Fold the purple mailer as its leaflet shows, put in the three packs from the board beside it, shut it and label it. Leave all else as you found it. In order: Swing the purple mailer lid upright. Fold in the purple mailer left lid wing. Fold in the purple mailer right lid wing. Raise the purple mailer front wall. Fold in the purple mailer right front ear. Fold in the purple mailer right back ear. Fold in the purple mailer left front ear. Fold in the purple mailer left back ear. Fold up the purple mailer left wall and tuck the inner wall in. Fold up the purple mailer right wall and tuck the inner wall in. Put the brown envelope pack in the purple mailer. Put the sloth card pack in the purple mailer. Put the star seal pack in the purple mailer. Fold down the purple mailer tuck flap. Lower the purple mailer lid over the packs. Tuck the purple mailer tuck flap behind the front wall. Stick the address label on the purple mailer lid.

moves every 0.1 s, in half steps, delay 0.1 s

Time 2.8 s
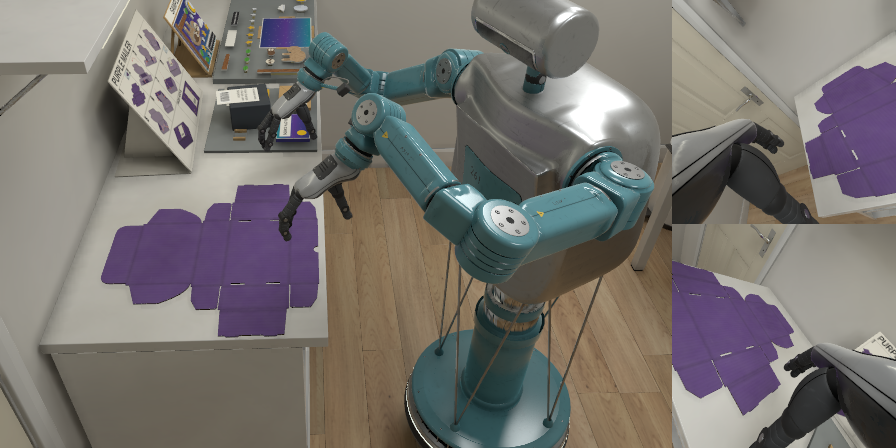C540 R474706568500600500408500462096t515488623i521606624m504606625e531703622 L492683466500600500592500538096t515512623i521394624m504394625e556651416

hold
R500494500 L500494500
R500482500e505472511 L503482501e496508506
R503466501e511448517 L503466501e497506512
R504454503e511436517 L503452501e501494515
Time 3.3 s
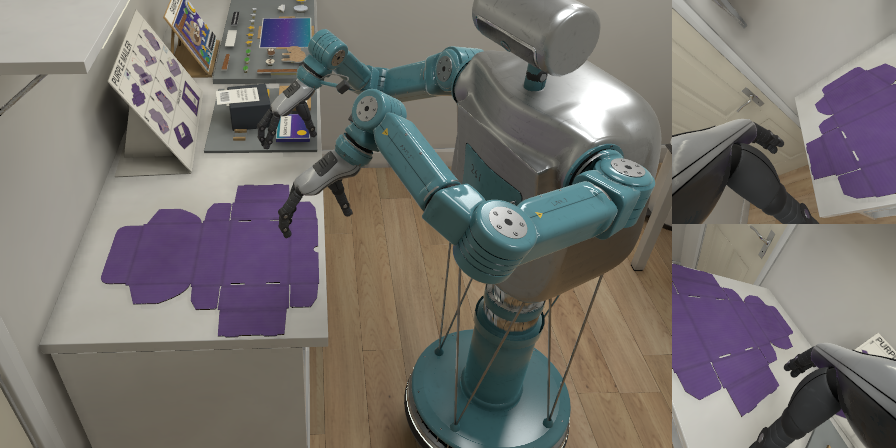C540 R474703568500600500408500462096t515488623i521606624m504606625e531701622 L492680466500600500592500538096t515512623i521394624m504394625e555651417

R502448499e504434513 L503446501e502484517
R497446499e503436510 L498448501e502478517
R500450500e504442509 L498454501e503476516
R500454500e506446508 L500456500498500501500e504476513
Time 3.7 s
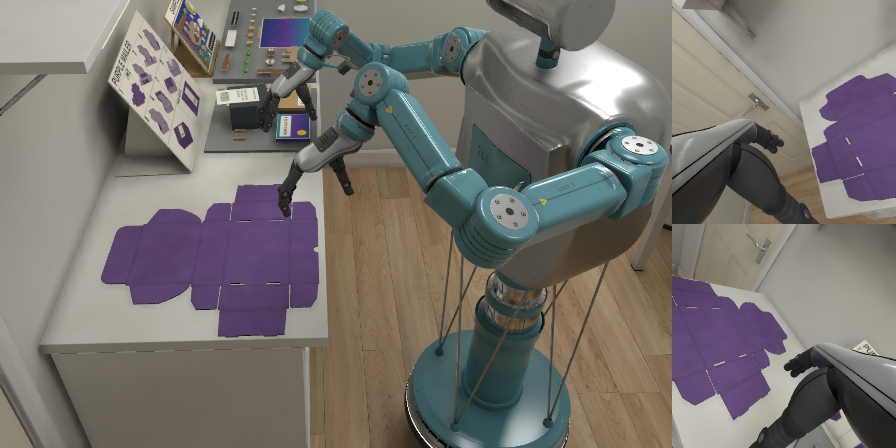C540 R475692568500600500408500461096t515488623i521606624m504606625e532687625 L492668466500600500592500538096t515512623i521394624m504394625e556648421

R500458500e508448507 L500458500e504478513
R498458501e508446507 L499458498e504478513
R498460501e506444508 L499460498e503480516
R499466498e509448509 L498468501e503486516
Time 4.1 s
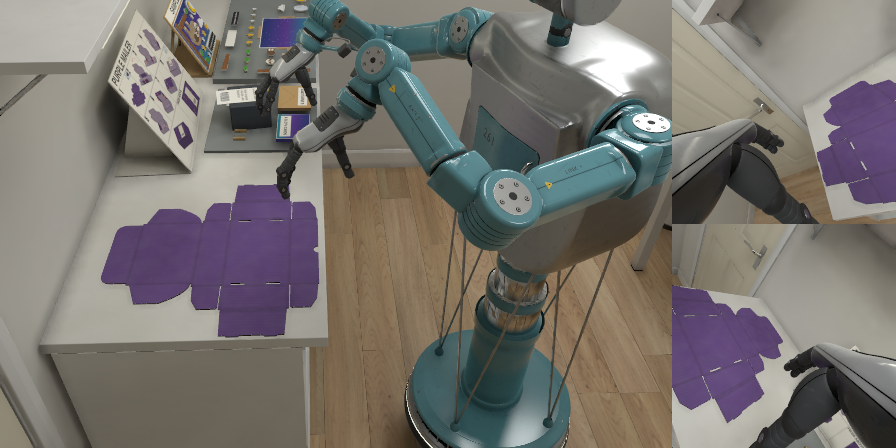C540 R475682568500600500408500461096t515488623i521606624m504606625e533674627 L492659466500600499592500538096t515512623i521394624m504394625e557643424

R499480498e509460509 L497482499502500499500e503498514
Re506478508 Le499510512
hold
hold
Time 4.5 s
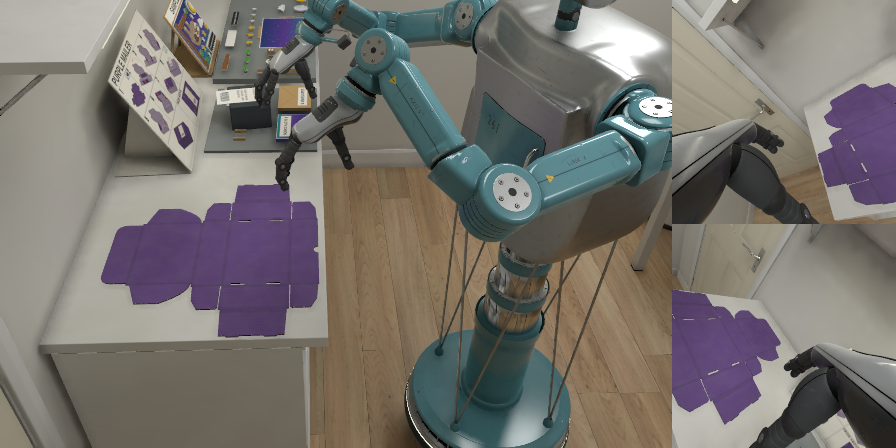C540 R474679568500600500408500462096t515488623i521606624m504606625e535666628 L492656466500600501592499538096t515512623i521394624m504394625e557642427

L500498500
hold
B501500497
B507500487
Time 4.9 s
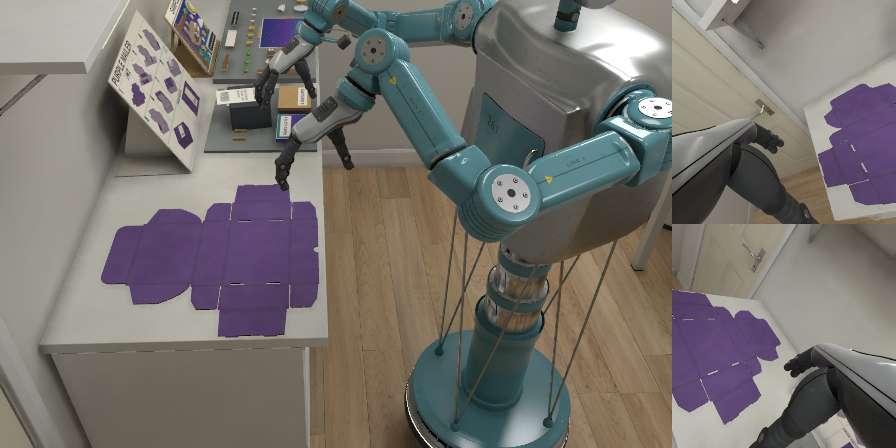C540 R474679568500600500408500462096t515488623i521606624m504606625e534666629 L492656466500600500592500538096t515512623i521394624m504394625e557643427

B516500471
B525500455
B531499443
B535499437
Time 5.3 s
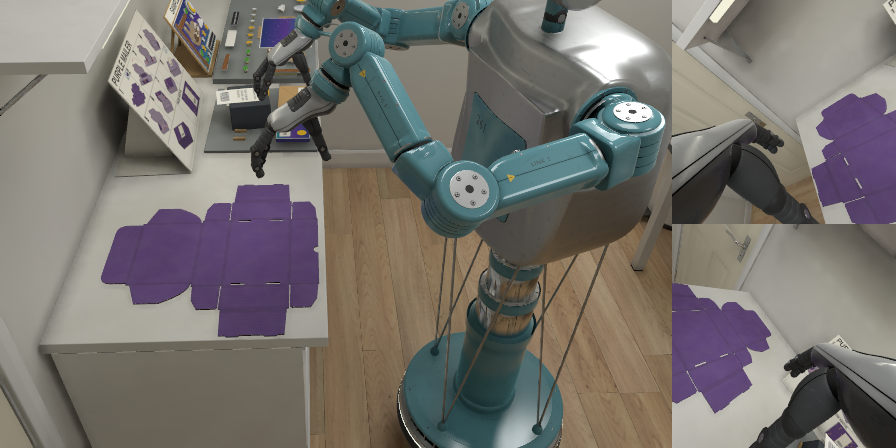C540 R472678580500600500404500472096t515488623i521606624m504606625e538666632 L479656476500600500596500528096t515512623i521394624m504394625e543642430

B535499436
B533499439
B528499447
B522500460
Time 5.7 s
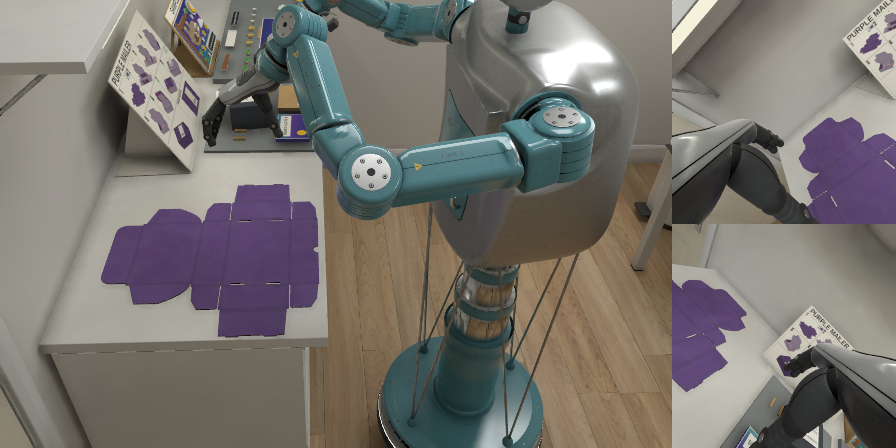C540 R471679598500600500401500488096t515488623i521606624m504606625e546666640 L460656495500600500599500511096t515512623i521394624m504394625e512642440

B513500476
hold
hold
hold
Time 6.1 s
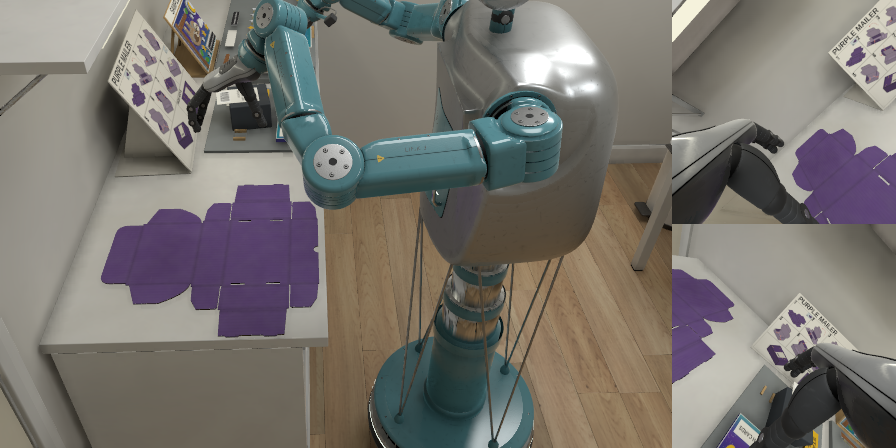C540 R472679607500600500400500497096t515488623i521606624m504606625e550666643 L452656506500600500600500503096t515512623i521394624m504394625e499642446

hold
hold
hold
hold
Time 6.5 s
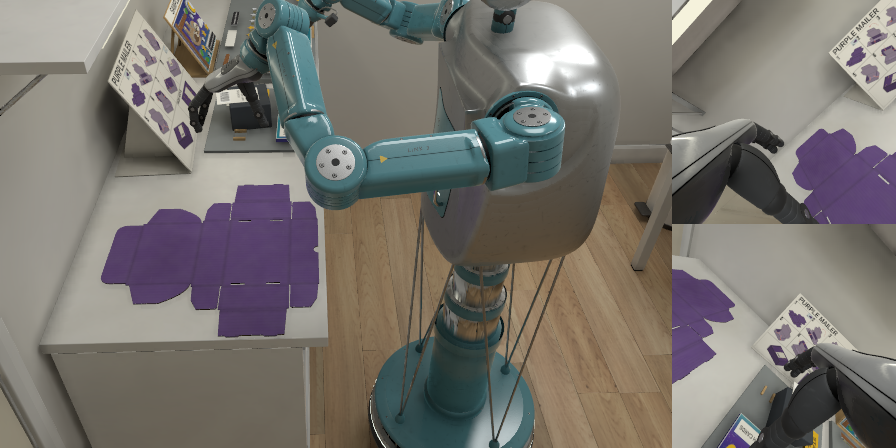C540 R472679607500600500400500496096t515488623i521606624m504606625e550666643 L452656505500600500600500503096t515512623i521394624m504394625e500642446

Li500499500
Lt500505498i500494497m500497498
Lt499512494i500488494m500490494
Lt499519489i500481488m500482489
Lt501520485i500480486m500482487
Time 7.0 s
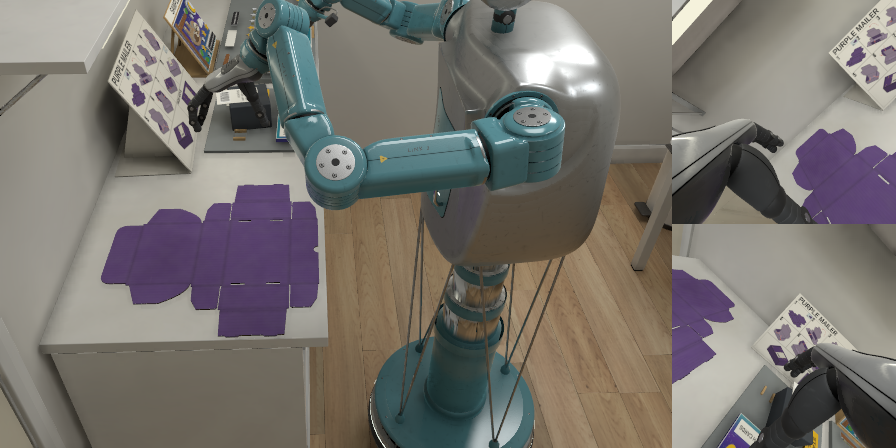C540 R472679607500600500400500497096t515488623i521606624m504606625e550666643 L452656505500600500600500503096t515516621i521392623m504391623e500642446

Lt498513489m500489491
Lt500506493i500492492m500492493
Lt500502497
hold
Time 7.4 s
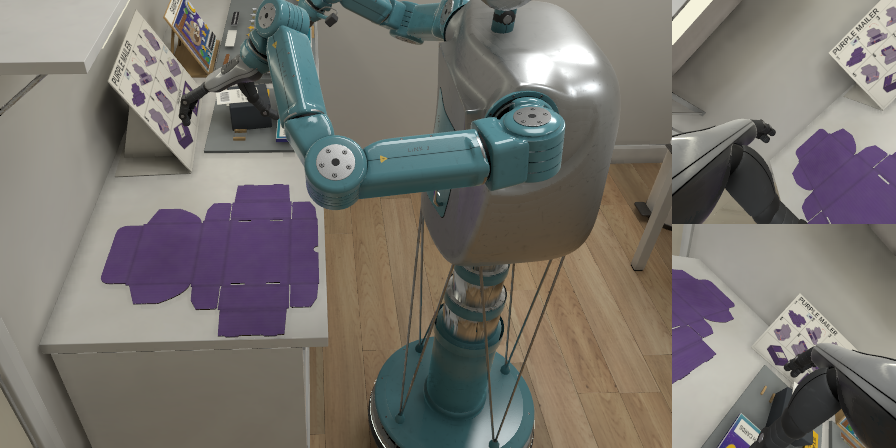C540 R472678607500600500400500497096t515488623i521606624m504606625e550666643 L452656505500600500600500503096t514536607i521372609m504373611e500642446

Rt501500500i500501500
Rt518513503i502510496m500505499
Rt546541497i506521489m500522495
Rt555573479i511534476m501538484
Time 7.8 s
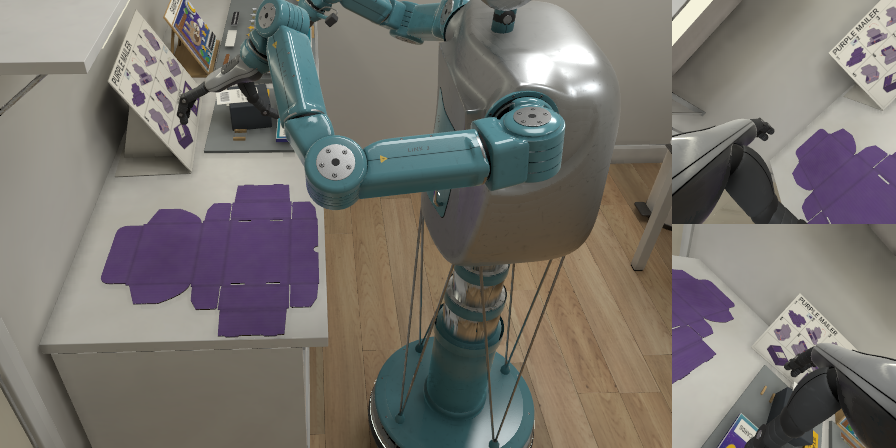C540 R472678607500600500400500497096t525494625i522611622m504609625e550666643 L452656505500600500600500503096t515536606i521370607m504370608e500642446

Rt537582465i511530474m502542475
Rt512561468m502529478
Rt496533480i503509489m501514486
Rt494514491
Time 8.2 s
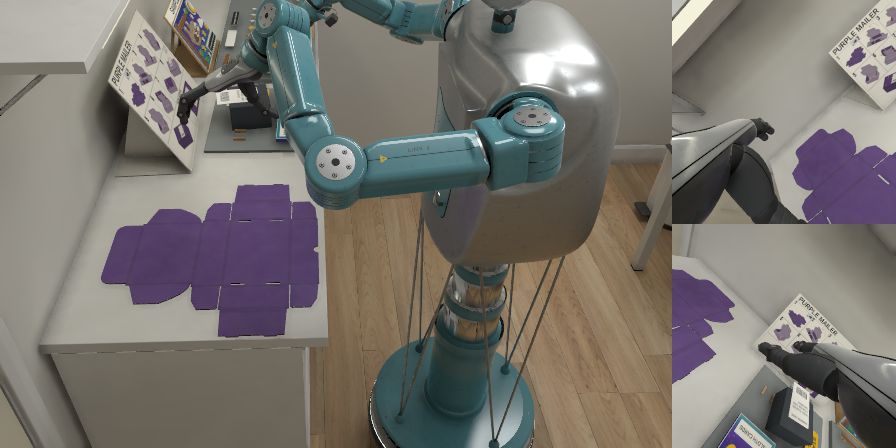C540 R472678607500600500400500497060t575572596i533641600m506653603e549666643 L452656505500600500600500503096t515536606i521370607m504370608e500642446

Rt496507496
R497508490501498497500 L501510493t500497504i500505504m500504504
R491534462501496488500t499502499 L501542470499504498500t500491508i500510508m500509508e508512458
R485558436502494481500 L502570450500506496500t500489509i500512510m500512510e517528434
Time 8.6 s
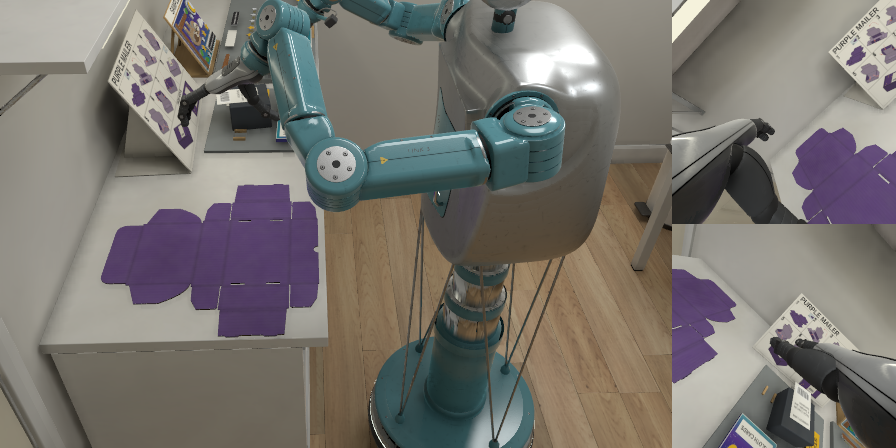C540 R472680606502600500400502496047t569587587i534645595m506654601e549666642 L452657504500600500600500503096t515535608i521373609m504372610e500643445

R482566422504492480500 L502582441501506493500t500489507i500506504m500506504e524542430
R484568421504492480500 L502584441501506493500t500493505i500506504m500506504
R486568425501492479500 L504582445500506496500t500499501m500502500
R484568426501492479500 L503582443500506496500t500509494i500499500m500501500
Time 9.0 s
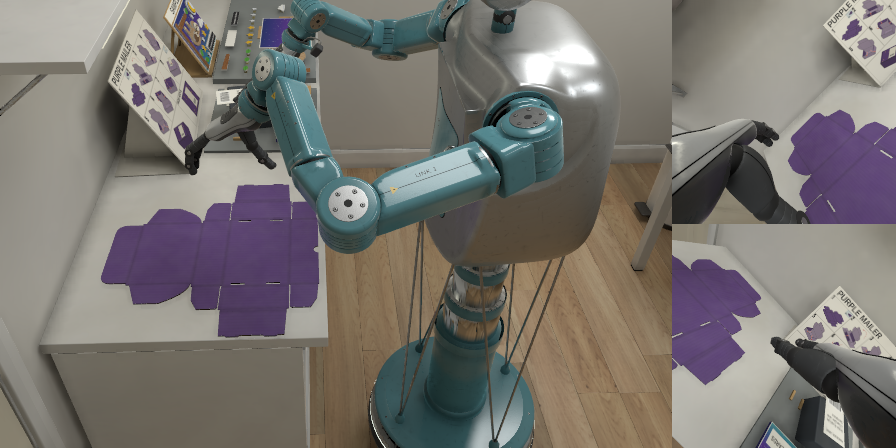C540 R469695590518598503402518490047t569588587i534645595m506654601e537673633 L453675492504600500600496498096t515523617i521383617m504382618e504651431

R483568424503492479500 L503582443499508494500t500503498i500501501m500501501
R483568424503490479500 L503582443499508494500t500499500
R484568426502490481500 L503582443500506496500t500497502
R484568426503492483500 L503580443500506496500t500496502
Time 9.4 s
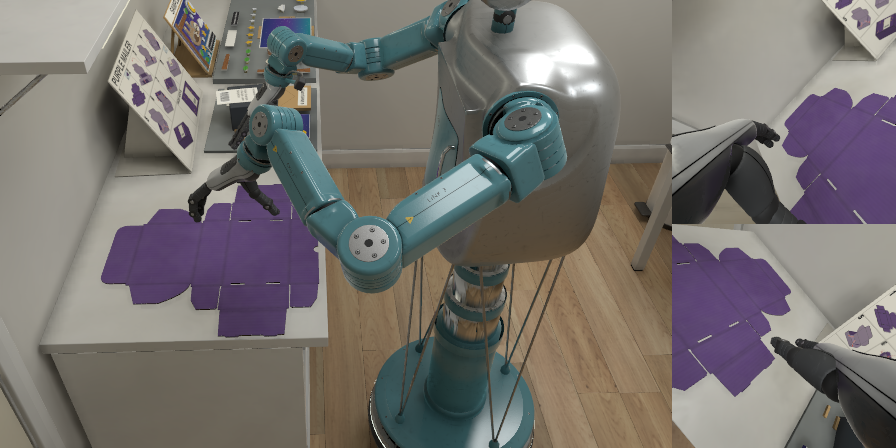C540 R465709573533594506407534484047t569588587i534645595m506654601e526679619 L454693480508600499599492493096t515525616i521384618m504383619e512660420

R486568425502496486500 L503580443500506496500t500489504i500508503m500505501
R487560433500498491500 L503582443500506496500t500500499i500500499m500501500
R492534461499498498500 L503582443500506496500t501501500i500498499m500499500
L503582443500506496500t502504499m500498500
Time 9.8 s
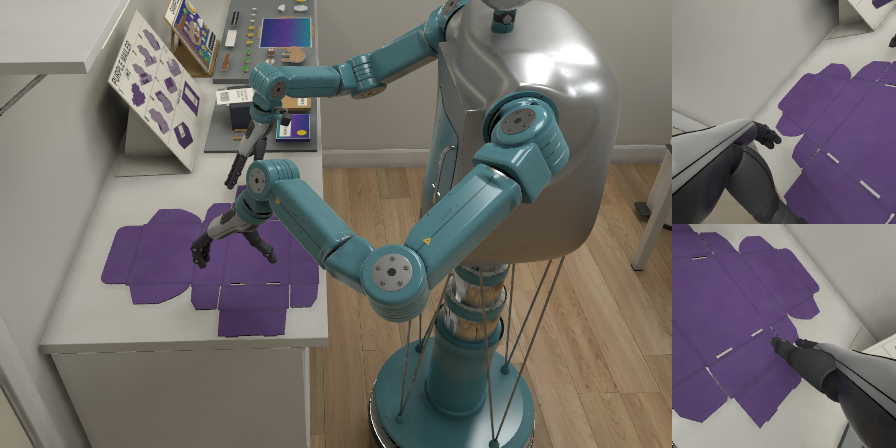C540 R463722559542590509412543482047t569588587i534645595m506654601e519684605 L454711467512599499599488488096t515520617i521387619m504385620e521667412

L504582445
L504572449499502498500t499500500
L503540470
hold
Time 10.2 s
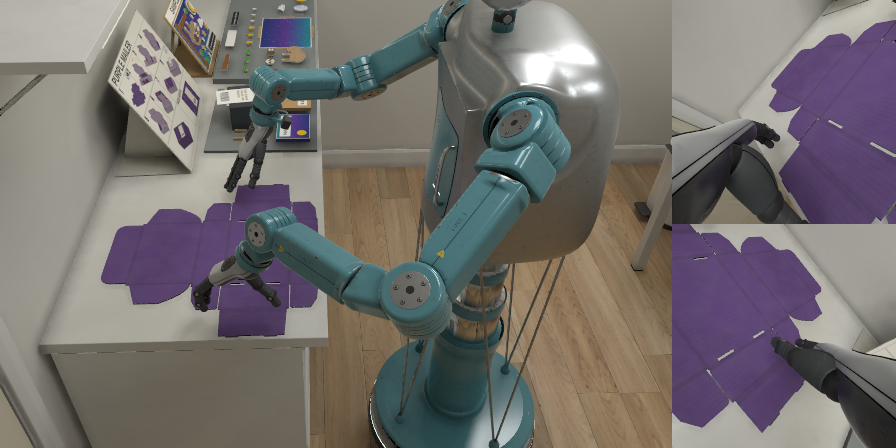C540 R463723558541591509411542482047t569588587i534645595m506654601e519684604 L455727456514599498598486486096t516522617i521384618m504384620e528671407

hold
L500500500
R500506500 L500506500
R499522498 L498524501
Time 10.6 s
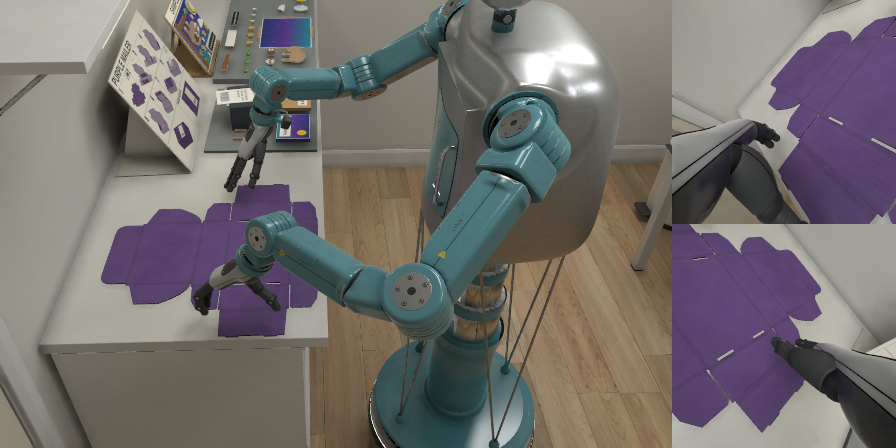C540 R463723559541591509411542482047t569588587i534645595m506654601e519684604 L455727456514599498598486485096t515522617i521384618m504384620e529671407

R501536497 L500536504
R505536496 L505534506
R513526494 L512524507
R528512493 L525514510
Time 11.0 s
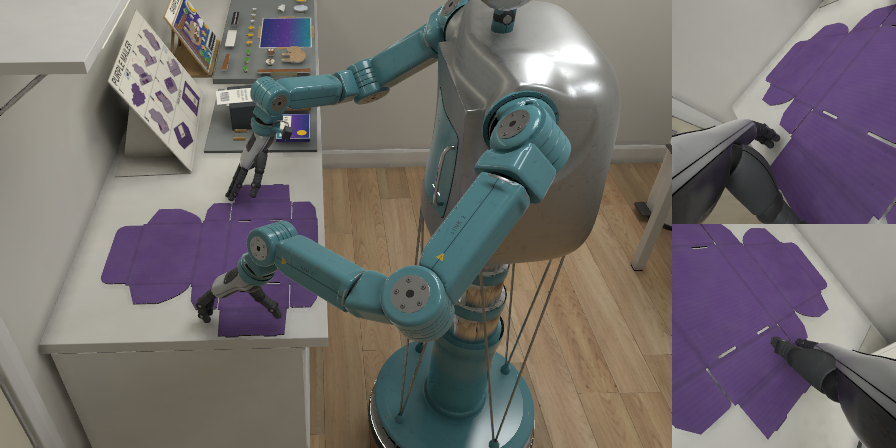C540 R463729558542591509411542482047t569588587i534645595m506654601e520686603 L456734456514599498598486486096t515522617i521384618m504384620e529674408

R539502494 L537504513
R550500493m500503496 L547500515
R554500492m500503495 L549500514
R552500497499502498500m500503495 L547502510500502500500
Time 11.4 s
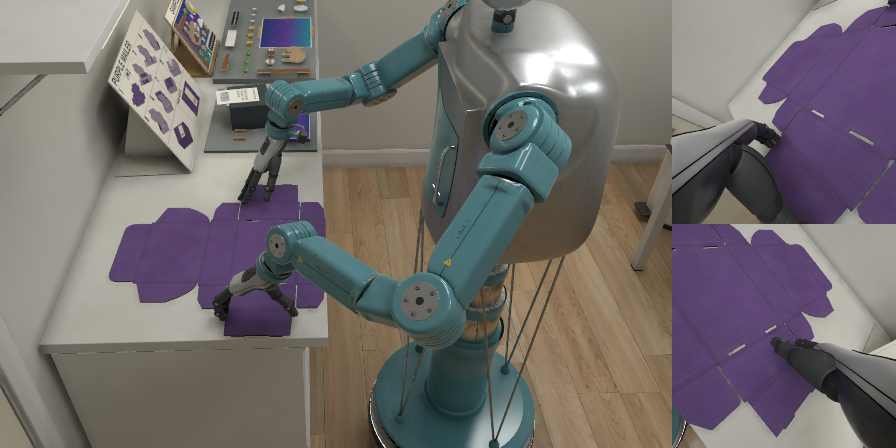C540 R471730556541591509411542482047t569588587i534645595m506655600e525689606 L463734459514599498598486486096t515522617i521384618m504383619e533675406

R550502502 L546502507
R549502505m500502496 L546502504
R549500505502502499500m500502495 L546500504
R549500505m500502495 L546502504501502497500
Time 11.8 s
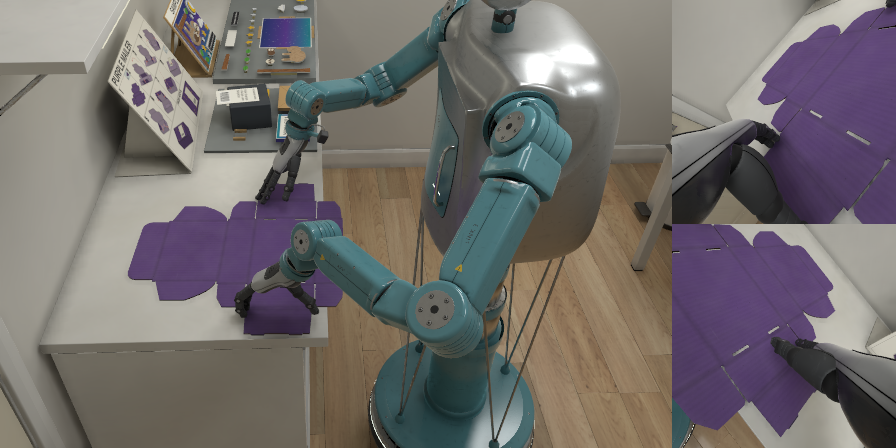C540 R483730556541591508411541482048t569588587i534645595m505656599e532691610 L474734461513599498598487485096t515522617i521384618m504383619e539676402

R548502503m500502495 L545502505m501502500
R544502503m500502495 L540502505e514494487
R540500505m501502494 L538502504
R533500504m501503494 L531502505499502498500m500502501
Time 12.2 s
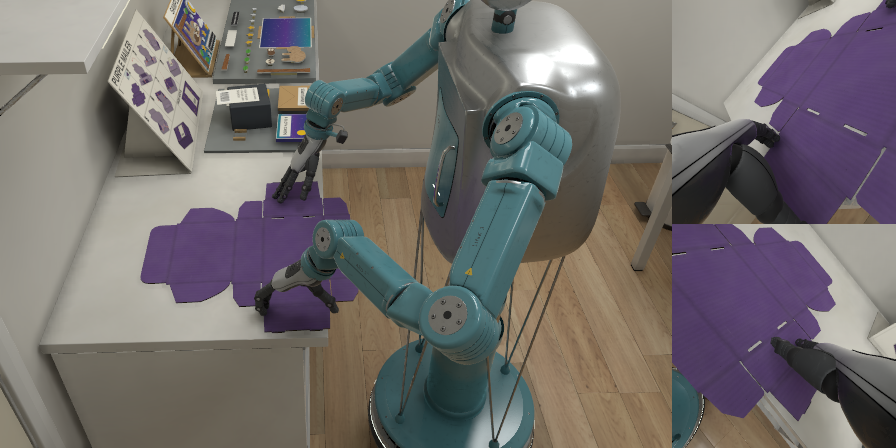C540 R493730557541591508410541483048t569588587i534645595m505657597e538693614 L483734461513599498598487484096t515522617i521384618m504383619e543675399

R526500503m500501497 L526502503
R513500500499502498500m500499502
Rm500498504
Rm500498504 L500502500m500502501
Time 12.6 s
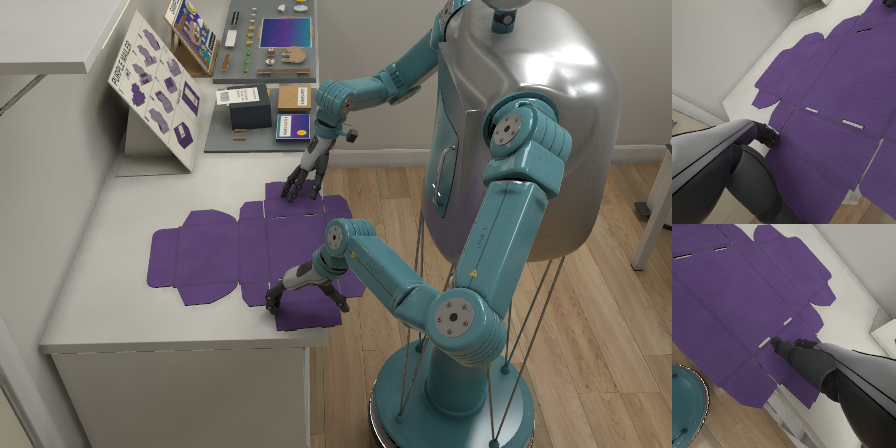C540 R498730558541591508411542484049t569588587i534645595m506659593e541693616 L488734462513599498598487483096t515522617i521384618m504383619e545675398

hold
R495496503500498500500
R477482513500494500500
R460474522500490500500
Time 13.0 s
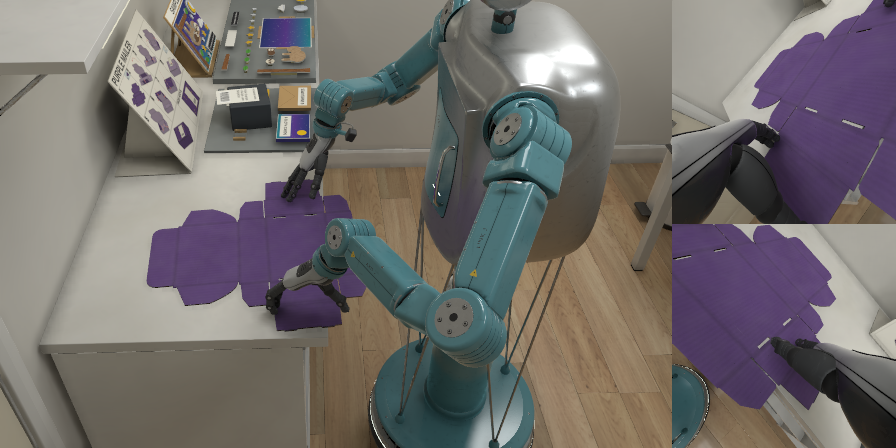C540 R497729558541591508411542483048t569588587i534645595m506657597e541693616 L488734462513599498598487483096t515522617i521384618m504383619e545675398

R444482518500490500500 Lm500503502
R436498511500490500500
R443512506500490500500
R457522503500492500500
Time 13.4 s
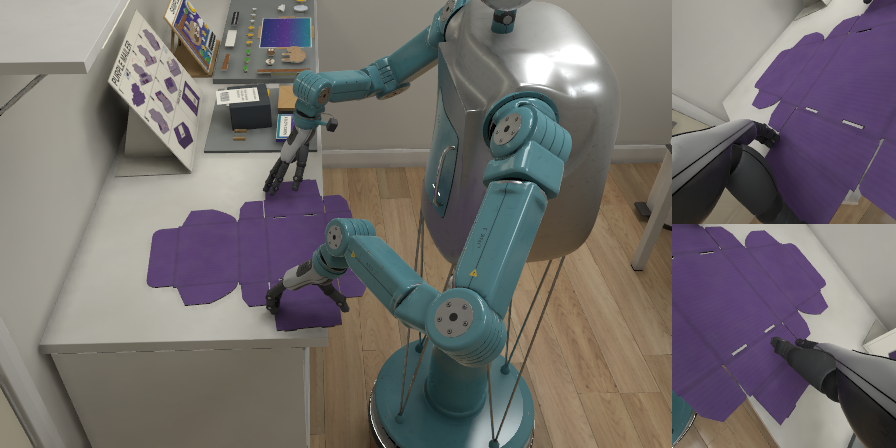C540 R485727562541591511413542476048t569588587i534645595m506657597e534690616 L488734462513599498598487483096t515522617i521384618m504383620e545675398

R480524501
R499520498501498502500
R504512498
Lm500503500
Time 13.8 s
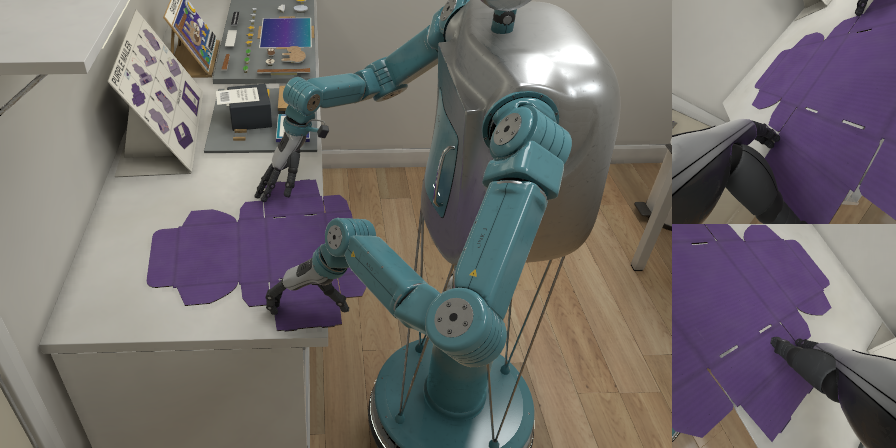C540 R481731562541591512413542474048t569588587i534645595m506657597e532690614 L488734462513599498598487483096t515522617i521384618m504384620e545675398

hold
R502502499m500499501
hold
Rm501499502 L498500501501498497500m500502501
Rm501499502 L489492501501492497500
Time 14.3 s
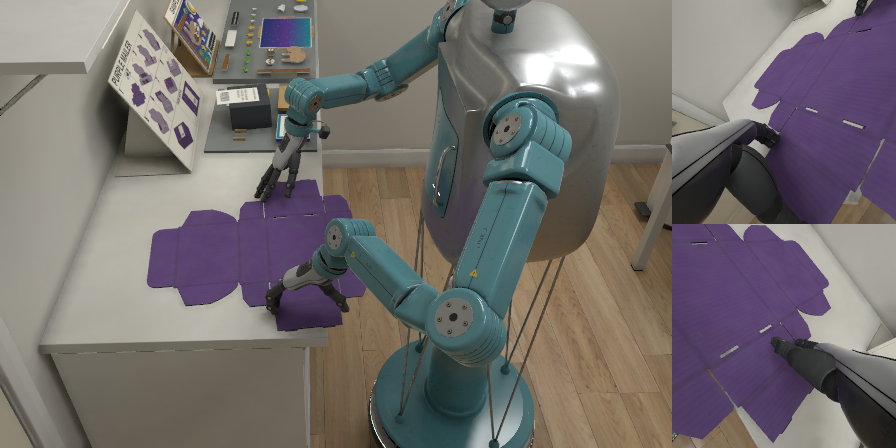C540 R481731562539591512413541474049t569588587i534645595m505658596e533690614 L488734462513599498598487483096t515522617i521384618m504384619e545675398

L481486498500486500500
L473490491500484500500m500499500
Rm501498502 L475502485500486500500
L488514493m500498499
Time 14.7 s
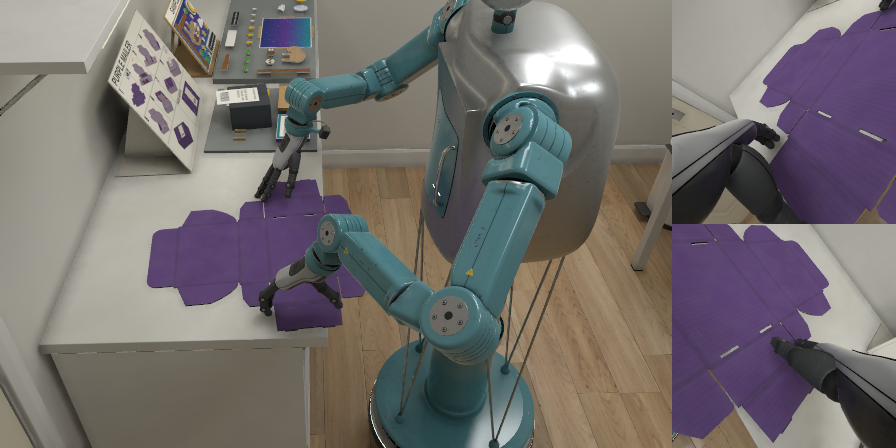C540 R481731562539591512413541474049t569588587i534645595m505658597e533690614 L484733461514599499599486493096t515522617i521384618m504385620e543675399

R504500500 L502520504
R518500496501502497500 L512514510500502500500
R532502493501504497500m501499502 L517508512499504498500
R538502491499506498500 L519506515499506498500m501501501
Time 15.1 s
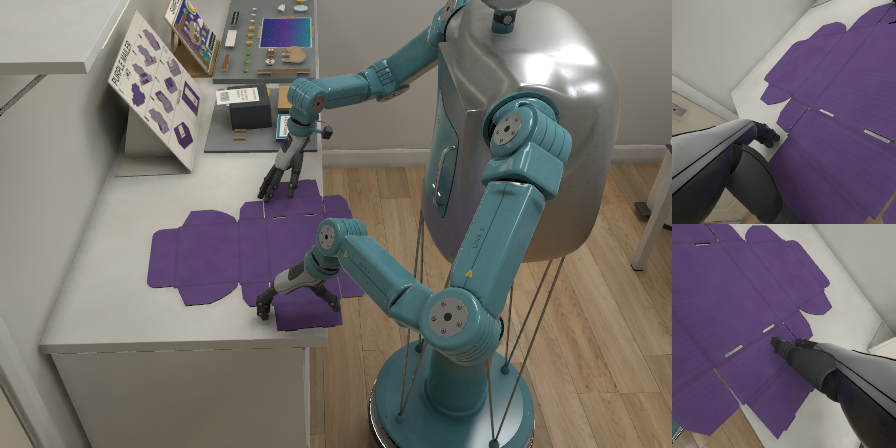C540 R483731561540591512413542474048t569588587i534645595m506657597e534690614 L483735461513599500599487495096t515522617i521384618m503383618e544676400

R540502491499506498500m501498503 L518504514501508497500
R538500495501506497500 L515504508501510497500m502503502
R532500498501506497500m501497504 L510504502501510497500i500501500
R529502499499508498500 L507504501501508497500m502504502
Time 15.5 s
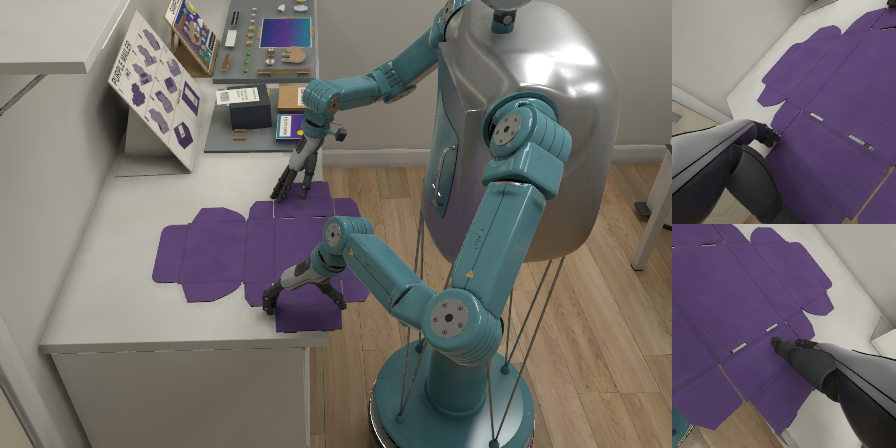C540 R492731560540591510411541479048t569588587i534645595m506657597e538692616 L486735463512599499599488489096t515523617i521383618m504382619e544677400

R526502498499508498500 L507506501498508496500
R522502500501506497500 L506506504498508496500m501504502
R518502500501504497500
Rm499498503 L505506502m501505502
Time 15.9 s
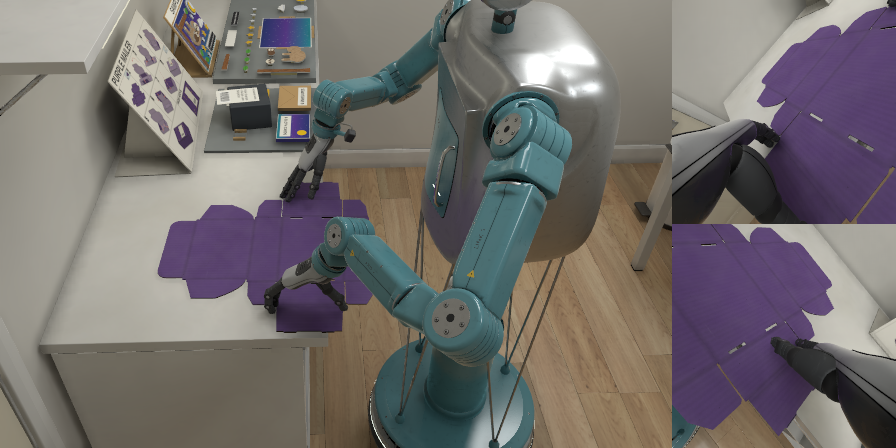C540 R497731559541591508411541483048t569588587i534645595m507657597e541693617 L487735463512599497598488485096t515523617i521384618m504382619e545676399

Lm502505502
hold
Rm499497503 L504506500500502496500
Lm502505502
R498498501m499497503 L505504502
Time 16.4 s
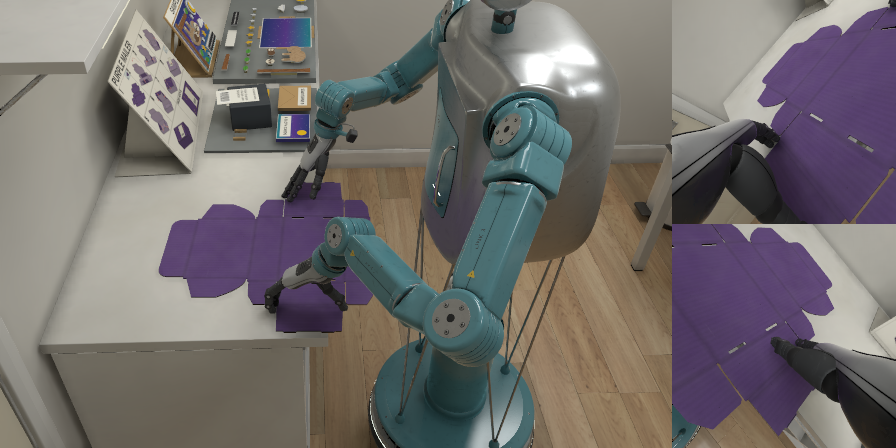C540 R498731559541591507410541484048t569588587i534645595m506657597e542693617 L487735463512599498598488484096t515522617i521384618m504382619e545676399

R495484504 L505496502
R486478509500496500500 L505486506501506497500t500497502i500502502m500507503
R469490515496484506500m500501499 L505474524503520501500t500495503i500503503m499501500
R454506520492474511500m500502498 L506472544503532505500i500504503m499498499
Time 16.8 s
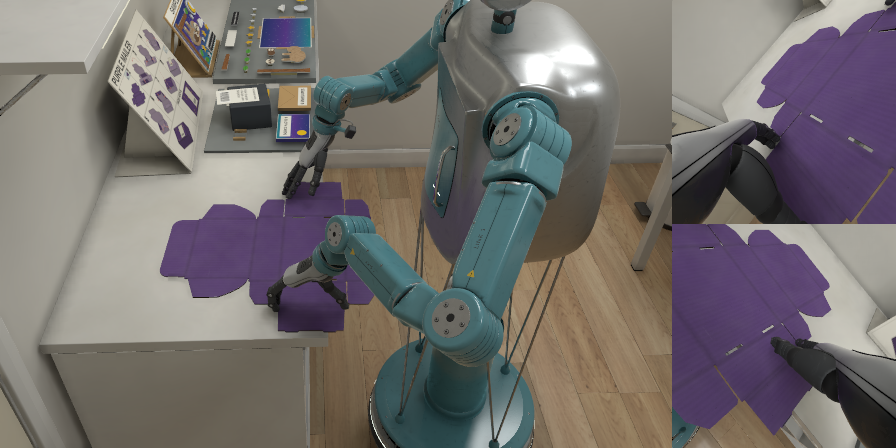C540 R496729560541591508411542483047t569588587i534645595m506655600e541692617 L488734464513599498598487482096t515522618i521385618m505387621e544676399

R448512525488468512500m500502498 L507482561504536509500i500506503
R446514526488468512500 L512494570504536509500t500498501e480508519
R447514524489468514500 L513500572504536507500t500496501i500504502m500501501
R447514524489468514500 L508506567504536509500t500501500i501500500m499500500
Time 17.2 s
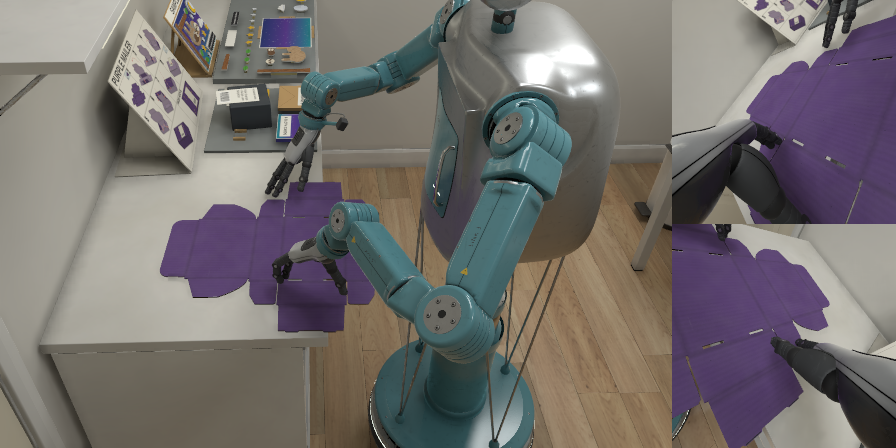C540 R486731565531594509414532460048t569588587i534645595m506657598e541688622 L489730476507600498591493458096t515517620i521390622m505385620e541676401

R448514525489468514500 L508520558506536508500t500499501m500505503
R448514525489468514500 L508532543505530506500t500494502i500505502m500503501
R448514525489468514500 L506534522502518504500t501500500i499500500m500500501
R448516525489468514500 L503526505t500502499i500498499m500500501
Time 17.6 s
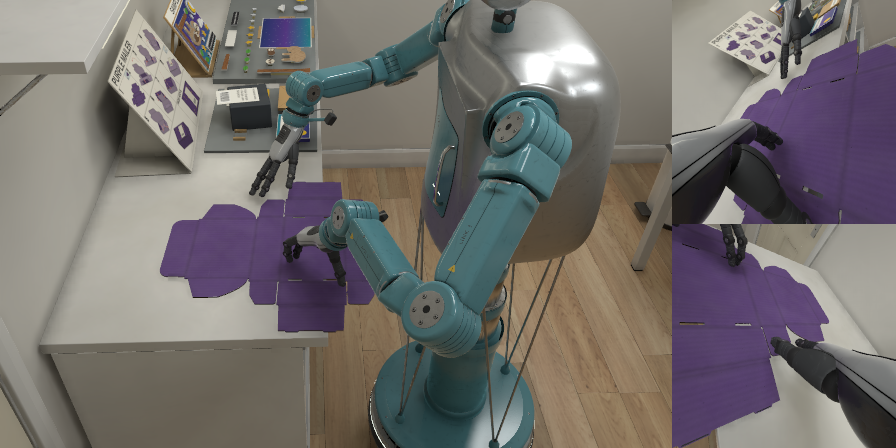C540 R474734570519598508424520438048t569588587i534645595m506657598e540685625 L491733489501600500577499436096t515515622i522391623m504389622e538680406

R448516525489468514500 L500514500i500496498
R448516525489468514500 Lm500501501
R448514525489468514500
R448516525491466513500
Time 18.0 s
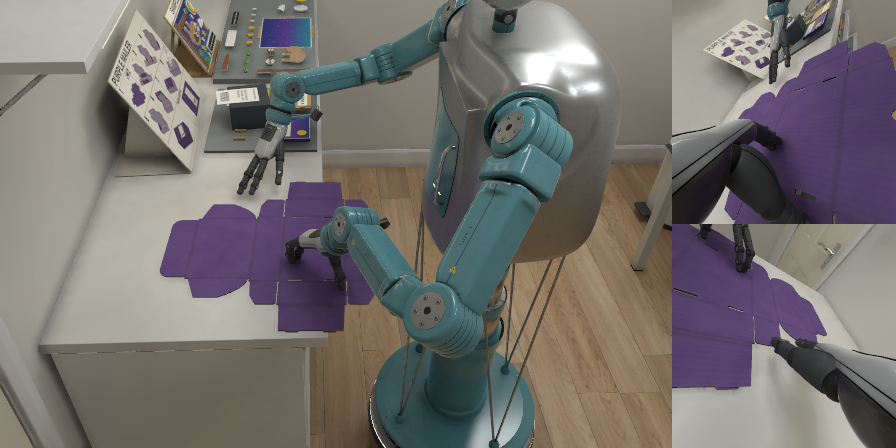C540 R464737575510599503437509423048t569588587i534645595m506657598e536684623 L491736490499600501575502434096t515516621i521390622m504389622e539681406

R446516526491466513500
R452514521490472512500
R473508513495484507500
Lt500501499
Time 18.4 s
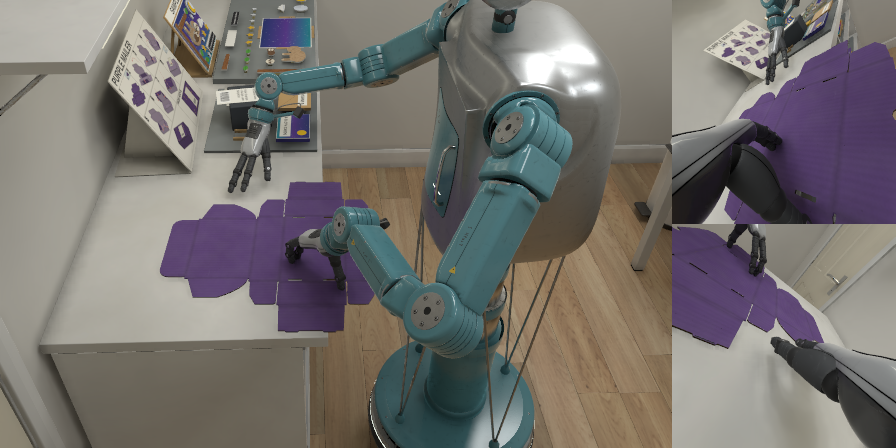C540 R451740581499600495460495409048t569588587i534645595m506657598e527683617 L491736490498600501575502434096t515517621i521390621m504389622e539681406

hold
hold
L503508496497498504500
L505506497499498512500t500498501i500501501
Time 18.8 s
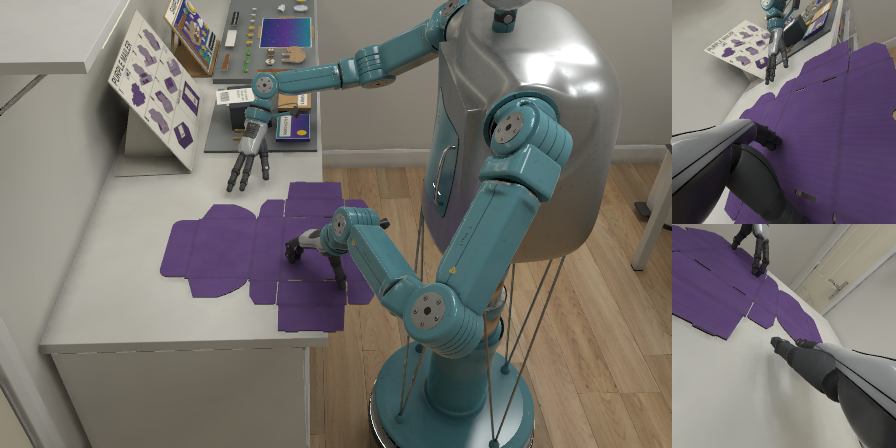C540 R450741581498600495462494408048t569588587i534645595m506657598e526683616 L491736490498600501575502434096t515517620i521390621m504389622e539681406

L505504497498500514500t500493502i500504501m500502500
R498500496 L505504497499500516500t501488504i500507503m500504501
R489502478500498500500 L504504498499498516500t500491503i500505502m500504501
R481504460500494500500 L502504499500498513500t500493502i500502501m500503501
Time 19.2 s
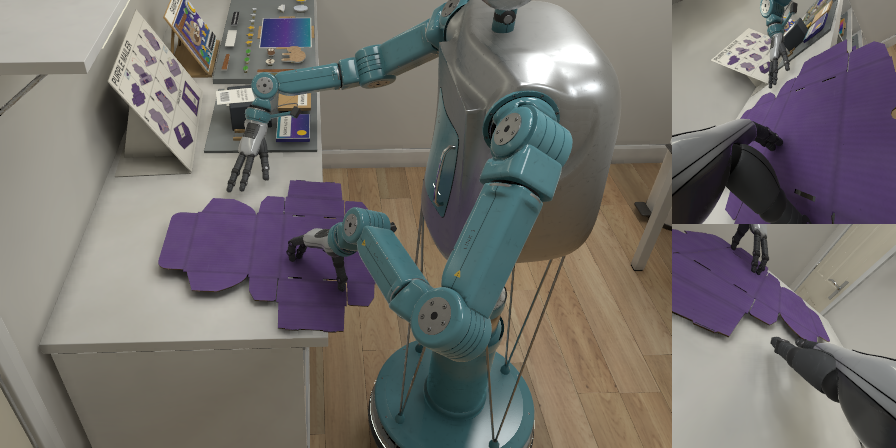C540 R450741581498600495462495408048t569588587i534645595m506657598e526683616 L492736490489599500575508434096t515516620i521392623m504389622e543683406

R477506453500492500500 L501504497500498509500t501495502i500499500
R476506451500492500500 Lt501497501i500498499m500501500
R476506451500494500500 L496506497501500502500t501499500i500498499m501500500
R478504455500494500500 L496506497501500497500t501500500i500498499
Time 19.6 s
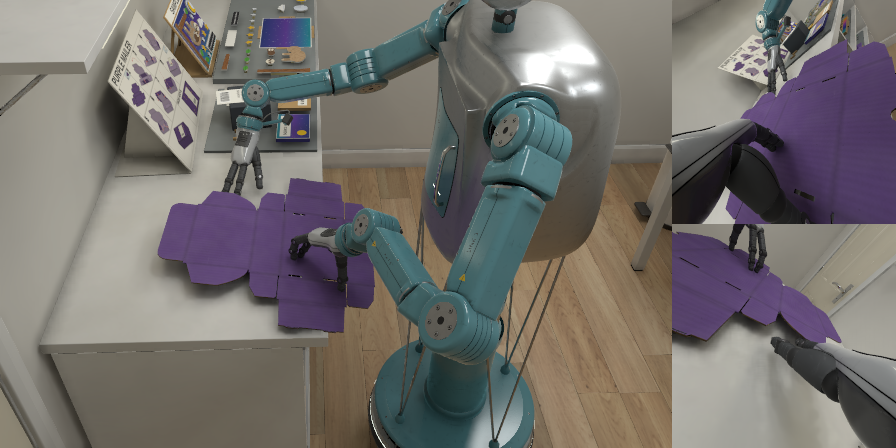C540 R446742573498600495466494406048t569588587i534645595m506657598e520682608 L492735490481598500574514434096t514514622i521394624m504390623e545684405

R486502471 L495510498500500487500i500498499m500499500
Ri501502498 L493512499499500476500t500501500i500498499
R497504499i501502497 L494518496500498473500
R496504497496500502500 L494524496501498475500
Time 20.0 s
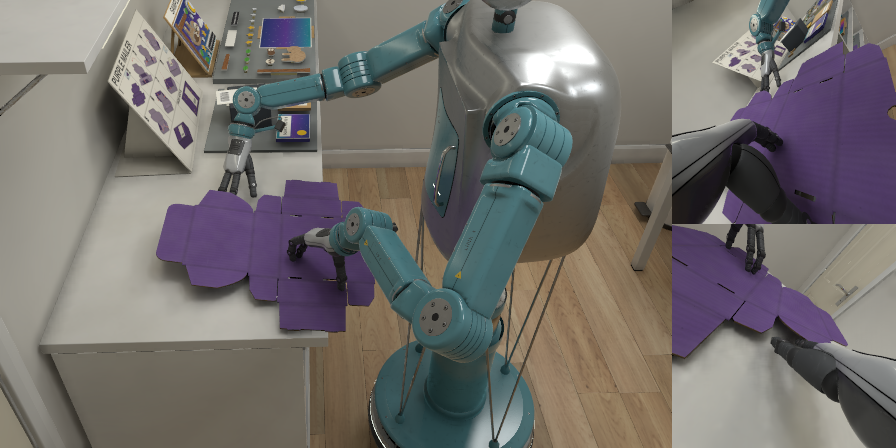C540 R442742566499600495469495405048t569588587i534645595m506657598e516681602 L492735490487599500575510434096t516515621i521392623m503391623e542682406

R498484492491496504500i500502497 L498524496500500482500
R502462490485492505500i500502497 Li500499500m501498501
R504452489480486505500
R507450488479480503500i500502496
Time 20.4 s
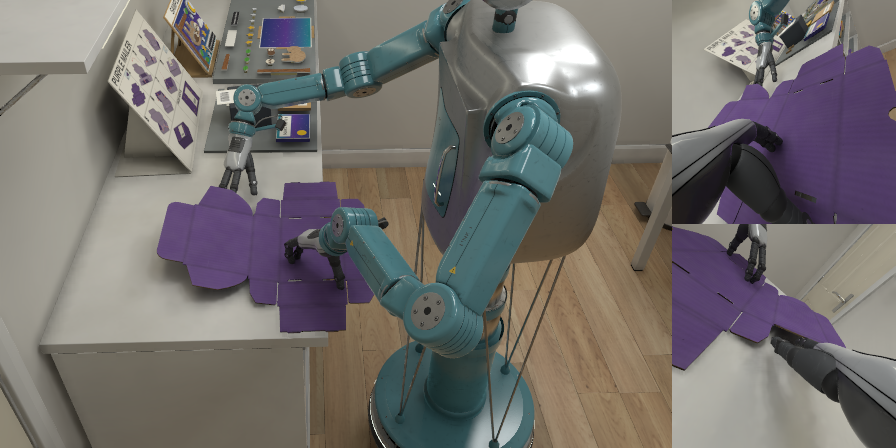C540 R443739564496599489472488405048t569588587i534645594m506657598e516682603 L491736490499600502575502434096t516516621i521391622m503391622e539681407

R513450485481476502500
R521452483485476501500i501504494
R530456483489474501500i502506493
R535460485493472499500
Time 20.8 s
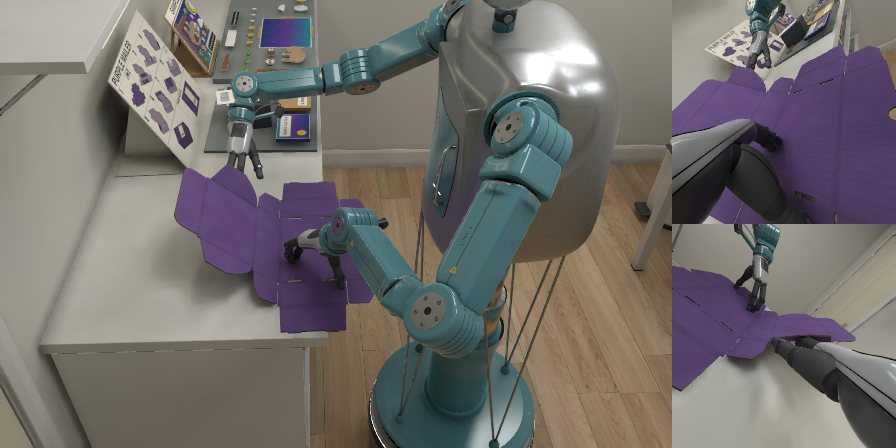C540 R445730562496597477486477404047t569588587i533643596m506657598e516680604 L491736490499600502576502434096t516516621i521390622m503392622e539681406

R536468487499472498500i503504494 Lt499499500
R531476491504474500500i503502496
R508498498504492498500
R482518504499512498500i503501497
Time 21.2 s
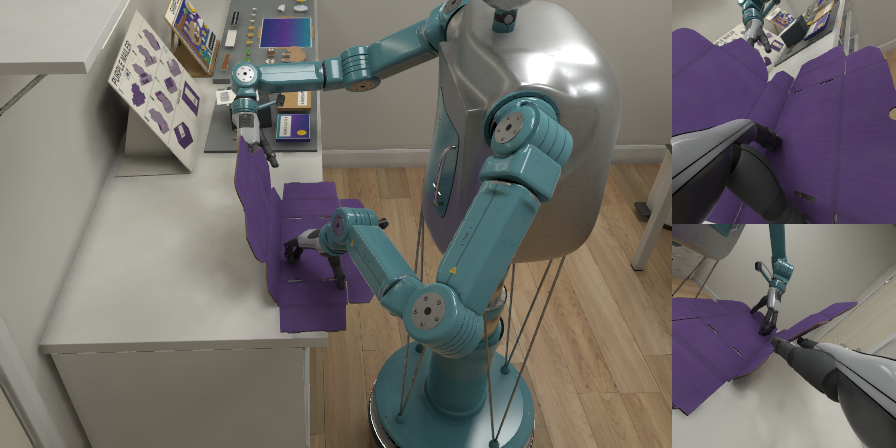C540 R452722559501597474505474404049t569588587i533648591m506657598e516679606 L491736490499600502575502434096t516517621i521390622m503392622e539681406

R469528509497522499500
R468530511498522501500i503501497
R471532510503522501500
R476536510509520500500
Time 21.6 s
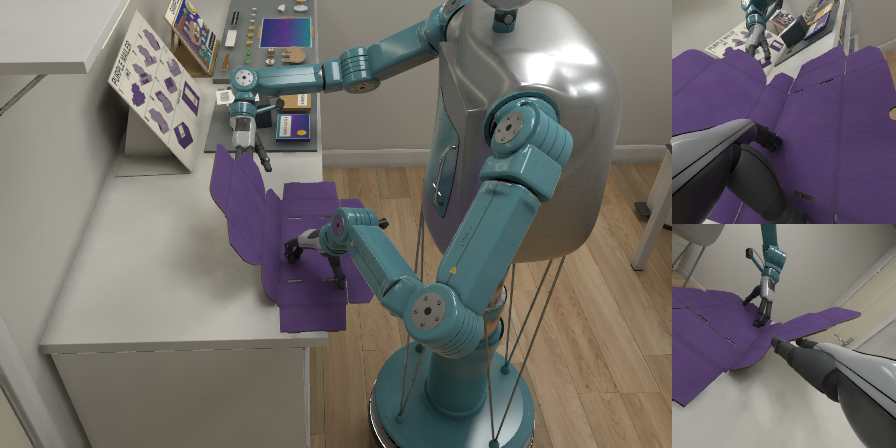C540 R448726560499597474495474404049t569588587i534646593m506657598e516680605 L491736490499600502575502434096t516517621i521390622m503392622e539681406

R477538513511520499500i502502496
R477538513513520498500i501502496
R484548512516520497500i500502496
R488554512519520498500i500502496
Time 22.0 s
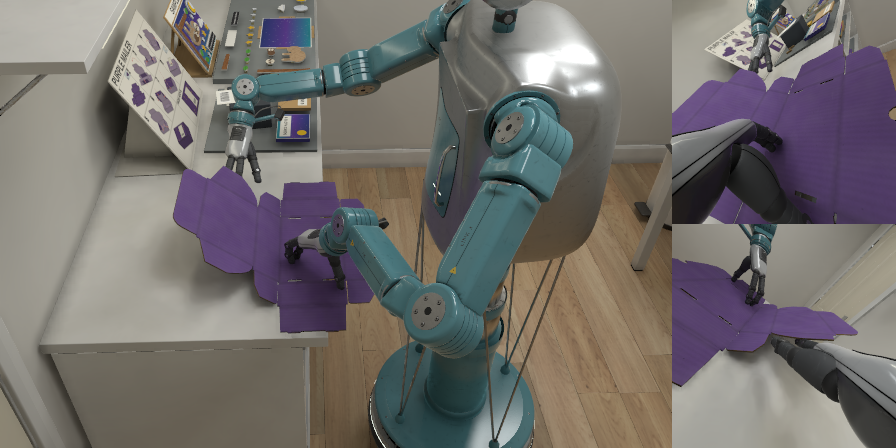C540 R444734563496598481479481404048t569588587i536646593m506657598e516681603 L491736490499600502575502434096t516516621i521390622m503392622e539681406

R493538508514514497500i499501498
R495514504i499501499
Ri499501499
hold
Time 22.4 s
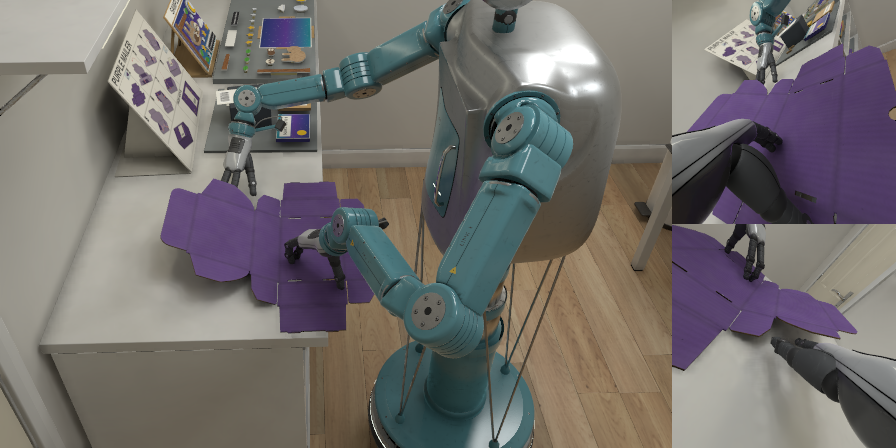C540 R442741565497600491470491405048t569588587i535645594m506657598e516682602 L491736490499600502575502434096t516516621i521390622m503392622e539681406

hold
hold
R497502499
hold
R497502499
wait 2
L503504496
L503488496496502493500e485486496
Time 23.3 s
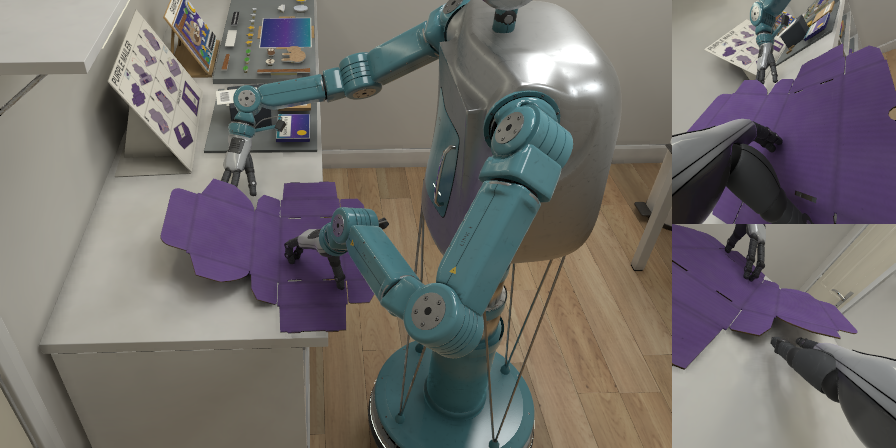C540 R442741565497600491470491405049t569588587i535646593m506657598e516682602 L491736490499600502575502434096t516516621i521390622m503392622e539681406

Re498494505 L500484500497514495500e479476494
L499484503499528498500t500501500
L499492507500534500500
L496498511500536500500
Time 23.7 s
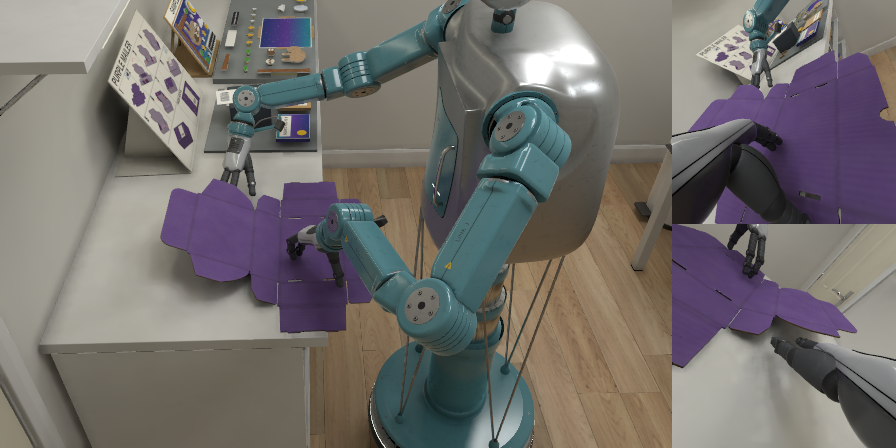C540 R442741565497600491470491405049t569588587i535646593m506657598e516681603 L491733490501600500568499427096t515516621i521390622m504389623e536677405

L495500513500536500500
L496500511500536500500m500499500
L496500511500536500500
L496500511500534500500
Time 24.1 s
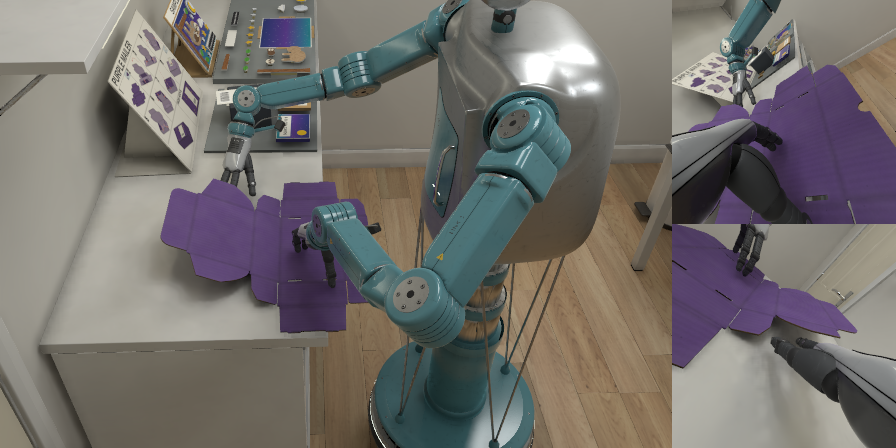C540 R442741565497600491470491405049t569588587i535646593m506657598e516681602 L490733492501600500546499411096t515517621i521390622m504389623e531673406

L497500512501534502500
L497502512501536502500
L497502512500536500500
L496504511500532500500
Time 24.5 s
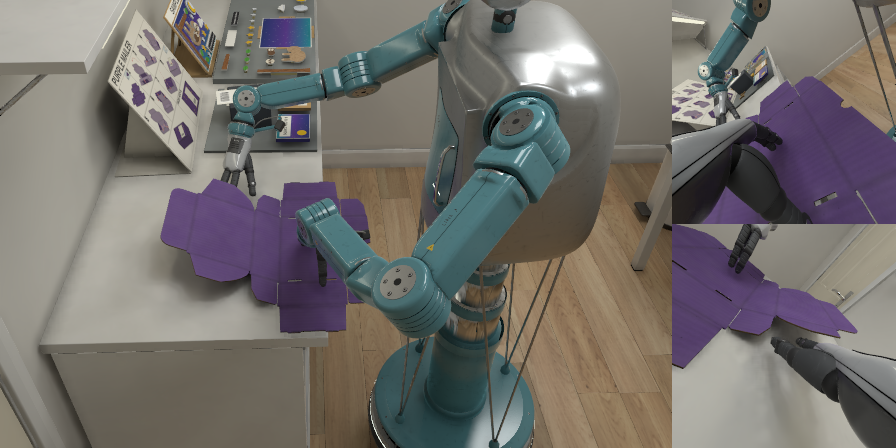C540 R442741565497600491470491405049t569588587i535646593m506657598e516681602 L490733495500600500521500402096t515517621i521390622m504389623e526671409

L499522507500520500500
L499538503500508500500
L500530500
hold
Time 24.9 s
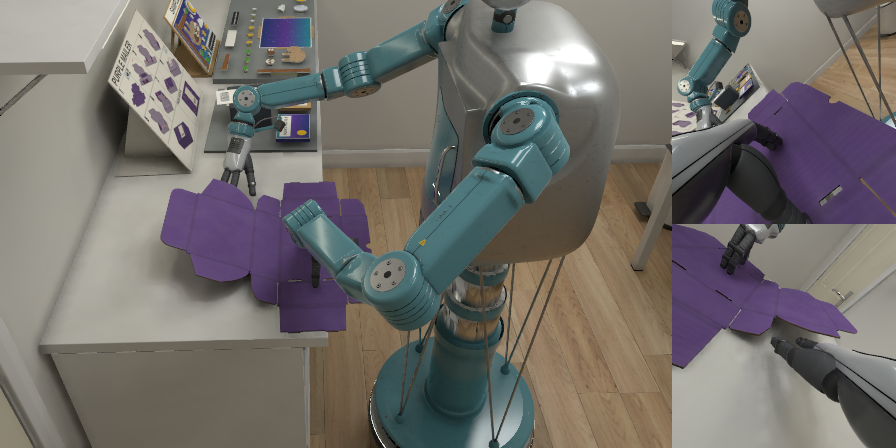C540 R442741565497600491470491405049t569588587i535646593m506657598e516681602 L489736497500600501506501400096t515517621i521390622m504388623e524671413

Lt500499500m499500501
hold
R495500498498498501500
R485488492494492501500 L503524496
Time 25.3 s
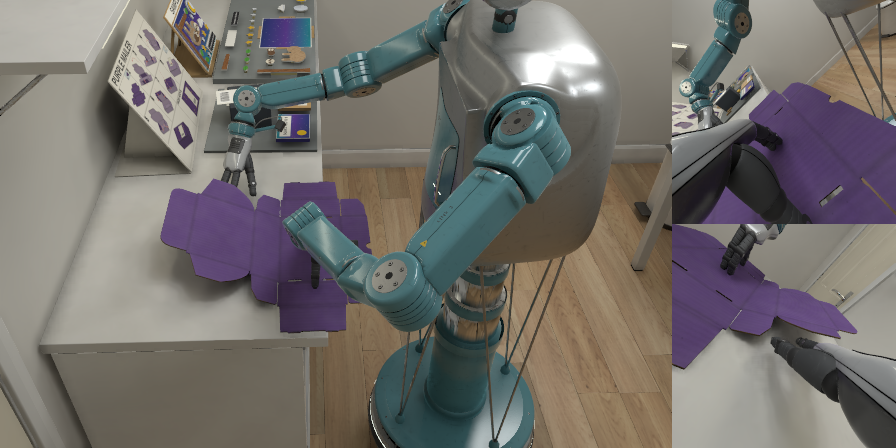C540 R442741565497600491470491405049t569588587i535646593m506657598e516681602 L489736497499600502505502400096t515518620i521390622m505389622e524672412

R476472483490484503500 L501524497
R484462481486480503500 Lt500498500
R502460486486480503500 L501526497495500498500m498499502
R514458489486478503500 L503526496494500505500t499497501
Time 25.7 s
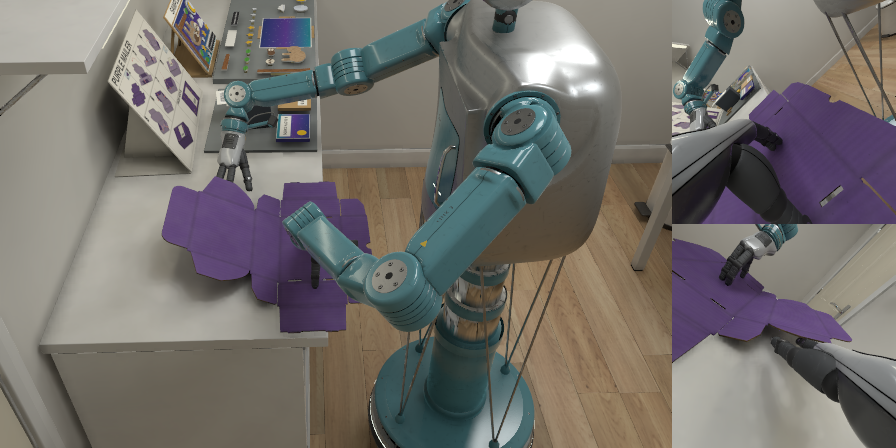C540 R439736562496599484480483404049t569588587i535646593m506657598e510677597 L489736497499600503505503400096t516518620i521390622m505389622e524672413

R522458489487476500500 L505526496494498514500
R528458489488476499500 L509526496493498523500m497498502e514506489
R532460489493474499500i500500499 L509526496494498529500t499496501
R538468491502470499500 L509526496494498534500t500495501
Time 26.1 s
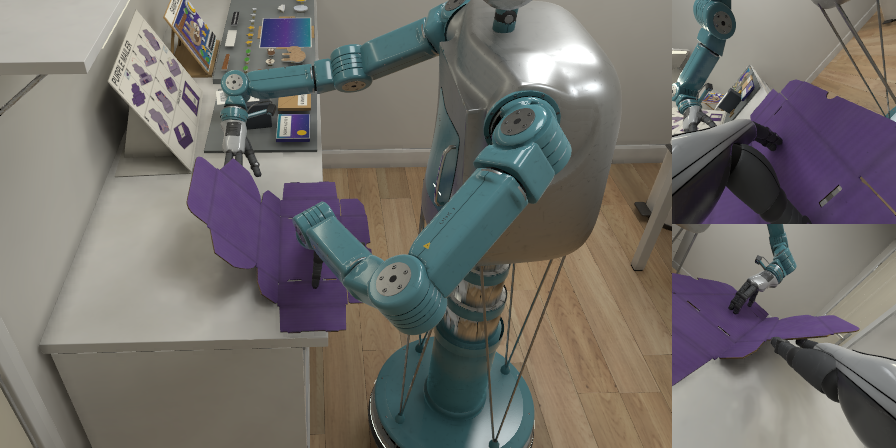C540 R444726559499597474497474404048t569588587i534646594m506657598e510676599 L489736497488599502505503400096t515519620i521390622m505390623e526672411

R541474489507468501500 L509526496495500536500t500495502
R542484486511466499500 L509524496498500537500t501495502i501500500
R542494486512466501500i502502498 L507524496500500536500t502495502i502501500m501501499
R537506480515466504500i503501498 L506524495500500536500t503494502m502501499
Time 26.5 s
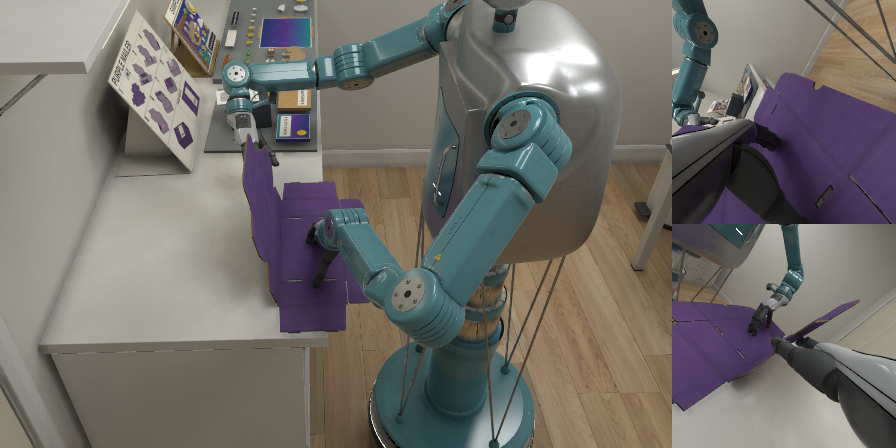C540 R453720557504597478519477404048t569588587i533645593m506657598e511676602 L490736497461592500505502400096t513519620i519388621m502388624e533677408

R532518474521468506500 L506524495500500536500
R523522469522470509500 L506522495500500538500t505493503i504503501
R518524473522472509500 L506522495500500536500t507493503
R515522475523478511500 L506520495498500532500t509493503i505504502
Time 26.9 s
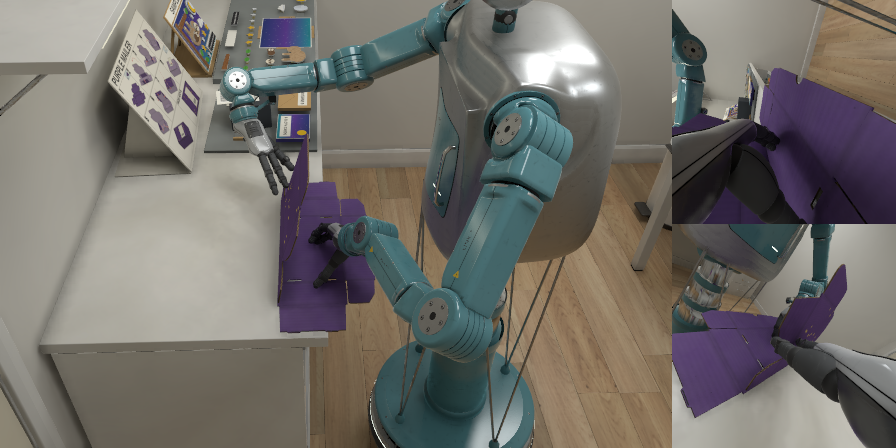C540 R460722552504600491542490410048t569588587i534645594m506657598e511676599 L491737497438578500505503400096t510518619i518387620m504389623e544685407

R512520474525484515500 L505520496499500530500t510493503i506505503
R512520479522492514500 L505520496501500524500t511493503i506506503
R514518487520498513500i501502496 L505518496500500518500t512492503i507507503
R513520494519500511500i501502496 L503518496499500512500t513492503i507507503
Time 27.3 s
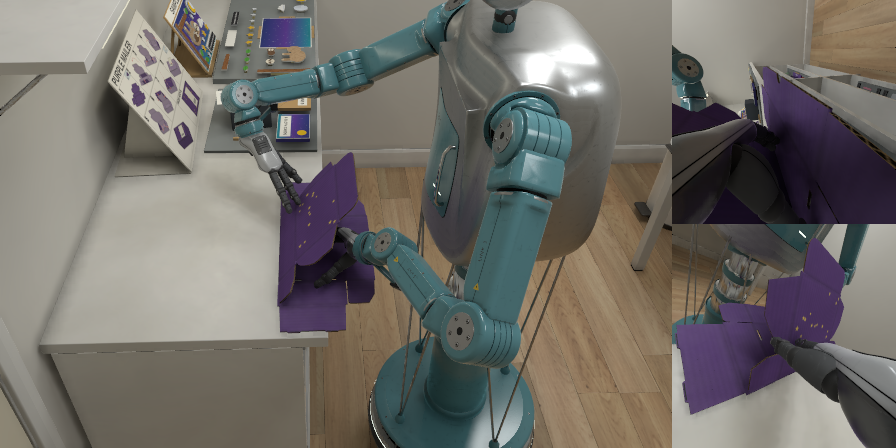C540 R463726548496600506553507415048t569588587i534645594m506657598e510677596 L491737497423564499504504400096t510518620i518387620m504389623e555691408

R513522494516500510500i500502496 Lt514492503i507508504
R515528495513500509500i500500497 L503516496500500500500t515492503i508508504
R518536496512498507500i500500497e511510508 Lt516492503i508509504
R516534497512498505500i501498500 Lt516491503i509509503
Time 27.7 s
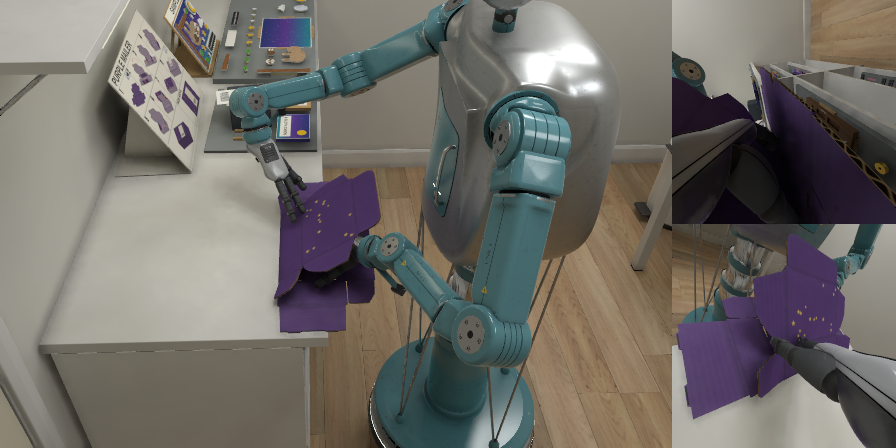C540 R465729547489598517551520417050t569588587i534649589m506657598e512679597 L492737497417556500503505400096t511518620i518387621m504389623e559693409

Ri504495506 Lt517491503i509509503
Ri504493510 Lt518491503i509510503
Ri505491512
Ri505491514m501500501 Lt518492503
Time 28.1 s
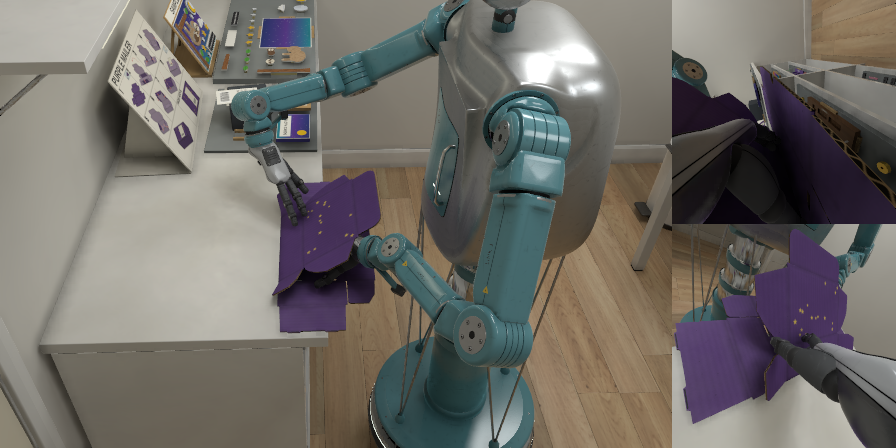C540 R466731547490598516551519416052t569588587i531651583m505657597e512679598 L491736497417556500503505400096t512518619i520388621m504389623e560693409

Ri506491513 Lt519492503i508511504
Ri507490514
Ri507489515m501500500 Lt520492503i508511504
Ri508488515 Lt520492502i508512504
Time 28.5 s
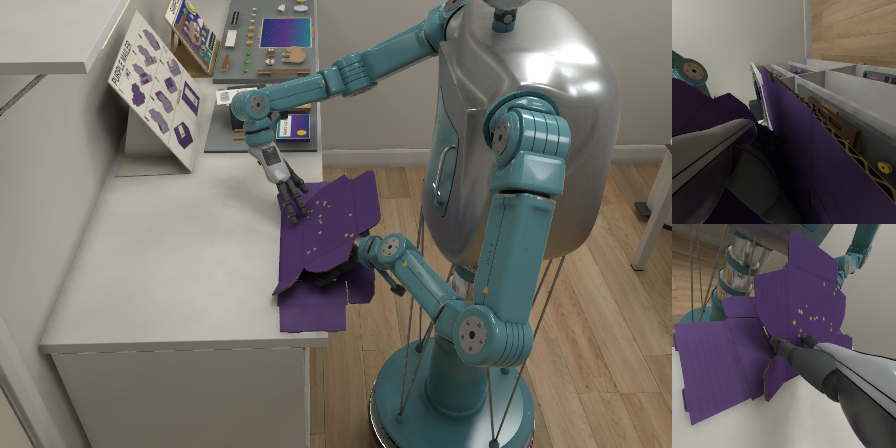C540 R466731547491598515551518416051t569588587i531651586m505656599e512679598 L491736497417555501503505400096t512519620i521388621m504389623e560693409

Ri508487516m501501498
Ri508486516 Lt520493502
Ri509485516 Li507512504
Ri509485516 Lt521493502i507513504
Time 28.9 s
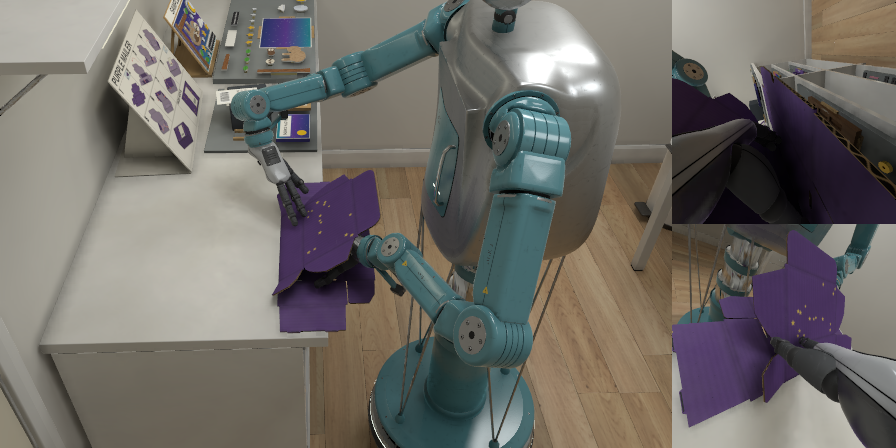C540 R466730547491598515550518415049t569588587i532649589m506655600e512679598 L491736497417555501503505400096t513519620i521388621m504389623e560693409

Ri509484516
Ri508484517m499503496
Ri508483517 Li507513504
Ri508483517 Lt521493501
Ri508482517 Lt522493501
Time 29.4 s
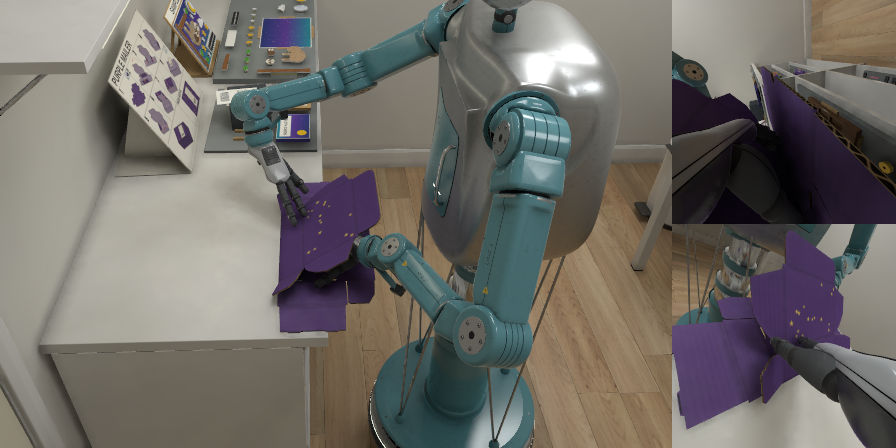C540 R466730546491598515550517415049t569588587i533648590m506656600e512679598 L491736497416555501502505400096t514519620i522389621m504389623e559693409

Ri508482517
Ri508481518m500501499
R505524506
R497512508513492509500i508481518 Lt522494501i506514505
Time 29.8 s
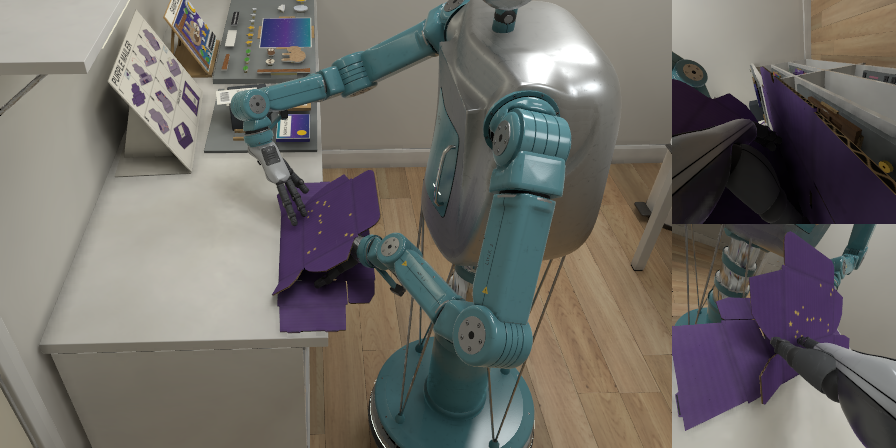C540 R466730546492599515550517415049t569588587i534647591m505657598e512679598 L491736497416555501502505400096t514519620i522389621m504389623e559693409

R489500510507492505500i508481518 L504522494498498492500
R483490515498494501500i508482516 L502522495498498487500
R482486518488496495500i506487510 L500522496498496479500t522494501
R480482523481502489500i505495503 L499522494500496469500
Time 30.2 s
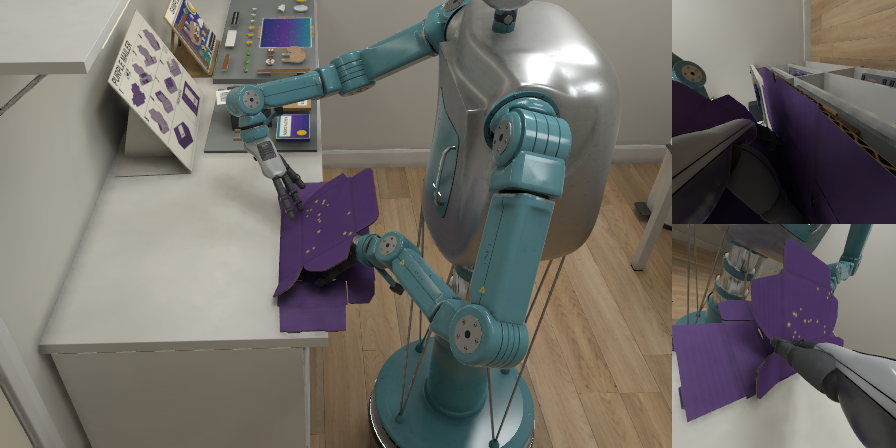C540 R464727547494599510551511415042t569588587i540633606m505657598e511678597 L491736497418558501502504400096t515519620i521390622m504389623e558692408

R477478527476508487500i501503498 L496522493500496464500t521494501
R476478529474518488500i499507494 L498522492499496467500
R480480528478524491500i498509492 L498524492499496471500i506511503
R486488518488516495500i500509491 L498524492498496474500i505511503
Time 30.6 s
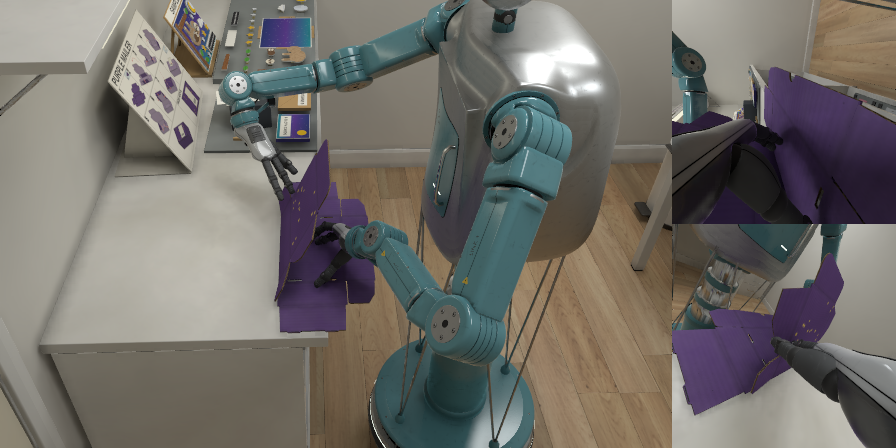C540 R460723552504600492543491410043t569588587i541635604m505657598e510676599 L491736498432573501503504400096t516519620i522391623m504389623e548687407

R494496505496506497500i500509491 L498524492498496474500
R490498503497508499500i499507492 L498524492498496474500t519494501i505510503
R486494507493514499500i498505494 L500526491498496474500t518494501
R481494511490518498500i497504495 L501526493499496476500t517494501i504510502e474482502
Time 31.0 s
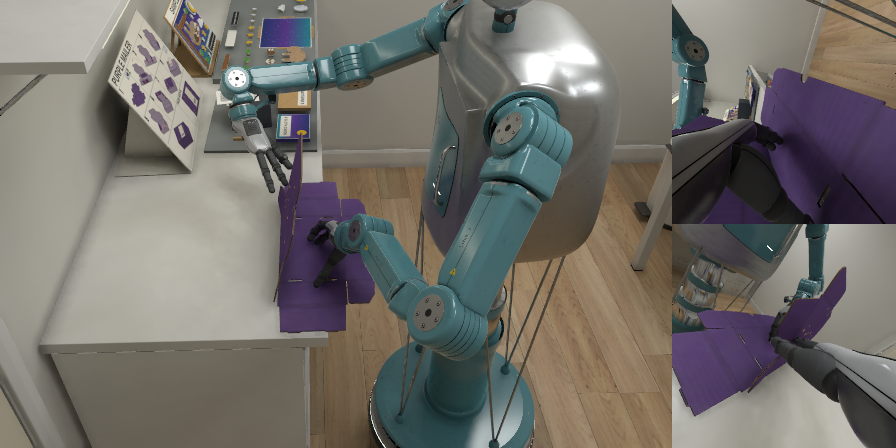C540 R458721554505599486535486407048t569588587i540645594m505657598e511676601 L490735498444583501503503400096t518519620i523391622m504389623e541682407

R479496512491518495500i495501499 L500526491500496473500t516494501
R470502512489522496500i496500501 L498526492499496467500i503509502
R466504517490528498500 L497522490500496462500t515497500i503506501m500497498
R492502548497530499500 L497504488500496462500i503505501
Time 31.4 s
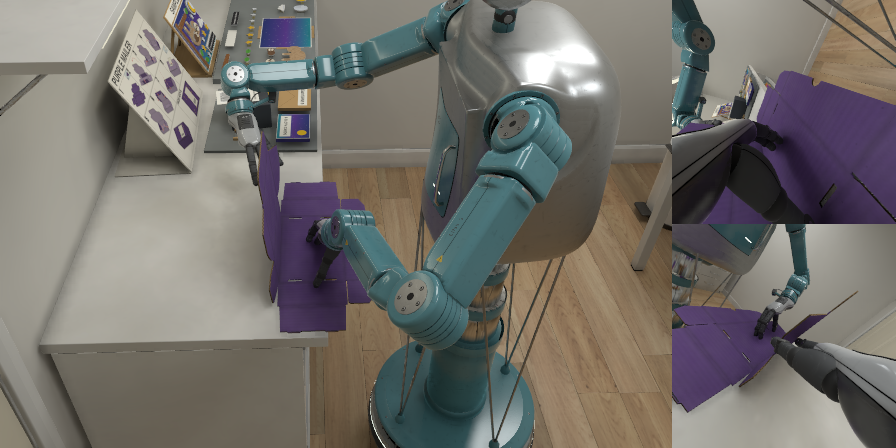C540 R453720557504597478519477405048t569588587i535645594m505657598e511675602 L489736498460592501503502400096t518519620i523391621m504388623e533676407

R526498581504530500500 L497486484499496465500t514498500i502504501m500498498
R548494594509528500500 L489482472500498469500t508499499
R558492587509528500500 L478486460501498470500t493502500i497496499
R575494559509528500500e598500592 L472494451501498470500t486503499i496493498
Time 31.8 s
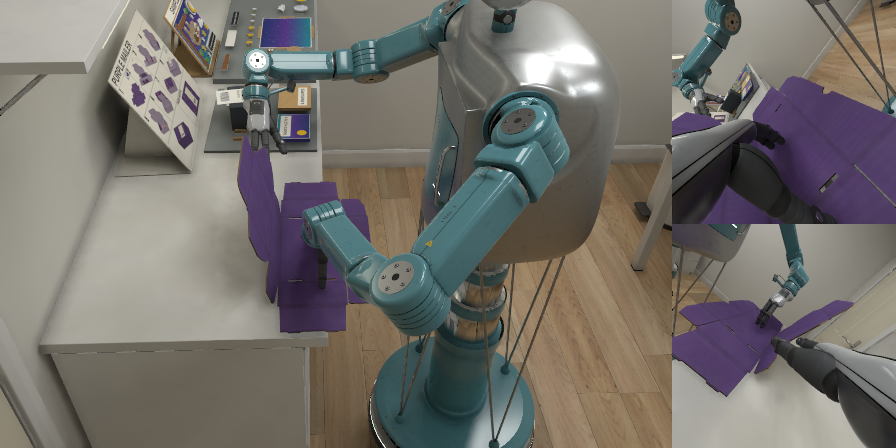C540 R457720571501598480500480402049t569588587i534646593m505657598e522679616 L489734494481598499505500400096t532517620i525394622m504386621e526668407

R594496528510526497500 L473500453502498472500t486503499
R606494502510526497500 L486512471503500483500t491502499i498496498
R602494486508524498500 L497524490i499498499
R565496486503514501500 L500530500499500498500
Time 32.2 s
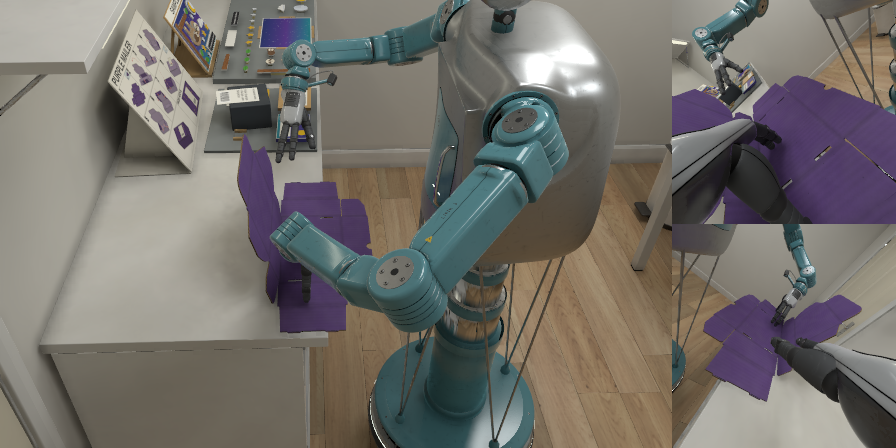C540 R476719579498599488479488403049t569588587i534646593m505657598e545678634 L484734485499600500505500400096t517520619i521388620m504386621e525665407

R522500494500504500500 L498530501
R501502497 L500526500
Lt499499500
Lm498499502
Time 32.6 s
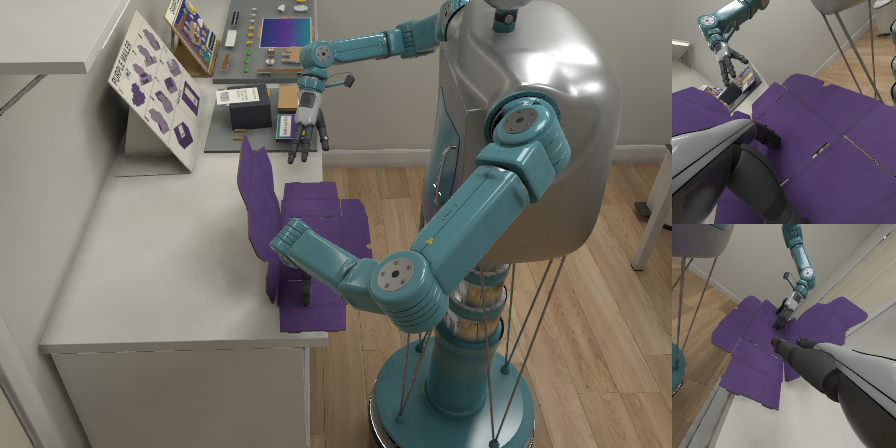C540 R485718577497599490473490404049t569588587i534646593m505657598e552675639 L484737486499600502505502400096t516521619i521386620m506387620e525667408

Lm497498502
Lt498498500
Rt504490506i498495506m500498502 Lt498497501m497498502
Rt503463523i493484517m500490510 Lm497498502
Rt482430537i490474524m499469523 Lm496498502
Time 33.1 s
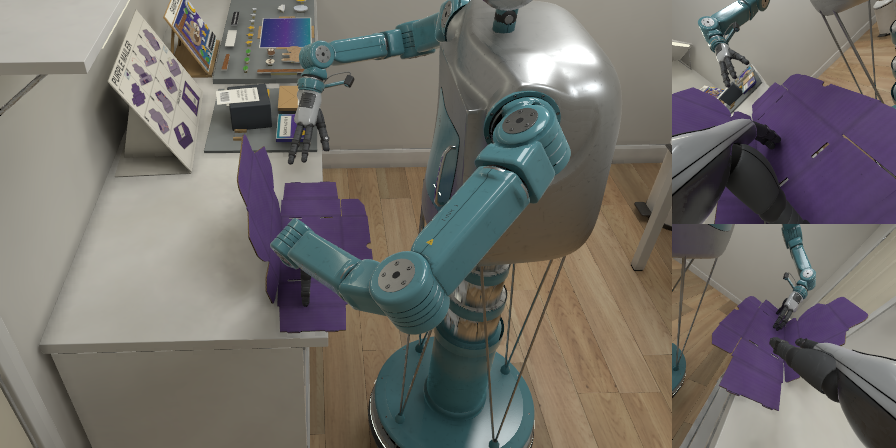C540 R485718577497599490473490404050t569586588i534645594m505656599e552675639 L484736485499600503505503400096t516521618i521386620m505387620e525667407

Rt451415530i489467523m499462521 Lm496497502
Rt446435516i493475515m499464515 L501524497t498496501
Rt464462501i497484508m499477506
Rt487483497 Lm496497501
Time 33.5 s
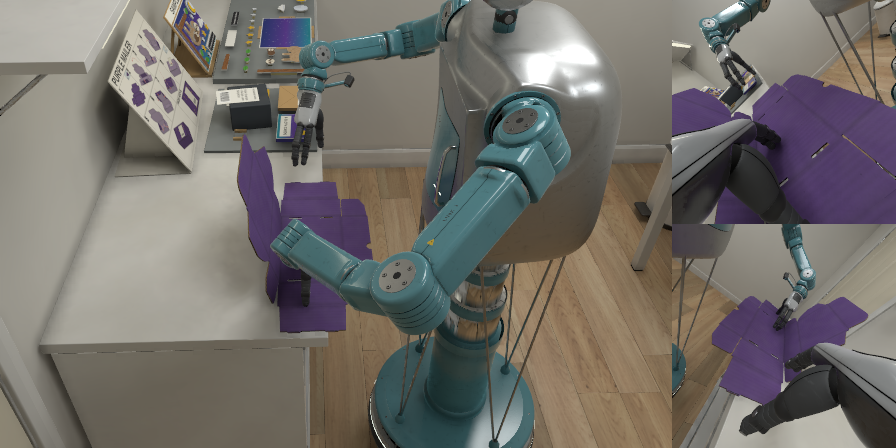C540 R485718577497599490473490404096t526498626i521607624m504614623e552675639 L484736485499600503505503400096t516520618i521386620m505387621e525667407

Rt493493498
R503502496498502501500t495504501i500497501m500496501 Lt498497501
R529502473494508505500t496512501i500491501m500491500 Lm495497500
R561502446490514512500t498511501i500489501m500488500
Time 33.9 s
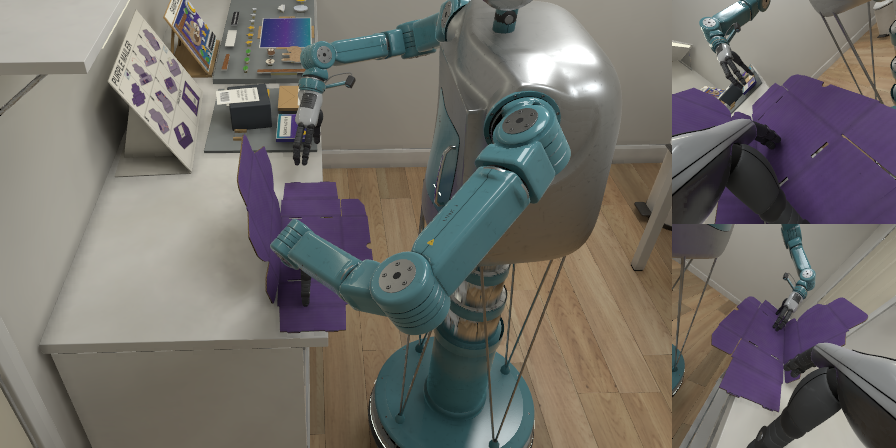C540 R486718576496599489472489405096t516491624i521604625m504605625e553675639 L484736485499600503505503400096t516520618i521386620m505386621e525667407

R578500431487518515500t499511500i500488500m500488500
R579500428486518516500t499509499i500489499m500488500
R575508426485516514500t500510500i500489500m500488500e574526488 Lm497500501
R569518422485516514500t500511500i500488500m500488500e585560461 Lt497496501
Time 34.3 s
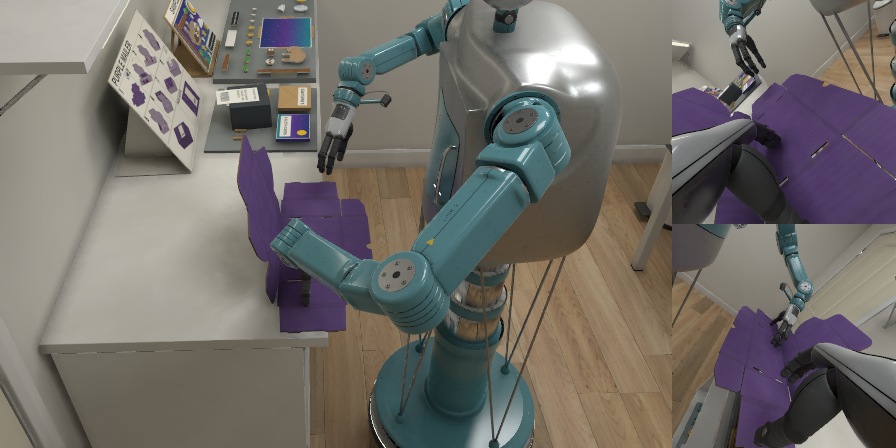C540 R502718561483597482462477411069t515505624i521588625m504590625e566673642 L484736485499600502505502400096t516520618i521386620m503384621e525667407

R559530420486518516500t500510500i500494500m500489500e597578435 Lt499497501i500502501m500502501
R550542420486518516500t500503500i500495500m500495500e606580413 Lt499494502i500504501m500504501
R546552420486518516500t500502500i500497500m500496500 Lt500490503i500506502m501506501
R541556420487518515500t500501500i500498500m500499500 Lt499489504i500506502m500506502
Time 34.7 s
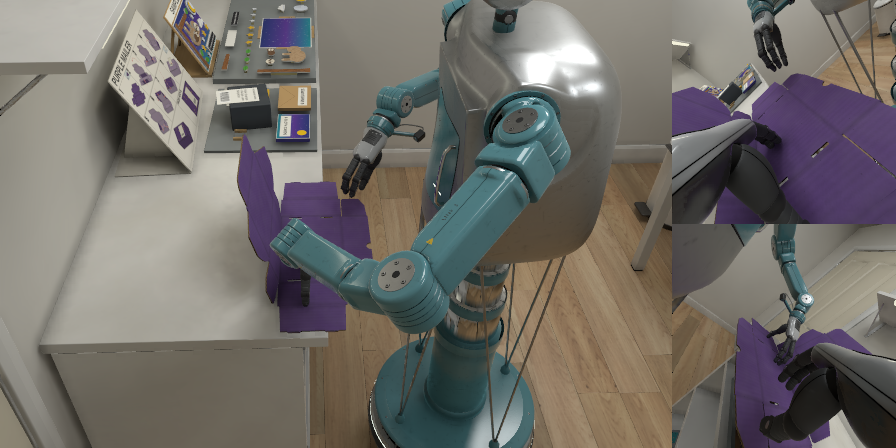C540 R514725543469591474454462420050t515514625i521579625m504579625e587688629 L484737485499600502505502400096t516521618i521389620m504384620e525667407

R529562422492514511500t501513498i499492499m500495499 Lt499485505i500507503m499508503
R514564429495508507500t500502500i500499500m500499500 Lt499482505i500508503
R493542454t501509499i500493500m500496500 Lm499508503
R476514483t500496501i500503501m500502501
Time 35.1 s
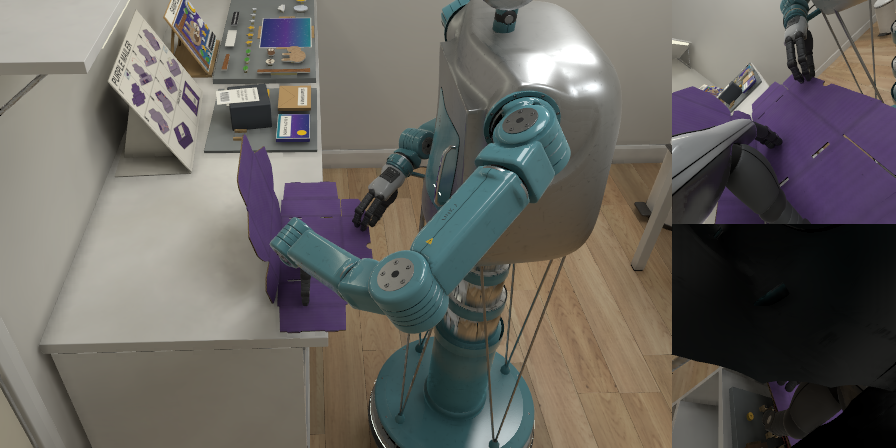C540 R519737527460587472450453427040t515520624i521575625m504576625e602697608 L484736486499600502506502400096t516519619i521391622m505385620e525667408

R468500498500500500500 Lt499488503i500505501m499506502
R470498501i500504500m500502500 Lt500492503i500502501m499505502
R480498501t499497500 Lt500495501i500501500m499504501
R489500501 Lt499497501i500499500m500503501
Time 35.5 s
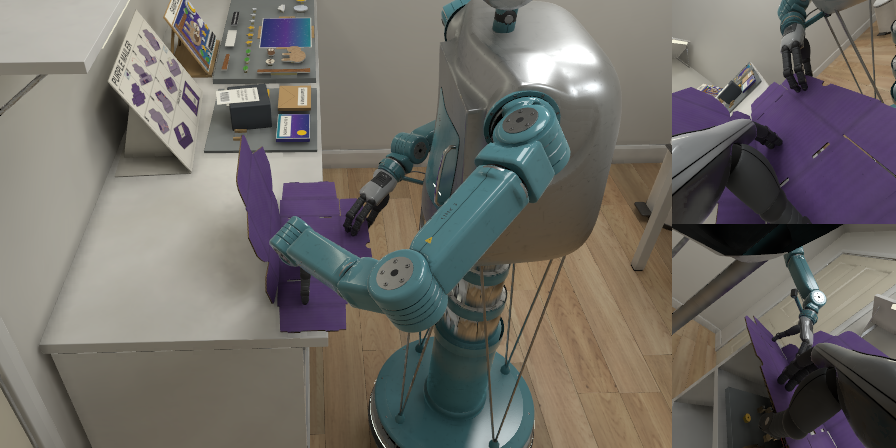C540 R514738527460587472450453427046t517516625i521577626m504577626e598700605 L484736486499600501506501400096t516517620i520392622m504385620e525667408

Rt497501499 Lt499498500i501498499
Lt499499500
R496498500t496503499 Lt499500500i501498499m500502501
R496488500t496503500 Lt499498501i500499500m500503502
R496476500501498497500t496503500 Lt499494502i500503501m500504502
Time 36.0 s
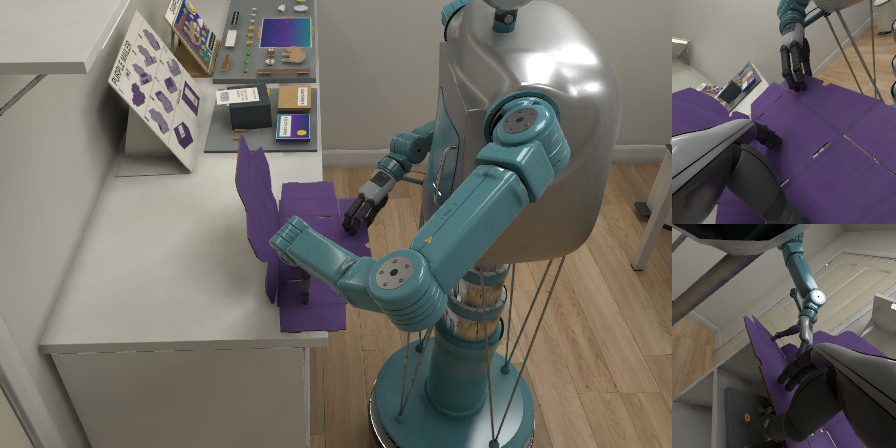C540 R514737526460587472450453427047t517515624i521577625m504577625e598700605 L484736486499600501506501400096t516517619i521390621m504385620e524667408

R493466499500496496500t496503500 Lt499493502m500504502
R489460496501496493500t496504500 Lt499494502i500502501
R482458495501496493500 Lt499496501m500504502
R475456494500496491500t497506500 Lt499497501i500500501m501503502
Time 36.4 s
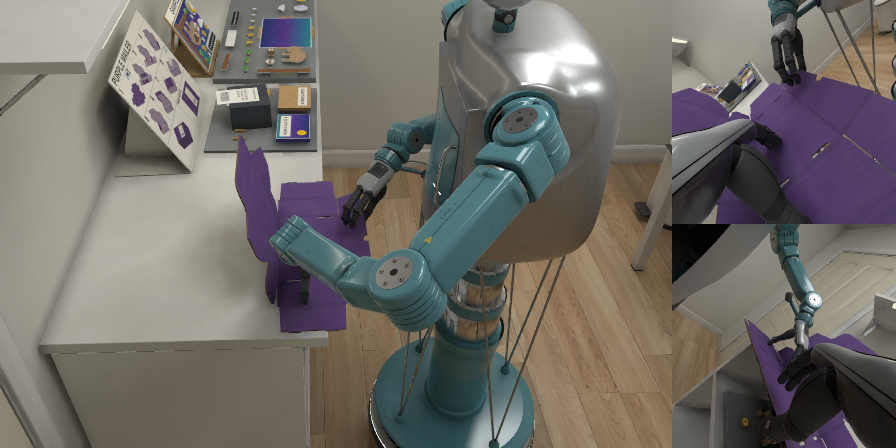C540 R513731526464589471450455426048t514514625i521577625m504577625e596701605 L484736486499600501506501400096t516517620i521391621m504385620e524667408

R464460495500496491500 Lt499499501i500499500
R456464492500498491500t499507499e442524481 Lt499500500i500499499m501502502
R449472491502498490500t499507499e434522479 Li500498499
R445482491502496490500t499508499e428518484 Lt499500500
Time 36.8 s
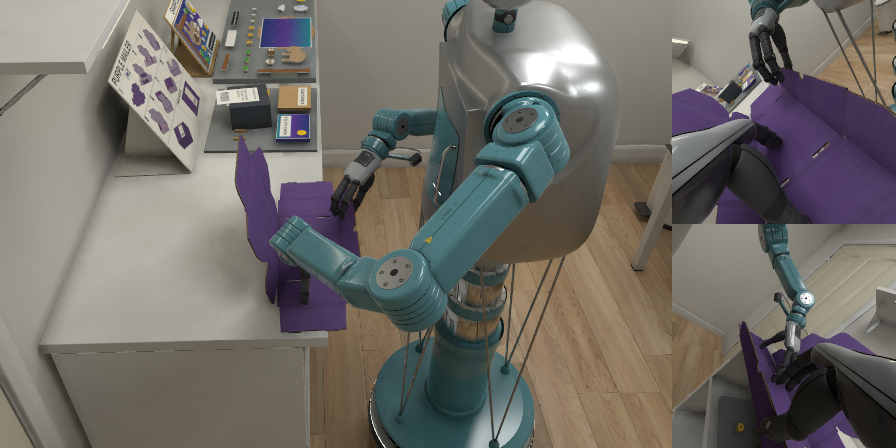C540 R507724525469591471449458425048t514514625i521577625m504577625e587705603 L484736486499600501506501400096t516517620i521391622m504386620e525667408

R446494493500496491500t499509499e429512488 Li500498499m501501501
R447504492500496491500t499510499e437508490 Lt499501500
R450512493500498491500t499510499e446504489
R454520493503498492500t499510499 Lt499501499i500499500
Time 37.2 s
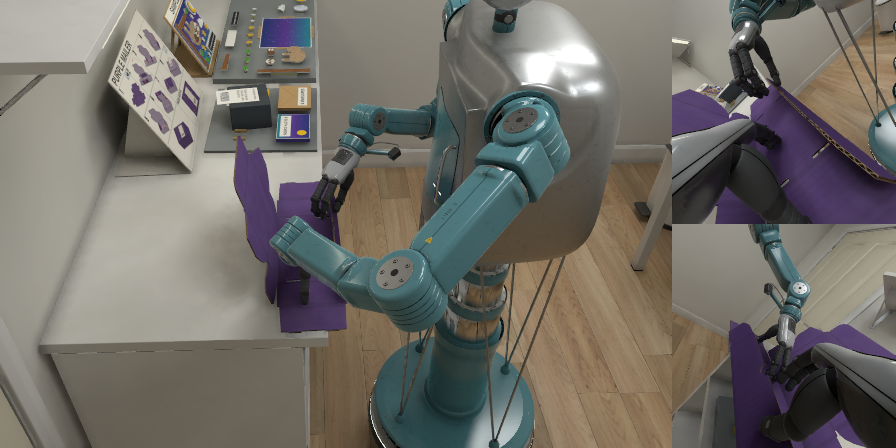C540 R496723524478593471448463423047t515515624i521577625m504577625e573708600 L484736486499600501506501400096t516518620i521388620m503386620e525667408

R460530495505498493500
R465536497505498496500
R477530498504500498500
Rt495508499 Lt500499500i500501500
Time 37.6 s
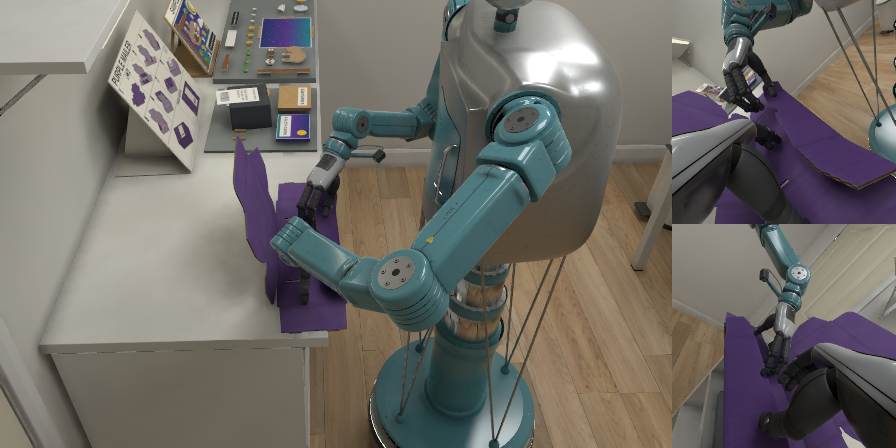C540 R490726523482595474446468422045t519517624i521577625m504577625e564708598 L484736486498600501507501400096t515518619i521387620m502386620e525667408

Rt493507499 Lt500498501m502501501
Li500502500
Rt492507500 Lt500495502i500503501m502503502
Rt491507500 Lt500493502i500504501
Rt490507500
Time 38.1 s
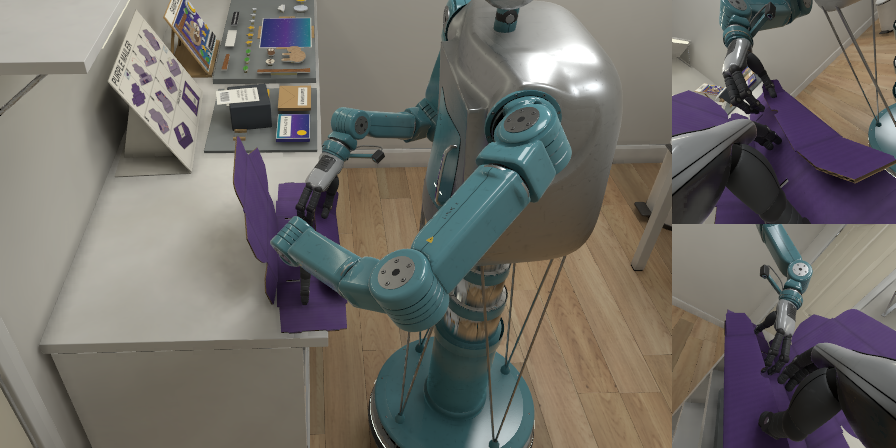C540 R490727523483595475446470422045t519517624i521577625m504577625e563708597 L484736486499600501506501400096t515518619i521390621m502386620e525667408

Lt500494502i500502501
R488524499t490507499
Rt489507499
Lt500496501
Rt489507499 Lt500498501i500499500m503503502
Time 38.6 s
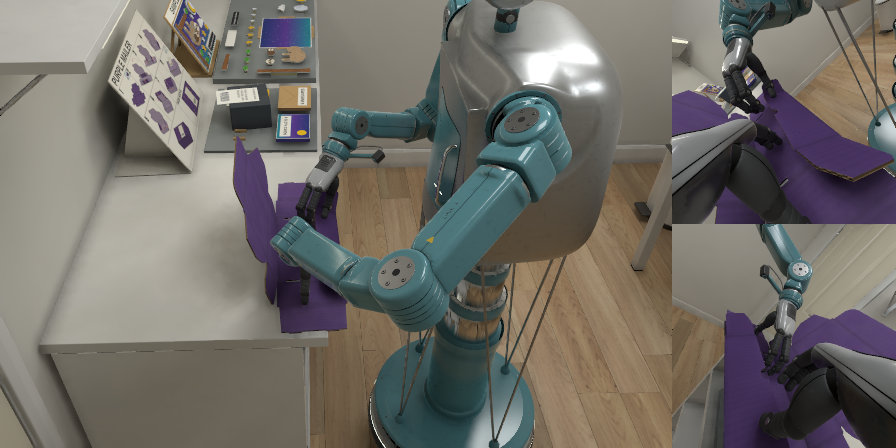C540 R490726523483595475446470422045t517517624i521577625m504577625e563708597 L484736485498600501507501400096t516517620i521391621m501385620e525667408

Rt489507499 Lt499499500i500498499m503503501
Lt499500500m503502501
Rt489506499 Li500498499
Lt499500500
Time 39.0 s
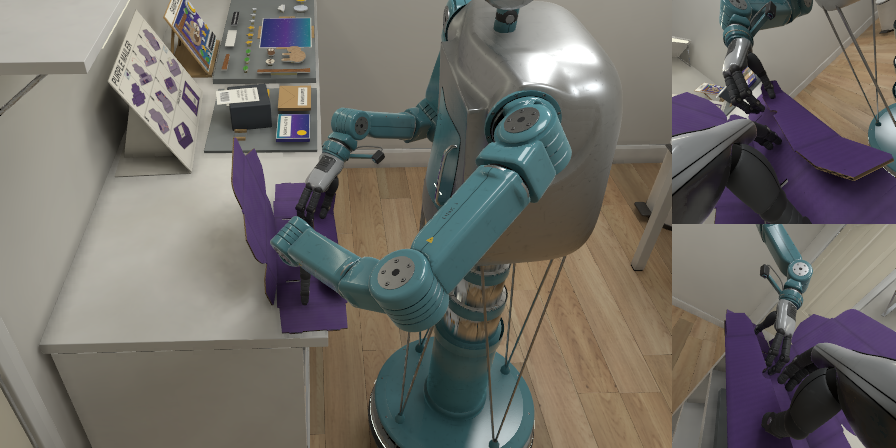C540 R490727523483595475446470422042t514519624i521577625m504577625e563708597 L484736485499600501507501400096t516518620i521389621m501385620e525667408

Lt499498501m503502502
R491518500t492503499
R503504501495498504500t492502499
R517488503492498506500
R529478506492500511500t494500500 Lt499499500
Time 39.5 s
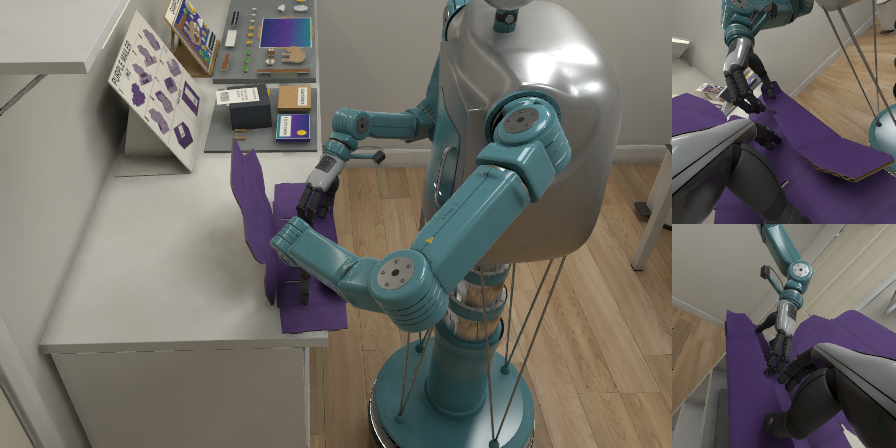C540 R491727523482595474446469422042t512520624i521577625m504577625e564708597 L484736486499600501507501400096t516518620i521389621m502386620e525667408

R542476508495500512500t497499500 Lm502501501
R547484506496502511500t500498500 Lt499500500i501499500
R546496507498502510500t502498500
R543506506500502509500t504498501 Lt499498500i500501500
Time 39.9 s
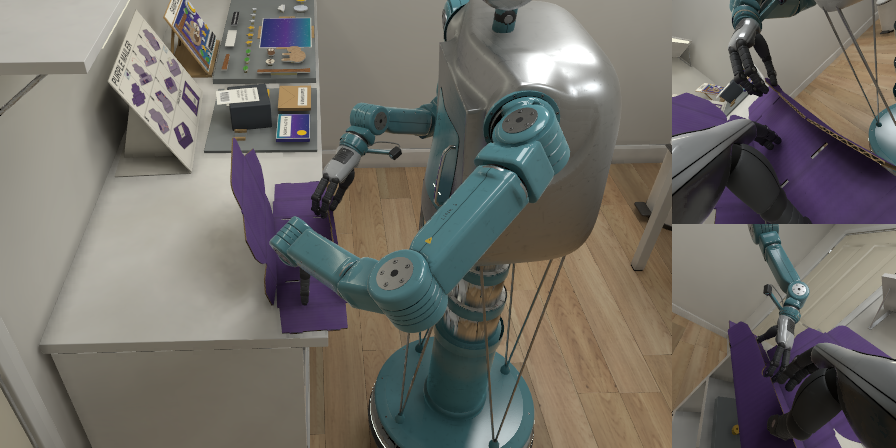C540 R498722524476593471448462423042t508520624i521577625m504577625e575707601 L483736486499600501507501400096t516518619i521389620m502386620e525667408

R538510504501502506500t506498501 Li500501500
R523508502t505498500 Lt499499500
Rt504499500 Lt499496502i500501501m502502502
R497502499500500500500 Lt499493503i500504502m502504502
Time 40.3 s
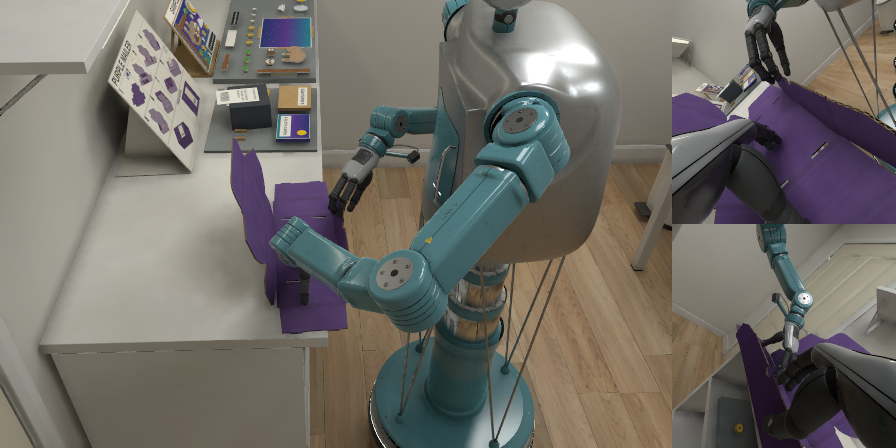C540 R507723525470591471449459425044t513517625i521577625m504577625e585705603 L483736486499600501507501400096t516518619i521389620m502385620e525667408

R497502499 Lt499488503i500506502m502505502
Lt499490503i500504501m502504502
R499500503500498500500t500497500i500503500m500503500 L509522496t499492502i500502500
R498492514502486499500t500492500i500507500m500508500e475492535 L508504498496498497500t499496502i500499500m502503502
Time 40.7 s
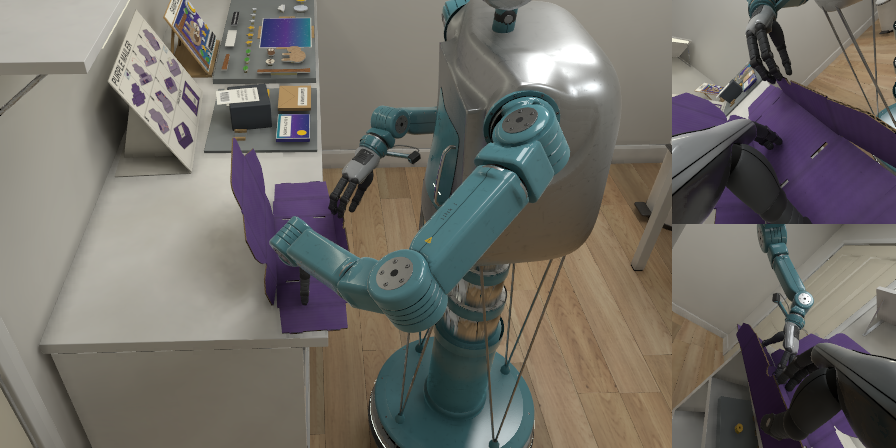C540 R507723525470591471449459425045t515517624i521577625m504577625e585705603 L483736486499600501507501400096t517518619i521391621m502386620e525667408

R497482530504474500500t500493500i500507500e448478567 L509488505496496497500t499501499i500496498m502500500
R500484542504468500500e442462586 L506482522496494497500t498507497i500493497m502498499
R507492546504466498500 L503484538497492499500t500508496
R509498547505468497500 L505492547497492499500t500505498m500498499
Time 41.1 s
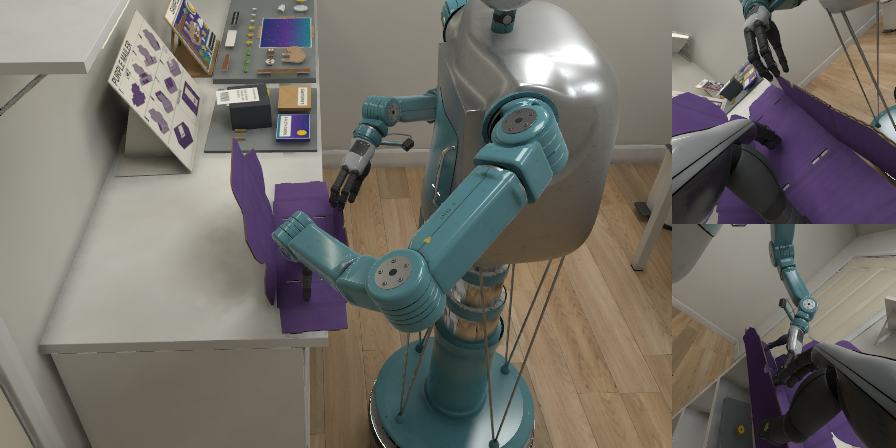C540 R507720529473591469459460418058t515511624i521583625m504584625e577701615 L485735486500600499509499400096t515516620i521389620m504386621e524665408

R508500547506468499500 L504500545498492501500
R509500547506468499500 L502514528498494501500e485504520
R508500545506468499500 L501526511
R503506543514474502500 L500530500
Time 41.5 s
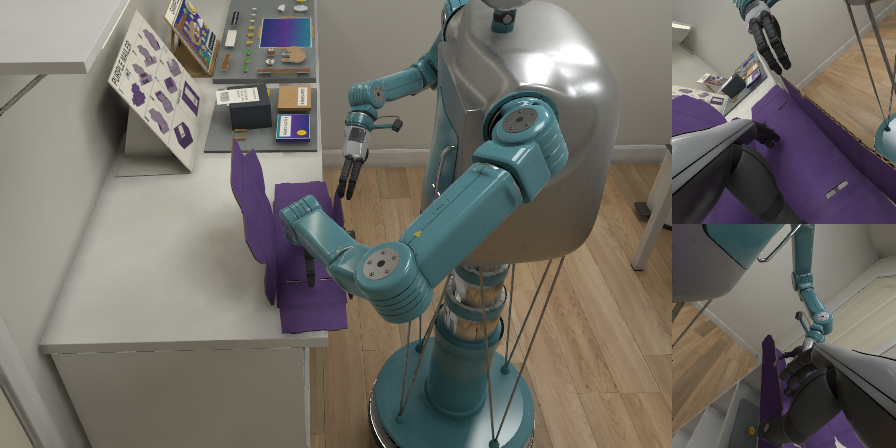C540 R509720539482593468480464409060t515510624i521584625m504584625e568688631 L485734495500600497515497401096t515522617i521384618m504384619e520666413

R500512540522480505500 L502530499
R499516538526484507500 L503530496
R496518538529484508500 Lm499499502
R494518538529484508500
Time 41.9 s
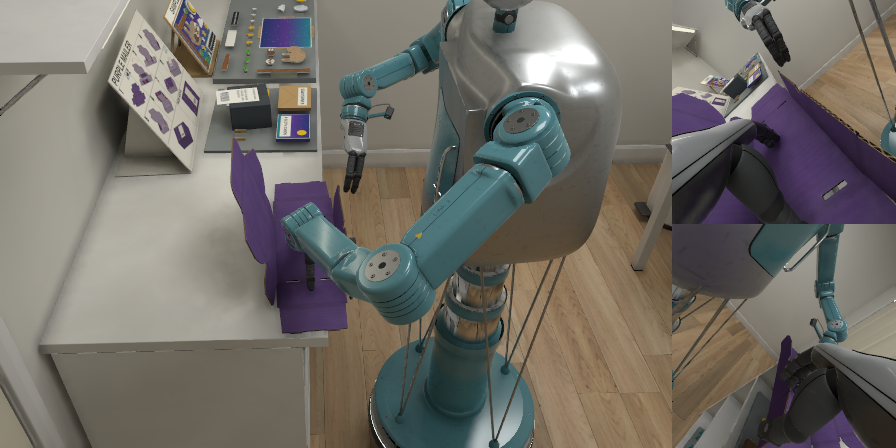C540 R510722550484596479500478402060t515510624i521584625m504584625e563681636 L485737496498600501516501401096t515523617i521384618m505384617e521668413

R494518538528484507500 Lm499498503
R492524535528484507500
R492530529526484507500
R490536516521488507500 Lm498497503
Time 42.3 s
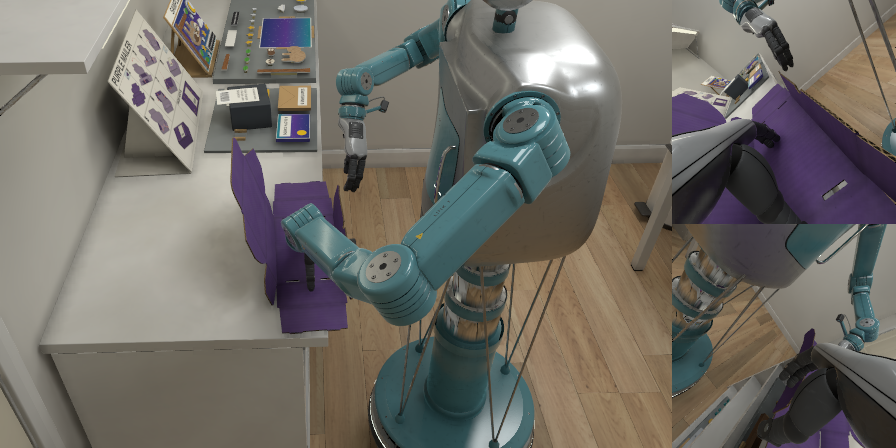C540 R509725558480598495511497401060t515510624i521584625m504584625e559679637 L485737496498600501516502401096t515523617i521384618m505385618e521668412

R485538505516492506500
R471524501
R454508498503496501500
R436502496503488496500 Lt501499500m498496501
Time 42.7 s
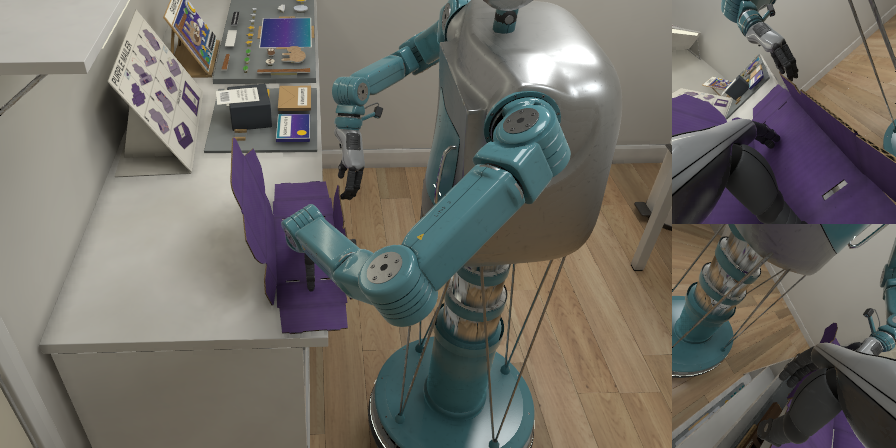C540 R506733561476597507519512403060t515510624i521584625m504584625e556682634 L485737496498600502516502401096t515523617i521384618m505385620e522668412

R422502491502480490500 Lm497496501
R422500476500490482500
R433498459499506476500 Lm498497501
R458496451498514474500m499501500
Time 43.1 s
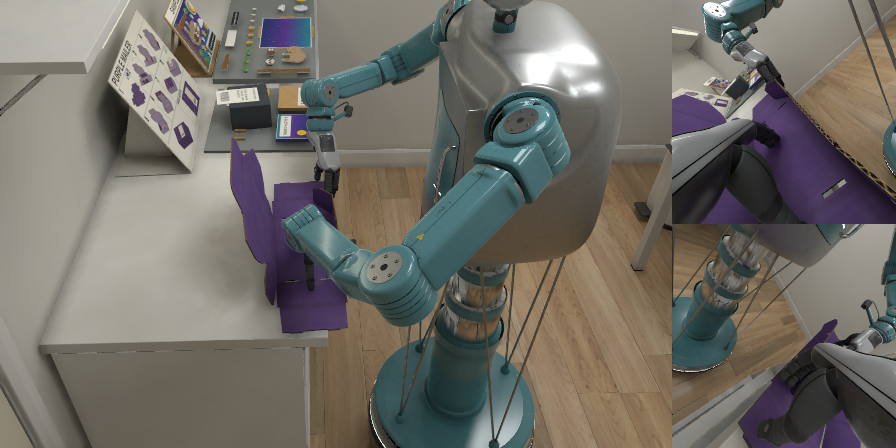C540 R491733559482598506529511405059t515510624i521584625m505583625e542686625 L485737496498600502516502401096t515522617i521384618m503383620e522668412

R478494446499518476500m498505500 Lt500500501m501498501
R490494447500520478500m498508500 Lm502501502
R495494453500520478500m497509500 Lm505502502
R501496466500518478500m497508499 Lm507503502
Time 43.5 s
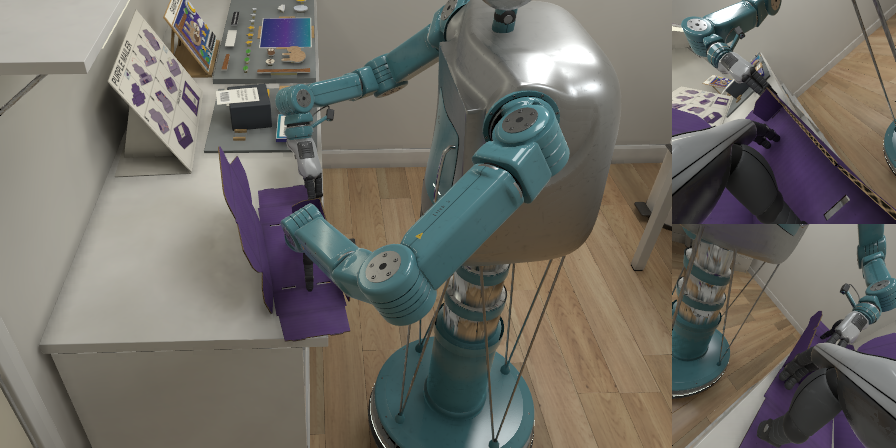C540 R486732550500600506521505402058t515509624i521584625m505581626e532689615 L484737496498600501517502401096t515523617i521384618m498380619e521668412

R505500478499514480500 Lm507504502
R504500489499510489500 Lt501499500m506505502
R503500496498504496500m501498500 Lm506505502
Ri500502500m502496501 Lm507506503
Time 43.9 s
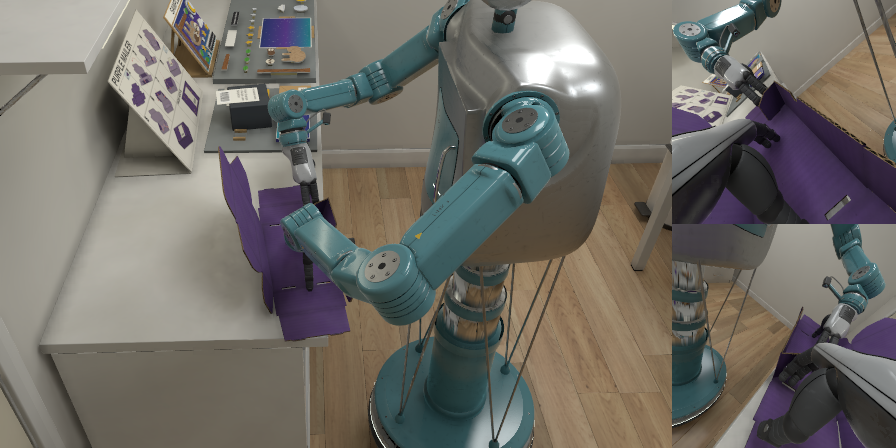C540 R487732544514599504512503401061t515509624i521583625m502588625e529690610 L484737496498600501517501402096t515523618i521384618m499380618e521668413

Lm507507503
Ri500503500 Lt502499501m508508504
R499502498 Lt502499500m508509504
R502500490498506492500 Lt502498500m509509504
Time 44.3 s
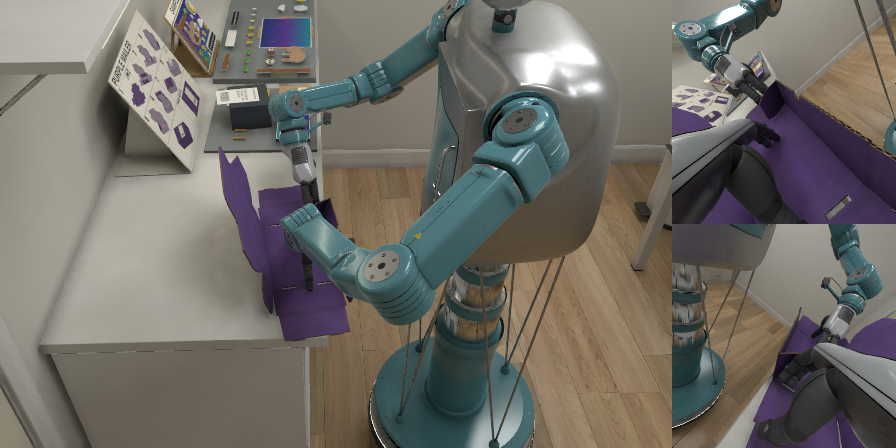C540 R488731544514599504511502401060t515509624i521583625m504585626e529690610 L484737496498600501518501402096t516523617i521384618m500380618e521668413

R506500481499512485500 Lm509510504
R516502474500512482500 Lt501498501m509511505
R523504469498510483500i501503500
R524506473500508487500 Lm505513505
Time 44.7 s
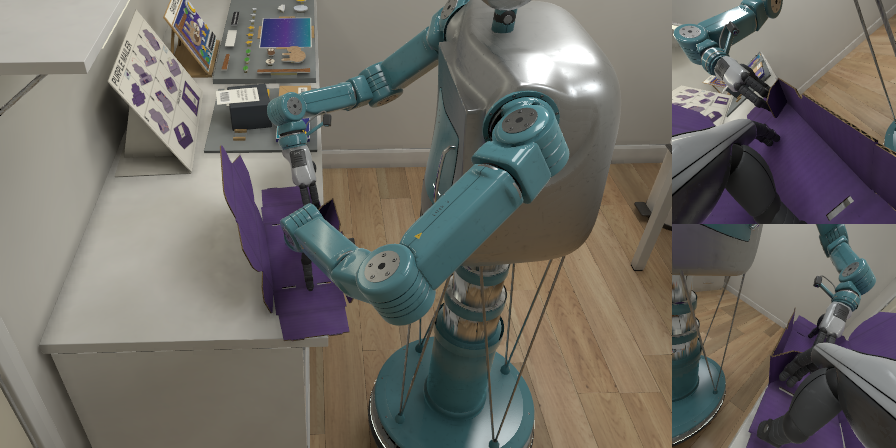C540 R490731541523597502505501400060t515509624i521584625m504584626e529691608 L484737496498600501517501402096t517523616i521384618m505380618e521668413

R522508481500506491500 Lt501497501
R514504491499504494500 Lt502497501m504514504
Lt503497501
R502502499 Lm502515505
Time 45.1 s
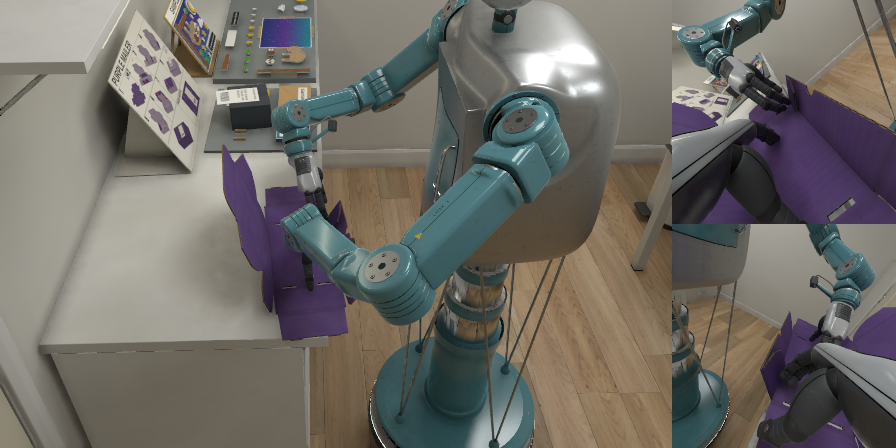C540 R494732537530595500500500400060t515509624i521584625m504584626e530693606 L484737496498600501517502401096t516523617i521384618m507380618e521668413

Lt502497501
Lm501515505
Lt502497501m501516505
Lm500516505
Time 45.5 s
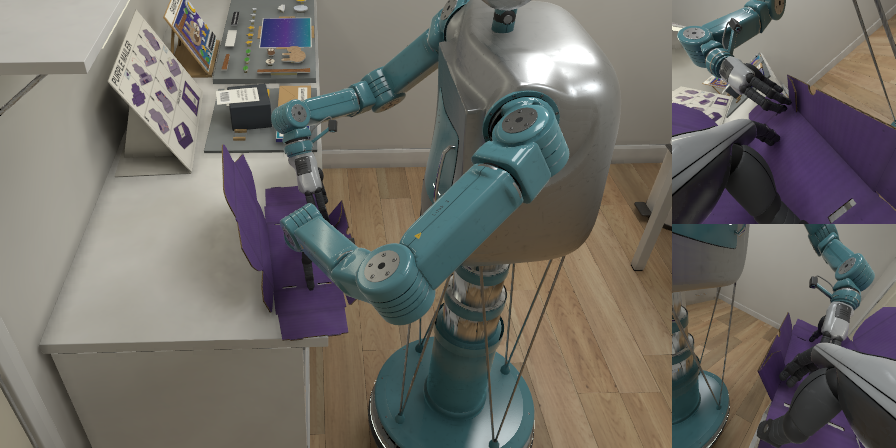C540 R494732536531595500500500400060t515509624i521584625m504584626e530693606 L484737497498600501517502401096t518523617i521384618m507381618e521668413

R497502504501498502500 L510524493m500517505
R481498520501492511500 Lm500517505
R464494540501486520500i501501500 Lm500517505
R466496545502482526500 Lm500518505
R479502539503480530500i500499500 Lm500518505
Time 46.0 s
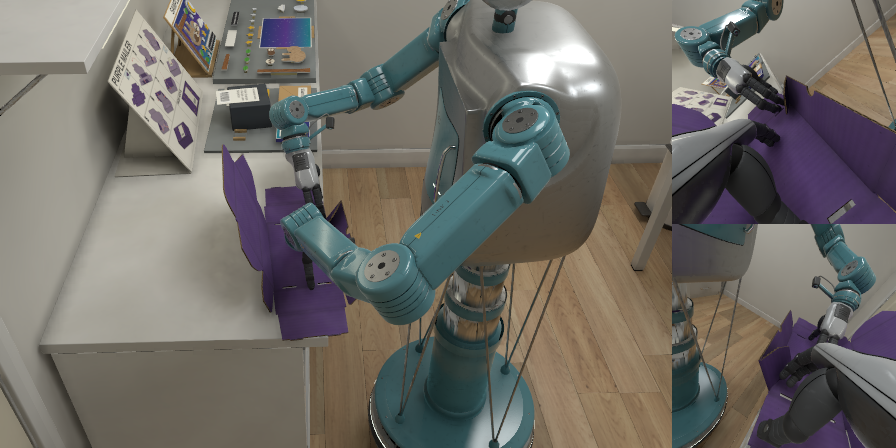C540 R490731541524597501505500400061t515509624i522586625m504584626e529691608 L484737497498600501516502401096t518522617i521384618m505381618e521668413

R486504536506480530500i499498500 Lm500518505
R488504539504482527500 Lm500518505
R482498551504500513500 Lm500519505
R475492563504522498500
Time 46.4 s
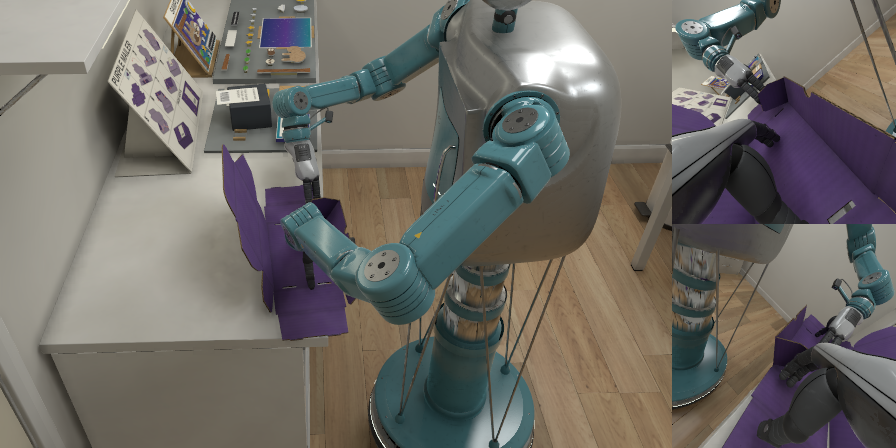C540 R486732549502600506519506402060t515509624i521585625m504584626e531689614 L485737497498600501516502401096t518522617i521384618m504382619e521668413

R466492568503532492500
R457494563504532489500 Lt501499501
R446494553504532489500 Lm501519506
R435496540502532490500
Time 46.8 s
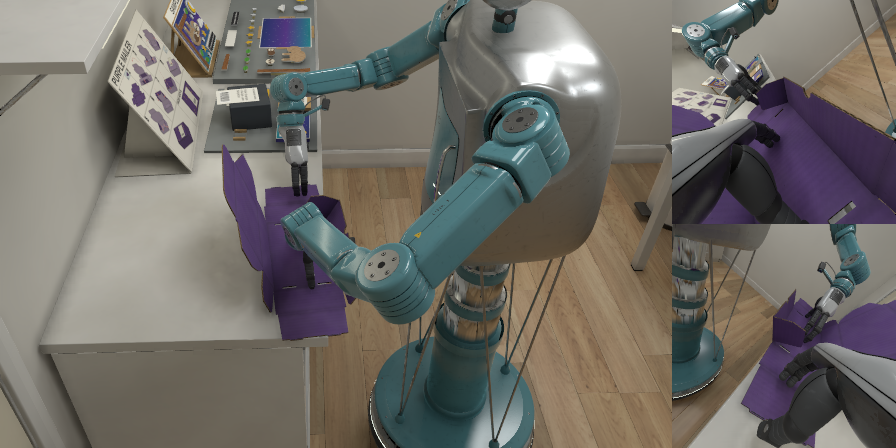C540 R480730563507599508500508400060t515509624i521584625m504584626e533685620 L485737497498600501516502401096t518522617i521384618m504382619e521668413

R428500522503532492500 Lm501519505
R423500506505532491500 Lt502499501
R421500494504526494500
R428500488503518496500 Lt501499501
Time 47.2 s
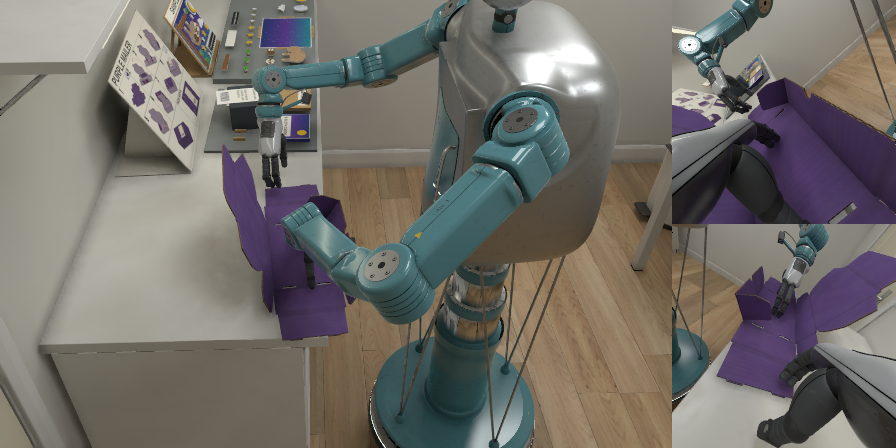C540 R467730569515599507479510403060t515509624i521584625m504584626e526683615 L485737497498600502516502401096t518522617i521384618m504383619e521668413

R455500489502510499500
hold
Lt500498500
Lt499498500
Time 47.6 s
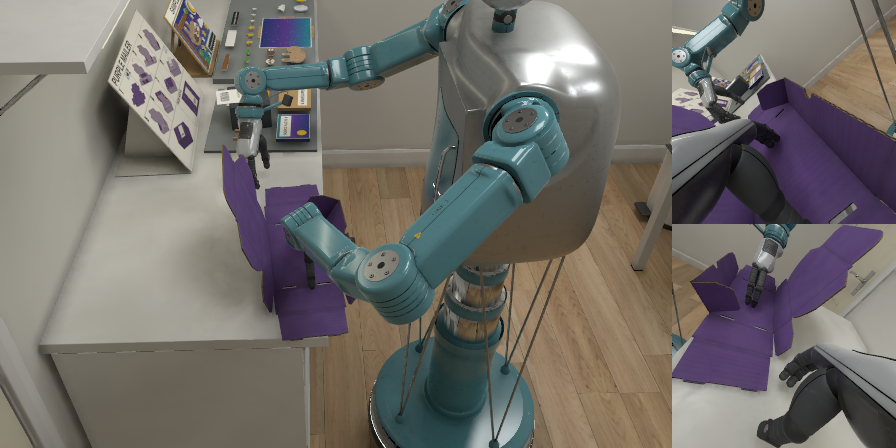C540 R455730568519598506468512406060t515509624i521584625m504584626e518680609 L485737497498600502516502401096t518523617i521384618m504384619e521668413

R496502495
R481502478500498500500 Lt500499501
R467502460 Lt501499501
R472506447502496499500
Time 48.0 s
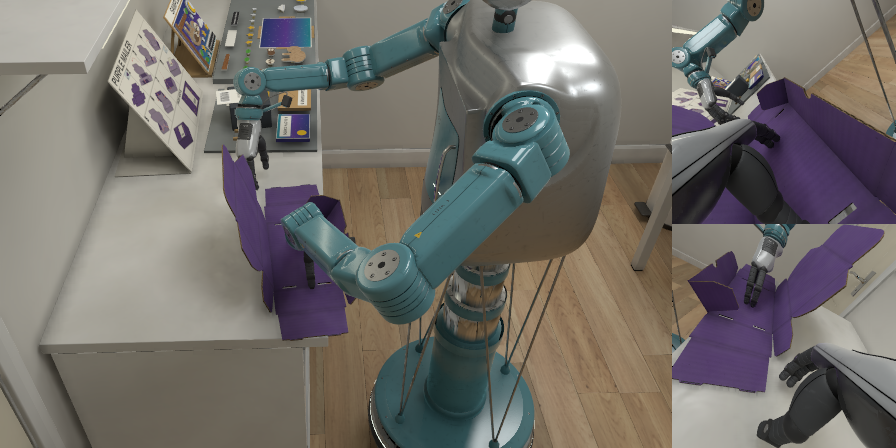C540 R454730566518598506469512406060t515509624i521584625m504584626e517680607 L485737497498600502516502401096t518522617i521384618m504383619e521668413

R489514441502494499500 Lt500499500
R503514438
R513512445500496500500
R528508471
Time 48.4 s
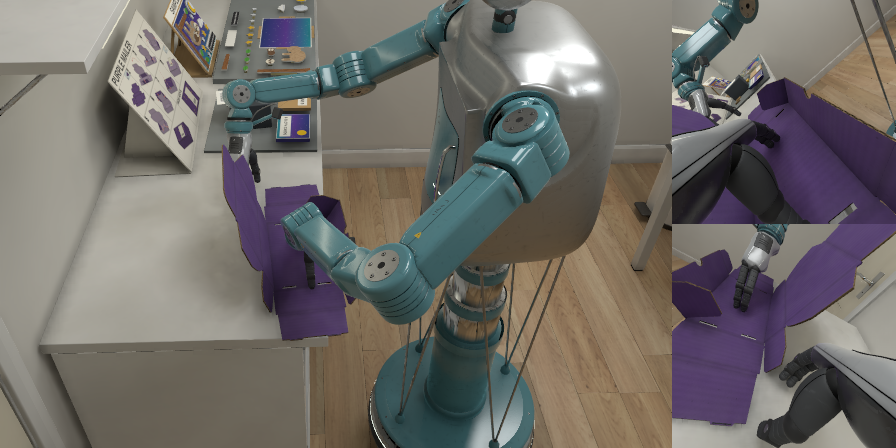C540 R451732554519598507472513405060t515509624i521584625m504584626e512679597 L485737497498600502516502401096t518522617i521384618m504384619e521668413

R540504500499502503500
R559502516500514504500 Lt501500500
R574500511501522506500
R578500491503510514500
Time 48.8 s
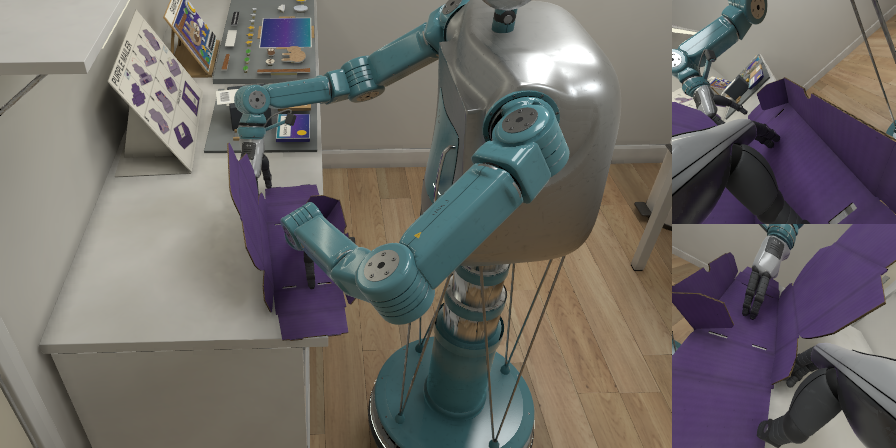C540 R460733552517598507468512406060t515509624i521584625m504584626e519685603 L485737497498600502516502401096t518522617i521384618m504383619e521668413

R570500475502490521500
R545498465500480522500
R523496464499480521500i501500500
R513494463498480519500
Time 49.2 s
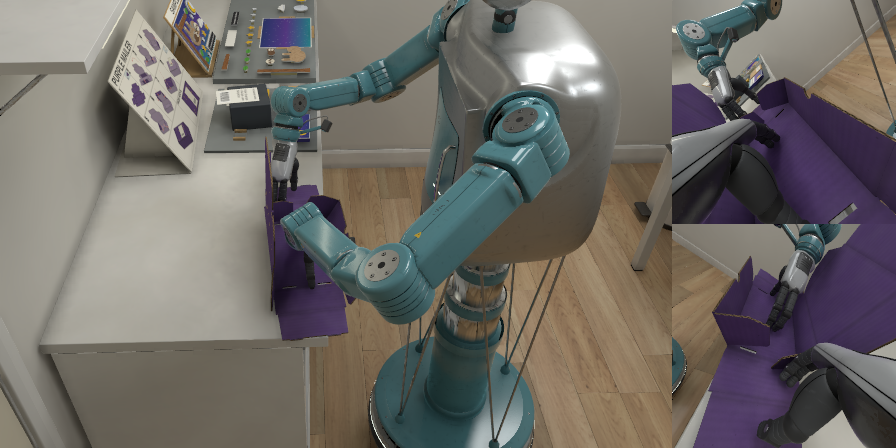C540 R473733549505600508467509406060t515509624i521584625m504584626e531690612 L485737497498600502516502401096t518522617i521384618m504384619e521668413

R511494463498480519500 Lt501500500
R502496468498482519500
R493496472497484517500
R490496476496484515500m500501499 Lt501501501
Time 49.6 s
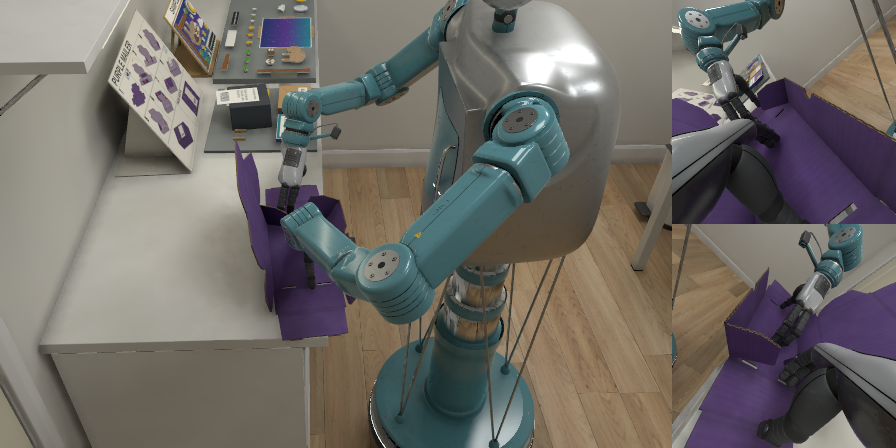C540 R475731541489599507480504402060t515509624i521584625m504584626e533692611 L485737497498600502516502401096t518522617i521384618m504384619e521668413

R490498474497484517500
R488504470499486516500
R483508466500488513500m500502500 Lt500499500
R481508469501492511500 Lt499499500
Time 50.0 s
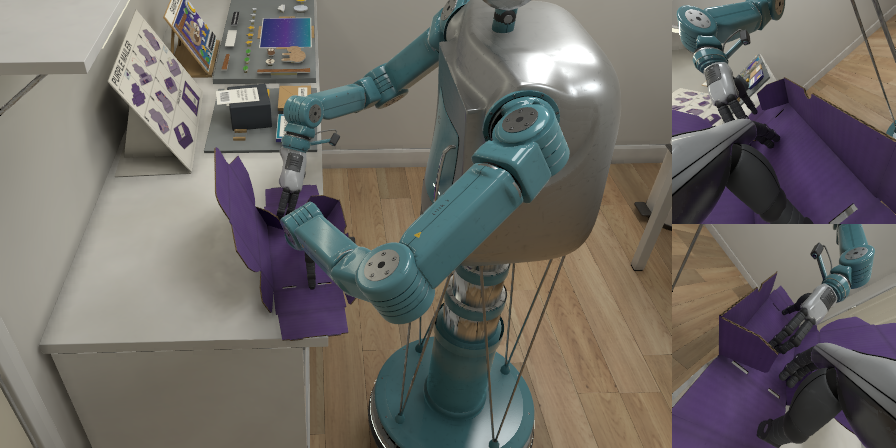C540 R473731536476597502491500400060t515509624i521584625m504583625e532692609 L485737497498600502516502401096t519524618i521384618m504384619e521668413

R482508477501494506500 Lt498499500
R488506488500496504500 Lt498499500
Lt498499500m501517504
R499502498 Lt497499500
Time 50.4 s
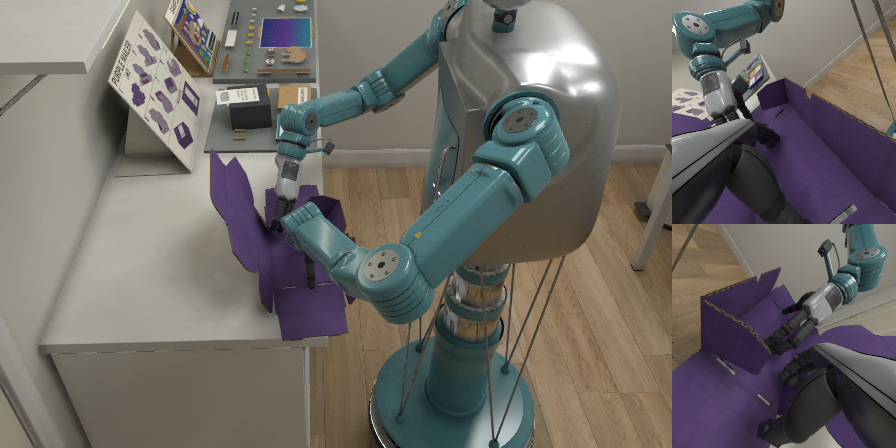C540 R469732530469595501497500400060t515509624i521584625m504584625e530693605 L485737497498600502516502401096t518523617i521384618m504384619e521668413

Rm499501501
Lt497499500
hold
hold
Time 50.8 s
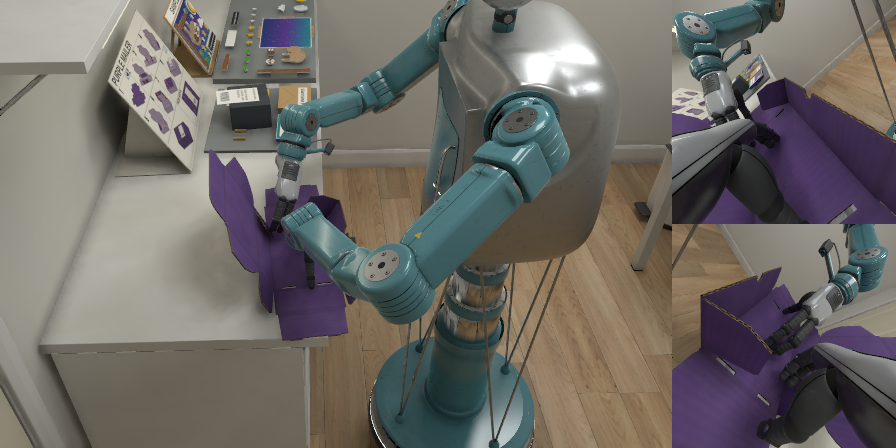C540 R469732530469595501497500400060t515509624i521584625m504585625e530693605 L485737497498600502516502401096t517523617i521384618m504384619e521668413

Rm500501500 Lt498499500
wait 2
Rm501500500 Lt499499500
Lt500499500
R505498511500504496500 Lt501500500
R518490533498510487500 Lt502500500
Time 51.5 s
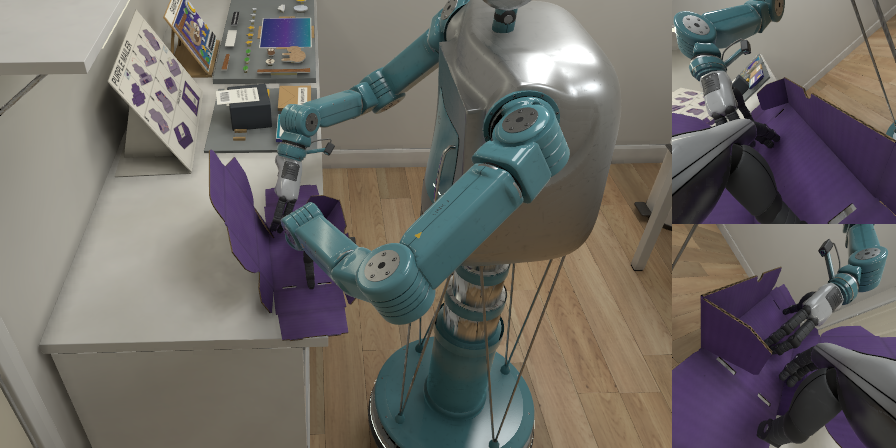C540 R469732530469595501497500400060t515509624i521584625m504585625e530693605 L485737497498600502516502401096t516522617i521384618m504383619e521668413

R521490548499516480500 Lt503500501
R514498547502520477500
R507506541505524473500 L505514488t499503500i500498498m501514503
R506508539506526471500 L506492486t499503499m501513503
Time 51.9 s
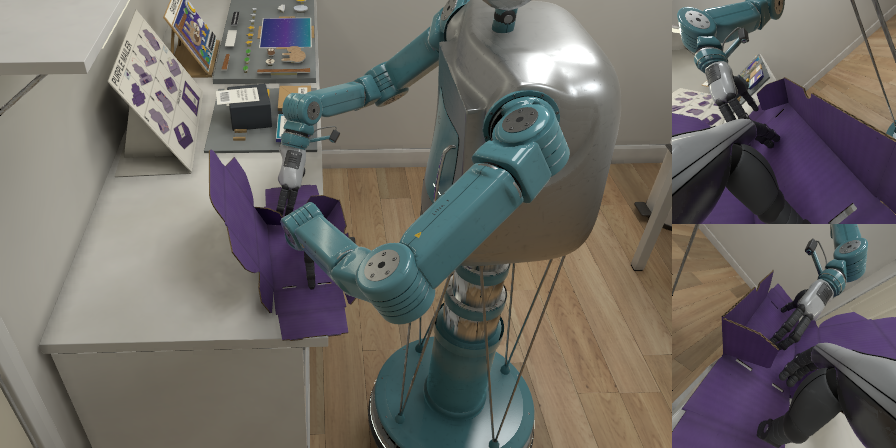C540 R473731538481598503486501401060t515509624i521584625m505585625e532692611 L485737497498600502516502401096t518523617i521384618m504384619e521668413

R505486533505520478500t500494500i500506500m500505500 L509472469490502498500t498494503i500506504m500508505
R503446525t500491500i500509500m500509500 L514456442489506505500t498487506i500510507m500505505
R504420513499506498500 L523460420491508509500t498487506i500512507m499505503
R505414502497512499500t500495500 L532480406492508511500t499490504i500513504m500509501
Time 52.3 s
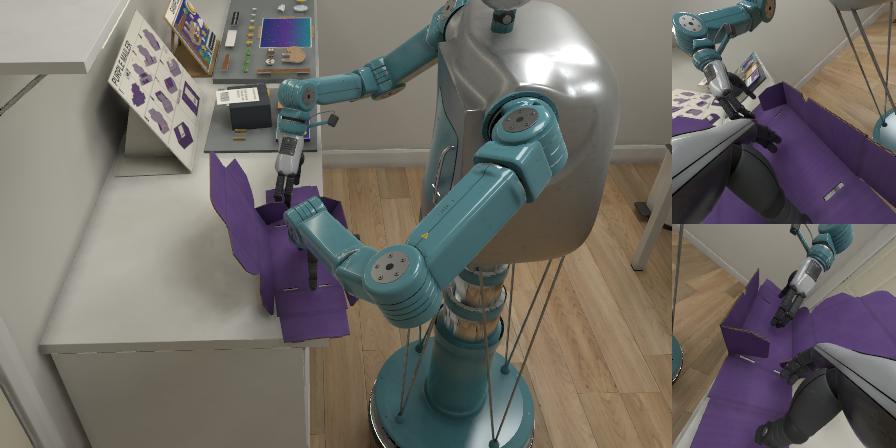C540 R475726546497600508474507404069t515505625i522589626m505589626e531689614 L487731490497600497514497401096t516520620i521387621m504394624e523664408

R507434479496516497500 L538498404492508511500t500489502i500513502m500512500
R509462445495518498500 L540504403492508511500t500489501i500509501m500512500
R512488421495520498500 L540506403494506510500t500493500i500509500m500512500
R513500412495520498500 L540504403495506512500t500495500i500512500m500505500
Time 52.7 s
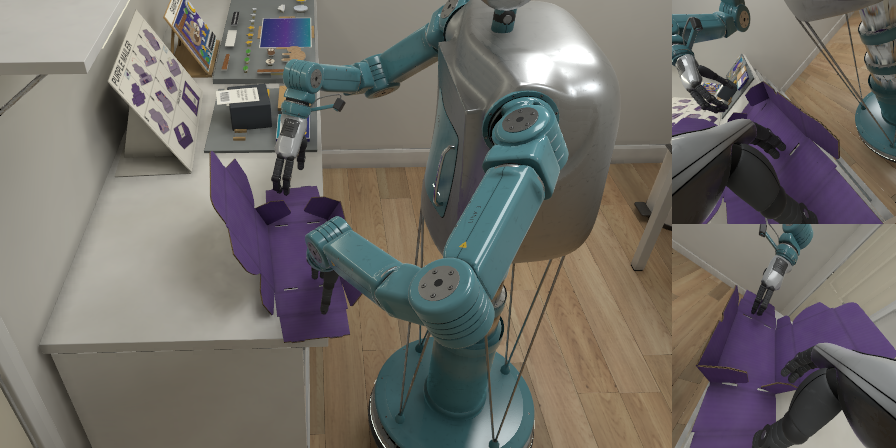C540 R477712538499600505461504408078t515500625i522593625m505594625e528687612 L495729467487599491508492401082t515503624i521404625m504408625e537657393

R513510412496518500500 L548504412494508510500t500492500i500506500m500505500
R512516414496518500500e500530431 L562504430494506510500i500506500m500503500
R511534430496516500500 L578504460495504507500t500494500i500503500
R508560456496510500500 L591502496t500494500
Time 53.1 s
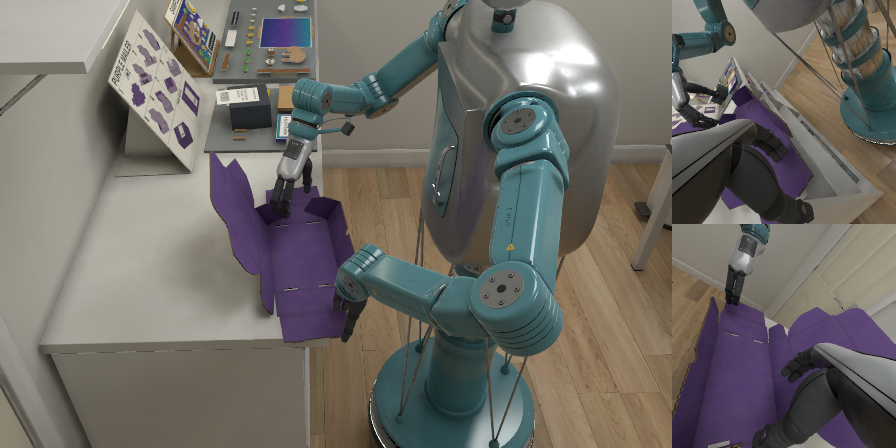C540 R479715520500600501449501414078t515500625i522593625m505594625e525693598 L506730450478597488505489401066t515496624i521413625m504415625e555650384

R504580480 L576500514t500485500i500509500m500505500
R500588496498502501500 L537500511t500497500i500501500m500501500
R500580500t500498500i500502500m500502500
R500564500 Lm500498500
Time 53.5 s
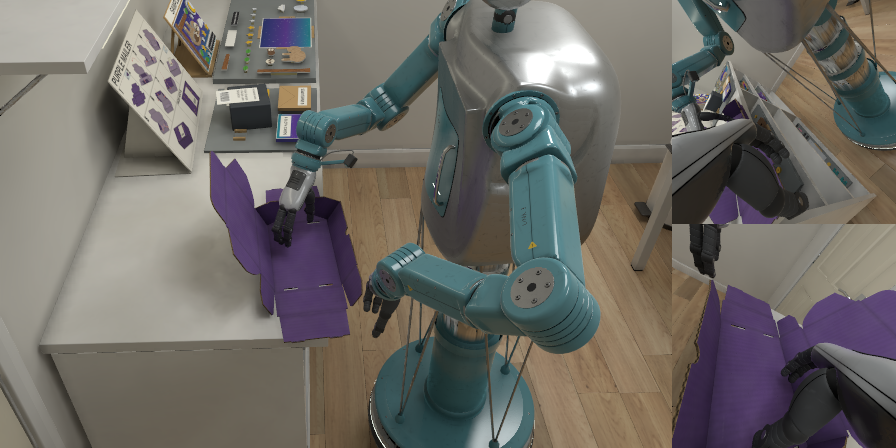C540 R480731516500600500446500416079t515500625i522593625m505594625e531698594 L519730451478597487504488401053t515487624i521419625m504417625e564646382

R500540500 L500500500
R503530505
Rm499503501
Rm499504501
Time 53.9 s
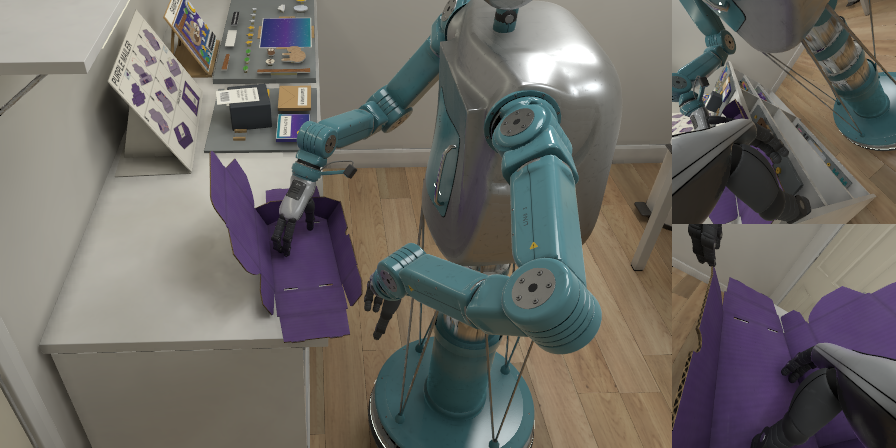C540 R480735515499600499446499416083t515496624i522595625m505593624e533699593 L519730451478597487504488401059t515491624i521416625m504416625e564646382

Rt501503500
Rm499505501
hold
Rt501504501m499506502 L496502500
hold
Rm499506502
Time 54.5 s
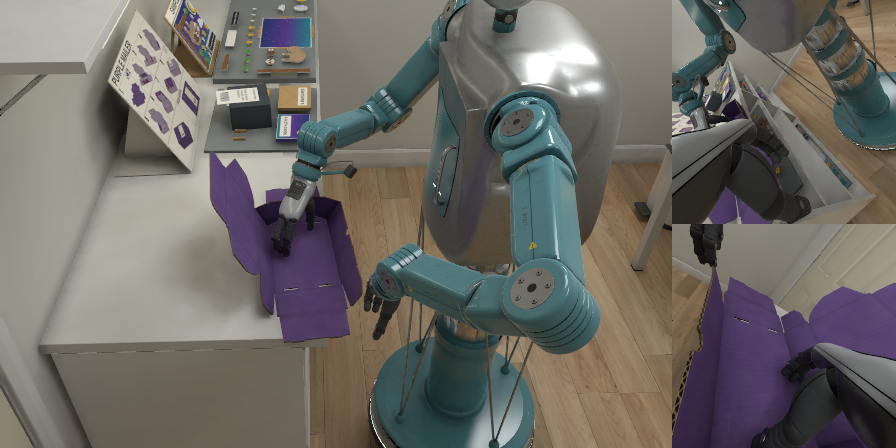C540 R480735515499600499446499416083t515497624i522595625m504593625e533699593 L519730451478597487504488401059t515491624i521416625m504416625e564646382

Rt501504501m499507502
hold
R503530505t501504501m499508501 L497502504
L498506523
Rt501505501m499509501 L496512542
L490514552e452534516
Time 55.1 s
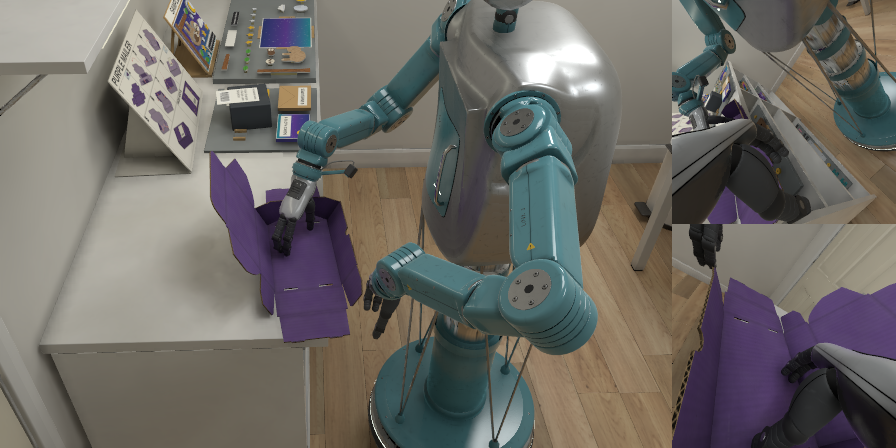C540 R480735515499600499446498416082t515497624i522595625m504594625e533699594 L519730453478597487504488401059t515491624i521416625m504416625e562648382

L481512547e452530516
Rt502505501m499510501 L468506522e466516512
L456504497
L437502484500512496500
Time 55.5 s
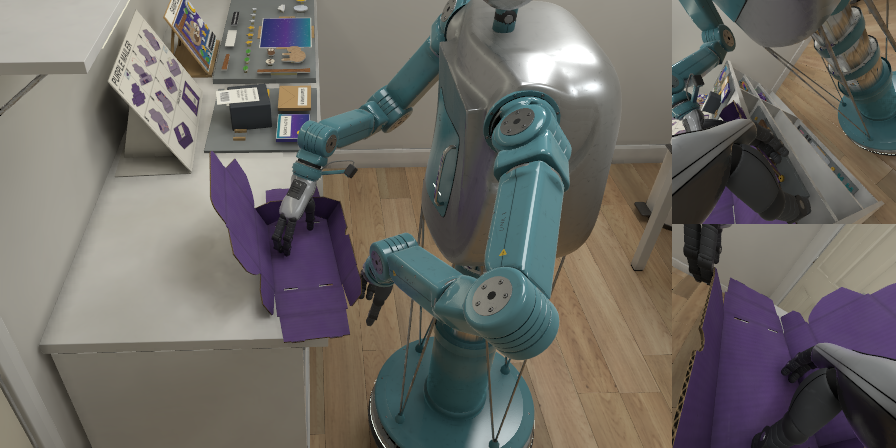C540 R480735515499600499446498416082t515497624i522595625m504594625e533699594 L516732462478597487504488401059t515491624i521416625m504416625e553654385

Rm499511500 L420500486500520491500
L413498504503510483500
L423498524507496477500m499500500
L448494534508486476500
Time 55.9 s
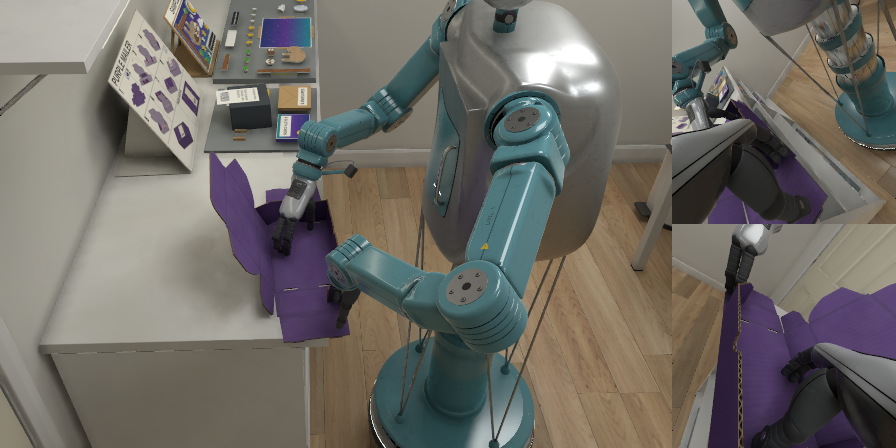C540 R480735515499600499446498416083t515498624i522595625m504596625e533699594 L501733460484598489494488401059t515491624i521416625m505416625e543654389

L474490537508484476500
L486488536507484477500m499499500
Rt502505501 L490490534507484479500
L497492530506484481500
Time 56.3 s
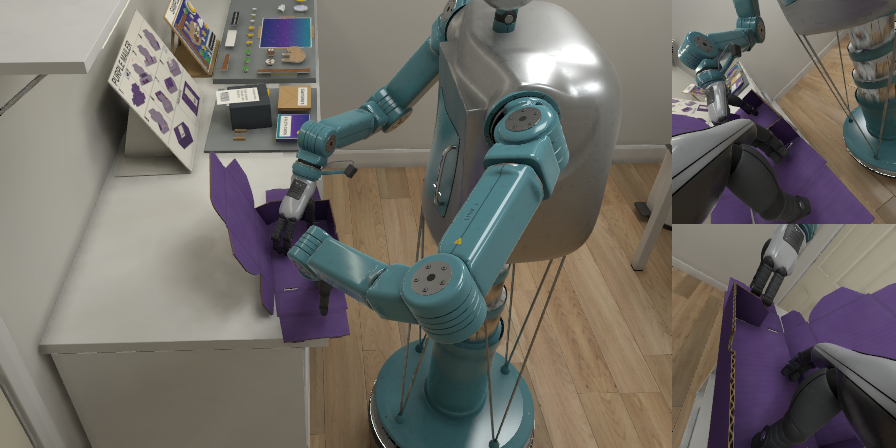C540 R480735515499600499446499416083t515498624i522595625m504597625e533699594 L494730468503600494503494400059t515491624i521416625m504416625e534657396

L503494525506486481500
Rm499507501 L507494523509486482500
L507498523507486483500m501499500
L510504529506488484500i500499500m501500500e487504511
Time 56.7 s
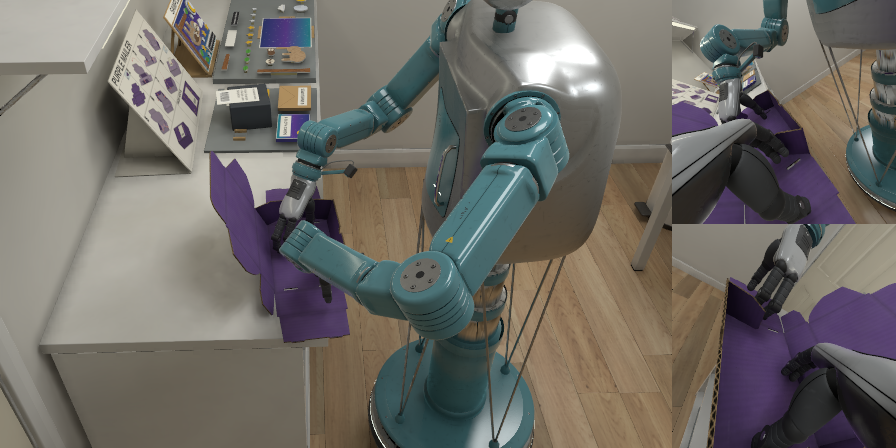C540 R480735515499600499446499416083t515498625i522595625m504597625e533699594 L496729474517599501514499401059t515491624i521417625m503415625e531659398

Rt502506500 L512510534505490482500
L513512531505492487500i500498500
Rm500506500 L514514524504494489500
L508508512i501498500
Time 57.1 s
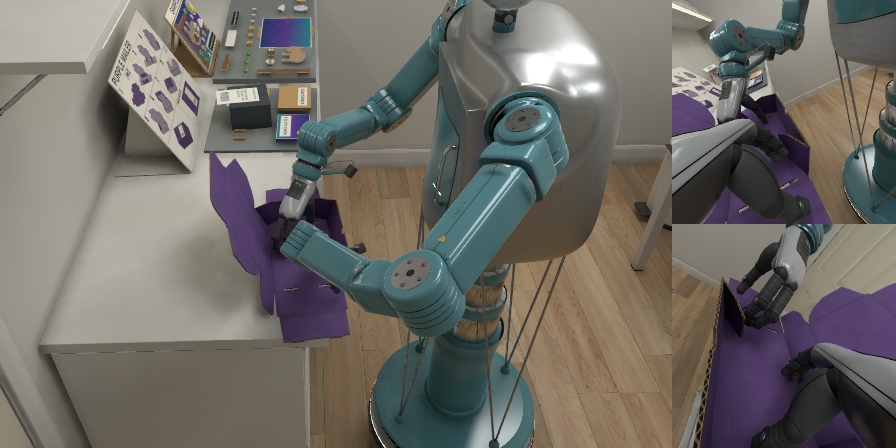C540 R480735515499600499446498416084t515497624i522595625m504597625e533700594 L499730481528596506522500402059t515491624i521417625m504415625e529661401

L502504504
Rm499505501
Rt502507501
Li500499501
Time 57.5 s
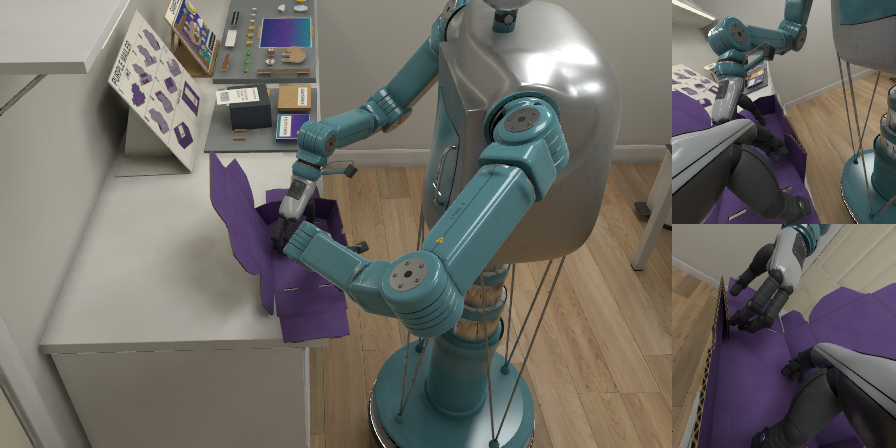C540 R480735515499600499446499416084t515498624i522595625m504597625e533700594 L500731483530595507523500403060t515491624i521416625m504415625e528662401

Rt502507502m499504501
hold
L496500495498500501500
Rm499504501 L483492475497504508500
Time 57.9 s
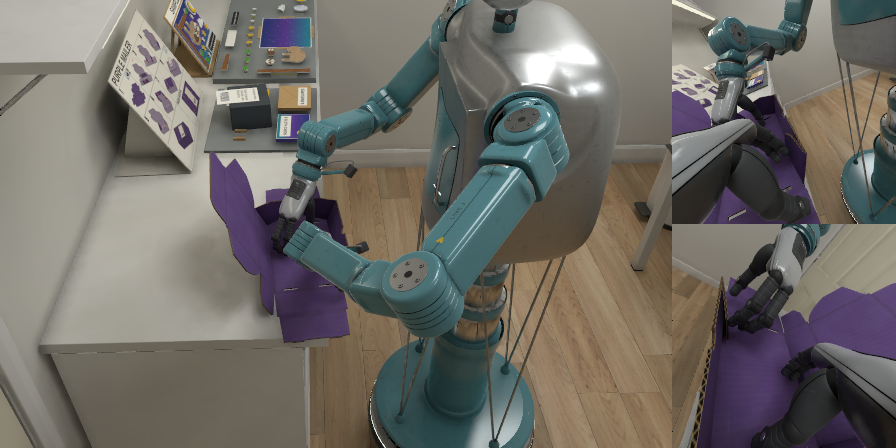C540 R480735515499600499446499416084t515497624i522595625m504597625e533700594 L500731483530595507523500403061t515491624i521415626m504415625e529662401

L474484455495512518500
L475492450493518526500i500501499
L483506455489520528500
Rt502508501m500503502 L486514458489520528500
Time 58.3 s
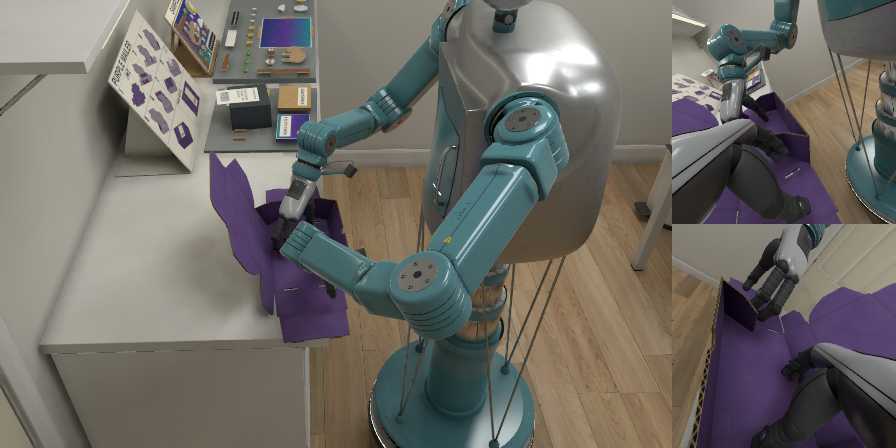C540 R480735515499600499446499416083t515497625i522595625m504597625e533699593 L497728476521598504517500402061t515491624i521415626m504415625e531659398

L488514457490518525500
L490506443492500511500
L488496430496478497500
Rt501505500m500503500 L482492426498468492500e532476475
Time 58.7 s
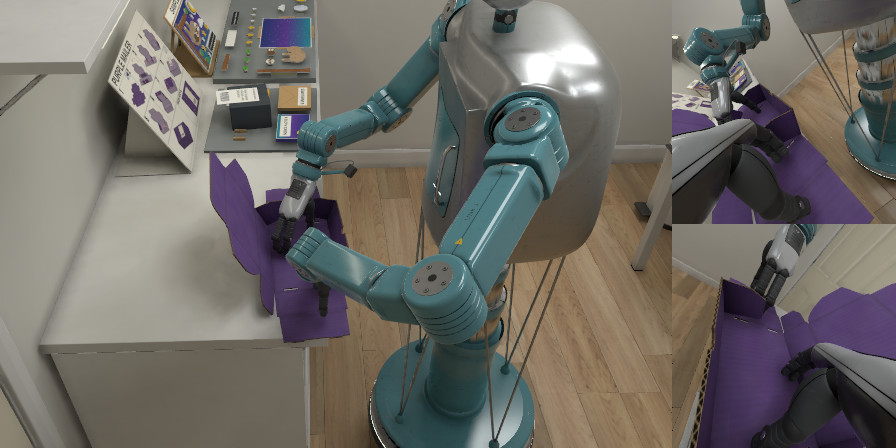C540 R480735515499600499446498416083t515498625i522595625m504596626e533700594 L494731464502600494507494400060t515491624i521416625m504415625e536657394

Rt500506501i499497501m500499500 L472494429499468489500
Rt500510501i499494501m500497500 L457500434499468489500
L446504444499466489500
Rt500509501i500497500 L433504459499466489500
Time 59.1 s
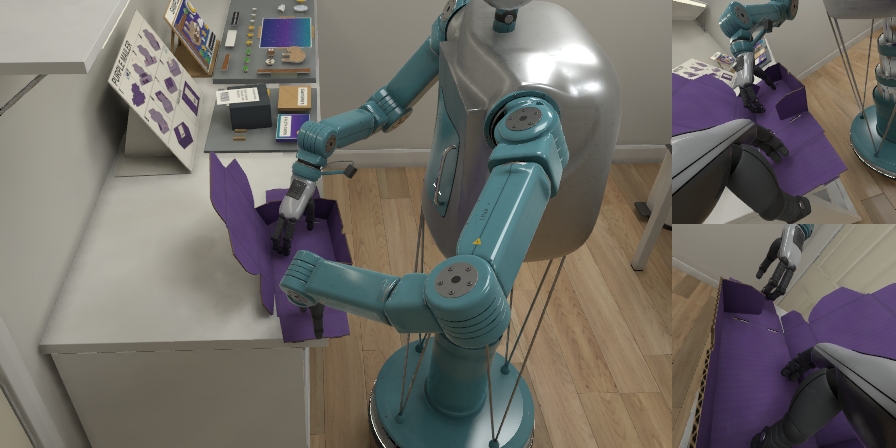C540 R480735515499600499446499416083t515497624i521593626m504596625e533699593 L488729449510599495530492405060t515491624i521416625m504415625e541653390

Ri500498500 L425502474499470489500
Rt500508501m500498500 L421502488499476494500
Rt500507501i500499500m500499501 L426502494498482496500
Rt500506501i501500500 L453500499499490498500
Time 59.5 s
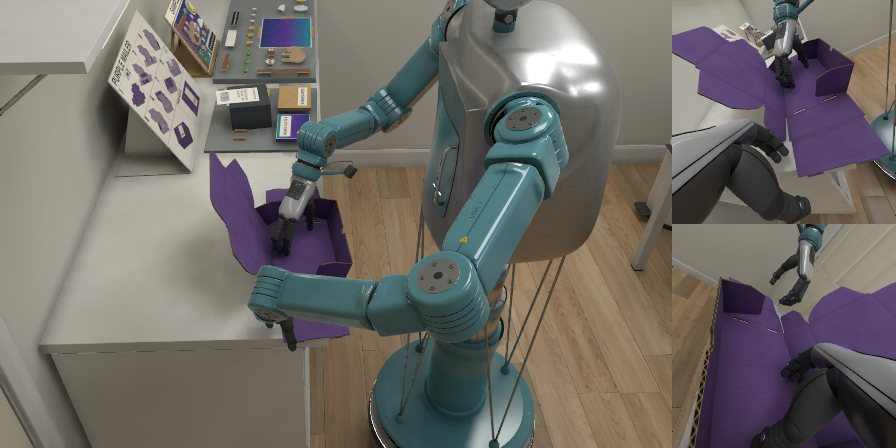C540 R480735515499600499446499416083t515496624i521593626m504596625e533699593 L473730443519598498549489414060t515491624i521416625m504415625e534655395

Rt500505501 L482500500
Rt500504501i500501500m500500501
hold
hold
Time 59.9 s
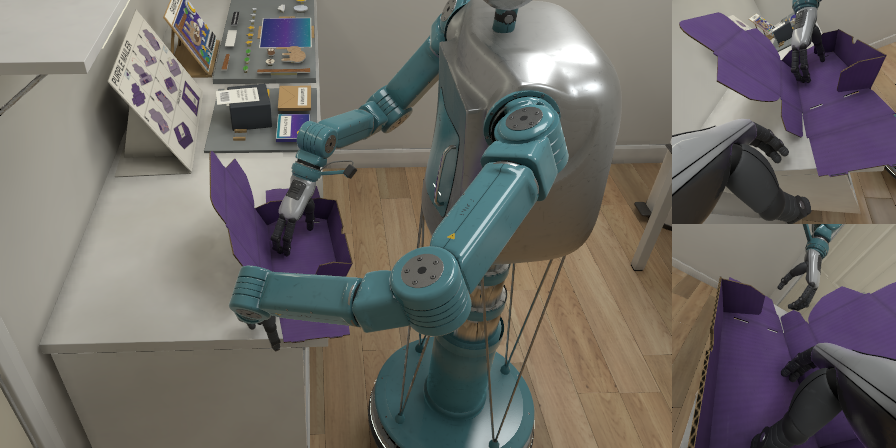C540 R479735515499600499446499416083t515496624i521593626m504596625e533699593 L468729443520598499553488416060t515491624i521416625m504415625e531656397

hold
Rt500506501i500499500m500499501
Rt500507501 L497504499
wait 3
R506530508t500506501 L493508526e485498510
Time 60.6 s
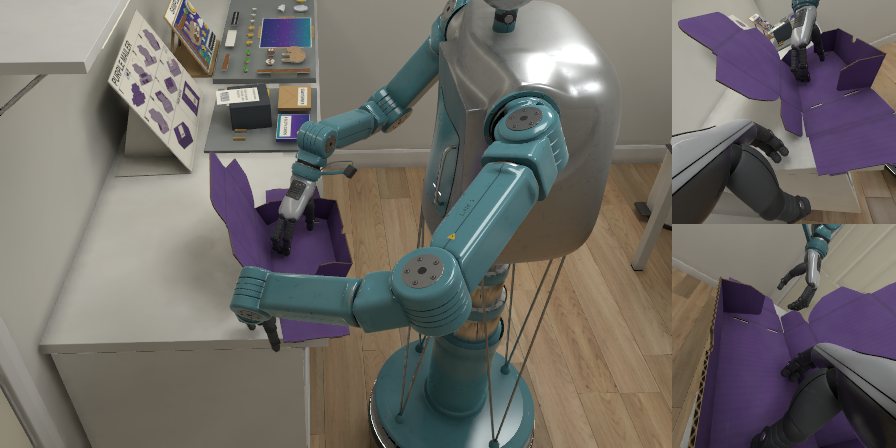C540 R480735515499600499446499416083t515496624i521593626m504596625e533699593 L468730443519598498553488416060t515491624i521416625m504415625e531656397

L486516549
L487516560
L499512556
L519508535
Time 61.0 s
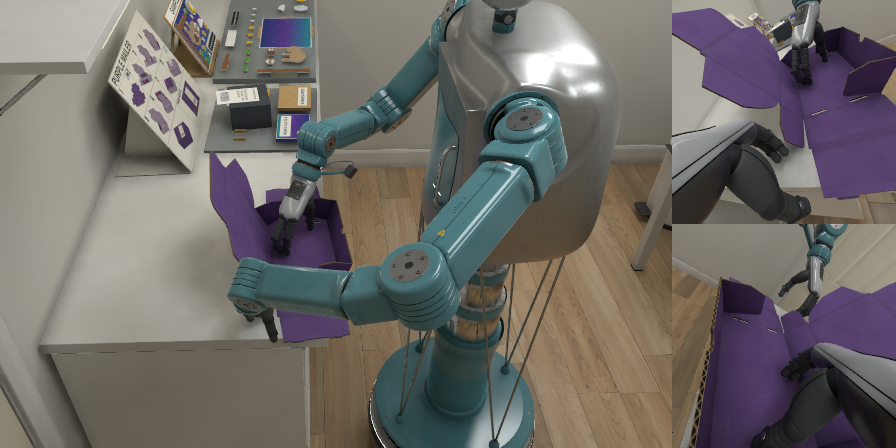C540 R480735515499600499445499416083t515497624i521593626m504596625e533700593 L466732451519598498553488416060t515491624i521416625m504415625e527657401

L538504510498496501500
L560502504496486502500
L573500513496478506500
L570500530495490513500e538482468
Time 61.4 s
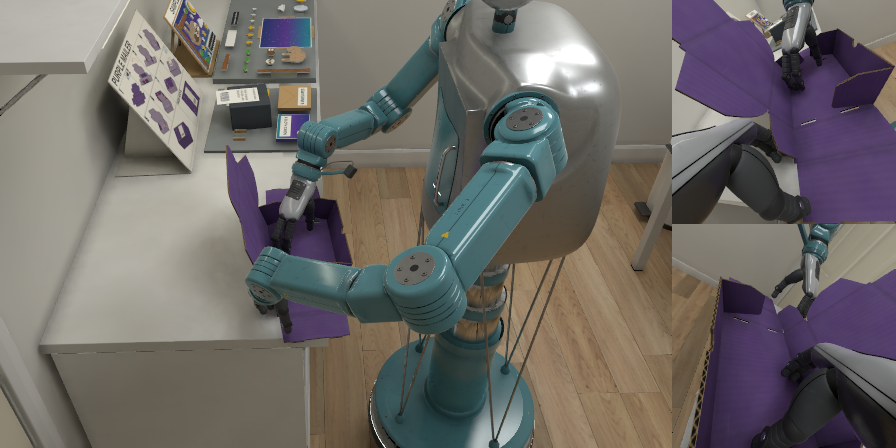C540 R480735515499600499445499416083t515497624i521593626m504596625e533700593 L474733456519598498557487419060t515491624i521415625m504415625e530656398

L558500545494510519500
L532496547494518521500
L511492541494520521500
L500492538494520521500i500501501
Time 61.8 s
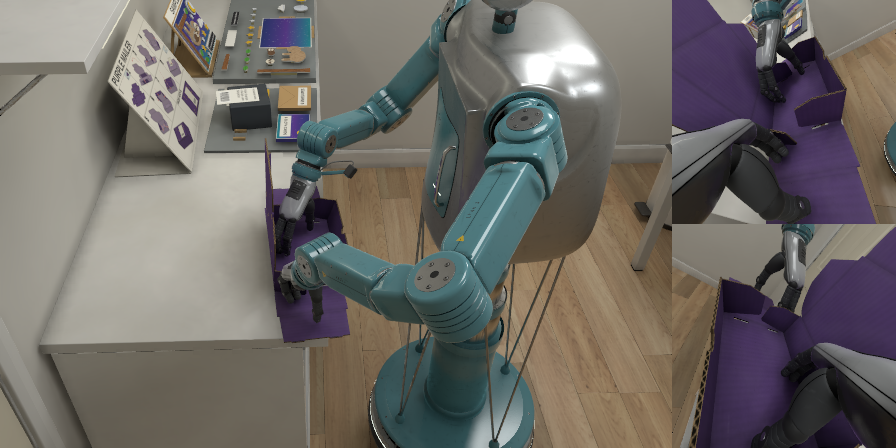C540 R480735515499600499445499416083t514497624i521593626m504596625e533700593 L486732463506600494557492418060t515491624i521416625m504415625e536654393

L496492538496520520500
L489492532497518517500i500501500
L484496526497516517500i500500499
L481498520497516517500
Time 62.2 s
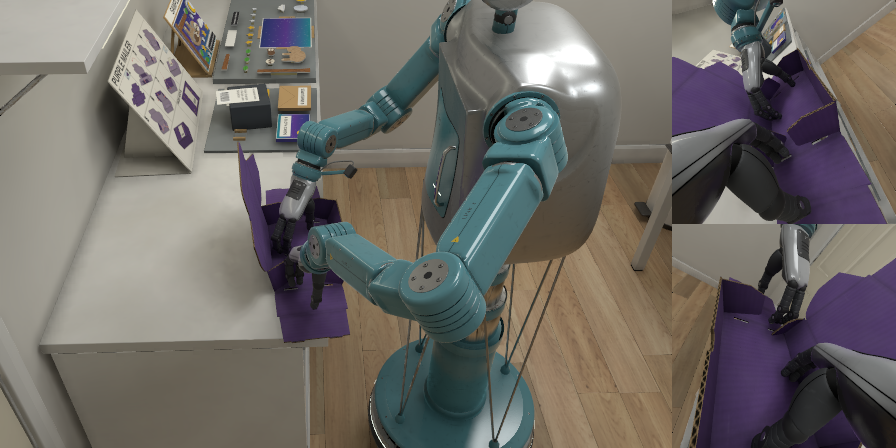C540 R480735515499600499445499416083t514497624i521593626m504596625e533700593 L485730471490599491546497411059t515491624i521416626m504416625e534656395

L481498520497516517500i500499500
L476504525496514515500m500499500
L473510527495510513500
L473512522496508511500
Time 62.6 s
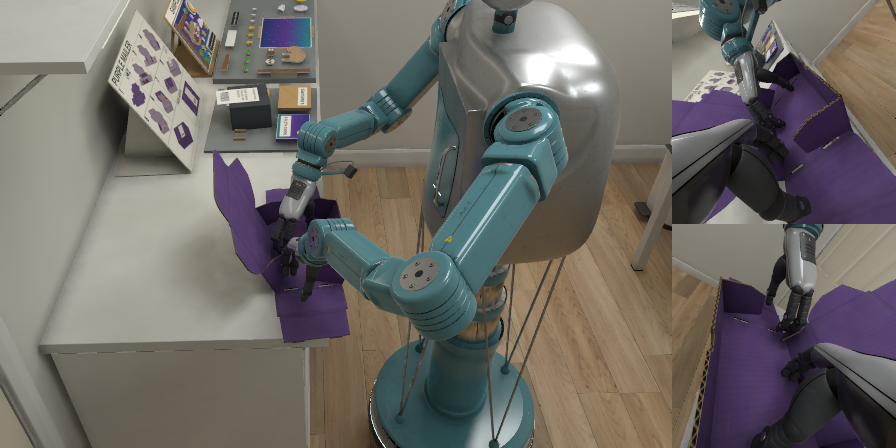C540 R480735515499600499445499416083t514497624i521593626m504596625e533700593 L480730476477597491536500407060t515491624i521416625m504416625e531658398

L477510516499506507500
L484506508499504503500
L493504504m500498500
hold
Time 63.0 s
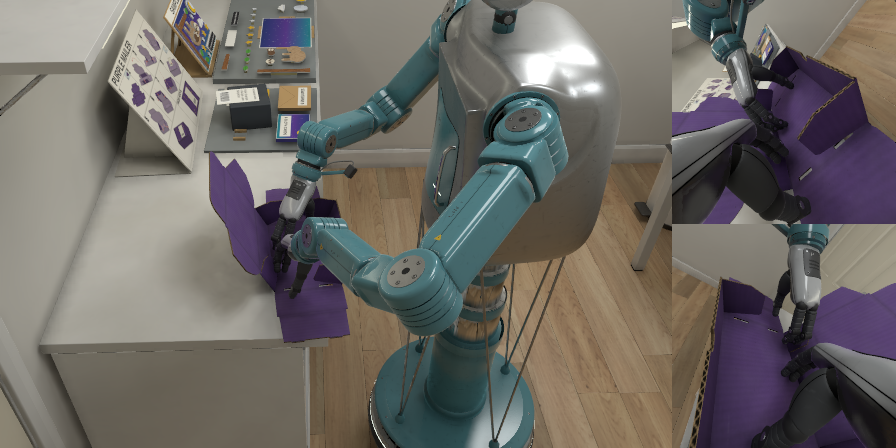C540 R480735515499600499445499416083t514497624i521593626m504596625e533700593 L476732479471595491531500405060t515491624i521416625m504416625e528660401

hold
hold
Lm499499501
hold
hold
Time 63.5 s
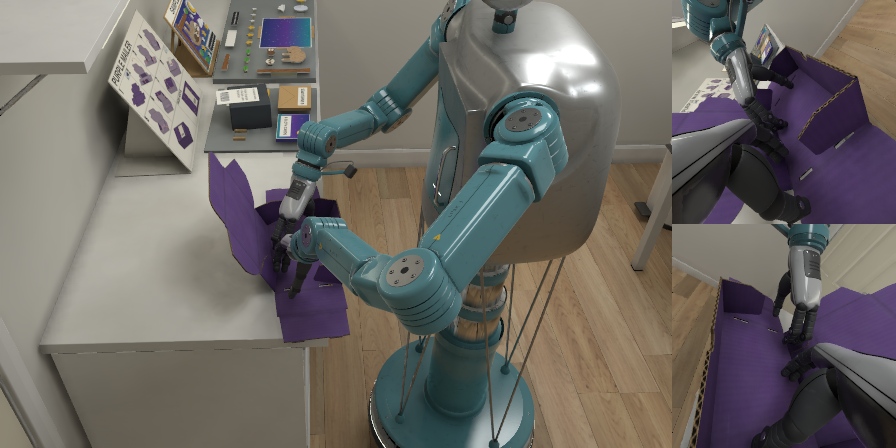C540 R480735515499600499445499416083t514497624i521593626m504596625e533700593 L476732479471595490531500405060t515491624i521416625m504415625e528660401

hold
hold
L501500497500498500500
L516492483503494492500
R506526508 L533486466506488484500m500500499
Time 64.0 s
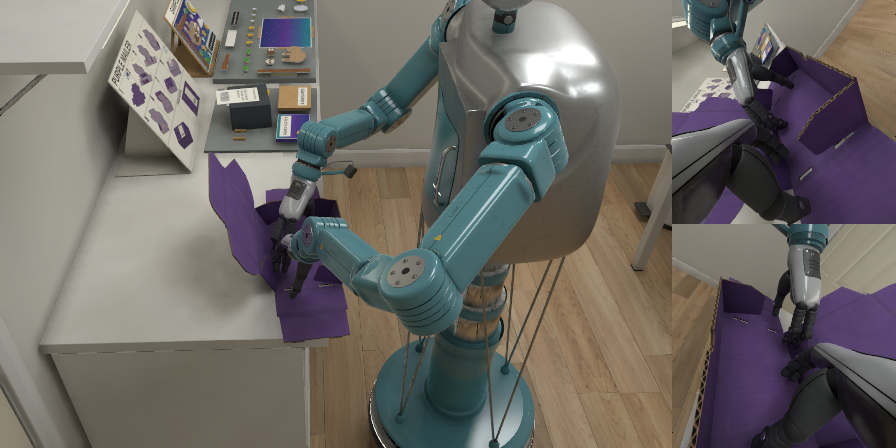C540 R480735515499600499445499416083t515497624i521593626m504596625e533700593 L477731479471595490532500405060t515491624i521416625m504415626e528660401

R506510508t501504500i500501500m500499500 L532494460506482479500m500501499
R506490508t501500500i500504500m500501500 L525506461504476476500
R503474505t501492499i500507500m500505500 L522510463504474471500
R498462501i500507500 L521508465505478473500
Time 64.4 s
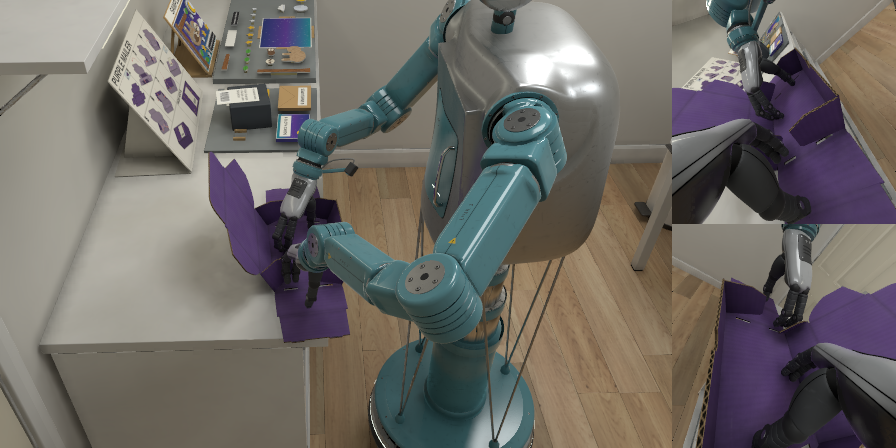C540 R480734516500600500446500416081t515500625i521594626m504597625e533700594 L483731471486599491544498410060t515491624i521416625m504415625e534657396

R500474500t500493499i500506499 L514506478501486484500e514502493
Le517524498
Rt500499500 Le521538501
L500500500500500500500e524542504
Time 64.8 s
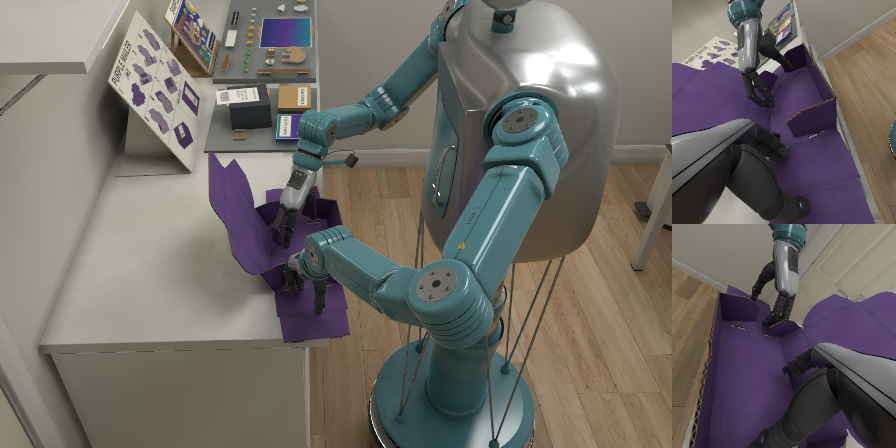C540 R480729516500600500446500416096t515490624i521601626m504603625e532698594 L487732467499600492553493415060t515491624i521416625m504415625e537658394

Le525542506
Ri500504499 Le524542508
Le522542509
L498502501e524544513
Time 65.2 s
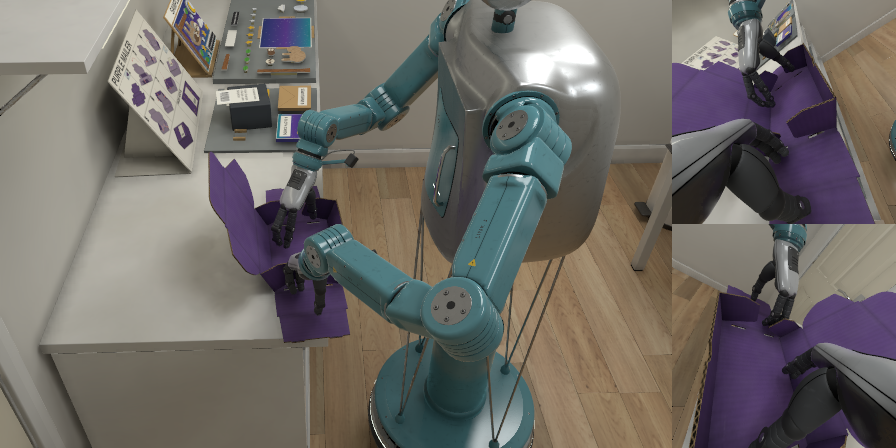C540 R480729516500600500446500416096t515490624i521599626m504603625e532698594 L487731467499600492553493415060t515491624i521416625m504415625e542667395

Le524546517
Le525546519
Le526548521
Le527550527
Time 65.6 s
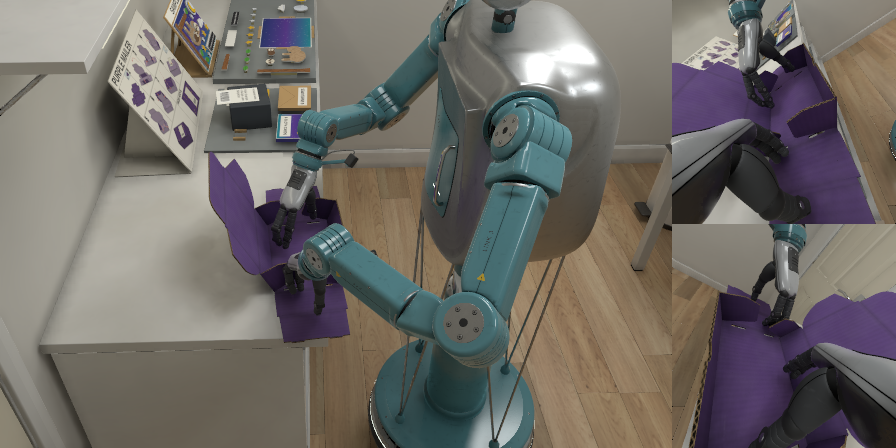C540 R480729516500600500446500416096t515490624i521603625m504603625e532698594 L486732467499600492553494415060t515491624i521416625m504415625e548677398

Le527552533
Le526554539
Le525554543
R499490498 L512494474503502505500t500506500i500494500m501494500e545526509
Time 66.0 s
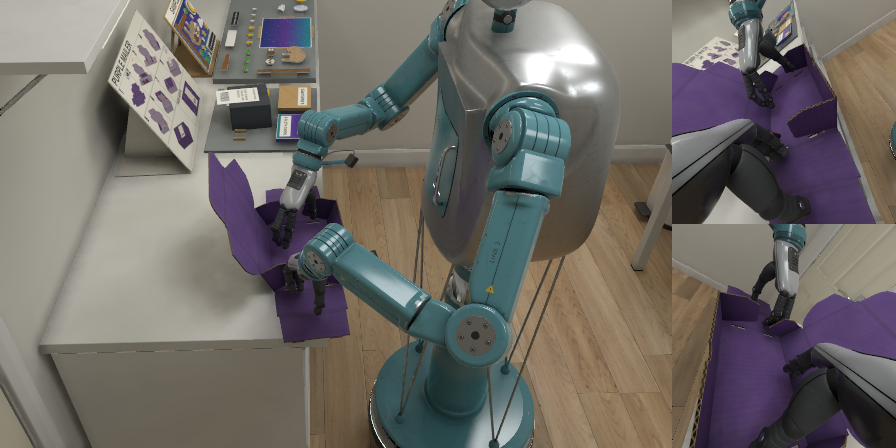C540 R481729516500600500446500416096t515490624i521603625m504603625e532698594 L486732467499600492553494415060t515491624i521416625m504416625e553688405

R499472498 L530480434510508515500t500511500i500488500m501489500e576476454
R501462497503506496500 L547484410515512522500t500516500i500484500m500484500e603440423
R501458497507514492500 L560502409517512525500t500517499i500487499m500483500e612424428
R505464497512522488500 L563520414517512525500i500492499e608424447
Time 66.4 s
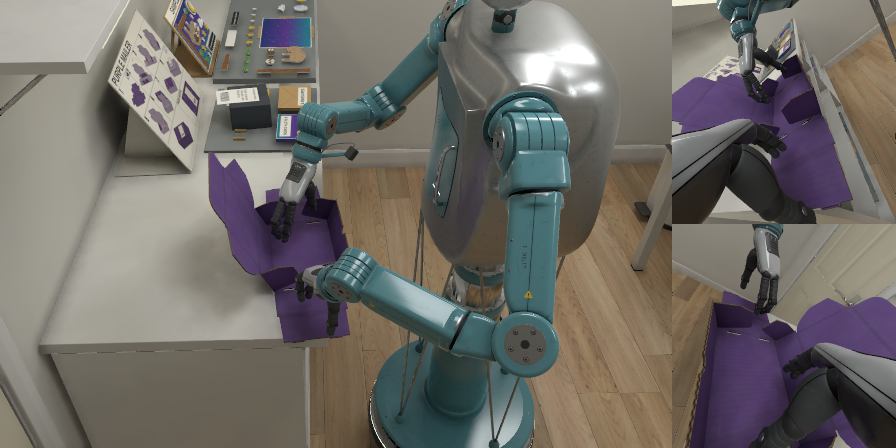C540 R481723516502600501443502418096t515490624i521603625m504603625e530697594 L493729453487599501547507412087t515504624i521401626m504402625e568685399

R516470497515526486500 L564532416516512523500i500495499m500494500e598442472
R526480494515528486500e480492468 L564538416516510523500e594478505
R531490491514528484500e479488475 L564540416516510523500e589514532
R536496491516528483500e478486477 L547528437511508517500
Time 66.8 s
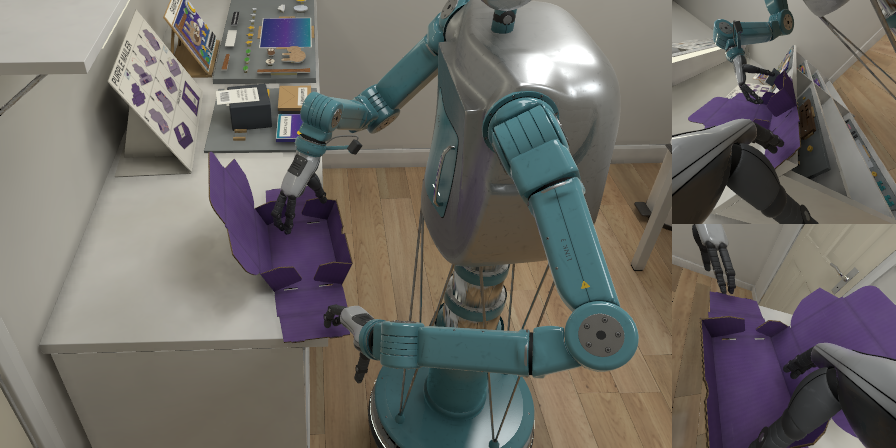C540 R484718515512599509431514429096t515490624i521603625m504603625e525696587 L505734437472595513538524411096t515512623i521394624m504394625e591674392

R537500493516528483500e478484477 L522514472
R536504491514526484500e480486481 L505506496501500502500
R534510492512524488500e484488486 L501502502500500500500
R529518495509516491500e489492496 L501500502
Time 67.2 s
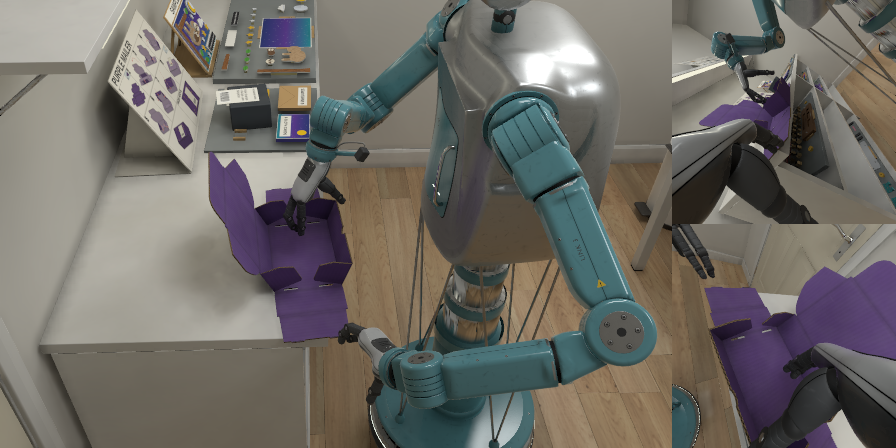C540 R493718513527595516420532450096t515490624i521603625m504603625e521693582 L511738429465592519533531411096t515512623i521394624m504394625e599677397

R521528497e494492510
R511538499e494492519
R504540500e494492521
R500538500e496496515
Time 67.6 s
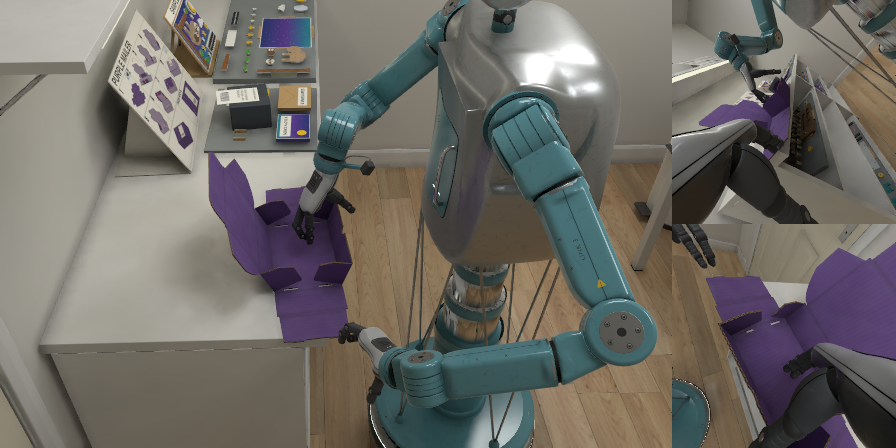C540 R497724513531593518418536455096t515490624i521603625m504603625e519691584 L511738429465592519533531411096t515512623i521394624m504394625e599677397

R497534499e504502509
R498534501e510508506
R501532502e511508504
R504528503e509508505
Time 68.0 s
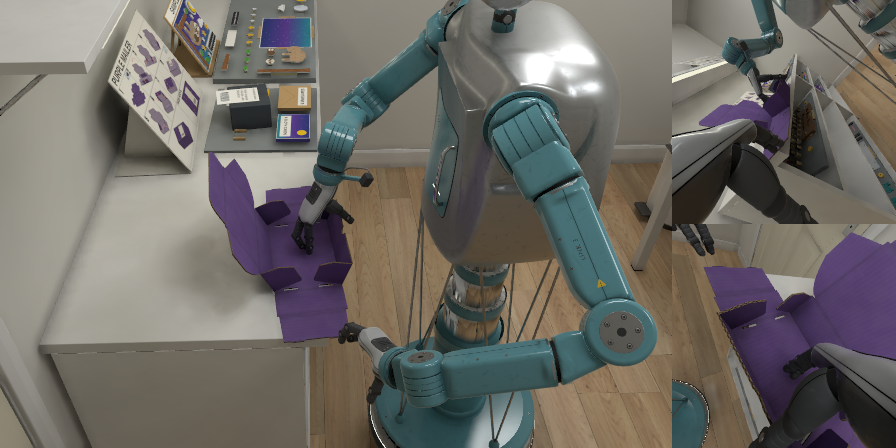C540 R497730512530594517418534454096t515490624i521602625m504600624e519691586 L511738429465592519533531411096t515512623i521394624m504394625e599677397

R504528505m501504501e507508501
Ri501502499m501506501e504506498
Ri501503499
Ri501504498m501508501
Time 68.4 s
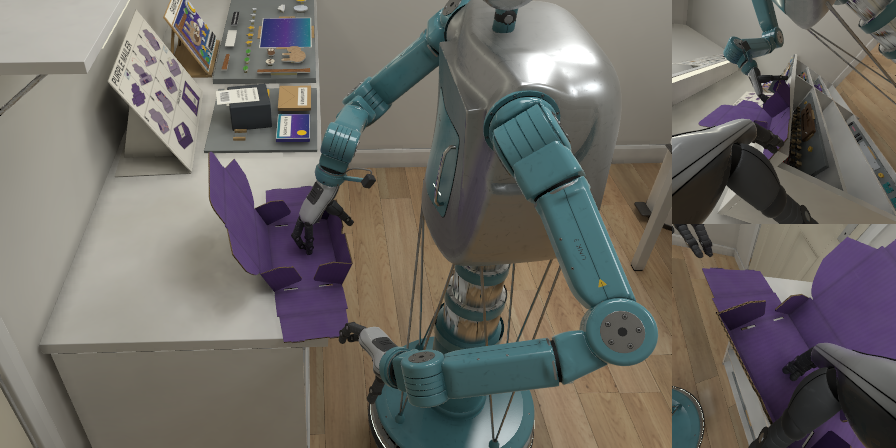C540 R496731512527595515417531454094t515490624i521600626m504598625e520691587 L511738429465592519533531411096t515512623i521394624m504394625e599677397

Ri501506498m501510501
Rm501511501 L497500499
R506524504505500488500i500507497m501512501
Rt500501500i500508497m501513501 L497498499
Rm501514500
Ri500508497m502516500
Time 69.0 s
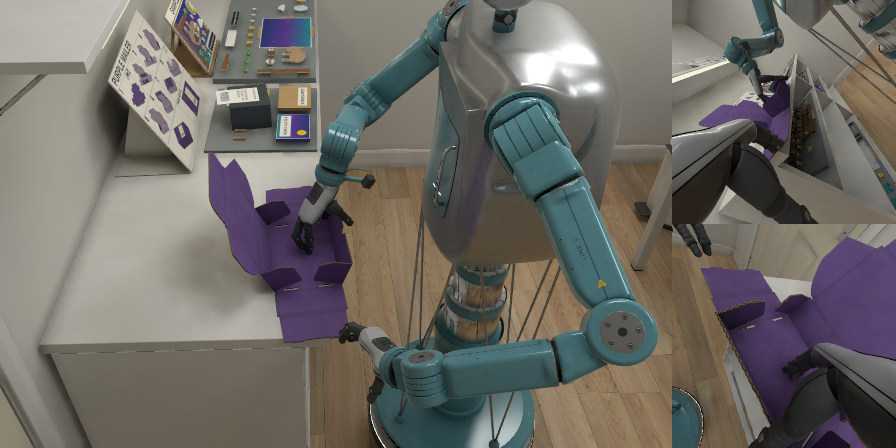C540 R496731512527595515417531454094t515490624i521601626m504598625e520691587 L511738429465592519533531411096t515512623i521394624m504394625e599677397

Rm502517500
R507524505m502518500 L497510499502500499500
R505524506505490488500m501519500 L498536501505500502500
R503526510506480490500i500503498m501520499 L497564504509500505500
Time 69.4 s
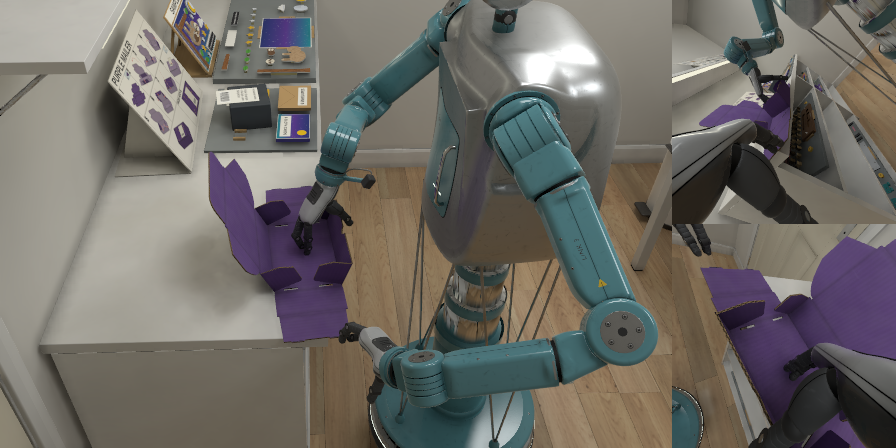C540 R496731512527595515417531454096t515491624i521605624m504598625e520691587 L511738429465592519533531411096t515512623i521394624m504394625e598677397

R501526511506478490500i500499500m501521498 L495576509511500504500
R502526513505476488500i500498501m501522498 L494568519512500503500
R498526514505472488500m501523497 L492542542512500503500
R496526515505468488500m501524497 L490510556511500504500
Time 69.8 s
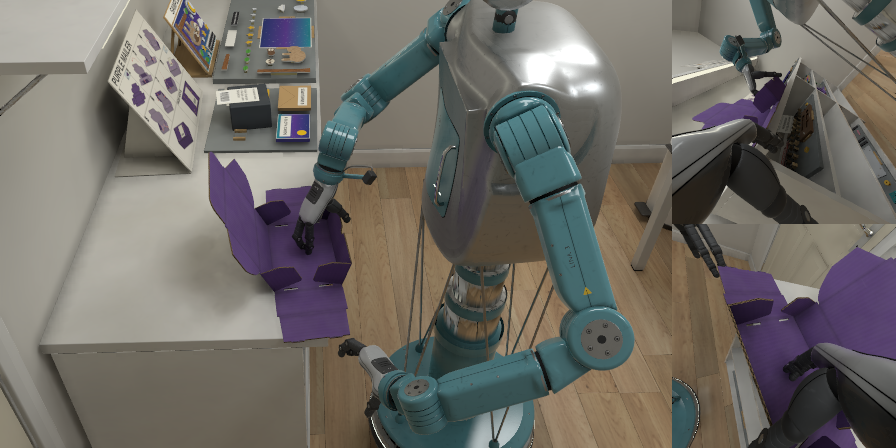C540 R496731514524595519424531443094t516491624i521602626m504598626e518690589 L510752432462589527532539414096t515512623i521394624m504394625e595688405

R495526513506468490500t499500500 L492474537e510494497
R496526511506472490500m501525496 L497446517
R498526510505478488500m502526496 L496432515
R500526509506482490500m502527495 L494428519494502501500t500497501i500502501m501501499
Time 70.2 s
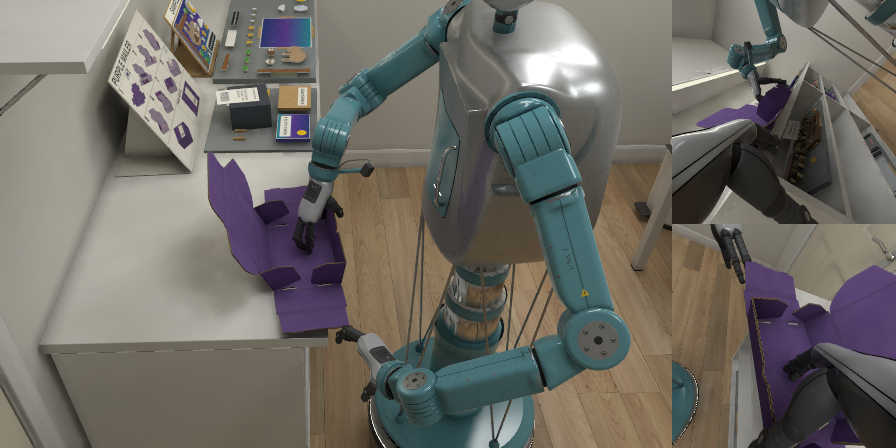C540 R494731516519595525437531429095t516490623i521603625m503598626e517687591 L509748439460586532531545416096t515512623i521394624m503396626e597689406

Rm502528495 L488424526489502505500m501500500
R504526503506496490500m502528494 L482424536488504508500t500493502i500504501m500501500
R504526503t499501500m502529494 L472428547488506508500t500488503i500509502m500505500e478466464
Rt499502499m502529493 L463436556488504508500t500492502i500506502m500505500e459470462
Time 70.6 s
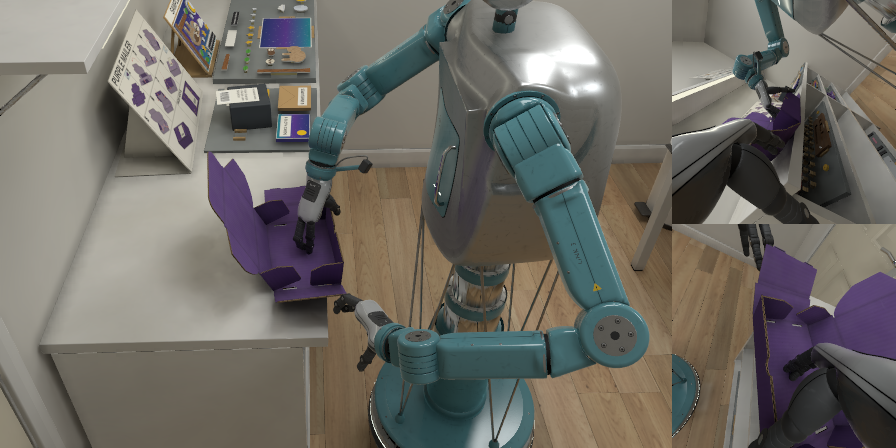C540 R493731517517595526443531424096t516490623i521603625m504598626e516687592 L507732445458587527528540413096t515509624i521397625m504396626e599681400

Rt499502500m502530493 L456446561491504509500t500492502i500506502m500505500
Rt499502500 L453454563492506511500t500498500i500502500m500501500
Rt500500501m502531493 L454458565488506512500t500496501i500503500m500501500
Rt500499501 L455462562488506512500t500501500i500500499m500499500
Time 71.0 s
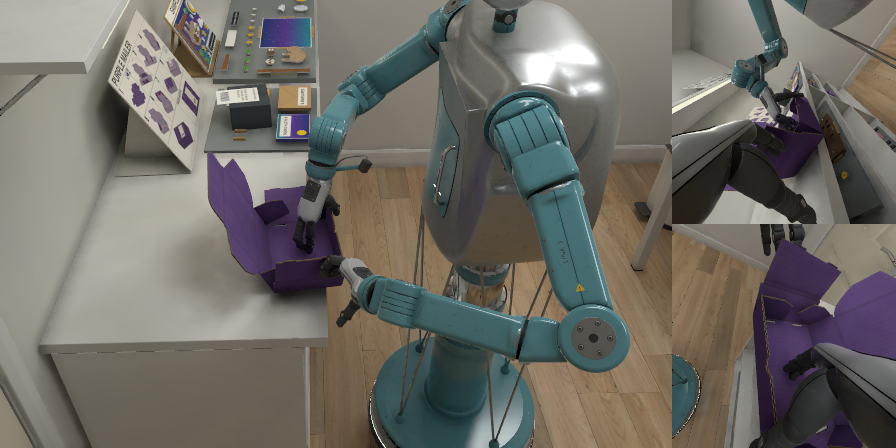C540 R493731517518595526443531424094t515492623i521603625m504599625e516687593 L499719458453586521522535409080t515499626i521405627m504403626e587677394

L454474551495506507500t500498500i500499499m500500499
Rm501531492 L452486539499508503500t500501500i500495499m500499500
Rt500502500m501531492 L455496535500506500500t500498500i500497499m500499500
L460502537502504499500t500502499i500494498
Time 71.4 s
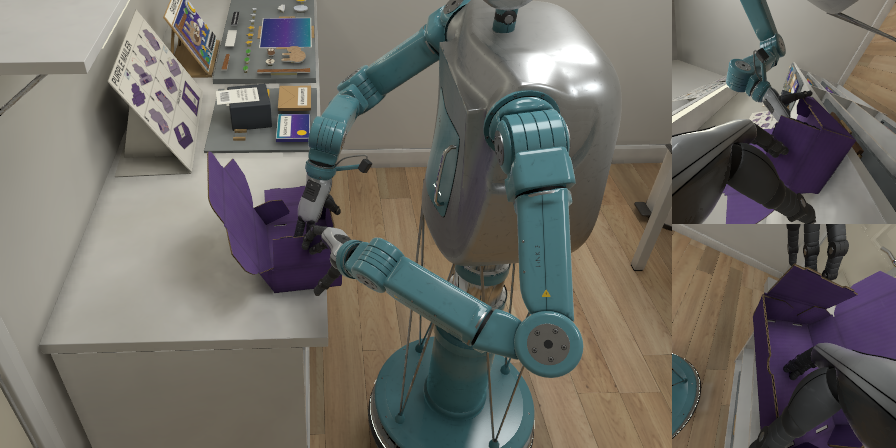C540 R493731517518595526443531424096t515489623i521603625m504600625e516687593 L490713470449584519516531406076t515498627i521411628m504403625e574684398

Rm501531492 L466510541t500498500i500496498m500501500
Rm501531492 L471518541500502500500t500502500i500493498m500500499
Rt500499500 L479526530497502499500t500498500i500495498m500501500
L487528520496500500500t500497500i501496498m500501500
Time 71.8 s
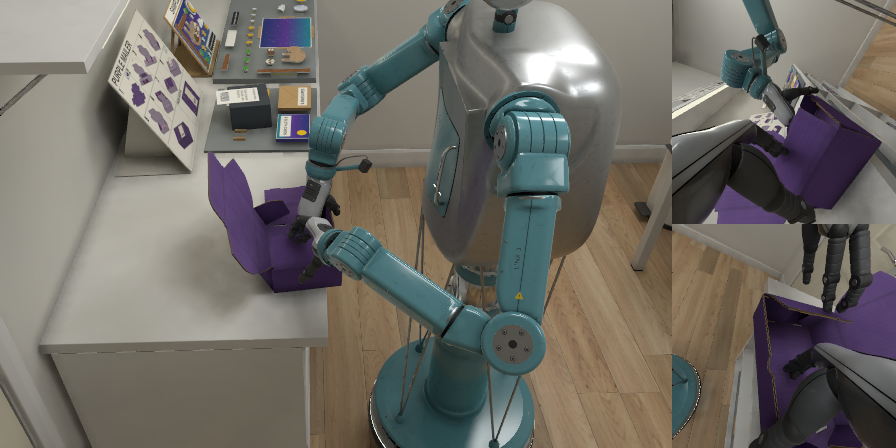C540 R493731517518595526443531424096t515491624i521603625m504601624e516687593 L483714478449584520514531406076t515498626i520412628m504403625e565691405

L492518511
Li501496498m500501500
Lt500499500i501496498m500501500
Ri501500500 Li501496498m500501500
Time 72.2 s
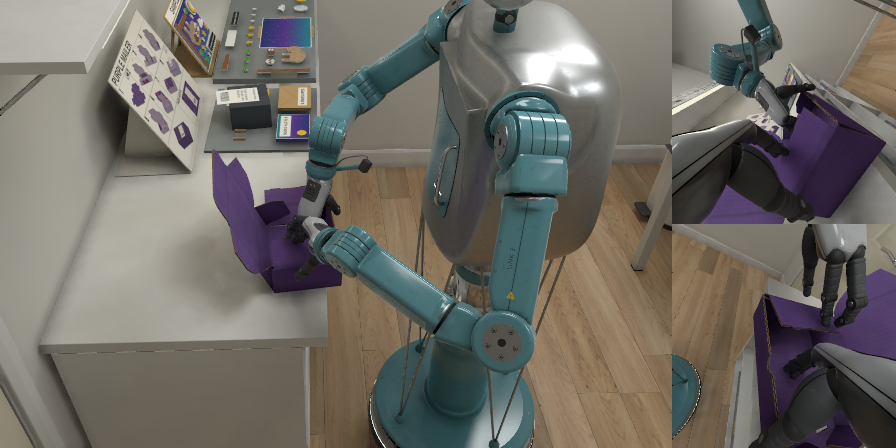C540 R493731517518595526443531424096t515490624i521603625m504601624e516687593 L482717481449584519513530405072t515495626i520413629m504404625e564693408

Li501496498m500501500
Li501496498
Rt500501501i500499501m501529493 Li501496498
R504522498507504492500t500497499i501502499m501533491 Lt500499500i501496498
R506518495507512492500i501503499 Li501496498
R508514494506518490500i500504499 Li501496498
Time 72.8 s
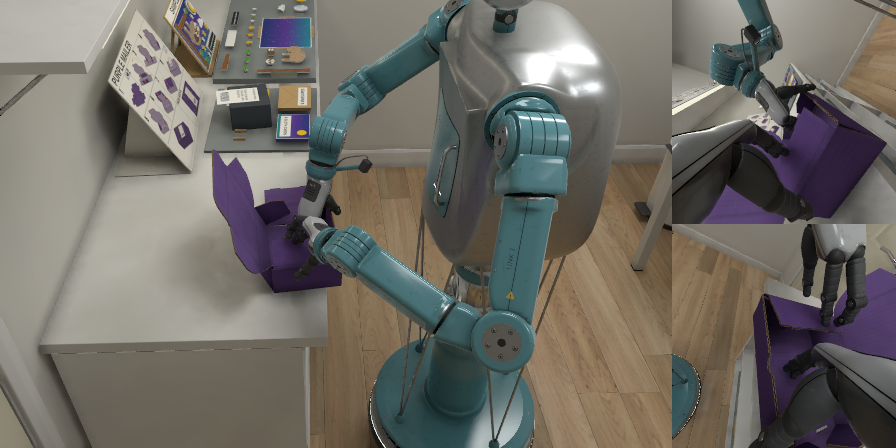C540 R494731517518595525441531425096t515489623i521603625m504602624e517687593 L481717481449584519513530406070t515495626i520413629m504405625e564693408

R508512494506520490500m500527492 Li500496498
R508506494505524493500 Li500496498m500501500
R507496492505528493500t500505501i500495501m499505499 Li500496498
R504478494505522493500t500508502i500491502m499481506 L496506497i501496498
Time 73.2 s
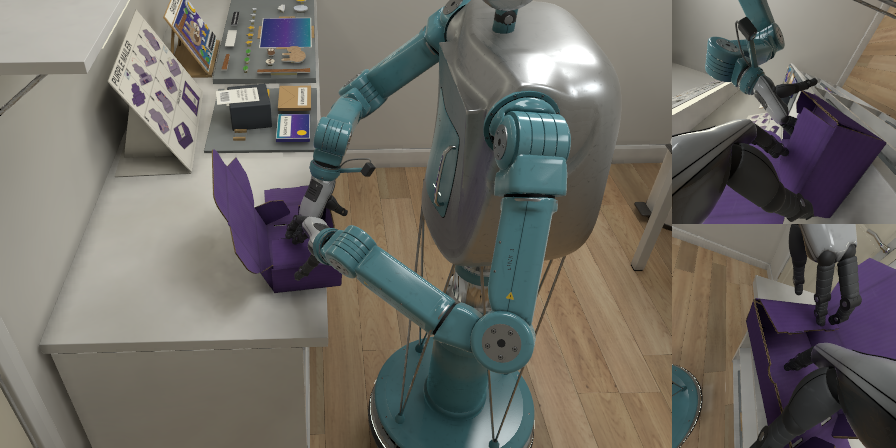C540 R495730515522595523433532433096t515487623i521606624m505621621e518688590 L481717481449584520513530406070t515494626i520413629m504405625e564694408

R501460497t500508501i500492501m499473507 Li501497498
R502454499t500505501m500480504
R498454501m500491501
R495456504496506502500m500494501 Lt500499500i500501499m500501500
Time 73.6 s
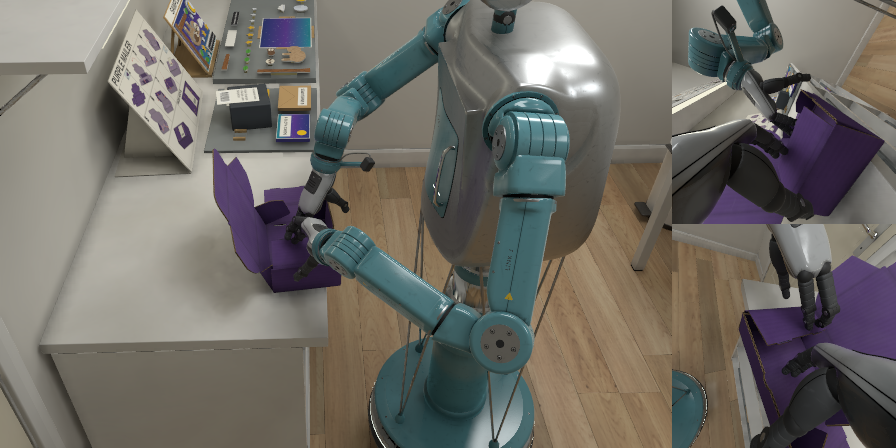C540 R496723515528594522426535443090t515496624i521597626m504605625e516687587 L481718481449584519513530405071t515494626i520410627m504405625e563694408

R491456509494512505500t500502500i500499500m500499500e491486513 Lt500498500m500502500
R485464519492520511500t500506501i500496501m500498501
R475474526489524514500t500499500i500501500m500497500 Lt500498499i501503500m500502500
R470488530487526515500
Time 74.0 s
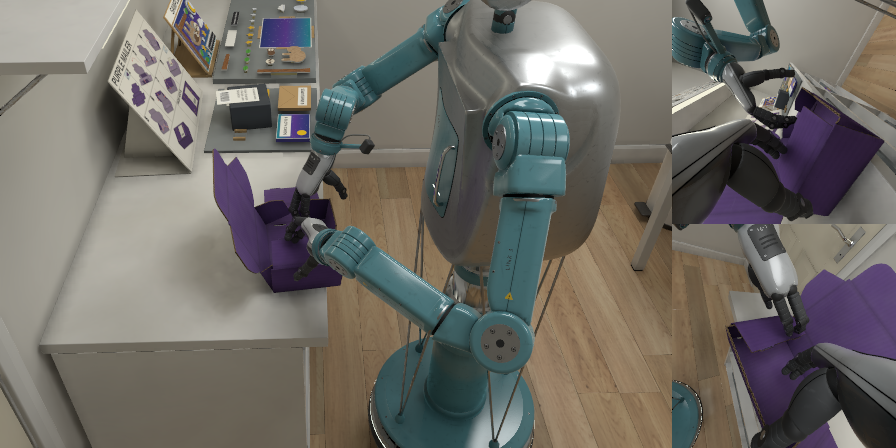C540 R494714516525596515420529448085t515498625i521596626m504601625e514685590 L481718481449584519514530405069t515492626i520409626m504407625e564693408

R469498533485528514500 Lt500498499i501504500m500502500
R467502534485528514500 Lt500497500i500505500m500504500
R467506534487528515500 Lt500496500i500506500m500504500
R467506532487528515500 Lt500496500i500507500m500505500
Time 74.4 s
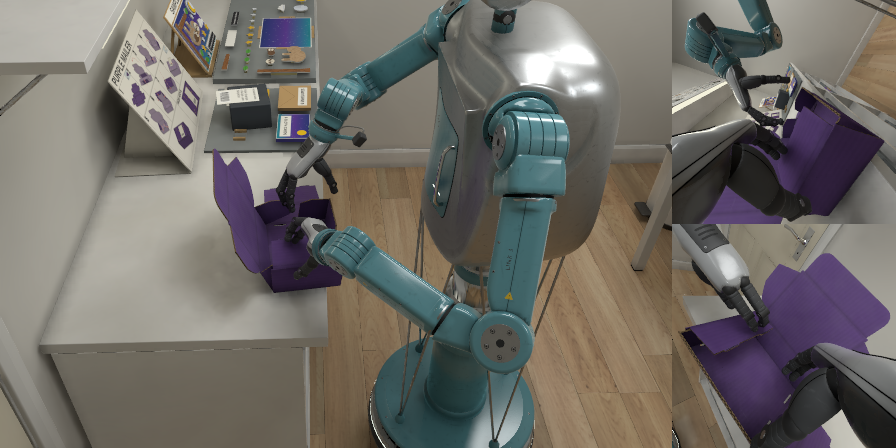C540 R487712523516599500408515464086t515496625i521597625m504598625e518686599 L481718481449584519514530405065t516490625i521411626m504409625e564694408

R468506531487528515500 Lt500496499
R469506533486528516500 Lt500496499i501507500m500504500
R468508531487528515500 Lt499507499i501499499m500499500
R479506521492518511500 Li501497499
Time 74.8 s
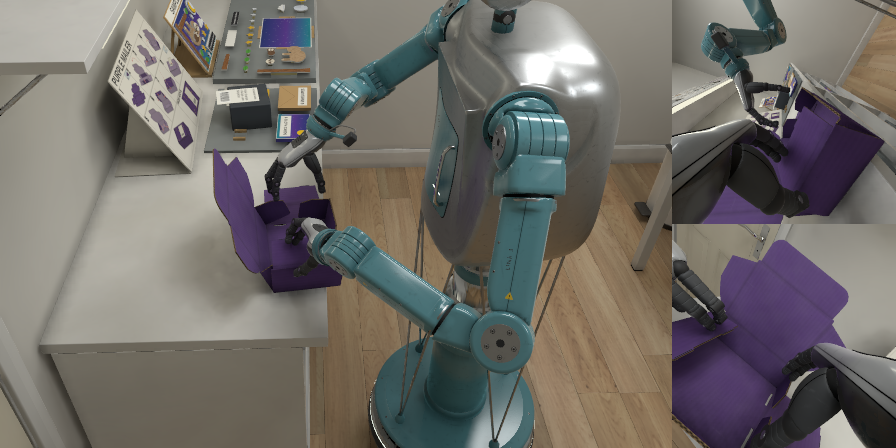C540 R481713528505599490402503481086t515496625i521598625m504597625e525689605 L481718481449584519514530406056t516485625i520414626m504414625e564694408

R491502509 Lm500498500
Lt500504500i501497500
hold
Li501499500
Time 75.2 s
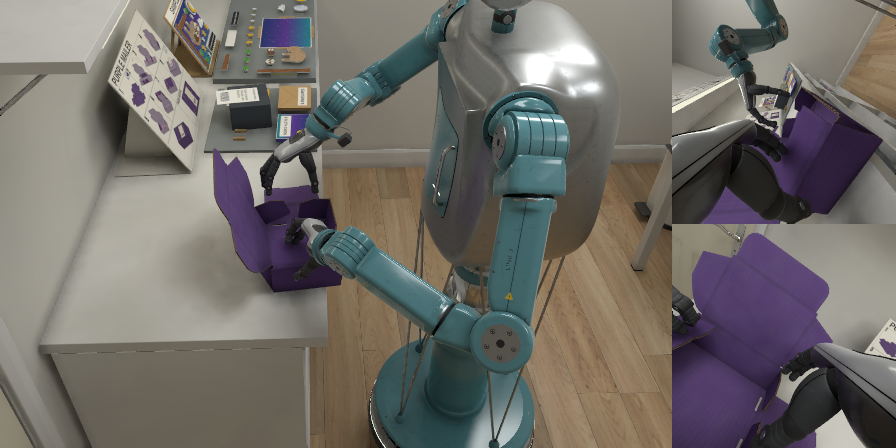C540 R477714532498599485400496491086t515496625i521598625m504597625e527690608 L481718481449584519514530405065t515493624i521412625m504413625e564694408

hold
hold
R501500497
Li501500501
hold
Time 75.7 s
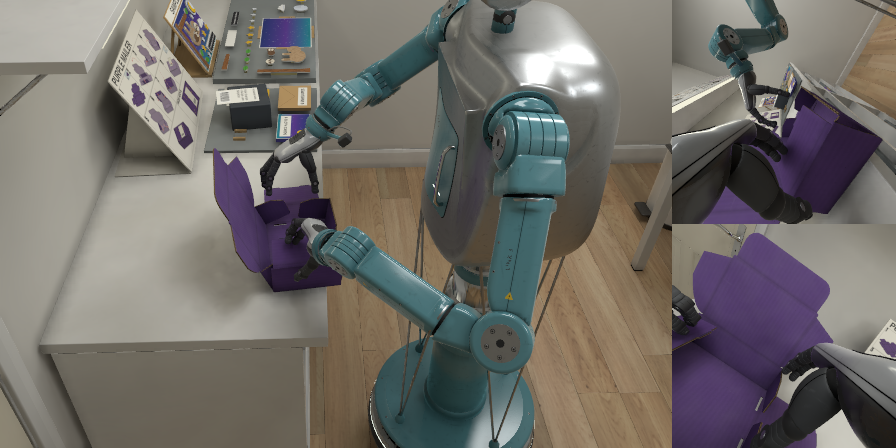C540 R477714532498599485400496491086t515496625i521598625m504597625e527690607 L481718481449584519514529405066t515494625i521412625m504413625e564694408

hold
Li501501500
hold
R499506503500502500500
R497522508500504500500
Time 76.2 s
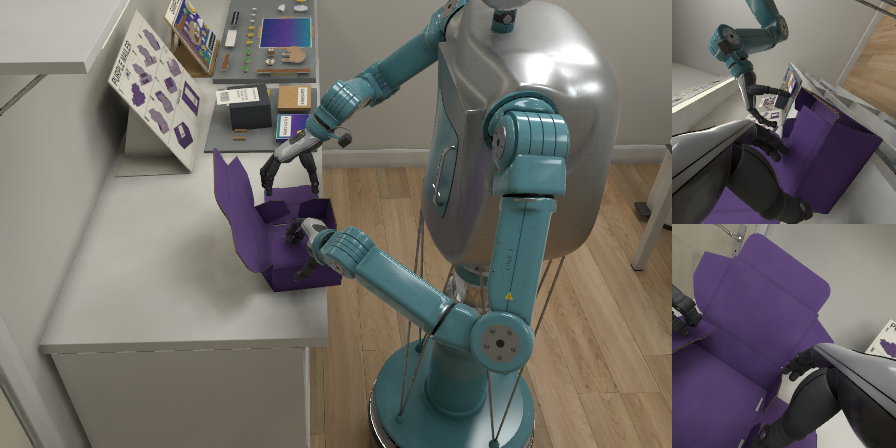C540 R477714532498599485400496491086t515496625i521598625m504597625e527690607 L481718481449584519514530405066t515494625i521412626m504413625e564694408

R495532509499504498500
R498528505
R501518502t500503500i500497500m500497500 Li501501500
R503510501t500502500i500498500m500499500 Li500502500
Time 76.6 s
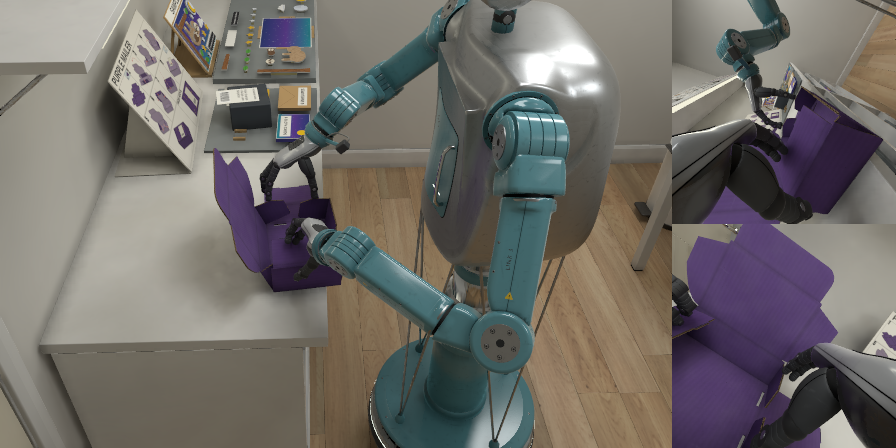C540 R476719533498599484400497493086t515496625i521598625m504597625e529691608 L481718481449584519514530405066t515494625i521412626m504413625e564694408

R503510501502502499500t500506501i500495501m500498500
R504510500t500510501i500492501m500496500
R506510499501502497500
R507510501t500507500
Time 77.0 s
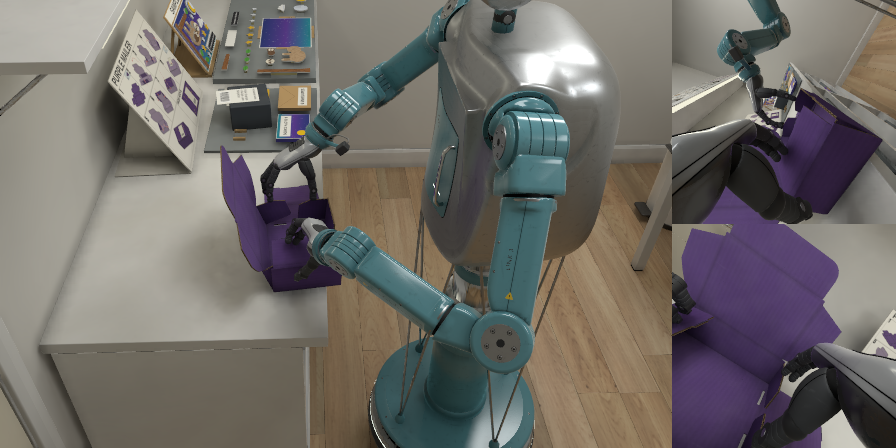C540 R476719533498599485400497494080t515500625i521595626m504596625e529691608 L481718481449584519514530405066t515494625i521413625m504413625e564694408

R505510502501502497500t500505500i500496500m500497500
R503512501500502496500t500504500i500497500m500497500
Rt500504500i500496500m500496500
R503510501503500496500t500504499i500497499m500496499 Li501500500
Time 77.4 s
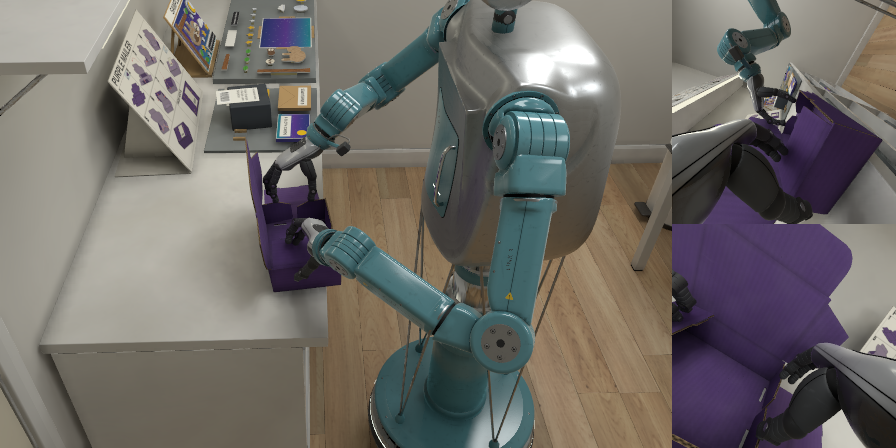C540 R477720533500599484400499496064t515509626i521586626m504591625e530692608 L481718481449584519514530405066t515494625i521413625m504413625e564694408

Rt500504499i500497500m500496500e496496502
R502508499501500497500t500505499i500495500m500495500
Rt500506499m500496500
Rt500502500i500498500m500498500
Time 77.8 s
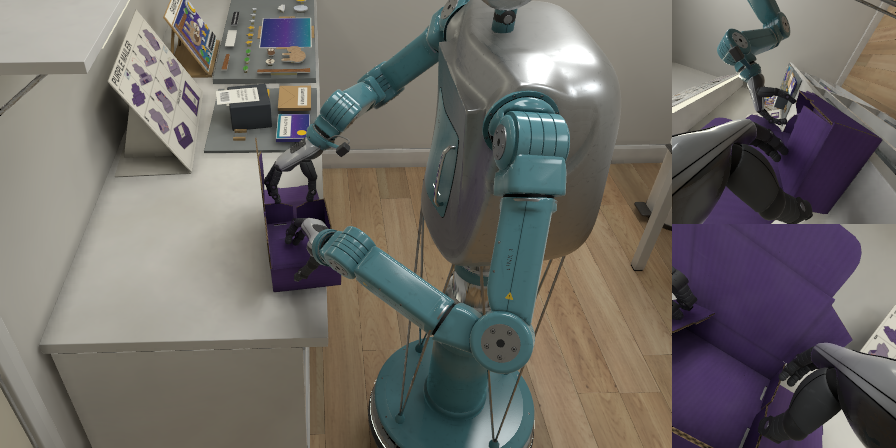C540 R478721533500599485400500496055t516514625i521583626m504585625e529691608 L481718481449584519514529405066t515494625i521413625m504413625e564693408

Rt500498500i499500500
Rt500496500i500501499m500501500
Rt500495500i500502500m500502500
R502502499500498496500t500493500i500503500m500503500
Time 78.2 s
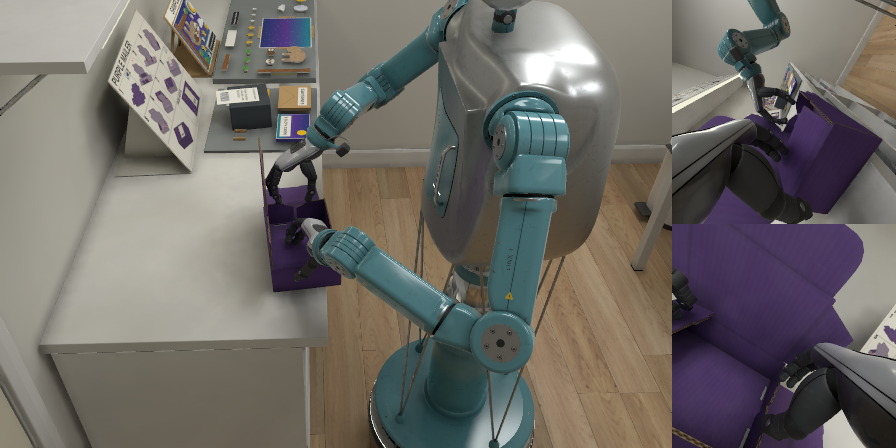C540 R478721533501599485400500496051t516516624i521582626m504583625e529691608 L481718481449584519514529405066t515494625i521413625m504413625e564693408

Rt499490500i500506500m500505500 Li500499500
Rt500491500i500506500m500505500
Rt500493500i500506500
R501504502t500494500i500506500
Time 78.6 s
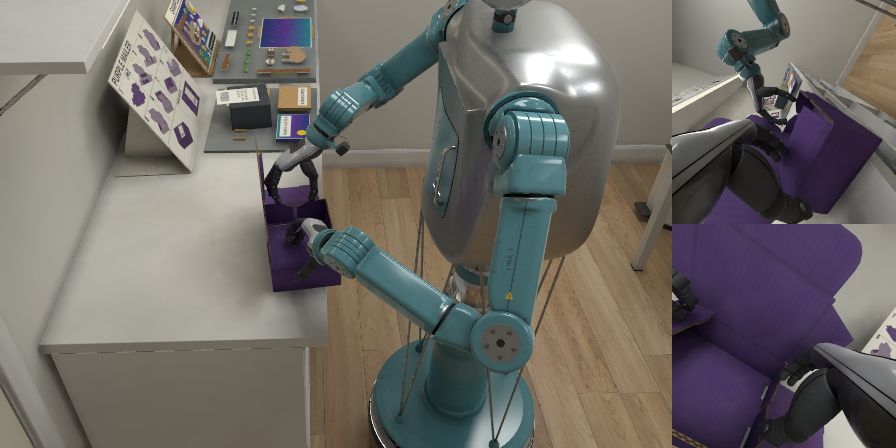C540 R478720533502599485400501495063t515509624i521585625m504588625e529691608 L481718481449584519514529405066t515494625i521413625m504413625e564693408

Rt500495500
Ri500505500
hold
hold
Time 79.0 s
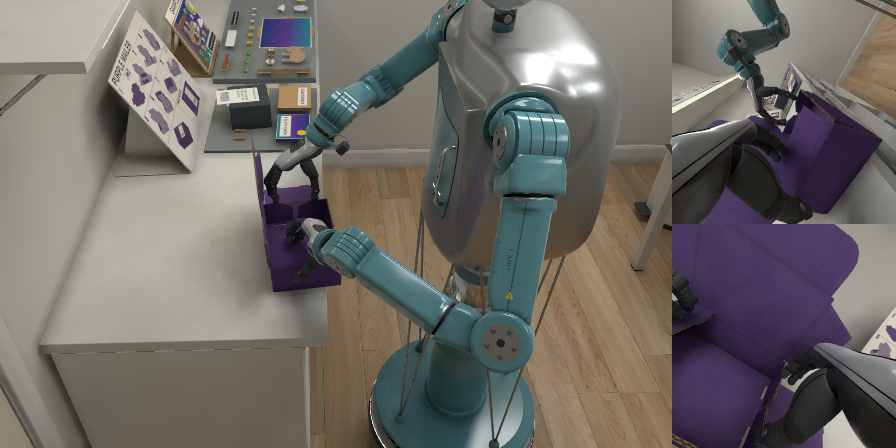C540 R478720533502599485400501495071t515503624i521589626m504589625e529691608 L481718481449584519514529405066t515494625i521413625m504413625e564693408

Ri500503499
Rt500504500i500499500m500499500 L498506505499500498500t500497500i500504500m500504500
Rt500509500i500495500m500497500 L493516517495500498500t500494500m500502500
Rt500512500i500492501m500496500 L492526524490498498500t501484499i500511500m500506499e487524533
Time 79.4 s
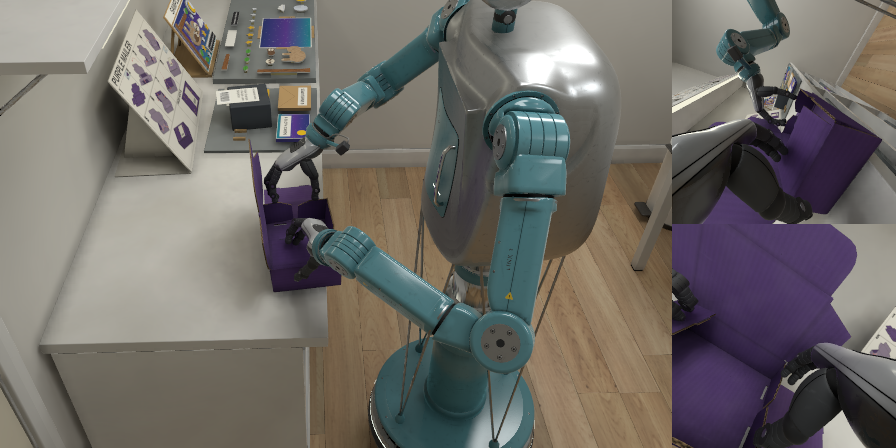C540 R478720533502599485400501495073t515503624i521591625m504589625e529691608 L481718481450584519514529405065t515494625i521413625m504413625e563694408

Ri500493500m500498500 L493532517488498499500t502471495i499518498m500510498
R502504499t500503500i500496500 L497534508488500497500t502472494i500519497m500512498
Rt500498500i500499500m500502500 L501530502486500498500t500506501i500498500m500501501
Rt500496500i500502500 L500528500486500498500t501513502i501494501m500499501
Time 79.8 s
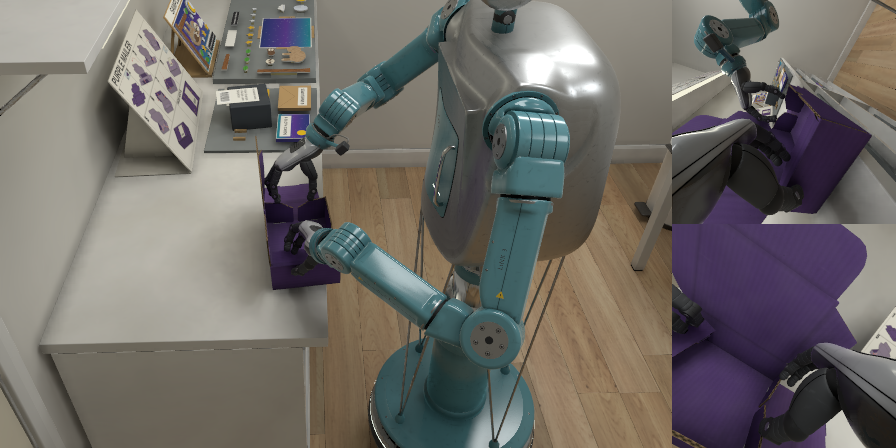C540 R478720533502599485400501495058t515512624i521585626m504586625e529691608 L480723484450586513515523404038t515477623i520426625m504422624e561697413

Rt500496500m500502500 L500526500485500496500t501516503i501492502
Rt500496500i500503500 L500522496485500496500t500502501m500503501
Rt500496500 L501522493486500498500t500491499i500505500m500501500
Rm500501500 L499518494486500498500t500489499i500507499m500501500
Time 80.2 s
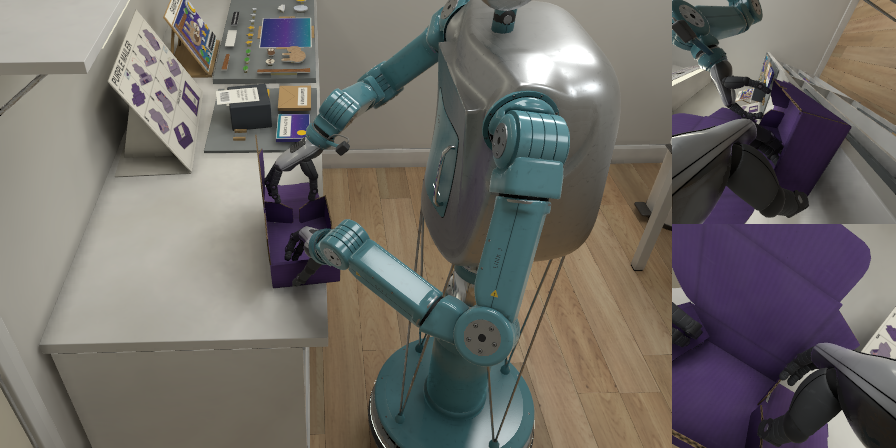C540 R478720533502599485400501495061t515510624i521585626m504587625e529691608 L480729484452588504515512402049t515485625i521420626m504423625e560698415

Rt500497500i500503500 L496512493486500498500t500491498
Rt500497500 L496508493488500497500t500495499i500505499m500501499
L498508492t500496500i500505500m500502500
L498506492t500496500i500505500m500502500
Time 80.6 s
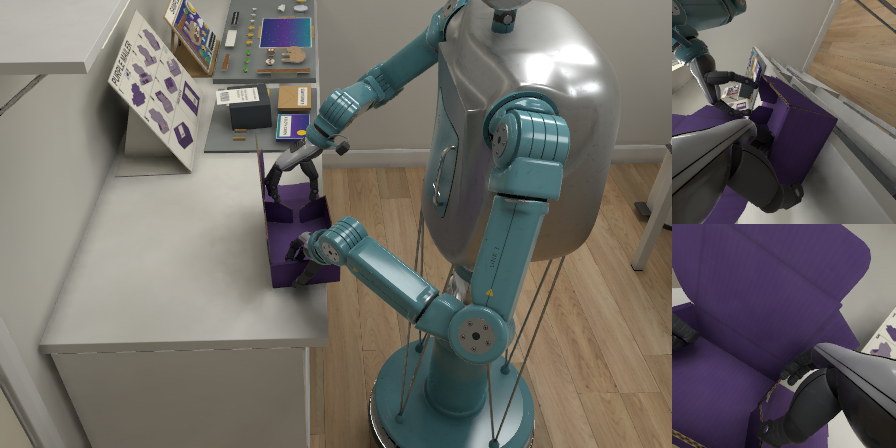C540 R478720533502599485400501495064t515508624i521586626m504588625e529691608 L480732482453588494515501401034t515474623i521425625m504424625e558699417

L500504491t500496499i500506499m500502500
L500502491t500494499i500507499m500504500
Rm500501500 L500498491t501494499i500508499
Ri500501500 L501494493t501494499i500507499m500504499
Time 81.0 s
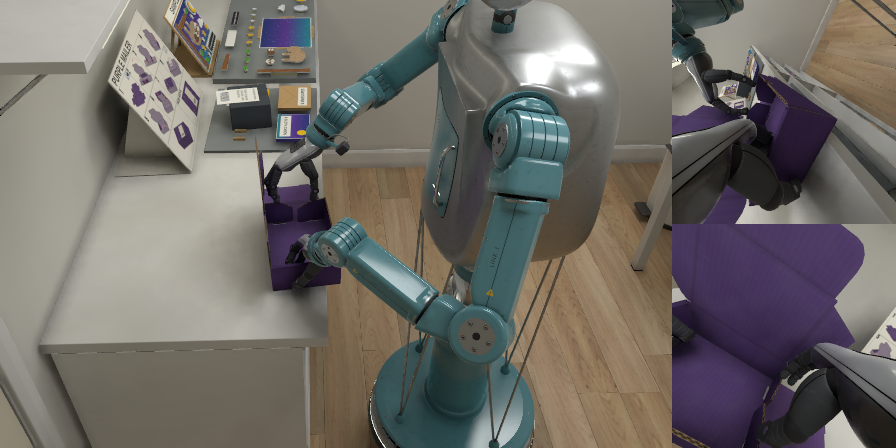C540 R478720533502599485400501495066t515507624i521587626m504588625e529691608 L480732481454588493515500401028t515470623i521427625m504426625e558698416

L501492493t500494498i500509498m500504499
L499490494t500492498i500510498m500504499
Rt500499500 L499490494t500492498
L500490496t501490497i499510498
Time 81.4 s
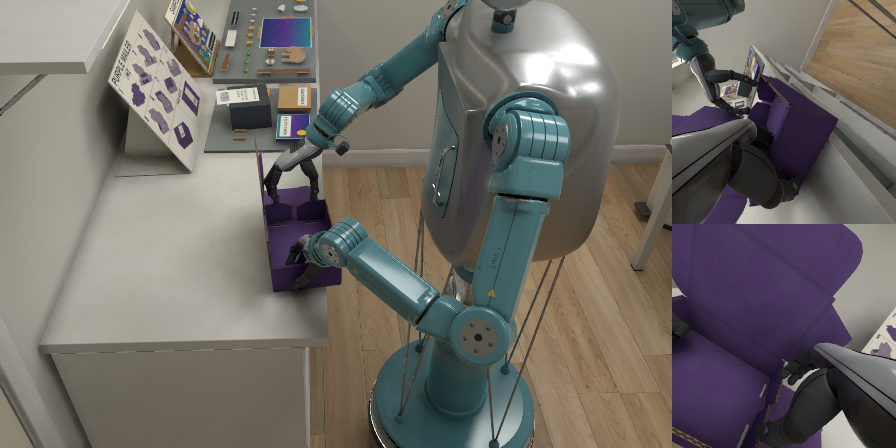C540 R478720533502599485400502495067t515506624i521589626m504589625e529691608 L480731479454588493515500401021t516467622i521430625m504431624e558697414

Lt501489497i499511498m500503500
L500496500t501488496i499512497m500504499
Lt501487496i500513497m500505499
Lt501486495i500514496
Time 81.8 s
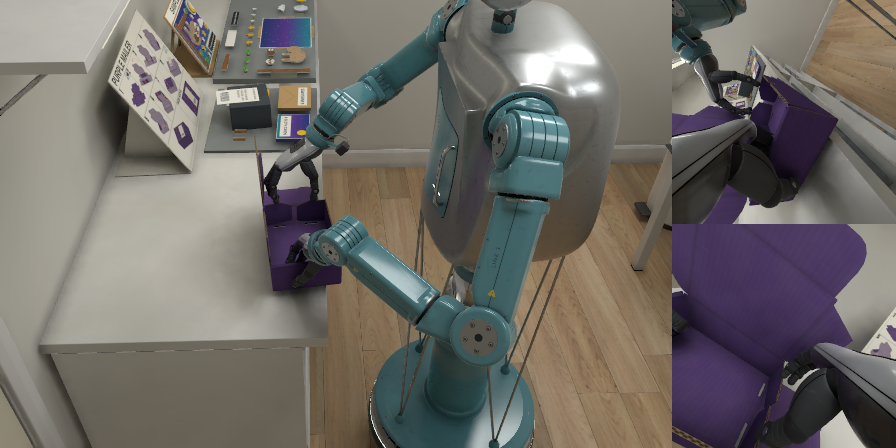C540 R478720533502599485400502495068t515506624i521589625m504589625e529691608 L480730479454588493515500401019t516466623i521431625m504432624e558697414

Lt502485495m500505499
Lt502483494i499515496m500506498
Lt502482494i499516496
hold
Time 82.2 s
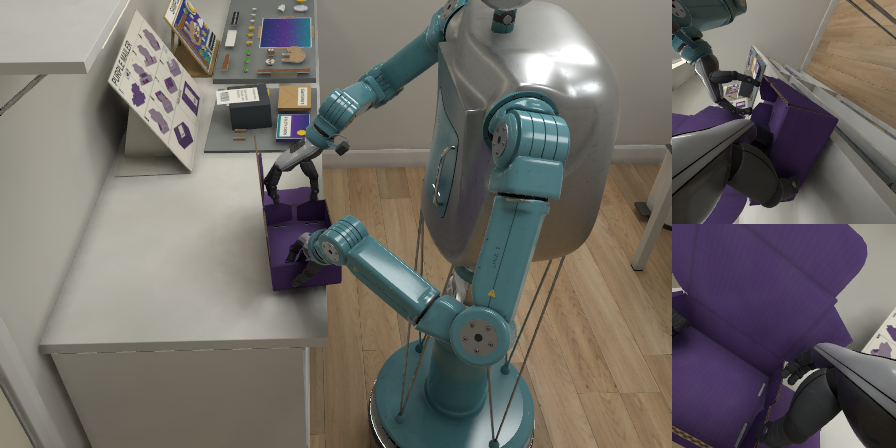C540 R478720533502599485400502495068t515506624i521589625m504589625e529691608 L480729479454588493515500401018t516466623i521431625m504433624e558697414

Lt502480492i499517495m500507498
Lt502478492i499518495
hold
Lt503476490i499518494m501507497
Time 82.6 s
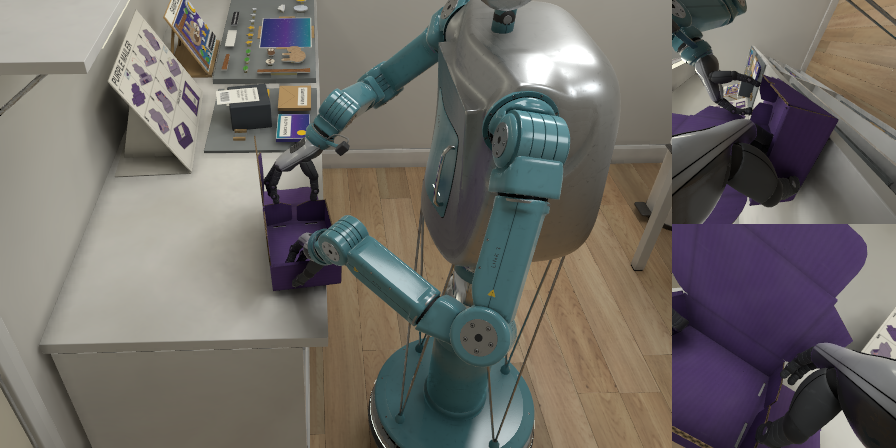C540 R478720533502599485400502495068t515506624i521589625m504589625e529691608 L480729479454588493515500401015t515465623i521434625m504435624e558697414

L498498505t501487495i500509497m500503499
L498496514t500501500i500499500m500499500
L499496516t500504501i500496501m500497501
Lt500504501i500495501m500496501
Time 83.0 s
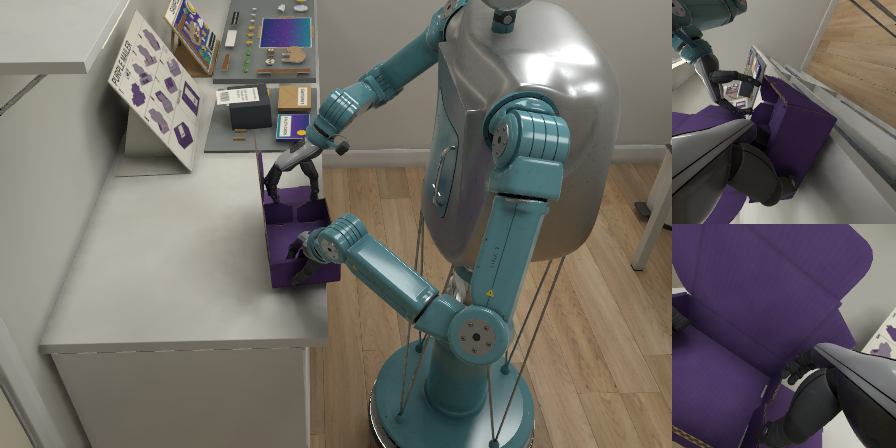C540 R478720533502599485400502495068t515506624i521588625m504589625e529691608 L480729480454588493515500401012t515464622i521436624m504436624e557697414

L500504504t500502500i500495501m500496501
L500514504t500502499i500496500m500496500
L500522504i500499500m500499500
L499520503
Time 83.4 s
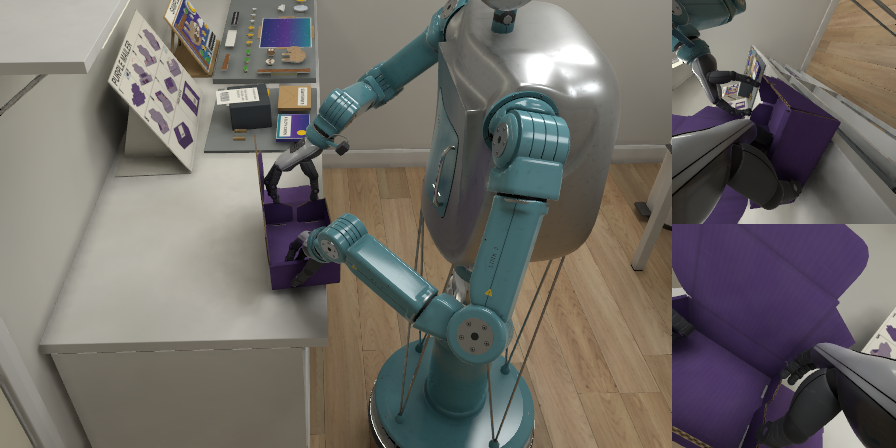C540 R478720533502599485400502495068t515506624i521588625m504589625e529691608 L480731481454588493515500401025t515471623i521430625m504431625e557698415

L498512501t500502501m500499501
L501504497t501495500i500504499m500501500
L502500495t502486497i500510498m500503499
L501496493t503474491i500517495m500508497
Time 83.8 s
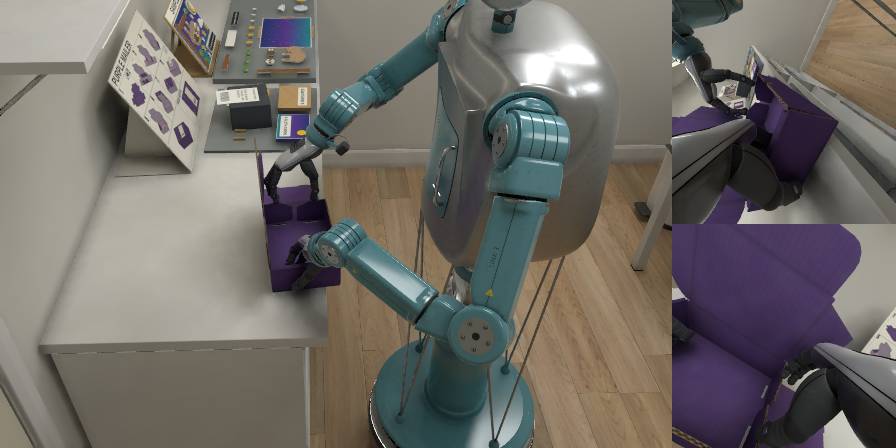C540 R478720533502599485400502495068t515506624i521588625m504589625e529691608 L480733481454588493515500401026t515472624i521431625m504431625e558698416

L499492494t503475490i500515495m500508497
L499490494t503471486i499518492m500509497
L501490493i499519492m500506498
L501490493t502478491i499517494m500506499
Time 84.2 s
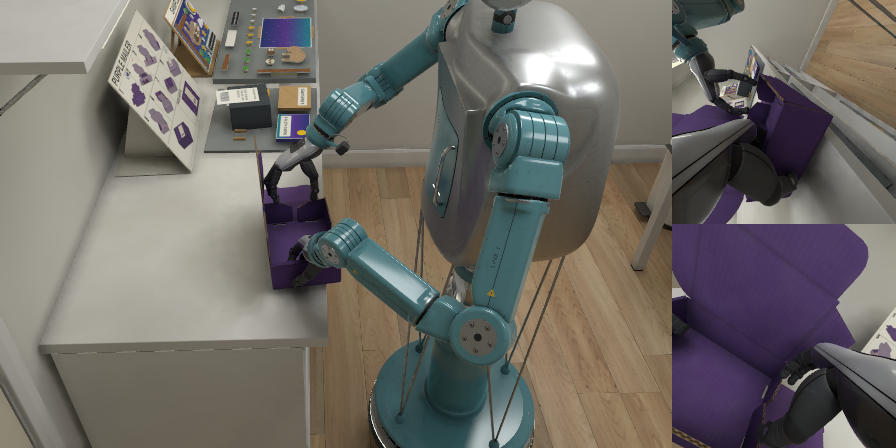C540 R478720533502599485400502495068t515506624i521588625m504589625e529691608 L480731479454588493515500401003t516458620i521440623m504439622e558697414

L499492494t502487495i500513496m500504499
L498492496
Lt502485494i499516494m501508497
hold
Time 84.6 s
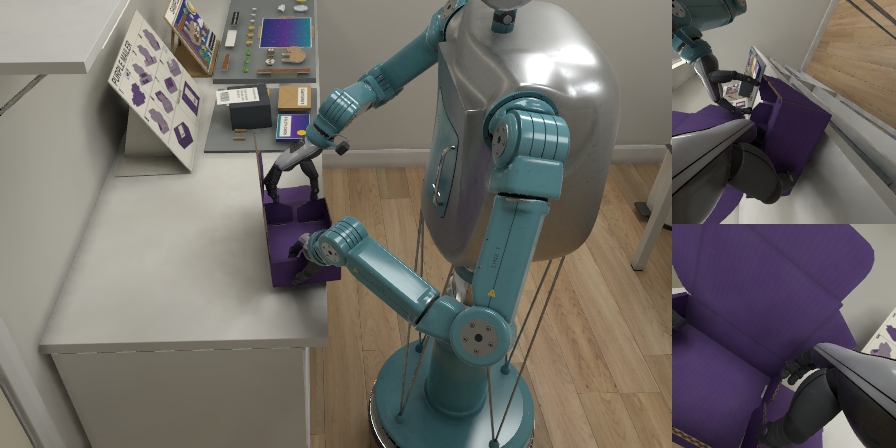C540 R478720533502599485400502495068t515506624i521588625m504589625e529691608 L480730479454588493515500401004t516458621i522440624m504438623e558696413

hold
hold
hold
L501506502496500515500t502486494i499512496m500506498
L502512504495500531500t501492498i499508498m500504499e546514509
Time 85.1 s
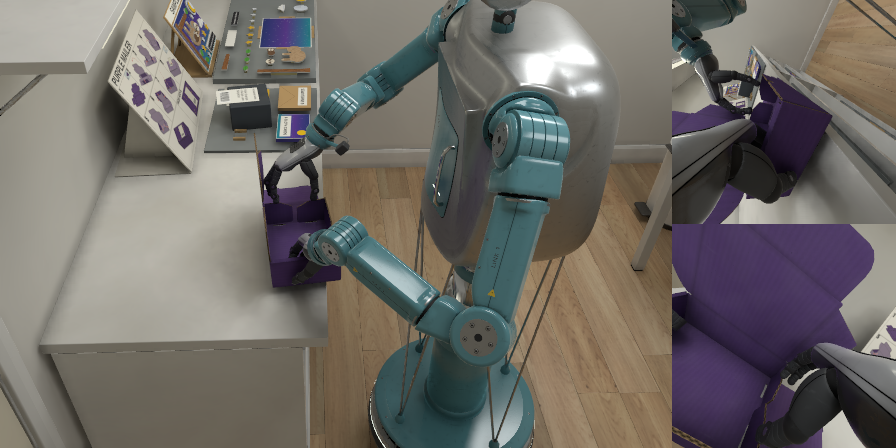C540 R478720533502599485400502495068t515506624i521588625m504589625e529691608 L480730479454588493515500401004t516459621i521440624m505439623e558696413

L505514506495500536500t501495498i500506498m500503499
L504512505494500538500t501495499i500505499m500502499
L504510503494500538500t501495499i500503499
L503512501493500537500t501495499i500503499m500501500
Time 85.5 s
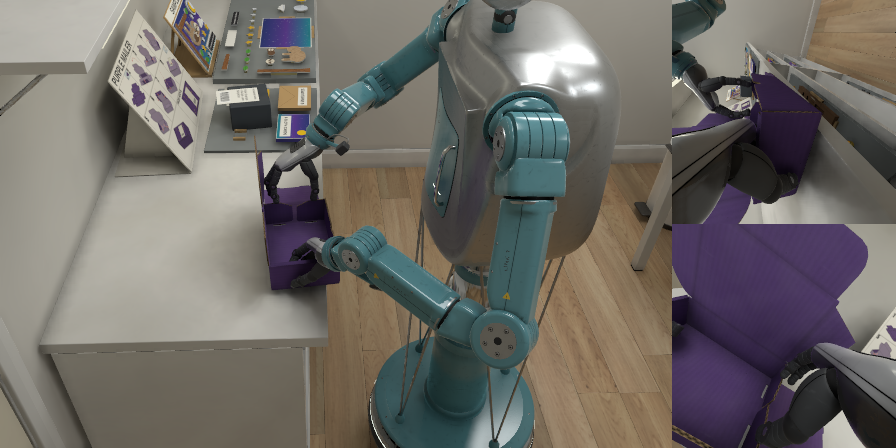C540 R478720533502599485400502495068t515506624i521588625m504589625e529691608 L480732479433574490515500401005t516461623i521441624m505440623e568699415

L500514500494500534500t501496499i500503499
L500514500496500529500t500497499i500502499
L502522499494500516500t498497499i500501500m500499501
Rt500499500 L502528499t498496499
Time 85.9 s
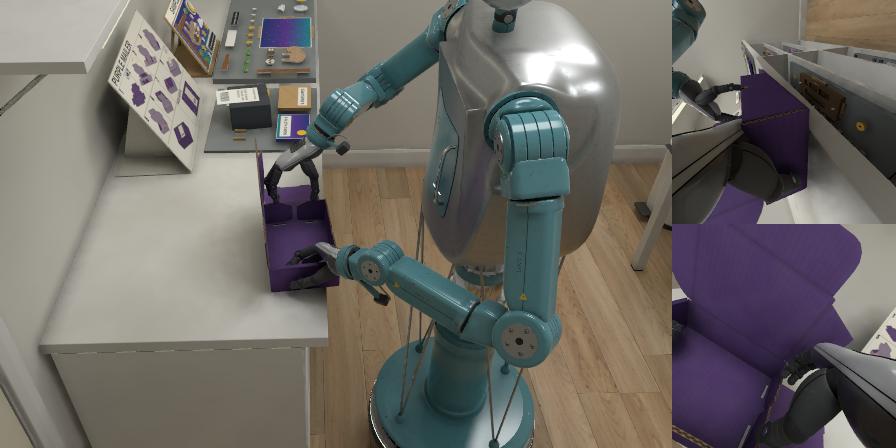C540 R478720533502599485400501495068t515506624i521589625m504589625e529691608 L479732479419557488515501401006t518463624i521442624m505440623e577701418

Ri500501500 L499532498496502506500i500500501
L498532496t499496499
Rt500499500 Li500499500
hold
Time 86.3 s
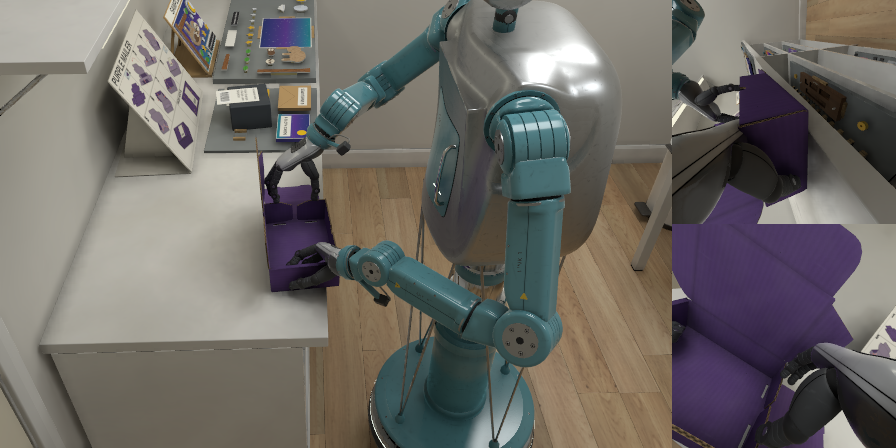C540 R478720533502599485400501495069t515505624i521589625m504589625e529691608 L479732480418557488515501401009t516465624i521442625m505440624e577701418

Rt500498500
hold
L497530495
hold
hold
Rt500498500
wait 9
Rt500500499
hold
hold
Rt500500501
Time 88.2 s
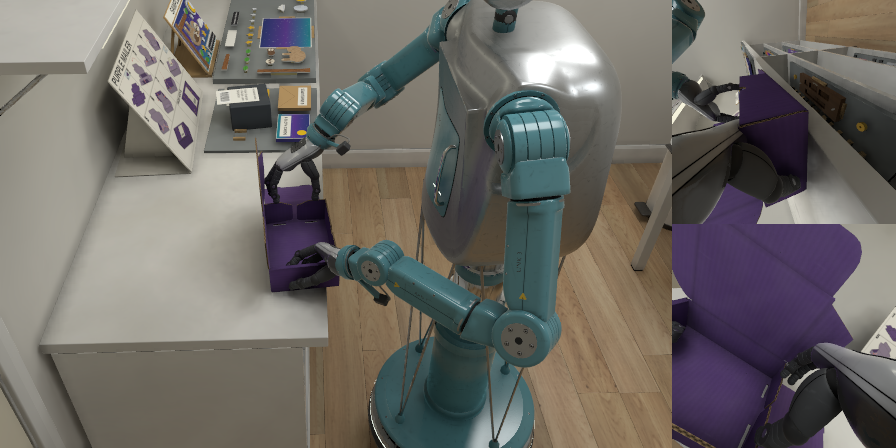C540 R478720533502599485400501495070t515504624i521589625m504589625e529691608 L479732480419557488515501401009t516465624i521441624m505440624e576701418

Rt500500501
hold
hold
hold
Rt500501500
Lt500496499
hold
hold
hold
hold
hold
hold
Rt500501499
hold
hold
Rt500499500
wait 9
Ri501500499
hold
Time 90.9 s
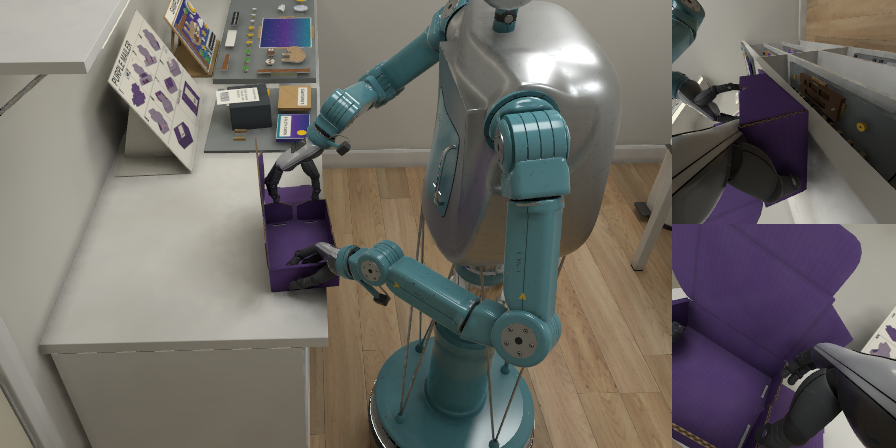C540 R478720533502599485400501495070t515504624i521589625m504589625e529691608 L479732480419557488515501401009t516465624i521441624m505440624e576701418

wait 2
Rt500500501i500500501
hold
Ri499499501
hold
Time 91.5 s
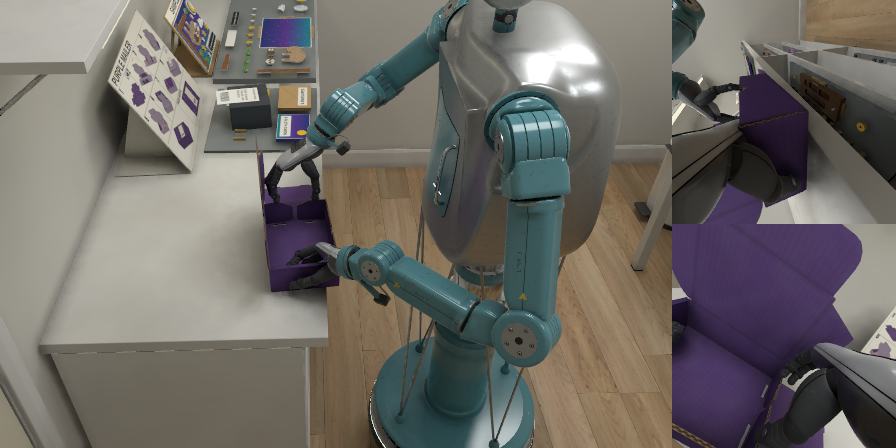C540 R478720533502599485400501495070t515504625i522589625m504589625e529691608 L479732480419557488515501401009t516465624i521441624m505440624e577701418

Ri499500500m500501500
hold
hold
hold
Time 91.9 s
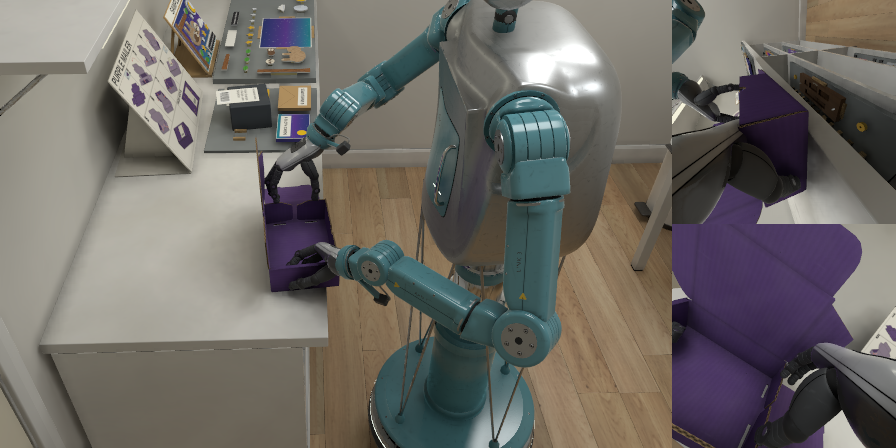C540 R478720533502599485400501495070t515504625i521589625m504589625e529691608 L479732480419557488515501401009t516465624i521441624m505440624e576701418

hold
Rt500500499
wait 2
Rm500501501
hold
Rm500499500
R498502501t500498500i500502500m500501499 L497528495495500509500t500493498i500501500
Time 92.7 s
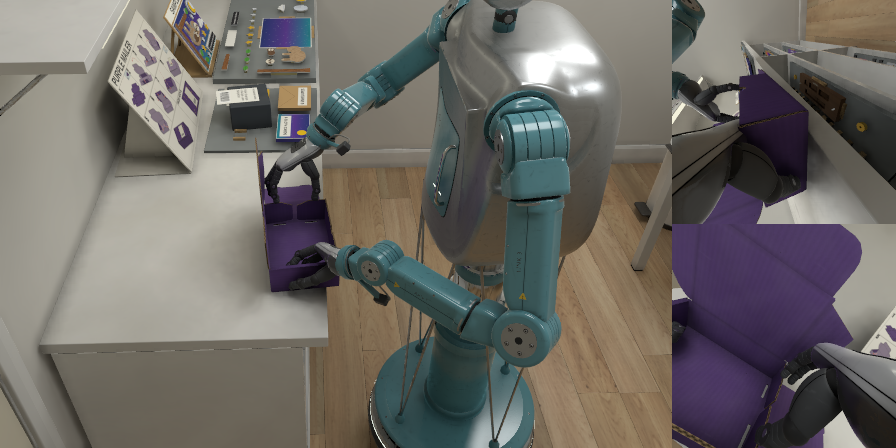C540 R478720533502599485400501495070t515504624i521589625m504590626e529691608 L479732480419557488515501401009t516465624i521441624m505440624e576701418

R502488504i500503500 L494516496497502499500t501485495i499506498m500503499
R507476510502498499500 L490504498499504489500t502477491i499512496m500506498
R515480526503486505500t500494500i500506500m500508500 L490494498503504483500t504477490i499512495
R524492544503474510500t500488500i500511500m500513500 L496488500505502473500i500514495m500506498
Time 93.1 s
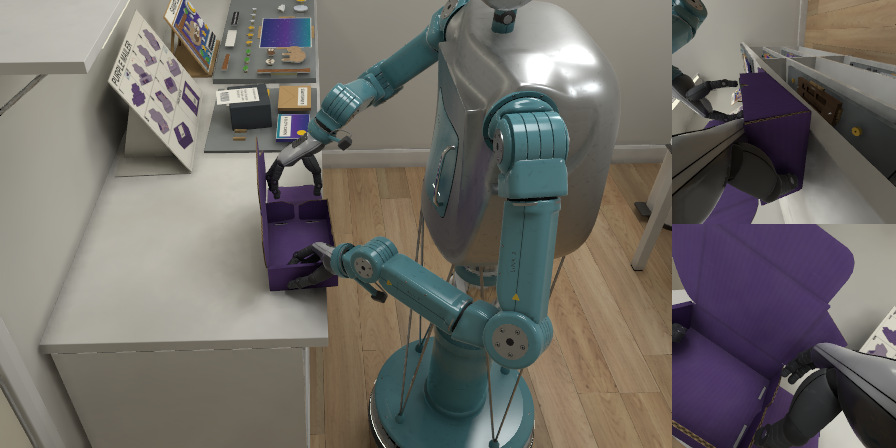C540 R479717535502599486400501493074t515503624i521592625m504591625e529690609 L478733480424564489514500401004t514461623i521442624m505441624e573700416

R532500551502468513500t500486499m500514500 L500488500505500469500t503486495i500510497m500504499
R530502552503466514500i500508499 L500492500505500469500i499511496m500504498
R529502550503466514500i500504499 L500496500503500479500t502487495i499510496
R530502552503468514500
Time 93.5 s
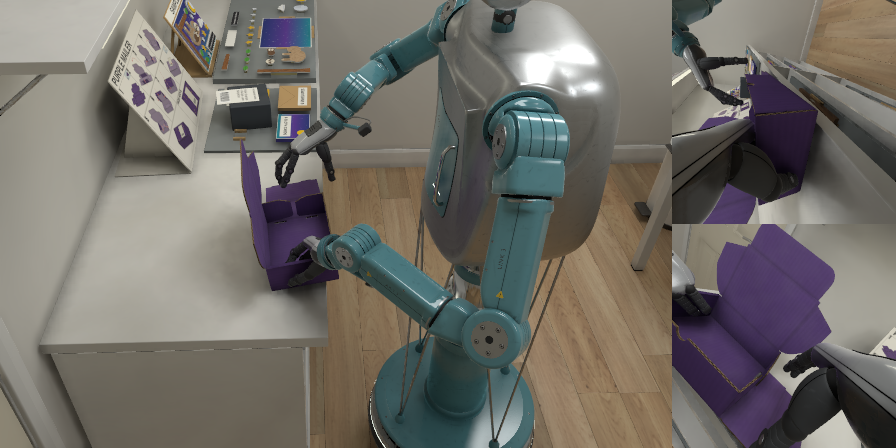C540 R486717546495599488405491470096t515488623i521604625m504606625e538684625 L479731480440580492514500401004t515461623i521442625m504441624e563697413

R530502552503468514500 L503500501501504497500t502486495m500503499
R528504553503468514500 L505502502500508500500
R527510551502468513500 L505502502500510500500
R527516551502468513500 L506500504500512500500
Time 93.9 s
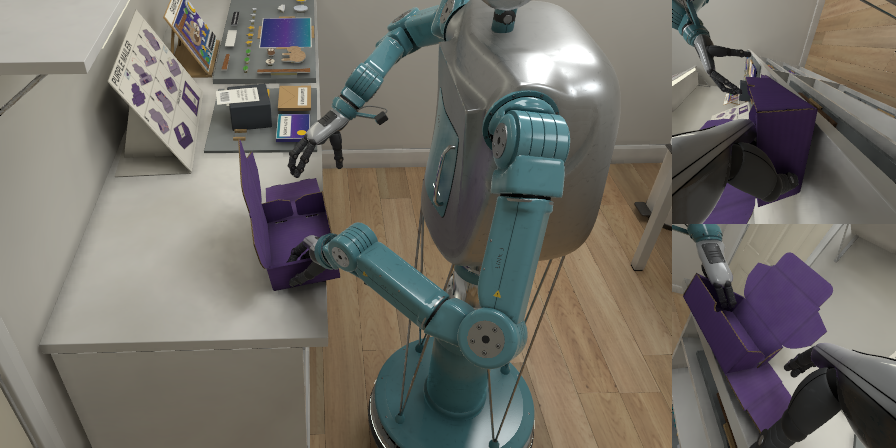C540 R492717557487598488417482448096t515488623i521606624m504606625e549670640 L480731480441581494510500401004t515461623i521442625m504441624e561696412

R525522552501468515500 L507500505500514500500
R522526549501468515500 L507502505500514500500
R520532546502468513500 L506502504500512500500
R518534542503468512500 L504502503499510498500
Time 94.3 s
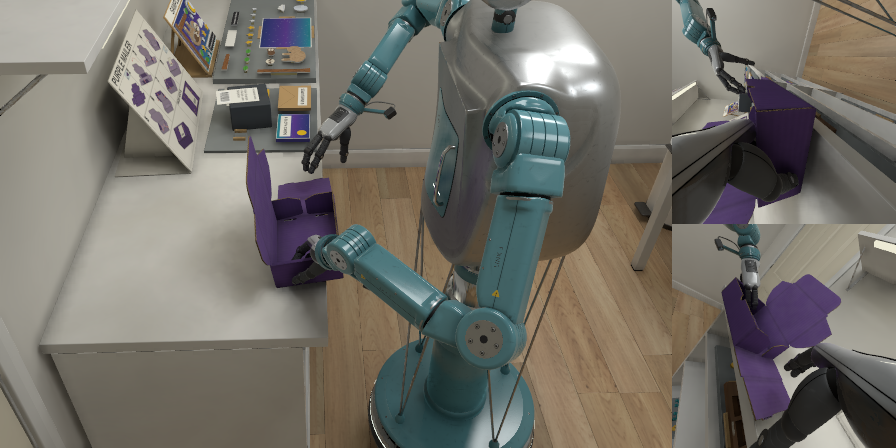C540 R497722568479597485434475429096t515488623i521606624m504606625e558655648 L481731481441581500500500400004t515461623i521442625m504441624e560694410

R513526531503476510500
R508516521501486506500 L501500502
R507514514500490504500
R506514513500490504500 Lt501484494i499512495m500504499
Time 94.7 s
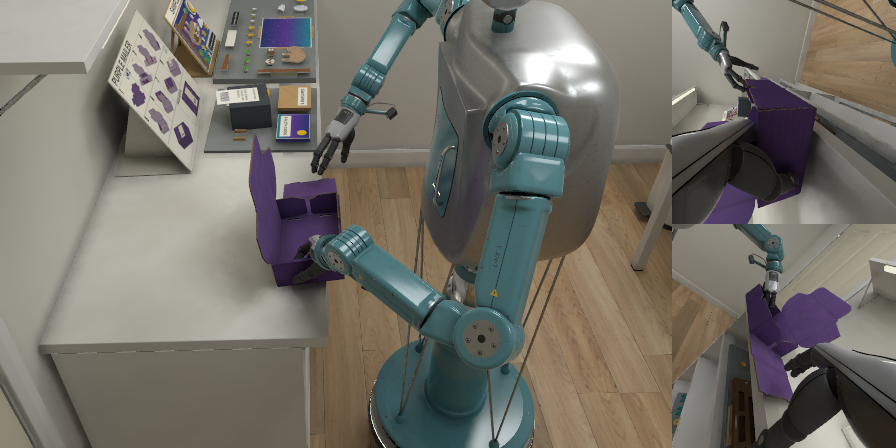C540 R499727574476595483448472419096t515488623i521606624m504606625e560649650 L481731482441581501497500400004t515461623i521442625m504441624e559693409

R506512513500490504500 Lt502482492i499514494
R504512513502490504500 Lt502479491i499516493m500505498
R505514515502490504500e482484500 Lt502481492i499515494
R505514515500488504500e478480500
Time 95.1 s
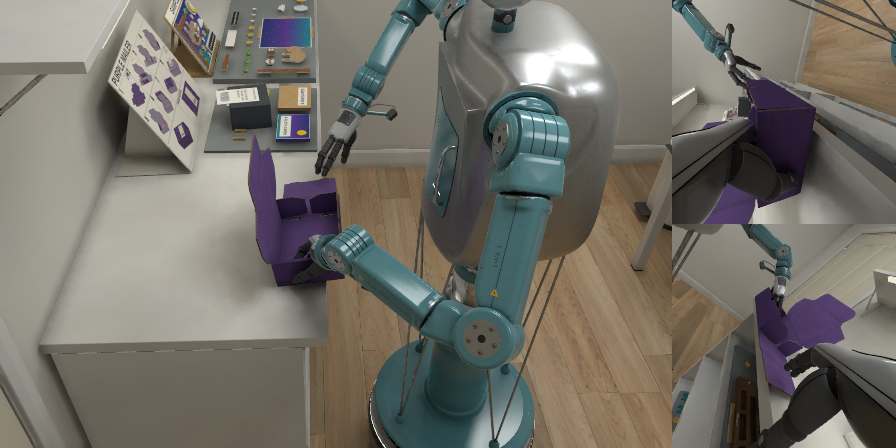C540 R500730577473595482455471416096t515488623i521606624m504606625e559647650 L481731482441581501497500400004t515461623i521442624m504442624e559693409

R507514519501486506500e486488498 Lt502480491
R507516519503486505500e491492500 Lt502481492
R509516518502488504500 Lt501487495i499511496m500502499
R510518520501486506500
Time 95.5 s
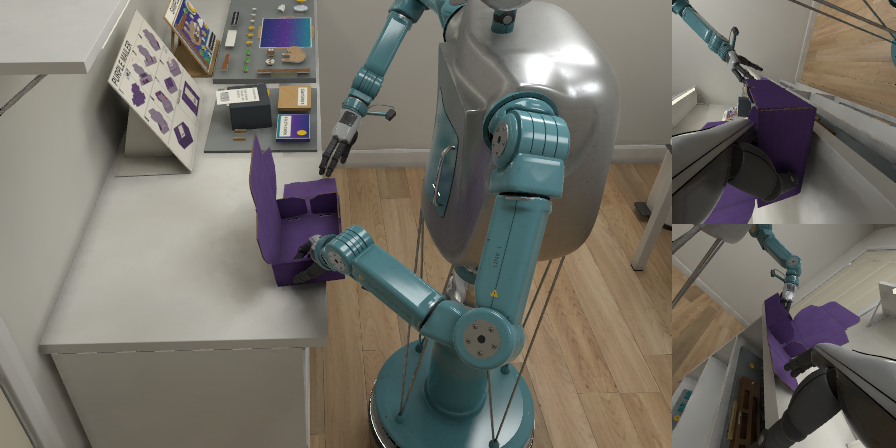C540 R501732580471594480463470412096t515488623i521606624m504606625e556644650 L482731482441581501497500400004t515461623i521442625m504442624e559693409

R513528531503478510500
R514530533503474510500
R508518521
R503506505501496502500
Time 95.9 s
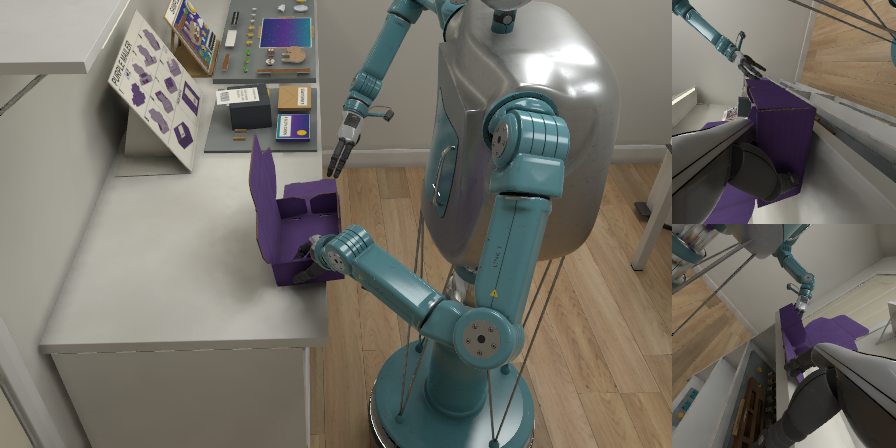C540 R504737586469592476479469407096t515488623i521606624m504606625e555645650 L482731482441581501497500400004t515461623i521441625m504441624e559693409

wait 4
Lt500488495
hold
hold
L502500499
hold
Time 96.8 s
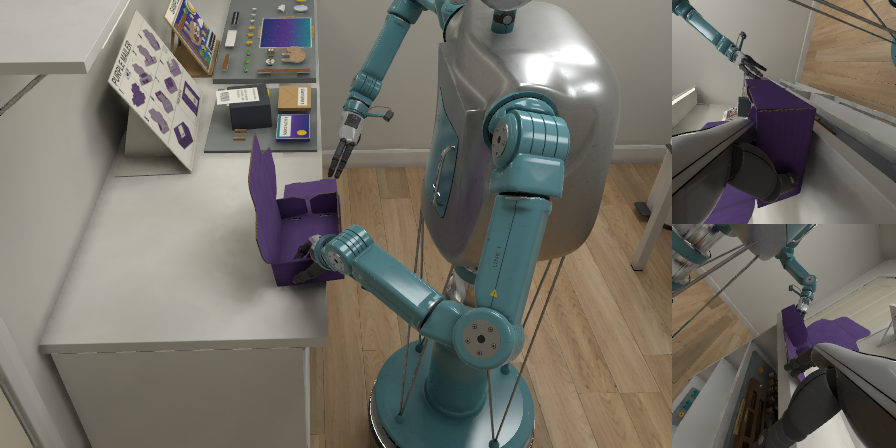C540 R504738587468592476481469407096t515488623i521606624m504606625e555645650 L481731482441581501497500400004t515461623i521442625m504441624e559693409

Lt501486495i500513495m500504499
Lt501483494i499514494
Lt501482493i499515493m500505498
Lt502479492i499516493
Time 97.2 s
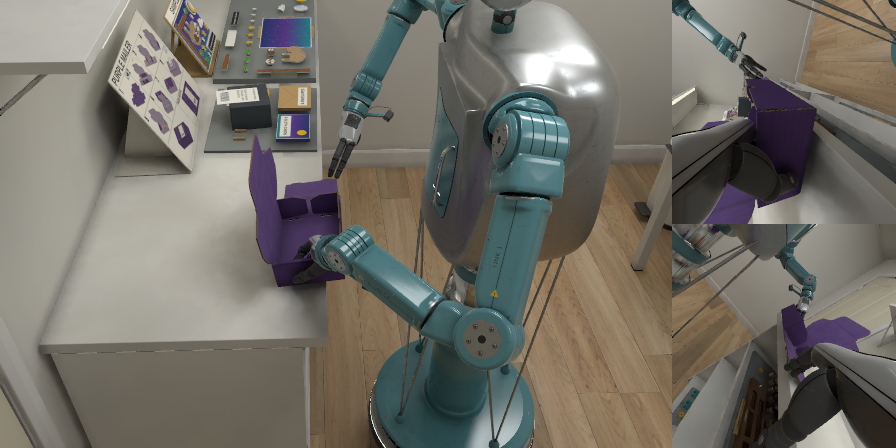C540 R504738587468592476481469407096t515488623i521606624m504606625e555645650 L482731482441581501497500400004t515461623i520442624m504442624e559693409

Lt502482493i500515494
Lt501487495i500511495m501502499
Lt501485494i500513495m501503499
Lt501482493i499515494m501504499
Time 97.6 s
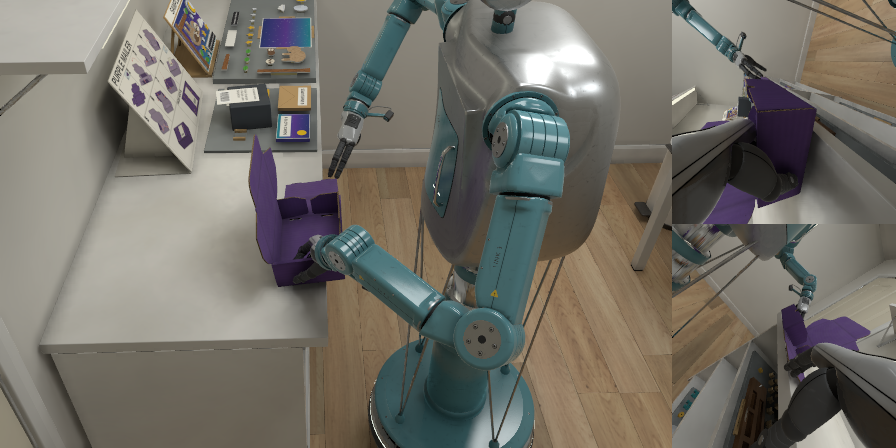C540 R504738587468592476481469407096t515488623i521606624m504606625e555645650 L482731482441581501497500400004t515461623i521442624m504442624e559693409

Lt502480491i499516493m500505498
hold
Lt502479492i499517493m500506498
Lt501485495i500513495m500504499
Lt500487495m500503499
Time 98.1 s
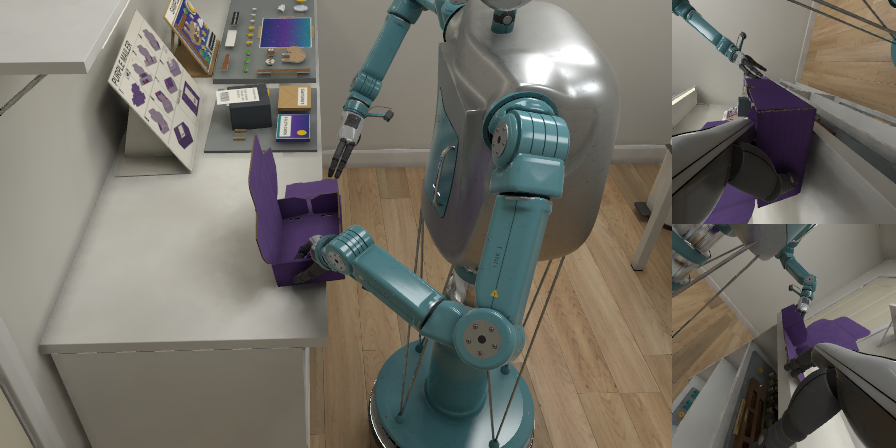C540 R504738587468592476481469407096t515488623i521606624m504606625e555645650 L482731482441581501497500400004t515461623i520442624m504442624e559693409

hold
Lt501485494
Lt501482493i499514494m500504498
Lt502479492i499516493m500505498
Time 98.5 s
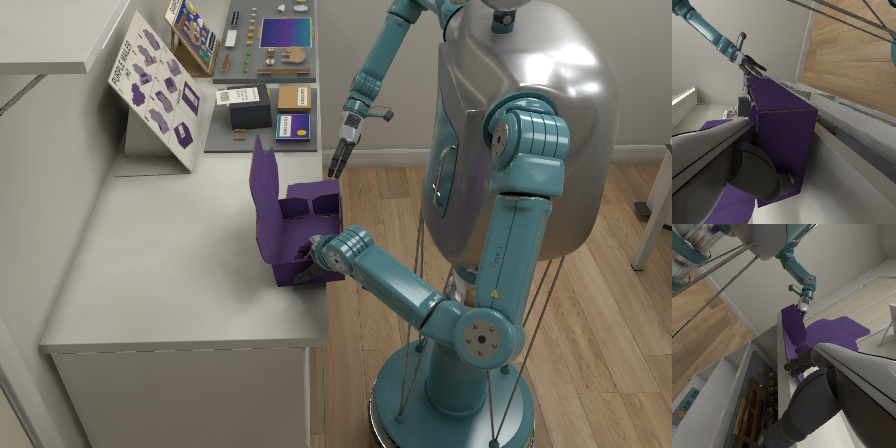C540 R504738587468592476481469407096t515488623i521606624m504606625e555645650 L482731482441581501497500400004t514462624i521443625m504442624e559693409

Lt502478491
Li498517492
Lt501479491
hold
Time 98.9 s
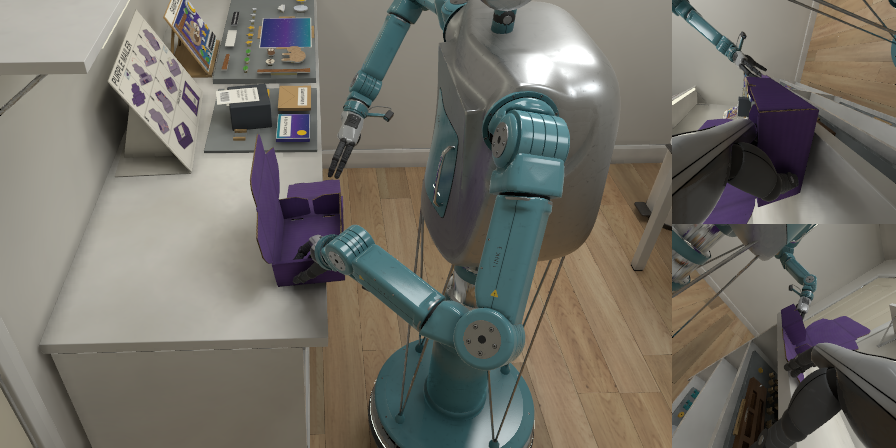C540 R504738587468592476481469407096t515488623i521606624m504606625e555645650 L482731482441581501497500400004t515461624i522443625m504442624e559693409

Lt501482493i499515494
Lt501486495i500512495m500503499
hold
hold
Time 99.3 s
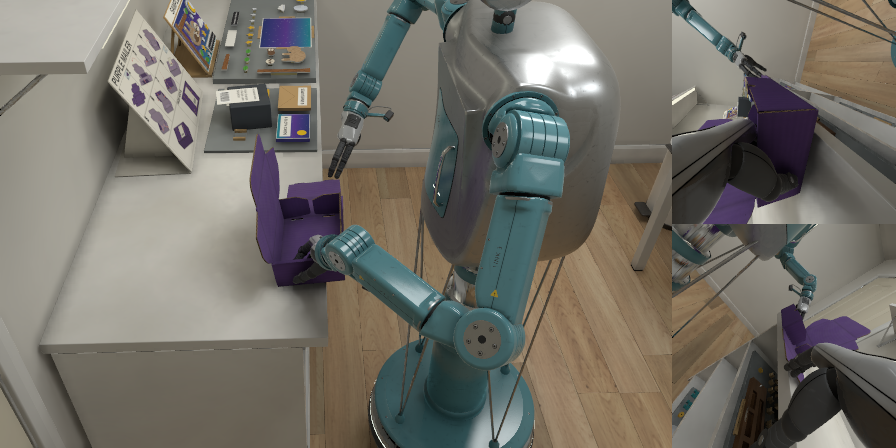C540 R504738587468592476481469407096t515488623i521606624m504606625e555645650 L482731482441581501497500400004t514462624i521442625m504442624e559693409

Lt501483494i499514494m501504498
Lt501481492i498515493m501505498
Lt502478491i498517493
hold
Lt502482493i500515494
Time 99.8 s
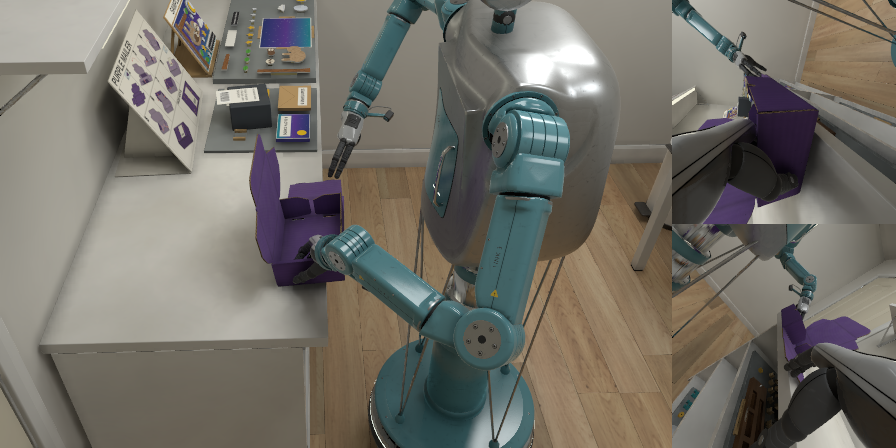C540 R504738587468592476481469407096t515488623i521606624m504606625e555645650 L482731482441581501497500400004t514461624i520443624m505442624e559693409

Lt501486495i500512495m500503499
Lt501485494i499513494
Lt501482493i498515493m500504498
Lt501480492i498516493m500505498
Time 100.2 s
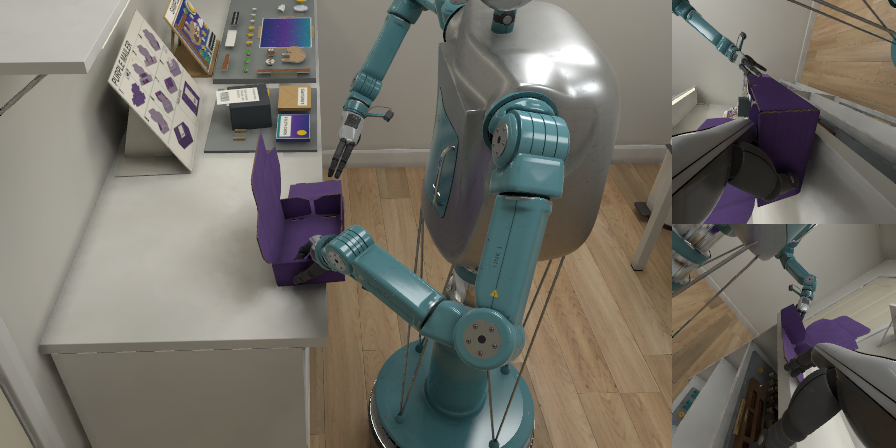C540 R504738587468592476481469407096t515488623i521606624m504606625e555645650 L482731482441581501497500400004t515462624i522443625m505442624e559693409

Lt502481492i499515493m500504498
Lt501486495i500512495m500503499
hold
hold
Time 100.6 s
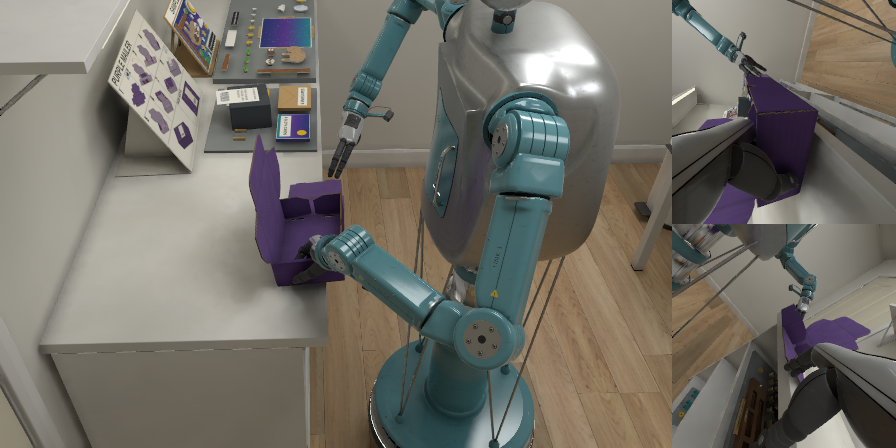C540 R504738587468592476481469407096t515488623i521606624m504606625e555645650 L482731482441581501497500400004t514462624i520443624m505442624e559693409

Lt502485495i500513495
Lt502482493i499515494m500504498
Lt502479492i499516493m500505498
Lt502478491i499517492
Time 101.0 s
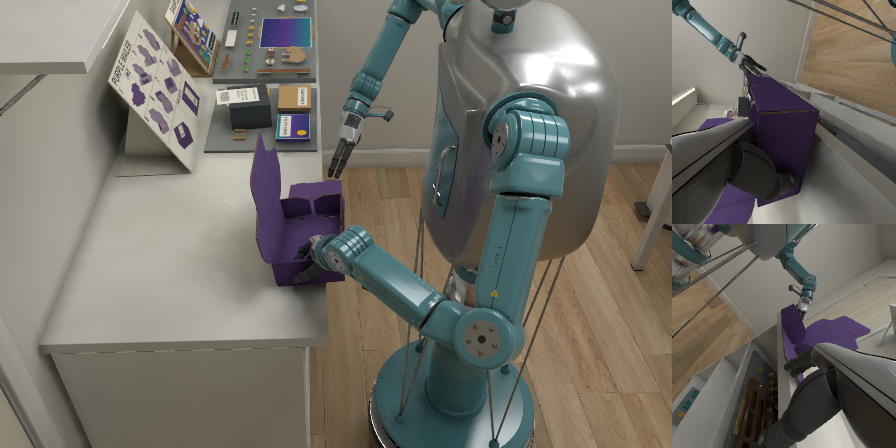C540 R504738587468592476481469407096t515488623i521606624m504606625e555645650 L482731482441581501497500400004t514462624i521443625m505442624e559693409

Lt502485495i500513495m500503499
Lt501486495i500512495
Lt501492497i500508497m500502499
Lt500498500i500501500m500501500
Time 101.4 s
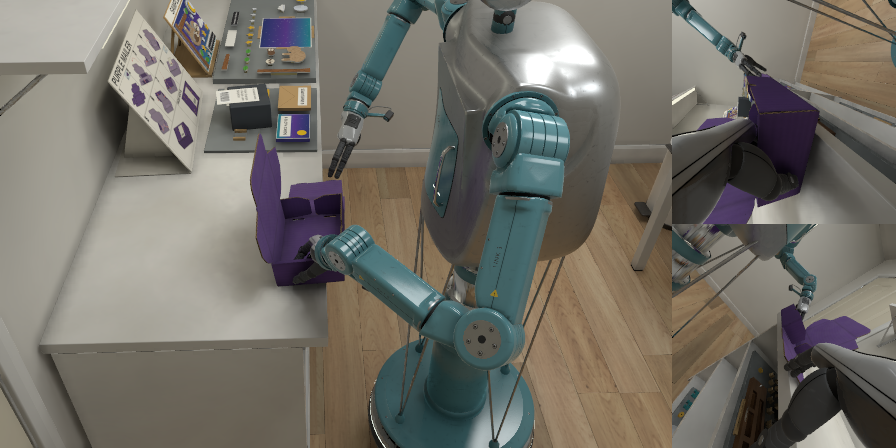C540 R504738587468592476481469407096t515488623i521606624m504606625e555645650 L482731482441581501497500400004t514462624i521443625m504442624e559693409

Lt500501500i500499500m500499500
Li499498500m500498500
Lt500501500i499498500m500497500
Lt500502500i500498500m500497500
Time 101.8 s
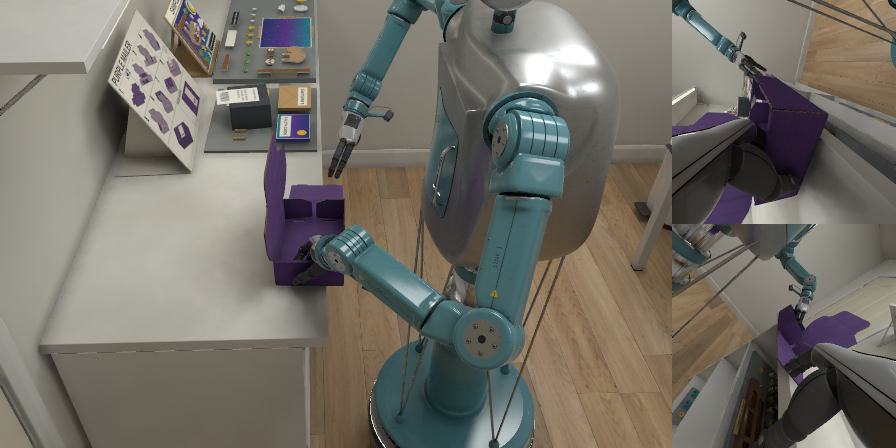C540 R504738587468592476481469407096t515488623i521606624m504606625e555645650 L482731482442581501497500400008t514464624i520441625m504440624e559693409

Lt500509499i500492500m500493500
Lt501511499i501490500m500492500
Lt501509500i501493500m500494501
hold
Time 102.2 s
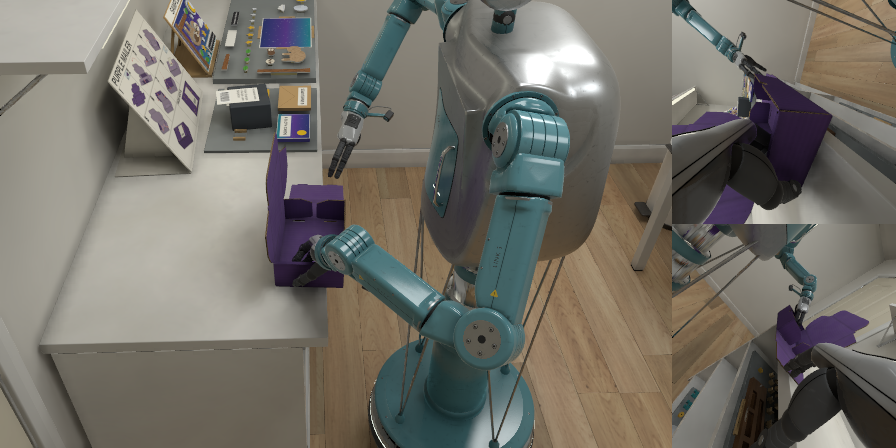C540 R504738587468592476481469407096t515488623i521606624m504606625e555645650 L482731482442581501497500400024t515472624i520432625m504433625e559693409

hold
Lm500499500
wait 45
L503482501t500506500i500494500m500494500
L504462500t500512500i500488500m500489500e501496497
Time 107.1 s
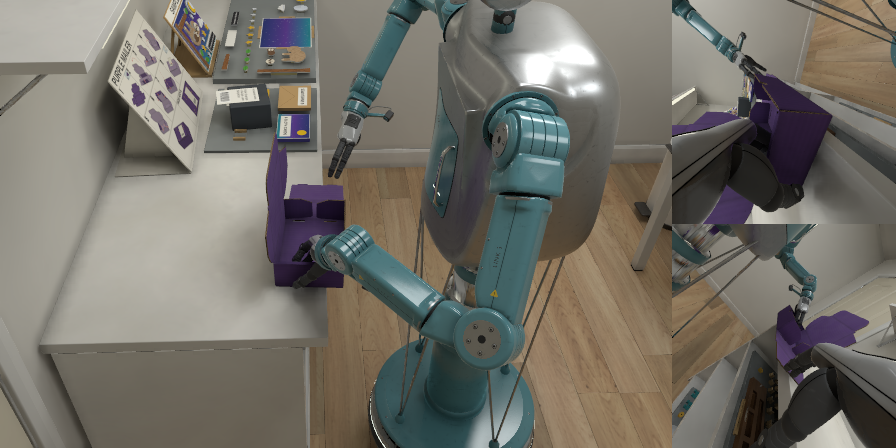C540 R504738587468592476481469407096t515488623i521606624m504606625e555645650 L482731482442581501497500400029t515475624i521431625m504430625e559693409

L506454499t500516500i500484500m500484500
L507456501502498499500t500518500i500482500m500483500
L504456505505488491500t500514500i500487500m500487500
L504456509506478481500i500492500
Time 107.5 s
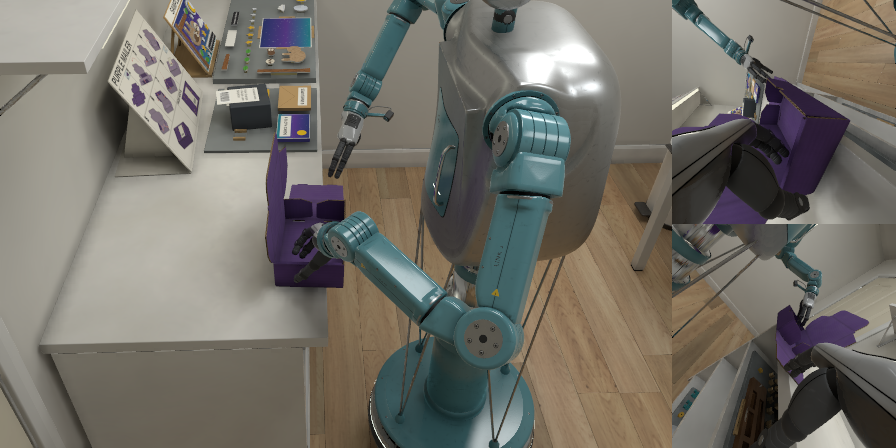C540 R504738587468592476481469407096t515488623i521606624m504606625e555645650 L483722482442581502498500400060t515491624i521415625m504415625e558692408

L503460521508474476500
L503468530507474474500
L503480538507474474500
L504492545507472474500
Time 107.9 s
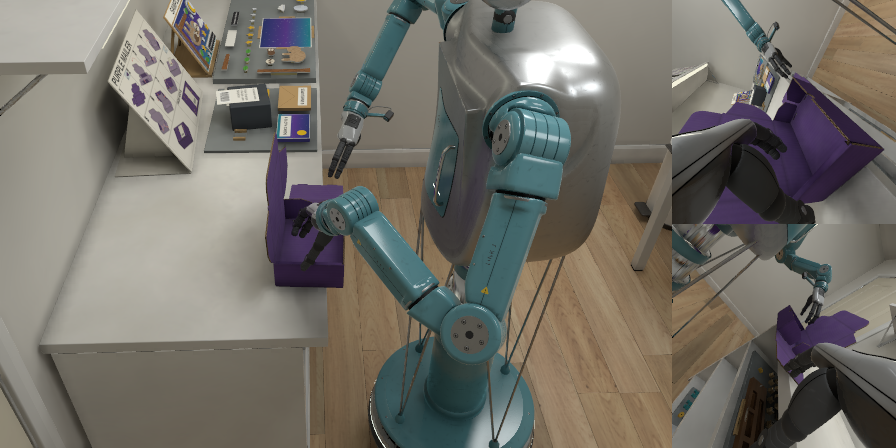C540 R504738587468592476481469407096t515488623i521606624m504606625e555645650 L484715485453588498513504401077t515499624i521407625m504408625e552695414

L504502545508472476500
L503508543508474476500
L501520535510474475500
L500532527508472476500
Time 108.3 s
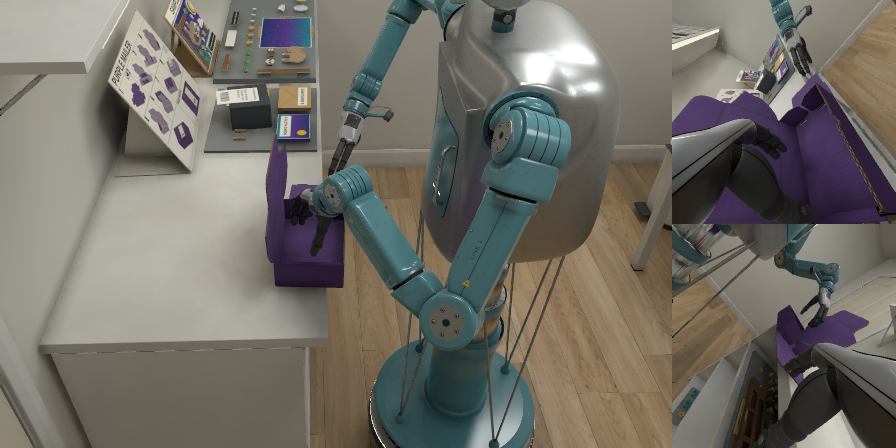C540 R504738587468592476481469407096t515488623i521606624m504606625e555645650 L486714494472596495534505406077t515499624i521407625m504407625e547699426

L498540514508472476500
L498544505508474476500
L497544499506480481500
L497546499505486487500
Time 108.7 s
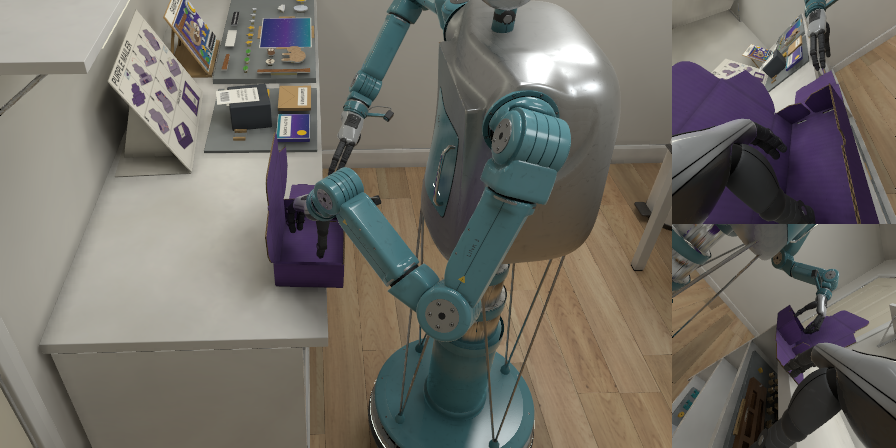C540 R504738587468592476481469407096t515488623i521606624m504606625e555645650 L487722499494600498555502417077t515499624i521407625m504407625e548703433

L500546500504492494500
L500544500t500502500i500498500m500498500
L500546500
L499544498m500498500
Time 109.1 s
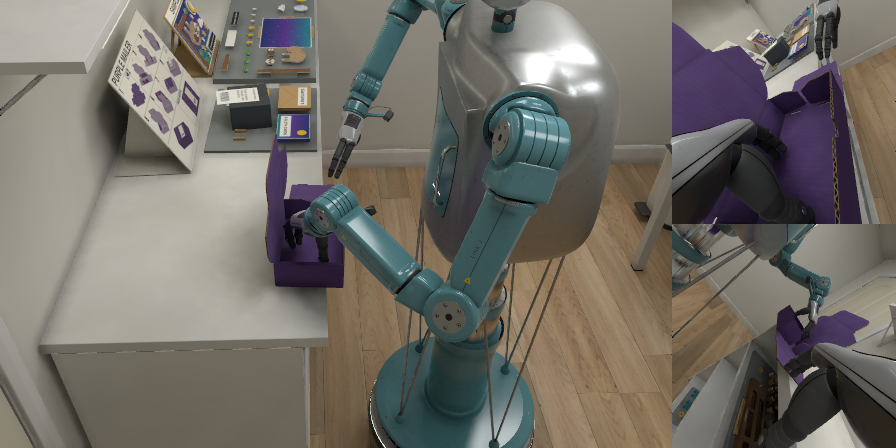C540 R504738587468592476481469407096t515488623i521606624m504606625e555645650 L487732499500600501561500421078t515500624i521407625m504407625e552705434

L502528499
L505528496m500497500
Lt501498500m500496501
hold
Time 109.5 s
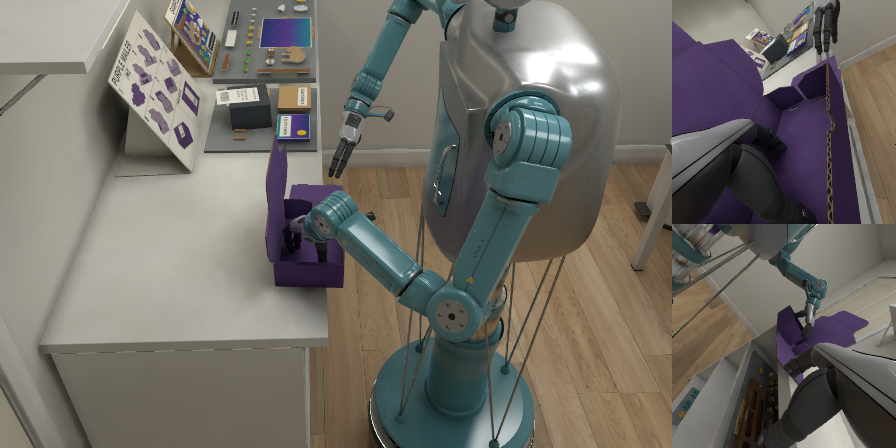C540 R504738587468592476481469407096t515488623i521606624m504606625e555645650 L486735499499600501561501421081t515503624i521405625m504408624e552705434

Lm500495501
Lt501497501
Lm499494502
hold
Lt501497501m499494502
Lm499493502
L503528496498500496500t501497501
Lm499492501
hold
Lm499491501
Lt501496500m499490501
hold
Lm499489501
hold
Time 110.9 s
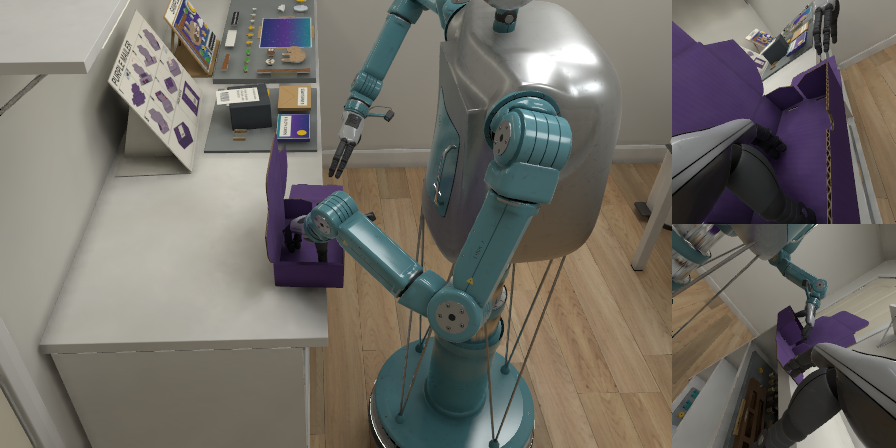C540 R504738587468592476481469407096t515488623i521606624m504606625e555645650 L486735499499600501561501421081t515502624i521405625m504407625e552705434

Lm499489501
L503528496
Lt502496501m499488501
hold
hold
Lm499488500
Lm499487500
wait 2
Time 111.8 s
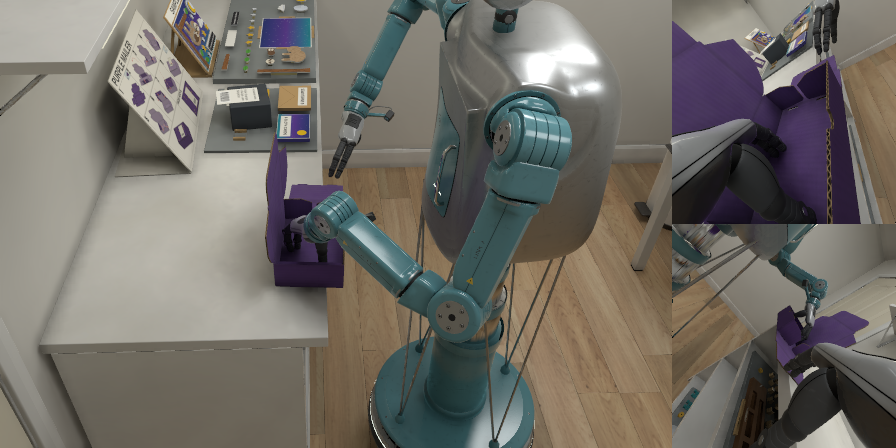C540 R504738587468592476481469407096t515488623i521606624m504606625e555645650 L486735499499600500561501421082t515501624i521405625m504403625e552705434

Lm499491501
L504528498
Lm499492501
Lt501496501m499493501
hold
Lm499494501
hold
Lt501498500i500501500m499495500
Lt500495501i500504501m500501500
Lt500490501i500506501m500503500
Lt500488501i500506501m500504500
Lt500489501m500503501
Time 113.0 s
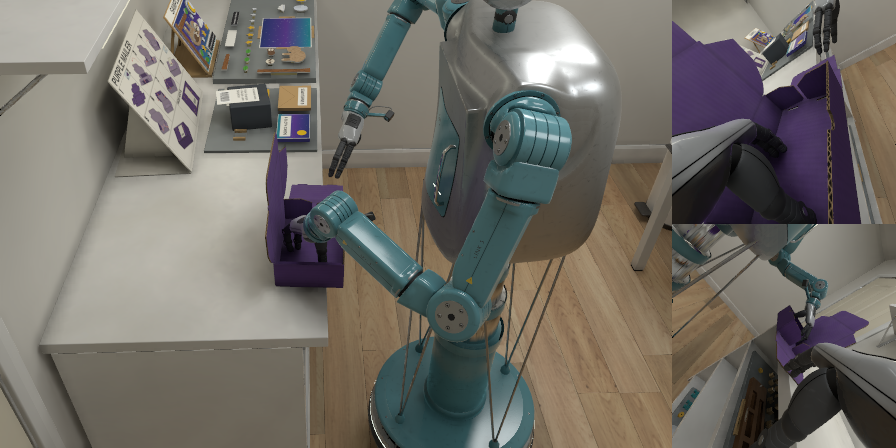C540 R504738587468592476481469407096t515488623i521606624m504606625e555645650 L486735499499600500561501421081t515502625i521407626m504404625e552705434

hold
Lt500490501i500504500
hold
Li500503500
Lt500491501m500502501
Lt500493501i500501501
Lm500501500
Lt500494500i499500500
Lt500492501i500501500
Lt501489501i500503500m500503501
R499508498 Lt501491501i500502500
R505536496494502501500 Lt501493501i500501500m500502501
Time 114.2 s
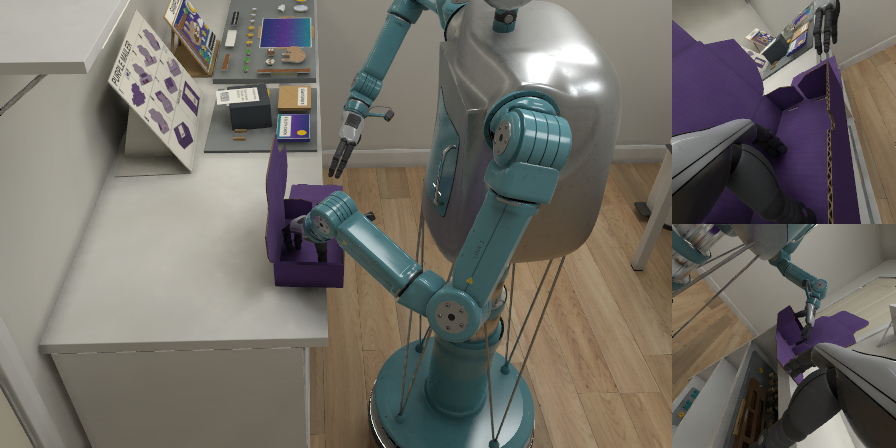C540 R504738587468592476481469407096t515488623i521606624m504606625e555645650 L486735499499600501561501421081t515502624i521408626m504404625e552705434

R512564492489504501500 Lt500495501i500499500
R515576490488504503500 Lm500501501
R514568482488504503500 Lt500496501
R507542459488504503500 Li500498500
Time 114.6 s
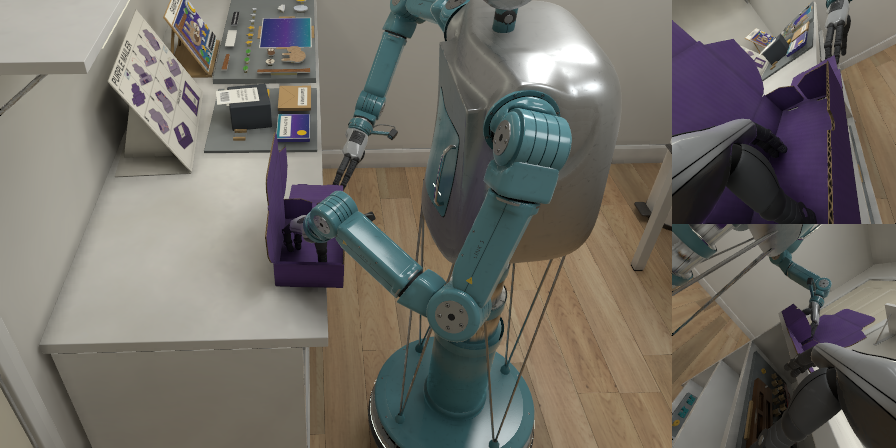C540 R507751584466589470479462410096t515488623i521606624m504606625e550653647 L486735499499600501561501421081t515502624i521408626m504404625e552705434

R501510444490504503500
R499474461 Lt500495500i500499500
R497444479 Lt501492501i500501500m500501501
R495428480 Lt502491501m501501500
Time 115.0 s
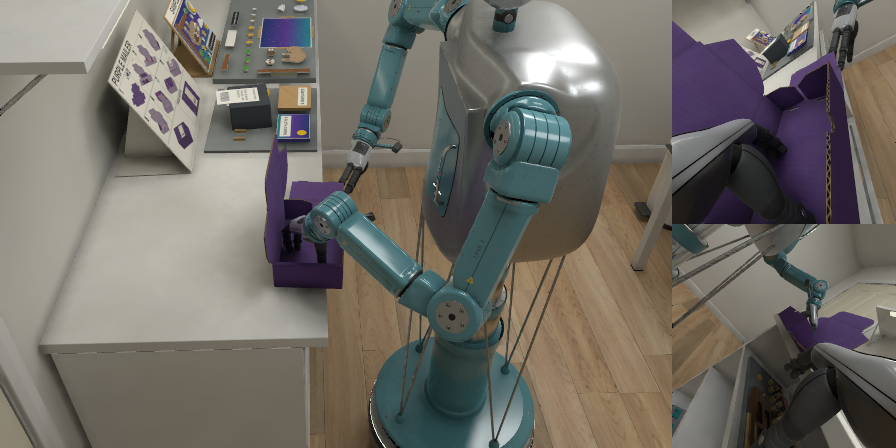C540 R508750577464586465478455413096t515488623i521606624m503604626e549659645 L486735499498600501561502421081t513503624i521409626m503405625e552705434

R494426478505498502500t500503501i500497501m501500500 Lt502492501
R492424470509498505500m501499500 Lt502494501i500499500
R488424461511496508500t500505501i500495501m500497500 Lt502495501m500500501
R479430452511496508500t500505501i500496501m499500500 Li500499500
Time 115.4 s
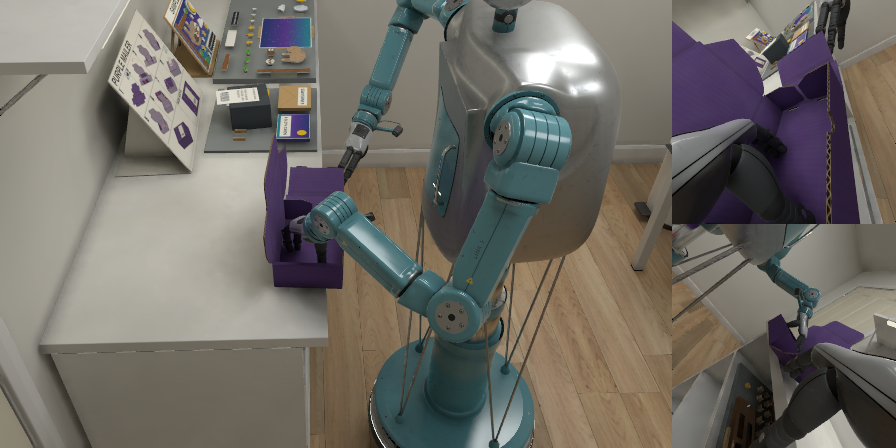C540 R507734571462587468480458411096t515490624i521603625m505604626e554650649 L486735499499600501561501421081t513503624i521408626m504405625e552705434

R473440449509496509500t500513502i500492502m500498500 Lt502496501i500498500
R477460458506498508500t501524502i500485502m500493500 Lt502497501
R486478471504498505500t502537500i499476502m500487500
R489488478501498502500t502533497i499478500m500488500e510528493
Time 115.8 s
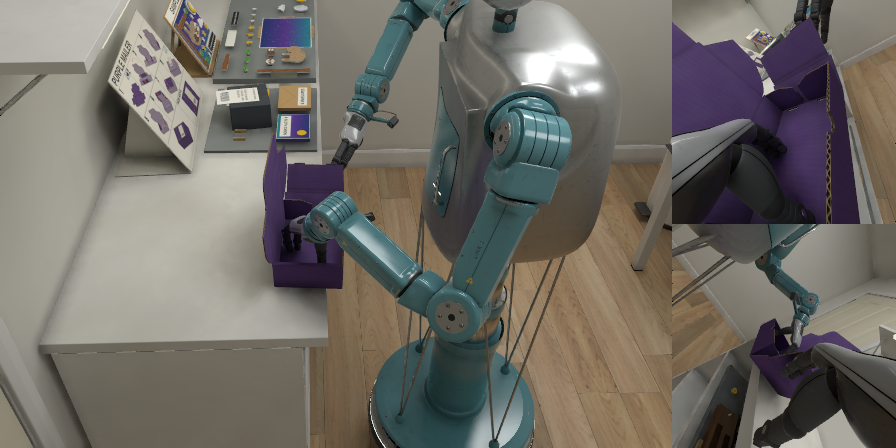C540 R502723562458586472484463408071t515508626i521590627m504598626e556650649 L486735499499600501561501421081t513503624i521408626m503405625e552705434

R487490482502498504500t499482498i500511498m500502500e517536494 Lt502494501i500499500
R488490484m500508500 Lt502493501i500501500m501501500
R488490484502500504500i501519498m500510499 Lt502492501
R485490483502500504500m500506499
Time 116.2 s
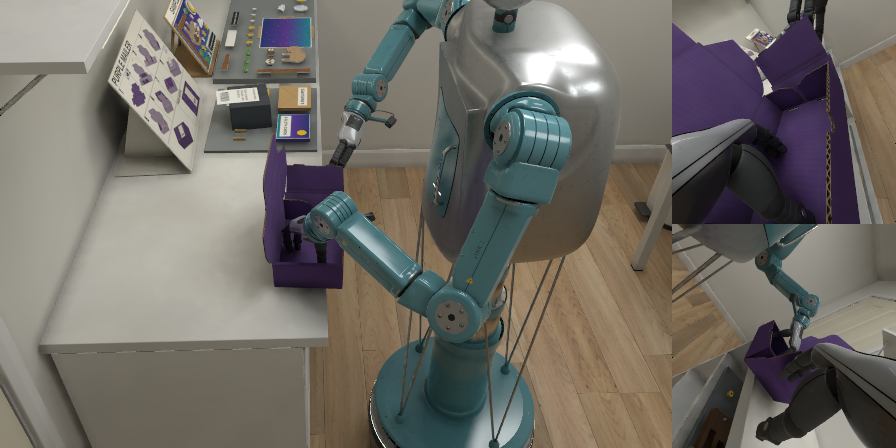C540 R501721559457586473486464408069t515509626i520591627m504595626e558656648 L486735499499600501561501421081t513503624i521408626m503405625e552705434

R487490482504500503500t500497499m500503499 Lt502493501
R477478462505498506500m499501500 Lt502494501i501499500
R468468442510496511500t501509501i500495501m499497500 Lt502495501i501499500m500500501
R462470441510494511500t501521502i500487502m500491500 Lt502496501
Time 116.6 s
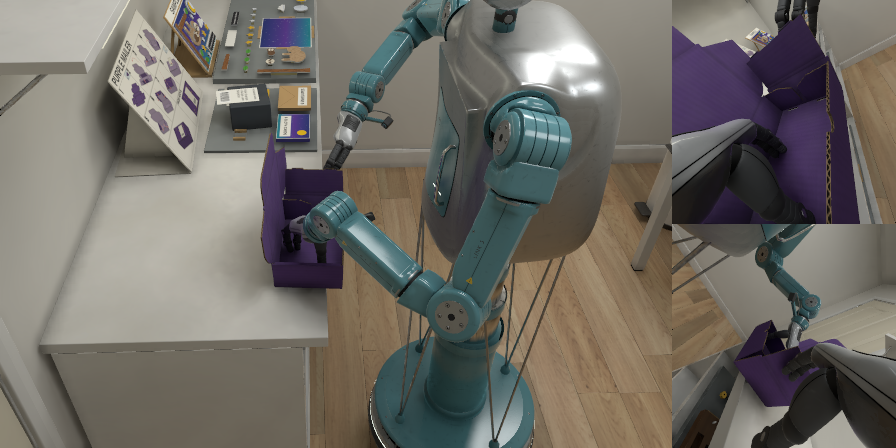C540 R497717552454585475489466406084t515498624i521597626m504596625e558663646 L486735499499600501561501421081t513503624i521408626m504405625e552705434

R458480451504494505500t502533499i499479501m500488499 Li500498500
R459492458500494500500t502531497i499480500m500489499 Lt502497500
R464500458500494500500t502528493i500480497m500488499 Lt502496500i501499500
R472506456500496500500t499482500i501507499m500501501 Lt502495500
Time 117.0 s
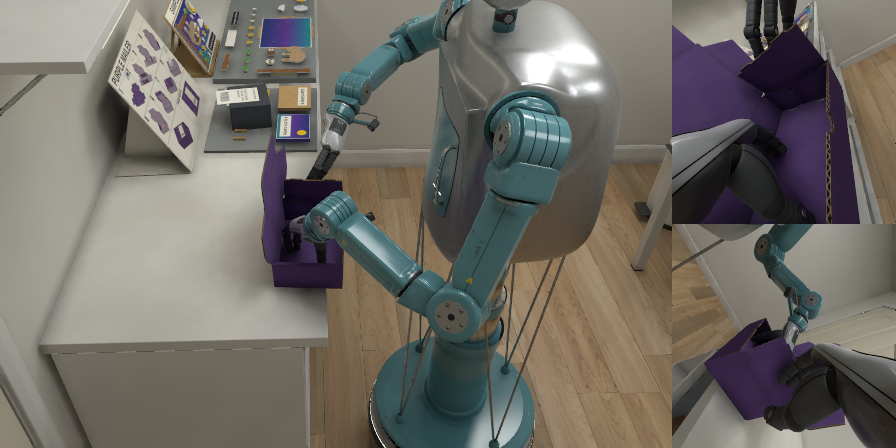C540 R490713543452584476494469405039t516527625i520578627m504584625e550674638 L486735499499600501561501421081t513503624i520408626m504405625e552705434

R475512454i501513499m500506501 Lt502496501
R481520460m500510501
R489528468503500501500t499489500i500512500m500503500 Li501498500
R493522481504500500500i500509500 Lt502497501
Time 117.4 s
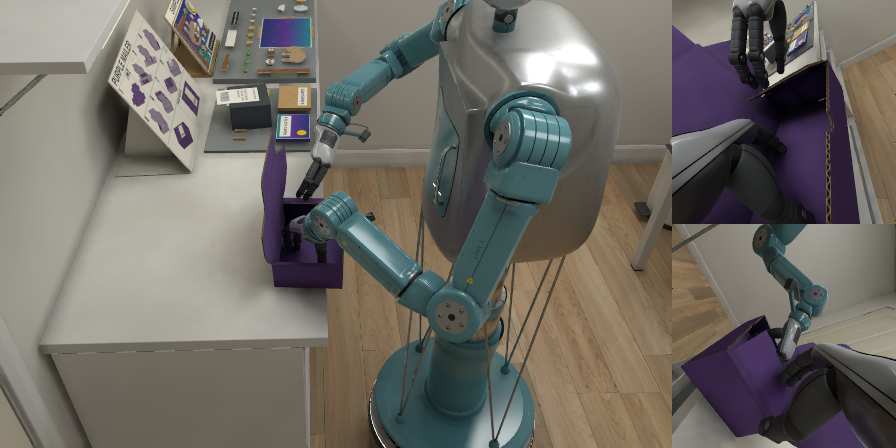C540 R484716533452584475496469405058t515511625i521582625m504586625e544682630 L486735499498600501561501421081t513503624i521408626m504405625e552705434

R496510493
Ri501504499
hold
Ri501501500
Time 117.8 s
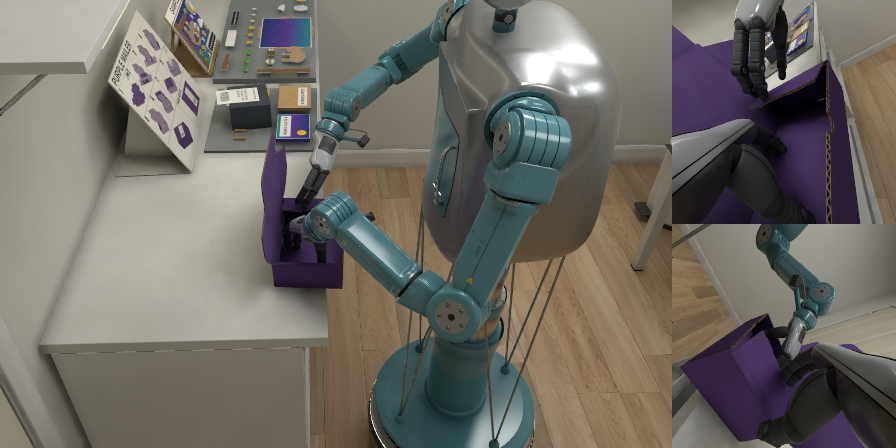C540 R484718531452584476496471404064t515509625i521589625m504586625e543685627 L486735499499600501561501421082t513503624i521408626m504405625e552705434

Rt500501500i501500500m500499500 Lt502496501i500499500
R498512492503500501500i500497501
R497526486506500499500t501510499i500491500m500497499 Lm500501501
R497534486511500499500t501520498i500485500m500493499 Lt502495501i501500500
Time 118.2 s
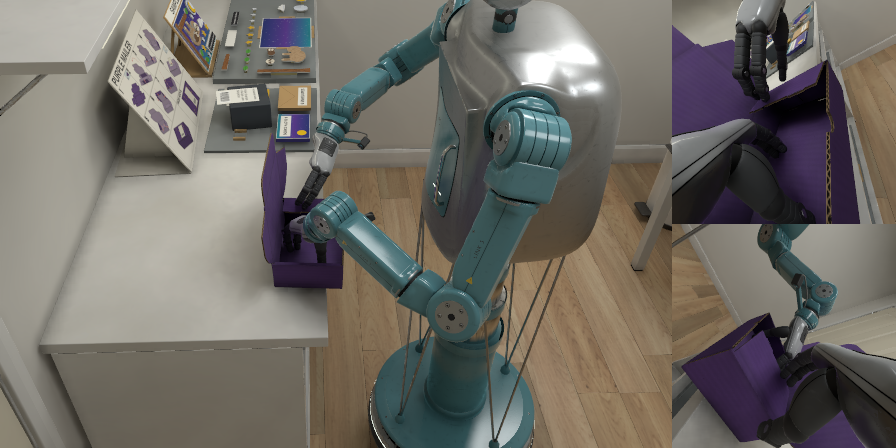C540 R484719530452585477496472404062t515509625i521587625m504585625e543685626 L486735499499600501561501421082t513503624i521407626m504405625e552705434

R498534492513500500500t502529495i500480498m500490498 Lt502493501
R498530496515500499500t500496500i500498500m500498500 Li500501501
R498528496514500497500t501495501i500501500m500500501
R497528495513500498500t502498501i500501501 Li500501500
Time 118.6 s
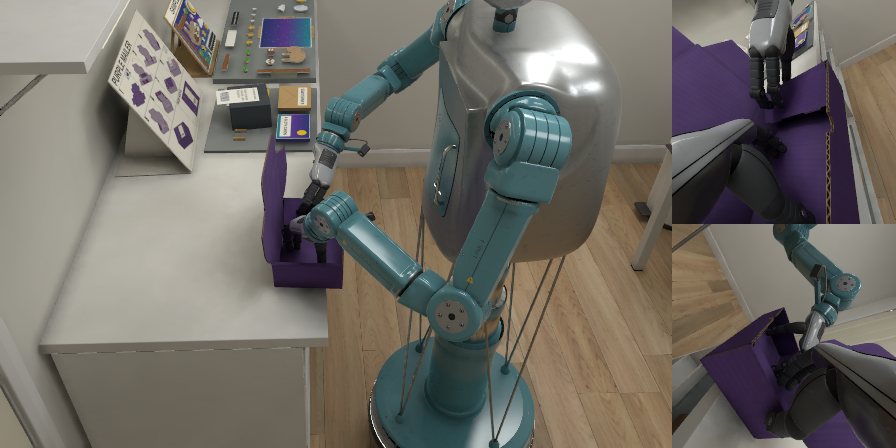C540 R484725530452586485496480402039t513522623i521573625m504577624e542688622 L486735499498600500561501421081t513503624i521408626m504405625e552705434

R496526502513500498500t501507500i500494500m500498501 Lt502490501i500503500m501503500
R498522505515500499500i500493499 Lt502486501i500506500m501504500
R498520505515500499500m500498499 Lt502487501i500505500
R496516506515500499500t500505499i500495499m500498499 Lt502488501i500504500
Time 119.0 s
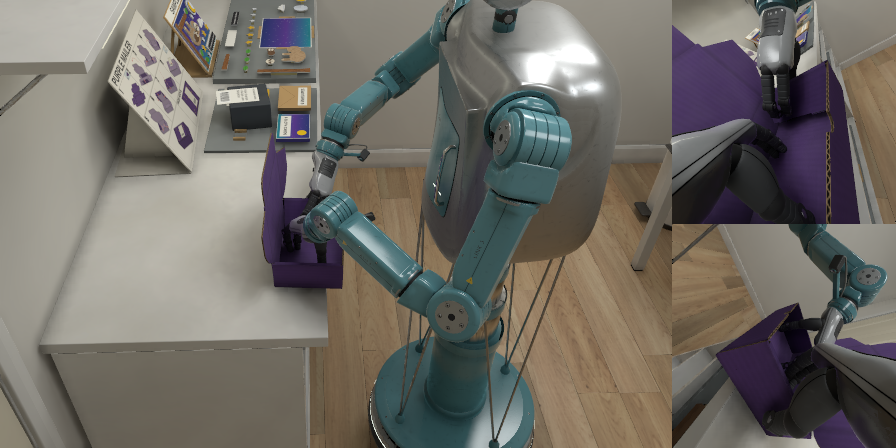C540 R484730530452588493496490401040t515521624i520574625m504578626e540690619 L486735499499600501561501421081t513503624i521408626m504405625e552705434

R495512507514500497500m500498499 Lt502491501i500503500m500502501
R495508507511500499500t500503499m500498500 Lt502493501i500501501
R495508507t500502500i501497500 Lt502494501m500501501
R497506508t500502500 Lt502495501i500500501
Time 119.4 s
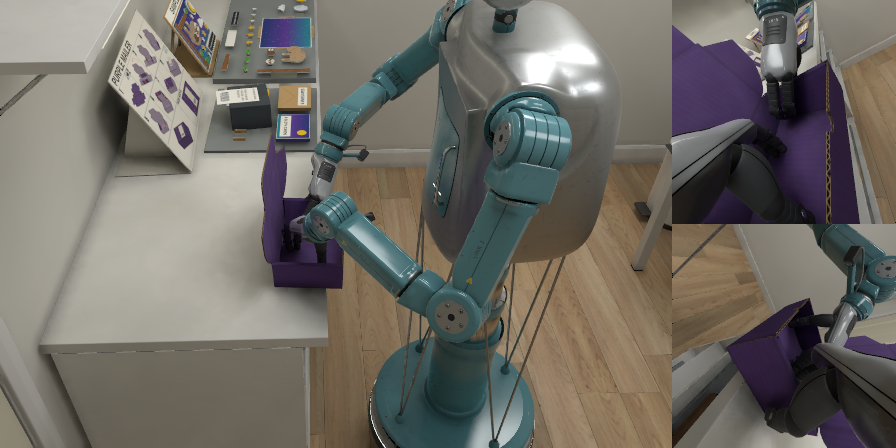C540 R484732532453588502496500400032t515526623i520571624m504575625e539691618 L486735499499600501561501421081t513503624i521407626m504405625e552705434

R497504508t500502500i500497500m500499500 Lt502496501
R497500508t500503500i500495500m500498500 Lt502495501
R497496508t500504499i500494499m500497500 Lt502493501i500501499
R497494508t500505499i500492499m500497500 Lt502490501i500503499m500502500
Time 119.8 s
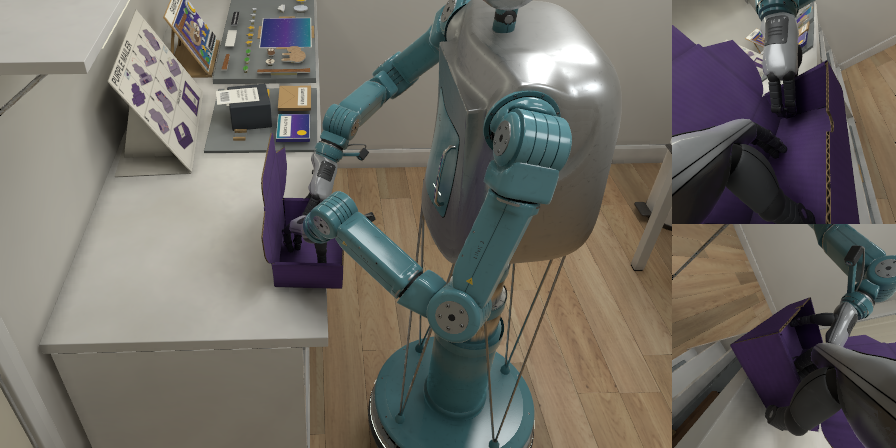C540 R484732533453588502496500400029t516528623i521572625m504573625e539690619 L486735499499600501561502421081t513503624i521407626m504405625e552705434

R497492508t500506499i500490499m500497500 Li500504500m500503500
R497490508t500505499i499490498m500497500 Lt502492501i500502501m500502501
R497492508t501506499i499488498m500497500 Lt502493501i500501501m500501501
R496494506t501506498i499487497m500496499 Lt502495501
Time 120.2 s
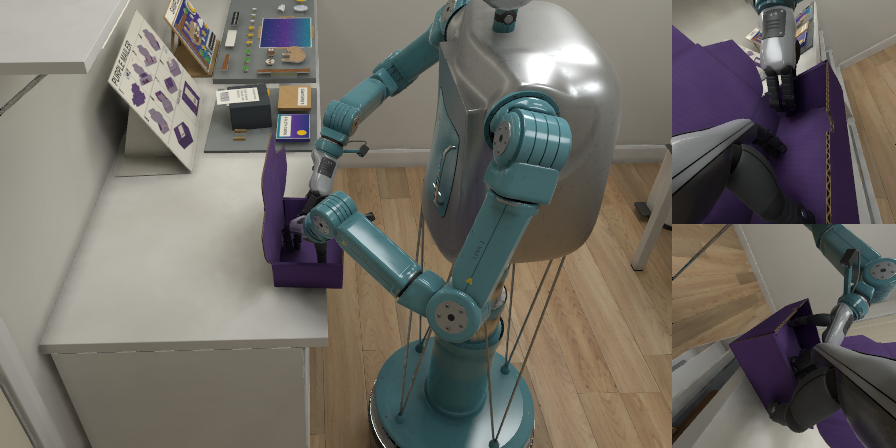C540 R484730534453588502496500400021t516534622i521571626m504570625e539689620 L486735499499600501561501421081t513503624i521407626m504405625e552705434

R496494506t501506499i500486497 Li500500499
Rt500506498i500485496m500496499 Lt502496501
Rt500507498i499484496m500496499 Li500499500
R495498504t500507498i499483496m500495499 Lt502496501m500500501
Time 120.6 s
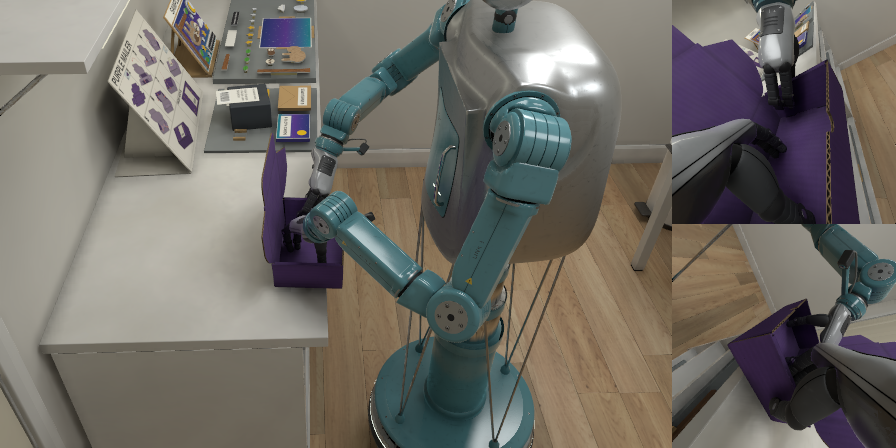C540 R484730534453588502496500400017t516538622i522570626m504568624e539689620 L486735499499600501561501421082t513503624i521407625m504405624e552705434

Rt500508498i499482496 Lt502497501
Rt500509497i499482495
Rt500511496i499482495m500495499 Lt502496501m500501501
Rt500510496i499483495 Lt502492501i500502500m500502501
R496496495t500505498i500492498m500498499 Lt502489501i500504500m500503501
R494494483t500499500i501500500m500501500
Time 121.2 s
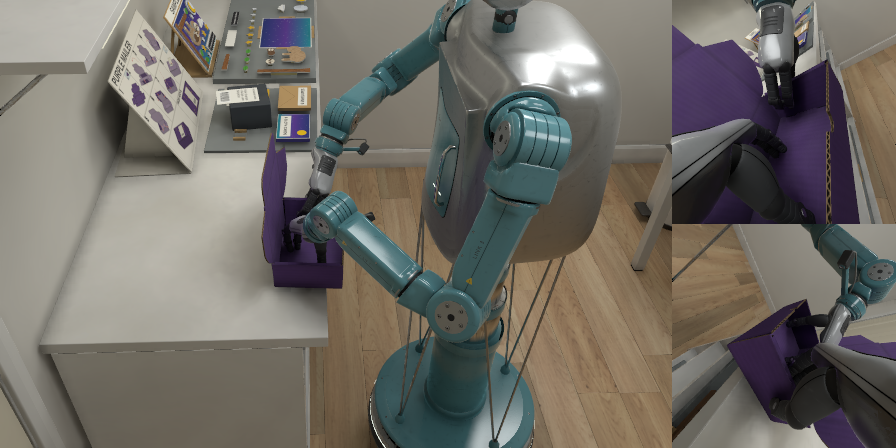C540 R484730534453588502496500400016t516538622i521569626m504567625e539689620 L486735499499600501561501421081t513503624i521407626m504405625e552705434

R495494480i500502500m500502500 Lt502490501
Rt499501499i500504500m500504500 Lt502491501i500502501m500502501
R496504491t499502499i500503500m500503500 Lt502493501i500501501m500501501
R496516491t499503499i500503500m500503500 Lt502494501i501500500
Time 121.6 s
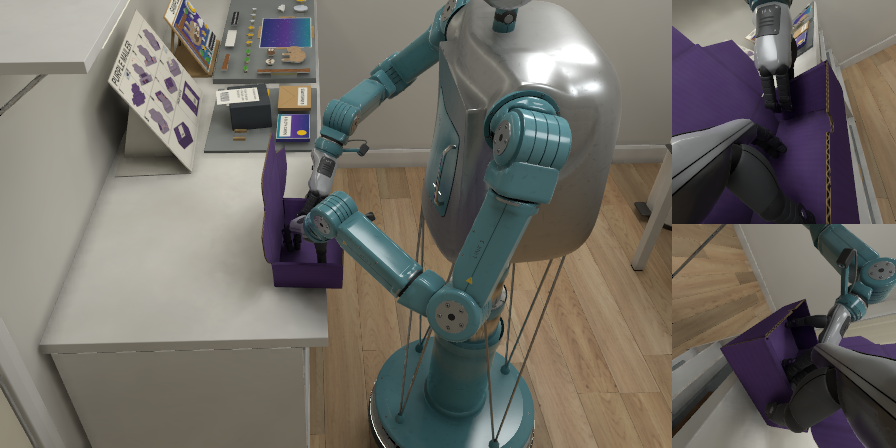C540 R484729532453588503495501400025t517530624i521572626m504569624e538690618 L486735499498600501561501421081t513503624i521408626m504405625e552705434

R496520493i500503500m500501500
R497520495t498498501i500498500m500500501 Lt502492501i500501500
R498514496t499499500i500496499m500501500 Lt502493501i500501500
R500506500t501511498i500489498m500497500 Lt502494501i501500500
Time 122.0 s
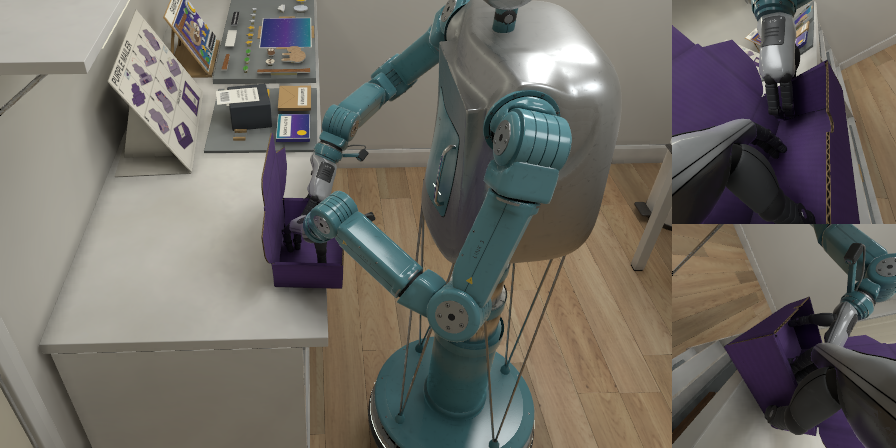C540 R483732531453588502495500400031t515526624i521574626m504571625e538691617 L486735499498600501561501421081t513503624i521408626m504405625e552705434

R500500504t503526491i499483495m500493497 Lt502495501m500501501
R499496507t505538483i499476492m500488496 Lt502496501i500499500
R500492504i499479493 Lm500500501
R499488503t505533484i499477492m500492498 Lt502496501
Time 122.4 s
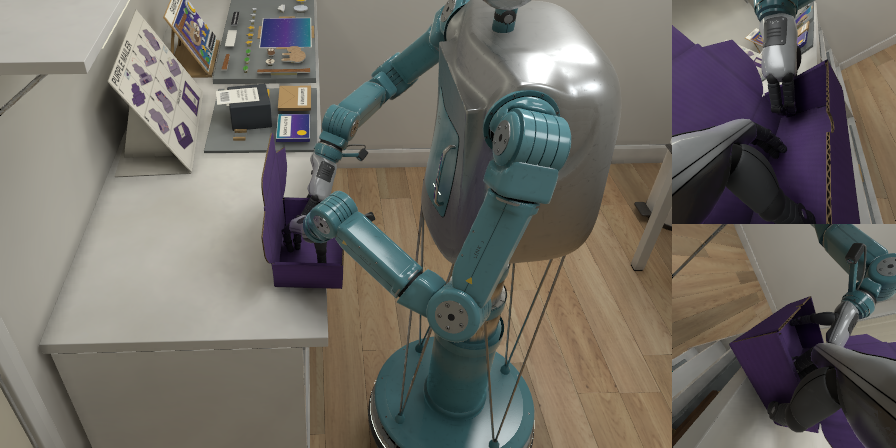C540 R483732533453588503496501400017t515534623i521567624m504565623e539690618 L486735499498600501561502421081t513503624i521408626m504406625e552705434

R500484500m501492498
R500480500t504530485i500481493m501492498
R498480496t503528486i500484494 Lt502494501i500499500
R498480496i500482493m500492497
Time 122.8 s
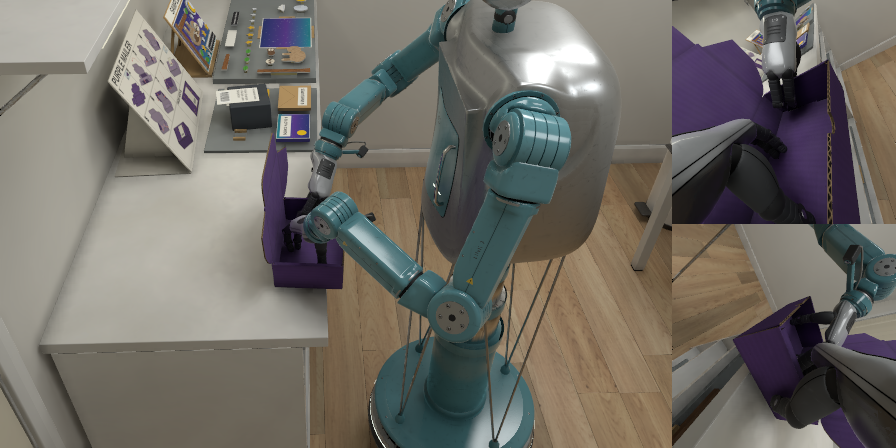C540 R483731534453588503496501400004t517541621i521560623m505561623e539689619 L486735499498600502561502421082t513504624i521408626m504406625e553705434

Rt503528485i499481492m500491497
Rt503529484i499479491m500490496
Rm500489496
hold
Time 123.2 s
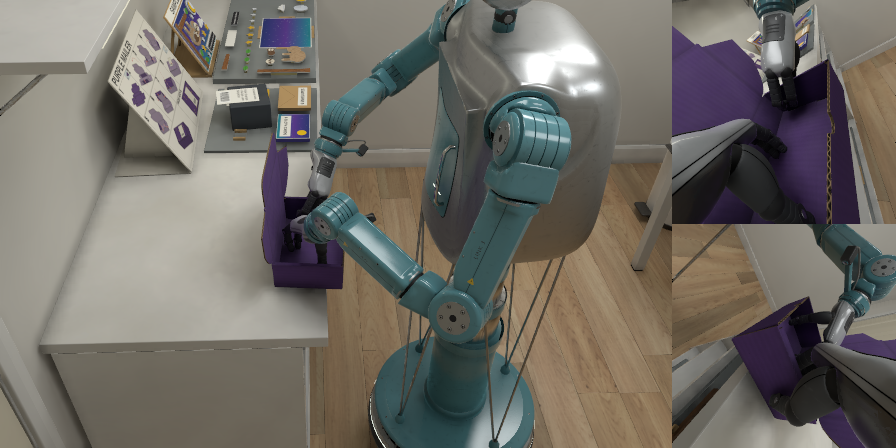C540 R483731534453588503496501400003t519541622i526559624m505560623e539689620 L486735499498600502561503421082t513504624i521408626m504406625e553705433

hold
Rt500531483i492481492
Rt499530484
R500492496499500512500t498524489i495486494m500493497
R501500497500500527500t499517493i501491497m500495498
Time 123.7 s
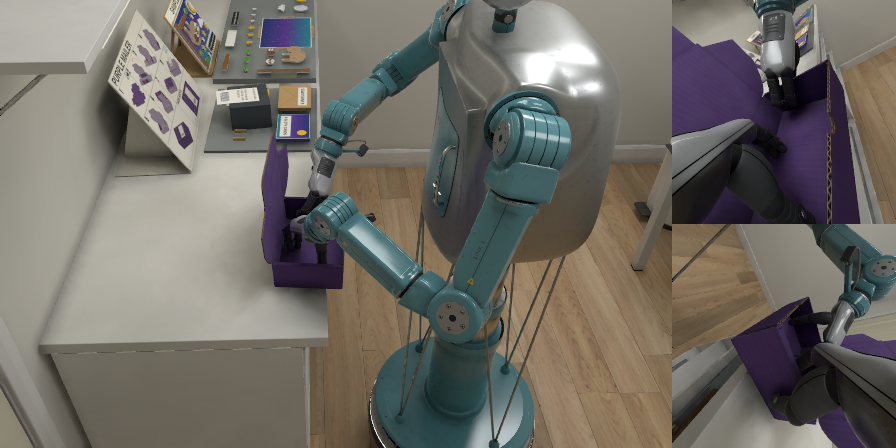C540 R483731534453588503495501400003t519541622i522559624m505559623e539689620 L486735499498600502561503421082t513504624i521408626m504406625e553705434

R501504497500500536500t498512496i503495499m500497499
R501506497500500538500t497508497i501497499m500498498
R501506497500500538500t497506498i500499500m500498499 Lt502493501i500501500m500500501
R502510499500500538500t496505498i500501500m500499499
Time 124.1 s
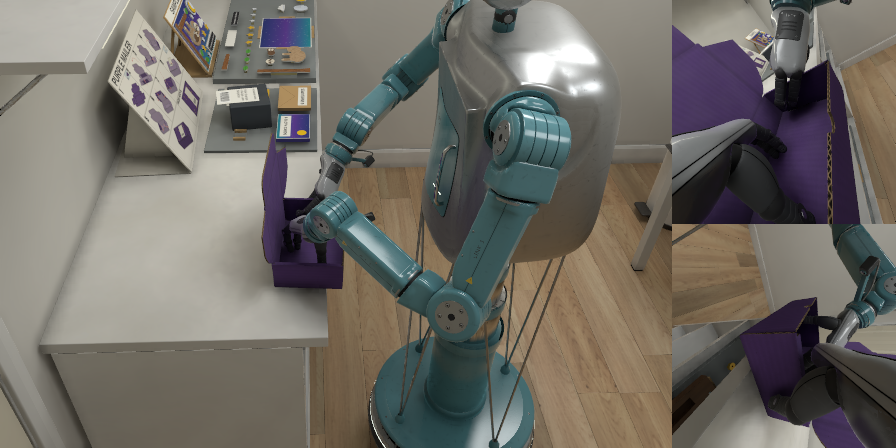C540 R483731534437578503495500400005t518539623i521559625m504559624e547693620 L486735499499600501561501421082t513504624i521407626m504406625e552705434

R499514498501500535500t497504499
R497518499501500530500t498503499m501500500
R497520499503500521500t499502499i500498499m500501500 Lt502494501
R498528501504500509500t500504498m500502501 Lt502495501i501500500
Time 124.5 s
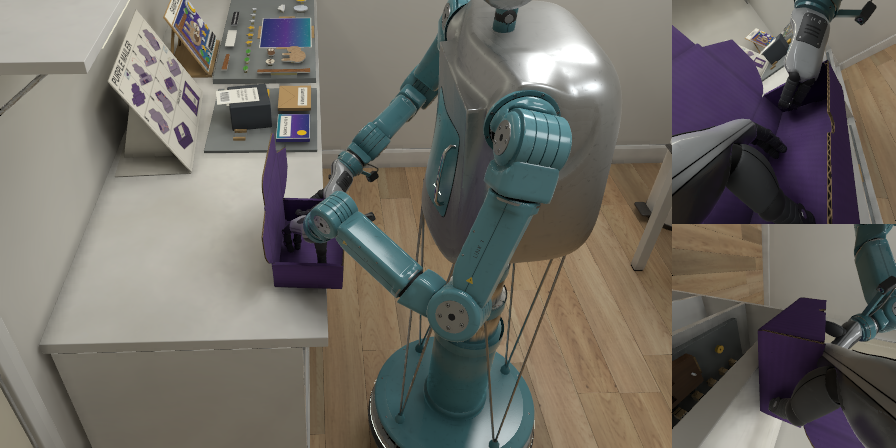C540 R483731534417556503496498400008t516537624i521560625m504560623e558698618 L486735499498600501561501421082t513503624i521407626m504405625e552705434

R499532503t500504499i500499500
R497534504
Lt502496501
hold
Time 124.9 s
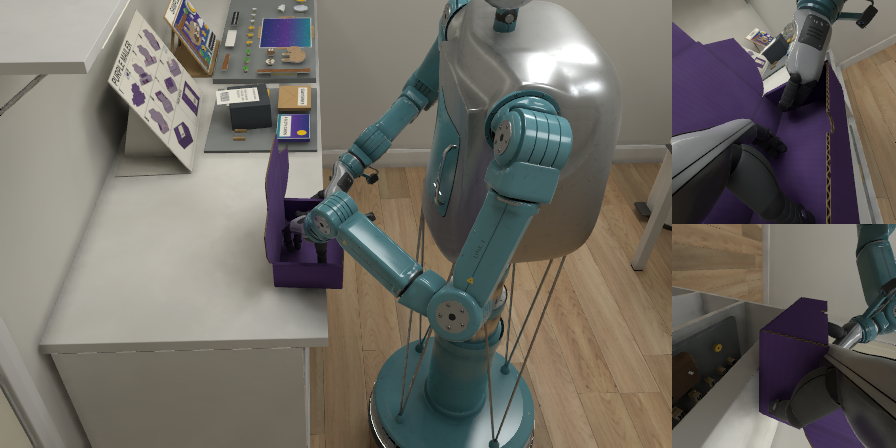C540 R483732533417556503496498400010t514535624i521559624m504561624e558698618 L486735499498600501561501421082t513503624i521407626m504405625e552705434

hold
Lt502495501
Lt502494501i500501500
hold
R495520509503500505500t503514495i499495498m500497499
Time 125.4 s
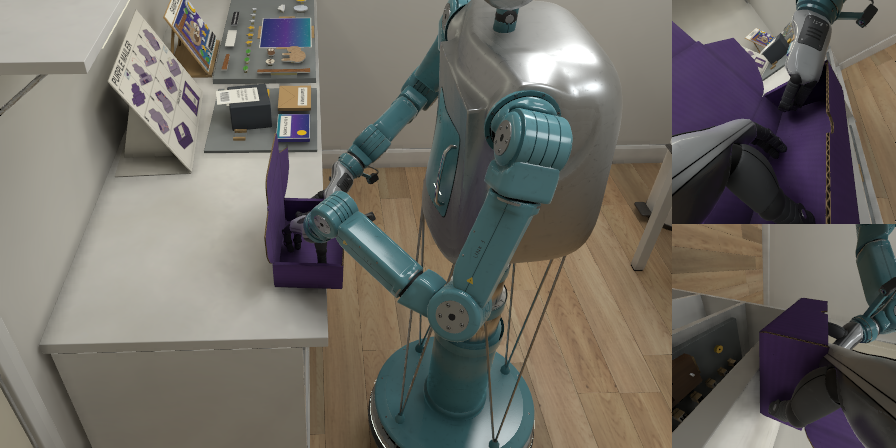C540 R483732533418557503496499400010t514535624i521559624m504561624e557698618 L486735499498600500561501421082t513503624i521407625m504405625e552705434

R499504512502500495500t504527489i499487495m500493498
R500496509503500492500t506536481i499480491m500489496
Ri499479490m500491496 Lt502495501
Rt505532483i499476489m500489495 Li499499500
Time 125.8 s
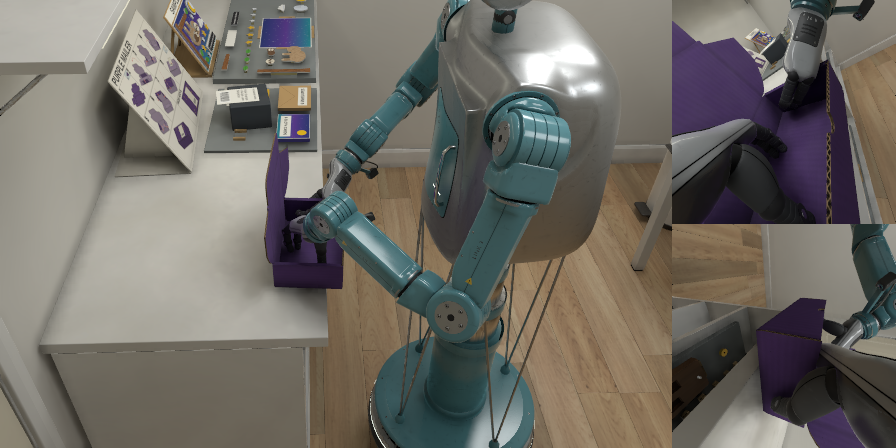C540 R483732534422563504496500400004t515541623i521559625m504559624e554696619 L486735499499600501561501421082t513504624i522407625m504406625e552705434

Ri498476488 Lt502496501
Lm500500501
R499498503
Lt502494501i500501501
R497502504501500506500t504526487i500481492m501492496 Lt502492501i500502501m500501501
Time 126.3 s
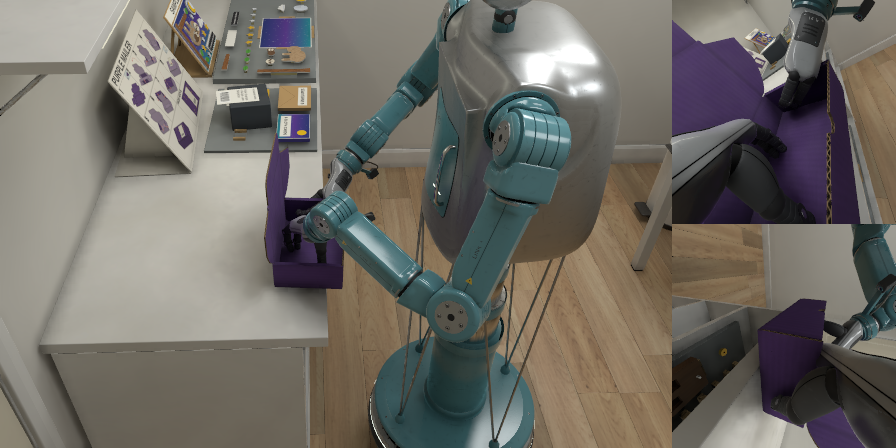C540 R483732534421562503496500400003t514541623i520559624m503559624e555696620 L486735499499600501561501421082t513504624i521407625m504406625e552705434

R497510504500502518500t502519492i500486495m501494498
R497516504501502520500t501512496i500490497m501496499 Lt502489501i500505500m500502501
R497524504t499509497i499493498m500498499 Lt502486501i500506500m500503500
R494530505t499507497i500495498
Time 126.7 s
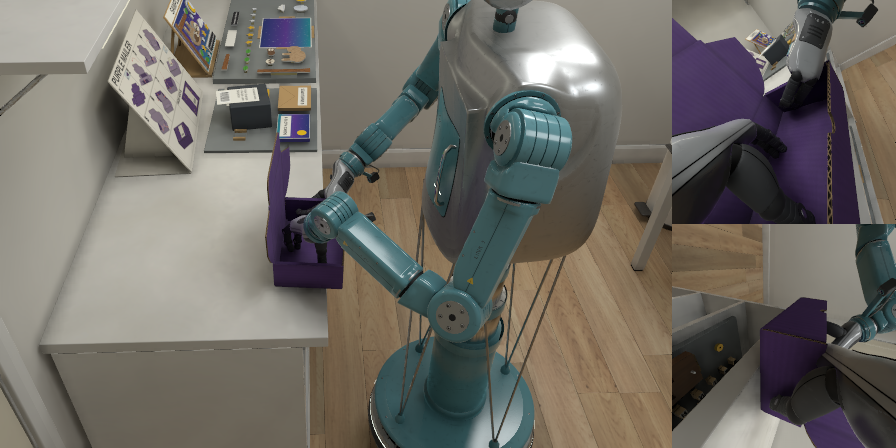C540 R483731534417556503495498400004t515539624i521558625m504559624e559697618 L486735499498600501561502421082t513503624i521406626m504405625e553705434

R494532505t501508497i500497499m500500499 Lt502488501i500504500m500503501
R493532508t501507498i500498499 Lt502491501i500503500m500502501
R493532508t501506498m500501500 Lt502493501i500502500
R495532507505500511500i500499500 Lt502494501i500501500m500501501
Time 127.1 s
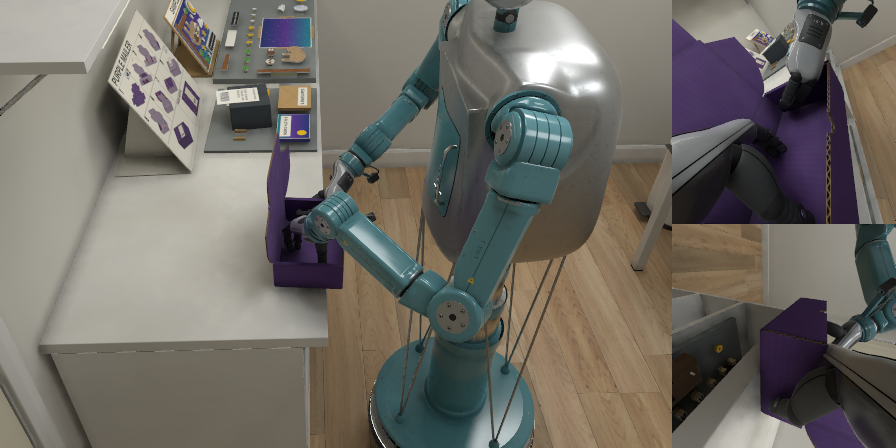C540 R483732534418557503496498400006t515538624i521558624m504559624e558697618 L486735499498600501561502421081t513503624i521407625m504405624e552705434

Rt501505499m500500501 Lt502495501
Lt502496501i500500501
R494524505504500505500t502511497i500495498m500498500 Li500499500
R496510500504502494500t503520492i499490496m500495498 Lt502497501m500500501
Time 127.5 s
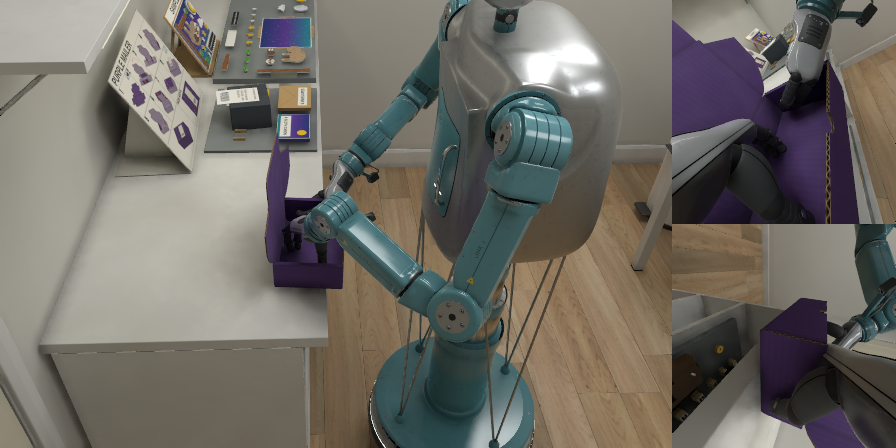C540 R483732534418557502496498400007t515537624i521558625m504560624e557697619 L486735499498600501561501421081t513503624i521407625m504405624e552705434

R496500497502502486500t504524489i499487494m500494497 L503504496t502498501i500498500m500499501
R496494497499500476500t504523490 L505464496t502504499i500492499m500493500
R499490498499500470500t504523490i500486494m500494498 L502424499t502511498i500487498m500489500e474492506
R502492499499500465500 L500400500t501513497i500487497m500488498
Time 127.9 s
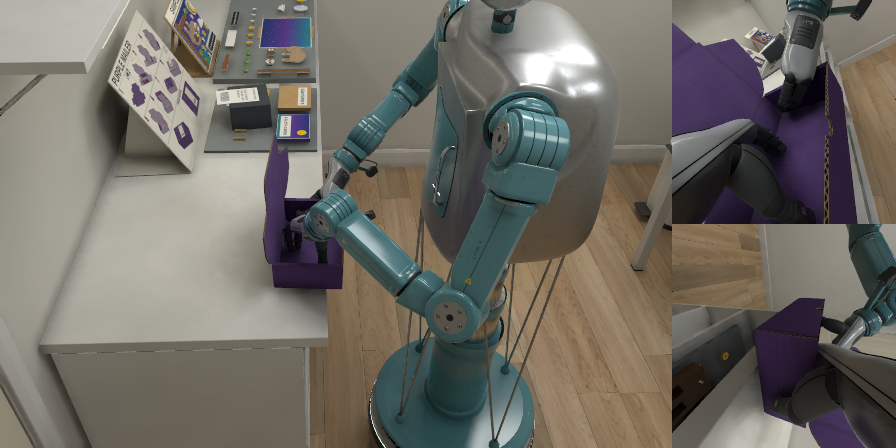C540 R483732534427568504495500400004t514540623i521558624m504559624e551695619 L486732499500600500561500421083t514502625i521404625m504403625e551705434

R503498501499500471500i499485494 L501404488
Rt503522490 L499412467500498500500
R494502505 L499434443500492500500
R481502511 L501460420499484498500
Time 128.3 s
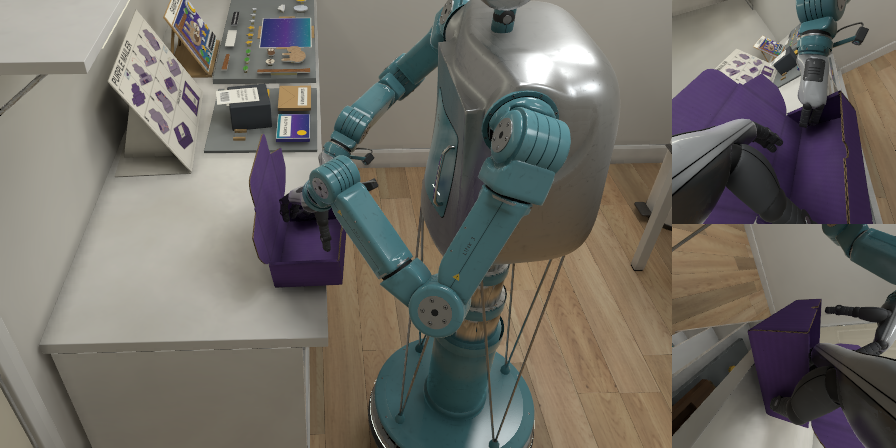C540 R483731533440580503495500400004t515540623i521558625m504559624e544692620 L486714497500600500561500421096t515514622i521392623m504392624e543701433

R466502517 L501480406499480498500
R458504518 L499488402500478500500e537492449
R453504523 L499488402500478500500e539490452
R449504527501498497500 L499490402499478498500e539486452
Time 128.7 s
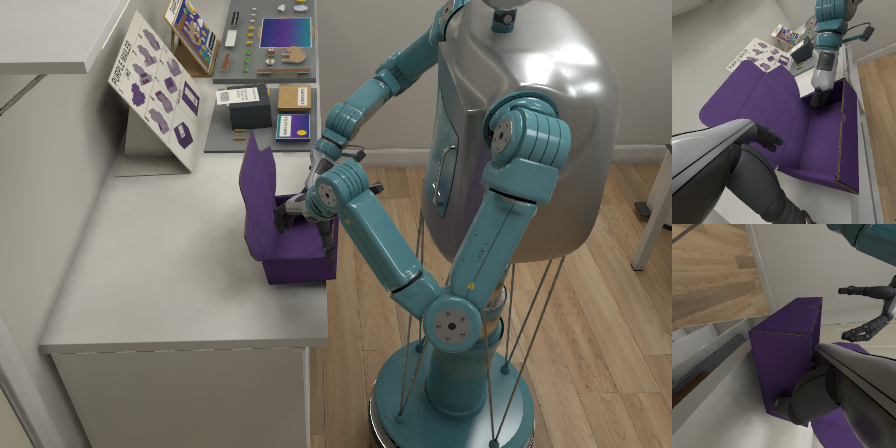C540 R477731536441580503495500400004t514540623i520558625m504559624e541689621 L486705476499600500572501431096t515515622i521391623m504391623e548698422

R444502527 L499490402499478498500e540482454
R445502524 L498490401500478500500e539484457
R448502525 L498488401500478500500e537484462
R450502525 L501490402499478498500e534482465
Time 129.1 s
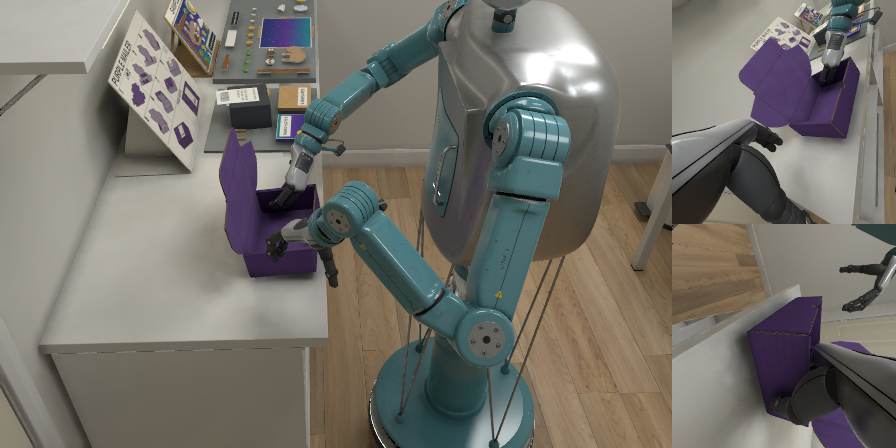C540 R468731541441581503496500400004t514540623i520558625m504559624e535684623 L486703458500600500581500442096t515515622i521391623m504391623e557695412

R455502522 L501492424497484499500e526484476
R464504518500500500500 L500496464
R473502513t501511496i500492497m500496498
Rt501500500i500500501m500499500 L498502501
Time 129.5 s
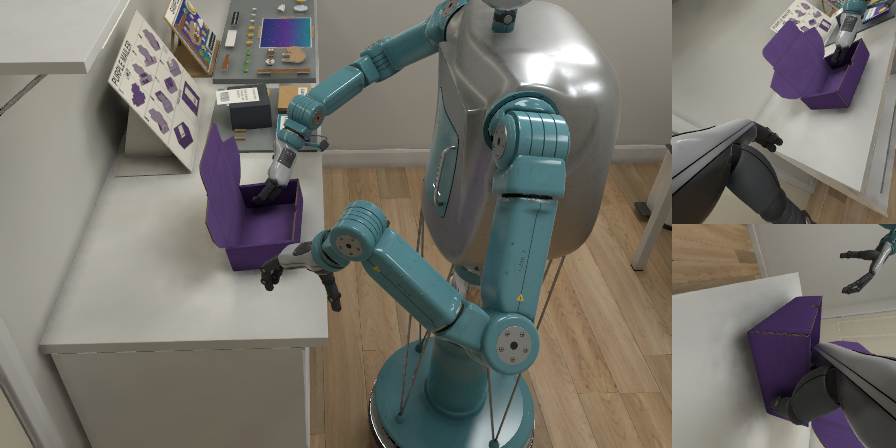C540 R457731547441581502496500400004t514540623i520558625m504559624e531681623 L486700439500600500588500453096t515515622i521391623m504391623e562692407

Rt500499500i500501500m500501500
Rt500499500i500502500m500502500
Rt500499499i500502499m500503500
Rt500498500i500503500m500503500
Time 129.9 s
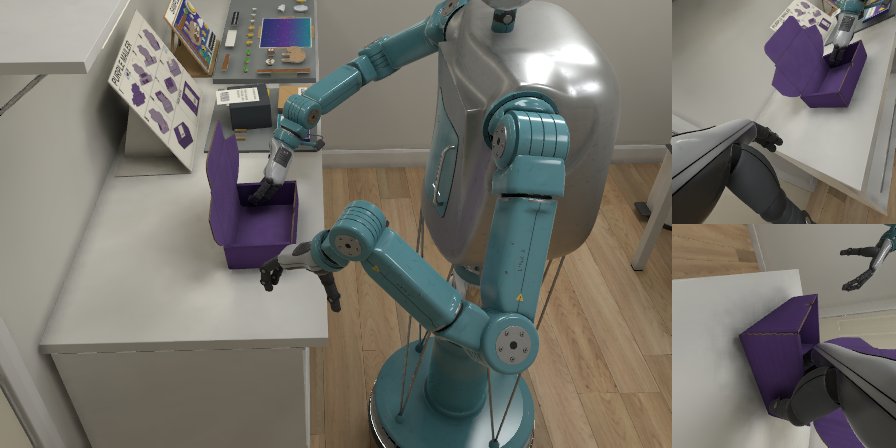C540 R455731547441581503496500400008t514537624i521560625m504560624e530680622 L486701439500600500588500453096t515515622i521391623m504391623e562692407

Rt500488500i500509500m500509500
Rt501488501i500509501m500507501
Ri500506501
hold
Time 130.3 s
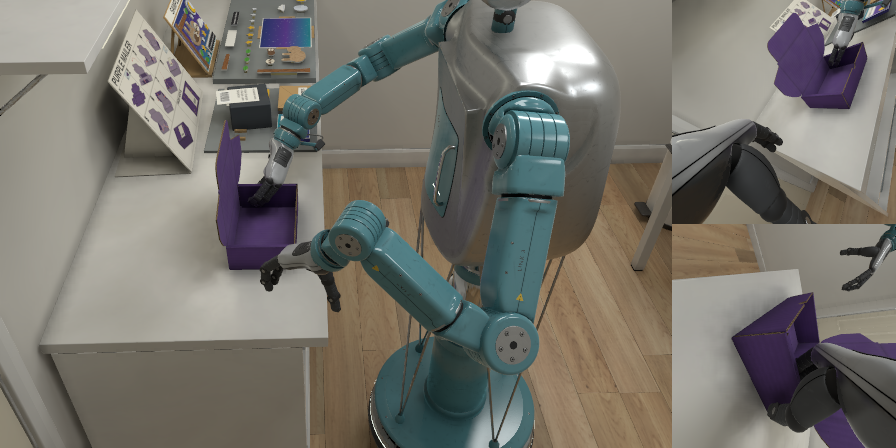C540 R455731547441581503496500400024t514529624i521568625m503568625e530680622 L486700439500600500588500453096t515515622i521391623m504391623e562692407

Rm501500500
hold
R502490499t500495500i501504500m500504500
R506472499t500490500i501510500m500510500
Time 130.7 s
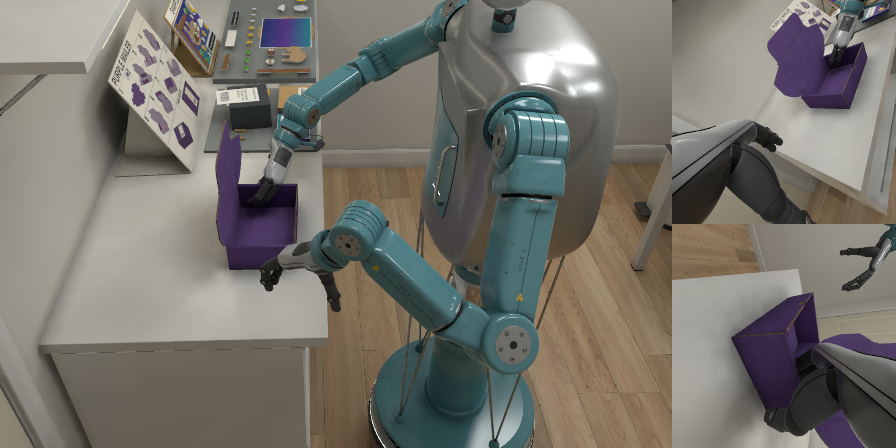C540 R455731547441581503496500400030t515525624i521570626m504569625e530680622 L486701439500600500588500453096t515515622i521391623m504391623e562692407

R510458502t500485500i500515500m500515500
R512456501t500482500i500517500m500517500
R512456503t500481500i500517500m500518500
R513456505t500481500i500517500m500518500
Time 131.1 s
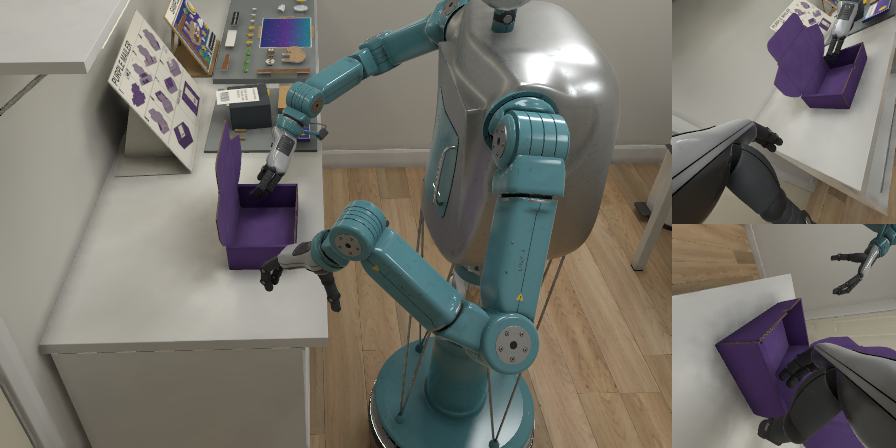C540 R457723547441581502496500400058t515511624i521584626m504584625e530678625 L486701439500600500588500453096t515515622i521391623m504391623e562692407

R514458511499502498500t501485499i500514499m500515500
R517462516497506495500
R519466522494514492500i500503499
R518472529491524486500
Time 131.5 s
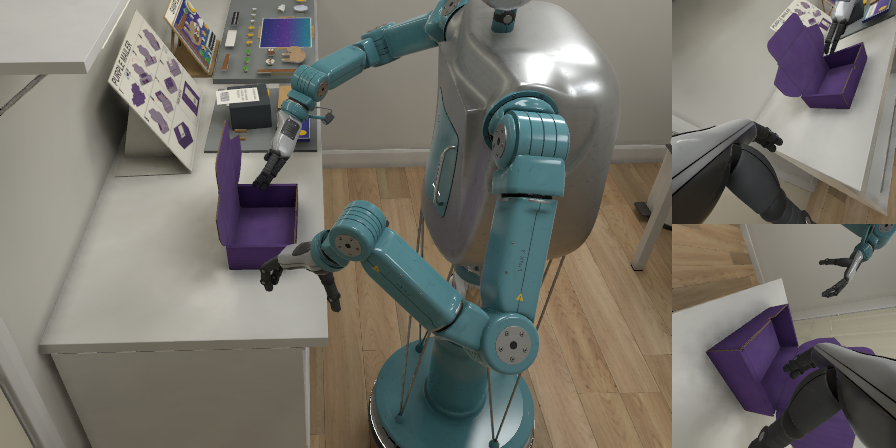C540 R460714550443582503494499400096t515491624i521603625m504603626e531674629 L486701439500600500588500453096t515515622i521391623m504391623e562692407

R520478532491528482500
R519482535490530480500
R519486540489530483500
R519488540489530483500
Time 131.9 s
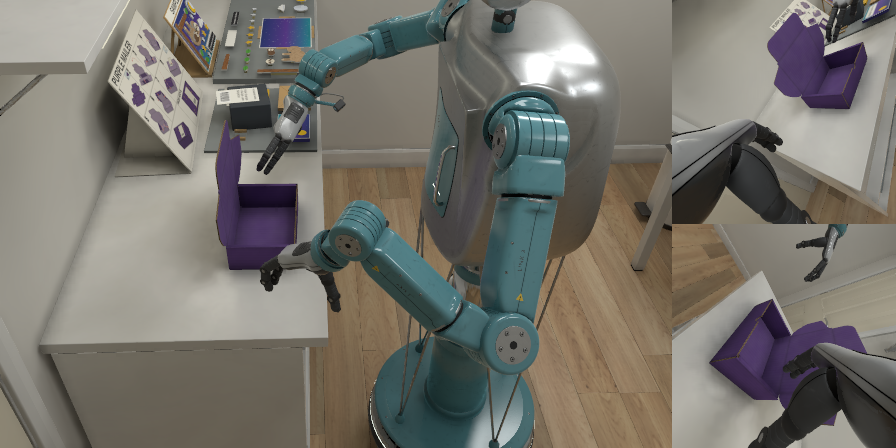C540 R466709558455589508471494404096t516490624i521602625m504604626e535671633 L486701439500600500588500453096t515515622i521391623m504391623e562692407

R519488540489530483500
R518486538489528481500
R519488540490528480500
R519488540491530482500
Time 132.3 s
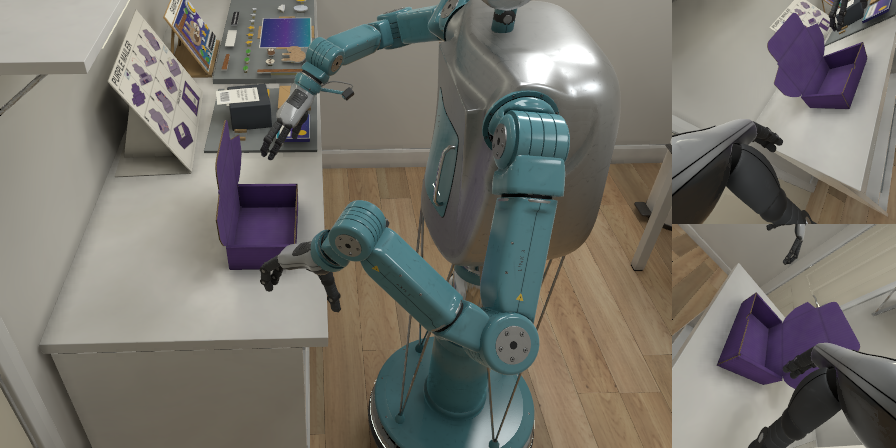C540 R470706565468594509453492412096t516490624i521602625m504604626e541667638 L486701439500600500588500453096t515515622i521391623m504391623e562692407

R519488540491530482500
R519488540489530483500
R517488540489530483500
R519488540490528480500
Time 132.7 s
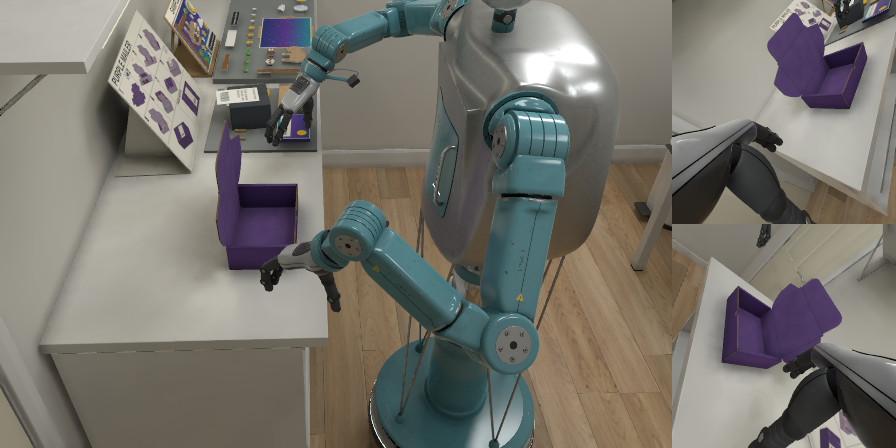C540 R475704574482598507433493426096t516490624i521602625m504604626e546662643 L486701439500600500588500453096t515515622i521391623m504391623e562692407

R519486540490528480500
R519488540489530483500
R516492532491522486500
R506496517496510493500
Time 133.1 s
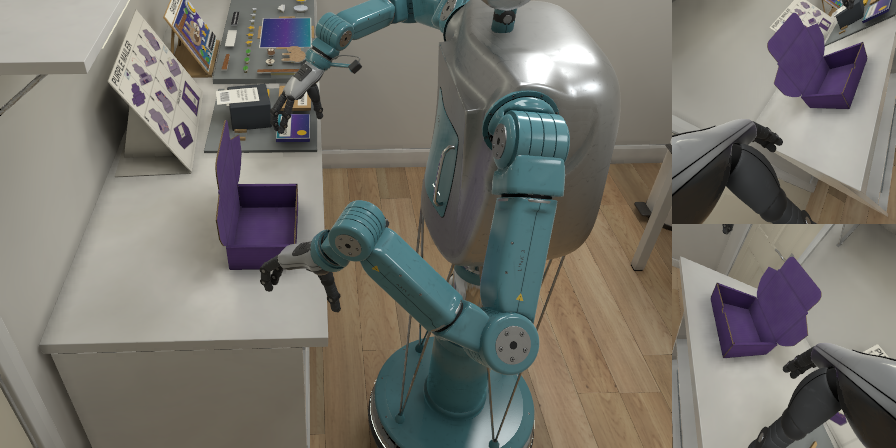C540 R480701582497600502418498443096t516490624i521602625m504604626e552654647 L486701439500600500588500453096t515515622i521391623m504391623e562692407

R500500504
R499500498
hold
Rt500499500i500503499
Rt500493497i500510495m500505497
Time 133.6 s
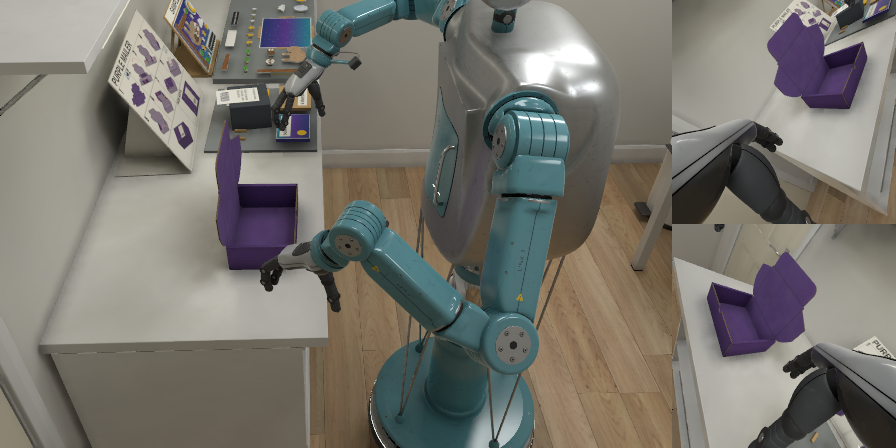C540 R481701584500600500415500447096t516490624i521602625m504604626e553652648 L486701439500600500588500453096t515515622i521391623m504391623e562692407

Rt500484492i500517492m500514493
Rt501479486i500521486m500518489
Rt499481486i500520485m500517488
Ri500514488m500513490
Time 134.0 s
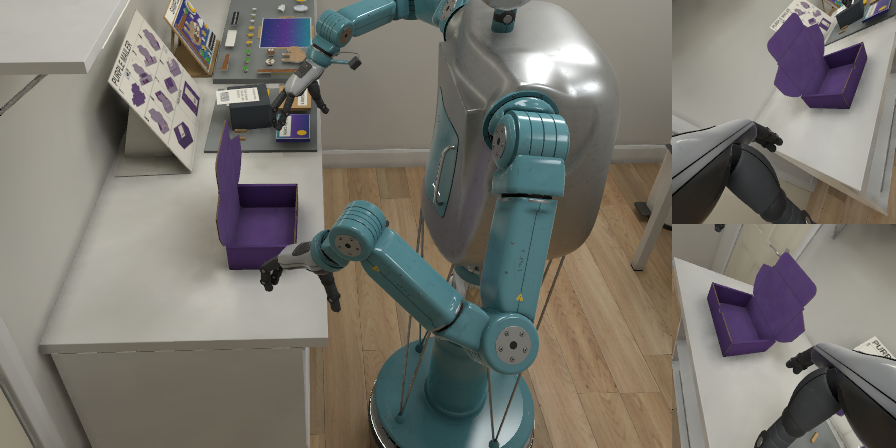C540 R481701584500600500415500447096t516475617i521616619m504616619e553652648 L486701439500600500588500453096t515515622i521391623m504391623e562692407

Rt497495495i500507493m500509493
Rt499498498
Rt501499499
B498499504
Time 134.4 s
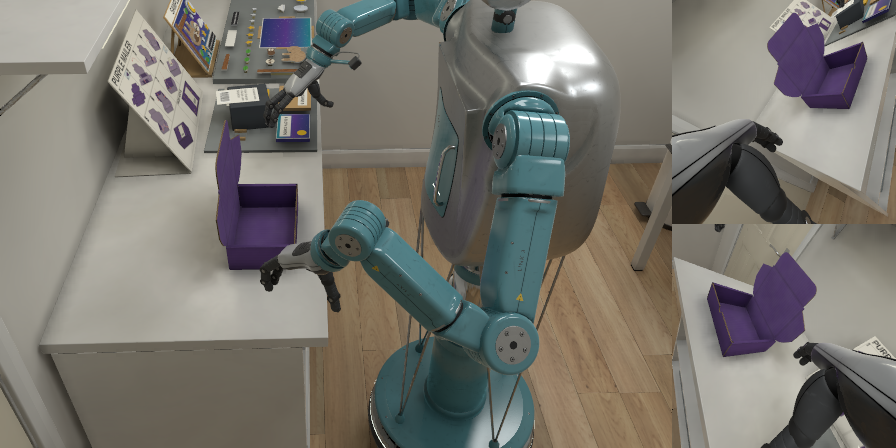C540 R481701584500600500415500447096t514464607i521629607m504629609e553652648 L486701439500600500588500453096t515515622i521391623m504391623e562692407

B494495514
B489490529
B484485544
B480481555
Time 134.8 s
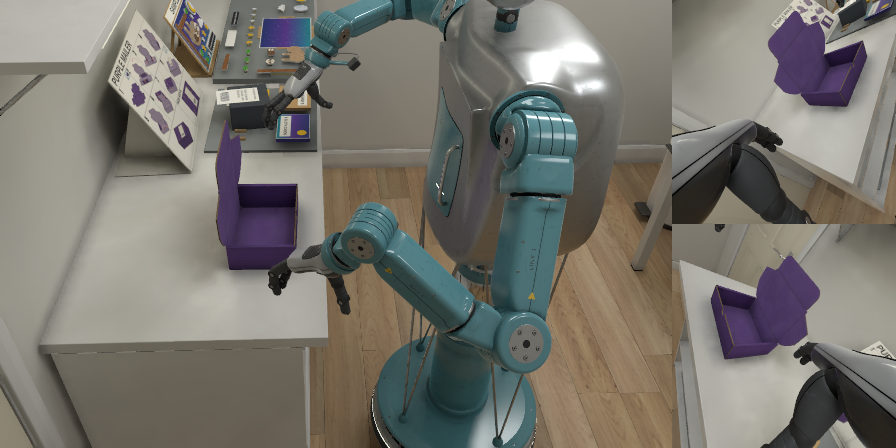C540 R480701581500600500418500443096t515464607i521630607m504630608e549652649 L492701437500600500590500457096t515515622i521391623m504391623e569692408

B478478563
B476477568
B476476569
B477477566
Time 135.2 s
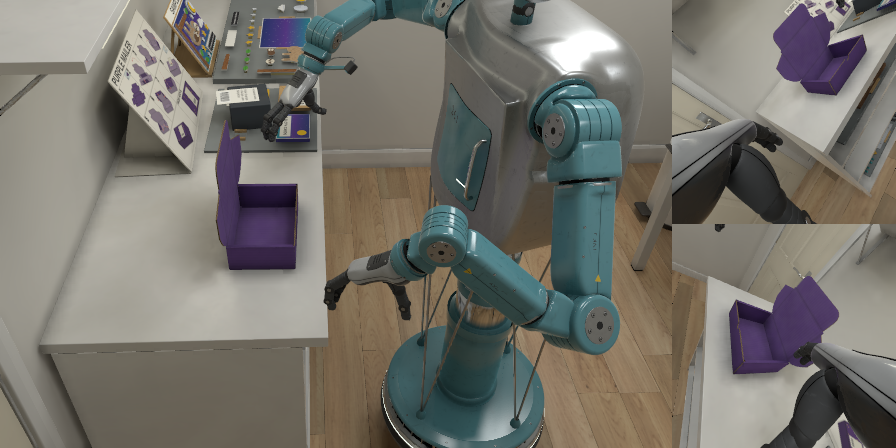C540 R479701572500600500428500430096t515464607i521630607m504630608e534652649 L514701432500600500596500472096t515515622i521391623m504391623e599692417

B479479560
B482483550
B486487538
B491492525
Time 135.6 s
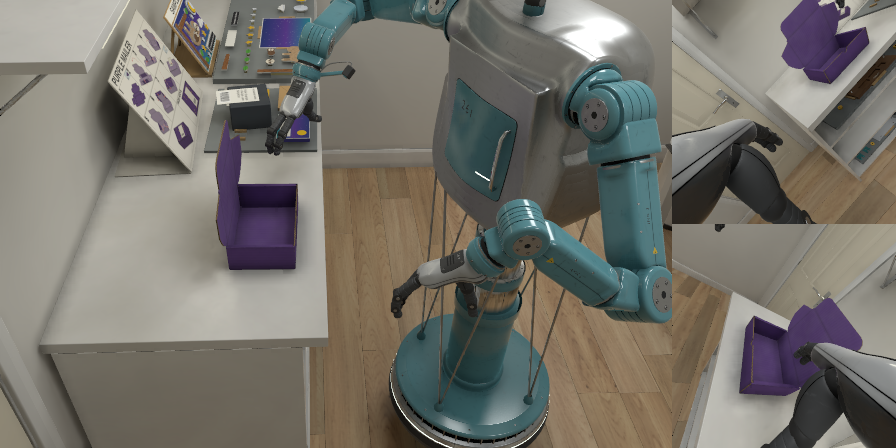C540 R479701560500600500445500417096t515464607i521630607m504630608e519652648 L544700430500600500600500493096t515515622i521391623m504391623e626692432

hold
hold
hold
hold
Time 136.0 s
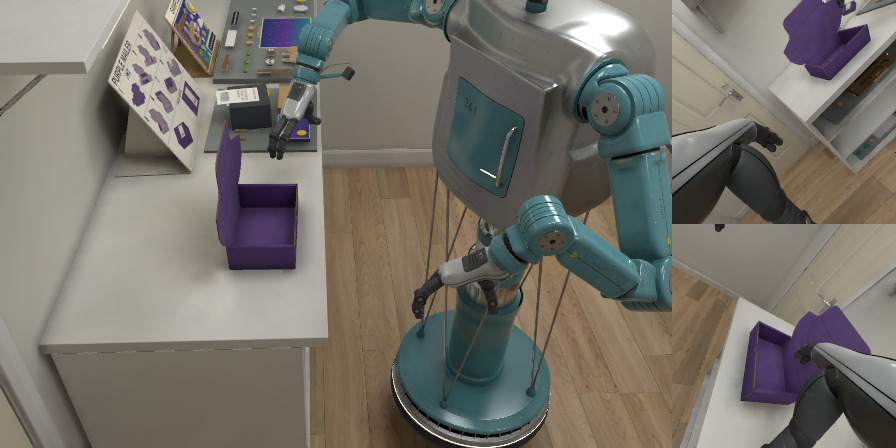C540 R480701557500600500449500414096t515464607i521630607m504630608e515652647 L550701430500600500600500498096t515515622i521391623m504391623e632692436

hold
hold
hold
R497502544t500503502i500497502m500497502
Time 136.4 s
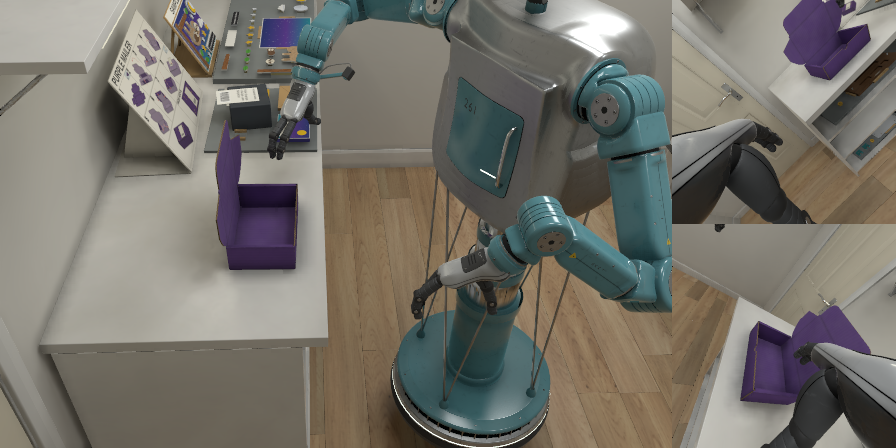C540 R480700557500600500448500414096t515464607i521630607m504630608e515652647 L550701430500600500600500498096t515515622i521391623m504391623e632692435

R494504588500502500500t500508507i500491507m500492507
R494502605500512500500t500512510i500488510m500488510
R493502604500522500500t500510508i500489509m500488509
R494502603500528500500t500508505i500489508m500488508
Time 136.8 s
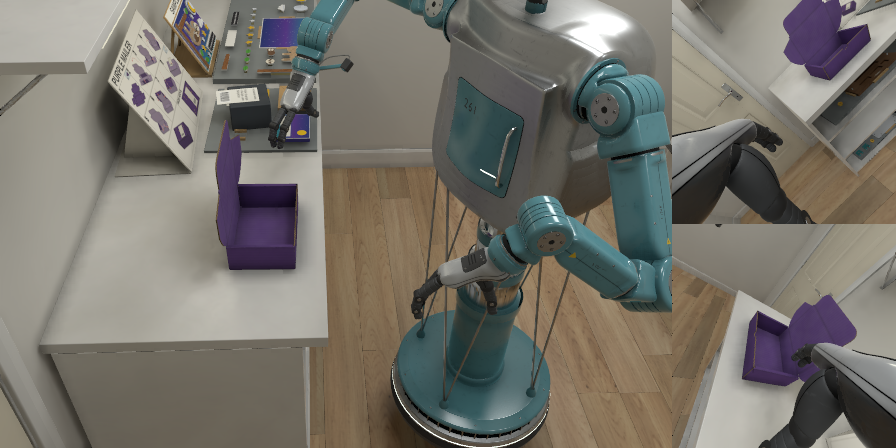C540 R479701572500600500445500416096t515470613i521622613m504623614e523633654 L550700431500600500600500498096t515515622i521391623m504391623e632692436

R494504603500530500500t500505503i500494504m500495504
R493504604500530500500t500504502i500494504m500495503e546434502
R493504604500530500500t500504502i500496502m500496502e543450501
R493504604500532500500t500505503e538456500
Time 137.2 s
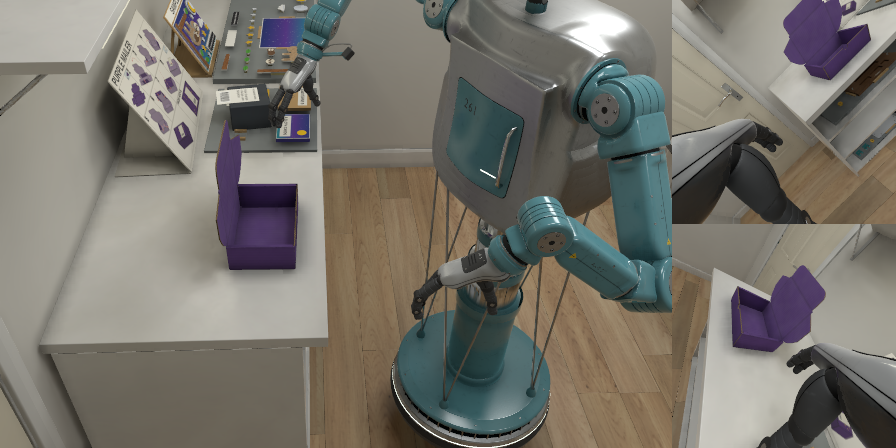C540 R478702594500600500429500430096t515479618i521613621m504613622e533612656 L550701430500600500600500498096t515515622i521391623m504391623e632692436

R493504604502532499500t500504501i500492502m500496501e529462495
R493504604502530499500t500496497i500499500m500500501e519462489
R493504604502530499500t500501501i500501500m500501500
R493502604500530500500t500513504i500495502m500497501
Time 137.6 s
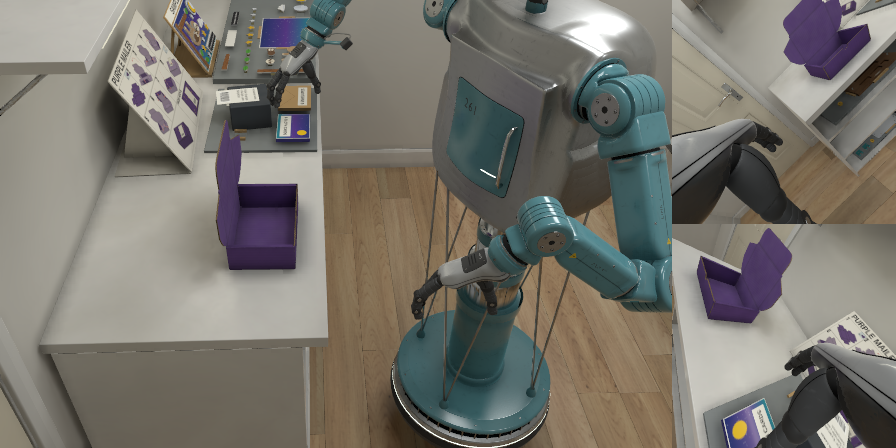C540 R476703617500600500414500449096t515483620i521606623m504609623e540603654 L550701430500600500600500498096t515515622i521391623m504391623e632692436

R493502604500530500500t500529506i500485504m500491501
R493504604502530499500t500500499i500502500m500501500
R493504604502530499500t500490497m500504499
R493504604500530500500i500510497
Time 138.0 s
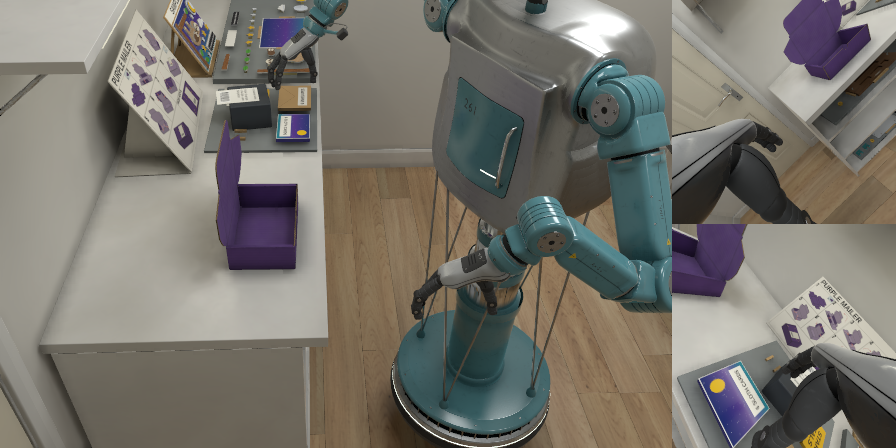C540 R475703637500600500406500467087t515499625i521599625m504604624e536596649 L550701430500600500600500498096t515515622i521391623m504391623e632692435

R493504604500532500500
R492510602500530500500
R494520597503526501500
R497550571503516501500
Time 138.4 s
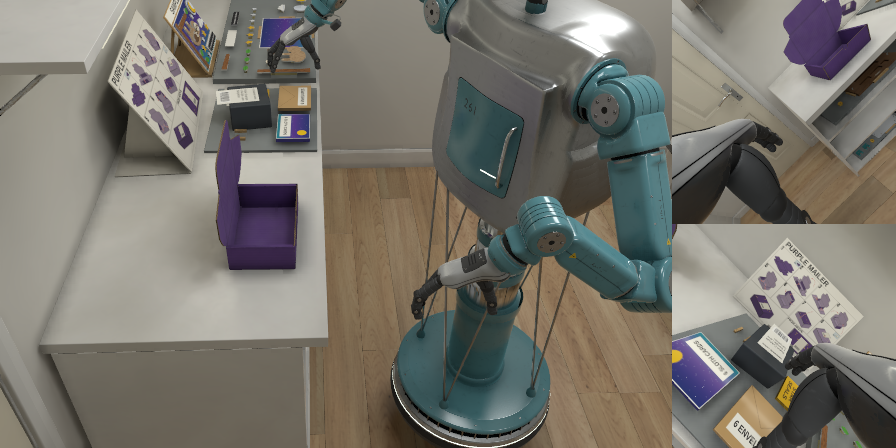C540 R474705662500600499400500492096t515485621i521609623m504610623e532597647 L550701430500600500600500498096t515515622i521391623m504391623e632692435

R497572539
R497554517
hold
hold
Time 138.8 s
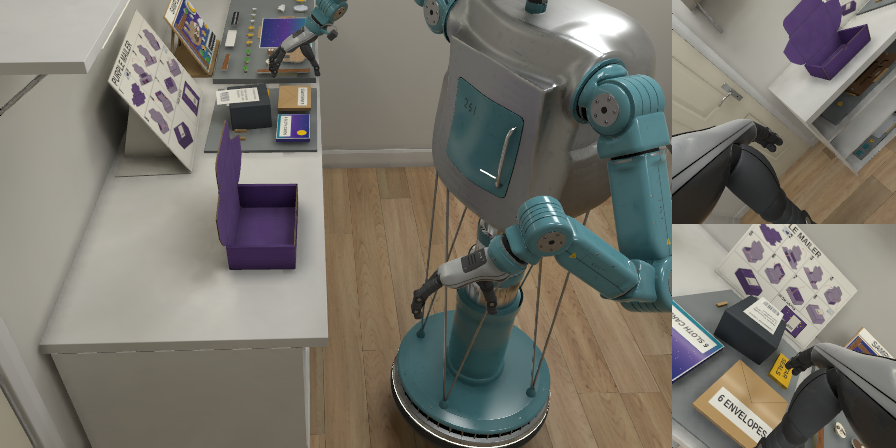C540 R473716672500600500400500499096t515484621i521609623m504610623e529609652 L550701431500600500600500498096t515515622i521391623m504391623e632692435

hold
hold
R500502500
R499518498
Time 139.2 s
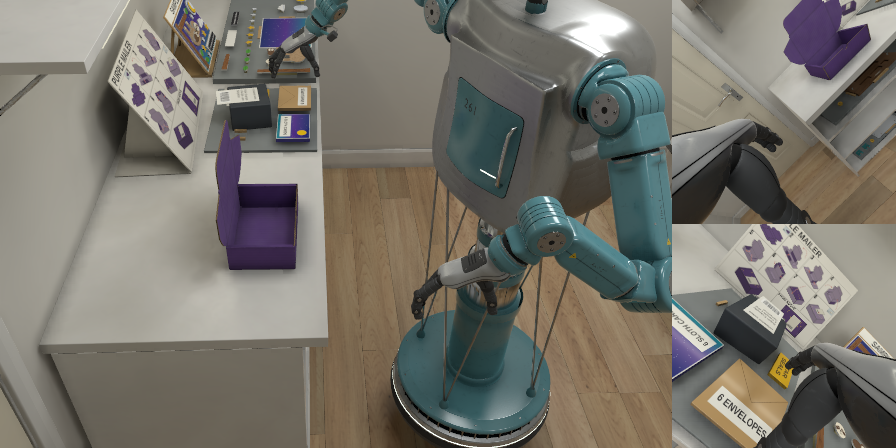C540 R473716672500600500400500499096t515484621i521609623m504610623e529609653 L550701430500600500600500498096t515515622i521391623m504391623e632692435

R497548495
R497562495
R499552498
R500538500
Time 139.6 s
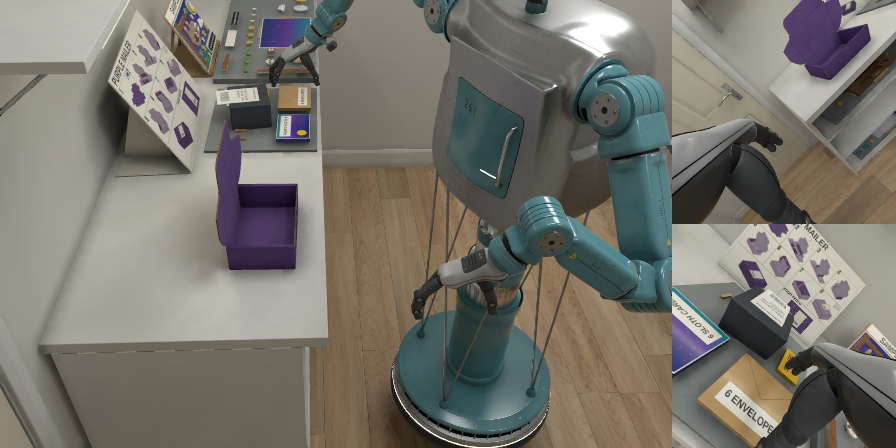C540 R473723671500600500400500499096t515484621i521609623m504610623e529616655 L550701430500600500600500498096t515515622i521391623m504391623e632692435

R500534500500500500500
R499526498
R498512501
hold
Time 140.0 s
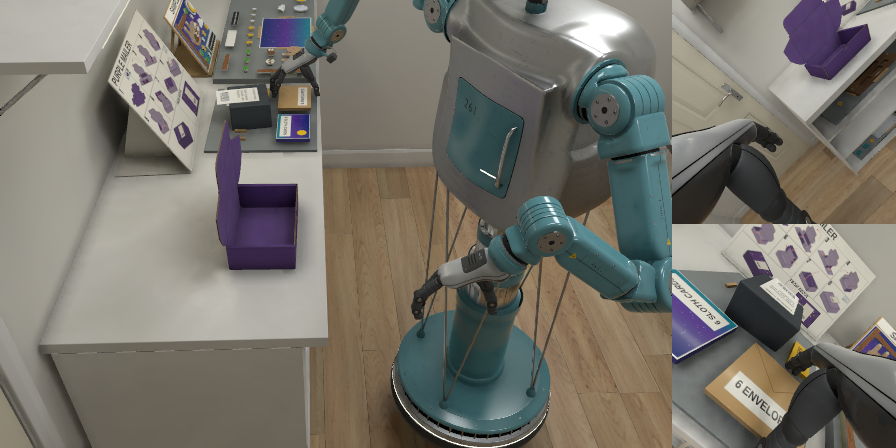C540 R473732671500600500400500499096t515484621i521609623m504610623e528623656 L550701430500600500600500498096t515515622i521391623m504391623e632692435

hold
Rt500505502i500494502m500495502
Rt500510504i500488503m500489502
Rt500510503i500488502m500488501
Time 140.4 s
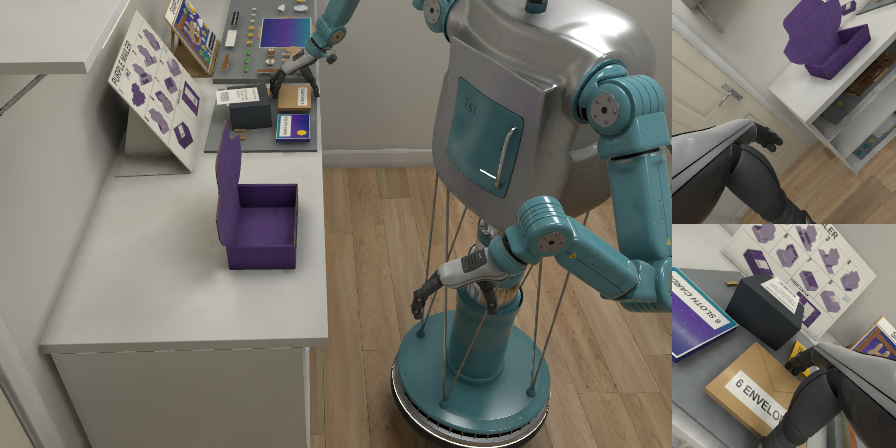C540 R473732672500600500400500499096t515485621i521608623m504609624e528623656 L550701430500600500600500498096t515515622i521391623m504391623e632692435

Rt500509502i500492501m500489501
Rt500496499i500499500
Rt500503501i500494502m500498501
Rt500521503i500484502m500494500
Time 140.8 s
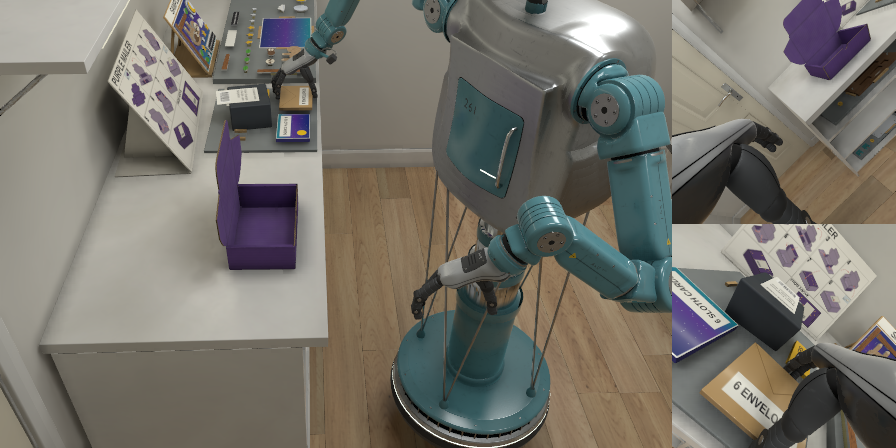C540 R473732672500600500400500499094t515489623i521598625m504597625e528623656 L550701430500600500600500498096t515515622i521391623m504391623e632692435

Rt501539503i499474501m500490500
Rt502543501i499472500m500487499
Rt502544501i499469498m500483499
Rt502544501
hold
Rt502545501
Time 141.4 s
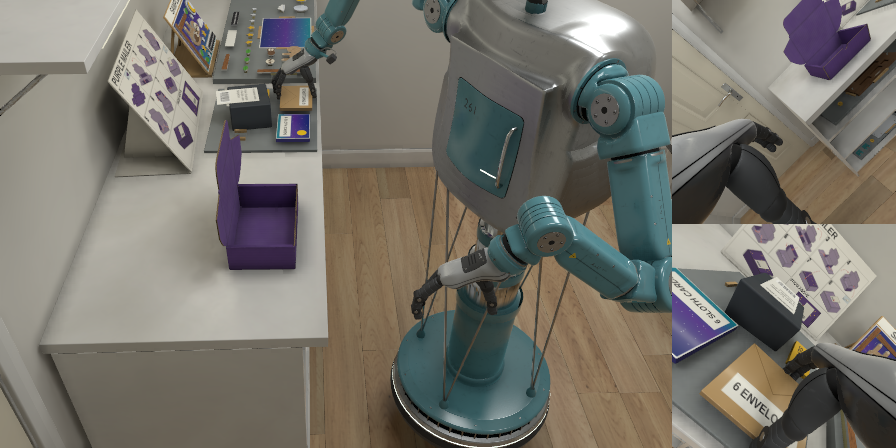C540 R473732671500600500400500499087t515493624i521595626m504595625e528623656 L550701430500600500600500498096t515515622i521391623m504391623e632692435

hold
Re506502504
Re515504508
hold
Re515506508
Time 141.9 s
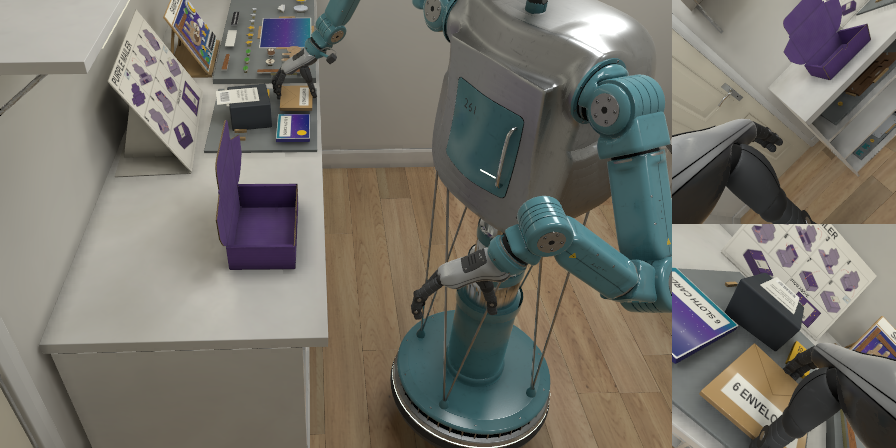C540 R473732671500600500400500499087t515492624i521594626m504595626e530623657 L550701430500600500600500498096t515515622i521391623m504391623e632692436

Re518506509
Re516510510
R500492500
R500474500
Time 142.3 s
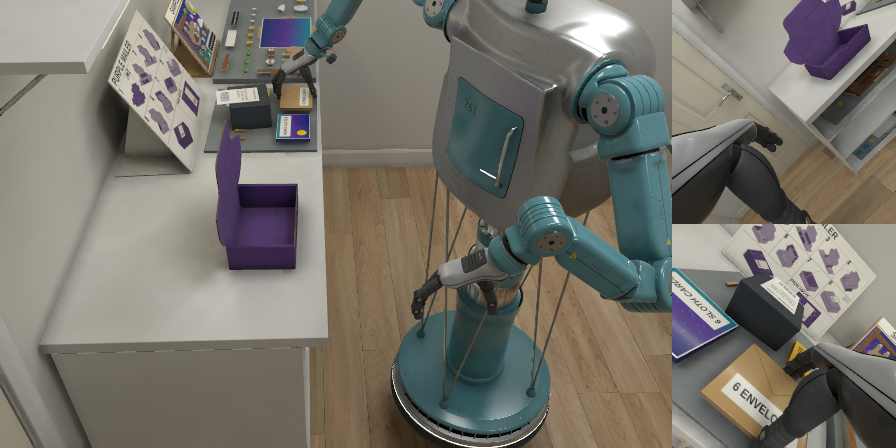C540 R473732671500600500400500499087t515492624i521594626m504595626e533624659 L550701430500600500600500498096t515515622i521391623m504391623e632692436

R501442502
R501412502
R498398492
R499400480
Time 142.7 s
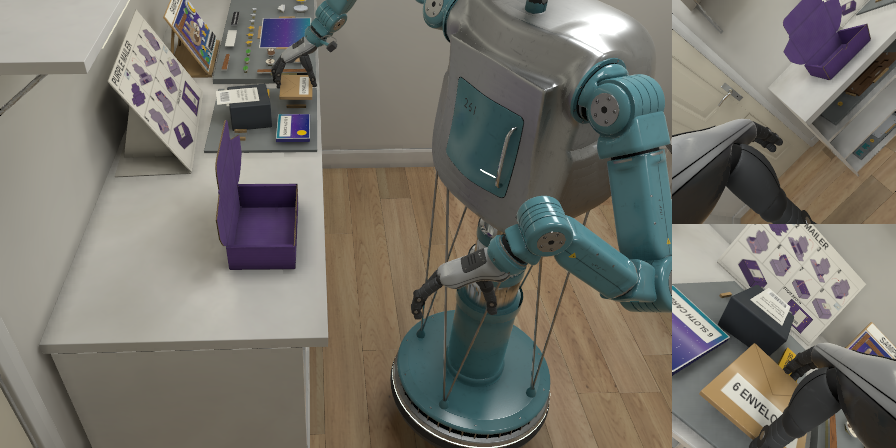C540 R473720672500600500400500499087t515492624i521594626m504595626e535615657 L550701430500600500600500498096t515515622i521391623m504391623e632692436

R500428453
R502466421
R505492400e565520533
R504500394e561546539
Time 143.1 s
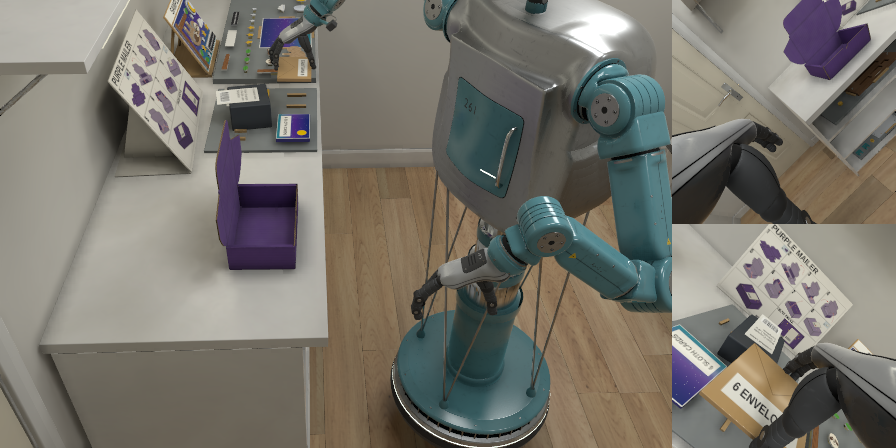C540 R473705662500600500400500499087t515492624i521594626m504595626e540601654 L550701430500600500600500498096t515515622i521391623m504391623e632692436

R501502393e538554533
R501504393499500498500e513552523
R501504393e494546514
R503502392
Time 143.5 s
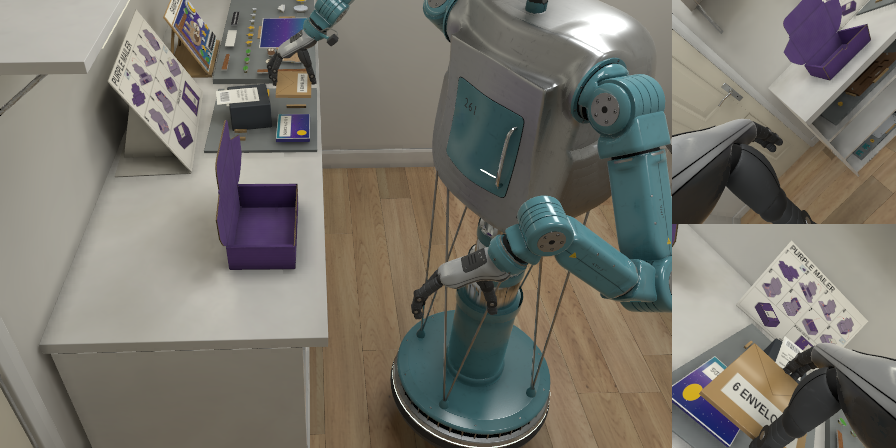C540 R473705641500600500400500499087t515492624i521594626m504595626e550612661 L550700430500600500600500498096t515515622i521391623m504391623e632692436

R503502392
R502502394
R502504394
R501502393
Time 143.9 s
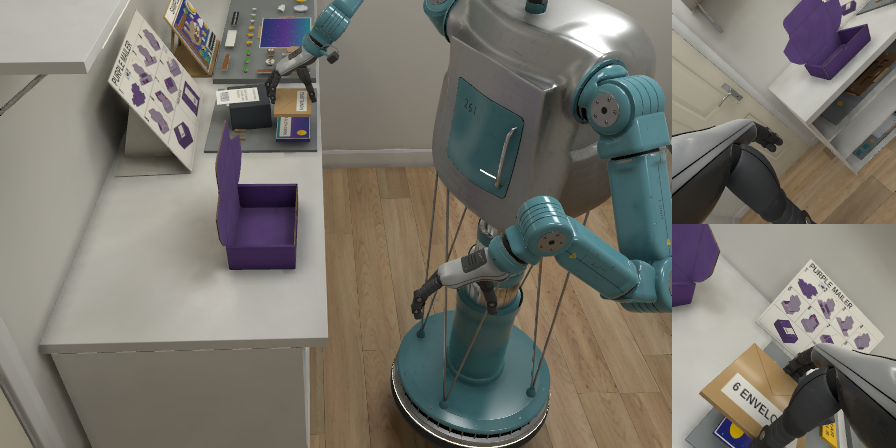C540 R473706615500600500400500499087t515492624i521594626m504595626e542621662 L550701430500600500600500498096t515515622i521391623m504391623e632692435

R503502392
R504504394
R502504394
R501502393
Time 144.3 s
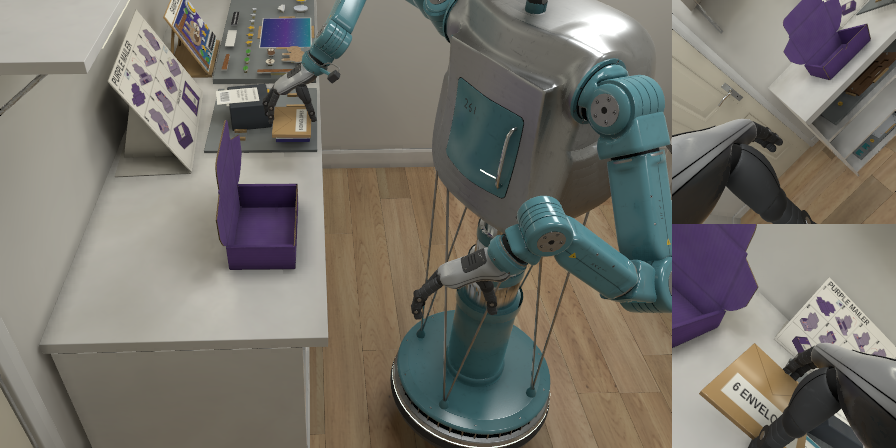C540 R474706592500600500400500499087t515492624i521594626m504595626e526634656 L550701430500600500600500498096t515515622i521391623m504391623e632692435

R501502393
R501502393e425562419
R501504393e431556409
R497506393e439550403
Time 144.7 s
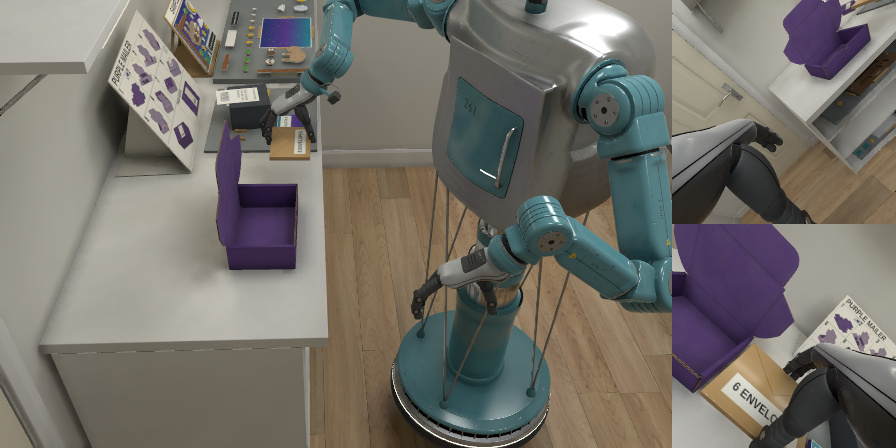C540 R474707569501600500400501499087t515492624i521594626m504595626e509649642 L550701430500600500600500498096t515515622i521391623m504391623e632692435

R489510394
R481512396
R477514398
R475514399
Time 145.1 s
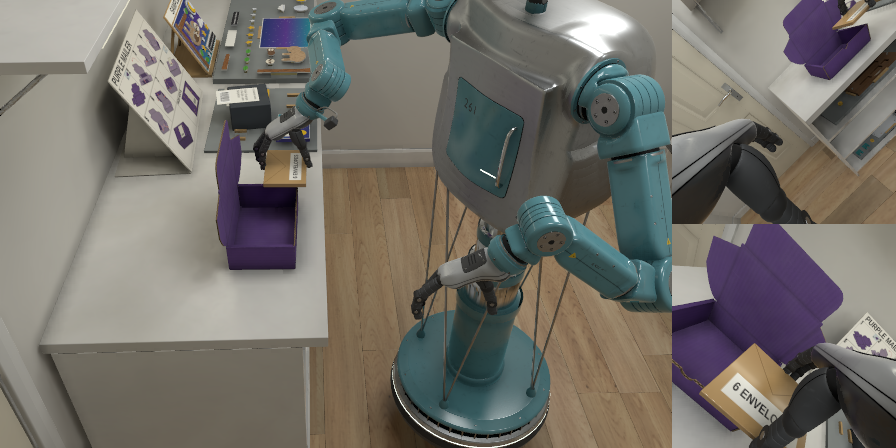C540 R471709546501600500400501499087t515492624i521594626m504595626e498659620 L550701430500600500600500498096t515515622i521391623m504391623e632692435

R469524408
R461538424e492516424
R467534451
R484516481
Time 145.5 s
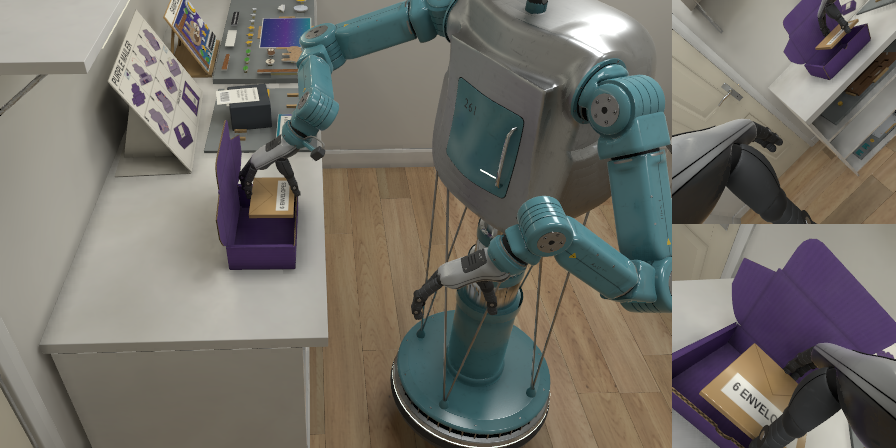C540 R466713528501600501400501499087t515492624i521594626m504595626e494664600 L550701430500600500600500498096t515515622i521391623m504391623e632692435

hold
R499500503
hold
R500520500
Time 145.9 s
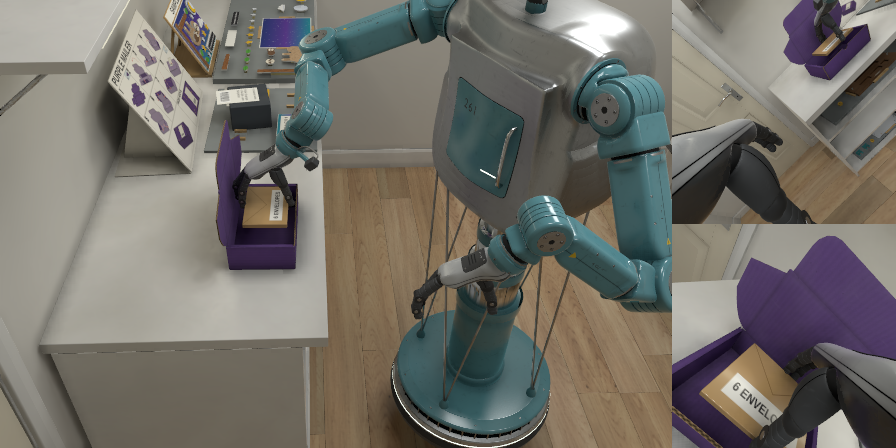C540 R463716524500600500400500499087t515492624i521594626m504595626e494665597 L550700430500600500600500498096t515515622i521391623m504391623e632692435

R500548500
R499566498
R499570498
R500560500
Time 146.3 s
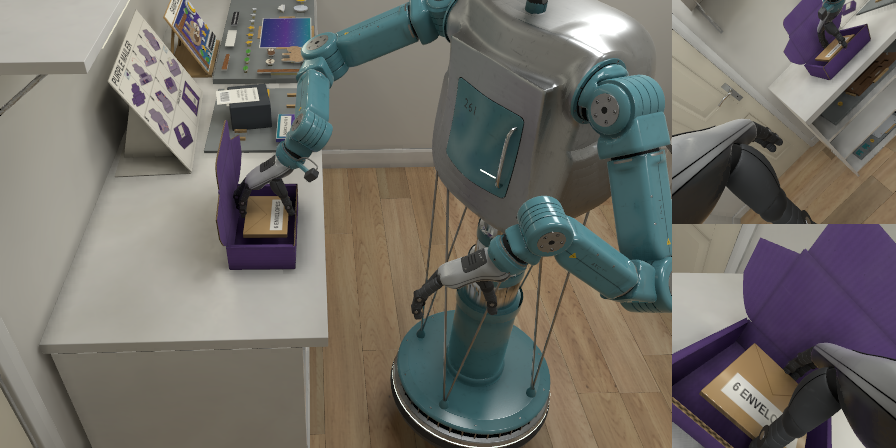C540 R462725523501600500400501499087t515492624i521594626m504595626e496669597 L550701430500600500600500498096t515515622i521391623m504391623e632692435

R501542502t502543502i499472499m501486499
R501522502t501520503i500486501m500493500
R500508500t500499500i500501500m499500500e499498498
Rm500501500e496494497
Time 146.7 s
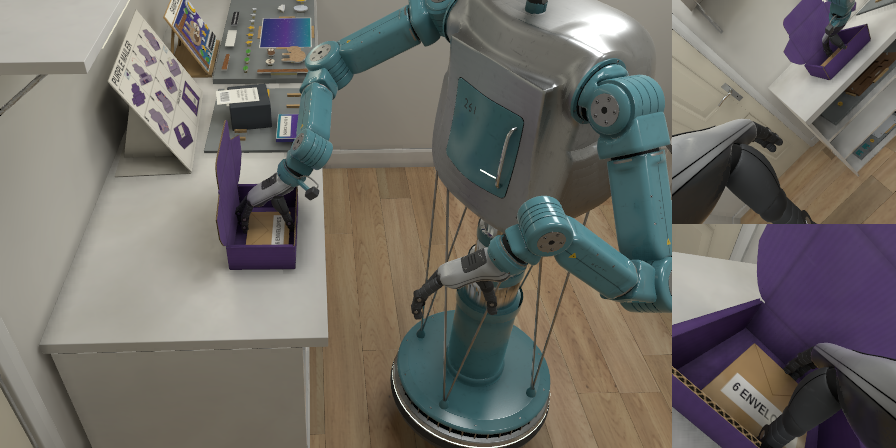C540 R462734523501600500400501499087t515492624i521594626m504595626e498673596 L550701430500600500600500498096t515515622i521391623m504391623e632692435

Rt500499500i500501500m500502500
Ri500501500m500502500
Rt500498499i500502500m500503500
Rt500497499i500503500m500504500
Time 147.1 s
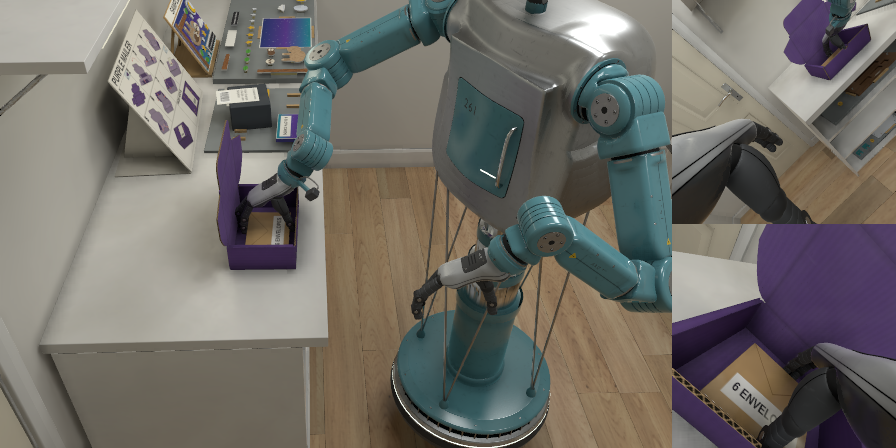C540 R462735523500600500400500499093t515490624i521598625m504597625e497672596 L550701430500600500600500498096t515515622i521391623m504391623e632692436

hold
Rt499496499m500503500
Ri500499500m500503500
R500500500500500500500t499495498m500504500
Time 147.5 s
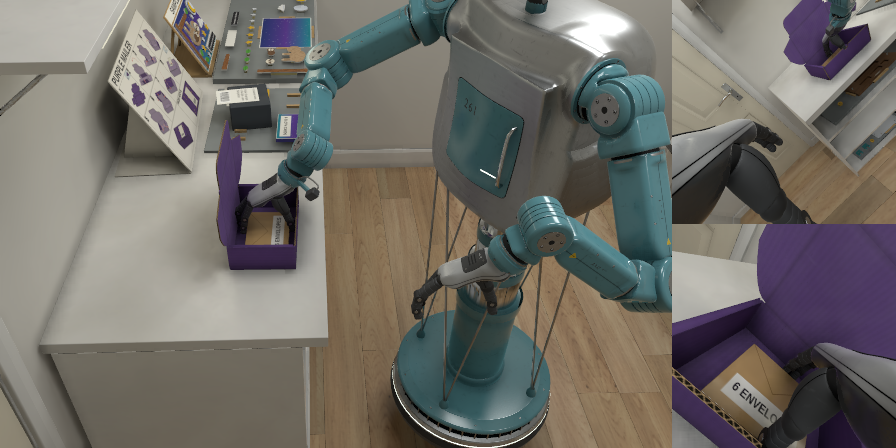C540 R462735523500600500400500499095t515490624i521601625m504599626e497672596 L550701430500600500600500498096t515515622i521391623m504391623e632692436

hold
Rt500495498
Rt500495498
Rt500494498
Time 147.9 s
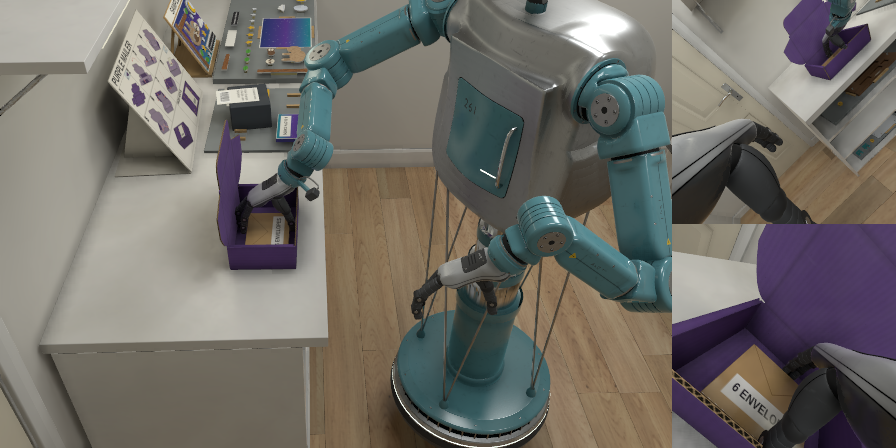C540 R462735523500600500400500499096t515489623i521599625m504601626e497672596 L550701430500600500600500498096t515515622i521391623m504391623e632692435

hold
Rm500502499
Rt501494498
Rt501494498
hold
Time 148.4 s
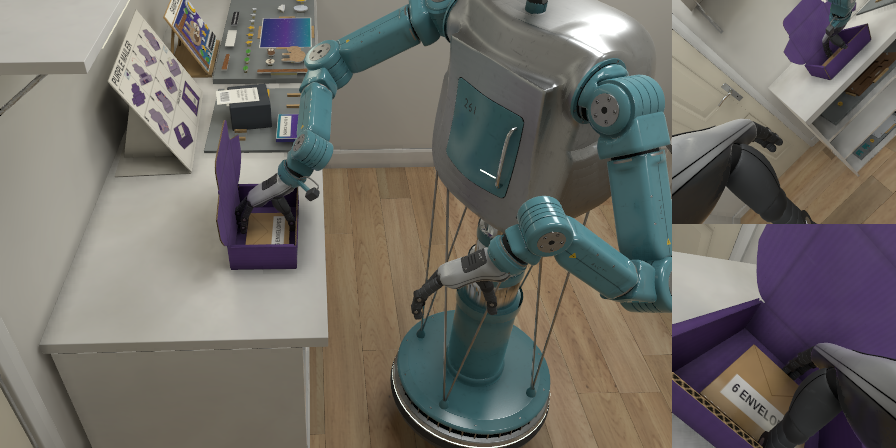C540 R462735523500600500400500499096t514488623i521599625m504600626e497672596 L550701430500600500600500498096t515515622i521391623m504391623e632692435

hold
Rt501494497
Rt502494497
R498500501
Rt501495498
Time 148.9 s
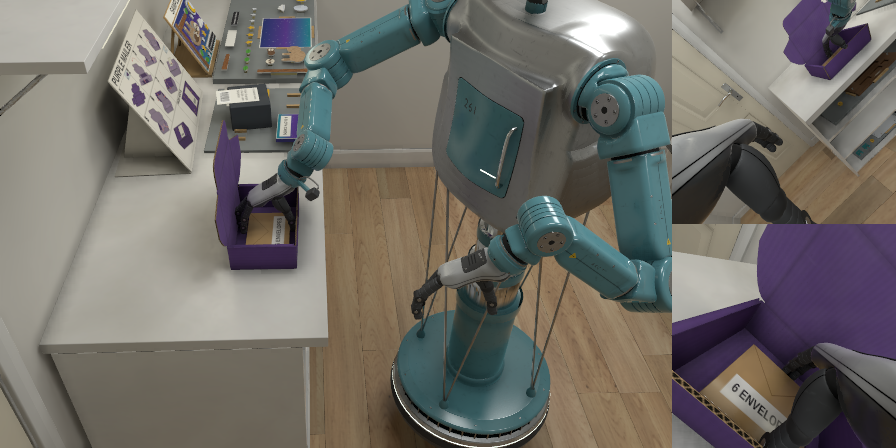C540 R462735523500600500400500499096t515488622i521599625m504600626e497672596 L550701430500600500600500498096t515515622i521391623m504391623e632692435

Rt501490497i500504500m500505499
Rt500494498
Rt500496499m500504500
Rt499501501
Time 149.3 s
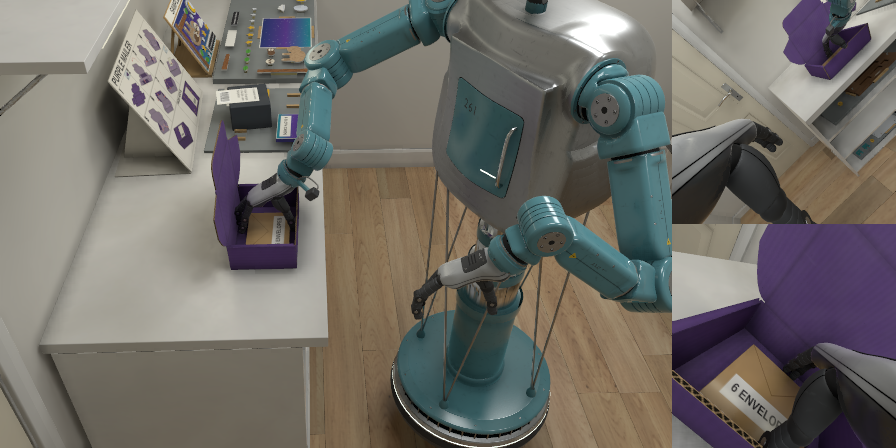C540 R462735524500600500400500499096t516487622i521603625m504600626e497672596 L550701430500600500600500498096t515515622i521391623m504391623e632692435

R500498500499500503500t500510504i500495502m500501500
R502492499499500512500t500519505i500489503m500498500
R504486500501500520500t500520504i500489503m500496500
R504482500501500520500t500510502i500495501m500498500
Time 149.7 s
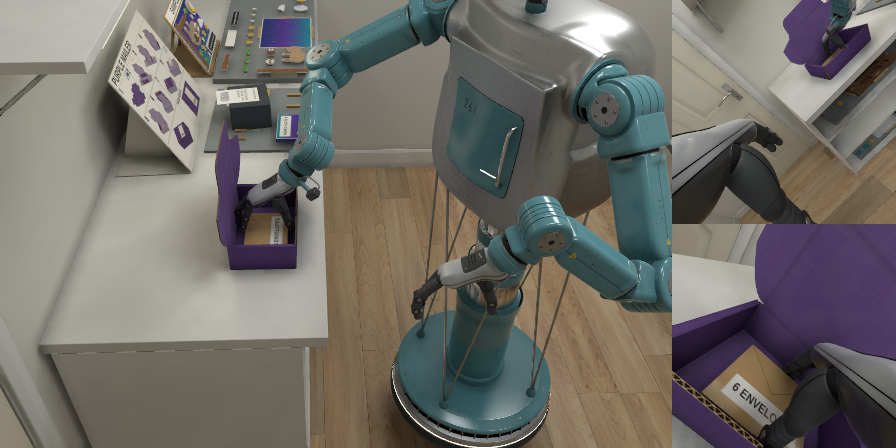C540 R462734523496600500400496499092t515494625i521600626m504601626e497672596 L550701430500600500600500498096t515515622i521391623m504391623e632692435

R499476498499500516500t500494499i500505499m500503500
R497460499t500484496i500511497m500506499
R498446501t500486497
R498440501
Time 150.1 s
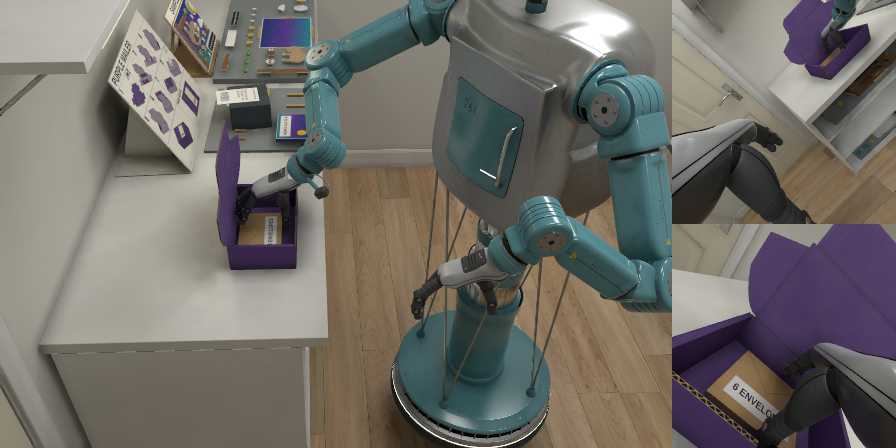C540 R462729523485599500401485499083t515501626i521597627m504600626e497672597 L550701430500600500600500498096t515515622i521391623m504391623e632692435

R502440504t500495499i500503499m500502500e487472506
R514432520t500495498i500504498m500504499e487468520
R529432541e492470539
R537450567501500497500i500502499e501474562
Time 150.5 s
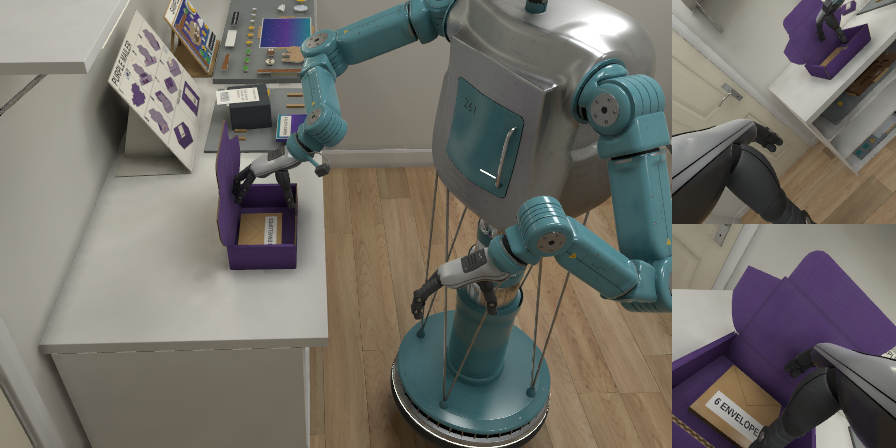C540 R462716524485599499401485499096t515489623i521605625m504605625e495666599 L550701430500600500600500498096t515515622i521391623m504391623e632692436

R538468586500500496500i500501500m500501500
R536482596502500495500
R531488601502500495500
R521492603501500493500
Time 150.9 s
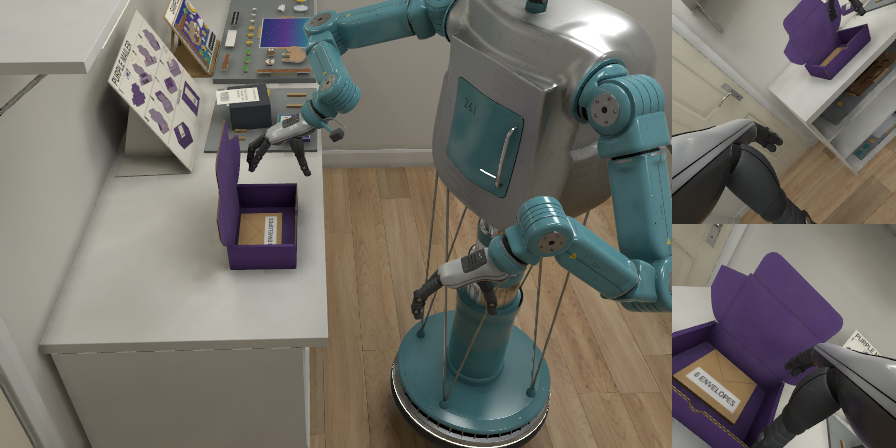C540 R470706539486599499401486499096t515486622i521608623m504608624e497661616 L550701430500600500600500498096t515515622i521391623m504391623e632692436

R511494604501500493500
R502498606501500493500
R498500606
R495500605500500496500
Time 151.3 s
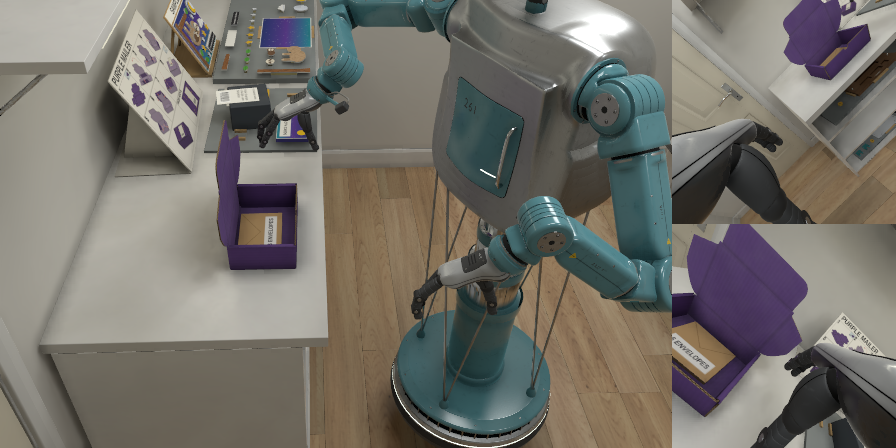C540 R474704562490600500401490498096t515486622i521607624m504608624e507652638 L550701430500600500600500498096t515515622i521391623m504391623e632692436

R497500604501500493500
R498500606501500493500
R495500605500500496500
R495500605500500496500e578436538
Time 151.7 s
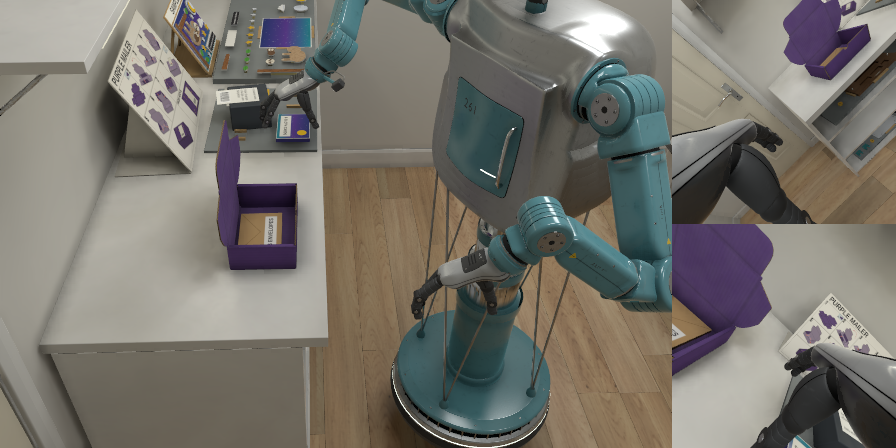C540 R474704584494600500400494498096t515486622i521607624m504608624e524636655 L550701430500600500600500498096t515515622i521391623m504391623e632692436

R495500605499502494500e577446529
R497500604499500494500
R497510599500500496500
R496538580
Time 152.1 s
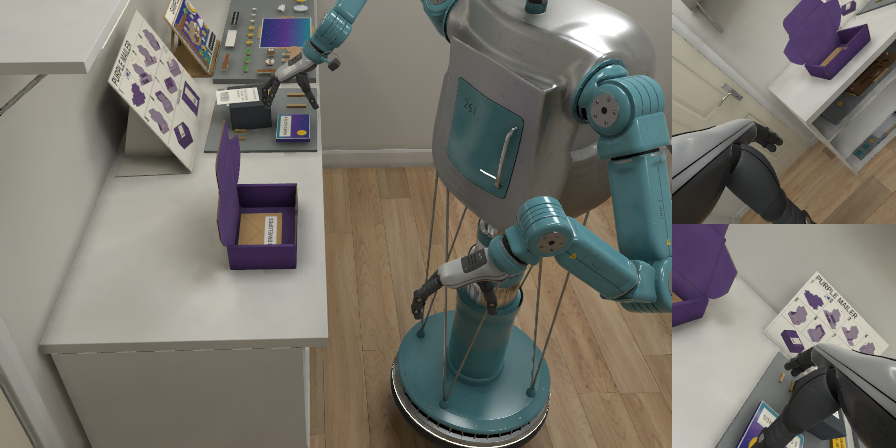C540 R473705607499600500400499499096t515486622i521607624m504608624e540623661 L550701430500600500600500498096t515515622i521391623m504391623e632692435

R499556554
R500540527
hold
hold
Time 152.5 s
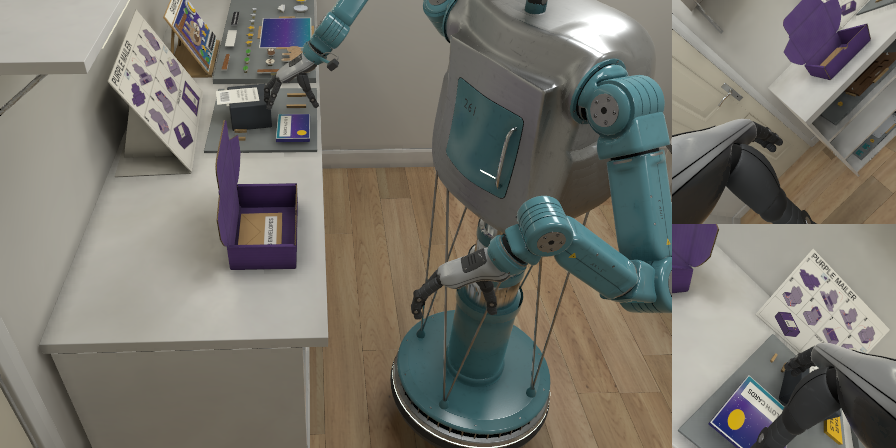C540 R473713623500600499400500498096t515486622i521607624m504608624e543622662 L550701430500600500600500498096t515515622i521391623m504391623e632692435

hold
R499522498
R496544497
R496552497
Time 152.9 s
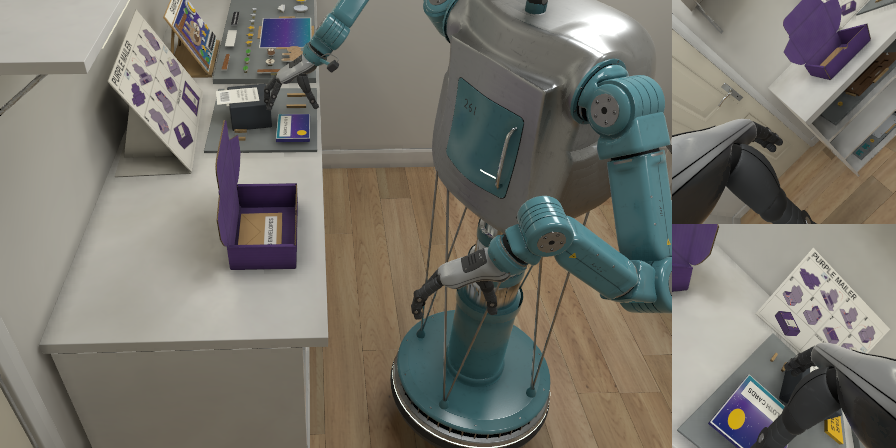C540 R473713622500600500400500499096t515486622i521607624m504608624e542623662 L550701430500600500600500498096t515515622i521391623m504391623e632692435

R499550498
R500544500
R500538500
R500534500
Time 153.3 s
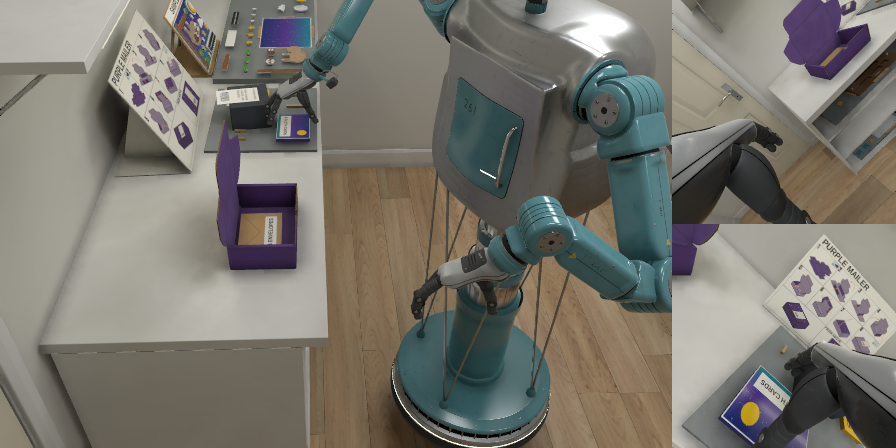C540 R473724622500600500400500499096t515486622i521607624m504608624e537629661 L550701430500600500600500498096t515515622i521391623m504391623e632692435

R500530500
R500520500
hold
hold
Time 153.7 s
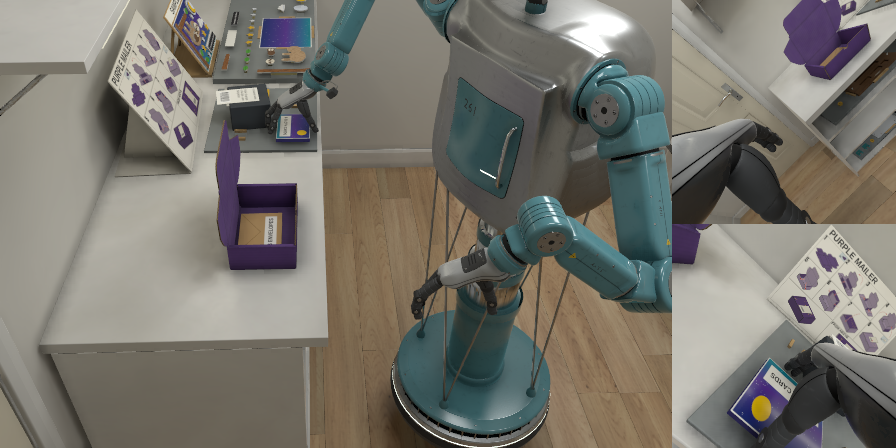C540 R473732622500600500400500499096t515486622i521607624m504608624e533632660 L550701430500600500600500498096t515515622i521391623m504391623e632692435

Rt500508502i500497501m500497501
Rt500514503i500492502m500492501
Rt500515502i500489502m500488501
Rt500507501m500488500
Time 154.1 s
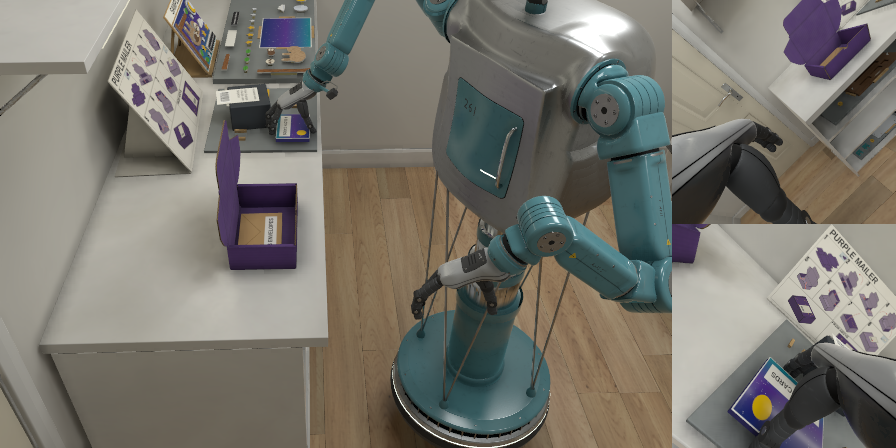C540 R473732622500600500400500499094t515494624i521602625m504603625e533632660 L550701430500600500600500498096t515515622i521391623m504391623e632692435

Rt500503502i500495501m500499500
Rt500520504i499486503m500496501
Rt501537501i499477503m500492501
Rt502542500i499473502m500488501
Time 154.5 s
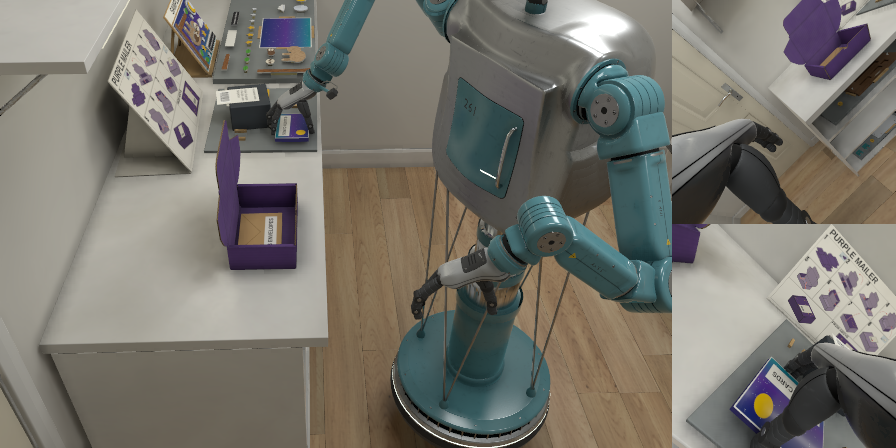C540 R473732622500600500400500499087t515497626i521598626m504599626e533632660 L550701430500600500600500498096t515515622i521391623m504391623e632692435

Rt502540499i499472501m500487500
Rt502539498i499471501
hold
hold
hold
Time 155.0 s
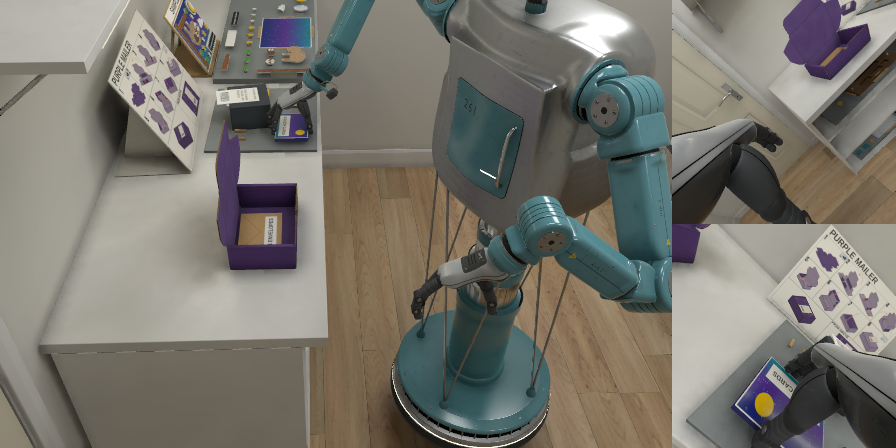C540 R473732622500600500400500499083t515500626i521598626m504598626e533632660 L550701430500600500600500498096t515515622i521391623m504391623e632692435

R500482500
R500462500
R500434500
R499410498
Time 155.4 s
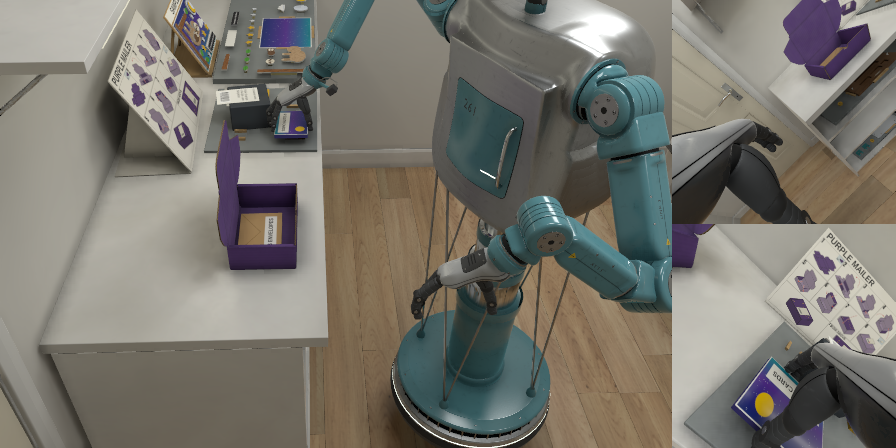C540 R473728622500600500400500499083t515500626i521598626m504598626e535630661 L550701430500600500600500498096t515515622i521391623m504391623e632692435

R501400493e544456508
R501408479
R501442446
R502478417
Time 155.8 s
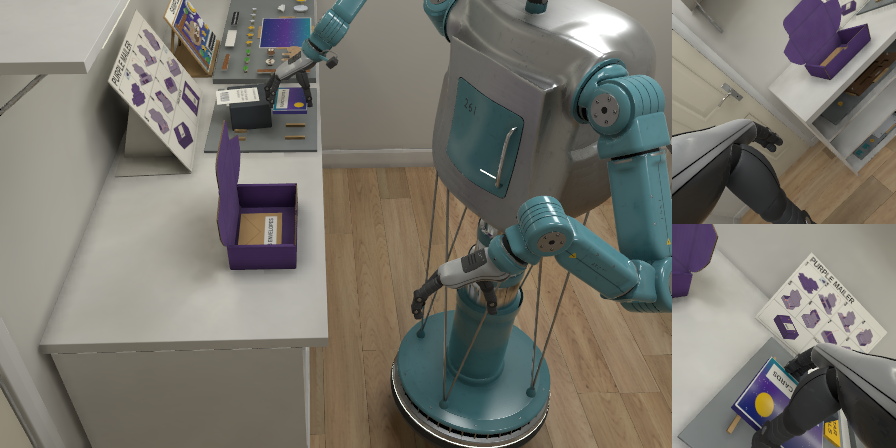C540 R473708620499600500400499499083t515500626i521598626m504598626e544621662 L550700430500600500600500498096t515515622i521391623m504391623e632692435

R501496402
R502500399
R504502398
R504504398
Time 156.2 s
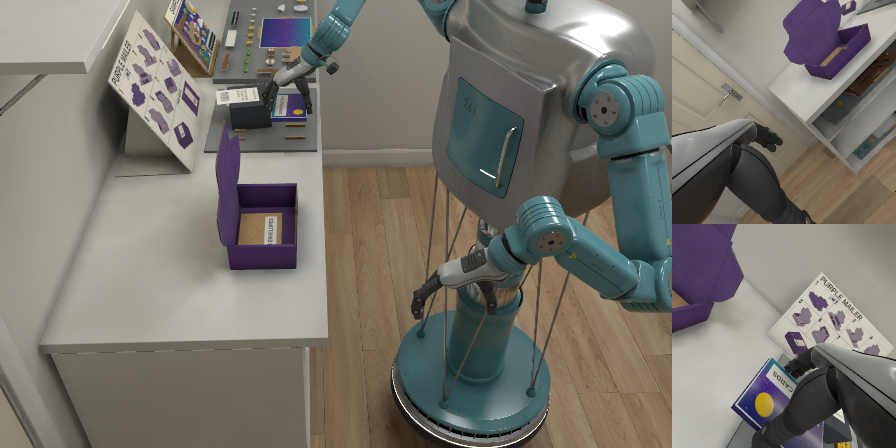C540 R473705600500600500400500499083t515500626i521598626m504598626e533629659 L550701430500600500600500498096t515515622i521391623m504391623e632692435

R501504397
R501504397
R504504398
R504504398
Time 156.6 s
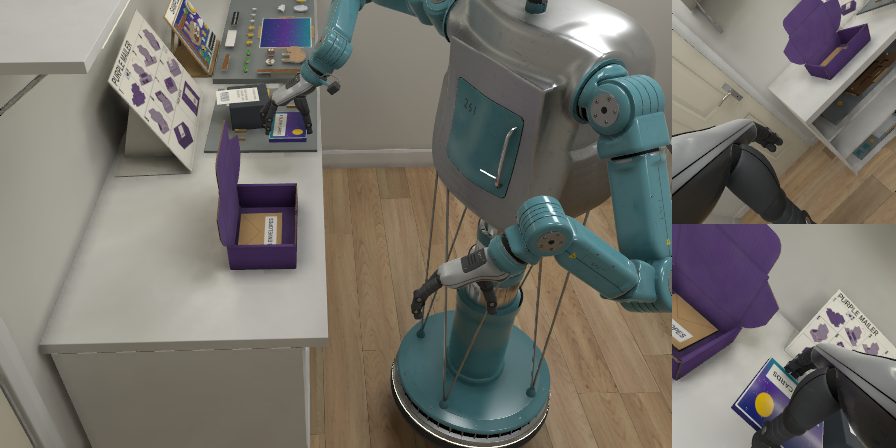C540 R473706581500600500400500499083t515500626i521598626m504598626e516643649 L550701430500600500600500498096t515515622i521391623m504391623e632692435

R504502398e436552409
R502502399e442542404
R498506399500500500500
R491510400
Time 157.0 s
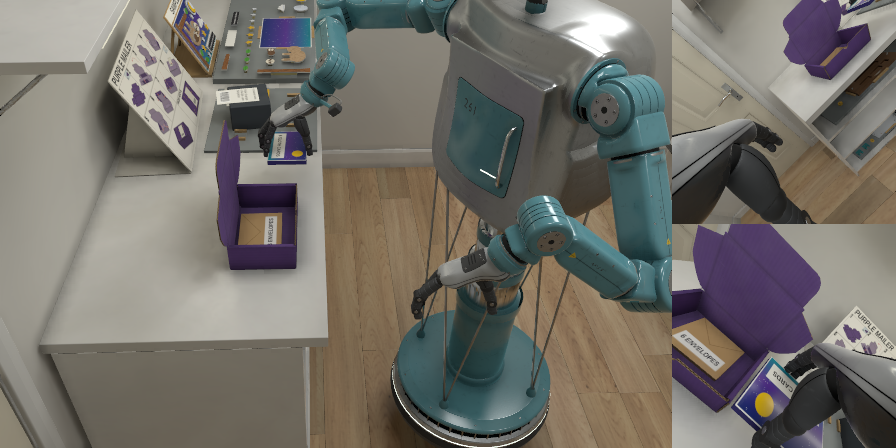C540 R474707559500600500400500499083t515500626i521598626m504598626e502655630 L550701430500600500600500498096t515515622i521391623m504391623e632692435

R483512401
R480514403
R478514404t501538499
R474516406e488510406
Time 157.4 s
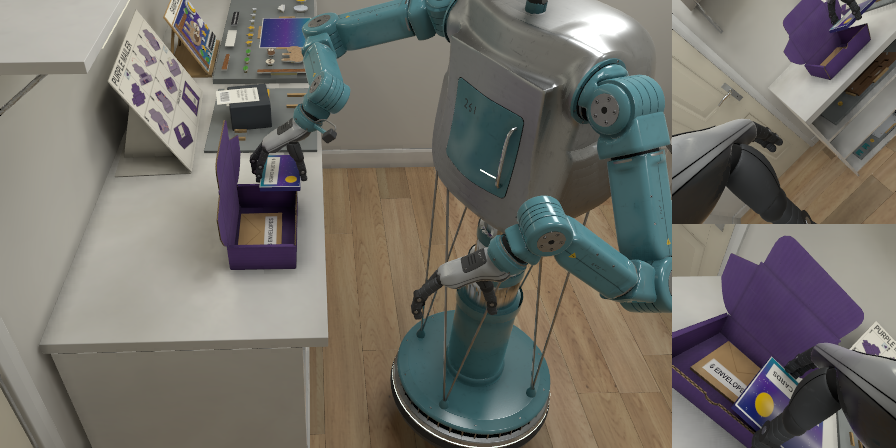C540 R471709535500600500400500499083t515500626i521598626m504598626e495662609 L550701430500600500600500498096t515515622i521391623m504391623e632692435

R465528419e495508420
R461538439e502510439
R473526467
hold
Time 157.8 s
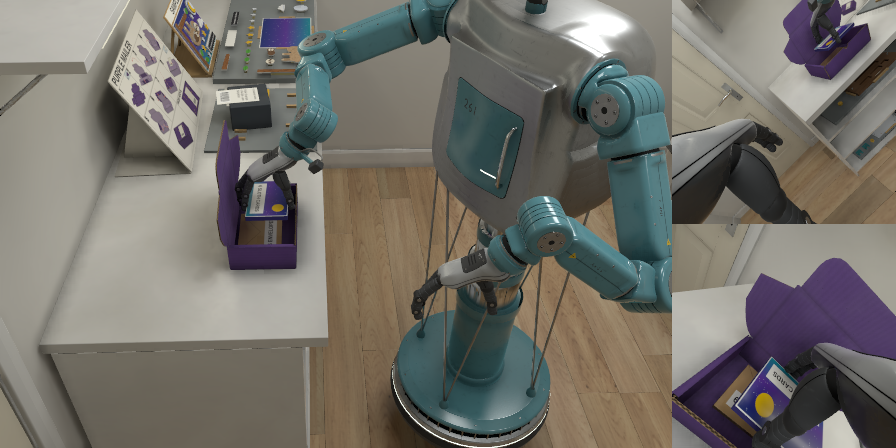C540 R464715517501600501400501499083t514500626i521597626m504598626e493665591 L550701430500600500600500498096t515515622i521391623m504391623e632692435

hold
R499502503
R498506501
R498526501
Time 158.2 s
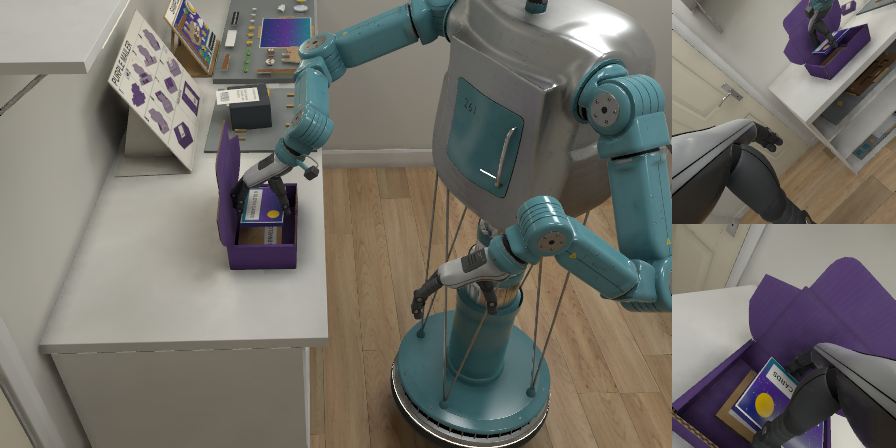C540 R462716516500600500400500499083t514500626i521597626m504598626e494665590 L550701430500600500600500498096t515515622i521391623m504391623e632692436

R501546502
R501558502500498500500
R500556500
R500544500
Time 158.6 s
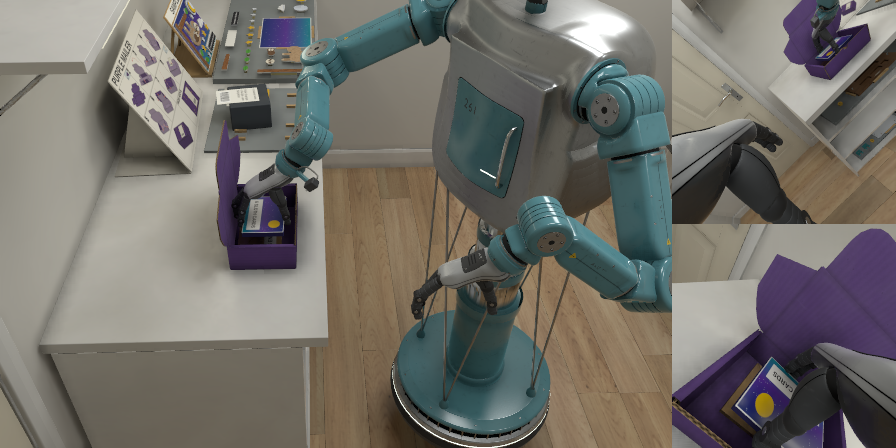C540 R462725516500600500400500498083t514500626i521597626m504598626e495669590 L550701430500600500600500498096t515515622i521391623m504391623e632692436

R500532500t502528500i500479501m500491500
R500518500t500509501i500493501m500497500
Rt500499500i500501500m500501500
Ri500502500m500502500
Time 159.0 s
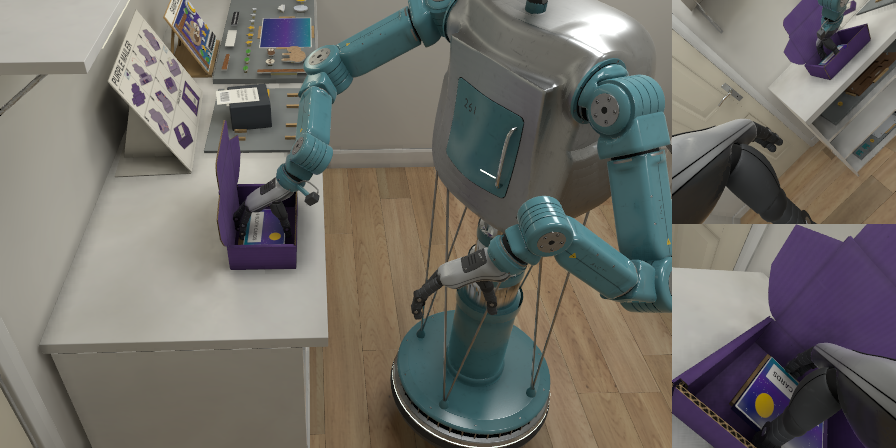C540 R462732516500600500400500498083t514499626i521597626m504598626e497672589 L550701430500600500600500498096t515515622i521391623m504391623e632692436

hold
hold
Ri500498501
R500500500501500502500m500499500
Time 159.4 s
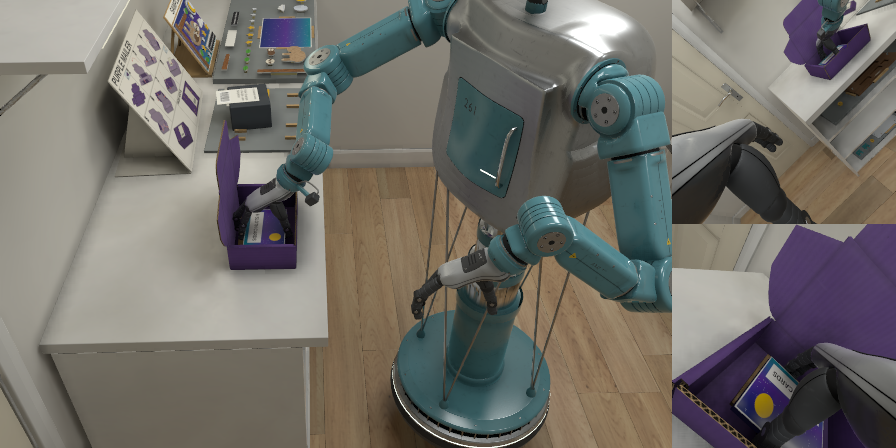C540 R462732516500600500400500498089t514496625i521601625m504600626e497672589 L550701430500600500600500498096t515515622i521391623m504391623e632692436

R503494501501500511500t500503501
R504486500499500521500
R503480501499500521500i499497501
R500478500499500516500t500504501e495492503
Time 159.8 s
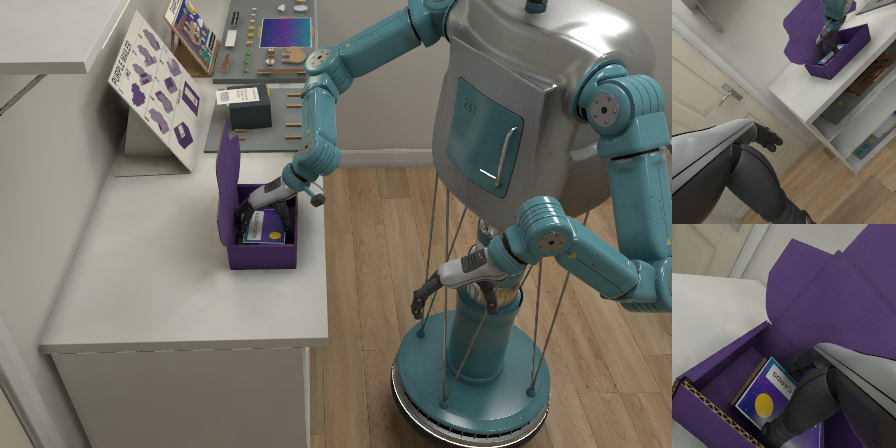C540 R462730516490599500401490498089t514496625i521601626m504600626e497673589 L550701430500600500600500498096t515515622i521391623m504391623e632692436

R497468499500500509500i499497501
R497456499t500502500i500499500m500501500
R498452501t500496499i501502499m500502500
R502448504t500493499i501504499m500503500
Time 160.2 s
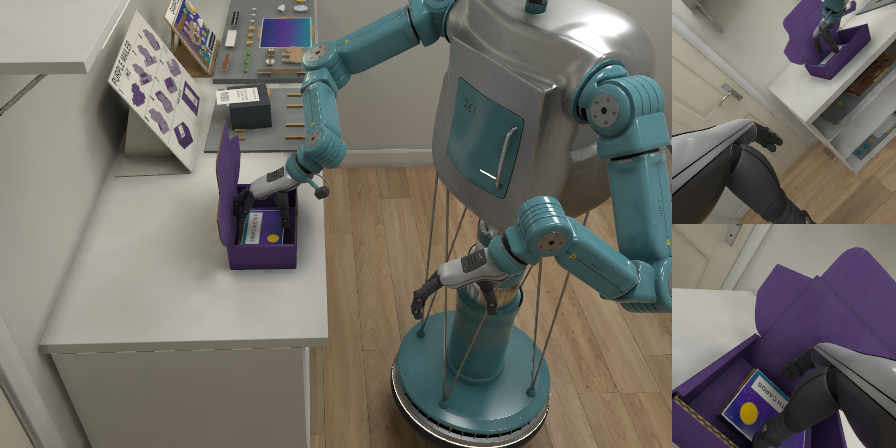C540 R462724516484599499401484498084t515500626i520598627m504599626e496670590 L550701430500600500600500498096t515515622i521391623m504391623e632692435

R514438520t501493499i501504499m500503500
R527432542t501495499e489470541
R535446567i500501500e493472563
R538468588e503480583
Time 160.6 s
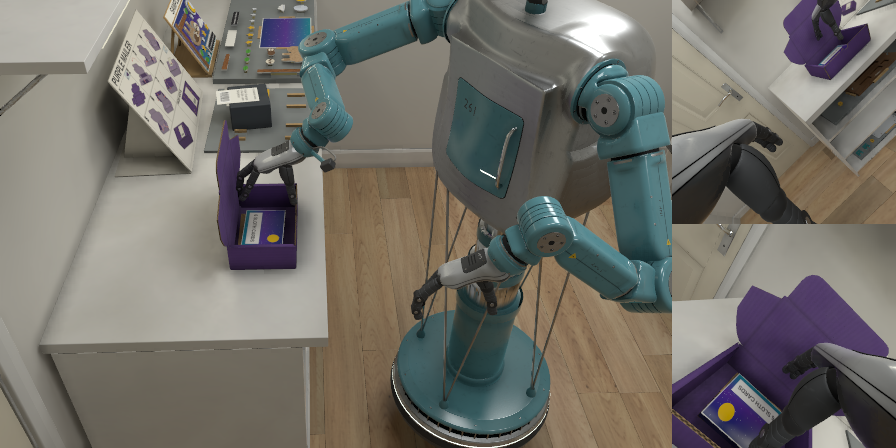C540 R466709522484599499401484498095t515492624i521600626m504603626e494665595 L550701430500600500600500498096t515515622i521391623m504391623e632692435

R533482600501500497500e511480597
R522486605502500495500
R508492607502500495500
R493496608502500495500
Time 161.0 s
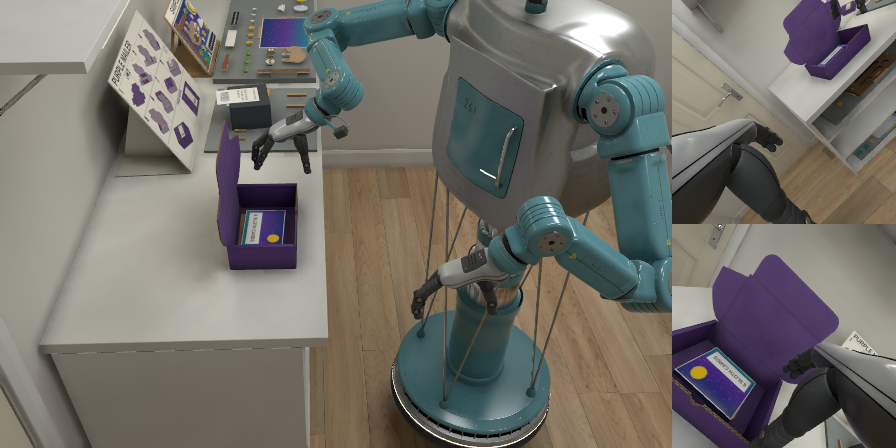C540 R472705544486599499401486497096t515491624i521603625m504603626e496660615 L550701430500600500600500498096t515515622i521391623m504391623e632692435

R481500607
R476500607500500496500
R476500605500498496500
R474498606500498496500
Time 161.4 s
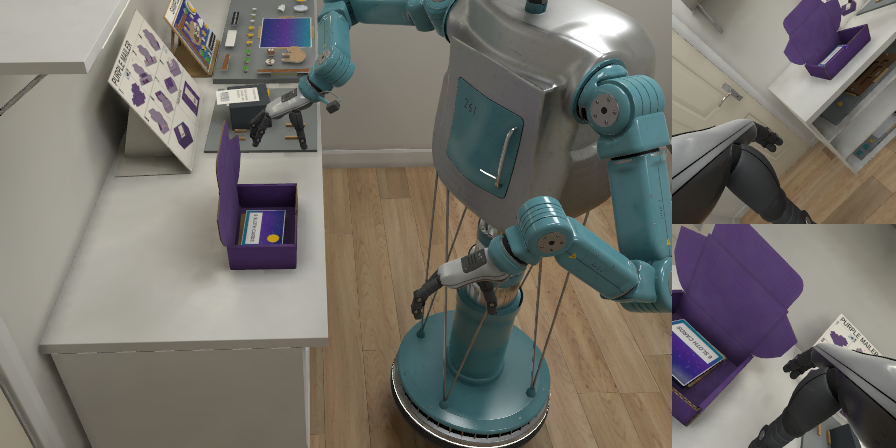C540 R468705567489599500401489497096t515491624i521603625m504603626e507651638 L550701430500600500600500498096t515515622i521391623m504391623e632692435

R474500606500500496500
R473500604
R473500604501500497500
R474500606500500496500
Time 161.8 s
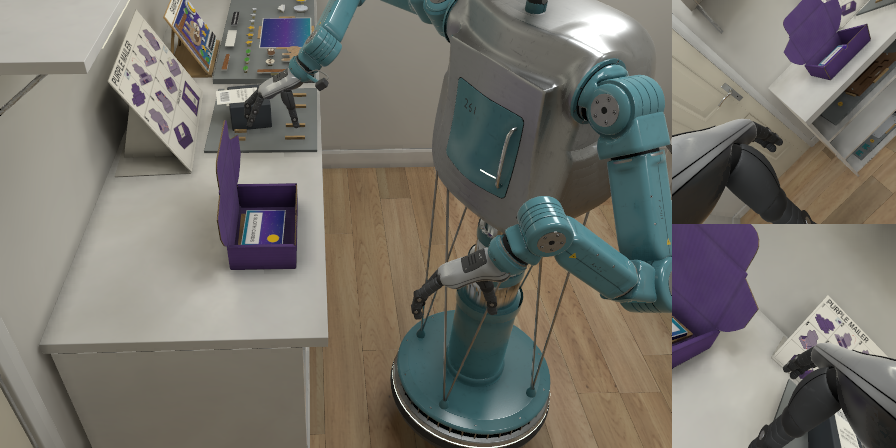C540 R463705587491600500400491496096t515491624i521603625m504603626e521639653 L550701430500600500600500498096t515515622i521391623m504391623e632692435

R474500606500500496500
R474500606e548468521
R474500606501500497500
R473498604501500497500
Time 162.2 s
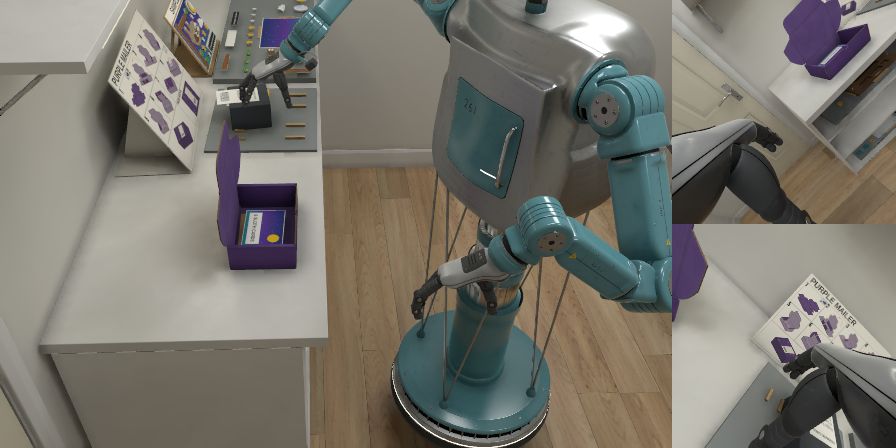C540 R457705613494600500400494496096t515491624i521603625m504603626e533629659 L550701430500600500600500498096t515515622i521391623m504391623e632692435

R475498603501500497500
R475500603500500496500
R474500606500498496500
R474500606e500496500
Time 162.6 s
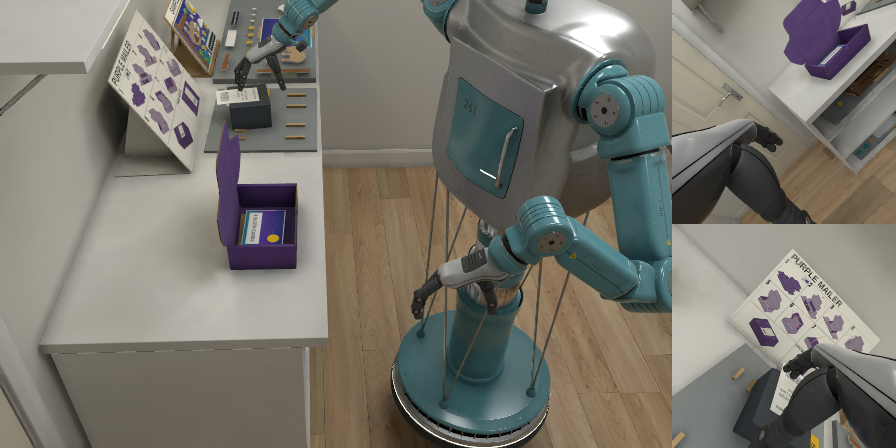C540 R453705633497600500400497496096t515491624i521603625m504603626e538624661 L550701430500600500600500498096t515515622i521391623m504391623e632692435

R473500604501500497500e496510500
R473500604e487526500
R474502606501500497500
R476508601
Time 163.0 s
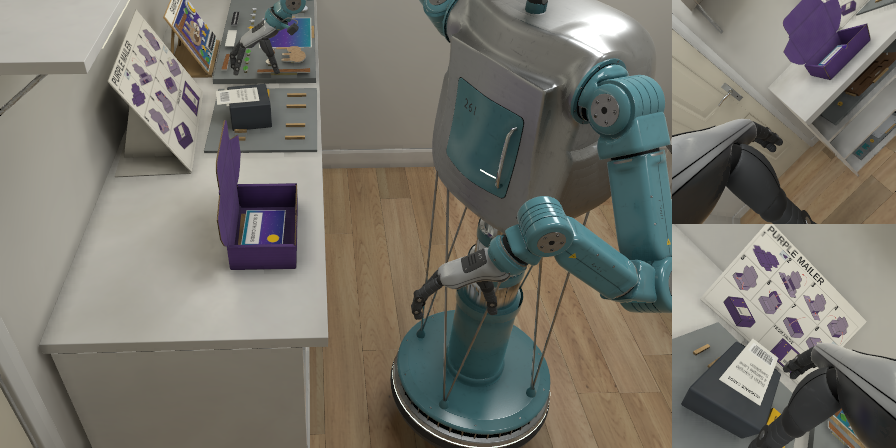C540 R446705659499600500400499496096t515491624i521603625m504603626e536626660 L550701430500600500600500498096t515515622i521391623m504391623e632692436

R482536582
R486558558
R493542530
R496514511
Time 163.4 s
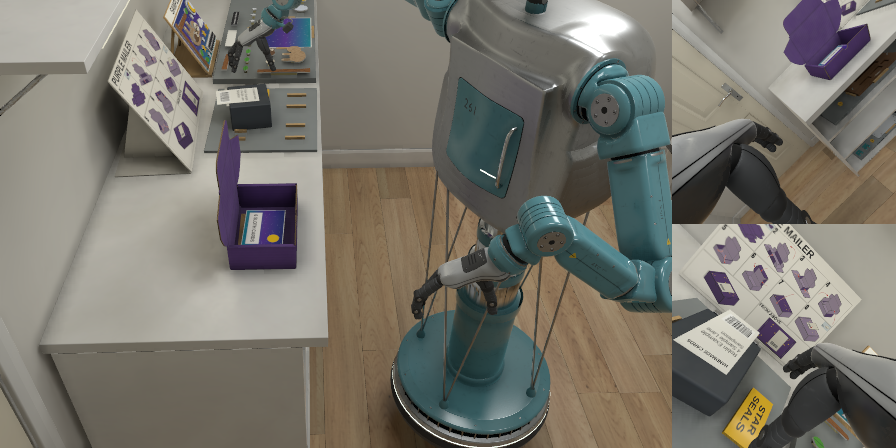C540 R443713674500600499400500495096t515491624i521603625m504603626e530635658 L550701430500600500600500498096t515515622i521391623m504391623e632692435

hold
hold
R500524500
R500548500500498500500
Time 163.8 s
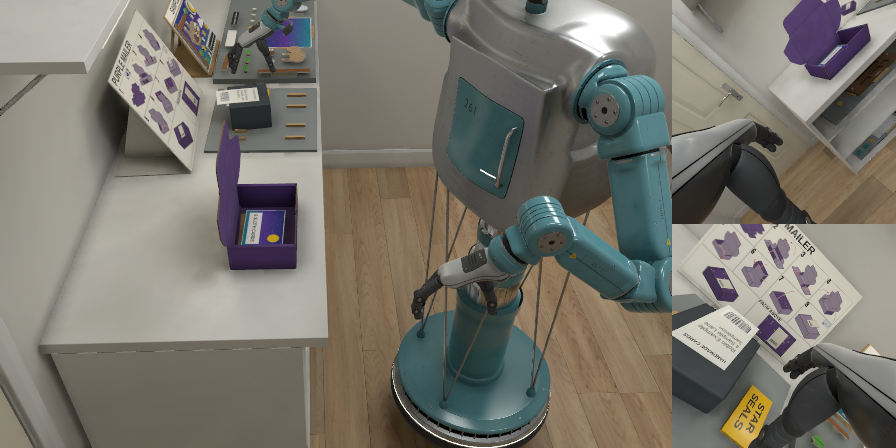C540 R443714675500600500400500495096t515491624i521603625m504603626e529636658 L550701430500600500600500498096t515515622i521391623m504391623e632692435

R500558500
R500556500
R500548500
R500538500
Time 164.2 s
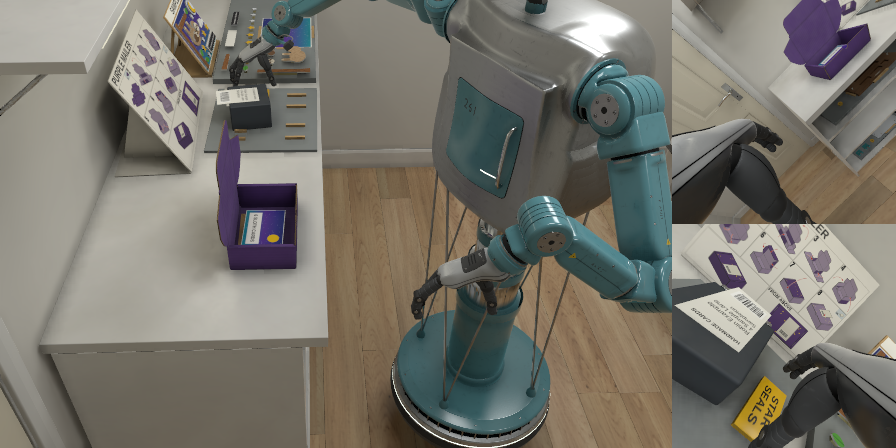C540 R443726675500600500400500494096t515491624i521603625m504603626e524640655 L550701430500600500600500498096t515515622i521391623m504391623e632692435

R499528498
R500520500
R501518502
R501516502500500500500
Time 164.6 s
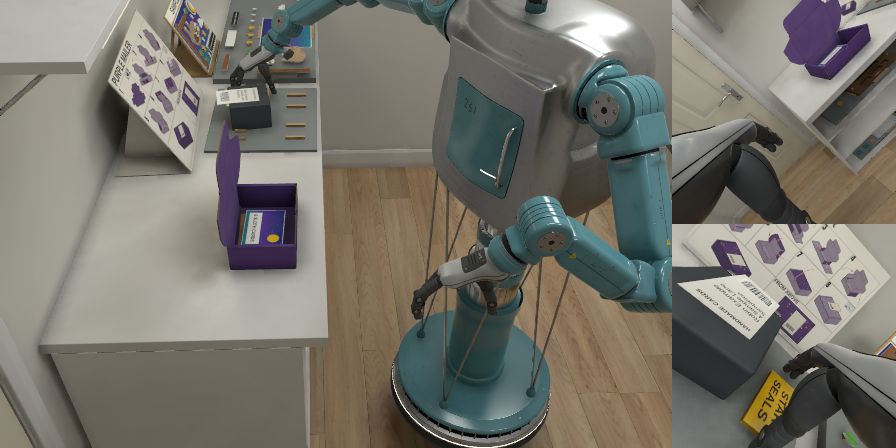C540 R443731674500600500400500494096t515491624i521603625m504603626e521644652 L550701430500600500600500498096t515515622i521391623m504391623e632692435

R500510500
hold
hold
Rt500505500i500495500m500497499
Rt500510500i500490500m500491499
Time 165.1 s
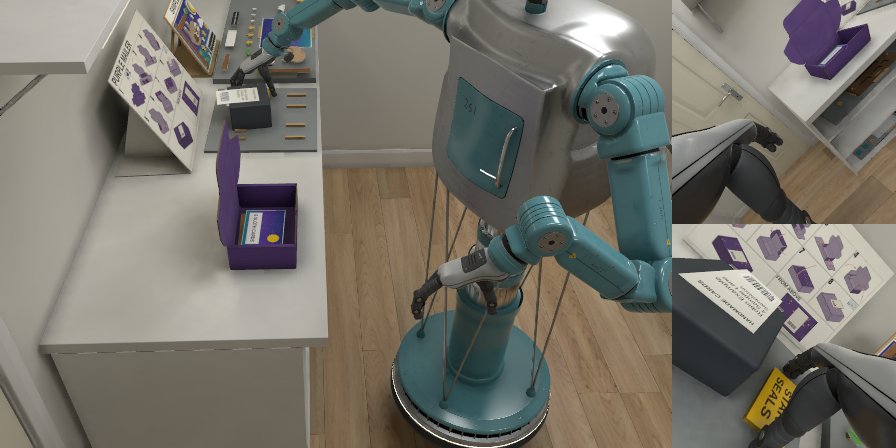C540 R443733675500600500400500494096t515491624i521603625m504603626e520647652 L550701430500600500600500498096t515515622i521391623m504391623e632692435

Rt500512500i500488500m500489500
Rt500510500i500490500m500488500
Rt500507501i500496501m500497501
Rt501523500i500487501m500495500
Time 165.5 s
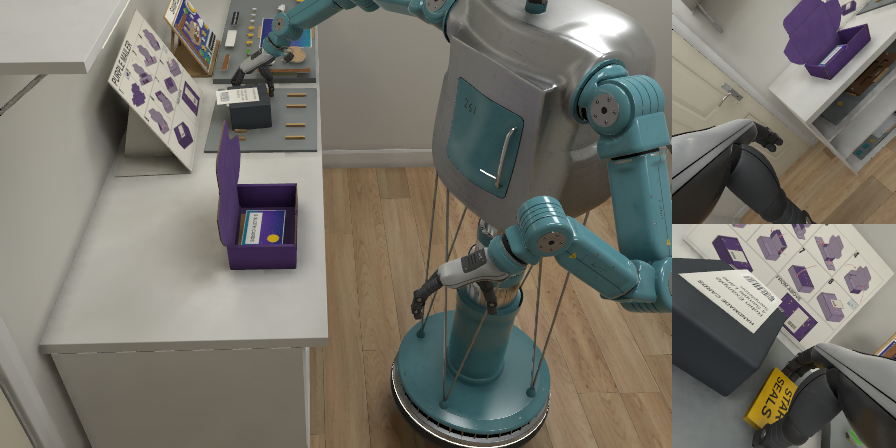C540 R443733675500600500400500495077t515501624i521592625m504593625e520647652 L550701430500600500600500498096t515515622i521391623m504391623e632692435

Rt502540496i499477499m500490499
Rt502542494i499473498m500487498
Rt502541493i499471497m500485498
Rt503541493
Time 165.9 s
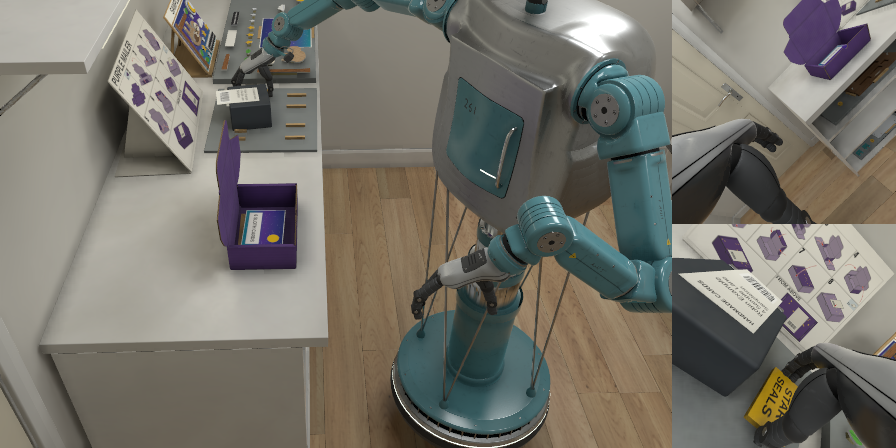C540 R443733675500600500400500495073t515504625i521591626m504592625e520647652 L550701430500600500600500498096t515515622i521391623m504391623e632692435

hold
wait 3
Re506508504
hold
hold
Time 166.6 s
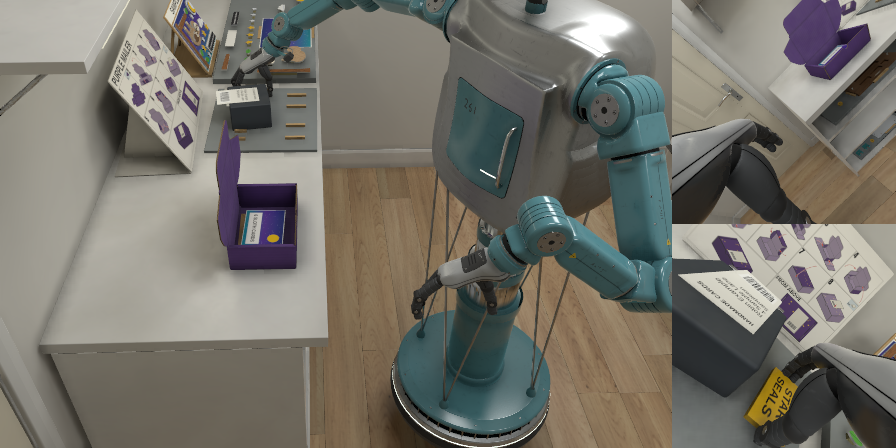C540 R442733675500600500400500494072t516504625i521591626m504592625e521647652 L550701430500600500600500498096t515515622i521391623m504391623e632692435

Re506508504
hold
Re506510504
R499500498
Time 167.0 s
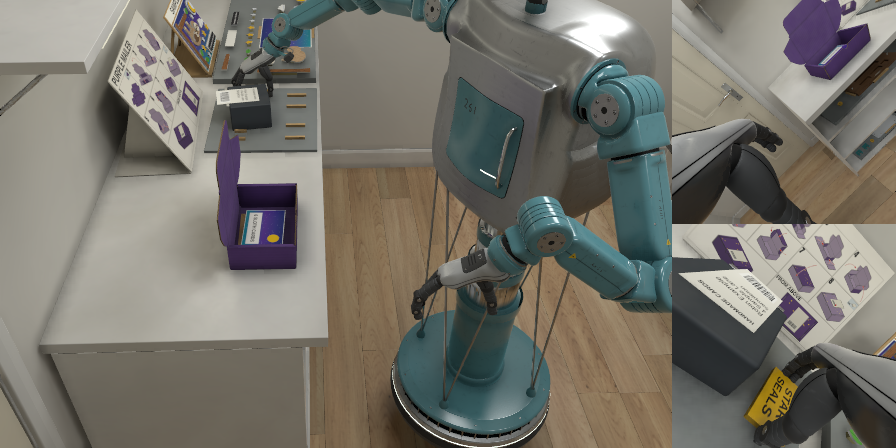C540 R443733675500600500400500495072t516504625i521591626m504592625e522648653 L550701430500600500600500498096t515515622i521391623m504391623e632692435

Re509512505
hold
Re511516504
hold
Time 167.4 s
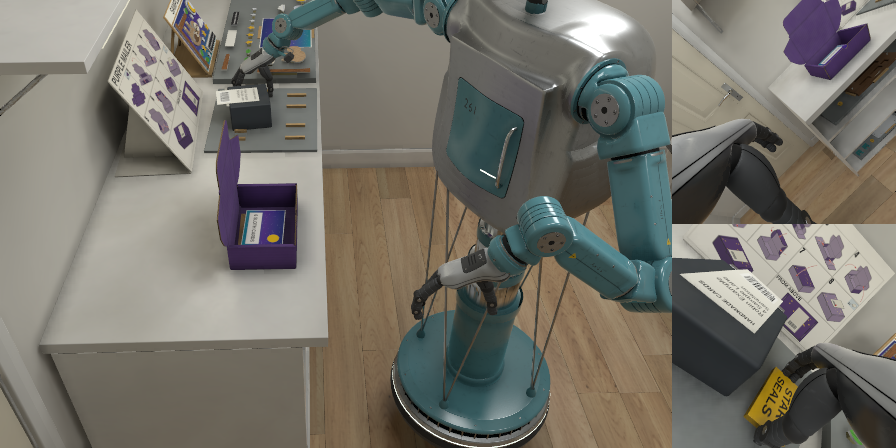C540 R443733675500600500400500495072t516504625i521591626m504592625e524650653 L550701430500600500600500498096t515515622i521391623m504391623e632692436

Re510518502
Rt501540493m501486499e512524501
Re513526500
Re511526499
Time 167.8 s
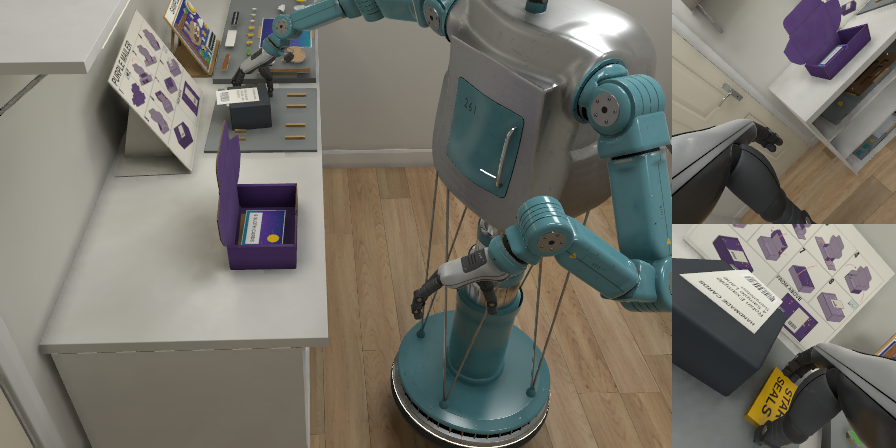C540 R443733675500600500400500495072t516504625i521591626m504592625e526654654 L550701430500600500600500498096t515515622i521391623m504391623e632692436

Ri499473498e510528497
Rt502539494i499474498m500487499e509530496
Re508530494
Re507532492
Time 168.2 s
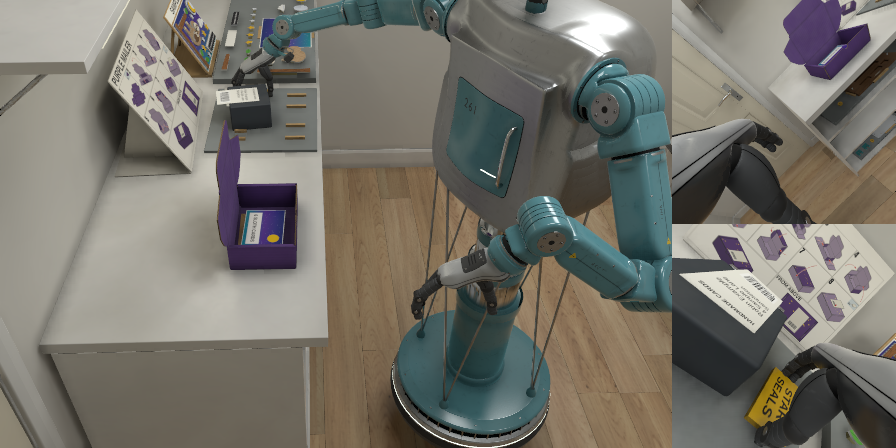C540 R443733675500600500400500495072t515504625i521591626m504592625e529660653 L550701430500600500600500498096t515515622i521391623m504391623e632692436

Rt502538495e505534488
Re504534485
Re500534482
R500494500e500526487
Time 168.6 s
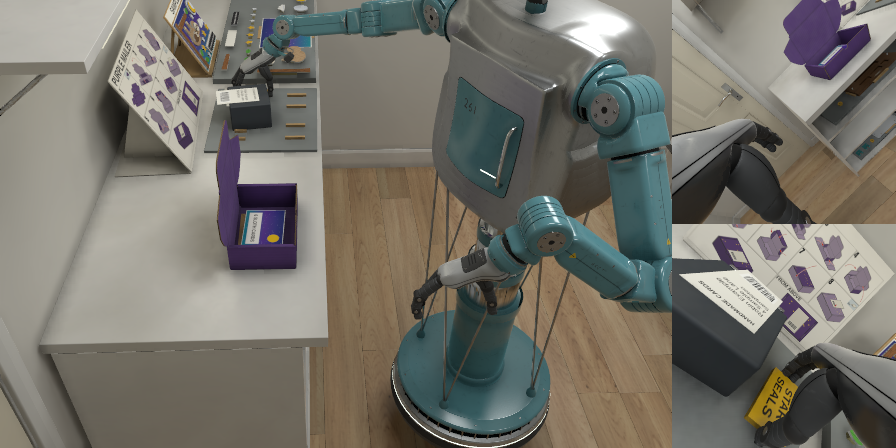C540 R443733675500600500400500495072t515504625i521591626m504592625e530667651 L550700430500600500600500498096t515515622i521391623m504391623e632692436

R500478500t503539494e506506499
R500454500t503541493i500473498m500486499e512486516
R500422500e517472525
R501402497e518464529
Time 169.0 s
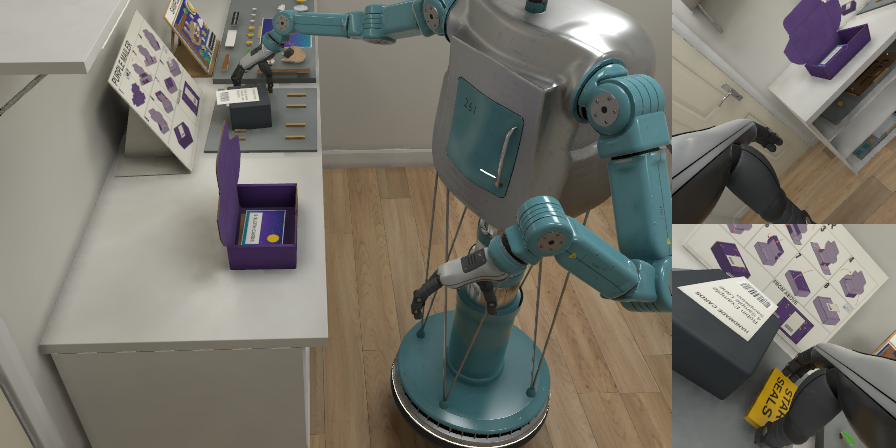C540 R443730675500600500400500495072t515504625i521591626m504591625e531669650 L550700430500600500600500498096t515515622i521391623m504391623e632692436

R502396490
R506414471t503539494i499474498m500487499
R516448437
R525480410
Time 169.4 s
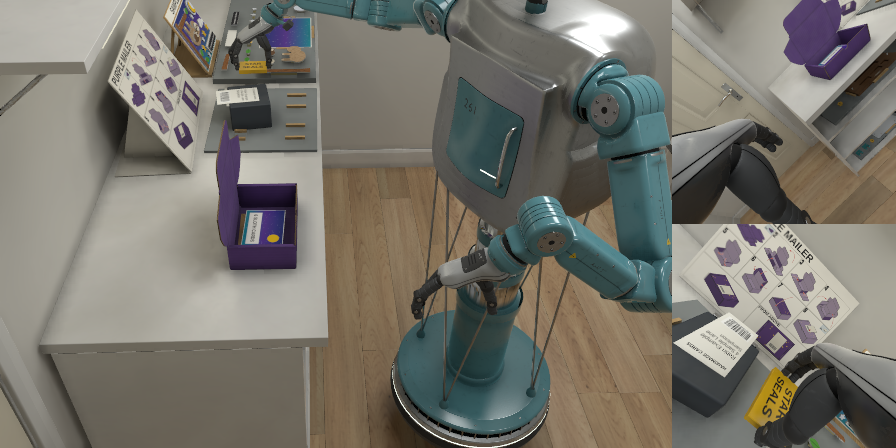C540 R443707672500600500400500495072t515504625i521591626m504592625e536663656 L550701430500600500600500498096t515515622i521391623m504391623e632692436

R527496400
R525500397
R527504396
R527504396t503538494i499475498
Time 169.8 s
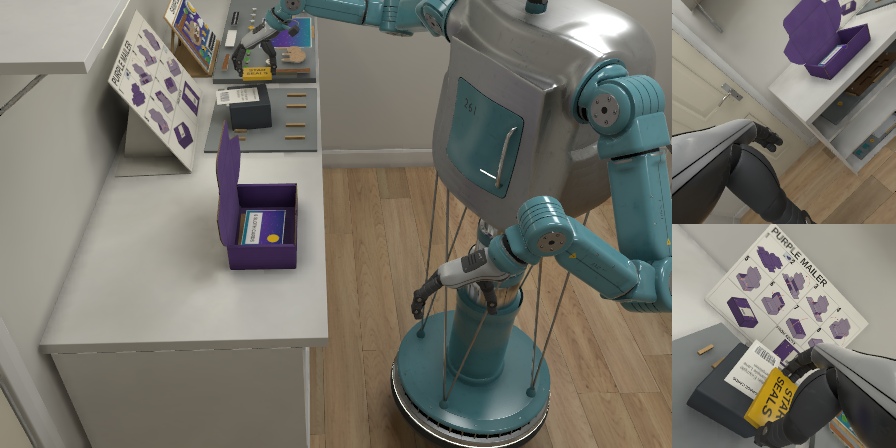C540 R449705651500600501400500495072t515504625i521591626m504592625e544668656 L550701430500600500600500498096t515515622i521391623m504391623e632692435

R527504396
R527502396
R528502397497502499500e492500497
R526502398t503537495
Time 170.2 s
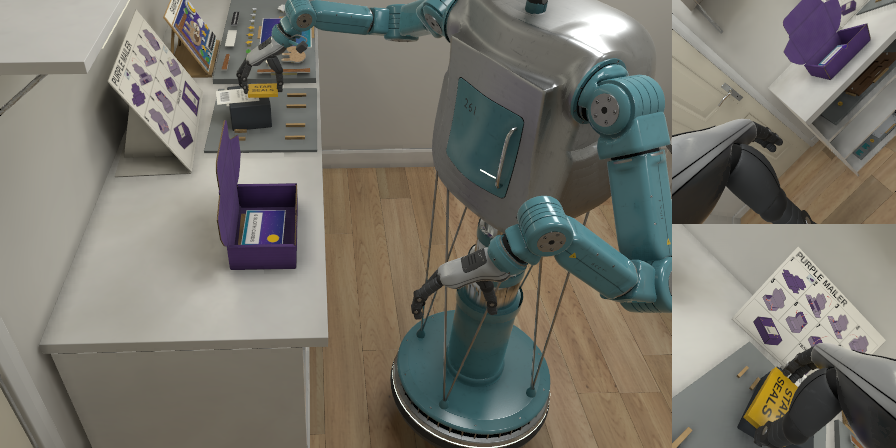C540 R454705629500600501400500495072t515504625i521591626m504592625e545671655 L550701430500600500600500498096t515515622i521391623m504391623e632692435

R526502398
R527502396m501488499
R527502396500500500500
R526502398
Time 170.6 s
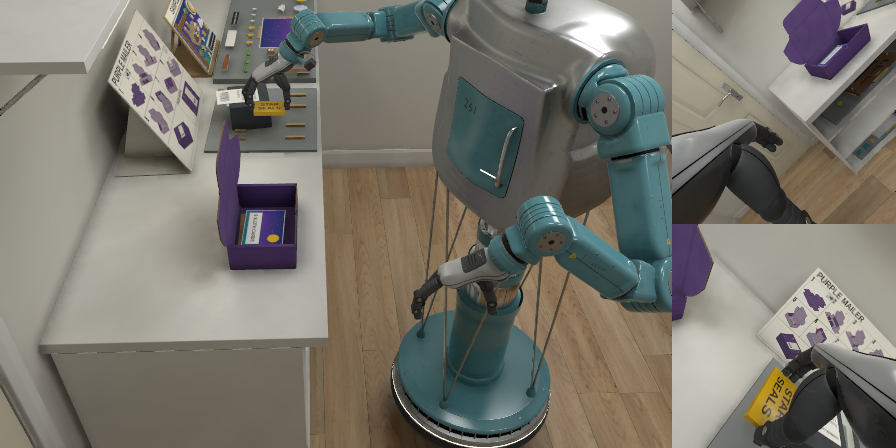C540 R460706609500600500400500496072t516504625i521591626m504591625e540671653 L550701430500600500600500498096t515515622i521391623m504391623e632692435

R526502398
R528502397
R528502397497500499500
R527504396e450550424
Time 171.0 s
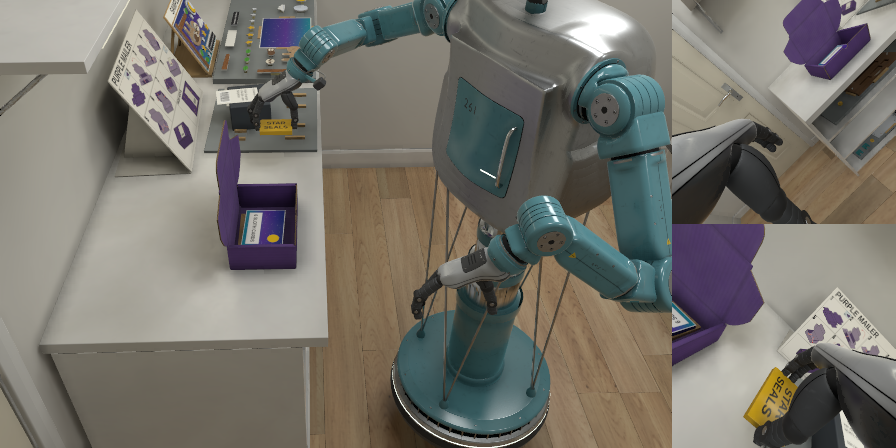C540 R465706587499600501400499496072t516504625i521591626m504591625e528671647 L550701430500600500600500498096t515515622i521391623m504391623e632692435

R527504396499500498500
R525502397
R518504396
R506508395
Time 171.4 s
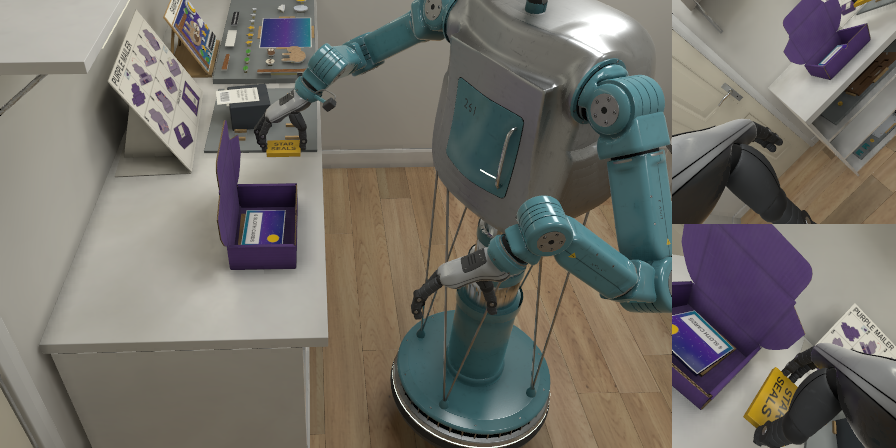C540 R471707564500600500400500497072t516504625i521591626m504591625e518683628 L550701430500600500600500498096t515515622i521391623m504391623e632692435

R491512395498500501500
R481514396
R477516398
R473522404500500500500
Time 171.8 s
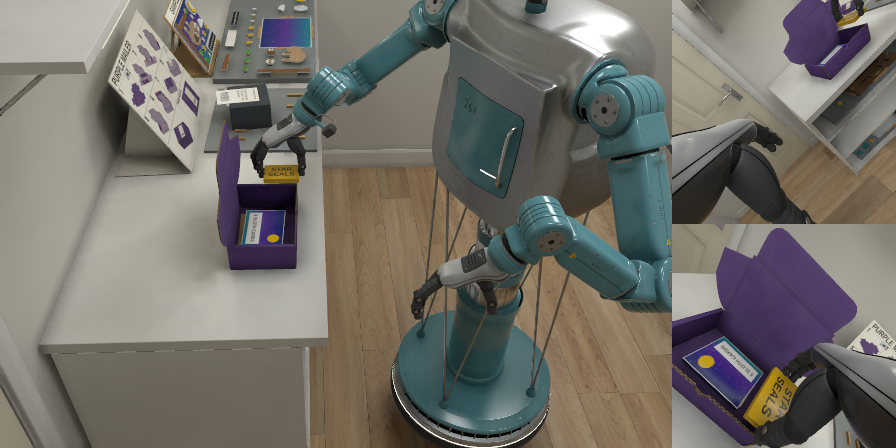C540 R471709542500600500400500497072t516504625i521591626m504591625e512689605 L550701430500600500600500498096t515515622i521391623m504391623e632692435

R463534420
R463536442
R478522473e497494479
R493508495e497496499
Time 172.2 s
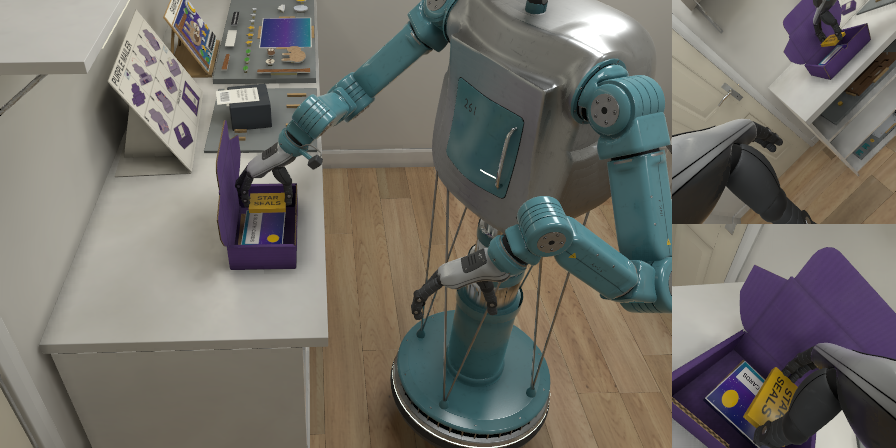C540 R463715521500600501400500497072t516504625i521591626m504591625e510689588 L550701430500600500600500498096t515515622i521391623m504391623e632692435

hold
hold
hold
hold
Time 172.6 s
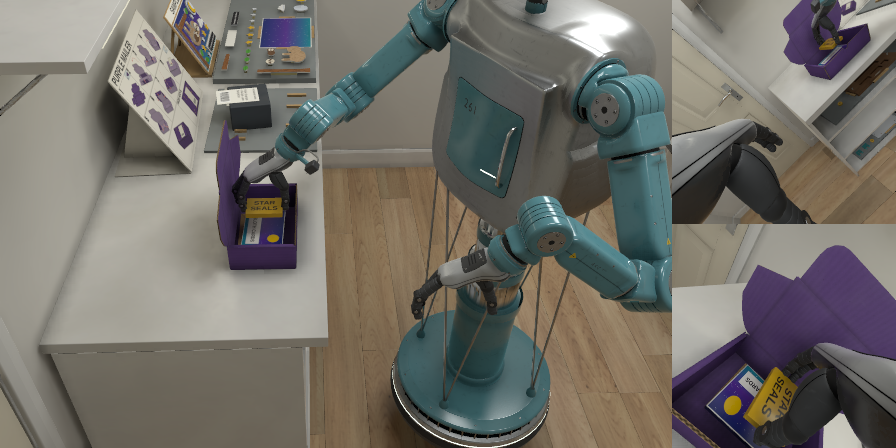C540 R462716520500600500400500497072t516504625i521591626m504591625e509689588 L550701430500600500600500498096t515515622i521391623m504391623e632692436

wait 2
R498520501
R498538501
R498544501
R500542500t501537495
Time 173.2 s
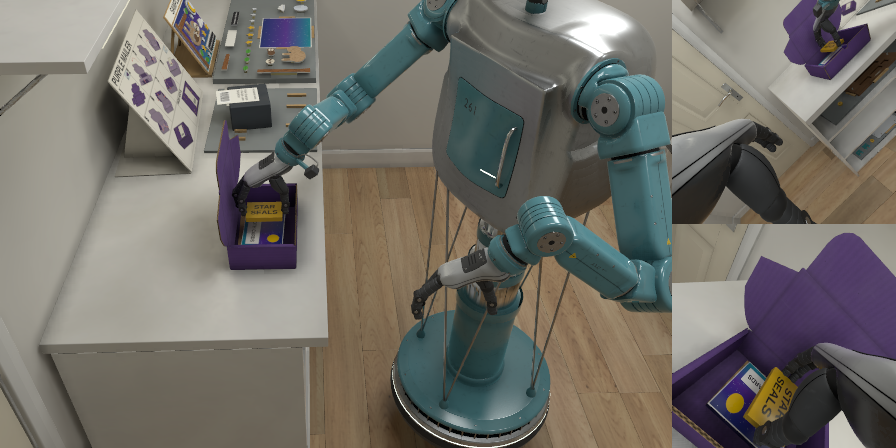C540 R462720521500600500400500497072t516504625i521591626m504591625e511690589 L550701430500600500600500498096t515515622i521391623m504391623e632692436

R500538500
R500530500t501528497i500481499m500491499
R500516500t500509500i500494500m500497500
Rt500499500i500501500m500501500
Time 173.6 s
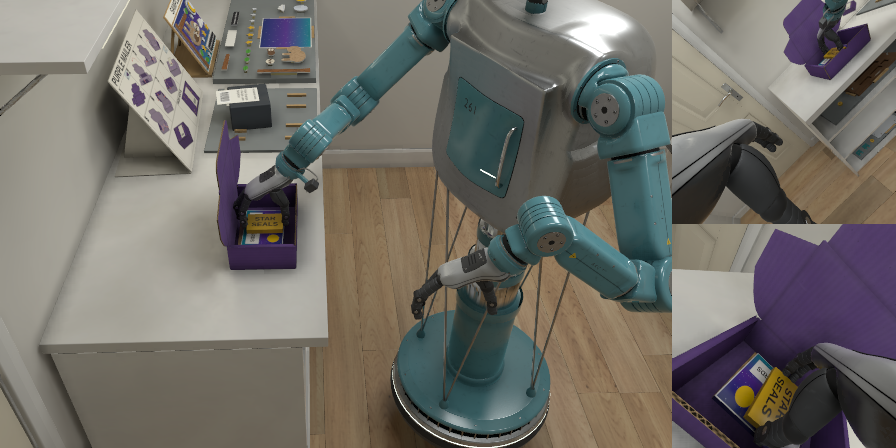C540 R462728521500600500400500497072t515504625i521591625m504592625e513692589 L550701430500600500600500498096t515515622i521391623m504391623e632692436

Rt500499500i500501500m500501500
Rt501499500i500502500m500502500
Rt501499500i500502500m500502500
Rt500496500i500505500m500505500
Rm500504500
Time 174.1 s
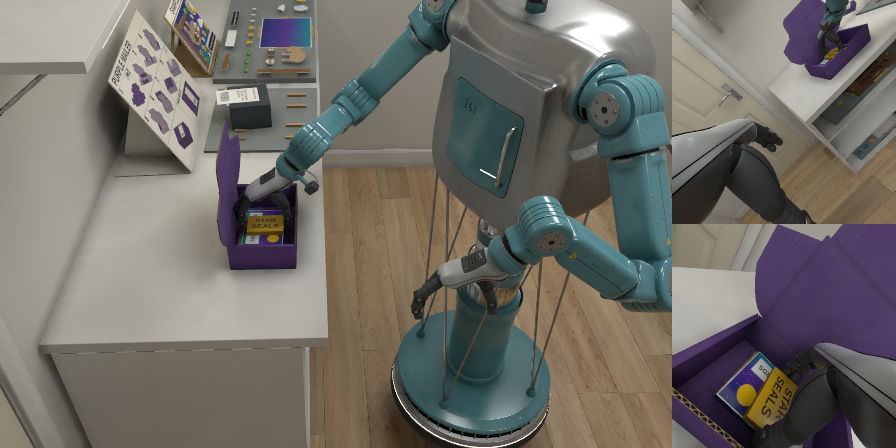C540 R462729521500600500400500497079t516500624i521593625m504594625e513692589 L550701430500600500600500498096t515515622i521391623m504391623e632692436

Ri500502500m500502500
hold
Ri500499500
hold
Rt500501500
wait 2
R500472500
R502440499m500500499
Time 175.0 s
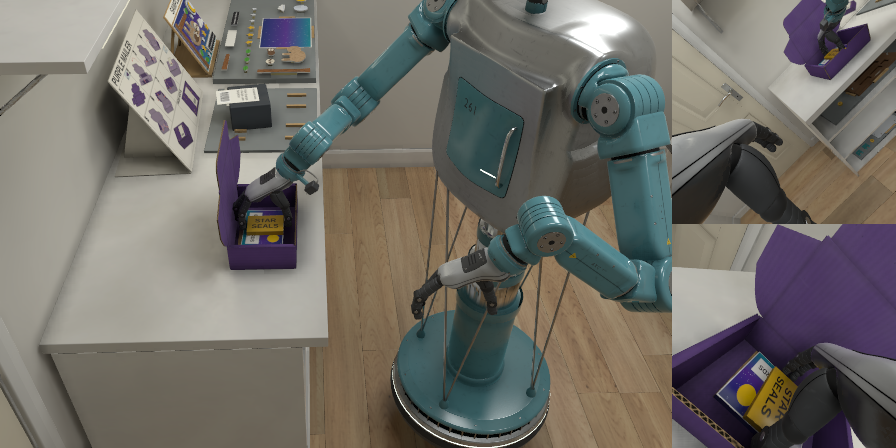C540 R462729521500600500400500497085t515497624i521597625m504597625e513692589 L550701430500600500600500498096t515515622i521391623m504391623e632692436

R510416502e475478494
R523406507m500499500e475476494
R546412513m500500501e486484498
R565426519e494492501
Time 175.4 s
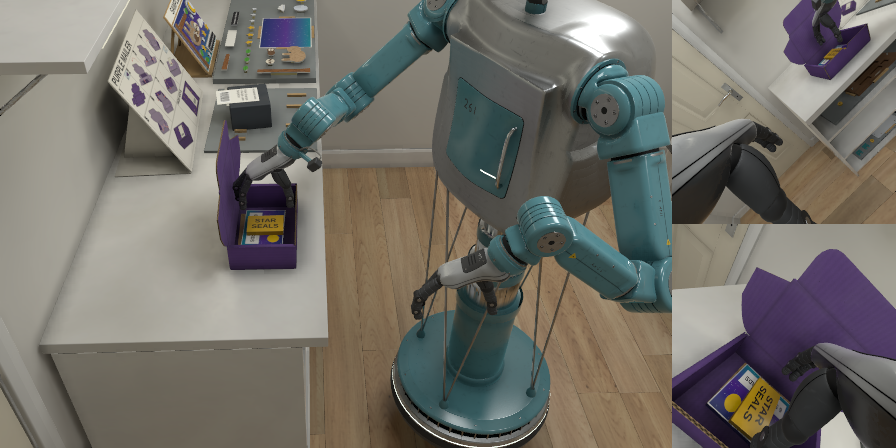C540 R464712521500600500400500497085t515497624i521597625m504597625e509689589 L550701430500600500600500498096t515515622i521391623m504391623e632692435

R563444516e482482509
R552460510500500500500e442428531
R545468514e426396540
R540474518503502496500e442402531
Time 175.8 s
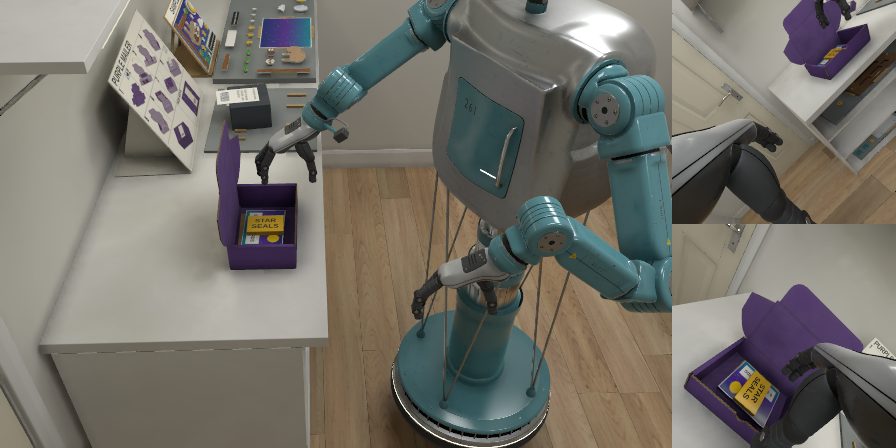C540 R477699524498600499400498497085t515497624i521597625m504597626e503681592 L550701430500600500600500498096t515515622i521391623m504391623e632692435

R526484512e469442515
R509496505e489478505
hold
hold
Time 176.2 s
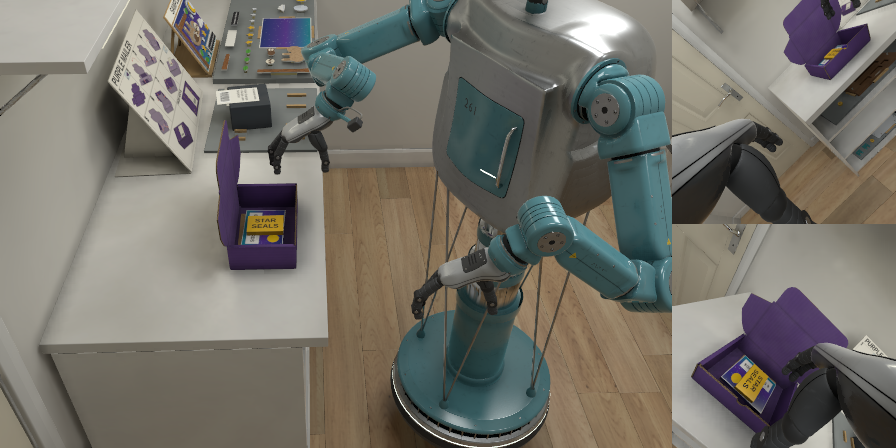C540 R483696526499600500400499497085t515497624i521597625m504597626e495668596 L550701430500600500600500498096t515515622i521391623m504391623e632692436

B500500499
B502502492
B506504479
B510507464
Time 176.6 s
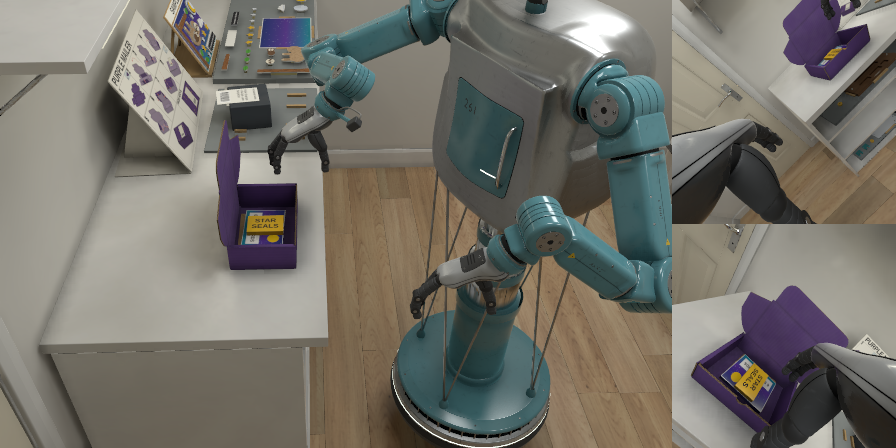C540 R483696527500600500400500498085t515497624i521597625m504597626e495668597 L549701431500600500600500497096t515515622i521391623m504391623e631692435

B513510450
B516512440
B517512434
B518513431
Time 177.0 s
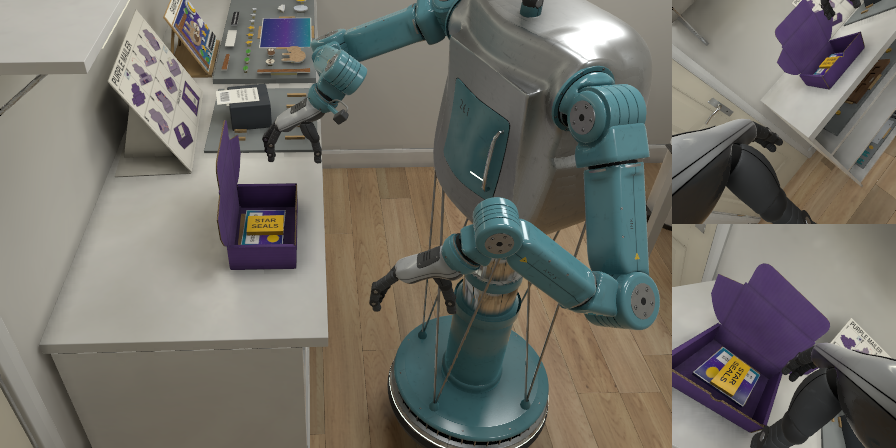C540 R479696537500600500401500510085t515497624i521597625m504597626e501668606 L533701433500600500599500485096t515515622i521391623m504391623e612692426

B518513431
B518512435
B516511442
B512509451
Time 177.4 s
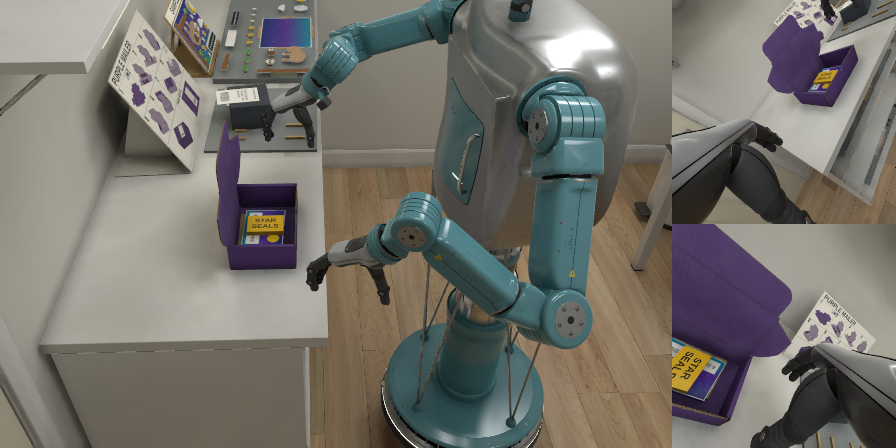C540 R475696554500600500405500531085t515497624i521597625m504597626e512668617 L506701441500600500593500464096t515515622i521391623m504391623e582692418

B509506464
R503498501 B505504479
hold
hold
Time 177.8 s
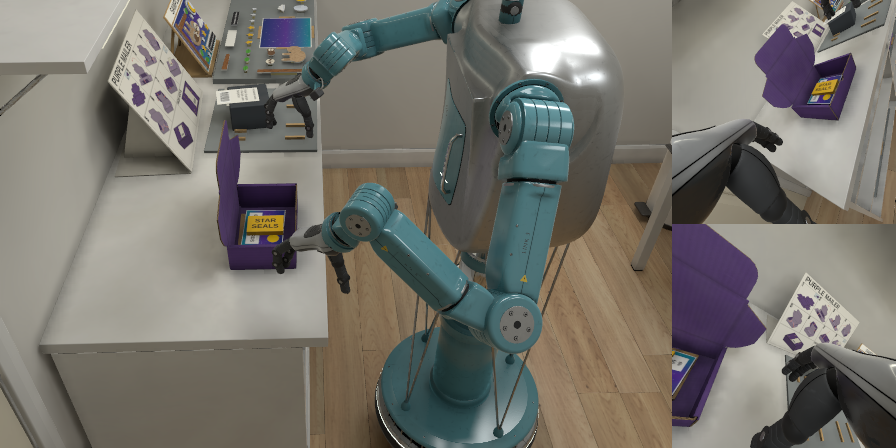C540 R475696567500600500410500544085t515497624i521597625m504597626e519668623 L490701451500600499587500451096t515515622i521391623m504391623e565692417

hold
hold
hold
hold
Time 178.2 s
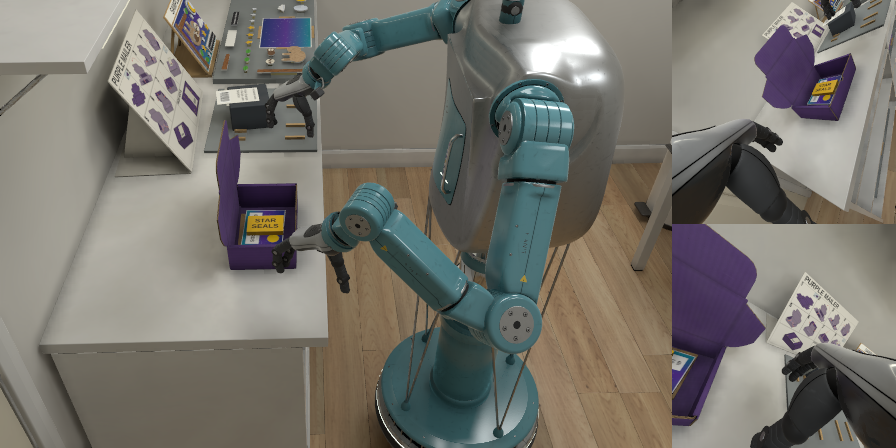C540 R475696567500600500410500544085t515497624i521597625m504597626e519668623 L490701450500600500587500452096t515515622i521391623m504391623e565692417

hold
R497484466e470464479 L486498507514492497500t500496502i500503502m500503502
R492468433e446438453 L470498512529486495500i500504502m500504502
R488462417501494506500e445434442 L462500514535482494500i500504502
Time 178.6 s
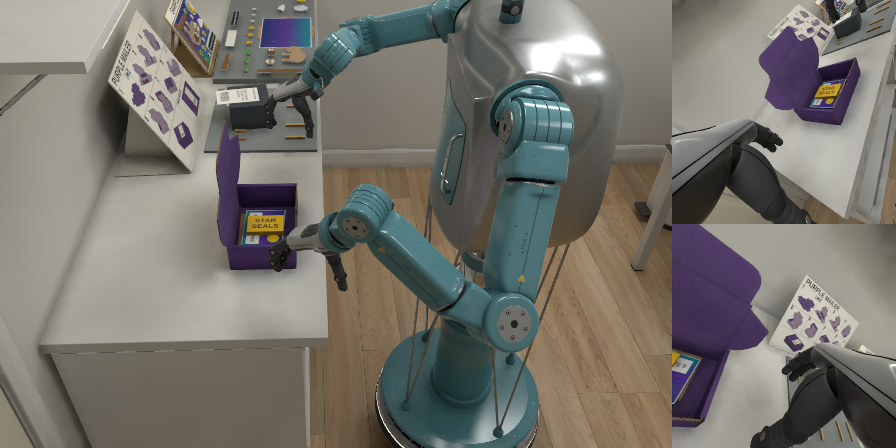C540 R475693562500600500410500544085t515497624i521597625m504597626e516665621 L488700452501600507589502455096t515513622i521392623m504392624e565693418

R491462418501486511500e456434446 L465500515535482494500t500496501i500503501m500501500
R495462420502480517500e464428449 L466498517533482495500t500487503i500508502m500503500
R495462420503476521500e470420452 L465498515534482497500t500499500i501500500m500501500
R488462421504474522500e477430453 L465500515534482497500t500503499
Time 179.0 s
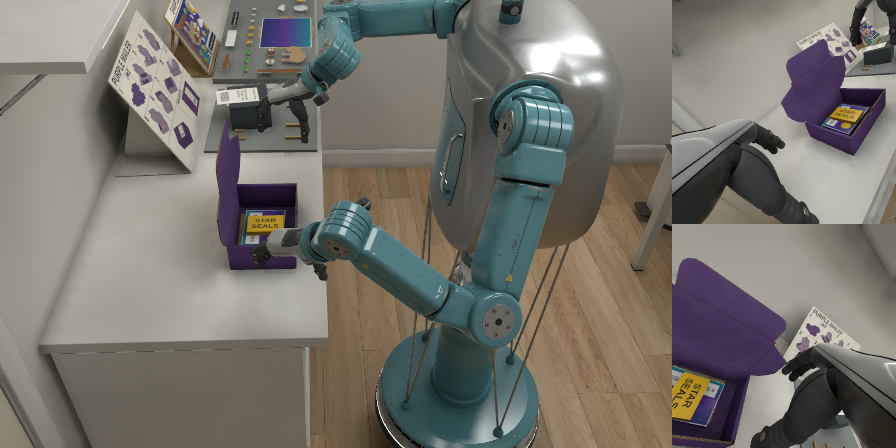C540 R472685544490599502406490534085t515497624i521597625m504597626e506650609 L480700456503595532595508469092t515505625i521399626m504396625e560696424

R479462426502472523500e485454456 L465500515533482495500i500496499
R464464435502472523500e491472469 L466500517535482494500
R447466450502474521500e496478478 L466500517535482494500
R431472469502474521500e500488500 L468500516533482495500
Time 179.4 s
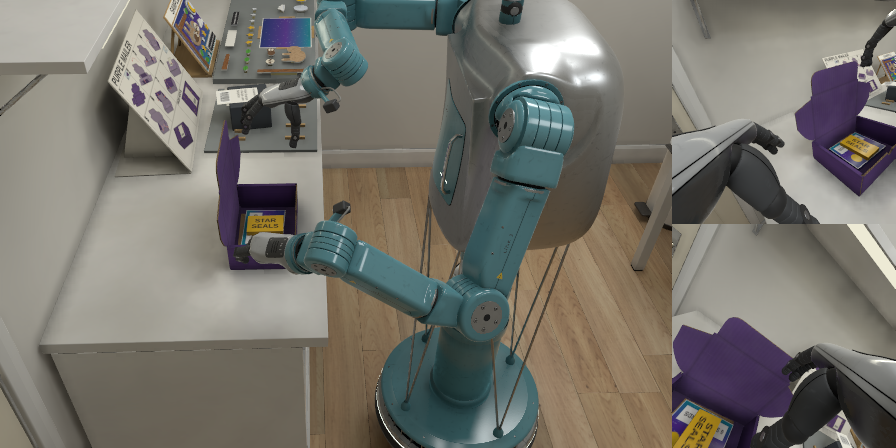C540 R465677529473596501405473514085t515497624i521597625m504597626e502639599 L473699461501583556598510484096t515510623i521395625m504396625e557700430

R421476485502472523500e503502516 L466502517533482495500
R418480496503472525500e505506529 L467502518533482495500
R422484500502476523500e505502524 L467502518533482495500
R450490502503484514500 L466500517534482497500
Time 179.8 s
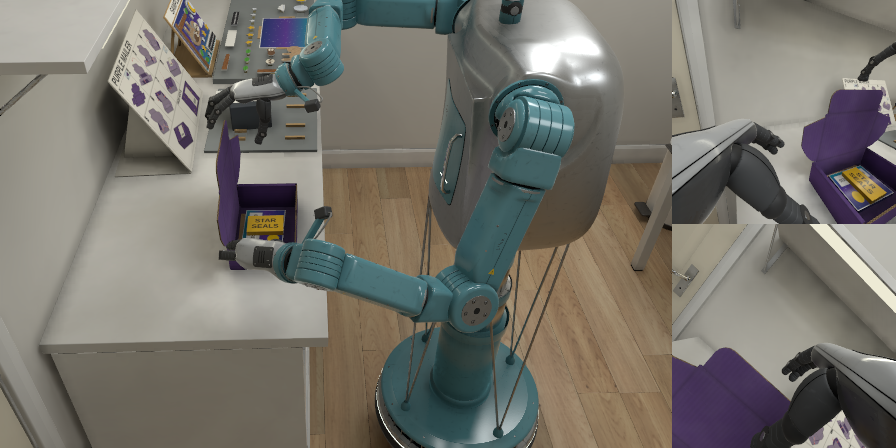C540 R448672526458590497410457494085t515497624i521597625m504597626e502637601 L465699465496566575600507499096t515510623i521395625m504396625e555702438

R481496502500494504500 L469500518534482497500
L469502519535482494500
L467504518535482494500e501508520
L467504518533482495500e504506509
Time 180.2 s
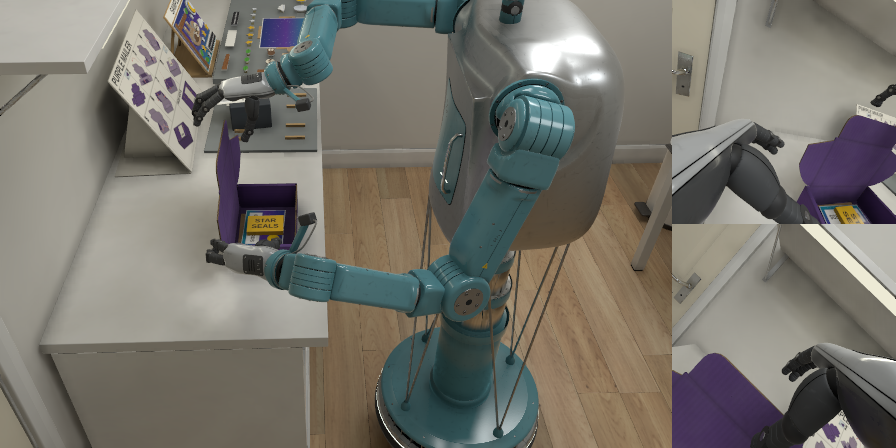C540 R444671526454589495412454490085t515497624i521597625m504597626e503637603 L458698469487545589599502514096t515510623i521395625m504396625e553704446

L469504518533482495500e507504505
L468502520533482495500e506502504
L468502520533482495500e505502502
L468502520535482494500e505504502
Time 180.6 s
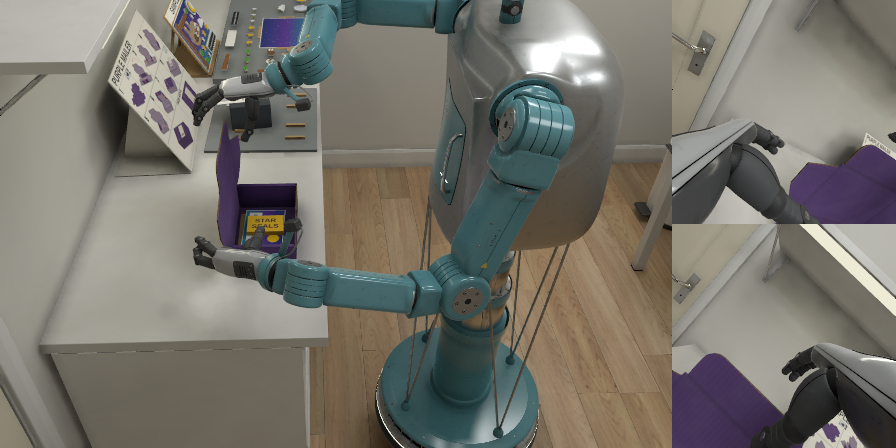C540 R444671526454589495412454490085t515497624i521597625m504597626e503637603 L450698474477522595596492526096t515510623i521395625m504396625e554705448

L471502518533482495500e504502503
L481502511521488497500e504502503
hold
hold
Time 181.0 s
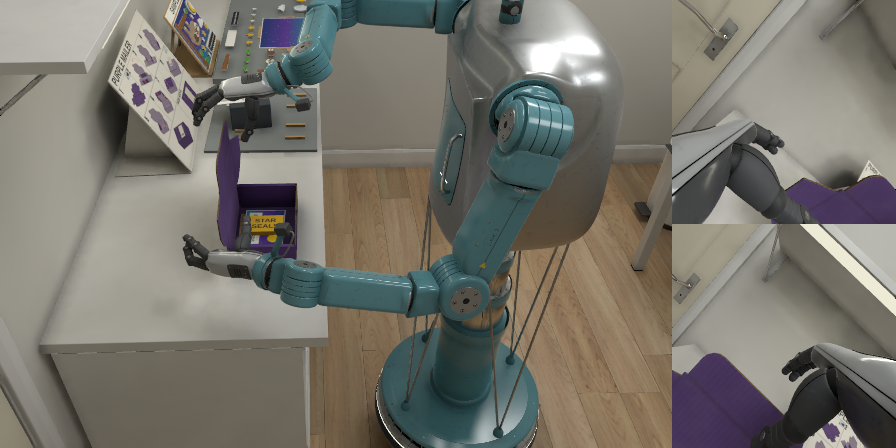C540 R444671526454589495412454490085t515497624i521597625m504597626e503637603 L445698477468505594593484533096t515510623i521395625m504396625e554705448

hold
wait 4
R485524496
R471548494
R466558494 L500500500
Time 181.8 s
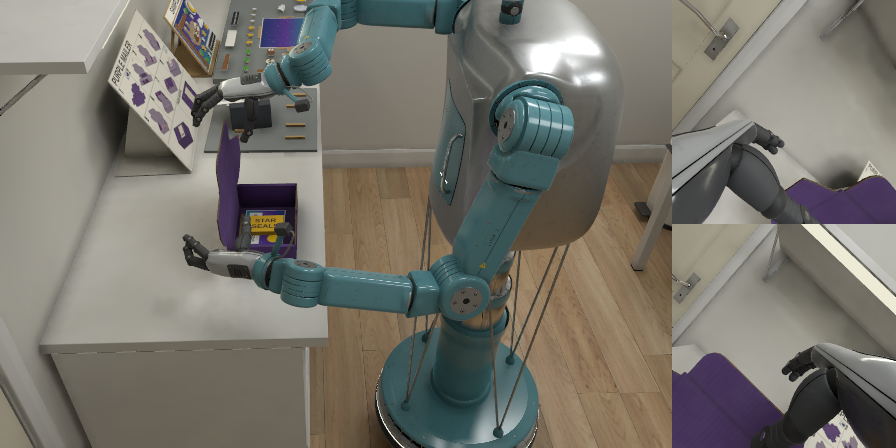C540 R443673525454589495412454490085t515497624i521597625m504597626e503639602 L445698477467505594593484533096t515510623i521395625m504396625e554706448

R465556497
R467556496e500526482
R467556496499500503500e500524482
R478544495498500510500
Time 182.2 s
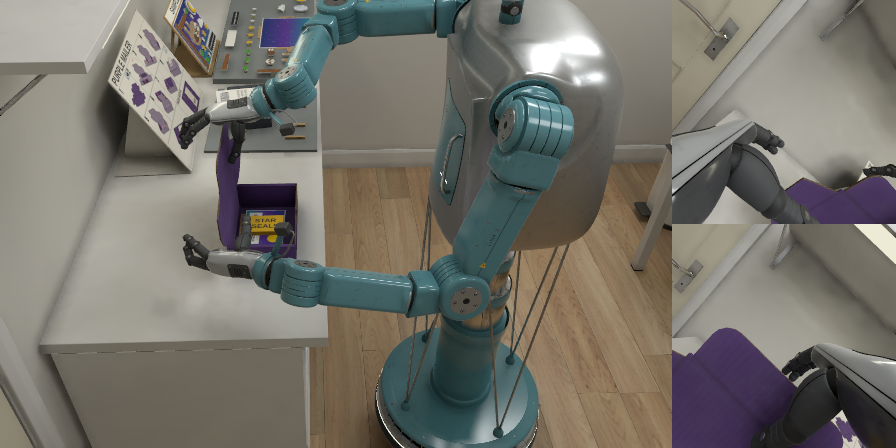C540 R436684525455589495412454490085t515497624i521597625m504597626e503645599 L445698477467505594593484533096t515510623i521395625m504396625e554705448

R492530497497500517500
R509516500497500517500
R521508503498500510500
R530506501499500507500
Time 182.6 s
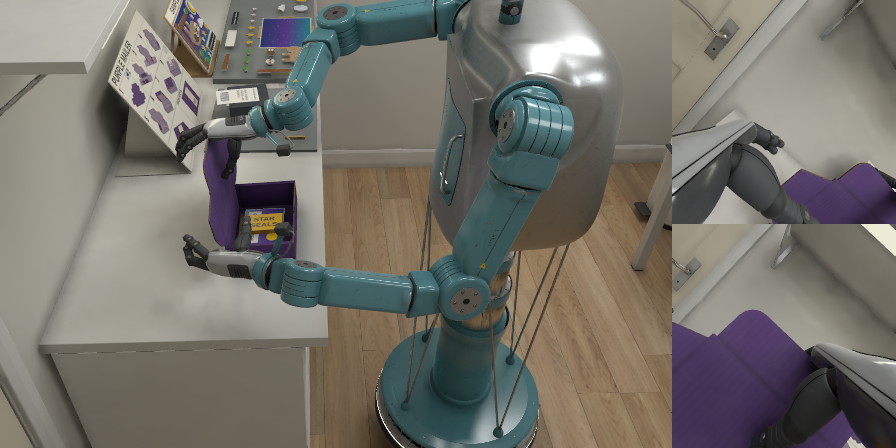C540 R433692524447584494416446491085t515497624i521597625m504597626e503651597 L445698477467505594593484533096t515510623i521395625m504396625e554706448

R534512501500500509500t499500500
R536520500499500516500
R534528501498500523500
R531542500498500528500e512540497
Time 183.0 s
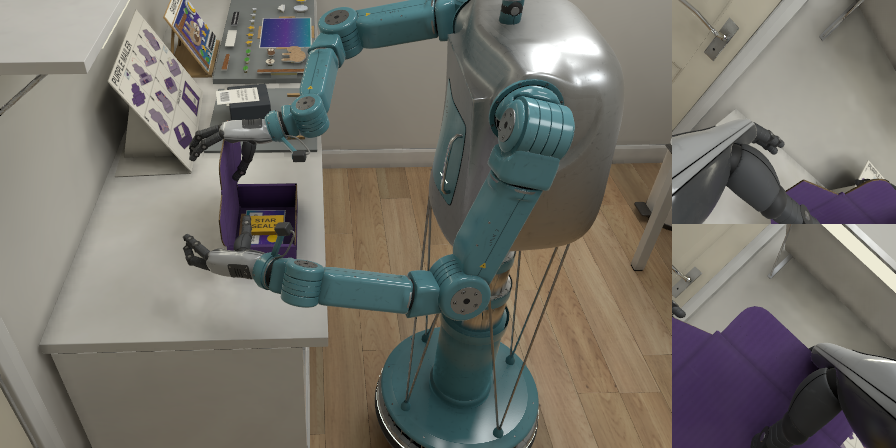C540 R439693524439579493421439492085t515497624i521597625m504597626e505655600 L445697477467505594593484533096t515510623i521395625m504396625e554706448

R530554501499500530500
R522562500500500527500
R513548500497500526500
R511534499496500524500
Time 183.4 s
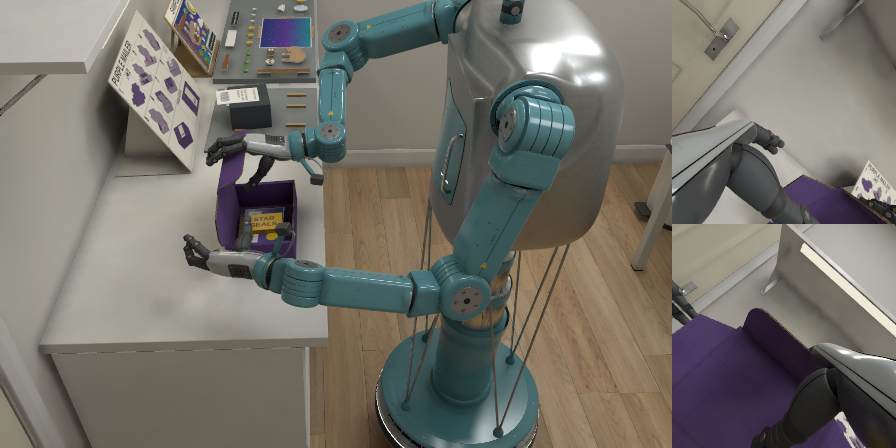C540 R445698524426567492434426493085t515497624i521597625m504597626e507663599 L445698477467505594593484533096t515510623i521395625m504396625e554706448

R507528501498500523500
Ri499495501
R498518501i499493502
R498516501502500499500i499490503
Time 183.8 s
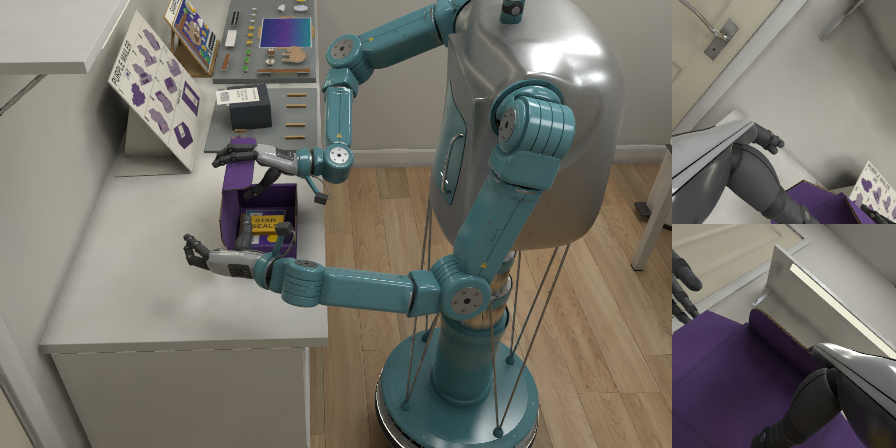C540 R447702524415552490448415495089t515497624i521604623m504597626e510669596 L445698477467505594593484533096t515510623i521395625m504396625e554705448

Ri500489503
Rt501500500i500487503
Ri500485503
Ri500484503
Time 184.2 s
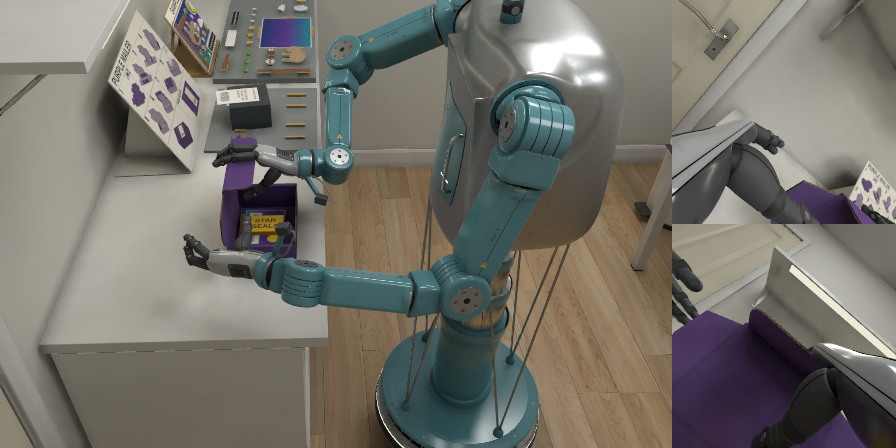C540 R447702524415551490449414495088t515497624i521603624m504597626e510670596 L445698477467505594593484533096t515510623i521395625m504396625e554705448

R496512502502500495500i500484503
R492496502504500485500i500484503e492480506
R487480502505500478500i500484503e486466513
R489484501503500483500
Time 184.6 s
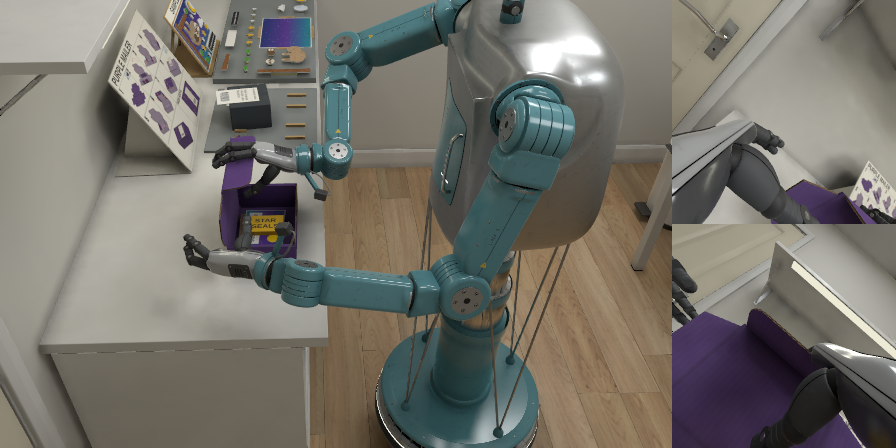C540 R447700524418556490444417494084t515497624i521594626m504597626e509668597 L445698477467505594593484533096t515510623i521395625m504396625e554705448

R496494502i500494501
R498500501501500497500i500499500
Ri500502500
R498504501i499504500
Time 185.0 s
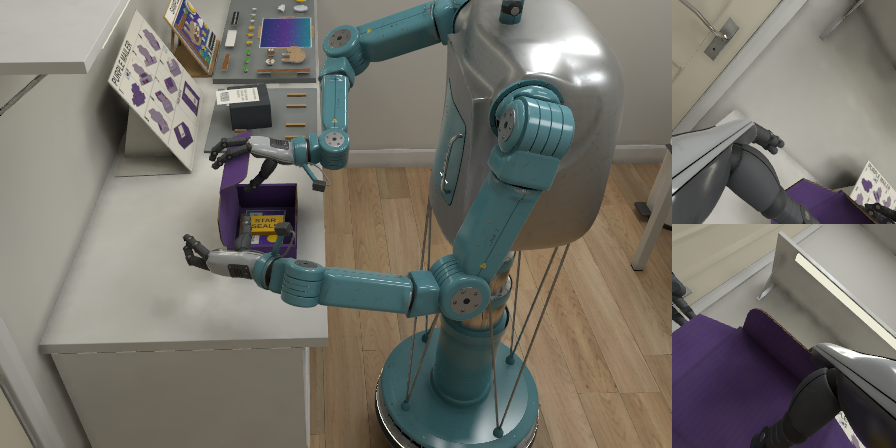C540 R446698524421561491439421493080t515497624i521587627m504597626e508664599 L445698477467505594593484533096t515510623i521395625m504396625e554706448

R496498500501500497500i499506499
R480470501502500490500i500506499
R470442501503500483500t500497500i500509499m500503500e485452510
R492440502t500493499i500512498m500507499e487456511
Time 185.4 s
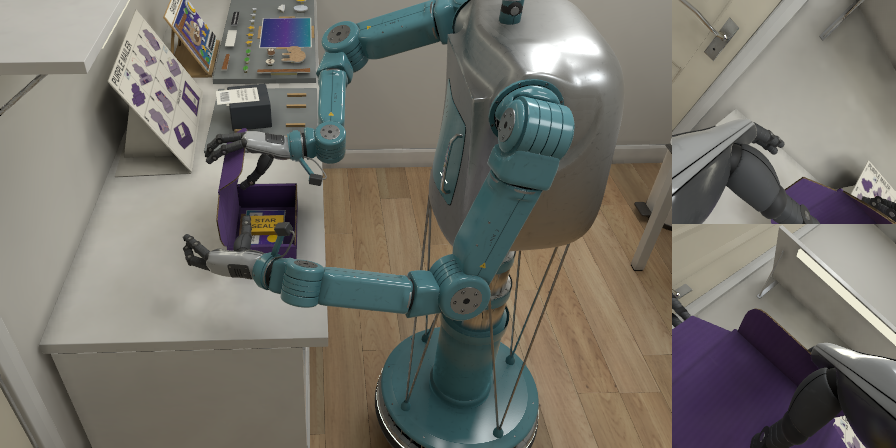C540 R443694524424565492436424493084t515497624i521593626m504597626e507663599 L445698477467505594593484533096t515510623i521395625m504396625e554706448

R524452504497500495500e494472516
R538460506488500495500i500505499
R539460508480498492500m500502500
R540462509473498491500
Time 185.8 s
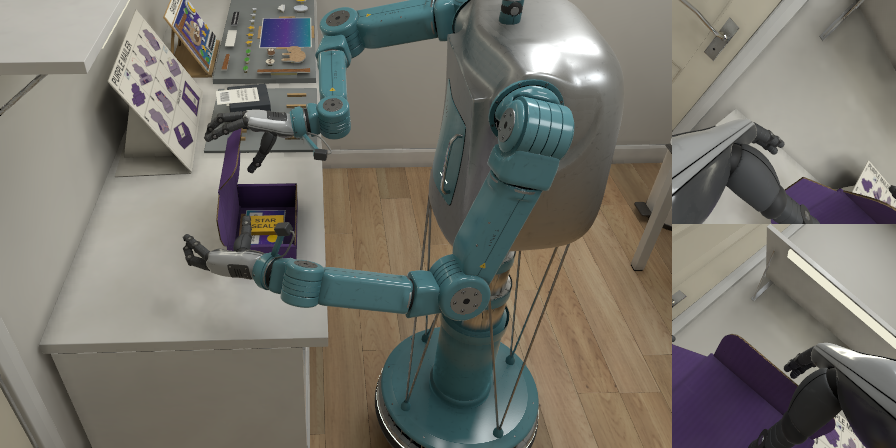C540 R447685524428568489432427495096t515490623i521604625m504603625e505656603 L445698477467505594593484533096t515510623i521395625m504396625e554706448

R538464510468498489500
R539468517465498488500e515502540
R537472526465498488500e518502547
R532482538465498488500e526506558
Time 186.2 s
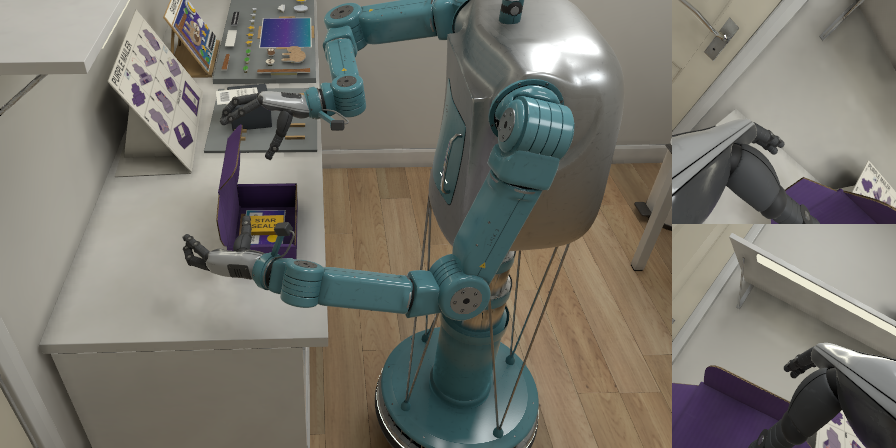C540 R457676527434569470425435512096t515490623i521604625m504605625e508656611 L445698477468505594593484533096t515510623i521395625m504396625e554705448

R525494548464498486500e535510567
R517504554464498486500e544512572
R512510556465498488500e551510573
R510514557465498488500
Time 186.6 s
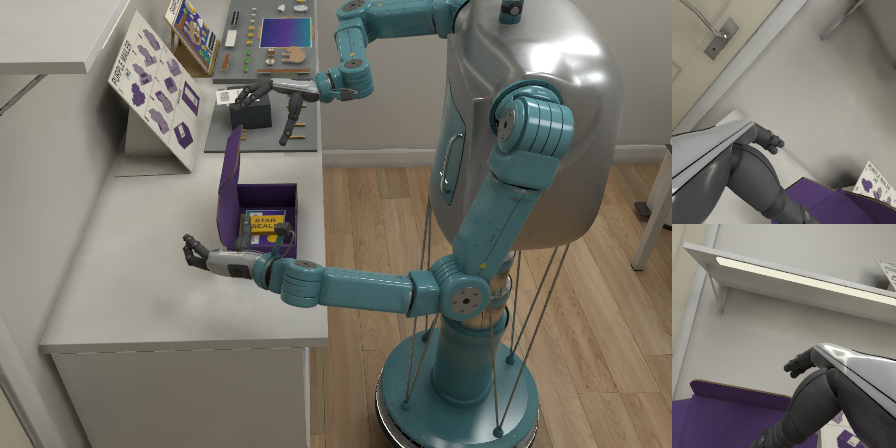C540 R463675537442565451419448527096t515490623i521604625m504605625e515658625 L445698477468505594593484533096t515510623i521395625m504396625e554705448

R510514557465496488500
R507516556465496488500
R507518556465498488500
R502522555465498488500
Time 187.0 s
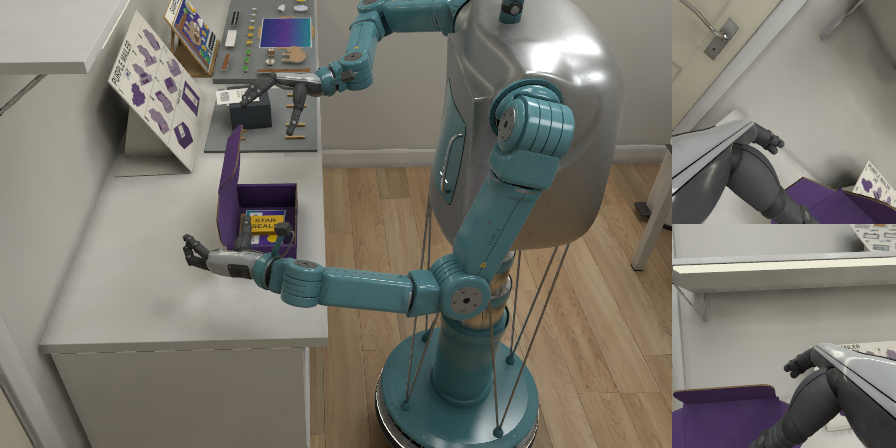C540 R465678549448554434415463537096t515490623i521604625m504605625e529659640 L445698477468505594593484533096t515510623i521395625m504396625e554705448

R496526551465498488500e553494541
R484532545465498488500e543502528
R475536536465498488500e537524513
R468540525465498488500e530544499
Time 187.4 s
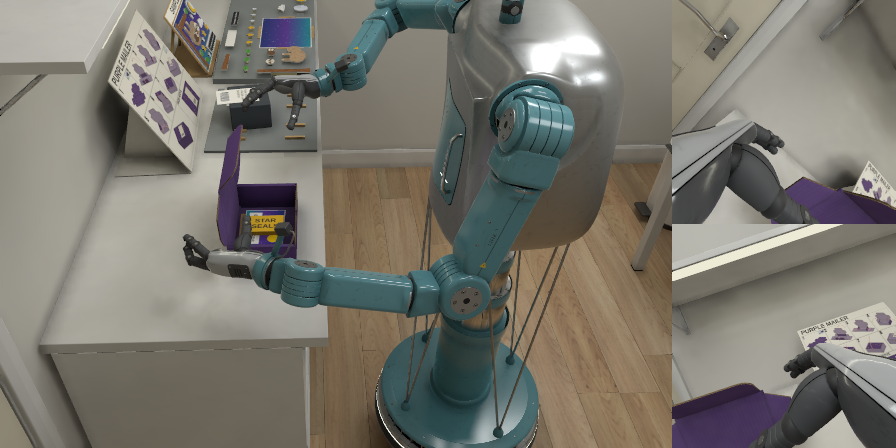C540 R464682558453541422412479542096t515490623i521604625m504605625e540659648 L445698477467505594593484533096t515510623i521395625m504396625e554705448

R464542518467498487500e523554487
R461544512467498487500e518562478
R459544511464498486500e518570469
R461544510464498486500e518572460
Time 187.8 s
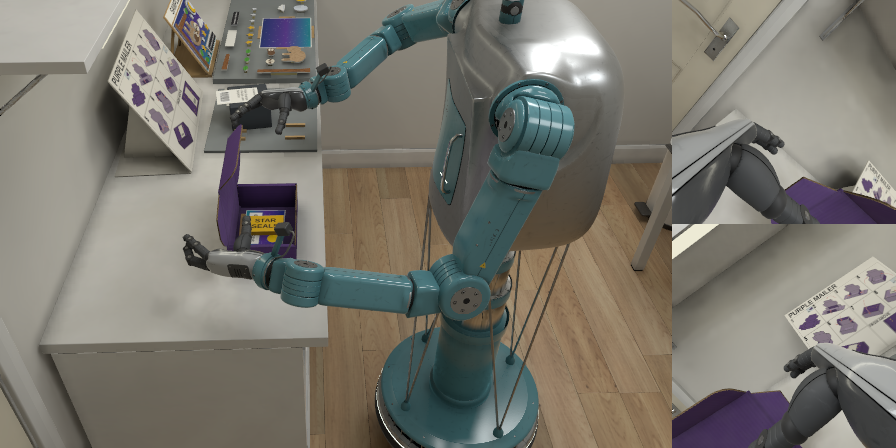C540 R456692562459522412410501543096t515490623i521604625m504605625e546670646 L445698477467505594593484533096t515510623i521395625m504396625e554705448

R465542510468498489500e515566457
R478526506479500494500e508542471
R492508502e503516488
Re501502497
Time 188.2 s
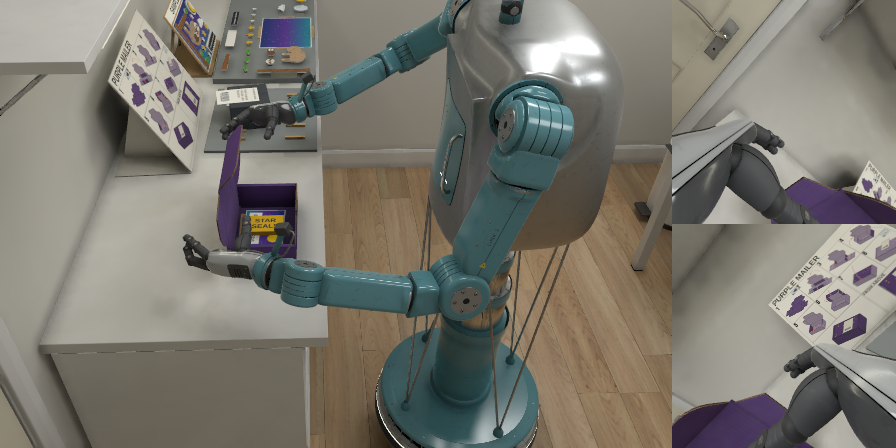C540 R450698563461507408410516540096t515490623i521604625m504605625e549683638 L445698477467505594593484533096t515510623i521395625m504396625e554706448

hold
R497502495 L498502505
R482502473 L488502530e492498497
R467502447e464522458 L478502555e483496502
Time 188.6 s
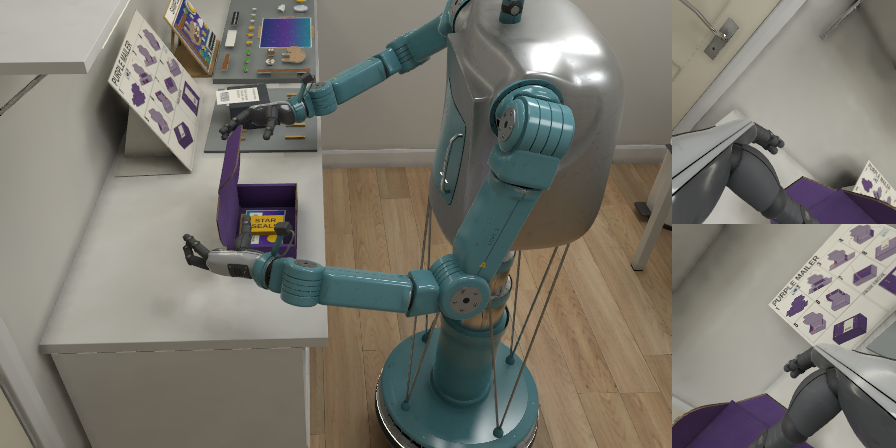C540 R449698563461507408410516540096t515490623i521604625m504605625e549683638 L445698478467505594593484533096t515510623i521395625m504396625e554705448

R460504435e459528442 L472504567e477494507
R460504435e460526437 L473506569e475492512
R460504435e461522434 L473504569e472490511
R463504438e466516439 L475504563e470488501
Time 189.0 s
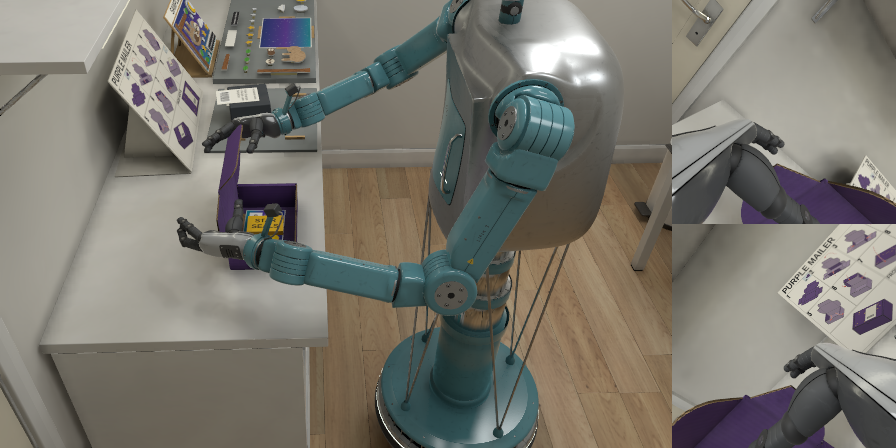C540 R440699549461507408410516540096t515490623i521604625m504605625e540688627 L439699493468505594593484533096t515510623i521395625m504396625e550704449

R477502462e477508462 L483502539e475482472
Le481474443
R502500499 Le483466433
Le483462437
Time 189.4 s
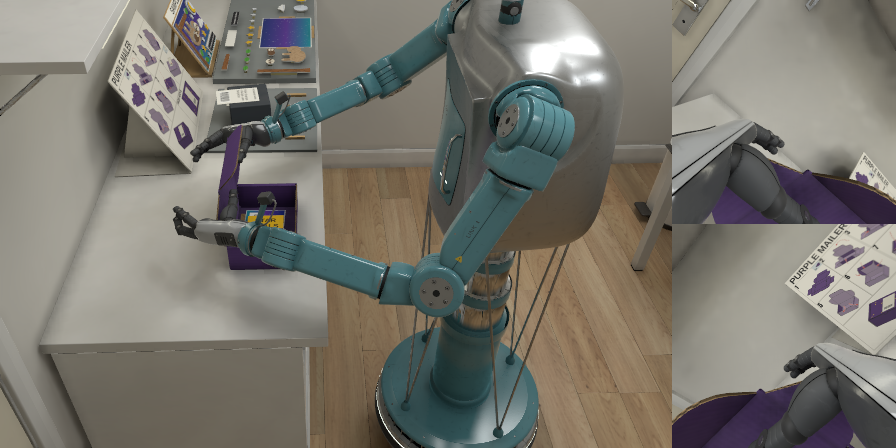C540 R436699542461507408410515540096t515490623i521604625m504605625e535690618 L436699500467505594593484533096t515510623i521395625m504396625e544700444

Le480462445
Le480464454
Le482468464
Le485472474
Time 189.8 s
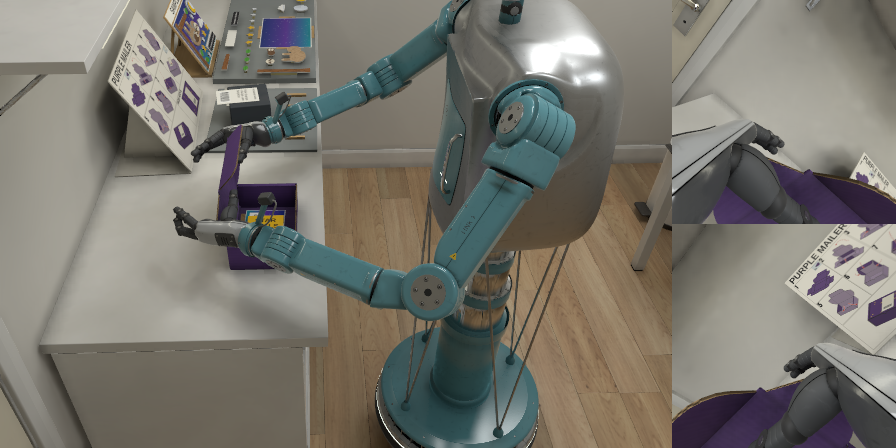C540 R436700542460507408410515540096t515490623i521604625m504605625e535690618 L436699500467505594593484533096t515510623i521395625m504396625e540692432

L500500500e489478481
Le491484486
hold
Le494490492
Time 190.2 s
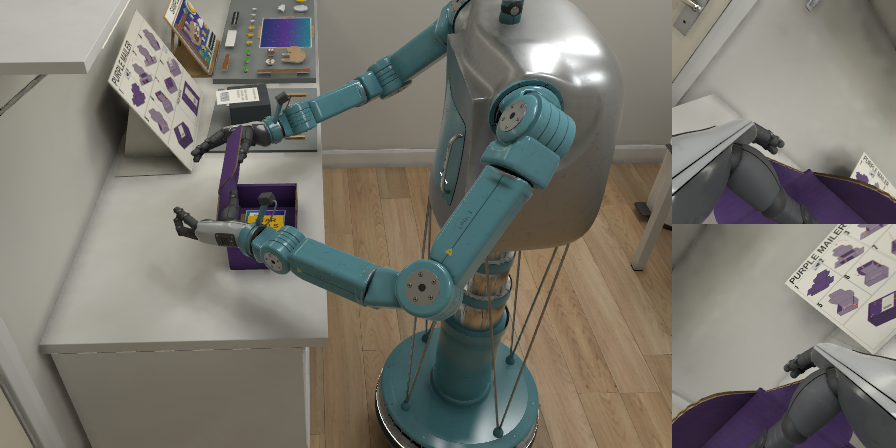C540 R436699542460507408410515540096t515490623i521604625m504605625e535690618 L436699500467505594593484533096t515510623i521395625m504396625e537687428

hold
Le495490494
hold
hold
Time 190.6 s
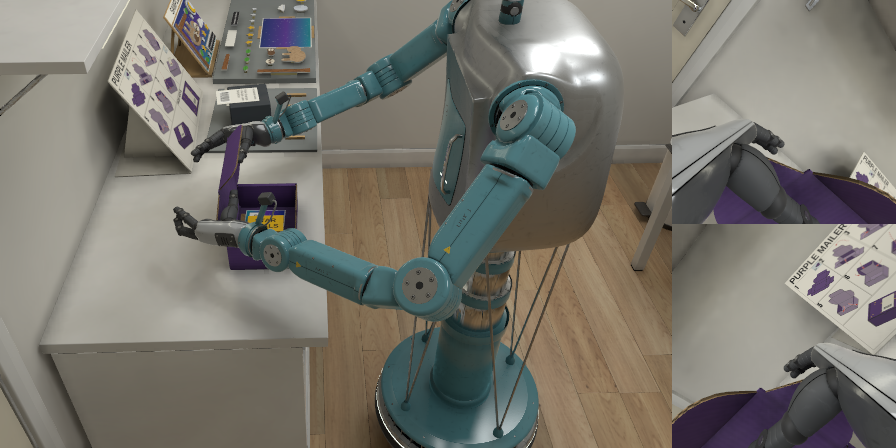C540 R436699542461507408410515540096t515490623i521604625m504605625e535690618 L436699500468505594593484533096t515510623i521395625m504396625e536686427

R500500496t500504501i500496501m500495500 L500500504500498500500t500495501i500505501m500505500e499502503
R499500485i500495501 L496500515498490501500t500491502i500504501m500502500e505518520
R498500481500504500500t500505501i501498500m500499500 L494502519497482499500t500496501i500502500e518542542
R493502490502512499500t500502501i501500500m500498501 L497502508496472500500i500501500m500502500e535562559
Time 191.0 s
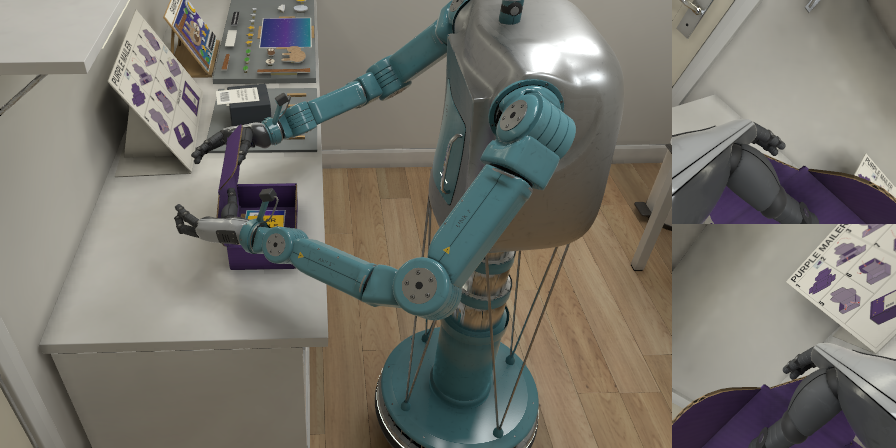C540 R436699540461507408410516540094t516492624i521601626m504601625e535691617 L436699501465506593592484536092t515506624i521399626m504399625e537687428

R495502498504520500500i500499500m500499500 L504504500493466499500
R501502497504526500500 L512504501494468501500
R511502495504526500500 L519504506496472500500
R521502488504524500500 L522502514496476500500t499500500
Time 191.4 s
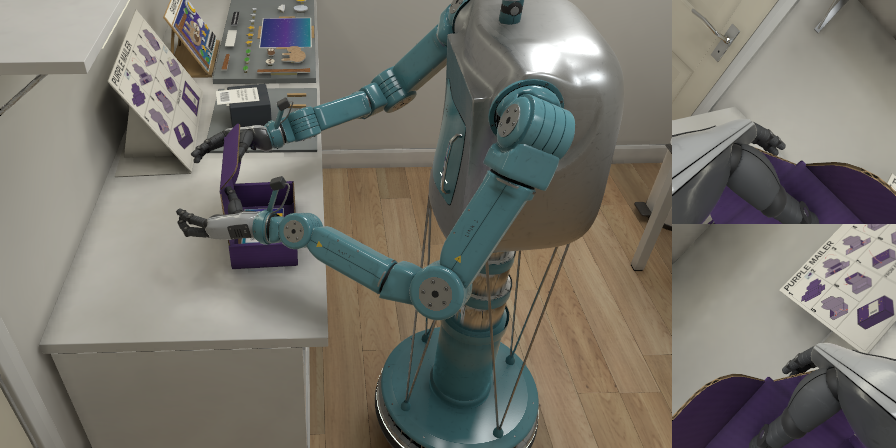C540 R435700540447510416417515554090t516494625i521599626m504599625e538696611 L436700501444510582581486557090t516506624i521400626m504400625e545699440

R526502481503522501500 L524502522496478500500
R524500471503520501500 L524502531498478501500e534530575
R518500464503520501500 L518500536498478501500e524520573
R511500459503520501500 L509500542496480500500t500499500e511510568
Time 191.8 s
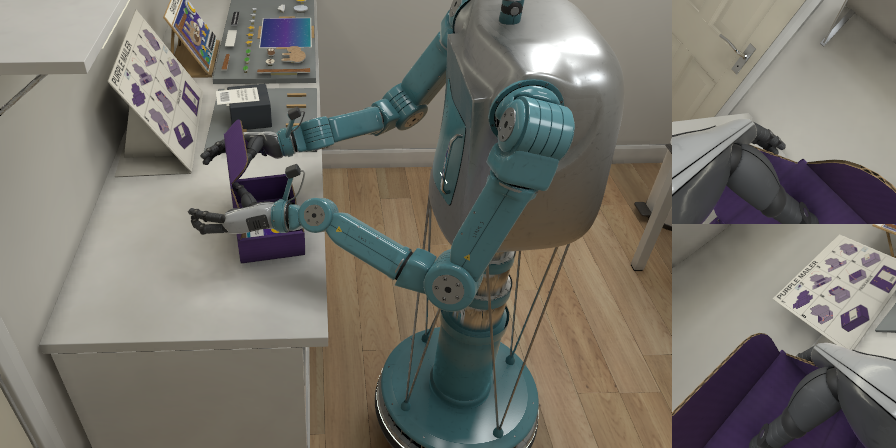C540 R440700536435512425426513566090t516494625i521599626m504599625e544702602 L441700504432512572571487569091t515507624i521400626m504401625e553706453

R507500459503516501500 L503498543496484500500e502504559
R505500469 L498500532e498502541
Le498500519
Rt499491497i501498500
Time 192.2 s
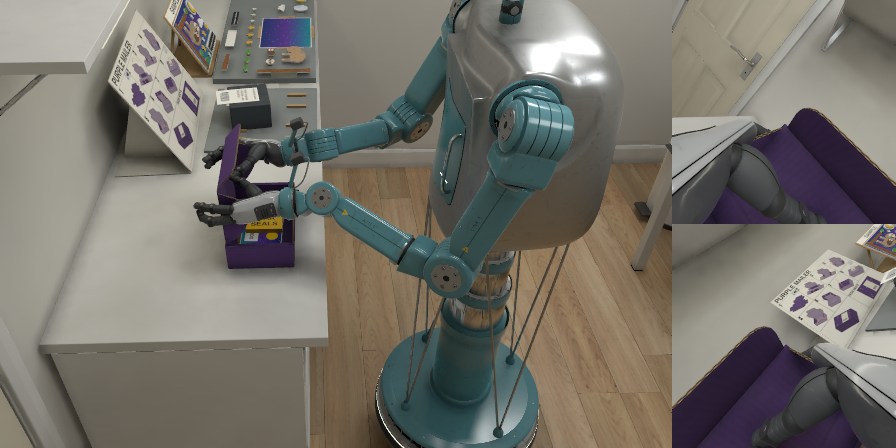C540 R440700532428513432433512573083t516501626i521600625m504599625e546705591 L441700509426513566565488575089t515505625i521400626m504401625e555708463

R503498496500496500500t499489497 L499500503500502500500
R502498513497490499500t499487496 L499500485503508501500t501502500
R499498530497486499500t499487497 L496500469503512501500
R491498545498488501500t499493498i500501500 L491500458502512499500
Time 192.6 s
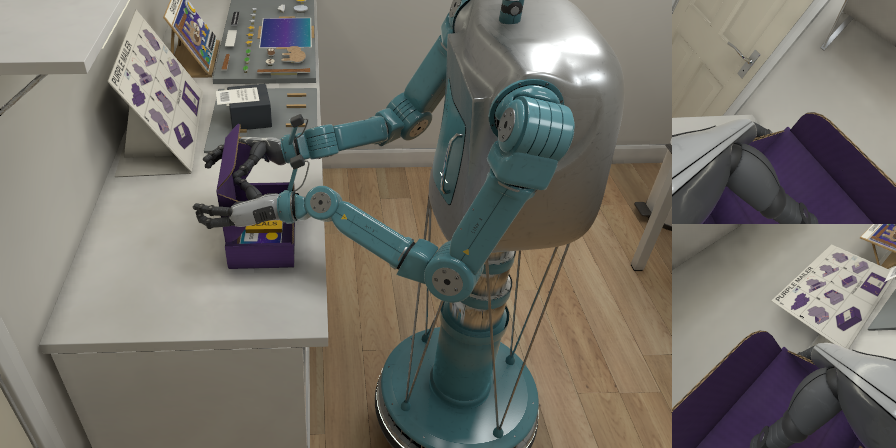C540 R440700534432512428429513569091t515493624i522598625m504599625e546705594 L441700507429512569568488572091t515506624i521400626m504401625e555707460

R487498542498492501500t500501501e489486550 L490500461500508500500
R491500522t500504501 L493500477500504500500
R498500505500498500500t500505501
hold
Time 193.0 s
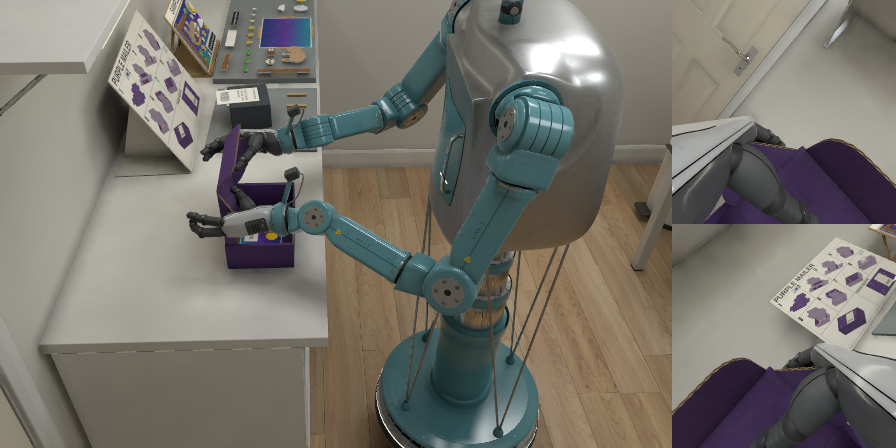C540 R439700540435511424426513565092t515492624i522599625m504599625e544702603 L440700501433512573572487568090t515506625i521400626m504401625e553706450

hold
R506500508t500506500i499495500m500495500 L507498492t500496500i500504500m500505500
R512498516t500511500i499490500m500489500 L514496484t500491500i500509500m500510500
R517498521t500514500i500488500m500488500 L518496482t500489500i500511500m500512500
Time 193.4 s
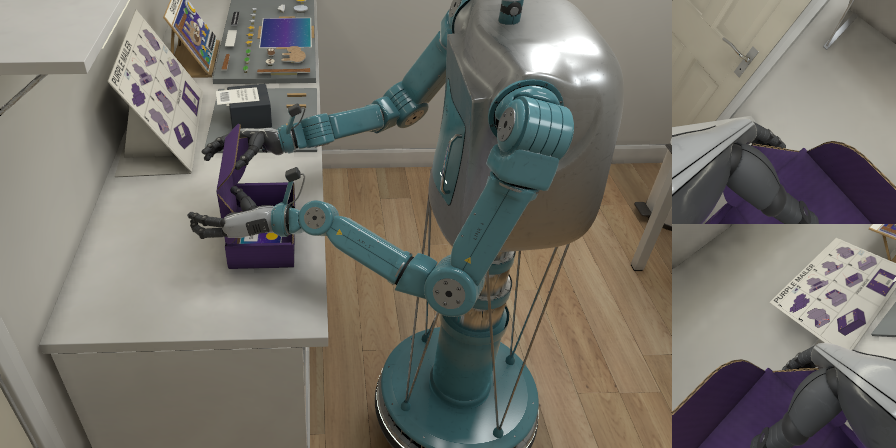C540 R440700541436511424425513565084t515497624i521596625m504597625e545702604 L441700500432512573572487569086t515504625i521403626m504403625e553705449

R517498521t500513500i500488500m500488500 L518498482t500490500i500510500m500512500e515496475
R516498519t500506500i500489500m500488500 L516498483t500490500i500511500m500512500
R516496519t501511500i500494500m500496500 L517498481t500490500i500510500m500505500
R516496519500498500500t500501500i500499500m500499500 L517498481500502500500t500492500i500504500m500505500
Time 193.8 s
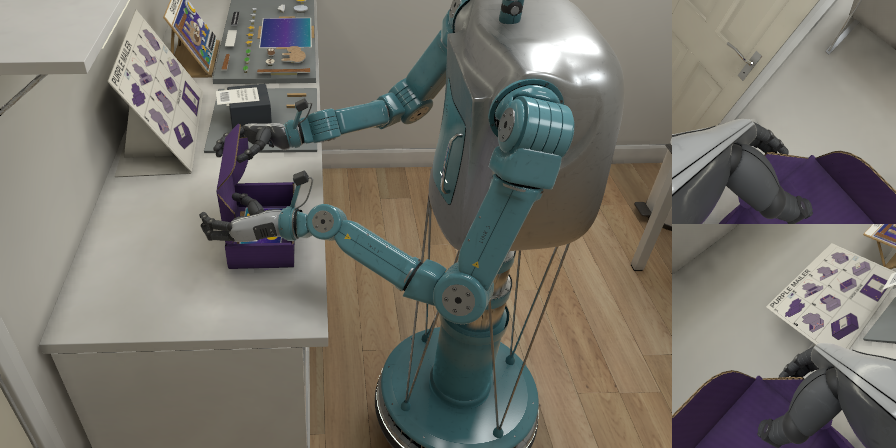C540 R443699545436511424425513565058t515510624i521583625m504583625e548702609 L444699496432512573572487569062t515493625i521415626m504416625e556705444

R516496519503494501500i500499500m500499500 L515496481498506501500t500498500i500503500
R514498520505482502500t501513499i500489499m500493499 L514496482495518503500t500502500i500501500m500501500
R512498521508470503500t500502500i500498500m500498500 L513496480492530502500t500495499i500507499m500502499
R511496522510464502500t500507500i500496500m500498500 L512496479489536501500t500499500i500501500m500501500
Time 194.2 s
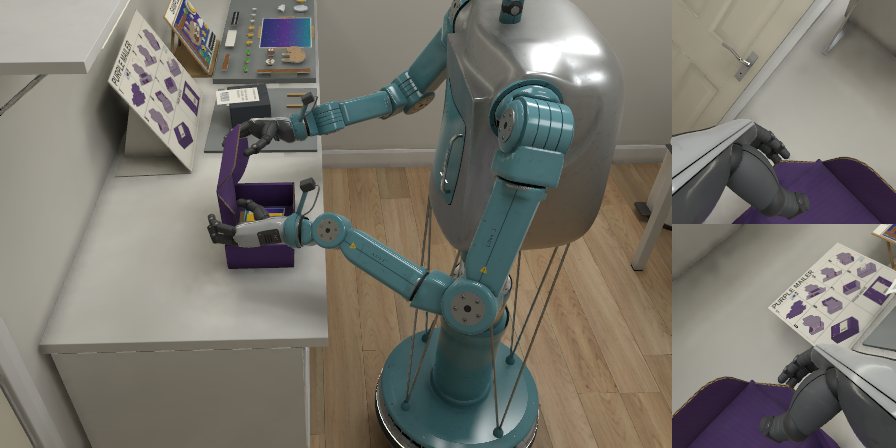C540 R446699549440513421421511561050t515514624i521578625m504580625e550700616 L448699492437513577576489564051t515487625i521421626m504421625e558703436

R509496522512464503500t499495500i500504500m500501500 L512496479487536502500t500495500i500503500m500502500
R509494522512464503500 L514496478487538502500t500501500i500497500m500500501
R511494522512462501500t500496500 L512496479489538501500
R511496523512462501500 L511496477489538501500t500501500m500499500
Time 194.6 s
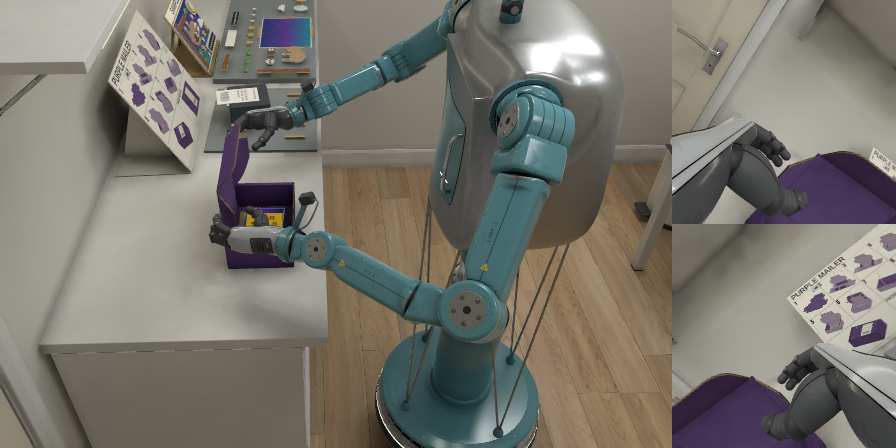C540 R450698553466520408407505535047t515516624i521578625m504578625e546687633 L452698488462520591592495539046t515484625i521423625m504422625e553687416

R507496523510464502500 L509494478489538501500
R497494521510464502500 L498494479487536502500
R486494518512462503500 L488494479487536502500
R477494511512464503500e441432489 L478494486487536502500e436428511
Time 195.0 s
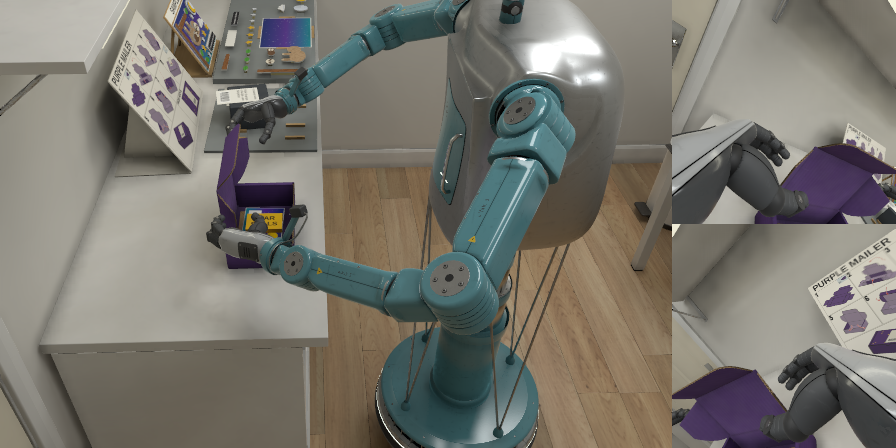C540 R452697558492526404400501509048t515515624i521578625m504578625e537668642 L454697484487527596599499513048t515485625i521421625m504421625e543666406

R472496502512464503500 L471496494487536502500
R472498498512462501500 L470498501489538501500
R470494497512462501500 L470496501487538502500
R469496495512464503500 L470496503487536502500
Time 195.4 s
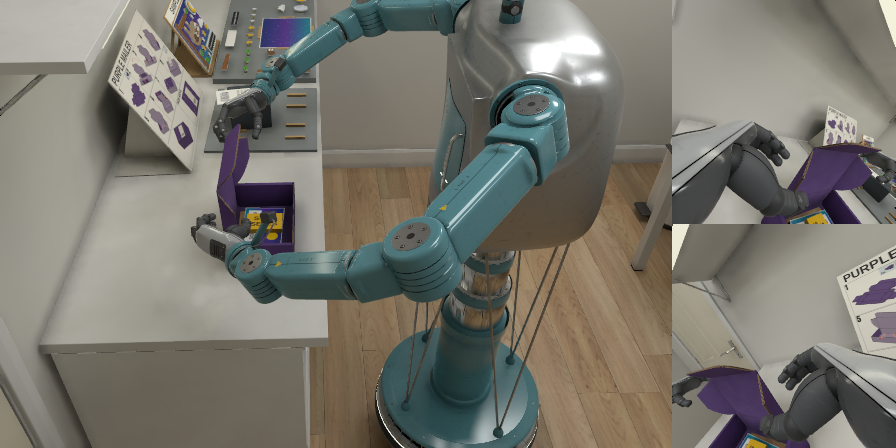C540 R447697559514533407401500485048t515515624i521578625m504578625e524656637 L449697483510533594599500489048t515485625i521421625m504421625e529654411

R471496494512466503500 L470496503487536502500
R476498496510470502500 L475496503489530501500
R480496496507476501500 L481496502494522501500
R483498497507480501500 L483500502494520501500
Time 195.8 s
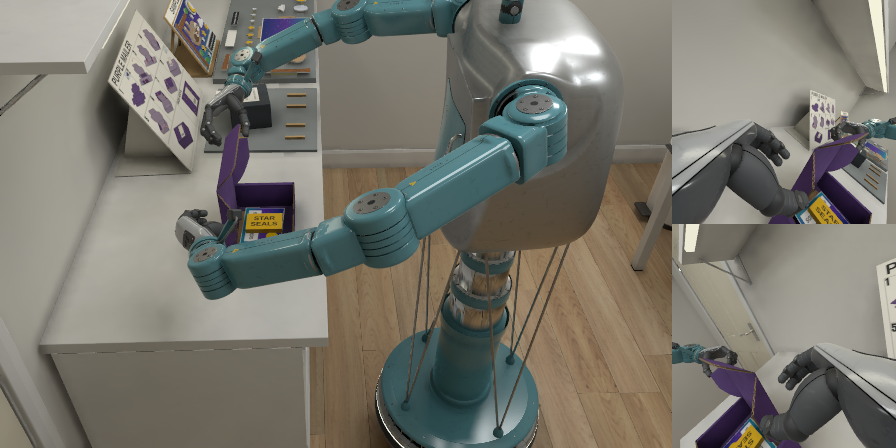C540 R442696558538542417409501458048t515515624i521578625m504578625e512654621 L443696483534542584593499463048t515485625i521421625m504421625e516652426

R488498497505484502500 L487500502494516501500
L495500503498508501500
R500500500 L500500500500502500500
hold
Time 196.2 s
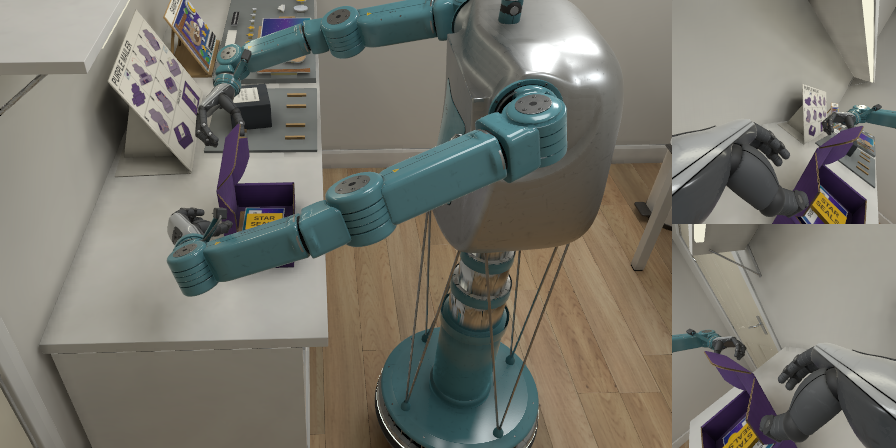C540 R440696558545544422413501450048t515515624i521578625m504578625e506656606 L442696483542544579589498454048t515485625i521421625m504421625e510655441

hold
R505500482501498502500 L499500516501498502500
R512500465 L500500531500498504500
R514498469499500503500 L504498531
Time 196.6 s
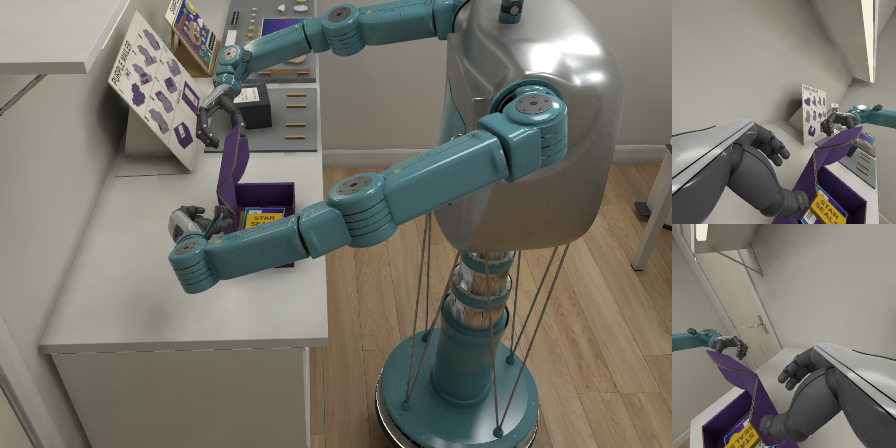C540 R440696556545545423414501450048t515515624i521578625m504578625e507655607 L442696484541544580589499455048t515485625i521421625m504421625e510655439

R510500480 L505500524
R508500485 L508500516
R509500487 L511500514
R509500487 L516500514
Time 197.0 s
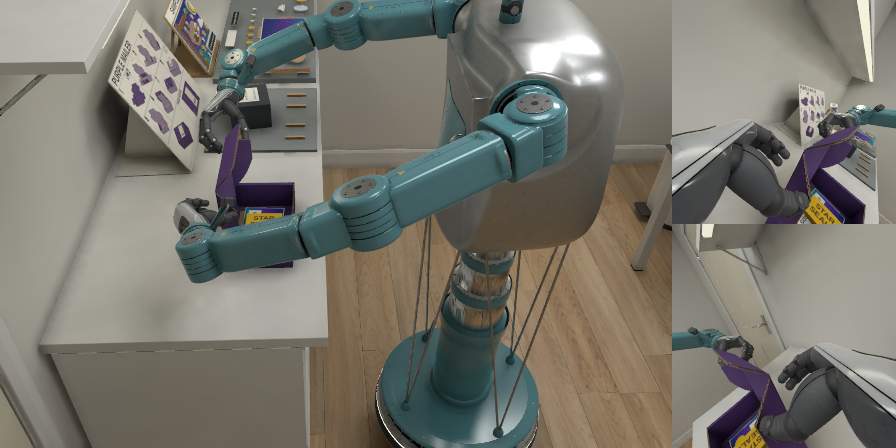C540 R443696551545545423414500450049t515515624i521578625m504578625e508654612 L443696490540545580589500455049t515486625i521421625m504421625e511653435

R511500486 L516500519
R510500484 L515500522
R509500482t500501501m500500501 L514500524t500499499
R507500479 L510500524
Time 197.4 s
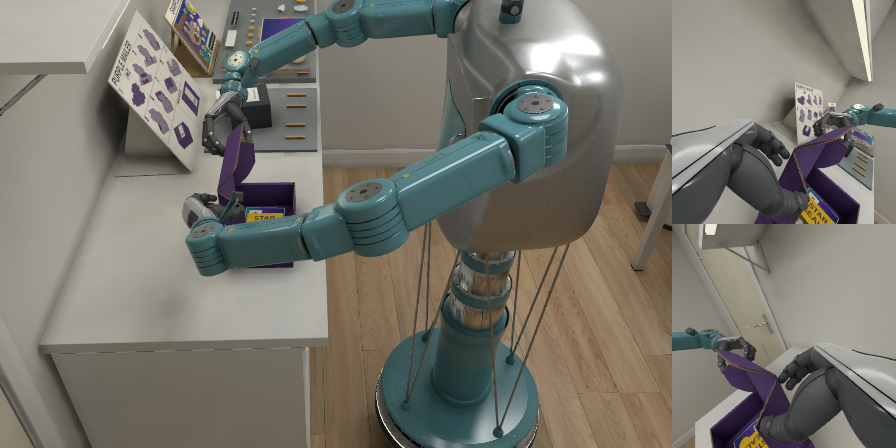C540 R445696548545545423414500450049t515515624i521578625m504578625e509653615 L447696494540545580589500455049t515485625i521421625m504421625e513651431

R506500479 L506500526
R503500488t501501500 Lt501498500
L502500508
Lt502497500
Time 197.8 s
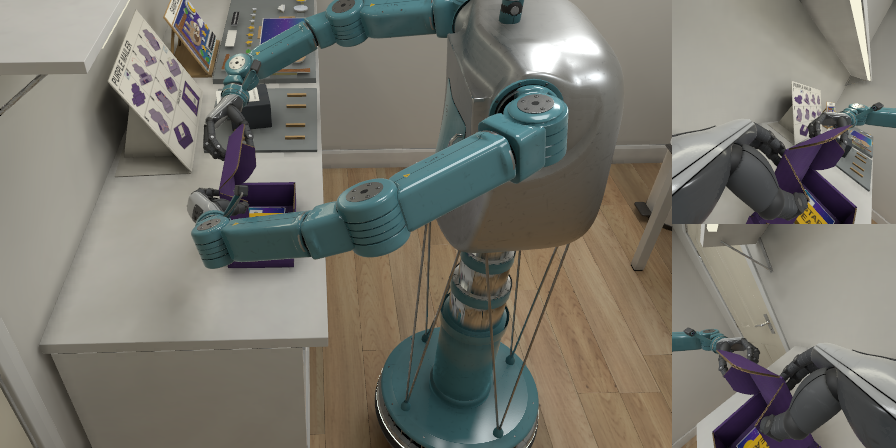C540 R446696544545545423414500450049t514515625i521578625m504578626e509653615 L448696498540545580589500455049t514486624i521421625m504421625e513651430

Rt502501500
R502500499501500502500 Li501501500
R510502502501500511500t502502499 L508500503500500509500t502498501
R519504502498502519500 L517502503499502521500
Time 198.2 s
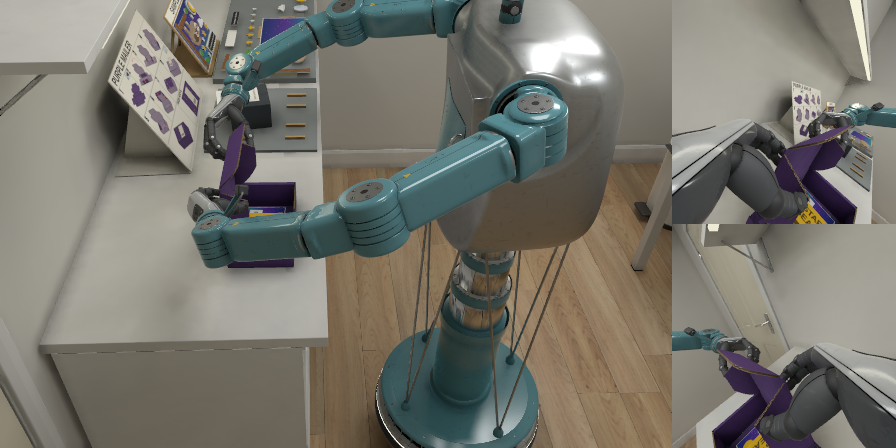C540 R446696544545545423414500450049t515515625i521578625m504578626e509653615 L448696498540545580589500455049t514485624i521421625m504421625e513651430

R526504503498502523500 L523504502499502525500t502497501
R528504502501502524500 L524506504501502524500
R525506501499502525500 L521508503501502524500
R525510501499502525500 L523510502499500525500
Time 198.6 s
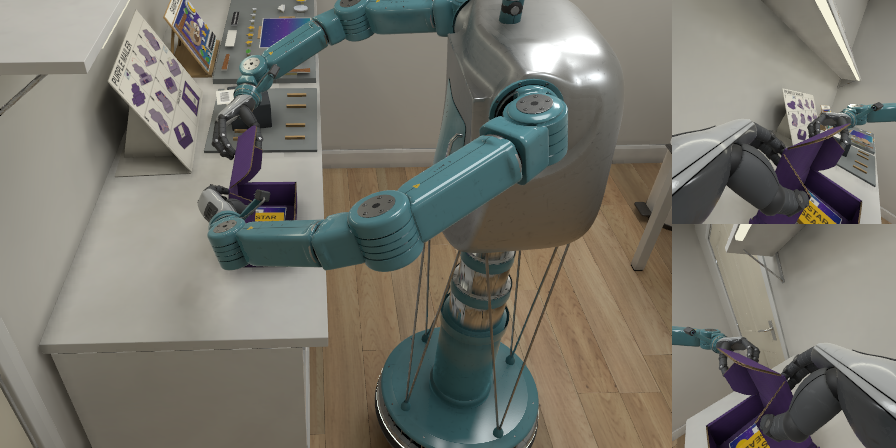C540 R451697545535553422415484451047t516516624i521578625m504578626e514654624 L452697499532552579587517454048t516484625i522421625m504421625e517652424

R525510501500500527500t500500501 L525510501500500527500i499502500
R524510499500500527500 L525510501500500527500t500499499
R524514499499500525500 L525514501500500527500
R524516499499500525500 L523516502500500527500
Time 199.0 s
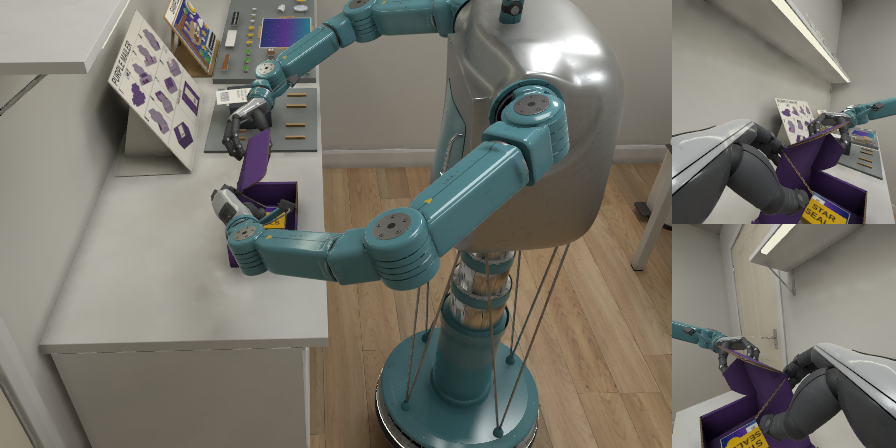C540 R456699545523558422419467451048t516516625i521579625m504578626e520657630 L457699499521558579582533453047t516484625i521421625m504421625e523655418

R522516500500500527500 L522516500499500525500t499499500
R522516500500500527500i500500501 L522516500499500525500t499500500
R520516499499500525500 L521516501501500524500
R517516498498500523500t499500500 L519516502500500522500t499500500
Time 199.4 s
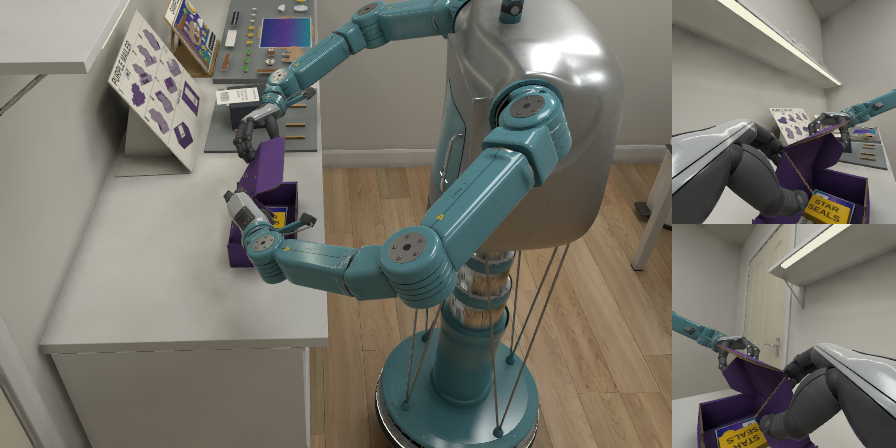C540 R461703545511562422427452451048t516515625i521579626m504578626e525663634 L461702499509562578574548453048t516484624i521421625m504421625e529661414

R517516498497500521500i500499500 L516518501500500522500
R515516499499500521500 L516518501500500522500
R513518500500500522500 L514518502502500521500i500502500
R513518500499500521500t500500499i500499499 L513518500501500520500
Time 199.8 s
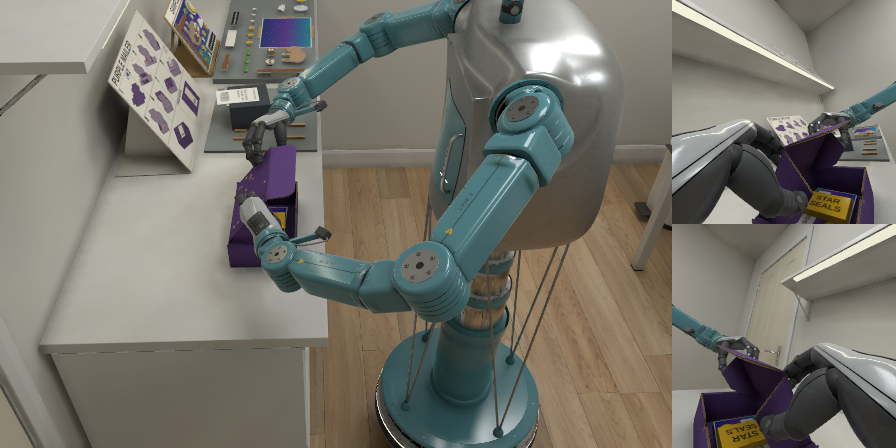C540 R464706545501562422436440452049t515515625i521579626m504578626e531670635 L465706499499562578565560453048t515484624i521421625m504421625e534667413

R513516500498500519500 L512518501500500518500i501503500
R513516500499500521500 L512518501499500521500
R513522500500498527500 L515522499500500527500
R514526502501500529500t501501500 L516526497501500529500
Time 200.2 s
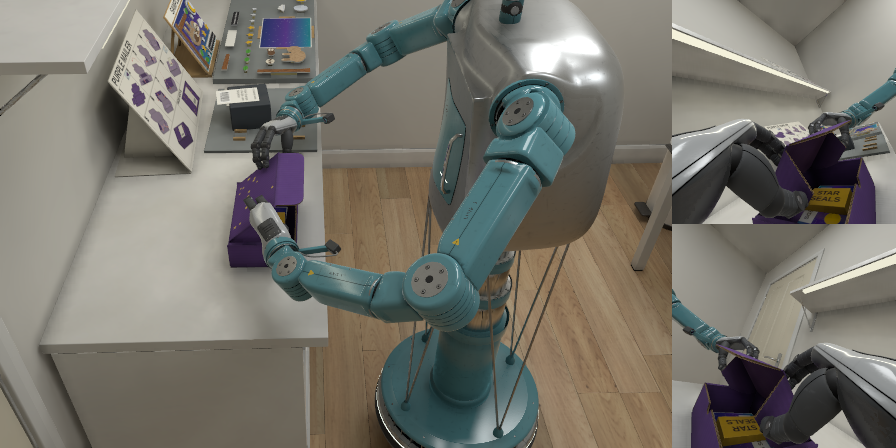C540 R466709546492561421445432452049t515514624i521579625m504578626e536676635 L467709499490562578556568453048t515485624i522422625m504421625e538673413

R510518502500502518500t501502500 L510520497500500518500
R503506501499500507500 L502508499499500507500
Rt501502501 Li499503500
Ri500499501 L500502500
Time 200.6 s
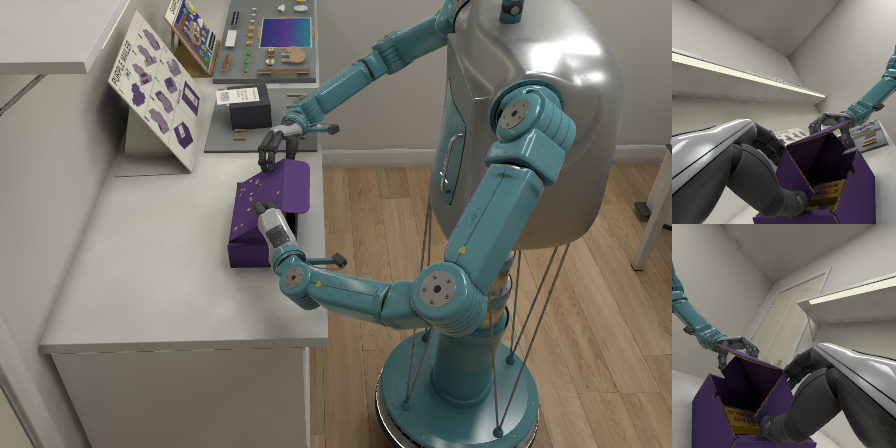C540 R467712546484560421456424452049t515515624i521579625m504578626e539681634 L468712499482560578546575453048t515484624i522422626m504421625e542678414

hold
Lt500501500
hold
L502494490498498496500t500504500i500498500m500496500
L503482474494494492500i500497500
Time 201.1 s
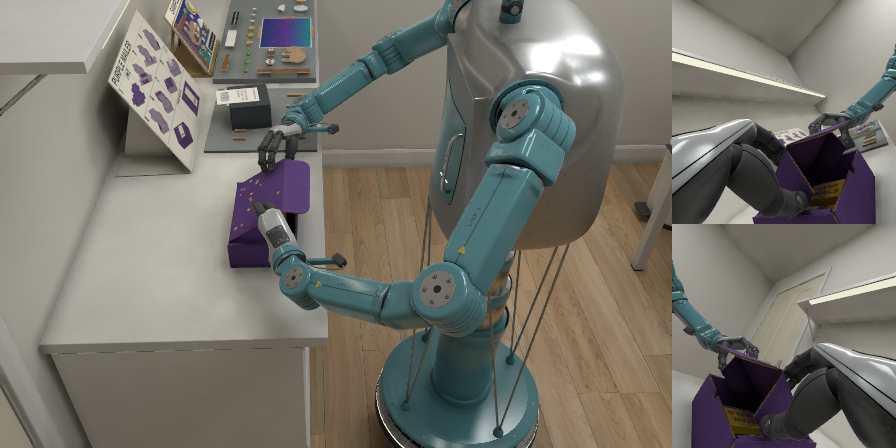C540 R467712546484560421456424452048t515515625i521578626m504578626e539681634 L468712499482560578546575453048t515485624i521422626m504421625e542678414

Ri500499499 L505468469488488488500i500496500m500497500
R502502499t500501499 L507456479483482484500
Ri500498499 L511452490481478478500
L513452498481478478500
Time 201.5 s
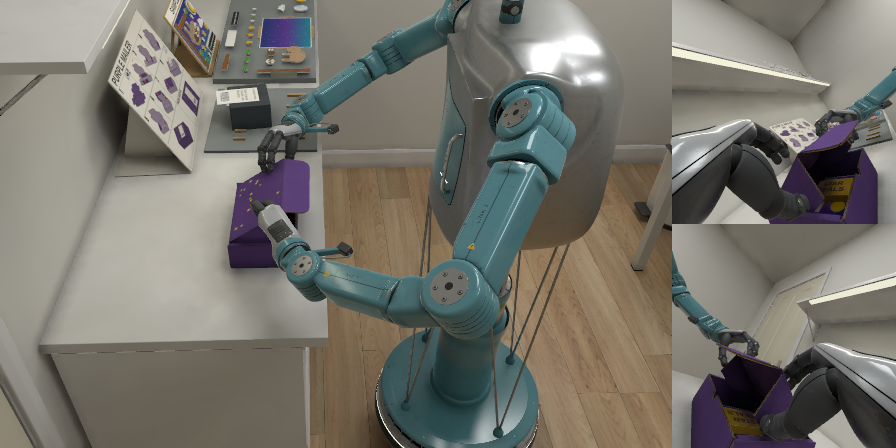C540 R467712546484560421456425452048t516516625i521579625m504578626e539681634 L469707493481568571556567451055t515488624i521418626m504418625e545669406

L512454503483478479500
L512456505484480481500
L512458507484480481500e469398500
Rt499500501i500497500 L511464519481478478500e460406515
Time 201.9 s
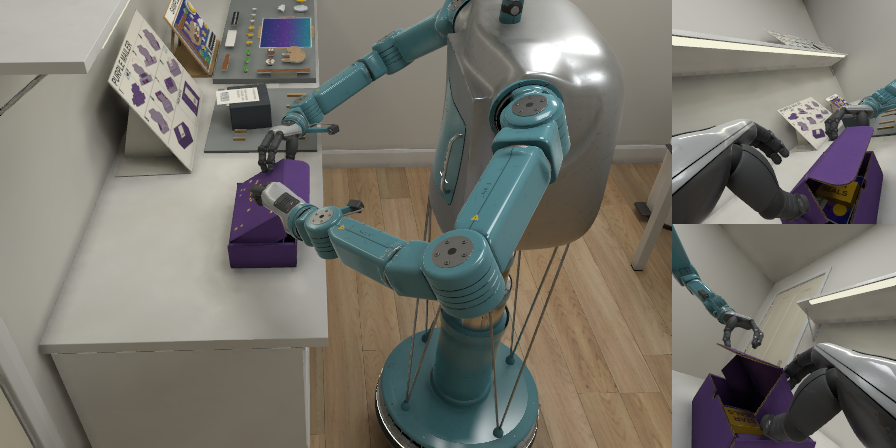C540 R467712546484560421456424452048t515516624i521579625m504578626e539681634 L472697493482579558573550454055t515488624i521418626m504418625e541649401

L509472533478478477500e449416532
L504486545478478477500e437430549
L499498552478478477500e428442566
Ri500496500 L498504555478478477500e426448581
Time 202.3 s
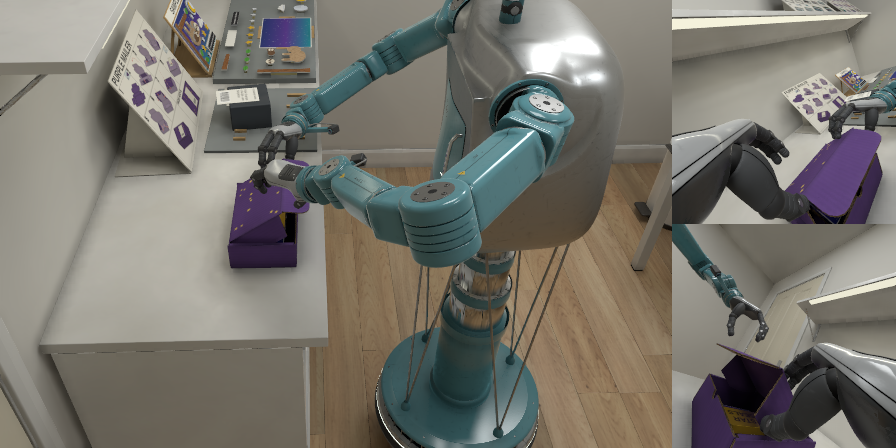C540 R467712546484560421456424452048t515515625i521579625m504578626e539681634 L474692498486588545586534461055t515488624i521418626m504418625e531631407

Rt501500500 L499506556478478477500e431452587
L499506556481478478500e441456593
L498508555481476478500
L497514553481476478500
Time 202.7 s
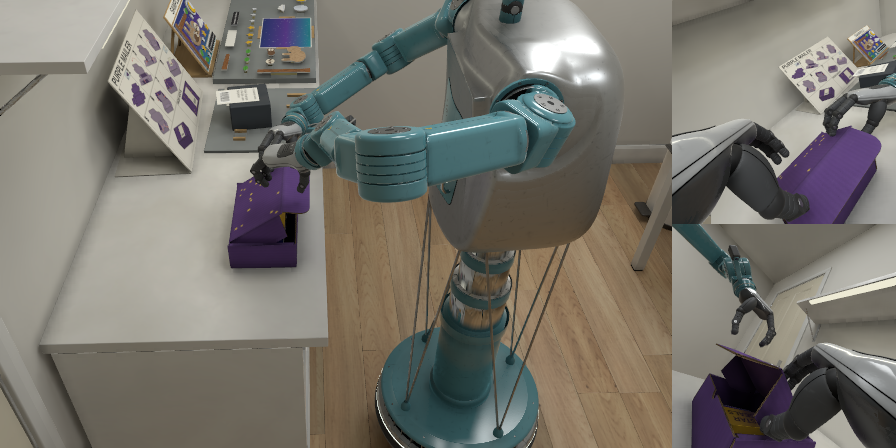C540 R467712546484560421456424452048t515515625i521578625m504578626e539681634 L474693510497596527596510474055t515488624i521418626m504418625e516621425

L497520553481478478500
Rt501500499 L498526550482482482500
R499498503t501498499i501499500m500502500 L499532543488488488500
R489490519504500498500t501491499i501506500m500508500 L499534525494494492500
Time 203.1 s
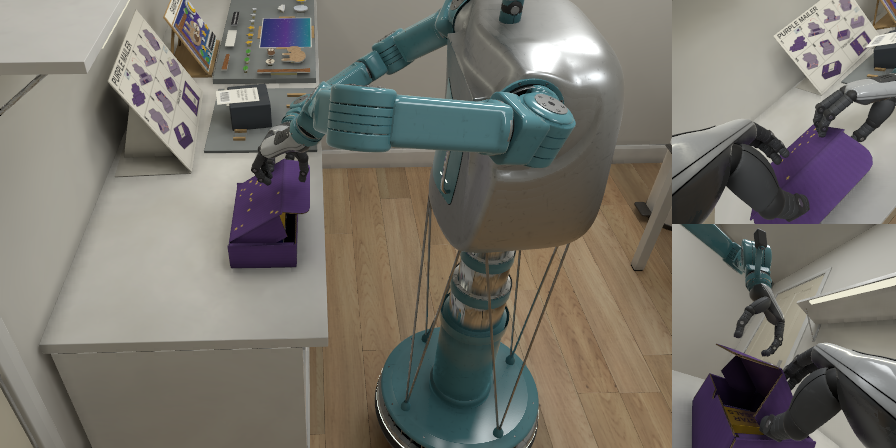C540 R467712546484560421456425452049t515515625i521578625m504578626e539681634 L474698521509599513599492490055t515488624i521418626m504418625e508617446

R479482535508500498500t501485500i501514500m500513500 L499528507499498494500e493512521
R467484532521498497500t500483500i500521499m500517499 L500516500e497504508
R456492519530498494500t500483500i499517500m500518500
R449498505535500494500t500486499i499514499m500516500
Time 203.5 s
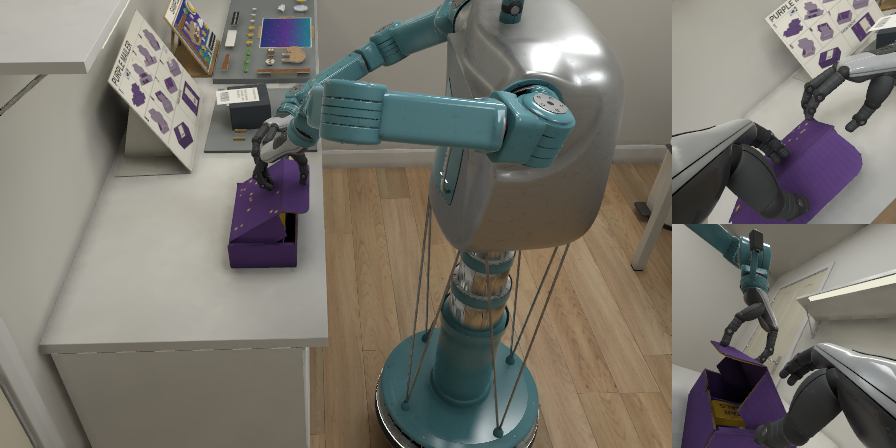C540 R464710551486566426455429446075t516502624i522592626m504591626e536675636 L474703524513599511599488493055t515488624i521418626m504418625e506620452

R450506493537500493500
R452508488539498492500
R453508485539498494500
R454508483538498495500
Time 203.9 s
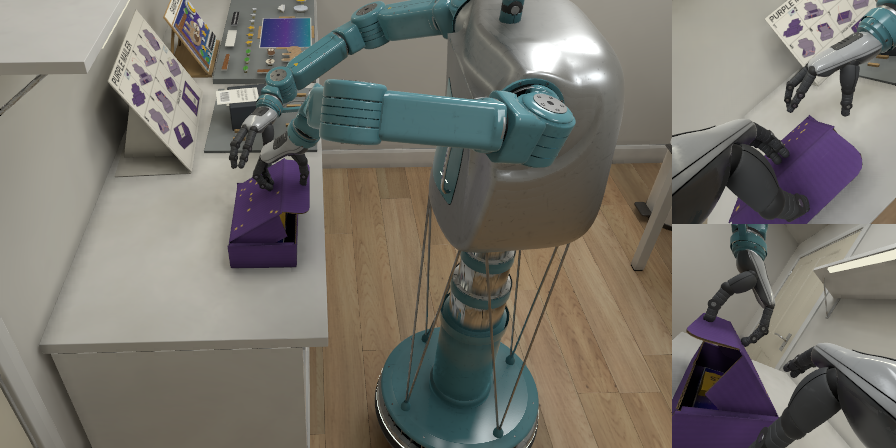C540 R453712552490584446452449429096t515488623i521604625m504606626e523662633 L474703524513599511599488493055t515488624i521418626m504418625e506620452

R457512481538498495500
R468518476537500493500
R481522469538500495500 Lm500500501
R494524465538498495500
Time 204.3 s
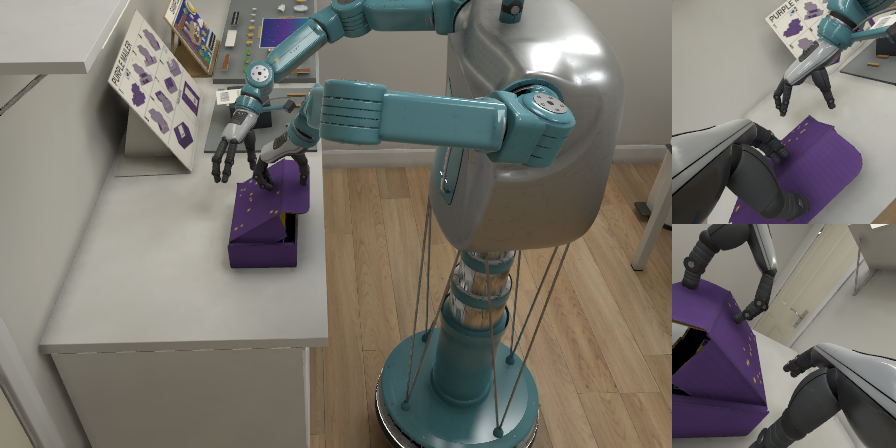C540 R444715548495596471451472417096t515488623i521604625m504607626e511649620 L474703524513599511599488493055t515488624i521418626m504418625e506620452

R503526465537498493500
R507532468529500495500
R507534470519500498500
R506522481
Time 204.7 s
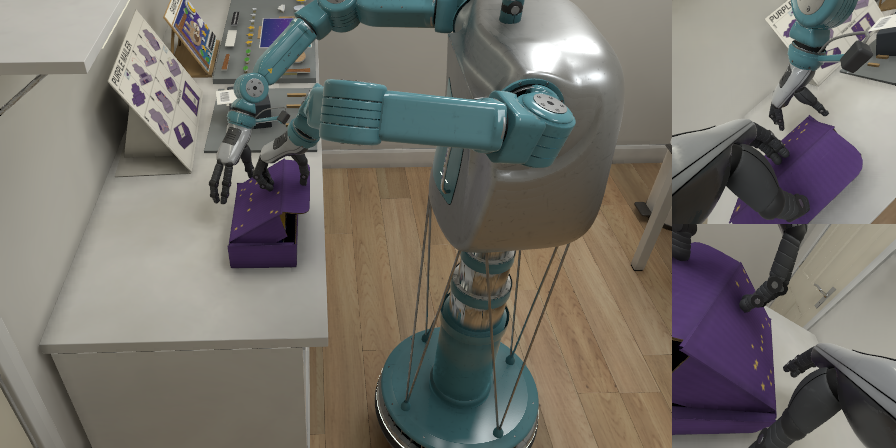C540 R444721542500600496451496413096t515488623i521604625m504607626e503640605 L474703524513599511599488493055t515489624i521418626m504418626e506620452

Lm500499500
R500500500
hold
hold
R506502499
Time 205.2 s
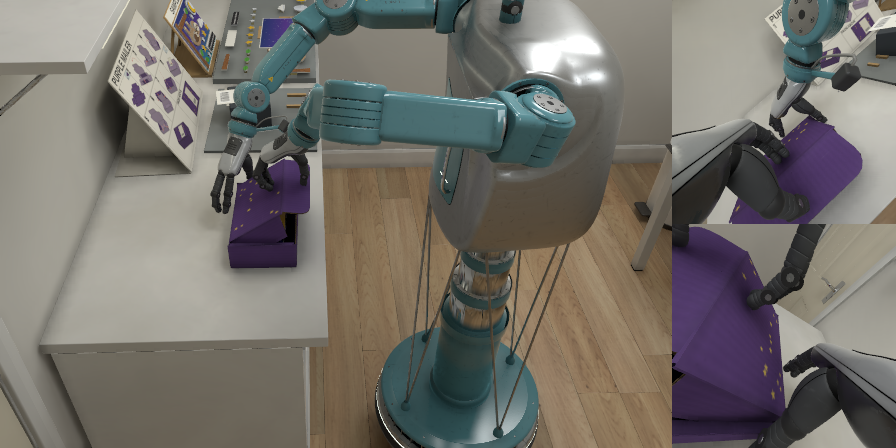C540 R445724540500600500452500413096t515488623i521604625m504607626e503640601 L474703524513599511599488493056t515489624i521418626m504417625e506620452

R512502501 L502502499501500502500
R514500502 L502506499500500513500t501500500
R513500500 L499510498501500529500m500501500
R509500500 L497512499501500535500
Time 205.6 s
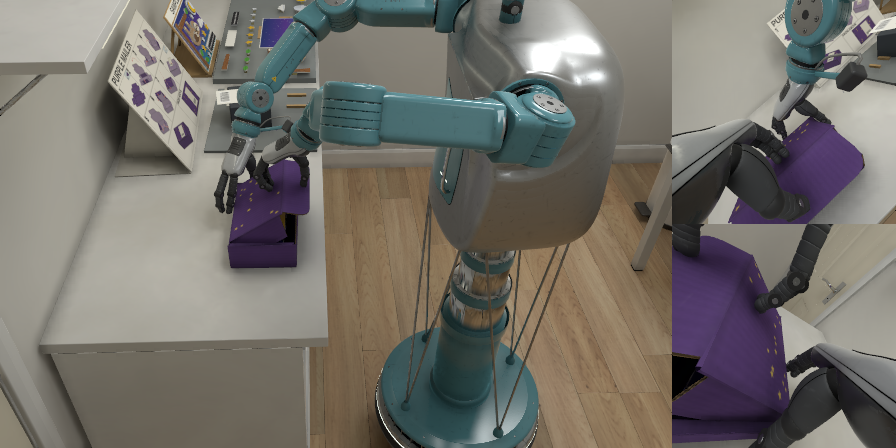C540 R448724540500600499451500413096t515488623i521604625m504607626e503638602 L474704524506599511600494493056t515489624i521418626m504417626e506620452

Ri500502499 L497516499503500534500
Ri501502499 L494518501503500530500
Ri501503499 L487518502502500523500
L480518501e496540497
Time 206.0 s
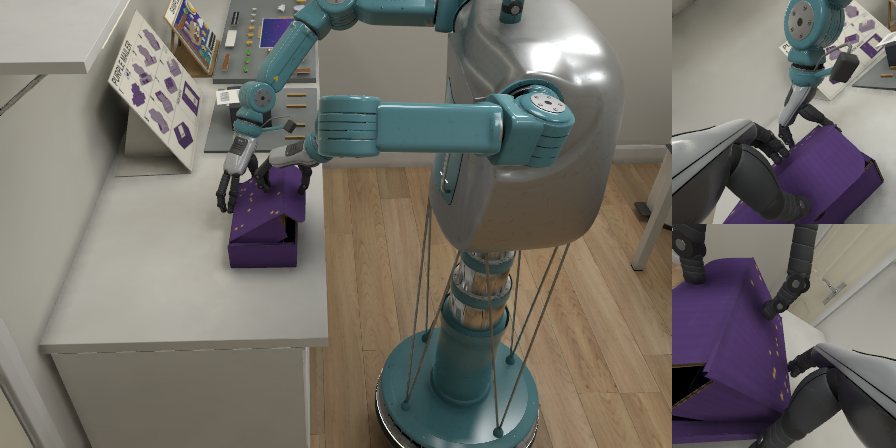C540 R448724540500600499451500413096t516488623i520604625m504607626e503638602 L473707524484598513598517493058t515491624i521418626m504418626e505626453

L475520499t500496501
L470520497499498498500
Ri502501500 L468518498499498494500t500493501
Ri502500500 L479514499t500492500
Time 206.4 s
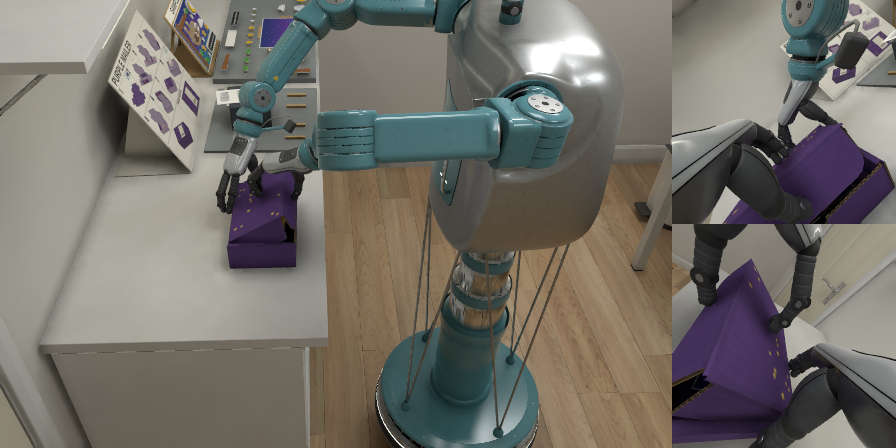C540 R448724540500600499451500413096t516488623i520607624m504607626e503638602 L468711524483598513598518493060t515493625i521418626m504418626e504632452

L490506498t500491500
L495502498500500500500t500491500
Ri502499501 Lt500491500
Ri502498501 Lt500491499
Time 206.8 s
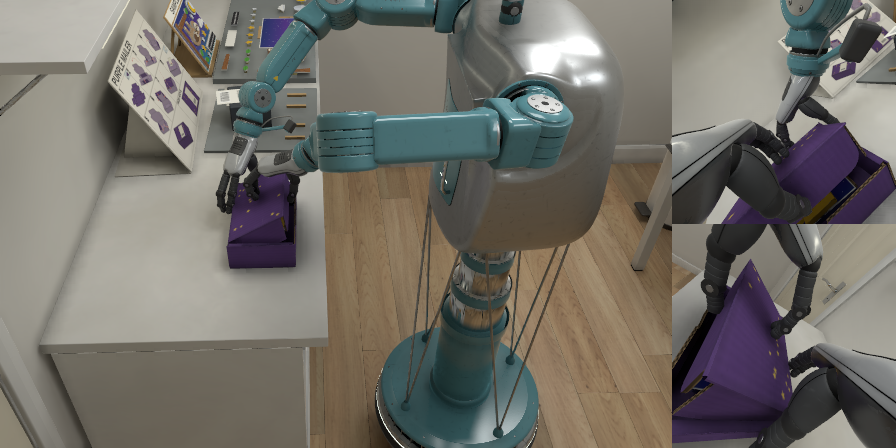C540 R448724540500600500451500413096t516488623i521608623m504607626e503638602 L467712524485598513599516493058t515491625i521418626m504418626e504632452

hold
Ri503497501 Lt500492499
R502502499
Ri503497501
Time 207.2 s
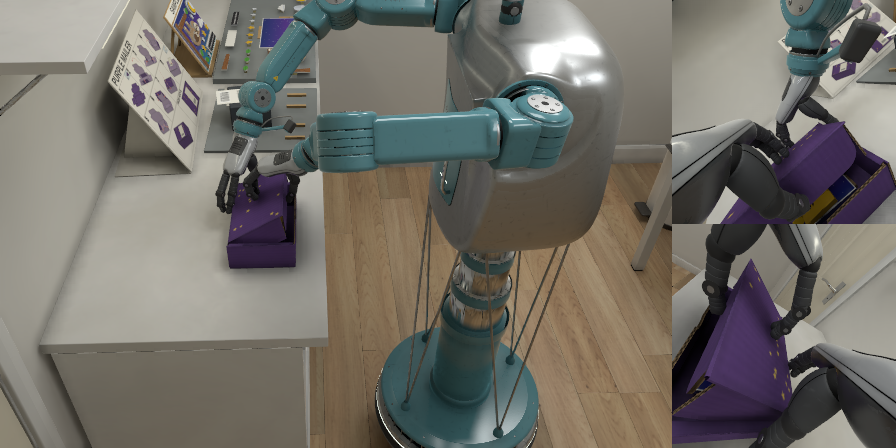C540 R448724540500600499451500413096t516488623i521607624m504607626e503637602 L467712524485598513599516493055t515488624i521418626m504418625e504632452

hold
hold
L502508499501498511500
Ri502497501 L508516498502498521500
L513518498502498517500t500495500
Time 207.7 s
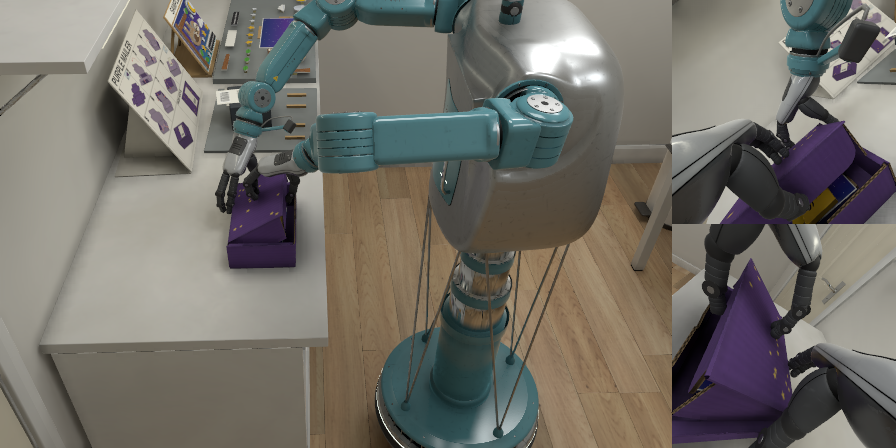C540 R448724540500600499451500413096t516488623i521606624m504607626e503638602 L467712524484598513598517494055t515488624i521418626m504418625e504633452

L511518499
L509516500498500496500t499497500
L509514500499500489500e499492507
Ri501498500 L510510502498500481500m500505500e499488507
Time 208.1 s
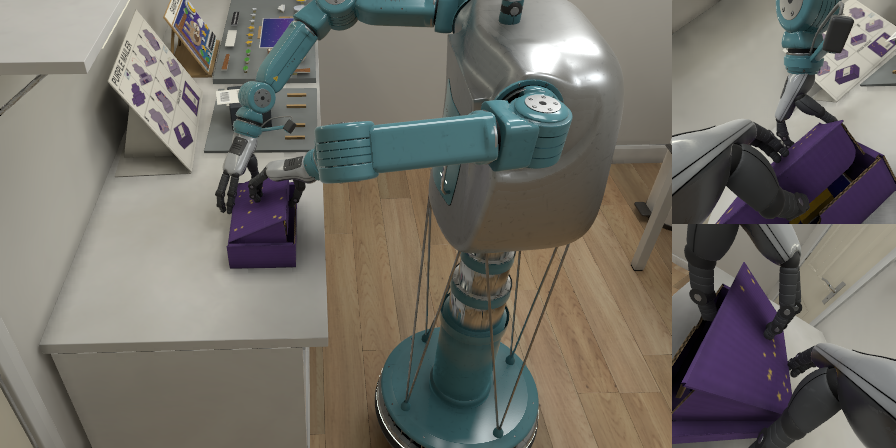C540 R448724540500600499451500413096t516488623i522605624m504607626e503638602 L468714524474596514596527495056t515487624i521417626m504415625e504637453

L511506504495498476500t500496500i500500499m500502500e500498500
Ri501498501 L504504503497498470500t501493500i500503500e502504490
Ri501497501 L496506500498500468500t501491500i500504500m500505500
Ri501495501 L493510499499502470500t501491499i500504500m500506500
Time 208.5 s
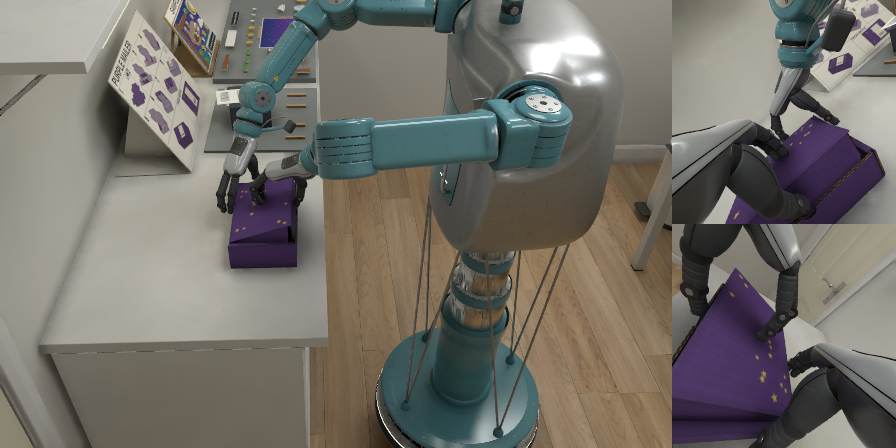C540 R448724540500600500451500413096t516488623i522604624m504607626e503638602 L471715524489599511599512495059t515488624i521417625m504411625e504636453

Ri500494501 L496512500499500476500t500490499i500504500
Ri500494502 L498516501501500484500t500488499
Ri500494502 L502518499t500486499i500504500m500506501
Ri501492502 L502522499t501484499
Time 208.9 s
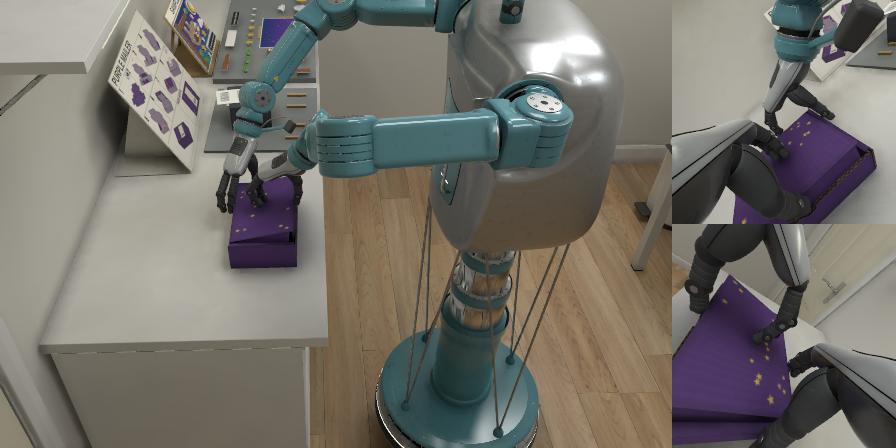C540 R448724540500600499451500413096t516488623i521602625m504607626e503638602 L470715524503599510600498495058t515490625i521420625m504412624e504635453

Ri501492502 L500520500i500503500m500506500
Ri501494501 L502518499t500495499i500503500m500506500
Ri500495501 L504518500t499512501i500494500m500501501
L502512499m500499501
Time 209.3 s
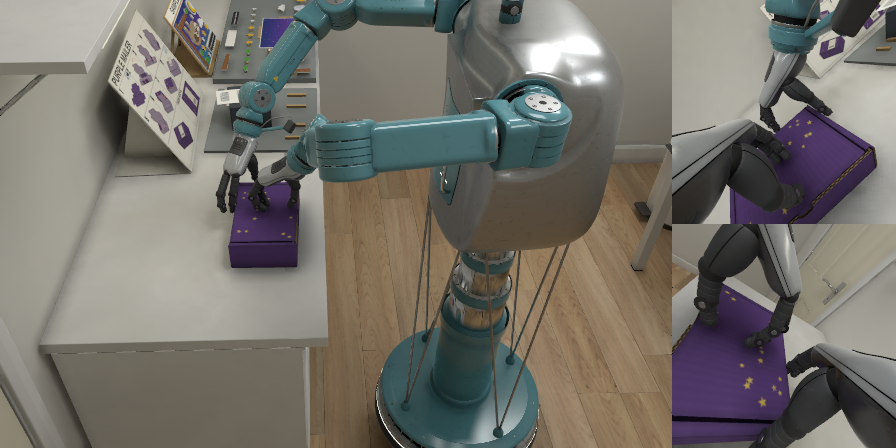C540 R448724540500600499451500413096t516488623i521596627m504607626e503638602 L470719524505599510600496494038t516475624i521424625m504419625e504637453

Ri500497501 Li500494500
Lt500504500m500497502
Ri500498500
Ri500499500
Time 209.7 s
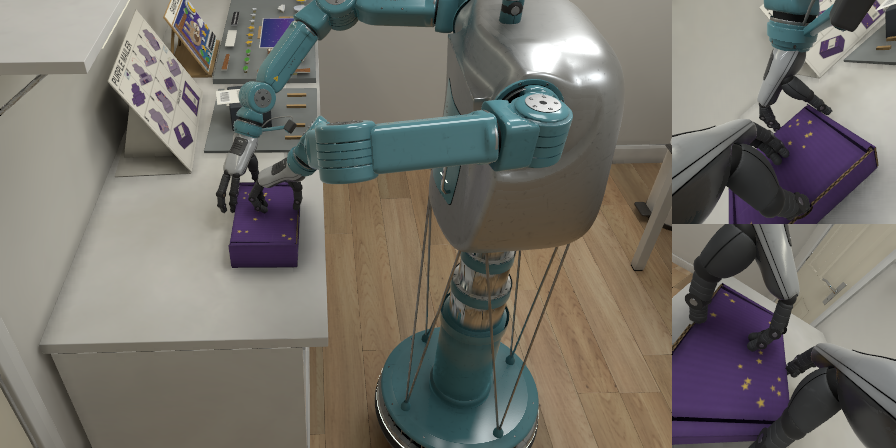C540 R448724540500600499451500413096t516488623i521594627m504607626e503638602 L470719524504599510600496494054t515488625i521418625m504420624e504637453

Lm500496502
hold
Ri501500500e502512508 Lm500495502
Re503526516
Re504532518
Re507534519 Lm500494503
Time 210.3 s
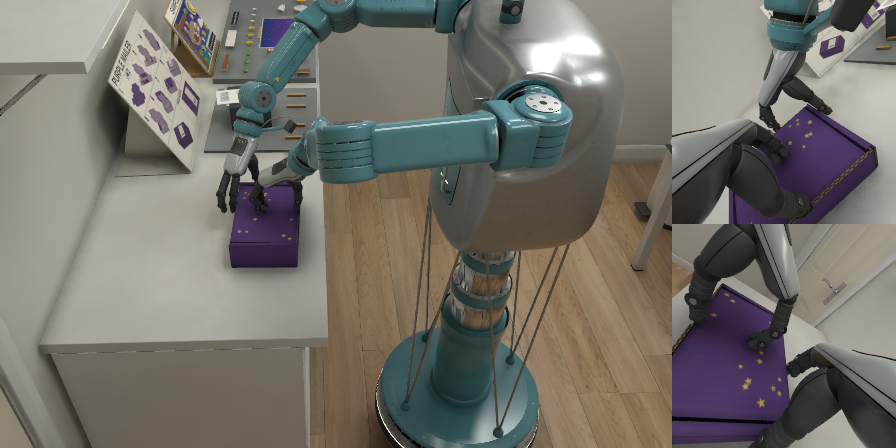C540 R448724540500600499451500413096t516488623i521595627m504607626e503640604 L470719524504599510600496494054t515488625i521418625m504419625e504637453

Re509538518
Re511542517
Re511546513
Re514546511 Lm499493502
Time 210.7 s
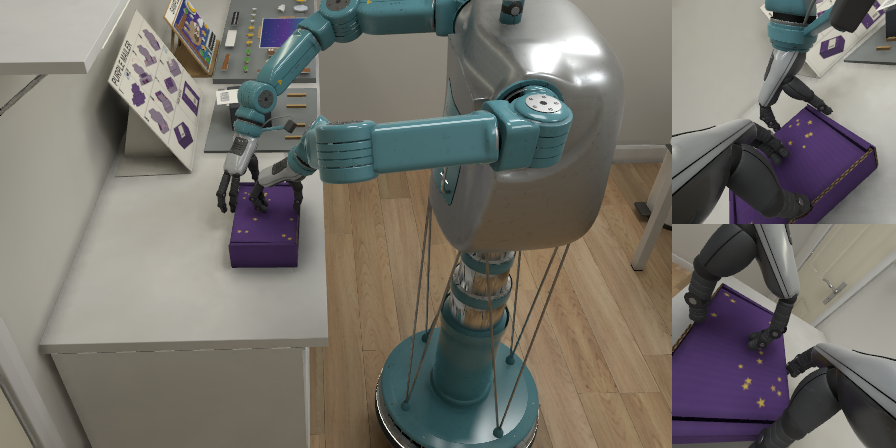C540 R448724540500600499451500413096t516488623i521595626m504607626e505648608 L470719524504599510600496494054t515488625i521418625m504419625e504637453

Re515548508
Re515550504
Re515550499 Lm500492502
Re518550496
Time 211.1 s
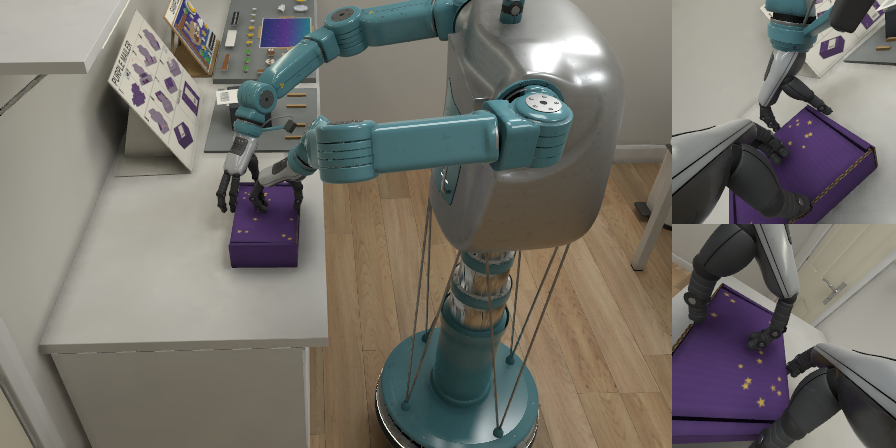C540 R448724540500600499451500413096t516488623i521596626m504607626e508659610 L470719524504599510600496494054t515488625i521418625m504419625e504637453

Re518550491
Re518548487 Lm500492502
Re518548482 Lm500491502
Ri499500500e520546477
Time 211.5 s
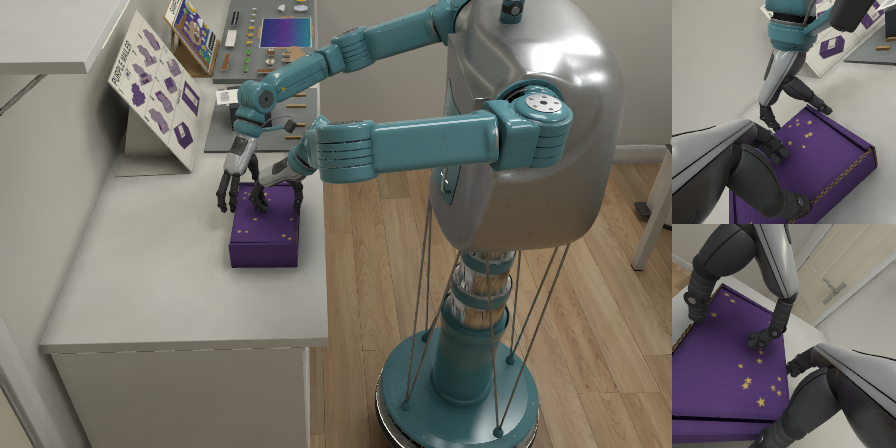C540 R448724540500600499451499413096t516488623i521596626m504607626e512669608 L471719524504599510600496494054t515488625i521418625m504419625e504637453

Re520544472
Re518542469
Ri501500500e518542464
Re518538460 Lm500491502
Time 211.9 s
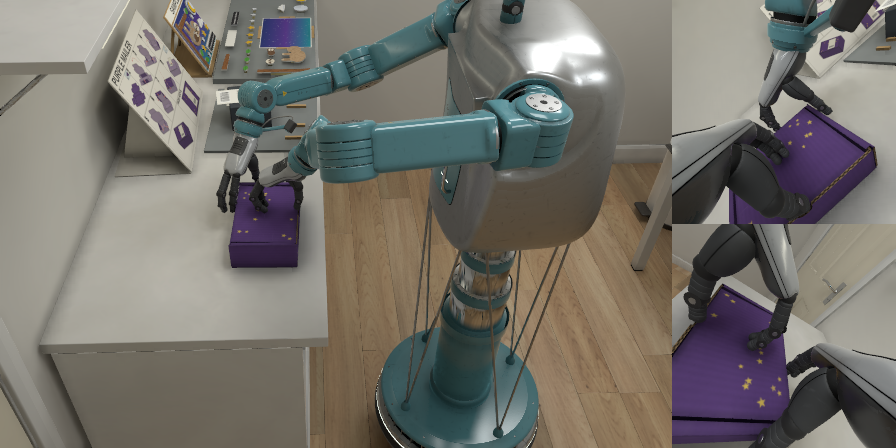C540 R448724540500600499451499413096t516488623i520596626m504607626e517679602 L471719524504599510600496494055t515488625i521418625m504418625e504637453

Re518534455
Re519530453
R499492498t500504501i500496500m500495499e511518463 L500498500t500496500i500504500m500502501
R499464498t500509502i500493500m500490500 L499458498t500490500i500510500m500504500
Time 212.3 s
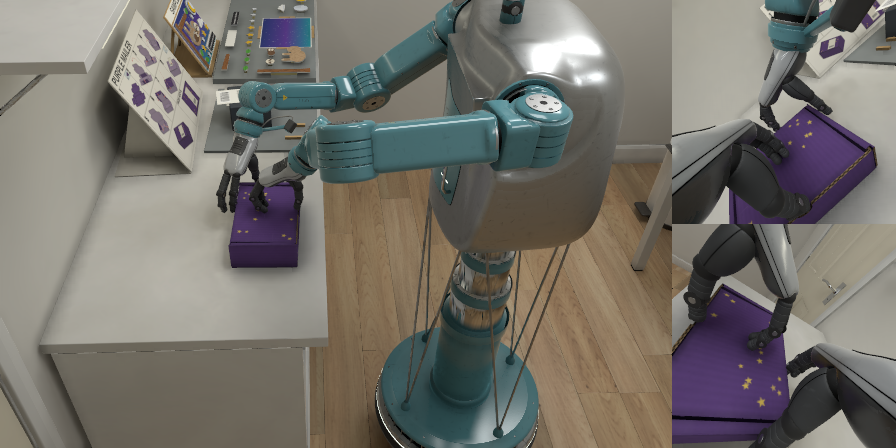C540 R448724540500600499451499413096t516488623i521596626m504607626e521686593 L471719524504599510600496494055t515488625i521418625m504418625e504637453

R500438500t500510501i500491499m500488500 L500424487t500495500i500505500e507444477
R503428505t499512500i501492499m500488500 L511420459500504500500t500496500i500505500m500506499
R508434512t499511500i500492499m500488500 L520442432498508501500t500497500i500503500m500505500
R515442522500504500500t499511500i500489500m500488500 L522472413496514502500m500505500
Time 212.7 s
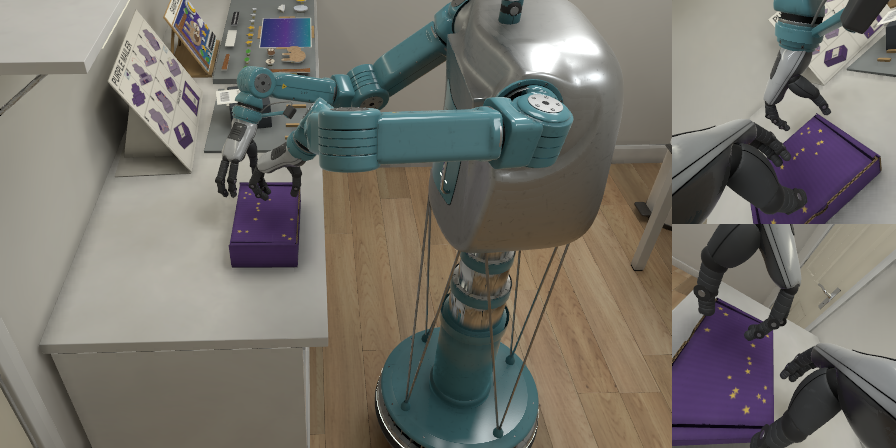C540 R448715540500600499452499413080t516497625i521588626m504596625e519685592 L471708522505599510600495494043t515482625i521425625m504422625e505628447

R522450536498510501500t500512500i500488500m500488500 L523490406496518502500m500501500e543482406
R530462548498510501500t500511500i500488500m500488500 L526496403496518502500t501489498i500507499m500503499e552482406
R533472553498510501500t500510500i500493500m500488500 L526496403495518503500t500499500i500501500m500502500e559488407
R533478555498510501500t500510500i500495500m500488500 L525498401495520503500i500499500e567496409
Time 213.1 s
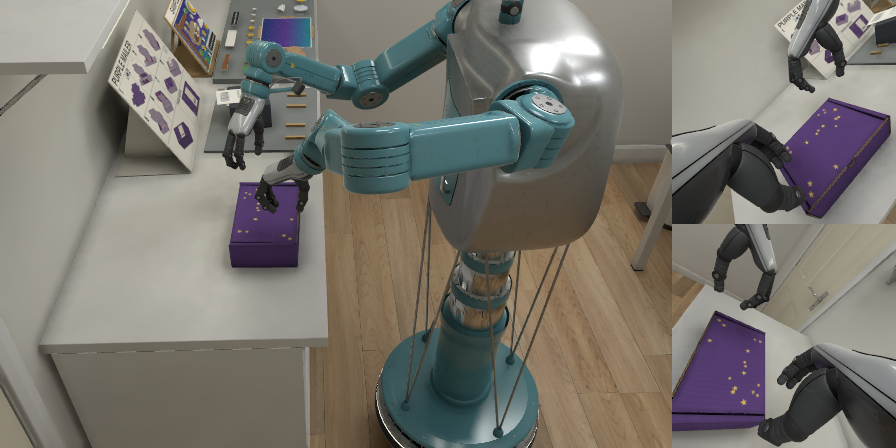C540 R453702548499600499447498415049t515513625i521574625m504579625e521686599 L477702500504600507598497482034t515477625i521429625m504426625e515623427

R536482556498510501500t500510500i500496500m500495500 L526500403496520502500e581514405
R536480556496508502500t500503500i500498500m500499500 L526496403496518502500e593532408
R536482556497508499500t501511498i500490498m500495499 L528498402496518502500e600534418
R534480557497510499500t500503500i500499500m500497500 L525498401496518502500e606530430
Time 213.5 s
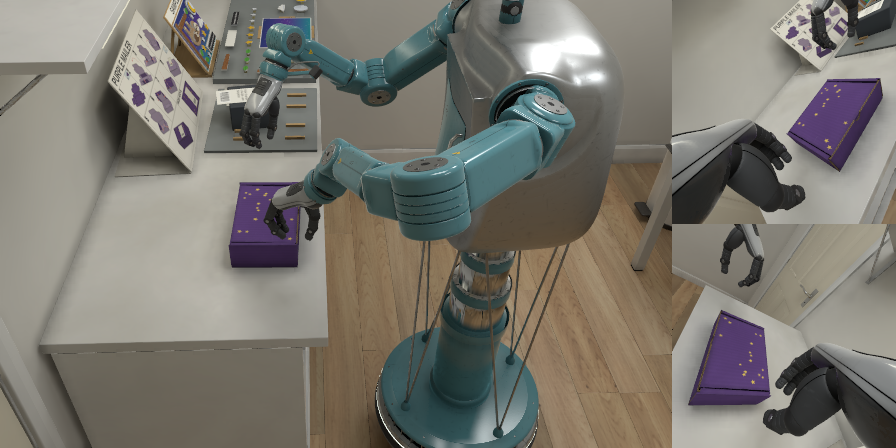C540 R461698560497600497441495419031t515523625i521568625m504570625e528689608 L482702479503600504595499468034t515478625i521428625m504428625e532626407

R535482559498510501500t501509498i500495499m500497499 L523498402495518503500e606532444
R534480557498510501500t500499501i500504501m500501501 L525496401495520503500e607528455
R530484548498508501500m500501500 L521498416496518502500
R517492525 L511500455
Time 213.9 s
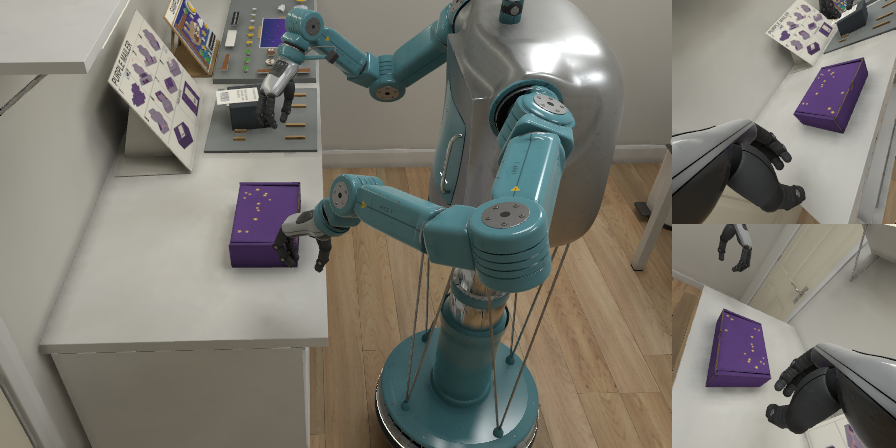C540 R468693572495600495435493424020t516530624i521564625m504567625e535691617 L487701457501600501589500455034t515478625i521428625m504428625e555633393

L503500488498502501500
hold
hold
hold
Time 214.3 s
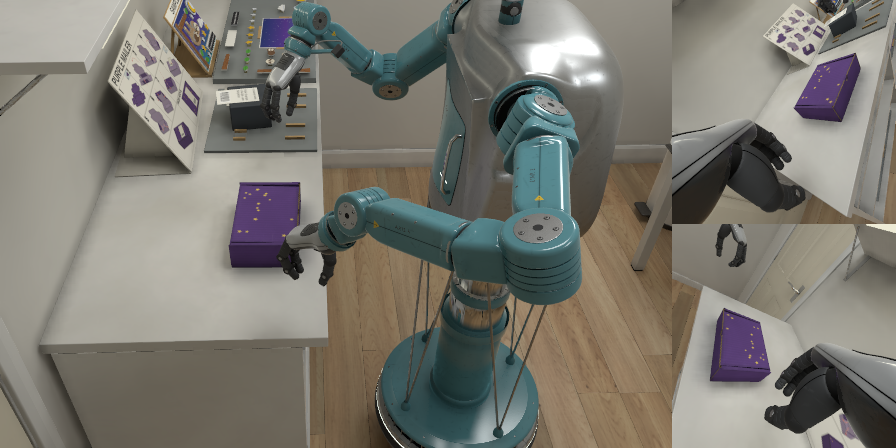C540 R471692575495600495434493425025t515527625i521567625m504567625e537691619 L489701452500600500588501452034t515478625i521428625m504428625e562634392

hold
hold
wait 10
R497498539501510497500
R494496579502518495500
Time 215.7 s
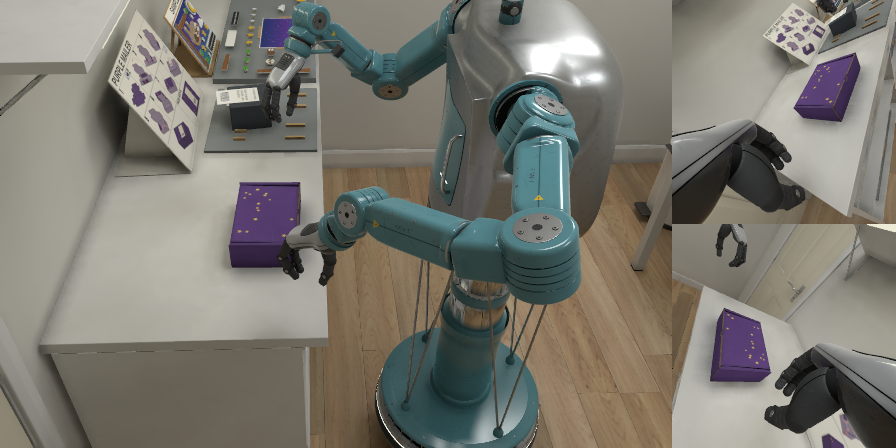C540 R470692575495600495434493425026t515527625i521567625m504568625e537691619 L489701452500600500588500452034t515478625i521428625m504428625e561634392

R495494596504522494500
R498494597505524493500
R502494595505524491500
R506494595504524489500
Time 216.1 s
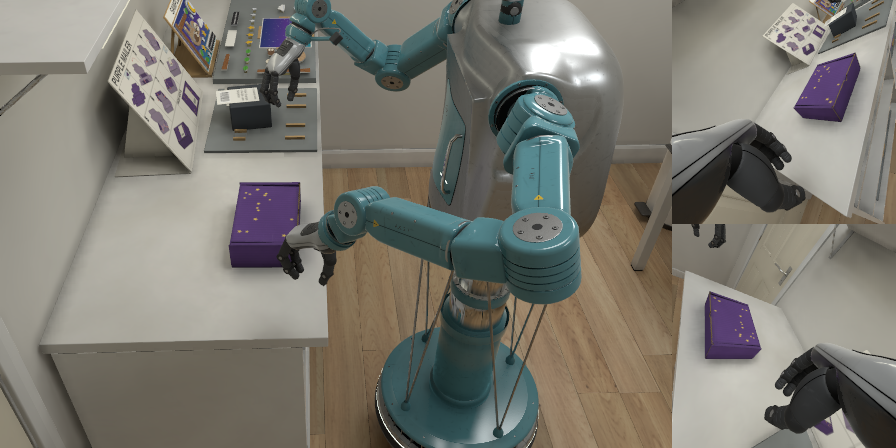C540 R470691594499600497423498436026t515527625i521567625m504568625e540688627 L489701452500600500588500452034t515478625i521428625m504428625e562634392

R512496599505526488500
R517496599505526488500
R522496596505526488500e523484529
R526496594505526488500
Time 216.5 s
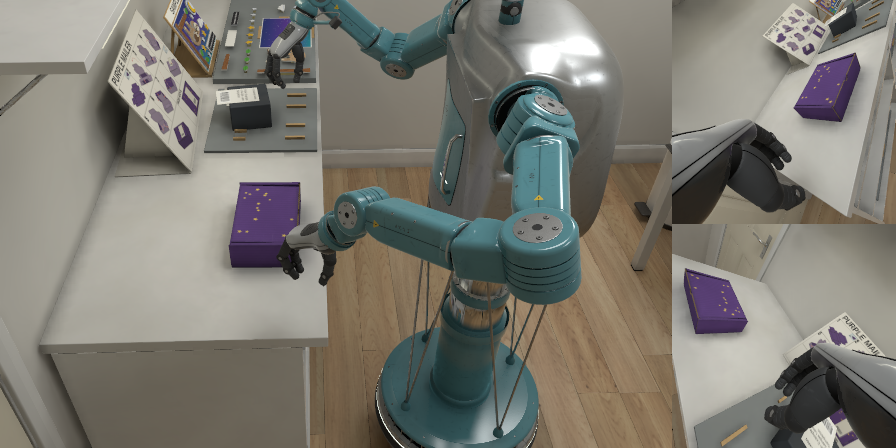C540 R473690615507600499412506452026t515527625i521567625m504568625e545684635 L489701452500600500588500452034t515478625i521428625m504428625e562634392

R530498594503526488500
R535498594502526486500
R543498593504526485500
R546500591504526485500
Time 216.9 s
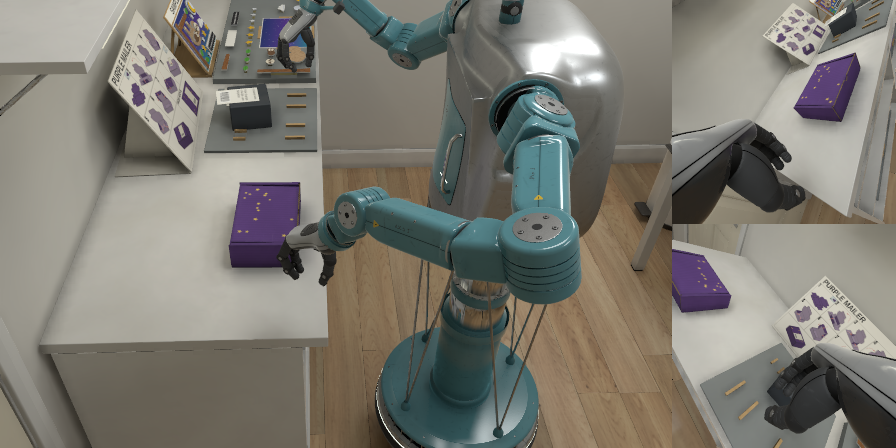C540 R480689636516599499406515470026t515527625i521567625m504568625e551680641 L489701452500600500588500452034t515478625i521428625m504428625e561634392

R552502588502528486500
R555502586502528486500
R561502584502526486500
R565504579501526484500e532490516
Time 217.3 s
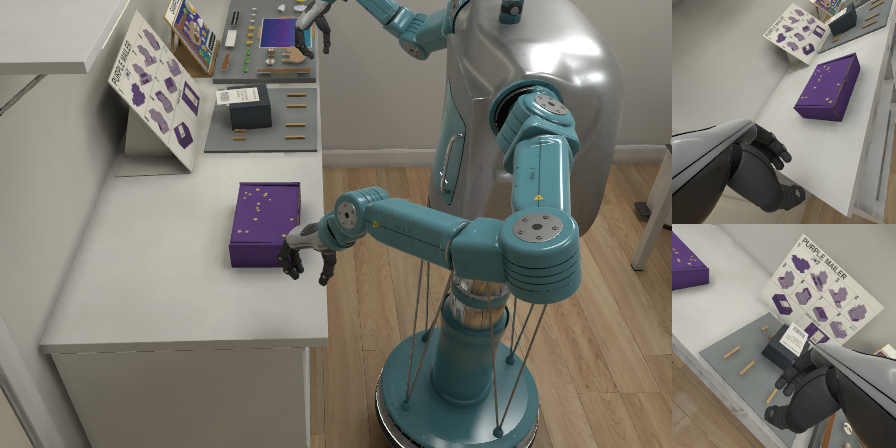C540 R492689655526596495404526490026t515527625i521567625m504568625e558676647 L489701452500600500588500452034t515478625i521428625m504428625e561634392

R571506577500528482500e530492512
R573506573500528482500e536488514
R577506571500528482500e547478519
R582508567498528483500e546480517
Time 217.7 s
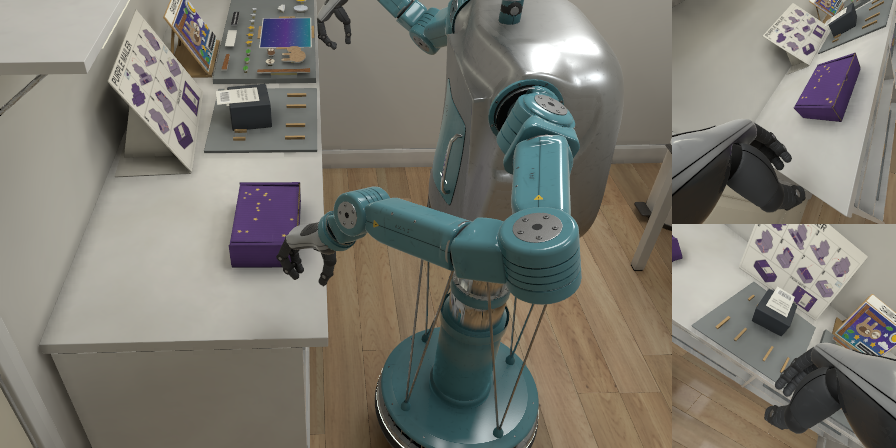C540 R507690671536593488408537510026t515527625i521567625m504568625e566674650 L489701452500600500588500452034t515478625i521428625m504428625e562634392

R584508564498528483500e541486511
R586508558498528483500e543484510
R589510555498528481500e547478510
R594512552496528482500e549476509
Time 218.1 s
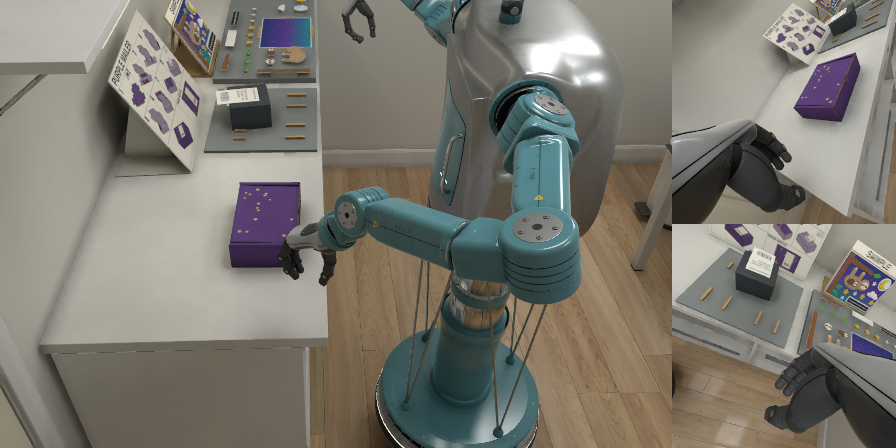C540 R523692683543588479415547525026t515527625i521567625m504568625e576670653 L489701452500600500588500452034t515478625i521428625m504428625e562634392

R597512548496528482500e548478508
R599512543496528482500e547478506
R602512540494528483500e544478503
R602512537494528483500e538478504
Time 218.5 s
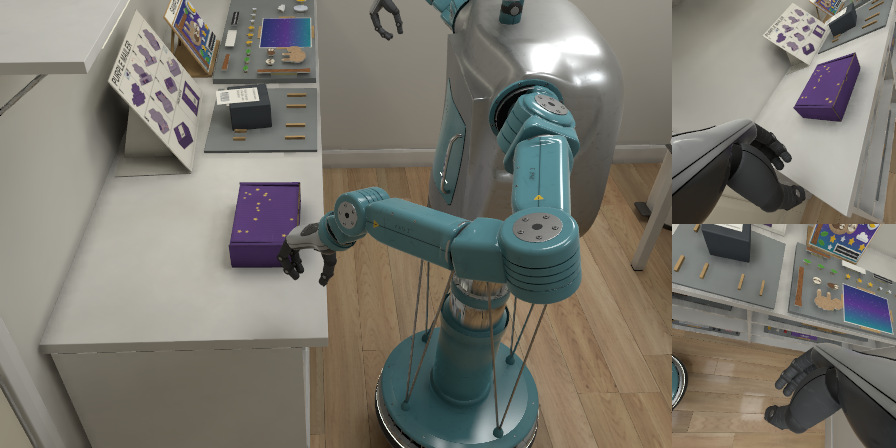C540 R547694695548580465431560542026t515527625i521567625m504568625e586665655 L489701452500600500588500452034t515478625i521428625m504428625e561634392

R604514532493530481500e536480500
R599514525494528483500e530484501
R563510516495516489500
hold
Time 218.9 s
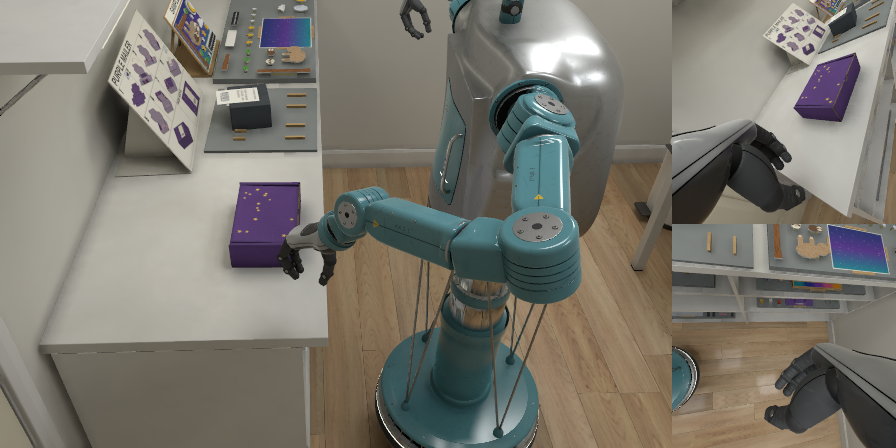C540 R569696701548572450449569551026t515527625i521567625m504568625e594661655 L489701452500600500588500452034t515478625i521428625m504428625e561634392

hold
hold
R502500499
hold
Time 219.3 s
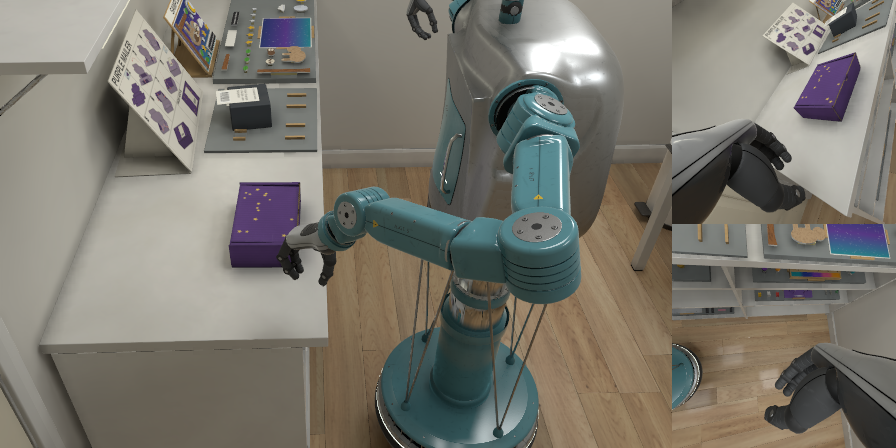C540 R572697701548571448452571551026t515527625i521567625m504568625e594660655 L489701452500600500588500452034t515478625i521428625m504428625e561634392

R500500500 B500499502
B499498509
B498496518
B498493528
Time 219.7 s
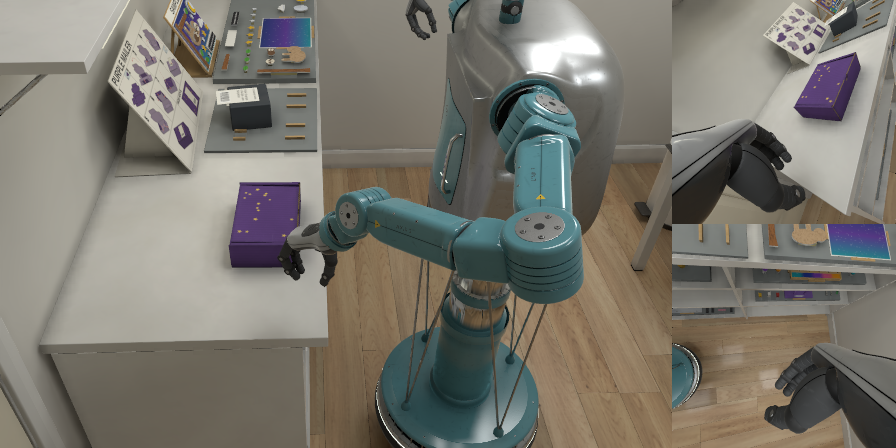C540 R570697702549571449451571551026t515527625i521567625m504568625e593661655 L490701451500600500588500453034t515478625i521428625m504428625e563634392

B498490537
B497488545
B496487553
B496486560
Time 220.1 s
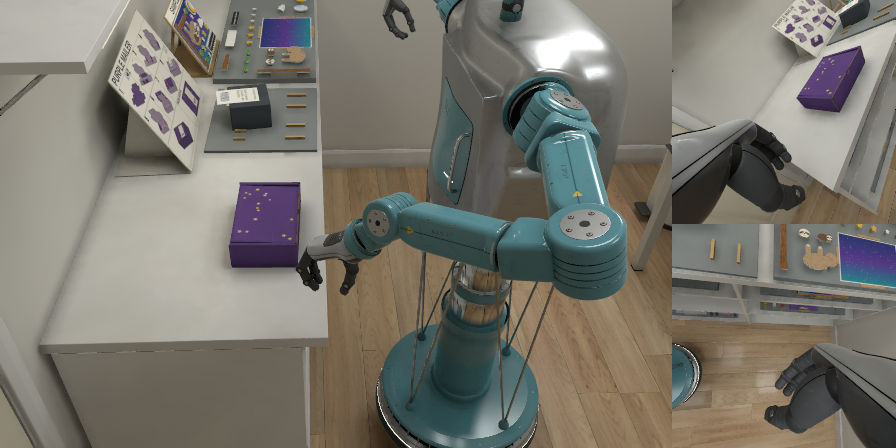C540 R552697702554571454446571545026t515527625i521567625m504568625e580660659 L499701444500600500593500463034t515478625i521428625m504428625e579634394

B495484565
B495482570
L499500503 B495481574
B495481576
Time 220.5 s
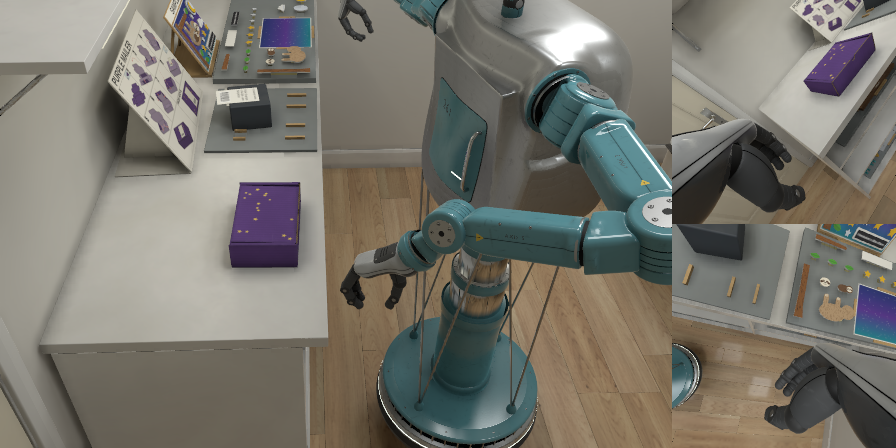C540 R524697699561570464439571535026t515527625i521567625m504568625e555660662 L516701436500600500598500479034t515478625i521428625m504428625e607634401

B495480578
B495480578
B495481577
B496481575
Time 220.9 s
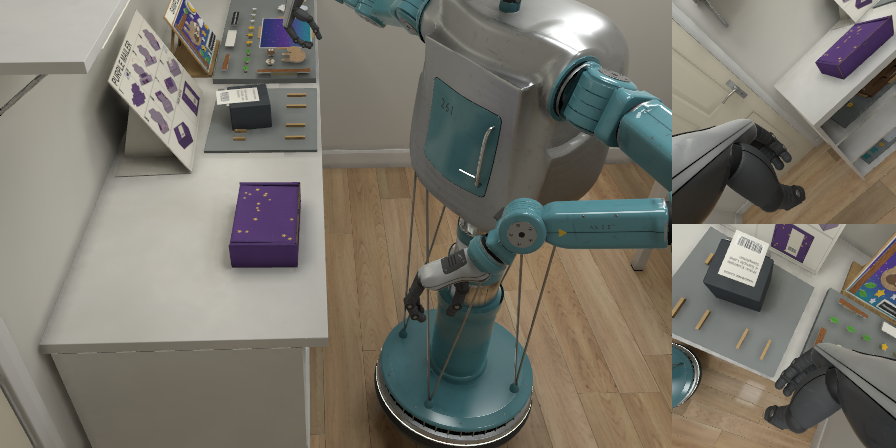C540 R481697685569570482432571518026t515527625i521567625m504568625e525660658 L545701430499600500600501506034t515478625i521428625m504428625e638634418

B496482572
B495483568
B495484563
B496486556
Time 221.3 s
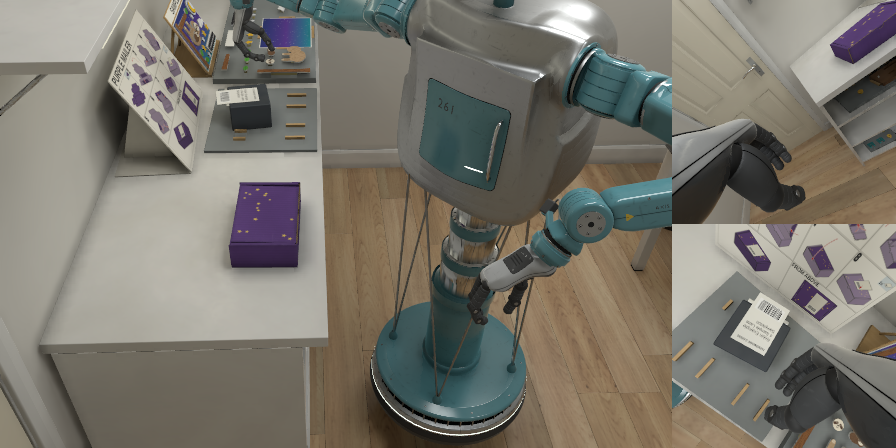C540 R450697665571570498430571502026t515527625i521567625m504568625e498660648 L569701430500600500596500528034t515478625i521428625m504428625e663634440

B497488549
B497490541
B498492533
B498494524
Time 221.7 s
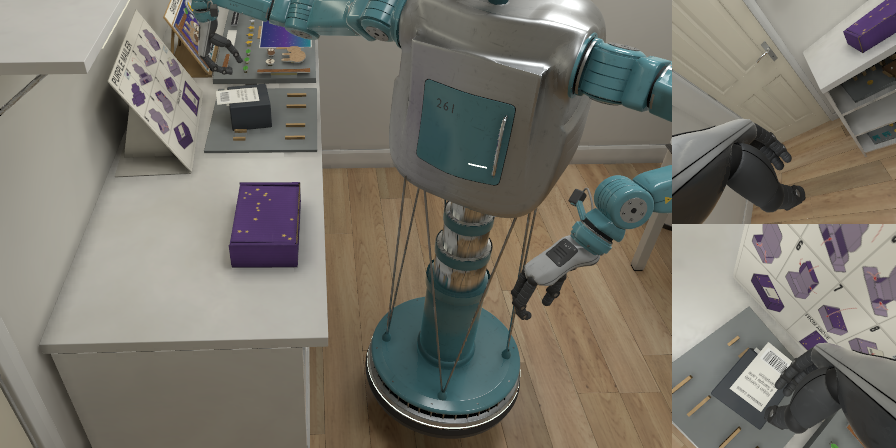C540 R433697648571570508430571492026t515527625i521567625m504568625e482660638 L584701433500600500591500542034t515478625i521428625m504428625e677634458

B499496514
hold
hold
hold
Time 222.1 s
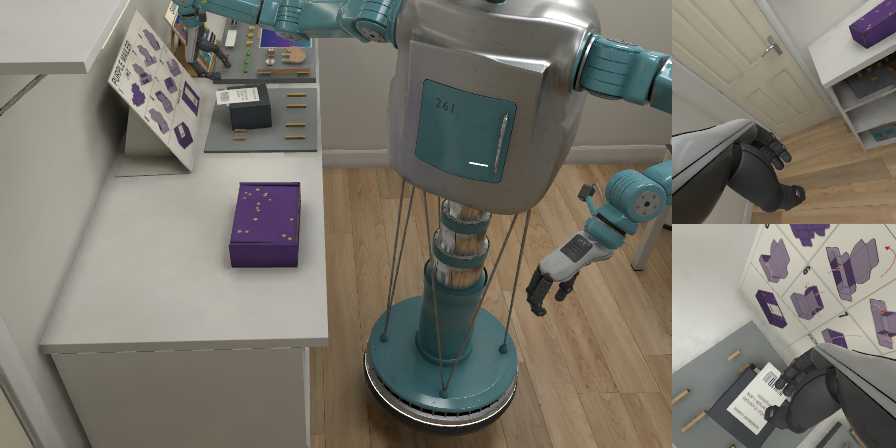C540 R426697641570570512431571487026t515527625i521567625m504568625e477660634 L591701436500600500588500547034t515478625i521428625m504428625e680634464

hold
hold
R482520500
R464542500
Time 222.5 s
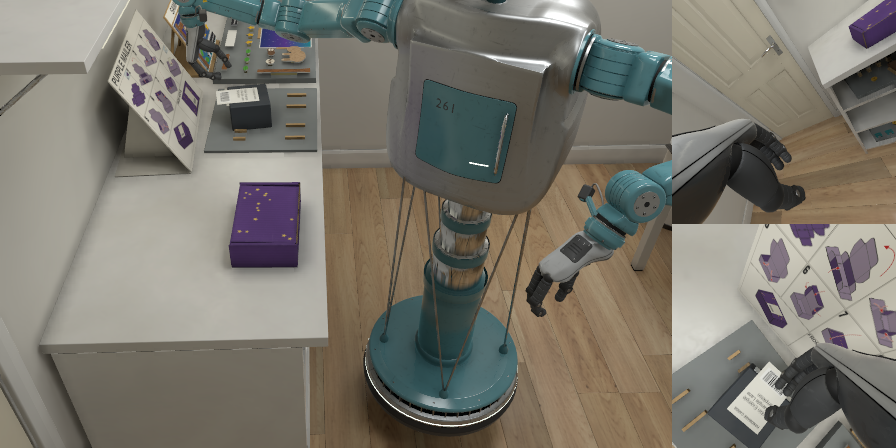C540 R426697641570571512431571487026t515527625i521567625m504568625e477660634 L590701435500600500588500547034t515478625i521428625m504428625e680634464

R466552499
R477554498
R488554499
R496550500
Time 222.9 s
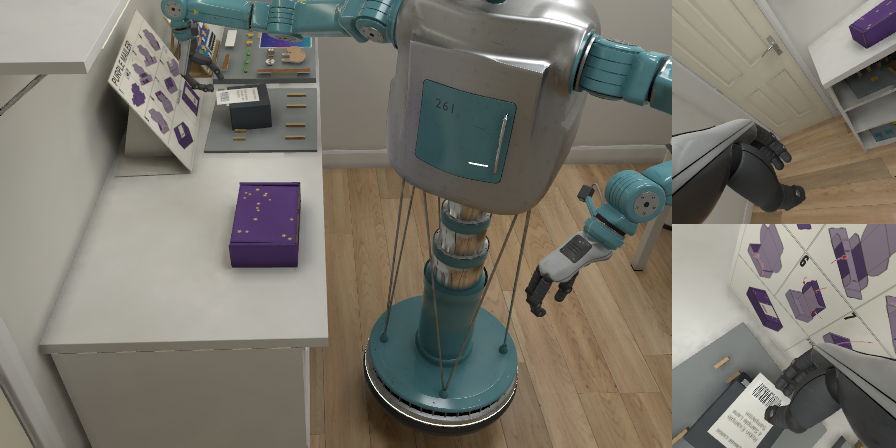C540 R420705640570570512431571487026t515527625i521567625m504568625e472659630 L590701435500600500588500547034t515478625i521428625m504428625e680634464

R500542500
R504530500
R512516503
R517506503
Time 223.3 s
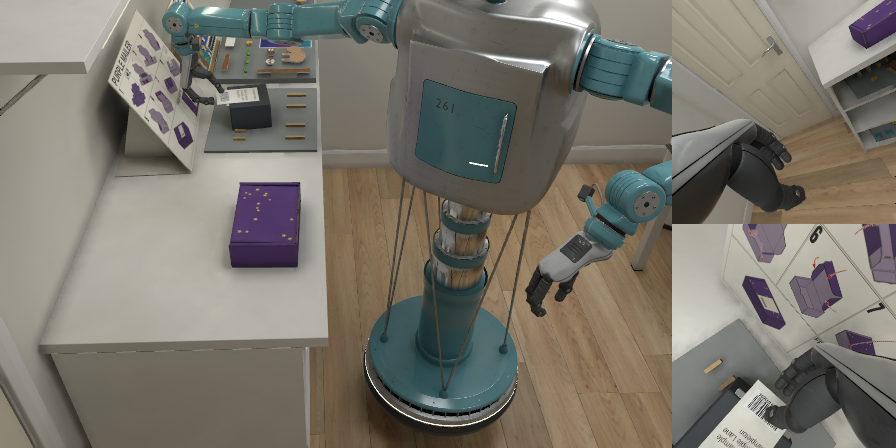C540 R419716640570570512431571487026t515527625i521567625m504568625e471661628 L590701435500600500588500547034t515478625i521428625m504428625e680634464

R512500503
hold
hold
hold
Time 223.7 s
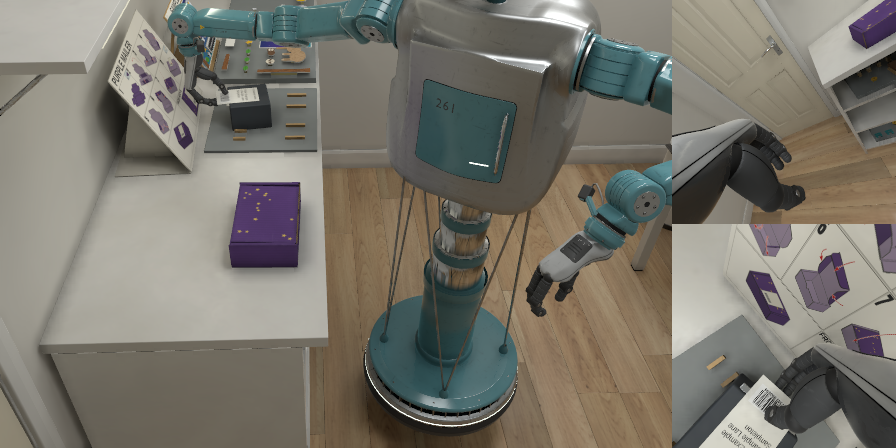C540 R422717641570571512430571487026t515527625i521567625m504568625e474663630 L590701435500600500588500547034t515478625i521428625m504428625e680634464

Rt500507500i500495500m500495500
hold
Ri500494500
Rt500506500i500494500m500495500
Rt500505500i500494500m500495500
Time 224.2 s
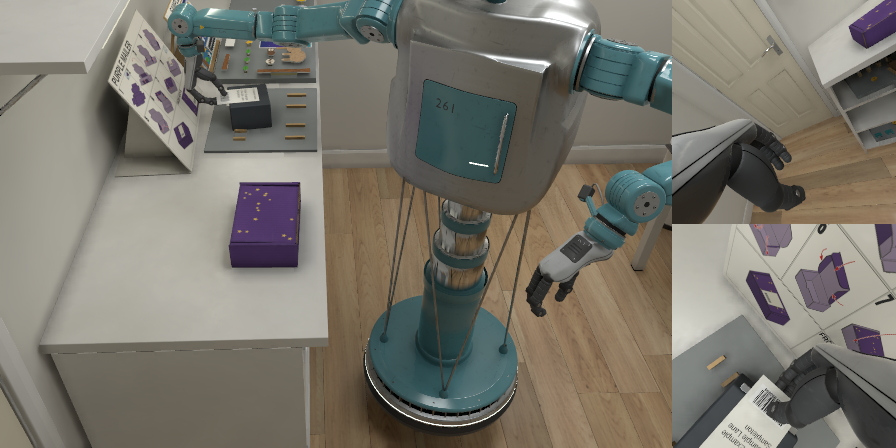C540 R422717641570571512431571487015t515533625i521562626m504563625e474663630 L590701435500600500588500547034t515478625i521428625m504428625e680634464

Rt500505500i500494500m500495500
Rt500506500i500494500m500495500
Rt500503499i500494499m500495500
Rt500501499i500494499m500495500
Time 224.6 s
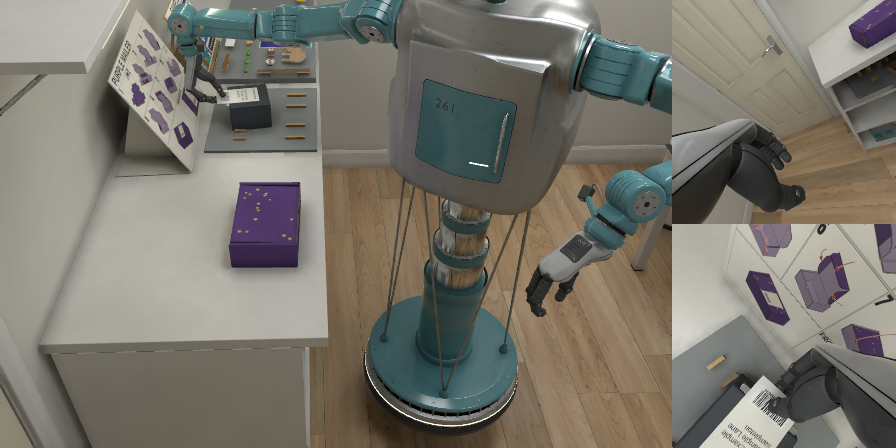C540 R422717641570571512430571487005t515537625i521557626m504557625e474663630 L590701435500600500588500547034t515478625i521428625m504428625e680634464

Ri500497499m500495500
Rt500508498i500496498m500500499
Rt501512497i500495498m500500499
Rt501516495i499493497m500499498
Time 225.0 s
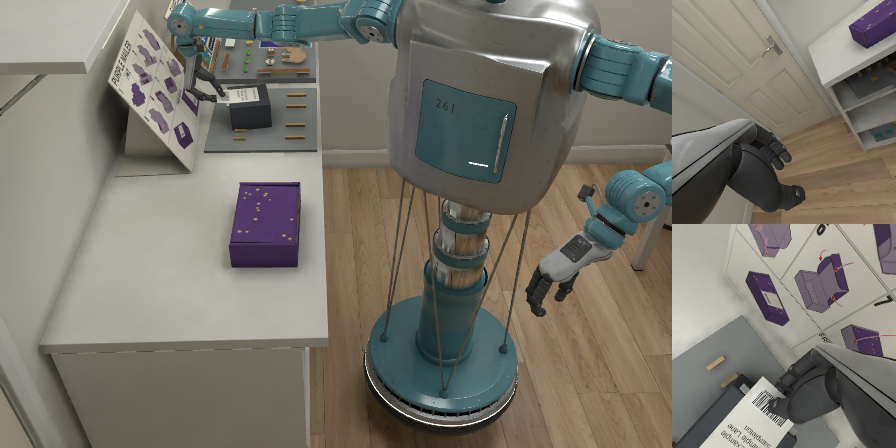C540 R422716641570571512431571487001t515537625i521554626m504553626e474663630 L590701435500600500588500547034t515478625i521428625m504428625e680634464

Rt501514496
Ri499491497
hold
Rm500497499
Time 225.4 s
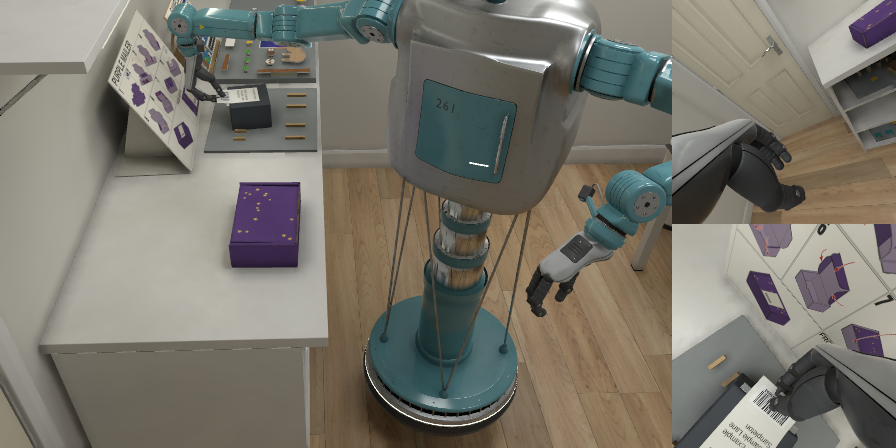C540 R422716641570570512431571487000t515539625i521554625m504554625e474663630 L590701435500600500588500547034t515478625i521428625m504428625e680634464

Ri499492497
hold
R498500501
R497494499
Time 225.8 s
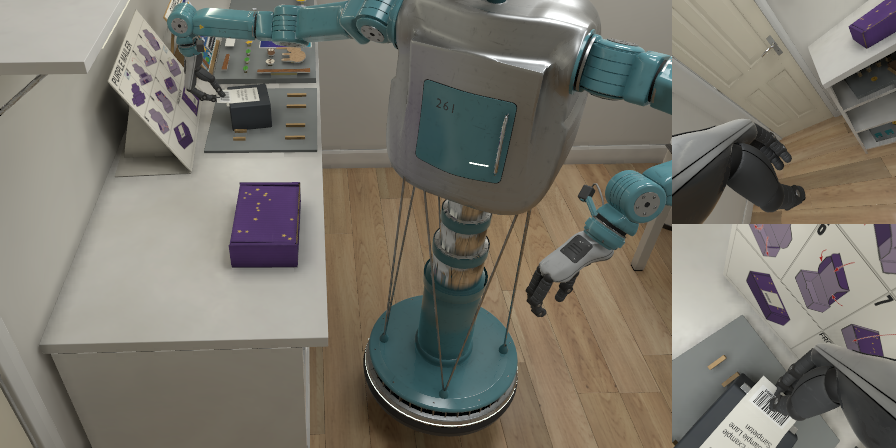C540 R422716641570570512431571487000t515539625i521553625m504553625e474663630 L590701435500600500588500547034t515478625i521428625m504428625e680634464

R496488500
R493484499
R490474498
R493460499
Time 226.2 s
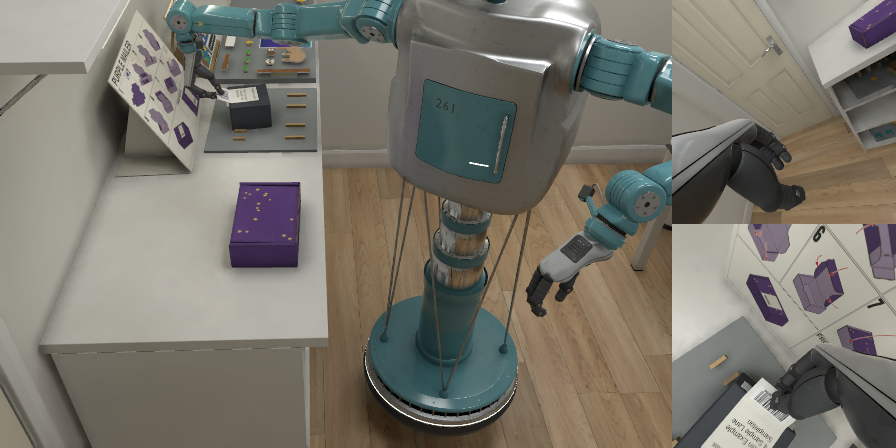C540 R421713641570570512431571487000t515541624i521552625m504553625e474662630 L591701435500600500588500547034t515478625i521428625m504428625e680634464

R498450501
R503442501
R502438499
R503438501
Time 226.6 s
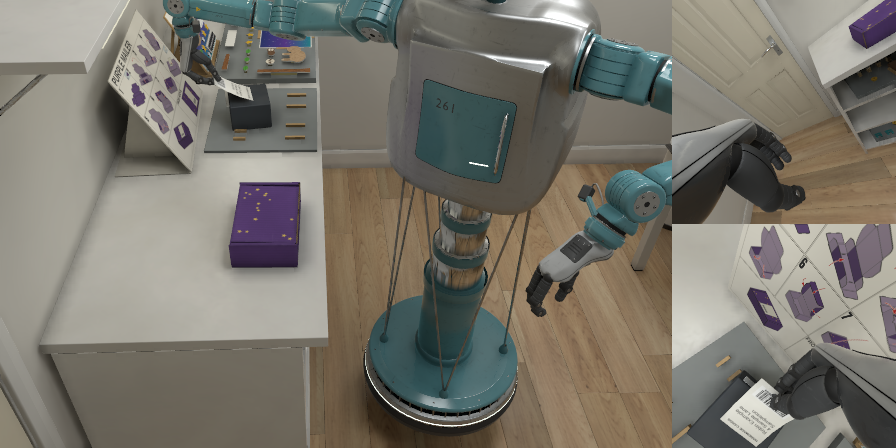C540 R421702641570571512430571487000t515541624i521552625m504553625e473659632 L590701435500600500588500547034t515478625i521428625m504428625e680634464

R504438500
R504438500e499472507
R503450501e500468509
R502476499
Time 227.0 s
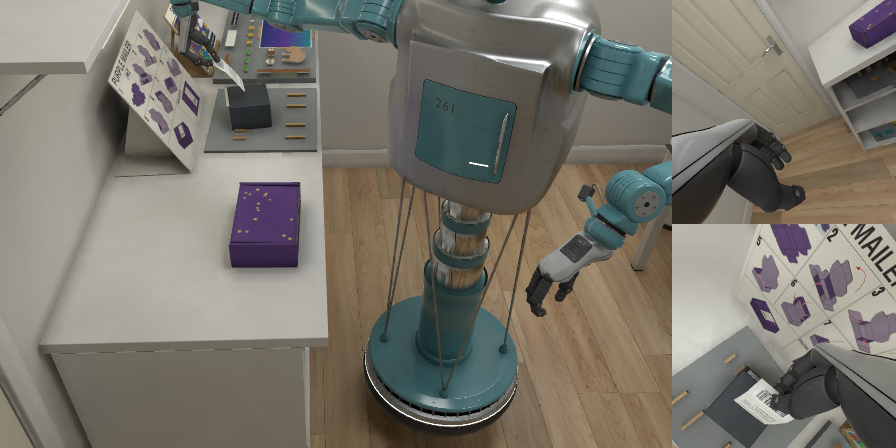C540 R422689641569571512430570487000t515541624i521552625m504553625e473654633 L590701435500600500588500547034t515478625i521428625m504428625e680634464

hold
hold
hold
R499500498500498500500
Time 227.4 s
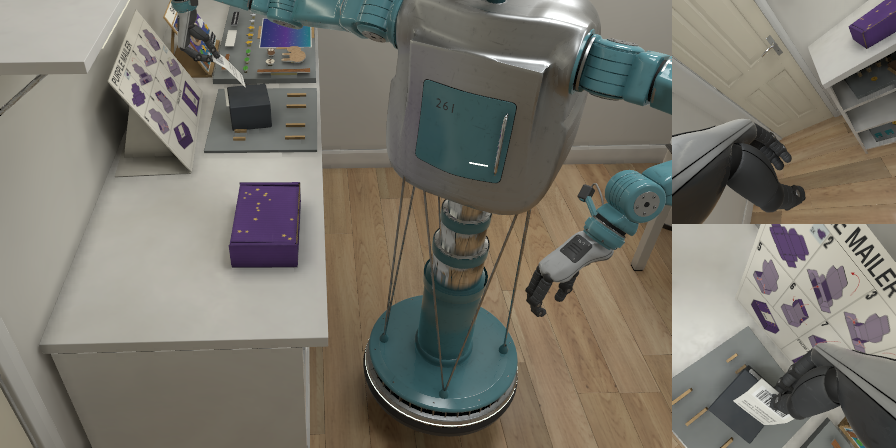C540 R422687641570571512431571487000t515541624i521552625m504553625e473651634 L590701435500600500588500547034t515478625i521428625m504428625e680634464

R497502495500496500500
R497506488500494500500
R495508480500490500500
R494510474500486500500
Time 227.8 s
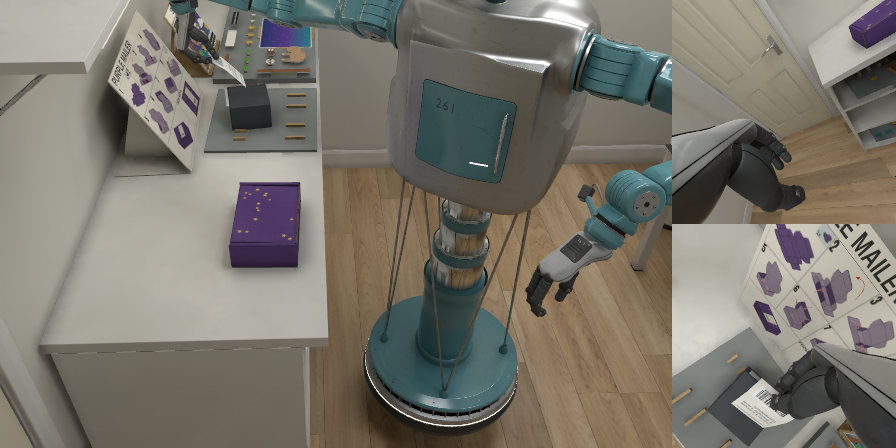C540 R421688639569571515431571485000t515541624i521552625m504553625e472652633 L590701435500600500588500547034t515478625i521428625m504428625e680634464

R492512466501482502500e496514491
R491514458501480502500i500495498m501497498e494516487
R490516452498478501500e490514485
R489516445498474501500e489516481
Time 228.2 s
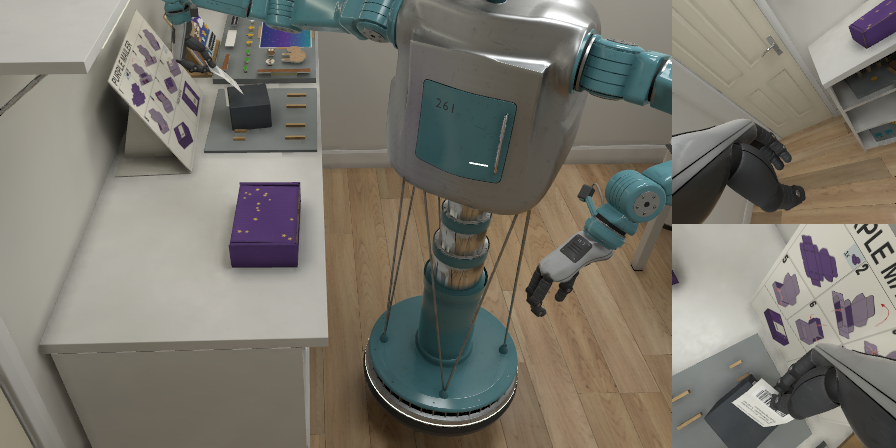C540 R419691631566571525434571476000t515541624i521552625m504553625e471654632 L590701435500600500588500547034t515478625i521428625m504428625e680634464

R490516438500470500500e488514479
R491514431500466500500e485510478
R493512426498464501500e484510477
R496512419498464501500e486510476
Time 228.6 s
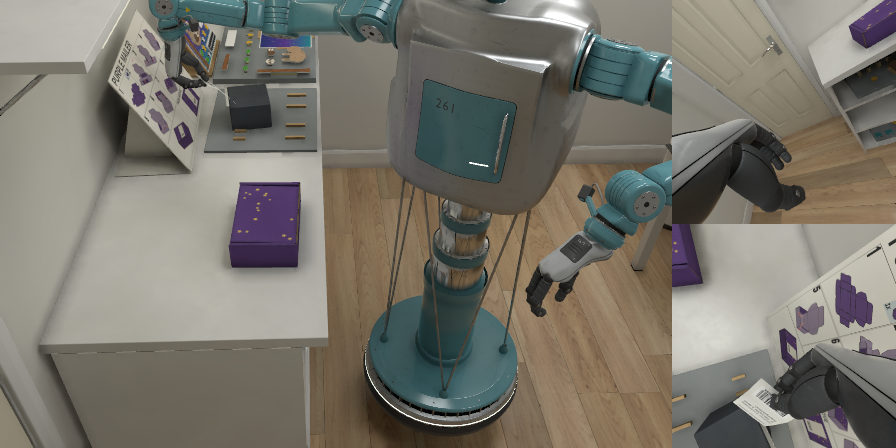C540 R417694620560571538440571463000t515542624i521552625m505554624e469656627 L590701435500600500588500547034t515478625i521428625m504428625e680634464

R497510417498462501500e482506473
R499508416497462499500e482502471
R503506414497462499500e482500471
R505502415498460501500e482498471
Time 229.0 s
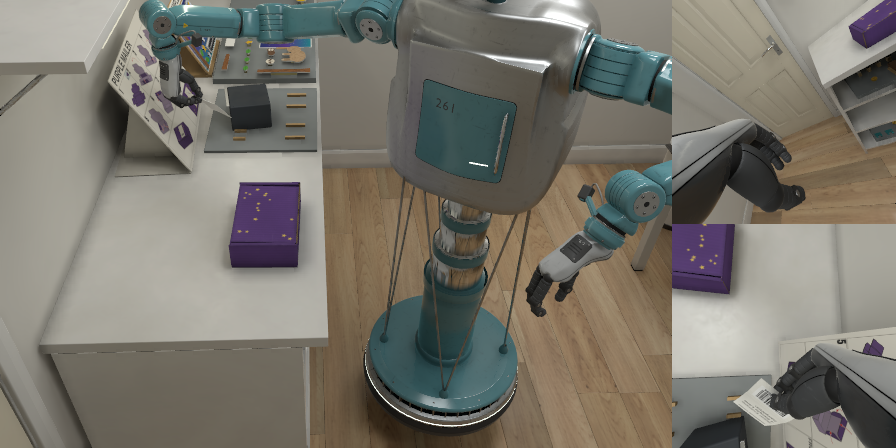C540 R416696600545571555455571445000t515542624i521552625m505554624e465658621 L590701435500600500588500547034t515478625i521428625m504428625e680634464

R509500418498460501500e483498470
R512498419498462501500e482498469
R515496421497462499500e483500466
R517494425497462499500e485504465
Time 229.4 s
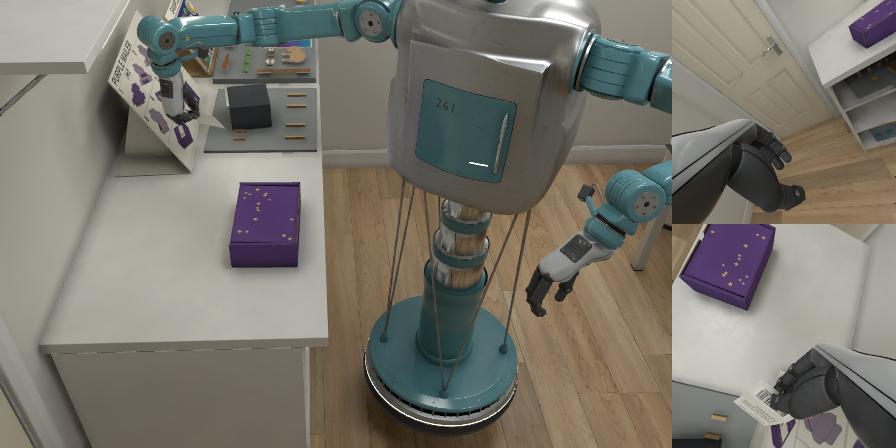C540 R417696585528571564471570435000t515542624i521552625m505554624e461657615 L590701435500600500588500547034t515478625i521428625m504428625e680634464

R519492424497462499500
R524492422498460501500
R530488416498454501500e486510453
R540484409499448498500e487510446
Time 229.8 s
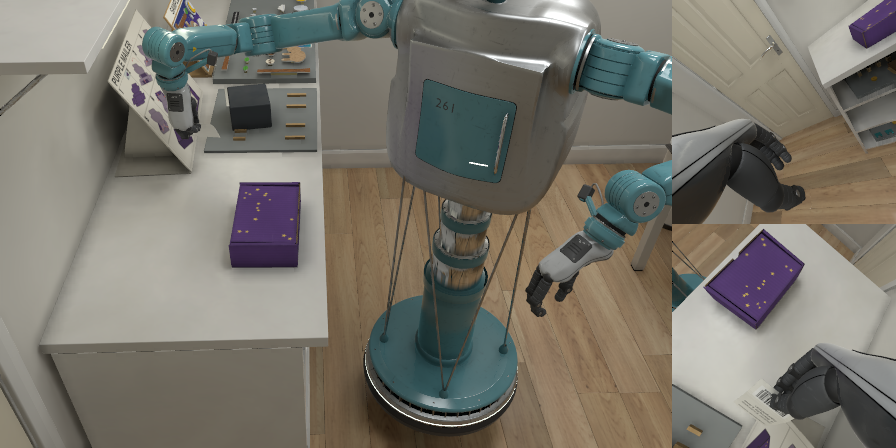C540 R420694568508572569491570429000t515542624i521552625m505553624e458658606 L590701435500600500588500547034t515478625i521428625m504428625e680634464

R546482411499446498500e486498449
R550480416498446501500e486488453
R555480422497444499500t502510496e487482460
R562480426499440498500e487478460
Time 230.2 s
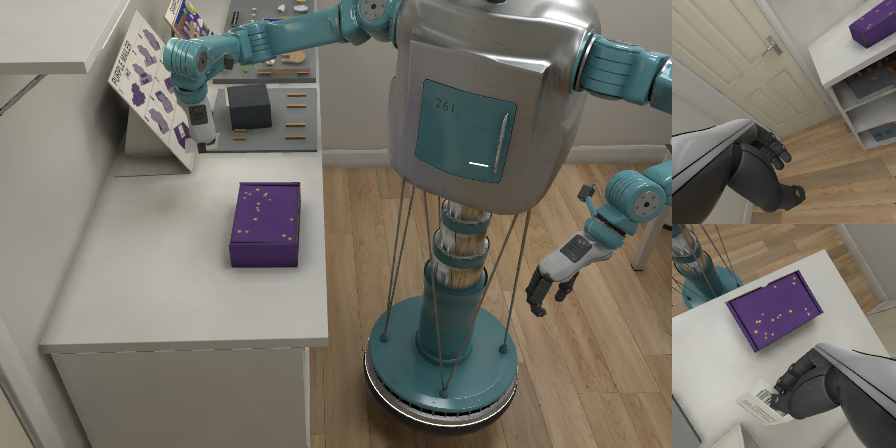C540 R430690547477572565523570432000t515542624i521552625m505553624e455658596 L590701435500600500588500547034t515478625i521428625m504428625e680634464

R576478427499432498500e490478456
R595476429499420498500e492484453
R600480445499416498500e494484461
R587488469499430498500e494478478
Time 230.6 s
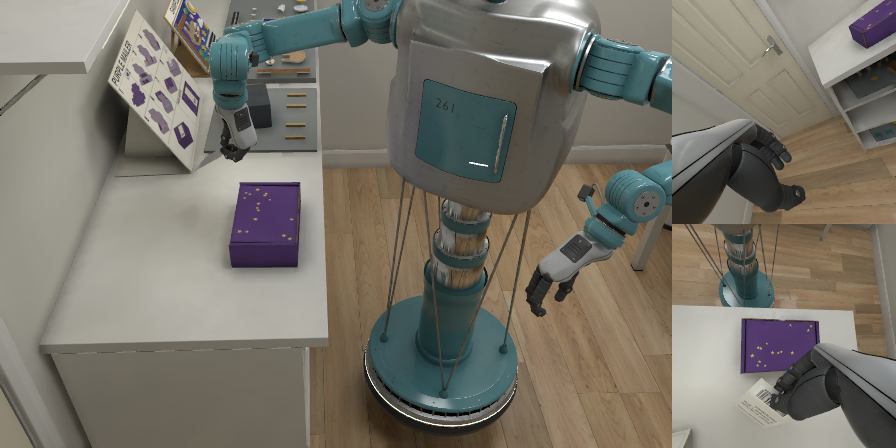C540 R447685530446572543556569455000t515542624i521552625m505553624e452654586 L590701435500600500588500547034t515478625i521428625m504428625e680634464

R565492488499446498500e494472496
R550496498501458497500e493464504
R542500504500464496500e495466509
R537502507498470496500e497474512
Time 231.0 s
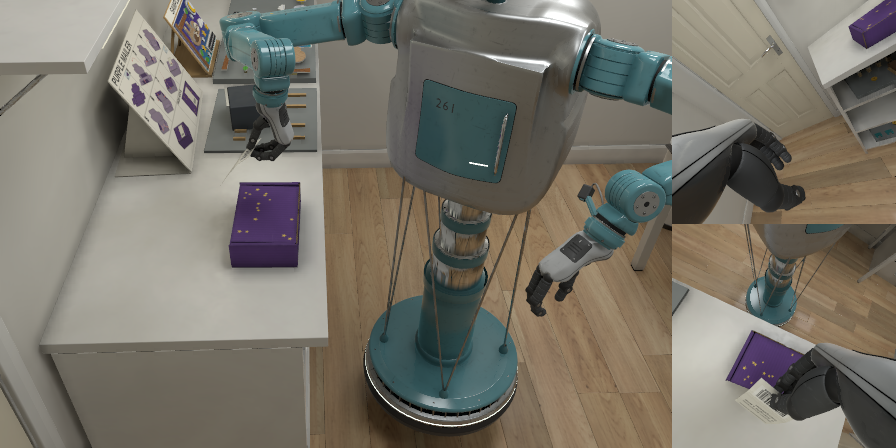C540 R460683527433572519569569480000t515542624i521552625m505553624e451648583 L590701435500600500588500547034t515478625i521428625m504428625e680634464

R531502509499474498500e498476510
R525500510500478500500e496476511
R520500510501482497500e498480510
R516502510501484497500e500486509
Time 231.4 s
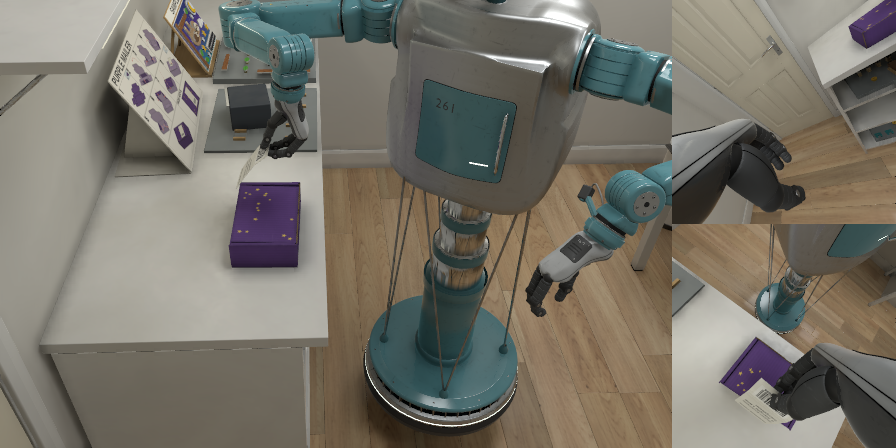C540 R466684528431573506572569493000t515542624i521552625m505553624e450642585 L590701435500600500588500547034t515478625i521428625m504428625e680634464

R511502508500488500500e500490509
R507502505500494500500e500494504
hold
hold
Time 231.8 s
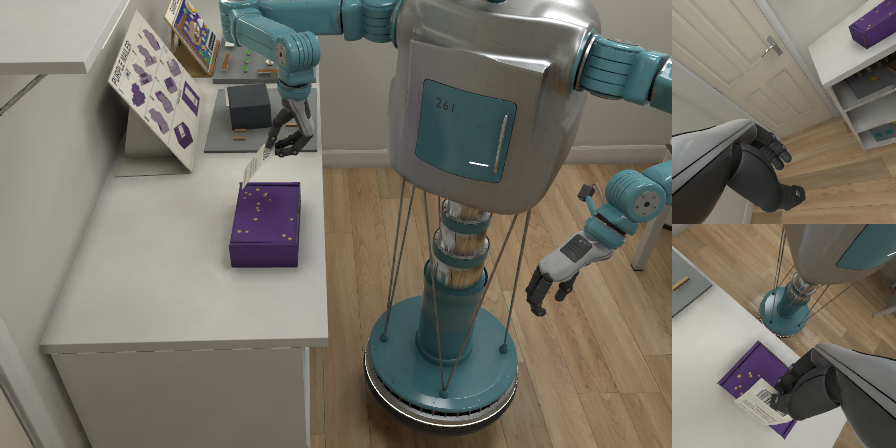C540 R468684529432573501573568499000t515542624i521552625m505553624e450640587 L590701435500600500588500547034t515478625i521428625m504428625e680634464

R500500500500498500500
hold
R500500500500500500500
hold
B500500499
R501500497 B500500498
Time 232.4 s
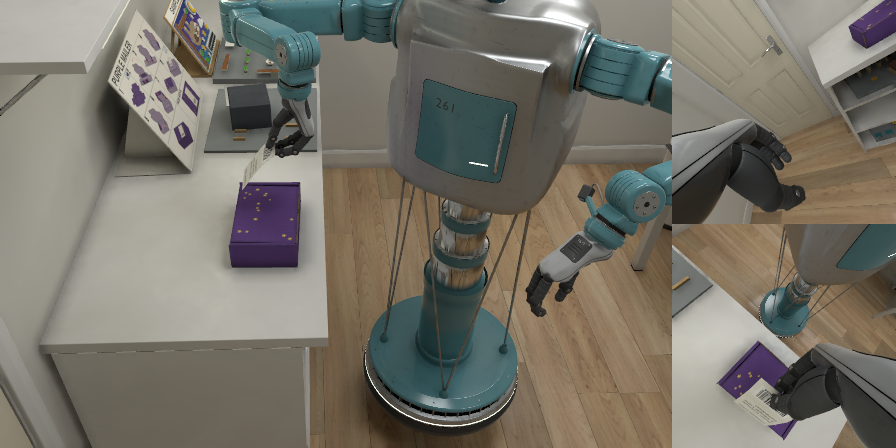C540 R468684529432573501573568499000t515542624i521552625m505553624e450640587 L590701435500600500588500547034t515478625i521428625m504428625e680634464

R502500495500498500500 B500500497
R501500493 B500500496
R503500492500498500500 B500500495
R503500492500498500500 B500500494
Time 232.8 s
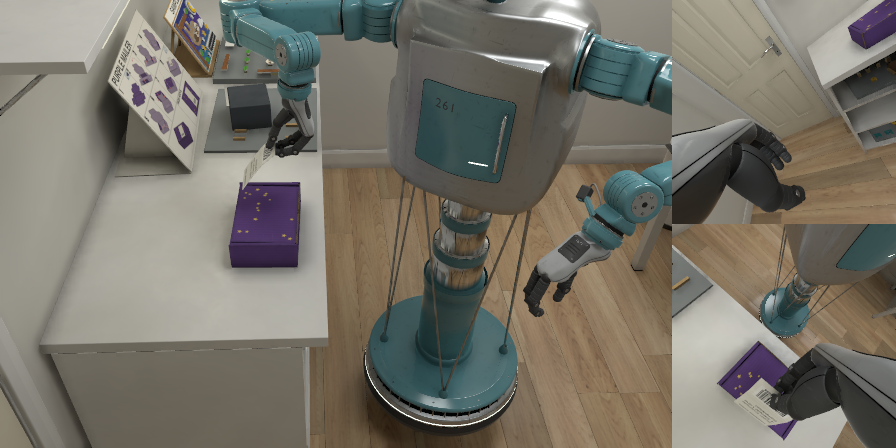C540 R468684529432573501573568499000t515542624i521552625m505553624e450640587 L589701435500600500589500546034t515478625i521428625m504428625e679634463

R504500489500498500500 B500501493
R503500488500496500500 B500501492
R504500485500496500500 B500500491
R504500485500496500500 B500500490
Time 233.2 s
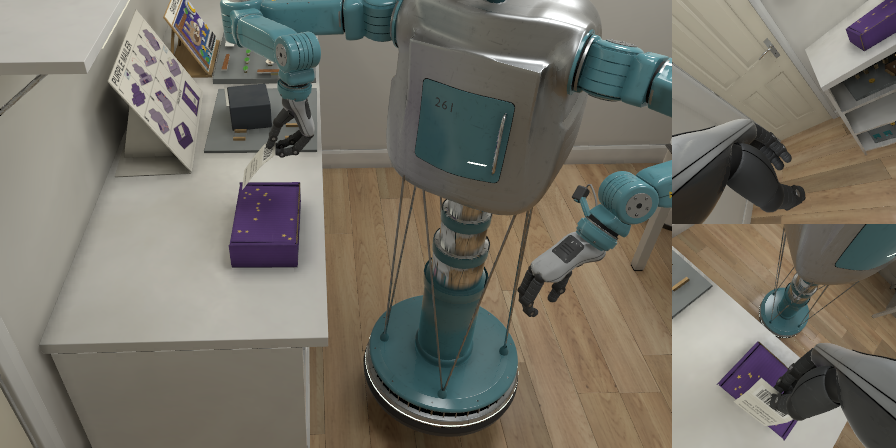C540 R469684529432573501573568499000t515542624i521552625m505553624e451640587 L587701435500600500589500545034t515478625i521428625m504428625e677634461

R504500485500496500500 B500500489
R506498481500494500500 B501500488
R506498479500494500500 B501500487
R505500478500494500500 B500501486
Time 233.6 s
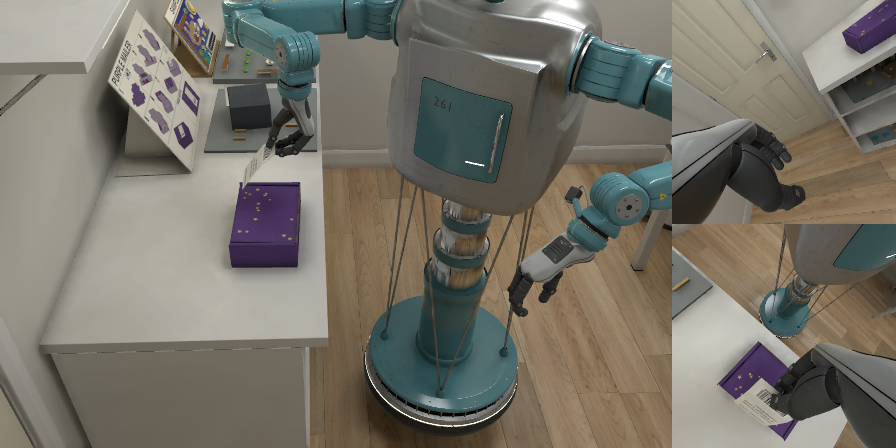C540 R469684530432573501573568499000t515542624i521552625m505553624e452641587 L582701435500600500591500541034t515478625i521428625m504428625e674634457

R505500478500494500500 B500501486
R508500476500494500500 B500500485
R507500474500494500500 B500500484
R506500475498492501500 B500501483
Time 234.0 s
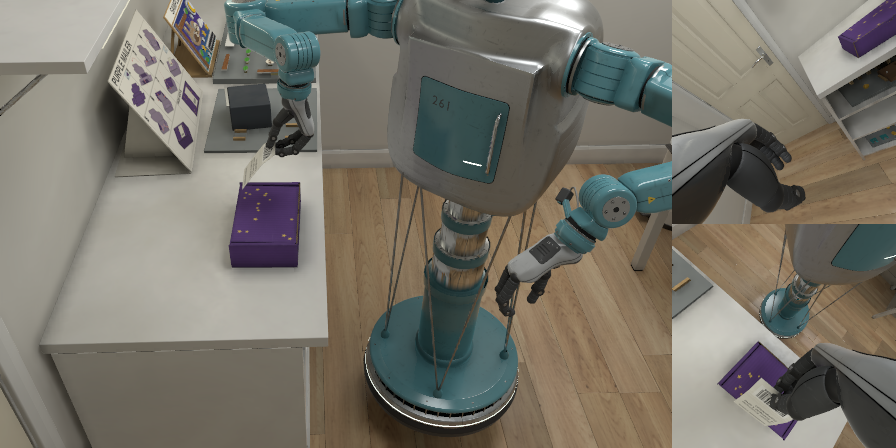C540 R469684529432573501573568500000t515542624i521552625m505553624e453641588 L578701435500600500593500538034t515478625i521428625m504428625e669634453

R507500474498492501500 B500501482
R510500471500492500500 B500500481
R510500471500492500500 B500500481
R508500471500492500500 B501501480
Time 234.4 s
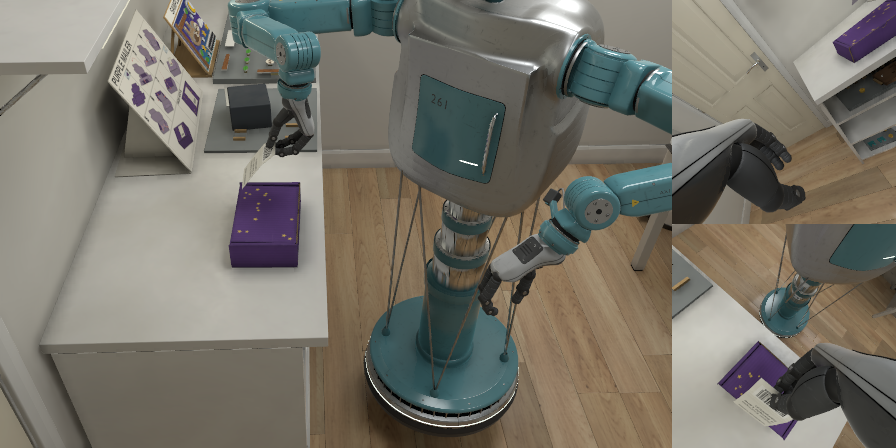C540 R469684530432573501573568499000t515542624i521552625m505553624e455642589 L571701435500600500594500533034t515478625i521428625m504428625e663634448

R509500469500492500500t503510496 B501501480
R510500466500492500500 B500501479
R508500467500492500500 B500500479
R509500469500490500500 B500500478
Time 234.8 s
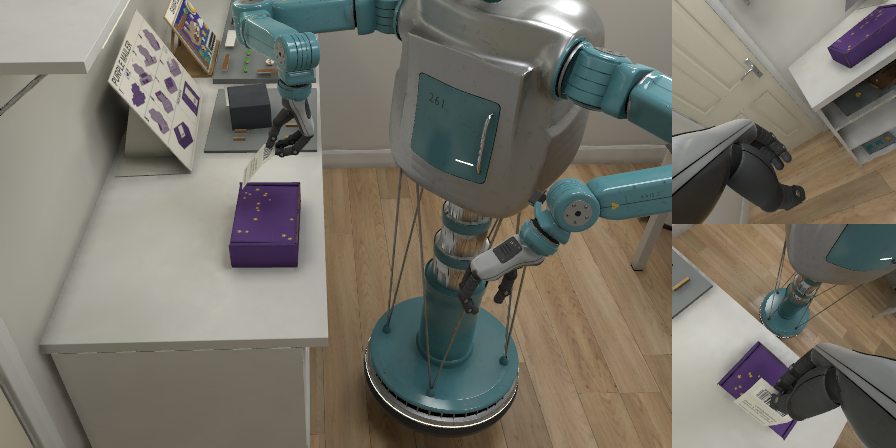C540 R469684529432573501573568499000t516542624i521552625m505553624e457642590 L562701436500600500597500526034t515478625i521428625m504428625e656634443

R510500466499490498500 B500501478
R511500463499490498500 B500501477
R511500463500490500500 B501501477
R510502466498490501500e503492470 B501501476
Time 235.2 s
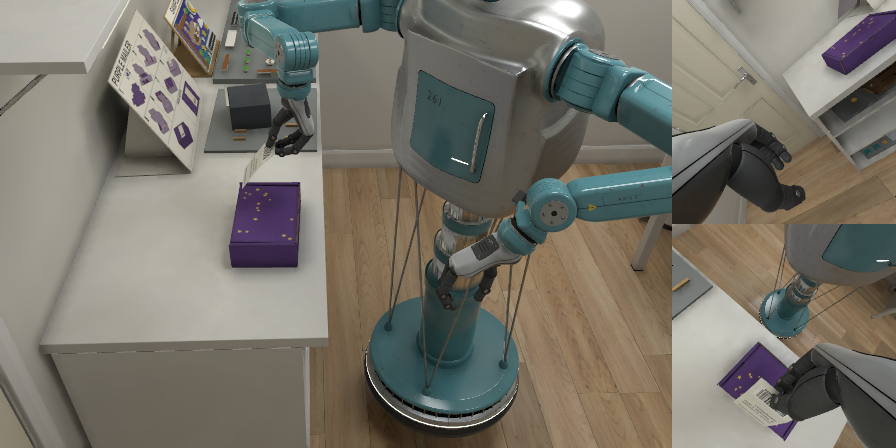C540 R468684530432573501573568499000t516541624i521552625m505553624e460642591 L555701437500600500598500520034t515478625i521428625m504428625e648634438

R509500464498490501500e503492470 B500500476
R511498463500490500500 B500500476
R512500465500490500500 B500501476
R510500462500490500500 B500501476
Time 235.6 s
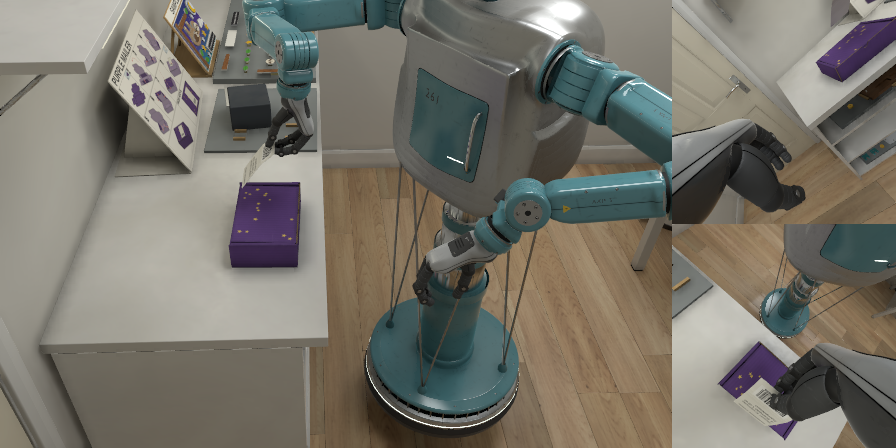C540 R468684530432573501573568499000t516541624i521552625m505553624e463642592 L545701440500600500599500512034t515478625i521428625m504428625e639634434

R510500462500490500500 B501501476
R511500463500490500500 B501501476
R511500463500490500500 B500501475
R510500462498490501500 B500500475
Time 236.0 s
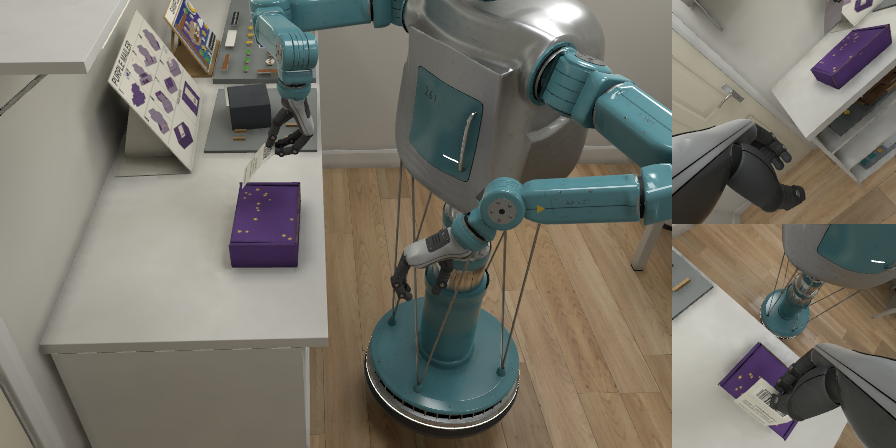C540 R468684530432573501573568499000t516541624i521552625m505553624e466641593 L537701442500600500600500505034t515478625i521428625m504428625e629634429

R511500463498490501500 B500500476
R511500463500490500500 B500501476
R511500463500490500500 B500501476
R511500463500490500500 B501501476
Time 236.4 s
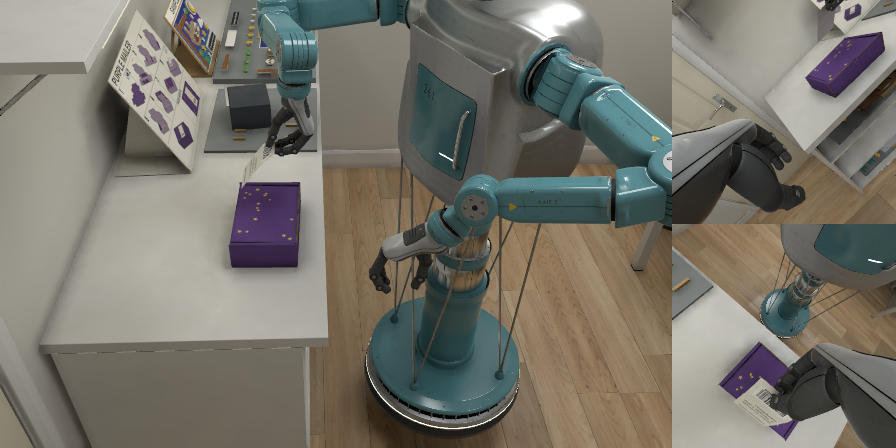C540 R468684530432573501573568499000t516541624i521552625m505553624e470641594 L527701447500600500600500497034t515478625i521428625m504428625e619634426

R509500464500490500500 B501501477
R509500464500490500500 B500500477
R512500465500492500500 B500500477
R511500468500492500500 B500501477
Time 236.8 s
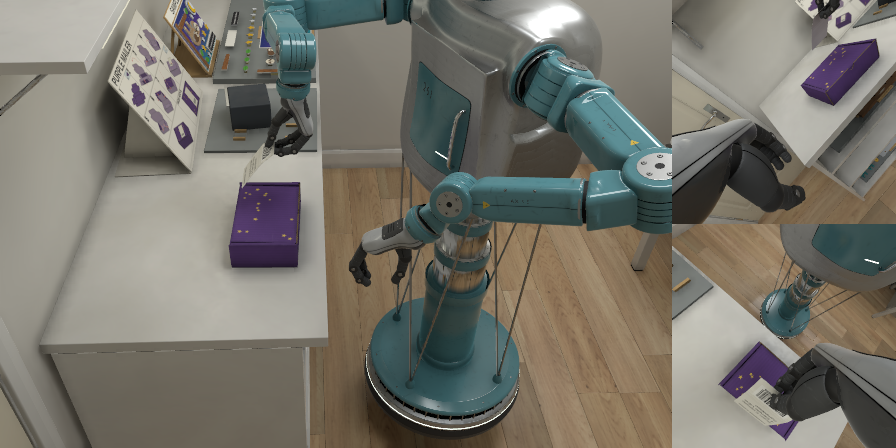C540 R468684530432573501573568499000t516541624i521552625m505553624e474641595 L520701450500600500600500490034t515478625i521428625m504428625e609634423

R508500467500490500500 B500501478
R508500465498490501500 B501501479
R509500469498492501500 B501500479
R509500469500492500500 B500500479
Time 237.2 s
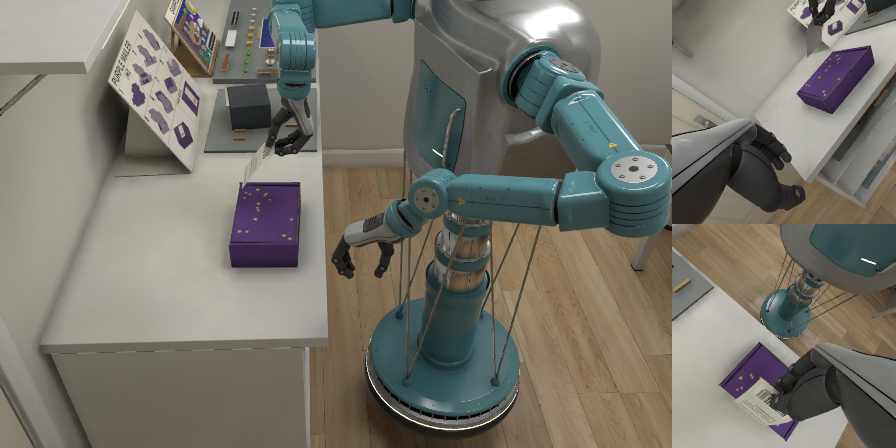C540 R468684530432573501573568499000t516541624i521552625m505553624e478641595 L512701455500600500598500482034t515478625i521428625m504428625e600634422

R509500469500492500500 B500501480
R510500471500492500500 B500501481
R508500471500492500500 B500500482
R507500474500492500500t502510497m500496498 B500500483
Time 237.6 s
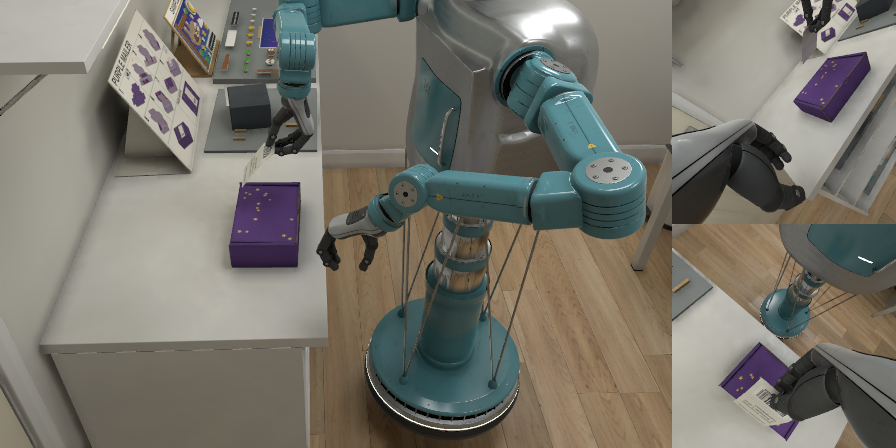C540 R468684530432573502573568499000t516541624i521552625m505553624e481640596 L506701460500600500597500476034t515478625i521428625m504428625e591634421

R506500475500492500500 B500501483
R507500474500494500500 B500501483
R507500474500494500500 B501500484
R507500479498494501500 B501500486
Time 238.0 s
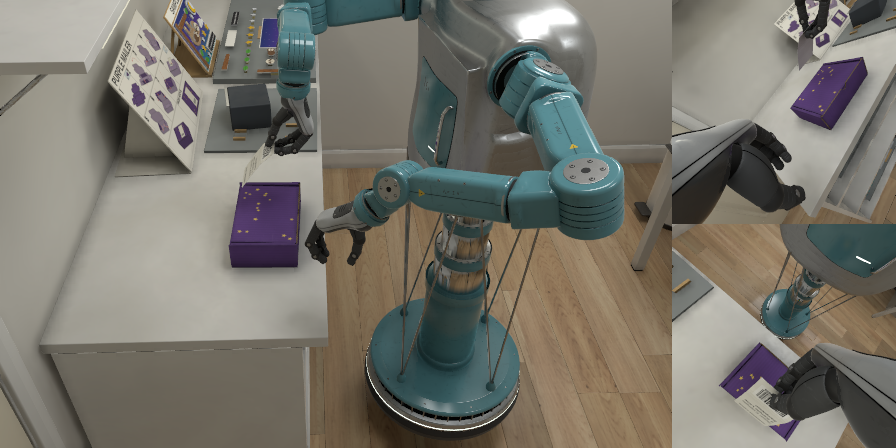C540 R468684531432573502573568499000t516541624i521552625m505553624e485640596 L501701464500600500596500471034t515478625i521428625m504428625e584634420

R505500482498494501500 B500500487
R506500479500494500500 B500501487
R506498479 B500501488
R505500482500496500500 B500500489
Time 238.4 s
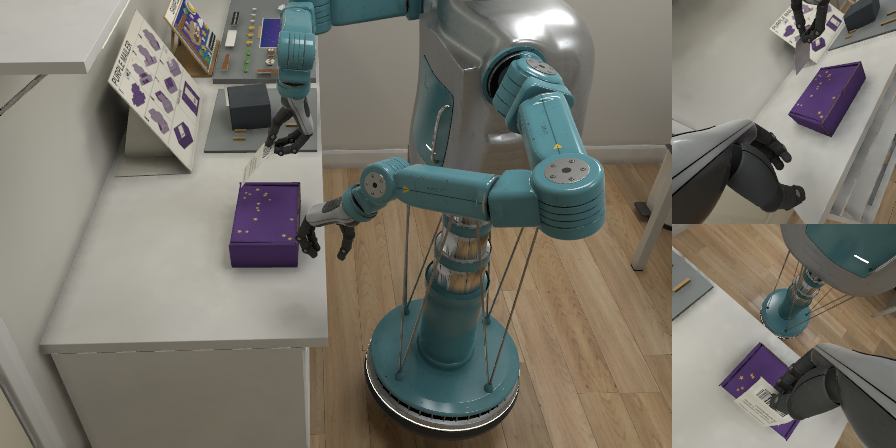C540 R468684531432573501573568499000t516541624i521552625m505553624e487639596 L496701467500600500594500467034t515478625i521428625m504428625e578634420

R505500487500494500500 B500500490
R504500489 B500500491
R503500488500498500500 B500500492
R503500488500496500500 B500500493
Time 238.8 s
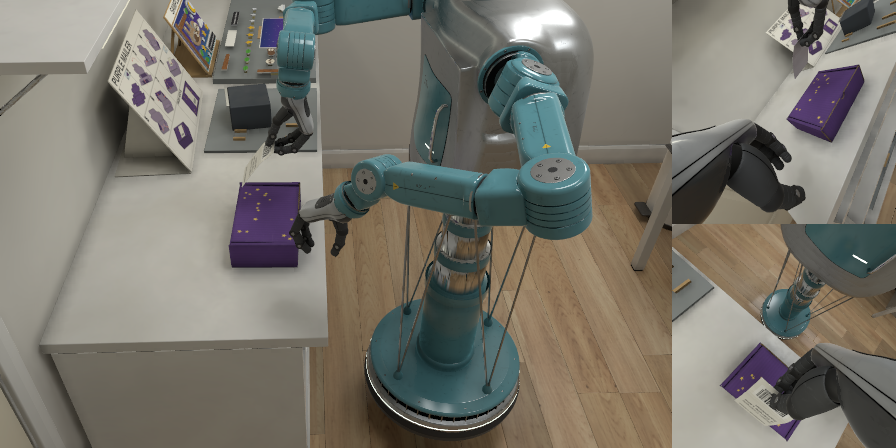C540 R468684531432573502573568498000t516541624i521552625m505553624e489639596 L494701470500600500593500464034t515478625i521428625m504428625e573634420

R502500490 B500501494
R503500492 B500501495
R503500492500498500500 B500500496
B500500497
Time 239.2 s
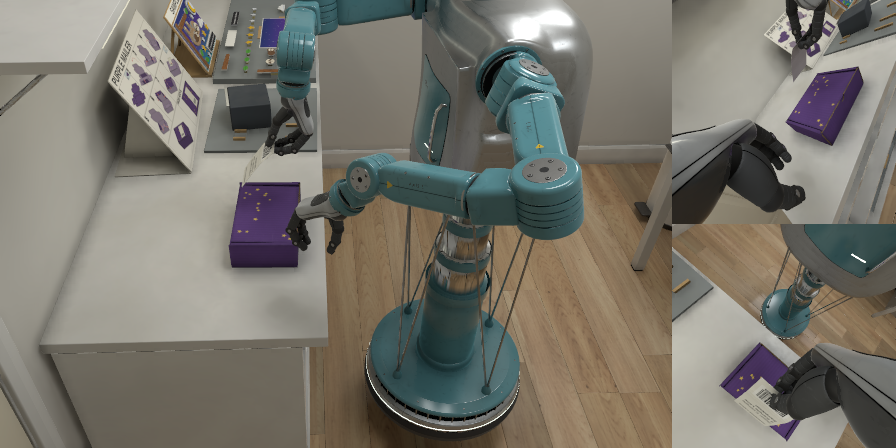C540 R468684531432573502573568498000t516541624i521552625m505553624e490639596 L492701472500600500593500462034t515478625i521428625m504428625e571634420

hold
B500500499
R501500497
hold
hold
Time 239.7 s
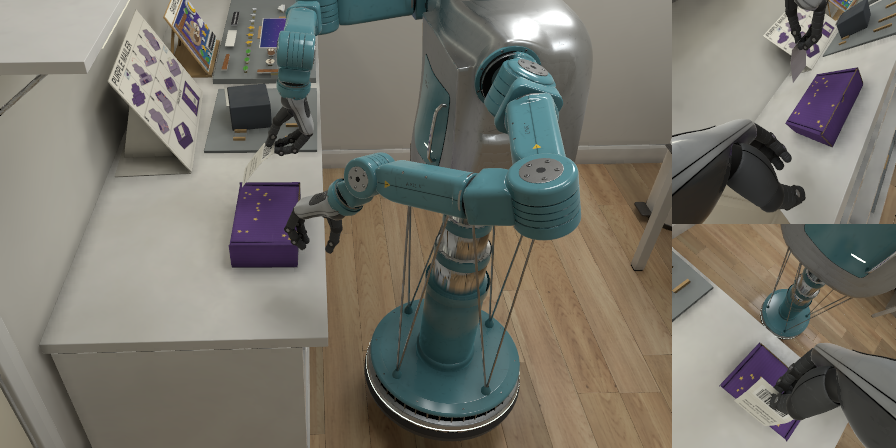C540 R468684531432573502573568499000t516541624i521552625m505553624e491639596 L491701472500600500592500462034t515478625i521428625m504428625e570634421

R493524495e501496497 L486512513500514500500t500499500i500502500m500501500
R488548488500502500500e503502488 L471524527501530502500
R483558488 L460522537503536501500m500501500e441498511
R486558489 L458514541503536501500
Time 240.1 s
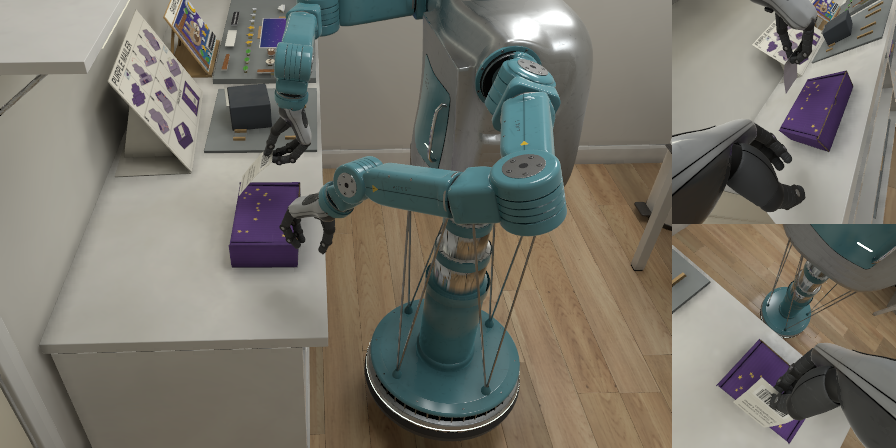C540 R467689530432573502573568498000t516541624i521552625m505553624e491639594 L489703475499600500588501452033t515477625i521429625m504429625e565633421

R494550492 L457508543501536502500
R503542496 L456506542501536502500
R510536502 L458508541501536502500
R516534501 L456510542501536502500
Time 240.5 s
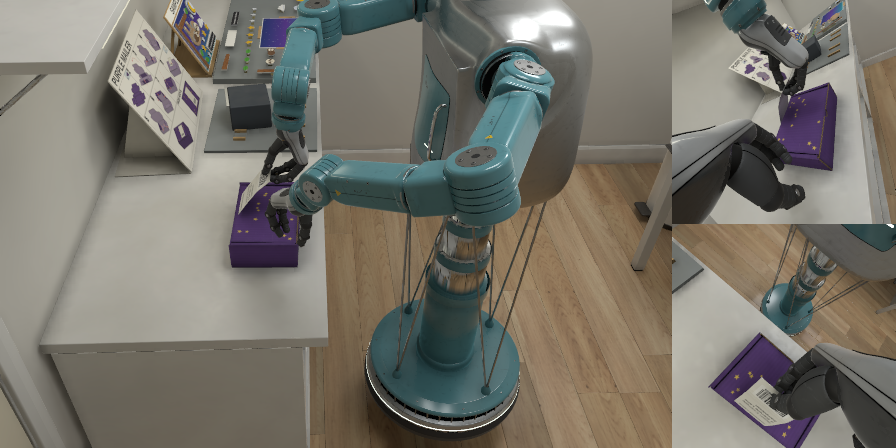C540 R466701528432573502573568498000t516541624i521552625m505553624e492644592 L478706485499600502569502428032t515477625i521430625m504429625e550633426

R521536501e504530505 L456510542501536502500
R522540500 L456508542501538502500
R522540500 L456508542503538501500
R520538499 L456510542503536501500
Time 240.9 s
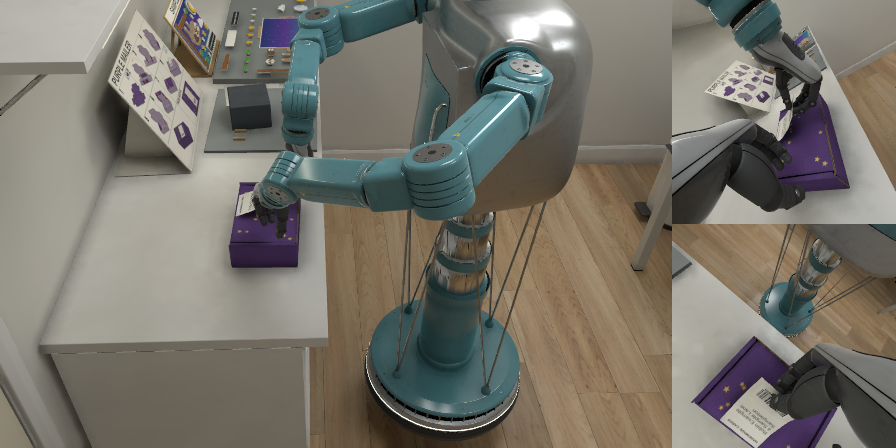C540 R470709528432573502573568498000t516541624i521552625m505553624e493650593 L468708494499600503546503412032t515477625i521430625m504430625e536636433

R515532499 L456508542501536502500
R510524502 L457508543502536504500
R505512502 L457508543502536504500
L459508540501532502500
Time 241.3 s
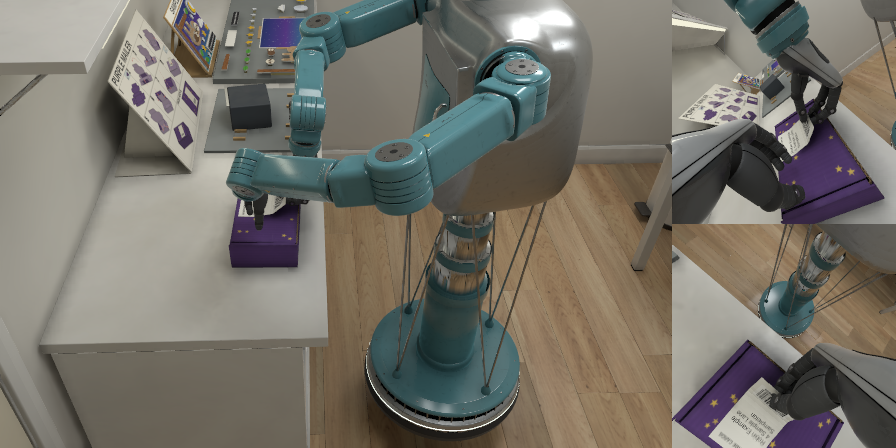C540 R473715528432573502573568498000t516541624i521552625m505553624e494654593 L459710504500600505521505402032t515477625i521430625m504430625e524643445

L474506524500520500500
hold
Rt501510497m500497499 L500500500
hold
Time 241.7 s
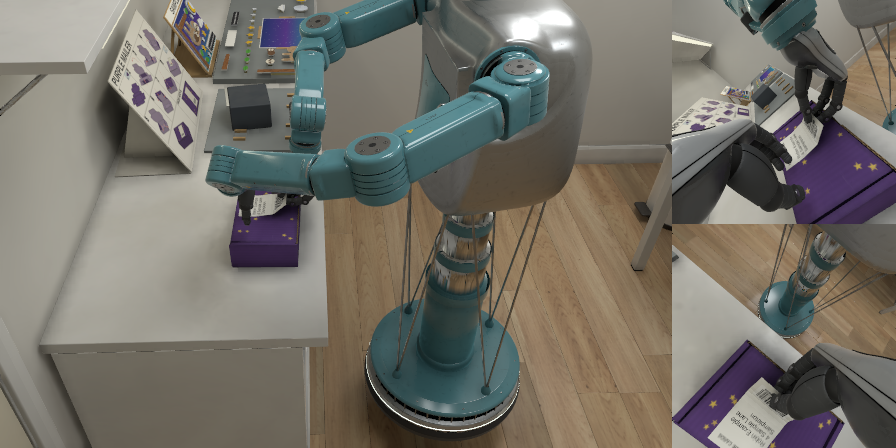C540 R473715528432573502573568498000t516541624i521552625m505553624e494654593 L455711508500600505508505401032t515477625i521430625m504430625e516647455

hold
hold
R502500499 L500504527e492494511
R504500500 L500508555
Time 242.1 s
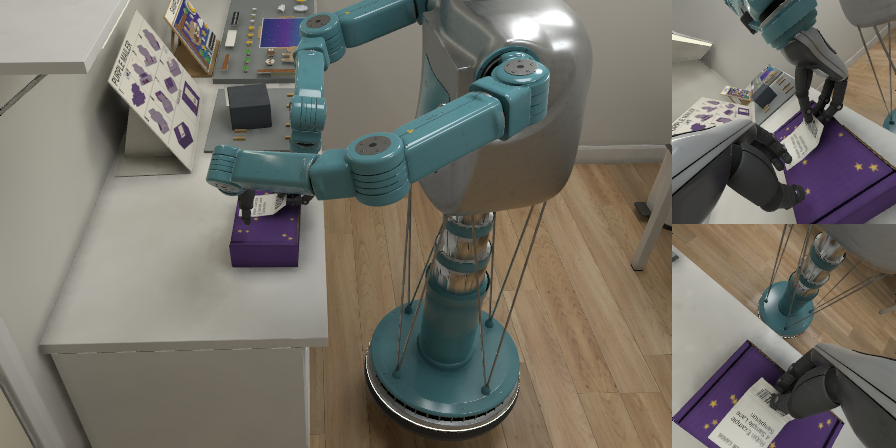C540 R473715528432573502573568498000t516542624i521553625m505553624e494654593 L454711508500600505509505401032t515477625i521430625m504430625e516647455

R505500502 L500508569
R504500503500498500500 L499510567
L500524555
L500536540
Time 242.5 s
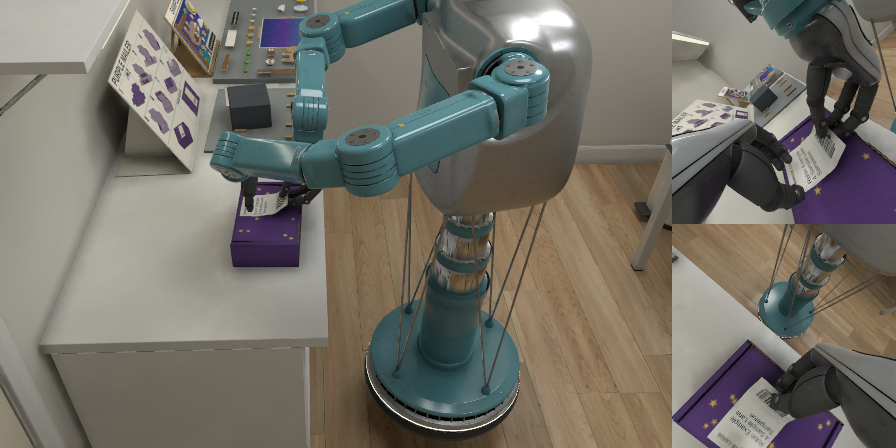C540 R474715528432573502573568498000t516542624i521553625m505553624e494654593 L455713523500600505509505401032t515477625i521430625m504430625e513647461

L501534520
L499524503
R502500499 L500520496
L500522496
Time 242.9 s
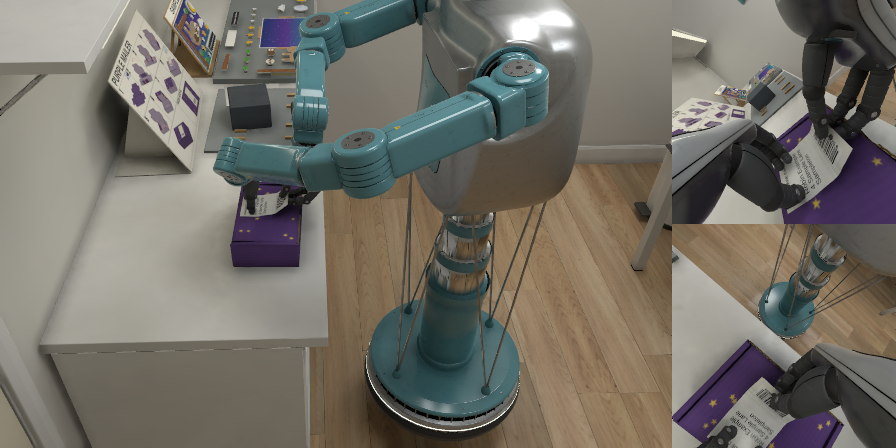C540 R474715528432573502573568499000t516542624i521553625m505553624e494654593 L454719527500600505509505401032t516477625i521430625m504430625e511651465

L500524496t499500500
Lt498501500e500504504
hold
L504522498t497502500
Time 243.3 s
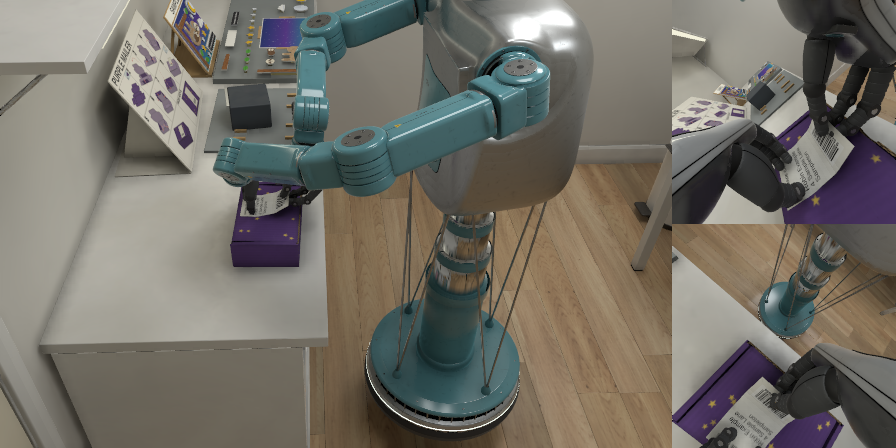C540 R474715528432573502573568499000t516541624i521553625m505553625e494654593 L454719526500600504509504401030t517475624i521430625m504430625e511651466

Lt496502501
Lt496502501
Rt501508498i500496499m500498499 Lt496503501
R497496499t500503499i500499499m500499499
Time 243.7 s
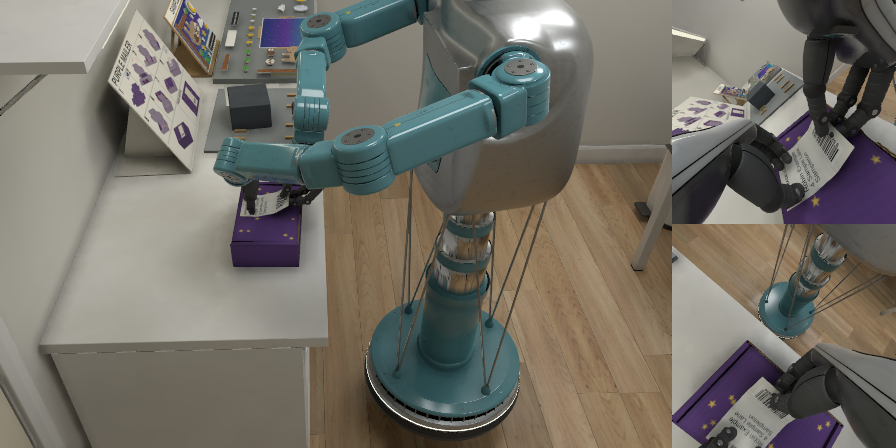C540 R474716528432573502573568499000t515541625i521553625m505553625e494654593 L454719526500600504509504401030t516475624i521430625m504430625e511650466

R497494499t500499500i500501500m500501500 Lt496503501
R497492499i500501500m500501500
R500492500m500499500 Lt495503501
Rt500499500m500500499 Lt495504501
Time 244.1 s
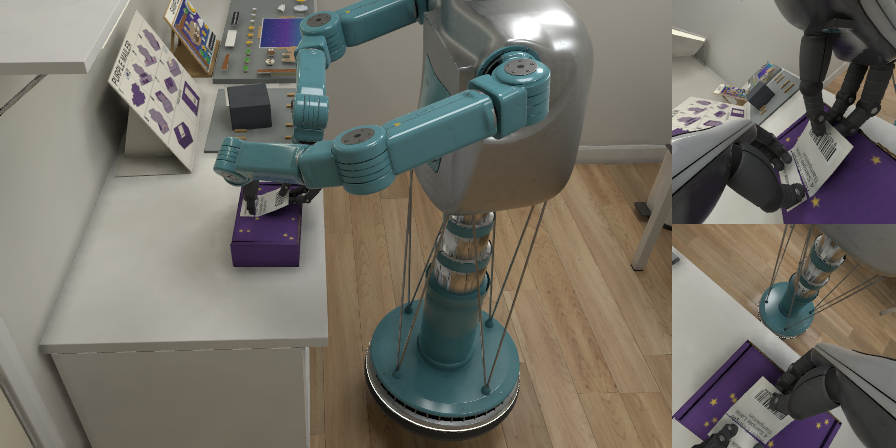C540 R474714528432573502573568499000t515540625i522554626m505555625e494654593 L454719526500600504509504401031t516476624i521430625m504430625e511650466

R500498500t500496500i500504500m500504500
Rt500488499i500511499m500511499
Rt500486499i500519499m500515500 Lt495504501
Ri499517498m500511500
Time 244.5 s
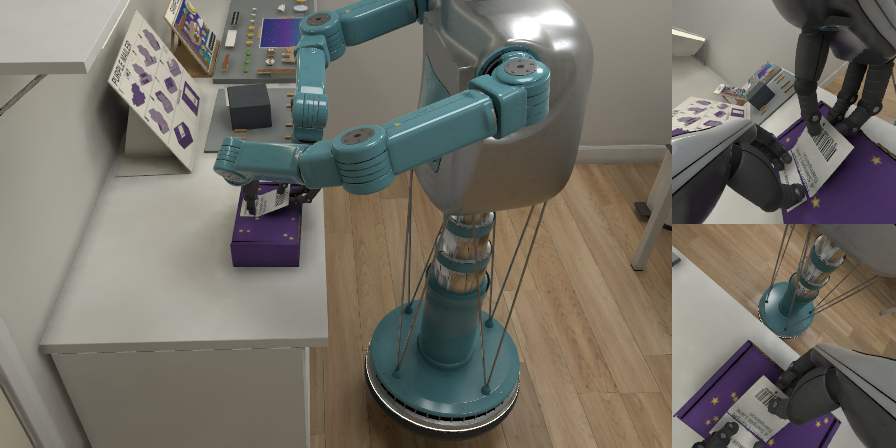C540 R474714528432573501573568498012t515534624i521560625m505561624e494653593 L454719526500600504509504401031t516476624i521430625m504430625e511650466

Rt500494500i499514498m500504501 Lt494504501
Ri499509499
R509500500i500505500 Lt493505501
R515498499i501496502
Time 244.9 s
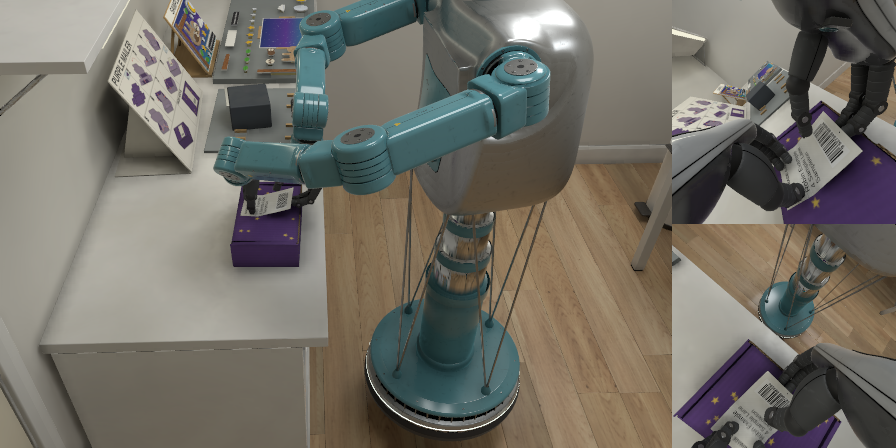C540 R474714528431573502573569498032t515525624i520576623m504568626e494653593 L454719527500600504509504401030t516475625i521430625m504430625e511650466

R524496499i501493502 Lt493506500
R535496499i501493501m499501499
R542492500i500496500
R537486511
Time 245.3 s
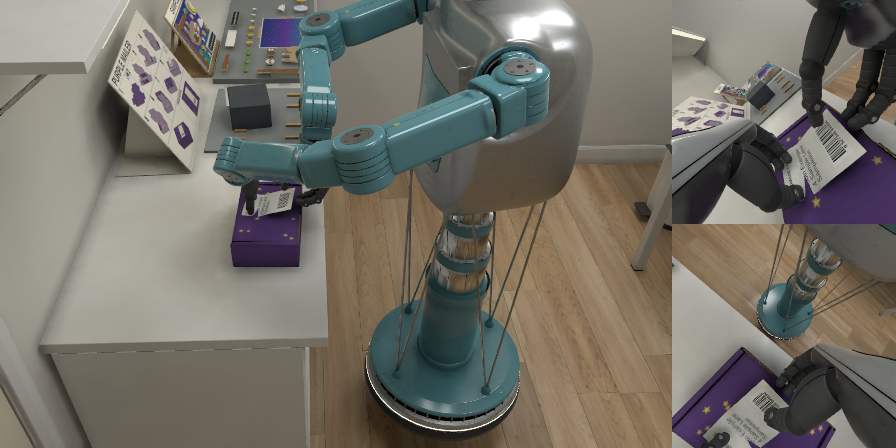C540 R479713528432573502573568498029t515525624i521569625m504568625e494654594 L454719527500600504509504401031t514476624i521430625m504430625e511650466

R534482519
R536480523m501500500 Lt497505501
R532480520 Lt497505501
R520488513 Lt498505501
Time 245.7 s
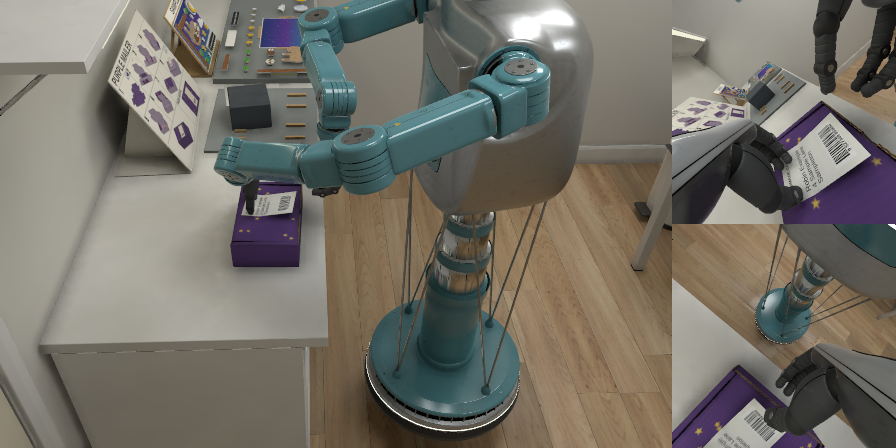C540 R488709532432573501573568498029t515525624i521569625m504568625e492653597 L454719527500600504509504401031t513477624i521430625m504430625e511650466

hold
Lt499505501
hold
hold
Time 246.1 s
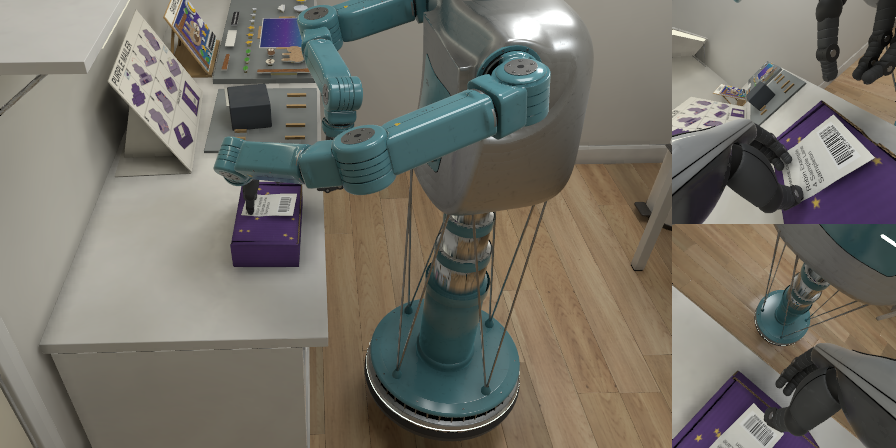C540 R490708533432573502573568498029t515525624i521569625m504568625e492652598 L454719527500600504509504401031t514476624i521430625m504430625e511650466

Lt499506501
R496502497
R495502498
Lt499506501
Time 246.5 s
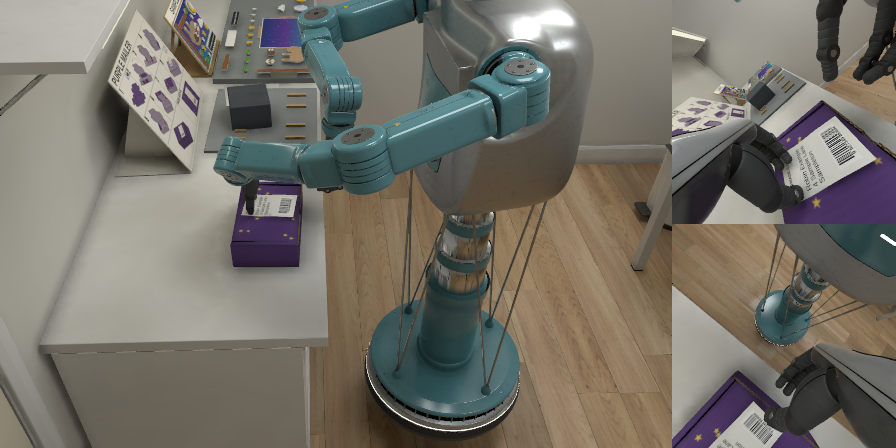C540 R489708533432573502573568499029t515525624i521569625m504568625e492652598 L454719527499600504509504401031t514477624i521430625m504430625e511650466

Lt500506501
R497502499
hold
hold
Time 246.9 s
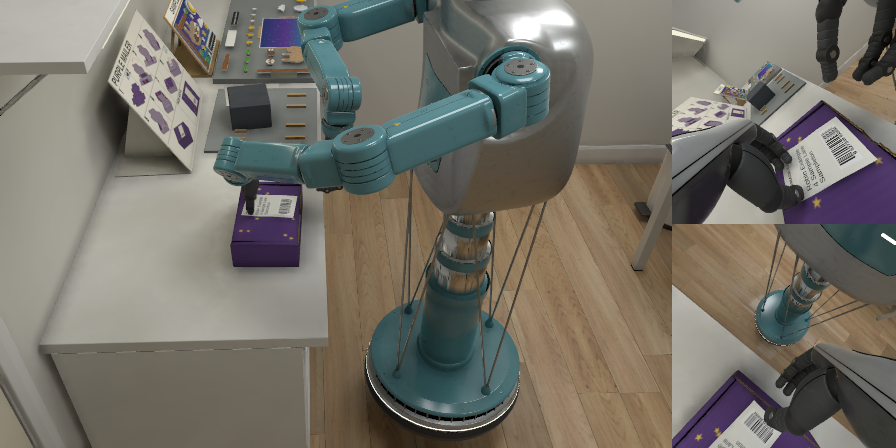C540 R489708533432573502573568499029t515525624i521569625m504568625e492652598 L454719527499600504509504401032t514477624i521430625m504430625e511650466

hold
R502484517t500496500i500504500m500505500 L509506500
R504468536t500490500i500510500m500511500 L520494504502502499500t500505501
R508466549t500485500i500515500m500515500 L542492504t502505501
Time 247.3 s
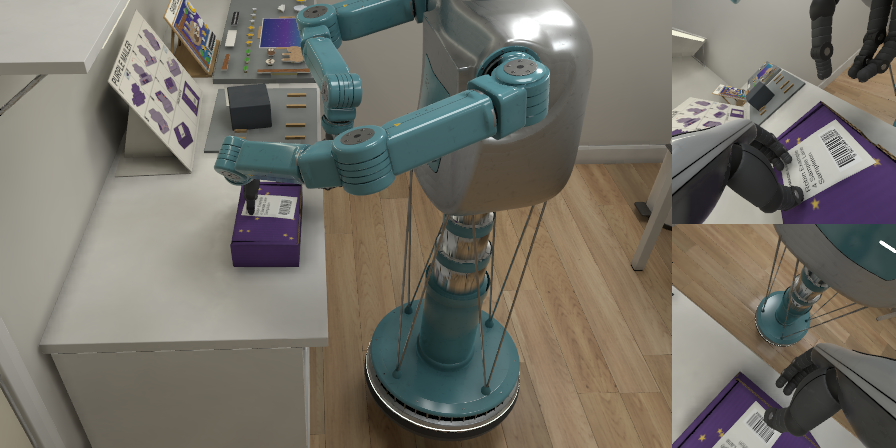C540 R489707534432573502573568498030t515524624i521569625m504569625e492652599 L455719527500600504509504400032t513477624i521430625m504430625e511650466

R512472556 L559494502t502499500
R512476561 L544506499t501496499
R510480562 L516516497
R510480562 L501520497t500497499
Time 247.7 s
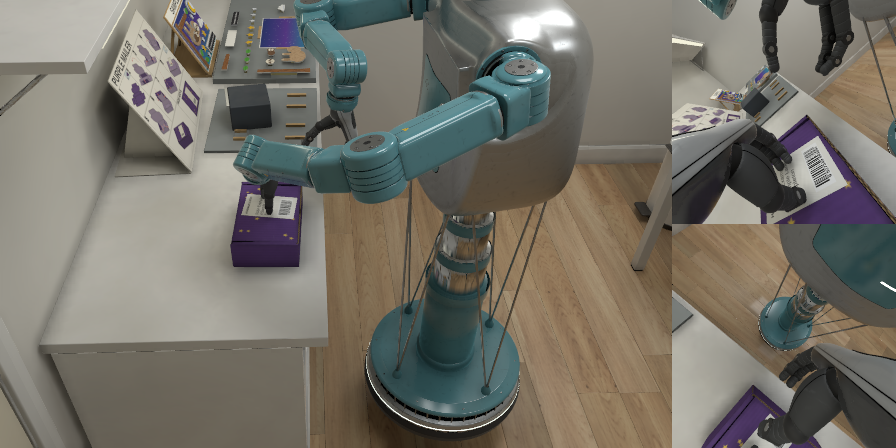C540 R492699548432573501573568498059t515510624i521584625m504584625e489649610 L464719527500600505508505400034t515479625i521430625m504430625e515648458

R510480557 L500520496
R506488535 L501520497t499498500
R499498512 L502518499t498498500
L505504502t498498501
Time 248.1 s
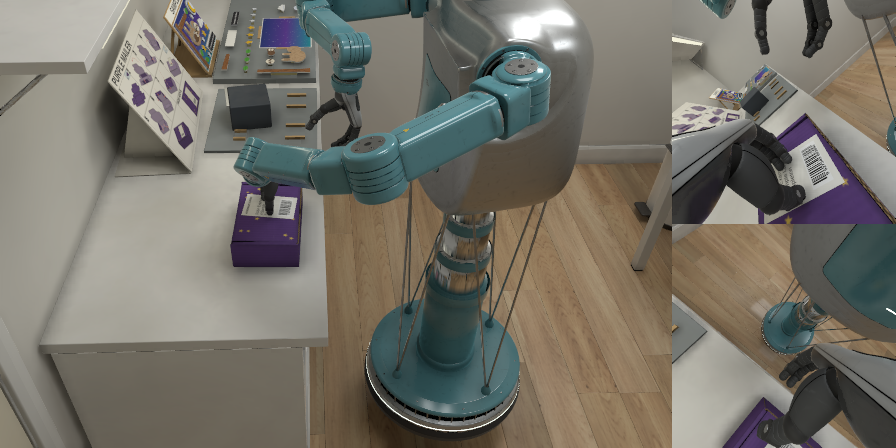C540 R494696558432573501573568498060t515509624i521584625m504584625e489647621 L464719527499600505509505400033t516478624i521430625m504430625e515649458

L513492505
R500500500 L538490504e512482474
L559494502e520478464
L546506498t501500500e516492474
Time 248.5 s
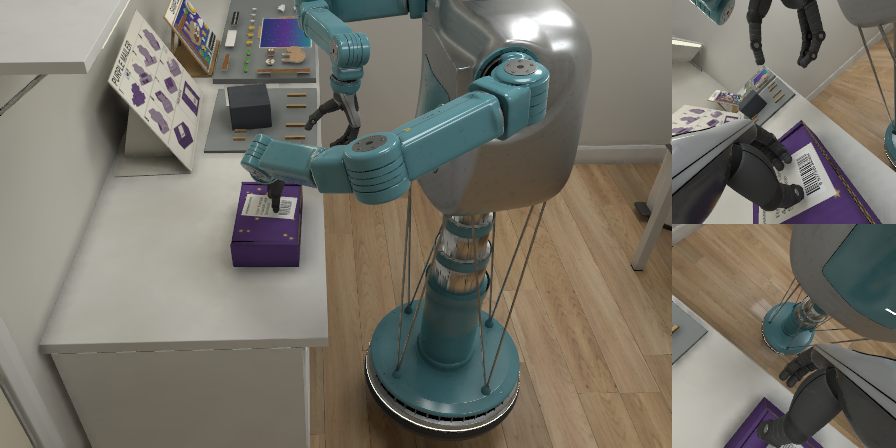C540 R494696558432573502573568498060t515509624i521584625m504584625e489647621 L470718527500600505508505400031t514476625i521430625m504430625e516647455

L516516497e507504492
L501522497
L498520496t500501500
hold
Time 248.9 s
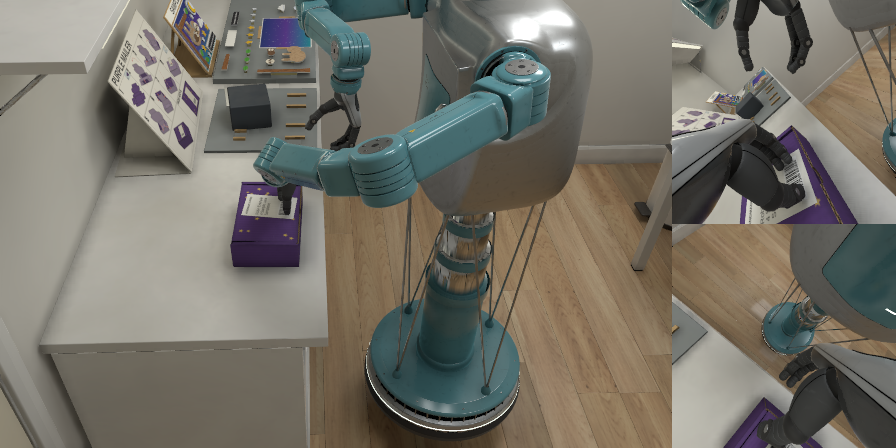C540 R494696558432573502573568499060t515509624i521584625m504584625e489647621 L474719527499600505509505401031t516476625i521430625m504430625e518646452

L503520496
hold
L502520499t498502500
Lt498503500
hold
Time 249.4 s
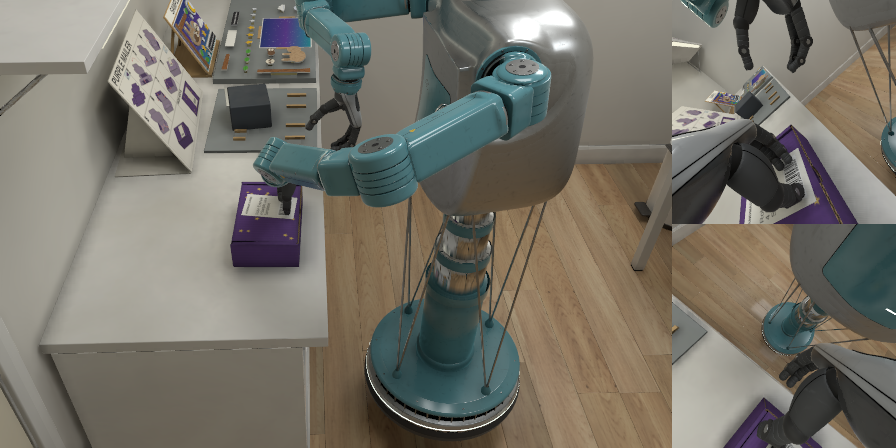C540 R494696558432573502573568499060t515509624i521584625m504584625e489647621 L474720527500600504509504400030t516475624i521430625m504430625e518646452

L501512497t498506501i500497500m500497500
L503476496t498513501i500491500m500491500
L504436489t498521500i500486500m500487500
L508420465t500514500m500489500e525456464
L515434439t501505500e539462452
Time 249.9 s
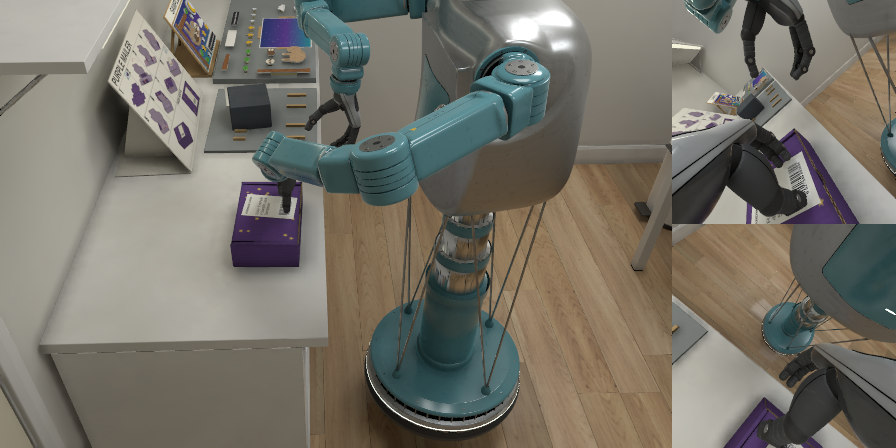C540 R494696558432573502573568499060t515509624i521584625m504584625e489647621 L474716526500600505508505400044t514483625i521425625m504424625e519643450

L521458419t501499500e552480443
L522478407e558494445
L523486402t500498500e561498448
L523486402e560496455
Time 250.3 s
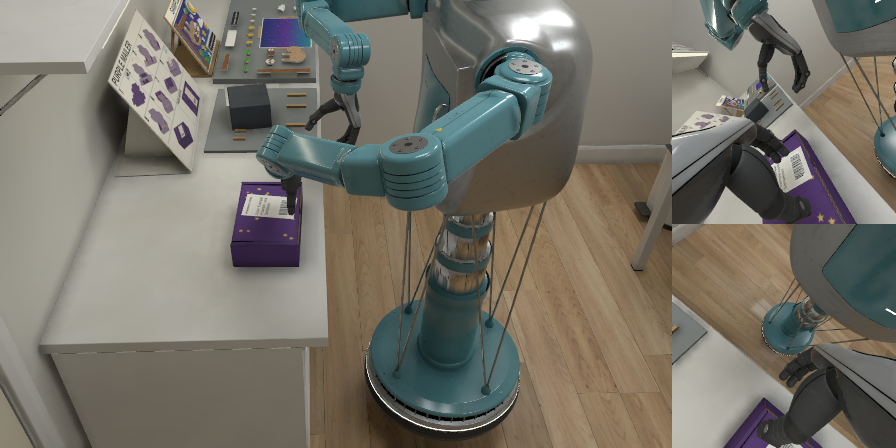C540 R494696558432573502573568499060t515509624i521584625m504584625e489647621 L478703509499600505508505400061t515492624i521416625m504416625e529637439

L523486402e560498459
L524486404e559496465
L524488404e558498469
L521488410e549498476
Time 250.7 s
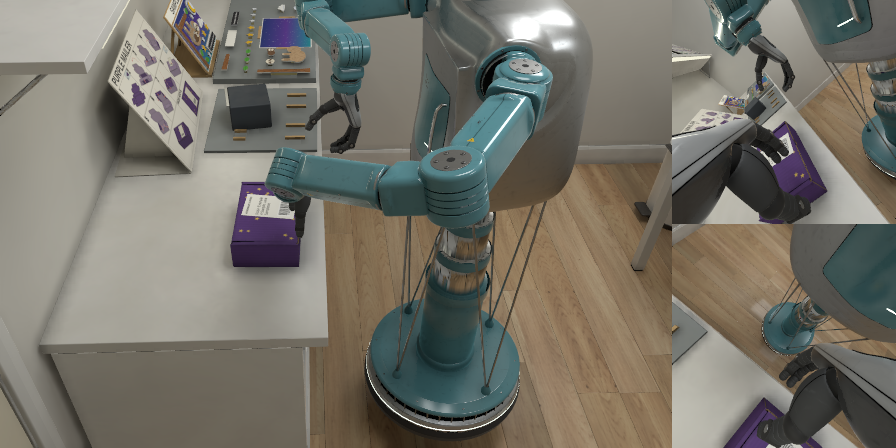C540 R494696558432573502573568499060t515509624i521584625m504584625e489647621 L483700488499600506508506400060t515491624i521416625m504416625e543637429

L513494445
L504498480
hold
hold
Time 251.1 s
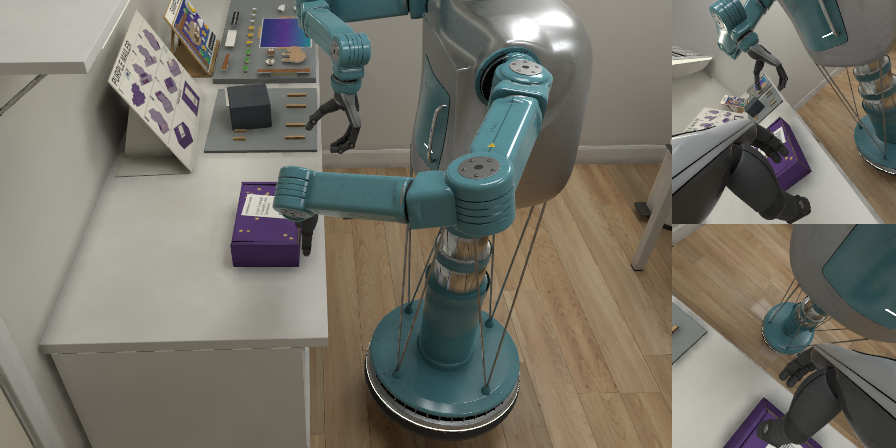C540 R494696557432573502573568499060t515509624i521584625m504584625e489647621 L486698475500600506508506401060t515491624i521416625m504416625e550637426

hold
hold
hold
hold
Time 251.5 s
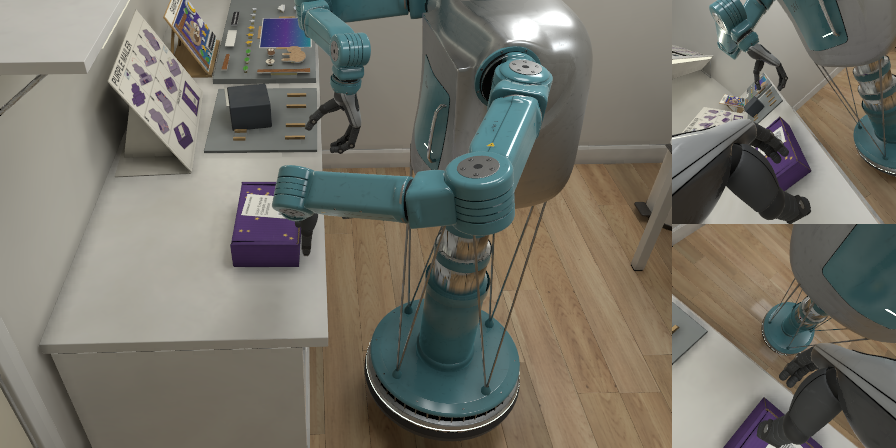C540 R494696558432573502573568499060t515509624i521584625m504584625e489647621 L486698475500600505508505400060t515491624i521416625m504416625e550636426

hold
hold
hold
hold
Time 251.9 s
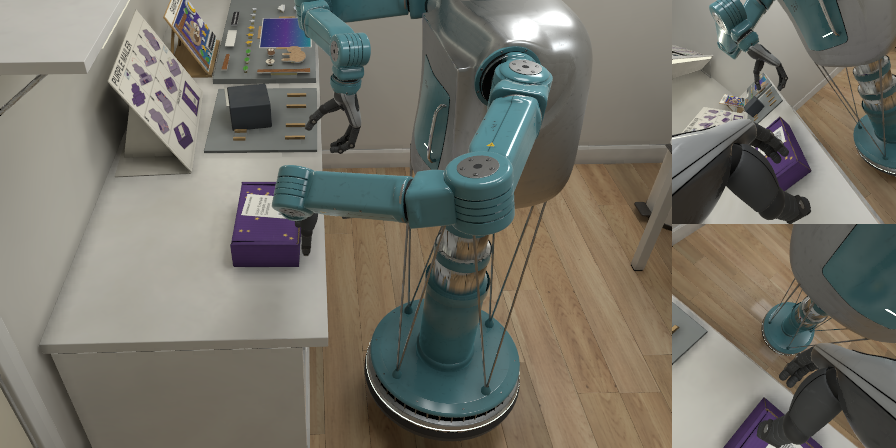C540 R494696558432573502573568499060t515509624i521584625m504584625e489647621 L486698475500600505508505400060t515491624i521416625m504416625e550636426

done
